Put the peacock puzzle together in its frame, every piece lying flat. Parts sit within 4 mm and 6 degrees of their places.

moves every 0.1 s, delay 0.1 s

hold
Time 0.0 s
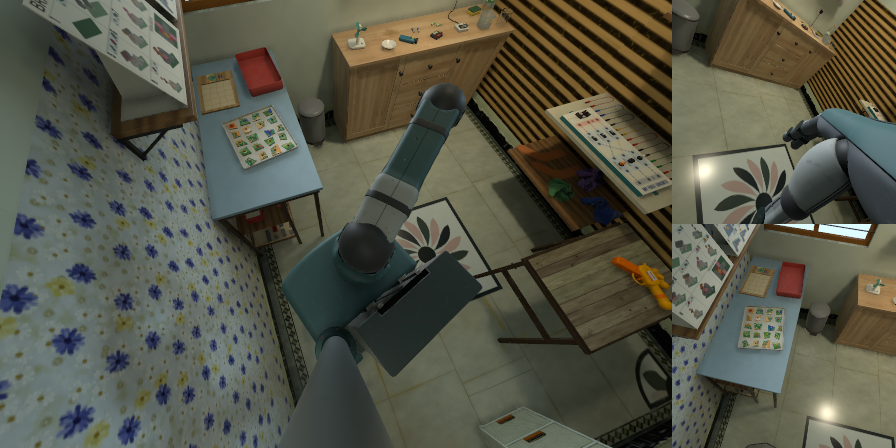C567 R548718346500600500551500586096t515488623i524605624m506606625e558587356

hold
Ri501500500
Ri502500500m501500500
Rm502500500
Rm502500500
hold
Ri501500500
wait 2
B500500498
B500500493
B500500485
B500500477
B500500470
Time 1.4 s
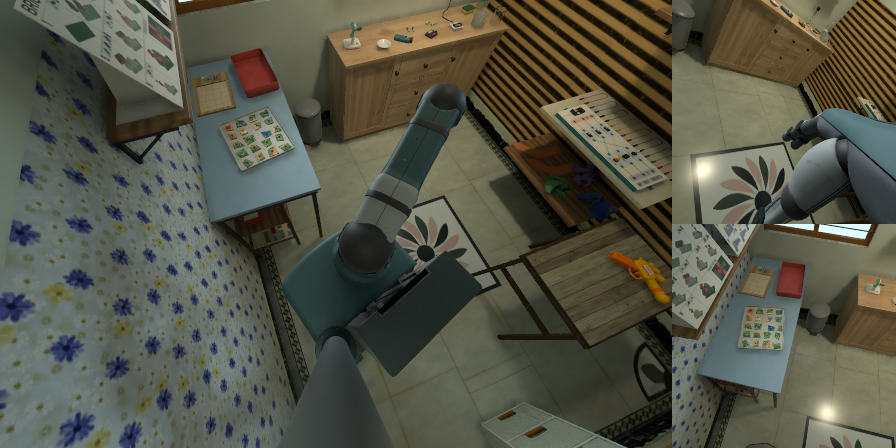C567 R548717346500600500551500586096t515488623i524605624m506606625e557587356

B500500463
B500500456
B500500450
R501500500 B500500444
B500500439
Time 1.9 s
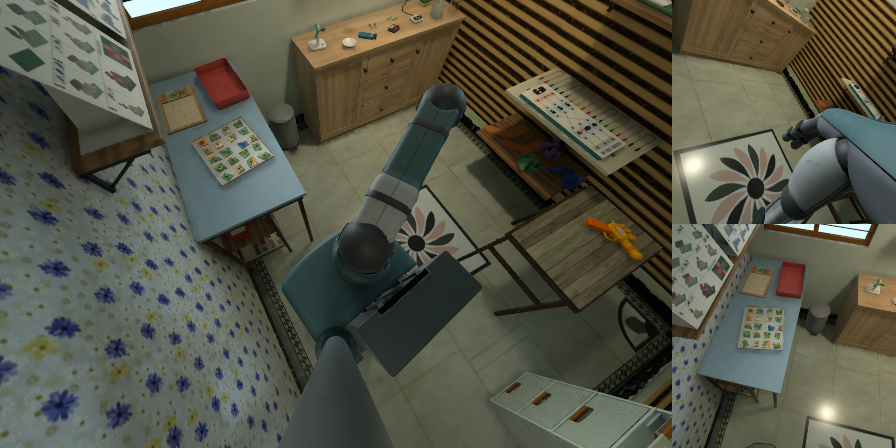C567 R548718346500600500551500586096t515488623i524605624m506606625e556587357

B500500434
B500500429
B500500425
B500500421
B500500418
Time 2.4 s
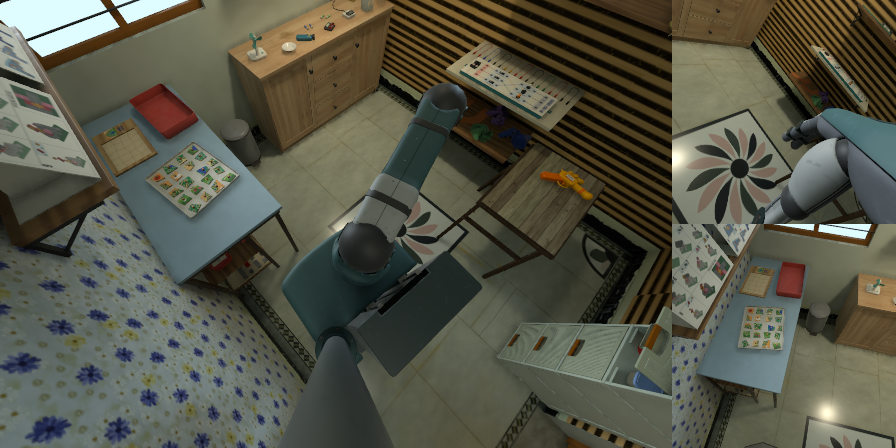C567 R548718346500600500551500586096t515488623i524605624m506606625e556587357

B500500416
B500500415
B500500414
B500500414
B500500414
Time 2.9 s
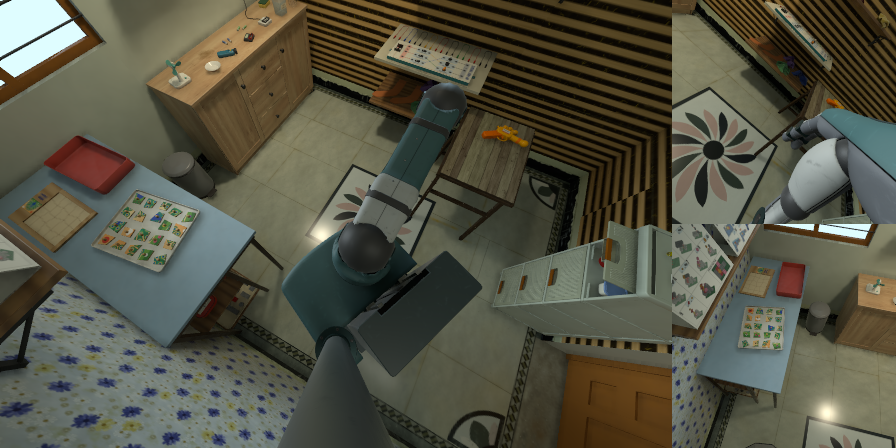C567 R548718346500600500551500586096t515488623i524605624m506606625e556587357

B500500416
B500500417
B500500420
B500500422
B500500426
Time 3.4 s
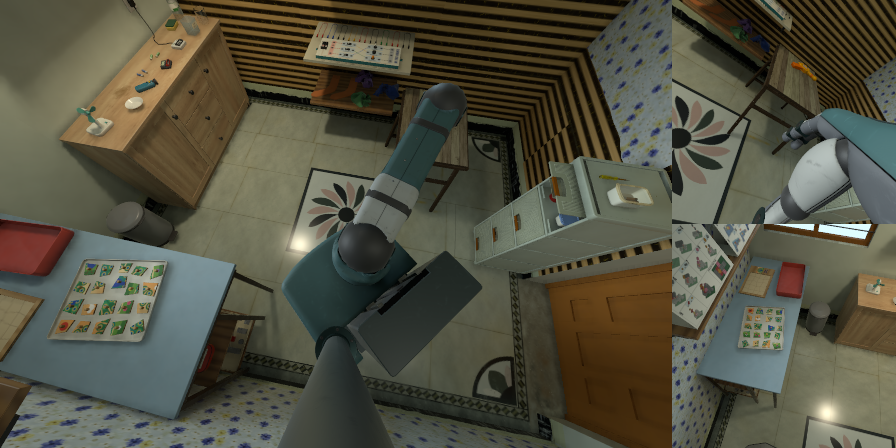C567 R548718346500600500551500586096t515488623i524605624m506606625e556587357

B500500430
B500500434
B500500440
B500500447
B500500453
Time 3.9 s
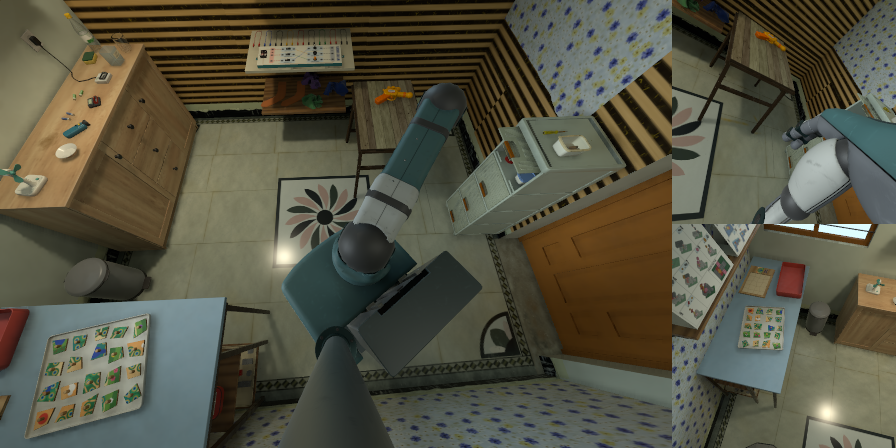C567 R548718346500600500551500586096t515488623i524605624m506606625e557587356

B500500459
B500500466
B500500473
B500500480
B500500487
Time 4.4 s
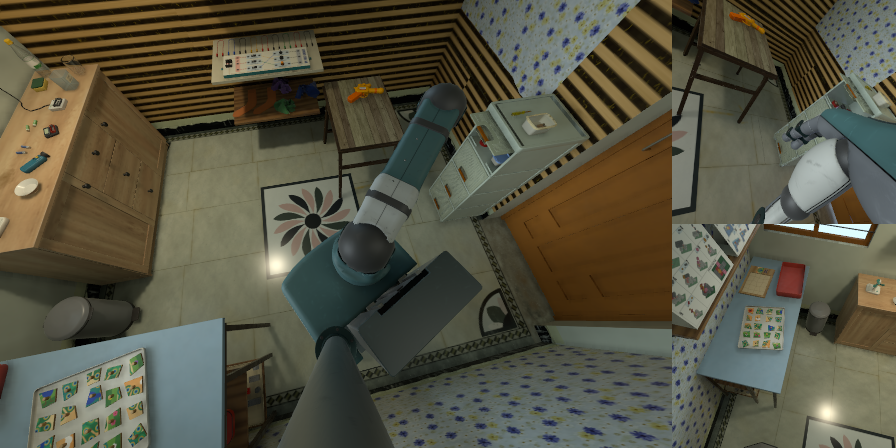C567 R548718346500600500551500586096t515488623i524605624m506606625e558587356

R499500500
B502500500
B505500504
B509500508
B512500511
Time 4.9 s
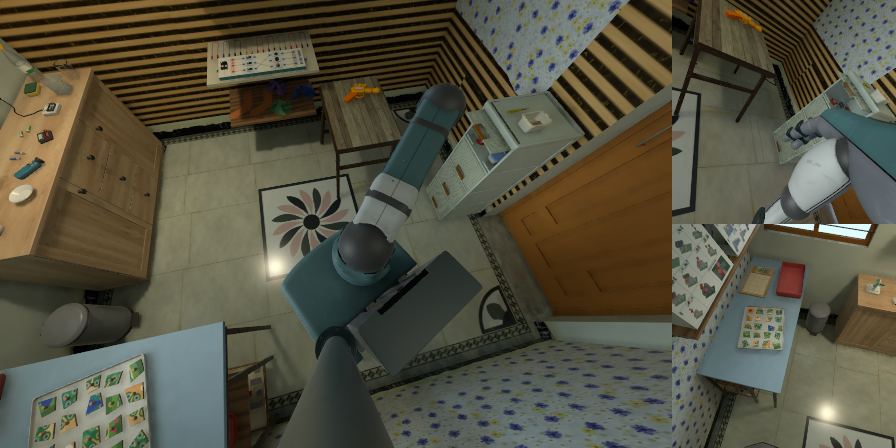C567 R548718346500600500551500586096t515488623i524605624m506606625e558587356

B516500513
B520500515
B524500518
B527501521
B530501524
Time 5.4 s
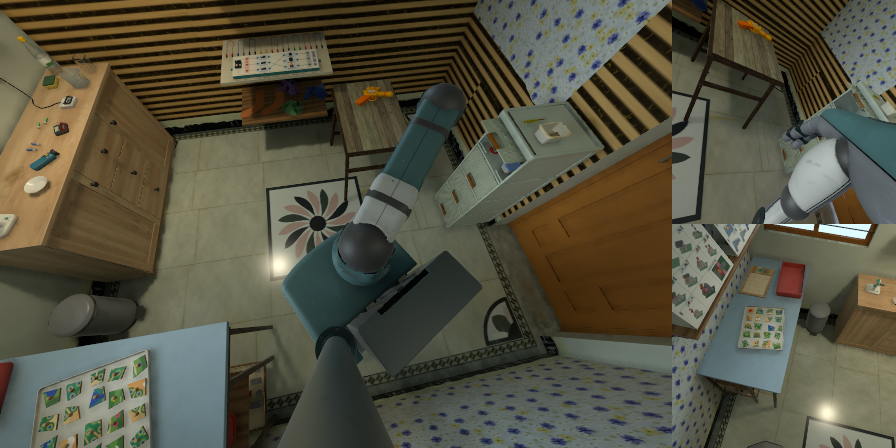C567 R548718346500600500551500586096t515488623i524605624m506606625e559587355

B533501525
B537501527
B540501531
B543501533
B546502535
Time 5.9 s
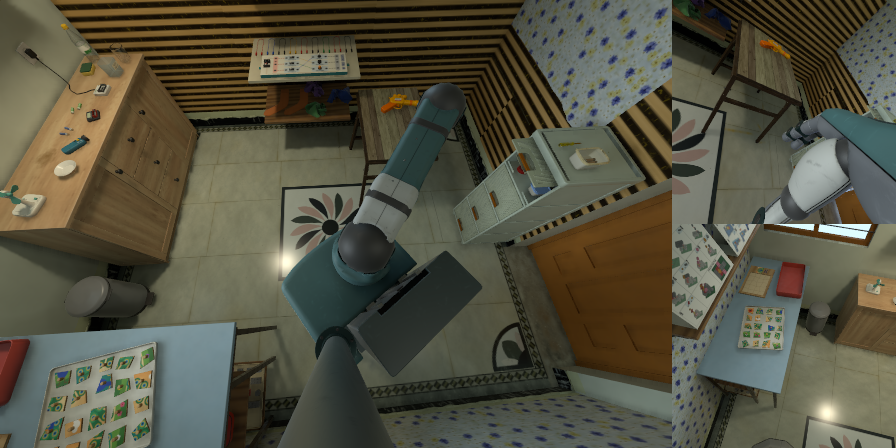C567 R548718346500600500551500586096t515488623i524605624m506606625e560587354

B549502538
B552502540
B555502541
B557502543
R499500500 B560503545
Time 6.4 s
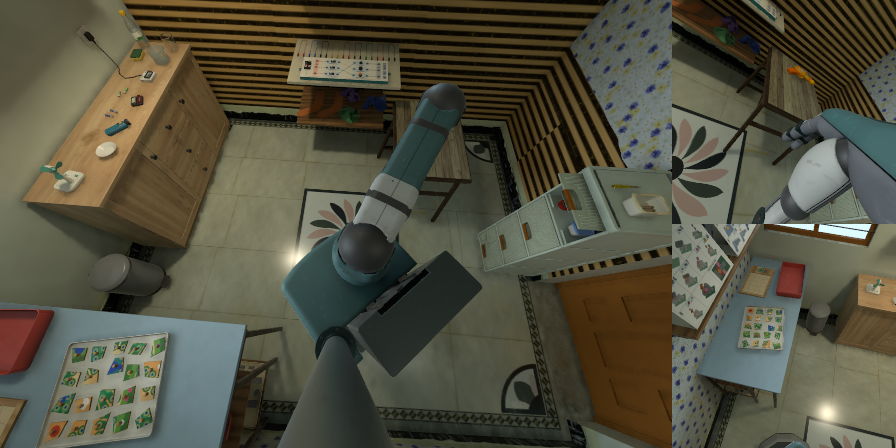C567 R548718346500600500551500586096t515488623i524605624m506606625e561587353

B562503548
B564503548
B566503549
B568503551
B570504553
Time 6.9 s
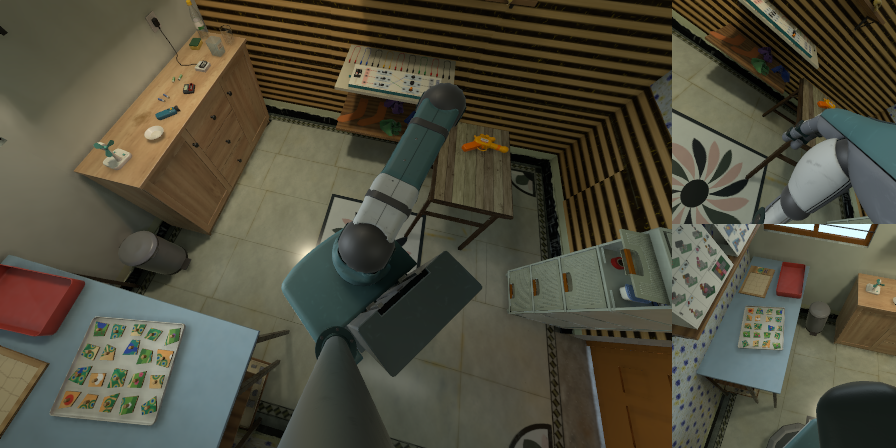C567 R548718346500600500551500586096t515488623i524605624m506606625e561587352

B571504555
B573504555
B574504555
B575504556
B576504558
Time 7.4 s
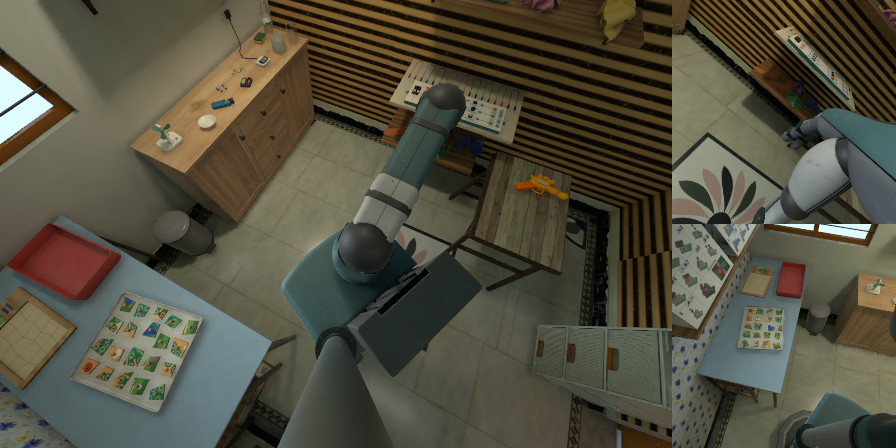C567 R548718346500600500551500586096t515488623i524605624m506606625e562587352

B578505558
B578505559
B578505558
B578505558
B579505559
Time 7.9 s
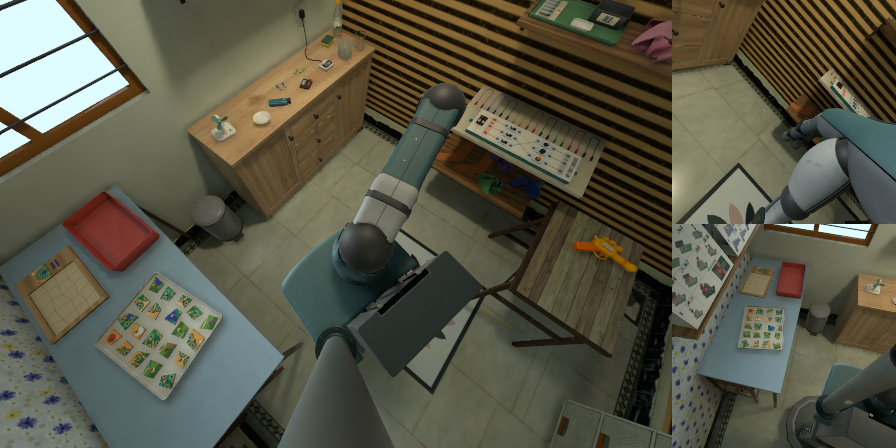C567 R548718346500600500551500586096t515488623i524605624m506606625e562587352

B578505557
B578505558
B577505558
B577505557
B576504555
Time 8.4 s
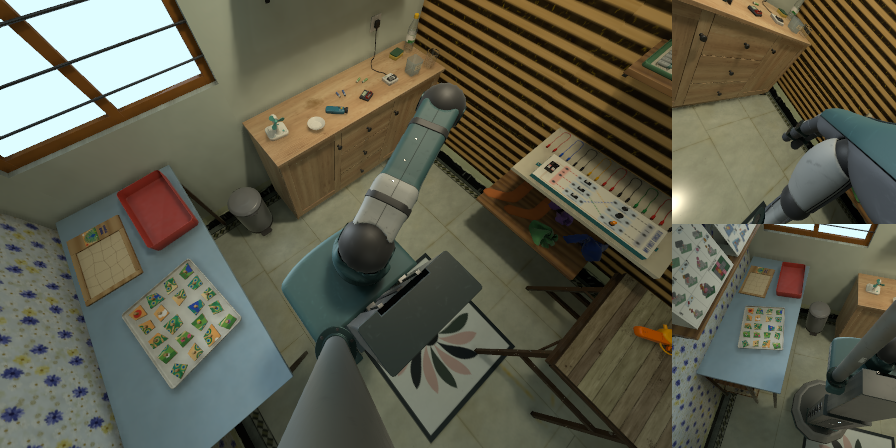C567 R548718346500600500551500586096t515488623i524605624m506606625e562587352

B575504554
B574504554
B573504553
B571504551
B569503550
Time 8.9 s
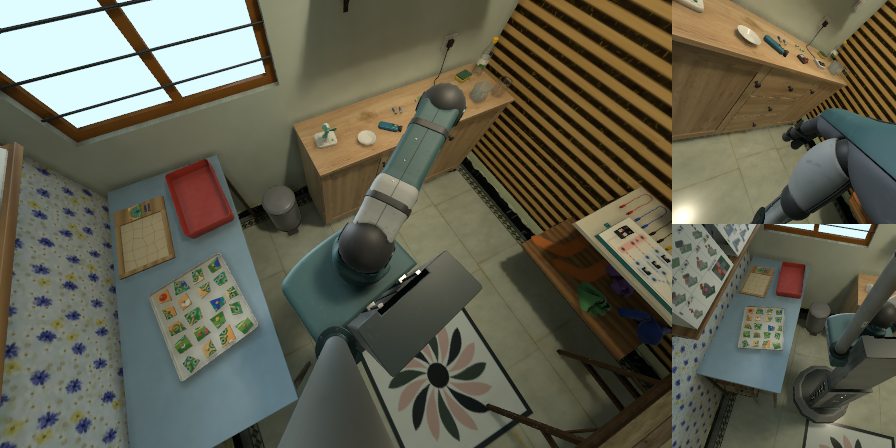C567 R548718346500600500551500586096t515488623i524605624m506606625e562587352

B568503549
B566503548
B563503547
B562503545
B559502543
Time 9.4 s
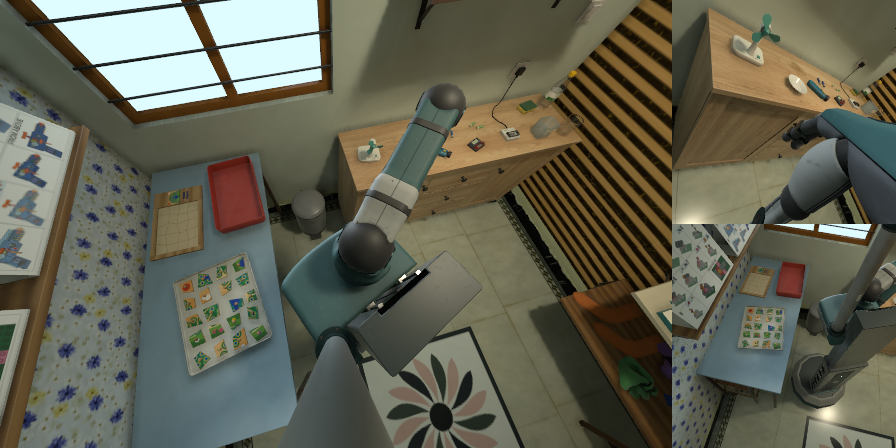C567 R548718346500600500551500586096t515488623i524605624m506606625e561587353

B557502541
B555502540
B552502538
B549502535
B546501533
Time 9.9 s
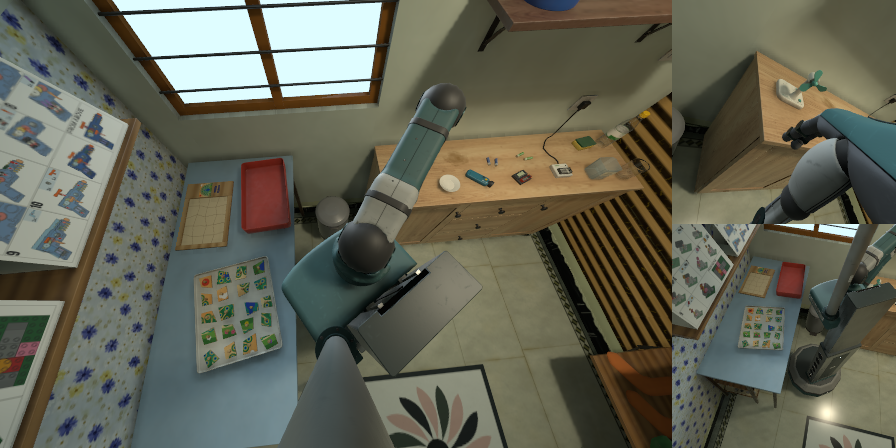C567 R548718346500600500551500586096t515488623i524605624m506606625e561587353

B543501530
B539501529
B536501527
B534501524
B531501521
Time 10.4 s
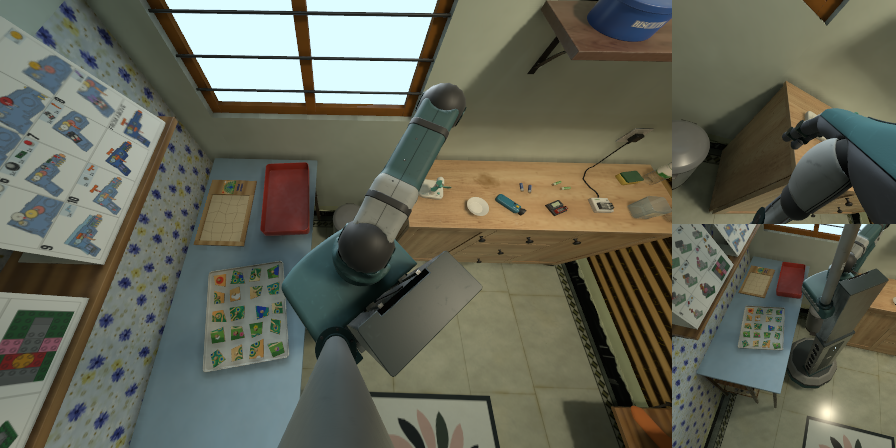C567 R548718346500600500551500586096t515488623i524605624m506606625e560587354

B527500519
B523500516
R501499499 B519500514
B516500513
R500500500 B512500510
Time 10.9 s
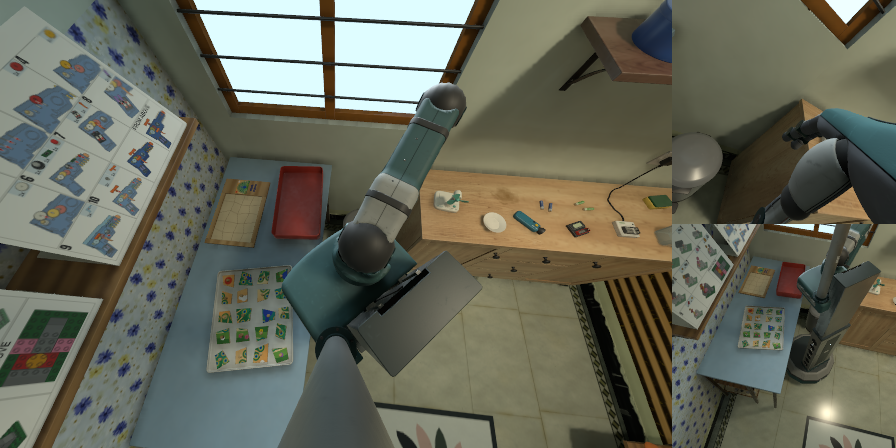C567 R548717346500600500551500586096t515488623i524605624m506606625e559587355

B509500508
B505500506
hold
hold
hold
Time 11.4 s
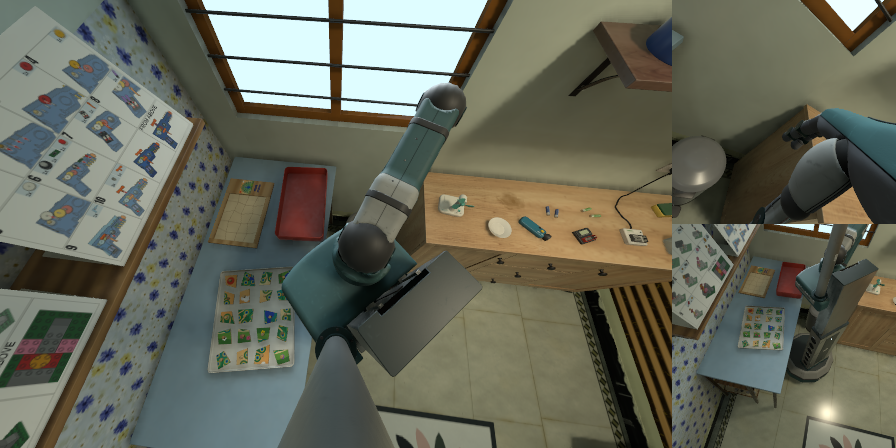C567 R548718346500600500551500586096t515488623i524605624m506606625e558587356

hold
R502496506500503503500t500502501i500497501m500498500 B500500500
R504492513500507507500t500511501i500485501m500488500
R505487521499513512500t500512501
R504482527498517516500t500512501i500489500m500488500
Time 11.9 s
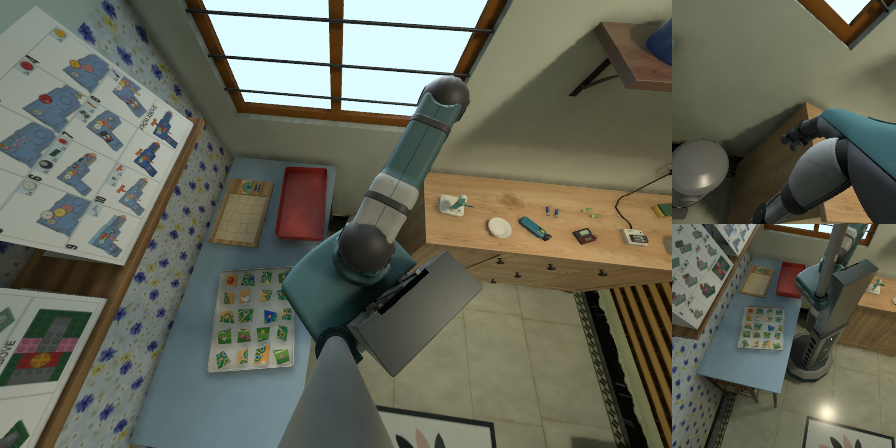C567 R549715350493600500557504582090t515492624i524596626m506600625e557583355

R498476530498520518500t500508501i500490500m500488500
R488474529497521519500t500504499i500489500m500488500
R473473525495518518500t500502498i500489500m500488500
R458475519494514516500t500507499i500489500m500488500
R447479512494507513500t500510500i500488500m500488500
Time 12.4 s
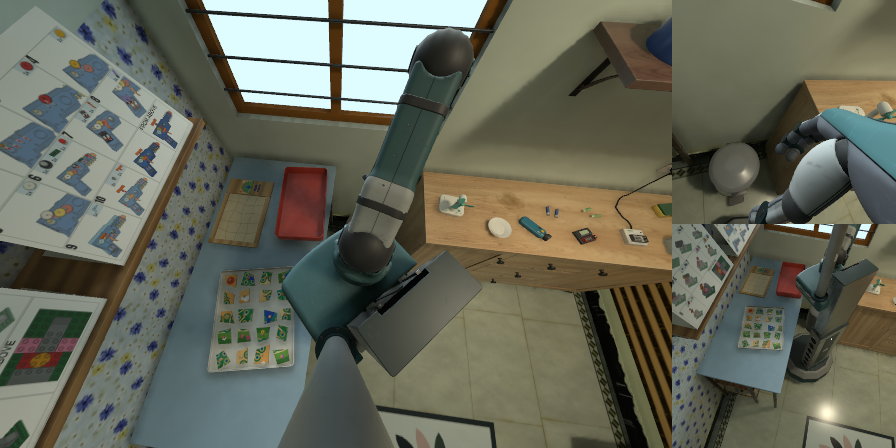C567 R540702364462592502576530558061t515504625i524579626m506582625e544560348

R441483507494500509500t500511500i500487500m500488500
R439488502495495506500t500511500i500488500m500488500
R438491498495491505500t500510500i500493500m500495500
R437492494496489503500t500511500i500496500m500494500
R437493490497487503500t500511500
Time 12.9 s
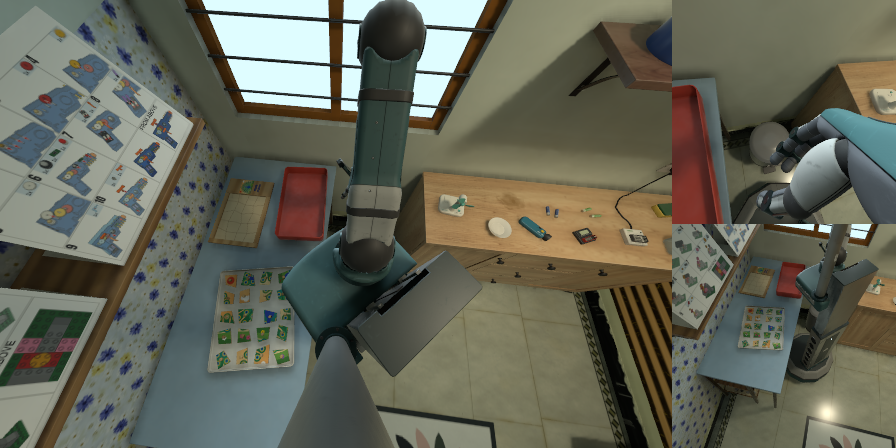C567 R510695365450586491568546557030t515520625i524563626m506566626e521550345

R439494484497485502500t500503499i500498499m500497499
R441496479497484501500t501514496i499492497m500491497
R441496476498484501500t500504499i500498499m500498499
R442496474498484501500t501515496i499494498m500494498
R444496470498483501500t502521492i498492497m500492496
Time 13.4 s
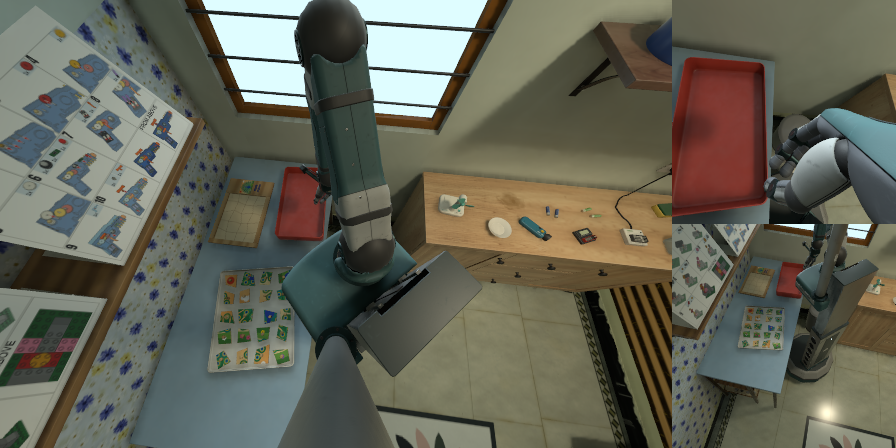C567 R481692356453584473550551570010t516533623i524558624m506559624e499546339

R448497465498483500500t500498501i500502501m500501501
R452497459498482500500t499490504i501508503m500506503
R456497456498482500500
R457497454499482500500i501504501m500504501
R457497453498482500500
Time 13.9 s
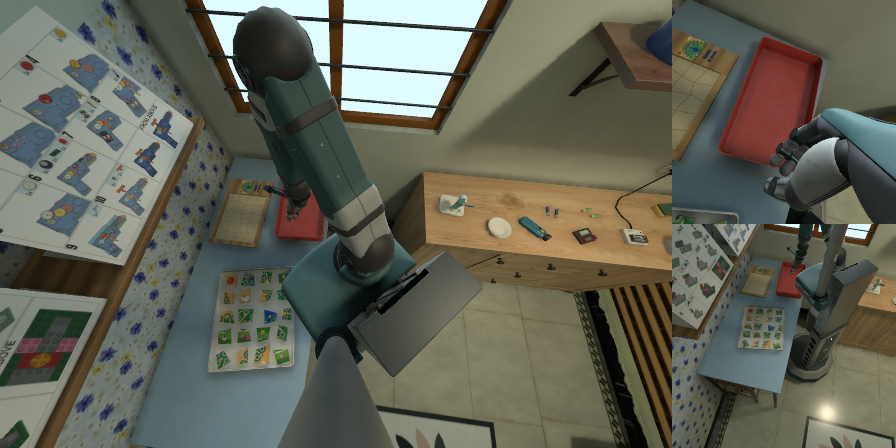C567 R457690336464583457527553580014t515532624i524562626m506561625e481544327

R458497452498482500500
R459497450499482499500
R467497445499482499500
R475496440499482499500
R479496437499483499500
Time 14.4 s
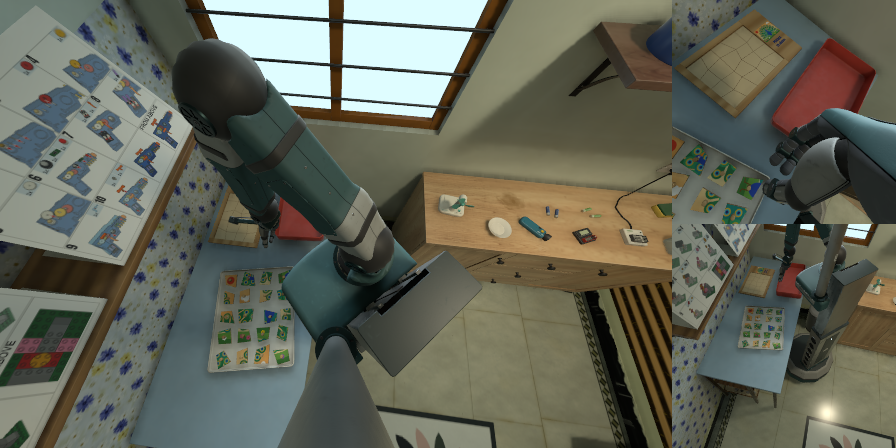C567 R439688310481582446501556583016t515531624i524562626m506562625e469543309

R480496437499483499500
R482496436499483498500
R484495435499484498500
R489495433499485498500
R494494431499486497500
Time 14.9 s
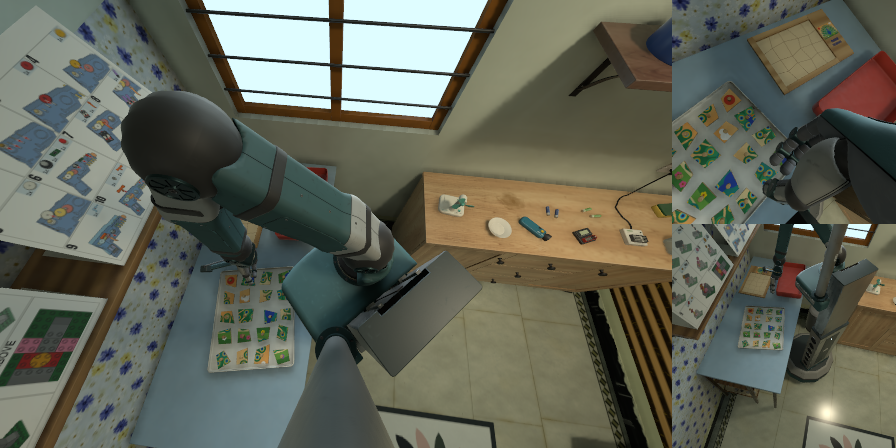C567 R430685278501581441479558579016t515531624i524562626m506562625e465542288

R498492430499488496500
R499490430500490496500
R501489431500493495500
R503487432501496494500
R504483433503502493500
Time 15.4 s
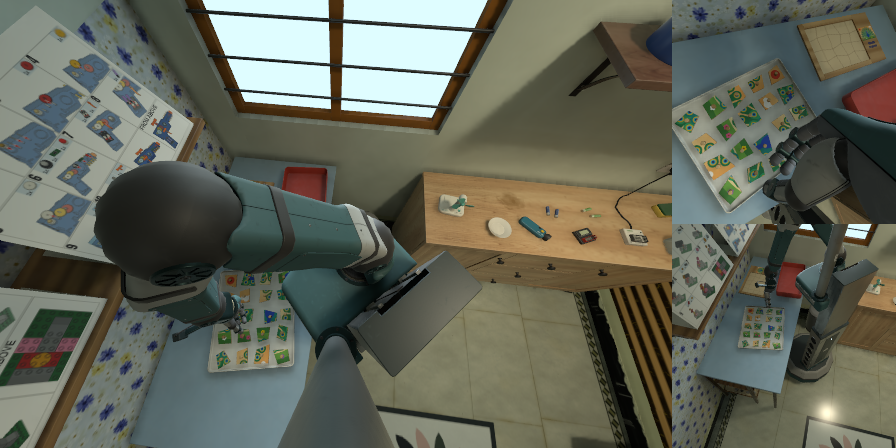C567 R430680242518580442471560575016t515531624i524562626m506562625e468542268

R504479435505507492500
R505476443507513492500
R506473452509518492500
R508472465511522493500
R511472476513524494500
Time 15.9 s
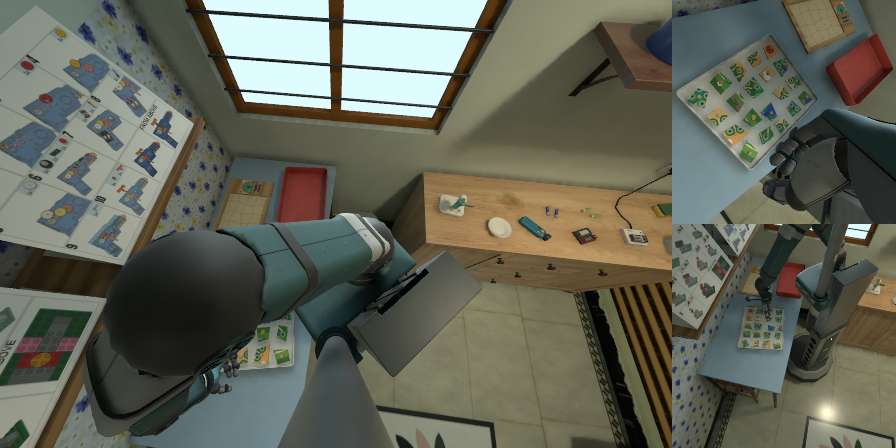C567 R433667212517584448497553585016t515531624i524562626m506562625e475542254

R516472487514525496500
R519473496515524497500
R521475504514522498500
R520478509513519499500
R518483511511516500500
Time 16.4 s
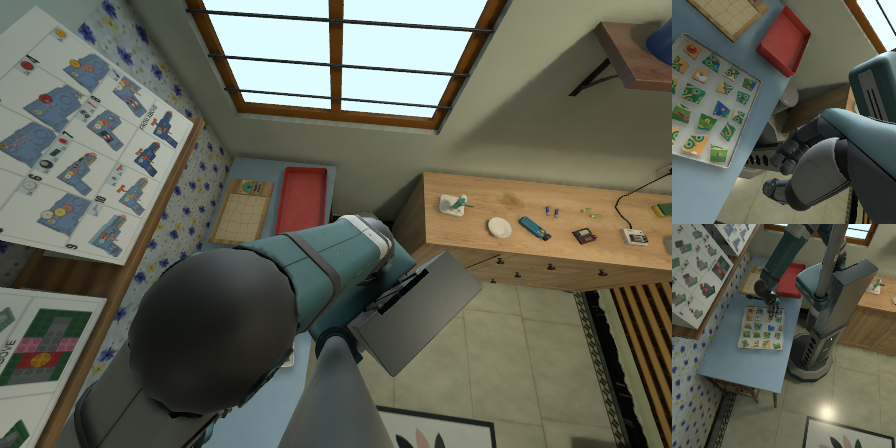C567 R443654208503594467538530588016t515531624i524562626m506562625e481541250

R515487511509512500500
R511492509506508500500
R507495506504505500500
hold
hold
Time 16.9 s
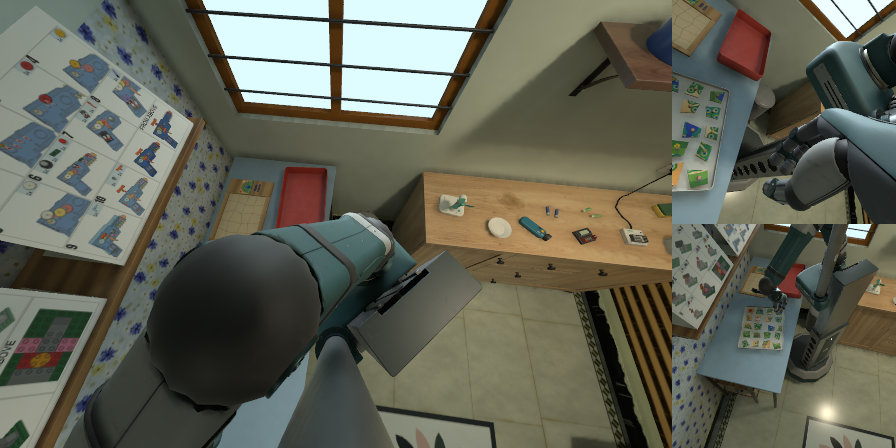C567 R449648213498598479552519583016t515531624i524562626m506562625e486538251

hold
R500501500
R500503500e500504500
R500507500e500508500
R500512500e500512500
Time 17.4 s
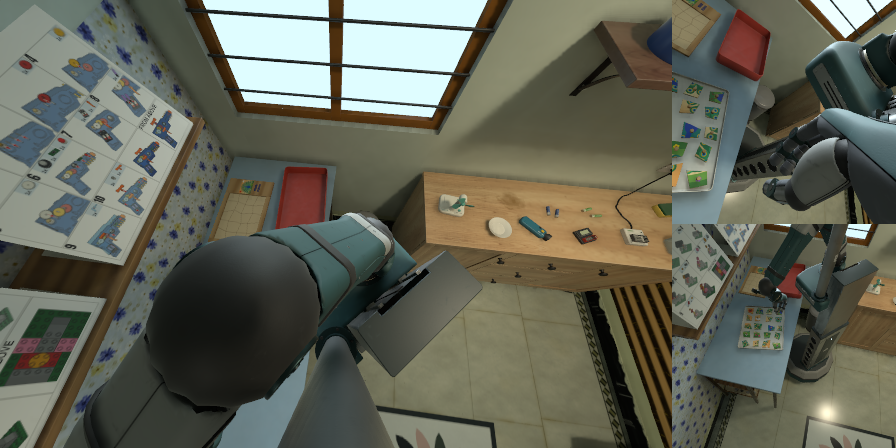C567 R449648213498598479552519583016t515531624i524562626m506562625e486538251

R500515500e500516500
R500519500e500520500
R500522500e500522500
R500525501e499523499
R500527501e498523498
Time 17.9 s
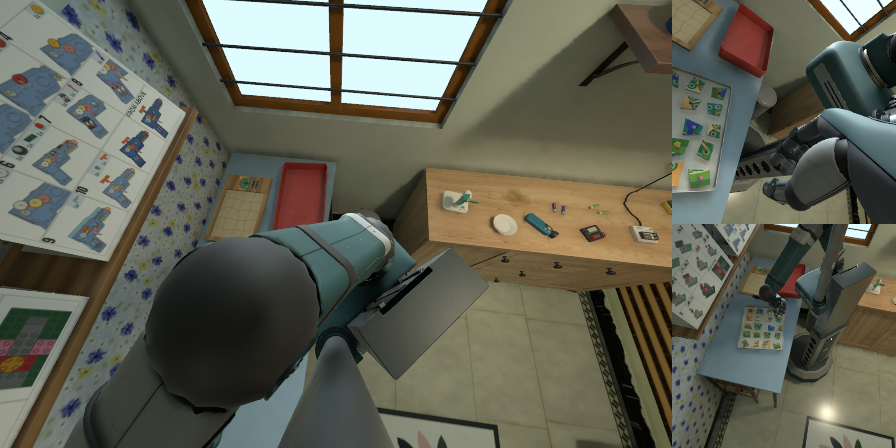C567 R449649213498598479552519583016t515531624i524562626m506562625e485537251

R500524500e499522498
R501521500e500521500
R501520500e501521500
R500521500e500521500
R500520500e500521500
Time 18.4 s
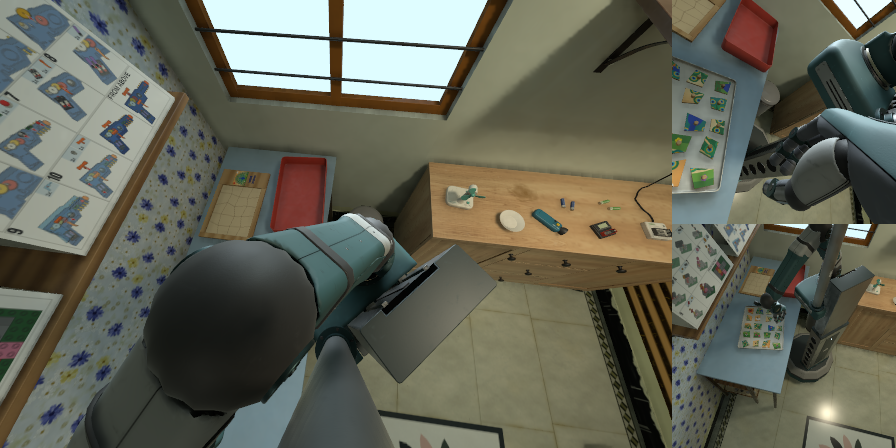C567 R449650213498598479552519583016t515531624i524562626m506562625e485537250

R500520500e500521500
R500520500e500521500
R500521500e500521500
R500521500e500521500
R500520500e500521500
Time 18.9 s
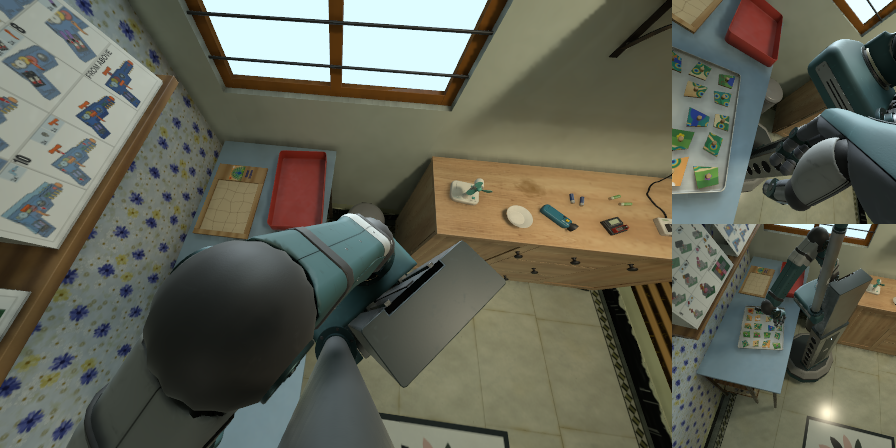C567 R449650213498598479552519583016t515531624i524562626m506562625e485538250

R501519500e501520501
R501521500e500521500
R500522501e500521500
R500521501e500521500
R500521500e500521500
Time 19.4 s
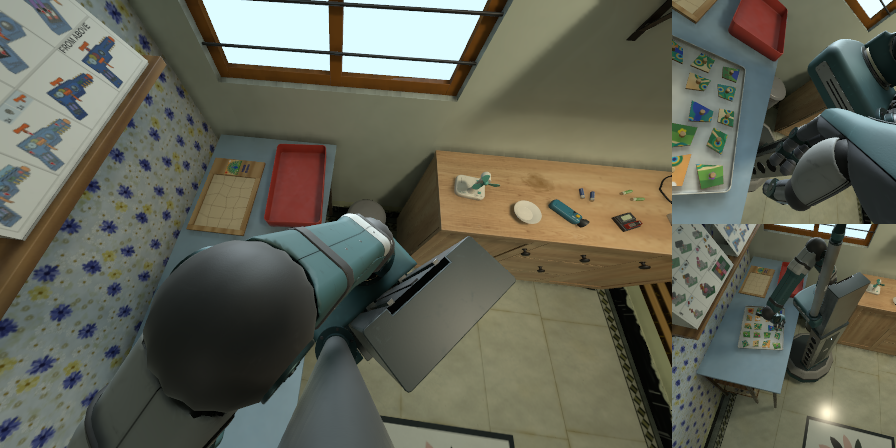C567 R449650213498598479552519583016t515531624i524562626m506562625e485538250

R500520500e500521500
R500521500e500521500
R500520500e500521500
R500520500e500521500
R500520500e500521500
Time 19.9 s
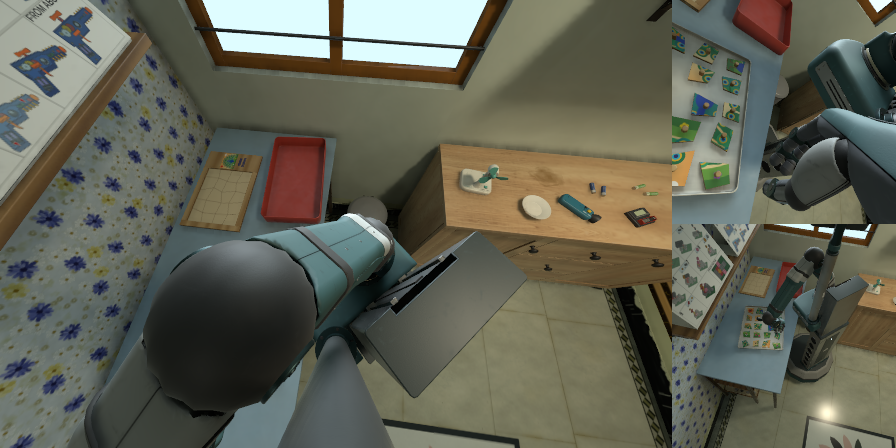C567 R449650213498598479552519583016t515531624i524562626m506562625e485538250

R500522500e500521500
R500521500e500521500
R501520500e500521500
R501520500e500521500
R500521500e500521500
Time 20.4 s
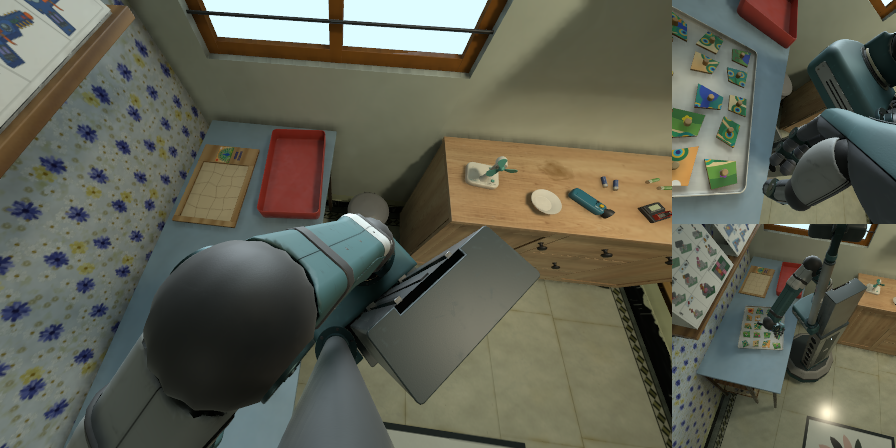C567 R449650213498598479552519583016t515531624i524562626m506562625e485537250

R500521500e500521500
R500520501e500521501
R500517501e502520502
R500513500e502517502
R500508500e501511501
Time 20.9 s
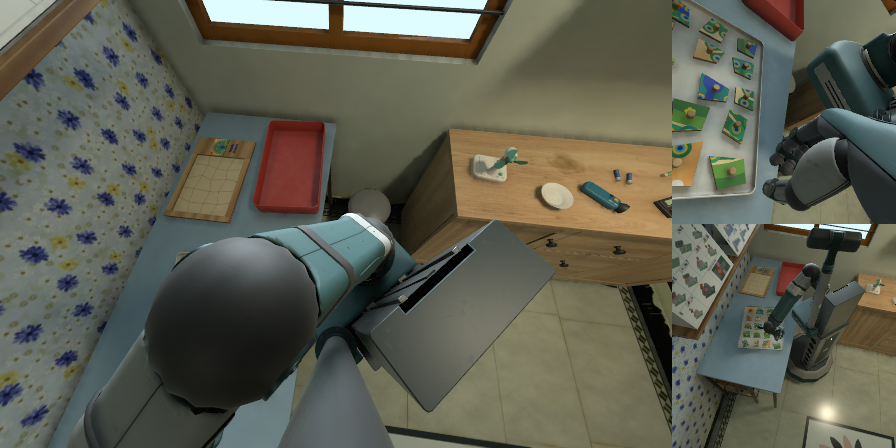C567 R449649213498598479552519583016t515531624i524562626m506562625e485537251

R500505500e500505500
hold
R501501500
hold
hold
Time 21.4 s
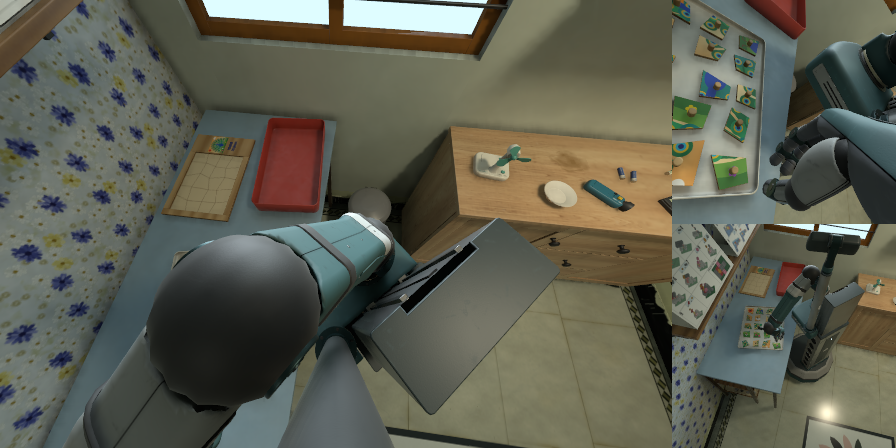C567 R449648213498598479552519583016t515531624i524562626m506562625e486538251

hold
R499501500
hold
hold
hold
R500507501
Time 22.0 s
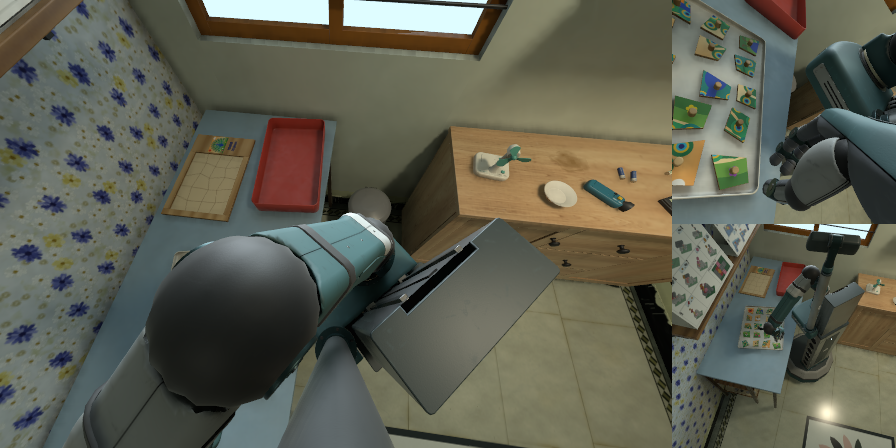C567 R449649213498598479552519583016t515531624i524562626m506562625e485538251

R500514501
R501524500
R502530500
R502529501
R501522501
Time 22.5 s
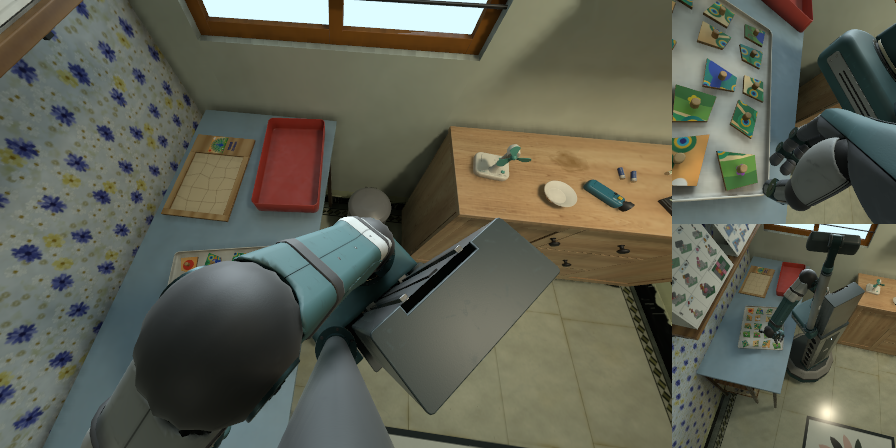C567 R449659213498598479552519583016t515531624i524562626m506562625e482541247

R501514501
R501509500
hold
hold
hold
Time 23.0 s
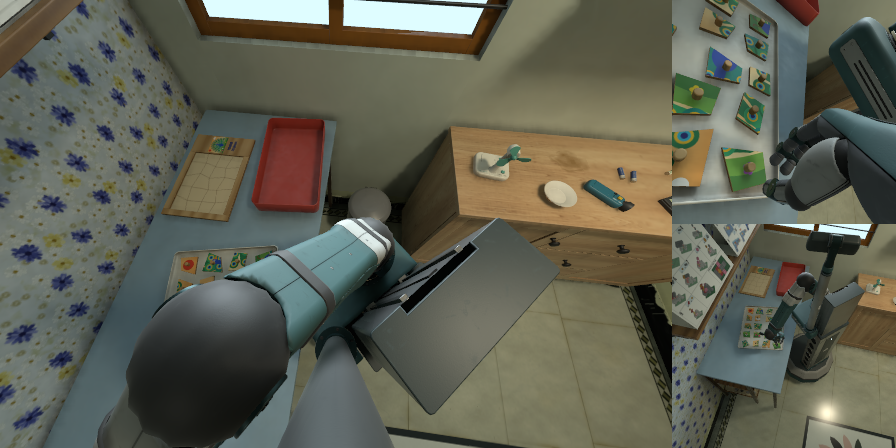C567 R449665213498598479552519583016t515531624i524562626m506562625e480544244

R498504502
R496508504500501500500
R492512506500503500500
R490514507500504500500
R493514505
R497513502500501500500
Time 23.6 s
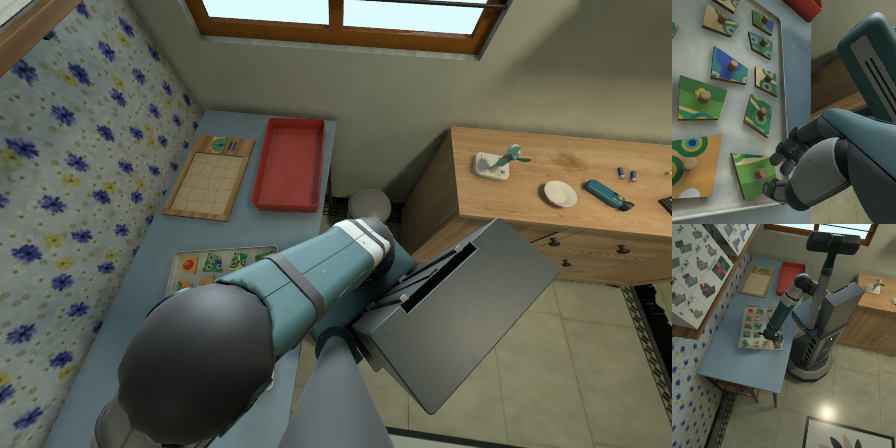C567 R446670215498598479555519581016t515531624i524562626m506562625e476547244

R500510500
R501506500
R501503500
hold
R500500500
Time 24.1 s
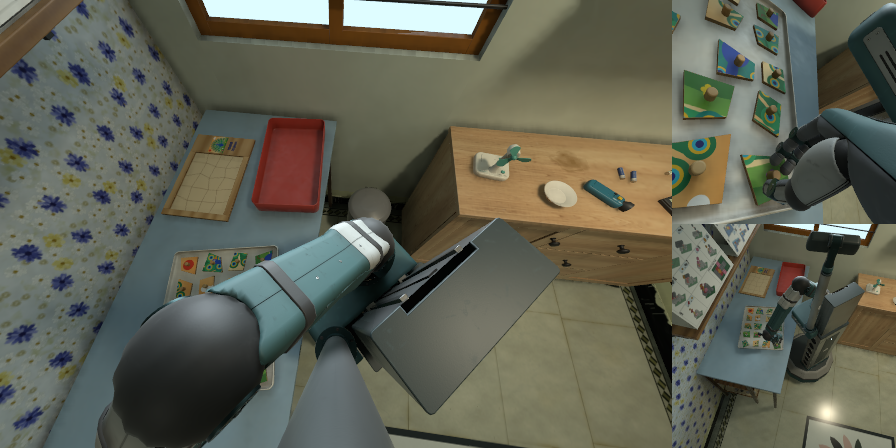C567 R446674216497598479556519581016t515531624i524562626m506562625e474549242

hold
Rt500505500i500494500m500496500
R500501500
R500502500t500505500i500494500m500496500
R500502500t500504500i500494500m500495500
Rt500499500i500494500
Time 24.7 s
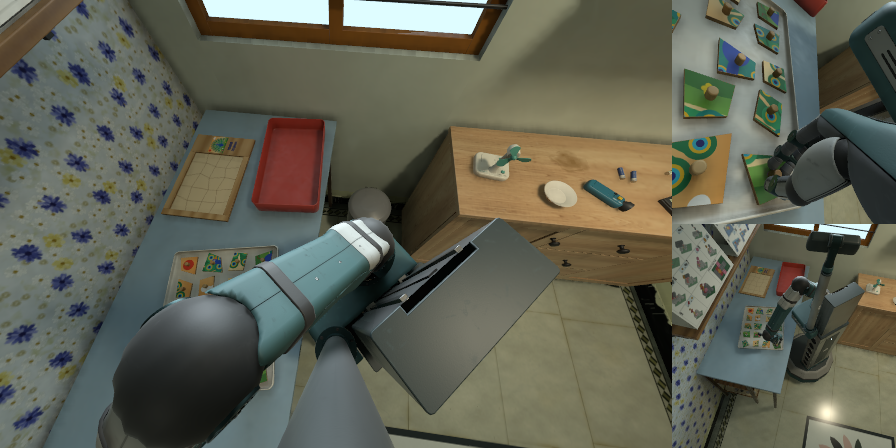C567 R446675216497598479556519581007t516536624i524556626m506558625e474550242

Rt500503499i499498499m500499499
Rt500505498
Rt500508498i499499499m500498499
hold
R500498500t500505499
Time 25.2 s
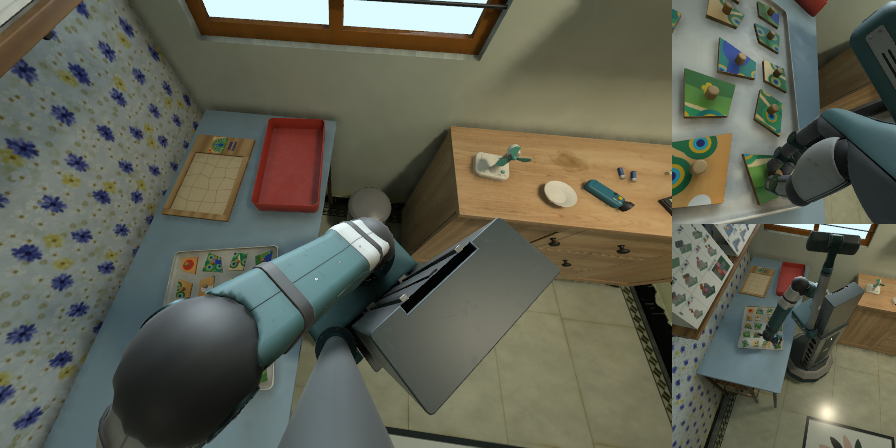C567 R446675216497598479556519581004t515537624i524554626m506557625e474550242

R500496500
R500493500
R501491501
R501490501
R500491500
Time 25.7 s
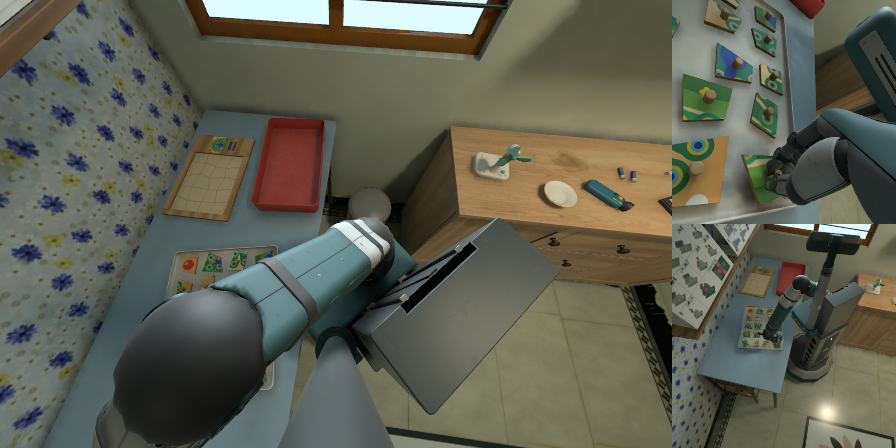C567 R446672216497598479556519581004t515537624i524554626m506557626e475548243

hold
hold
hold
R498494506499500500500
R495488514497499500500
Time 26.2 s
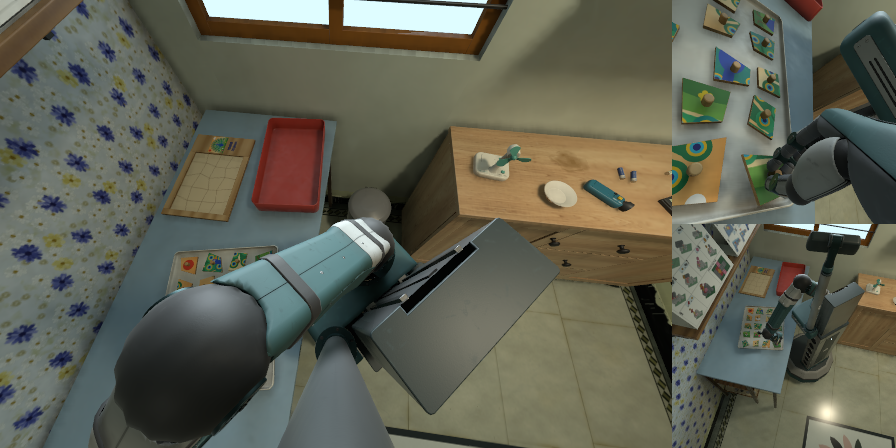C567 R446670216497598479556519581004t515536624i524554626m506557626e476547244

R489486528493498500500
R484487541490497500500
R480489553488497501500
R479491560487497502500
R479493562488497504500
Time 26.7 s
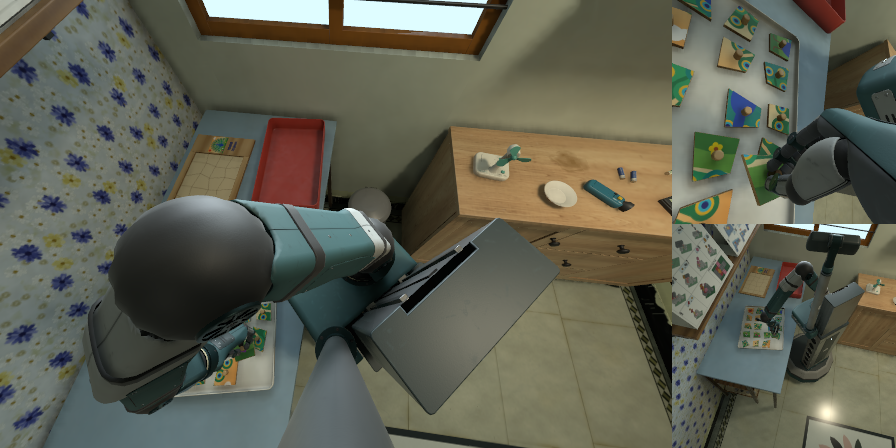C567 R437663236498593463552532579004t515537624i524554626m506557626e477539259

R480495561489497506500
R481497560491498507500
R482497560493498507500
R482498560494498508500
R483498560496497509500
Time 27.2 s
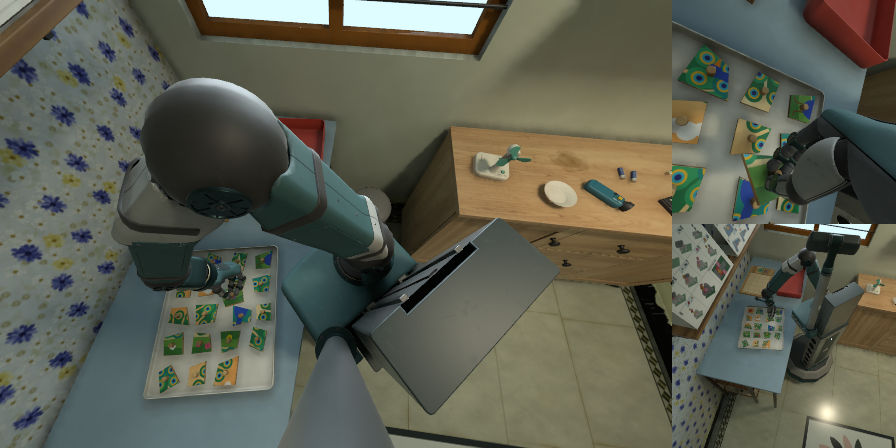C567 R426661270491584447544551574004t515537624i524554626m506557626e479534279

R484498561497496510500
R484498561499495510500
R484499562500494510500
R484499564502492509500
R485499564503491509500
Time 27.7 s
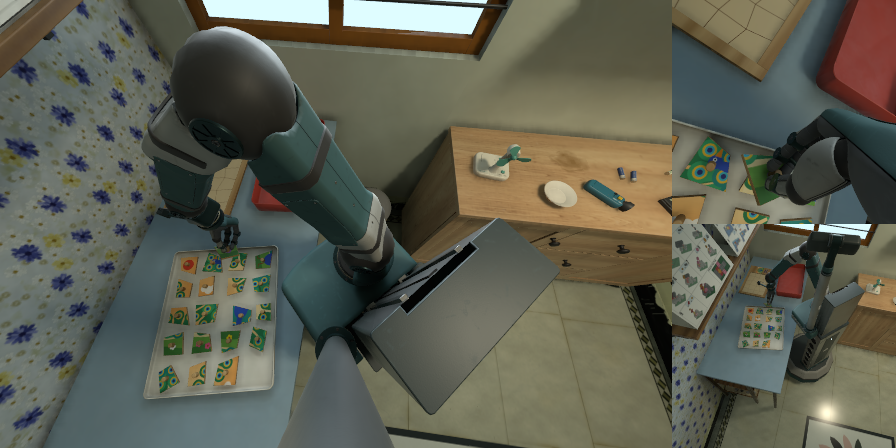C567 R418660303482580443527560575004t515537624i524554626m506557626e479533294

R486499565504490509500
R487499566506488509500
R487499566507486508500
R488499566509485507500
R488500566510484506500
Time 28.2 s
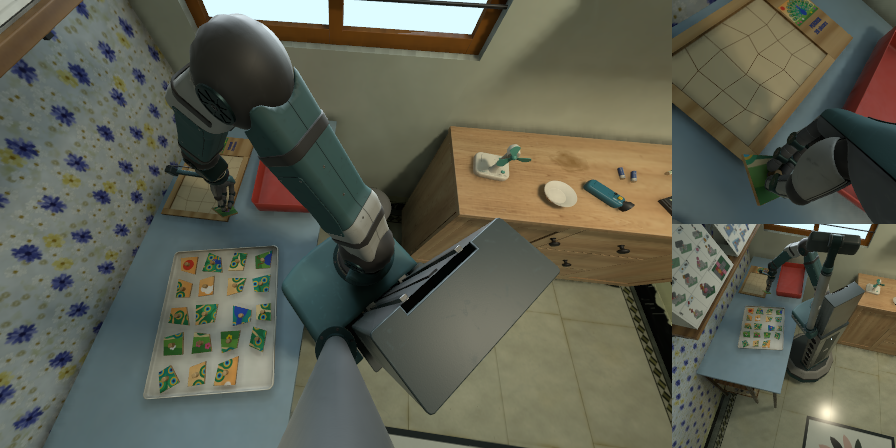C567 R411659337483583446502555584004t515537624i524554626m506557626e477537307

R488500567511483505500
R488501566512481504500
R489502566514480503500
R489503564515480503500
R490505558514481501500
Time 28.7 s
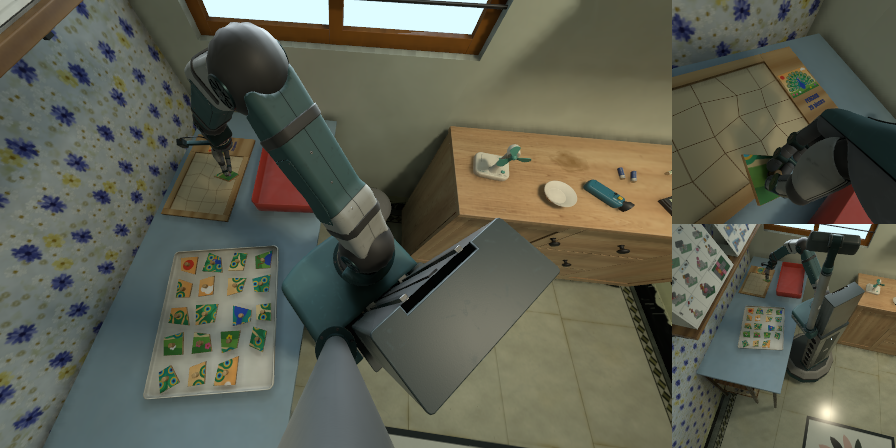C567 R405659372493592460469536588004t515537624i524554626m506557626e474545321

R491507549513483500500
R493510539511486500500
R495511528509490500500
R497510517506494500500
R499508508503497500500
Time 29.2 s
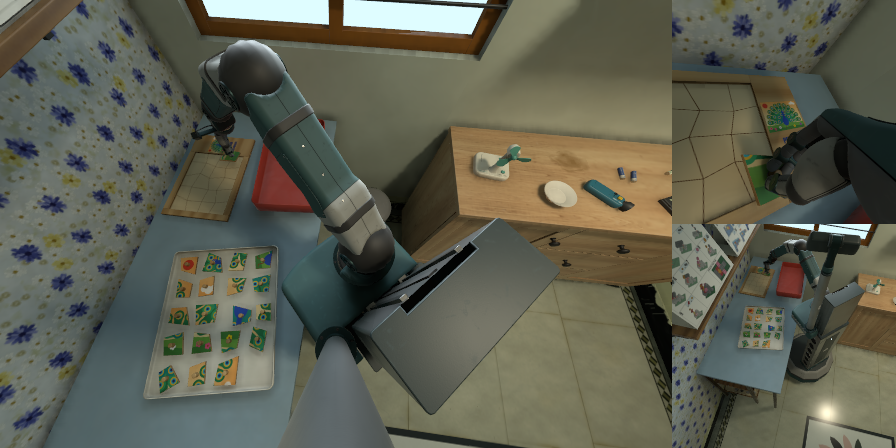C567 R402664393501597478447519583004t515537624i524554626m506557626e470555332

R500504503
R500501501
hold
hold
R498502498501501501500
R497505497501501502500t500504499i500499499
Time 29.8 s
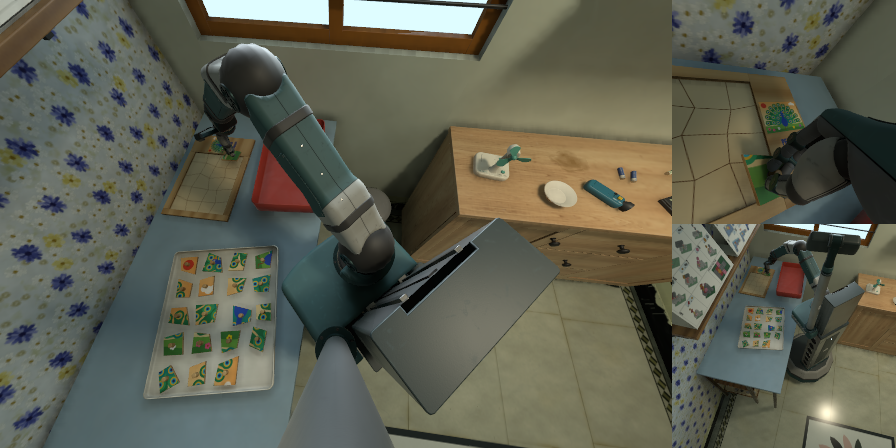C567 R402666395501598479446518582004t515537624i524554626m506557626e470557333

R498510498
R499513499500501501500i500499500
R500512500
R500508499
R499505499t500503499
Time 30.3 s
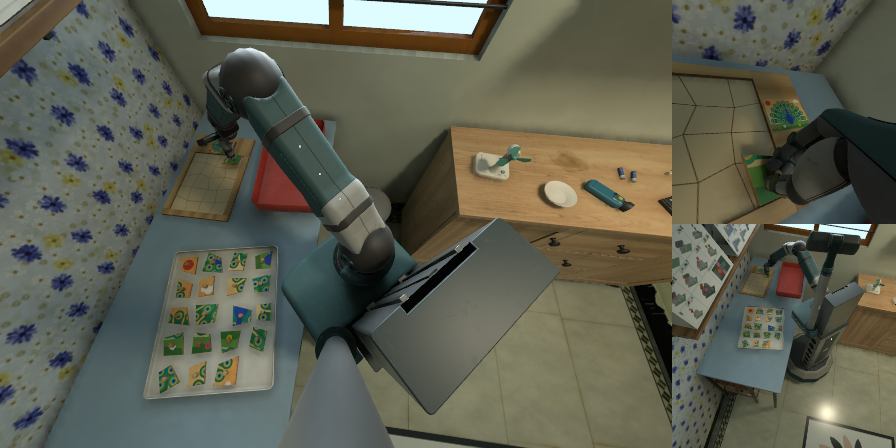C567 R401671394498598480446516583004t515537624i524554626m506557626e468559334

R499505498500499500500
R498505499
R498505499
R499505499
R499504499
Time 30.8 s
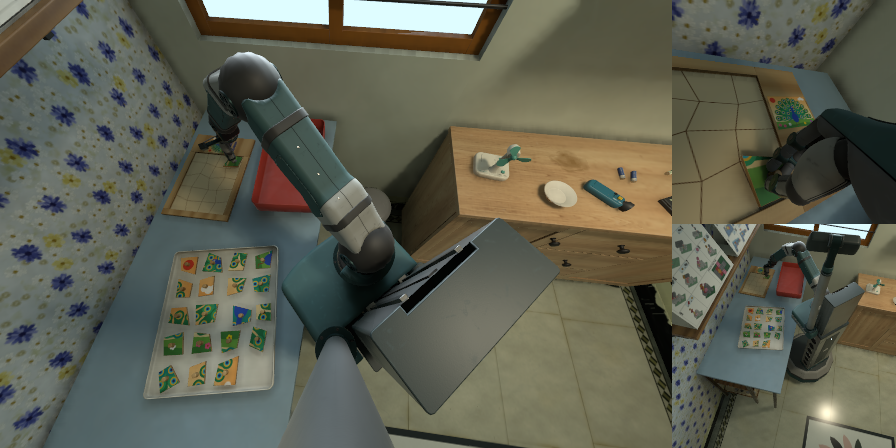C567 R400673393499598480446516582004t516536624i524554626m506557626e467561334

R499503499
R500501500
R501501501
R503500502
R503500503
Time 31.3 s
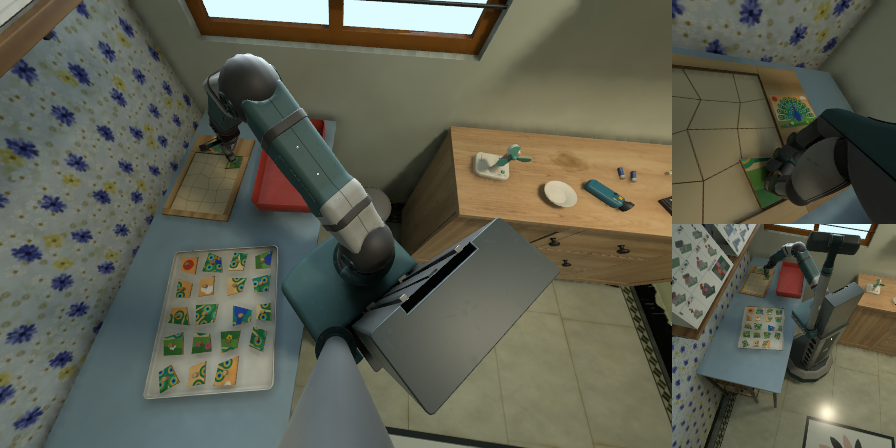C567 R400674393499598480446516583005t516536624i524554626m506557625e467561335

R503499503500501500500
hold
hold
R501500500
hold
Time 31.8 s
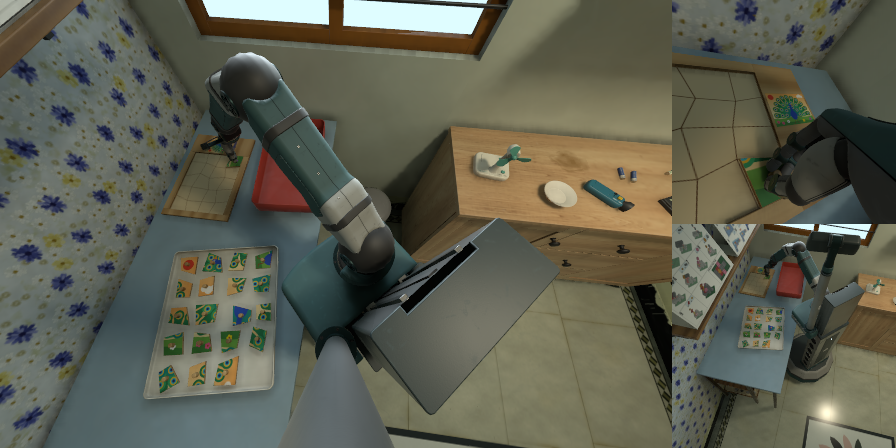C567 R401674394498598480447516583005t516536624i524554626m506557626e467561335

Rt499503499m500498499
Rt500501500m500499500
R501499500t500499500i500501500m500501500
R501497500t500496500i500503500m500503500
R500495500t500494500i500505500m500506500
R500491500i500510500
R499488499500499499500t500499500i500507500m500503500
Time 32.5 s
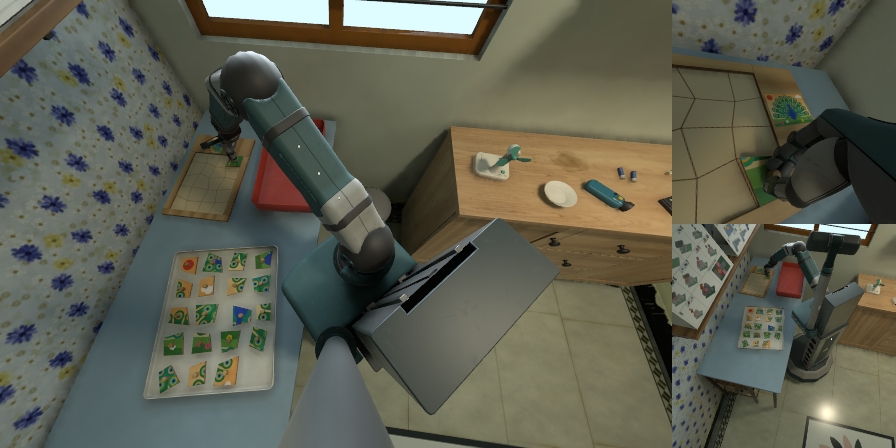C567 R401673394499598480447516583011t516533624i524556626m506560626e468560335

R498489493501493497500i500503500
R495492485501486494500t499501500
R492494475502477489500
R490495467503470486500
R488496461503464485500
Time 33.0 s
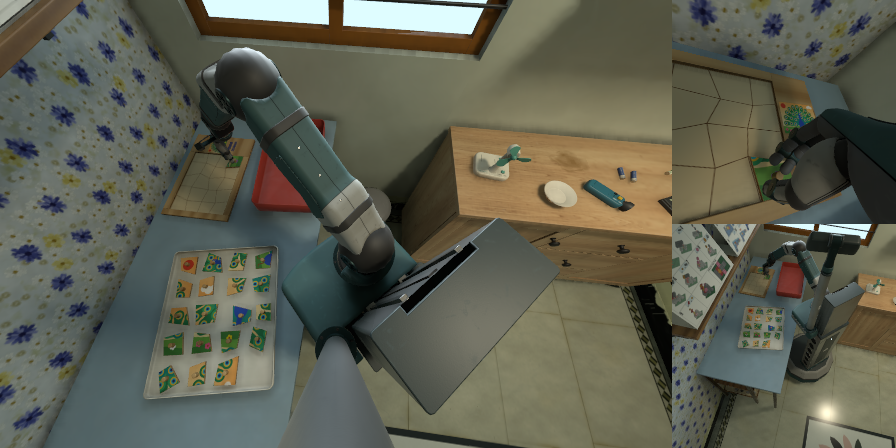C567 R400668389511598483433520572016t515531625i524562626m506563626e467558331

R488496457503460485500
R488497456502458485500
R489498455502457485500
R490498454501457486500
R490498454501457487500
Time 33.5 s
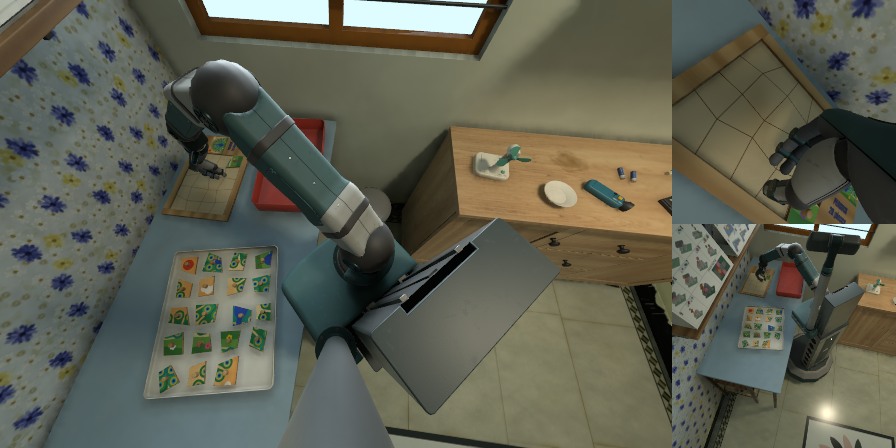C567 R395666368541591509409540513016t515531625i524562626m506563626e461557322

R491498455500456488500
R493499455499456488500
R494499456499456489500
R494499456498456490500
R494499457497456490500
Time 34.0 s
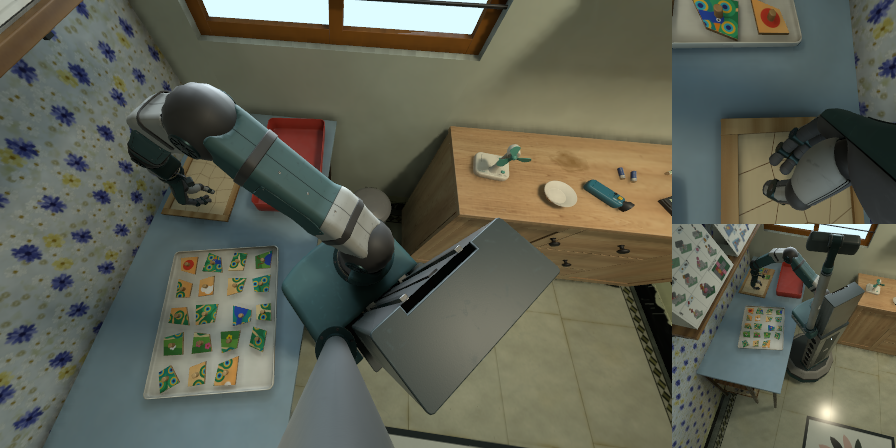C567 R391665345538581544438558447016t515531625i524562626m506563626e455557311

R495499458496456490500
R495498459495456490500
R496498460494457490500
R496498461493457490500
R495498462493458491500
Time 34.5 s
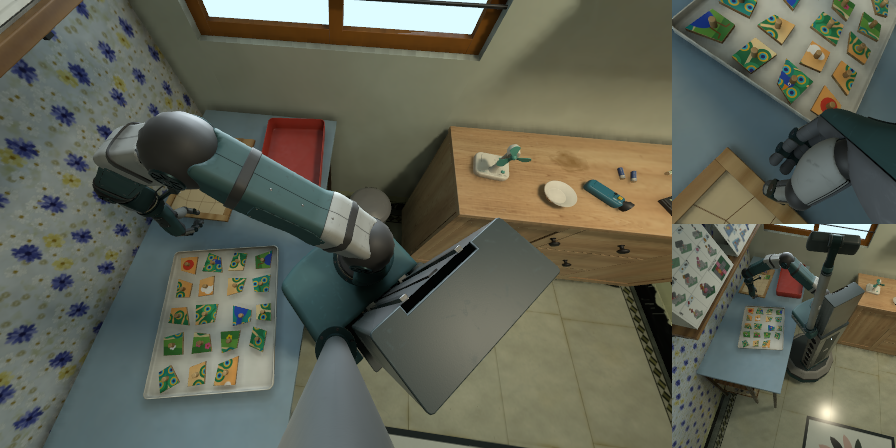C567 R387664323510581558507558419016t515531625i524562626m506563626e450559300

R495498462492458491500
R495499462491458491500
R494499463490459490500
R493499465489461490500
R493500469489465491500
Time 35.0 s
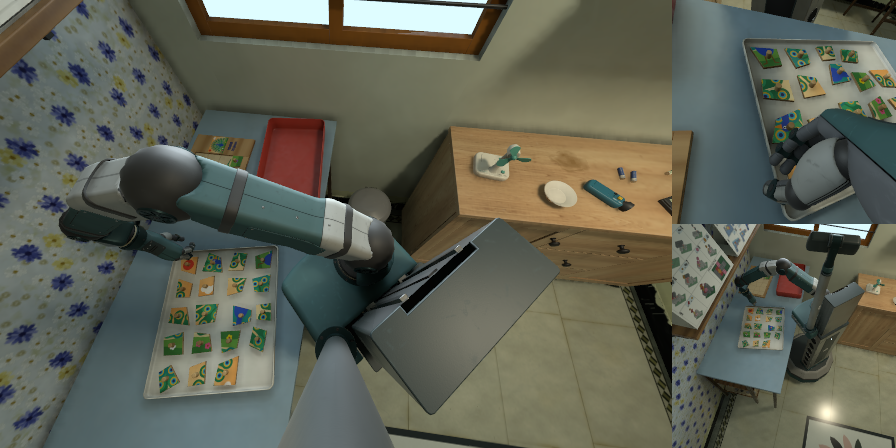C567 R383664302484590541572539443016t515531625i524562626m506563626e446562290

R494501473490470492500
R496501478491476494500
R496502483493482495500
R497503490495488497500
R498504494497493498500
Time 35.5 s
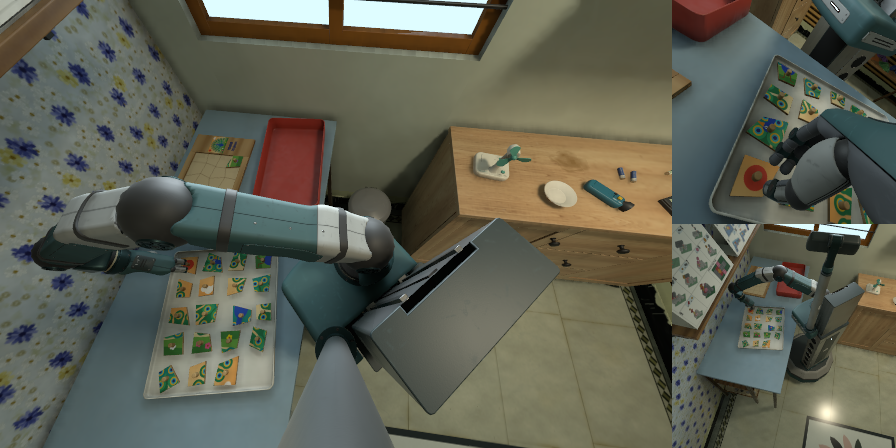C567 R380664287482597516596521481016t515531625i524562626m506563626e441569283

hold
hold
hold
hold
R501504503
R502508506500501500500
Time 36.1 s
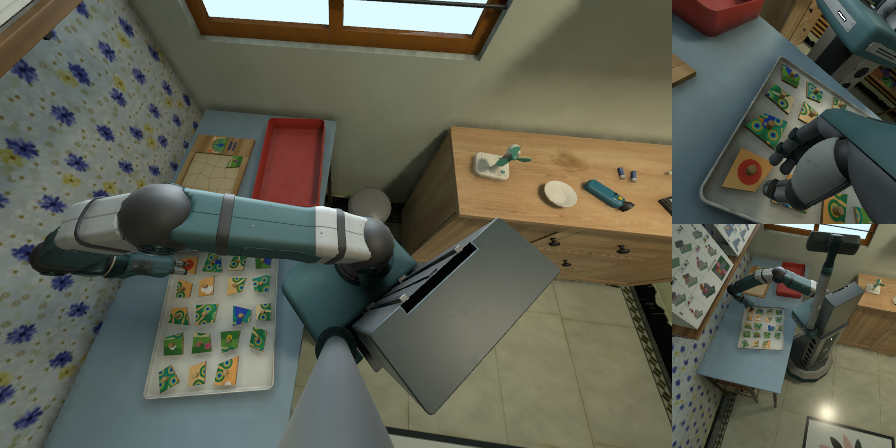C567 R380665285483598512597518487016t515531625i524562626m506563626e441571282

R503511511500502500500
R504513514500503500500
R503514511
R501514505500501500500
R500510501
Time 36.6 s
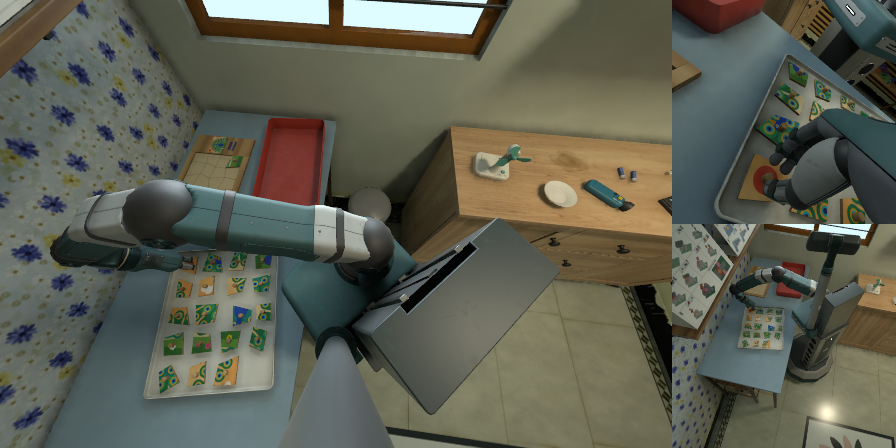C567 R381671291484598512597518484016t515531625i524562626m506563626e440573285

R500506500
R501503500
hold
R500500499
hold
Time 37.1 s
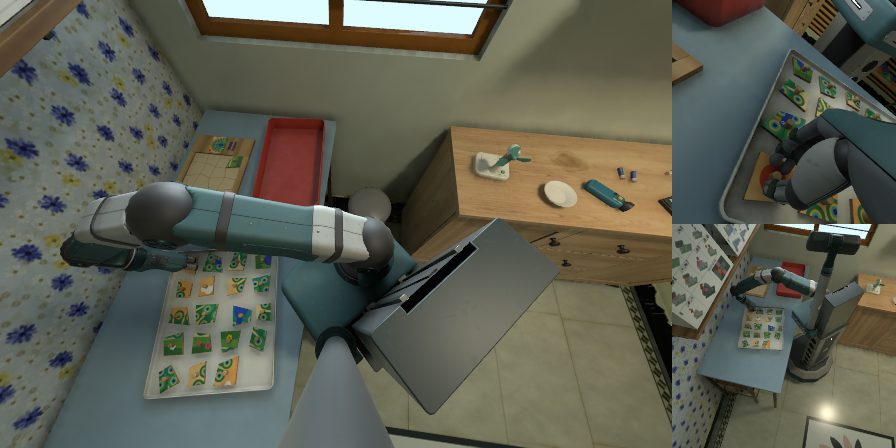C567 R381675291484598512597518483016t515531625i524562626m506563626e439574285

Rt500506500i500493500m500494500
R500501500
Rt500506500i499492500m500494500
R500502500t500506499i499493499m500494499
Rt500504499i499497499m500498499
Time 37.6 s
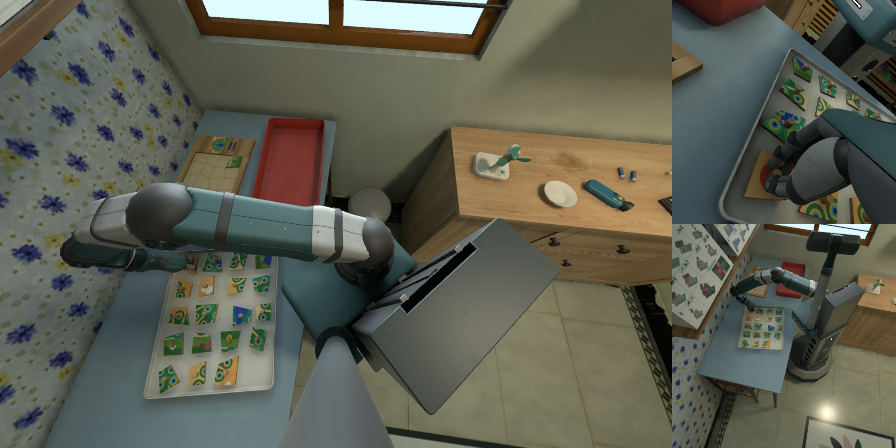C567 R381675291484598512597518484006t515535625i524556626m506558626e439575285

Rt500505498
hold
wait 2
R501499500
R501496500
R500493500
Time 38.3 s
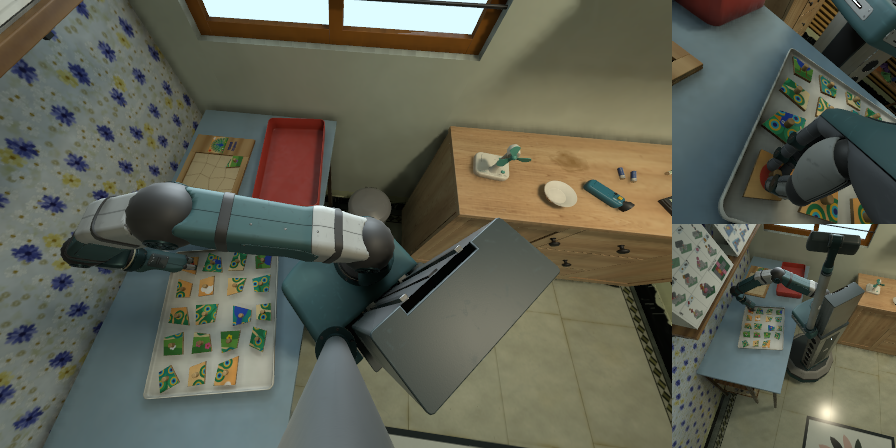C567 R381675291484598512597518484005t515536624i524554626m506557626e439575285

R500490500
R500490500
R500492500
R500495500
hold
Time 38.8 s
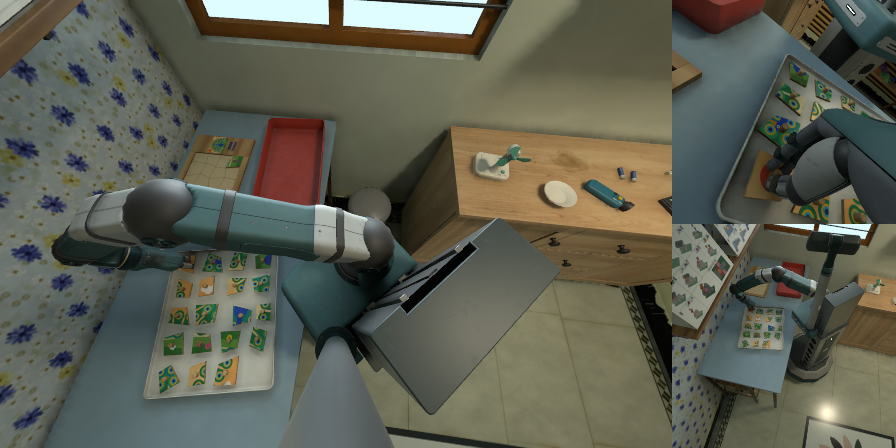C567 R381670291484598512597518483005t515536624i524555626m506557626e440572285

hold
hold
R499492502501503501500
R498485504503507502500
R497482508506514505500
R495483512509521508500
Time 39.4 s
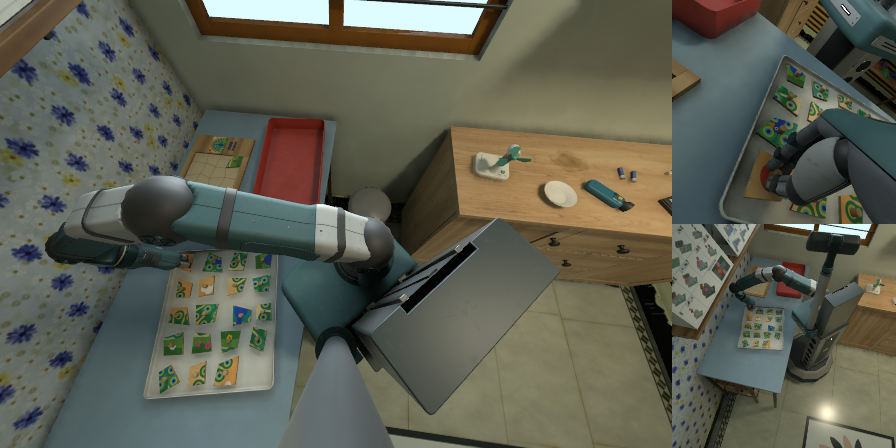C567 R381667292483597515596520479005t515536624i524555626m506557626e441570286

R493486515511528510500
R491490518511532510500
R490493519510534511500
R490495519509534511500
R490496519508535511500
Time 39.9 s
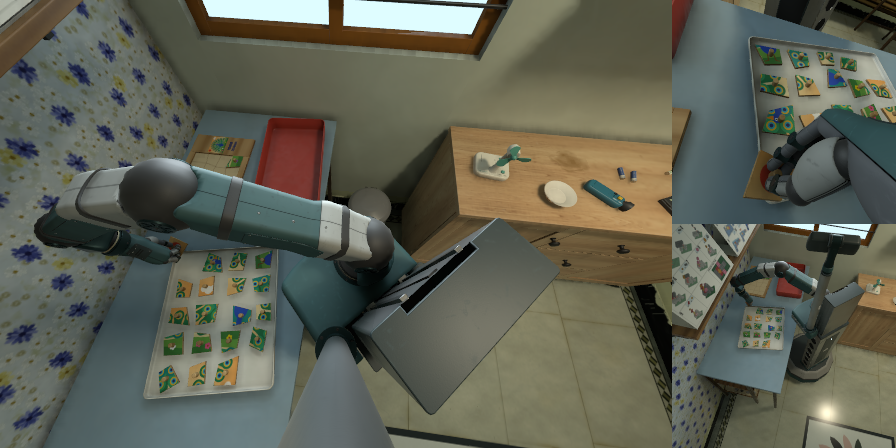C567 R377660301482589542570542442005t515536624i524555626m506557626e444565289

R489498519507536511500
R489499520506536511500m500497498
R489499521504536511500
R489499521503537512500
R489499521502537512500
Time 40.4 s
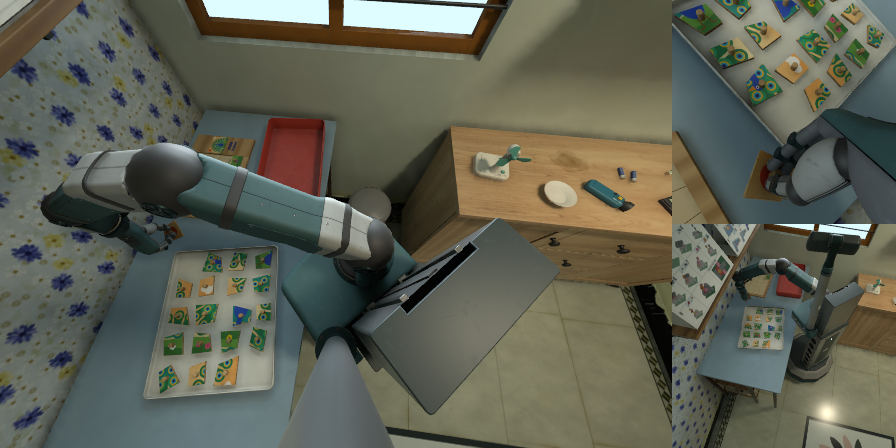C567 R372659312499581559512559420005t515536624i524555626m507557625e445564294

R489499522501537512500
R489499523500537512500
R489500523499537512500
R489500523497537512500
R490501524496537513500
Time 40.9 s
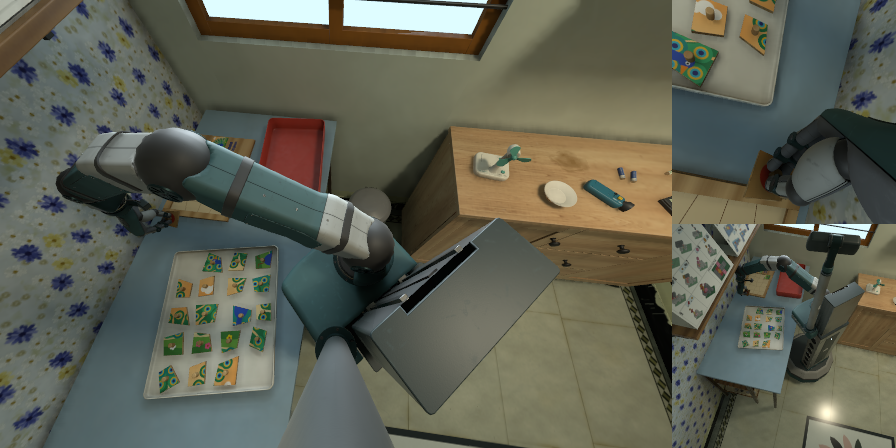C567 R367659323522582553448555435005t515536624i524555626m507557625e446563300

R490501524496537513500
R491501525494536514500
R491503525494536514500
R492505525493535515500
R493507525492534515500
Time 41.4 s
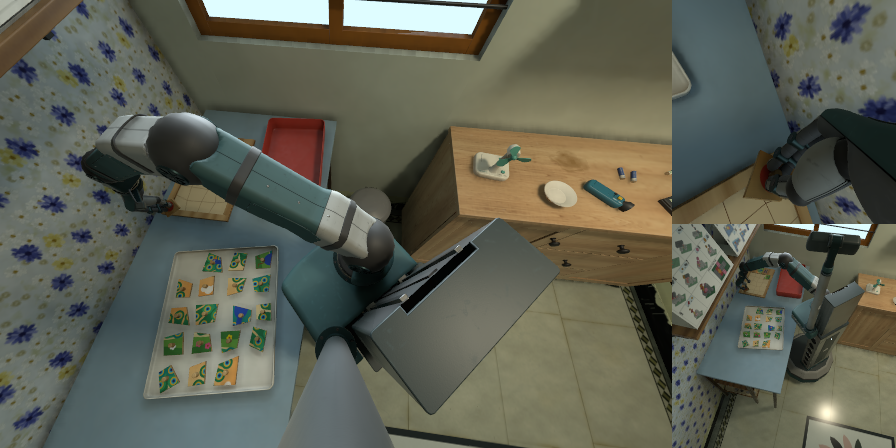C567 R362660335528592526407534482005t515536624i524555626m507557625e448563306

R494509522492530514500
R496511519492526513500
R497514515494520511500
R498516512495515508500
R499514507497509505500
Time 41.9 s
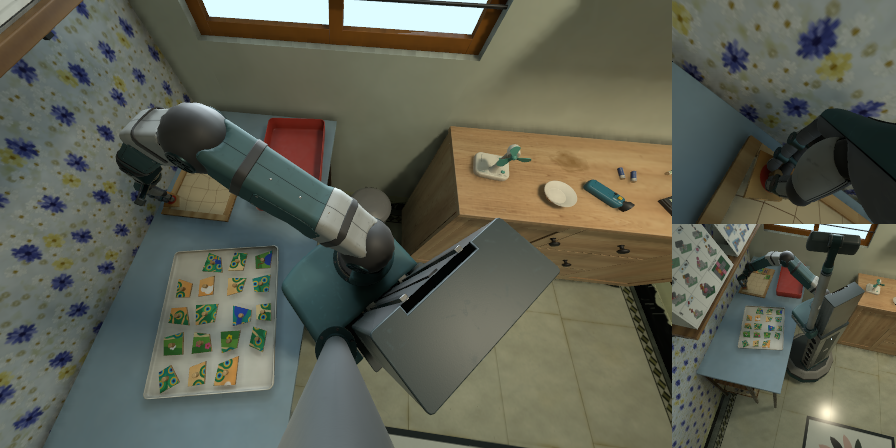C567 R358666345513599501405512529005t515536624i524555626m507557625e450564312

R500511503
R500505501
R500501501500500500500
hold
hold
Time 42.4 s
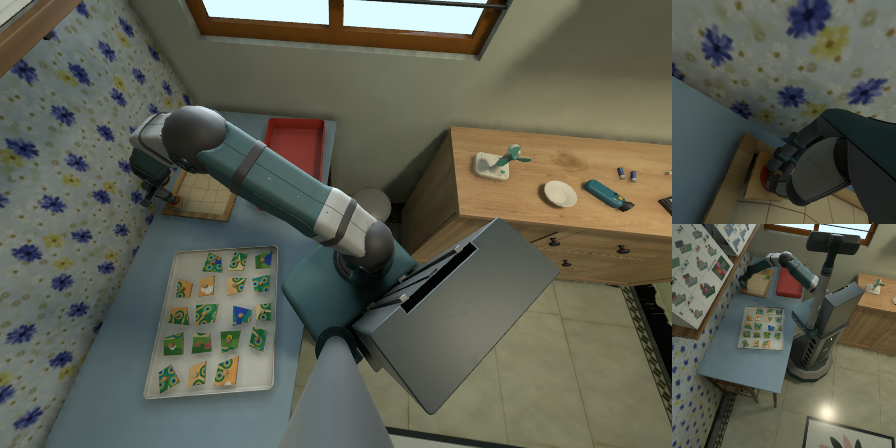C567 R357670347508600498407508537005t515536624i524555626m507557625e449566313

R502502500t500503499m500498499
R503505500500501501500i500499499
R502506501
R501506501m500498500
R500506500
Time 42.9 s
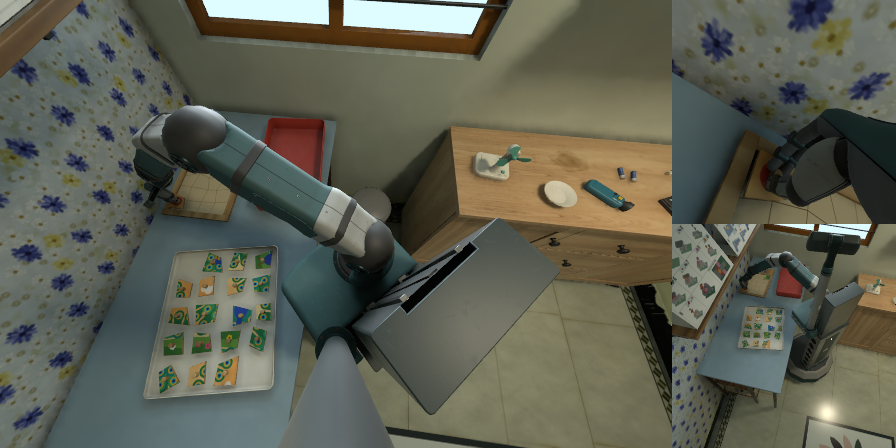C567 R358672347507600498408508538005t515536624i524555625m507557625e449566313

R500506500
R500504500
R500503500
hold
R499500499
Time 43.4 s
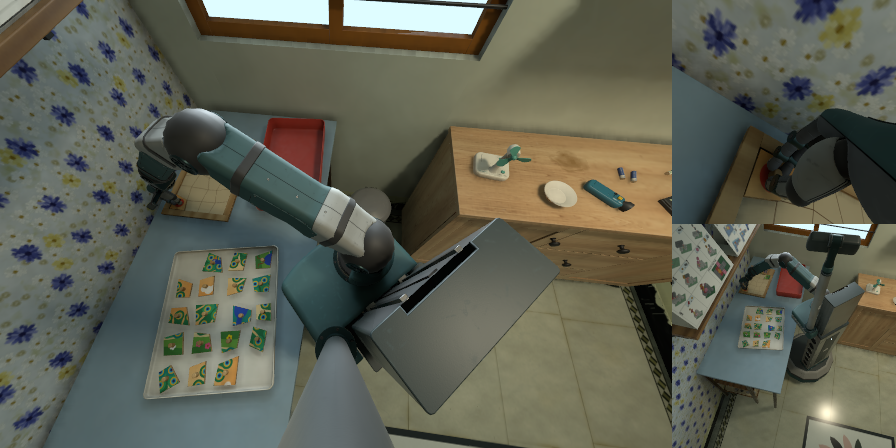C567 R358675347507600498408508538005t515536624i524555625m507557626e448568314

R498500499
R498500498
hold
hold
hold
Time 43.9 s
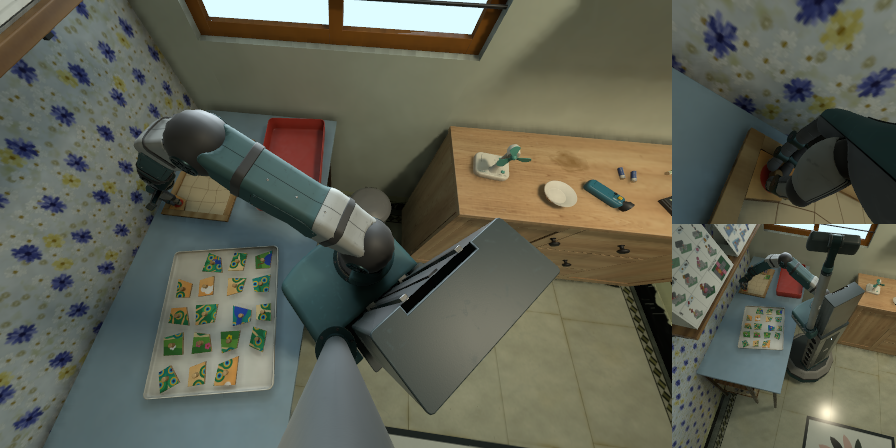C567 R357675347507600497408508538005t514536624i524554625m507557626e448568313

R499499500t501501500m500499499
R500498500t501500500i500501500m500499500
R500497499t500498500i500502500m500502500
R500495500t500496500i500505500m500505500
R500491500
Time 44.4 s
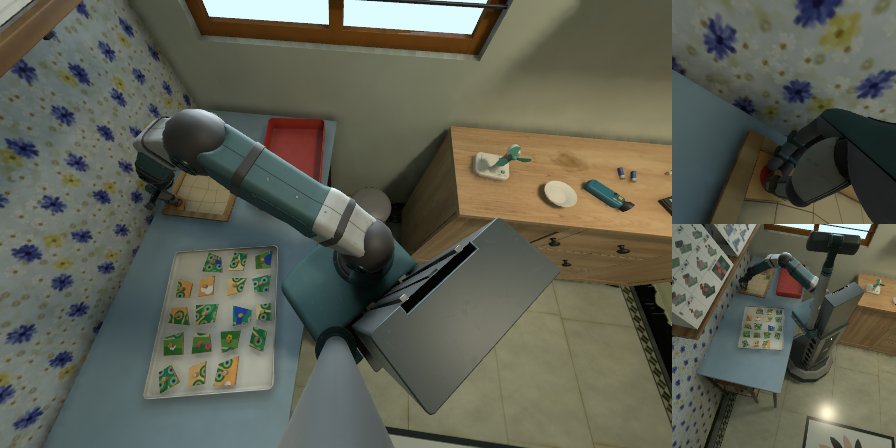C567 R357674346507600497408508537008t515534624i524556625m507559626e448568313

R500489499501499500500i500505500m500504500
R501490494502494497500m500501500
R502492487504487493500
R504493479507479490500i500501500
R506494472509471487500
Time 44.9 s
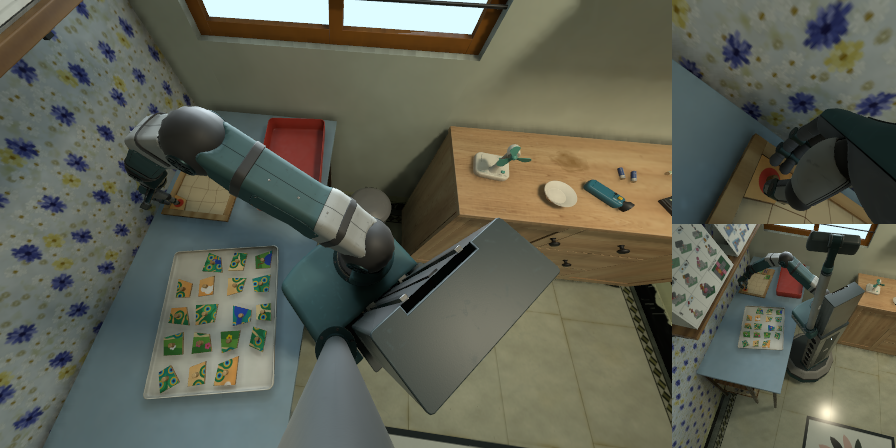C567 R358669343513599503404512526015t515532624i524561625m507563626e449565312

R507495467510466485500
R508497464509463484500
R509497463509461484500
R510497463508460485500
R510498463507460486500
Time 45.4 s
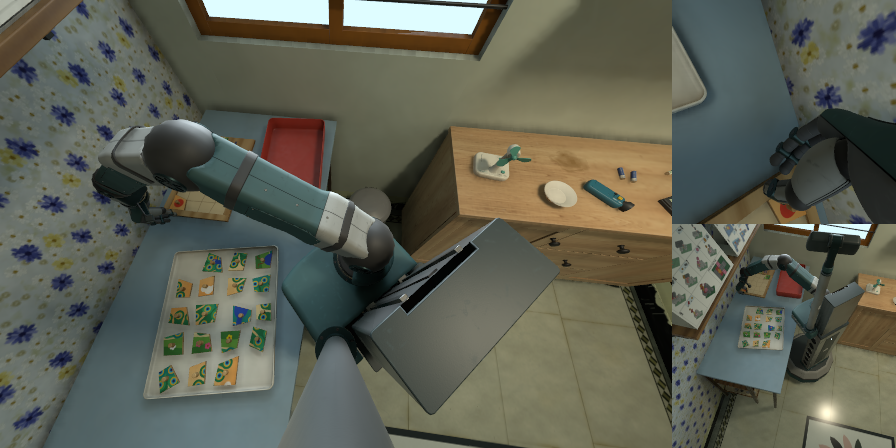C567 R363666327527590534414538467015t515532624i524562625m507562626e447564304

R510499464506460486500
R511498465505459486500
R512498465503459487500
R513498465502459487500
R513498466501459487500
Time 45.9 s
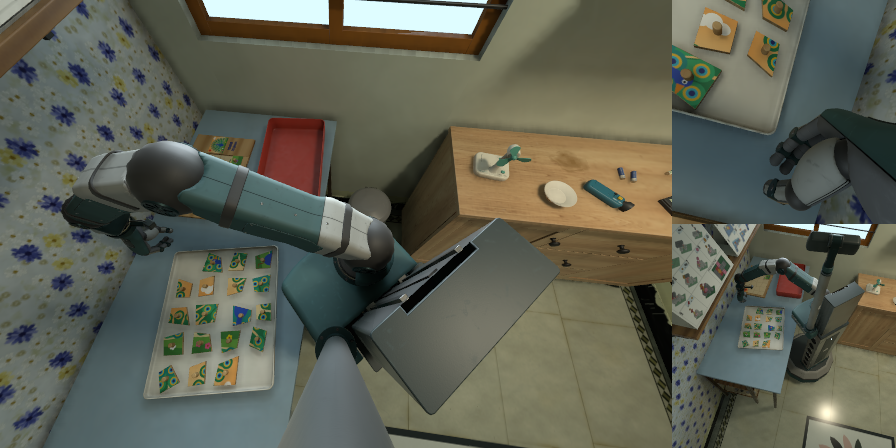C567 R368665309511581558468558425016t515532624i524562625m507562626e445563294

R513498468500459487500
R512498469499459488500
R512498469497459488500
R512498469496459487500
R512498470495460487500
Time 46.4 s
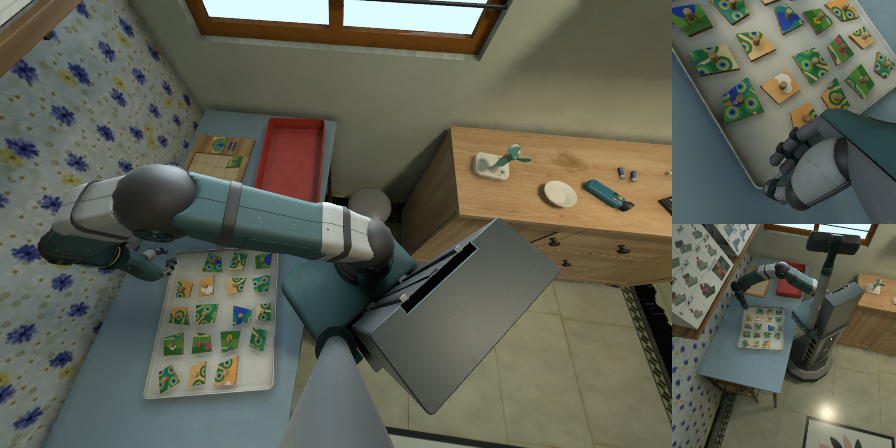C567 R374664291485582555541556428016t515532624i524562625m507562626e445563285

R511498471494461487500
R511498472493461487500
R510499473492462487500
R509499475491466488500
R507500478492471489500
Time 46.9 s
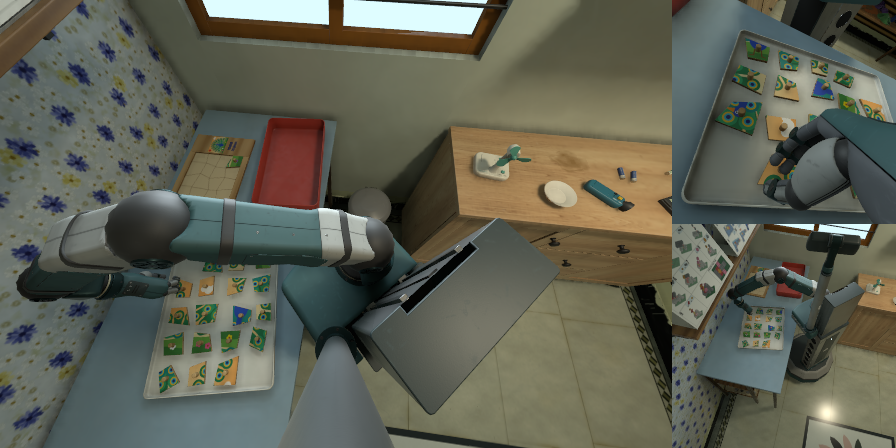C567 R379664275475593528590533471016t515532624i524562625m507562626e444566276

R505502483493478491500
R503503487494483493500
R502503492496489496500
R502503496498494498500
R501501498499497499500
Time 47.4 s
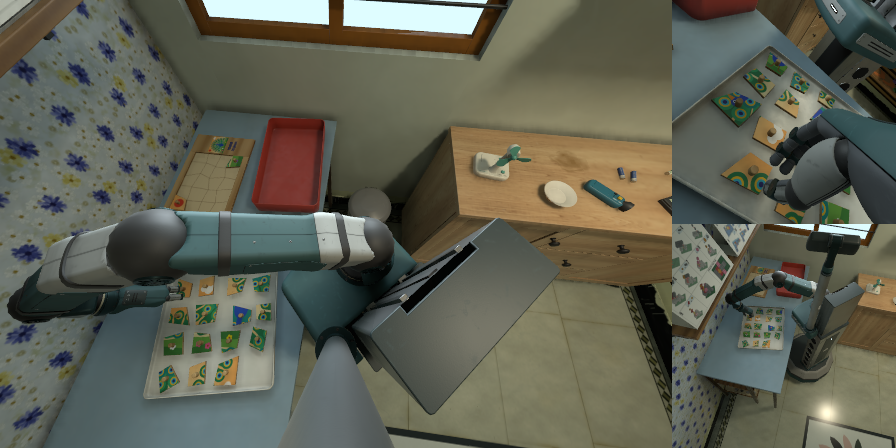C567 R381665267481598510598519499016t515532624i524562625m507562626e442570272

hold
hold
hold
R500504503500501500500
R501508506
R501512512500502500500
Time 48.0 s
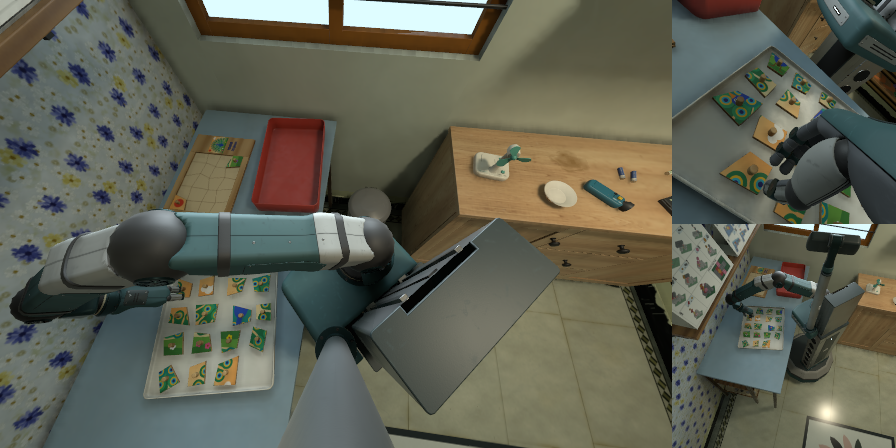C567 R382666267482598509598518501016t515532624i524562625m507562626e442570272

R501514515500503500500
R501515511
R501514504500501500500
R500510500
R500506500
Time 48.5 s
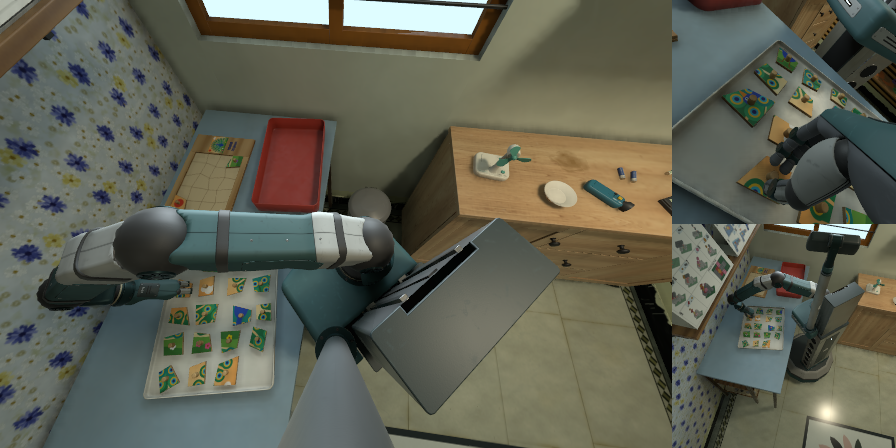C567 R382673272482598510598518497016t515532624i524562625m507562626e440573274

R500503500
hold
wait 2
R500500500t500505500i500496500m500494499
R500502500
Rt500505500i500496500m500495500
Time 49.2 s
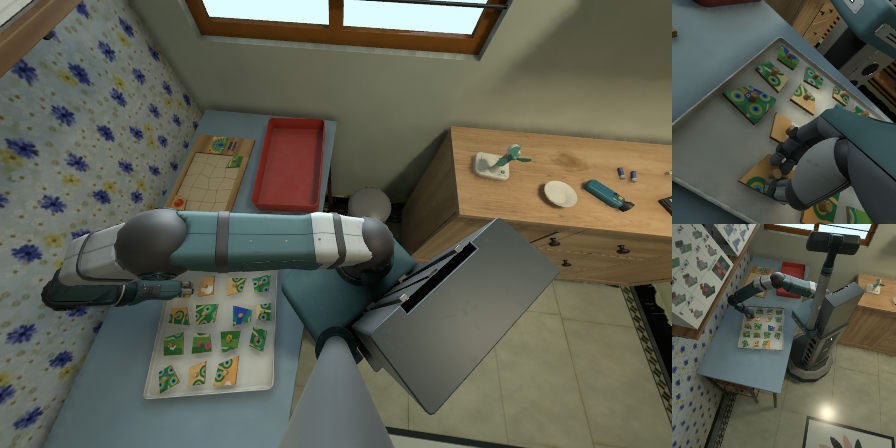C567 R382675271482598510598518497014t515532624i524561625m507561625e440574274

Rt500505500i500496500m500495500
Rt500499500i500496500m500501500
Ri500495500
Rt500504499i499500500m499498500
Rt501508498i499500499m499496499
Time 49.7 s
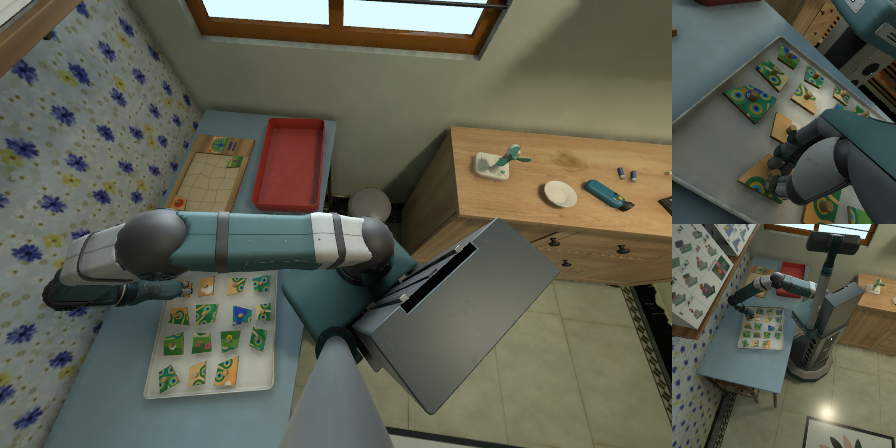C567 R382675271482598510598518497007t515534625i524555626m507557625e439575274

R500498500
R500496500t501506498i500499499
R500493500
R501491500t500504499i499497499
R501491500
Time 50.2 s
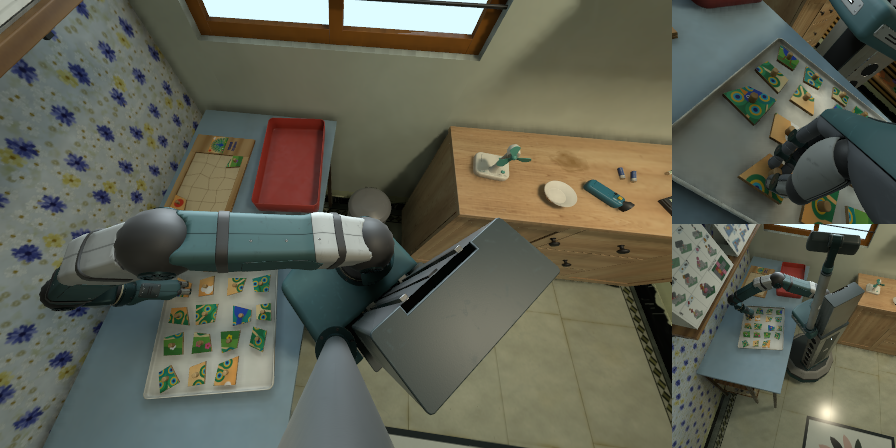C567 R382673272482598510598518497004t515537624i524557625m506556625e440574274

R500492500
R500494500
hold
R500500500
hold
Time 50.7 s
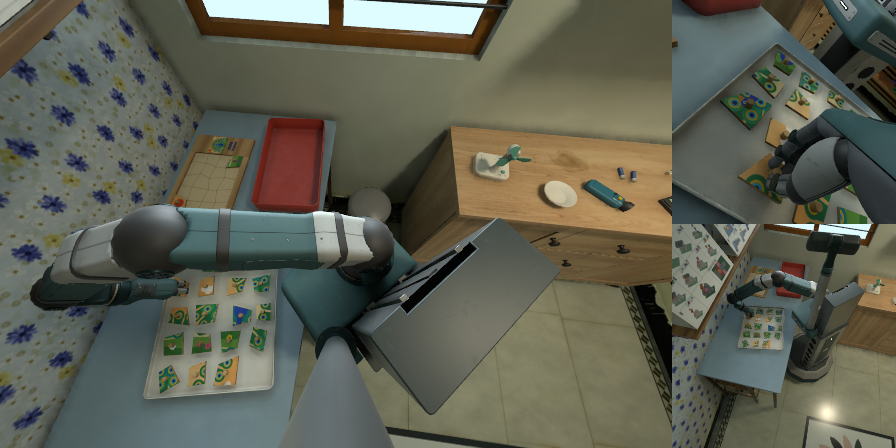C567 R382670271482598510598518497004t515537624i524557625m506556625e441572274

R500499501500501500500
R499493504501504502500
R498487508503508503500
R496486517506517506500
R494487525508526509500t499504499
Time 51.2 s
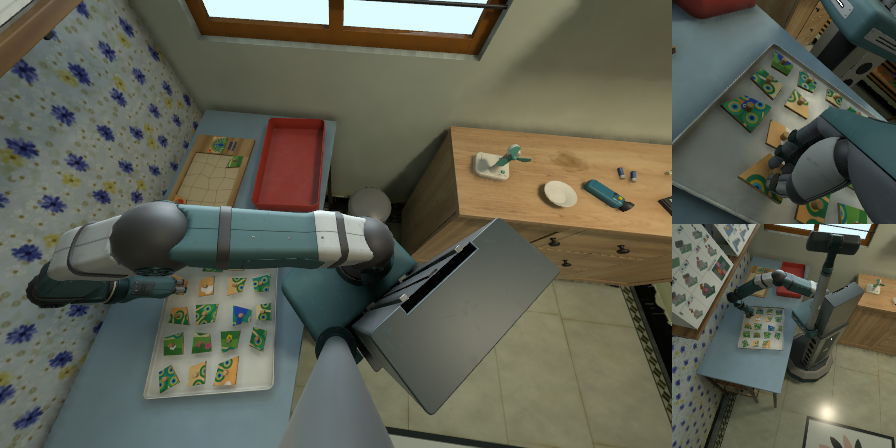C567 R381667273480597513597521492004t515537624i524557625m506556625e442570275

R492490531510533512500
R490492534510537513500
R489495536509539513500
R488496537508540513500
R488498537507541512500
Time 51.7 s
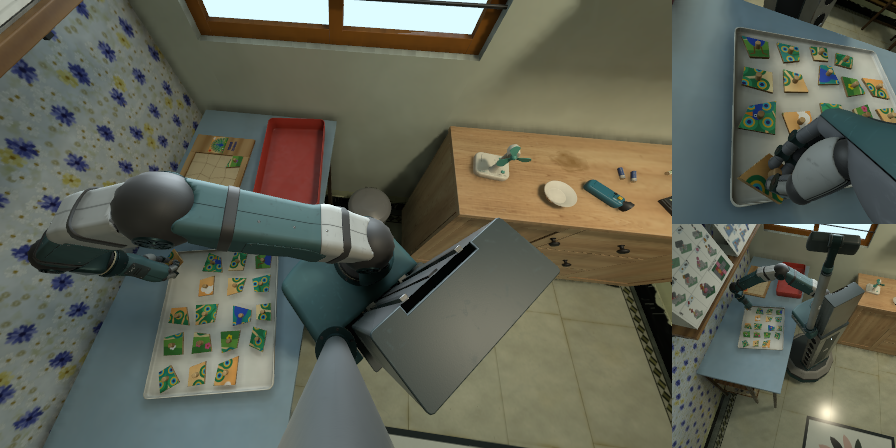C567 R377662291478588542571544445004t515537624i524557625m506556625e444564284

R487499537506541512500
R487499538505541512500
R487499539503542513500
R487499540502542513500
R486499540501542513500
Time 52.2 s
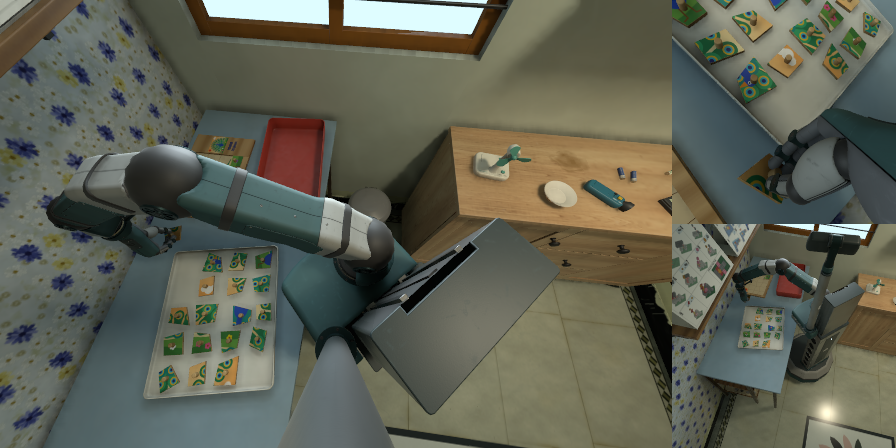C567 R371661312500580560505560420004t514537624i524557625m506556625e445564294

R487500541500542513500
R487500541499542513500
R487500542498541514500
R488501543497541515500
R489502543496541515500
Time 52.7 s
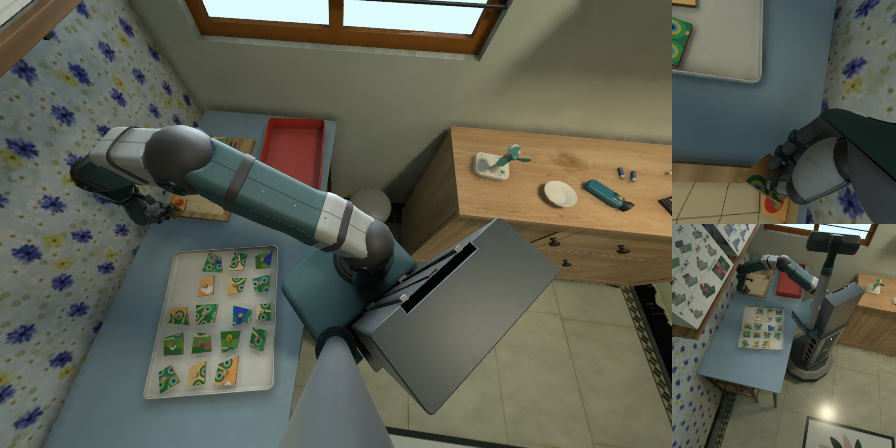C567 R364662333525584549435552444004t514537624i524557625m506556625e446566305

R490504543495539515500
R491506539494535514500
R492507534495530513500
R495509527496524511500
R497511521496518509500
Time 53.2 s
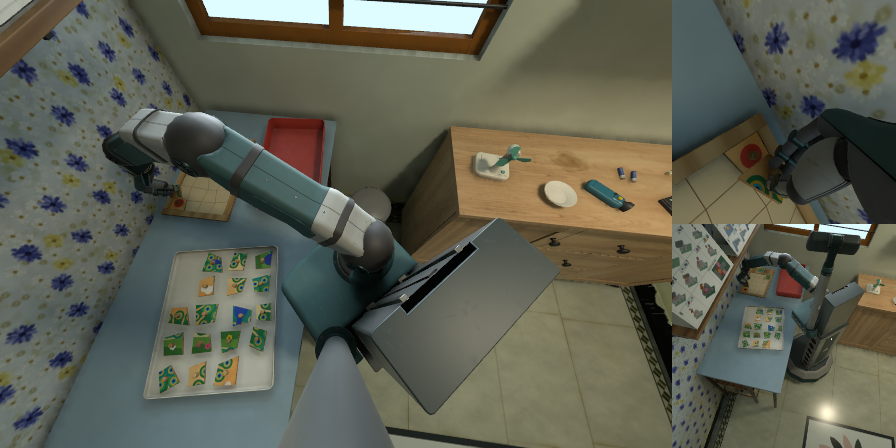C567 R359664353527594522404528497004t514537624i524557625m506556625e447570314

R498511512498511506500
R499509506499505503500
R500505502
hold
hold
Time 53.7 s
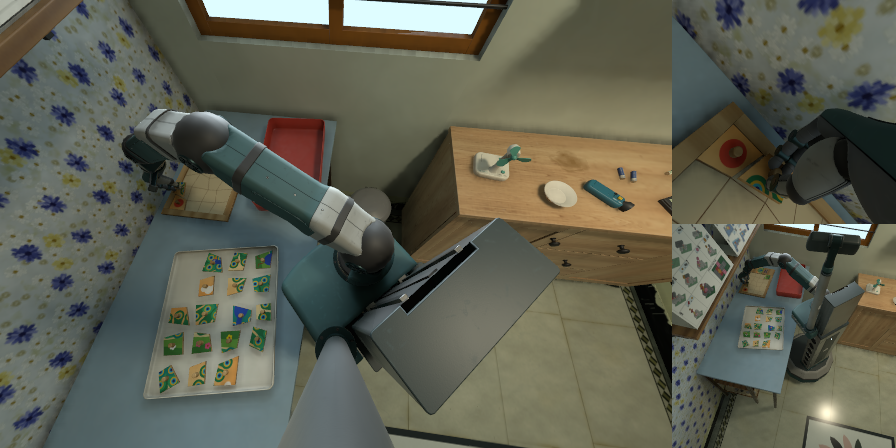C567 R358669359521597513403519515004t514537624i524557625m506556625e447572318

R502502501500501501500t500503499i500498500
R503505502500502501500
R503506502
R501506501500501500500
R500505500
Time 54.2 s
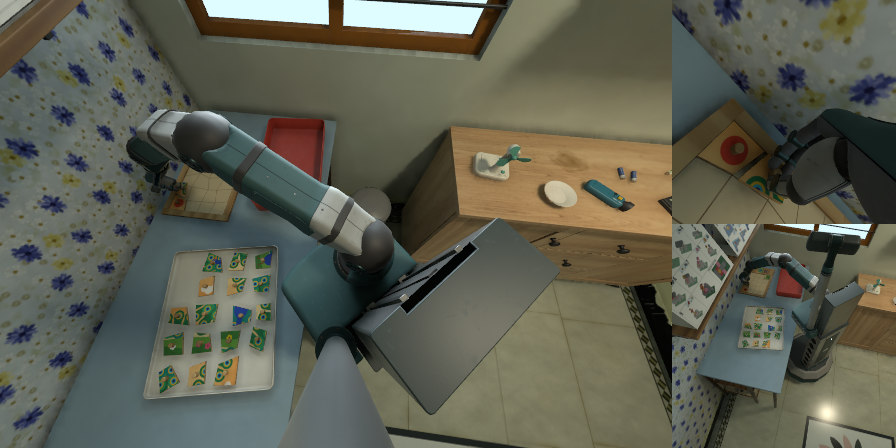C567 R359671359520597513403518516005t514537624i524557626m506556625e447572318

R500505500
R501505500
R501505501m500498499
R501505502
R501504502
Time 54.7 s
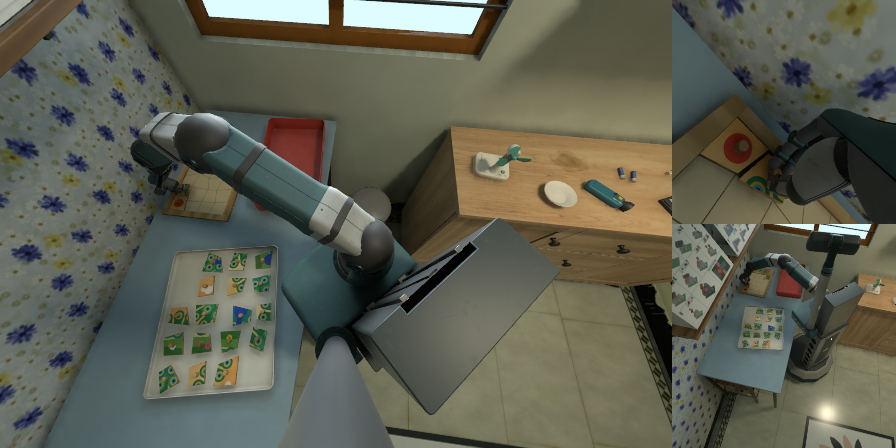C567 R359674360520597513403518517005t514537624i524556626m506556625e447574318

hold
R500501500
R499501499
R498501499
R497500498
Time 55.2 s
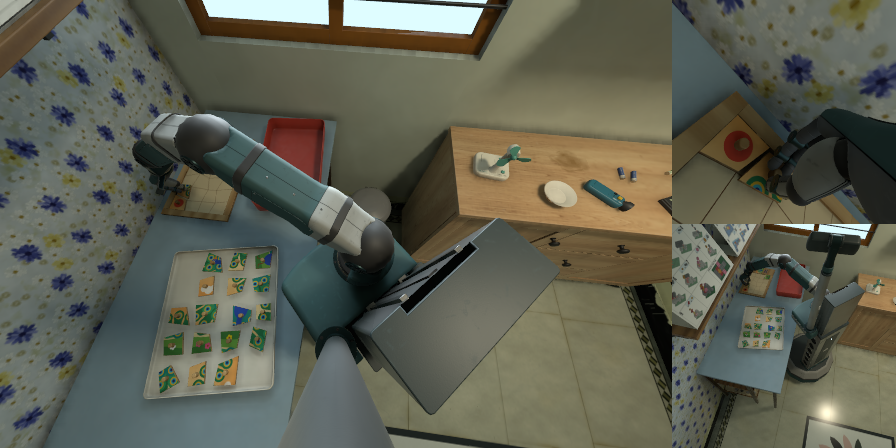C567 R359674360520597513403518517005t514536624i524555625m506556625e446574319

R497500497
R498500498500500500500
hold
hold
R499500500500501500500
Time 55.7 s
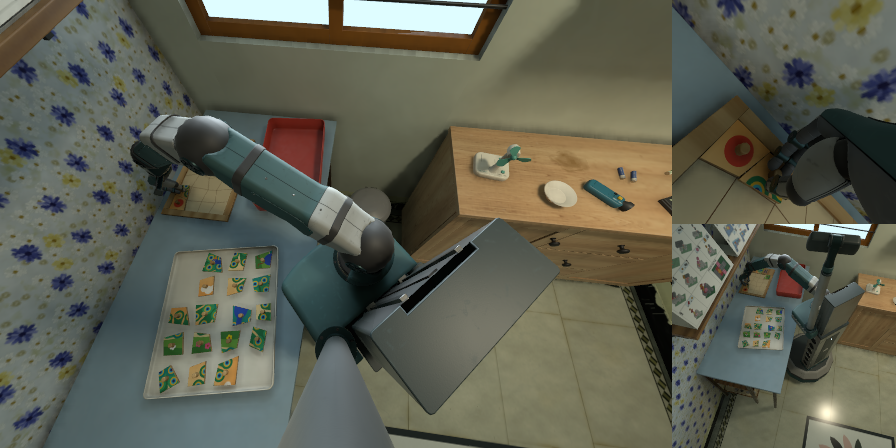C567 R358674359520597513403518517005t514536624i524555625m506555625e446575318

R499500500499502500500
R499500500498503501500
R498500500498504501500
hold
R499501499
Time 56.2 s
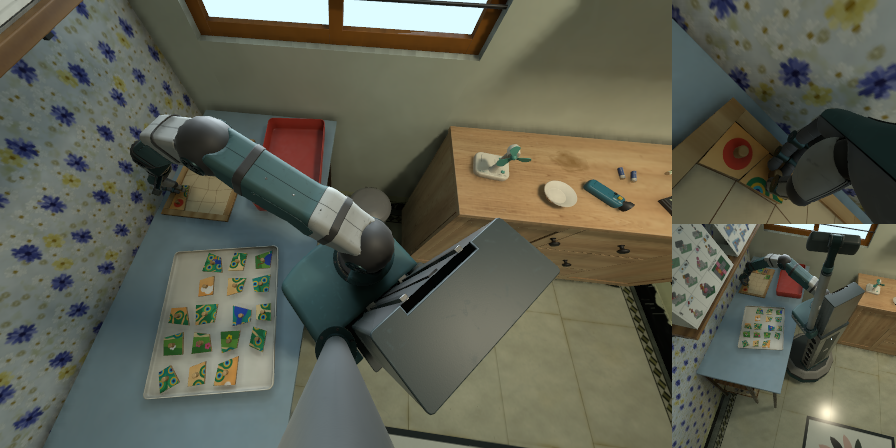C567 R357674359520598510404518520005t514536624i524555625m506555625e446575318

hold
hold
hold
R499500500
hold
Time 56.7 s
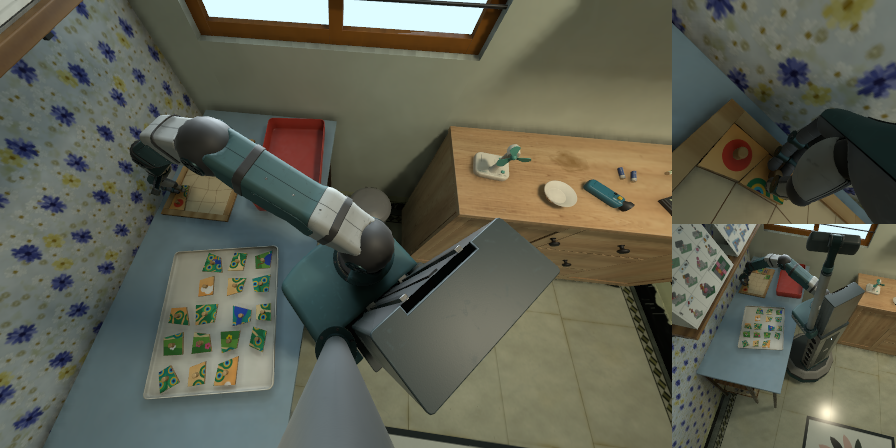C567 R357674359520598509404518521005t514535625i524555625m506555625e446575318

R500501500
R500502500t502504500
R500503500
R500503500
R500503500
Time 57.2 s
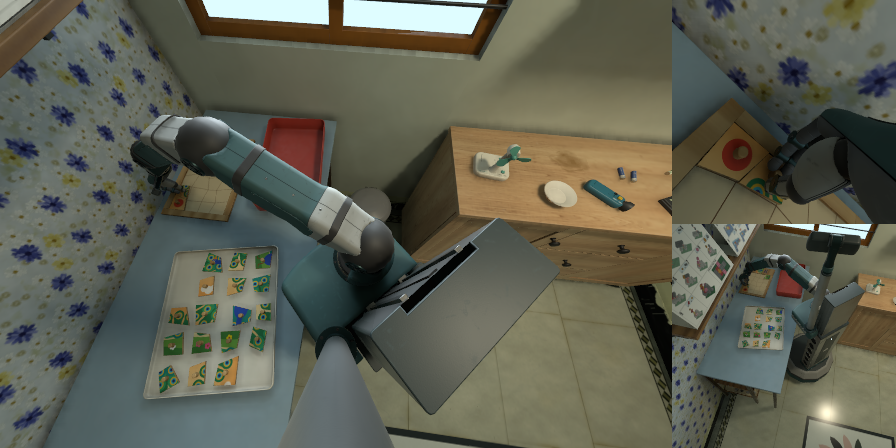C567 R357675359520598509404517521006t514534625i524555625m506555625e446576319

R499502499
hold
R498501498
hold
hold
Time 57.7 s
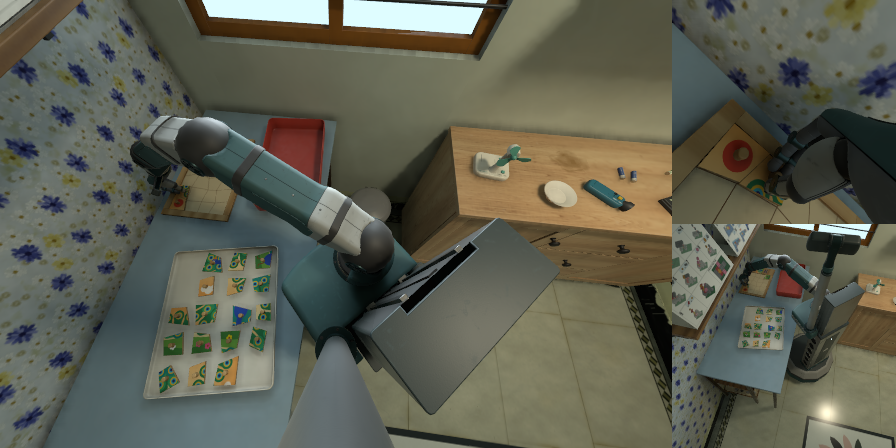C567 R357675359520598509404517521006t514534626i523554625m506555625e445576318

hold
R499501499t502507498
R499500499t502508498
R499498499
R499496499
R499494500
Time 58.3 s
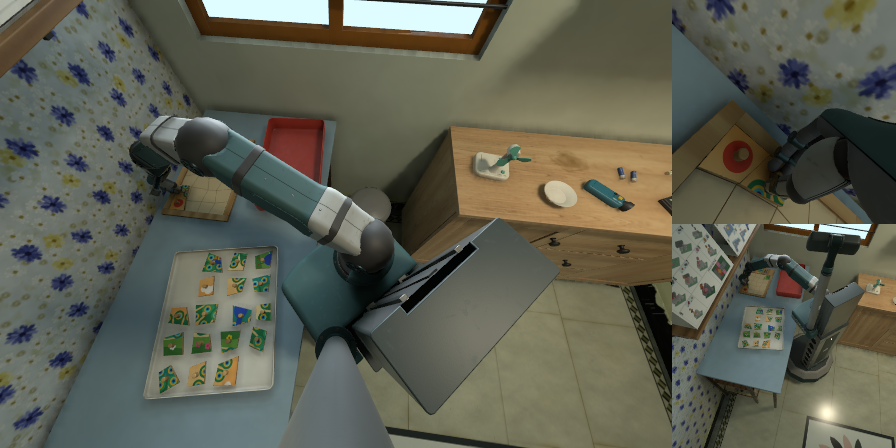C567 R357674359520598509404518521005t515535625i523554625m506556625e445576318

R500492500
R500491500
R500492500
hold
hold
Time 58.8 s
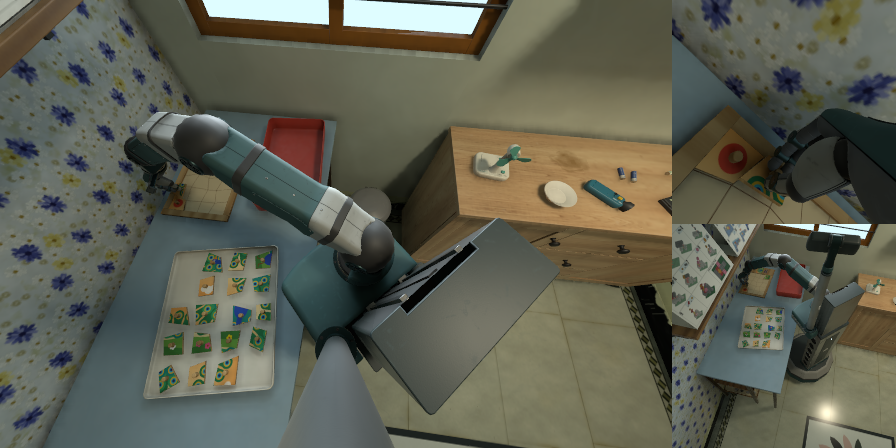C567 R357670358520598509404517521004t516537625i524555625m506557625e446574318

Rt499504498i500499499
hold
R501500500
R502500500502499502500
R503500500504497504500
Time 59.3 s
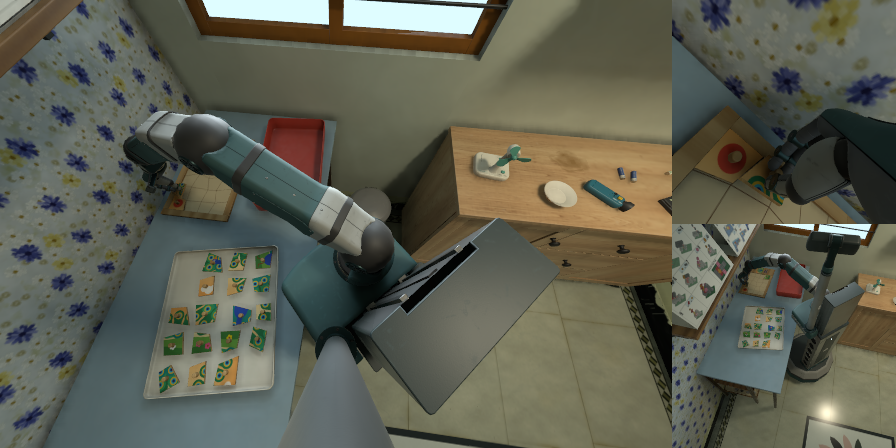C567 R357670358520598509404518521004t516537624i524555625m506557625e446574318

R504501500505496505500t499503499
R505501500506496506500
R504501500505497505500
R503500500503498503500
R501503500
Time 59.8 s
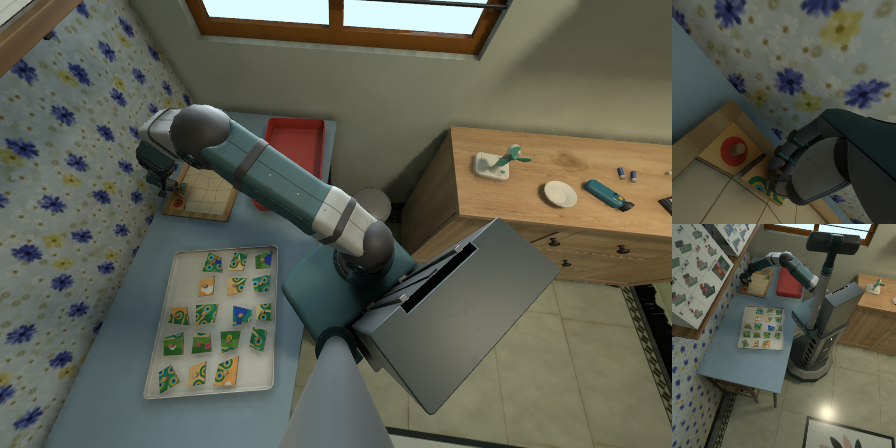C567 R358671359510598518402507516005t516536624i524555625m506557625e449568317

R500505500
R500506500
R501506500
R501505501
R501505501
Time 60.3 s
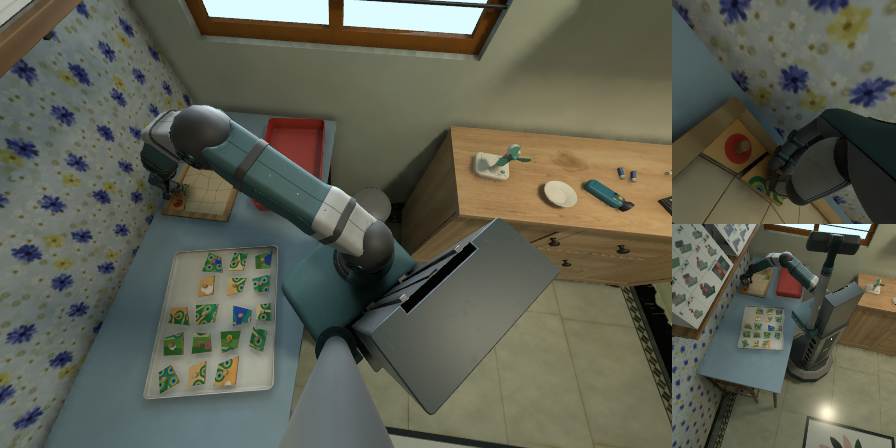C567 R359673359509598519401506515005t516536624i524555625m506557625e449569317

R500504501
R500503501
hold
Rt499504499i500501500
R499501500i500501501
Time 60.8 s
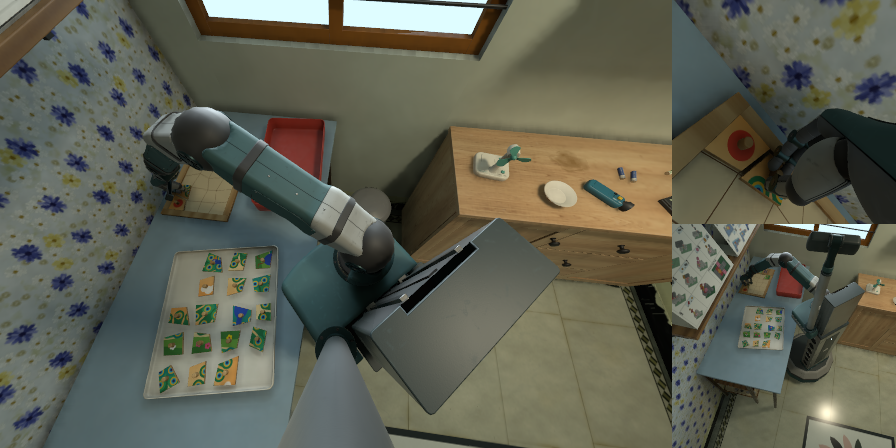C567 R359675359509598519401506515005t515536624i524555624m506556625e448570317

R498501499
R497500498500499500500
R497500498
hold
hold
hold
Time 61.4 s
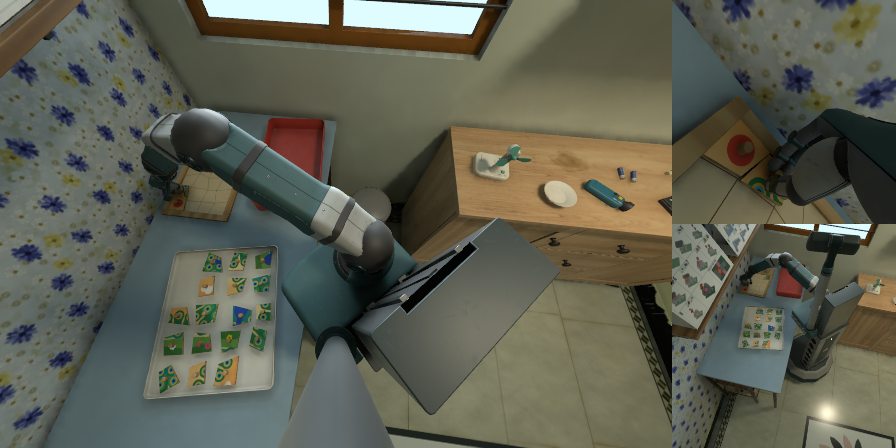C567 R358675359509598520401506514005t515535625i524555625m506556625e448570317

R500500500t500502500m500499500
R500499500t500499500i500499500m500499500
R500497501t500498500i500502500m500502500
R500495501t500496500i500504500m500504500
R500491500t500496500i500505500m500505500
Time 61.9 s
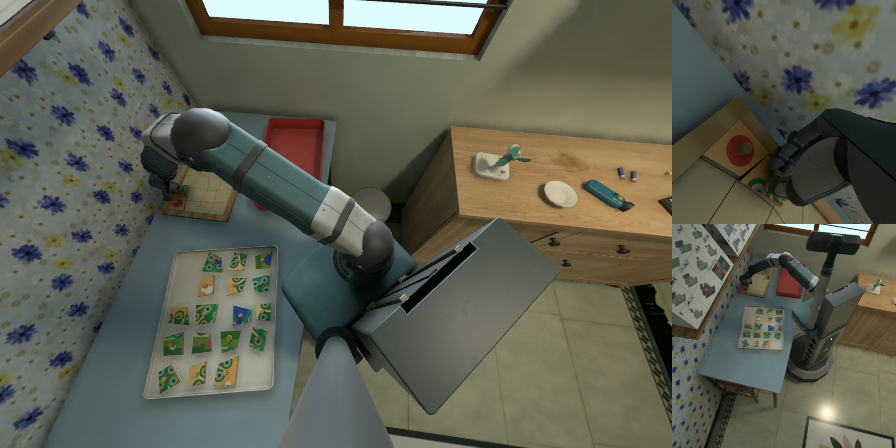C567 R358674359509598520401506514008t515534625i524555625m506557625e448570317

R500489500t500497500i500505500
R501492502496504497500t500499500
R501497503493507494500i500502500m500501500
R500500503493507494500t500501500
R500501502495505496500
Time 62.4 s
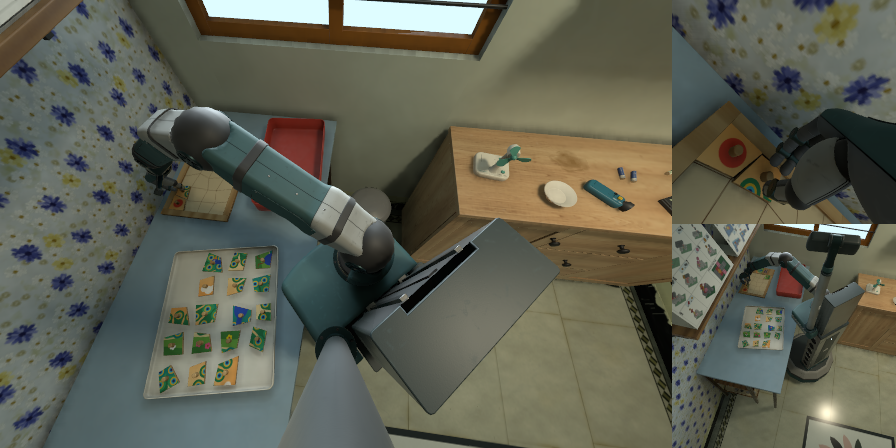C567 R358671359515598512403513520016t515531625i524561625m506562625e448570317

R501504501497503498500
R501507501
R500507501
R500505500
hold
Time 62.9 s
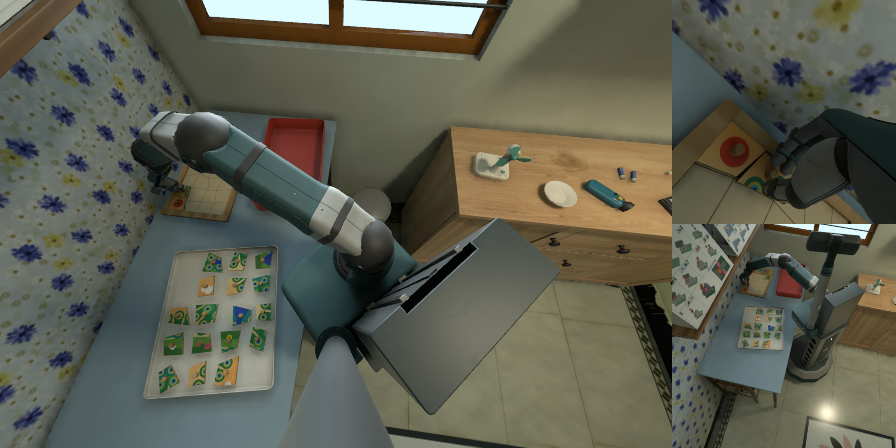C567 R358673359519598508404516523015t515531625i524561625m506562625e447573318

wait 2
R500501500t500507500i500496501m500495500
R501502499
R501503499t500507500i500495500m500495500
Rt500507499i500493499m500495499
Rt500501499i500493499m500500499
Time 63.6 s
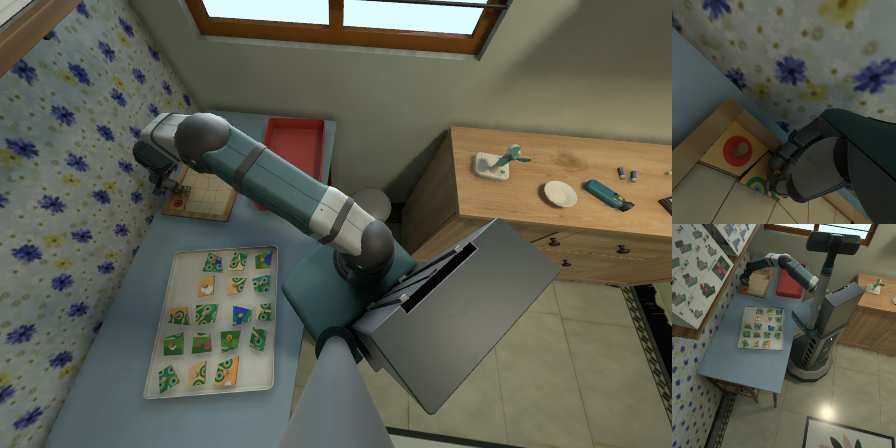C567 R358674359518598508404516523006t515537625i524558626m506558626e447574318

Rt500504498i500499499m500499499
Rt501508498i499499499m500497499
Ri499500499
R500499500t501507499
R500497500
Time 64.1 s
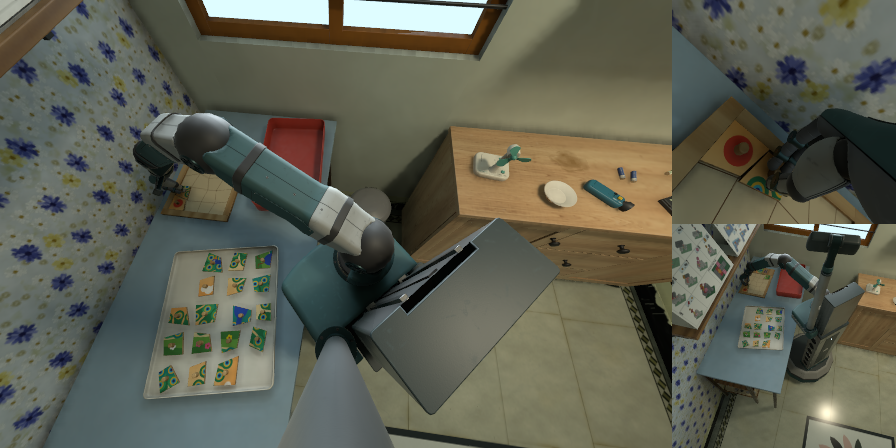C567 R358674359518598508404516523003t515538625i524555625m506558626e446574318

R500494501
R500491501
R500491500
R500492500
R500495500
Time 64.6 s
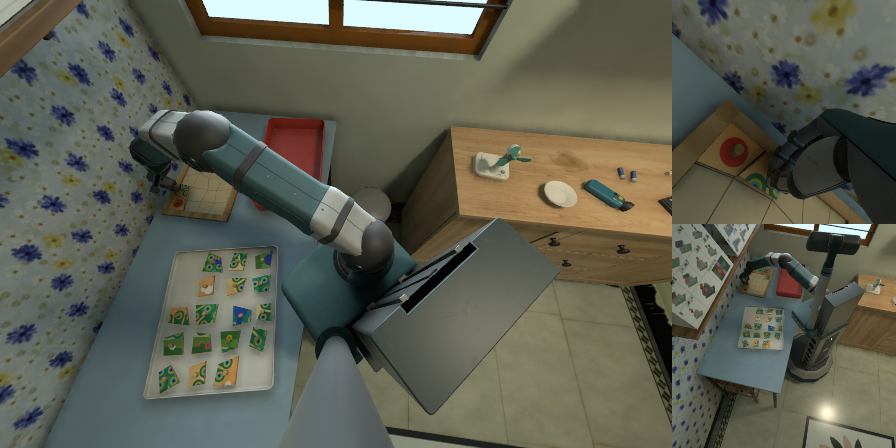C567 R359671359518598508404516523003t515539625i524556625m506558626e447572318

hold
hold
R500502502499499496500
R500504503498498493500t500504498
R500506503498498494500
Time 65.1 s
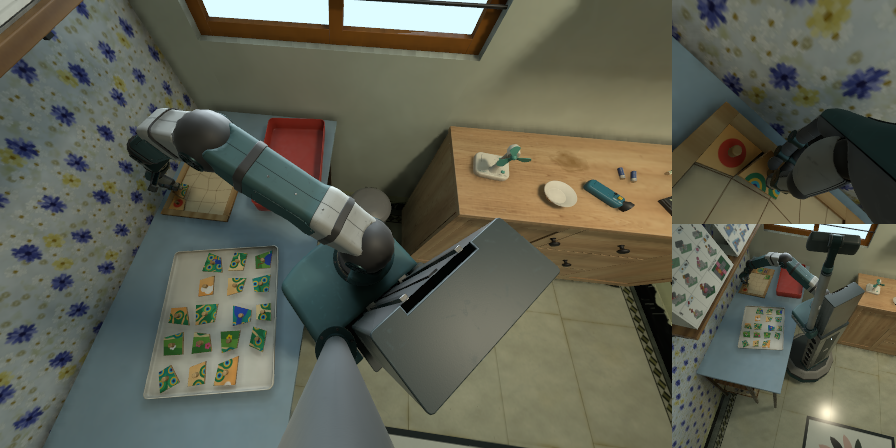C567 R358670359520598508404518522003t515539625i524556625m506558626e447573318

R500506501t500504499
R500505500500500500500
R500505500
R500505500
R500504500
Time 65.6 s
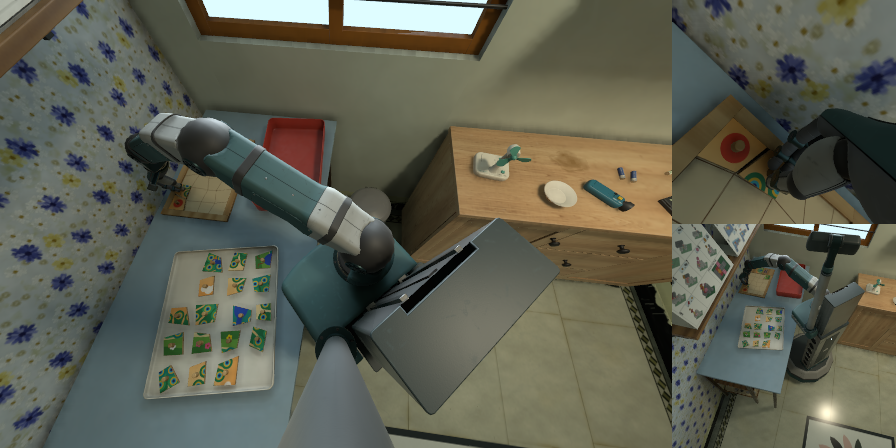C567 R359673360525597507405523521002t515539625i524556625m506557626e445577319

R500503499t499503499
R499502499
R499502499
R498502498500499500500
hold
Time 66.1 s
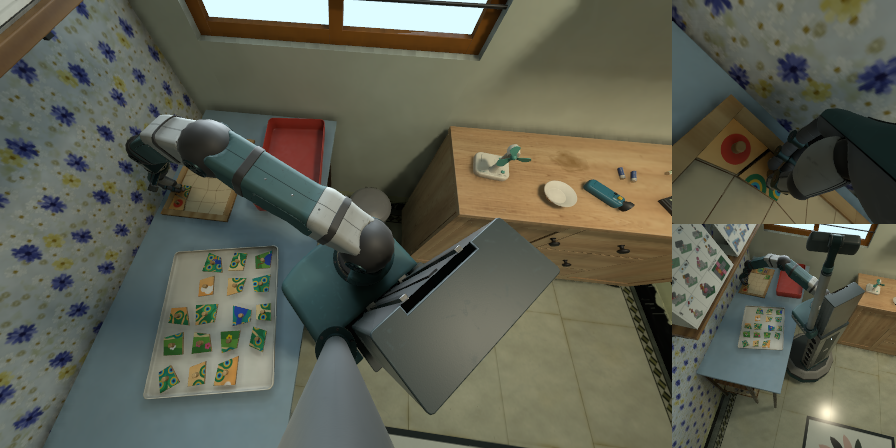C567 R358674360525597507405523521003t515539625i524556625m506557626e445578319

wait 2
R500501499t500502499i500500501m500499499
R500500499t500501500i500501500m500500501
R500498499t500498500i500502500m500502500
R500495499t500496500i500504499m500504500
R500491500t500491500i500508500m500507499
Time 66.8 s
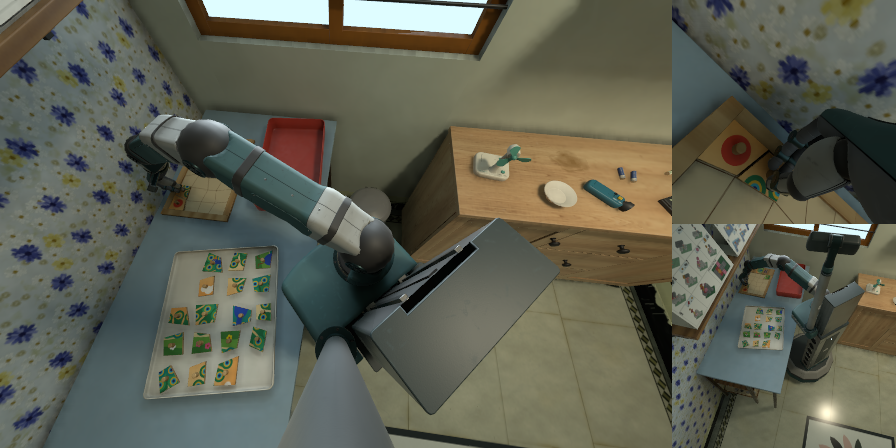C567 R358673359525597507405523520005t514537625i524556625m506558626e445578319

R500488499499501500500t500493499i500505500m500504499
R503489492497505500500t501496499
R506492482494509499500t501500499m500499500
R511494470491515498500t501501500
R515495460488521497500
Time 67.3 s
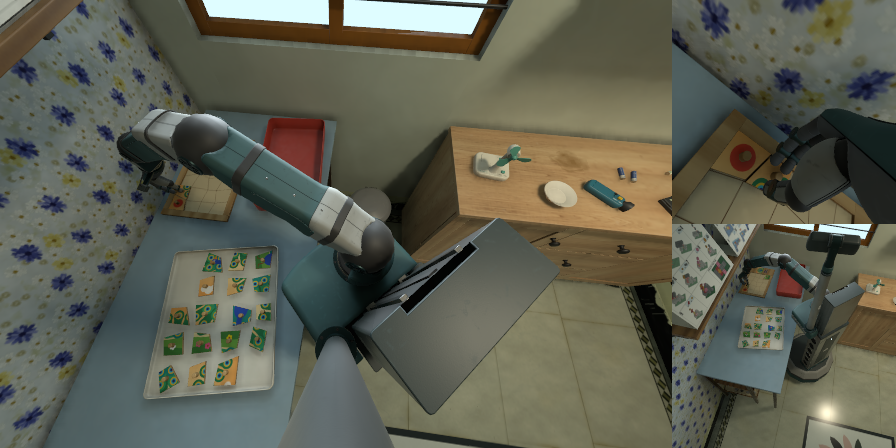C567 R360668354526597499407525528017t515531624i524562625m506563625e446573317

R517495453487525496500
R518496449487526495500
R519497448488527494500
R520498447489527493500
R520498447490526492500
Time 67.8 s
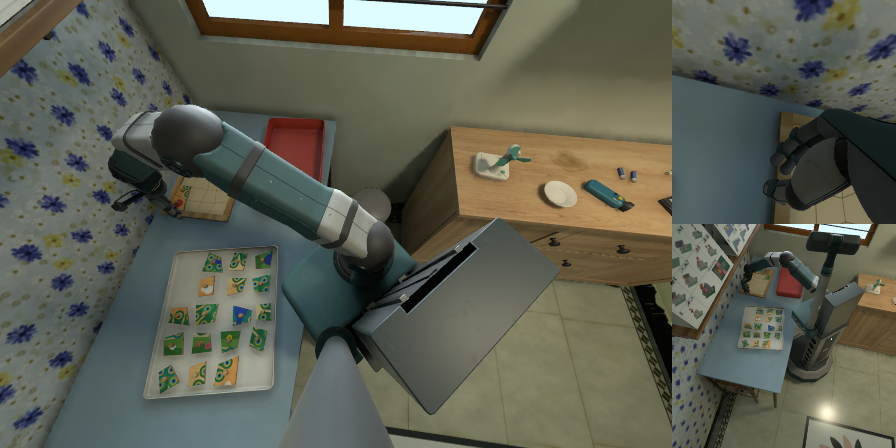C567 R369666327525590465430542558016t515532624i524562625m506562625e450562308

R520498447492526492500
R520498446493526491500
R520498446495525491500
R519499446496524490500
R520498445498524490500
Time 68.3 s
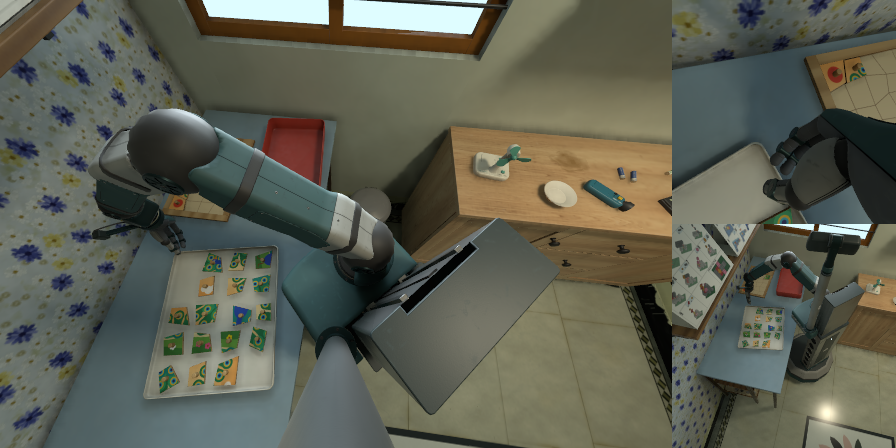C567 R380665298516581444470558576016t515532624i524562625m506562625e453554296

R520498445499523490500
R520498445501522490500
R520498445503521490500
R519498445505521491500
R519498445506520491500
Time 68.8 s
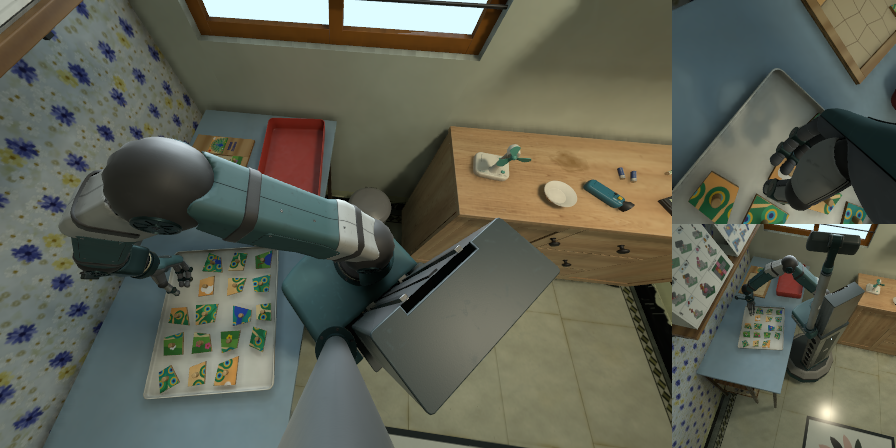C567 R390664268506580441513558580016t515532624i524562625m506562625e456550282

R519498445508519491500
R519498445509518492500
R519498445511517493500
R519498445512517494500
R518499446514517496500
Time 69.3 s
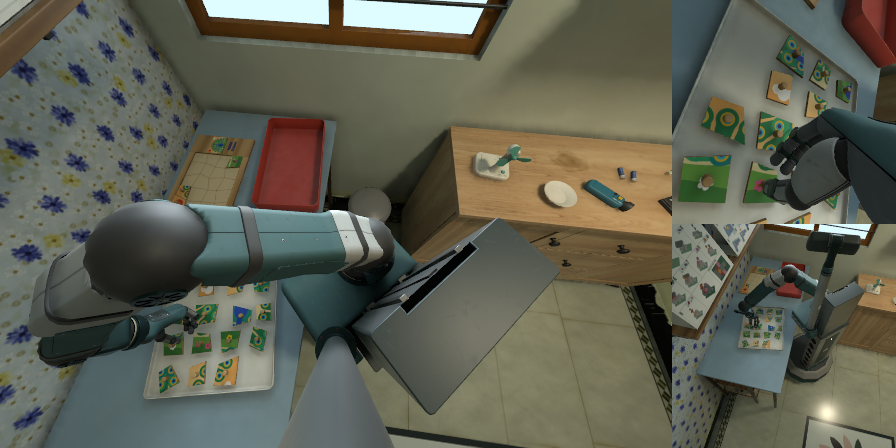C567 R400663238499589454548540578016t515532624i524562625m506562625e457552265

R516500451513515497500
R514501458512512498500
R511502467510510499500
R508502475508508500500
R504503484505505500500
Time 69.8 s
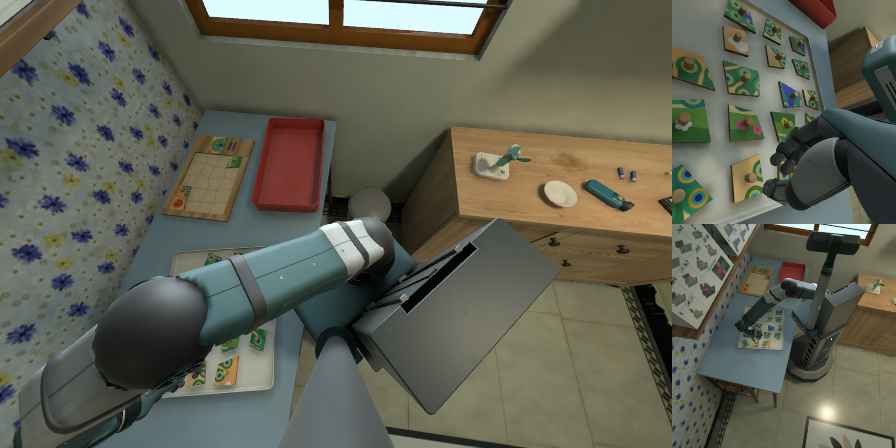C567 R408664215495597476567521571016t515532624i524562625m506562625e458560248

R502503492503503500500
R500502498
hold
R500500501
hold
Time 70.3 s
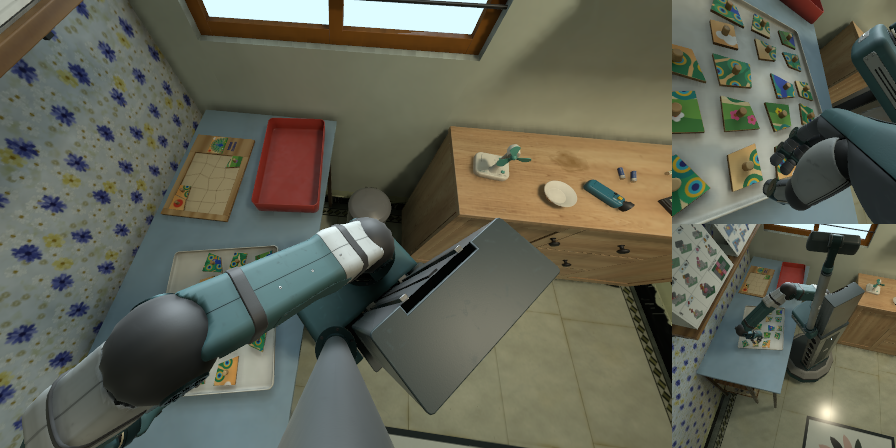C567 R409665212494598480570518569016t515532624i524562625m506562625e458563244

hold
R498503502
R496507505500501500500
R493512508500502500500
R492515510500503500500
R494515508
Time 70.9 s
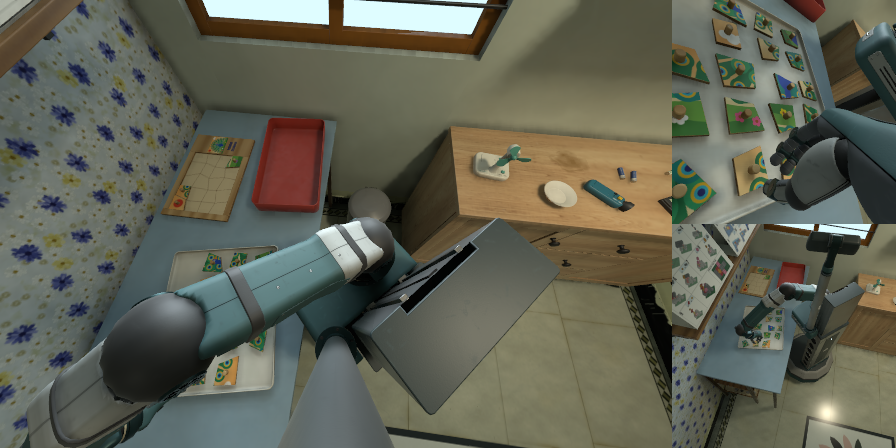C567 R407668213494598480571518568016t515532624i524562625m506562625e456565244

R498514504
R500510501
R500506499
hold
hold
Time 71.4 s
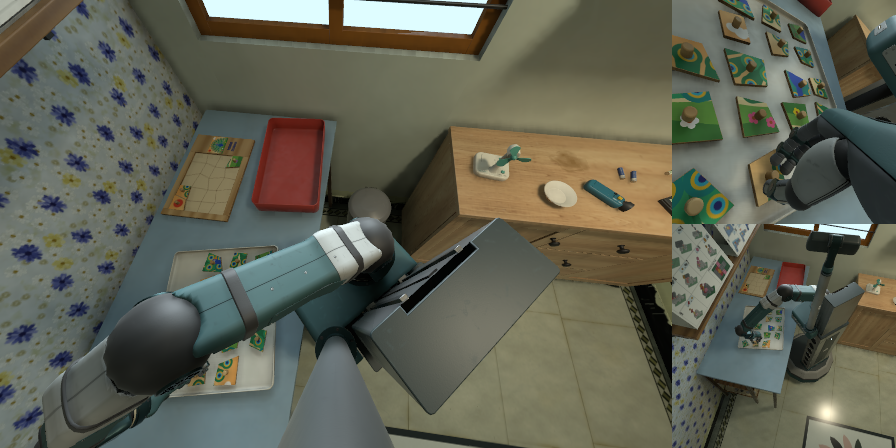C567 R406674216493598480572518567016t515532624i524562625m506562625e454569244

hold
R501501501t500505500i500496500m500495500
R500502501
R500502500i500496500m500495500
R500501500t500505500i500495500m500495500
Rt500499500m500495500
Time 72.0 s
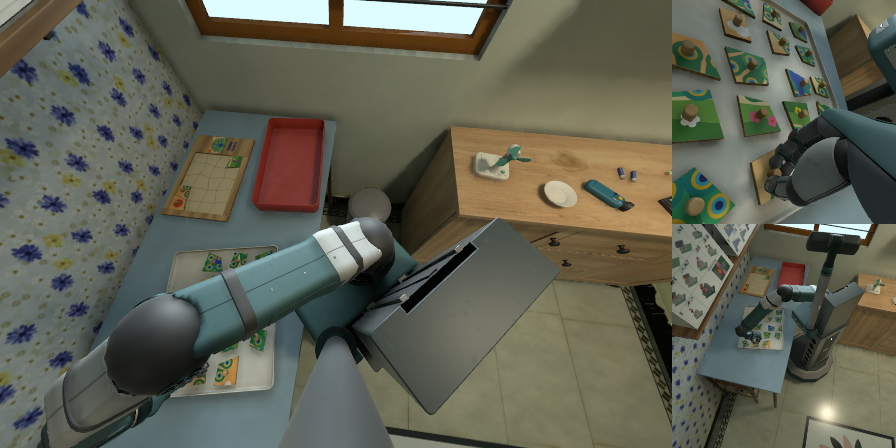C567 R406675215493598480572518567008t515535624i524558625m506558626e454569244

Ri500501500m500494500
Rt500505498i500499499m500499498
Rt500507498
R500498500t500508498m500500499
R500496500t500506499
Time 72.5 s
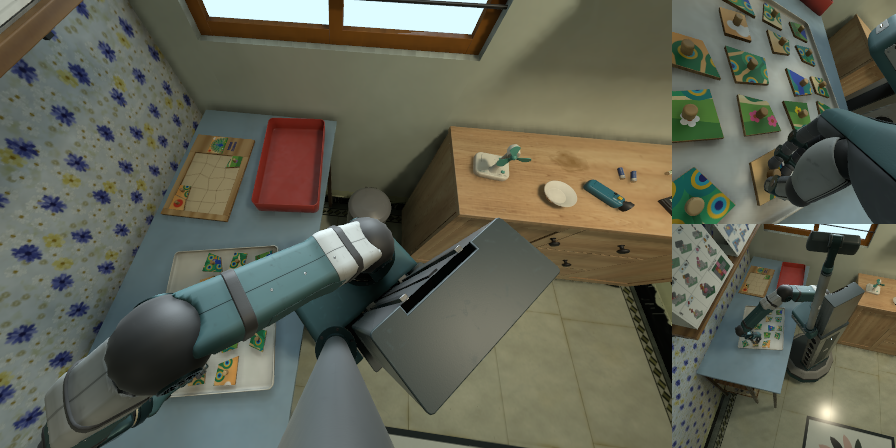C567 R406675215493598480572518567005t515535624i524557625m506555625e454569244

R500493500i499498500
R500491501t500504499
R500490501
R500491500
hold
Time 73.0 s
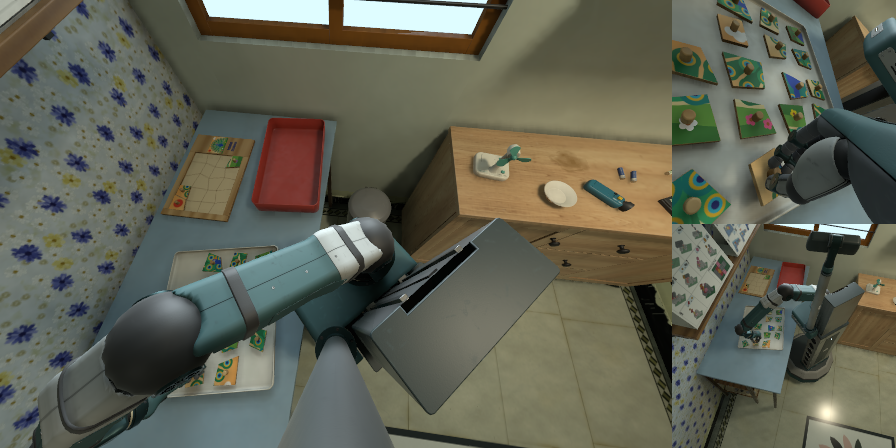C567 R406671216493598480572518567004t515537624i524558626m506556626e454567245

R500498500
hold
hold
R499494505499500500500
R497488513497498501500
R494485527493496502500
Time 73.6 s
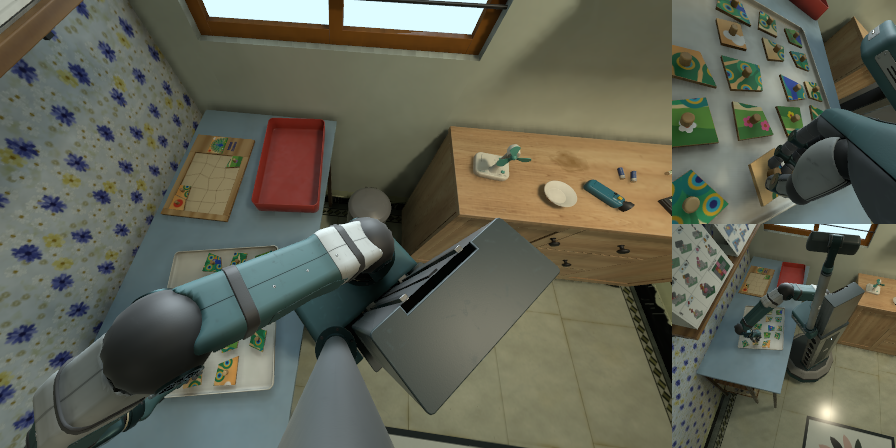C567 R406669216493598480572519567004t515537624i524557626m506555626e455566246

R490486541490493503500
R487489553488491504500t501503499i499496499
R486491560487490505500
R486493562488489507500
R486495562489489508500
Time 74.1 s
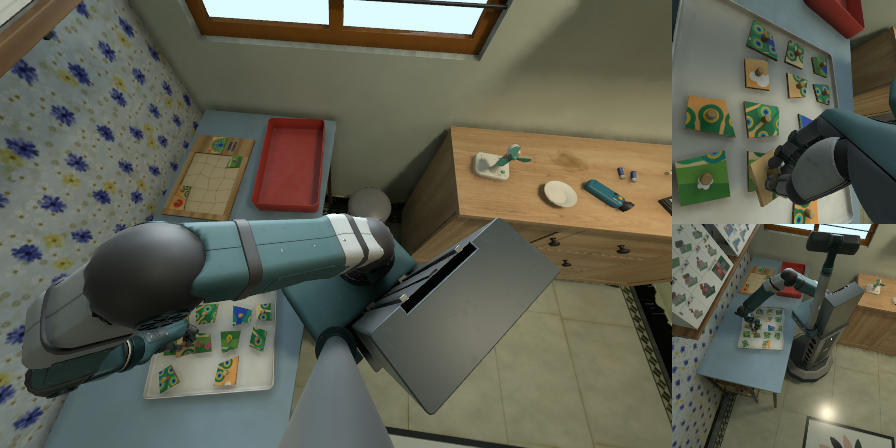C567 R400663239491592461561536571004t515537624i524557626m506555626e457553262

R486497561491488509500
R485498560493488510500
R485499560494488510500
R484499560496487511500
R484500560498486511500
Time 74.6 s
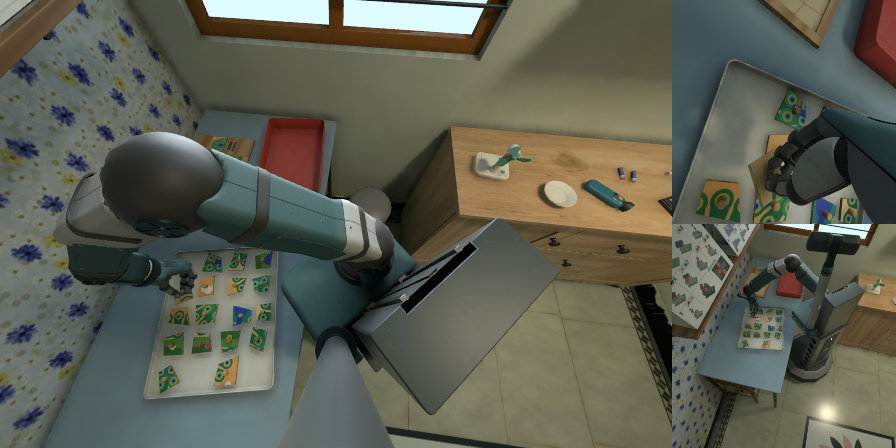C567 R392661271488583445537555574004t515536624i524557626m506555626e460546282

R484499560500486511500
R483500561501485512500
R483500561503484512500
R483501562505484511500
R483501562507483510500
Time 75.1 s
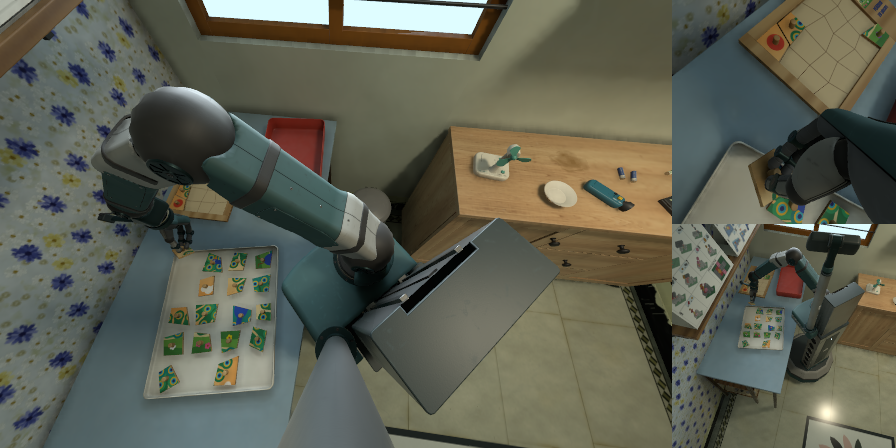C567 R383660304487580441504559580004t515536624i524557626m506555626e460546297

R482503562508482509500
R483505560509482509500
R485506554510484508500
R487507546509486506500
R490510536508489504500
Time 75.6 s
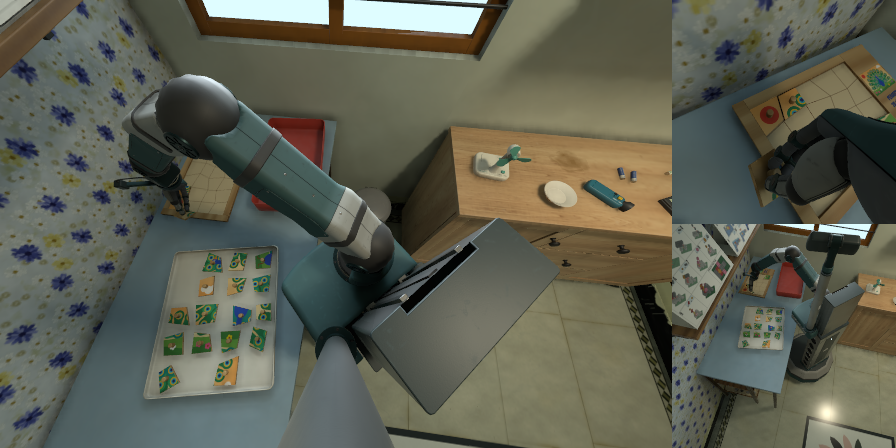C567 R375662335491586450470545584004t515536624i524557626m506555626e458553310

R492512527506492503500
R496510516504495502500
R498508507
hold
R500502501
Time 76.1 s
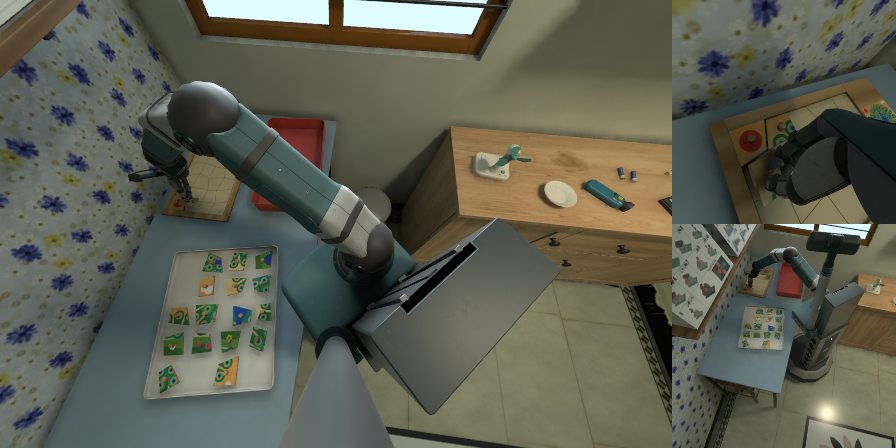C567 R372668347494590457457536582004t515536624i524557626m506555626e455559315

hold
hold
R502502502
R504504503t500503499i500498499m500499499
R503505502500501501500
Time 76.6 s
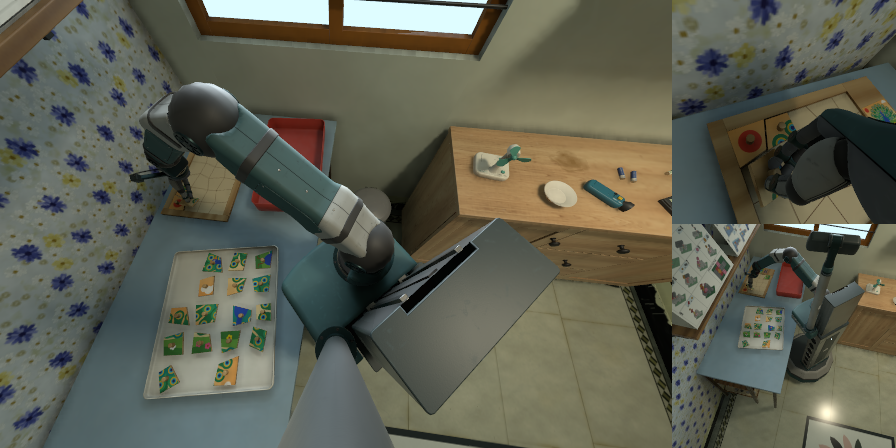C567 R372668348494590457457536583004t515536624i524557626m506555626e455559316

R501505501i500499499
R500506500500500500500t500502500
R500506500
R500506499
R499505498m500499500
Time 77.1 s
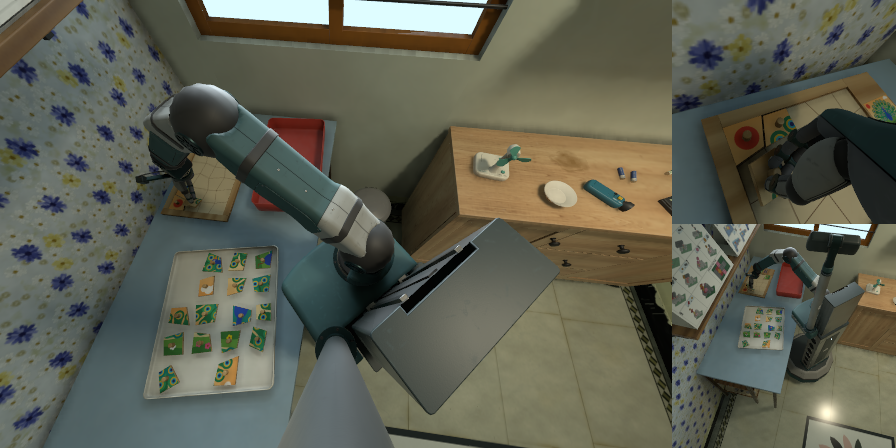C567 R373671348493590457457536583005t515536625i524557625m506555625e454560316

R498505497500499500500
R498505497
R499505498m501500500
R500505499
hold
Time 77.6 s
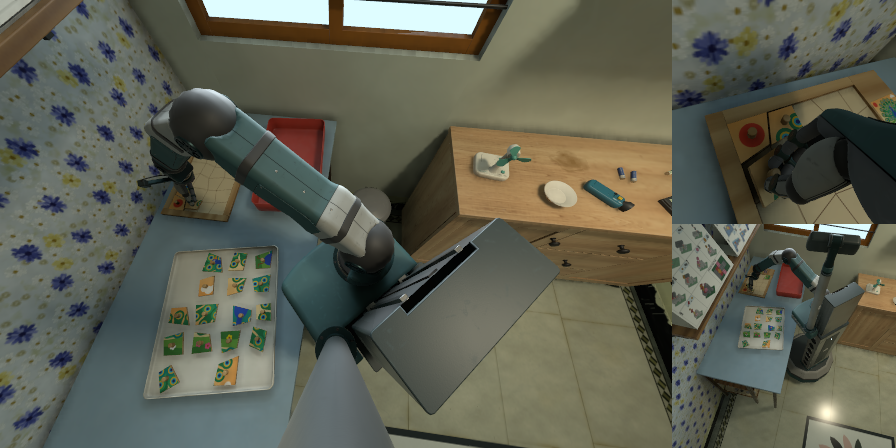C567 R372674347493590457457536583006t515535625i524557625m506555625e453562316

Rm500501501
hold
hold
R498501499
R496501498500499500500
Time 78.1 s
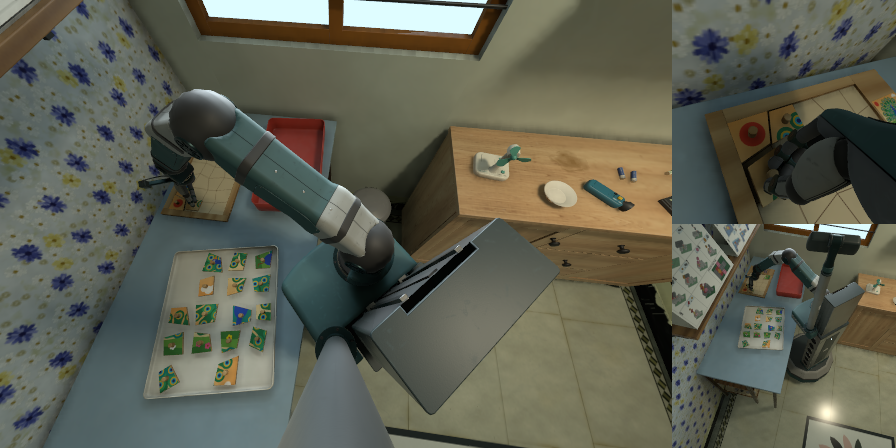C567 R372675347493590457456536583006t515534625i524557625m507554625e453562317

R495500497
R495499496500499500500
hold
hold
Rt501503499
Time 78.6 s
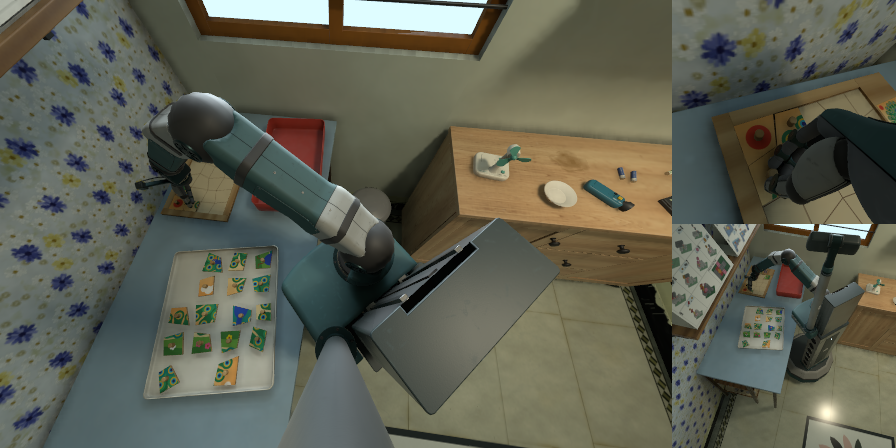C567 R370674346494590457455536582005t515535625i524557625m507555625e452563316

hold
Rt501502499i500499500
R499499499t500501500
R499498499t500498500i500501500m500501500
R499497500t500496500i500503500m500503500
R500495500t500494500i500506500m500505500
R500491500t500496500i500504500m500507500
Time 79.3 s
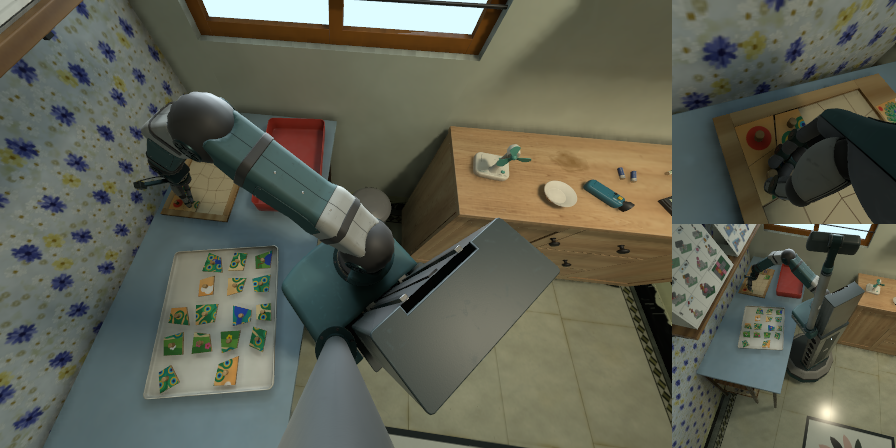C567 R370673346494590457455536582009t515534625i524559625m507557626e452563316

R501489499t500498500m500505500
R503488492498503499500
R506487483495507498500t500501500
R511488469492512496500
R515490458490516495500
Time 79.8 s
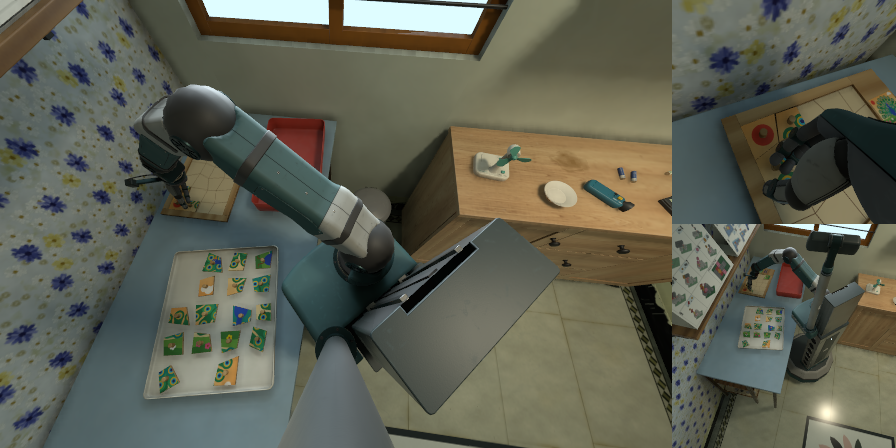C567 R371667340492588454462540583016t515531625i524562625m507562626e454558313

R518493449489519493500
R519494445490521491500
R519495444491521490500
R519496443492520489500
R519496442494519488500
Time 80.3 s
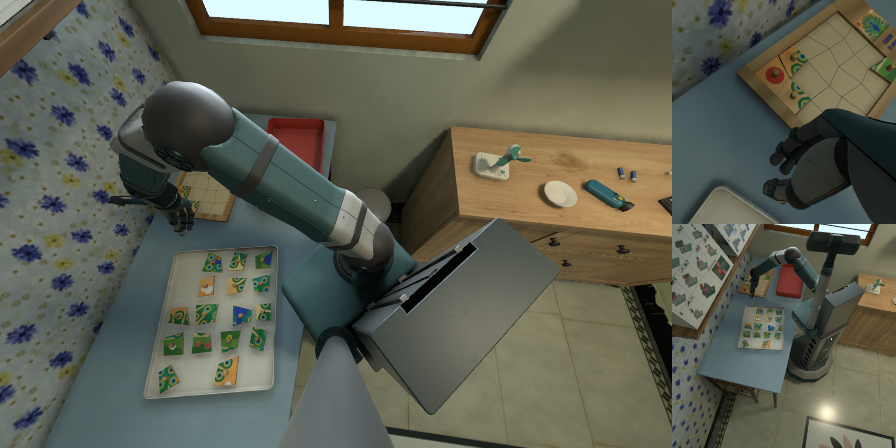C567 R381663313485581443499558582016t515532625i524562625m507563626e458550302

R519497441496519488500
R519497441498518488500
R518497441500517488500
R518497441502516487500
R518498442504516487500
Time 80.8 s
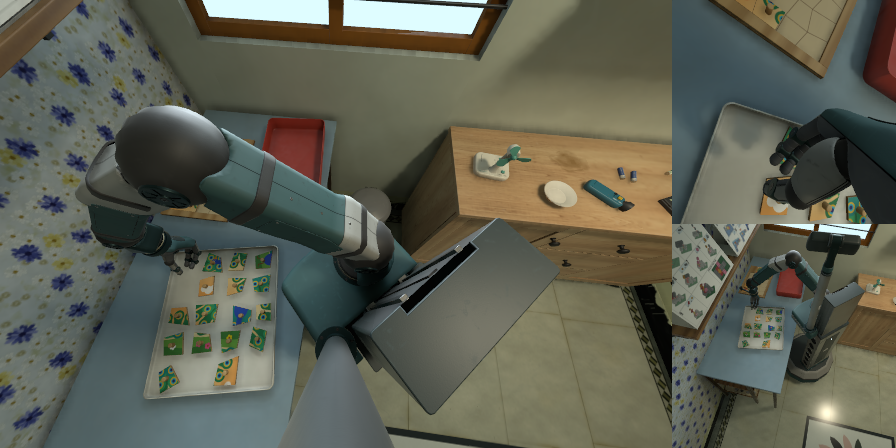C567 R391662282483582445538557573016t515532625i524562625m507563626e460546288

R518498442506515488500
R518498442508514489500
R518499442510513490500
R517500443511512490500
R515502449512511492500
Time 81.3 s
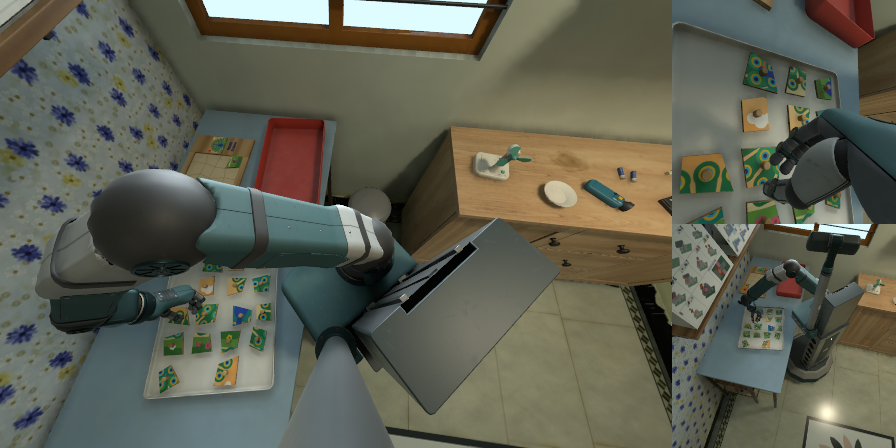C567 R401661251487591461566537565016t515532625i524562625m507563626e460548271

R513503455511509494500
R510505465509507496500
R507506474507505497500
R504507485505503498500
R502506493502502499500
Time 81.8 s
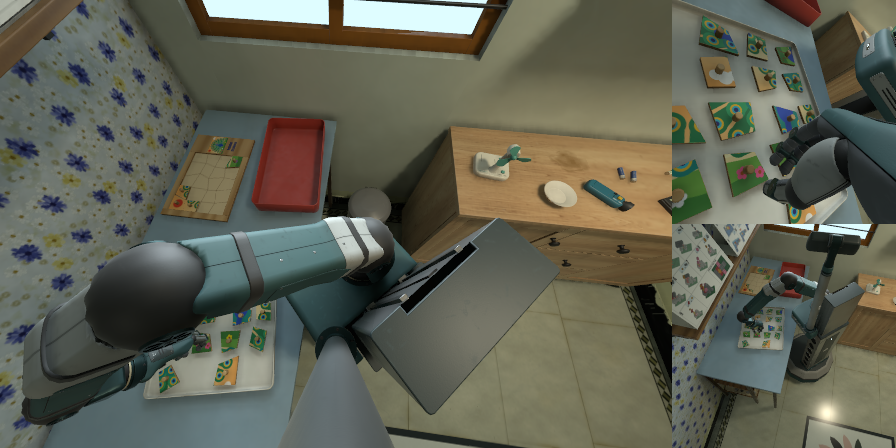C567 R407664231491598480577519560016t515532625i524562625m507563626e457556256

R500503499
hold
R499500501500500500500
hold
R500501501
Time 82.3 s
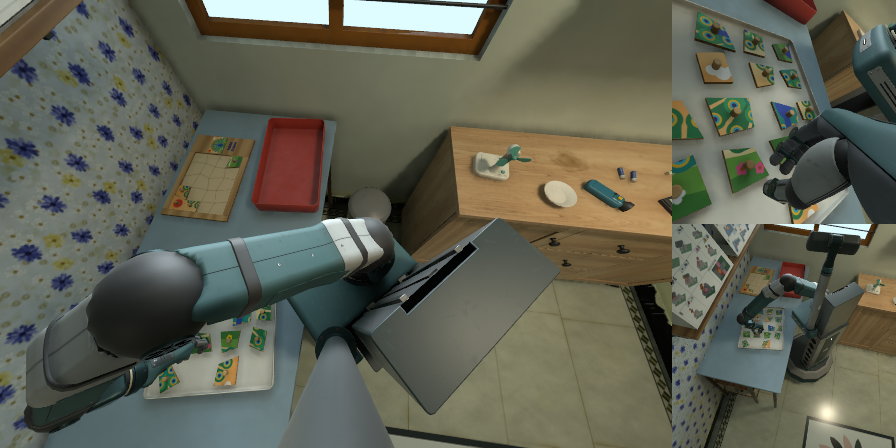C567 R407665230491598481578518560016t515532625i524562625m507563626e457558254

R499504503
R497508505500501500500
R494511509500503500500
R493514511500503500500
R495515508500502500500
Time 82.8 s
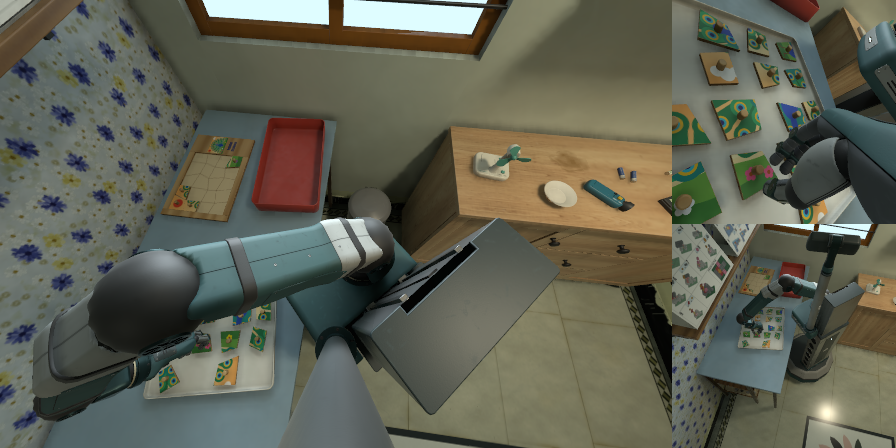C567 R405669233491598482580518558016t515532625i524562625m507563626e455559255

R498514503
R500510500
R501506500
hold
R500501500
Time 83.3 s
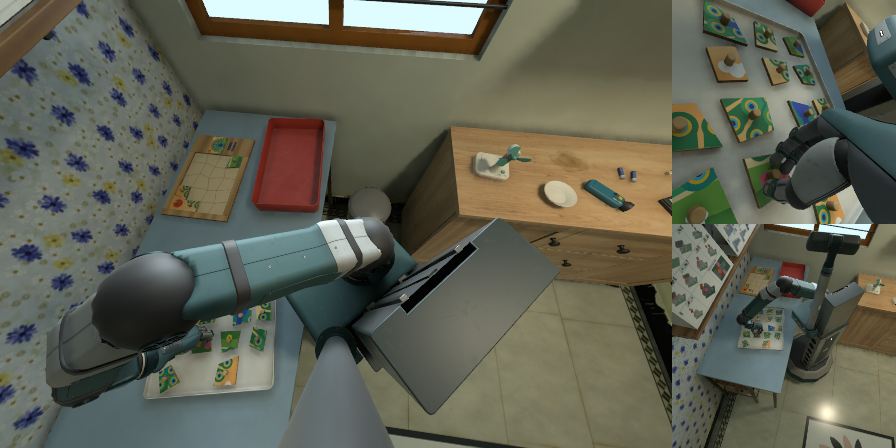C567 R404674235491598482580518557016t515532625i524562625m507563626e452563255

hold
hold
R500501500t500506500i500495500m500494500
hold
R500501500t500506500i500495500m500494500
R500501500t500500499i500494500m500494500
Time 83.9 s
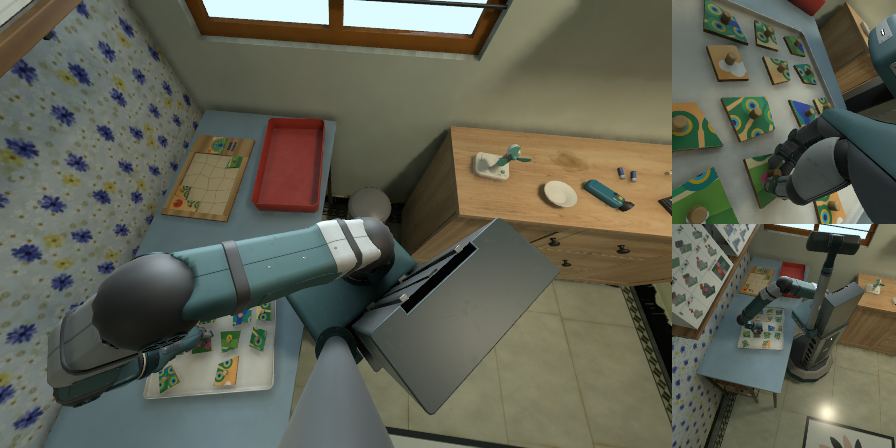C567 R404675234491598482580518557007t515536625i524558625m507558626e452563255

Rm500499499
R500501500t500504499i499499500m500498499
Rt501508498i499500499m499498498
Ri499501499
R500499500
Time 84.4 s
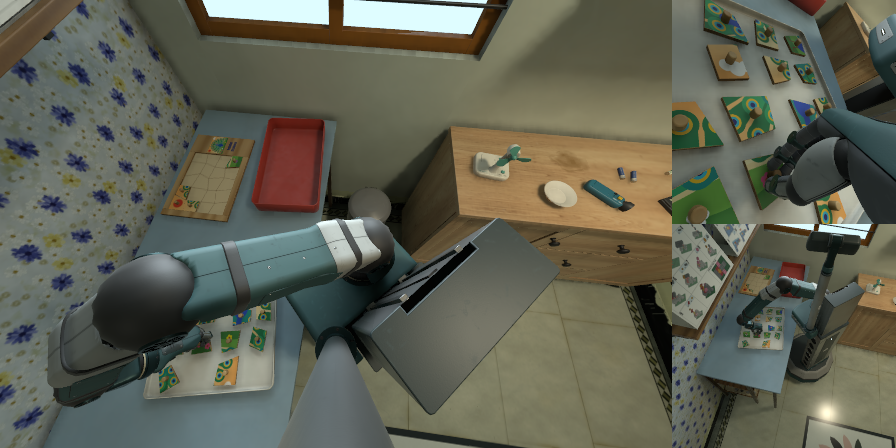C567 R404675234491598482580518557005t515536625i524555625m506556625e452563255

R500496500
R500493501t500505499i500498500m500498500
R500490501
R500490500
R501492500
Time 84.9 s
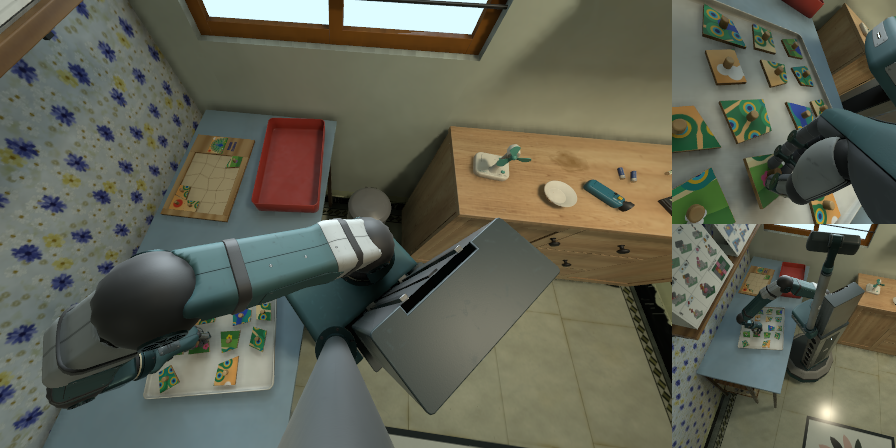C567 R404672234491598482580518557004t515537624i524557626m506556626e452562255

R501495500
hold
hold
hold
R499493505498499501500
R499487513496498502500
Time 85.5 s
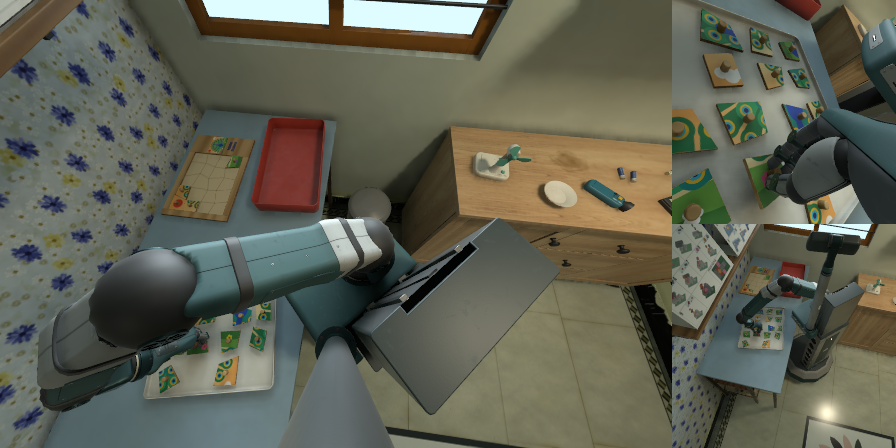C567 R404670234491598482580518557004t515537624i524557626m506556626e453561255

R499484527493495503500
R498485540489491504500
R497488550487488506500t499504499i499497498
R497491556487486508500
R497493558488486509500
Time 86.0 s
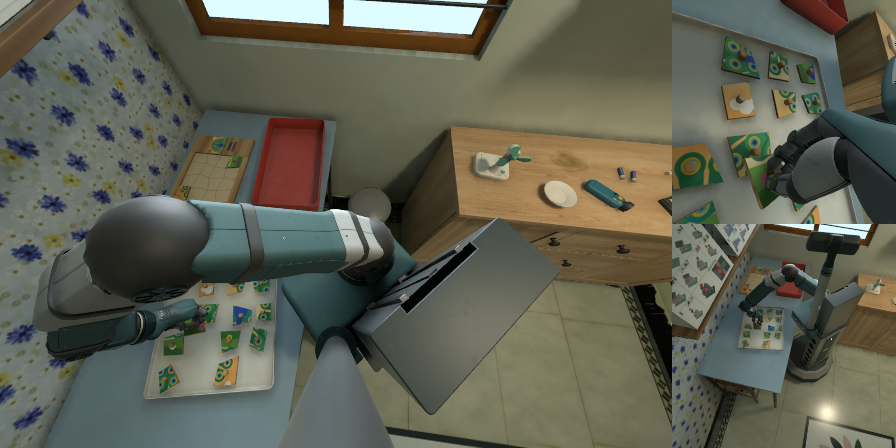C567 R403663250488593465571533562004t515537624i524556626m506556626e459550268

R497495557490485510500
R497497556492485512500
R497498555494485512500
R496498555497484512500
R495499555499484512500
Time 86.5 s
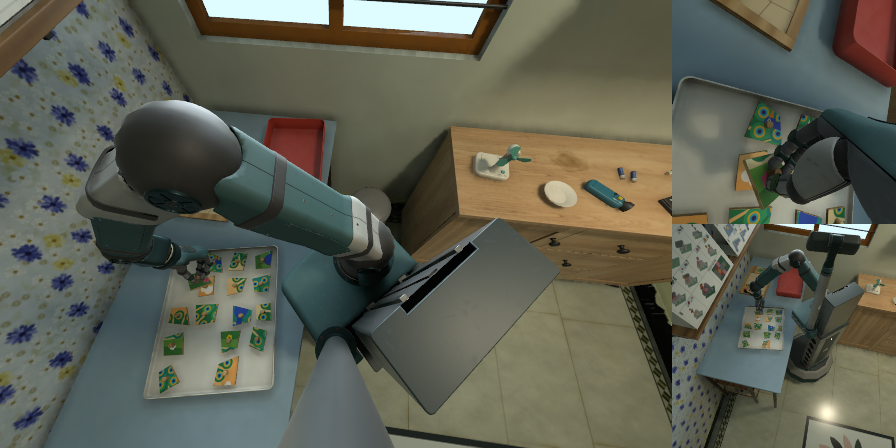C567 R401660281483583446544555571004t514537624i524556625m506556626e466541286

R495499556501483513500
R495499556503482512500
R495499557505482512500
R495500557507481511500
R495502557509480510500
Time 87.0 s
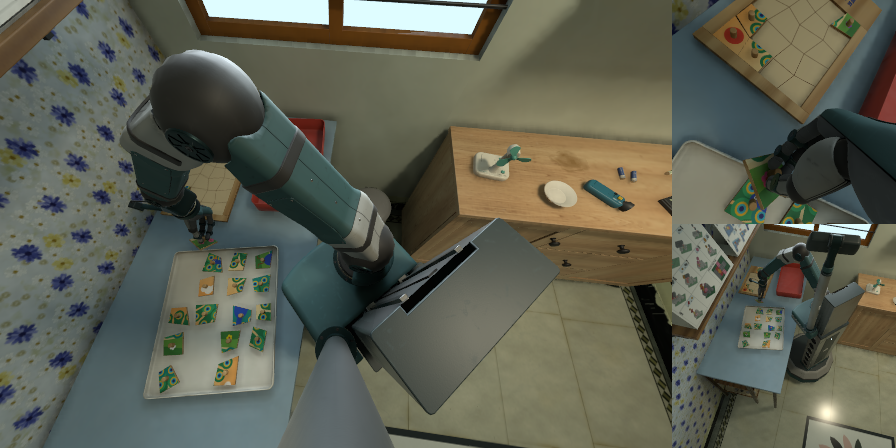C567 R399659310483580443507559580004t514537624i524556625m506556626e470539299

R495503556510481509500
R495505551511482508500
R496507544511484506500
R497510535509487504500
R498512526507491503500
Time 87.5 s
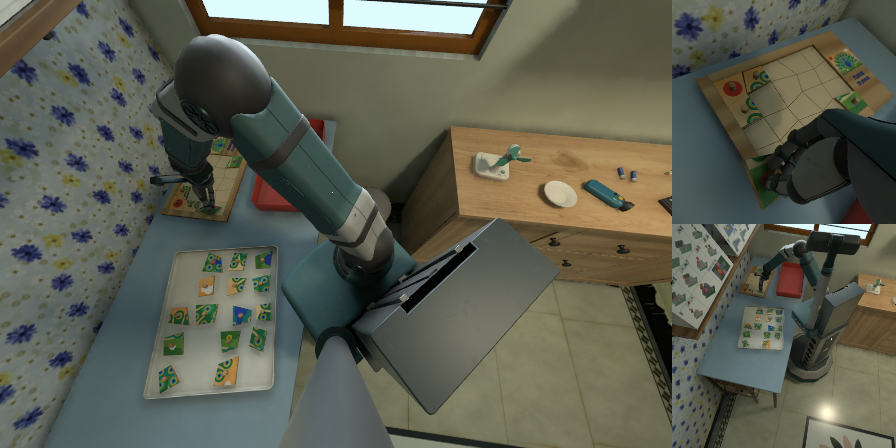C567 R396662338489587453471543586004t514537624i524556625m506556626e470542309

R499511516505495502500
R500509508502497501500
Ri499498500m500497498
hold
hold
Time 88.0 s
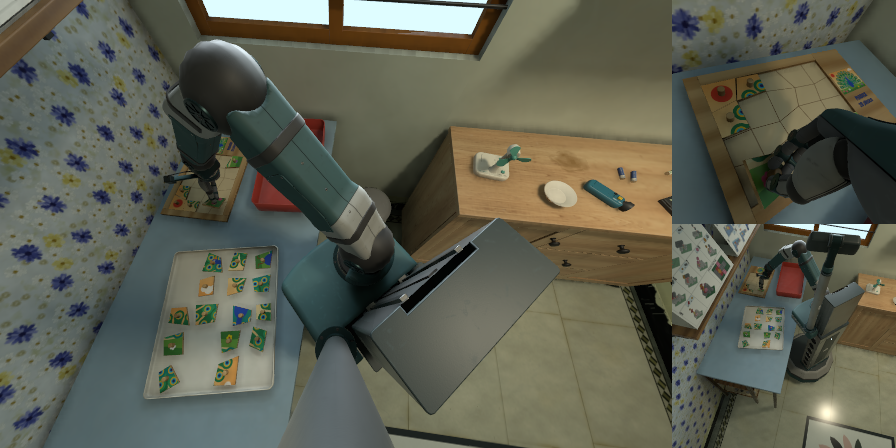C567 R396667345491590458461536585004t514537624i524556625m506556626e468546313

R499502502499502499500
R497503504498503499500t501503499i500499499m500498499
R496503504498502498500
R497502503499501499500
R499503502i500499500
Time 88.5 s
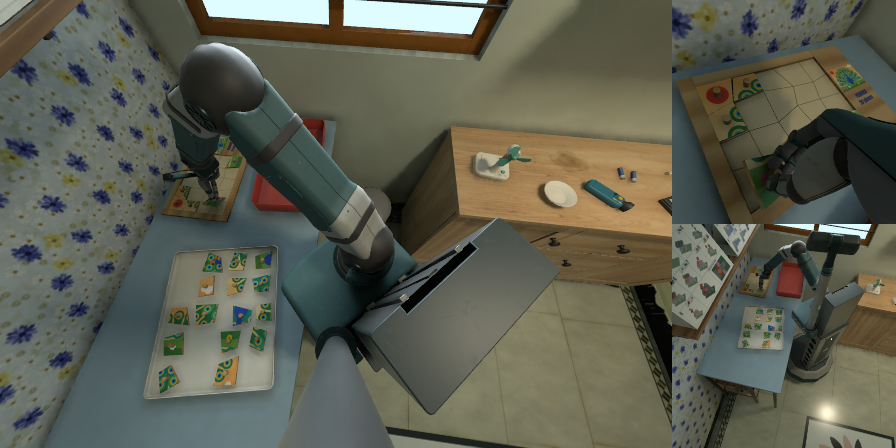C567 R395667347492590457464538585004t515537624i524556625m506556625e466547314

R500505500500501500500
R500506500t500502500
R500505500m500499500
R500505498
R499506497500499500500
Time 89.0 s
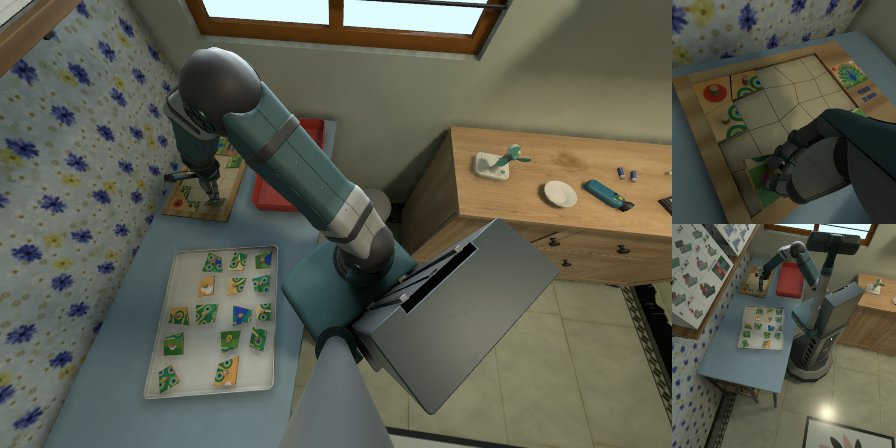C567 R394670347491589456465538586005t515537625i524557625m506556626e465549315

R498506496m500498499
R498505497
R499505497
R500505498500499500500
R500506498m500499500
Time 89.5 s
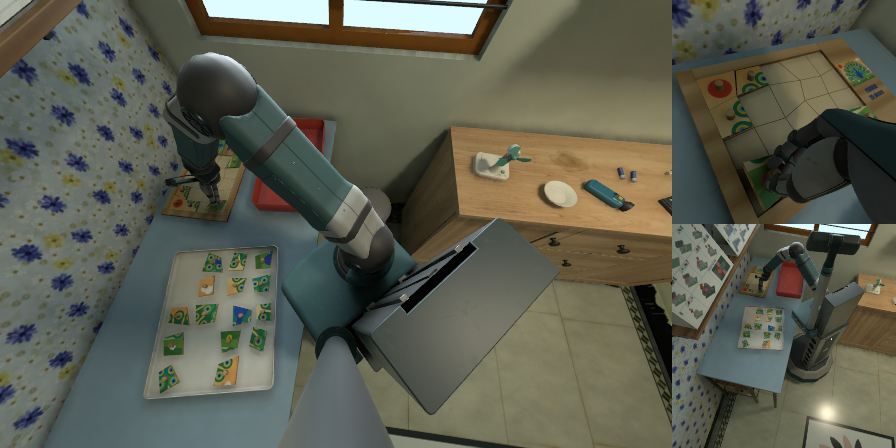C567 R394673345492589456464538585005t515536625i524557625m506556626e463550315

R499506499
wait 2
R500502499
hold
R501501498
R502501496
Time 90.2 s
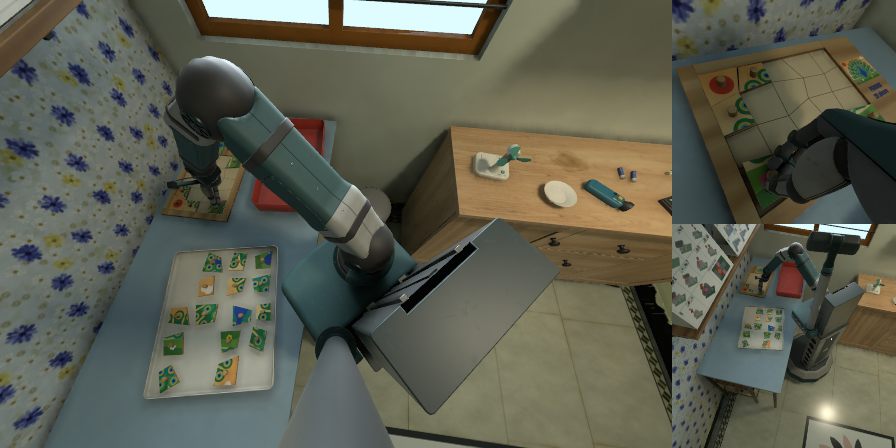C567 R393674345492590456464538585005t515535625i524556625m506555625e462551316

R504501495
R504500494
hold
R501500498500499500500
hold
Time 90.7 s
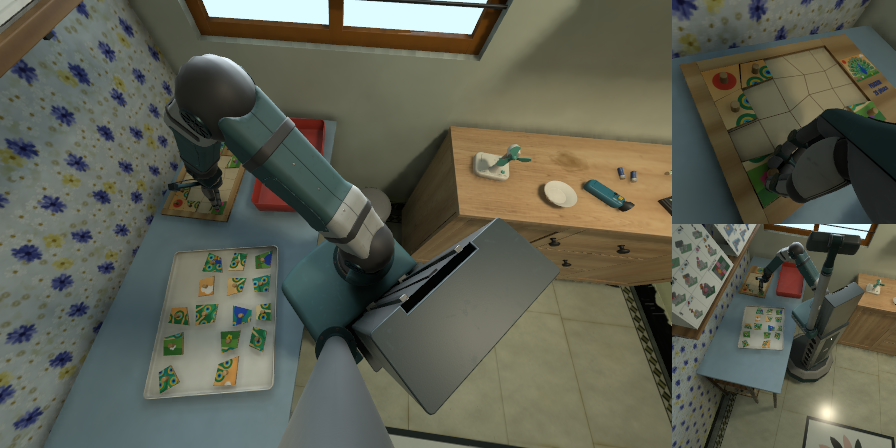C567 R395674343492589456464538585005t515537625i524557626m506555625e463550315

hold
Ri499498500
R500499499t500501500i500499500
R500497499t500499500i500501500m500501500
R500495500t500496500i500503500m500503500
R500491500t500494500i500505500m500506500
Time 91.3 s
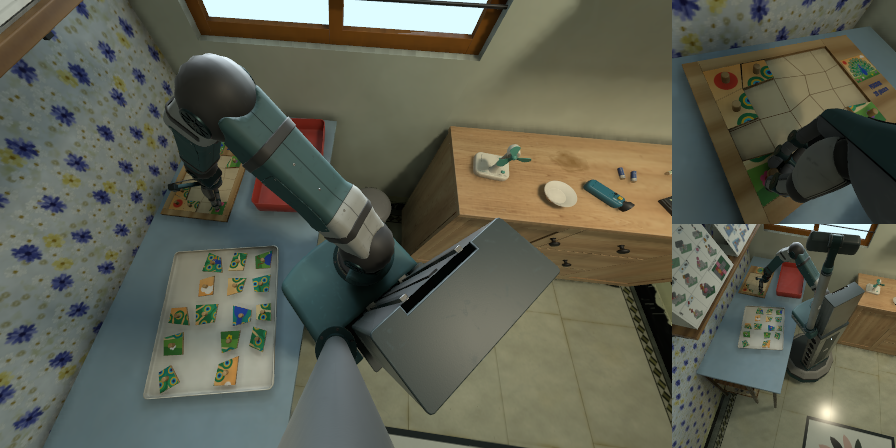C567 R395674343492590456463538585005t515537625i525558626m506555626e463550314

R501488499499501499500i500505500m500506500
R504487494498504499500i500502500
R509487487496508498500
R516489475493513497500
R522490466491518495500
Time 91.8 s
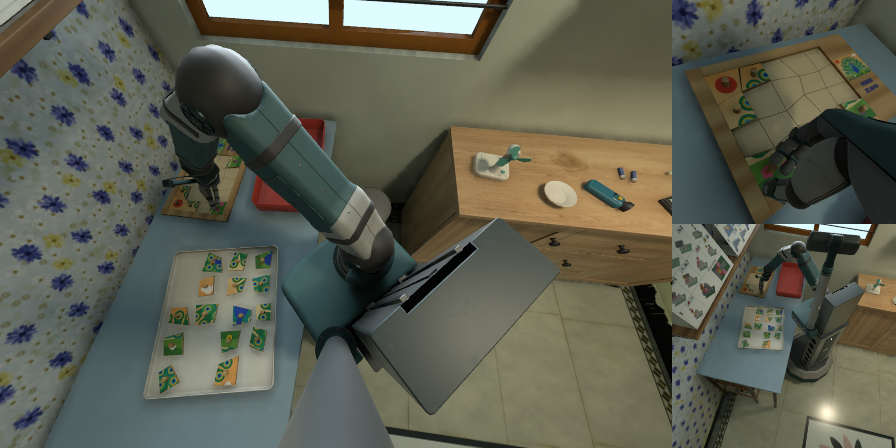C567 R397668340491588454468542585016t515531625i524563626m506562626e467546312

R525492460490521493500t500500499
R527494456490522492500
R528495454491523491500
R528496454492522490500i499500499
R528497454494521489500
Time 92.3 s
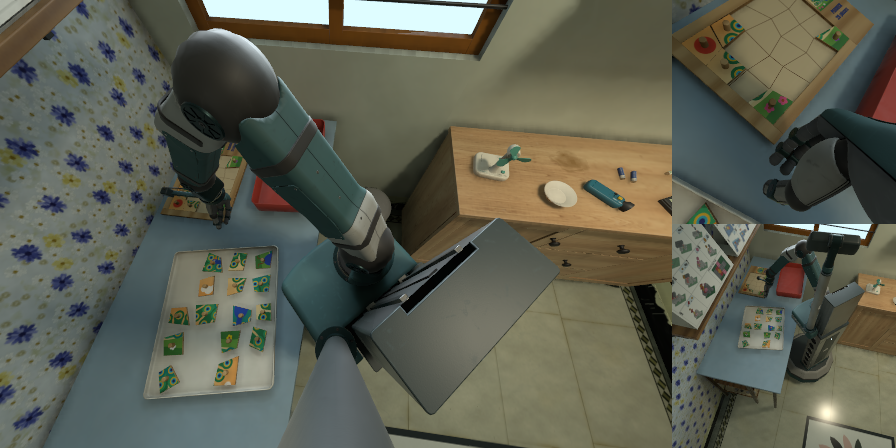C567 R409664319481581444506557582016t515531624i524563626m506562626e474538302

R527497454496520489500
R527497453497518488500
R527497453499517488500
R527497454501515488500
R527497454503514488500
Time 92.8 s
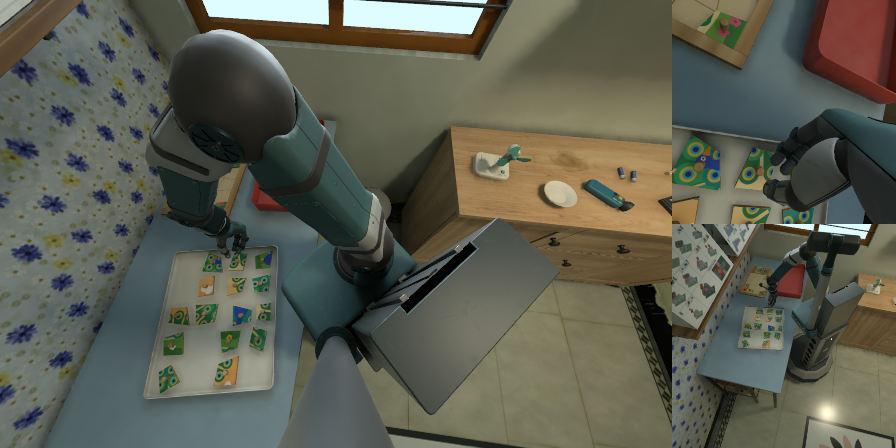C567 R424662294477581447545558568016t515531624i523562625m506562626e480533291

R527497455505512488500
R526498455507511488500
R526499455509509489500
R525500456511507490500
R523501461511505492500
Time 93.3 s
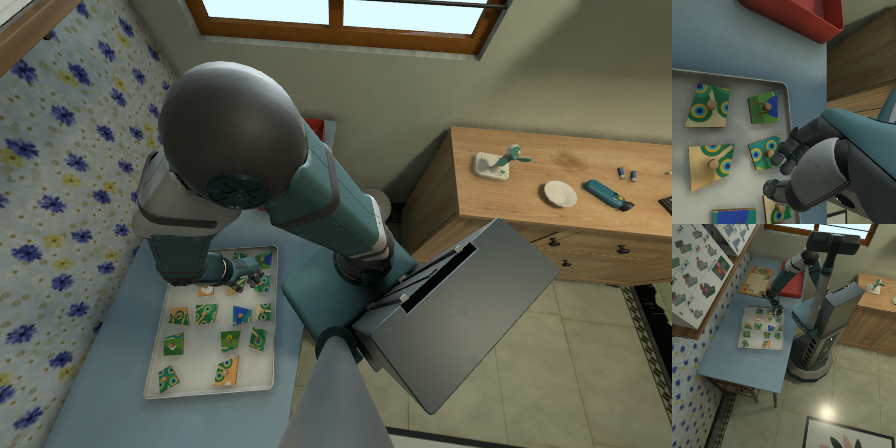C567 R438661269484590461569539560016t515531624i523562625m506562626e483532279

R519503467510504494500
R515505474509503496500
R511506480507501497500
R505507488504500498500
R502506495502500499500
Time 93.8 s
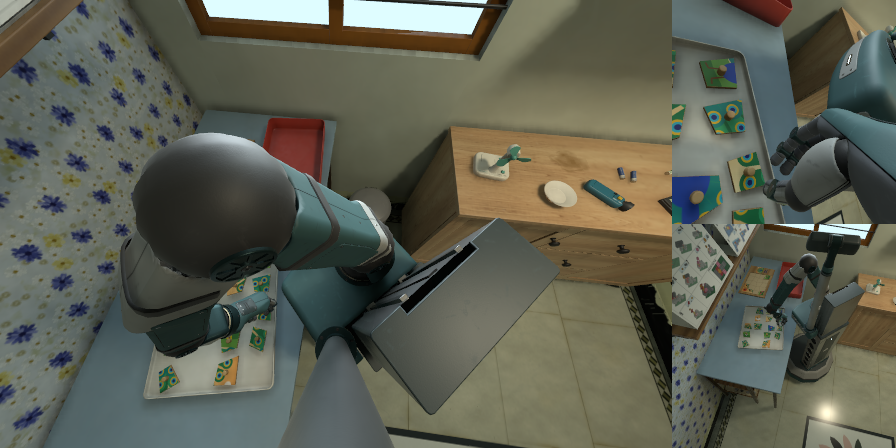C567 R449663252490597479577521561016t515531624i523562625m506562626e481535267

hold
R500501501
R500500501500500500500
hold
R499501500
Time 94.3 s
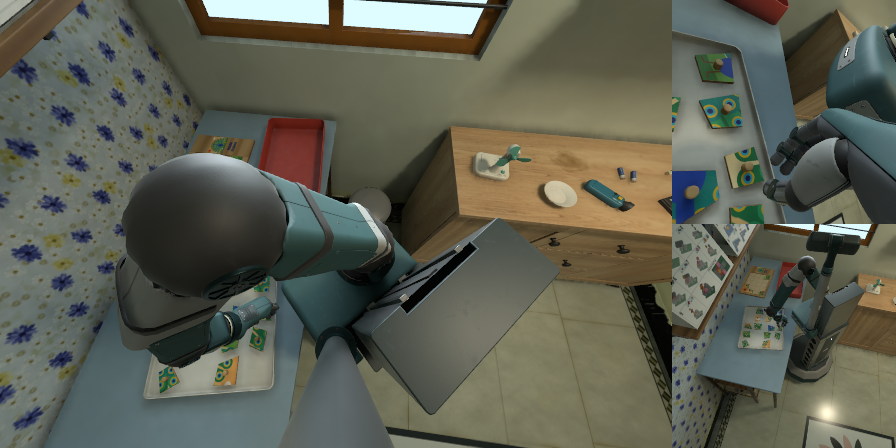C567 R449665251491598481577519561016t515531624i523562625m506562626e479536265

R498504502500501500500
R497507505500502500500
R494511509500504500500
R492514511500505500500
R494515507500504500500
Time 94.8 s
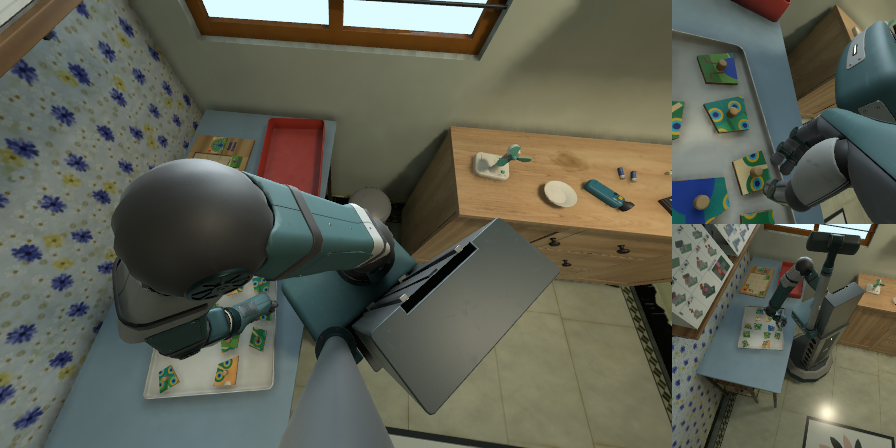C567 R447669254491598481580519557016t515531624i523562625m506562626e476537265

R498514502
R500511500
R501506500
R501503500
hold
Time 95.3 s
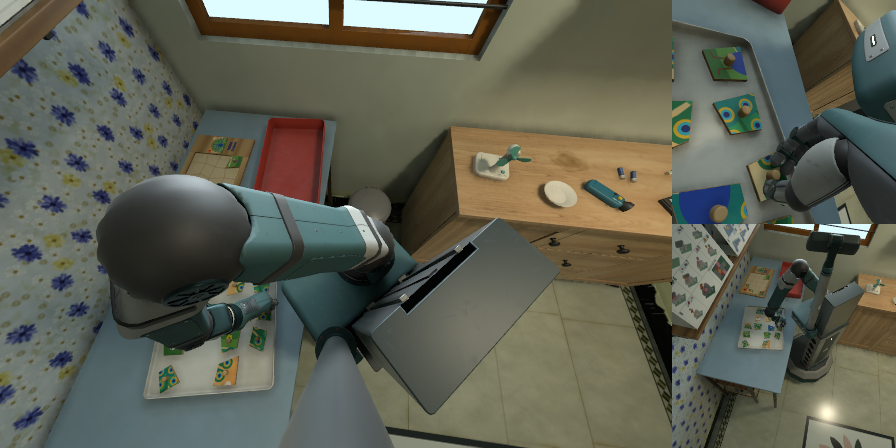C567 R446674255490598482581518556016t515531624i523562625m506562626e471541264

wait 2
R500501500t500504500i500496500m500495499
hold
R500501500m500495500
R500501500t500504500i500496500m500496500
Ri500496500m500496500
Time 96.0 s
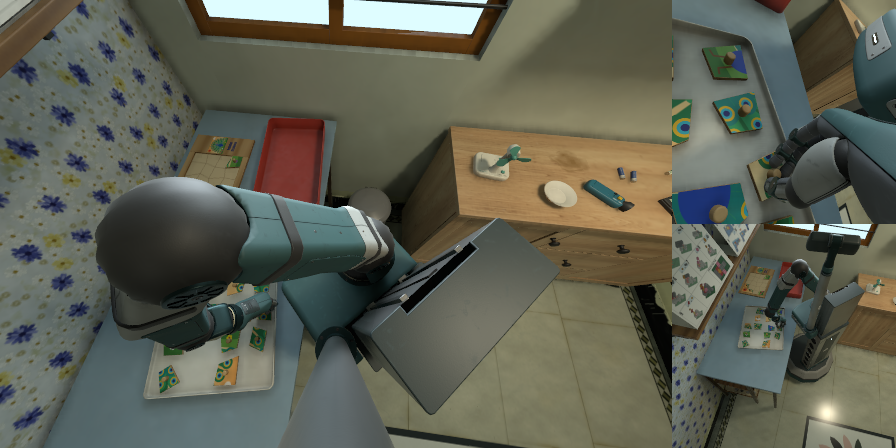C567 R446675255490598482581518556009t515534624i523559625m506557625e470541264

Rt500499500m500495500
Rt500501500i500501500m501500500
Rt500505499i500500499m500500499
R500499500
R500496500i500499500m500498499
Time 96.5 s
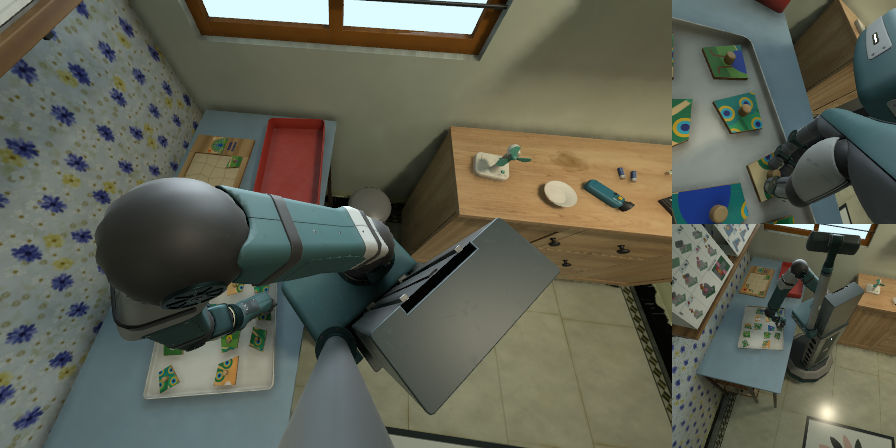C567 R446675255490598482581518556006t515534625i524557625m507555625e470541264

R500493500i500498500
R500491500i499497500
R500490500
R500491500
hold
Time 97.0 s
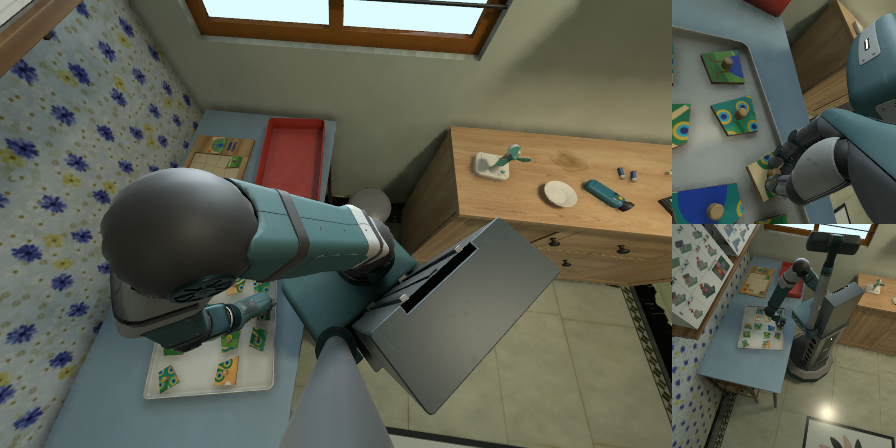C567 R446671255490598482581519556005t515536624i524557626m507555625e473539265

hold
R500500500
hold
R500498501
R498493504499500501500
R494488509497499501500
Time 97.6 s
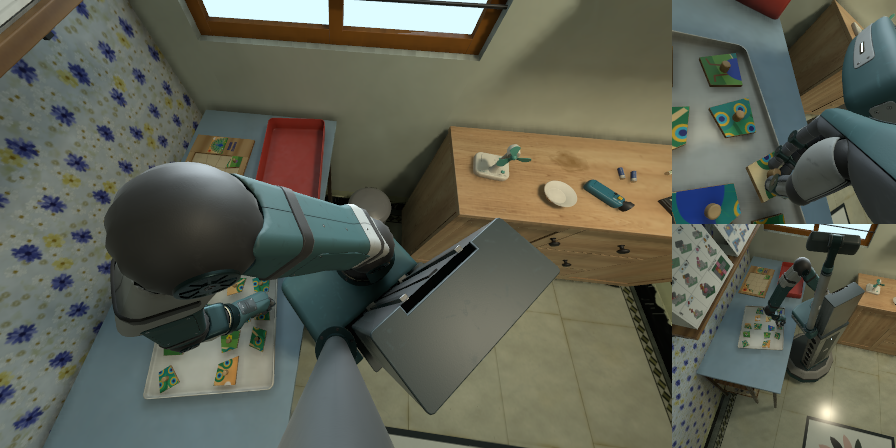C567 R446670255490598482581518556005t515536624i523557626m507555625e474539266

R487486521493498503500
R480486532490497505500
R475488541488496508500
R471491545489494510500
R469494546490492511500
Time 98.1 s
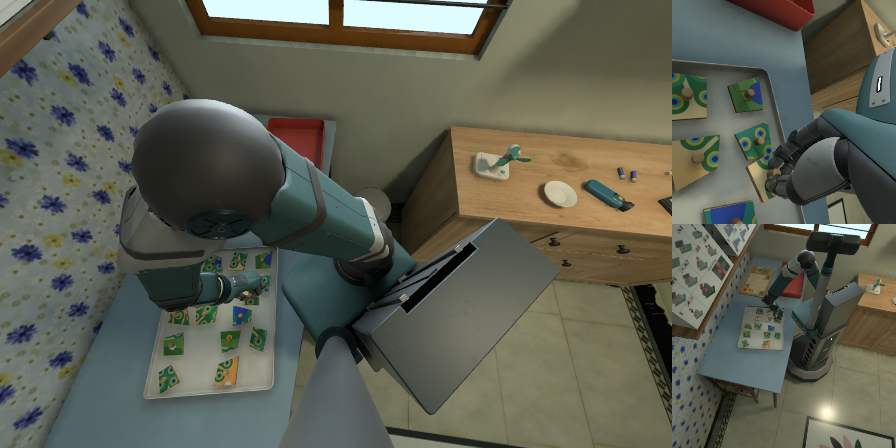C567 R438663268484593467577532555005t515536624i523557626m507555625e479534277

R468496546492490512500
R469497545494488513500
R468498545496486514500
R467499545498484514500
R467499545501483513500
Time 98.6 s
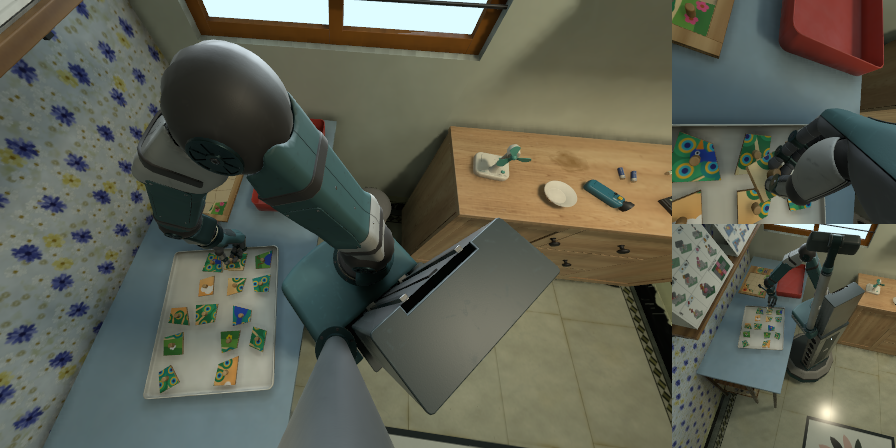C567 R421661293474583451556555563005t515536624i523557626m507555625e478534291

R467500545502482513500
R466500546504480513500t501504499i500498499
R466500547506479512500
R466501548508478511500
R466502547510477511500
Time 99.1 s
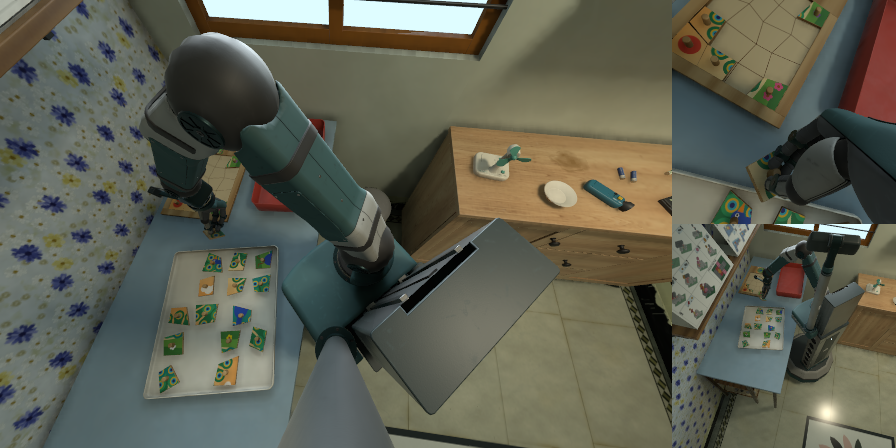C567 R404660317475580445518559578005t515536624i524557625m507555625e473538301

R467504546511477510500
R470506542511479508500
R474508537511482507500
R479510528509485505500
R485512521507489504500
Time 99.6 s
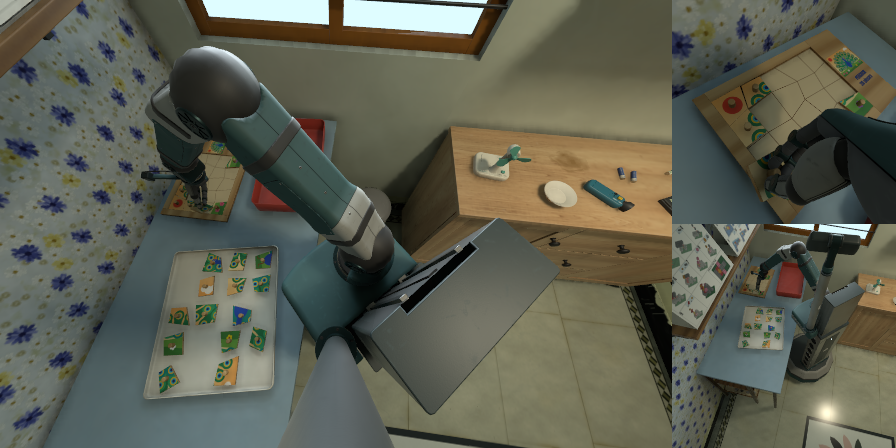C567 R388662340482586452478544587005t515536624i524557625m507555625e466546311

R491512512505494502500
R496509506502497501500
hold
hold
hold
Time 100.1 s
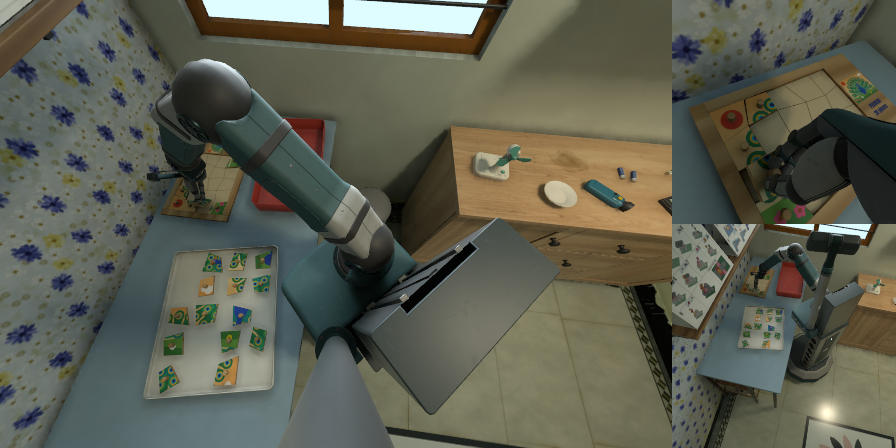C567 R384667346485589456466537587005t515536624i524557625m507555625e462551314

R500502502501499501500t501503499m499499500
R500504504t501502499
R501504504501498500500i500499500
R501502502
R501503501
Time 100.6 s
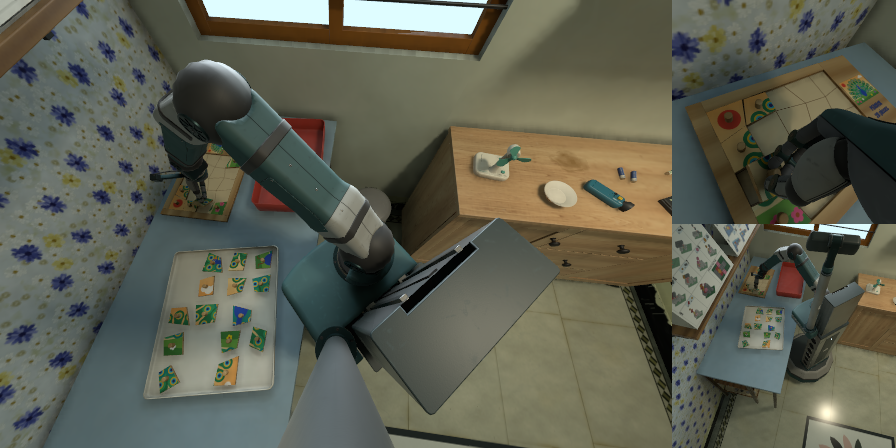C567 R384669347486589457464536586005t516536624i524557626m506555625e461552315

R500505500t500501500
R500507500
R500506500
R499505499m501500500
R498505498500499500500
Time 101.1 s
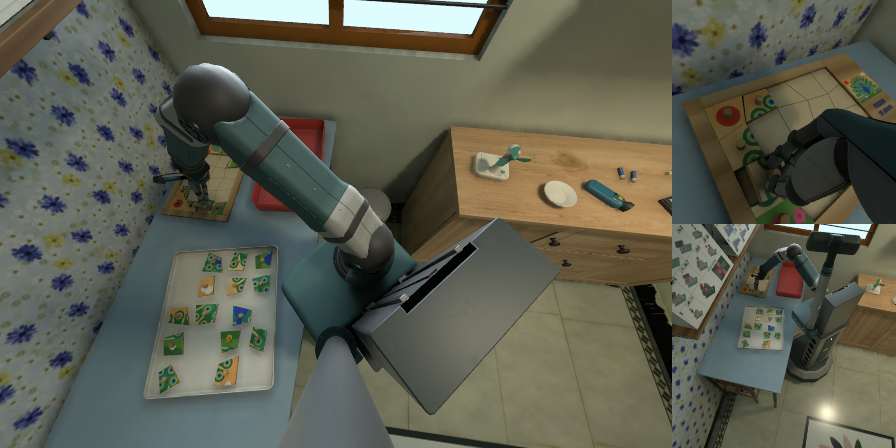C567 R384671347486589457464536586006t516535624i524557626m506555625e460553316

R498506497
R498506498t499501500
R499505498
R499505499
hold
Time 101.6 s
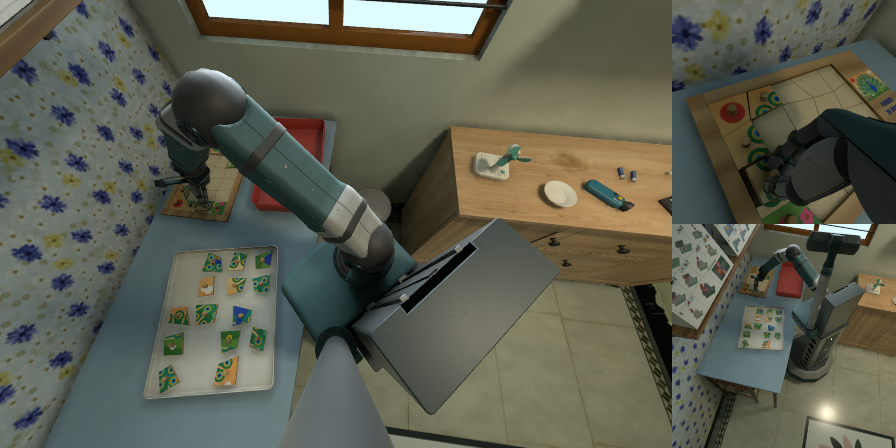C567 R383674346486589457463535586007t515534625i524556626m507554625e459555316

R500503499
hold
R500501499500499500500t500504499m500500501
R500501498
R500501496
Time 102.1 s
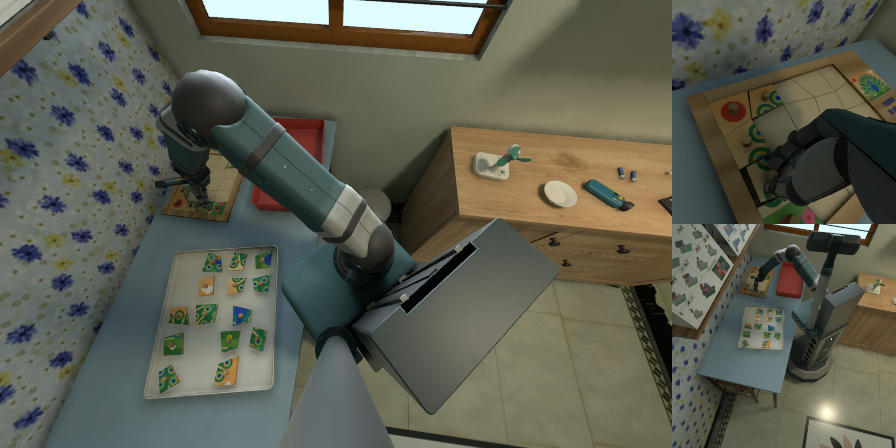C567 R383675346486589457463535586006t515534625i524556625m507554625e458555316

R499501494500499500500
R499500493
hold
hold
Rm500499499
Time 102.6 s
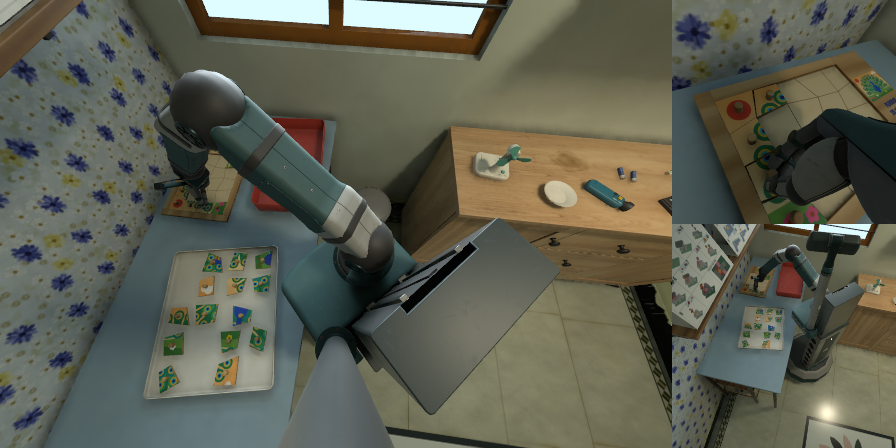C567 R382674344487589457462535586005t515535625i524557626m507554626e458555315

hold
hold
R500499499t500501500i500499500m500500501
Rt500498500i500501500m500502501
R500497499t500496500i500503500m500504501
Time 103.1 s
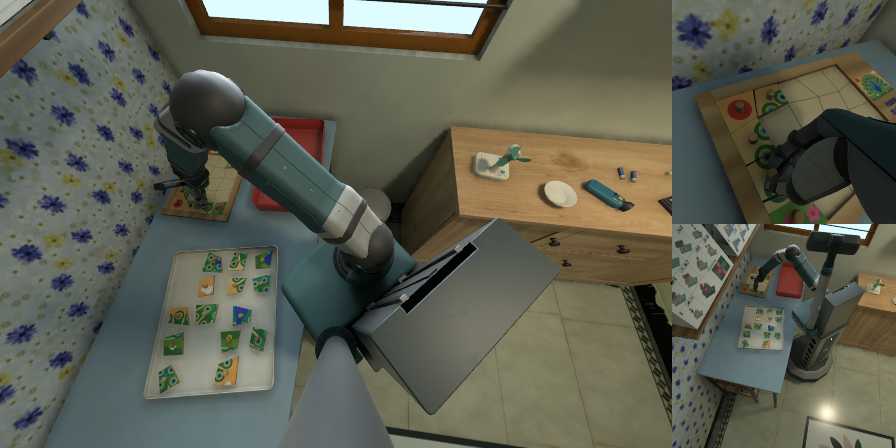C567 R382674344487589457462535585005t515536625i524558626m507554626e458555315

R500495499t500494500i500505500m500506500
R500491500t500496500i499505499m500509499
R500488499t500498500i500502499m500506499
R501487491497503499500m500503500
R501487480495507498500t500501500
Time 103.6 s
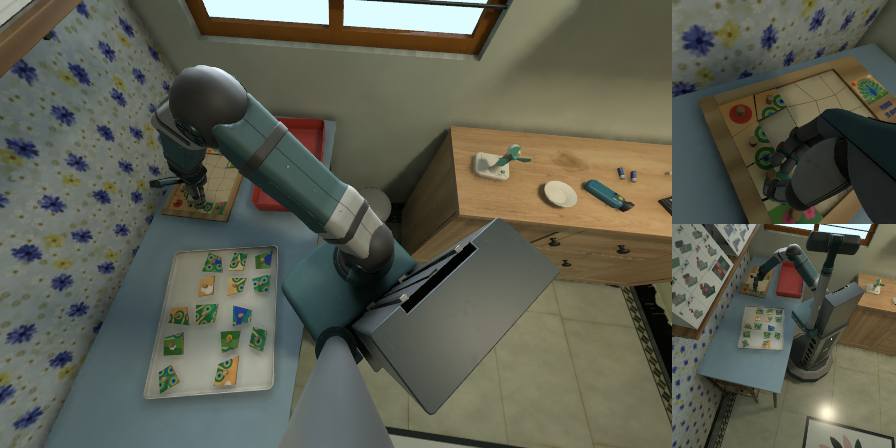C567 R383670343487589457462536585017t515531624i524563625m507563625e460553314

R502488466491512496500m500499500
R502490453489516493500
R502492443488518491500
R502494439489519490500
R503495436490520488500
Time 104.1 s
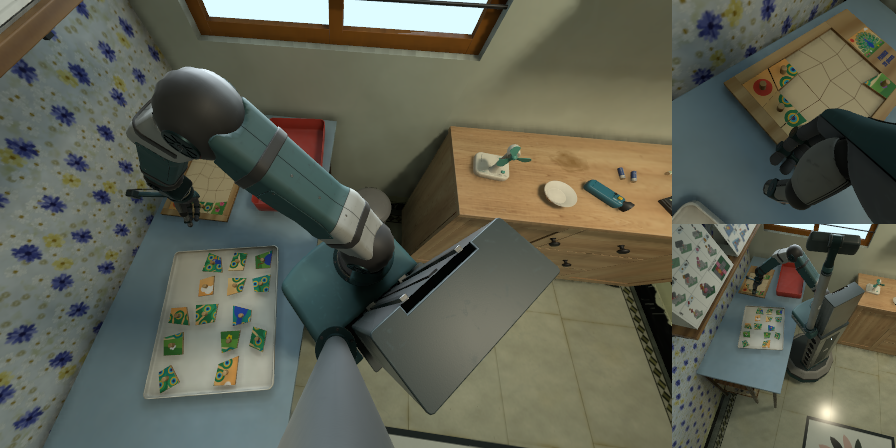C567 R383664321483582445489554584016t515532624i524562625m507562625e461548305

R503496436492520487500
R502496435495519487500
R502496435497519487500
R503497434500518486500
R502497435502518486500
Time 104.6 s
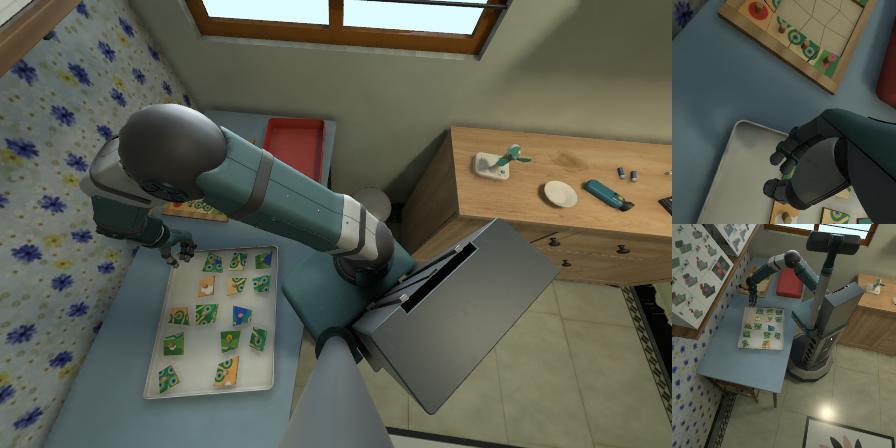C567 R385662287481580444532559574016t515532624i524562625m507562625e459547290

R502497435505517486500
R502497435507517487500
R502499436509516488500
R502500438511516489500
R501501443512514490500
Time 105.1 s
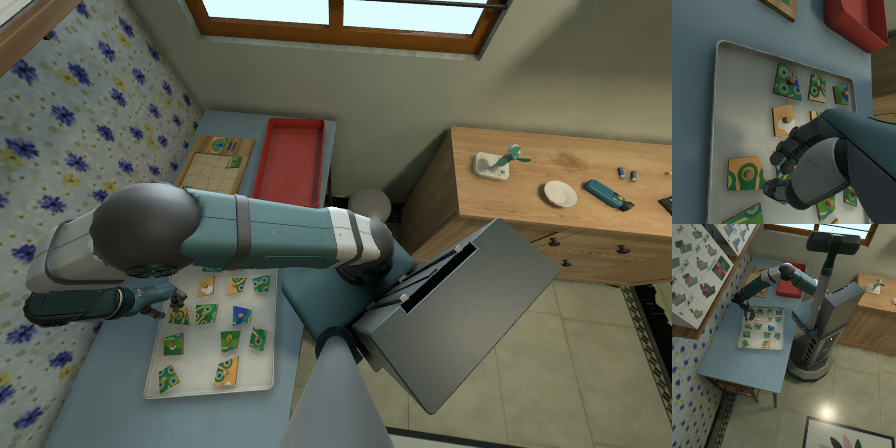C567 R387661252485590460566539564016t515532624i524562625m507562625e453555272

R500503451512512492500
R500505462510510495500
R500506471508508497500
R500507483505504498500
R499507492502502499500
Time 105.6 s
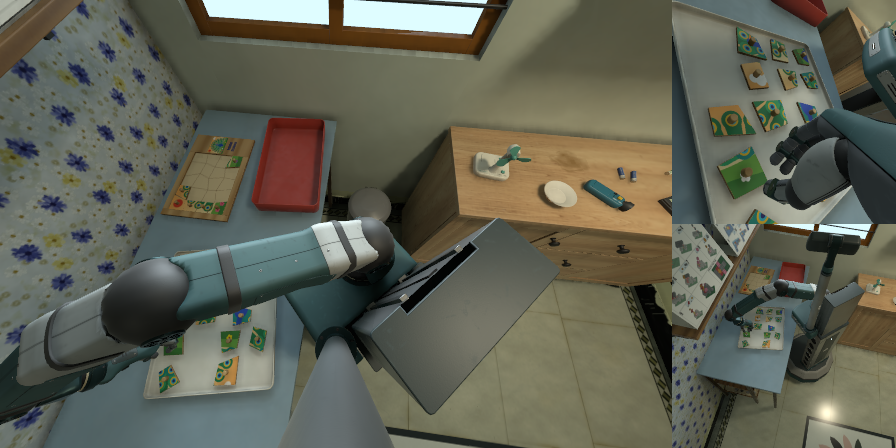C567 R387664230490598481581519556016t515532624i524562625m507562625e447570255

R499504498
hold
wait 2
R500500501500500500500
R500500501
R499504503500501500500
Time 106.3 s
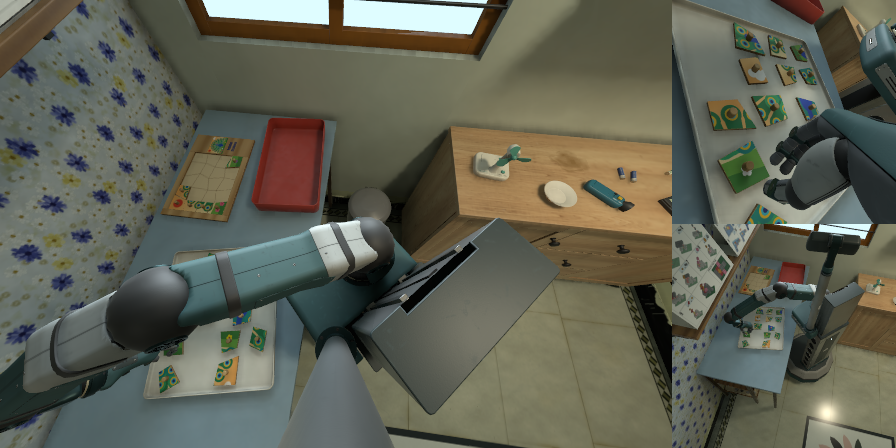C567 R387665229490598482581518555016t515532624i524562625m507562625e446573253

R497508505
R495511509500502500500
R493513512500503500500
R495514509
R498514504
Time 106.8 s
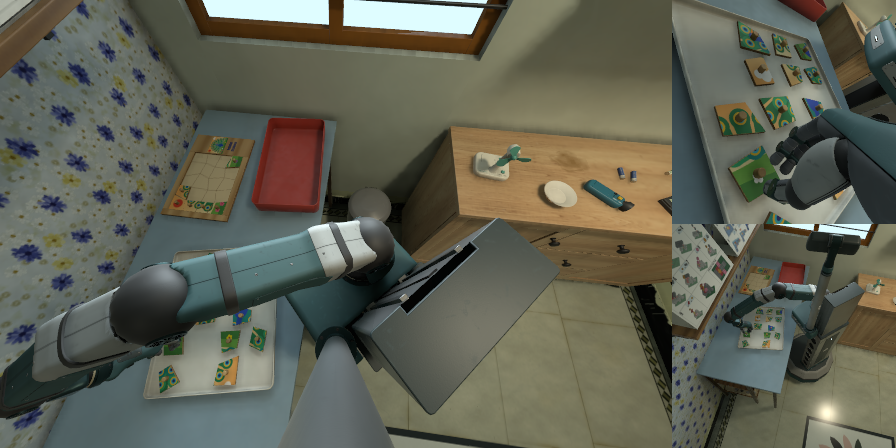C567 R385670233490598482583518553016t515532624i524562625m507562625e444576255

R500510501
R501506500
R501503500
hold
hold
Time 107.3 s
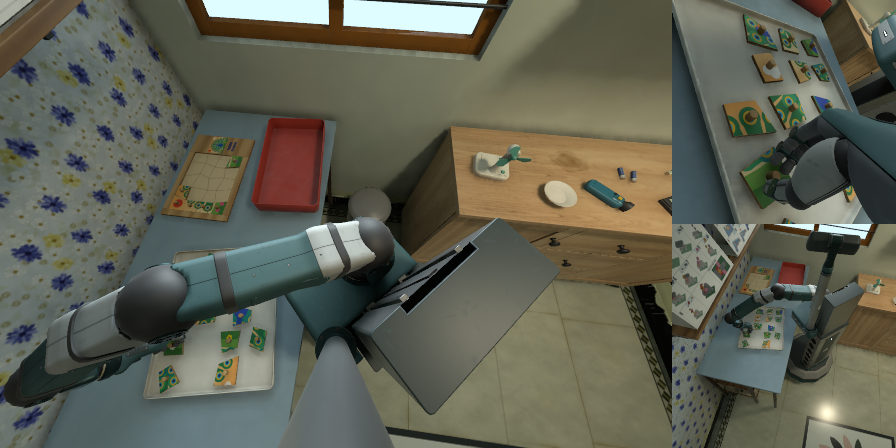C567 R385674234490598482583518552016t515532624i524562625m507562625e443579255

hold
R500501500t500505500i499496500m500495500
R500502500
Rt500505500m500495500
R500501500t501500500i500496500m500495500
Rm499500500
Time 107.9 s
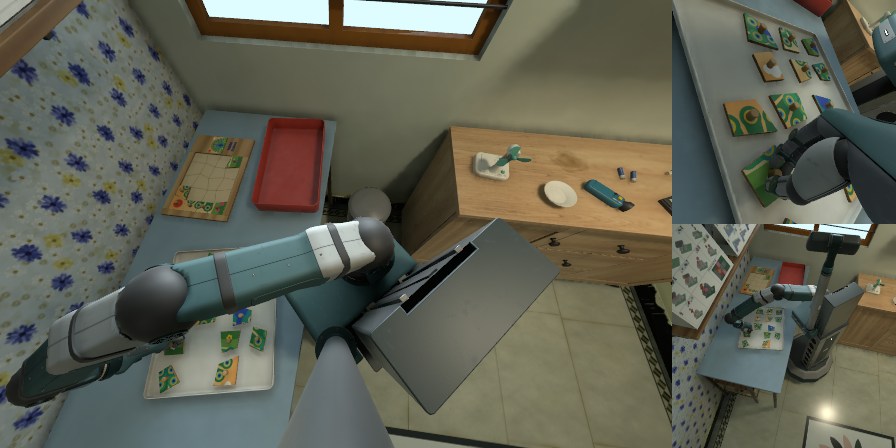C567 R385675234490598482583518552008t515535625i523558625m507558625e443579255

Ri500496501
Ri500496501m500501500
Rt500503499i500501500m500499500
R500499500t500507498i500500499m500497499
R500497500
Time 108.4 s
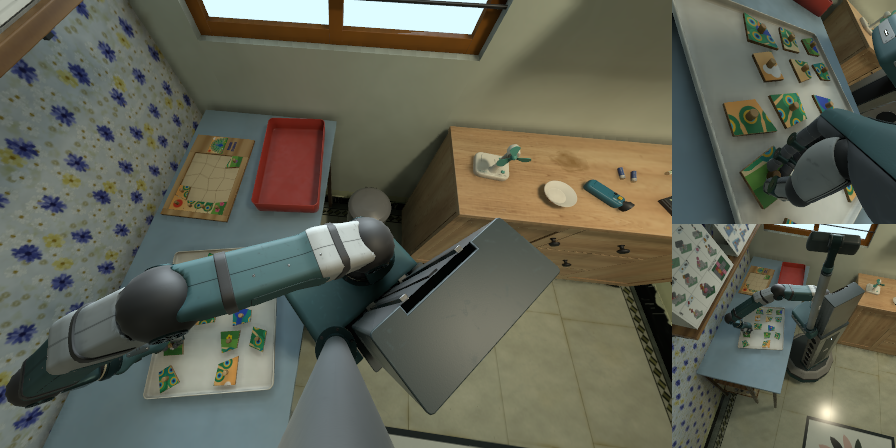C567 R385675234490598482583518552007t515534625i524555626m506557625e442579255

R500493500i500498499
R500490501t500504499m500497499
R500490501i499497499
R500492500
R500495500
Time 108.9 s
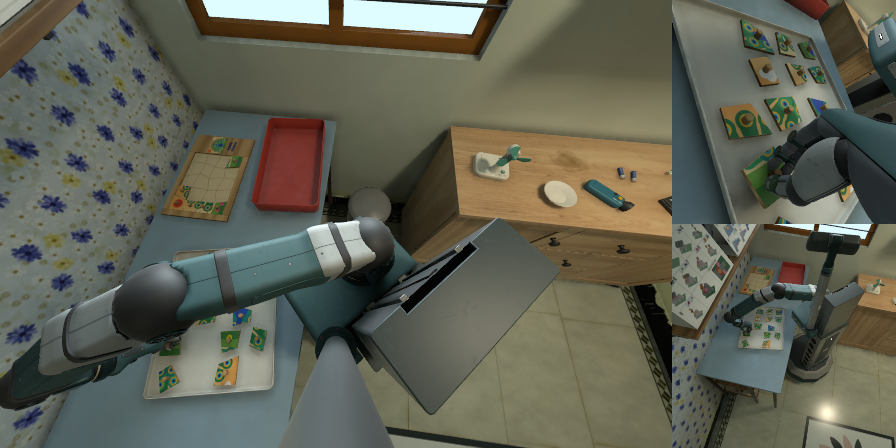C567 R385671234490598482583518552005t515536624i524555625m506556625e443577255

hold
hold
hold
R501493506499499501500
R502487514496497502500
R503484529492493503500
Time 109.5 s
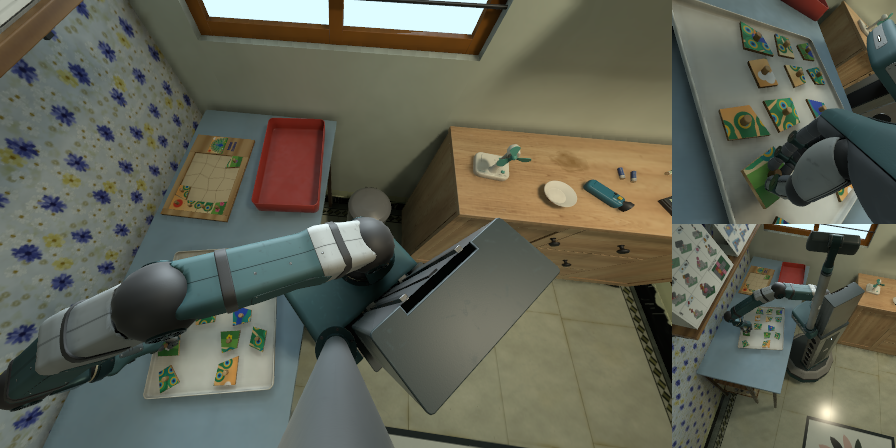C567 R385669235489598481583519552005t515536624i524555625m506556625e444575256

R505485544489489505500
R506487557487486507500
R507490563487484509500
R507493565488484510500
R507496564491484511500
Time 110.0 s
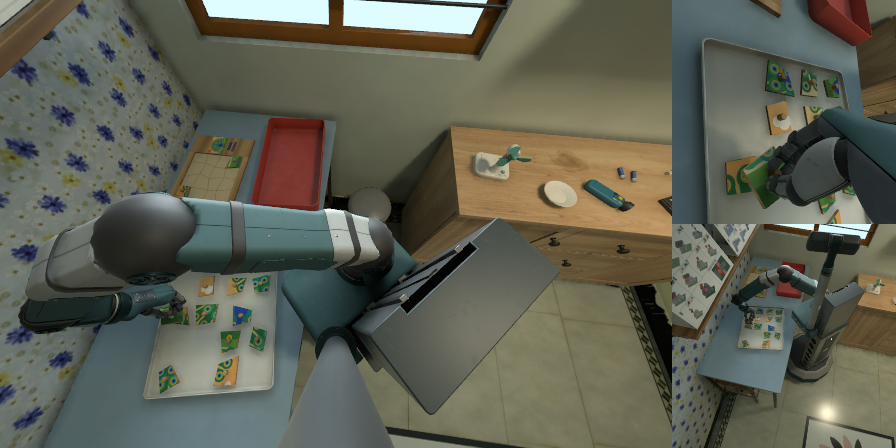C567 R387662258485590460568539562005t515536624i524555625m506556625e452556273

R507497562493483512500
R507498562495482513500
R506498562497482513500
R506498562500483513500
R506498562502482512500
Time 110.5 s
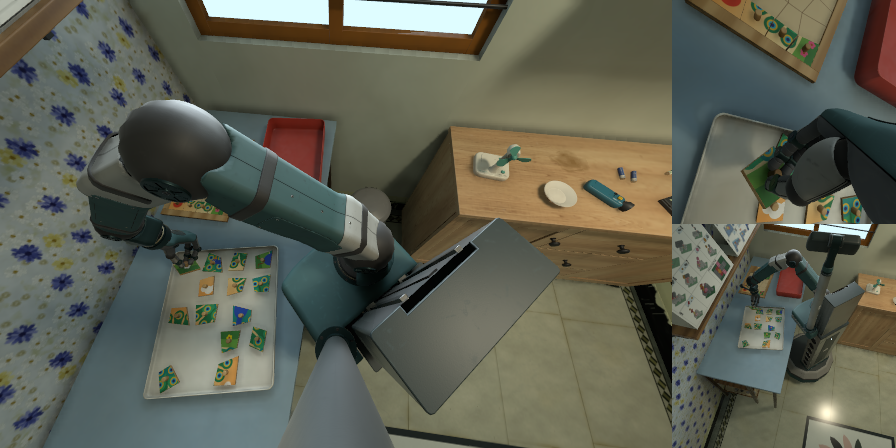C567 R390660292482581444535559573005t515536624i524555625m506556625e461545291

R506499563504481512500
R505500564506481512500
R505500564508481511500
R506501564510480510500
R506503563512480508500
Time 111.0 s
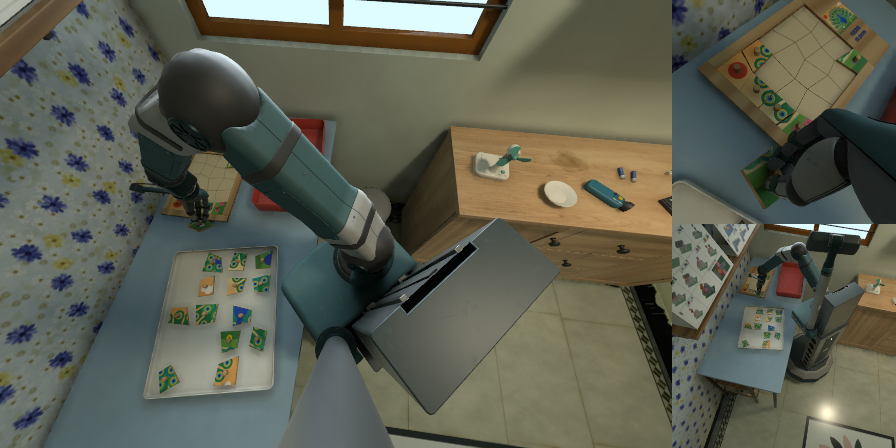C567 R393660325484582445496555583005t515536624i524555625m506556625e468542305

R505506556512482507500
R504508549512484505500
R504510539510487504500
R503511529508491502500
R502510517505495501500
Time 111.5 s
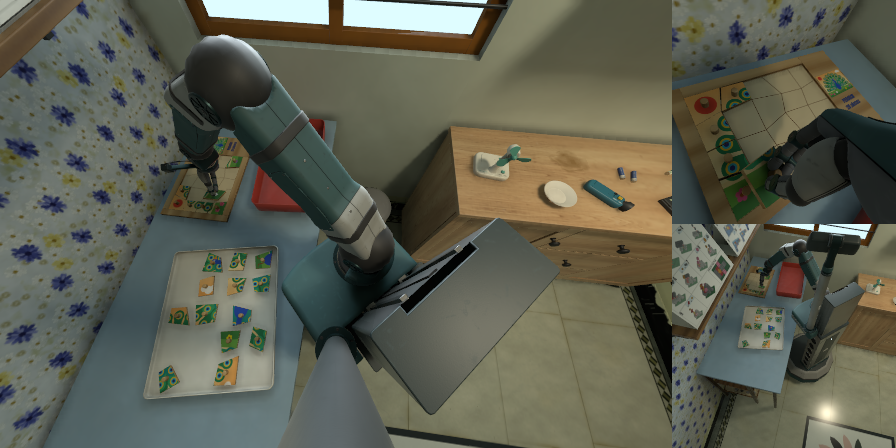C567 R396663353490591459464535586005t515536624i524555625m506556625e469546316

R501509509503497501500
hold
hold
hold
R499503501
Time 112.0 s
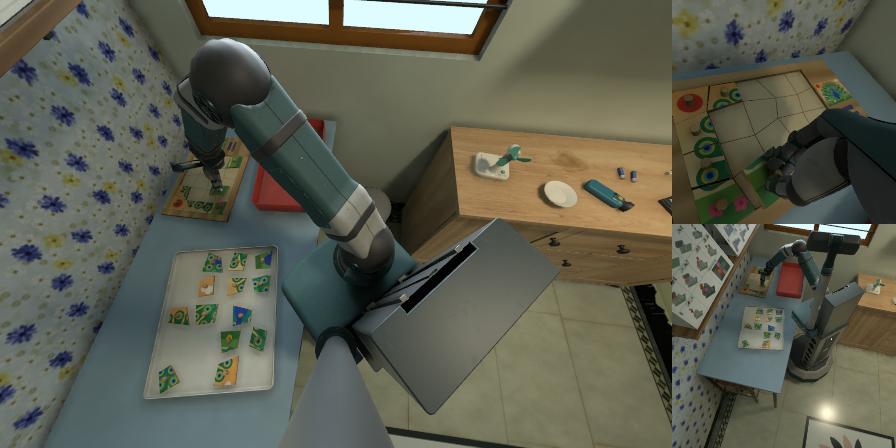C567 R397667358491592463459530586005t515536624i524555625m506556625e468548318

R497505503t500503499i500499499m500498499
R497506502t500502500i500499500
R499506501
R500506500
R500506500m500499499
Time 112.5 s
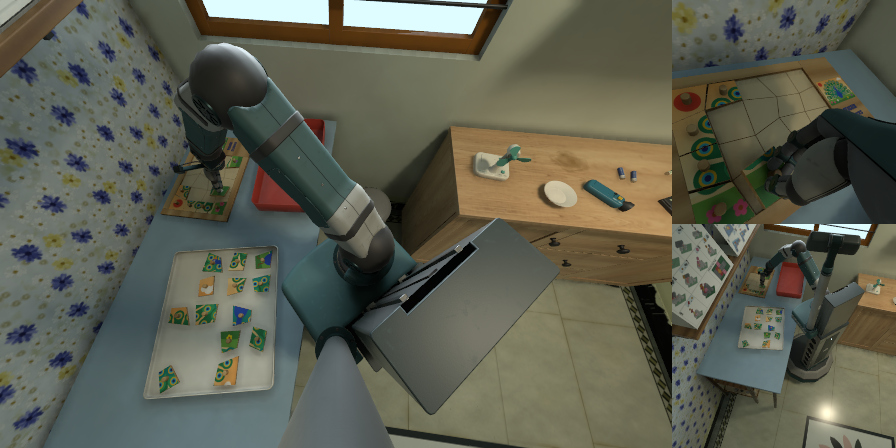C567 R396670358491592463459530586005t515535625i524555625m506556625e466550319

R500506499
R499505498500499500500m500499500
R499505498
R499505498
R499505498
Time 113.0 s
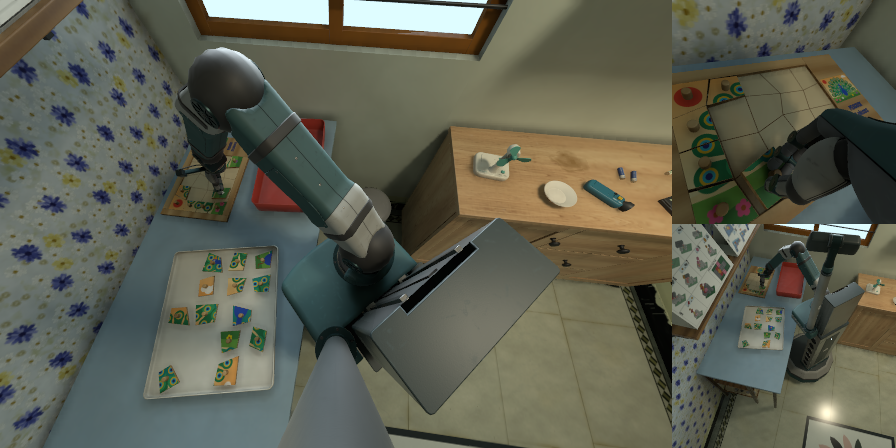C567 R395673358491592463458530586005t515536625i524555626m506556625e465551320

R499504498
R499504499
R500505499
hold
hold
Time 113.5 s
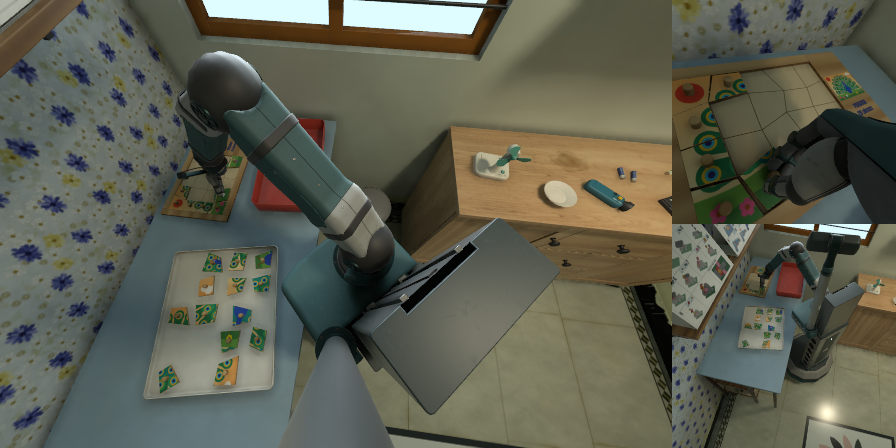C567 R395675357491592463458530586006t515534625i524555625m506555625e464552320

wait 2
R501501499500499499500
R502501497
R503501496
R503500495
hold
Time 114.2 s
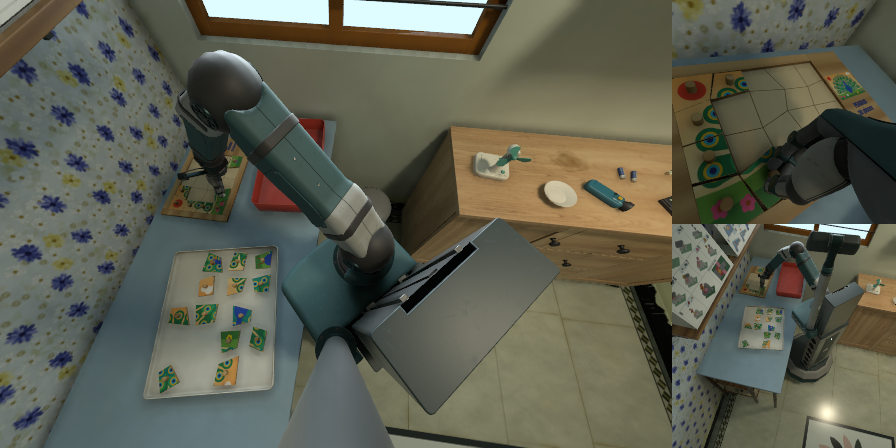C567 R396674356492592463457530585006t515535625i524556626m506556625e464552320

R502501498i500499499
Rt500502499
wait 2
R500500499t500501500i500499500m500499500
R500499499t500499500i500501500m500501500
R500497499t500496500i500503500m500504500
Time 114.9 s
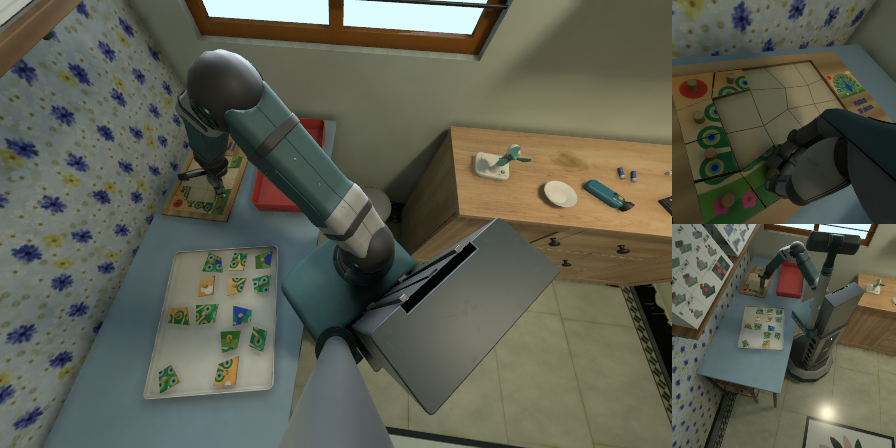C567 R396674356492592463457531585006t515536624i525558626m506556626e464552320

R500495499t500494500i500505500m500506500
R500491500t500495500
R500488499t500498500i499503500
R502488490501497500500i499501500
R504491478502492499500
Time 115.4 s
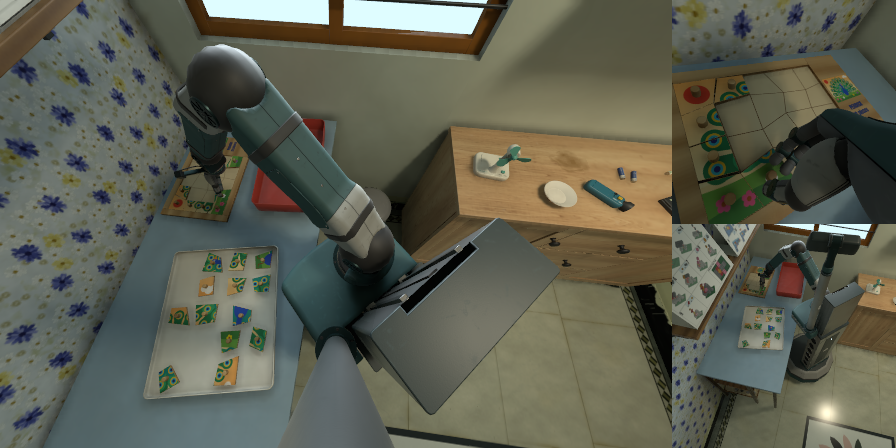C567 R396670355492592463457531585016t515531624i524563626m506562626e466550318

R507492463503487499500
R509493450504483499500
R511494441504479498500i500499500
R511495436505476498500
R511495433505475498500
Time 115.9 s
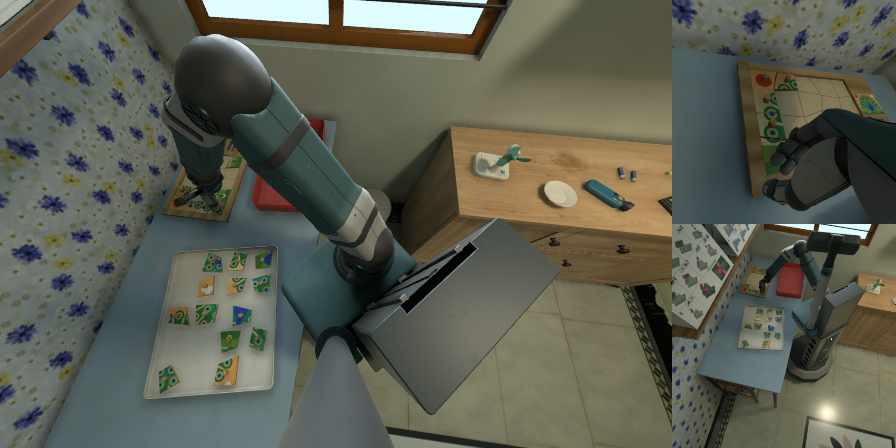C567 R401667332505595468434527570016t515531624i524562626m506562626e470542308

R511496432505474499500
R512497431505473499500
R512497431505472499500
R512497430505472499500
R512497429505471500500
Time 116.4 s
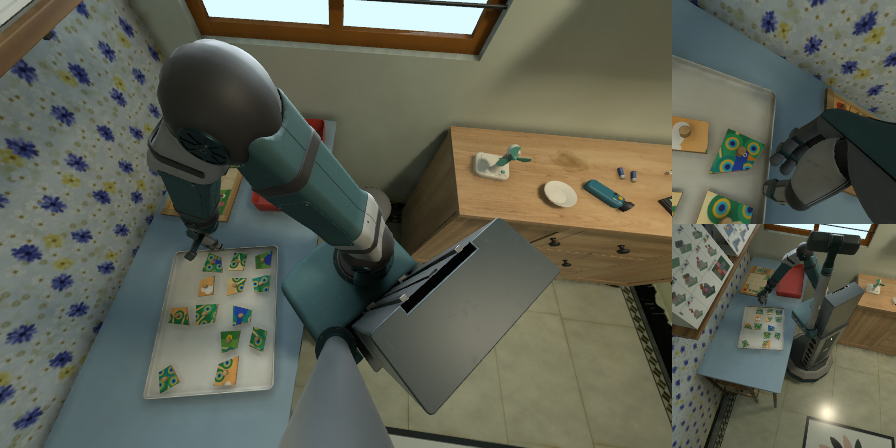C567 R409665299518597484408522533016t515531624i524562626m506562626e476535294

R513497429505470500500
R513497429505470501500
R514498429505469501500
R514499430504470502500
R514500435504473502500
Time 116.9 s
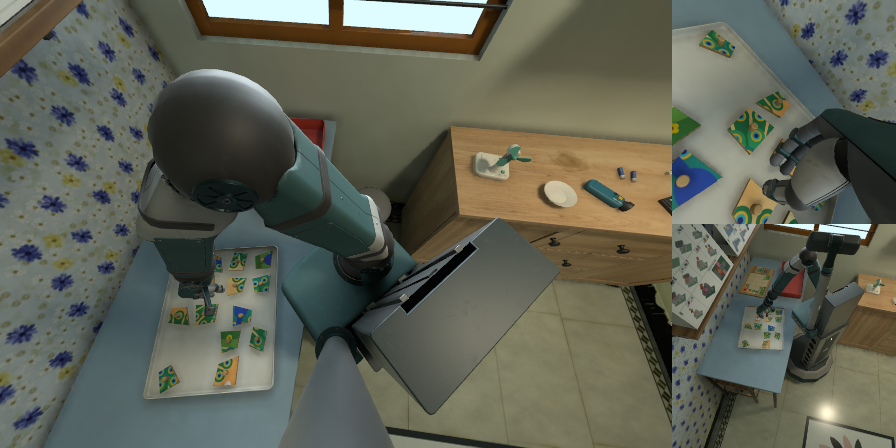C567 R415663265520598505404520482016t515531624i524562626m506562626e480533280

R513501443503476502500
R511502454503481501500
R508503464502485501500
R505503474501490501500
R504503484500495500500
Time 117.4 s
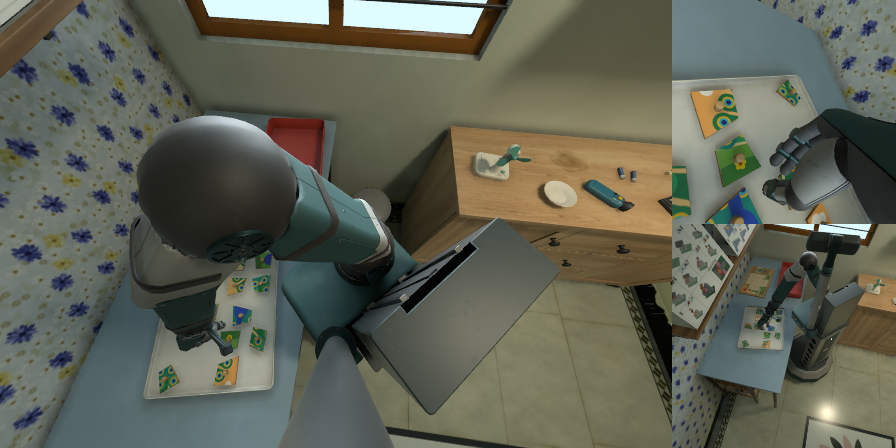C567 R420664242513598517416520450016t515531624i524562626m506562626e481534271

hold
R501501497
hold
hold
R502504498500499500500
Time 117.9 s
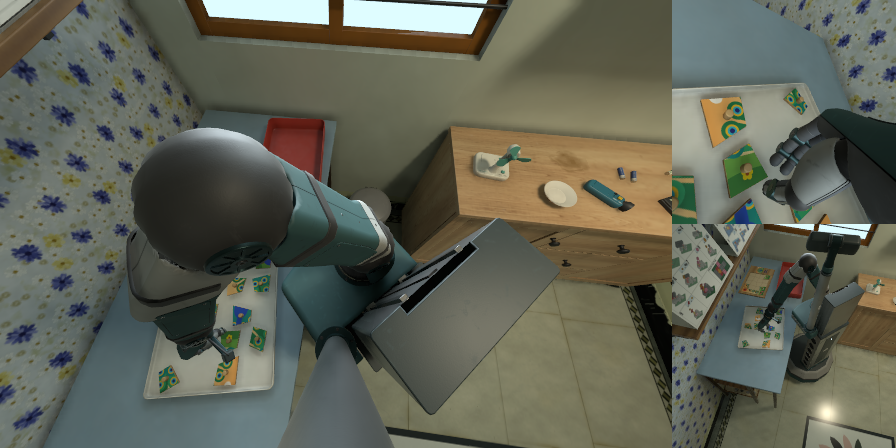C567 R421665240513598517417520448016t515531624i524562626m506562626e480534269

R504508496500498500500
R507512492500497500500
R509514489500496500500
R507515491
R503514496
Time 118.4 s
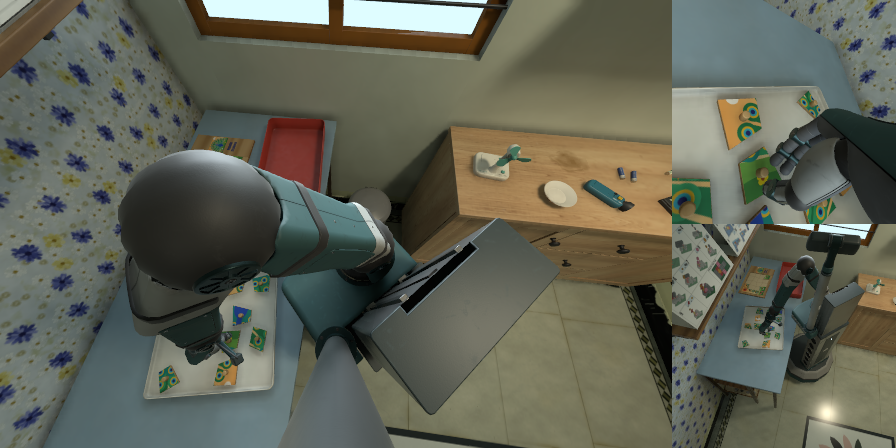C567 R424670236512598518420520444016t515531624i524562626m506562626e478536266

R501510499
R500506499
R500503499
hold
hold
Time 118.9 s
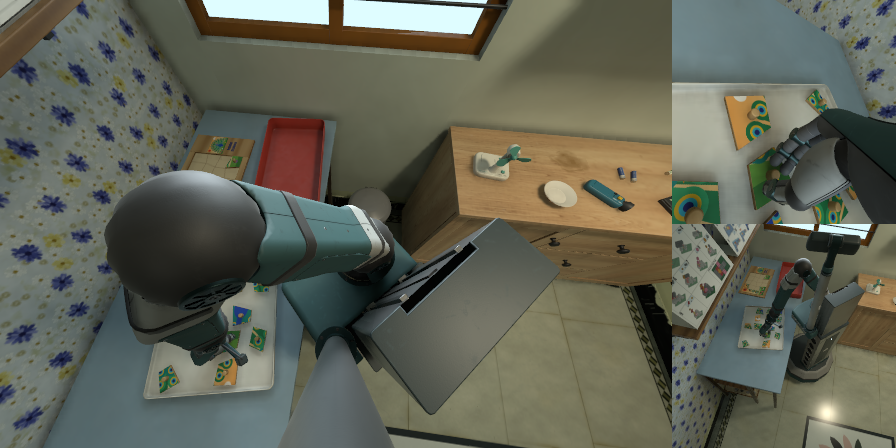C567 R424675235512598518420520444016t515531624i524562626m506562626e475539264

hold
R500501500t500505500i500494500m500495500
R500502500
Rt500505500i500494500m500494500
Rt500499500i500494500m500494500
Ri500499500m500494500
Rt500502499i500498499m500499499
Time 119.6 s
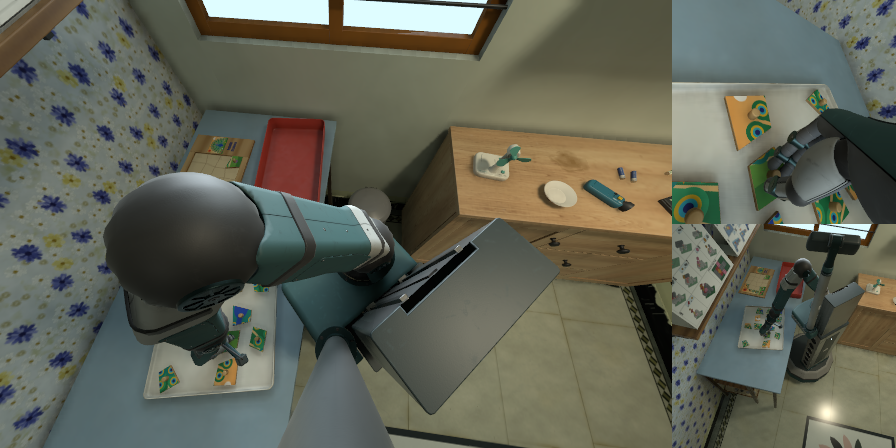C567 R424675235512598518420520444007t515534625i524555626m506556626e474539264

R501501501t500508499i499498499m500500499
hold
R500498500
R499496500t501505498m500499499
R500493500m500498499
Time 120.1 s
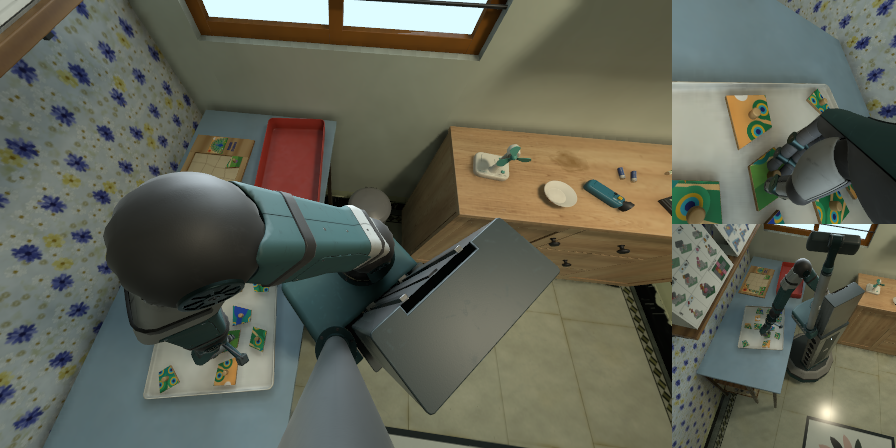C567 R424675235512598518420520444005t515535625i524555626m506555626e474539264

R500491500
R500491500
R500492500
R500494500
hold
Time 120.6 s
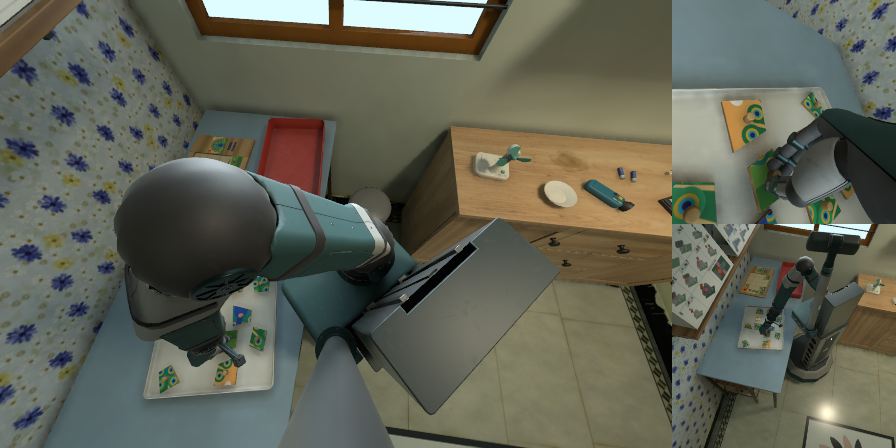C567 R424671235512598518420520444005t515535624i524555626m506555625e477537265

hold
hold
R499494505500502500500
R498488513499505500500
R496486527498510500500
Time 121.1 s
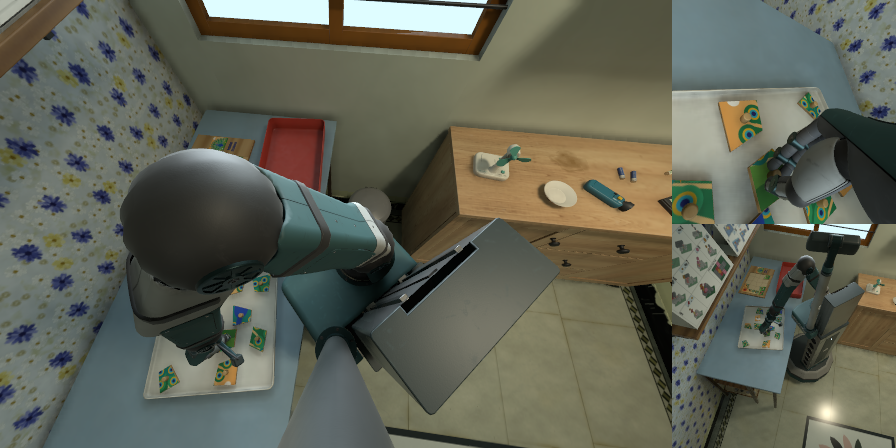C567 R424669237512598517419520445005t515535624i524555626m506555625e479536266

R493487541498516500500
R490488554497521499500
R488490562497524499500
R488493566497526499500
R488495567497526499500
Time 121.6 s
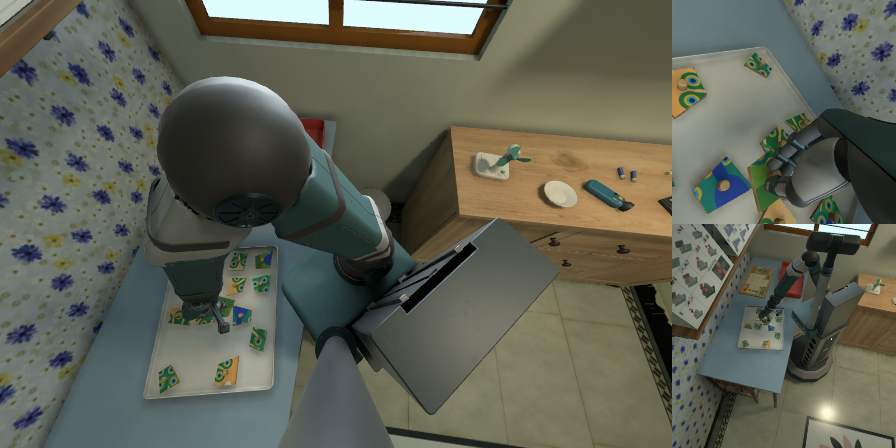C567 R420662260518598507405519475005t515535624i524555626m506555625e484532277

R489496568497526500500
R489497569497526500500
R489498570497526501500
R489498570497525501500
R490498570497525501500
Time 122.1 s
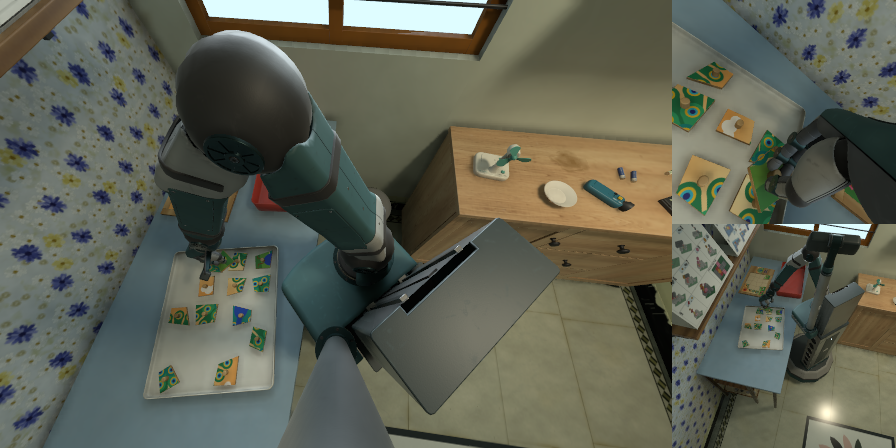C567 R414661293517598491404519520005t515535624i524555626m506555625e483531288

R491499570497524501500
R492500569497523501500
R492500569498522502500
R492500569498521502500
R492500569498520502500
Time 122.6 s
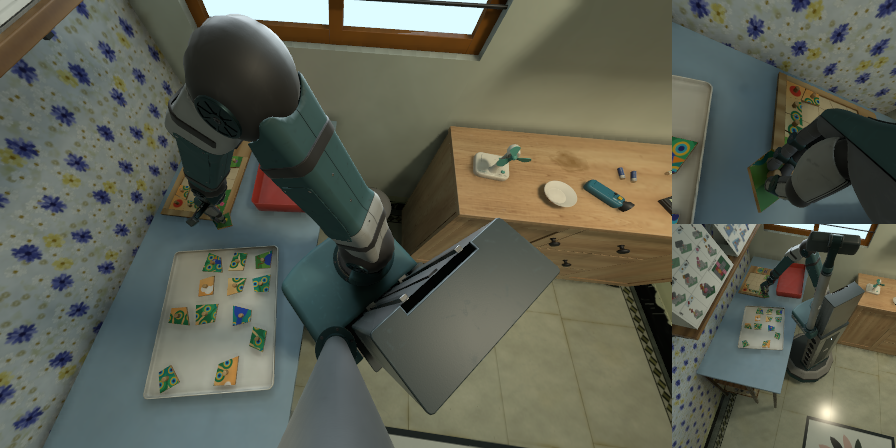C567 R408660327509597480420519557005t515535624i524555626m506555625e480534300

R492501567498519502500
R492503567498519502500
R492504567497518502500
R492505566498517503500
R493507559498515503500
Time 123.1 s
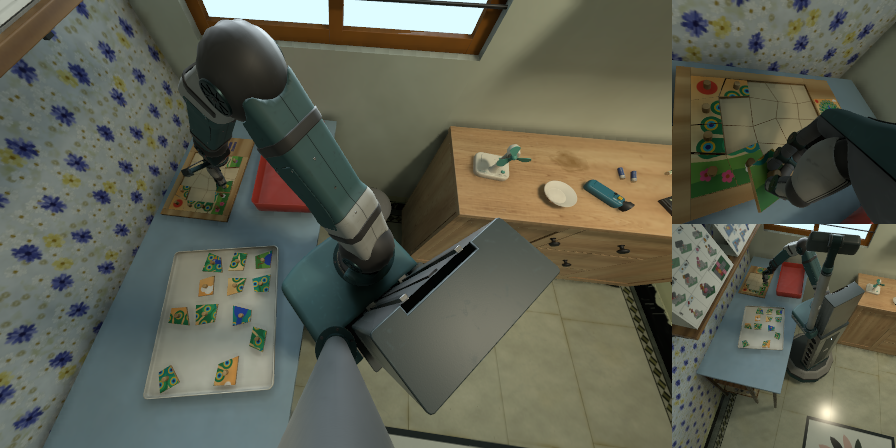C567 R403661360498596473443521580005t515535624i524555626m506555625e474542315

R495509551499513502500
R496511540499510502500
R497512529500507502500
R499510517500504501500
R500508509
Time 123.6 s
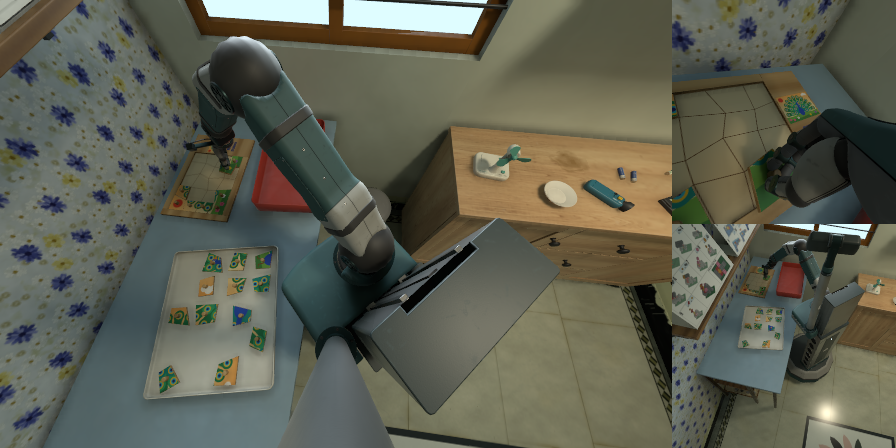C567 R400666381490595471458522588005t515535624i524555626m506555625e470552327

R500504504
hold
hold
R499502498501500501500t501503499i500496498
R497505497t501503500i500497499
R498506497
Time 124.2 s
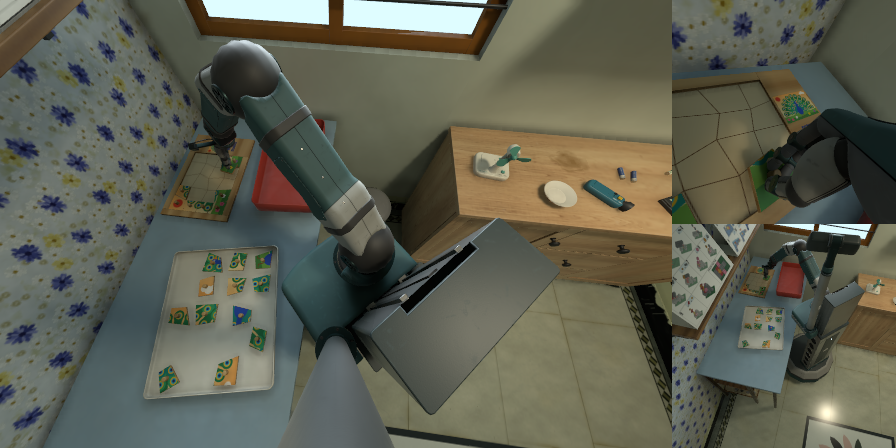C567 R399668382489595472459521589005t515535624i524555626m506555625e469554328

R499506499
R500505500t501503499
R500505500m500499500
R499506499500500500500
R499506498
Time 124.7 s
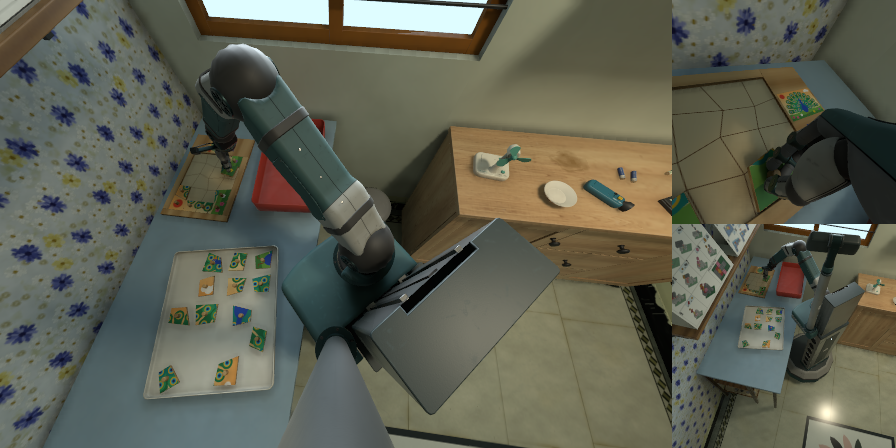C567 R399671382488595472459521589005t515535625i524554626m506555625e468555329

R498505498
R499505499
R499505499
R499505499
Rt500503499
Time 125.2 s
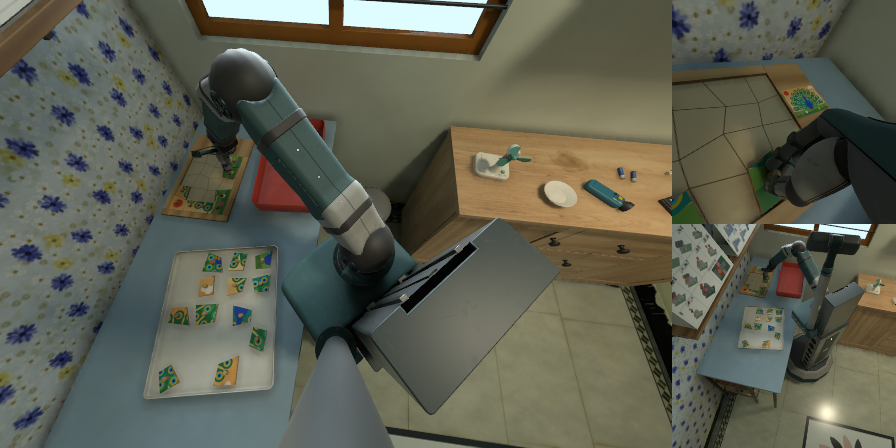C567 R398674381488595472458521588005t516535624i524554626m506555625e467557330

hold
R501502501
R502501502
R504500503
R504500503500501500500
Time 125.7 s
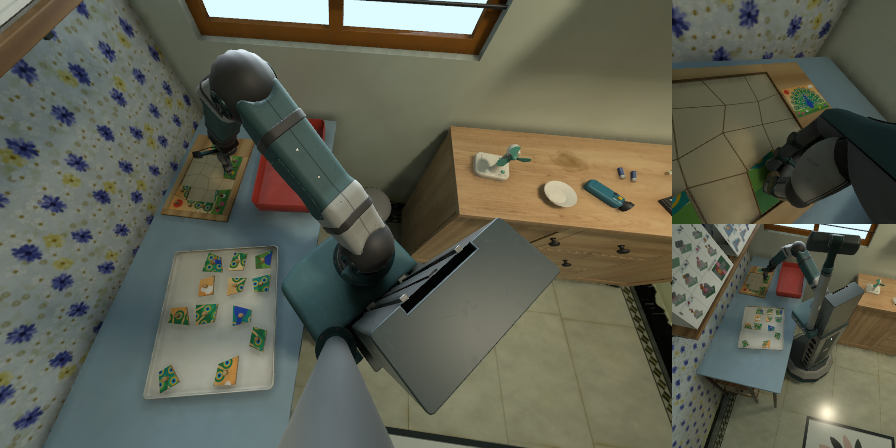C567 R399675381488595472458521589006t516533625i524554626m506554625e466557330

hold
hold
R501499500t499503499i499499499
R501498500t500501500i500499500
R501497500t500499500i500501500m500501500
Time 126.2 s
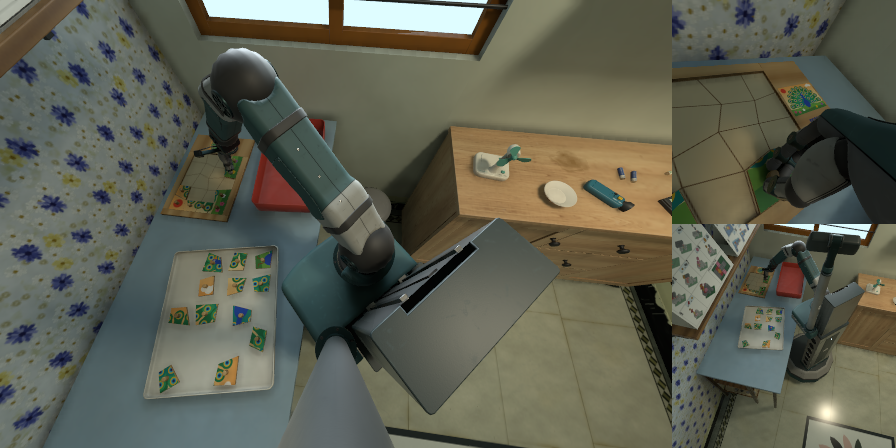C567 R400674382488595472459521589006t516534624i524555626m506554625e467557330

R500495501t500496500i500503500m500503500
R500491501t500494500i500505500m500506500
R500488499500499500500t500496500m500505500
R500490494501494497500t500501500i500505500m500505500
R500492488502487494500
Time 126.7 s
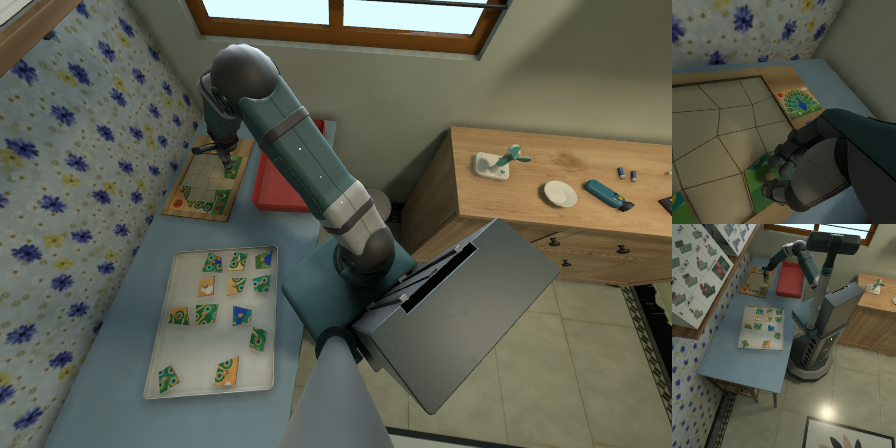C567 R400671382488595472459521589015t516529625i525559626m506559625e468555329

R500493481503479490500
R502494473503471487500t499501500
R502495468504466485500
R502496466503463485500
R502497465503461486500
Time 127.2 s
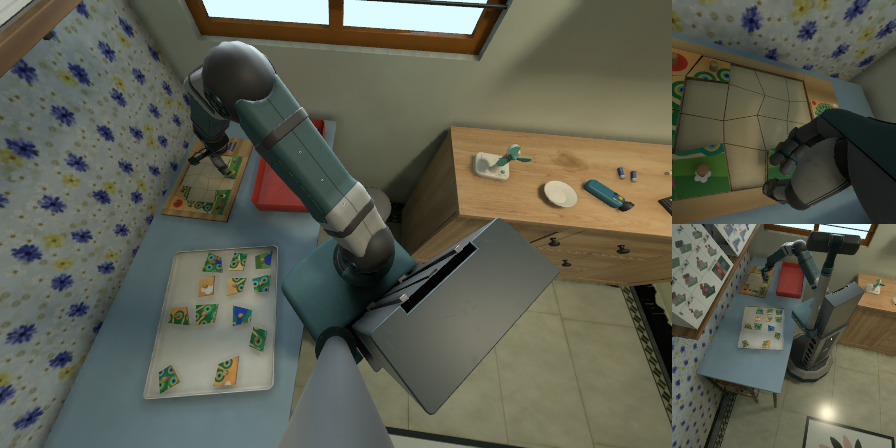C567 R402668371517596479430527566016t515531625i524562626m506562625e468552324

R503498464503460486500
R504498463502459487500
R504498463501459487500
R505499462500459488500
R506499463500458489500
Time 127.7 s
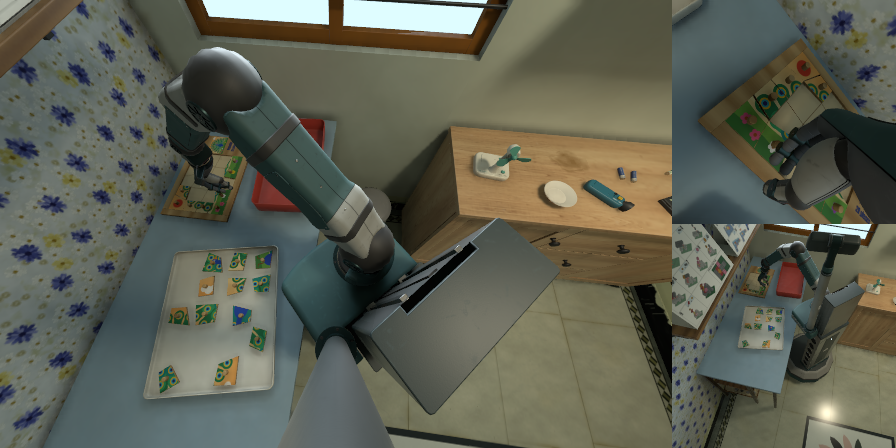C567 R405666354546589508411545506016t515531625i524562626m506562625e465549316

R508499463499457489500
R508498464498458490500
R508499464498458490500
R509499465497457491500
R510499466496457491500
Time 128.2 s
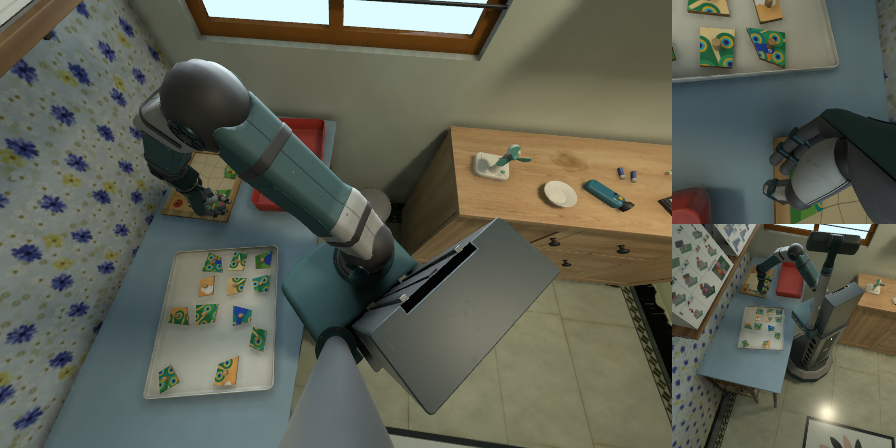C567 R408665336541580543442559445016t515531625i524562626m506562625e463547307

R510498467495458491500
R511498467494458491500
R511498468494458492500
R511498469493458492500
R510498470492458492500
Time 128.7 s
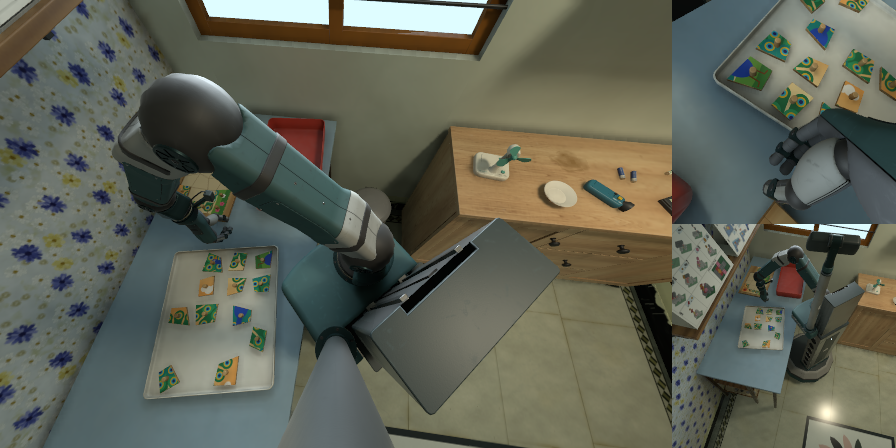C567 R413664318512581558508557418016t515531625i524562626m506562625e463545297

R510498471491459491500
R510498471490459491500
R509499472489460491500
R508499473488461492500
R507500476489465492500
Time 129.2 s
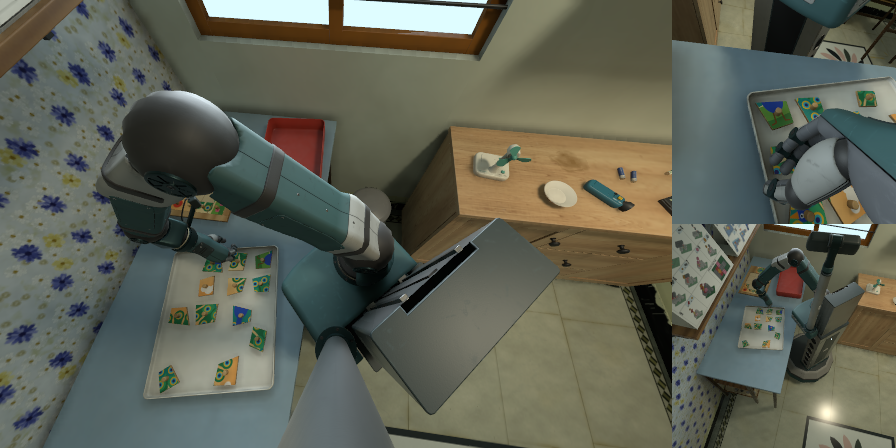C567 R417663301486590541572538442016t515531625i524562626m506562625e463543289

R506500480490470493500
R504502484491476494500
R503502488493482495500
R502503492495488497500
R501503496497493498500
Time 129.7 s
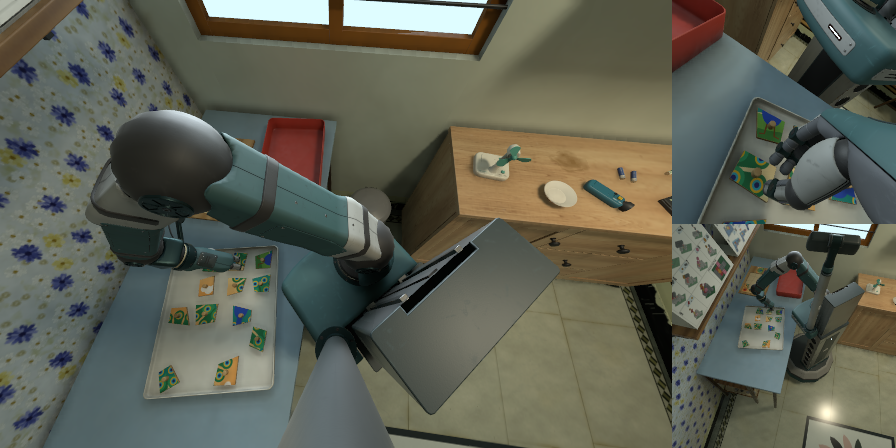C567 R420664289482597516596521480016t515531625i524562626m506562625e462544284

hold
R500501500
hold
hold
R500503503
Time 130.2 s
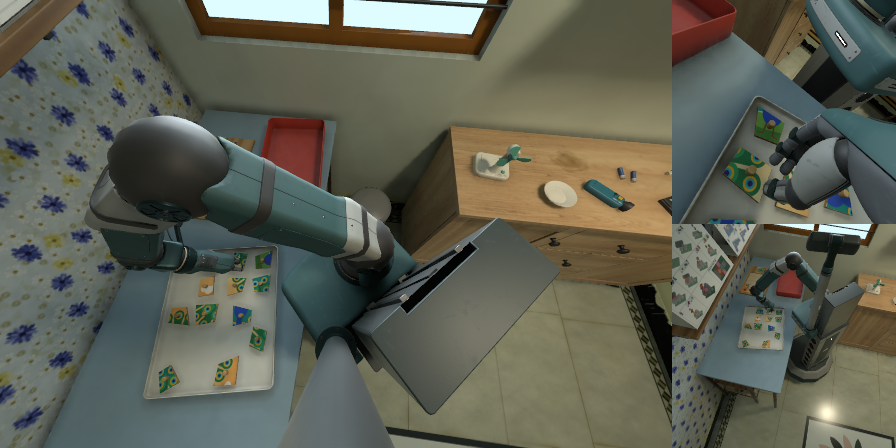C567 R420665288483598512597518486016t515531625i524562626m506562625e461545284

R501507506500502500500
R502511511500503500500
R503514513500504500500
R503515509500503500500
R501514504
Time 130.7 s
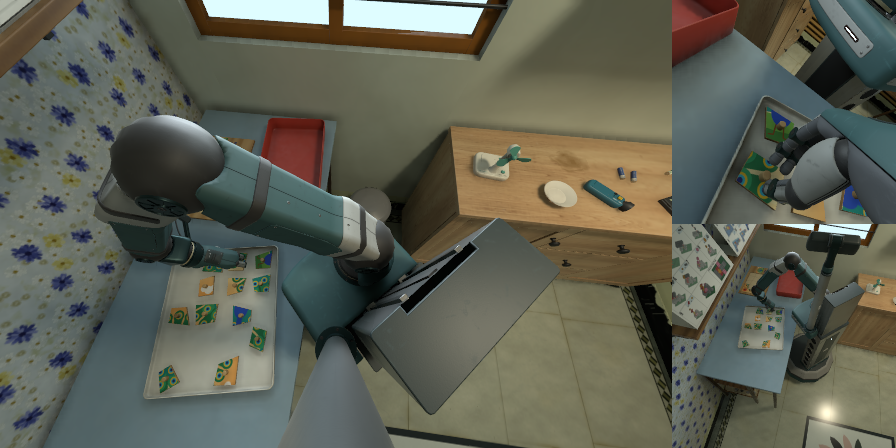C567 R421670293484598513597518482016t515531625i524562626m506562625e459547286

R500510500
R500506500
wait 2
R500500500
hold
Rt500506500i499494500m500495500
R500501500
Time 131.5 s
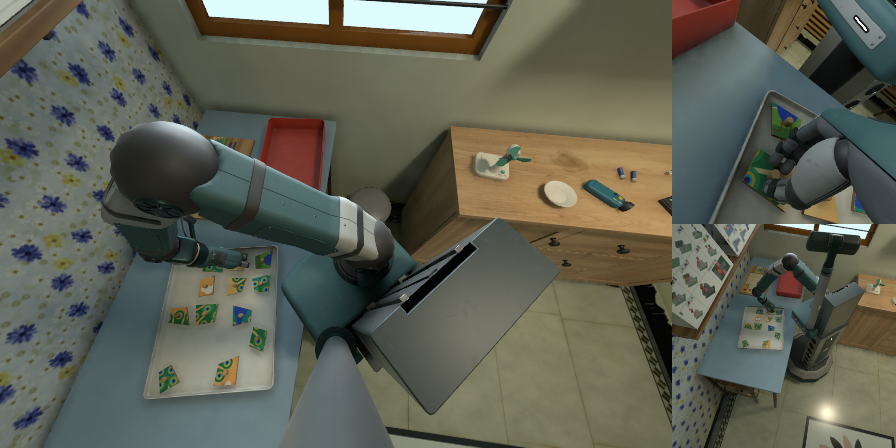C567 R421674293484598513596518481016t515531625i524562626m506562625e456549287

R500502500t500506500i500493500m500495500
R500502500t500505500i500493500m500495500
Rt500501499i500498499m500499499
Rt501505498i499497498m500498499
hold
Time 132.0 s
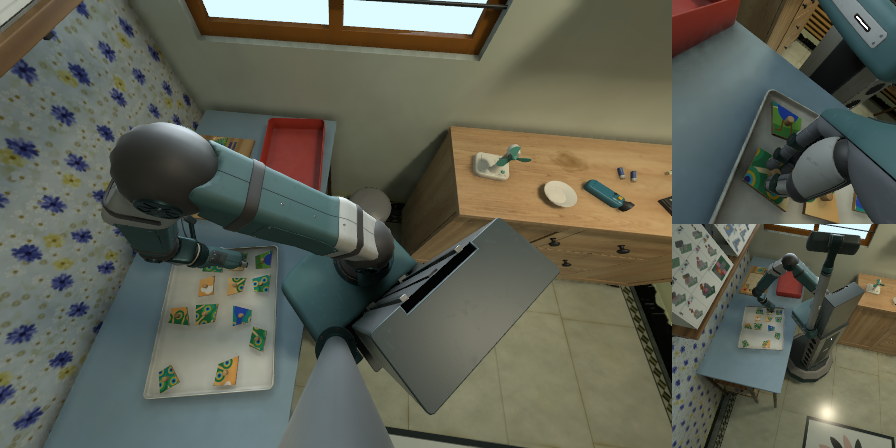C567 R421675293484598513596518481005t515536625i524555627m506556626e456549287

Ri499498499
hold
R500498500
R500496500
R501493500
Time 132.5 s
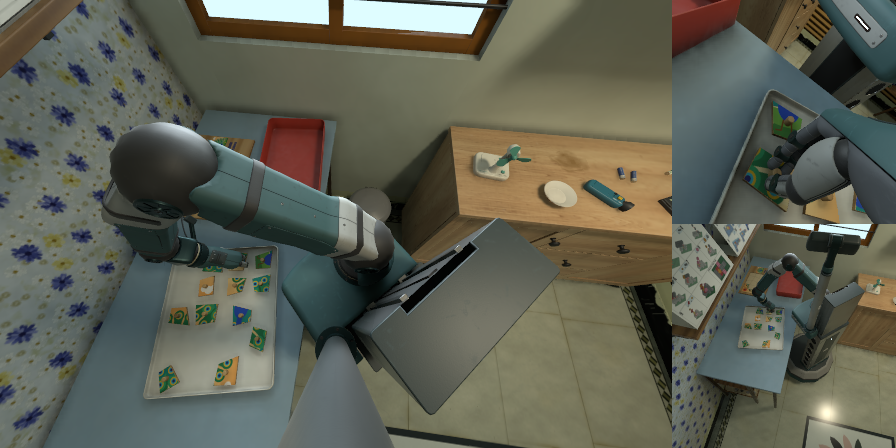C567 R421675293484598513596518481005t515536624i524556626m506557625e456549287

R501491500
R500490500
R500492500
R500495500
hold
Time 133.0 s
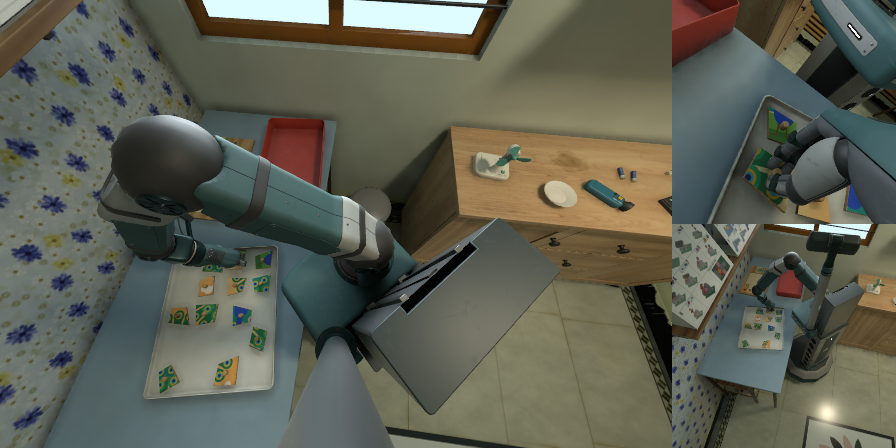C567 R421670293484598513596518481005t515537624i524556626m506557625e459547287

hold
hold
R499494504502504501500
R497487509503509503500
R493485519506518505500
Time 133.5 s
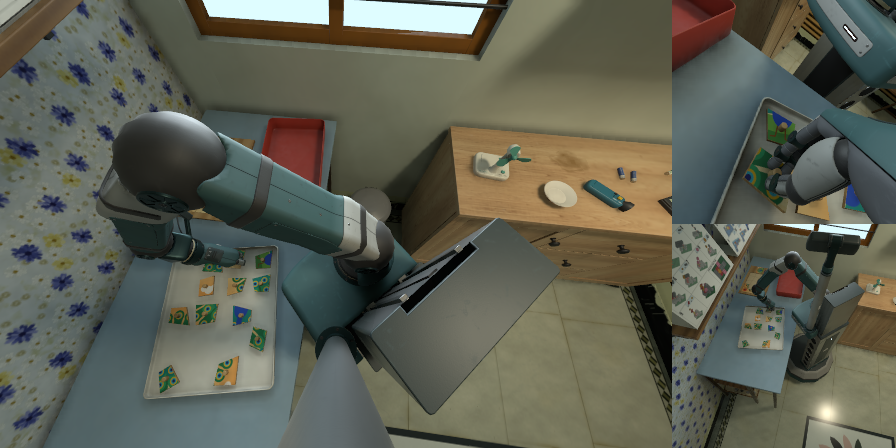C567 R421668294483597515595520477005t515537624i524556626m506557625e460546287

R490487528509527508500
R487490536511535510500
R485492540512539510500
R483494542512541510500
R483497542511542510500
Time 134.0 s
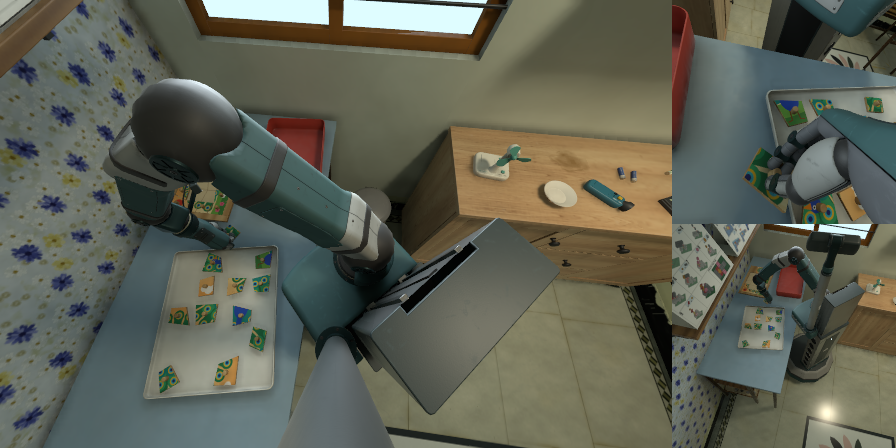C567 R414662313486590542565540436005t515537624i524556626m506557625e464543294

R483498542510542511500
R482498543509542511500
R481498544508542511500
R481499545507541511500
R482500545506541512500
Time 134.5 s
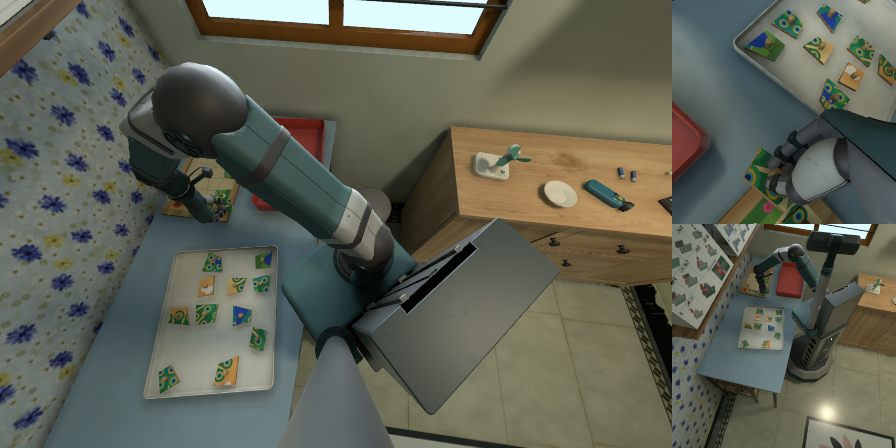C567 R406661337510581558495559419005t515537624i524556626m506557625e463546304

R483499546505541512500
R483499547504541512500
R483499548503541513500
R483500548502540514500
R484501549501540515500
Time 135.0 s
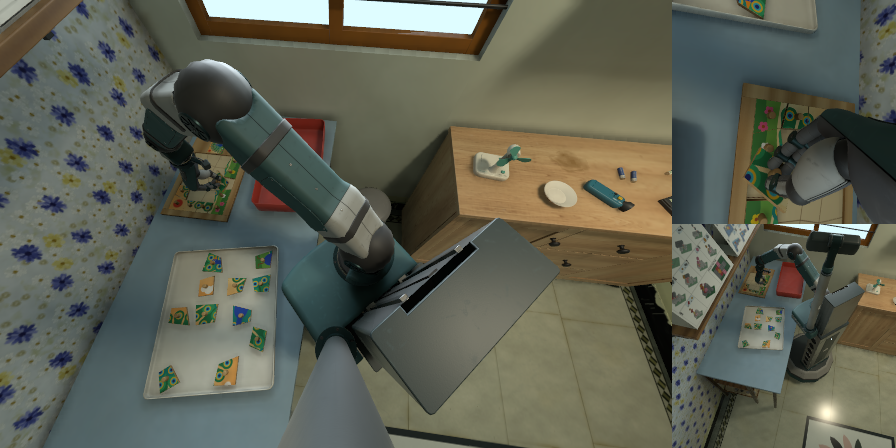C567 R397661361534582546431555453005t515537624i524556626m506557625e462552315

R484502550500539516500
R485504548500538516500
R487506544499534515500
R490507538499528514500
R492510530499522511500
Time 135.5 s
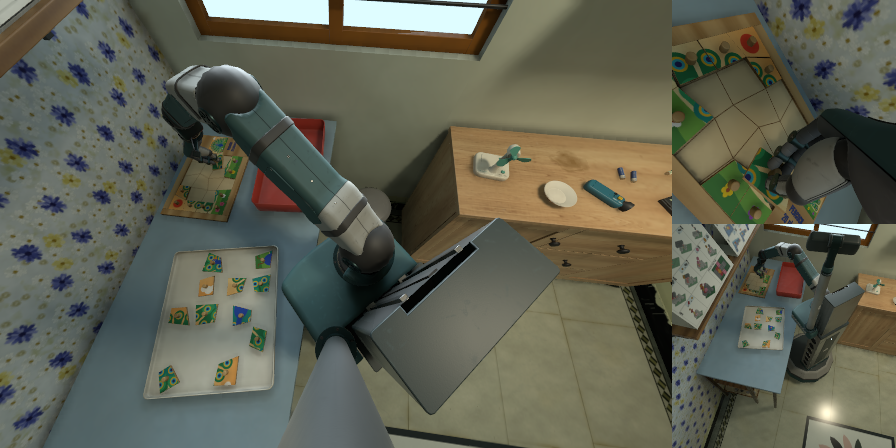C567 R390663385534592521406532510005t515537624i524556626m506557625e461560327

R494511522499517509500
R497511513500510506500
R499509506500504503500t500504499m500498499
R500505502
hold
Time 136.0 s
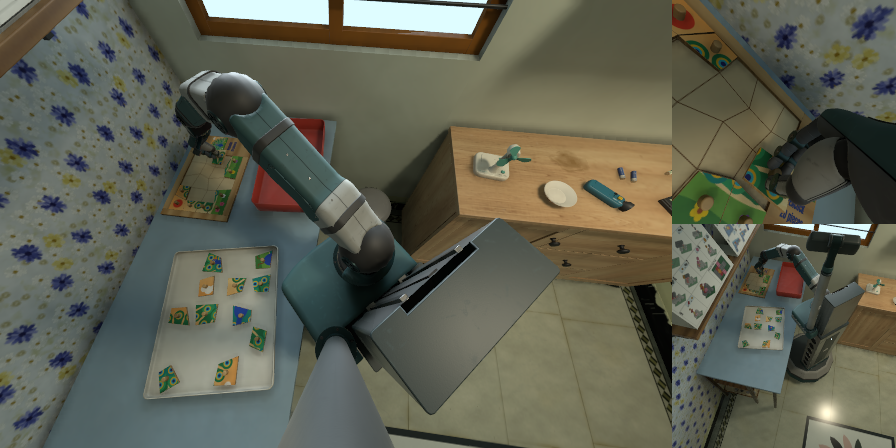C567 R387668393527596513407522531005t515537624i524556626m506557625e460566332

hold
hold
R498502498500500501500
R497504497501501502500t500503499
R499506497
R500506499
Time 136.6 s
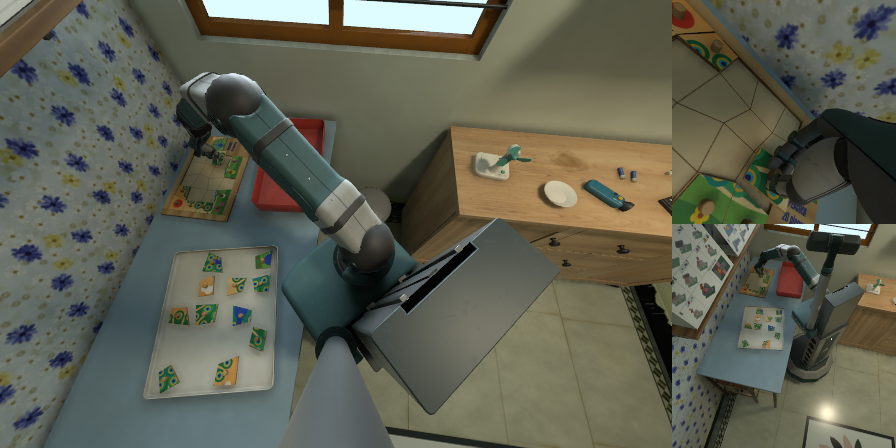C567 R387669393525596513407520531005t515537624i524556626m506557625e460567332

R500506500i500498499
R500506500m500499499
R500505501
R501505501
R501505502
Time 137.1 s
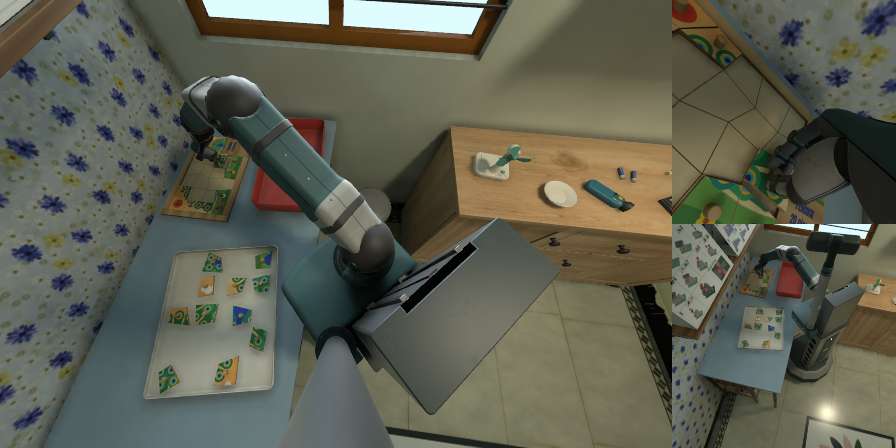C567 R387672392525596513407520531005t515536624i524556625m506557625e459568332

R502505501t500502500
R501504501
R501504501
hold
R501502501500501500500
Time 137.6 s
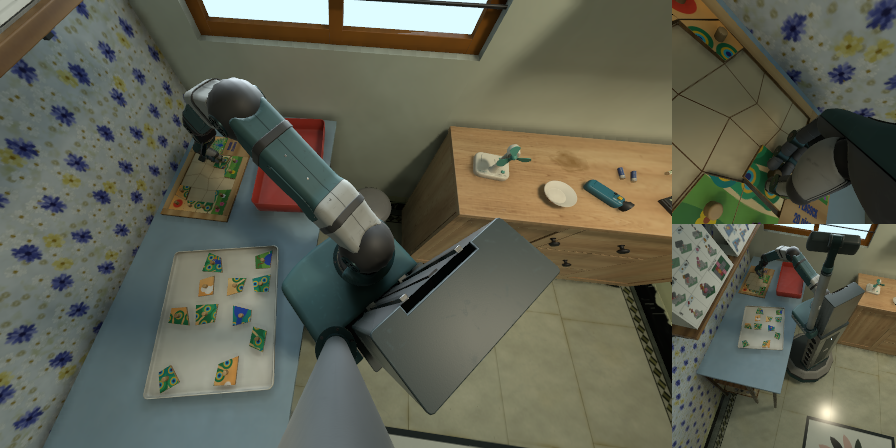C567 R387675393525596514407520532006t514535625i524555625m507557625e458569333

R502501501
R503501502t502504499
R504500503
R505500503500501500500
hold
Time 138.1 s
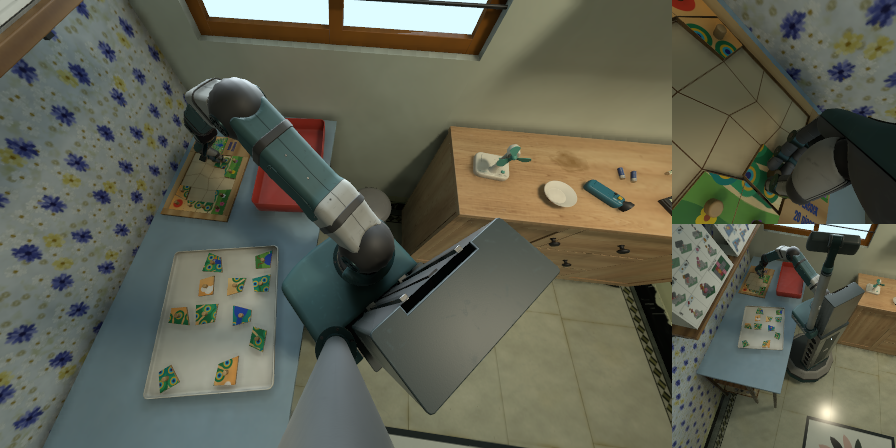C567 R388675394525596513407520532005t515536625i524555625m507557625e459569333

hold
hold
R501500502
R502500502
R502500503
hold
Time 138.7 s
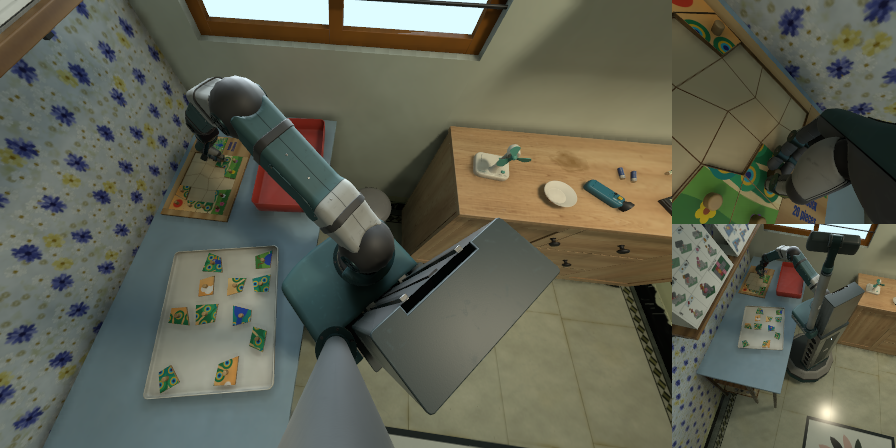C567 R389674394525596513408520533005t515536625i524555625m507557625e459569334

R501500502
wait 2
Rt500502500i500499500m500499500
R501499502t499500500i500499500m500501500
R501497501t500498500i500502500m500502500
R501494501t500495500i500504500m500505500
R501491501i500505500
R501488499
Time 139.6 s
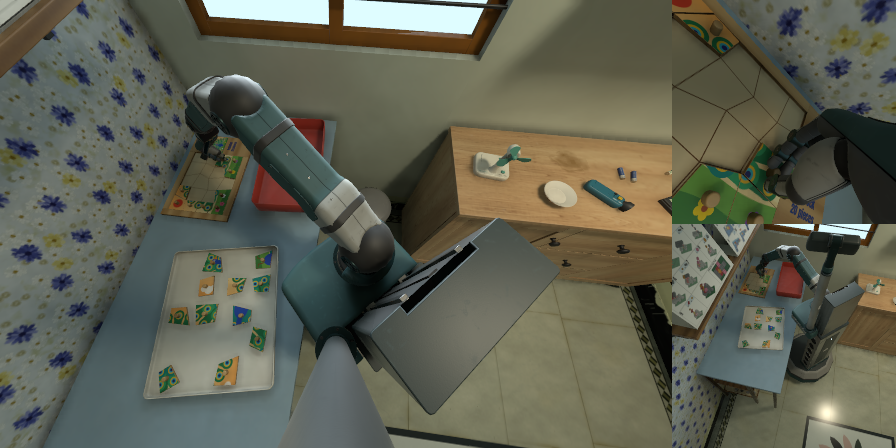C567 R389673395525596513408520533009t516534625i525558625m507559625e460568334

R501489490499500500500
R502490479i499501500
R503492464498499500500i499501500
R504493450497499501500
R504494441497498501500
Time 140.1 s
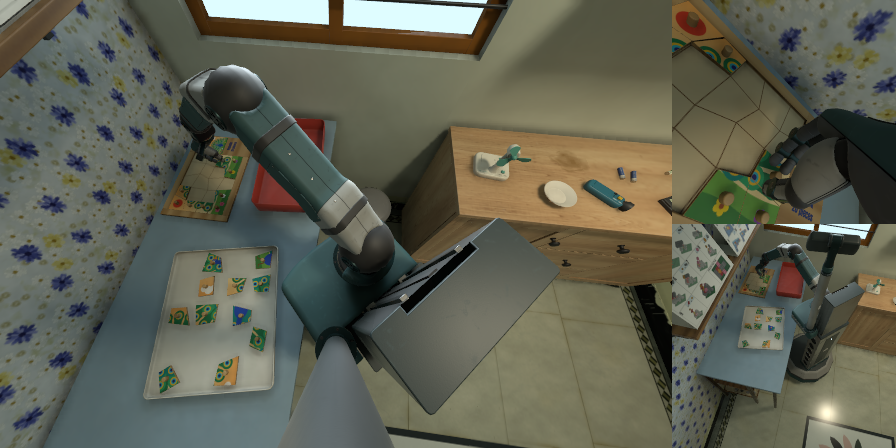C567 R390668386525596512407520532015t516531625i524561625m507562625e462561329

R505495437497497501500
R505496436496497500500
R504496435496497500500
R504496434496496500500t499500499
R504497434496495500500
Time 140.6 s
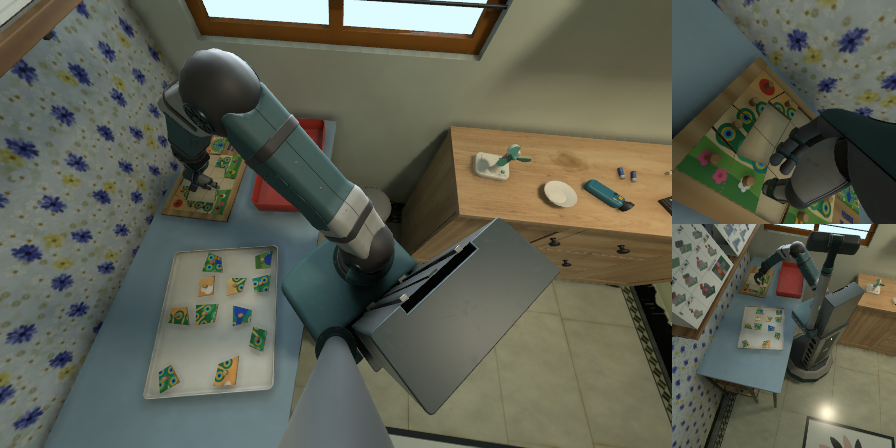C567 R393666354523597507406520527016t516531625i524562625m507562625e465548314

R504497434496495500500
R504497433496495500500
R504497433496494500500
R504498433496493500500
R503498433496493499500
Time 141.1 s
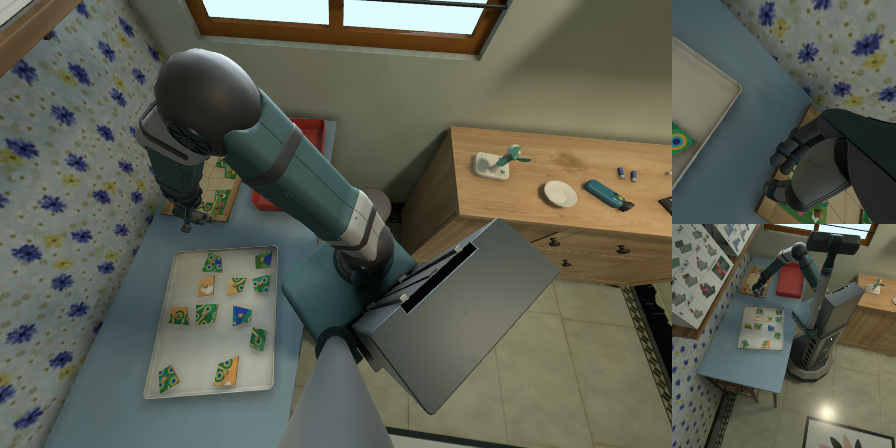C567 R395664320521598504403521516016t515531624i524562625m507562625e469541300

R503499434497492499500
R503500439497493499500
R503500446497494499500
R502501457498495500500
R501503466498496500500
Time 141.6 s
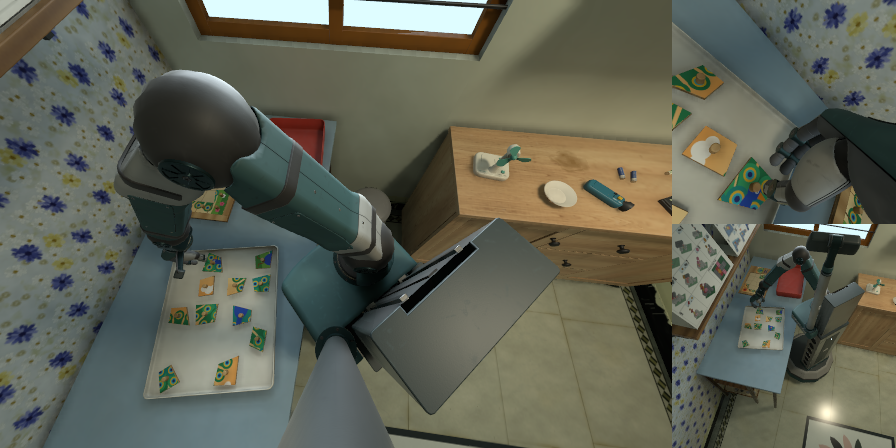C567 R398664289523597501403522502016t515531624i524562625m507562625e470538288

R501504477499497500500
R501504487
R501502494
hold
hold
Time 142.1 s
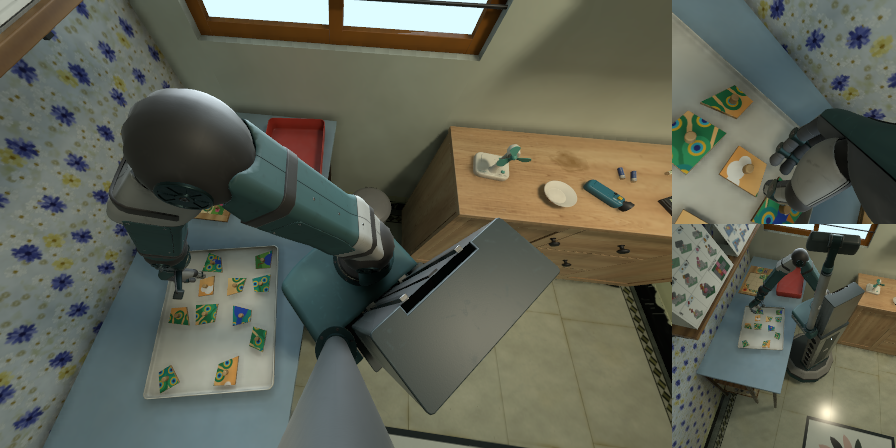C567 R398665279522597501403522497016t515531624i524562625m507562625e470539284

hold
R500504497500499500500
R501508494
R501512489500498500500
R502514486500497500500
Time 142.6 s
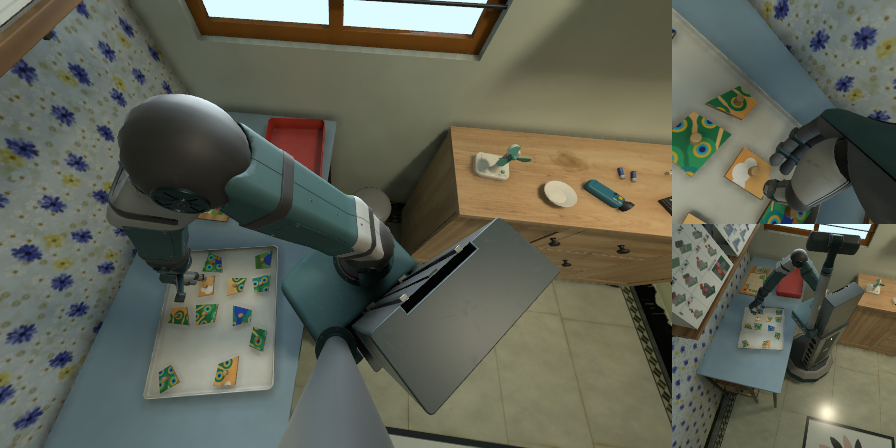C567 R398667277522597501403522496016t515531624i524562625m507562625e468539283

R502515490500497500500
R501514495
R500510499
R500506500
hold
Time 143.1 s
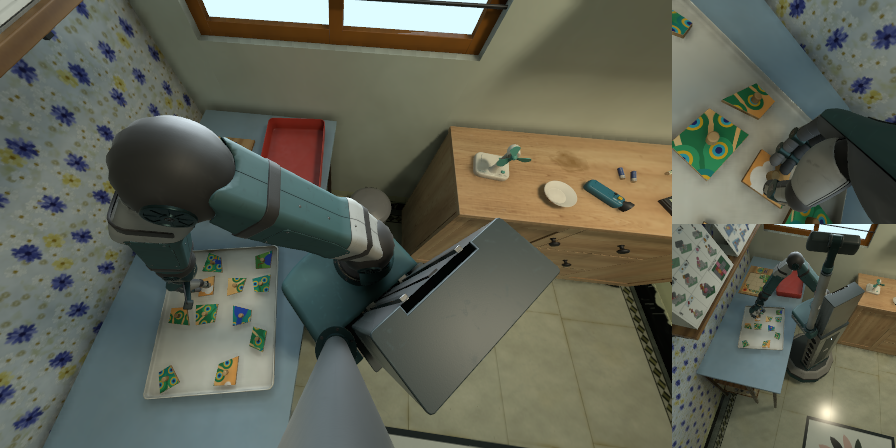C567 R399674273522597502403522493016t515531624i524562625m507562625e464543281

hold
R500500500
hold
Rt500504500i500495500m500495500
R500501500
R500502500i500494500m500495500
R500502500t500503500i500494500m500495500
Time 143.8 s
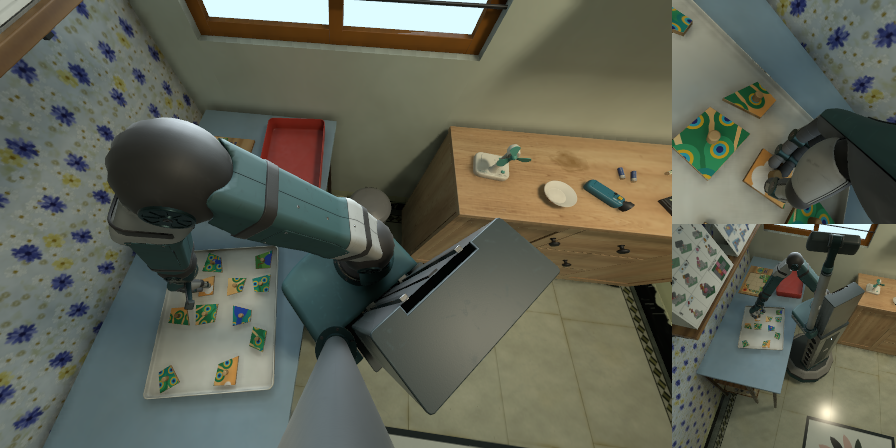C567 R399675273522597502403522493009t515534624i524558626m507558625e463543281

Rt500499500i500494500m500495500
Rt500501500i500498500m500499500
Rt501504499i499500499m500499499
hold
R500500501500501500500t501507499i500499500m500498499
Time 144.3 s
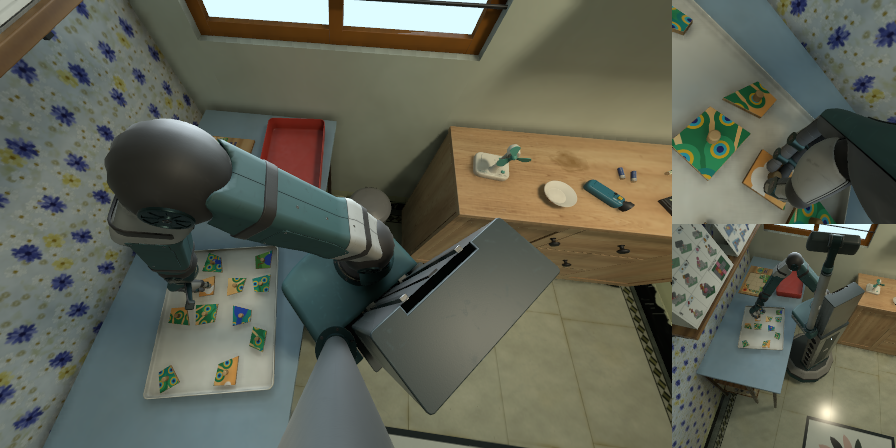C567 R399675273522597502403522493006t515534624i524554625m507556625e463544281

R500498501498505500500t500506499i500498500
R500495502496511499500
R501490504492520499500
R501487506489528500500
R502491507487532500500
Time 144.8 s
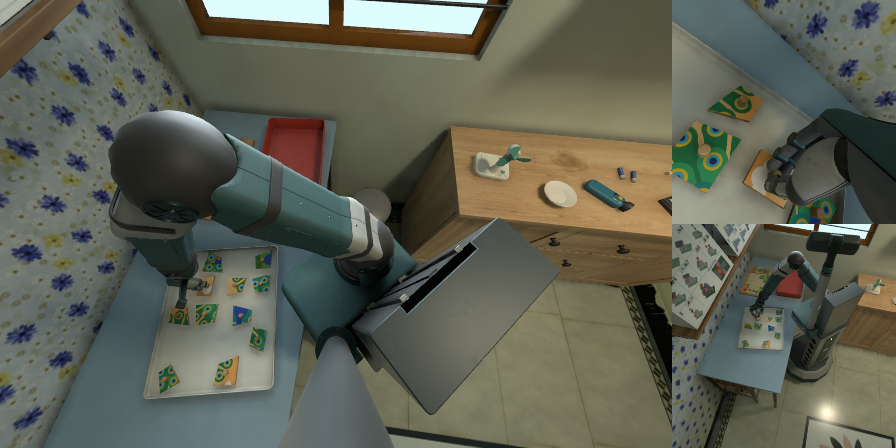C567 R399672274522597488404523512005t515535624i524554626m507556626e465542282

R502497507487532500500
R502503506489527500500
R501506505491521500500
R501507502495512500500
R500508499
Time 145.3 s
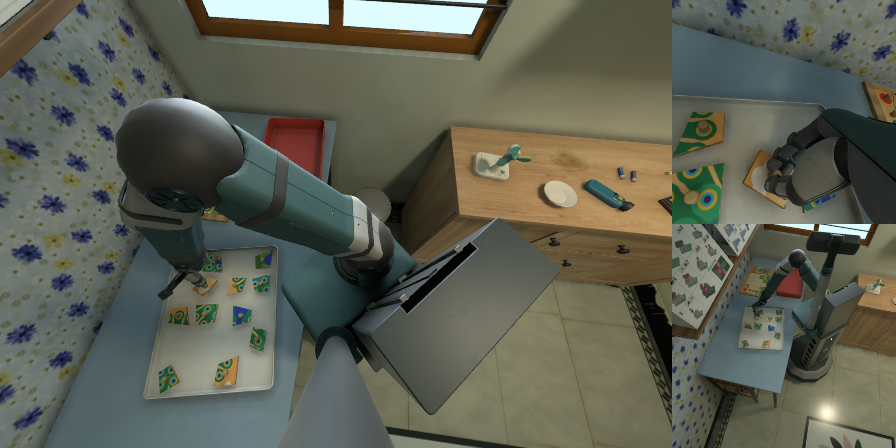C567 R399672275509592461419530551005t515535624i524554626m507556626e466541284

R500507497500499500500
R499506498
hold
hold
hold
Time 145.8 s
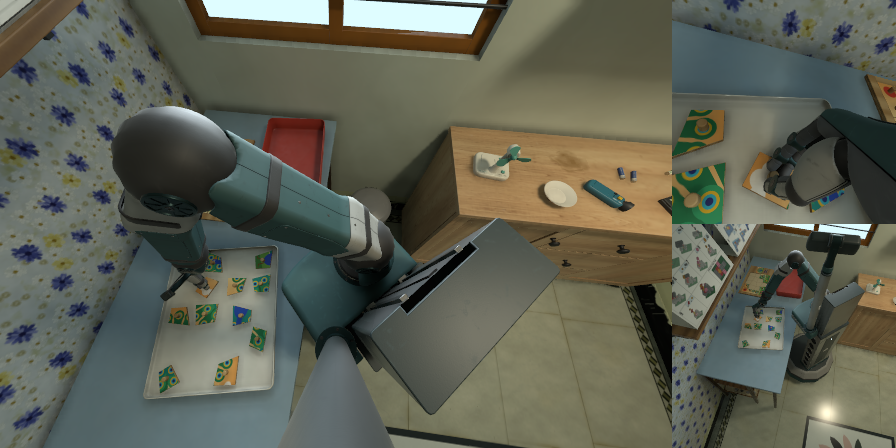C567 R399675275509592461419530551005t515534625i524554626m507555625e464543284

hold
R501500499t500503500i500499500m500499500
R501499499501498500500t500499500i500499500m500499500
R500498498504490500500t500498500i500502500m500502500
R498497497509480500500t500495500i500505500m500504500
R498497495513468500500t500495500i500510500m500507500
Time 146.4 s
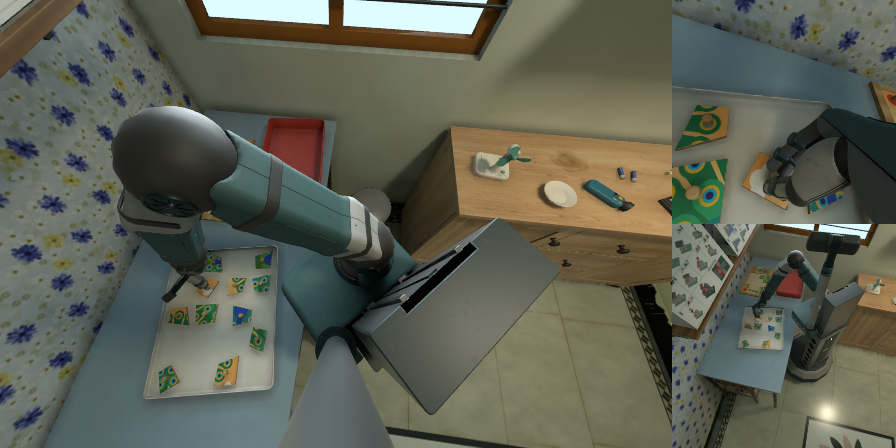C567 R399674274513593466415528544008t515533625i524555626m507556625e464542284

R498499494516460500500t500498500i500507500
R499501495515463501500t500501499i500504499
R499502496512472501500
R500501497506484500500
hold
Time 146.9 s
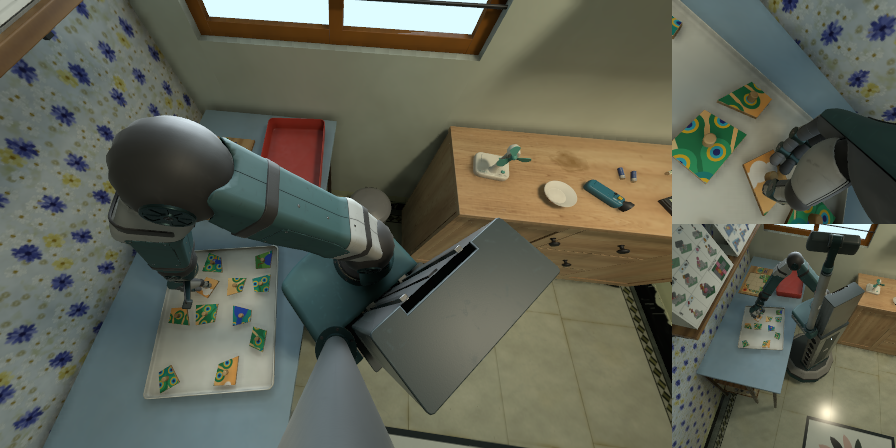C567 R399674273523597500403523495016t515531624i524563625m507562625e463543282

Ri500499500
hold
R501500500t500505500i500496500m500495500
R502501499t500504500i500496500
R503502499t500504500i500495500m500495500
R502502500t500504500i500495500m500494500
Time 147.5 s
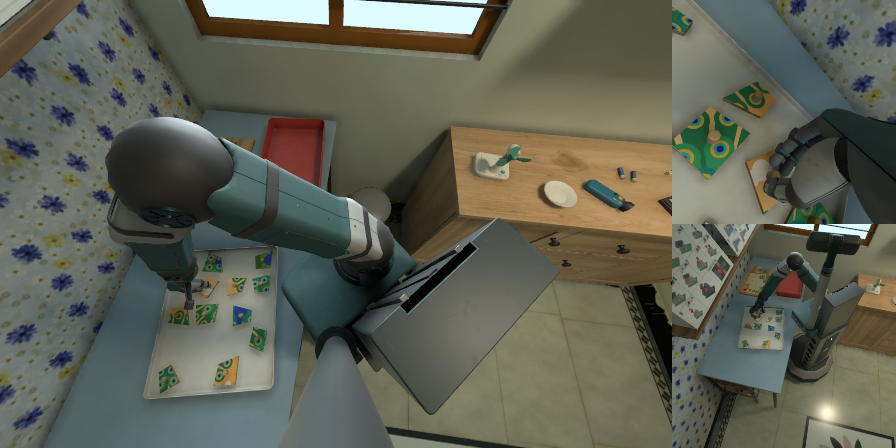C567 R399675273523597501403523493010t515534624i524560625m507559625e463543281

Ri500495500m500497500
R501501500t500499500i499495500m499500500
Rt500503499i499499500m499498499
Rt500505498i499500499m499497498
Rt500507498i500500499
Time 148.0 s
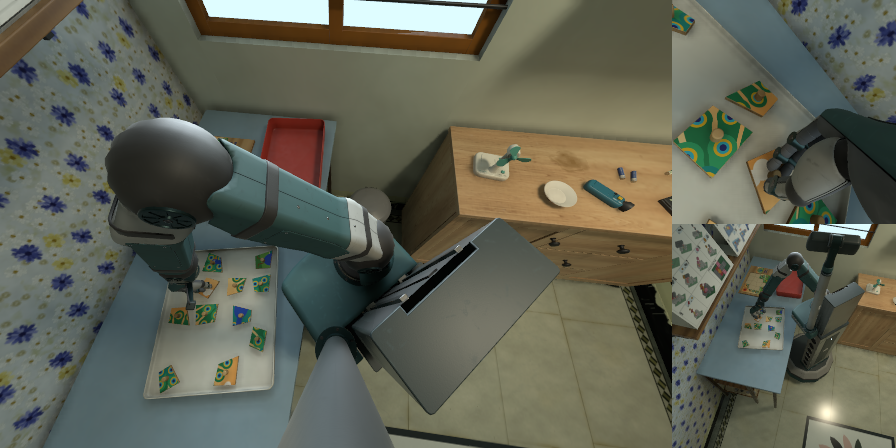C567 R400675273523597501403523493006t515534625i524554626m506556626e463543281

R500499501m500497499
R500496501
R500493500
R500490500
R500490500
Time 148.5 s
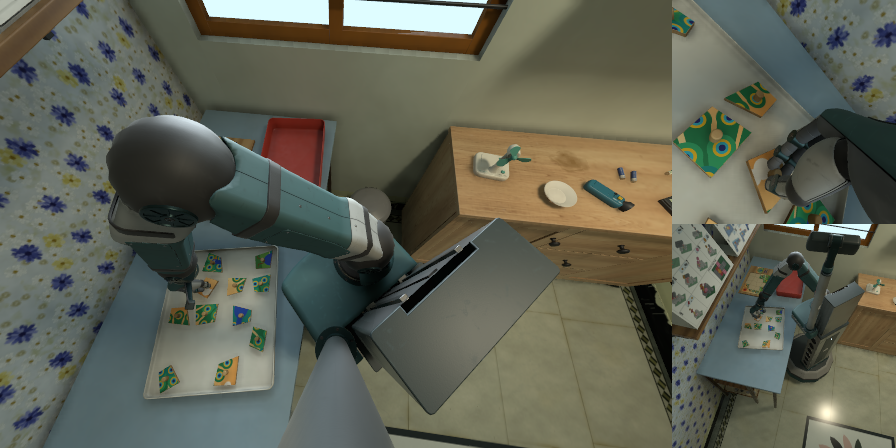C567 R400674273523597501403523493004t515536624i524556625m506555626e464542281

R500491500
R500495500
hold
hold
R498495507500502500500
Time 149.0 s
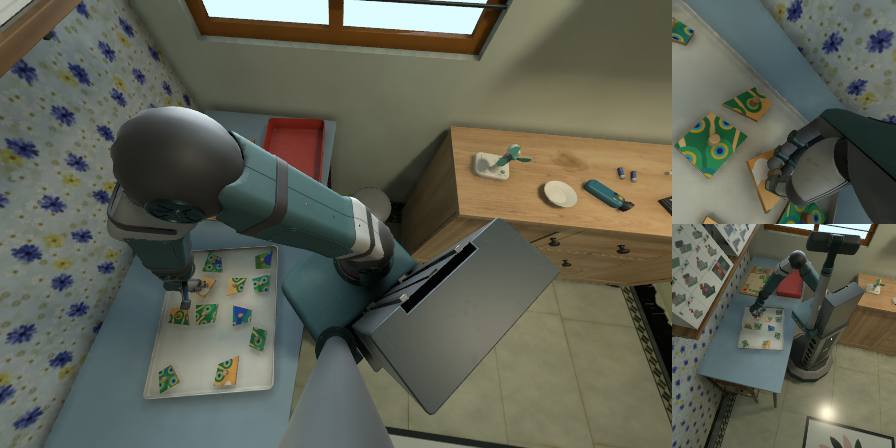C567 R400670273523597501403523493004t515536624i524556625m506555626e467541282

R496491516499505500500
R492490531499511500500t501504499i499497499
R488491545498516500500
R485492557497520501500
R484494565497522501500
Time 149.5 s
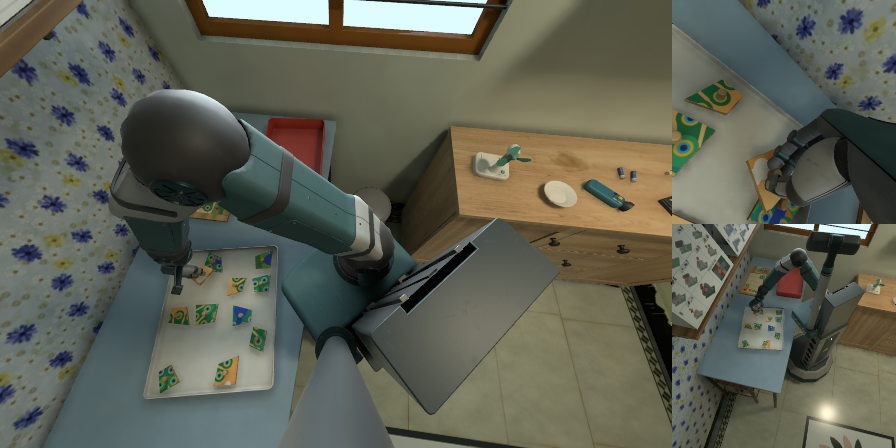C567 R396666284523597496403523507004t516536624i524556625m506555626e468540287

R483496568497522501500
R483497570497521501500
R483498570497520501500
R484499570497520501500
R484499570497519501500
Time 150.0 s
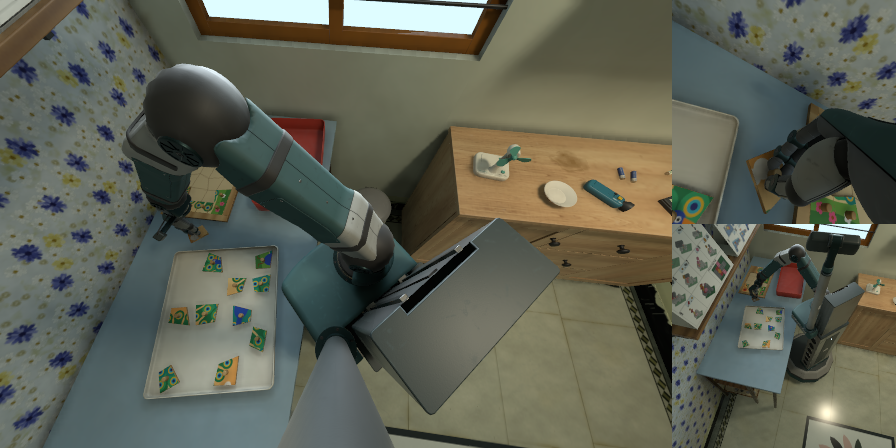C567 R387664318517597482413523543004t516536624i524556625m506555625e464544301

R484499570497519502500
R484499569498518502500
R484500569498517502500
R484501569498517502500
R485501568498516502500
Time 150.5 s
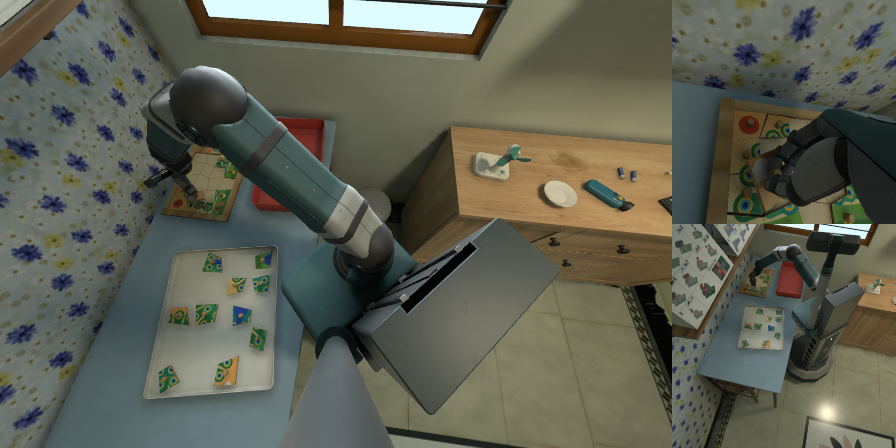C567 R378664353508596473431525568004t516536624i524556625m506555625e459555316

R485502567498516503500
R485503566498515503500
R486504560498513502500
R488506552498511502500
R490507541499509502500
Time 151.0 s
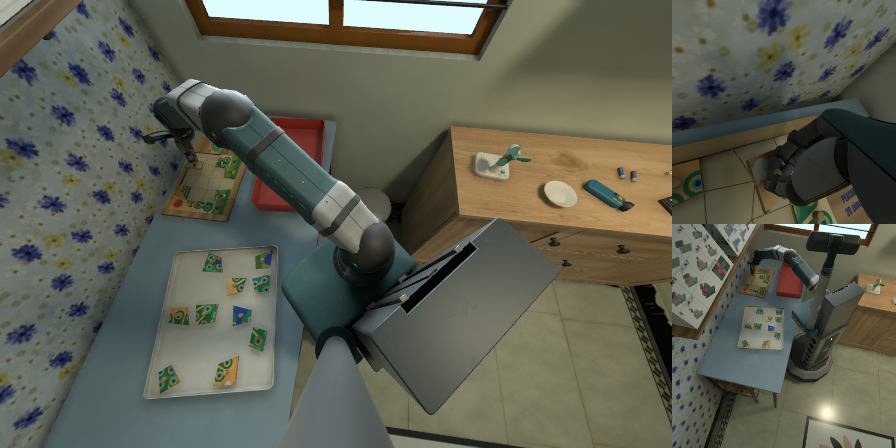C567 R369665387496594467452527583004t516536624i524556625m506555625e454575332

R492507531500506502500
R495507519500504501500
R498507510500502501500
hold
R500501501
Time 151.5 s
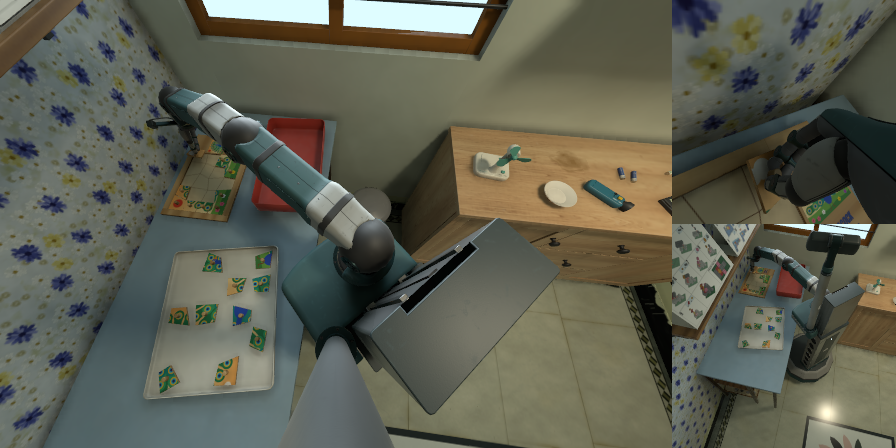C567 R365668401491594467460527588004t516536624i524556625m506555625e452594339

hold
Rt499504499
hold
R501502498501499501500t499503499
R503504496
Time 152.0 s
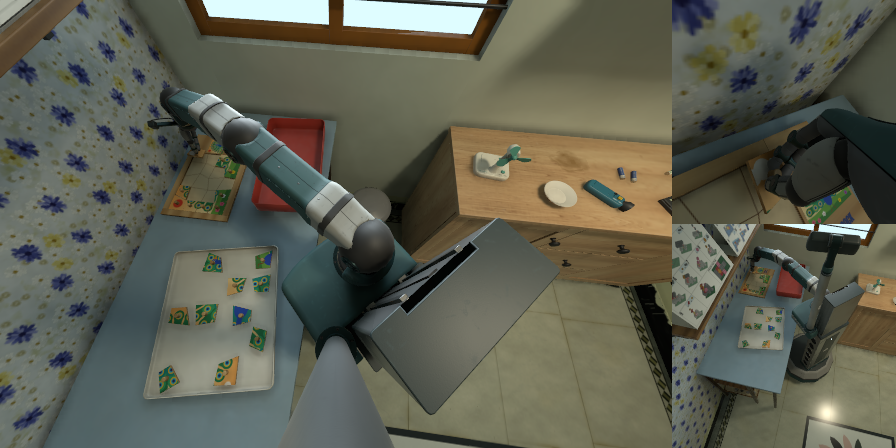C567 R365669401490594467460527588004t515536624i524555625m506555626e452594339

R503505496501499501500i499498499
R501505499t500503500i499499500
R500506500
R500506500
R499505499m500498499
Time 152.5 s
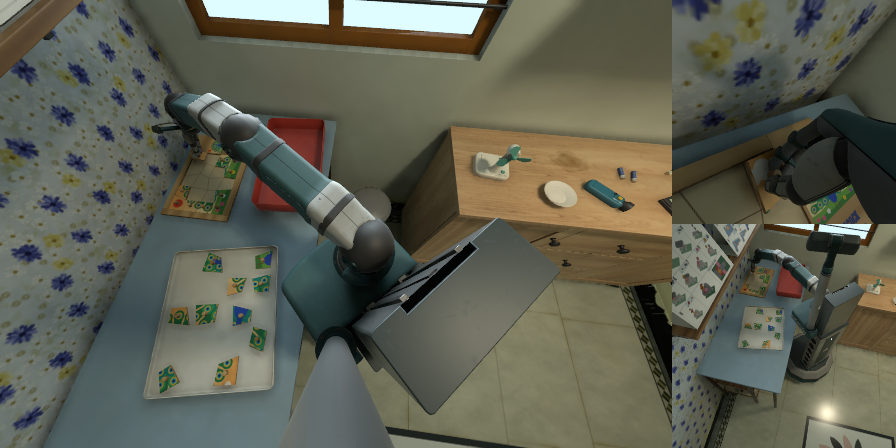C567 R366672400490594468459525588005t515535625i524556626m506555626e452591338

R499505499i500498499
R499505499
R499504499500499500500
R499504499
R499504499
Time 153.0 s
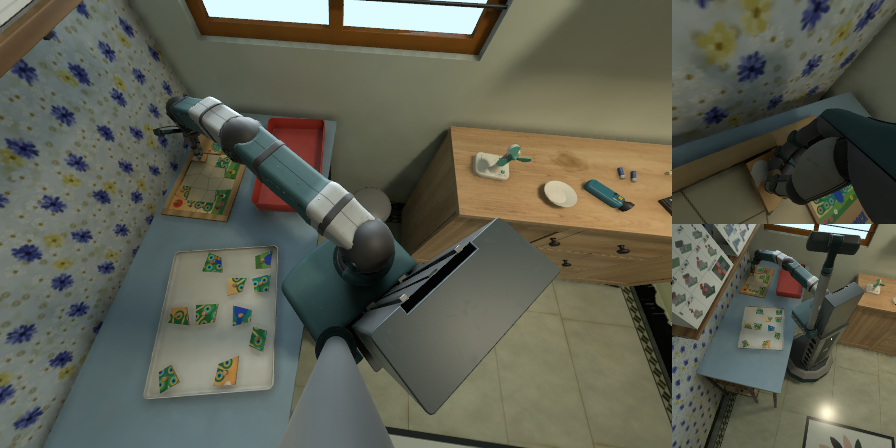C567 R365674399490594468458525587005t515535625i524556625m506554625e452593338

hold
hold
R499502501m500500501
R498501502
R498501503
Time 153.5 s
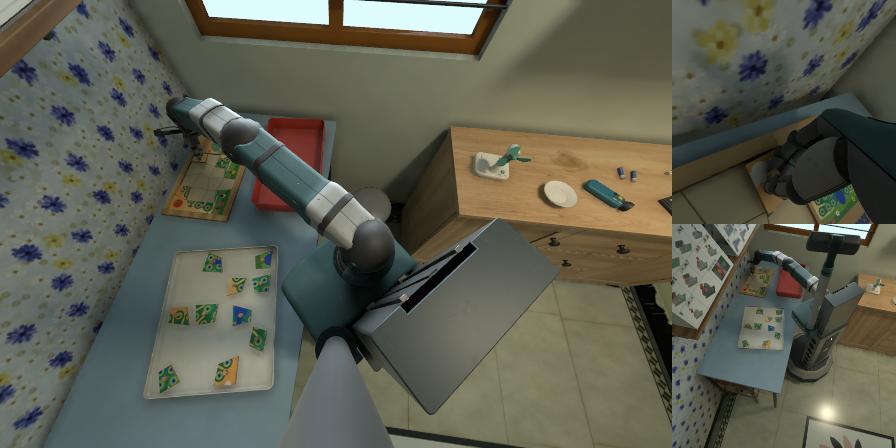C567 R365674400490594468458525587005t515534625i524555625m506553625e451594338

R497501504
hold
hold
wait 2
R500500501500499499500
R500500501501497499500
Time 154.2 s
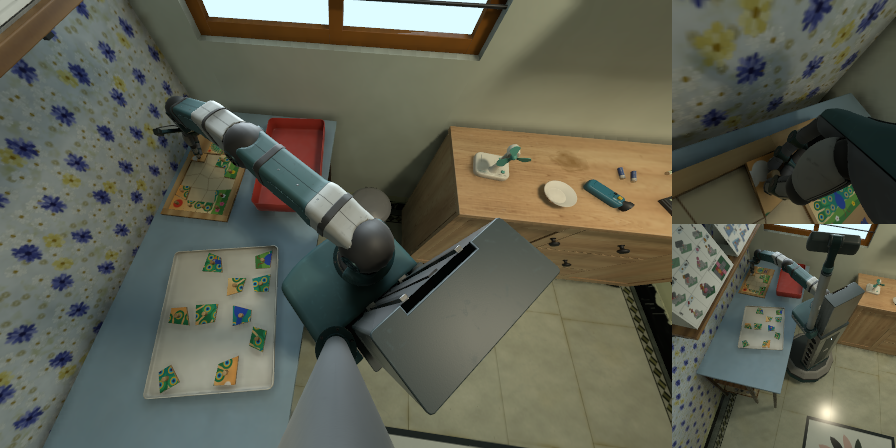C567 R364674401490594468458525587005t515534625i524555625m506552625e451597339

R501501501501497499500
R501502501
R500503501
R500503500
hold
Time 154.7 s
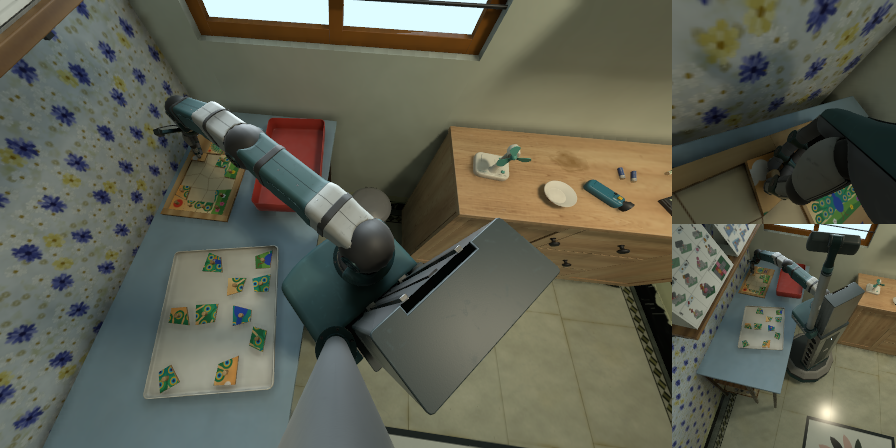C567 R364675401493595469456525586005t515534625i524555625m506552625e451598339

R500503501
R499502501500500500500
R499502502
R499501502
R499501501
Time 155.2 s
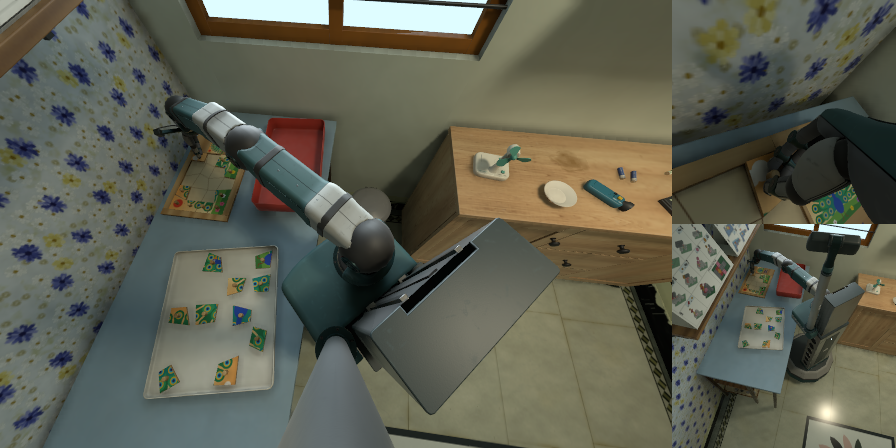C567 R364675401493595469455525586005t515533625i524555625m506552625e451599339

hold
hold
R499501501t501508498
R499500501
R499499501
R499497501
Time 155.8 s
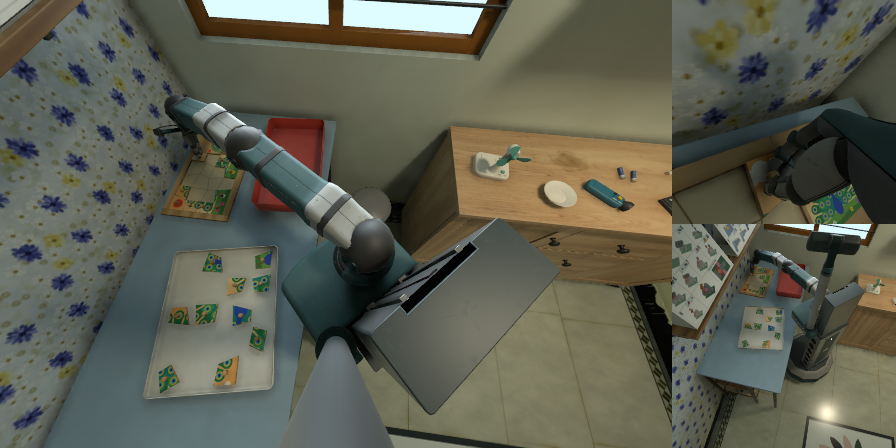C567 R364675402493595469455525586005t515533625i524555625m506552625e451600339

R499494501
R500491500m500499499
R500491500
R500492500
hold
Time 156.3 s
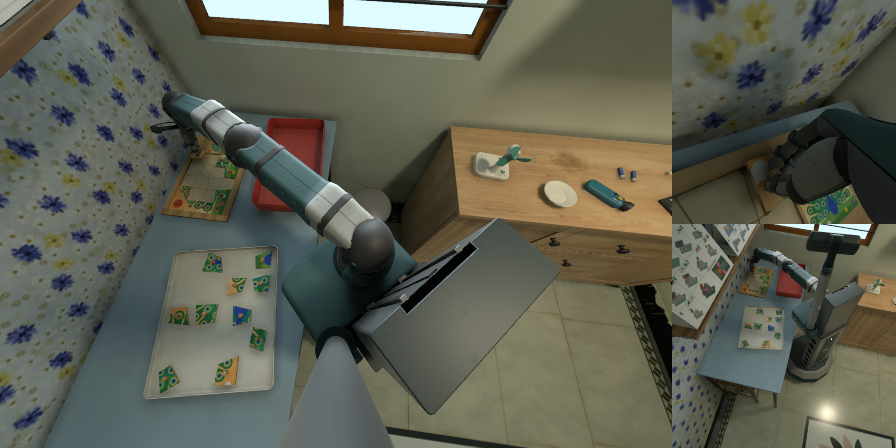C567 R364671401493595469455525586004t515536625i524556625m506553625e451598339

R500498500
hold
hold
R501500499502500503500
R503500498505501507500t501504498m501500500
R506499495507501510500
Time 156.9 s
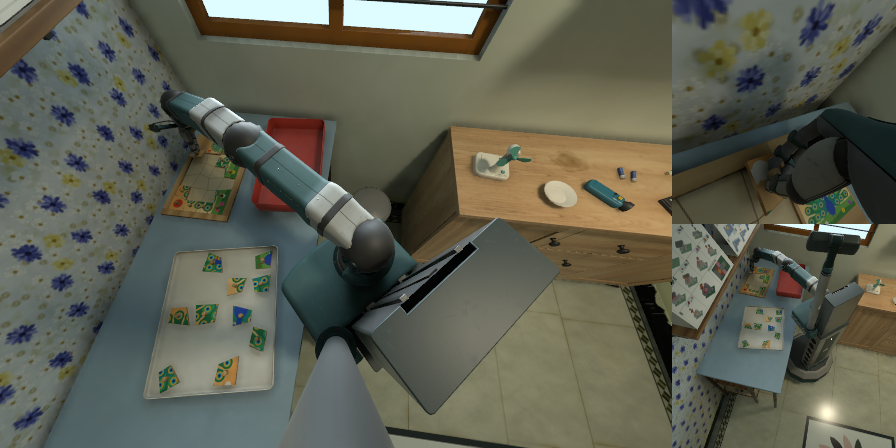C567 R364670401491595470455523586004t515536625i524556625m506553625e452595338

R507500495508501510500t501503499
R505500496506501508500m500499500
R504501497504501505500
R502503499
R500505500
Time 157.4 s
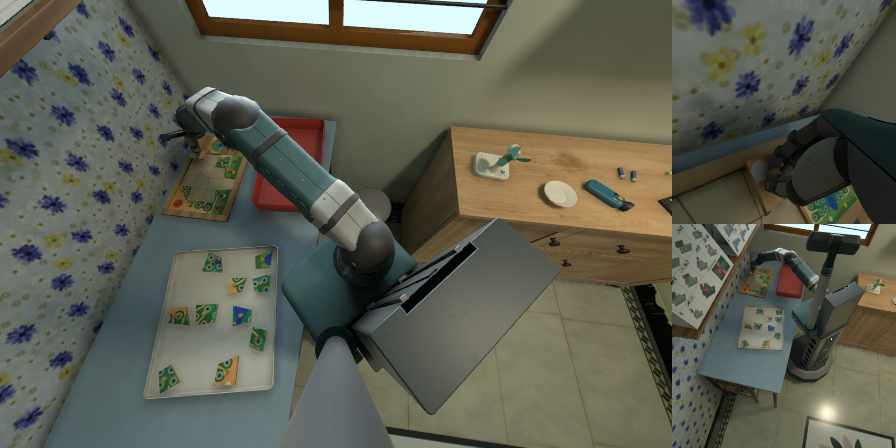C567 R366670400476595481455506589004t515536624i524556625m507553625e455579336

R499506500500500500500
R500506500
R500505499
R499505499
R499505499
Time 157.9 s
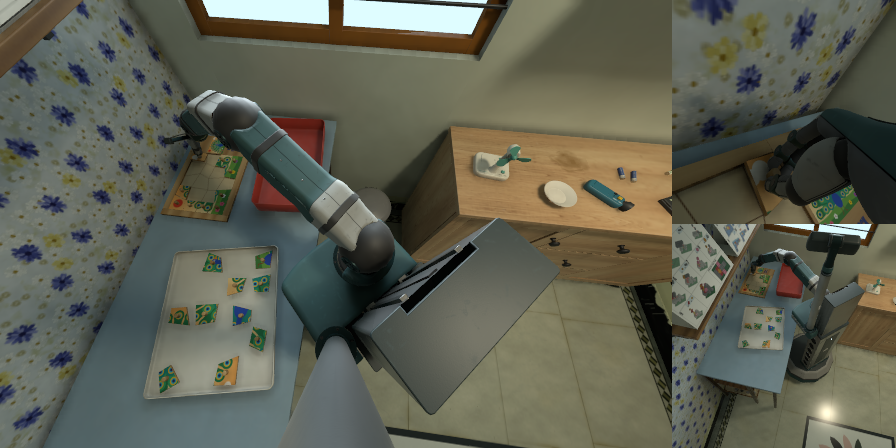C567 R366673400476595481455506589004t515536624i524556625m507553625e455580336

R499504499
R500503499t501504499
hold
R499502501m500501500
R499502502
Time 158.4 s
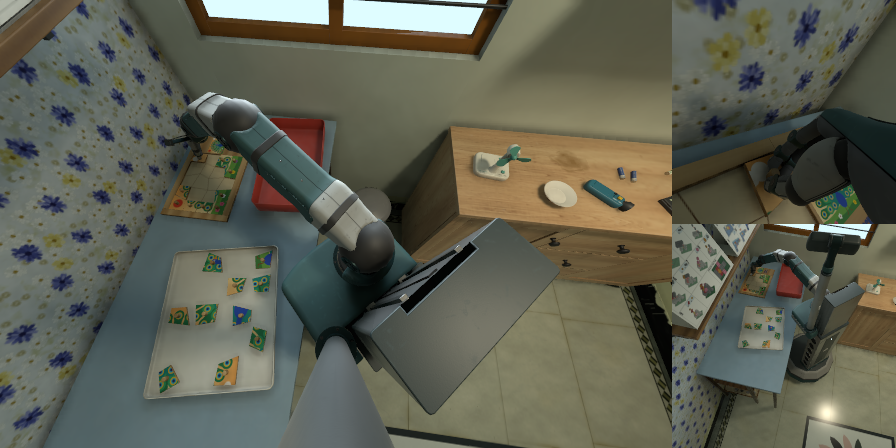C567 R365674399476595481454506589005t516535625i524557626m507553625e454581336

R498501502
R498500503
hold
hold
hold
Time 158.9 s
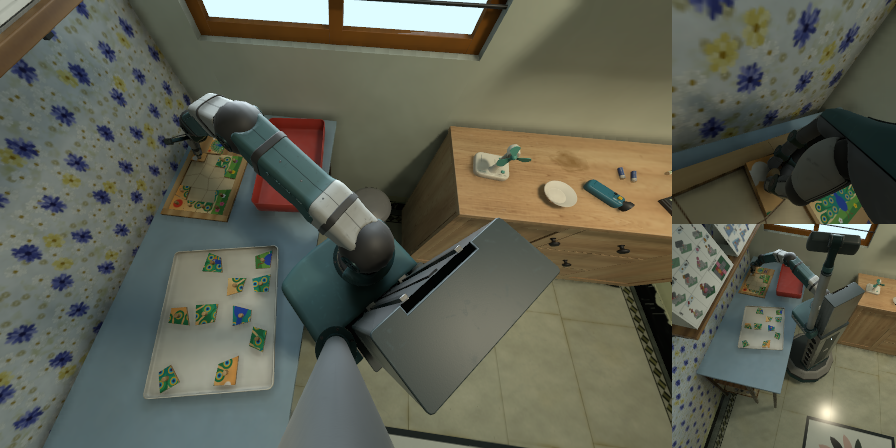C567 R365674400476595481454506589005t516535625i524556625m507553624e454582337

Rt500502500i500499500
R499499500t501500500i500499500m500499500
R499497500t500498500i500502500m500502500
R499495500t500496500i500504500m500504500
R500491500t500495500i500505500m500505500
R500489500500499499500t500497500i500504500m500506500
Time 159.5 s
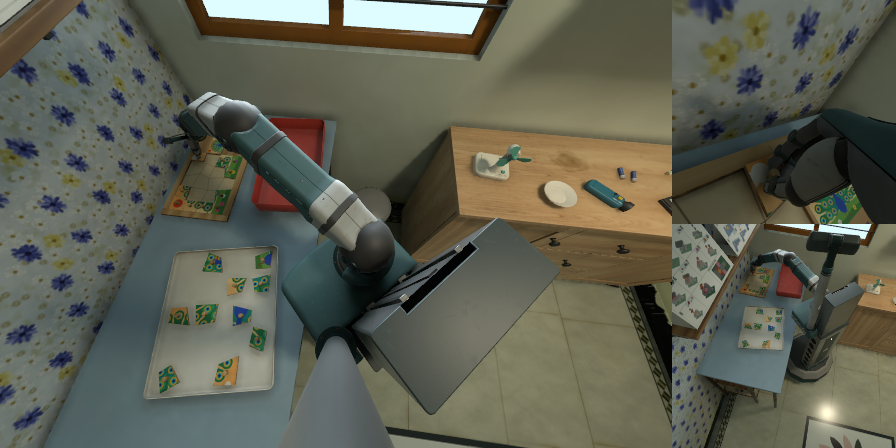C567 R365673400476595481454506589008t515533625i524558626m507555624e454582336

R499492500500496496500t500500499
R498497499501491492500m500504501
R497500498501488489500t500501500
R497500498501486488500
R498500498500489490500
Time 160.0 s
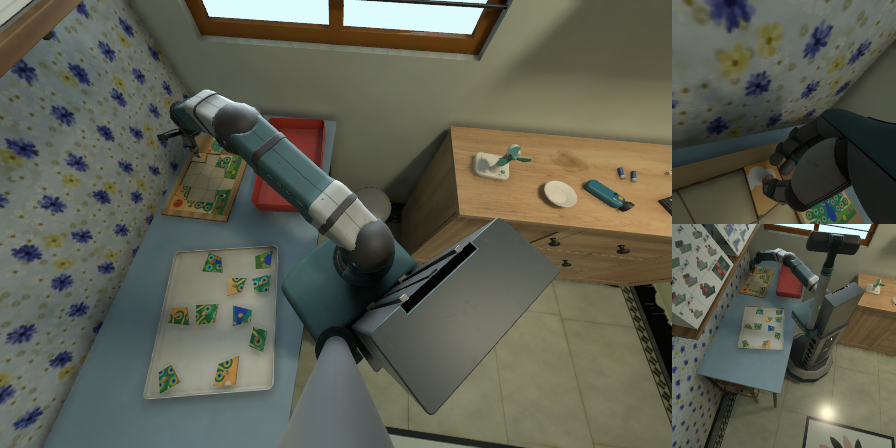C567 R364670400488597480446510583016t515531624i524562626m507561625e453584336

R499501499500493494500
R499504499500497497500
R499507499500499499500
R499507500
R500505500
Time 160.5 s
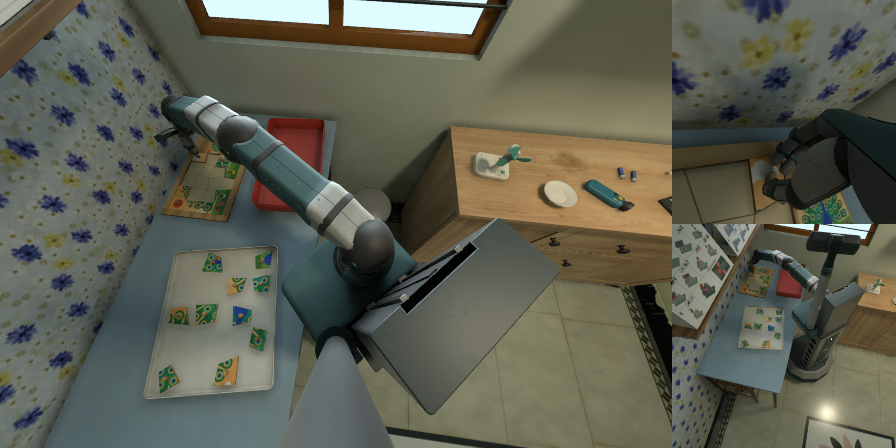C567 R364672399500598480437516576016t515531625i524562626m507562625e451592337

hold
hold
hold
R500501500t500506500i500494500m500495500
R501502500
R501503500t500506500i499494500m500495500
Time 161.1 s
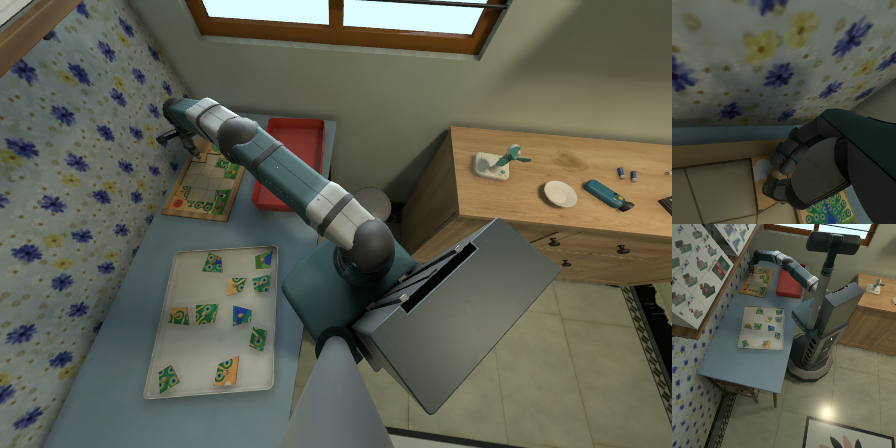C567 R364673399500598480437516576014t515532625i524561626m507561625e451592337

Rt500506500i499493500m500494500
R500501500t500501500i500494500m500497500
Rt500504498i500498498m500498498
Rt500505498i499499498
hold
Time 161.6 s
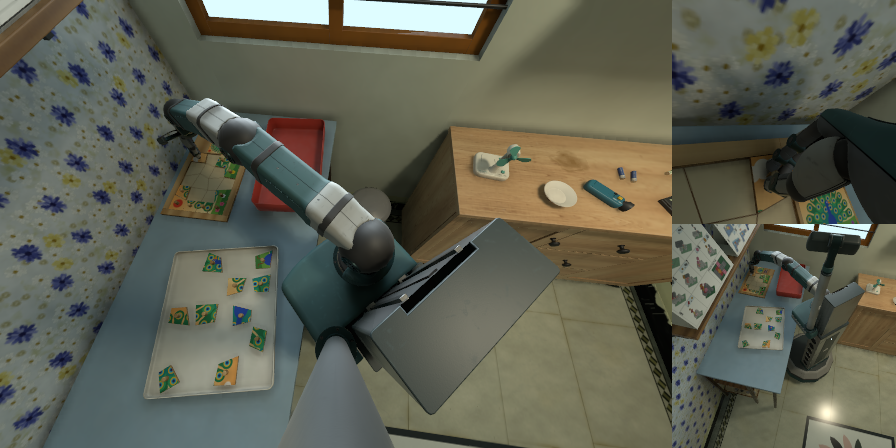C567 R364674400500598480438516576004t516536625i525554626m507556626e451593337

R500499500
R500496500
R500493500
R500491500
R500492500
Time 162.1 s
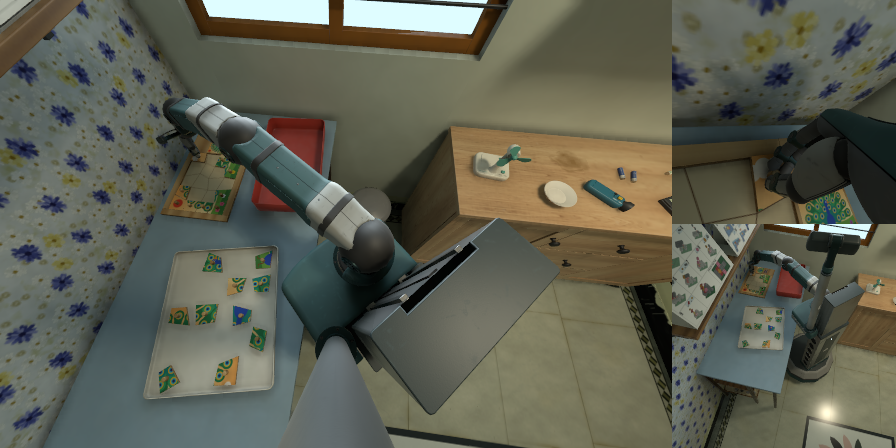C567 R364673399500598480438516576004t515537625i524555625m507557625e451592337

R500493500i500499500
hold
R500498500t499502501i500497501m500497502
Rm500497501
Ri500497500m500496501
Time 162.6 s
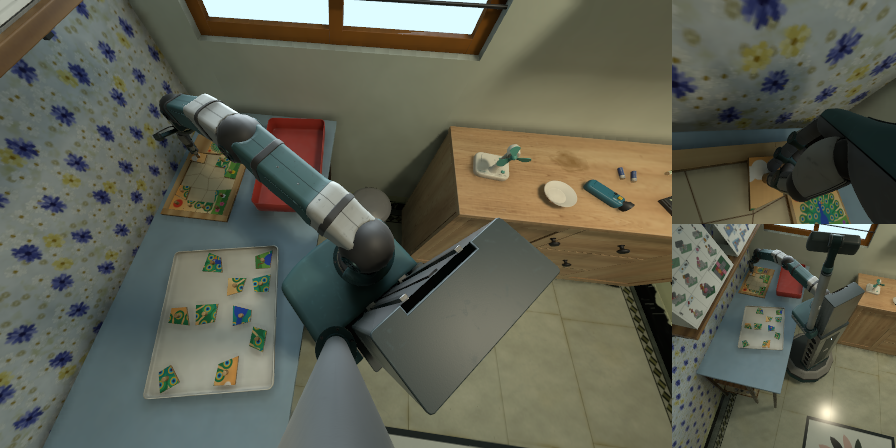C567 R364670399500598480438516576000t516541624i524553626m507555625e451590337

Rt500501500i500499499m500499500
R500499500t500497500i500503500m500503500
R500498500t500493499i501508500m500508499
R500496500t500491500i500510500m500509500
R500494500t500492500
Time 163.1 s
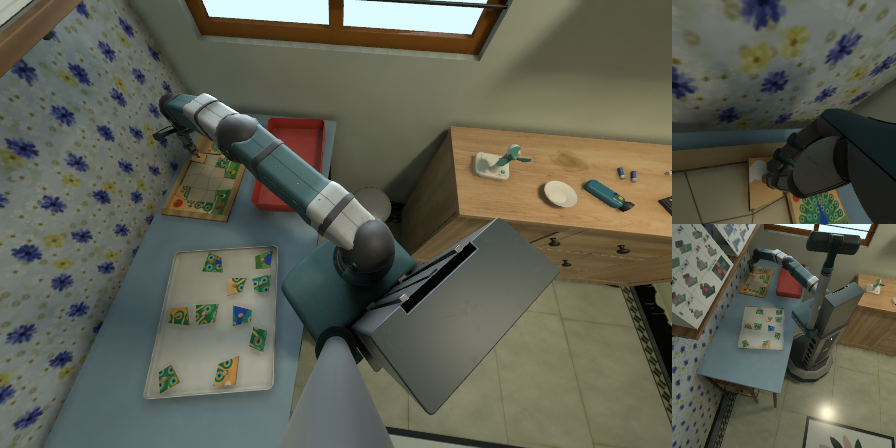C567 R364669399500598480438516576001t515539625i524554626m507555625e451590337

R500491500
R500492500
R501502499
R500511499
R500512499
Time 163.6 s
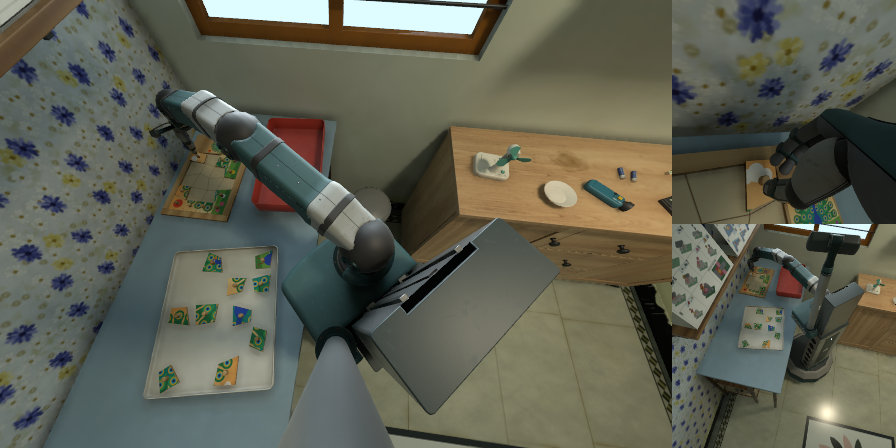C567 R364667399500598480437516576015t515532625i524562626m507562626e452588337

R500509499
R500508499
R500508500
R500506500
R500504500
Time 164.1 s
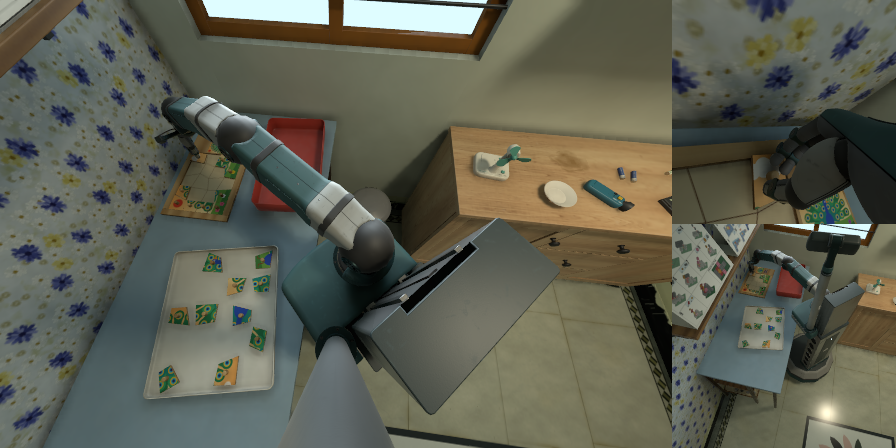C567 R364672399500598480437516576015t515531625i524562626m507562626e451591337

hold
hold
hold
R501501500t500506500i500494500m500494500
R502503500
Rt500506500i500494500m500494500
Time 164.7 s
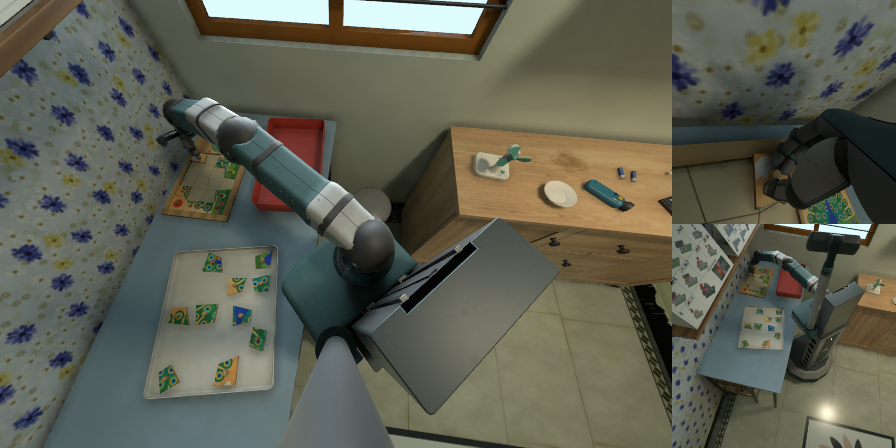C567 R364674399500598480437516576014t515532625i524561626m507561626e451592337

R501502500t500506499i500494499m499499499
R500502500t500504498i499498499m499497498
Rt501505498i499498499
hold
hold
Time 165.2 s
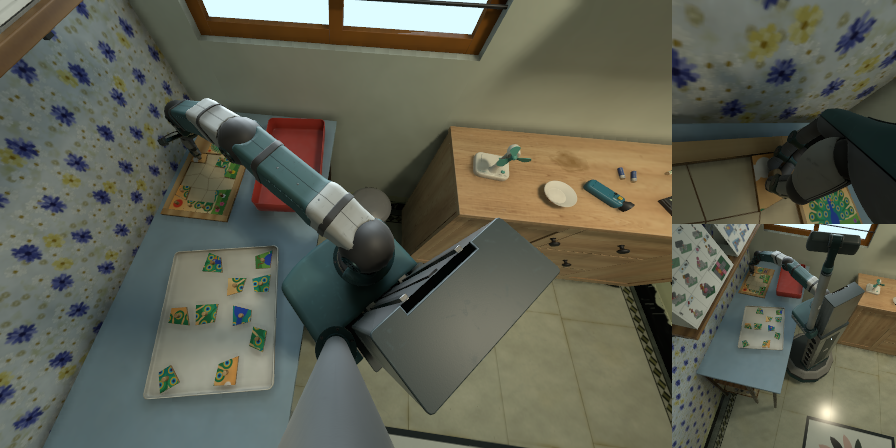C567 R364675399500598480437516576005t515536624i524556626m506557625e451592337

R500498500
R500496500
R500493500
R500491500
R500491500
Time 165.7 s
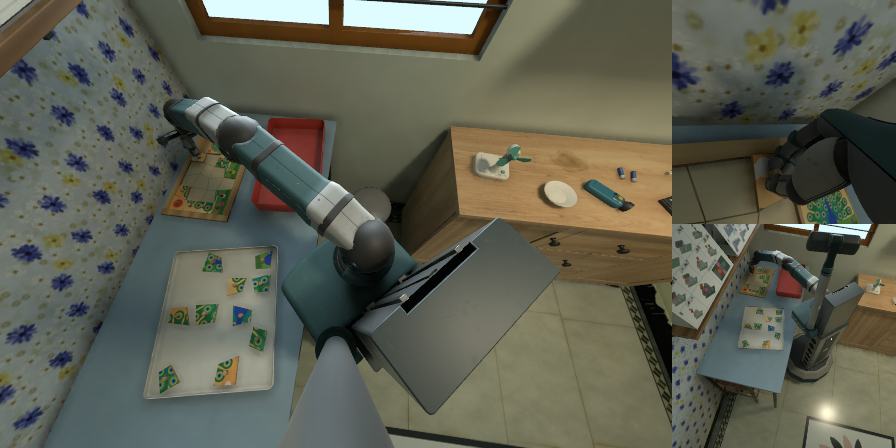C567 R364673399500598480437516576005t515537624i524556626m506556625e451591337

R500493500
R500495500
hold
hold
hold
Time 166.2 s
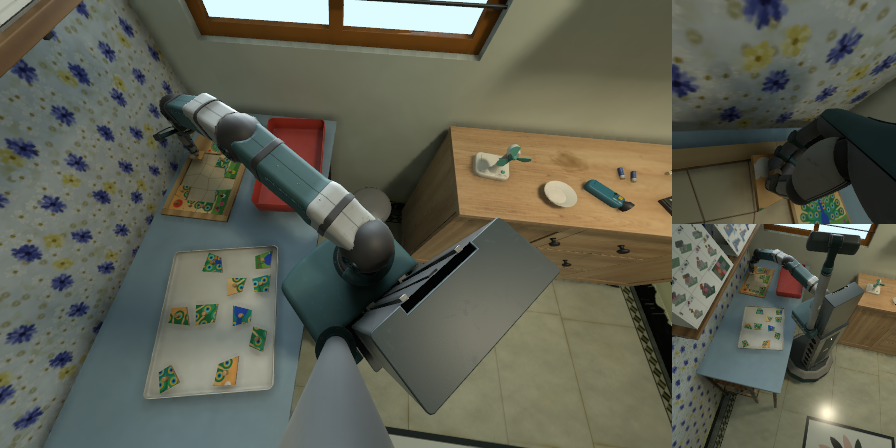C567 R364670399500598480437516576005t515537624i524556626m506556625e452589337

R502502500503499503500t500503499m500498500
R503504500506497504500
R503504499504498503500
R501505500m500499499
R500506500
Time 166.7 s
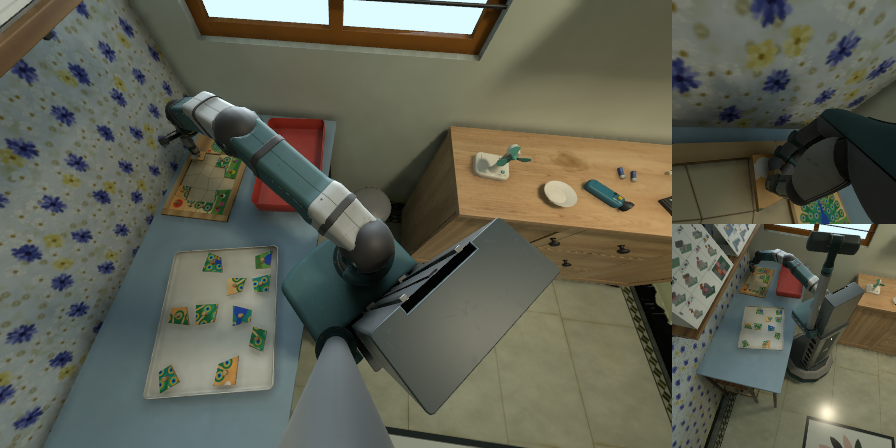C567 R365671399497599485435509575005t515537624i524556626m506556626e452585336

R500506500
R500505500
R500505500
R499503500t500502500
R499501501
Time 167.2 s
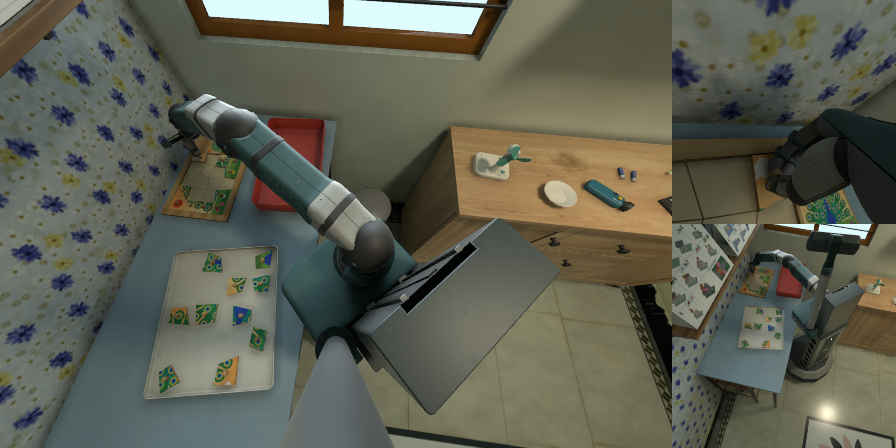C567 R365674399497599485435509576005t515537624i524556626m506556625e452586336

R498500502
hold
R499499502
hold
hold
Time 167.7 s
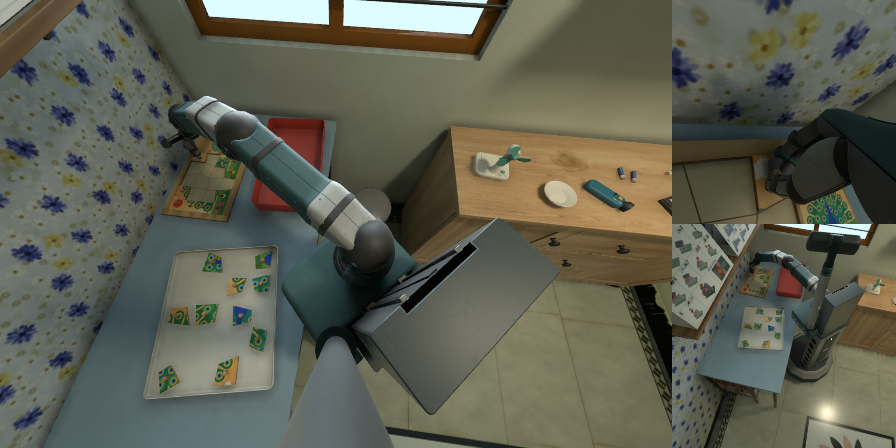C567 R364674400497599485435509576005t515536625i524556626m506556625e452588337

hold
Rt500502500i500499500m500499500
R500499500t500501500i500501500m500499500
R500497500t500498500i500502500m500502500
R500494500t500495500i500504500m500505500
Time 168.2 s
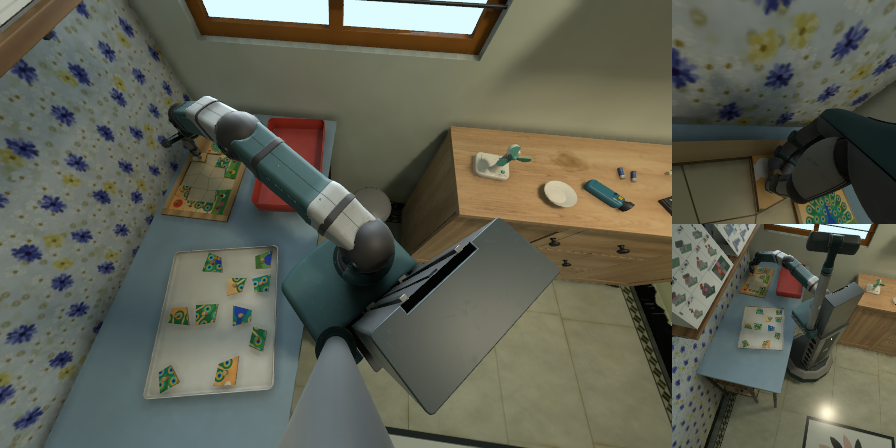C567 R364674400497599485435509576006t515536625i524557626m506556626e452588337

R500491500t500495500i500505500m500506500
R501489498m500504500
R503489490500498500500
R507491478500497500500
R512493464500495499500t501500500
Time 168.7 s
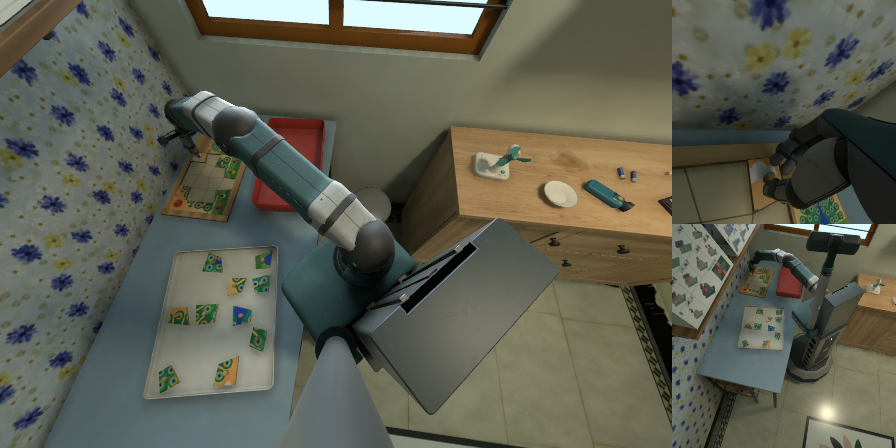C567 R365670398497599485435509575016t514531625i524562626m506562625e453584335

R515495451500494498500
R518495443500492498500
R519496439500491498500
R520496437500491498500
R519497436499490497500
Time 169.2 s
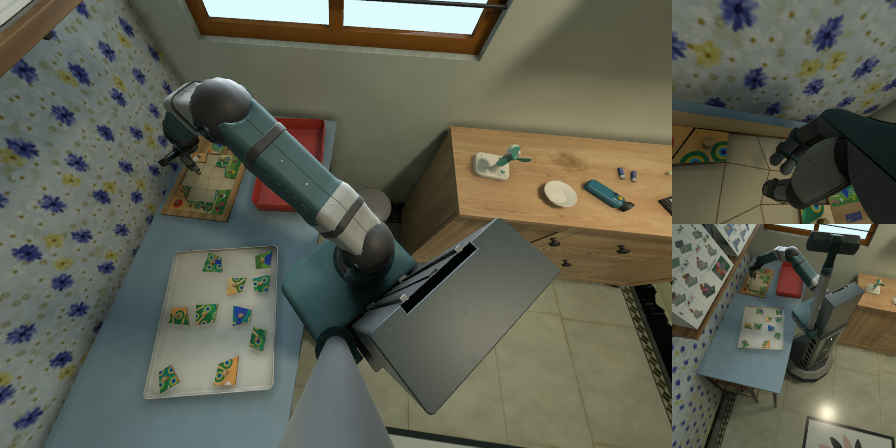C567 R373667373501599486426510567016t515531625i524562626m506562625e457562324

R519497436500490497500
R519498436500489498500
R519498435500489498500
R518498435500488497500
R518498435500487497500
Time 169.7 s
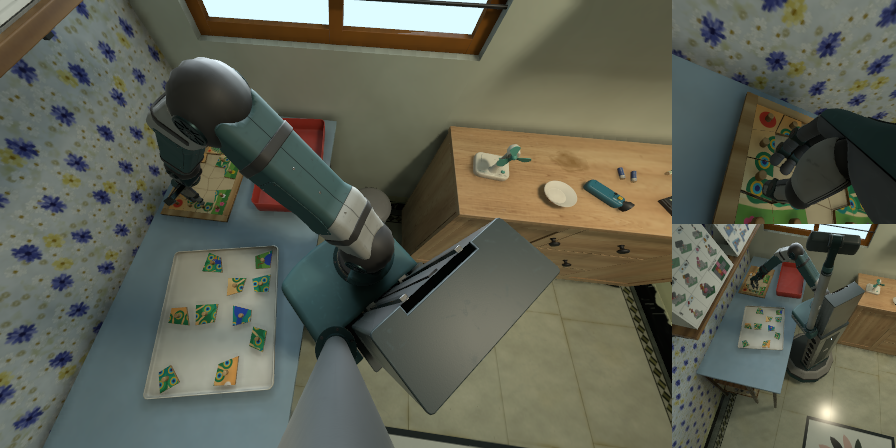C567 R384666340506599487415512552016t515531625i524562626m506562625e463547309

R519499434500486497500
R519498434500486498500
R518498434500486498500
R518499434500485498500
R518499433500483497500
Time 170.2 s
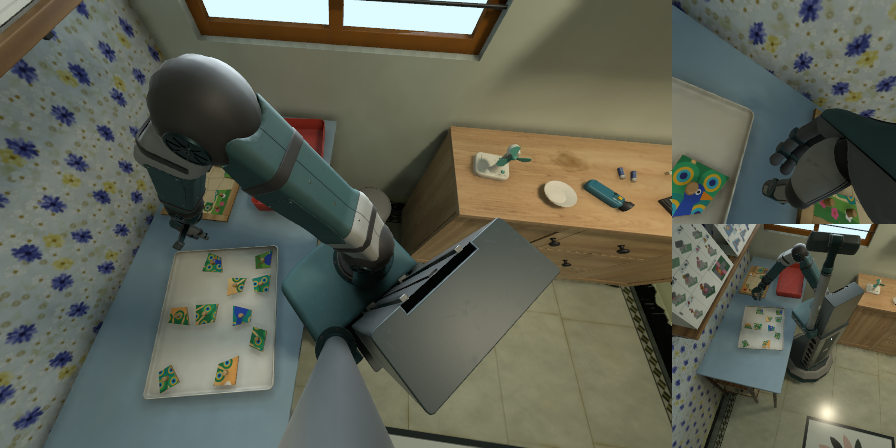C567 R395665307513599491406515530016t515531625i524562626m506562625e470539296

R518498432501482498500
R519498432501482498500
R519499432500482498500
R519499432500481498500
R520500432501481498500
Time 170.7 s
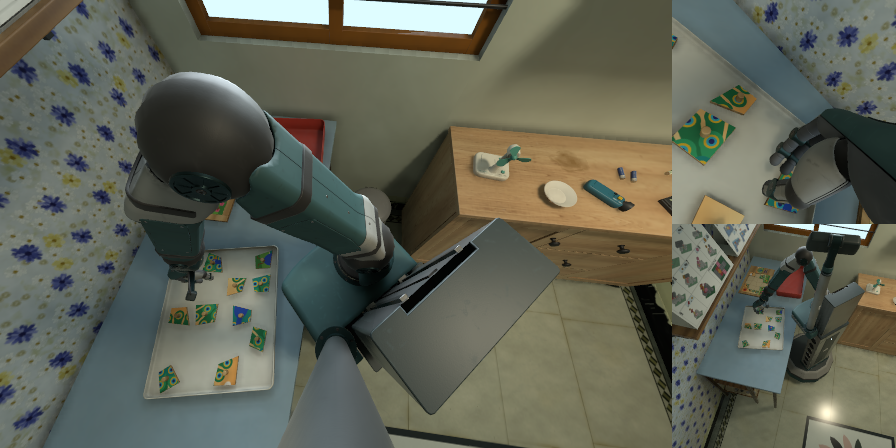C567 R405664274518598498402518499016t515531625i524562626m506562625e475535283

R520499431501481499500
R520500431501480499500
R521500432501481499500
R519501437501483499500
R517501444501485499500
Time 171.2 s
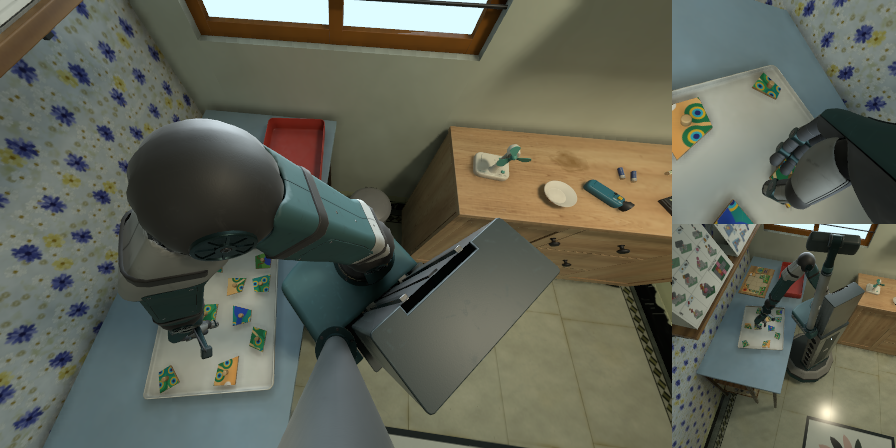C567 R416664242520598507409521465016t515531625i524562626m506562625e478535270

R514502455501488499500
R511502464500491499500
R507503476500494500500
R504503486500497500500
R503502493
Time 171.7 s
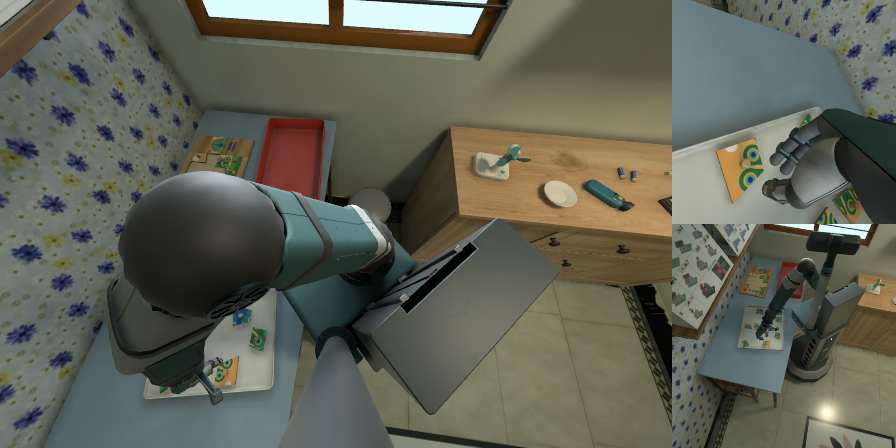C567 R422665222519597512418523448016t515531625i524562626m506562625e479537262

hold
hold
R500500499
hold
hold
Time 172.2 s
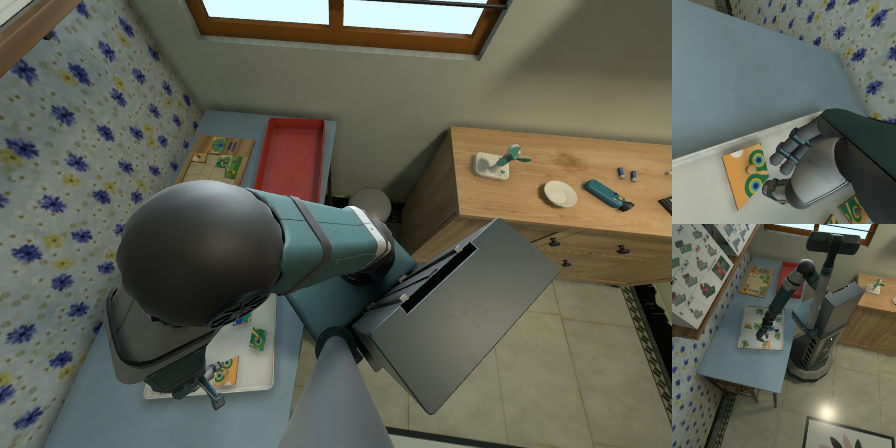C567 R423666220519597512418523447016t515531625i524562626m506562625e479537261

R501503498500499500500
R503507496500498500500
R507511492500497500500
R509513489500497500500
R507514492500498500500
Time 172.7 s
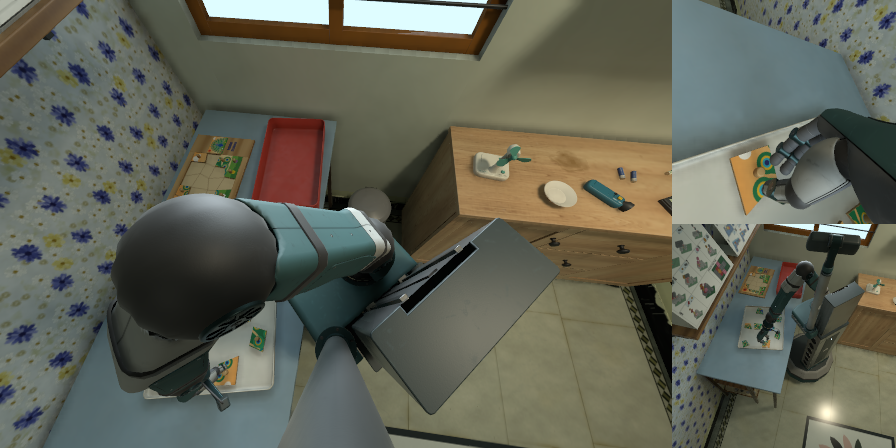C567 R425669218519597513420523445016t515531625i524562626m506562625e478539259

R503514496
R501510499
R500506500
R500503500
hold
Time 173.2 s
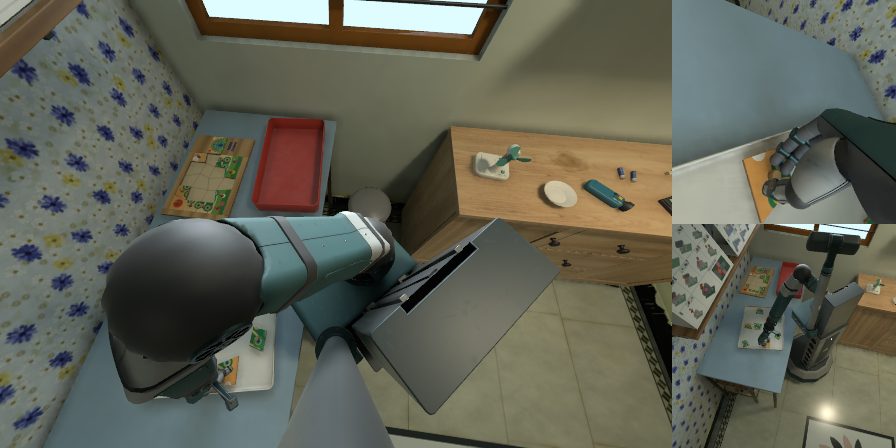C567 R426674216519597513421523444016t515531625i524562626m506562625e475542256

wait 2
R500501500t500507500i500494500m500495500
R500502500
Rt500507500i500494500m500495500
Rt500502499i500493500m500495500
Rt500500499i500494500m500499500
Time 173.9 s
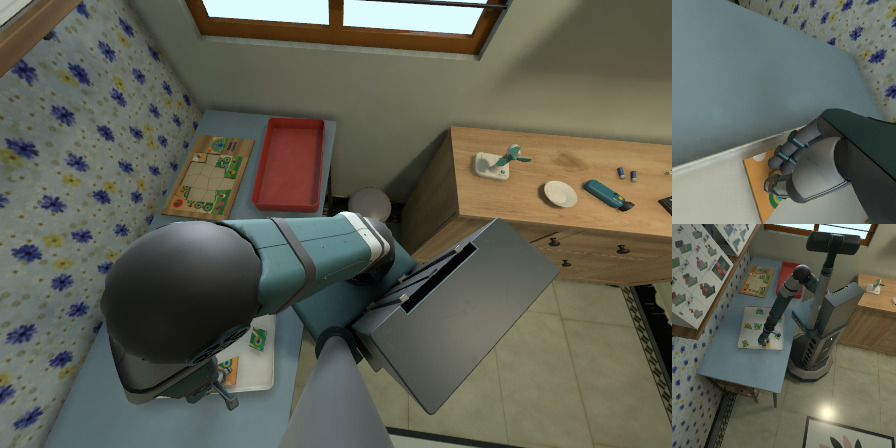C567 R426675216519597513420523444007t515536625i524557626m506558626e474542255

R501501500t500507498i499498499m500498499
Rt500509498i499501499
R500500500500499500500i500501499m500498499
R500498500501496501500
R501496501502493502500i500498499
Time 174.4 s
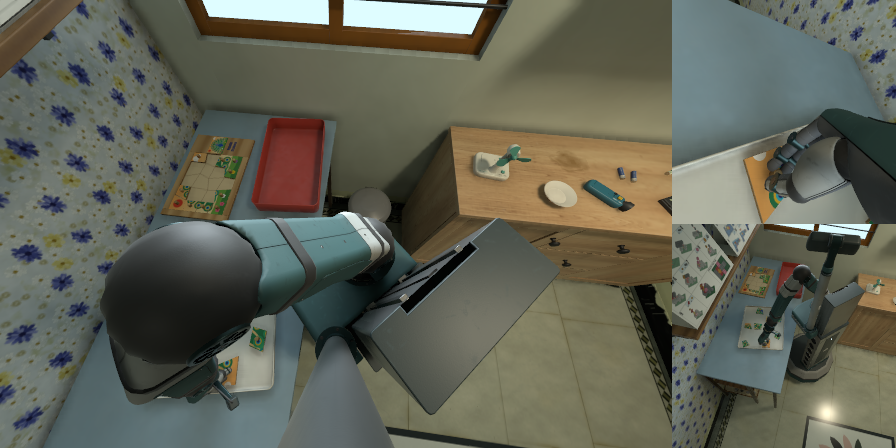C567 R426675216518597513421523443005t515537625i524555626m506558626e474542255

R502492502504487504500
R502490502505482506500
R503493502506480507500
R503498502506480507500
R502502502505482506500
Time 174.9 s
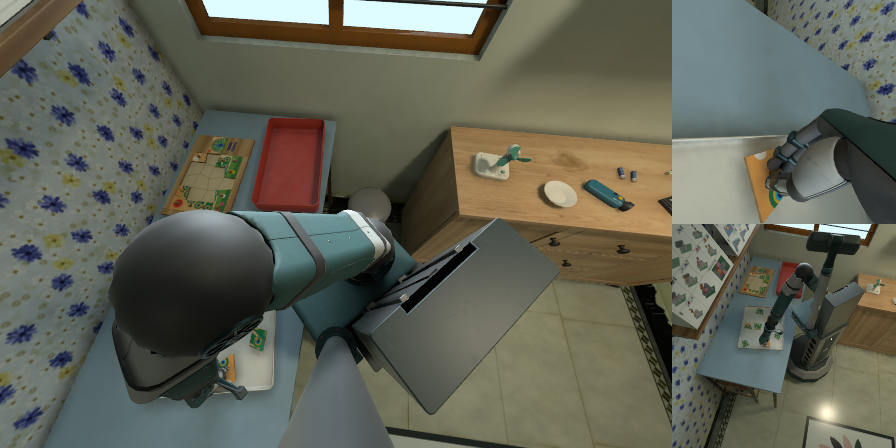C567 R426672217506597524435521427003t515538625i524555625m506558626e477540256

R501504502504486505500
R501506502
R500506501501498501500
R499505501
R498504501
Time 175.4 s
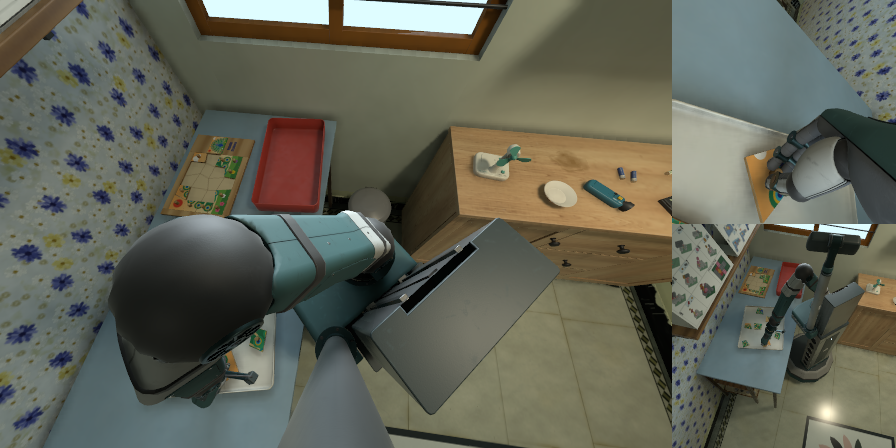C567 R426674218493595529450522416003t515538625i524555625m506558626e477540256

hold
R500501501
Rm500495498
hold
Rt501504499m500497498
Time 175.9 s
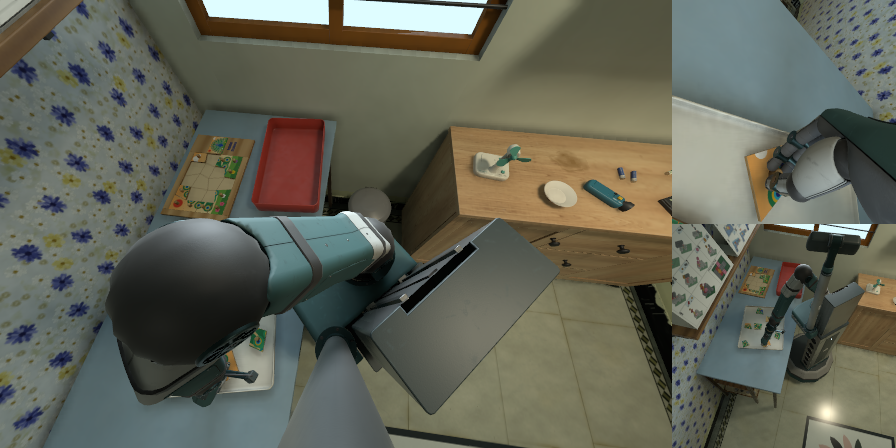C567 R426675219493595529450522417003t515538625i524554625m506558626e476541255

R500500501t500501500i500499500m500499500
R500499500501499500500t500499500i500501500m500501500
R500497499506490499500t500497500i500504500m500504500
R501495499512478499500t500495500i500506500m500506500
R502494498518466498500t500494499i500508500m500506499
R503495498521457496500t500496499i500505500m500501499
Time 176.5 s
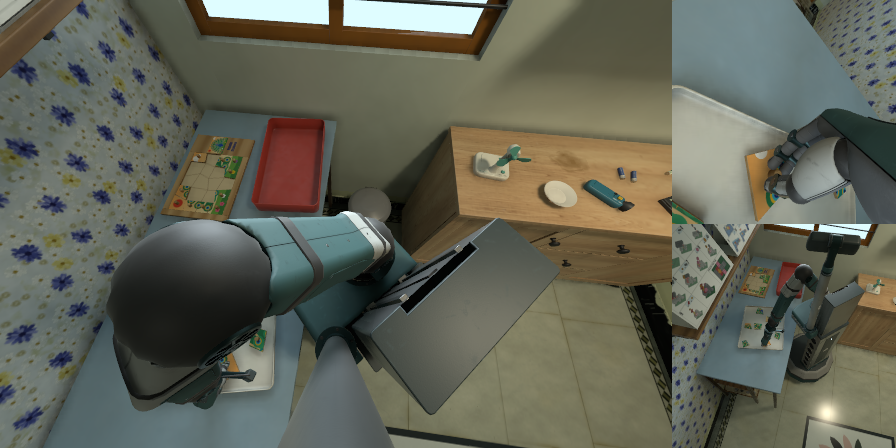C567 R426673219489592536463530412010t515535625i524557625m506562626e476541255

R503496498521453494500
R503496500519451493500t500501500m500498500
R503497501516451491500t500501500
R502498502514451489500
R501500502512452487500
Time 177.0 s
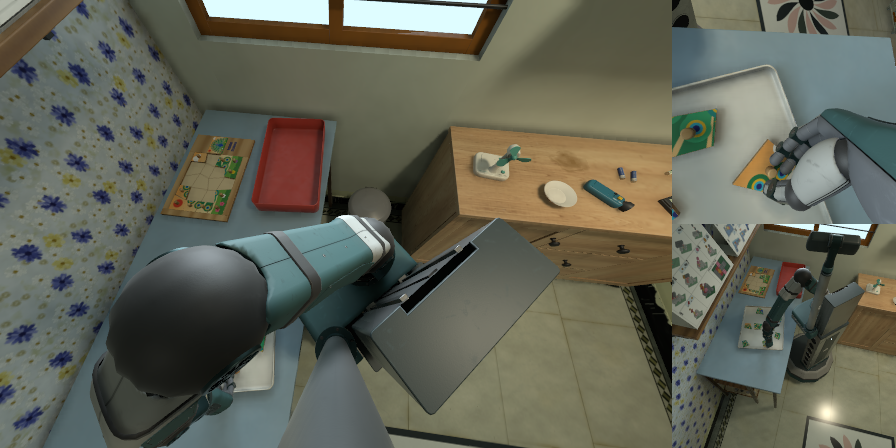C567 R426671219461580545540559430016t515532624i524562625m506563625e475544250

R501501503510453485500
R500501503508454483500
R499502503505455481500
R497504503503456479500
R497505503500458478500
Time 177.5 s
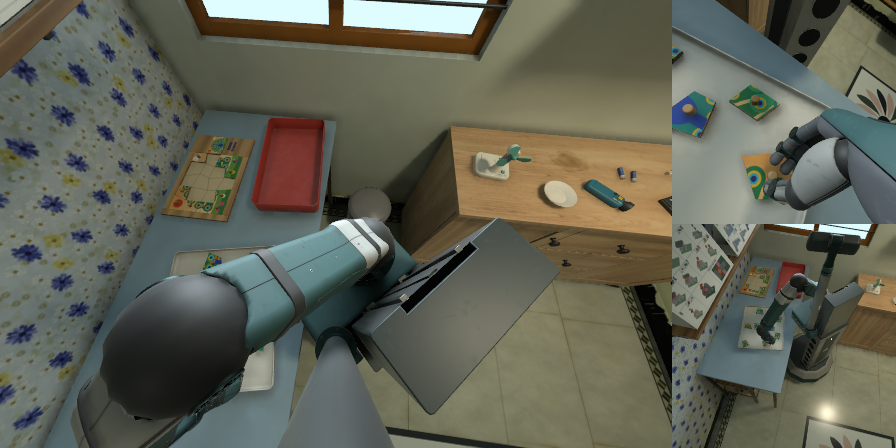C567 R426671219455587520589546499016t515532624i524562625m506562625e470550246

R497505502498466480500
R499505501498475485500
R500504500499487491500
hold
R500500499500499500500
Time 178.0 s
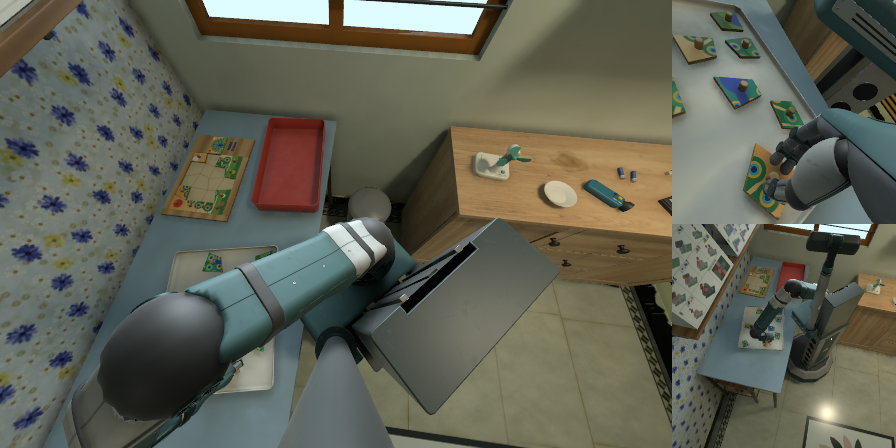C567 R426674220479598500586519547016t515532624i524562625m506562625e464557243

hold
hold
R499501500t500504500i500496500m500495500
R498502500
R499502500t500504500i500496500m500495500
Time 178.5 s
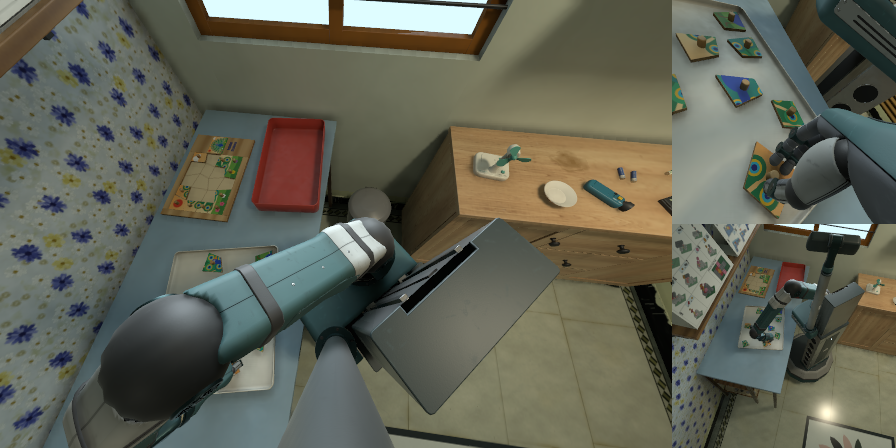C567 R425675219479598499586518548012t515533624i524560625m506560625e464557243

Rt500504500i499495500m500495500
Rt500504500m500495500
Rt500499500m500499500
Rt500504498i500499499m500499498
Rt500505498
R500499500t500507498i500499499m500498499
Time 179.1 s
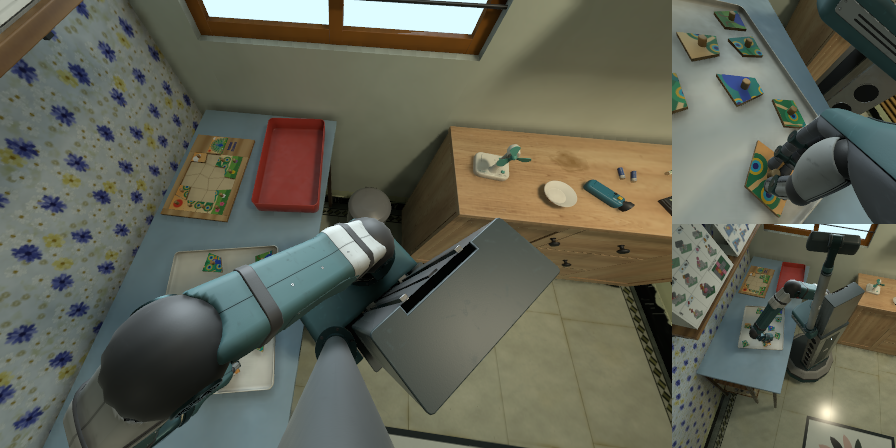C567 R425675219479598499586518548006t515535625i524556626m506556625e464558243

R500496500m500497500
R500493500t500505499i499497500
R500491501
R500490501
R500491500
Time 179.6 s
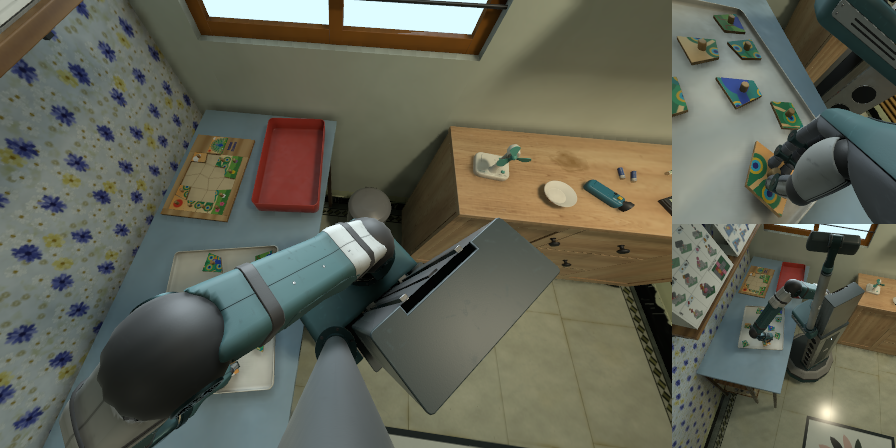C567 R425673219479598499586518548004t515537624i524557626m507555626e464556244

R500495500
R500498500
hold
hold
R499494505500504502500
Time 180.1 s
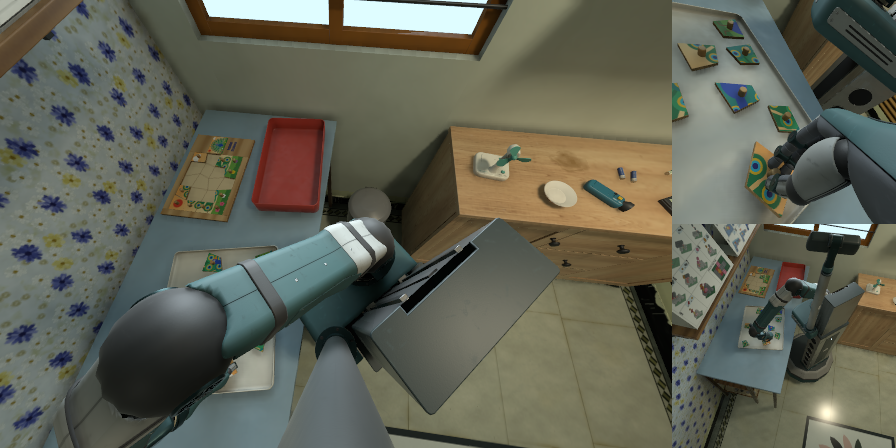C567 R425670219479598499586518548004t515537624i524557626m507555626e465555244

R496489512501508503500
R491486525501516506500
R487488537502524509500
R483489547503531511500
R481491552503536512500
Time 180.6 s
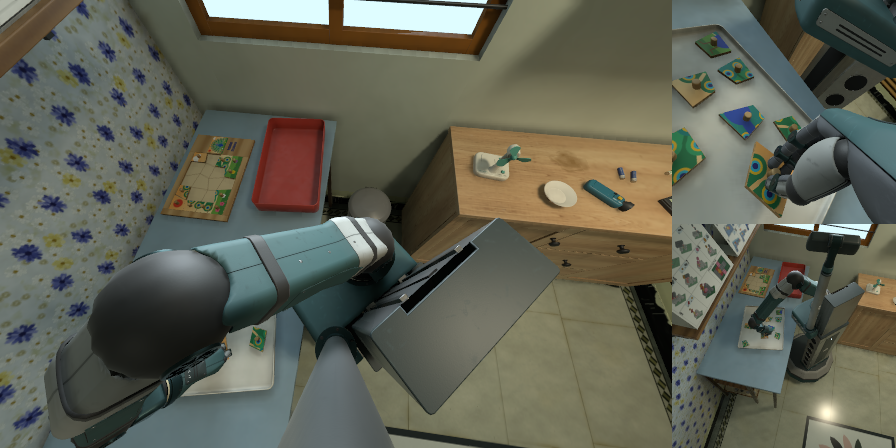C567 R420665232470595509593527523004t515537624i524557626m507555626e466550252

R479493555503539512500
R478495555503540512500
R478496554503540512500
R478497554503540511500
R477497554503540510500
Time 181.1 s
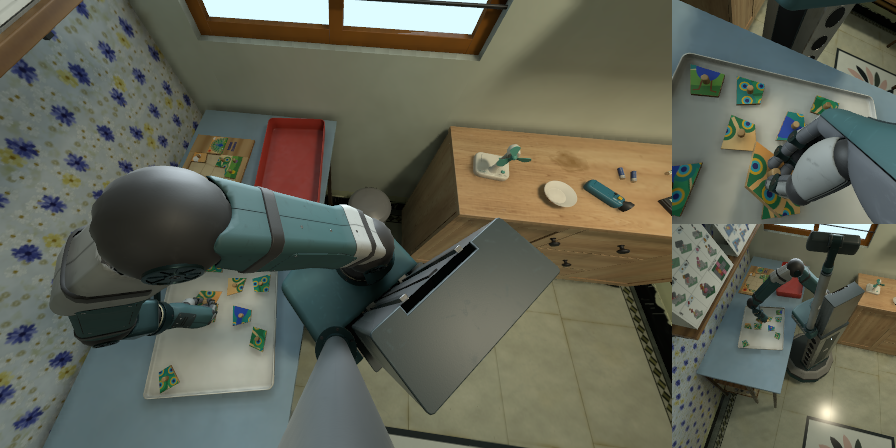C567 R408661263467586538578547460004t515537624i524557626m507555626e465544269

R476498554502540510500
R475498555502541511500
R475499556502540510500
R474499557501540510500
R474499557501539510500
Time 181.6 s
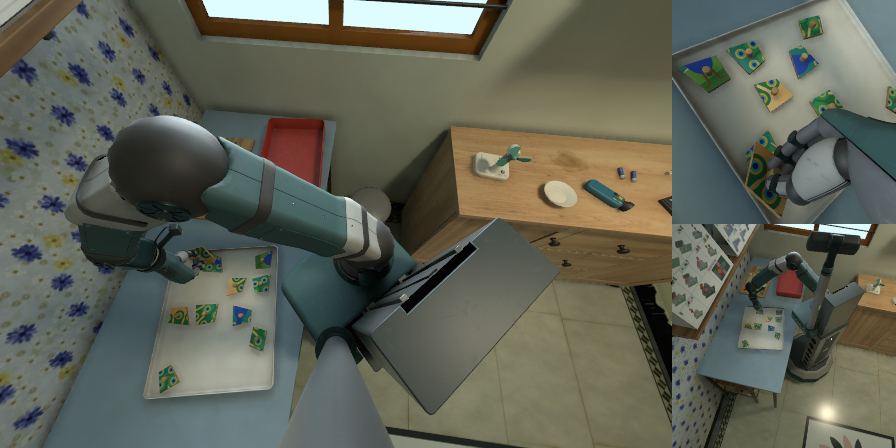C567 R396660294489580558522559423004t515537624i524557626m507555626e461545284

R475498559500539510500
R474498560500538510500
R474499560500537511500
R474499560499537511500
R475500562499536511500
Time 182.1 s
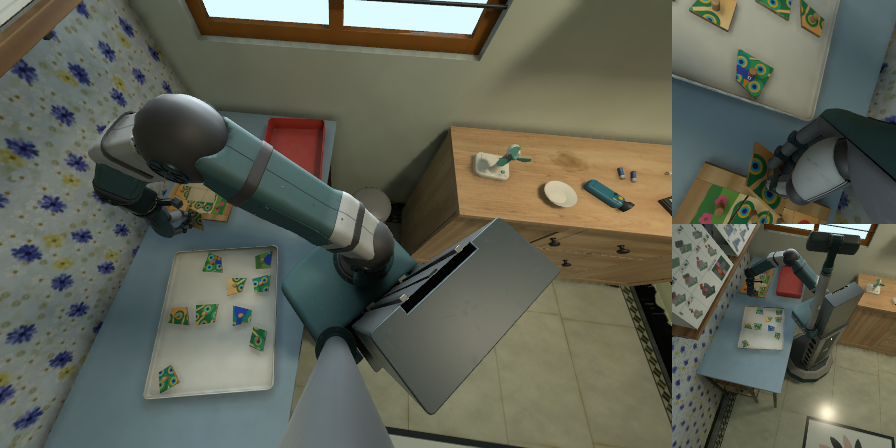C567 R384660326517581556456557431004t515537624i524557626m507555626e457550299

R475500562499535511500
R476501562498535512500
R476501562498534512500
R477502562498533513500
R477504562498532513500
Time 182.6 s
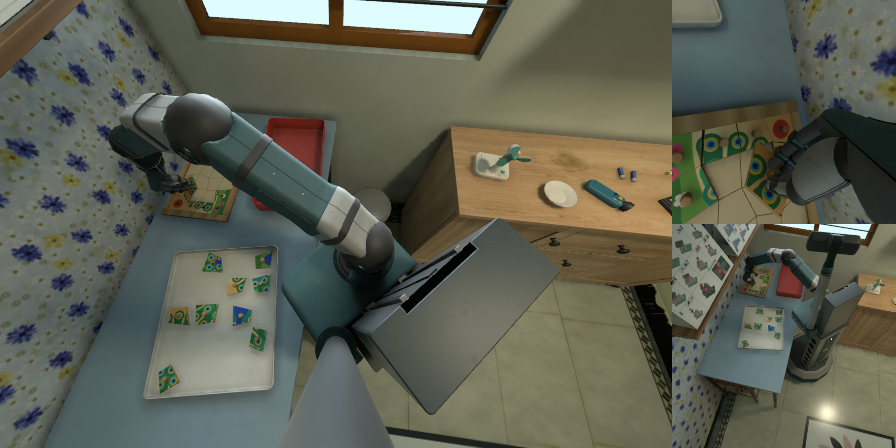C567 R372660357531588536413542473004t515537624i524557626m507555626e452562314

R480506556498528512500
R483508547498523511500
R486509536498518509500
R490510527499513507500
R494509516500507504500
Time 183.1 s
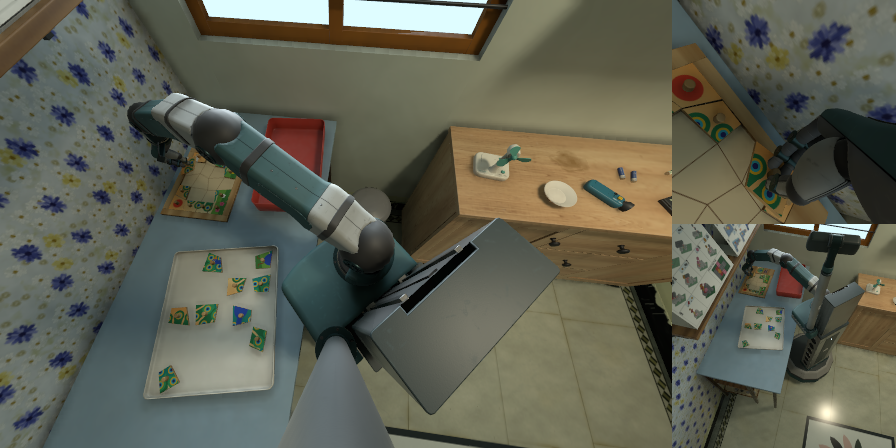C567 R363664382526595518404524514004t515537624i524557626m507555626e449578327

R497508507500503502500
hold
hold
R500500500
hold
Rt501503500
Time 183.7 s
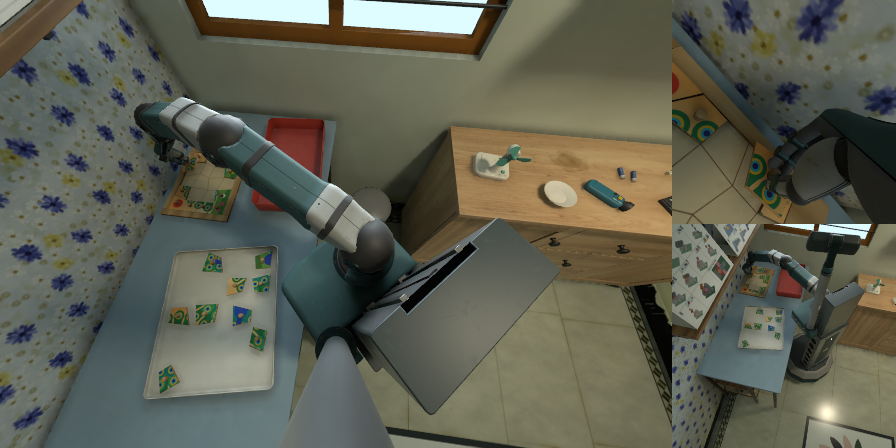C567 R361667385525595517404522518004t515537624i524557626m507555626e448583329

R501502498
R503505496501500501500t501503499
R502506497
R501506499
R500506500t500503499
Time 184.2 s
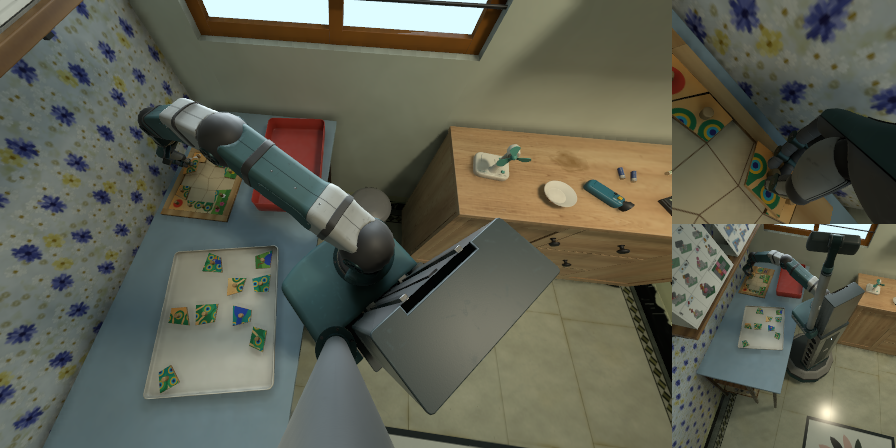C567 R362669384524596518404520518005t516536624i524557626m507555626e448582329

R500506500m500499499
R500506501i500498499
R501506502
R502506502
R502505501
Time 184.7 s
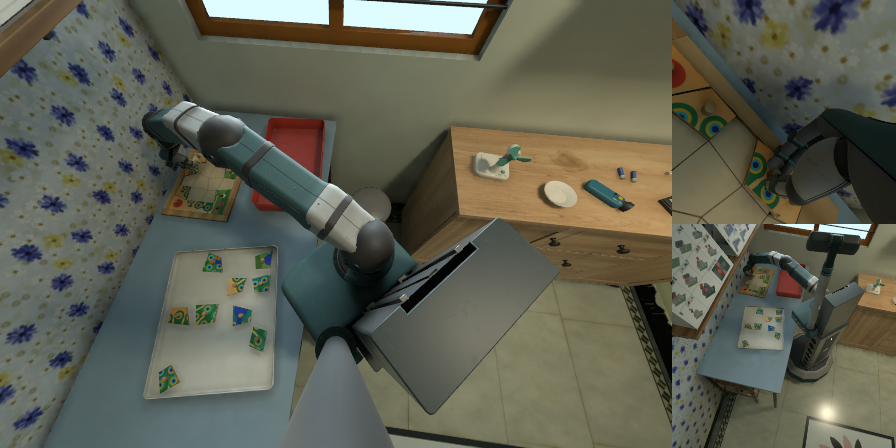C567 R362672385524596518404521518005t515536624i524557626m507555625e448584329

R501505501
R501505502
R501505502
R501504501
R500503501
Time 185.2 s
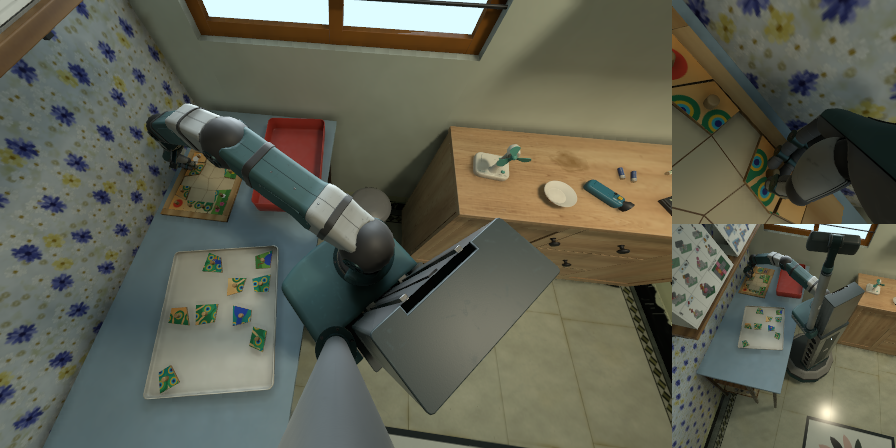C567 R363674385524595518404520518005t515536624i524556625m507555625e448585329

hold
R500502502
R499502503
R498502504500501500500
R498501505
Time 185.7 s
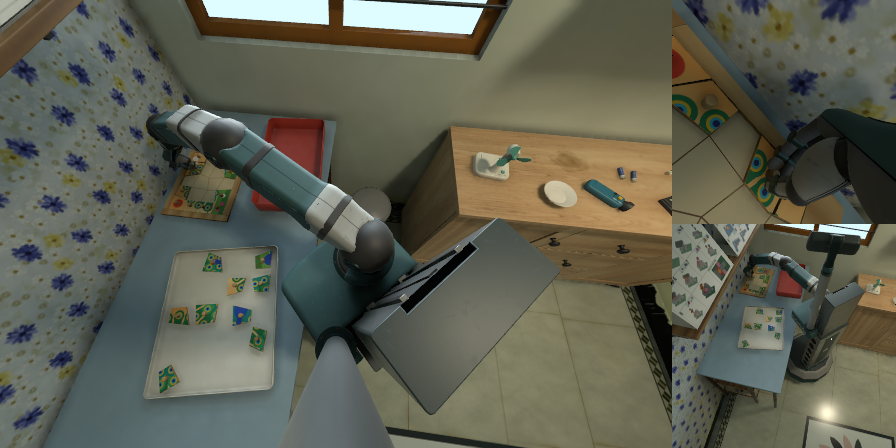C567 R362674386524595518404521518005t515535625i524555625m507554625e447586330

R499501504
hold
hold
R499501502
R499501503
R500501503
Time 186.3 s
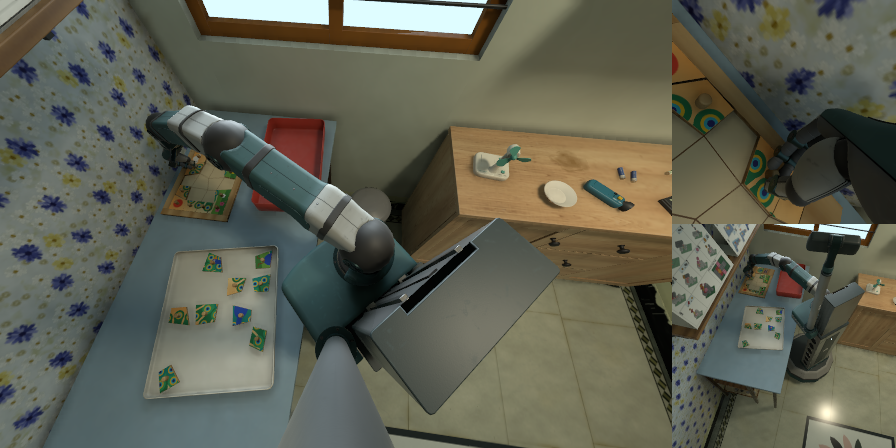C567 R362674387524596518404520519005t515534625i524555625m507554625e447588330

R500501504
hold
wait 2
R500500501t500503499
R500499501t501500500i500499500
R500497501t500498500i500502500m500502500
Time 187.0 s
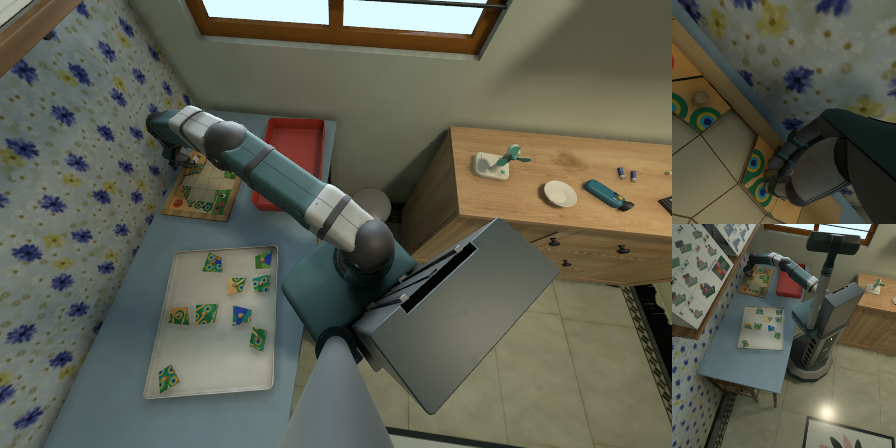C567 R362674388524595518404521519006t516534625i524556625m507554625e447589331

R500495501t500496500i500504500m500505500
R500492501t500496500i500505500m500505500
R500489499t500498500m500506500
R502488490499500500500t500500499i500503500
R504490478t500501500m500503501
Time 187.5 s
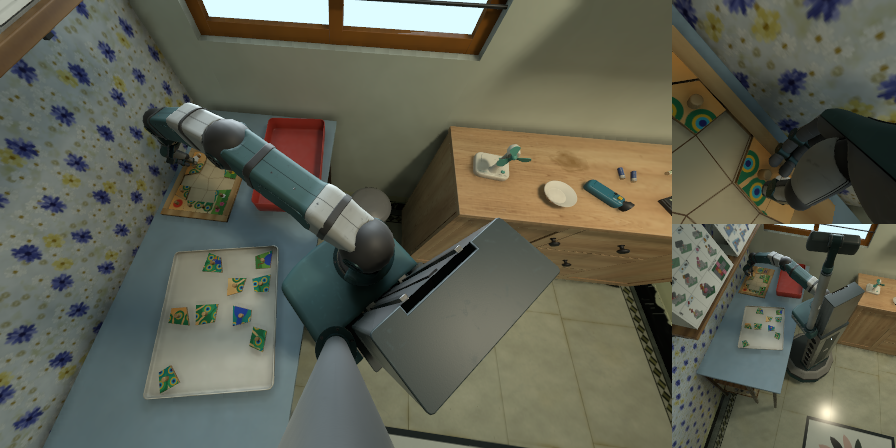C567 R362671388524596518404520519015t515530625i524561625m507559625e448587330

R506492463498499500500t500501500
R508493450497499500500
R509494441497498501500
R510495436497498501500
R510496434497497500500
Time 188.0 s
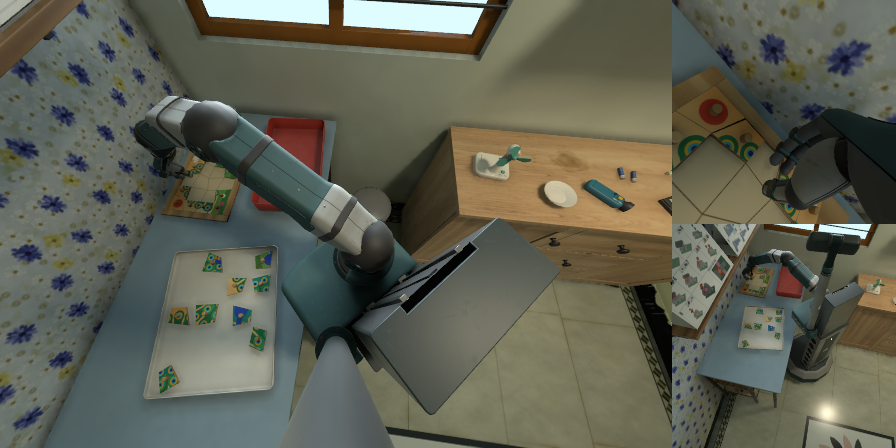C567 R365667367522596515403520517016t515531625i524562625m507562626e450569321

R510497435496497500500
R510497434496497500500
R510497434496496499500
R509497434497495499500
R509498434497495500500
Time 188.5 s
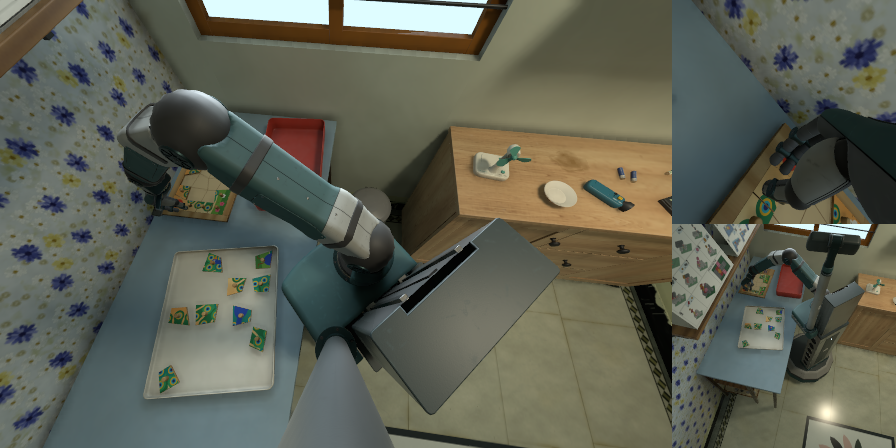C567 R370665333521597510402520510016t515531625i524562625m507562626e455555306

R510498433496495499500
R509498433496495499500
R509498433497494499500
R509498433497494499500
R510498433497494499500
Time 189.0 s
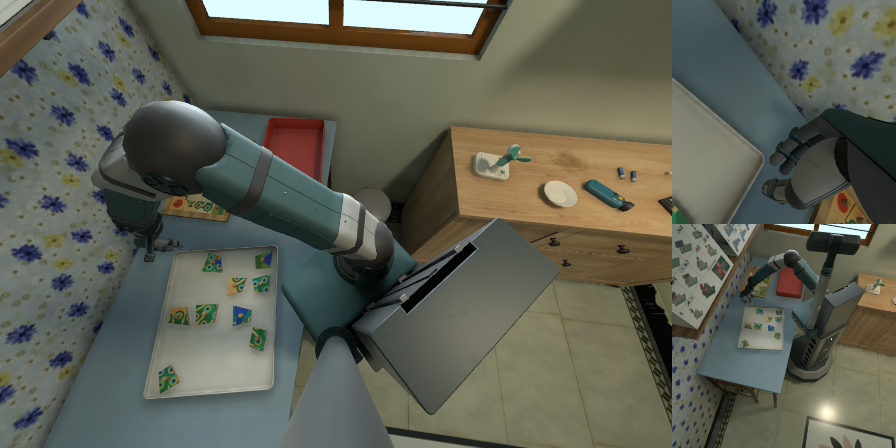C567 R375664299521598507402521498016t515531625i524562625m507562626e458548292

R509499434497494499500
R509500440497494499500
R508501448498494499500
R506502457498495499500
R505503466498497499500
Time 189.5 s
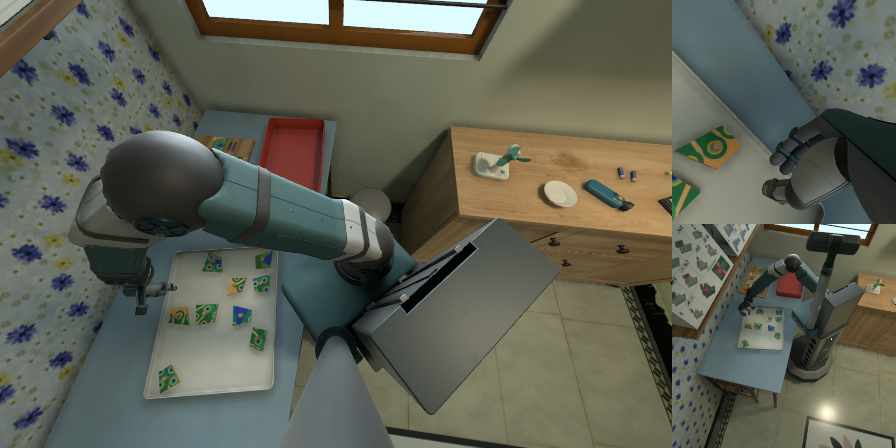C567 R380664267522598505403522486016t515531625i524562625m507562626e460546279

R503504478
R502503487499499500500
R501502494
hold
hold
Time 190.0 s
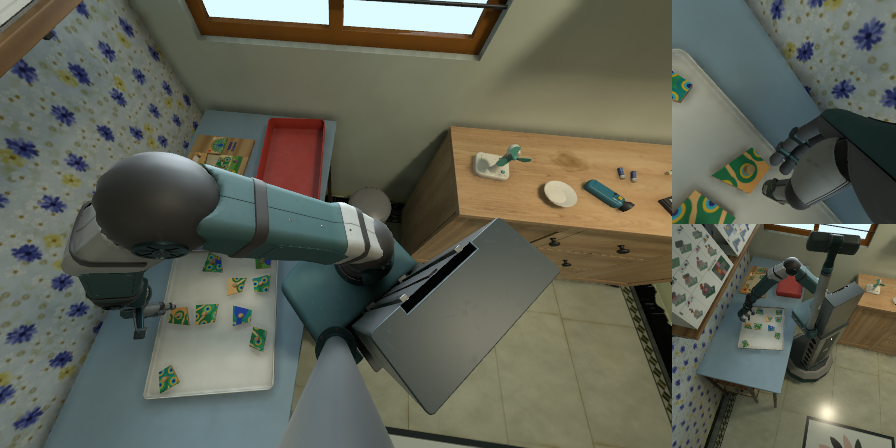C567 R382665257522597504404523483016t515531625i524562625m507562626e460547275

hold
R501503497500499500500
R502507494
R504511490500498500500
R505513487500497500500
R504514490
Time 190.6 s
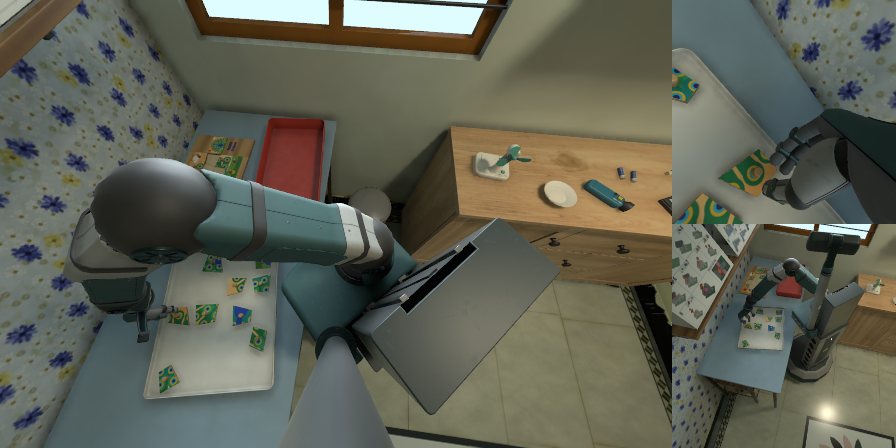C567 R382668254522597504404523481016t515531625i524562625m507562626e459548274

R502514495500499500500
R500511499
R500506500
R500502500
hold
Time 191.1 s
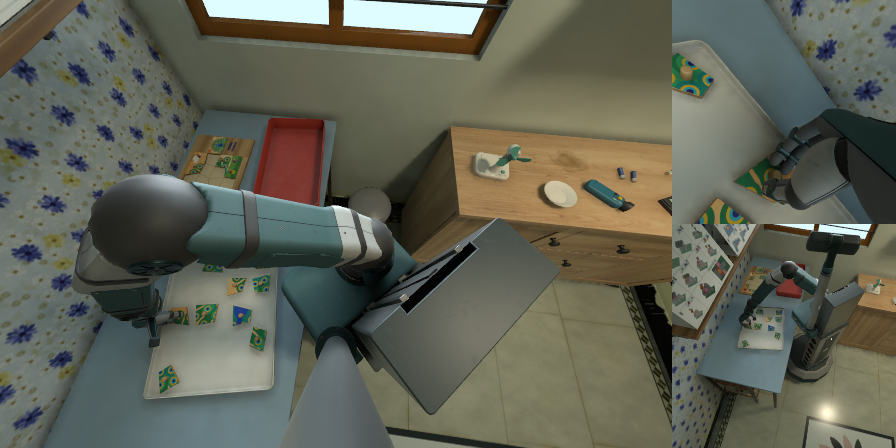C567 R383674252522597505405523479016t515531625i524562625m507562626e456551272

hold
hold
R500501500t500506500i500495500m500494500
R500502500
R500502500t500506500i499495500m500494500
Rt500502500i499495500
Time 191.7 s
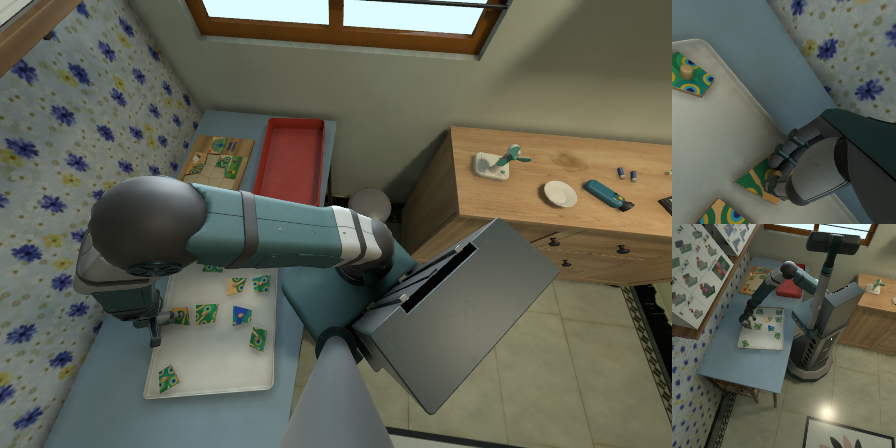C567 R383675252522597505405523479008t516535625i524558625m507558626e456551272

Ri500495500m500499499
Ri500494500
Rt500506498i500499499m500497498
R500500500500501500500t500507498i499500499m500496499
R500498501498505499500t500507498
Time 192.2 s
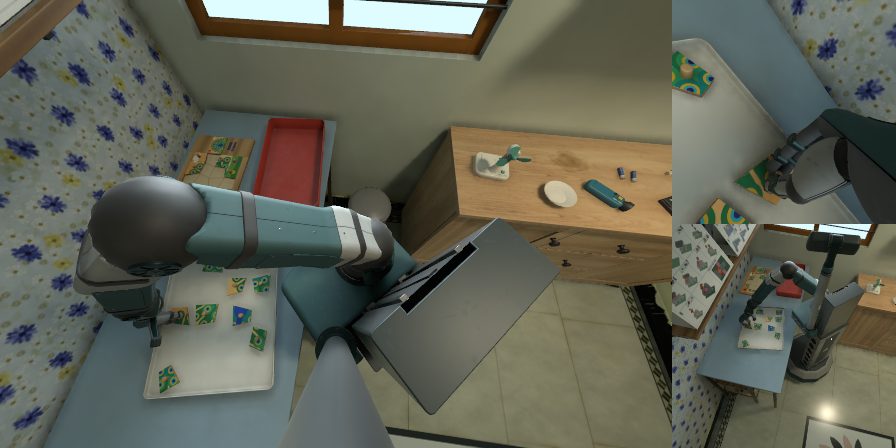C567 R383675252522597505405523479005t516535625i524553625m507557625e456551272

R500495503496510498500
R501489505493519497500
R501486507490528496500
R501489509488532495500
R502497509489532495500
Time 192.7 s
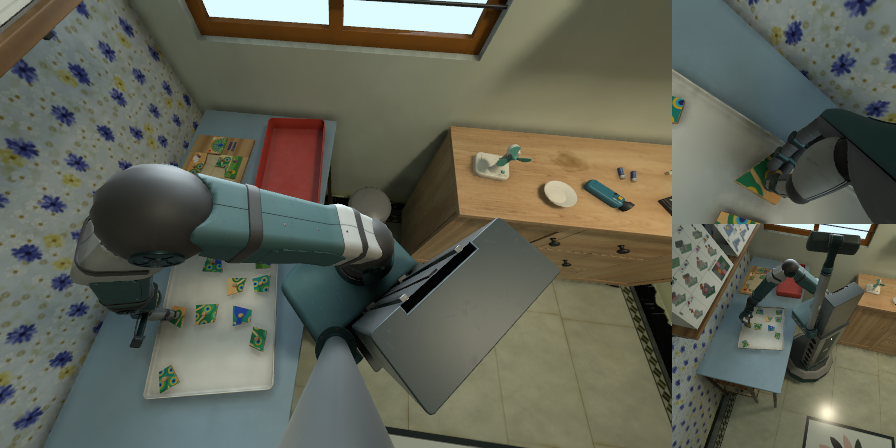C567 R383671253525596485404527508005t516536625i523555625m507557626e457549273

R501502507491527496500
R501505505493521497500
R501507502496512498500
R501508499
R501508498
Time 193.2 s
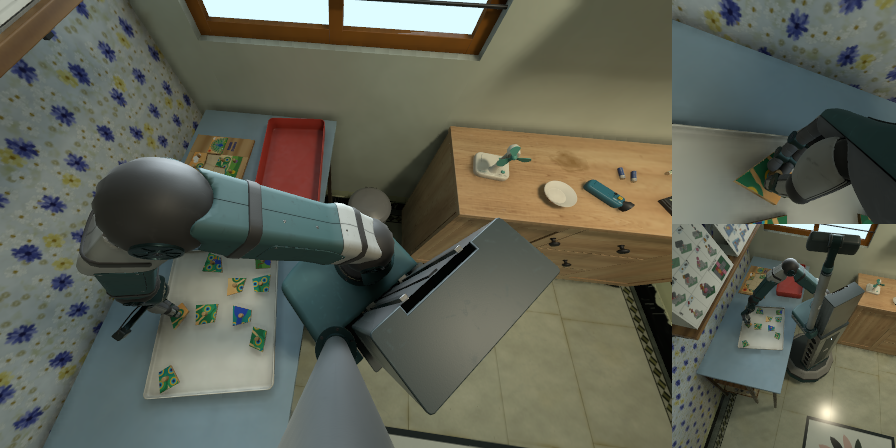C567 R384672254521591464415535538005t516536625i523555625m507557626e457549275

R501508498500499500500
hold
hold
hold
Rt499505499m499498499
R500499500500501499500t500502500m500499500
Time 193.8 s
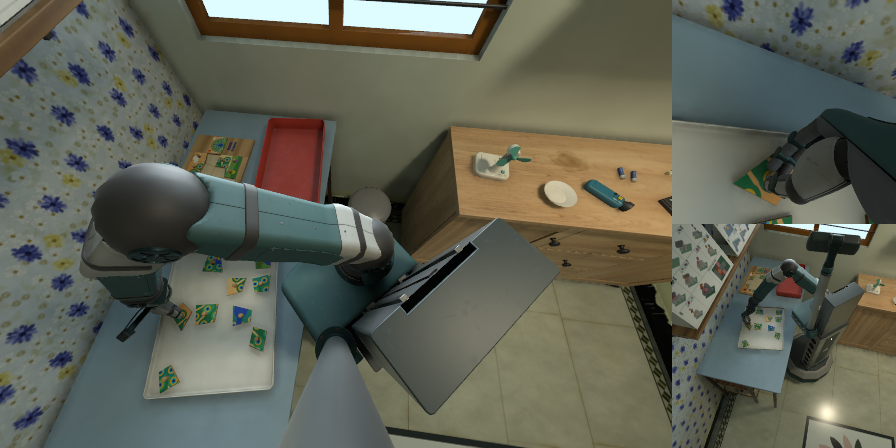C567 R384674254521591464414535538005t516535625i523554625m507556626e456550275

R500497501497510495500t500499500i500501500m500501500
R501495502494522491500t500496500i500504500m500503500
R501494502493535486500t500494500i500506500m500505500
R501494502493544482500t500496499i500506500m500505499
R501495502495548481500
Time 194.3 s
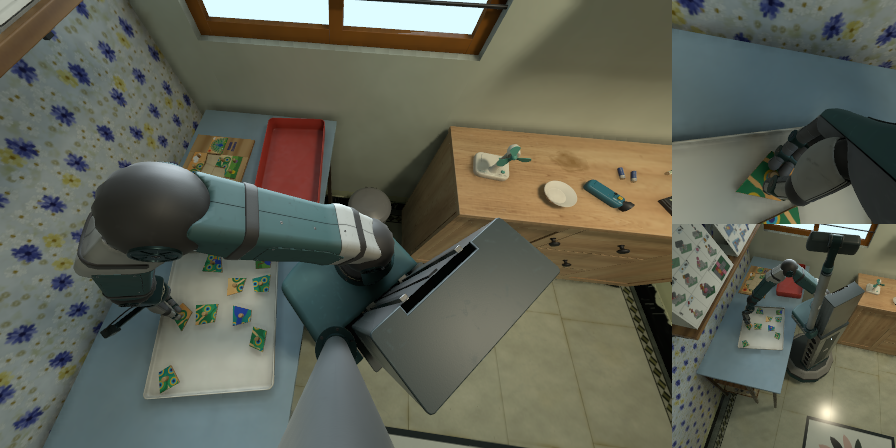C567 R384673254520585451434548558011t516532625i523557625m507559626e456550275

R502496501498549481500t499501499i500503500
R503498500502548482500m500501500
R503499499505547482500
R503500498508547483500
R502501497512546484500
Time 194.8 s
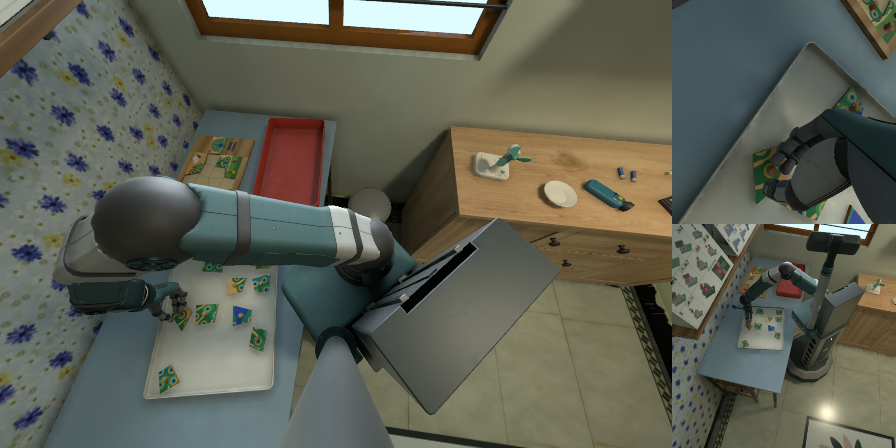C567 R385671254498581442518557580016t515531624i523562625m507562625e452555273

R502503496515545485500
R501505495518543486500
R500507495518536488500
R500507497515526492500
R500505499508514496500
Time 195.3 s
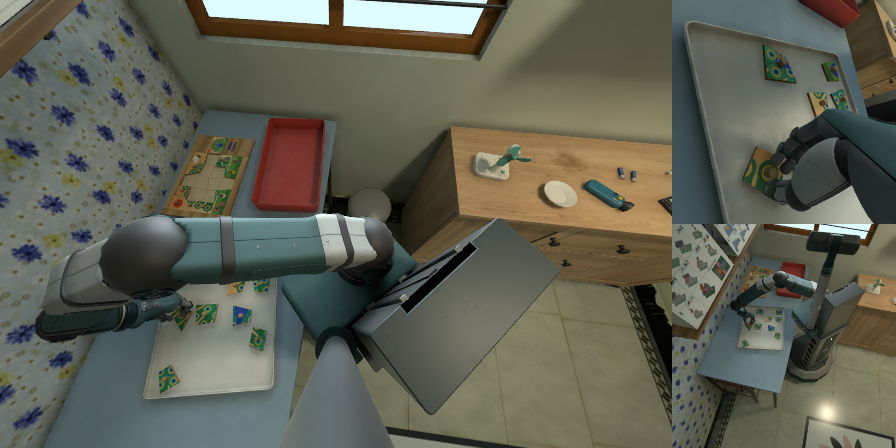C567 R385673253486596475583525549016t515531624i523562625m507562625e444568267

hold
hold
R500499501500500500500
hold
hold
R500501499t500504500i501496500m500496500
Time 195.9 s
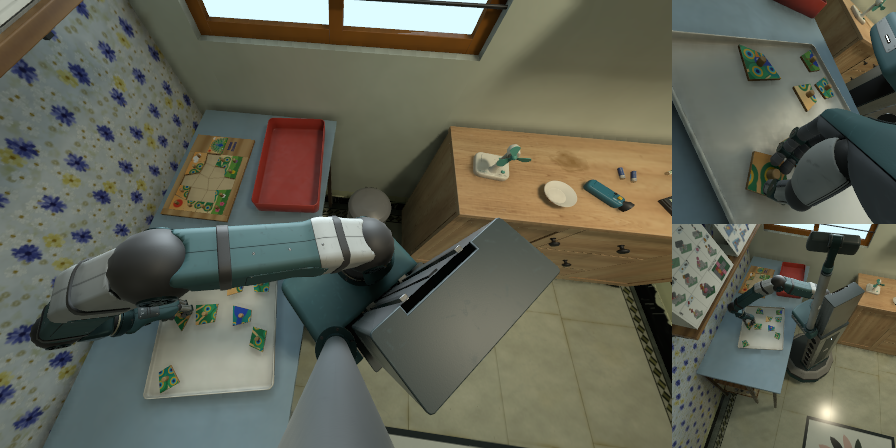C567 R385674253487598484590518540016t515531624i523562625m507562625e442572266

R501502499
R501502499t500504500m500496500
Rt500504500i500496500m500496500
Rt500504500i500496500m500496500
Rt500499500i500498500m500495500
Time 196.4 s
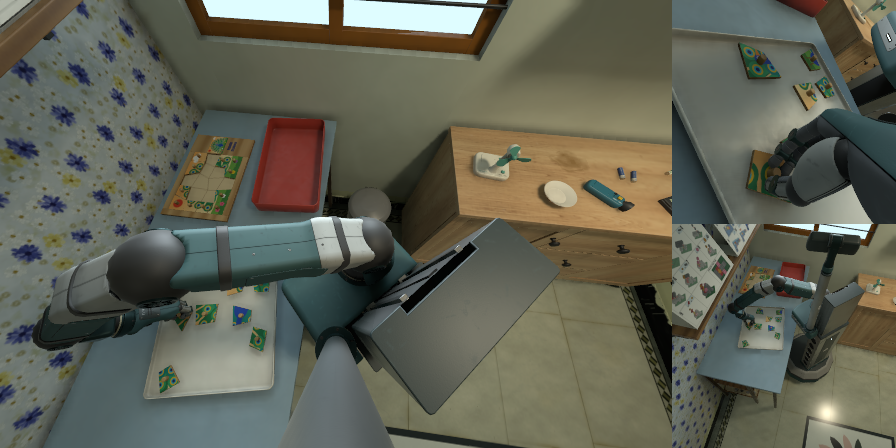C567 R385675253487598484590519540007t515536624i524558625m507557625e442573266

Rt500501500m499500500
Rt501505498i499498499m499499499
R500499500m500500499
R500496500
R500493500t500504499m500499499
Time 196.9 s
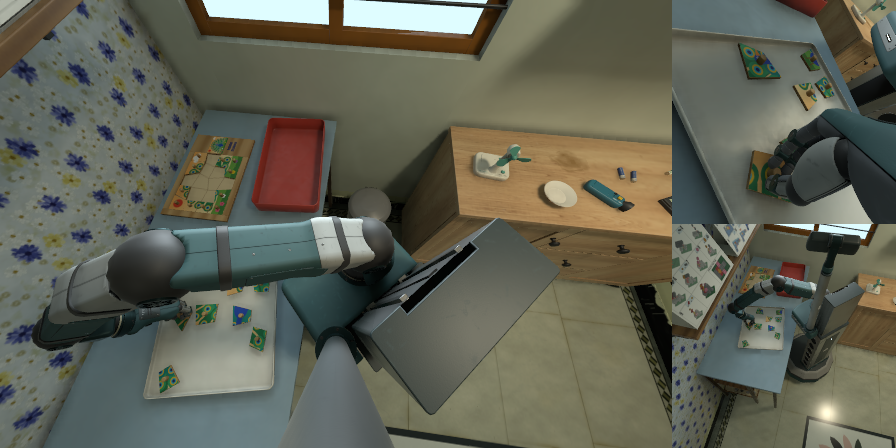C567 R385675253487598484590519540005t515537624i524557625m506556625e442573266

R501490500
R501490501
R500492501
R500495500
hold
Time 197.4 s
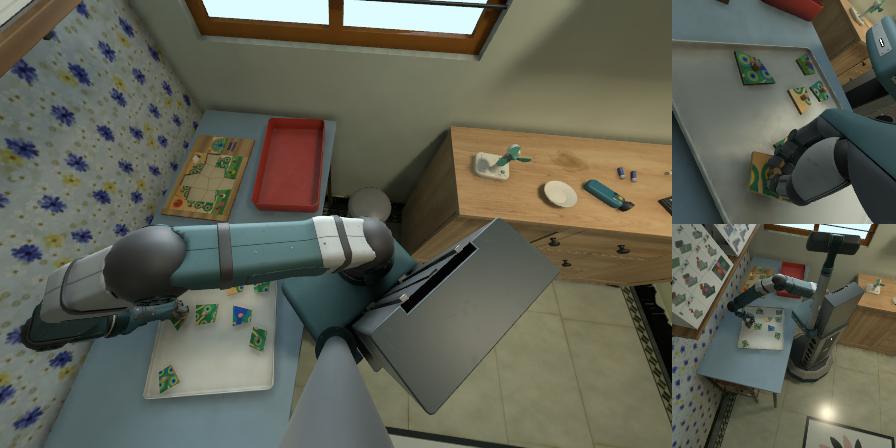C567 R385670253487598484590519540005t515537624i524557625m506556624e443570266

hold
hold
R499494506498498501500
R498488513496496502500
R496485525492492504500
R494487536490488506500
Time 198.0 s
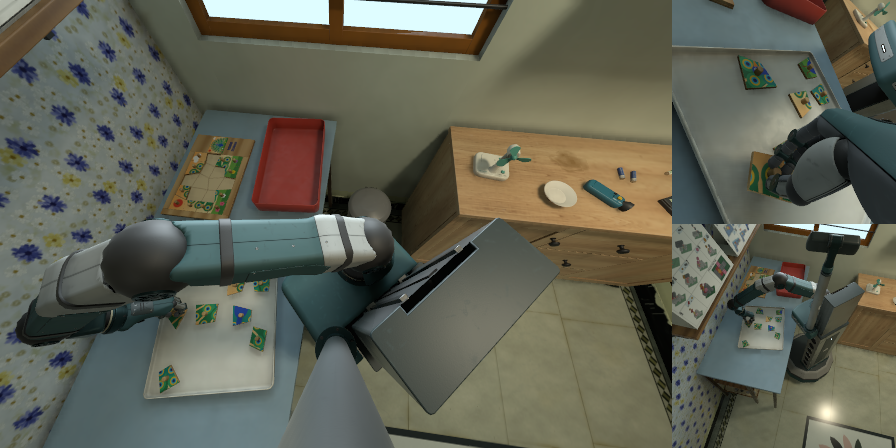C567 R385668255486597481588521542005t515537624i524557625m506556624e444567268

R492490546488485508500
R491493551488483509500
R491495552490481510500
R490496551491480511500
R490497550493480512500
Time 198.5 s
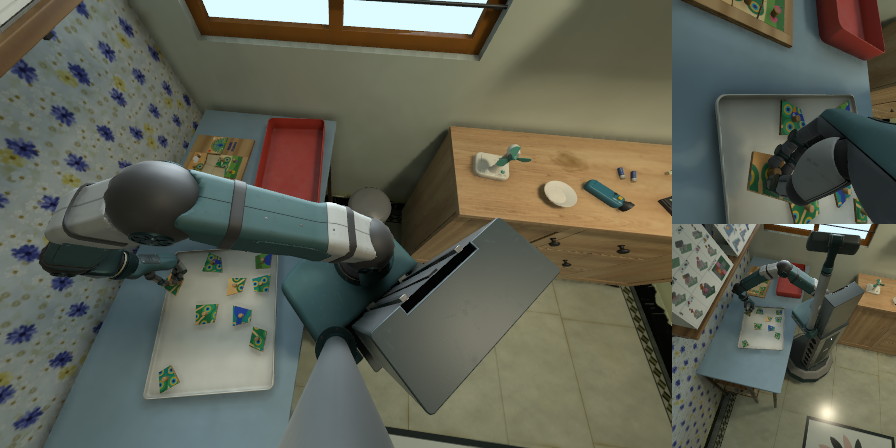C567 R380663278481588457569543558005t515537624i524557625m506556624e449557283

R490498550495479512500
R490499550497478512500
R489499550499478512500
R489500550501477512500
R489500550503476512500
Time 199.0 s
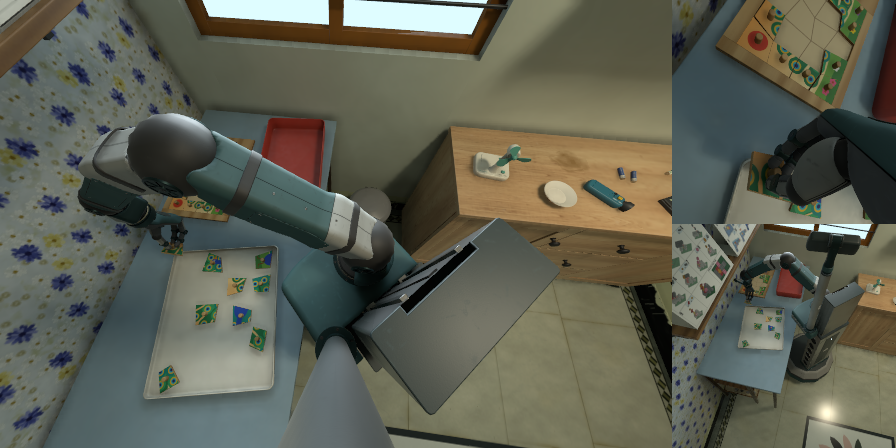C567 R375661305483580443532559574005t515537624i524557625m506556624e452555298

R488500550504476511500
R488499550506476511500
R488499550508475510500
R489500550510474509500
R489501549511474508500
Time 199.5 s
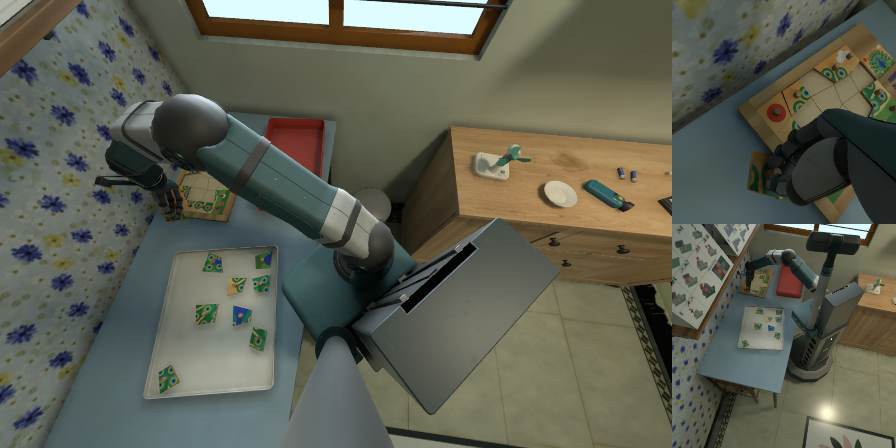C567 R369661332494583445485554583005t515537624i524557625m506556624e453559310

R489502549513474508500
R489502548514474507500
R489504547515475506500
R490506543515477504500
R492508537514480503500
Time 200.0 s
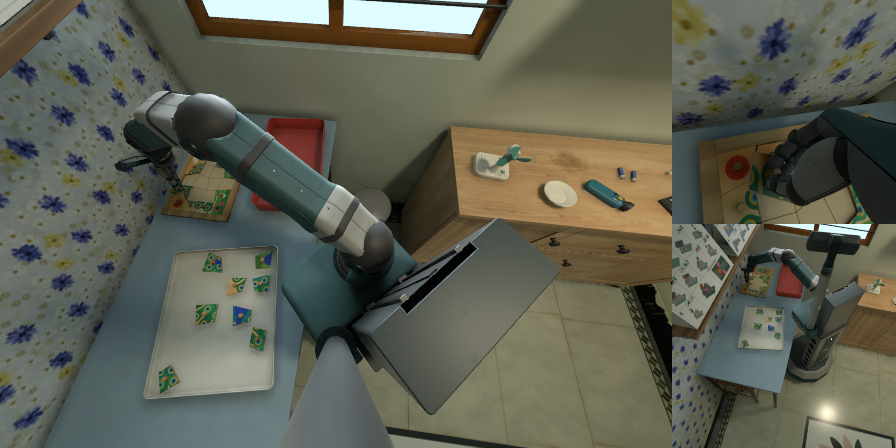C567 R364663358505593465441531575005t515537624i524557625m506556624e451566319

R494509529512484502500
R496511522509488502500
R497511514506493501500
R499509506
R500504502501499500500
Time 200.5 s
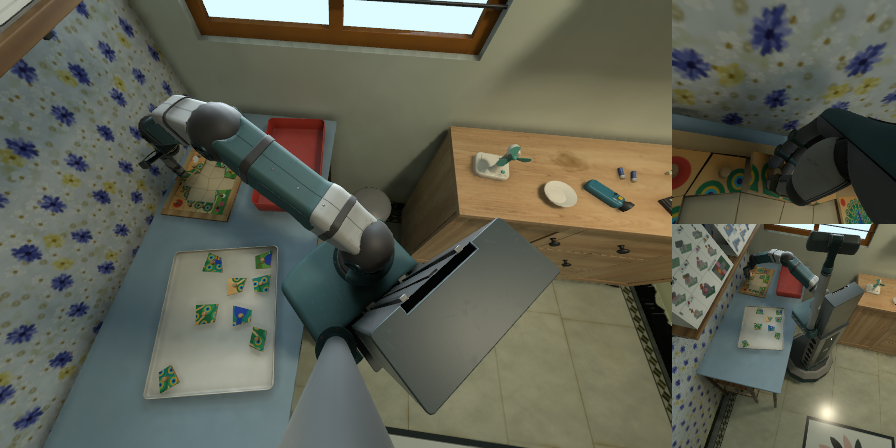C567 R361668373508598485422516560005t515537624i524557625m506556624e450574325

R500501500
R500500500
hold
hold
R503501500501500501500t501503499i499497499m500499500
R505502499501501502500t501502500
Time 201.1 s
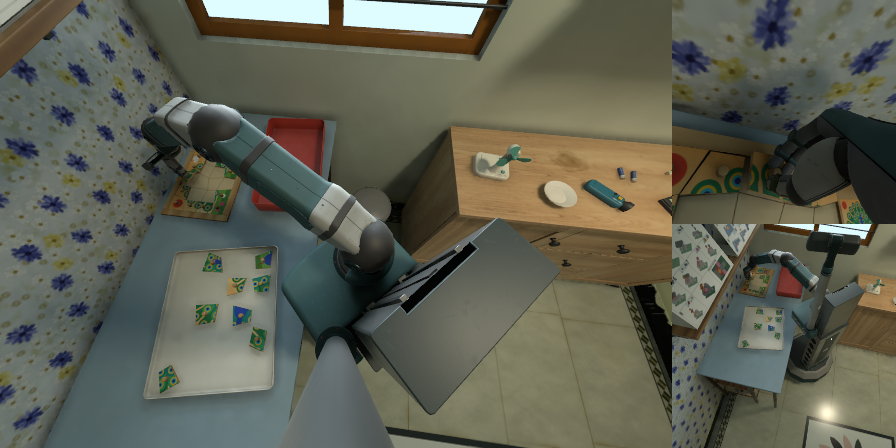C567 R361669373509599486421516560005t515537624i524557625m506556624e450575325

R505502499
R504503500501500501500m500499500
R502505500
R501506500
R501507500i500498500
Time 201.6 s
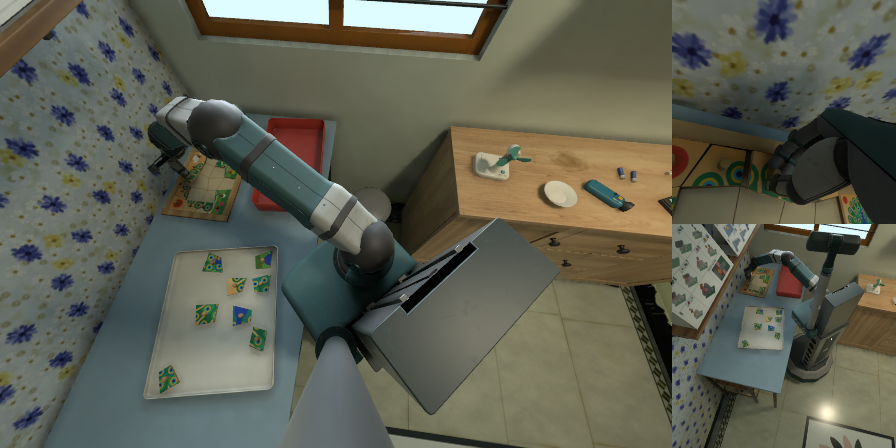C567 R362671373506599487421513560005t515536625i524557625m506556625e451573325

R500506500
R500505500
R500505499
R499504499
R499503499
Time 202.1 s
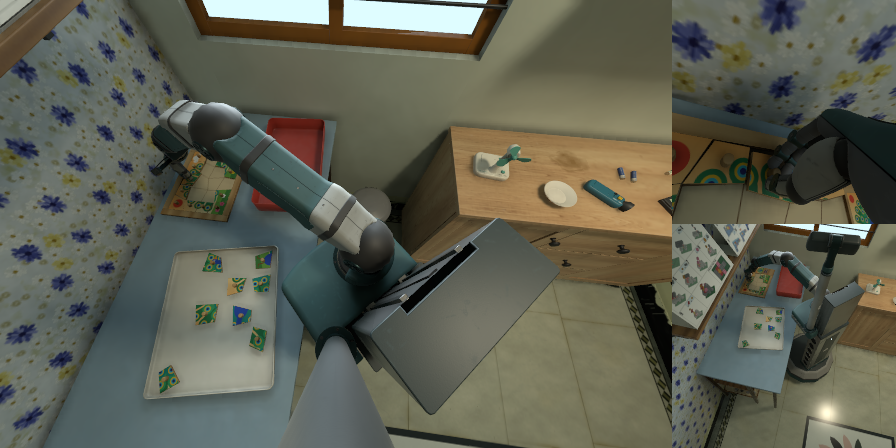C567 R363674373506599487421513560005t515536625i524557626m506556625e450575326

R498502500
R496501500500500500500
R494500500
R494500500
hold
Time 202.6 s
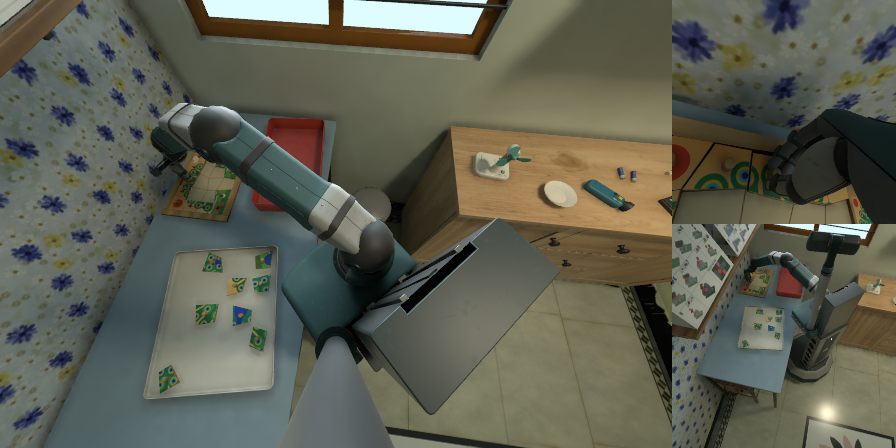C567 R361675373506599487421513560005t515536625i524557626m506556625e449576326

hold
hold
R499499500t500501500i500499500
Rt500499500i500499500
R500497500t500498500i500502500m500502500
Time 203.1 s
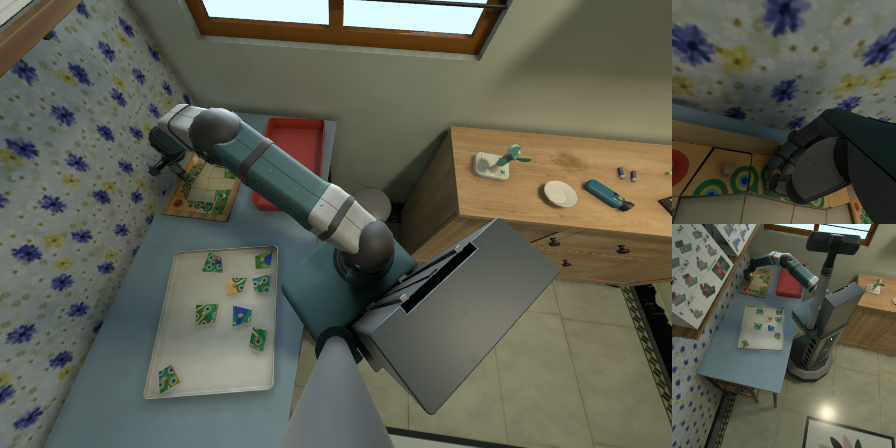C567 R360674373506599487421513560006t515536625i524557626m506556625e449577326

R500494500t500496500i500505500m500505500
R500491500t500496500i500506500m500506500
R501489499
R504489490500498500500i500502500
R508490479500497499500i499500499
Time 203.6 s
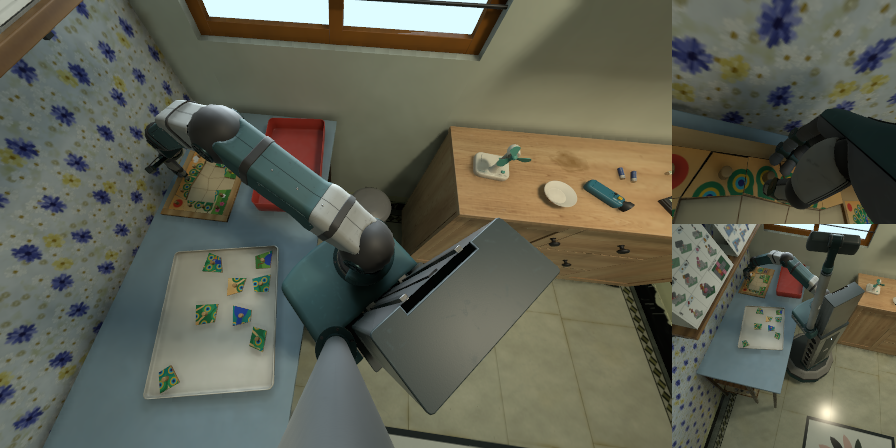C567 R360671372506599487421513560016t515531625i524563626m506561625e449575325

R513492463500495499500
R517493451500493498500
R520494442500491498500
R522495438500490498500
R522496436500489497500
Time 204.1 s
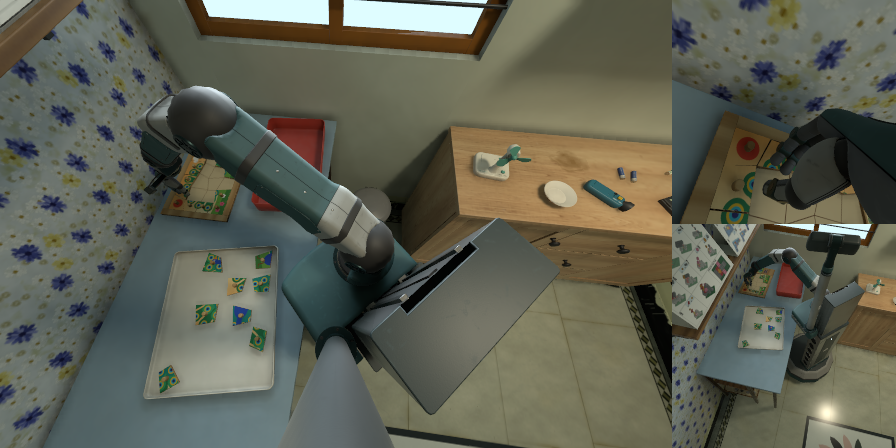C567 R369667349510599488414514550016t515531625i523562625m506562625e454560316

R522496435500488497500
R522496434500488497500
R522496434500487498500
R522497434500487498500
R522498433500486497500
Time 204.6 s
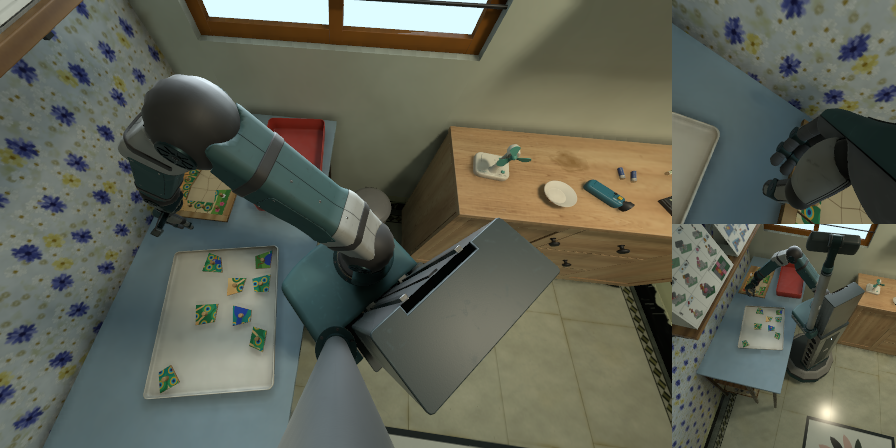C567 R381665316515599492406517530016t515531625i523562625m506562625e461547301

R521498433500485497500
R521498433500485498500
R522498433500484498500
R522499433501484498500
R520500439500485498500
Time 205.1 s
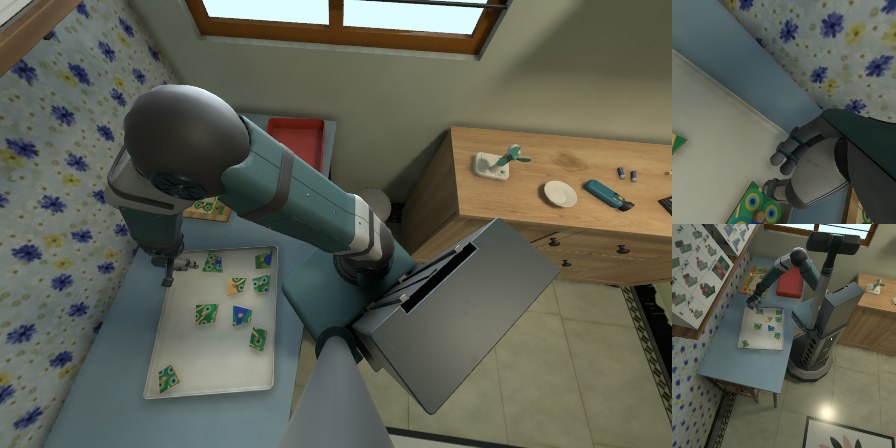C567 R393664283520598499402520503016t515531625i523562625m506562625e467540287

R517501446500486498500
R513501456500489499500
R511502465500491499500
R507503477500494499500
R504504486
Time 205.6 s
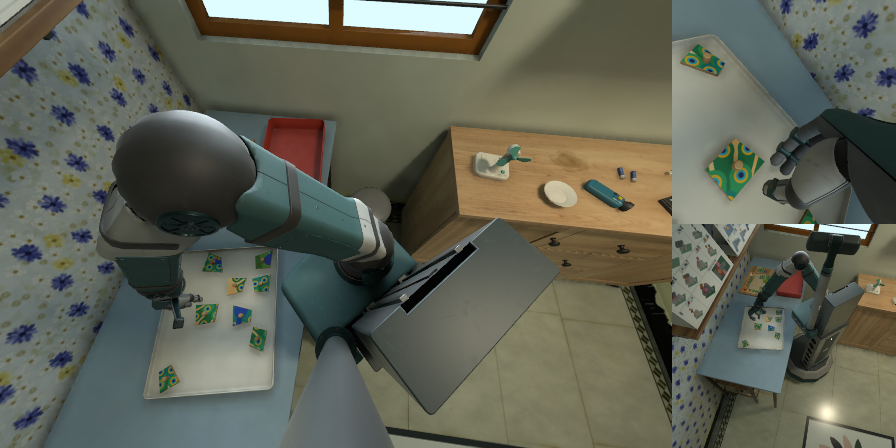C567 R400664261522598504404522483016t515531625i523562625m506562625e471538278

R502503493
hold
hold
hold
R501503497500499500500
R502507494500498500500
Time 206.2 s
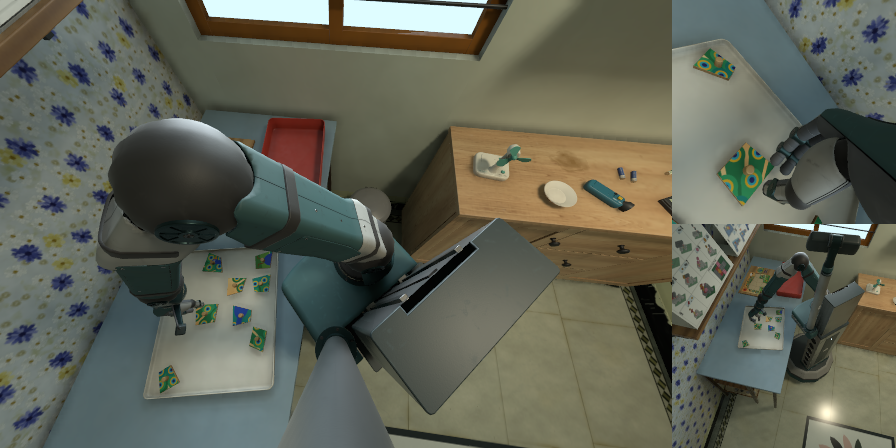C567 R401666258522597504404522481016t515531625i523562625m506562625e470539276

R503511490500497500500
R504514487500497500500
R504515490500498500500
R502514496500499500500
R501510499
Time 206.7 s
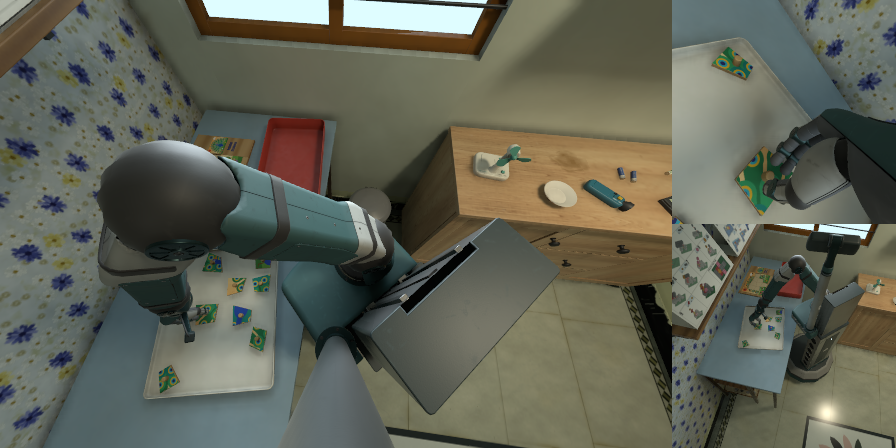C567 R403672254522597505405523477016t515531625i523562625m506562625e467541273

R500506499
R500503500
hold
hold
hold
R500501500t500506499i500496500m500496500
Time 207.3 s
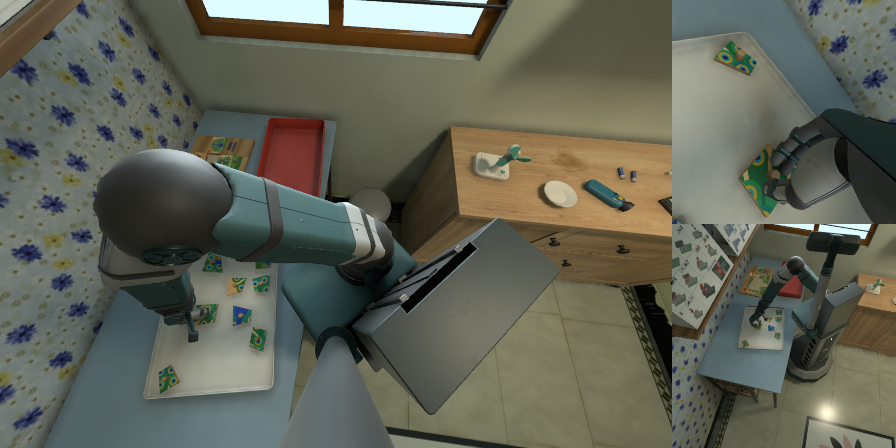C567 R403675254522597505405523477016t515531625i523562625m506562625e465543273

R500502500
Rm500496500
R500501500t500499500i500496500m500495500
hold
Ri500498500m500495500
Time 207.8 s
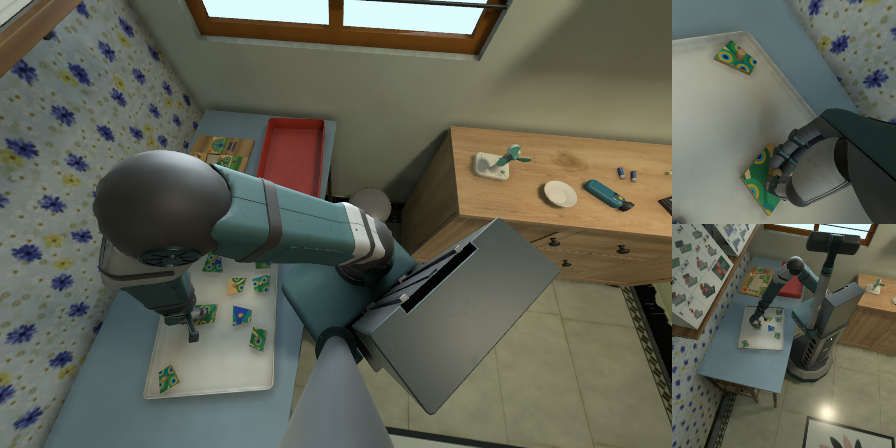C567 R403675253522597505405523477007t515535624i524557625m506556625e464543272

Ri500502500m500495500
Rt501504499i500501500m500500499
R501498500t501506499i500499500
R500496500t500506499m500501499
R500493500t500504499i500497499
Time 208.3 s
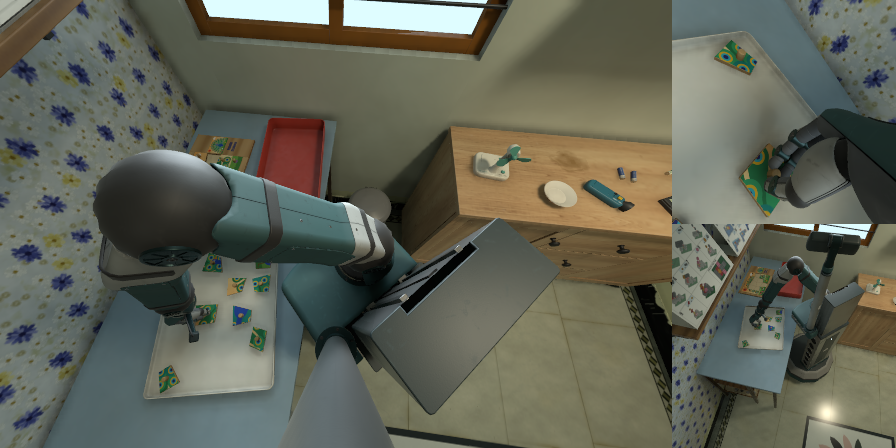C567 R403675253522597505405523477006t516535624i524557625m506555625e464543272

R500491500m500498500
R501490500
R500491500
hold
R500498500
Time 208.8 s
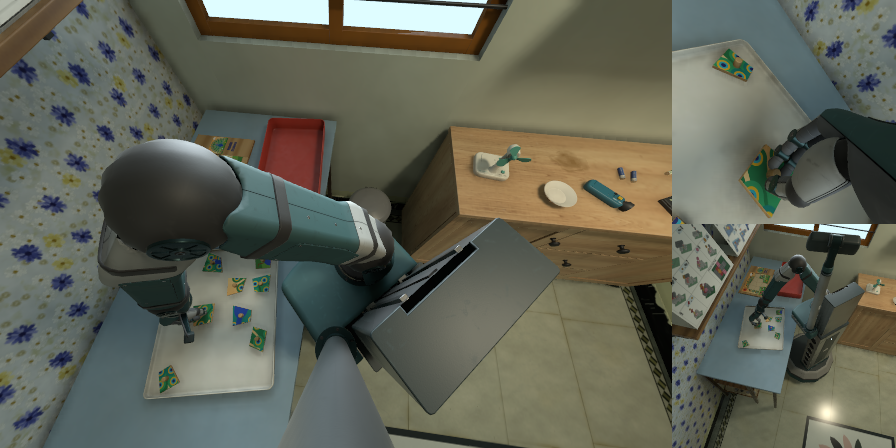C567 R403670253522597505405522477005t515535624i524556625m506554625e467541273

hold
hold
R499494505
R497488511501501501500
R492484524501503501500
R488484538502505501500
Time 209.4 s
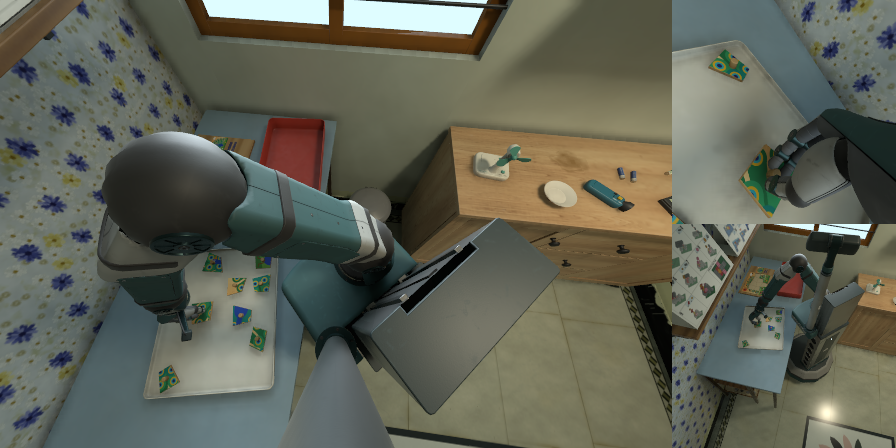C567 R402668256522597506405522478005t515535624i524556625m506554625e469540274

R484488550502506502500
R482491558503507502500
R481493561503507502500
R481495563504507502500
R481497564504506502500
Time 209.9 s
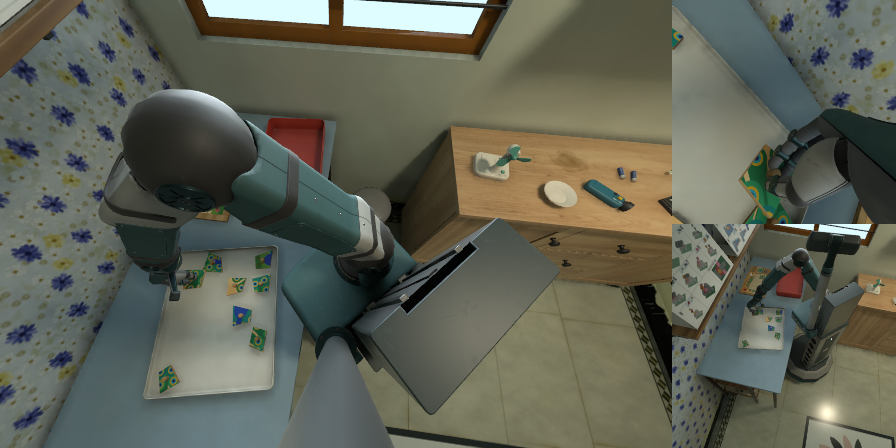C567 R394662280520598507403520489005t515535624i524556625m506554625e470538284

R481499564504506501500
R481500563504505501500
R481499563504505502500
R481500563504504502500
R481501563504504501500
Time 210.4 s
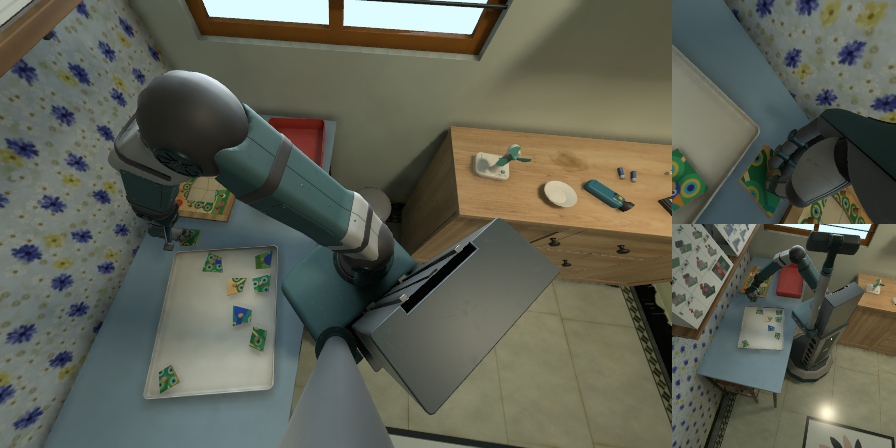C567 R384661312518598512402518501005t515535624i524556625m506554625e465543296

R481503563504503501500
R482505561505502501500
R484507554504501501500
R486509547504501501500
R490512536503501501500
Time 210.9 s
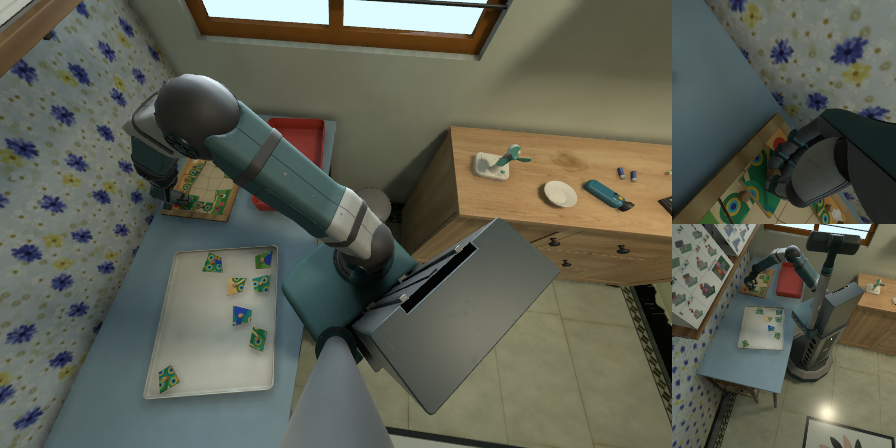C567 R374663344518597517402517507005t515535624i524556625m506554625e458553309

R493513526
R496511515
R498508507501500500500
R500505502
hold
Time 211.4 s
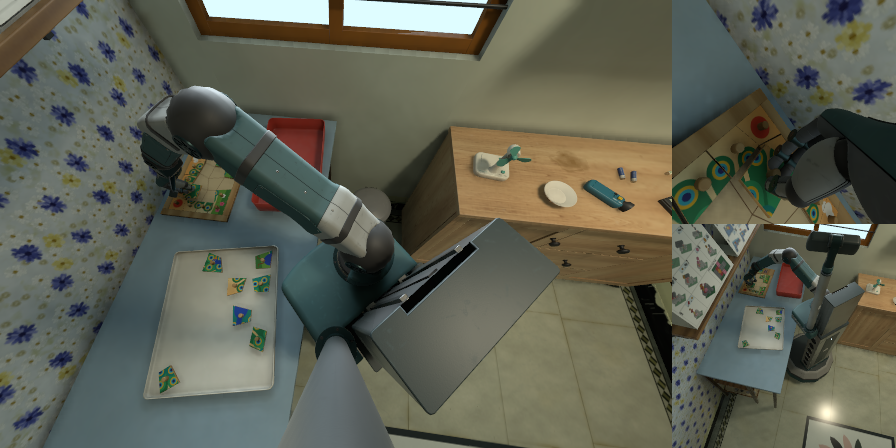C567 R370668356518596520402517509005t515535624i524556625m506554625e454560315

R500500500
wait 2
R502502501t500502499
R503504502500501501500t500502500
R502506501i499498500
R501506500
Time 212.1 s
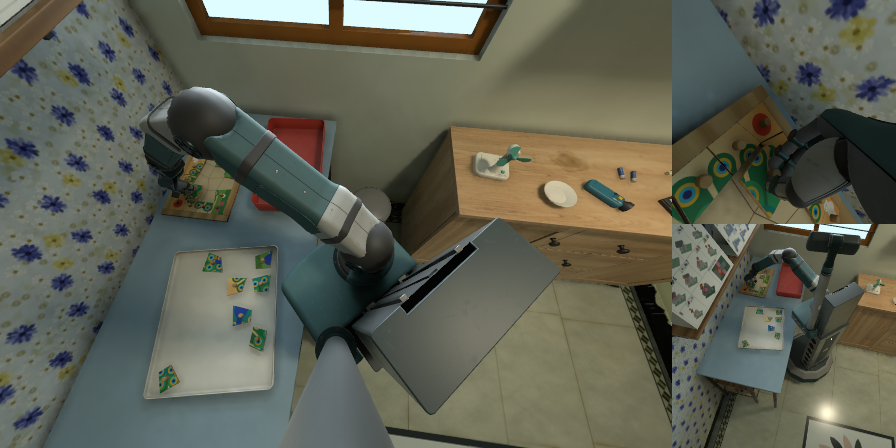C567 R371670356518596520402516510005t515535624i524556625m506554625e454561316

R501506500
R501506501t501502499
R500506501
R500505501
R501505501
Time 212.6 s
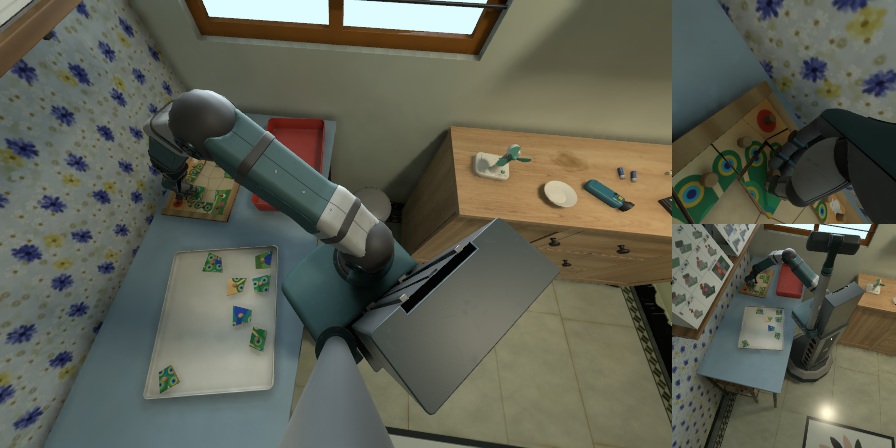C567 R371673357517596520402516510005t515535624i524556625m506554625e453562316

R501505502
hold
hold
R499501499
R498501499
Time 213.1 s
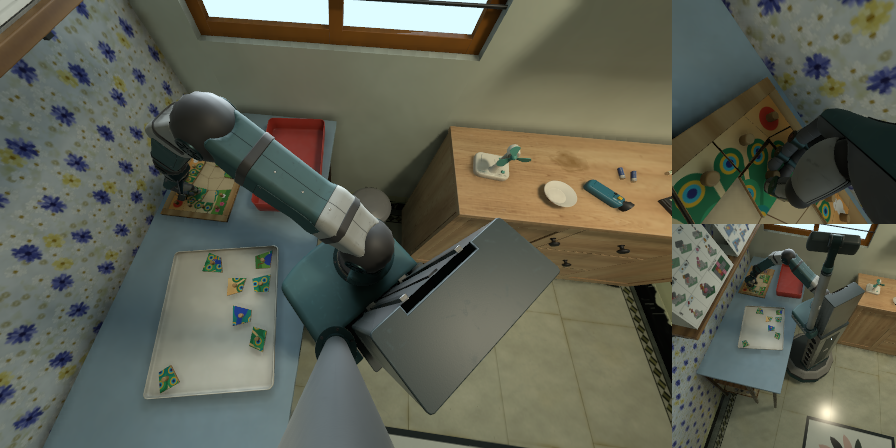C567 R371675357517596520402516510006t515534624i523555625m506554625e452563317

R497500498
R496500498500499500500
hold
R499500499
hold
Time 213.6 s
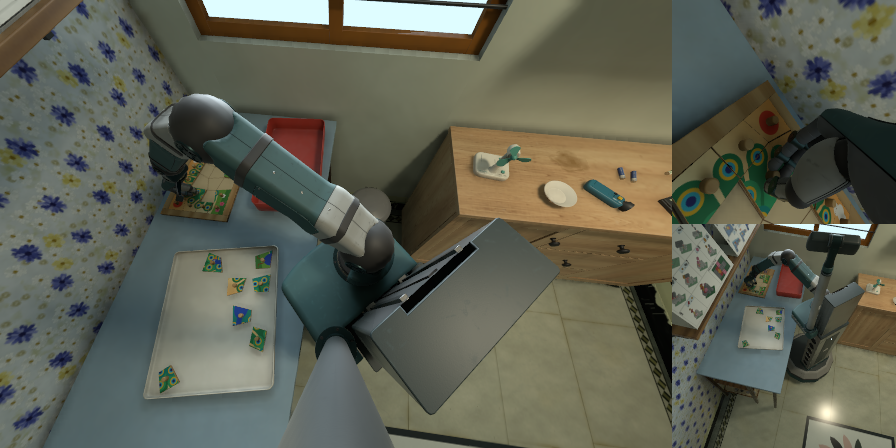C567 R370675356517596521402516509006t515533624i523555625m506554625e452564316

R500500500
Rt500503500i500501500m500500499
R500499500t500501500i500501500m500500499
R500498500t500499500m500501500
R500497500t500496500i500503500m500503501
R500495500t500495500i500504500m500504501
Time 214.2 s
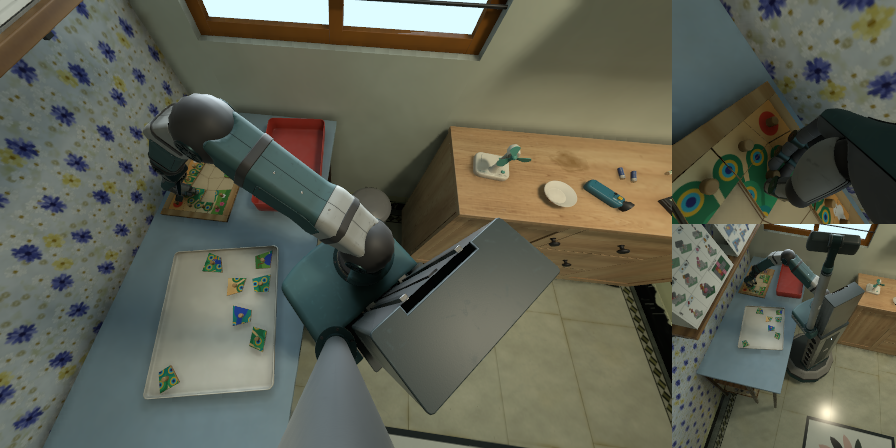C567 R370674356517596520402516509007t515533625i523556625m506555625e452564316

R500491500t500497500i500503500m500503500
R500488499t500501500i500503500m500505500
R501489491i500503500
R503492479499499500500
R504493464498497500500
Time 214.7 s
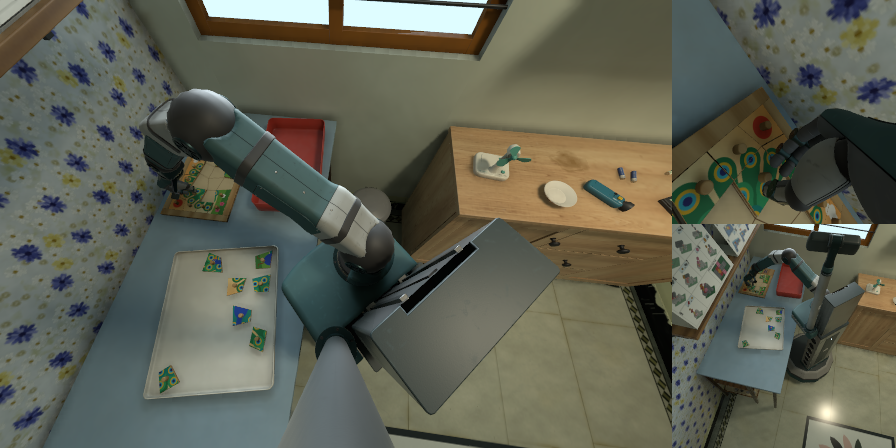C567 R370670355517596520402515509015t515531625i523560625m506561625e453561315

R505493452498496499500
R505494443497495499500
R506495439497495499500
R506496437497495499500
R506497437497494499500
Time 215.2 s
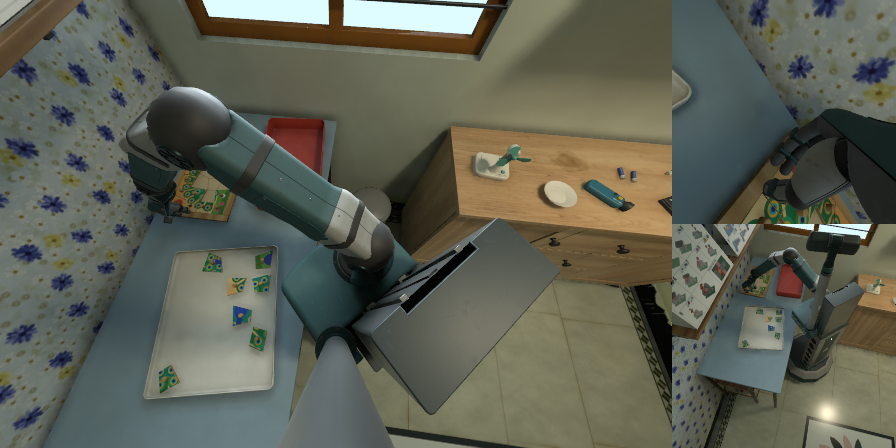C567 R372667330516597517401516501015t515531625i523562625m506562626e456552304

R506497437497494499500
R506497436497494499500
R506497436497493499500
R505498435497493498500
R506498435497493498500
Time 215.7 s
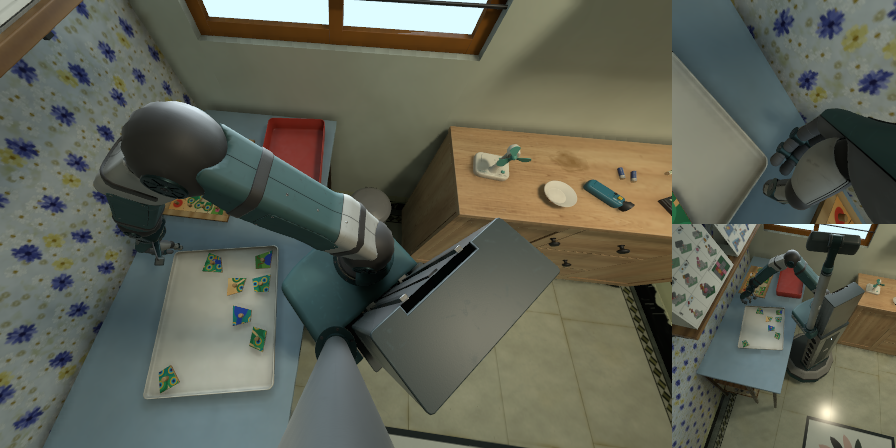C567 R376665297515598514402517488015t515531625i523562625m506562626e459547291

R506498435497493498500
R506497435497493499500
R506498435497493499500
R506498435497493498500
R506499435498493498500
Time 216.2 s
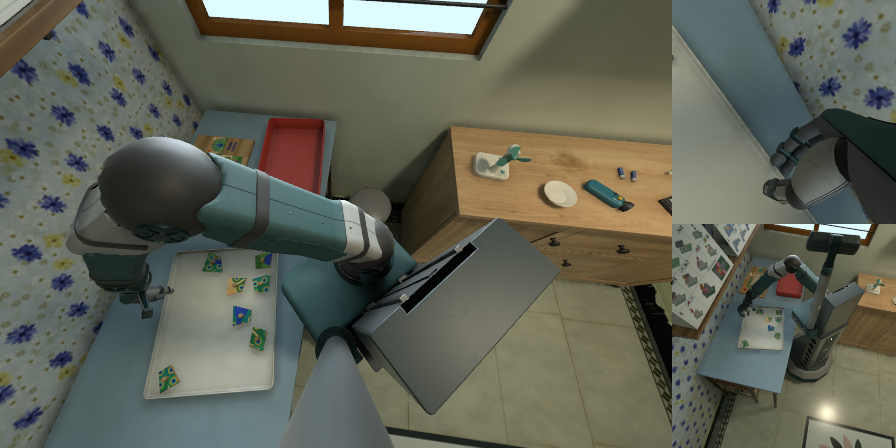C567 R379664264516598512405519475015t515531625i523562625m506562626e460546277

R506499435498493498500
R507500437498493498500
R507500443498494498500
R506501450498496498500
R505502459498497499500
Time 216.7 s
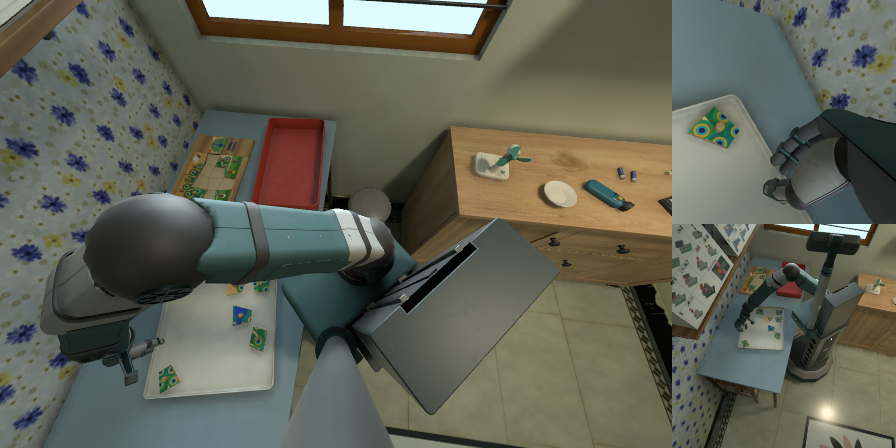C567 R382664232519598511410522462015t515531625i523562625m506562626e460550264

R503502469499497500500
R502503479
R502503488500499499500
R501502494
hold
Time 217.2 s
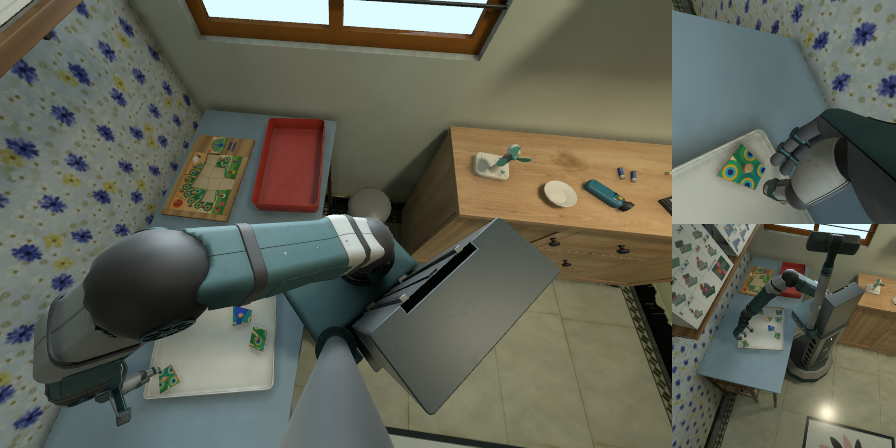C567 R383665217521597510412523458015t515531625i523562625m506562626e459553258

hold
hold
R502503498
R504507495500499501500
R507512491500498500500
R508514489500497500500
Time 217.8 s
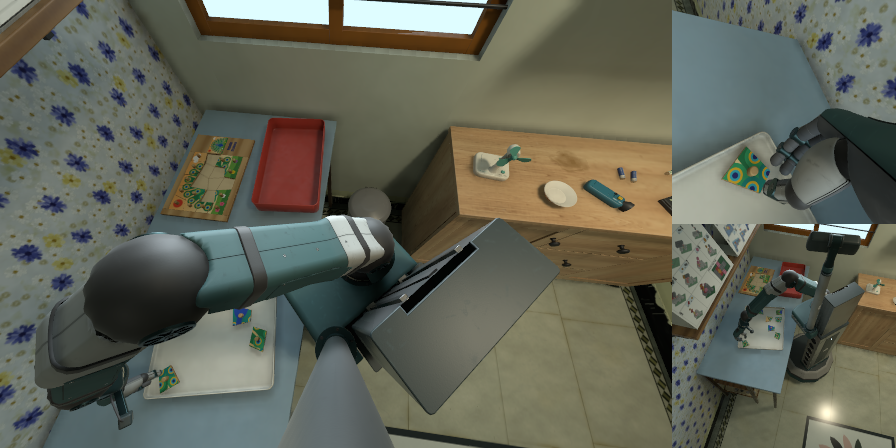C567 R384667216520597510413523457015t515531625i523562625m506562626e459554257

R506514491
R503514496
R501511499
R500506500
R500502500
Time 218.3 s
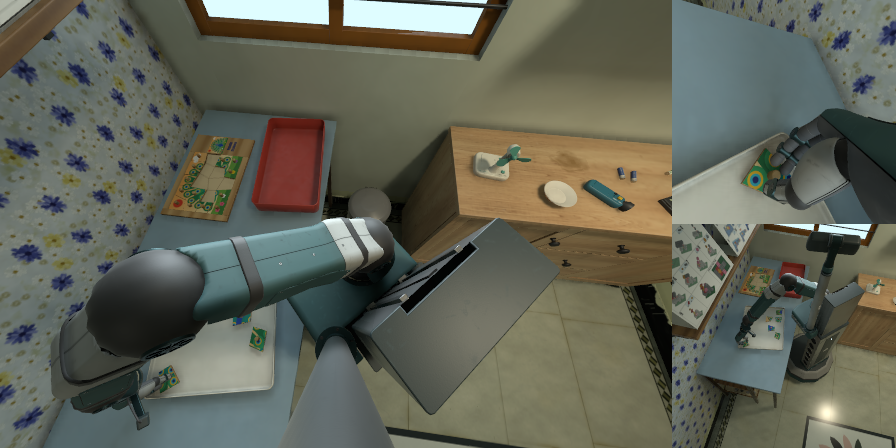C567 R386674213520597510414523455015t515531625i523562625m506562626e457557254

hold
R500500500
hold
Rt500506500i501496501m500495500
R500501500
R500502500t500506500i500495500m500494500
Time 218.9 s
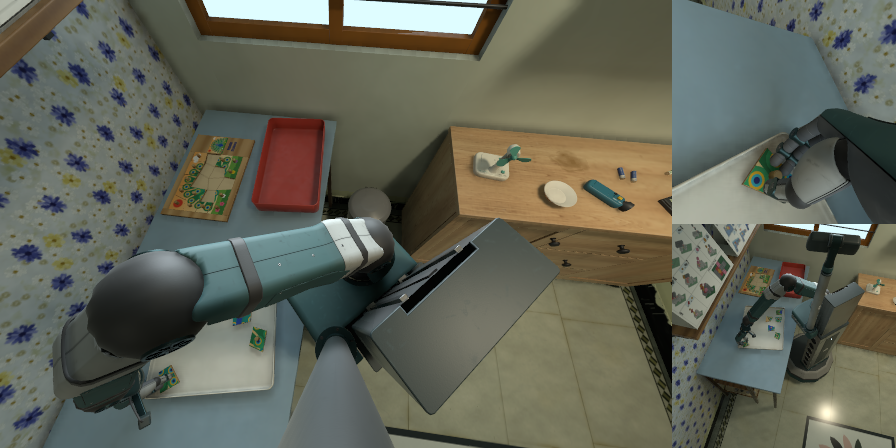C567 R386675212520597510414523455011t515534625i524561626m506560626e457558254

R500502500t500501500i500493500m500499500
Ri500493499
Ri500494499m500500499
Rt501507498i499499499m500496499
Rm500496499
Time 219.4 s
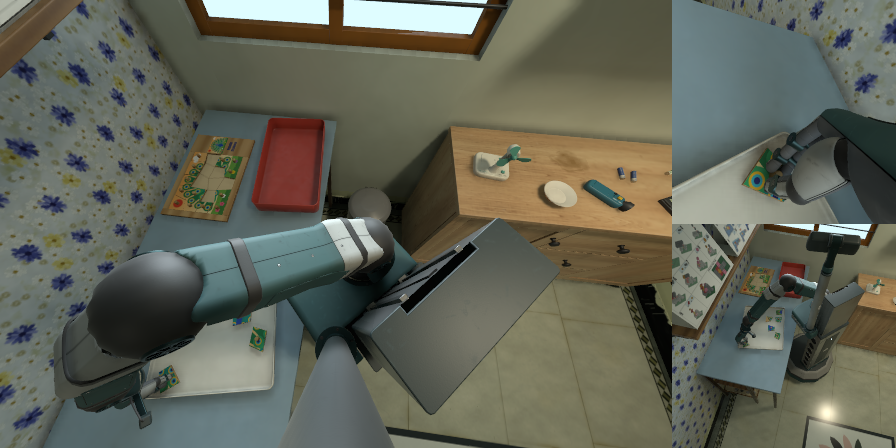C567 R386675212520597510414523455005t515535625i524552625m506558625e456558254

hold
R501499500
R501496500
R500493500t500506498
R500491500
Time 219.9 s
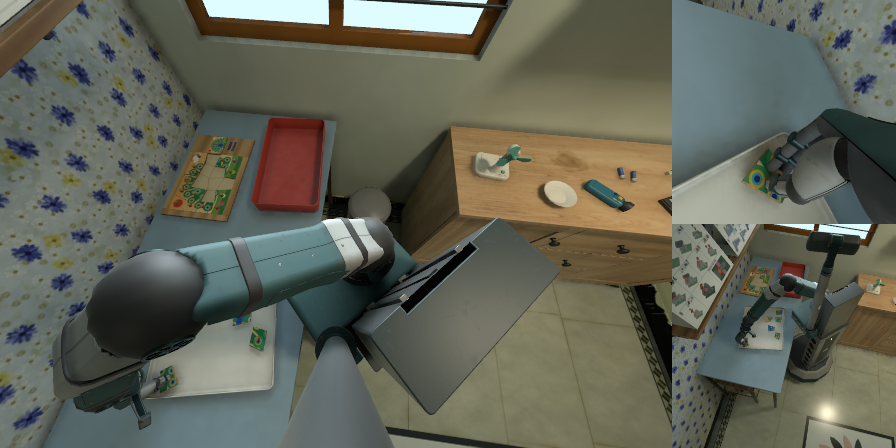C567 R386674212520597510414523455004t516536625i523554625m507557626e457557254

R500490500
R500491500
R500494500
Rt499504499i500498499
hold
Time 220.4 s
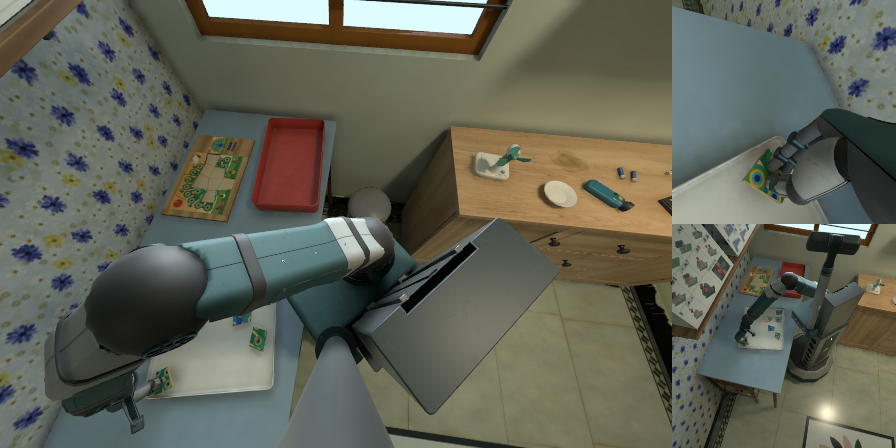C567 R386670212520597510414523455004t516537624i524554625m507558626e458555255

hold
R500494506
R500488514500501501500
R500485528501502501500
R499486542501503501500
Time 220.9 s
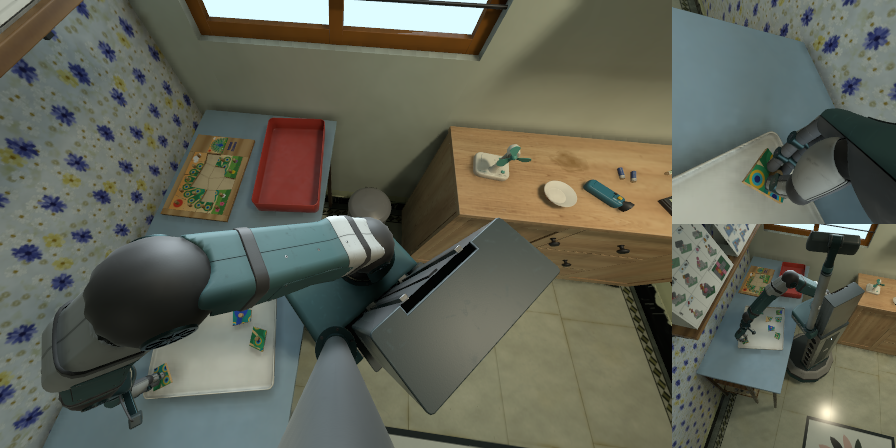C567 R386667216519598510413522456004t515536624i524553625m507557626e459553256

R498488555502505502500
R499491562502506502500
R499493566503506502500
R498495568503507502500
R498496568503507501500
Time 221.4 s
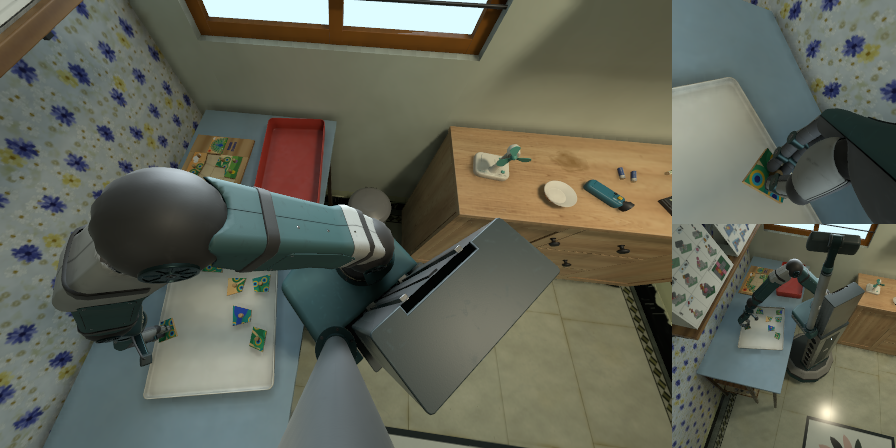C567 R386662246517598512408520465004t515536624i524553625m507557626e463545269

R498498568503507501500
R498498568503507502500
R498499569503508502500
R498499569503508501500t499504499i499500500m500495498
R498499569504508501500
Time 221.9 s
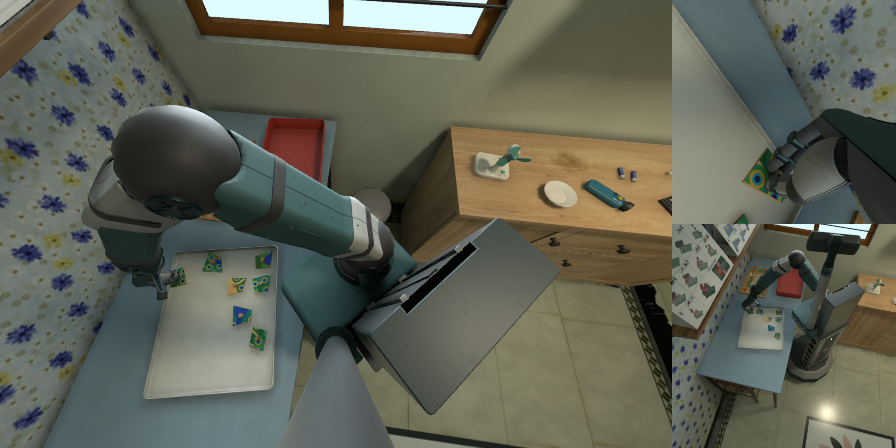C567 R385661281516598514404519479004t515536624i524553625m507557626e465541283

R498500569504507501500
R498500569504507501500
R498501569504507501500
R499502570504507501500
R499504569504507501500
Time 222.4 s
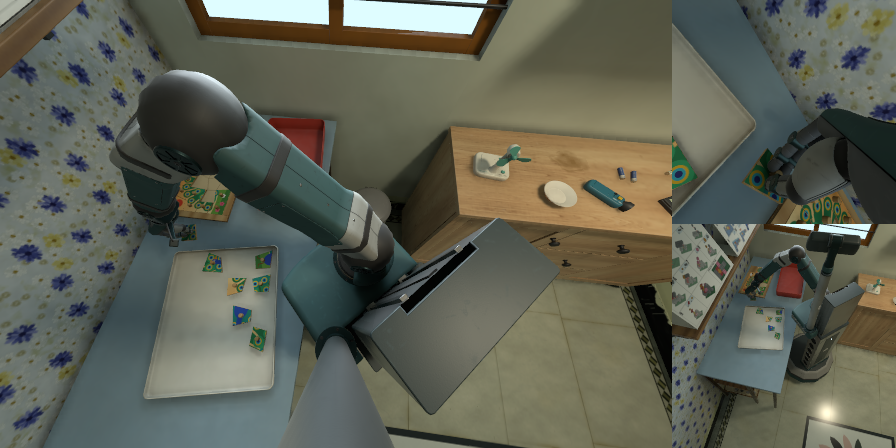C567 R384661316517597518402518494004t515536625i523554625m507557626e465543296

R498505567504507500500
R499507561503505500500
R499509553503504500500
R500510541503503500500
R500511530502502500500
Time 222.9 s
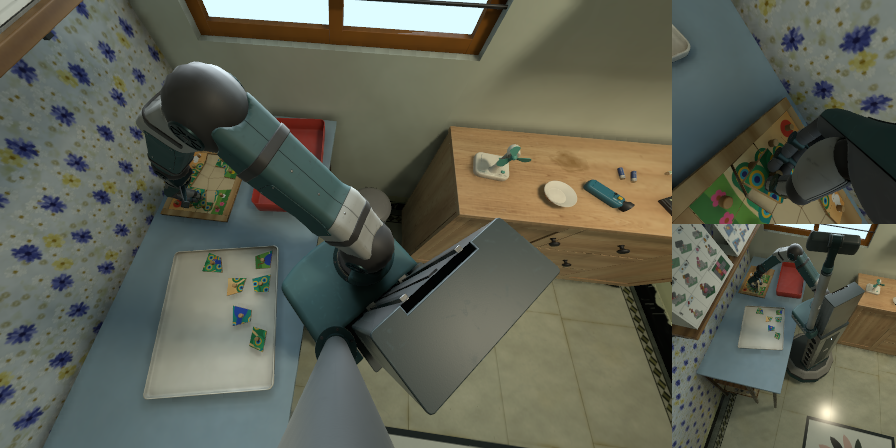C567 R383665347519596522402518505004t515536625i523554625m507557626e462549309

R500511518
R500509509501501501500
hold
R501501501
hold
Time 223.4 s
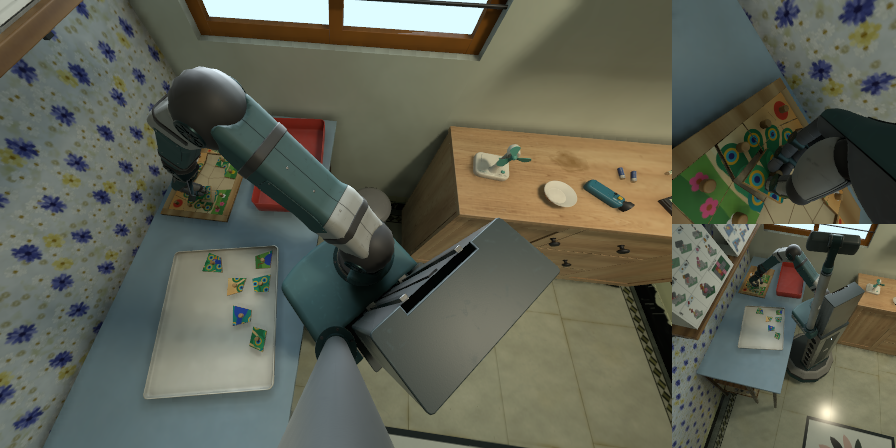C567 R383669353519596523402517507004t515536625i523554625m507557626e459553314

hold
R500502500499501500500
R499505500499502500500i501499500m499496498
R499507501499502500500
R500507501m499497498
R500506500
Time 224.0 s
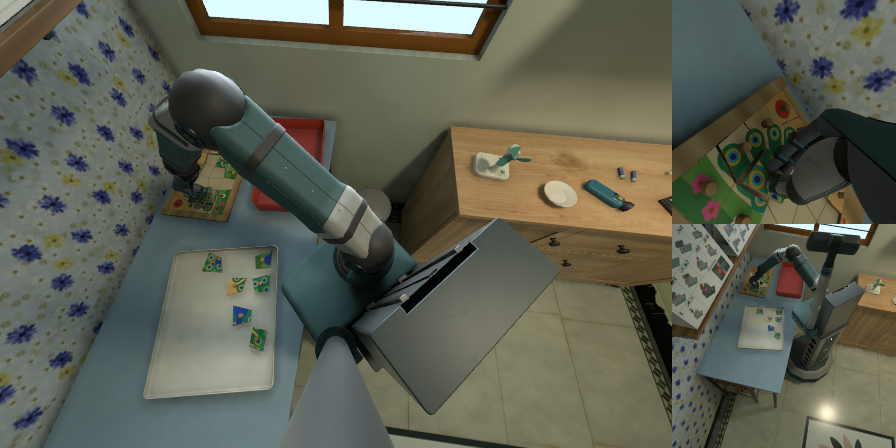C567 R383671353519596521402518509004t515536625i524554625m506557626e459554314

R500506500
R500506500i499500500
R501505501
R501505502
R501504501
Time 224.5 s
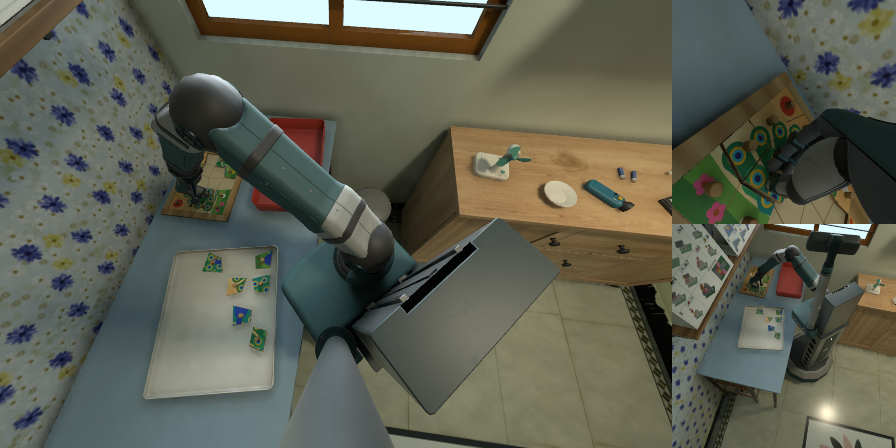C567 R383674354519596521402518509004t515536625i523554625m506557626e457556315

R501503501t500504499i500501500
hold
R501502500
R500501499
hold
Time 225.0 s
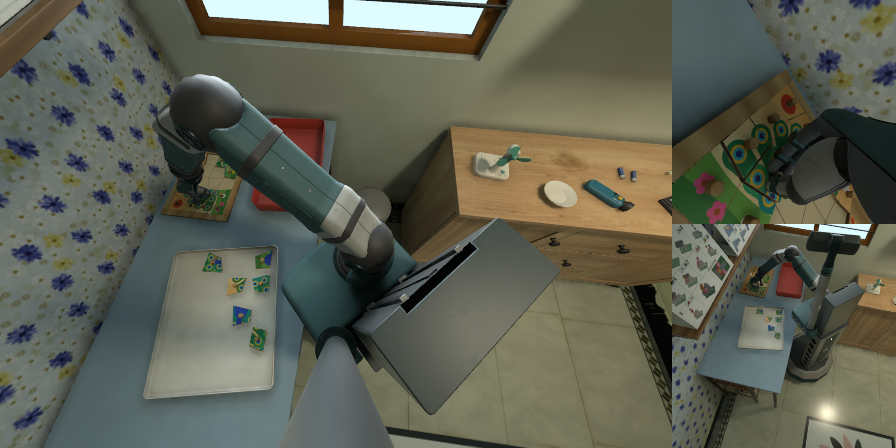C567 R383675354519596521402517509004t514536625i523553625m506557626e457556315

R501500498
hold
hold
hold
R500500500t500502499i500501500m500498499
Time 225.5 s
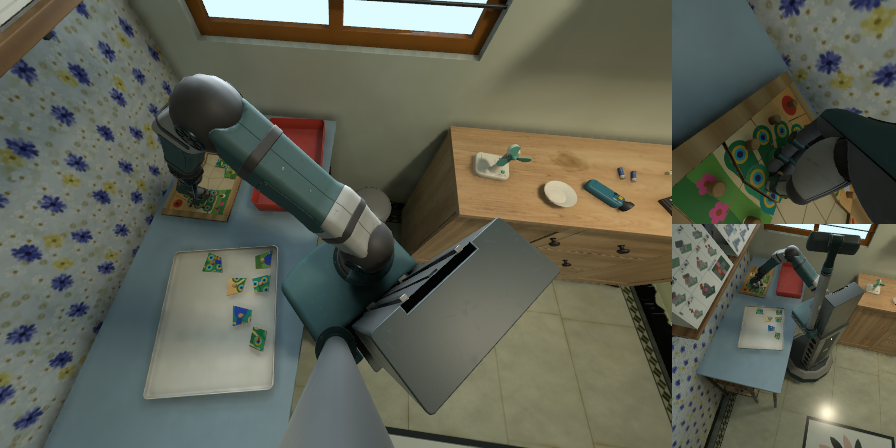C567 R383675353519596521402517509004t514536625i523553625m506557626e457556315

R500499500t500499500i500501500m500499500
R500497500t500498500i500502500m500502500
R500495500t500496500i500504500m500504500
R500491500t500496500i500505500m500505500
R500488501i500505500m500503500
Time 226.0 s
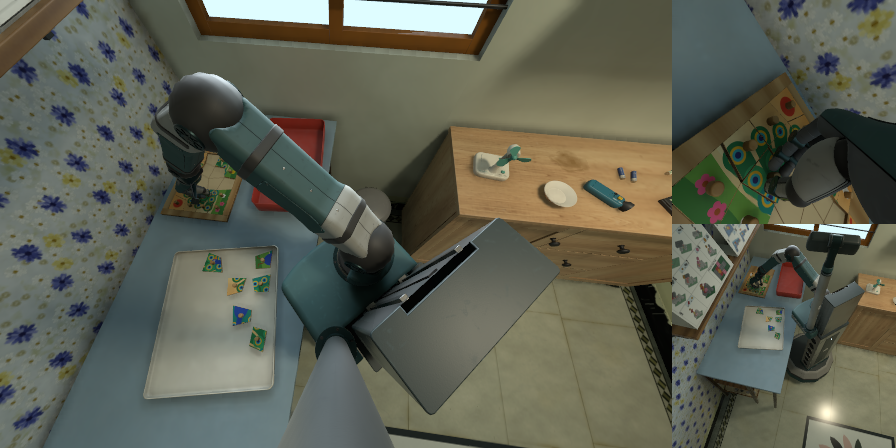C567 R383673353519596521402517509010t514533625i523556625m506560626e458556315

R500485503i500504501
R500483506500501500500i501503501
R501486509500502500500t501500500
R501490510
R500494507500501500500i500501500
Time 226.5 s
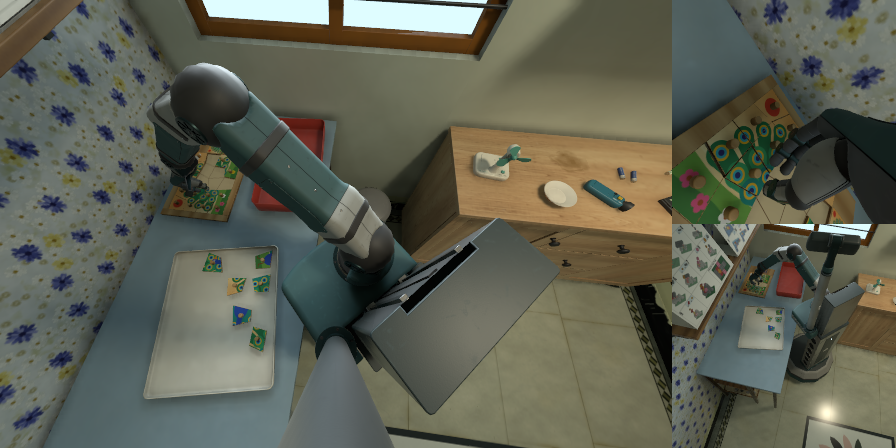C567 R383666356519596521402517511016t515531625i524561625m506562626e460552314

hold
hold
hold
R504498497501496497500
R507496491502491495500
R512495483504484491500
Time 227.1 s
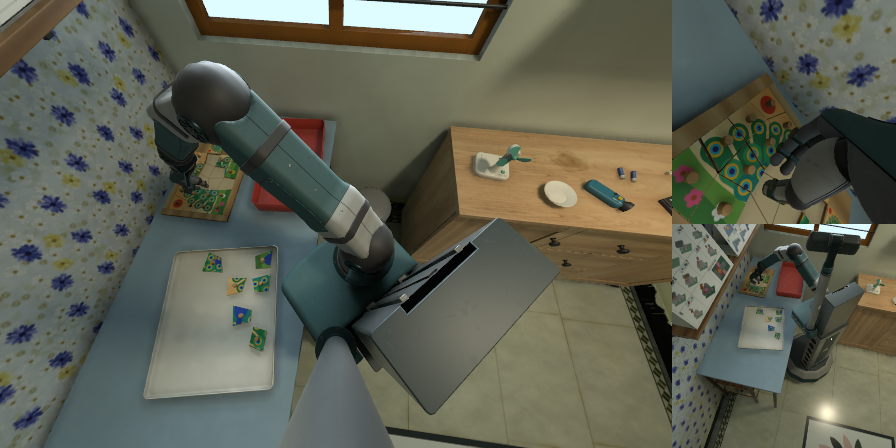C567 R384664357521595522402519509016t515531625i524562625m506562626e461552314

R517496476505477488500
R521497471505470485500
R525499467505466484500
R526500466504464484500t500501500
R527500466503463484500
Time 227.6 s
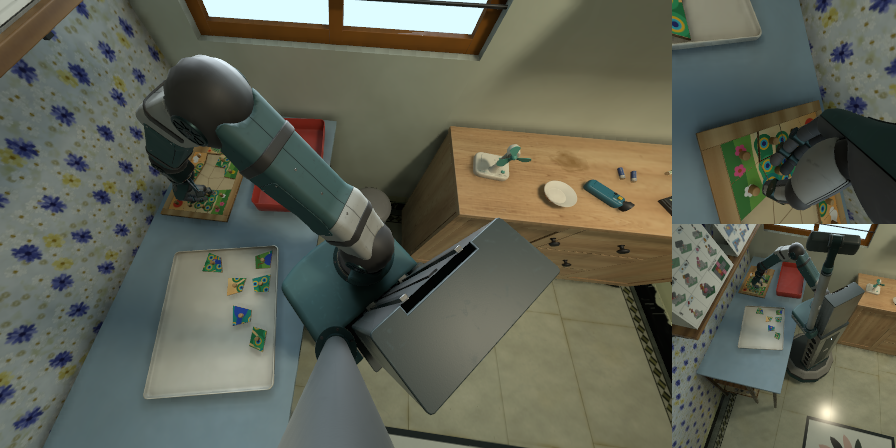C567 R393662345526588540414540469016t515531625i524562625m506562626e464547308

R527500466502463484500
R527500466501462485500
R528500467500461486500
R529500468499462486500
R529500468498461487500
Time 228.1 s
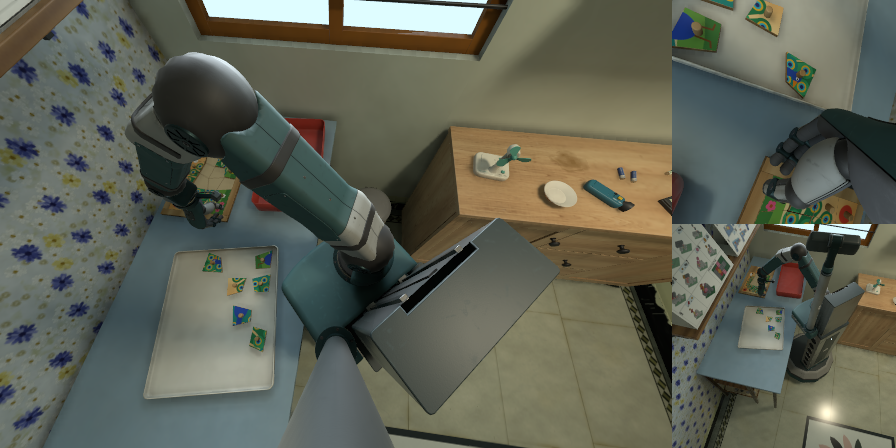C567 R407662328513580559465559427015t515532625i524562625m506562626e468542301

R528501469497461487500
R528500470496461487500
R528500471494461487500
R528500472493462488500
R528500472492462488500
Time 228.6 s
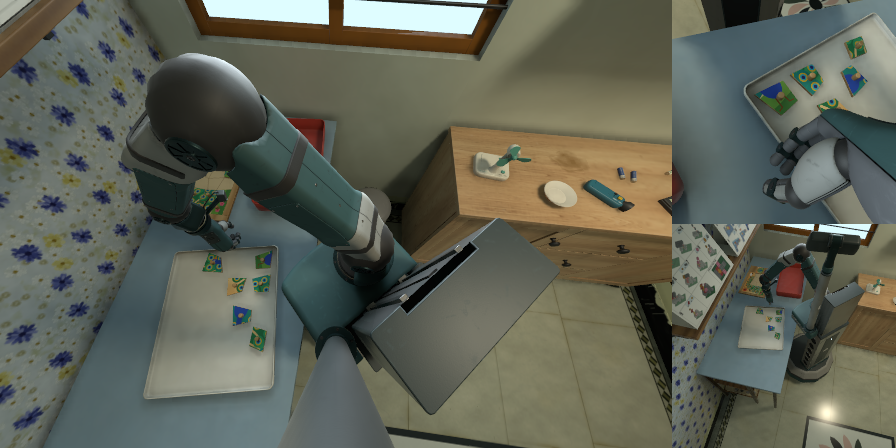C567 R421662312489583555535554424015t515532625i524562625m506562626e472538293

R528500473491462488500
R527501474490463488500
R523502477490466488500
R519503480491471490500
R516503485492477492500
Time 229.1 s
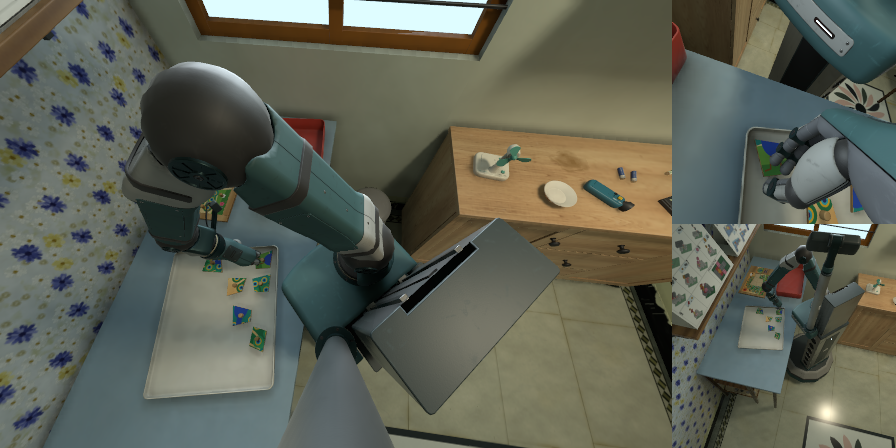C567 R435663296479594528586531460015t515532625i524562625m506562626e474536287

R512503489493482494500
R508504493495488495500
R504504496498494497500
R502502499499498499500
hold
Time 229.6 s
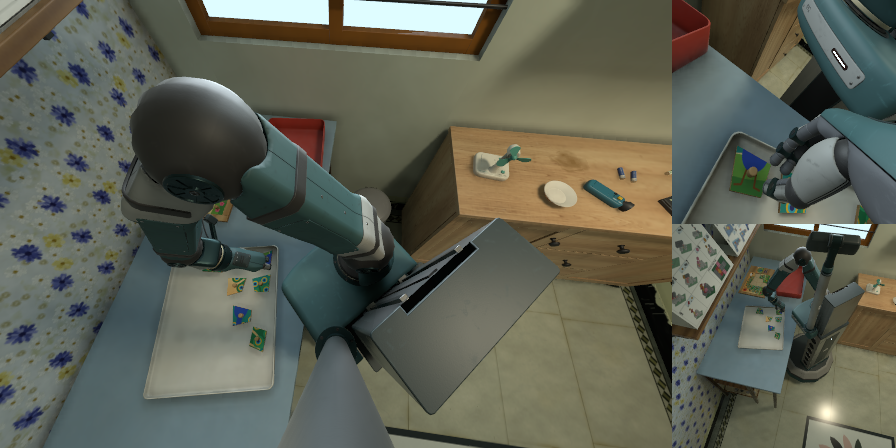C567 R441665289483598513597519484015t515532625i524562625m506562626e473537284

hold
hold
R500504503500501500500
R501508506500502500500
R501511510500504500500
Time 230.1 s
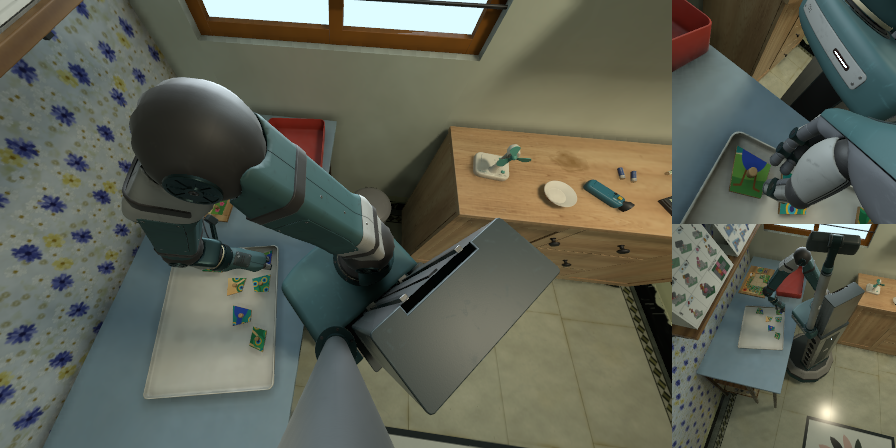C567 R441666290483598512597519484015t515532625i524562625m506562626e472537285

R502513513500505500500
R502515510500504500500
R501514504
R500510500
R500506499
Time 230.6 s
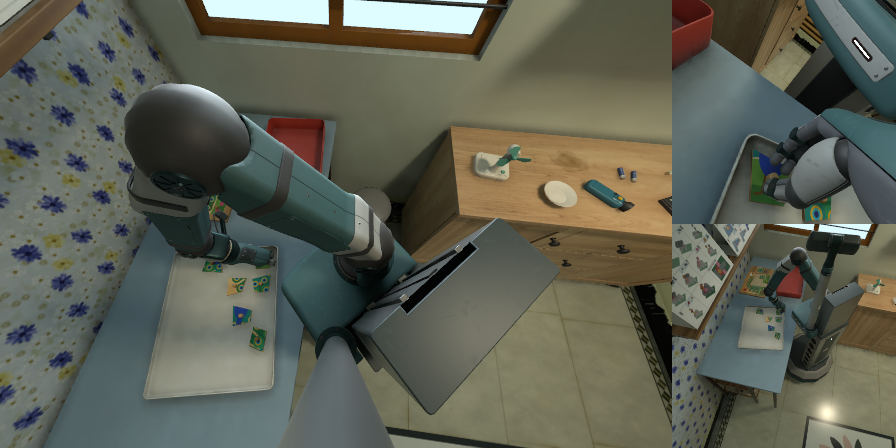C567 R442673294484598513596519478015t515532625i524562625m506562626e467540288

hold
hold
R500500500
hold
Rt500506500i500495500m500494500
R500501500
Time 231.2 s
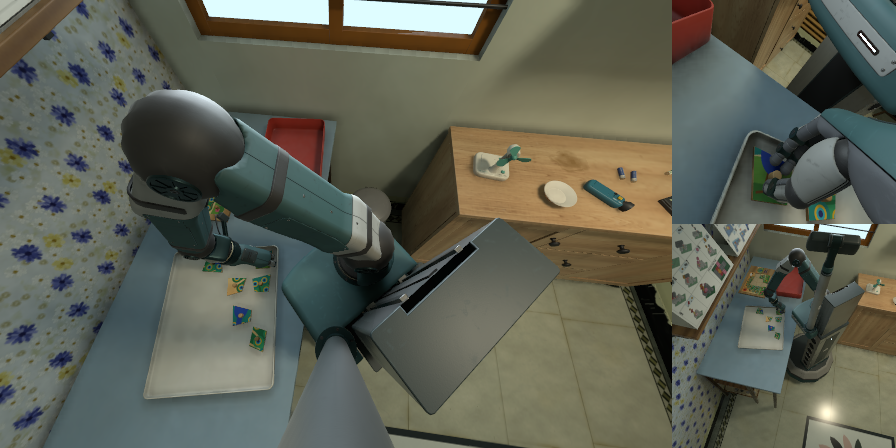C567 R441674294484598513596519479015t515532625i524562625m506562626e466541288

R500502500t500506500i500494500m500494500
Rt500501500i500494500m500499500
R500501500i500494500
Rt500503499i500497500m500498499
Rt500507498i499499499m500497499
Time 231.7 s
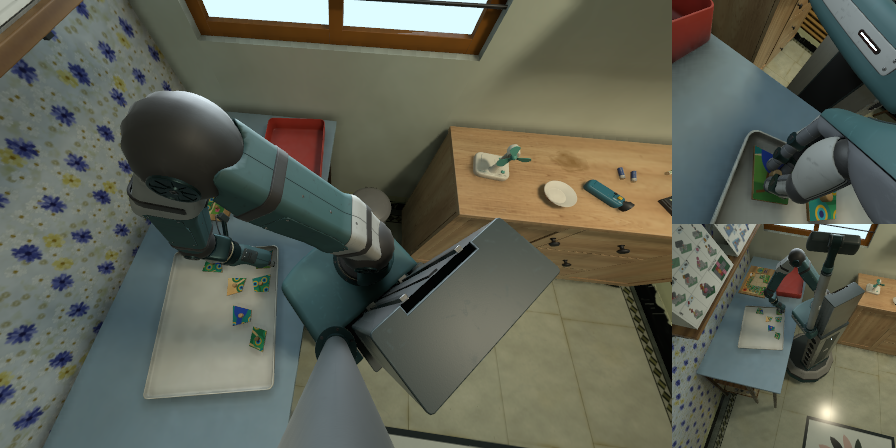C567 R441675294484598513596519479005t515535625i524554626m506557626e465542288

Rt500508498
Rt500507498
R500499500
R500497500
R500493500
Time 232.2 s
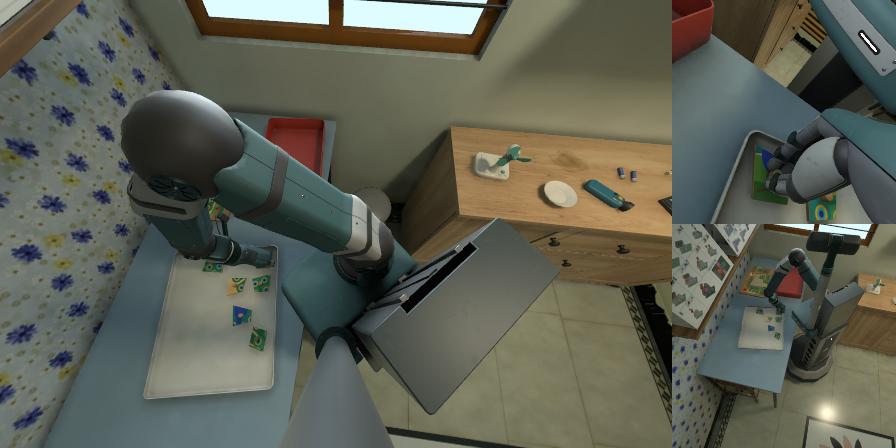C567 R441675294484598513596519479005t516537625i524555626m506557626e465542288

R500491500
R500490500
R500492500
R500495500
hold
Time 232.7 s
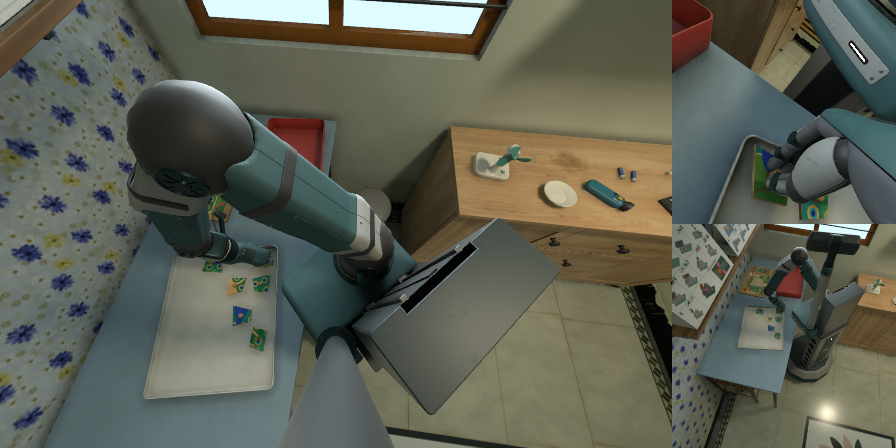C567 R441670294484598513596519479004t516537625i524555626m506557626e469539287

hold
hold
R500492501501502501500
R498483504502506502500
R493477511506515505500
R488476518509525507500
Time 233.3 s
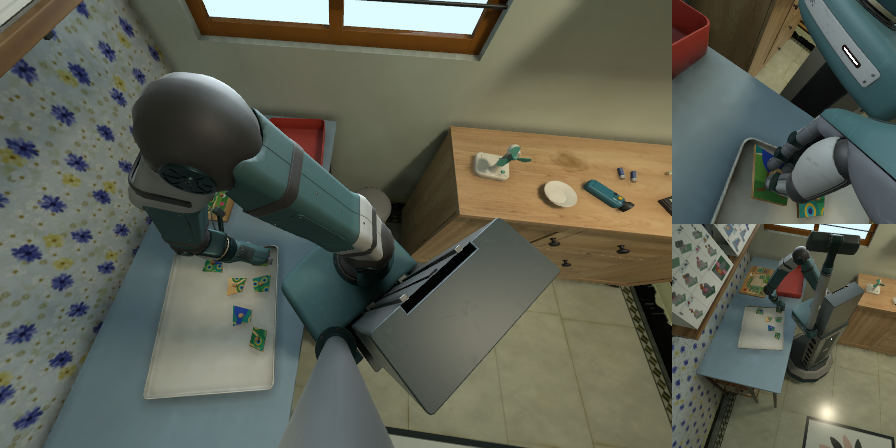C567 R441667295483597516595521475004t516537625i524555626m506557626e472537288

R484480523512533509500
R482486525512537511500
R480490526512539511500t500504499i500498499m500496498
R479493527511540511500
R478496528510541512500
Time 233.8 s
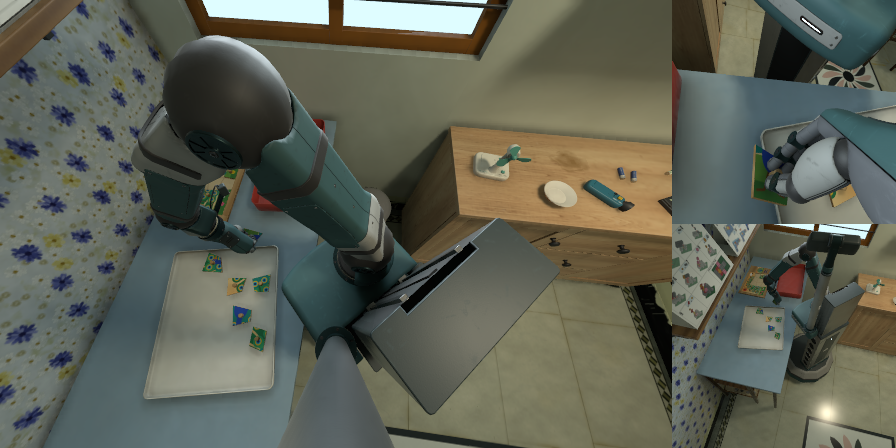C567 R433657308485588544561543434004t516537625i524555626m506557626e479534292

R479497528508541512500
R479498529507541512500
R479498530506542512500
R478499531504541512500
R478499531503541513500
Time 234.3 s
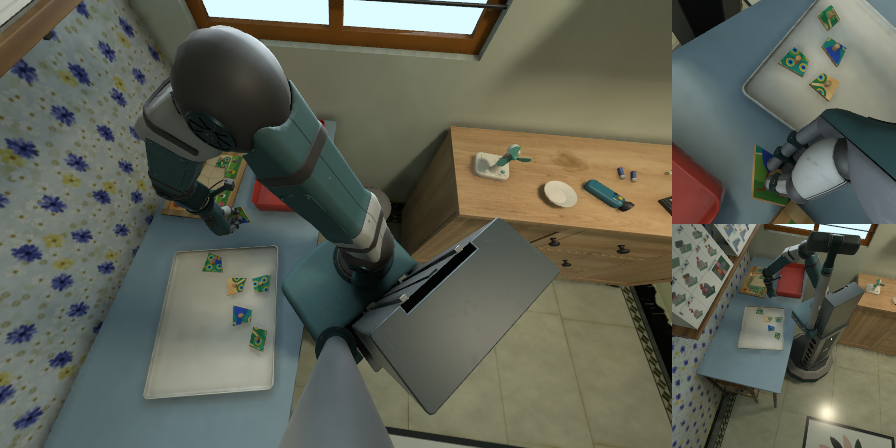C567 R422655325509580559491560420004t516537625i524555625m506557626e477535298

R479500532502541514500
R480499533501541514500
R480500533500540515500
R480501533499540516500
R481502533498539516500
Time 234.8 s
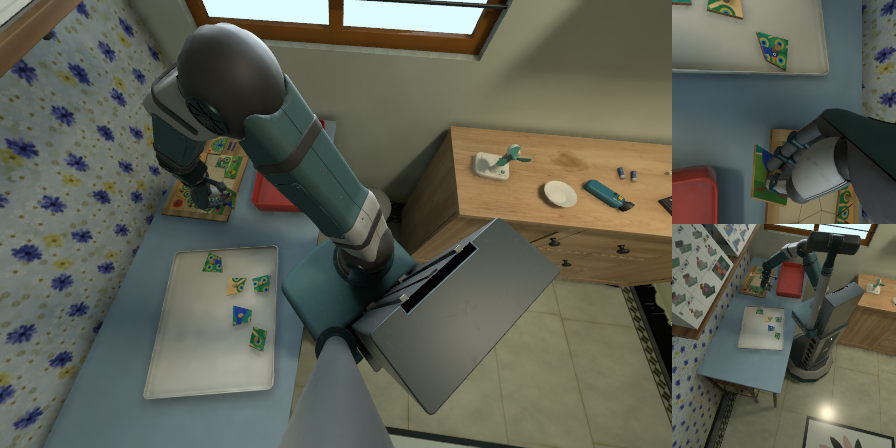C567 R412655341531584546427551455004t516537625i524555625m506557626e475538305

R482503534497538517500
R483506535496538518500
R484509534495536518500
R486513530495532517500
R488516526496527516500
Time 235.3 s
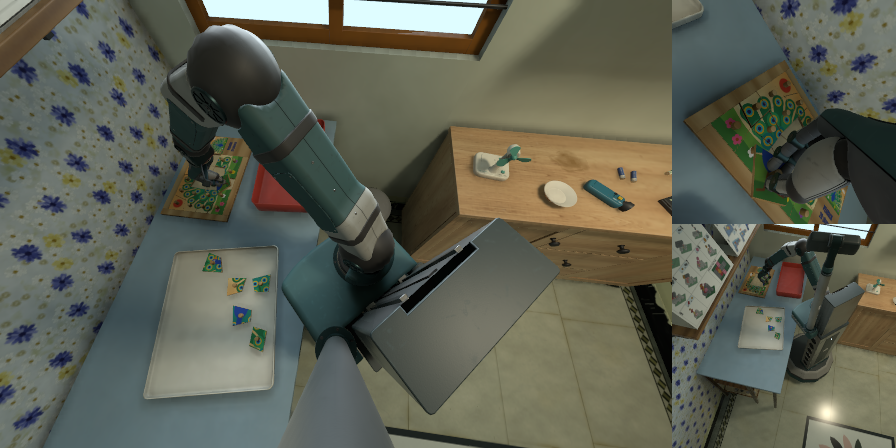C567 R402658358526595518404524515004t516537625i524555625m506557626e472542313

R491519520497520513500
R494521514497514509500
R497518507498508505500
R500512503
R501506501
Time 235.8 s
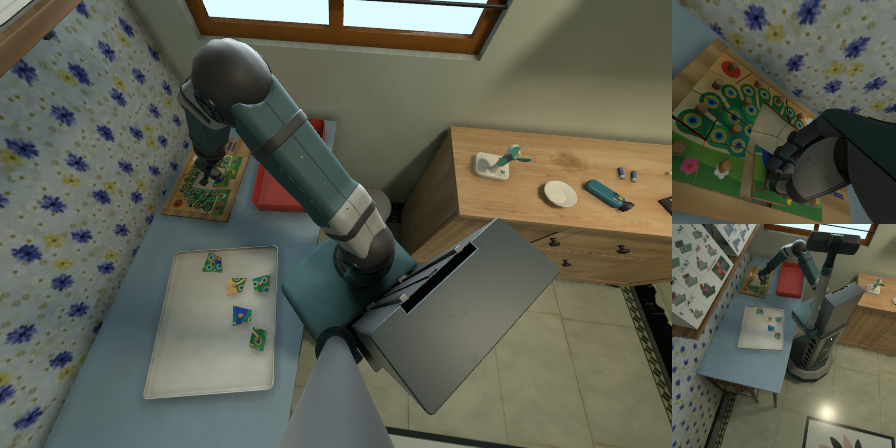C567 R397668367511599505411507546004t516537625i524555625m506557626e468549319

hold
hold
hold
R498502501499501500500
R496505501498502499500t499504499i500499500
R497507501
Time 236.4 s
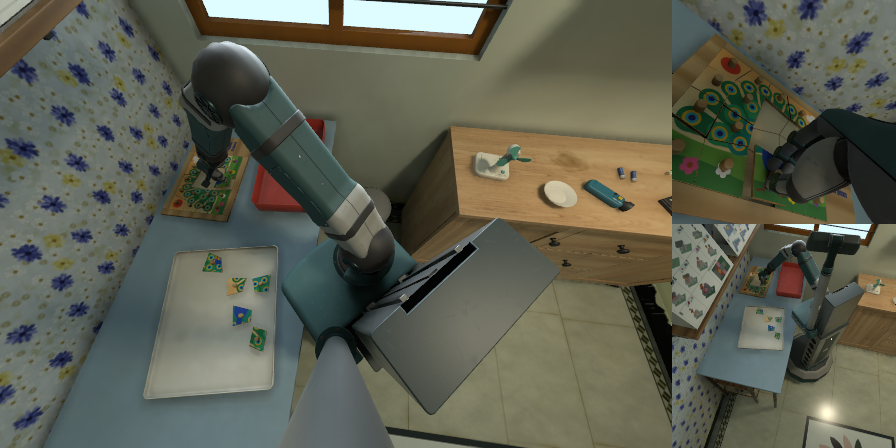C567 R397669367510599505412507547004t516537625i524555625m506557626e467550320

R499507500
R500506500
R500506500
R500506501
R501505501
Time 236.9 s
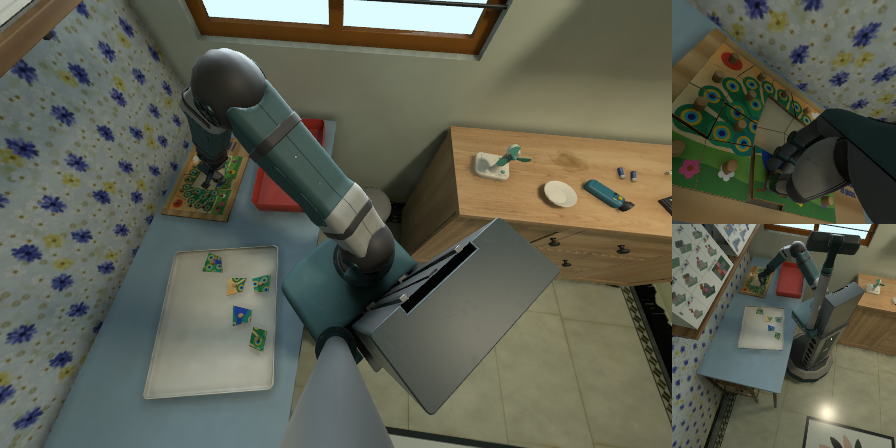C567 R396673367511599503412508547004t515537625i524555625m506557626e465552321

R502503500
R502501500t500504499
R503500500
R503500500
hold
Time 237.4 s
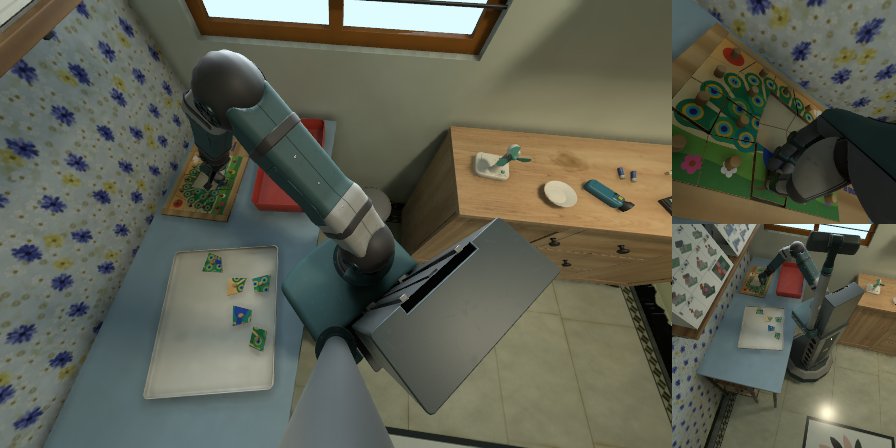C567 R397675368511599503412508548004t515537625i524555625m506557626e465553322

R501499500
hold
hold
Rt500503499m500498499
R500499500t500501500i499500500m500499500
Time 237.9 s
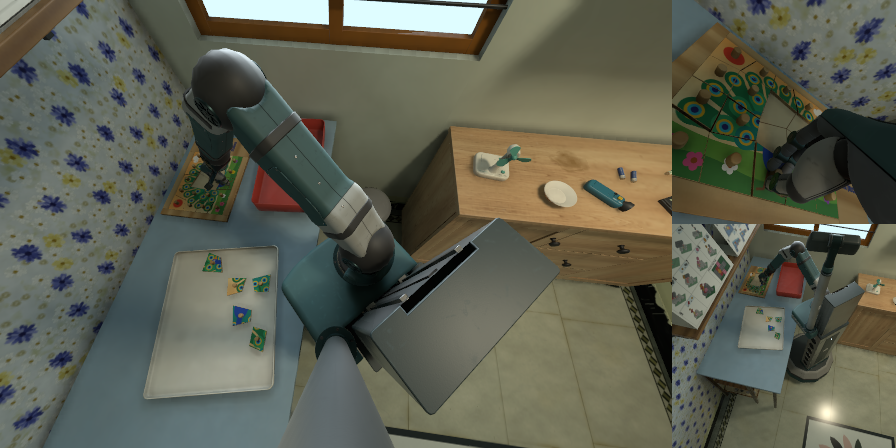C567 R397674367511599503412508548004t515537625i524555625m506557626e465553322

R500496500t500499500i500501500m500501500
R500494500t500497500i500503500m500503500
R500491500t500495500i500505500m500505500
R501489499t500495500i500508500m500506500
R503489490499500500500i500505500m500502500
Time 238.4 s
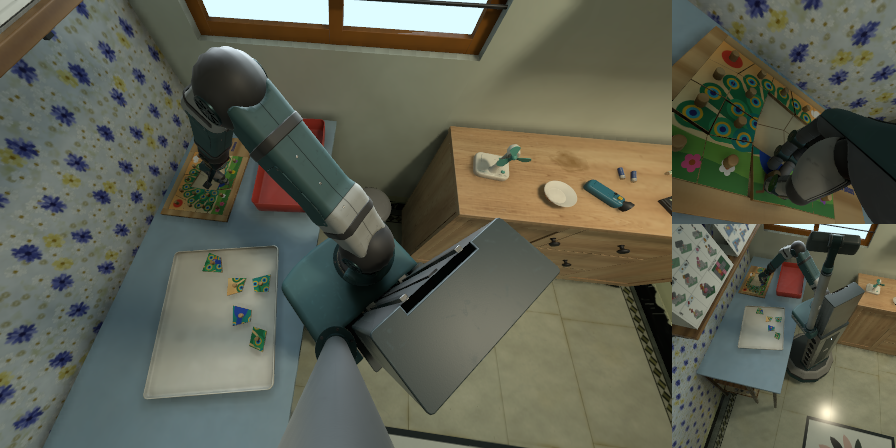C567 R397672367511599503412508548010t515534625i524557625m506560626e466551321

R506491479499498500500t500499499m500500499
R509493465499496499500
R512493453498495499500
R515494445498494499500
R516495440497493498500
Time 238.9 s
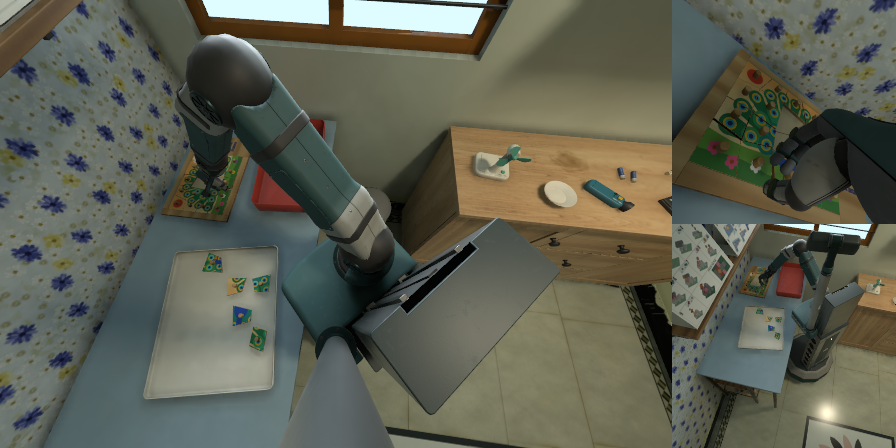C567 R401667354512599502410510543016t515531624i524562625m506562625e470544314

R516496438497491498500
R516496437497490498500
R516497437497490498500
R515497436497489498500
R515498435498488497500
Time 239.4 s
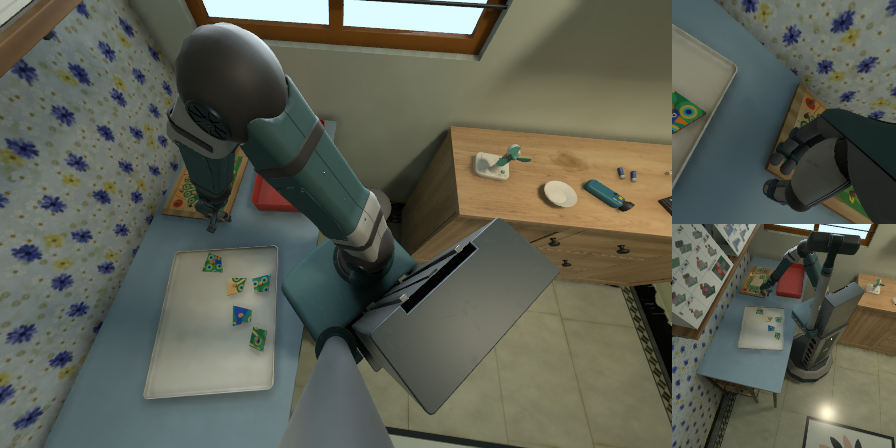C567 R410665323514599501405514528016t515531624i524562625m506562625e477536300

R515498435498487497500
R516498435498486497500
R516498434498486498500
R516498433498485498500
R515499435498484497500
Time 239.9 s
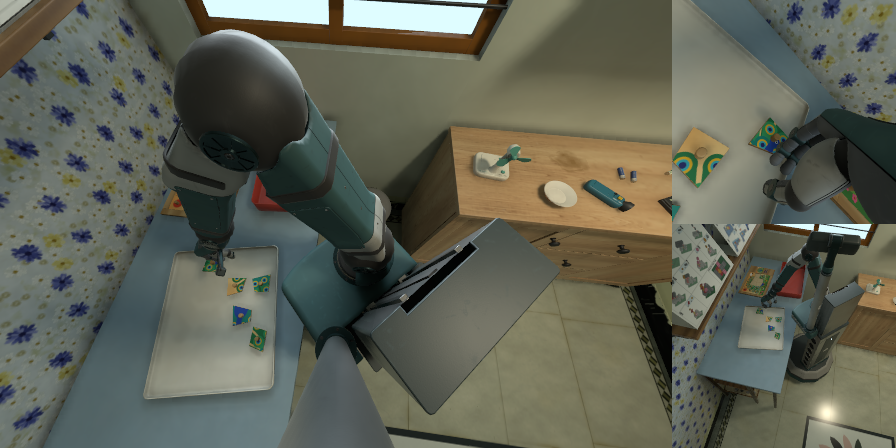C567 R419664290518598502402518504016t515531624i524562625m506562625e483531288

R514500440499485497500
R513501447499487498500
R511502456499490498500
R509503465499492498500
R505503476499495499500
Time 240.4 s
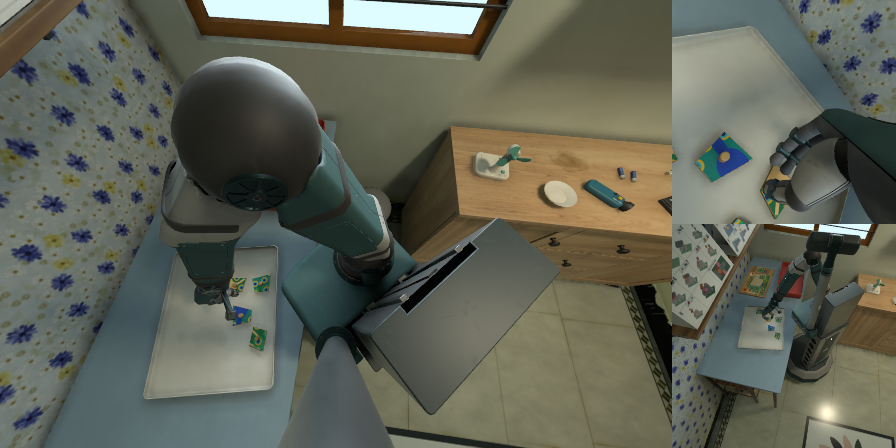C567 R426664264521598505405522480016t515531624i524562625m506562625e485531279

R503503486499497500500
R501502493
hold
hold
hold
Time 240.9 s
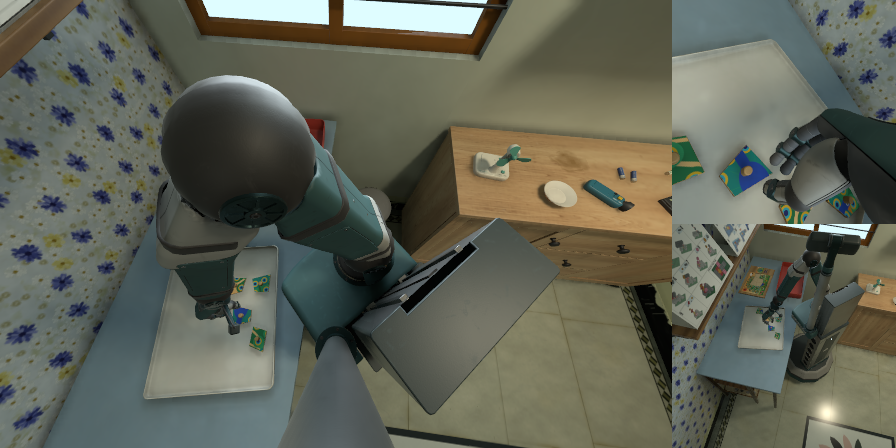C567 R427665257522597506406522475016t515531624i524562625m506562625e485531277

R502503497500499500500
R503508494500498500500
R504512490500496500500
R505514487500496500500
R505514490500497500500
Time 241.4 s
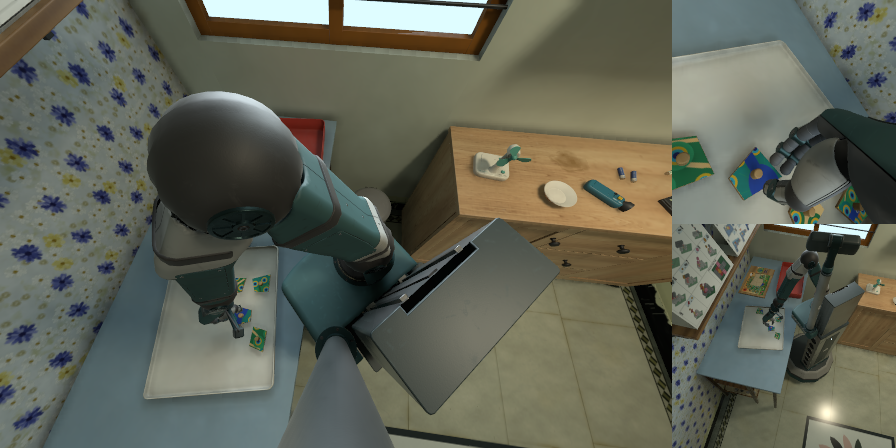C567 R429669254521597507407522471016t515531624i524562625m506562625e482532275

R503514495
R501510498
R500506499
R500503500
hold
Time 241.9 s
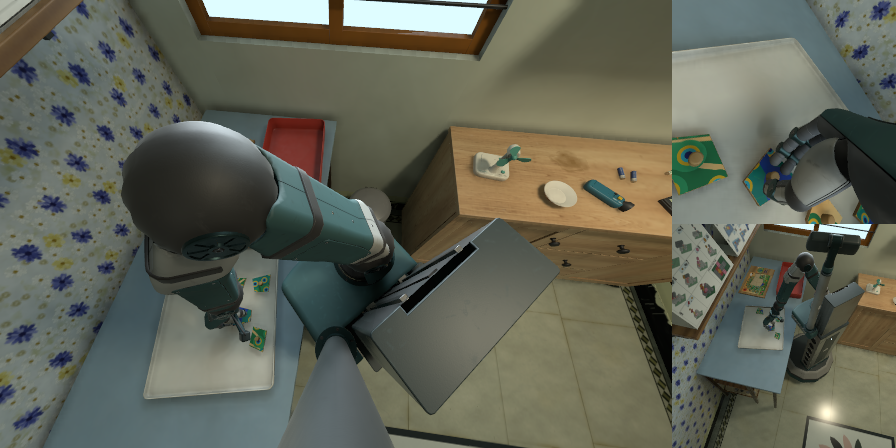C567 R429674252521597507408523469016t515531624i524562625m506562625e477535272

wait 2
R500501500t500504500i500495500m500496500
R500502500
Ri500494500m500495500
Rt500498500i500494500m500495500
Ri500495500m500495500
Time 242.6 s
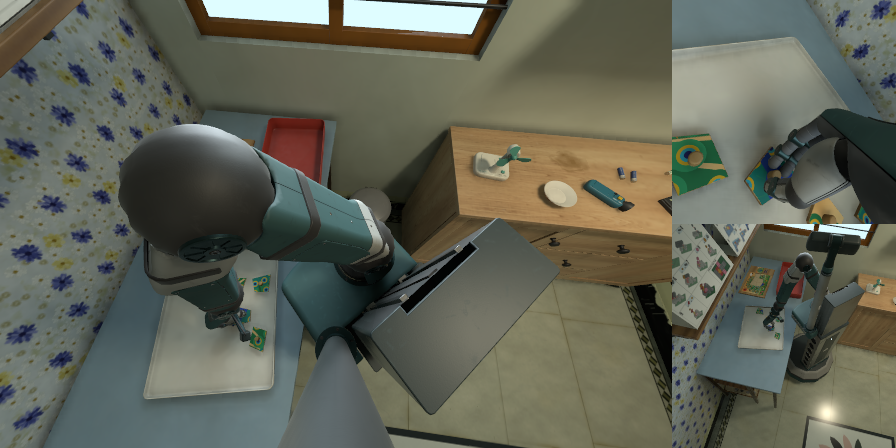C567 R429675252521597507408522469009t515534624i524557626m506558625e476536272

Ri500495500m500495500
Ri500499500m500495500
Rt500505499i499498499m500499499
R500499500m500501499
R500496500t500507499i499498499m500501499
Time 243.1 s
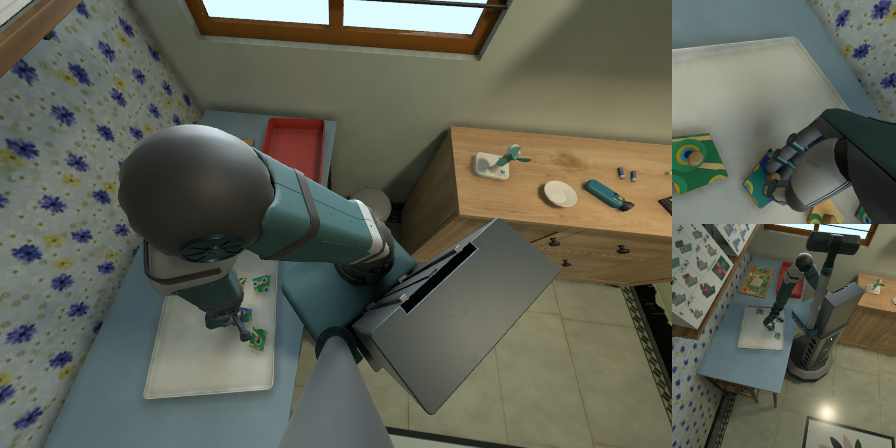C567 R429675252521597507408522469007t515531624i524552626m506552626e476536272

R500493500t501505499m500499499
R500490500m500497499
R500490500
R501492500i500497499
R500495500
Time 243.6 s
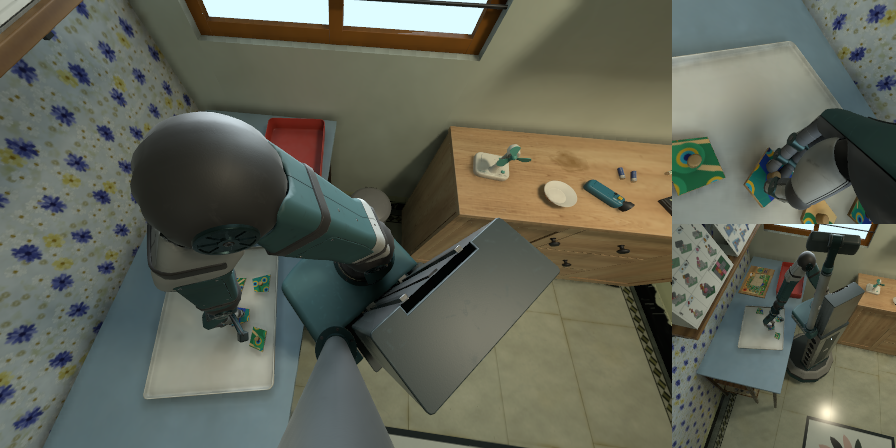C567 R429671252521597507408522469005t515533624i524552625m506554625e479534273

R500498500
hold
hold
R498495507500503500500
R495491515499508500500
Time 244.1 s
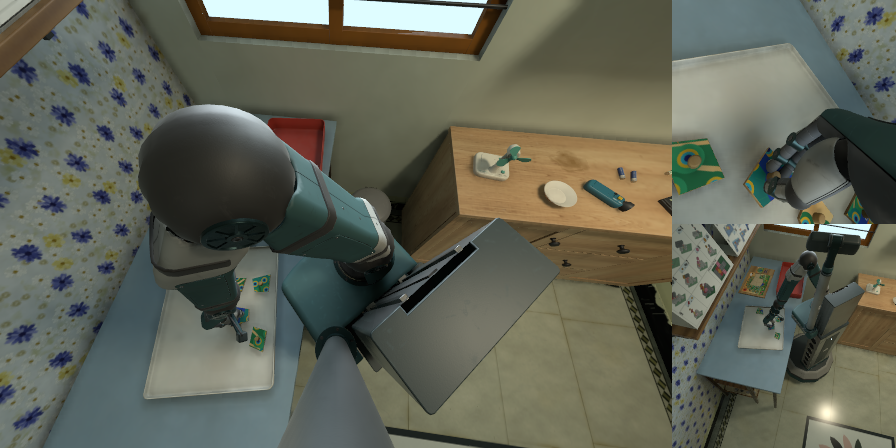C567 R429670252521597507407523469005t515533624i524552625m506554625e481533273

R490489529498515499500
R485491542497521499500
R481492554496527499500
R479493562495531500500
R478495566495532500500
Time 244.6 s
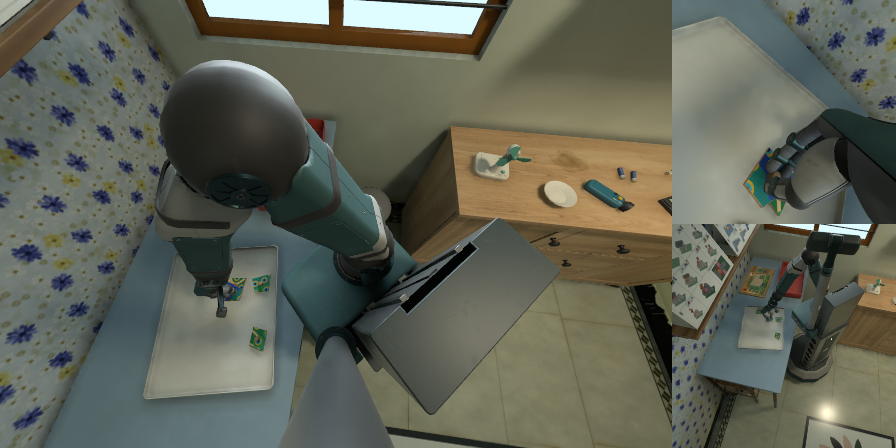C567 R422665271523597493403523503005t515533624i524552625m506554625e483532281

R478497568495531500500
R478497568495530501500
R479497568496529501500
R480498568496527501500
R480499568496527502500
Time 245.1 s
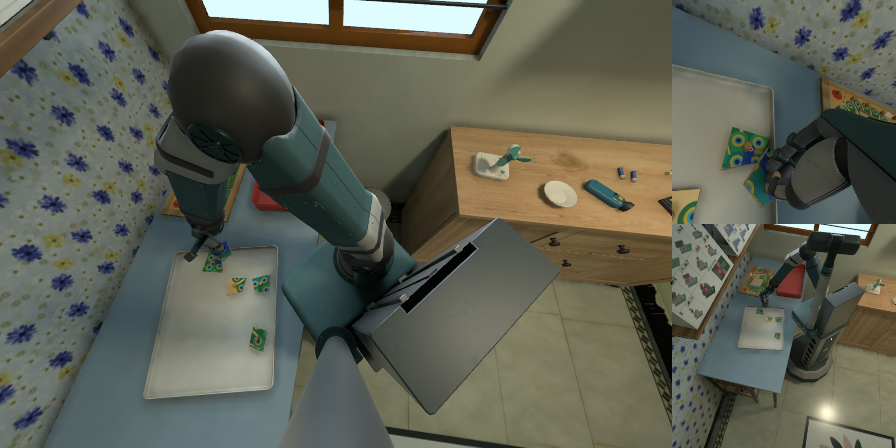C567 R410663303513595473418525551005t515533624i524552625m506554625e479533293

R481499567496526502500
R481499566496525502500
R481500566496523502500
R481501566496523503500
R481501565496522503500
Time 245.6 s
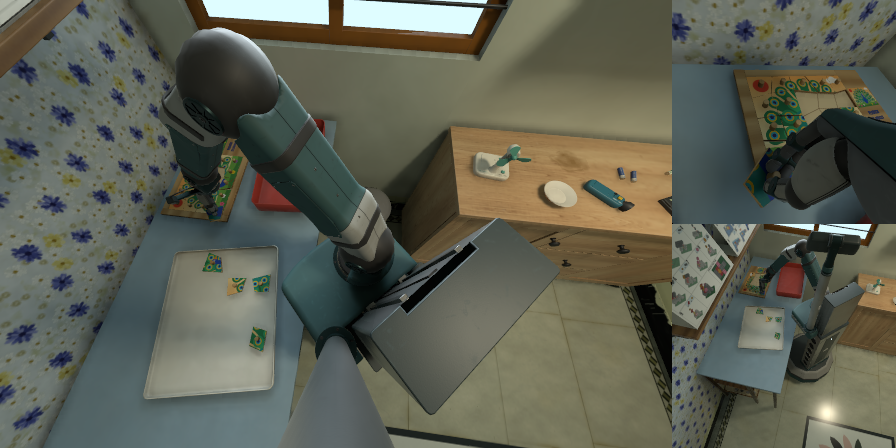C567 R399663335496593463447529579005t515533624i524552625m506554625e473539306

R481502564496521503500
R483504558497519503500
R486505550497516503500
R489506540498512502500
R492507530499509502500
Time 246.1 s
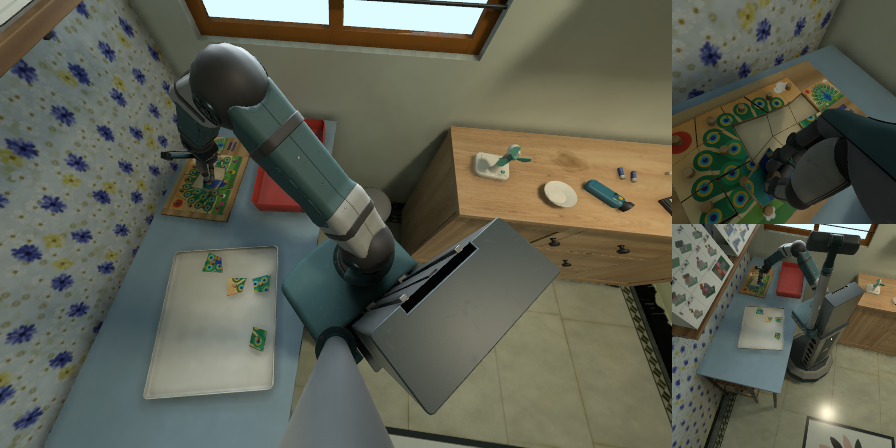C567 R389664364478589461474534591005t515533624i524552625m506554625e467550319

R495508519499506502500
R498506510500503501500
R500503504
R500501502
hold
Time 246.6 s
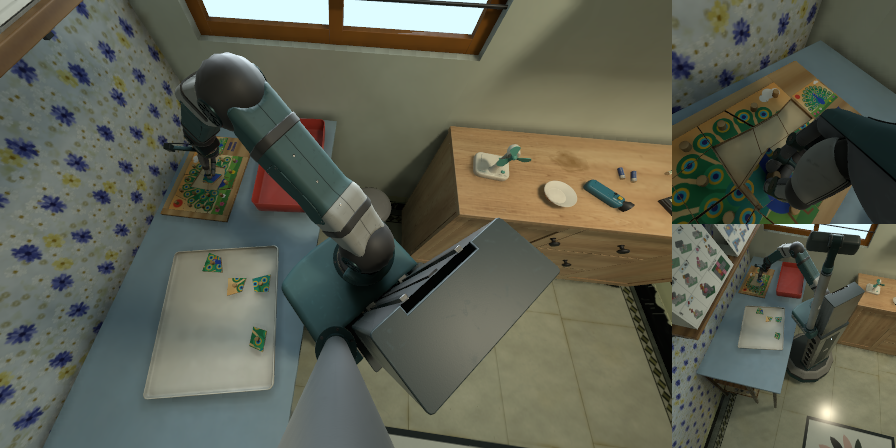C567 R387667371474589461480534592005t515533624i524552625m506554625e464555324

hold
R498502502m500499500
R496505503501500501500t500503500i499498500
R497506502t500502500
R499506501m500499500
R500505500i499498499
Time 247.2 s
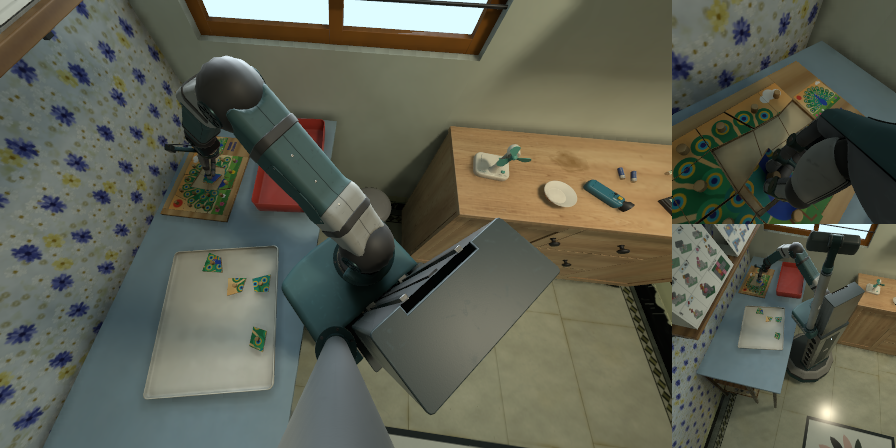C567 R386669372473589462480534592005t515533625i524552626m506554626e463557325

R500506500m500500499
R499506499i500499499
R498505499500499500500
R498505499t501502499
R498505499
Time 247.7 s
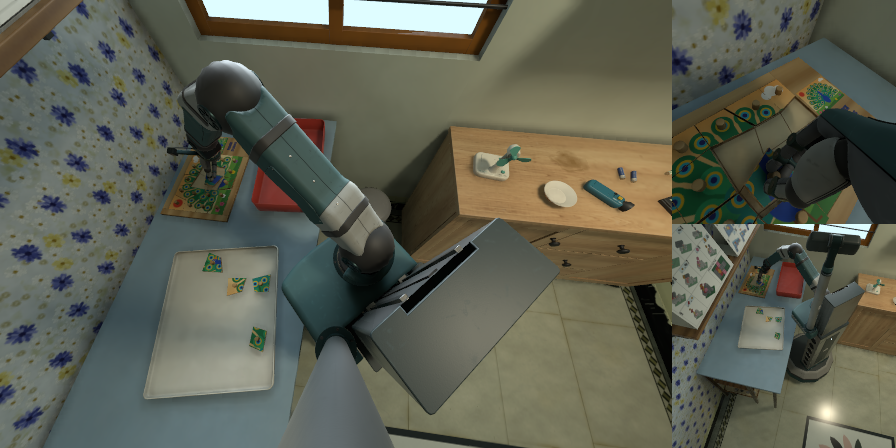C567 R385672372474589462480533592006t515533625i524552625m506554625e462558326

R498505499
R498504499
R499505499
R499505499m500499500
Rt499502500
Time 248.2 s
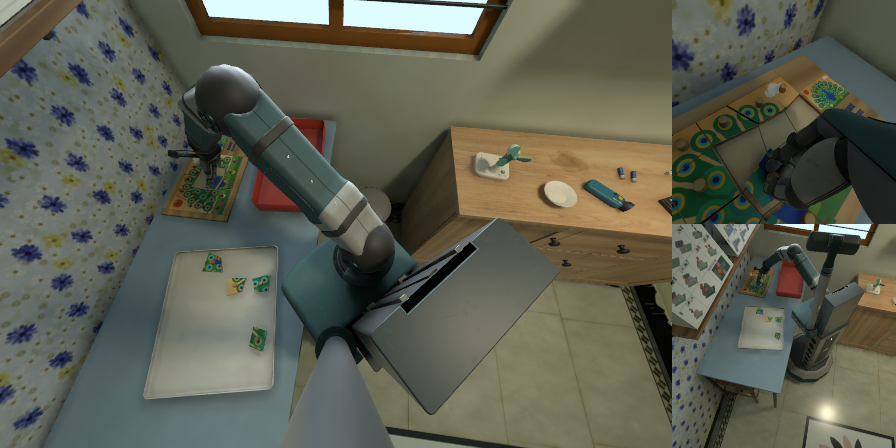C567 R384674371474589462479533592006t516533624i524552625m506554625e461560326

R500502499
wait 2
R501502498
R503501496
R504500494500499500500
R504500494
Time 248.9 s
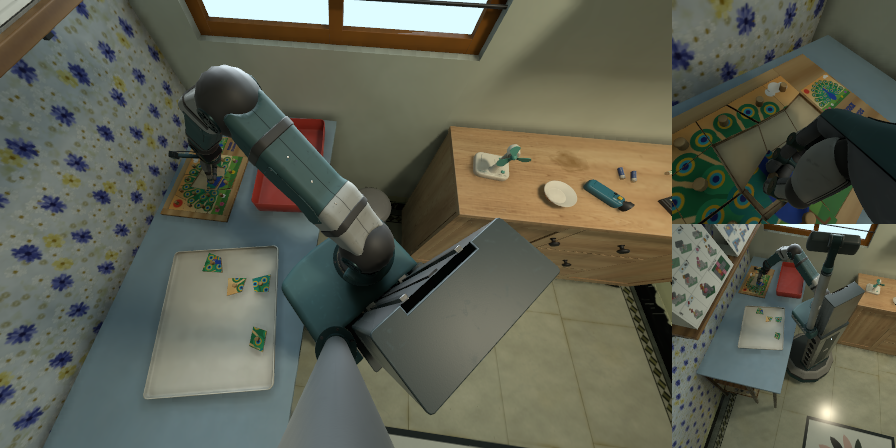C567 R385674371473589462479533592005t515533625i524552625m506554625e461560326

R503500496
hold
hold
hold
R499500500499501500500
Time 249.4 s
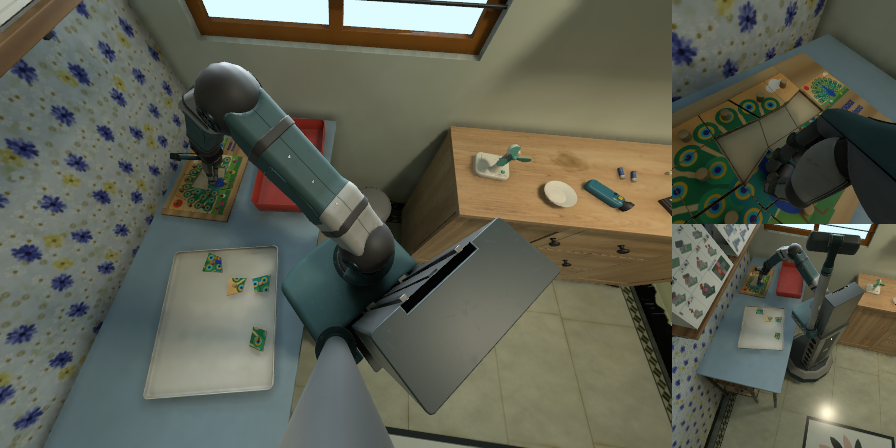C567 R386674370474589462478533592005t515533624i524552625m507555625e461559325

R499500501499502500500t500502499
R498500501499503501500
R498501502499503501500
hold
R500502501
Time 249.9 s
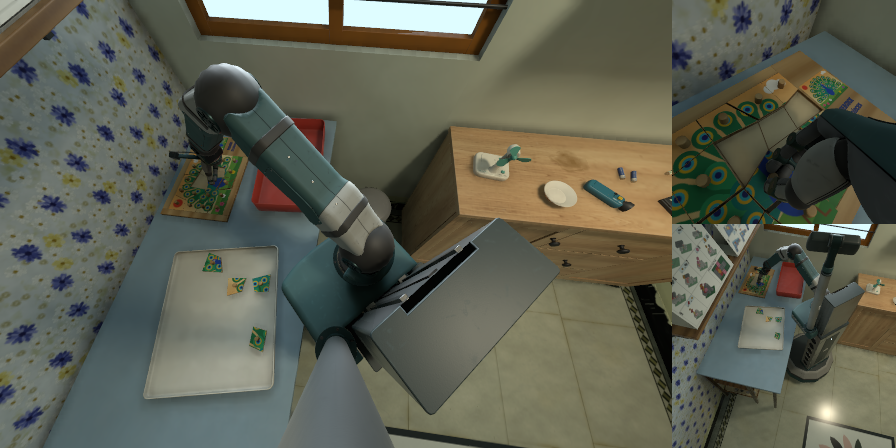C567 R385674370471588462482534592005t515533624i524552625m506554625e461559326

R500502500
hold
R500502499
R501501498
R502501497
R502501497
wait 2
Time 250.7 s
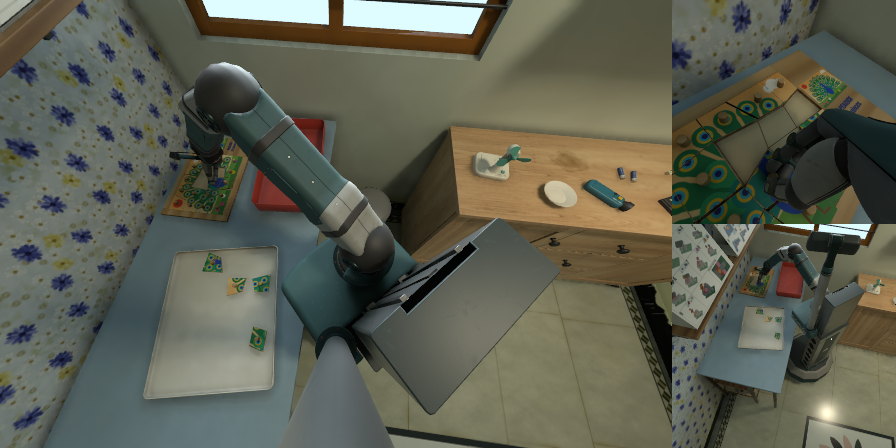C567 R386674370471588462482534592005t515533624i524552625m507554625e461559325

hold
Rt500501500
R500500499t500499500i500499500m500499500
R500498499t500498500i500502500m500502500
R500495499t500496500i500505500m500505500
R500491499t500496500
R500489499500499500500t501500500i500508500m500506500
R499492500503492498500t500502500i500506500
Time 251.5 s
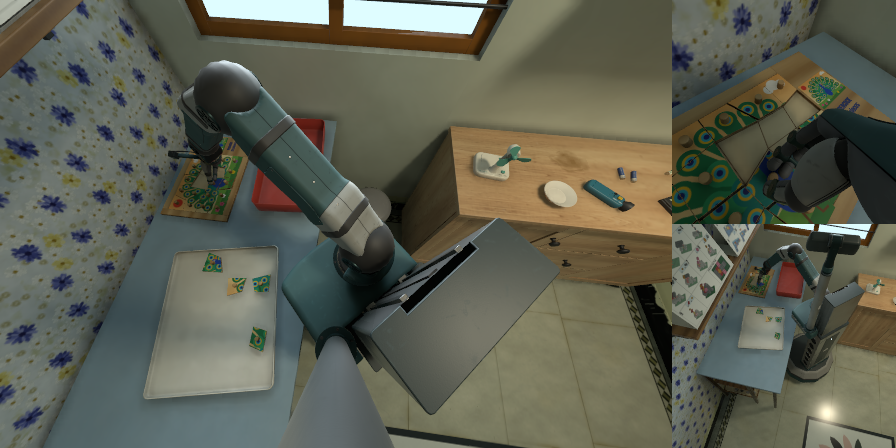C567 R386672369471588462482534592012t515530624i524556625m507558625e462558325

R498497500506484496500
R497499499509476494500
R496500498510471493500
R496500498511469492500
R496500498511469492500
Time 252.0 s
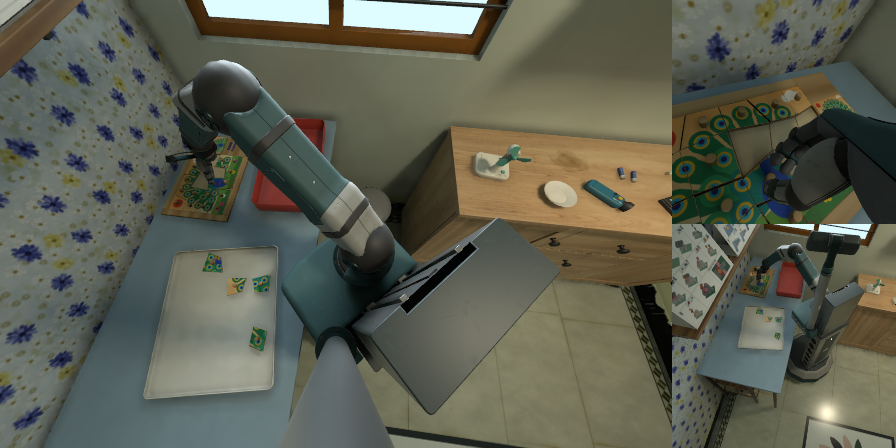C567 R385670369491594466455526585015t515532624i524561625m507562625e461558324

R497500498511470493500
R498500497510473494500
R498500498508480495500
R499501498505487497500
R499504499
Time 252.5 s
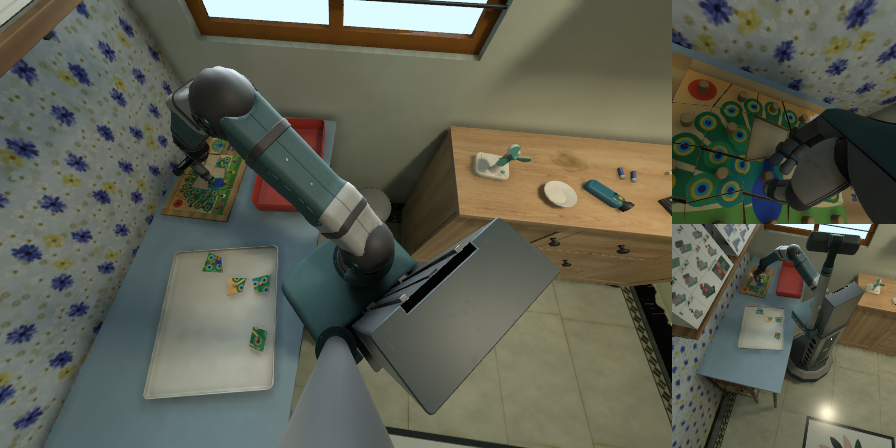C567 R385671369515598486421521558015t515532624i524562625m507562625e459559324

R500507499
R500507500500500500500
R500505500
R500502500
hold
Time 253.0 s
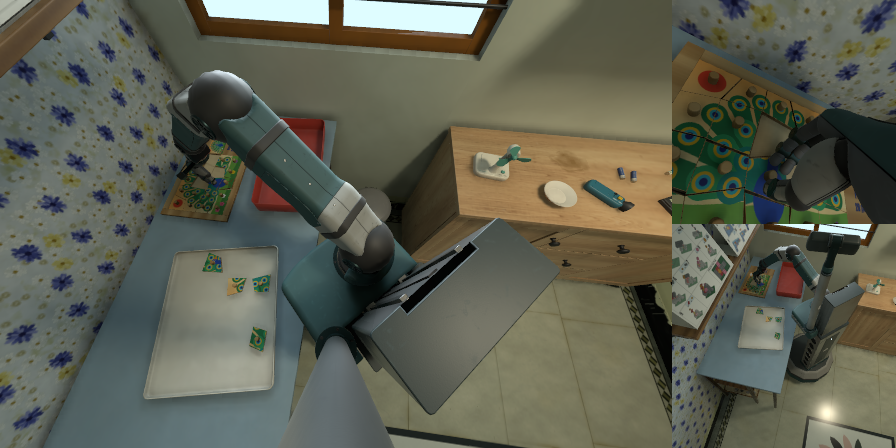C567 R385673369517598489419520554015t515532624i524562625m507562625e458561324

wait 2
R501501500t500505500i500495500m500495500
R501503500
Rm500495500
R500502500t500504500i499495500m500495500
Rt500499500i499500500m500495500
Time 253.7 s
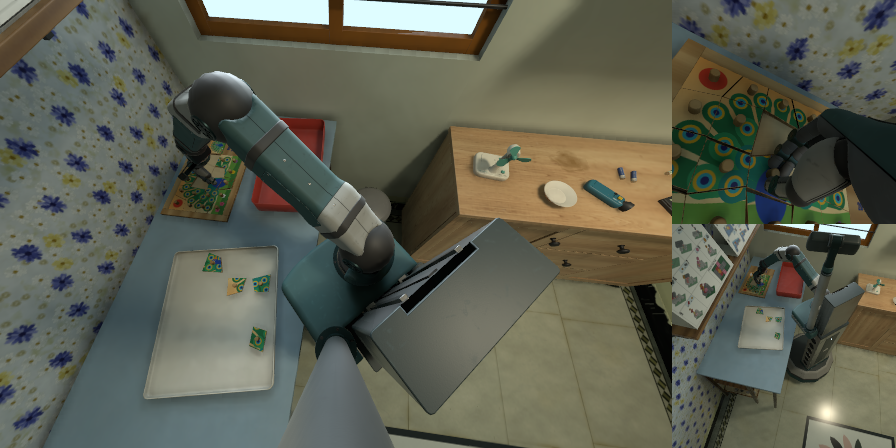C567 R385674369517598489419521555007t515535624i524557625m507558625e458561324

Rm500495500
R499501500t500503499i500497499m500500499
R498500501t501507498i500496499m500500499
R498500501
R498500502t501506499
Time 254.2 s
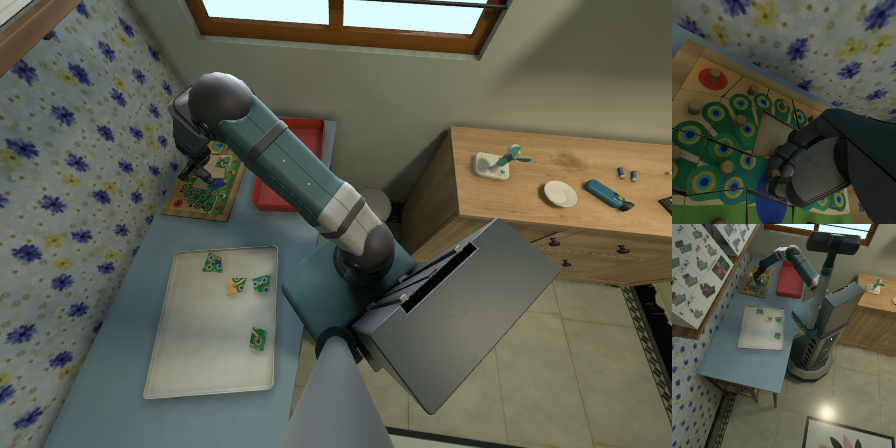C567 R384675369517598489419520555005t515535624i524556626m507554625e458561324

R499501501t501505499
R499502501
R500502500
hold
R501502499
R502502498
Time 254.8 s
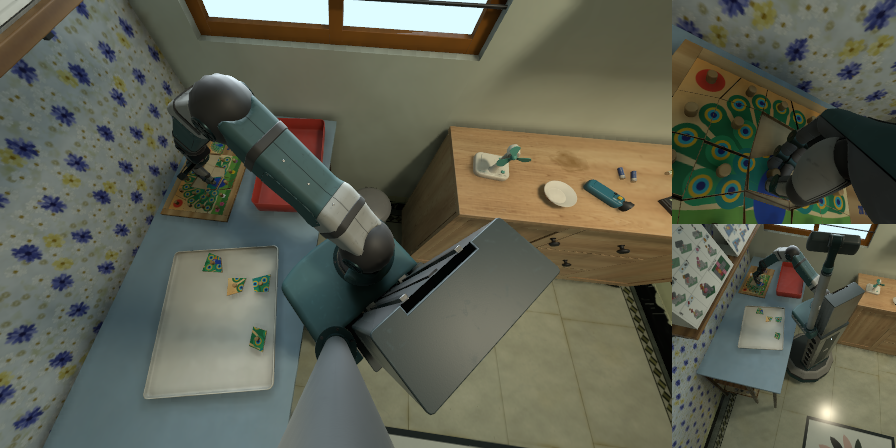C567 R384675369517598489419520555005t515536624i524556625m507554625e458562324

R502501498
R503501497
hold
hold
hold
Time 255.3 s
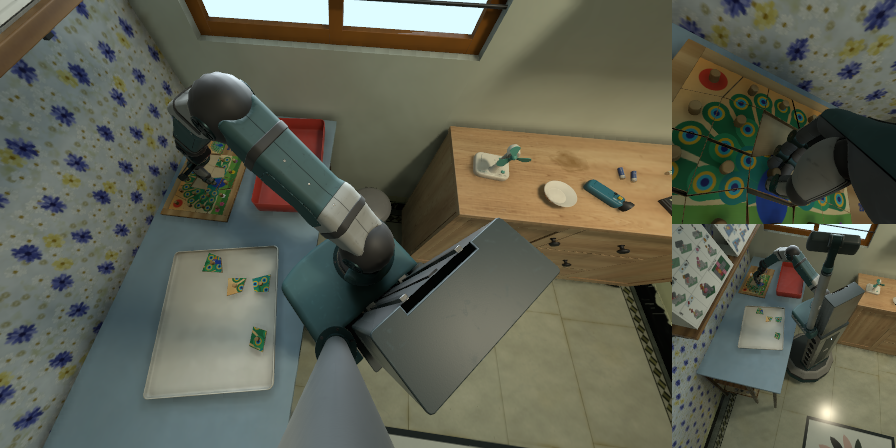C567 R385675368517598489419520555004t515536624i525557626m507554625e458561324

R501501499499501500500
R502500499499502500500t501503499
R503500498499503500500
R503500499499503501500
hold
hold
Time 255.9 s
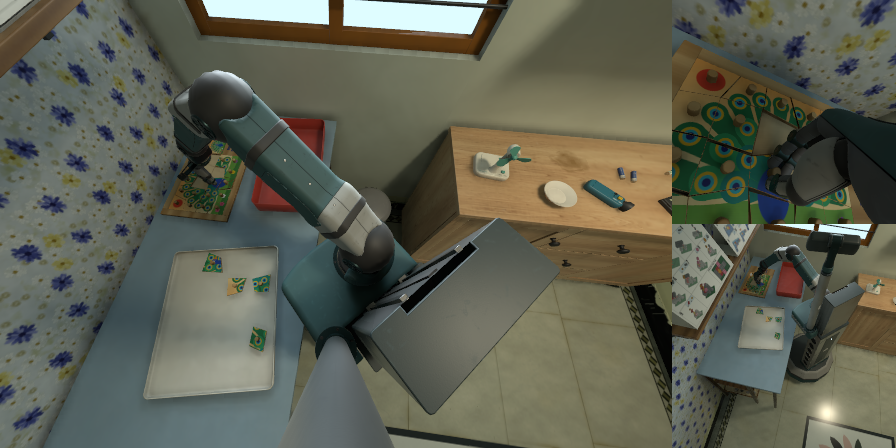C567 R385675368516598487421520557004t515537624i525557626m507555625e459561324

Rt501502500
hold
Ri499497499m500499500
R500500498t500501500i500499500m500499500
R500499498t500499500i500501500m500501500
R501497499t500497500i500503500m500503500
R501495499t500495500i500504500m500505500
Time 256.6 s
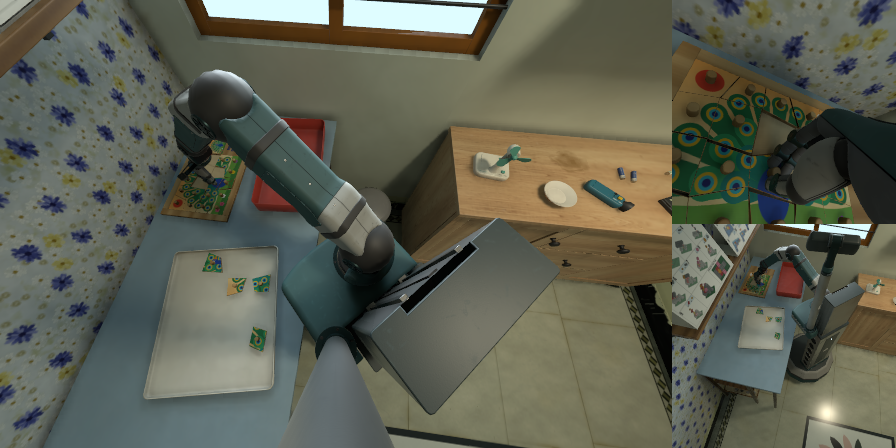C567 R385674368515598487421520558006t515536625i525558626m507556625e459560324

R500492499t500497500m500504500
R500489500i500502500
R502485502500501500500i500502500m500502500
R504483505t500499500i499501500m500502500
R505485507500502500500i499500499
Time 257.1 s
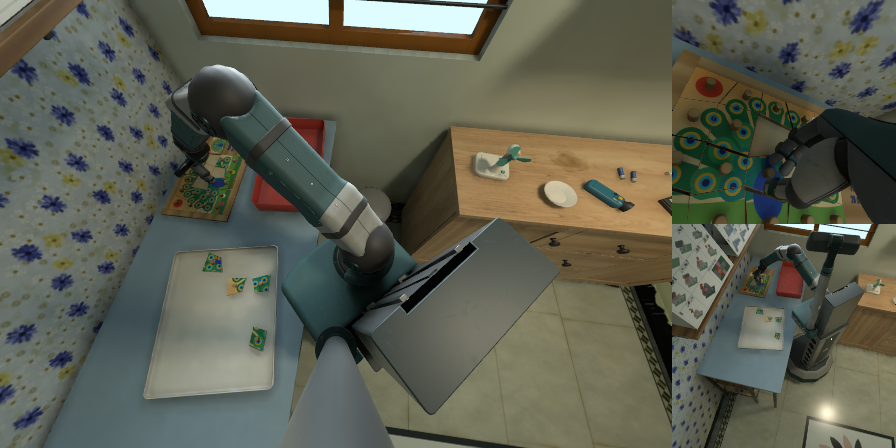C567 R386670368515598486421520558014t515533624i525562626m507560625e461558323

R505489509500502500500
R504494506
hold
hold
hold
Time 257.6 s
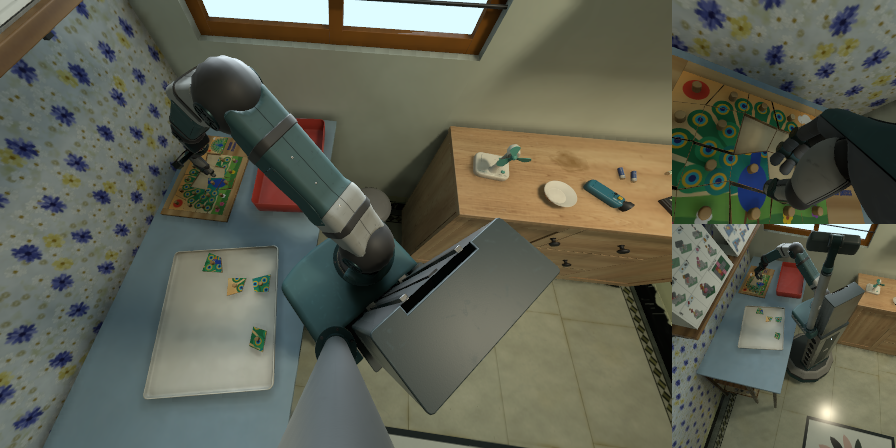C567 R388665371515598486422520560015t515532624i524562625m507562625e463555323

R507499498
R513497496500499499500
R519498494501498499500
R520501493
R515503495
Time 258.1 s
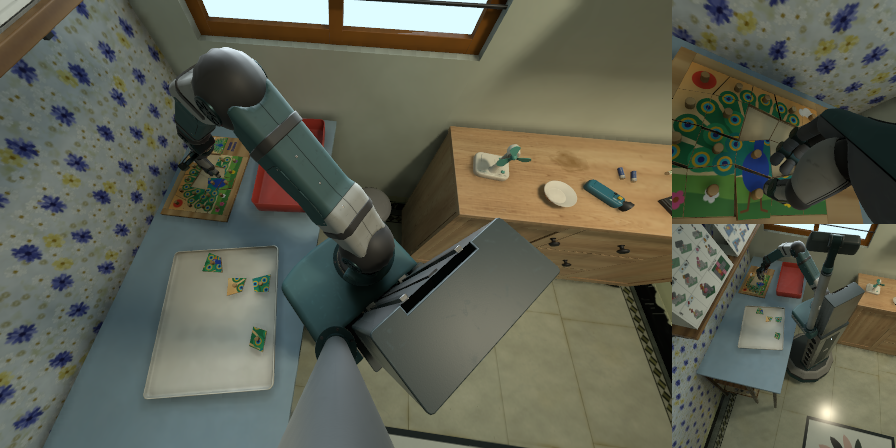C567 R394664369516598487422520559015t515532624i524562625m507562625e465552322

R509504497500499499500
hold
hold
hold
R500506499
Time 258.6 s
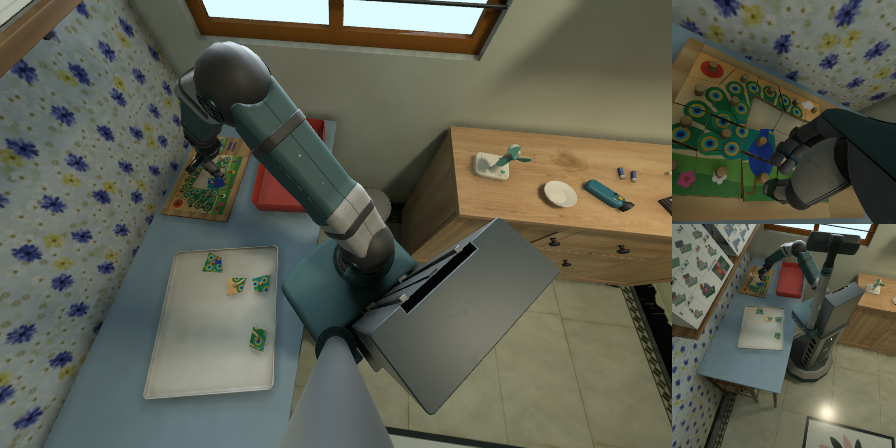C567 R397665368517598488421521558015t515532624i524562625m507562625e467550321

R501513499
R501515499
R500513500
R500510500
R500508500
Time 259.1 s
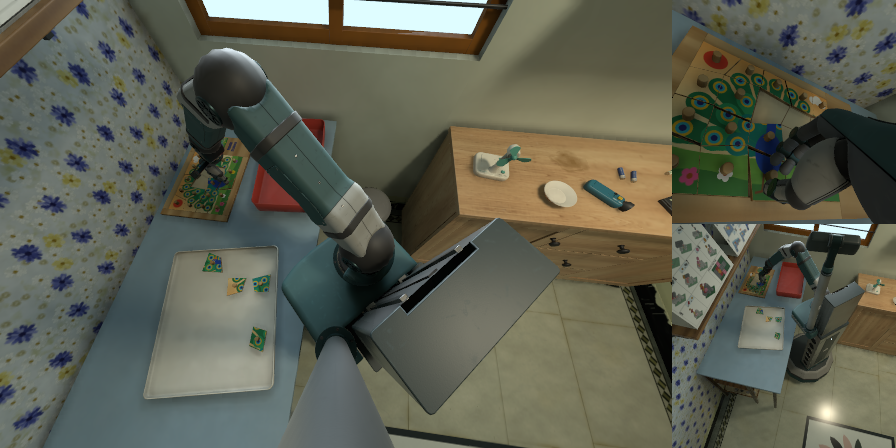C567 R397671368517598487421521558015t515532624i524562625m507562625e465553323

R500505500
R500503500
hold
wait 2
R499501500t500506500i500496500m500495500
R499503501
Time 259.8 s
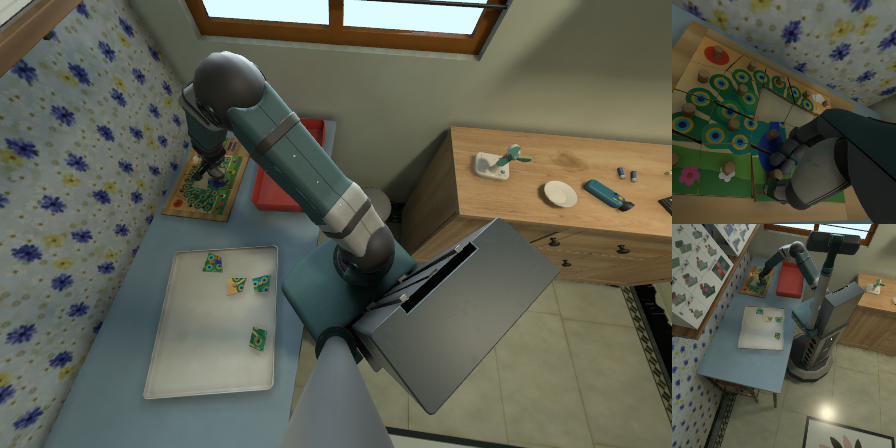C567 R397673368517598488421521558015t515532624i524562625m507562625e464554323

R499503501i500496500m500495500
Rt500501500i500495500
R500501499m500500499
Rt500500499i500495500
R499501500i500495500
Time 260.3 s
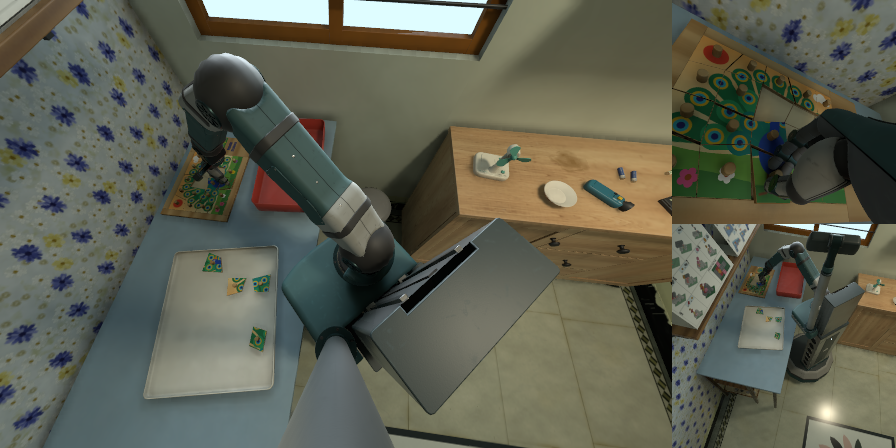C567 R397674368517598488421521558007t515535625i524556625m507558625e464555324

R498501500t500503499i499500500
R497500500t501507499i499501500m499498500
R497500499500499500500i499501499
R498502500t500505499i500499499
R499503500m500498499
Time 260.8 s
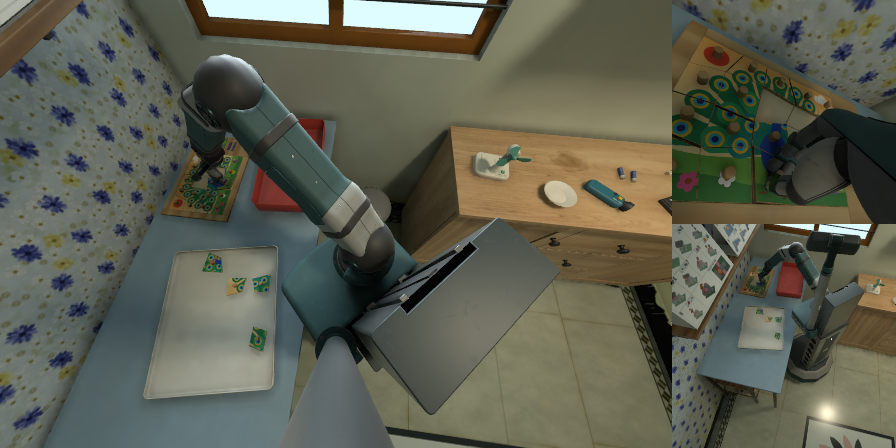C567 R396674368517598488421521557005t515536625i523554625m506558625e463555324

R500503500
R500503500
R501503500
hold
R501501500i500501500
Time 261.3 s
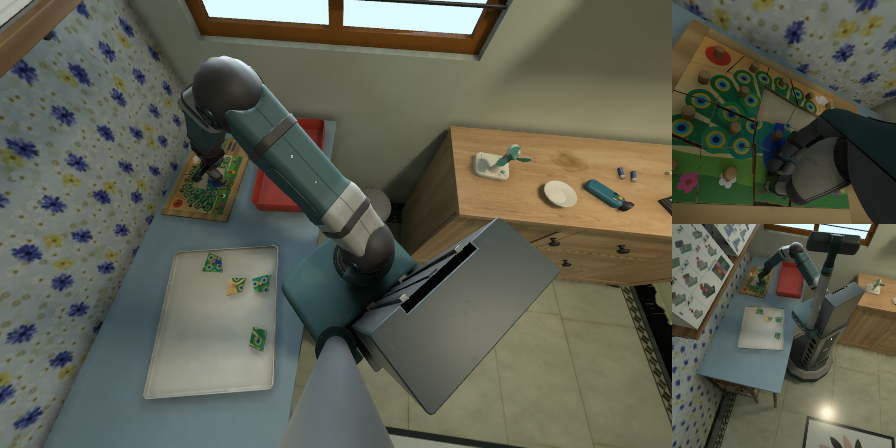C567 R396675368517598488421521557005t515535625i523553624m506557624e463556324

R502500500
hold
hold
hold
R501500500501498500500
R501500500501496499500t499504499i500501501
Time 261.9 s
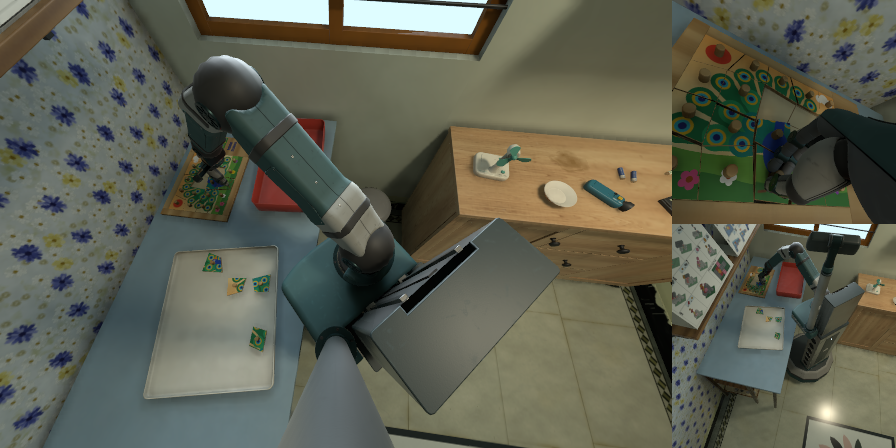C567 R396675368517598488421521557005t515536625i523553624m506558625e463556324

R501501500502494498500
R501501500502494498500
R501501500501496499500
R501501500
hold
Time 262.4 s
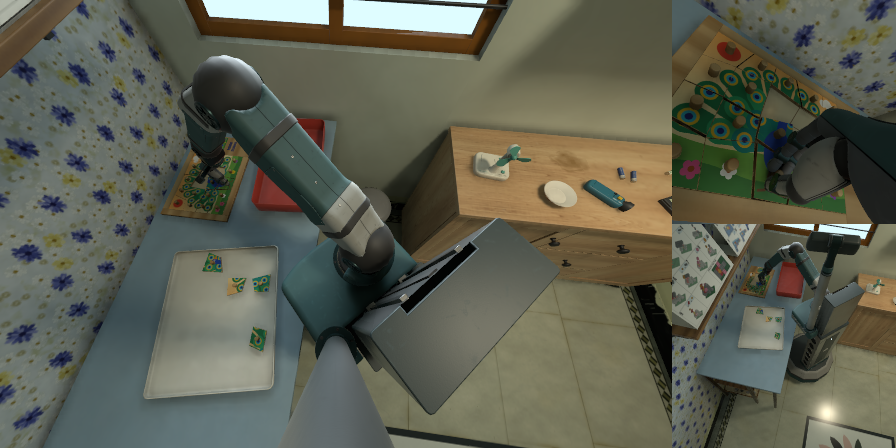C567 R397675368520598493417521551005t515536625i523554625m506558625e463555324

hold
R501500500t499502500m500499500
Rt500499500m500499500
R501498500t500498500i500502500m500502500
R501495500t500495500i500504500m500504500
R500491500i500505500m500505500
R500488499500499500500m500503500
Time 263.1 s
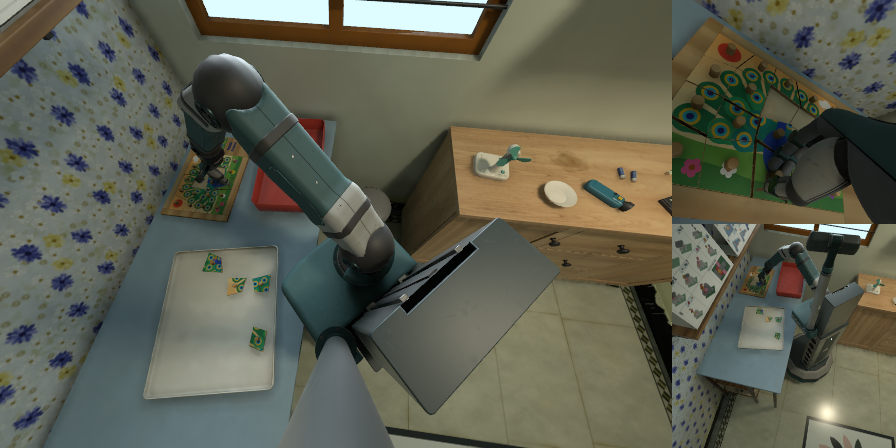C567 R397674368520598492417521551011t515533625i523557625m506561625e463555323

R502487494501494497500i500504500m500499500
R505487486502487494500m500499500
R509489476503478491500
R512491467503471488500
R514493461503465486500t500500499i500501500
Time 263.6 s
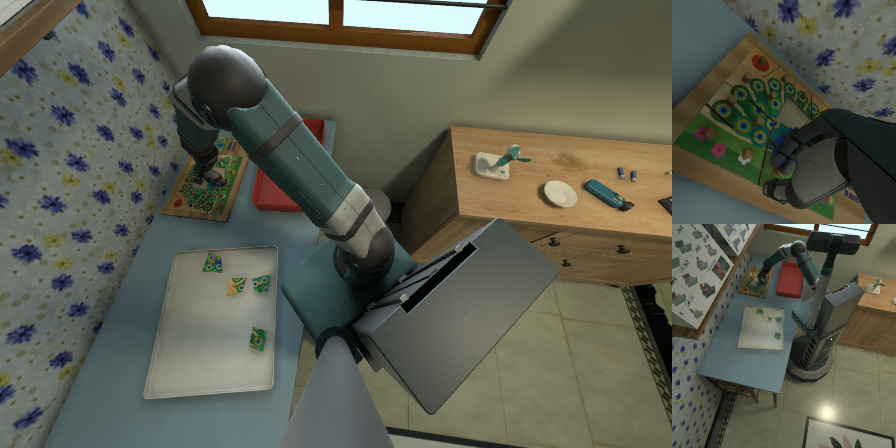C567 R400667360530595502409528531016t515531625i523561625m506562625e466550319

R516494458503462486500
R517495456503460486500
R518496455502459487500
R518497456501458487500
R519498456500457487500
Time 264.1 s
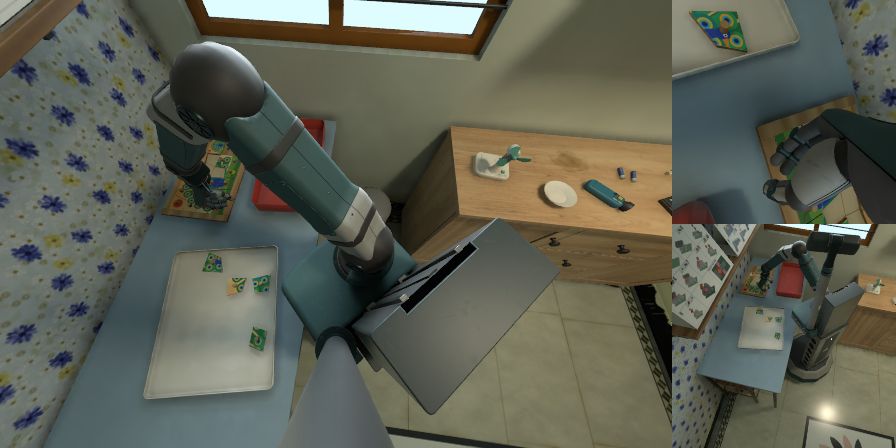C567 R409664340539585534419550469016t515531624i523562625m506562625e468544309

R520498456499457488500
R521498457499457489500
R522498458498456489500
R522498458497455489500
R522498459496456489500
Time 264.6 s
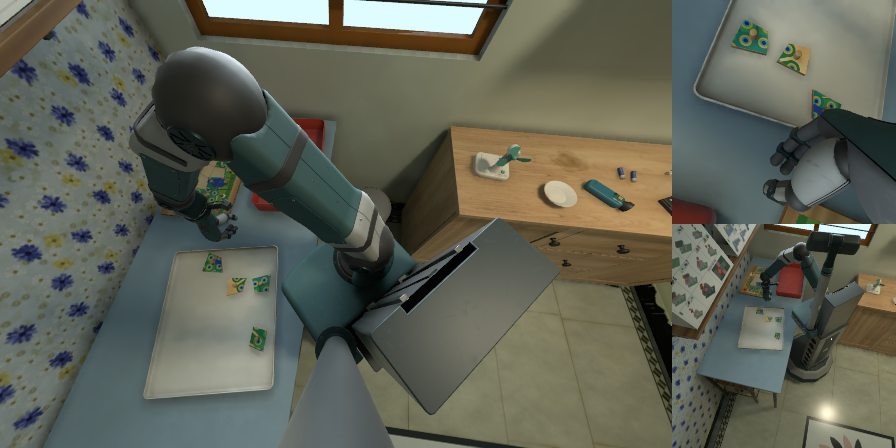C567 R419663318518580557477560424016t515531624i523562625m506562625e471539298

R522498460495456489500
R522498462495455489500
R522498463494455489500
R521498464493455489500
R521498464492455489500
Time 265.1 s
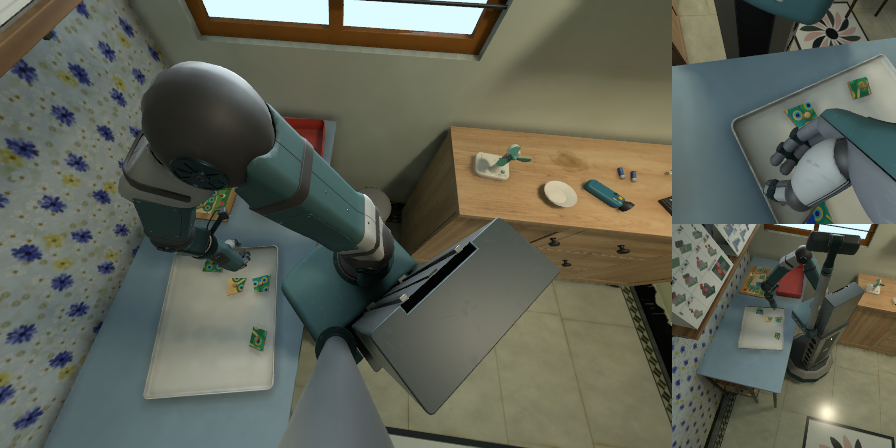C567 R430662297487585552552550431016t515531624i523562625m506562625e474536287

R520500465491455488500
R519501468491457488500
R516502471491461489500
R514502475492467490500
R510504481493474492500
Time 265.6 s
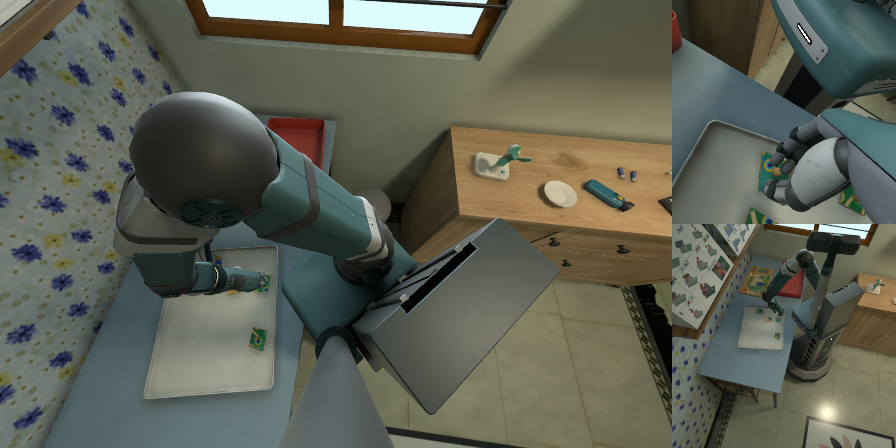C567 R439662277476595521595528484016t515531624i523562625m506562625e476535278

R507505486494480494500
R504506491496487496500
R503506495498493497500
R501504499499497499500
hold
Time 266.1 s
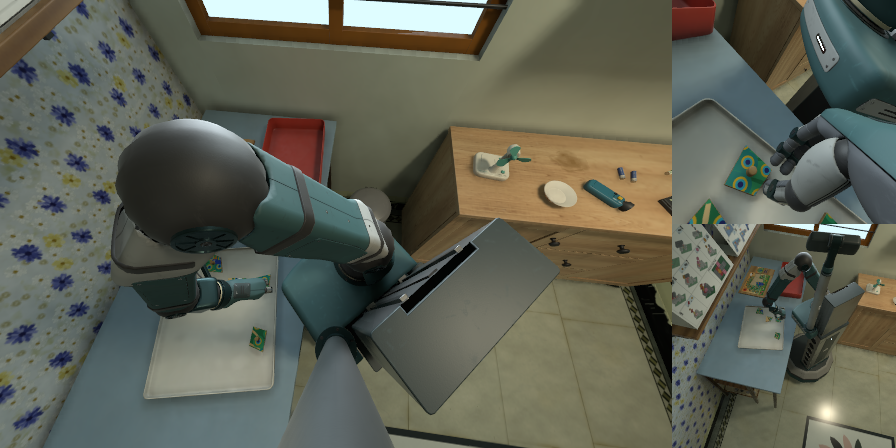C567 R442665270481598508598519509016t515531624i523562625m506562625e474537273

R500499501500500500500
hold
hold
R500504503500501500500
R500508506500502500500
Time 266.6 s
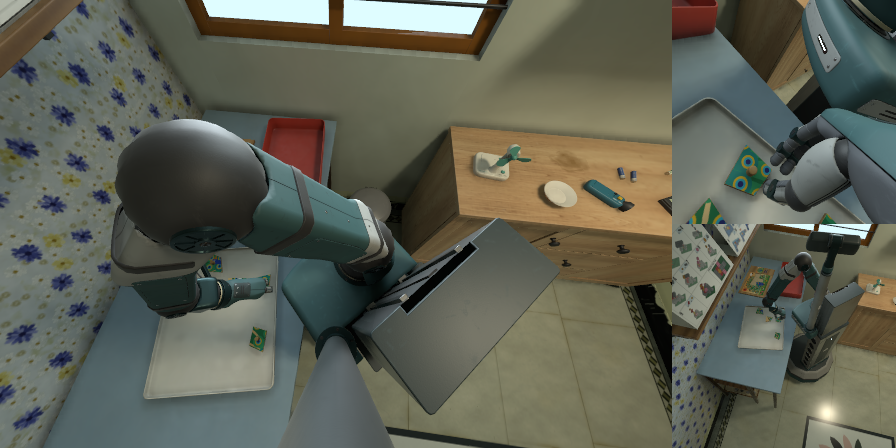C567 R442665270480598508598519509016t515531624i523562625m506562625e474537274

R500512511500504500500
R500513514500505500500
R500514510500504500500
R500514504
R500511500
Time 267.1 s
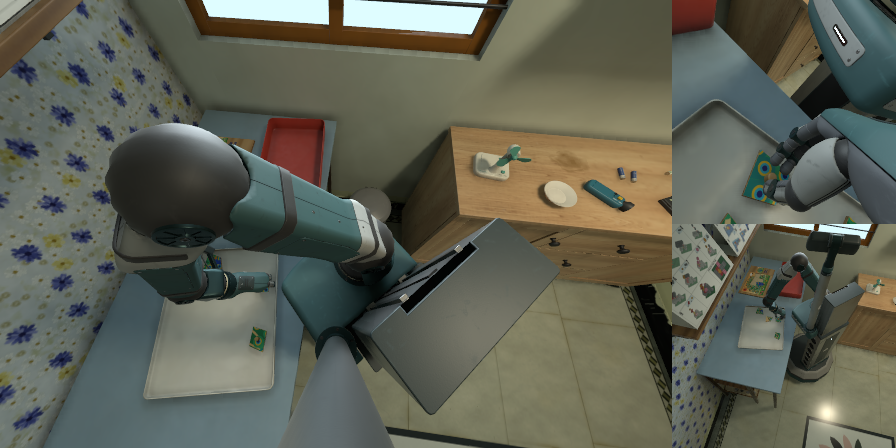C567 R442672276481598509598519503016t515531624i523562625m506562625e469539275

R500506500
hold
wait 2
R500501500t500504500i500496500m500495500
R500503500
Ri500496500m500495500
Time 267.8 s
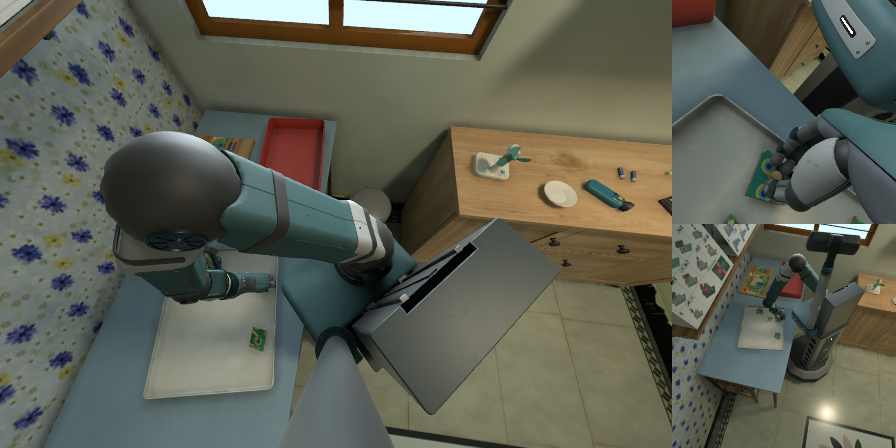C567 R442674276481598509598519503015t515532624i523561625m506561625e467541275

Ri500496500m500495500
Rt500499500i500496500m500501500
Ri500496500m500501500
Ri500495500
Ri500495500
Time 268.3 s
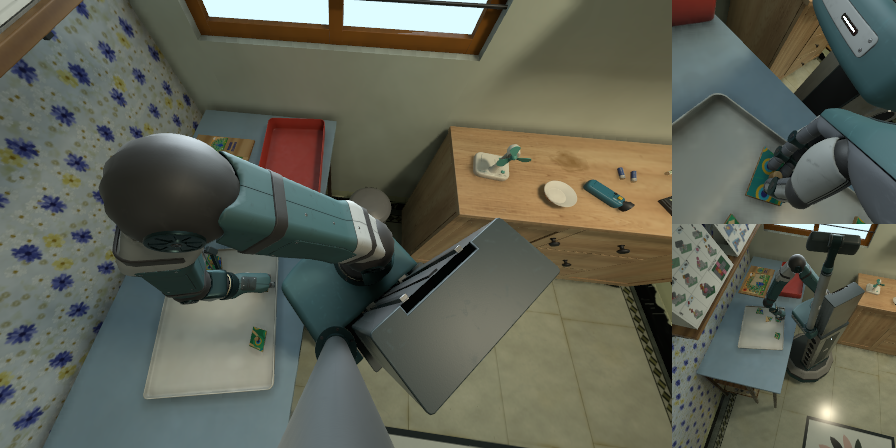C567 R442675276481598509598519503008t515533624i523555625m506557625e466541275

R500498500t500504499i500500499m500498499
R500496500
R501493500t500505499i500501499m500497499
R501491500i500499500
R500491500i500499500
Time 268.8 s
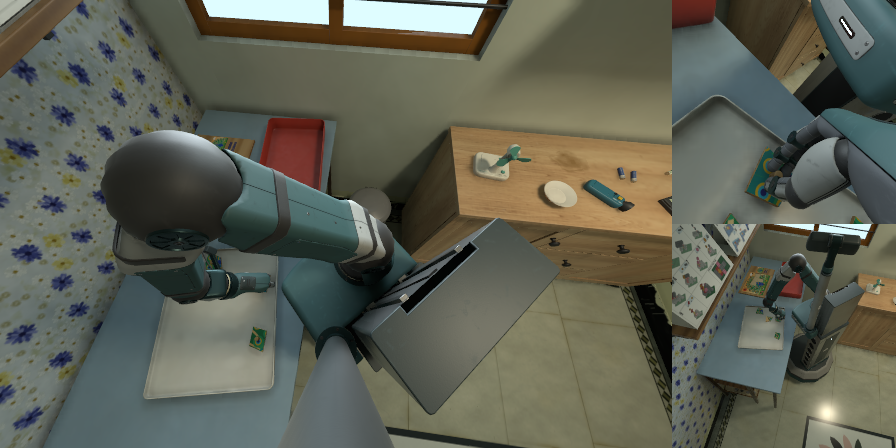C567 R442673276481598509598519503005t515535624i524553624m506557625e468541275

R500492500
R500495500
hold
hold
hold
R498493504501504501500
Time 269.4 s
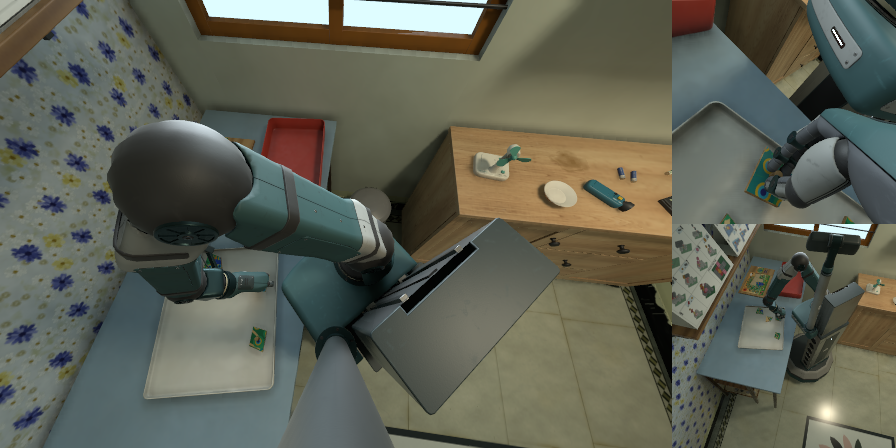C567 R442670276481598509598519503005t515535624i524553625m506557625e470539276

R495487509502509503500
R489485519505519506500
R483487529507529509500
R477489537509537511500
R475492541510542511500
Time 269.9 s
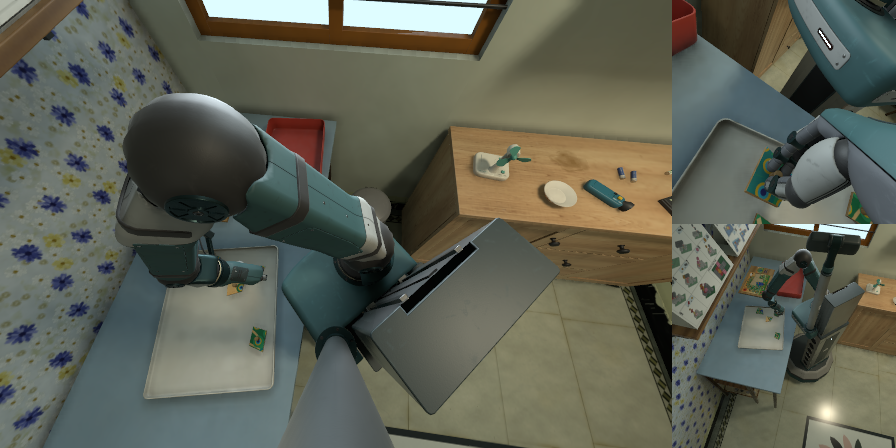C567 R437665284477595521594527479005t515535624i524553625m506557625e474536281

R473494542510544511500
R472496542509544511500
R471497543508543511500
R471498543507542511500
R470498544507542512500
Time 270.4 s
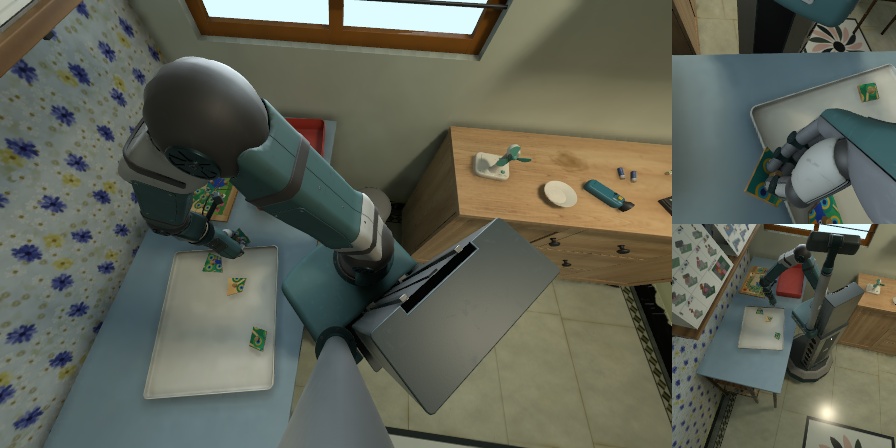C567 R424661309489585551546550427005t515535624i524553625m506557625e472537292

R470499545506542511500
R470499547505541511500
R470499548504541512500
R471499548504540512500
R471499548503539512500
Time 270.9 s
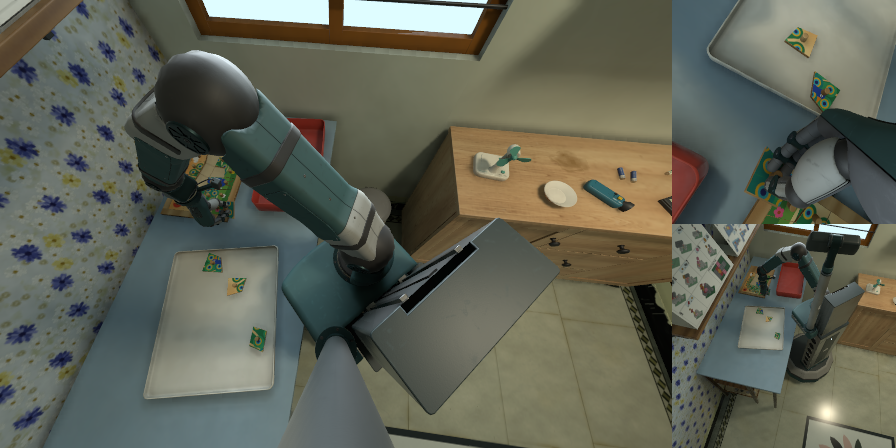C567 R409660334517580558474560425005t515535624i524553625m506557625e467543303

R471500549502539513500
R471501550501539514500
R472502551500538514500
R473504550500536514500
R476506545499532514500
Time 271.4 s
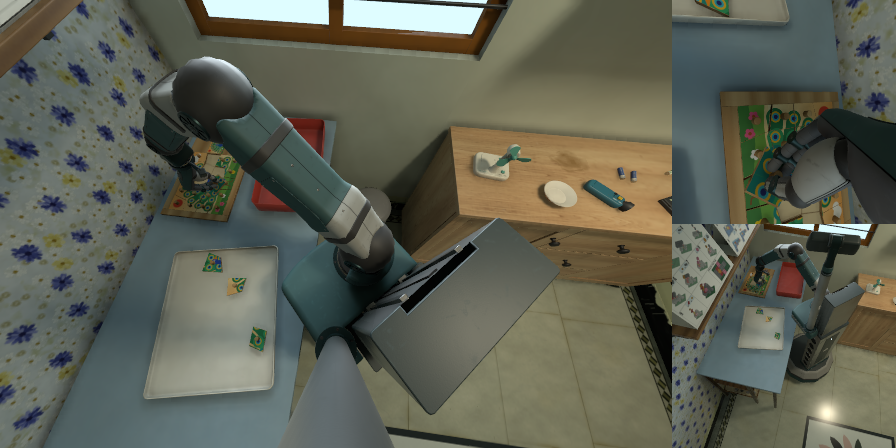C567 R395661359535585540420549466005t515535624i524553625m506557625e462552316

R479507539499528513500
R484510530499521510500
R488512522499515508500
R493511513500509505500
R497508505
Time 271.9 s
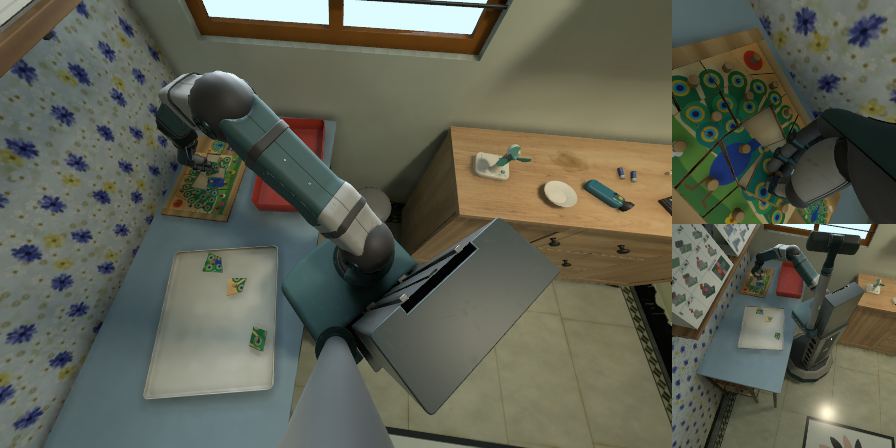C567 R385665378532592521405531507005t515535624i524553625m506557625e458562325

R499504501
hold
R500500500
hold
hold
R498502500500501501500t499502500
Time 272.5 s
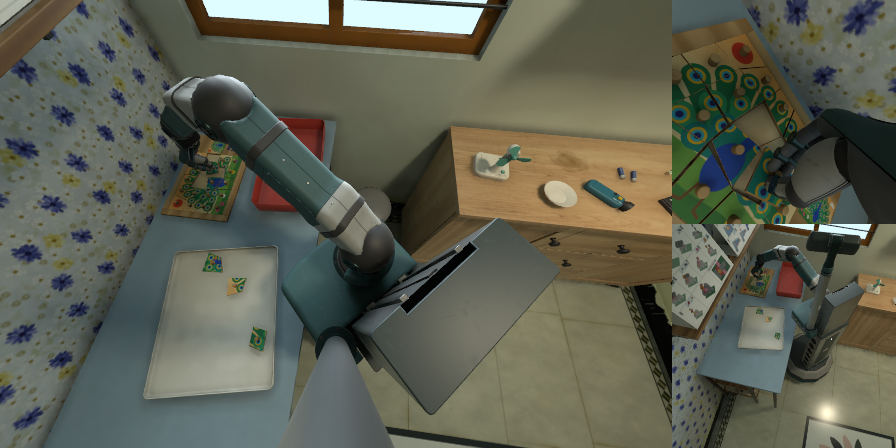C567 R384667379531593521405529510005t515535624i524553625m506557625e457563326

R496503501
R496503501500501501500
R497503501t499502499
R498504500
R499506500
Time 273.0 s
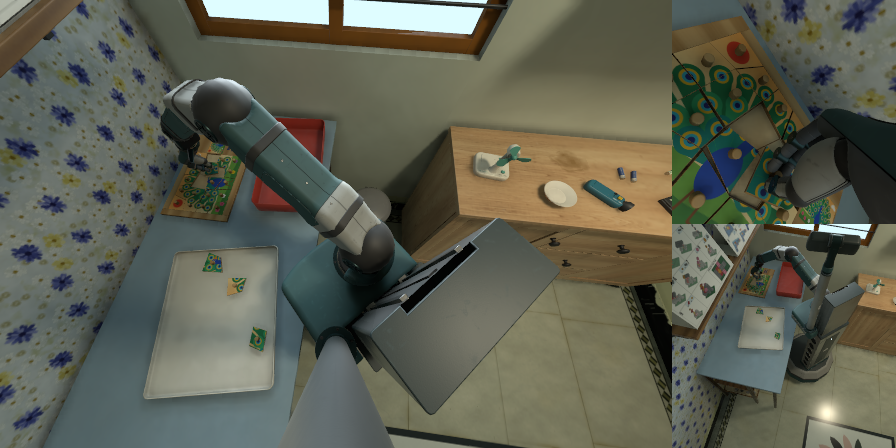C567 R382669380530593520405528512005t515535624i524553625m506557625e457565326

R500507500
R501506500t500502500
R501506501
R502506502
R502506502
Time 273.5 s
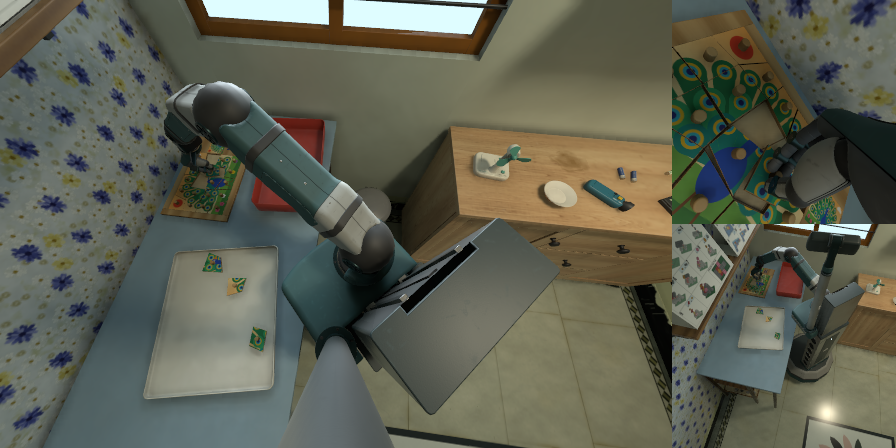C567 R382672380530593520405528512005t515534624i524553625m506556625e456567327

R502505502500501500500
R501505501
R501505501
R500503501
R501501501
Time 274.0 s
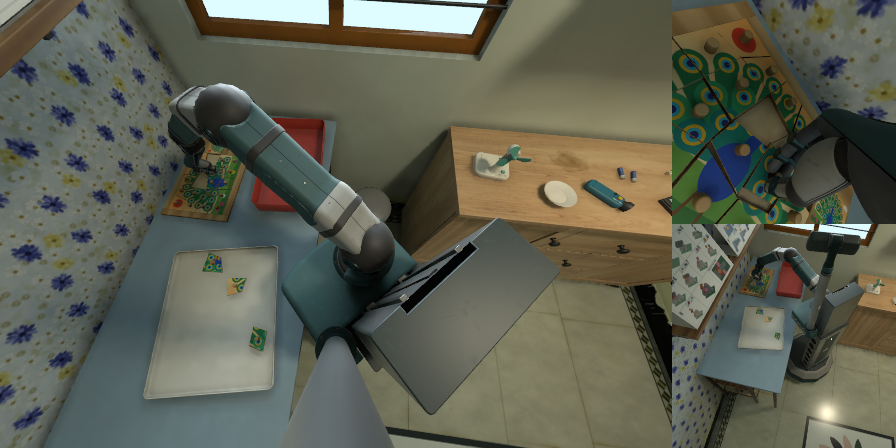C567 R383675381530593520405528513005t515534625i523552624m506556625e455568328

R503501500
R505500500
R506500499i500502501
R506499500500501500500
R504499500
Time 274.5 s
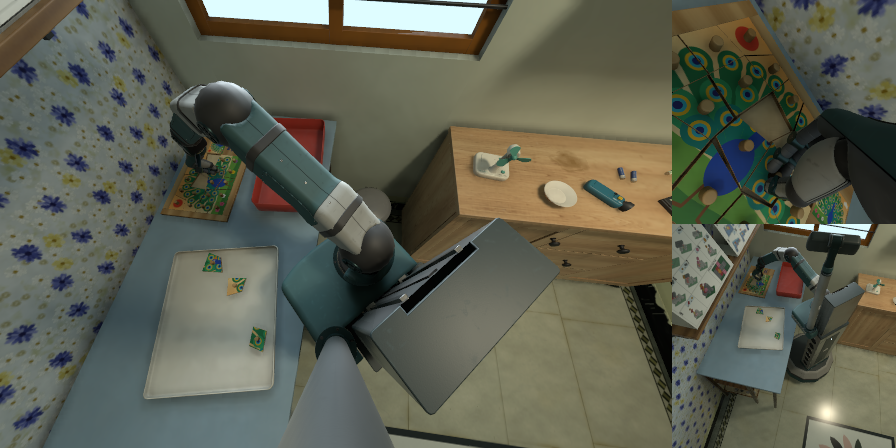C567 R385675380530593520405528513005t515534625i523552624m506556625e456567328

R502500500
hold
hold
R501500500501498499500
R501500500501496499500
R502500501502495499500
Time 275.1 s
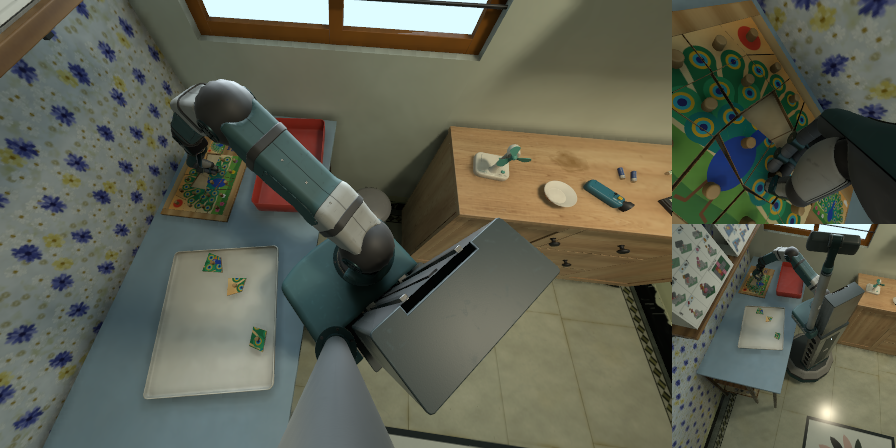C567 R385675380530593521405528511005t515534625i523553625m506557625e457566328

R502501501502494499500m500498499
hold
hold
R501501501500500500500
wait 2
R501500501t500501500m500499500
R501499501t500499500i500501500m500501500
R501497501t500496500i500503500m500503500
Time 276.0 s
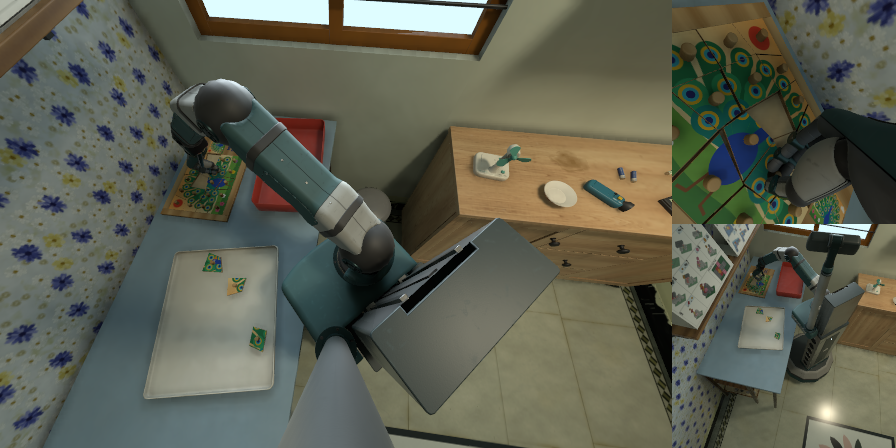C567 R386674380530592525405529506005t515535624i523553625m506557625e457566327

R501495501t500495500i500505500m500505500
R501491500t500497500
R501488498i500504500
R503488490499501500500i500504500
R507491479
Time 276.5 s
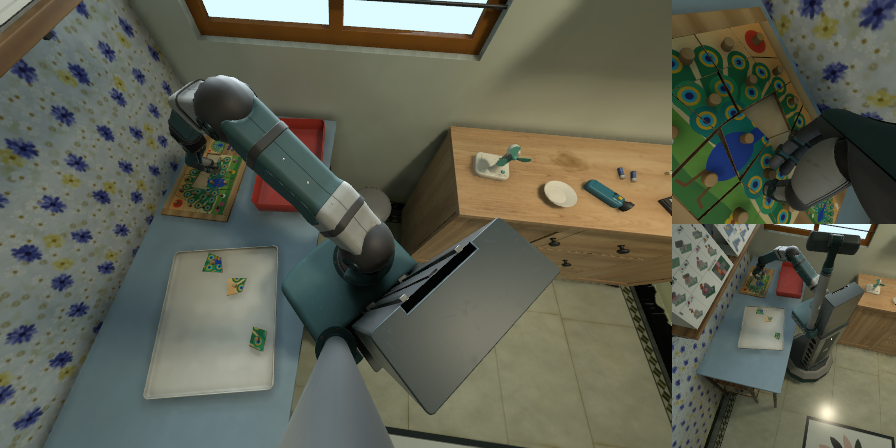C567 R386671380530592525405529506014t515531624i523558625m507562626e458564327

R512491465498502502500
R517492452497503502500t500501500
R520493443496504502500
R521495438495503502500
R522496436495503502500
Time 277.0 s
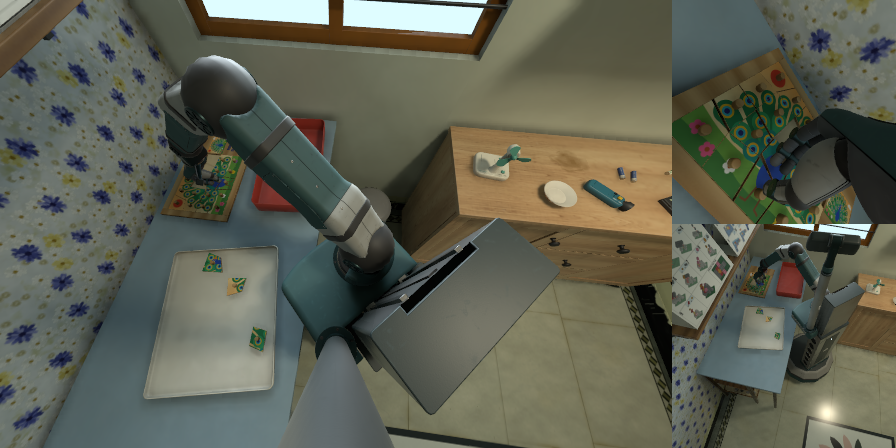C567 R393667360528594520404527509016t515531624i523561625m507562626e463551317

R522496436495502502500
R522496436495501501500
R521497436495500501500
R521497435495500501500
R521497434494499501500
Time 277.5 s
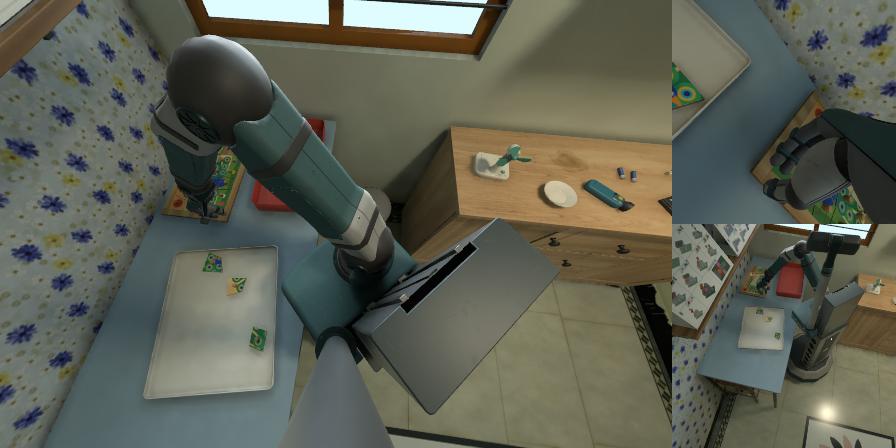C567 R405665327525596511403524510015t515532624i523561625m507562626e472539302

R521498434494498501500
R520499435495497500500
R518499441495496500500
R516500447496496500500
R513502456496497500500
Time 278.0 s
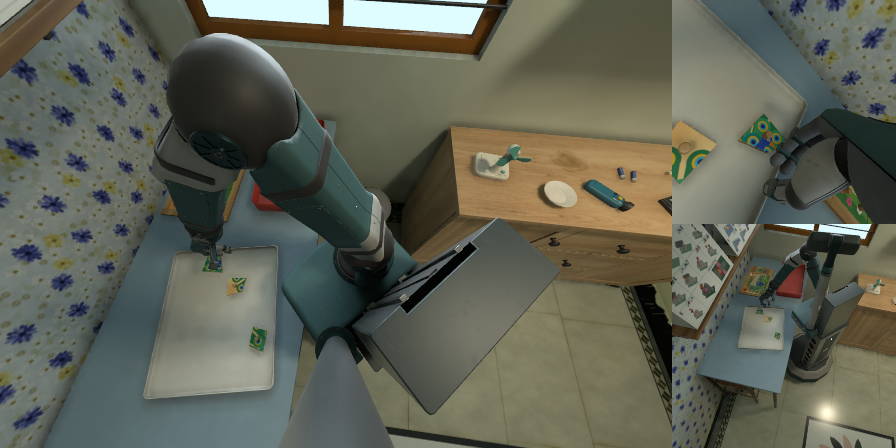C567 R416664295522597504403522504015t515532624i523561625m507562626e481533290

R510503466497497500500
R506504477
R503504486499499500500
R501502493
hold
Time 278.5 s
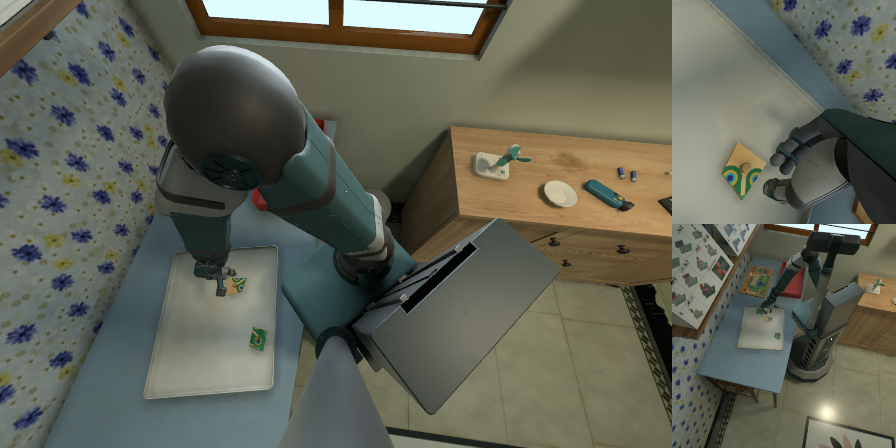C567 R421665280522598501403522498015t515532624i523561625m507562626e482532285

hold
hold
R500504497500499500500
R500508494500498500500
R501511489500497500500
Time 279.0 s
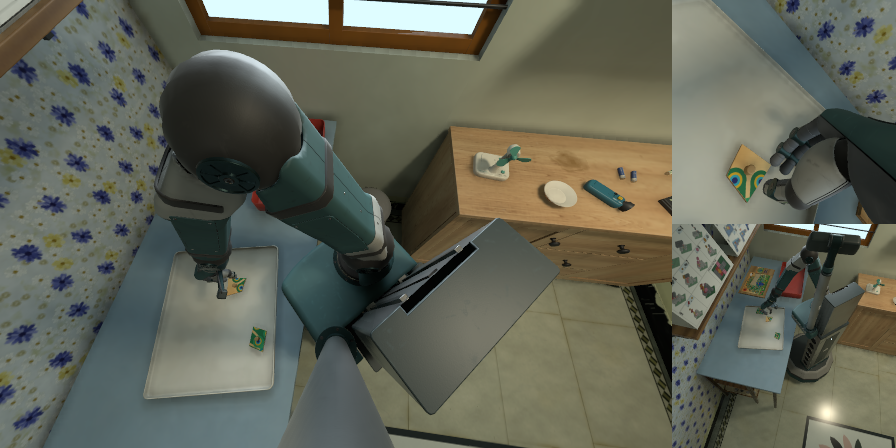C567 R421667279522598501403522497015t515532624i523561625m507562626e481532284

R502513485500496500500
R502515489500497500500
R500514495
R500510499
R500506499500500500500
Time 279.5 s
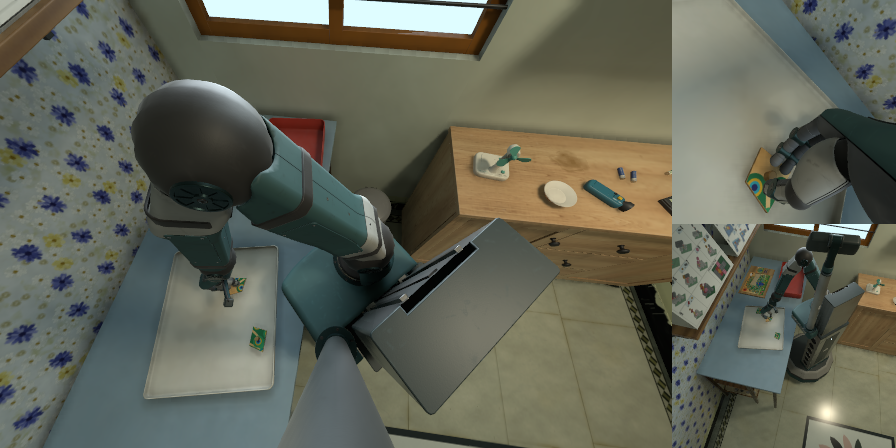C567 R421674274522597502403522493015t515532624i523561625m507562626e475535282

hold
R500501500
hold
hold
R500501500t500505500i500496501m500494500
R500502500
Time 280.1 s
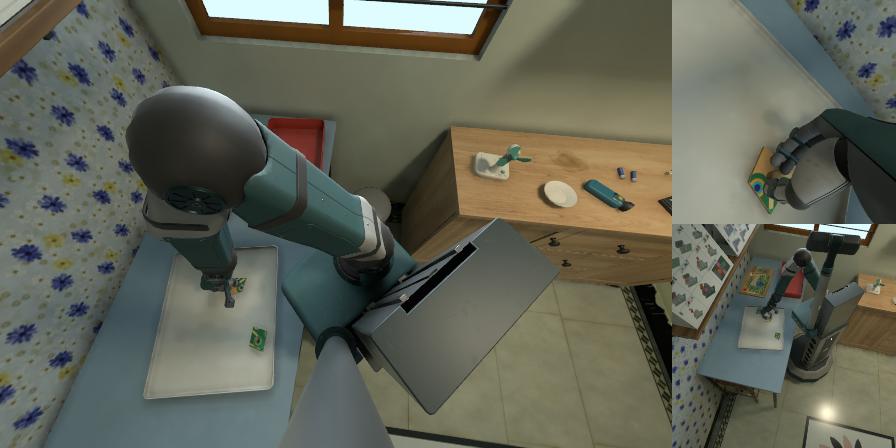C567 R421675274522597502403522493015t515532624i523561625m507562626e473536282

Rt500505500i500495500m500494499
R501502500t500500499i500494499m500494499
Ri500494500m500494500
Rt500504499i500499500m500499500
Rt501508499m500500499
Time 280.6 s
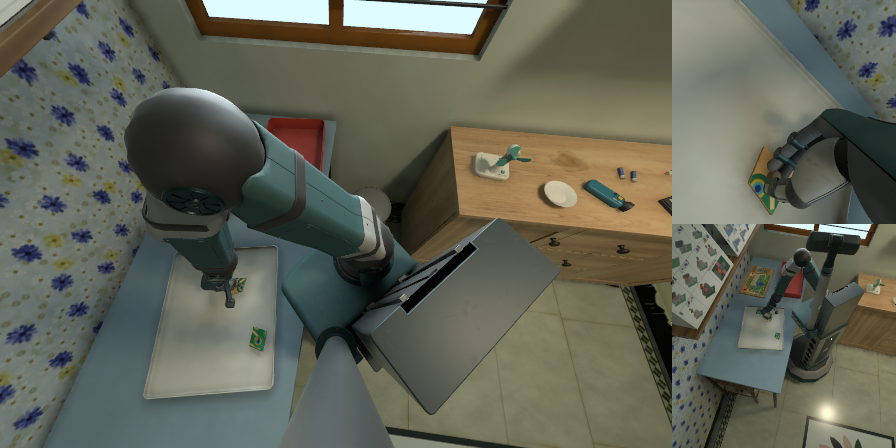C567 R421675274522597502403522493006t515532625i524553626m507554626e473537282

hold
R500498501498504500500
R500495503496511499500
R500490505492521499500
R501487506489529500500t500504499i499497499
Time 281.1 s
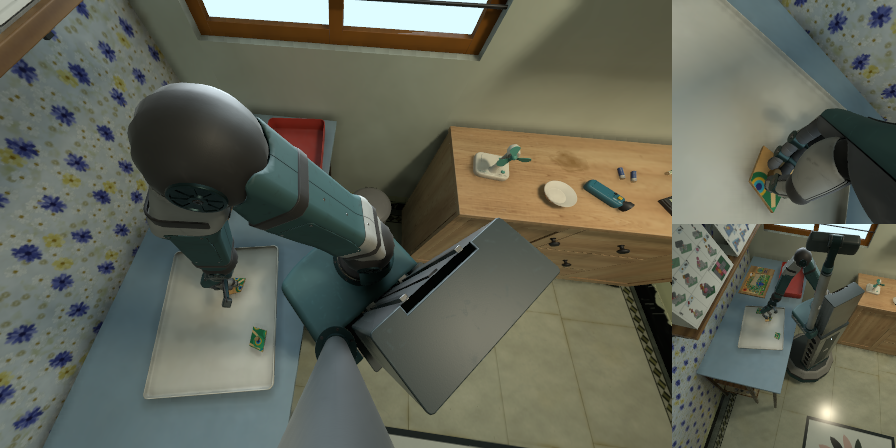C567 R421674274523597495403523502005t516536625i524556626m507556626e474536282

R502490507487532500500
R502497507487532500500
R501503506489528500500
R502506505491521499500
R501507502495511500500
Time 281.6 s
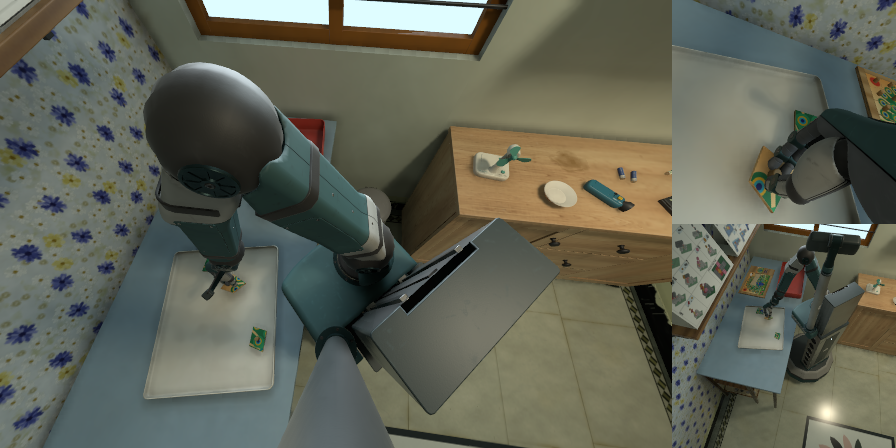C567 R422671276512593464416529547005t515536625i524556626m507556626e477534284

R500507499499503500500
R499507497500499500500
R499507498
hold
hold
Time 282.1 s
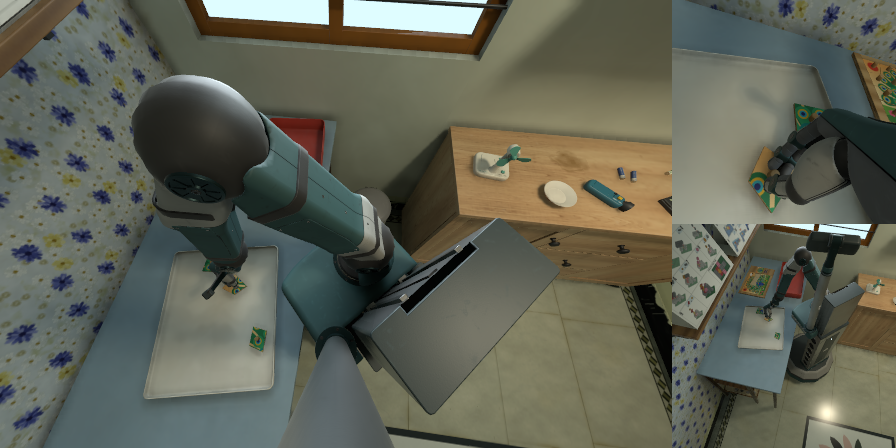C567 R421675275510592461419530551006t516535625i523556626m507555625e473536284

hold
R501500499t500503499i500499500
R500499499501498500500t500499500i500499500m500499500
R500498498504490500500t500498500i500502500m500502500
R499497497508480500500t500496500i500504500m500505500
R498498495513468500500t500495500i500507500m500506500
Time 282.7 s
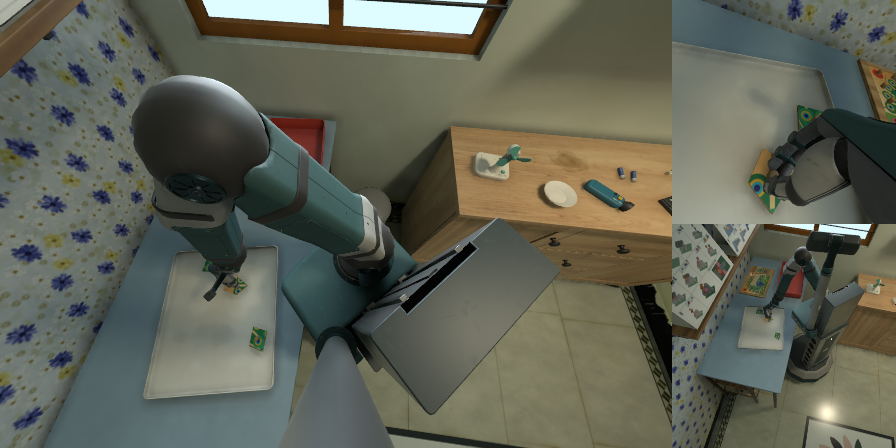C567 R422674275513593466414528544008t515533625i524557626m507556625e473536284

R498499494516460501500t500498499i500505499m500505500
R499500494515463501500
R500502496511471501500
R500502497506484500500t500501500
hold
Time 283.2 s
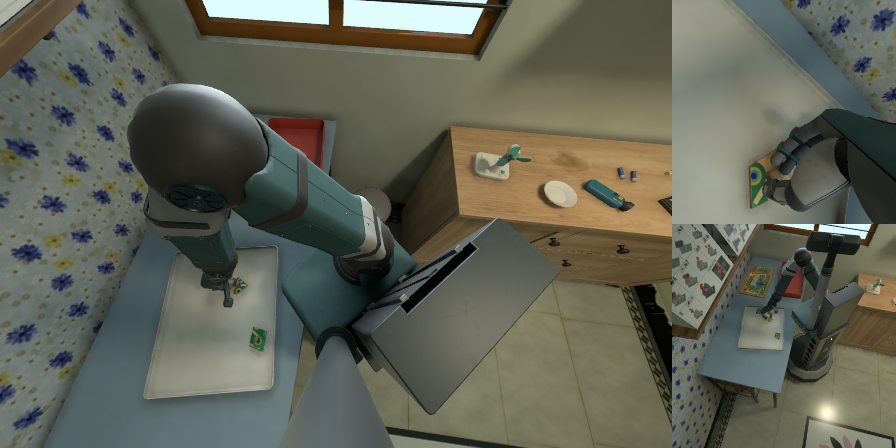C567 R421675274522597501403522494016t516531624i524562625m507562625e473536282

R500500499500499500500
hold
hold
R501501500t500505500i500497500m500495500
R501502500
Rt500505500
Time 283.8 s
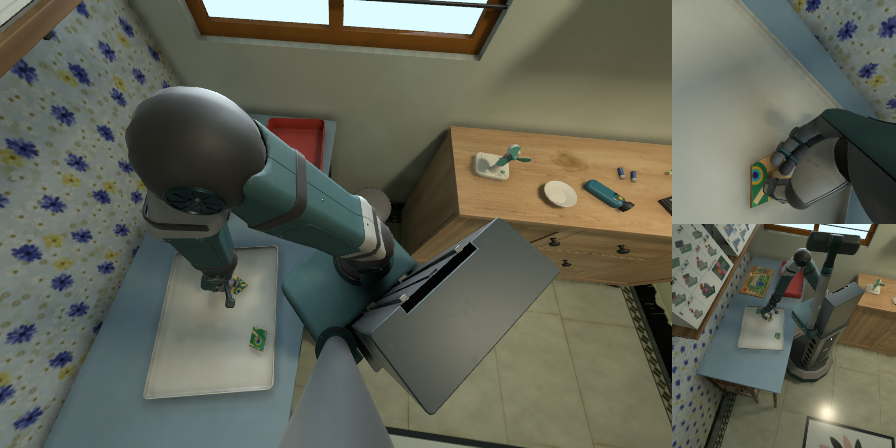C567 R421675274522597502403523492012t516533624i524561625m507560625e473537282

Rt499500500i500497501m500495500
R500501501i500497501m500495500
Ri500497501m500501500
Ri500495500
Ri500495500m500502500
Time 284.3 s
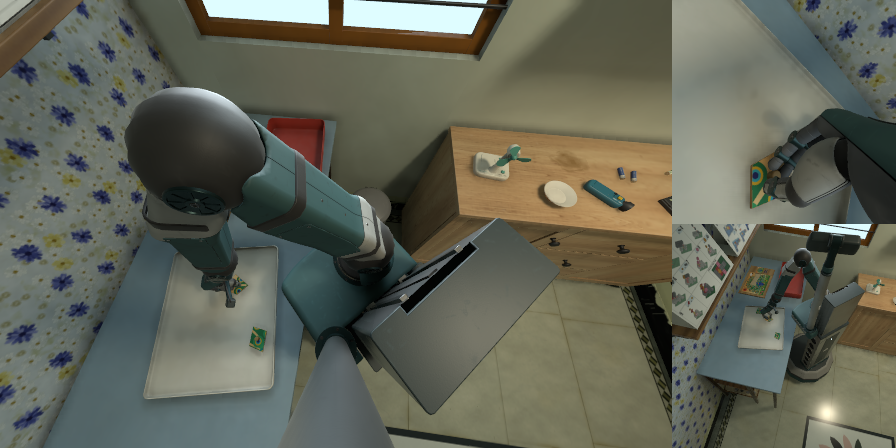C567 R421675274522597502403522492008t515533625i523555626m507556625e473537282

R501499500t500505499i500499500m500498500
R501497500t501507498i500501499m499496499
R500493500t501507498i500500499m499496499
R500490500i500498499m500496499
R500490500t500504499
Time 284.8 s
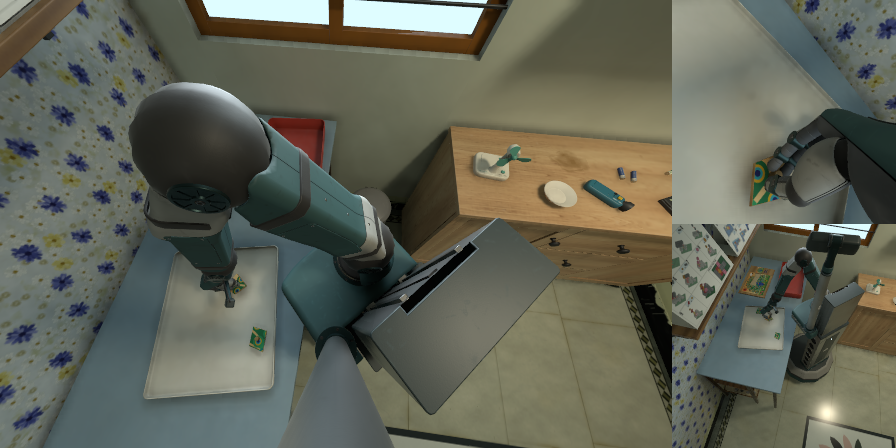C567 R422673274522597502403523492005t515536624i524554625m506556626e474536282

R500492500
R500495500
hold
hold
hold
R498494505500502500500
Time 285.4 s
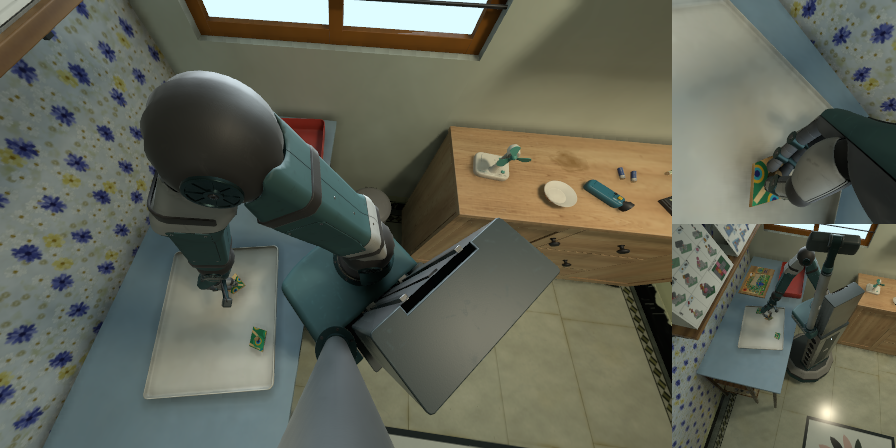C567 R422670274522597502403523492004t515535624i524553625m507556626e477534282

R496488512500504500500
R492485525499509501500
R487486538499514501500i499499500m499495498
R483488550499517501500
R481490557499518502500
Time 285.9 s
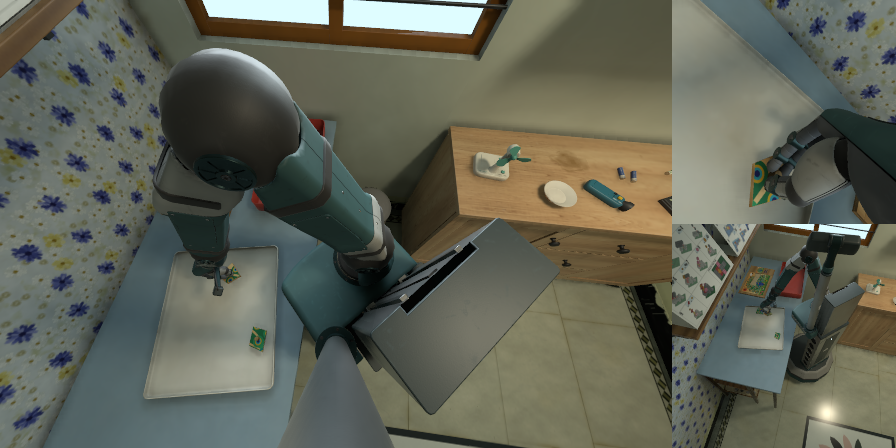C567 R418665283522598498402522504004t515535624i524553625m507556626e481532286

R480493561499519502500
R480495562499519502500t499504499
R480497563499517502500
R481497563499516502500
R481498563499516502500
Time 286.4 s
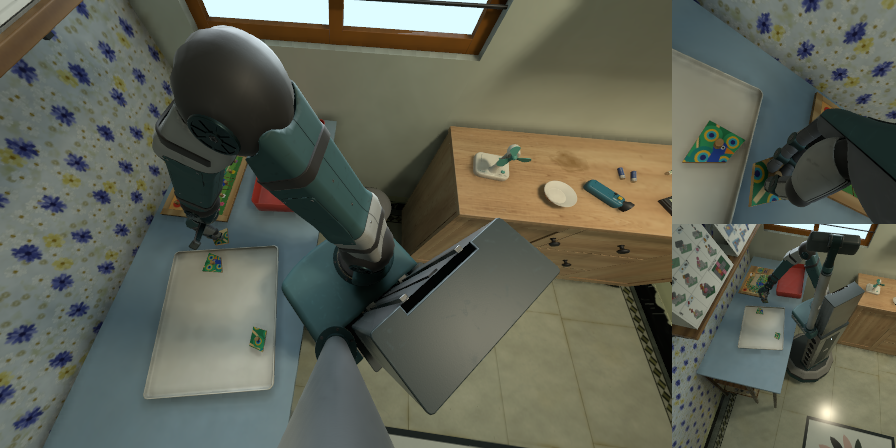C567 R407661313516598489409519536004t515535624i523553625m506556626e478534296

R481499563499515503500
R481500562500514503500
R481500562500513502500
R481500562500512502500
R481500562500512503500
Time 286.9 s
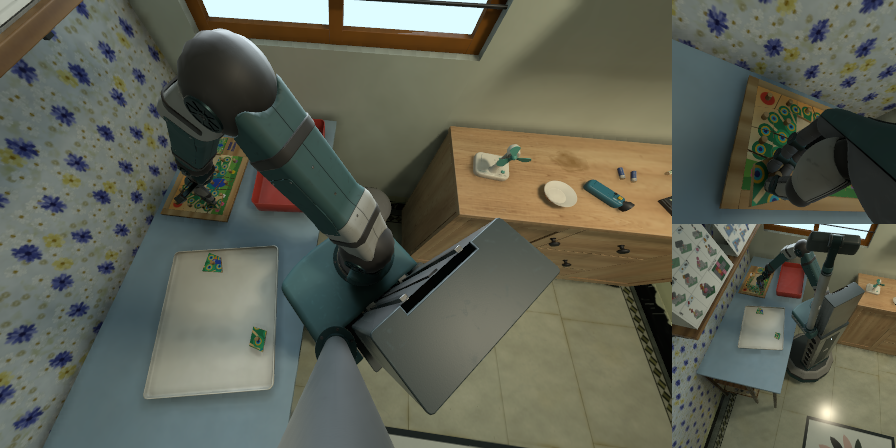C567 R396660344509598483421517558004t515535624i523553625m506556626e471542309

R481501561500512503500
R481502561500511503500
R481504560500510503500
R481506559500510503500
R483507553500509503500
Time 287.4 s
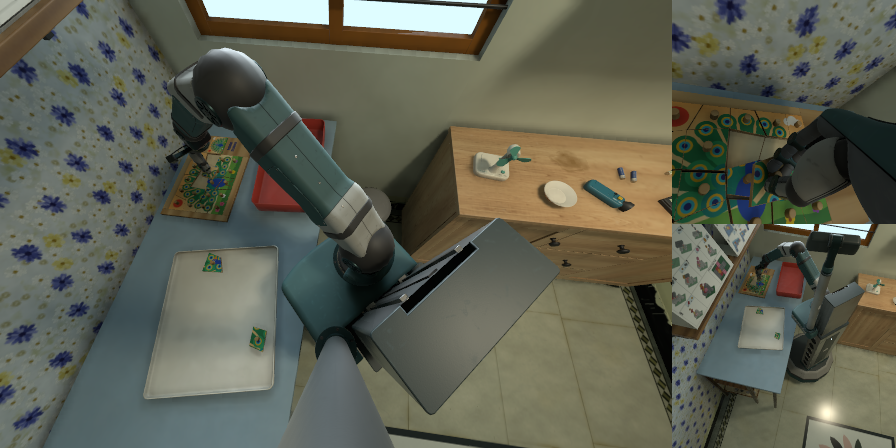C567 R386661375501598481434515573004t515535624i523553625m506556626e464554324

R485509546500507502500
R489511535500505502500
R492513525501504502500
R495511515
R498508508
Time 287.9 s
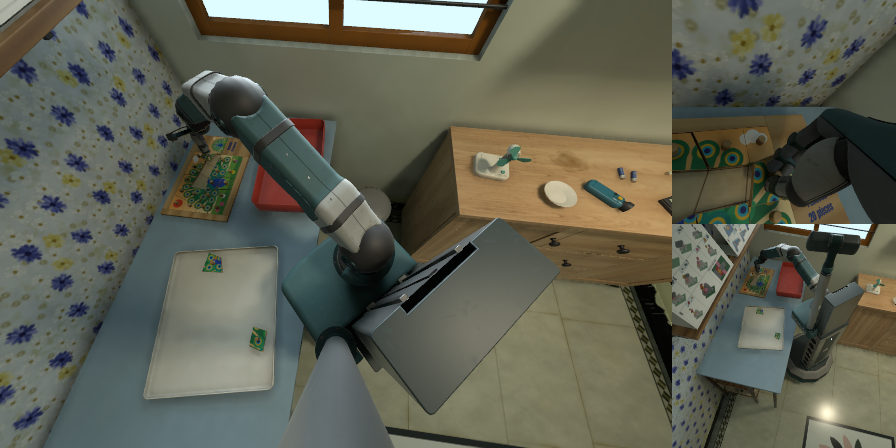C567 R378666396496598480443514581004t515535624i523553625m506556626e459570334

hold
R500501501
R500500500
hold
hold
R499502498500499500500t499504499i500500499m500496498
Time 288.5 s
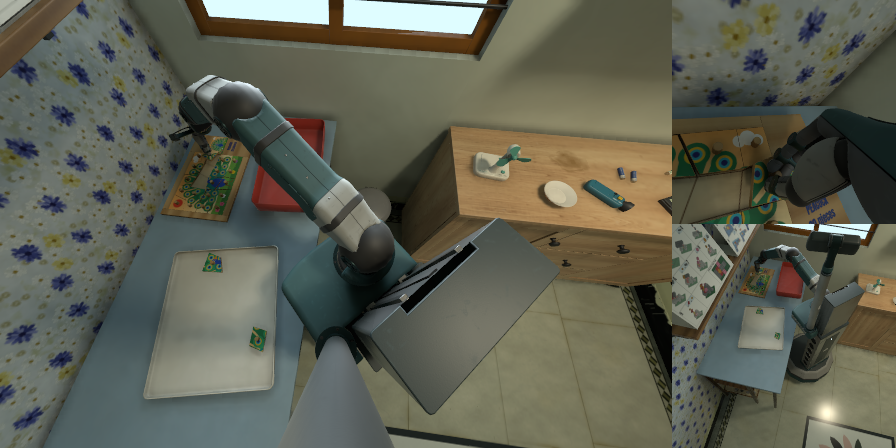C567 R378668398495598481443513581004t515535624i523553625m506556626e459573336

R499505497500498499500m500497498
R499507498500498499500
R500507500
R500507500
R500506500
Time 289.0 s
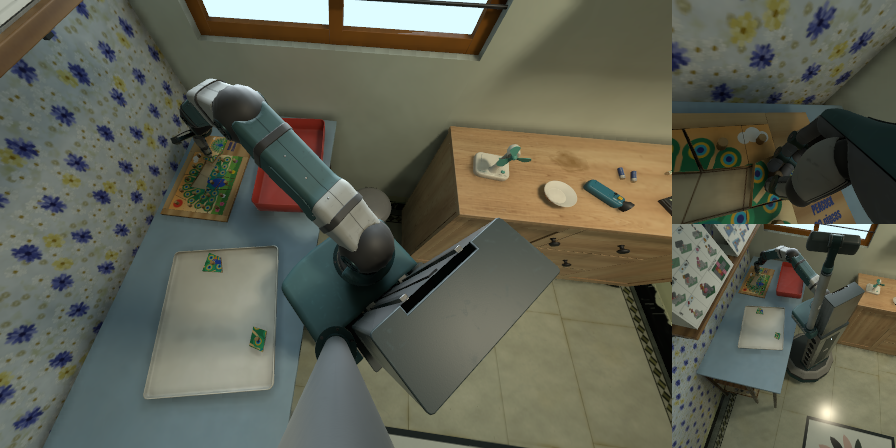C567 R377671398497598481441513580005t515535624i523554625m506556626e458574336

R499506499t499503499
R499506499
R499506499
R499505499
hold
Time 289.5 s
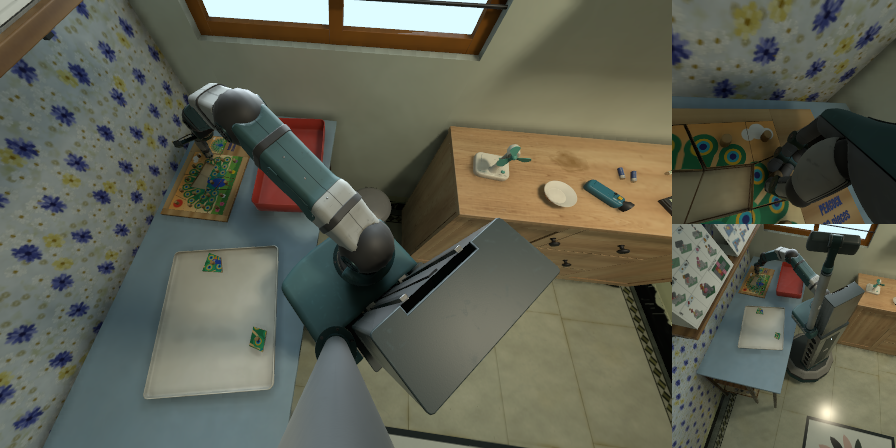C567 R377674397496598481441513580005t515535624i523554625m506556625e457576336

R500502500
hold
R500501501
R500500501
R501500502
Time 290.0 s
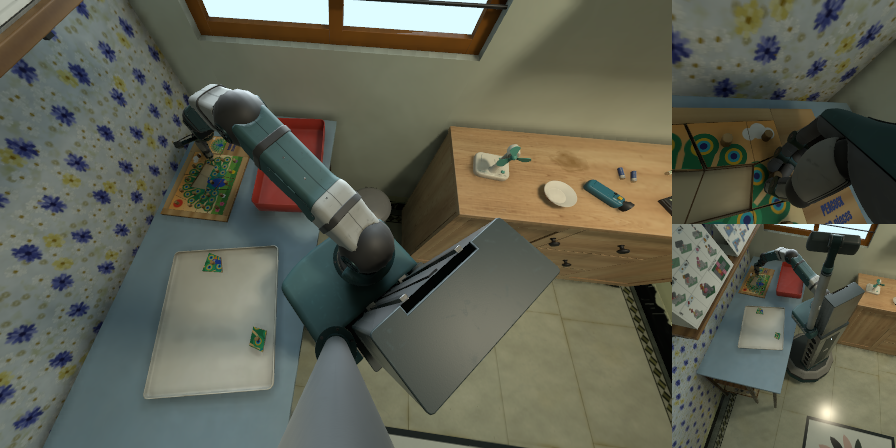C567 R377675398496598481441513580006t515534625i523553625m506555625e457576336

hold
R500500500
hold
hold
R500499500t500502500m500499500
R500498500t501500500m500499500
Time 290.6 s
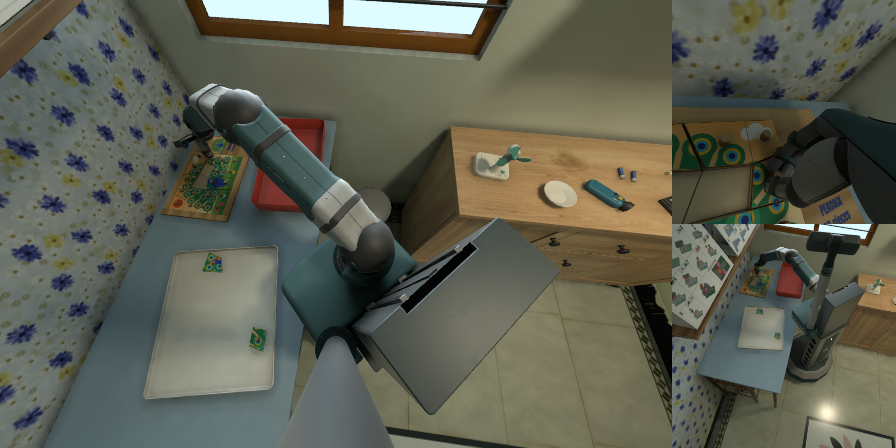C567 R377675398496598481441513580006t515534625i523554625m506555625e457577336

R500497500t500498500i500502500m500502500
R500495500t500496500i500505500m500504500
R500491500t500496500
R501488499t500499500i500505501m500505500
R504488492498503500500i500504501
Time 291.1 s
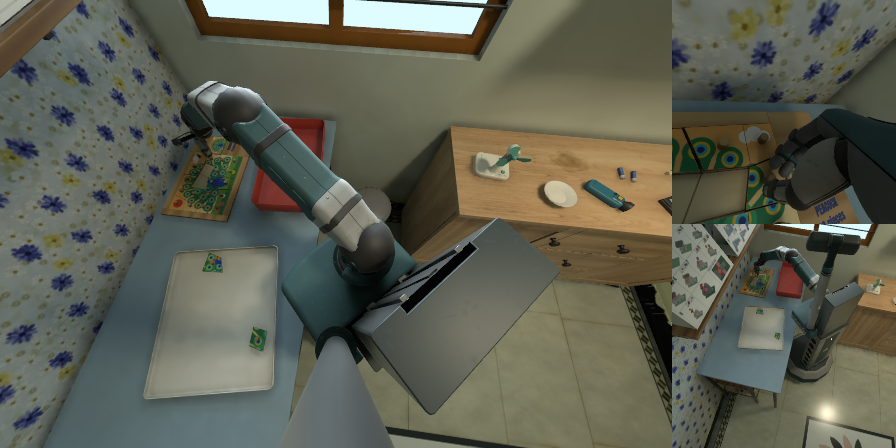C567 R377672398496598481441513580014t515530625i523558625m506559625e457575336

R507488482494506500500
R513490469490511500500t500501500
R519491458488516500500
R523493449486518499500i500501500
R524494444485520498500
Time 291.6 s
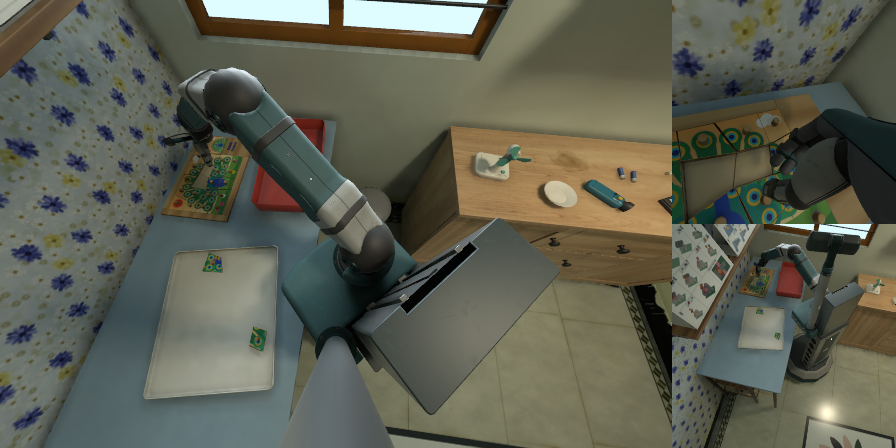C567 R383666383491594468457525587016t515531625i523561625m506562625e461564330

R524496443485520497500
R524496442486520496500
R525497441487520495500
R525498441488519494500
R525498442489518493500
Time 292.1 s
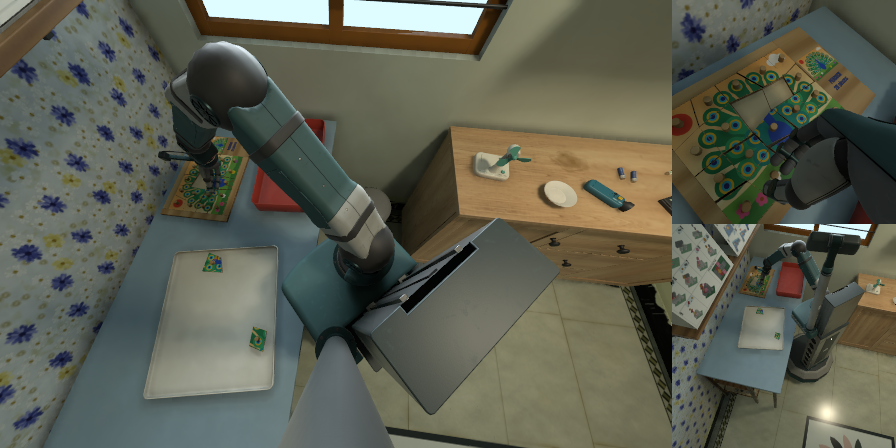C567 R396664352481585451492548587016t515531625i523562625m506562625e467548318

R524498441490517492500
R524498440491516492500
R524498440493515491500
R524498440494514491500
R525498440495513490500
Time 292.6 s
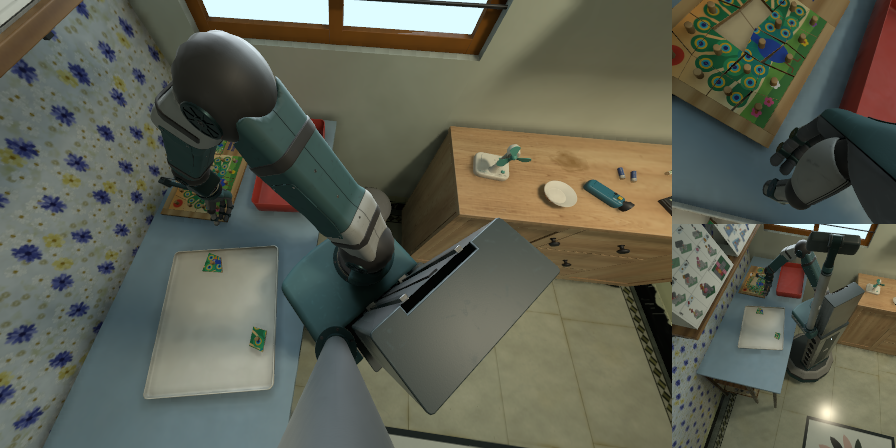C567 R409663321476580445524560576016t515531625i523562625m506562625e473539305

R525498440497512489500
R524498441499511489500
R524498441500509489500
R525498442502507489500
R525498443503505489500
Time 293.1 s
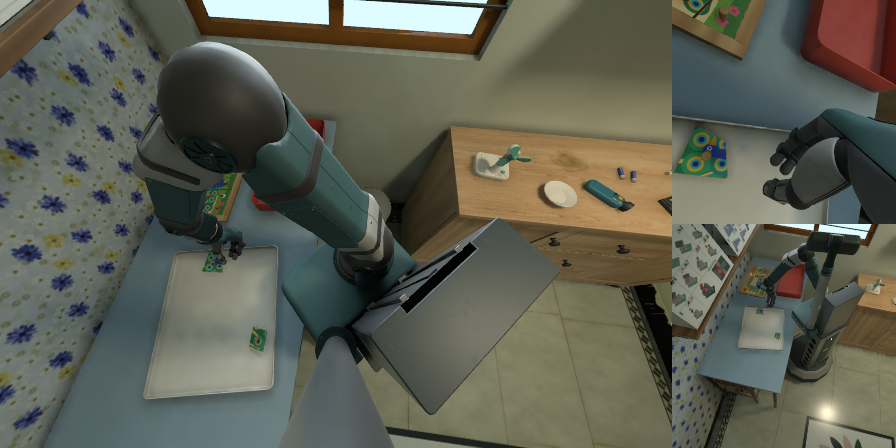C567 R422662289479583448550555567016t515531625i523562625m506562625e477534291

R525499443505504489500
R524499444507502490500
R524500445508501491500
R524500447509500493500
R523501449510500494500
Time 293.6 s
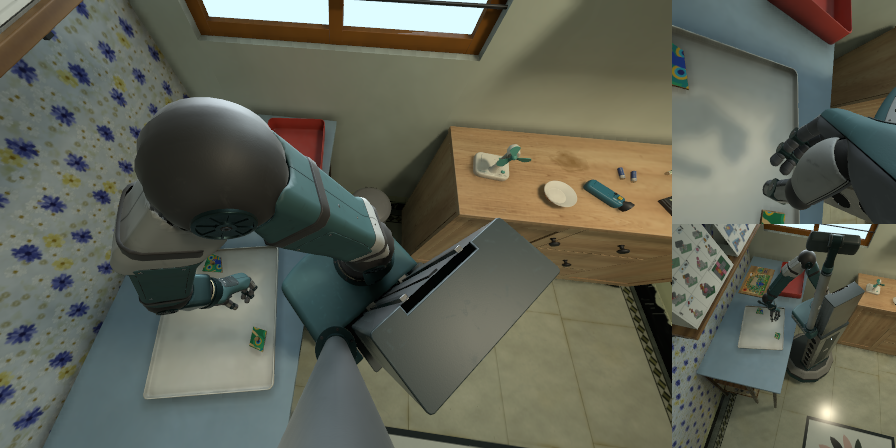C567 R436662258491591459562537569016t515531625i523562625m506562625e479534275

R521502454510500495500
R518503460510499496500
R514504469508499498500
R510506476506499499500
R505506485504500499500
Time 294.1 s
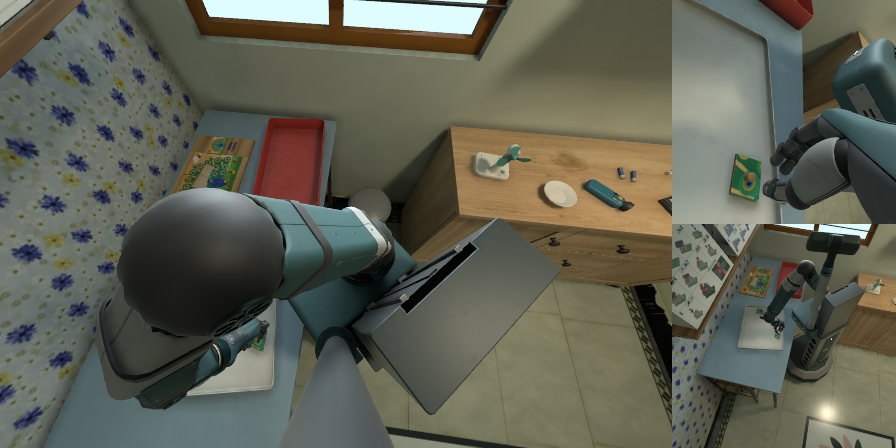C567 R447663237497597476563520575016t515531625i523562625m506562625e479538260

R502505493
R500503498
R500501500500500500500
hold
hold
R498504502
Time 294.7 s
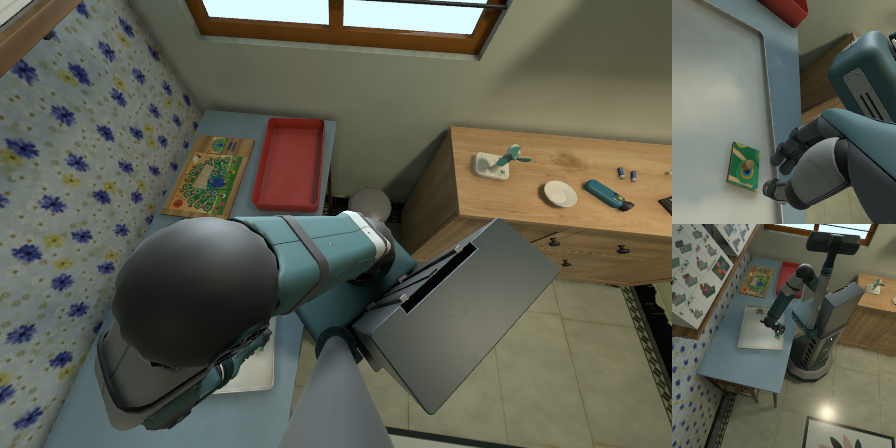C567 R448665234498598479564517575016t515531625i523562625m506562625e478540255

R496508505500502500500
R492511508500504500500
R490513510500504500500
R493514507500503500500
R498514503
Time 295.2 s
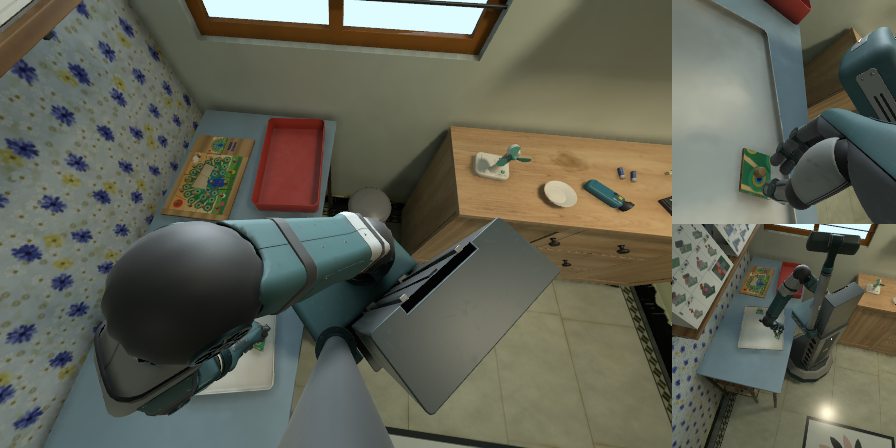C567 R445670237497598479567517572016t515531625i523562625m506562625e474542255

R500510500
R501506500
hold
hold
R500500500
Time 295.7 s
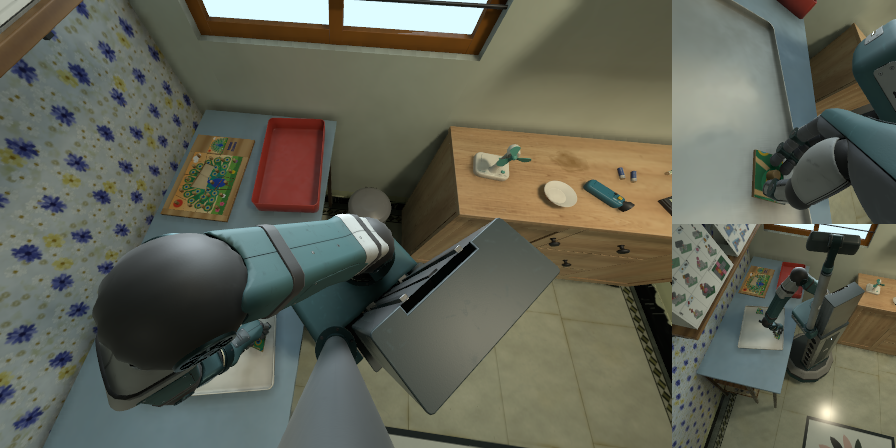C567 R444674237497598479568517572016t515531625i523562625m506562625e471545254

hold
Rt500506500i500495500m500495500
R500501500
R500502500t500506500i500495500m500495500
Rt500506500i500494500m500495500
R500501500t500501500i500495500m500499500
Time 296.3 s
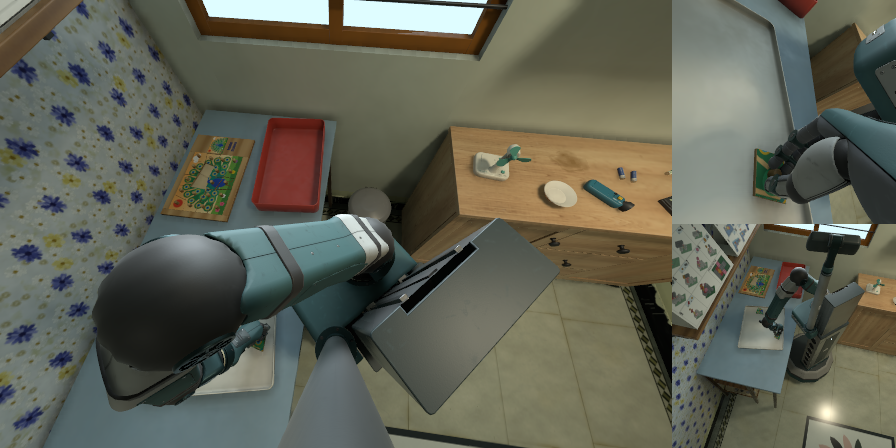C567 R444675237497598479568517572007t515536625i523557626m506557626e471545254

Rt501505498i500499499m500498499
Rt501507497
hold
Rt501506498
R500499501i500499500
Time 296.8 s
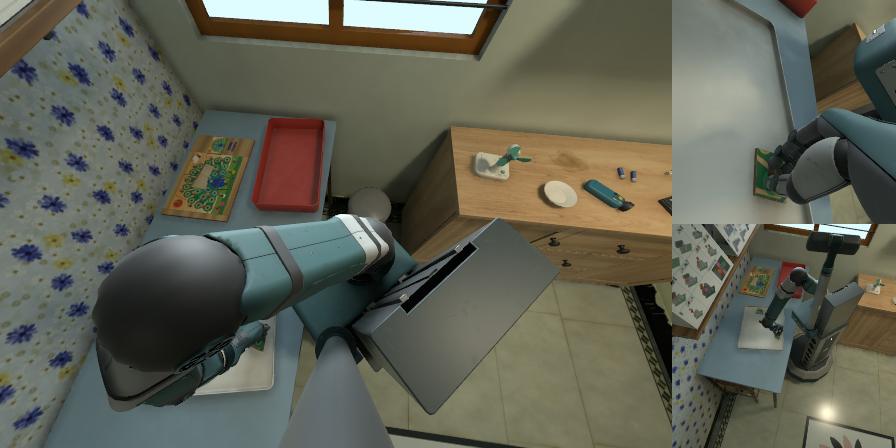C567 R444675237497598479568517572005t515537624i524556625m507557626e470545254

R500496501
R500493500
R500491500
R500490500t500504499i499497499
R500491501
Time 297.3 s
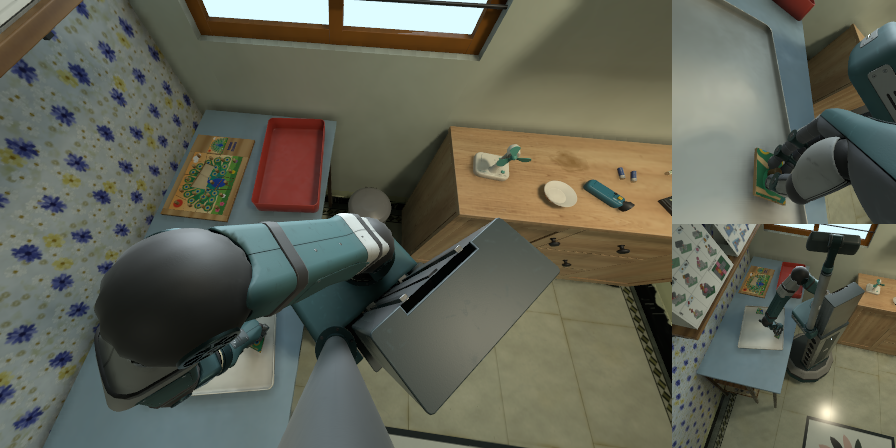C567 R444672237497598479568517572005t516538624i524557626m507557626e472544255

R500495500
hold
hold
hold
R497494504499500500500
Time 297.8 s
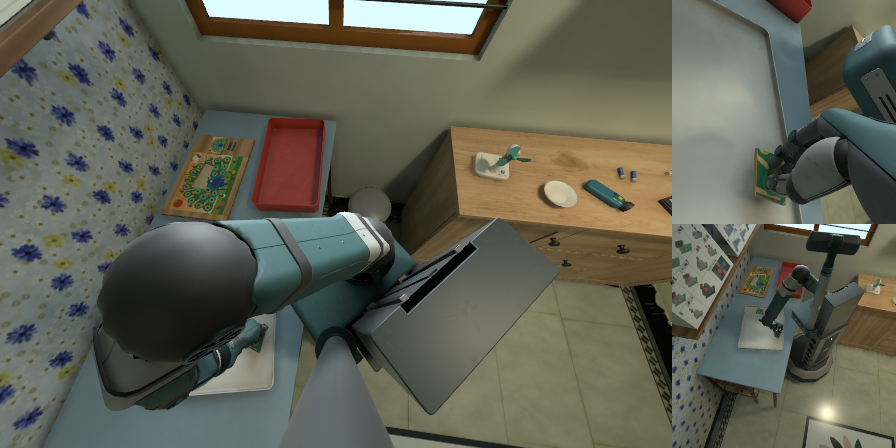C567 R444670237497598479568517572005t516537624i524557625m507557626e473543255

R493489508499501499500
R484488517497502498500
R475489525496502496500
R468492533494502495500
R464495537493502496500
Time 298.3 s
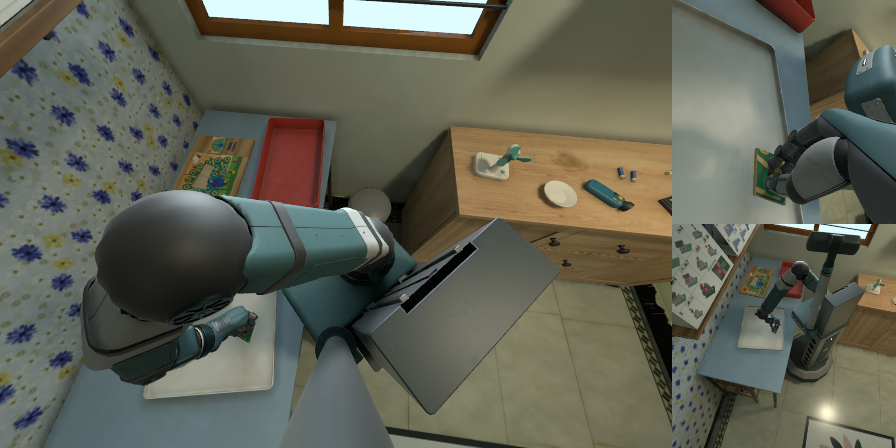C567 R436665246501597474570518569005t516537624i524557625m507557626e471541261

R462498539493502496500
R462500539492501496500
R461502538492499497500
R462504537492499498500t499503499m500497498
R468507532493499498500
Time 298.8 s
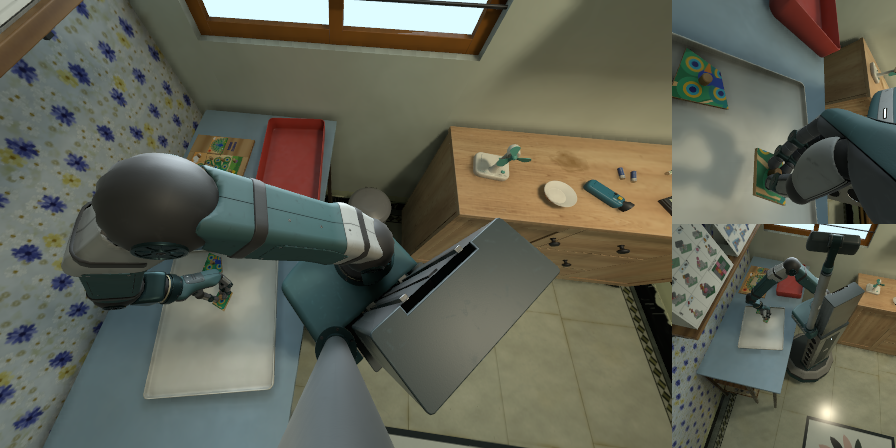C567 R416664267507592460572523565005t516537624i524557625m507557626e460547275

R475510524495498499500
R484511513497499500500
R492510506
R498510501
R500510499500499501500
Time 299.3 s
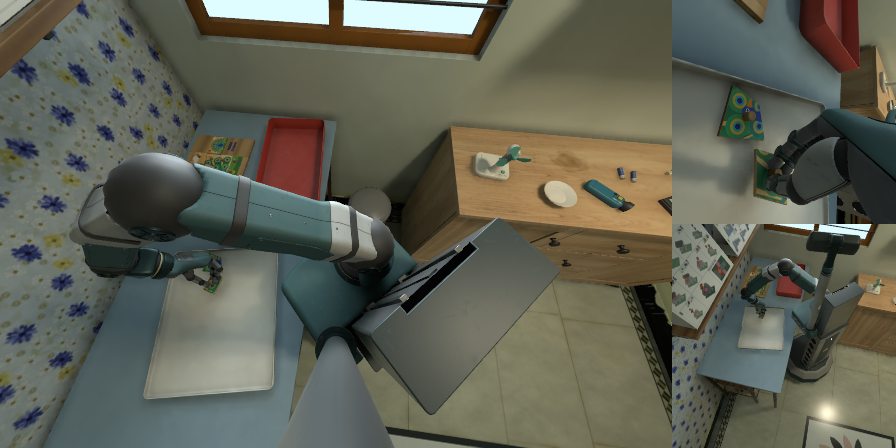C567 R406669276509588454572526564005t515537624i524556625m507557625e451555282

R500510498
R501509497500499500500
R501508496
R501506497
R500504499
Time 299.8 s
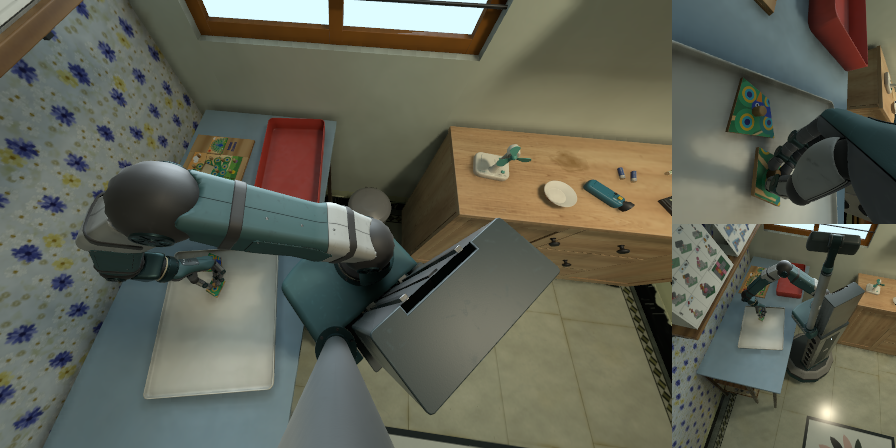C567 R407674275510588454571526565005t514536625i523555625m507557625e449558281

Rt501506499i500501500
R500501500i500501500m500499500
hold
Rt501504499
R500500500t500501500m500499500
R500499500499498501500t500499500i500501500m500501500
R500497500494491504500t500496500i500503500m500503500
R500495501489481509500t500495500i500504500m500505500
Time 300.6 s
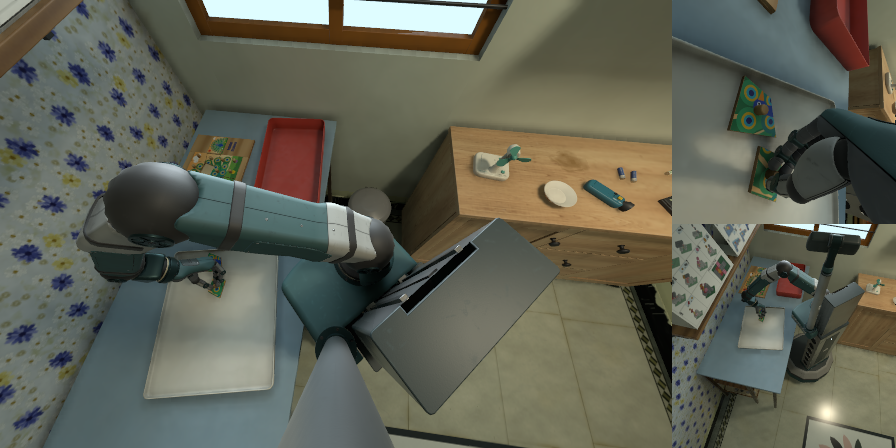C567 R407674275510588454570527566004t514537625i523556625m507556625e449558281

R500494502484470514500t500495500i500504500m500504500
R500494502482460518500i500503500m500503500
R499495501484455520500t501499500i500502501
R498496499488453521500i500502501
R498497498492451521500m500501501
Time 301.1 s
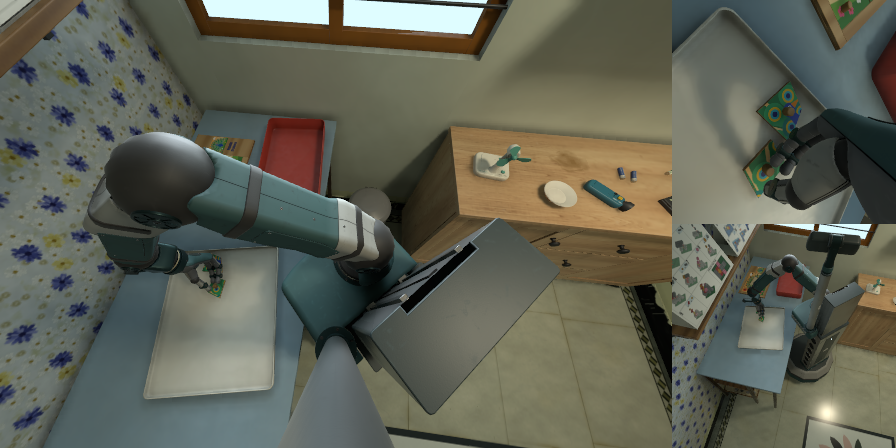C567 R407671275520578440515558580015t514531625i523561625m507561625e457549284

R499499498496449521500
R499500497500448521500
R500501496503448521500
R501503495507448521500
R502505494510450521500
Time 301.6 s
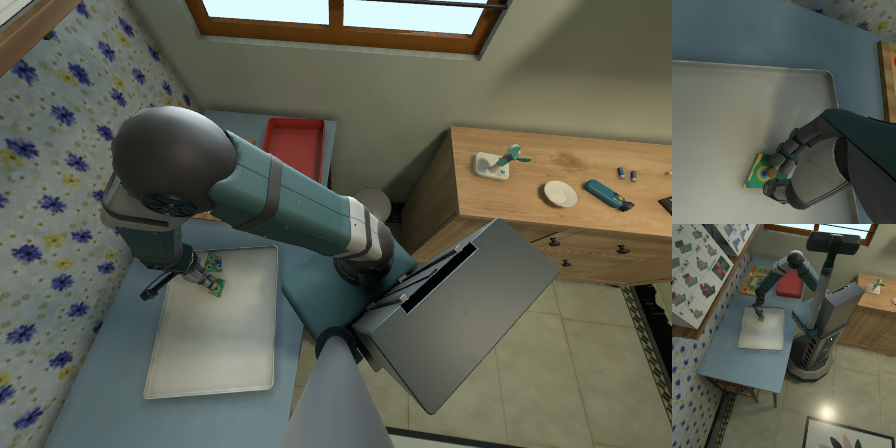C567 R406671274537586464428551547016t515531625i523562626m507562626e464542284

R503506495511457518500
R503506496510468514500
R501504497506483508500
R500502498502494503500
hold
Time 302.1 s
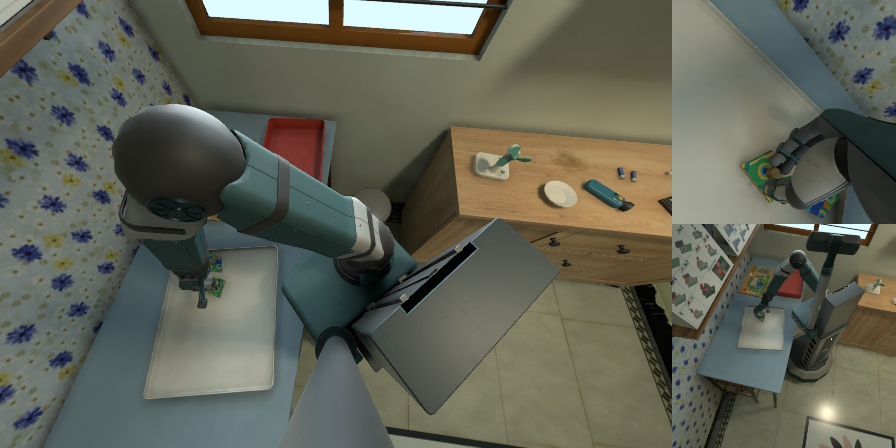C567 R407674274523597501403523494016t515531625i523562626m507562626e467540282

R500500500
Rt500506500i500494500m500494500
R500501500
R500502499t500506500i500494500m500494500
Rt500504500i500493500m500494500
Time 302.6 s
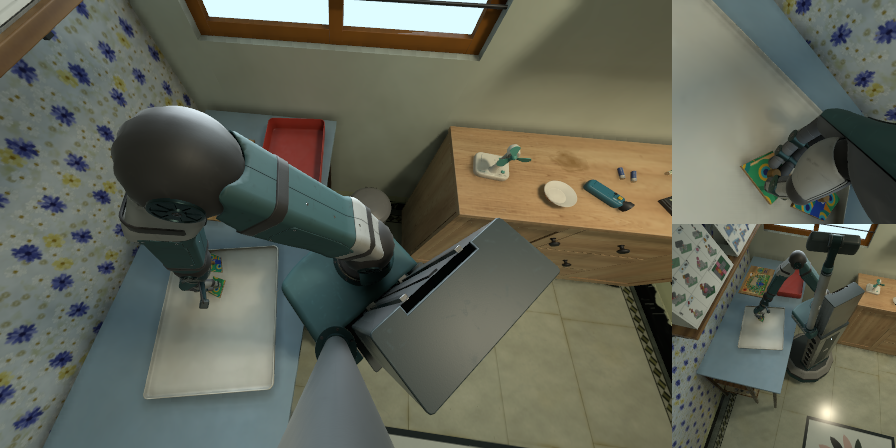C567 R407675274522597502403522493007t515535625i524557626m507557626e467541282

Rt501503499i500498499m500498499
R501501500t501506498i500498499
Rm499499498
hold
Ri499498499
R500499500
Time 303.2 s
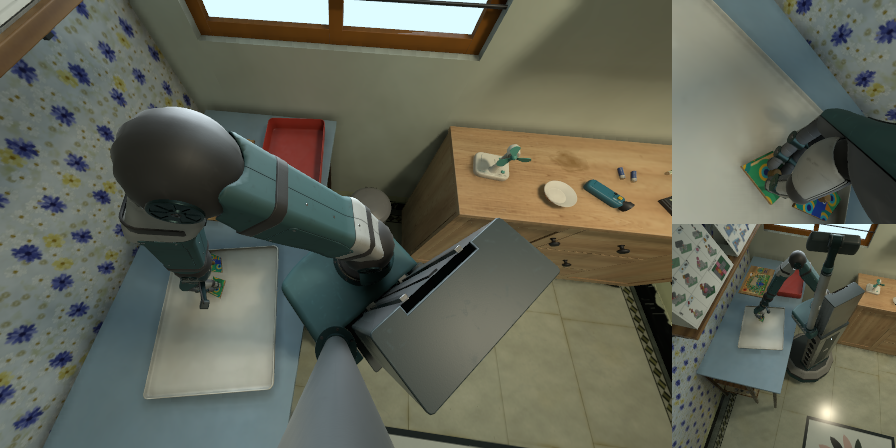C567 R407675273522597502403522493005t515536625i524556626m506556625e466541281

R500497500
R500493500
R500490500
R500490500
R500492501
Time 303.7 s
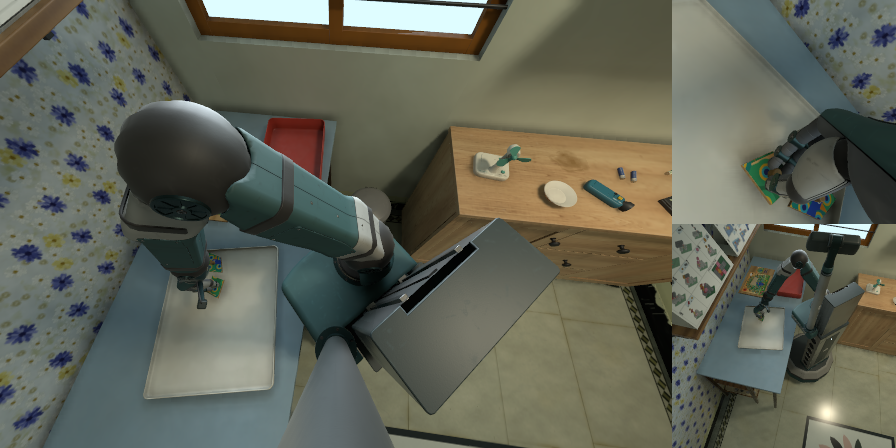C567 R407672273522597502403522493005t515537625i524557626m506556625e469539282

R500495501
hold
hold
hold
R498495506
R495490514501501500500
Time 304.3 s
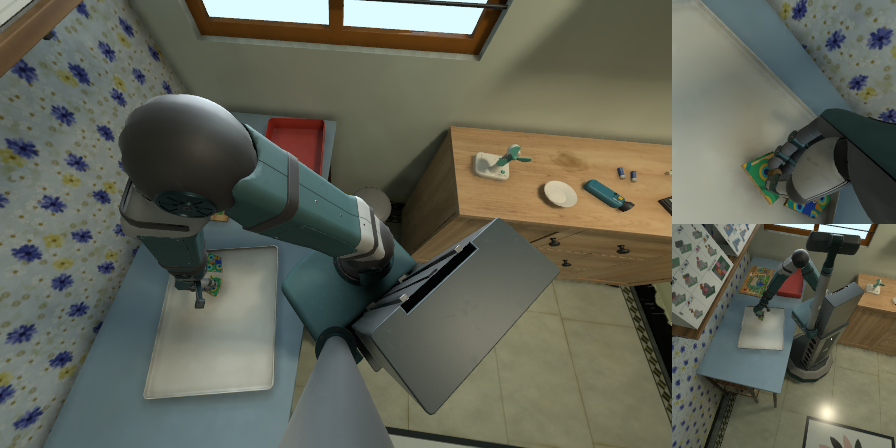C567 R407670273522597502403522493005t515537625i524557626m506556625e470538282

R491489528502503500500
R488491542503504500500
R484493554504504500500
R482494561504504499500
R481496563504504499500
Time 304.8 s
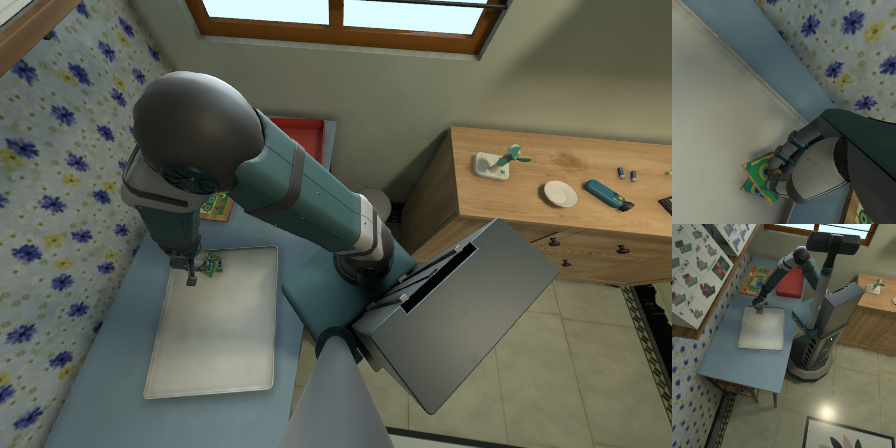C567 R402666290522597504403523499005t515537625i524557626m506556625e471538288

R481497565505503499500
R482498566505502500500t500505499i499496499
R481499566505502500500
R481499565504501499500
R481500565504501498500
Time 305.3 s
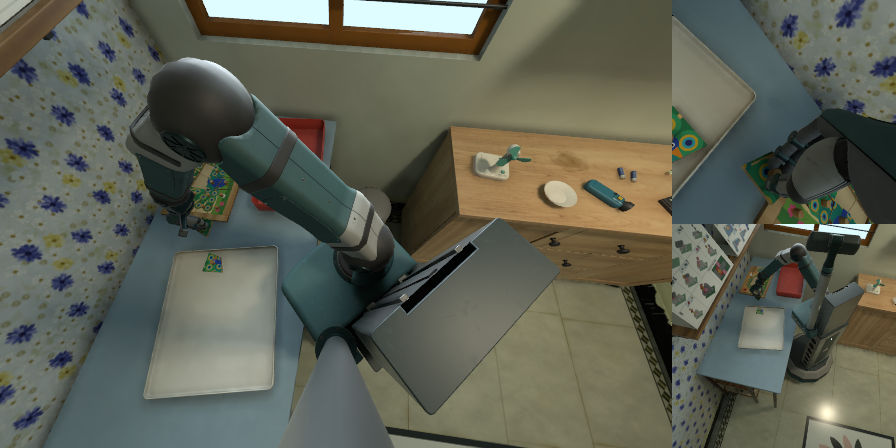C567 R391664323524596511403524506005t515537625i524557626m506556625e466543301

R482500565504500499500
R482501564505499499500
R482501564505498499500
R482503563504498498500
R483504557504498498500
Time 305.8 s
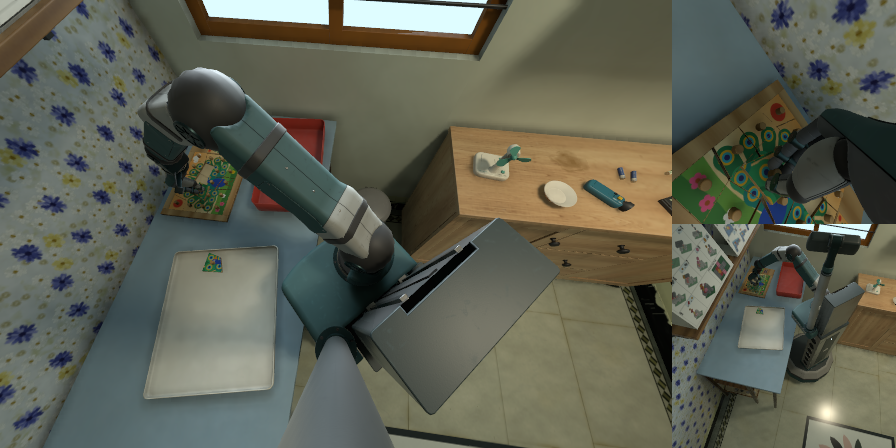C567 R381664357528594518404527508005t514537625i524556626m506556625e458555315

R486505549503498499500
R489506538503498500500
R492508529502499500500
R495507518502499500500
R498506509501499500500
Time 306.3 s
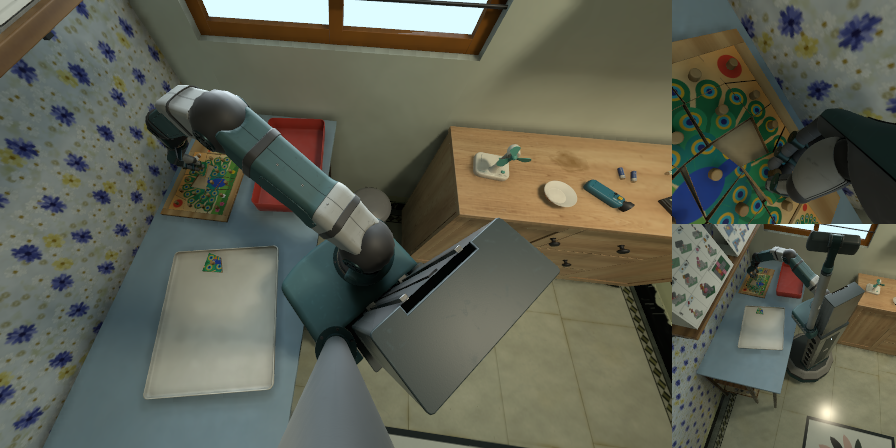C567 R374667380530593523405529506005t514537625i524556626m506556625e453570326

R499504504
hold
hold
hold
R501502499500502501500
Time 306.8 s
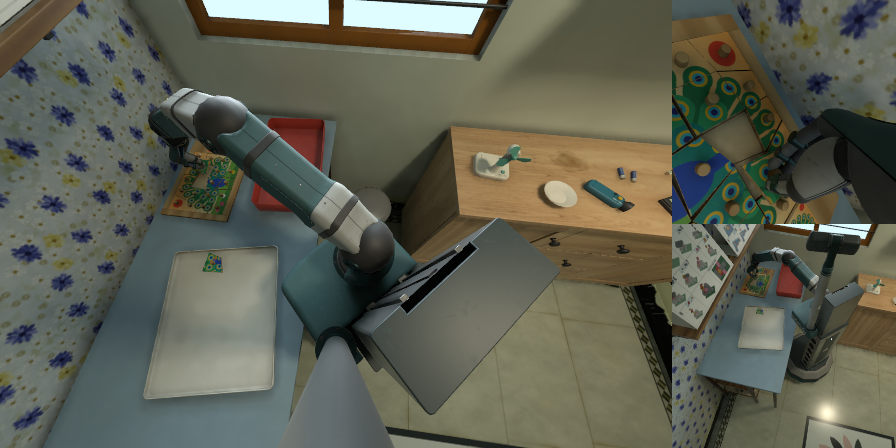C567 R374669383530592524405529506005t514537625i524556626m506556625e452573328

R500504499500503502500t500504499m500499500
R500506500
R500506500i500497499
R500506500
R500506500
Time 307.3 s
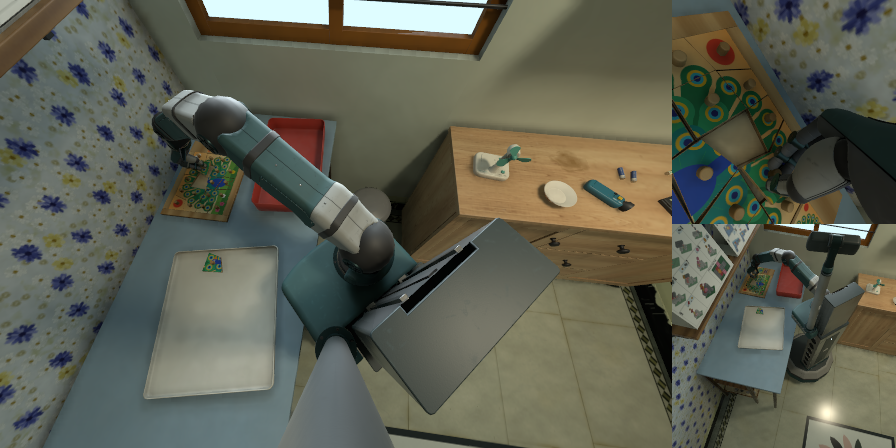C567 R374671383529593523404527508005t514537625i524556626m506556626e452574328

R501506501t501503499
R501506502
R501505502500501500500
R501505502i499499499
hold
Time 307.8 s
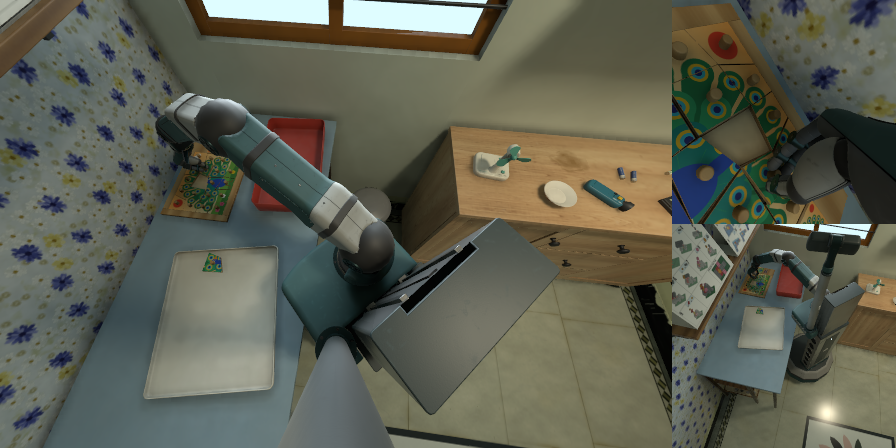C567 R374674383529593523404527509005t514536625i524555625m506557626e451575329

R501503501
hold
R500501502
R500500502
R500500502
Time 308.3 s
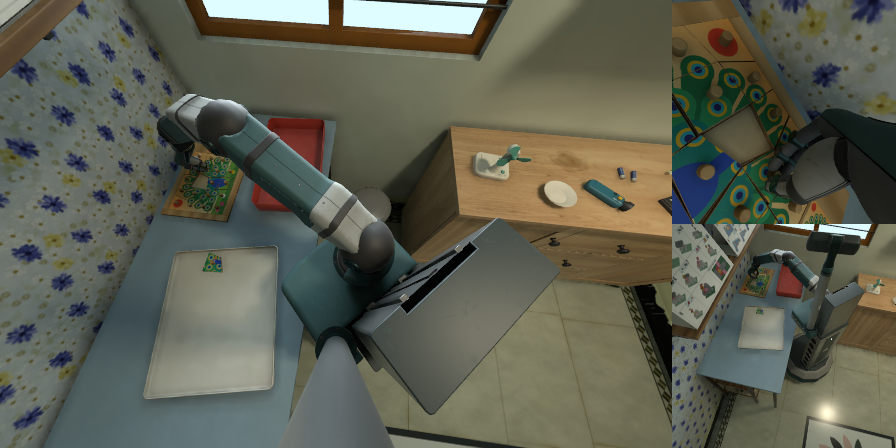C567 R374675384529593523404528509005t514535625i523554625m506556625e451576329

R500500502
hold
hold
hold
R500499500t500502499i500500501
R500498500t500499500i500499500m500499500
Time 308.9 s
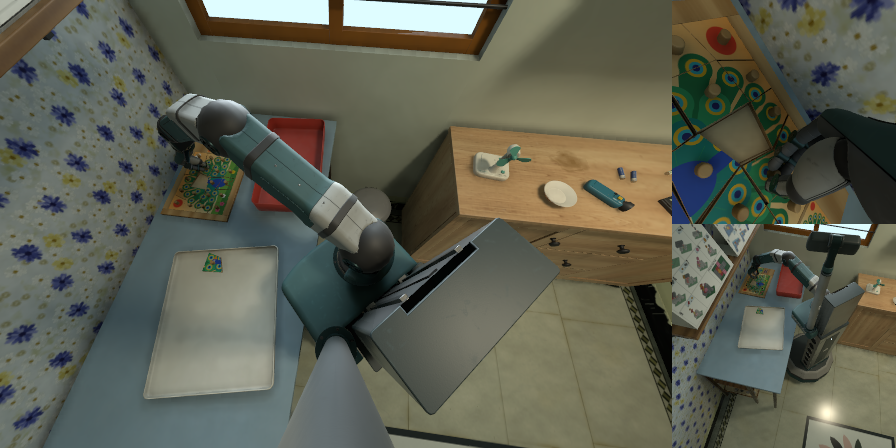C567 R374674384529593523404528509005t515536625i523555625m506556626e452576329

R500497500t500497500i500502500m500502500
R500495500t500495500i500504499m500504500
R501491501t500495500i500506500m500506500
R501488500500501500500i500504500
R503487496498504501500t500499500
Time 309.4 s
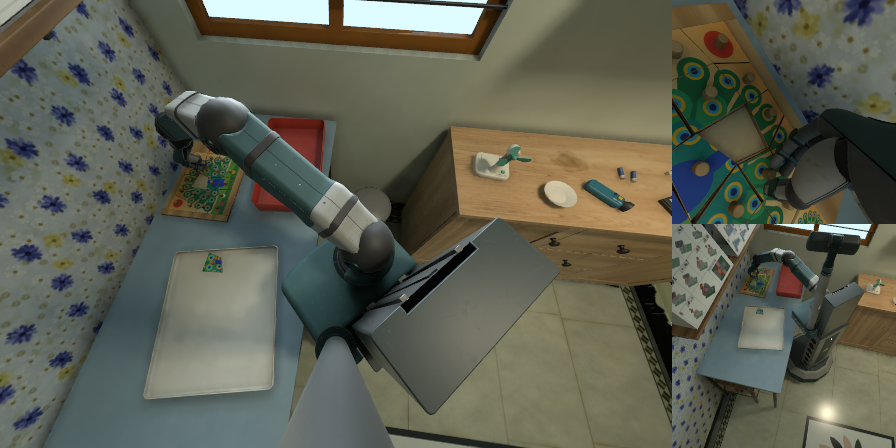C567 R374671384529593523404527509014t514531625i523560625m506561626e452575329

R506488491497507502500t501501500i500501501
R511489485495513504500
R515491480494517506500i500501500
R516493478493518506500
R515494479493517506500
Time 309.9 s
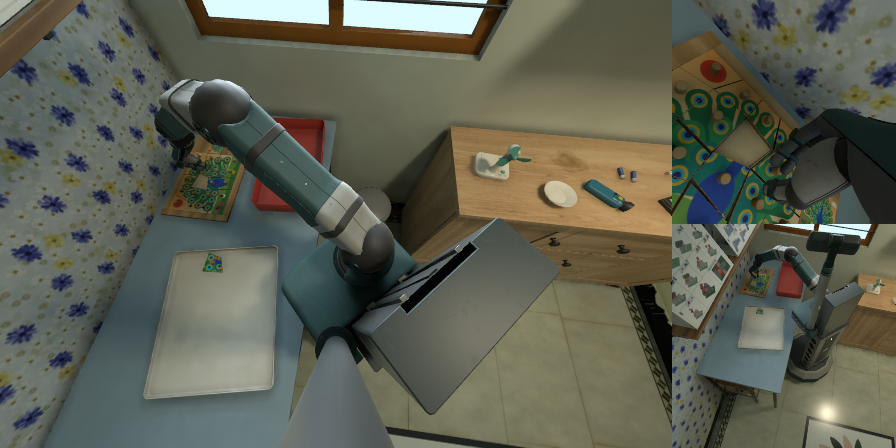C567 R379666377526596510406522527016t515531625i523561626m506562626e456565326

R512497484494514505500
R510500488496511504500
R506502492497507502500
R503503495498504501500
R501503498
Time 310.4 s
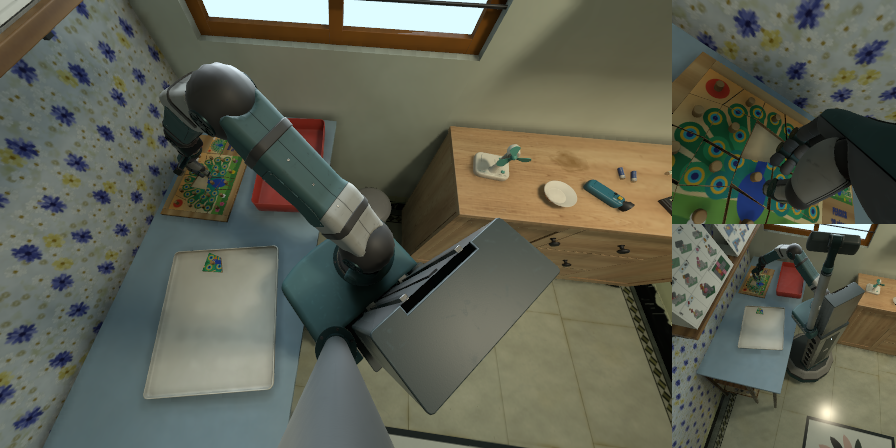C567 R384666369519598497412518544016t515531625i523562625m506562626e461557322

hold
hold
hold
R500506500
R501512500
R501515500
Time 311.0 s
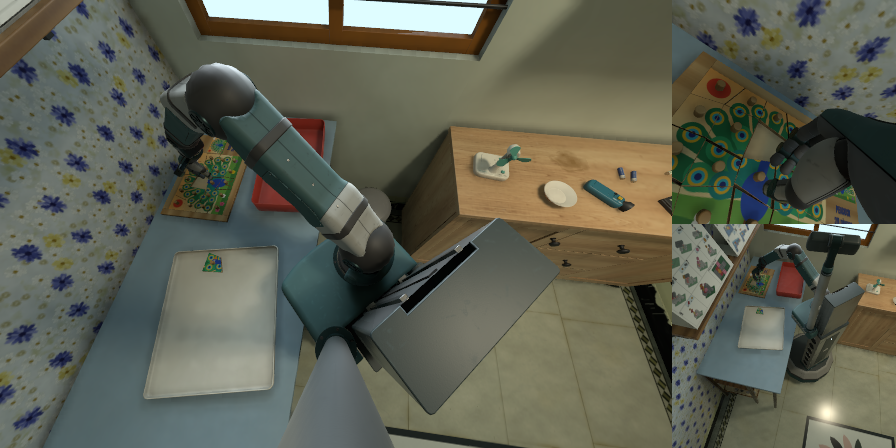C567 R384667369519598497413518545016t515531625i523562625m506562626e460557322

R500513500
R500510500
R500508501
R500506500
R500503500
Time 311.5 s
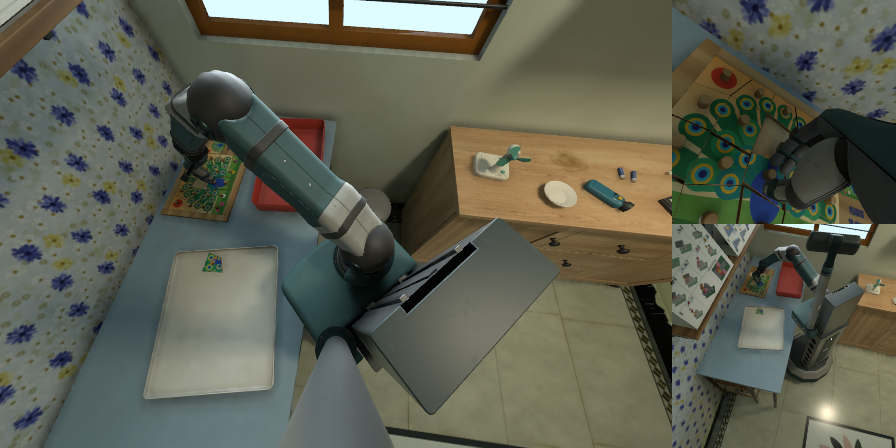C567 R384673369519598497413519545016t515531625i523562625m506562626e458560323

hold
hold
R500501500t500506499i500496500m500494499
hold
R500501501t500506500i500495500
R500501501t500504500i500495500m500495500
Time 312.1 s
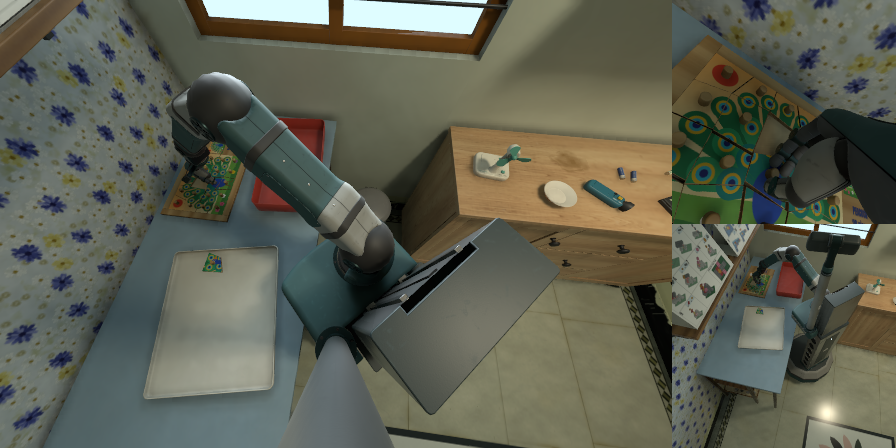C567 R384674369519598497413519545009t515535624i524559625m506558625e458561323

Rt500499500i500501500
Ri500501499m500496500
R501501499500499500500t500503499i500497499m501500500
R502501498501497499500t501507498i500495499m500500499
R502500498502496499500
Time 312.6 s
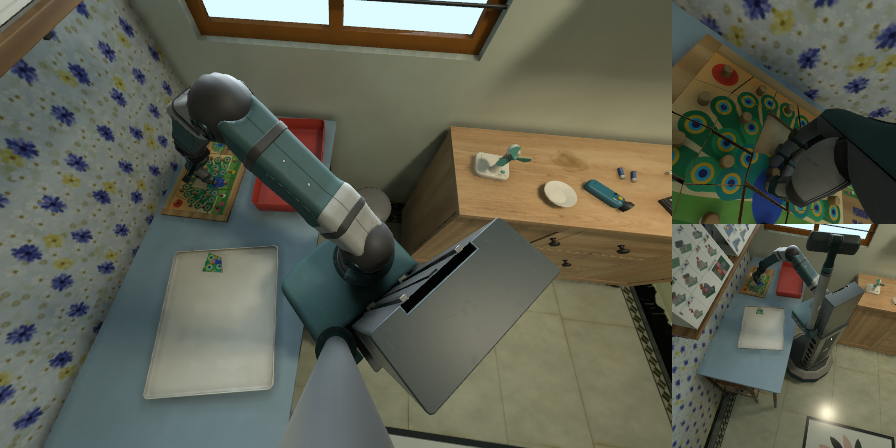C567 R384675369519598497412518545006t515535624i524558625m506553625e458561324

R502501498502496499500t500505499i499496499m500499499
R502501499501497499500
hold
Rt501504499
hold
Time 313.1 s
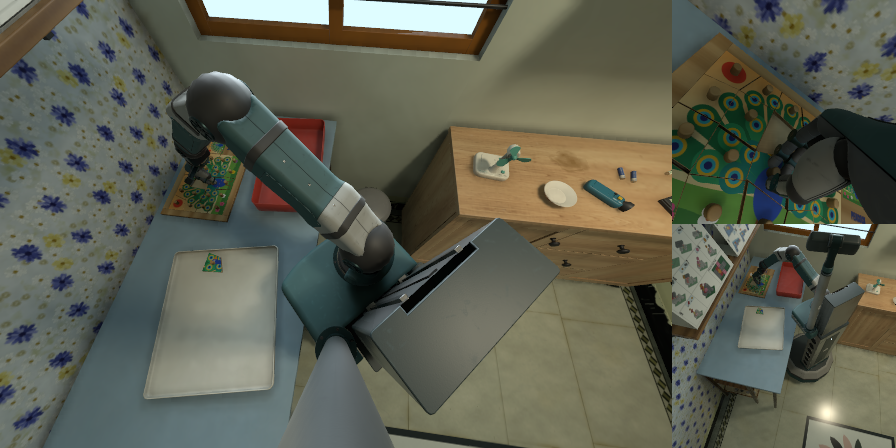C567 R385675368521598500410519540004t515537624i524558626m507554624e458560323

hold
R502500500t501503499m500500501
hold
R502500501
R503500501m500499499
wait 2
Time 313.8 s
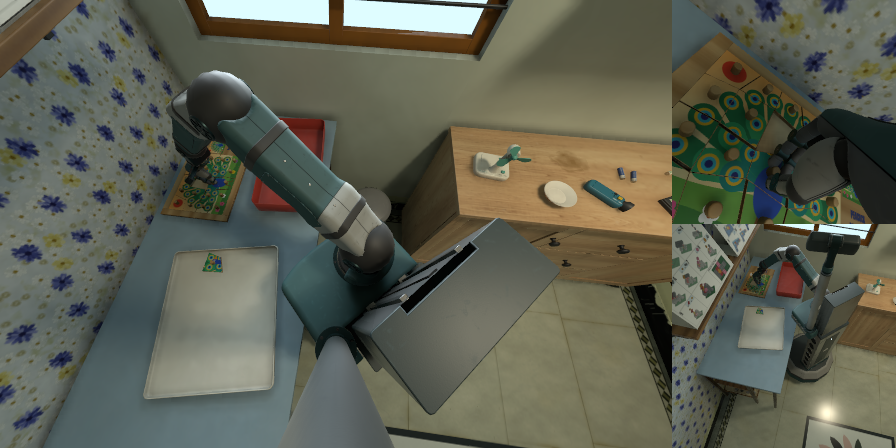C567 R386674368521598501410519540004t515538624i525559626m507554625e458560323

Rt501502500
hold
Rt501501500i499496499m500499500
R502500501t500501500i500499500m500499500
R502499501t500499500i500501500m500501500
R501497501t500496500i500503500m500503500
R501495501t500494500i500504500m500505500
R500492501t500496500
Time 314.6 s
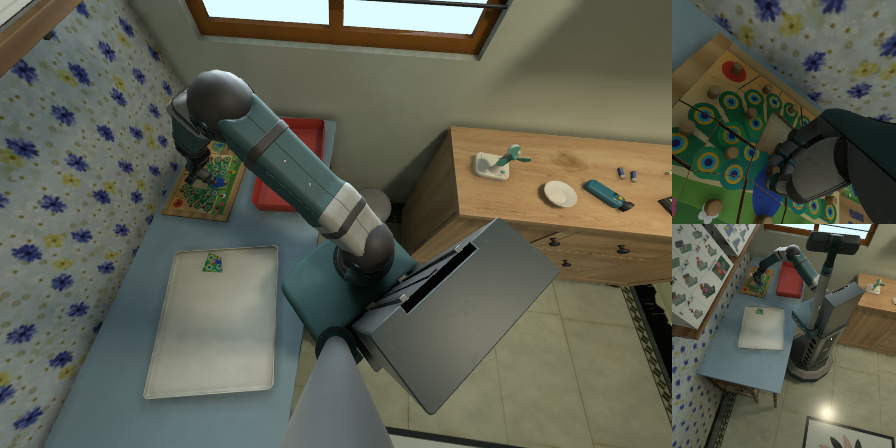C567 R386674368521598500410519540006t515537624i525561626m507556625e459560323

R501489499
R502488491i499500500m500503500
R504488480499499500500t500499500i499499499
R507490465499498500500
R509491452498496500500
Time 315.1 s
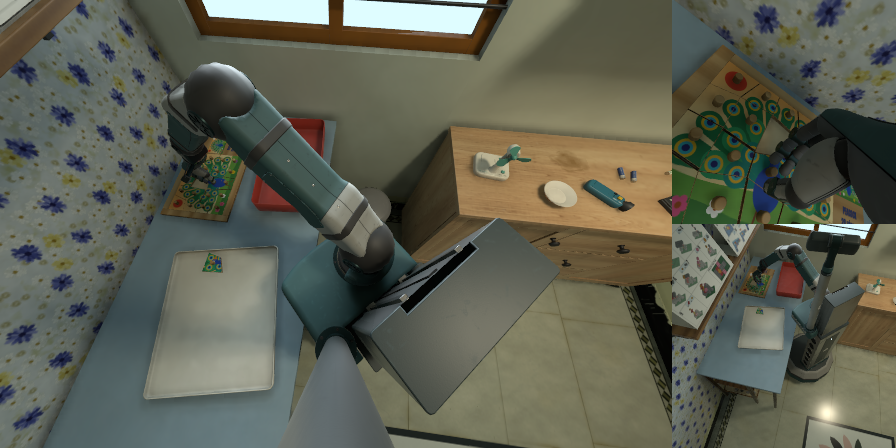C567 R387669365521598500410519540014t515533624i524563626m507561625e461555320

R511493444498496500500
R512494440497495500500i500499500
R512495437497494499500
R511495437497493499500
R511496436497493499500
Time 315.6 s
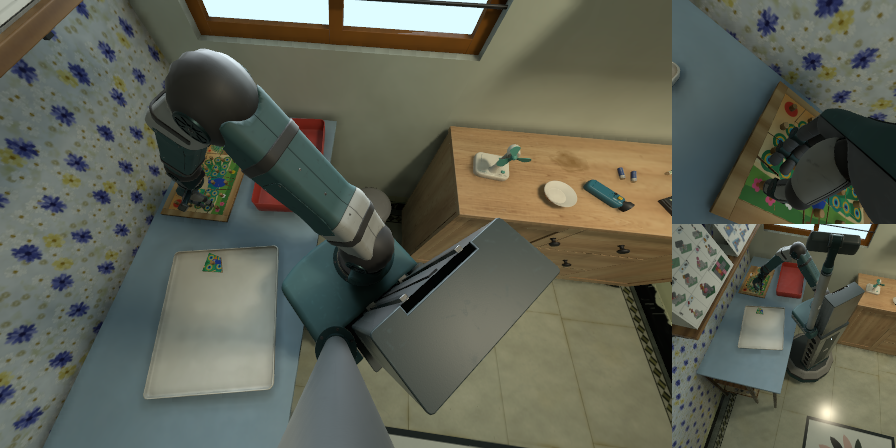C567 R393665336520598498407520531015t515532624i524562626m507562625e466544307

R511497437497493500500
R510498442498493499500
R509499449498493499500
R507501459498494499500
R505503468499495499500
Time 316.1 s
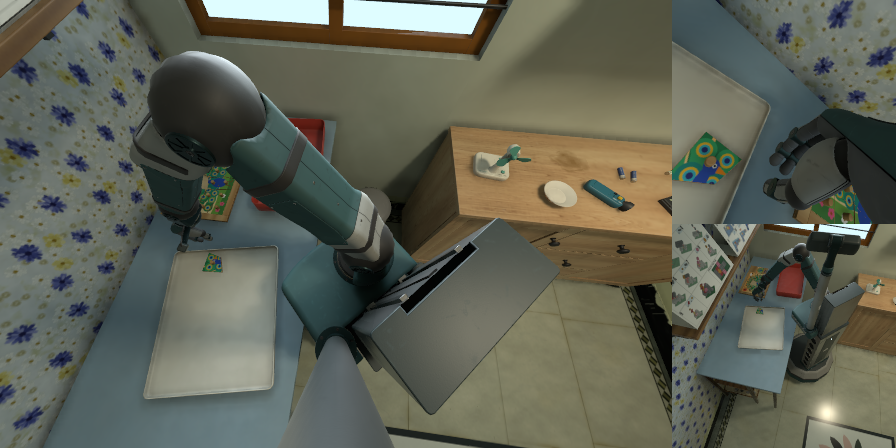C567 R399664306522598497404522518015t515532624i524562625m507562625e471538295

R503504478499497500500
R501504487499499500500
R500502494
R500501498
hold
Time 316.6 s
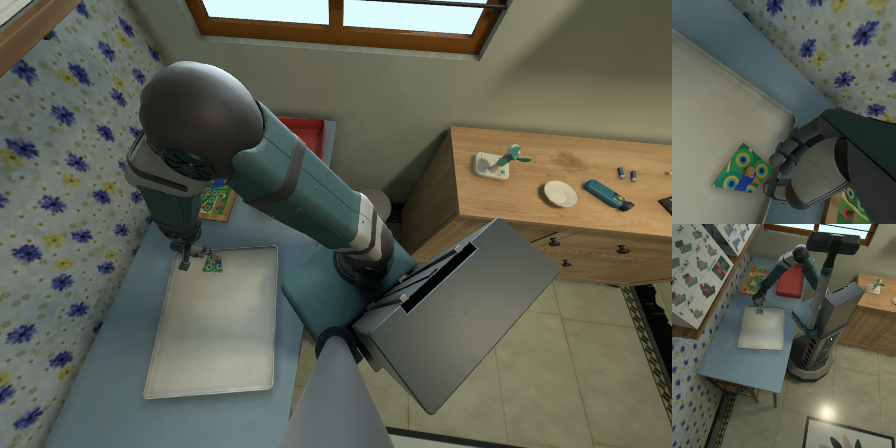C567 R400665297522597497403523513015t515532624i524562625m507562625e471538291

hold
R500504497500499500500
R500508494500498500500
R500512489500497500500
R500513486500497500500
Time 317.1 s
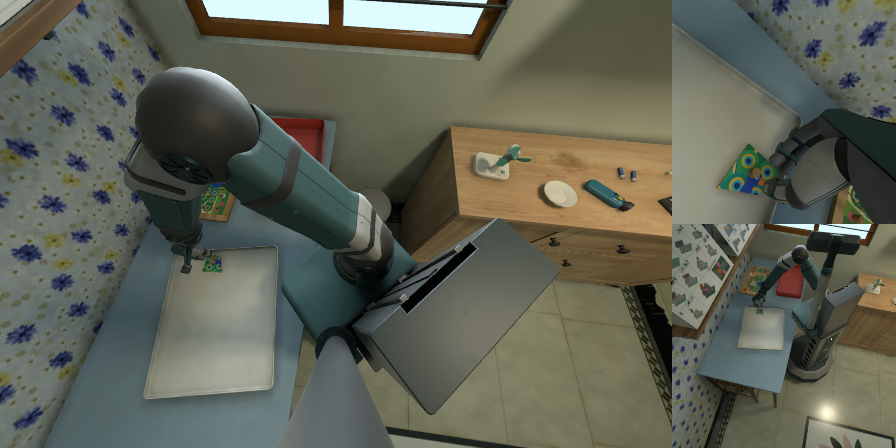C567 R400667295522597497403523511015t515532624i524562625m507562625e470539291

R500515490500498500500
R500514495500499500500
R500511499
R500506500
R500503500
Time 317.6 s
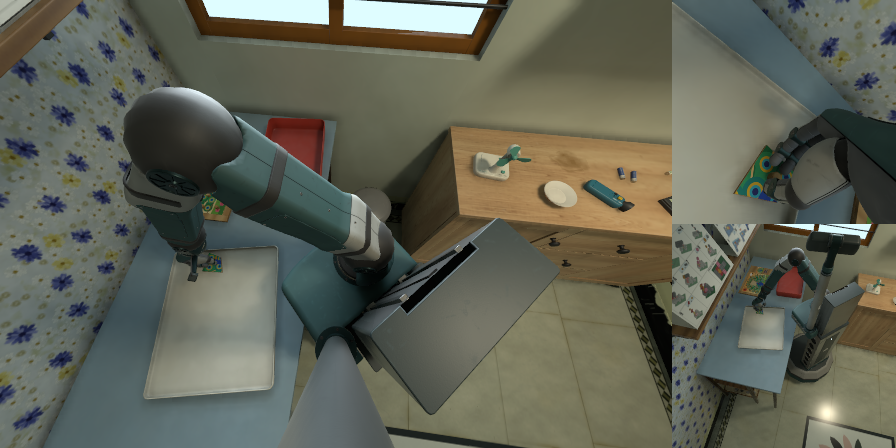C567 R400674291523597498403523508015t515532624i524562625m507562625e465542290

hold
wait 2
R501501500t500505500i500495500m500495500
R500502500
R500502500i500494500m500495500
Rt500499500i500494500m500495500
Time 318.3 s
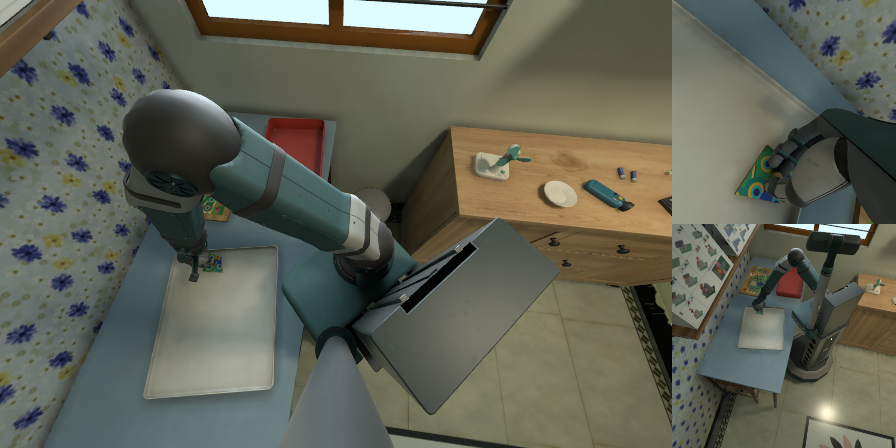C567 R400675291522597498403523508009t515534625i524558626m507558625e464543290

Ri500495500m499500500
Rt500504499i499500500m500499499
Rt500508498i499501499m500498498
hold
R500498500i500500499m500497499
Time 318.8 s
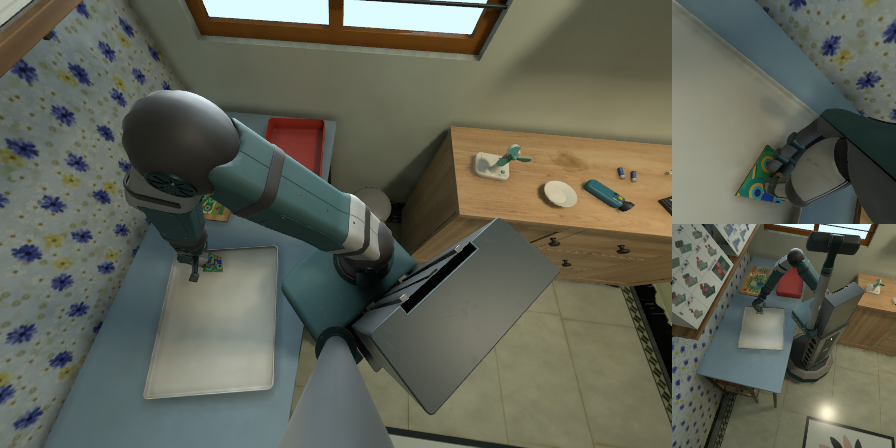C567 R400675291523597498403523508006t516534625i523553625m507557625e464543290

R500496500i500499500
R500493500t499504499
R501491500
R501490500
R500491500
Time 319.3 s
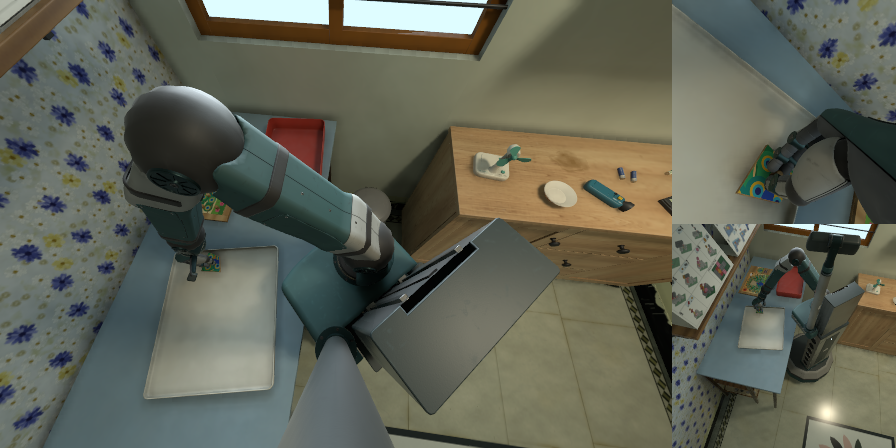C567 R400673291522597498403523508004t516536624i523553625m507558626e465542289

hold
hold
hold
R498494506
R495489513501501500500
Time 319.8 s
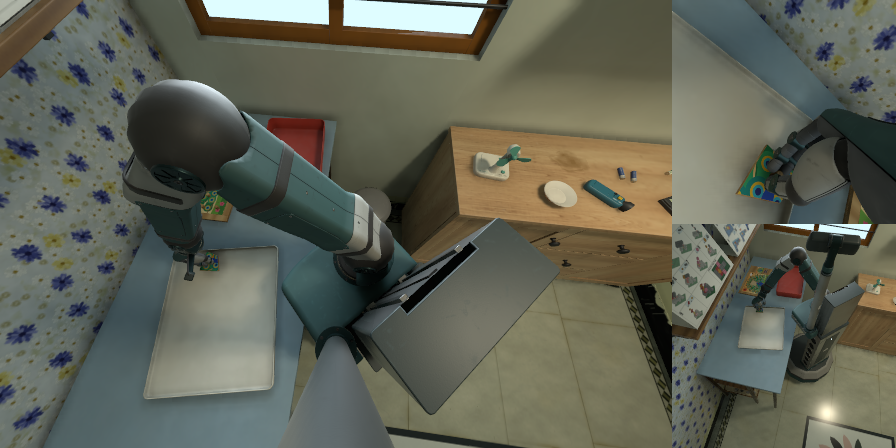C567 R400670291523597498403523508005t516536624i523553625m507558626e467540289

R491488526501503501500
R486490539502504501500
R482493551503505501500
R480495558503505501500
R479497561504504501500
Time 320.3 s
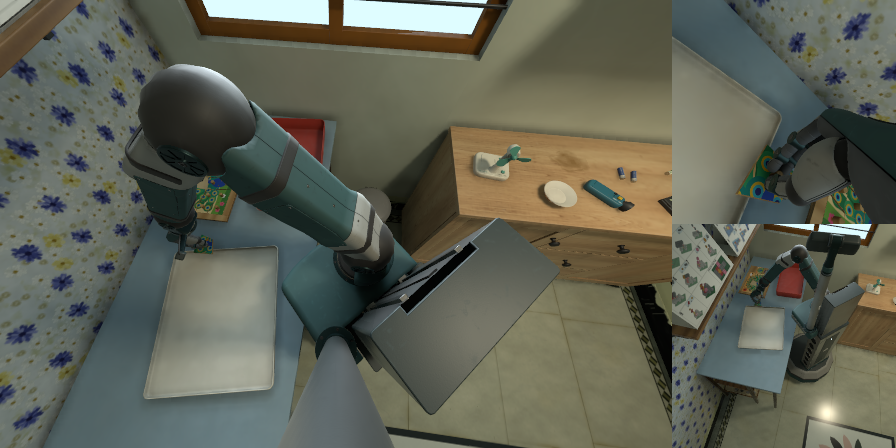C567 R394665307521598500403521515004t516536624i523553625m507558626e467541295

R479498561504504501500
R479499561504503501500
R479500561504503501500
R479501561504502501500
R480502560505501501500
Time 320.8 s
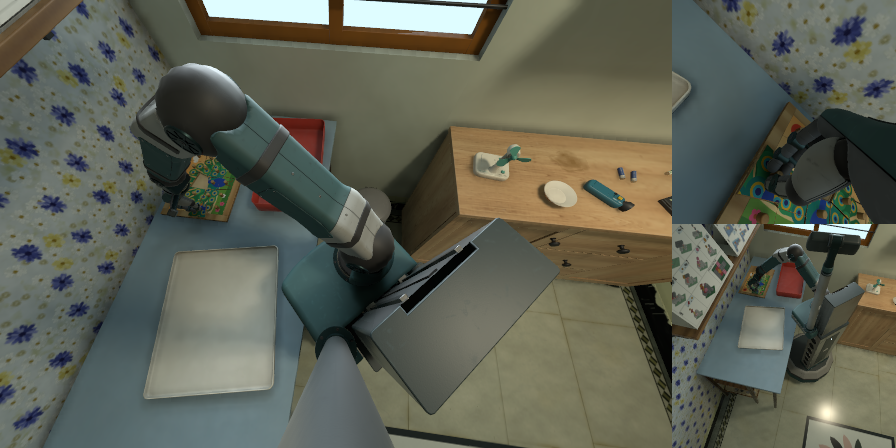C567 R383664338521598504404519523004t516536624i523553625m507558626e461549308

R482503554504501501500
R484505546504501501500
R487507537
R491508528502500500500
R495508517
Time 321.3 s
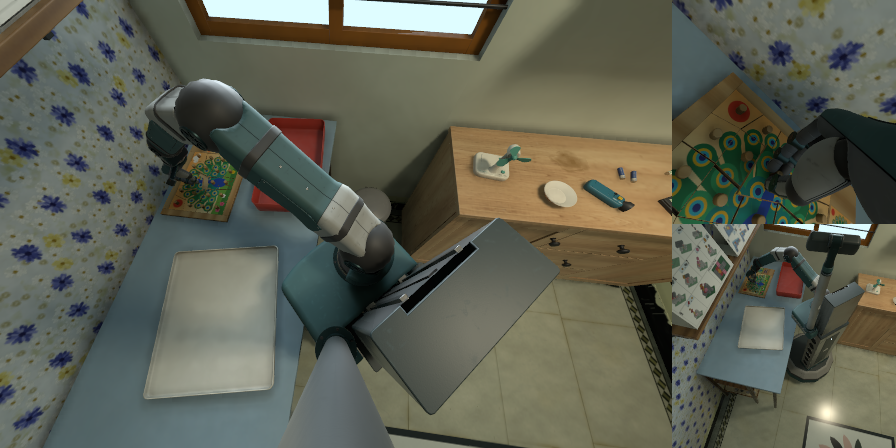C567 R373667365520597510405517526004t516536624i523553625m507558626e455561319

R498507508501500501500
hold
R500501501
hold
R500500500
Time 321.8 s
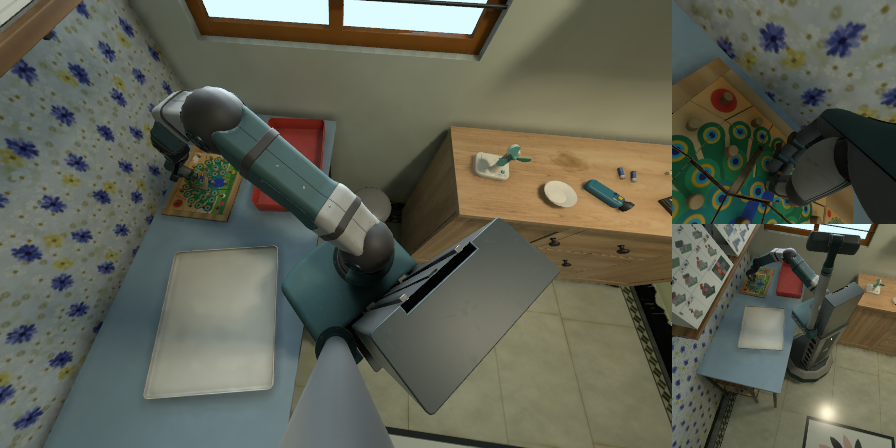C567 R372669369520597511405516526004t516536624i523553625m507558626e454565322

hold
R501502499500501501500t500503499m499496498
R501505499500502501500
R501506499
R500507500t500502500i500501500
R500507500500500500500
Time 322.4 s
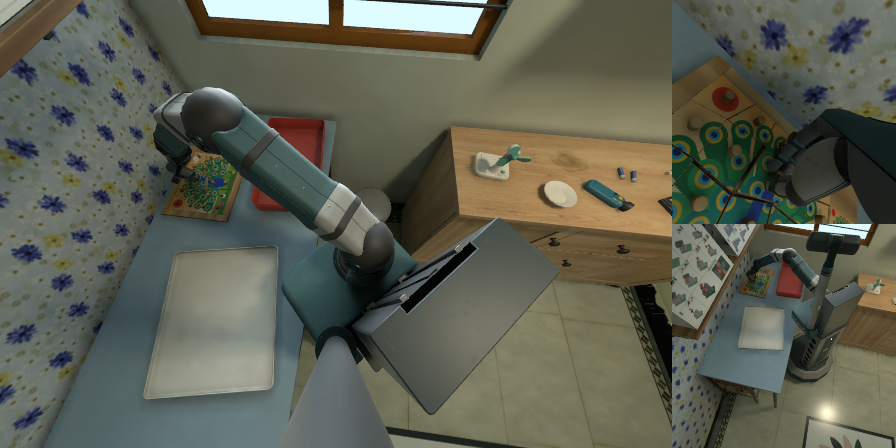C567 R372671369519598511405515527004t516536624i523553625m506557625e454565322

R500506500m500497499
R501506501t499503499
R501506501
R501504501
hold
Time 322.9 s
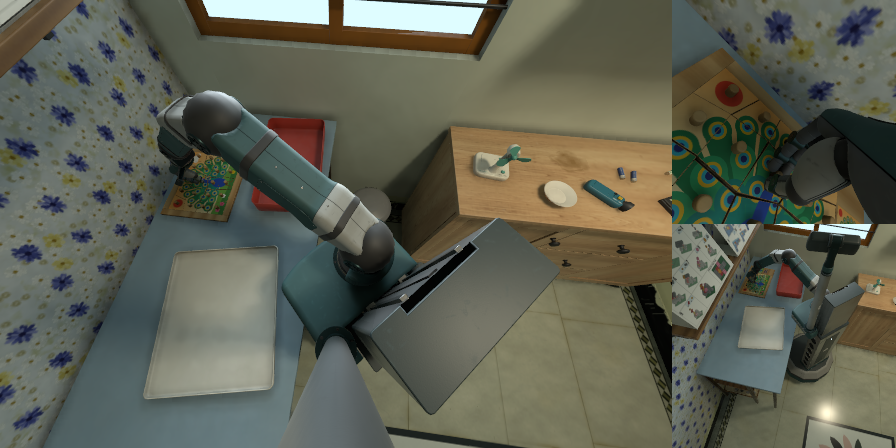C567 R372675369519598511405515527005t515535625i523554625m506557626e453567323

hold
Rt500501499m500498499
R500499500t500499500m500499500
R500497500t500498500i500502500m500502500
R500494500t500496500i500505500m500505500
R500491500t500490500i500512501m500511500
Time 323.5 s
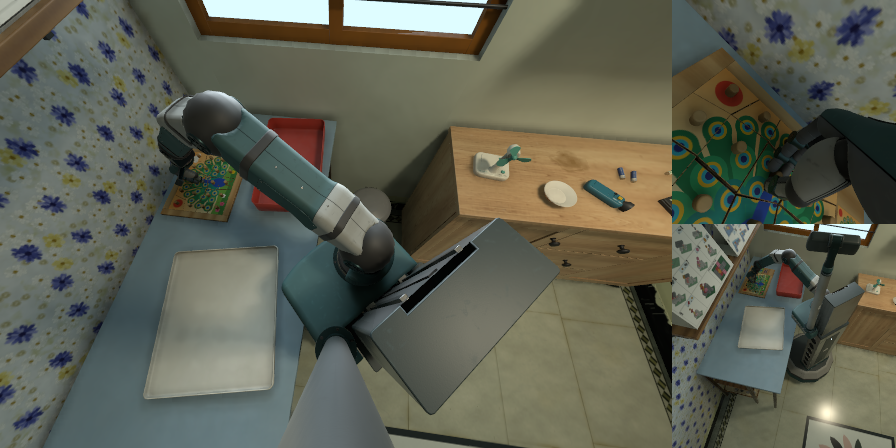C567 R372674369519598511405515527007t516534624i523554625m506558626e453567323

R501488500499501500500t500483500i500518501m500518500
R503487501497506500500i500518501
R506485501494512500500
R510483501489519500500
R514482501486526500500t500499500
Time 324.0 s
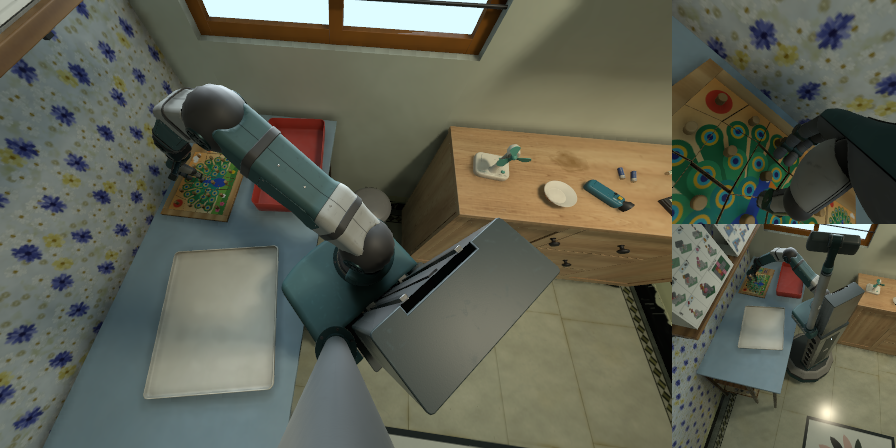C567 R373668369519598504408517534043t515518624i523575626m506576626e455564322

R517482502485531500500
R519482502485533499500
R519482502485534499500
R519483501486535498500
R520484500486535498500
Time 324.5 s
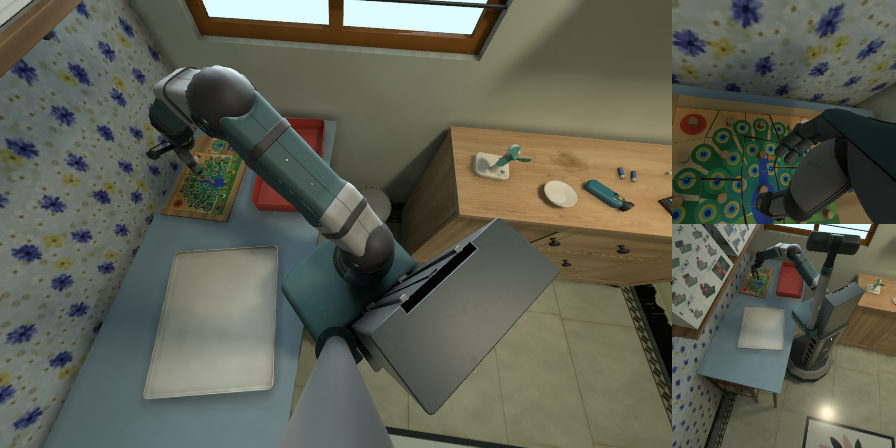C567 R382659368512594469438531572045t515516624i523576626m506577626e460558323

R520484500487535498500
R521484500488535497500
R521484499489536496500
R520485498490535496500
R520486498491534495500
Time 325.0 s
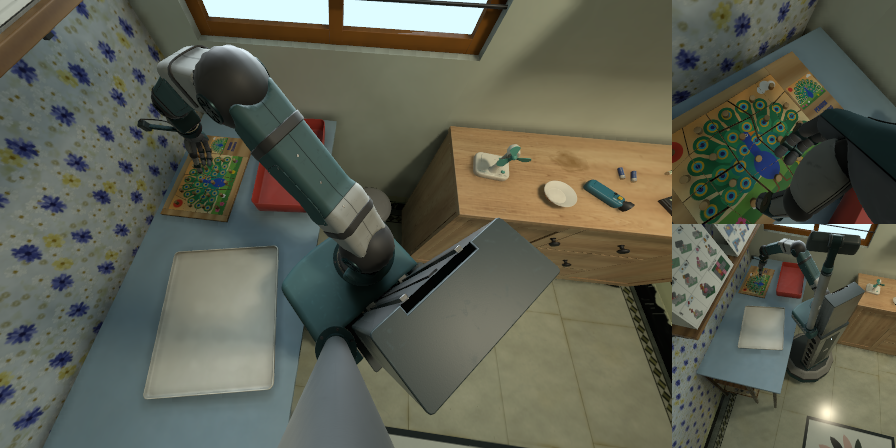C567 R391650367487585448494551586045t515516624i523576626m506577626e467551322

R518488498492531495500
R515491498494527495500
R512493497495522496500
R509496498497517497500
R506499499498511498500
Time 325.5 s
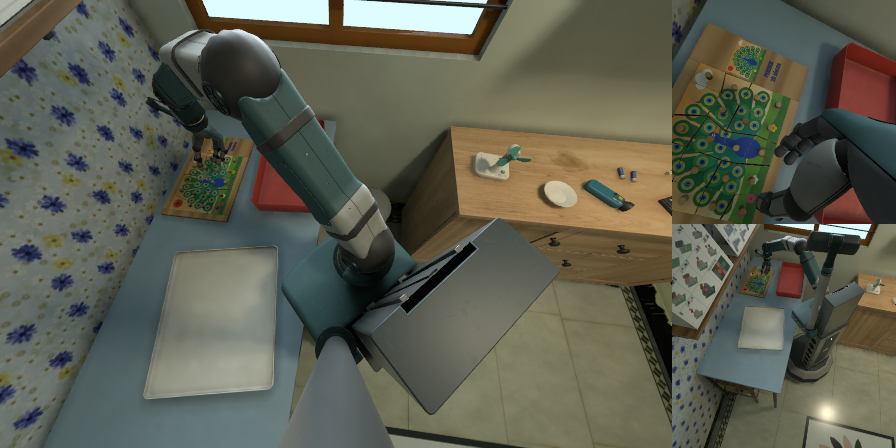C567 R399644366466580451541560569045t515516624i523576626m506577626e471546320

R504502499499506498500
R502502500499502499500
hold
hold
hold
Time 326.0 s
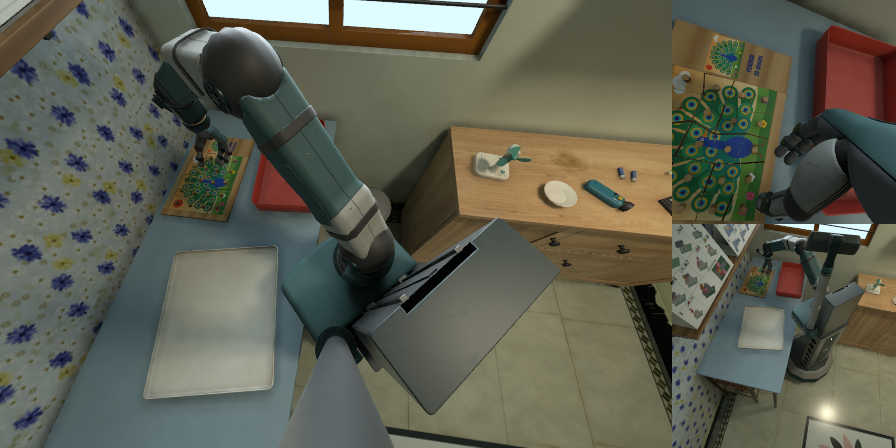C567 R401644366463580453550560563045t515516624i523576626m506577626e472546320

hold
hold
hold
hold
hold
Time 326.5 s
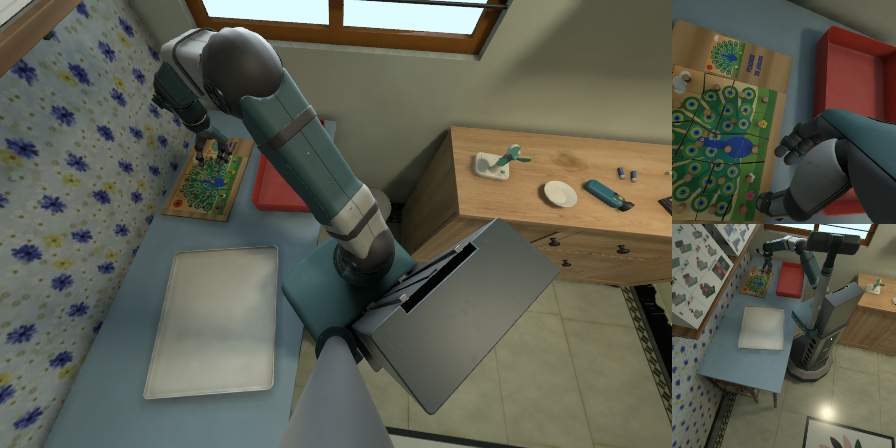C567 R401644366463580453550560563045t515516624i523576626m506577626e472546320

hold
hold
hold
hold
hold
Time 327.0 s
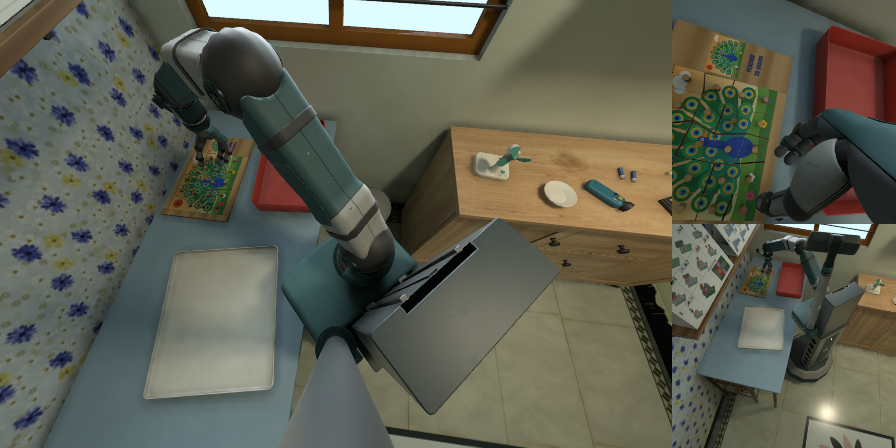C567 R401644366463580453550560563045t515516624i523576626m506577626e472546320

done
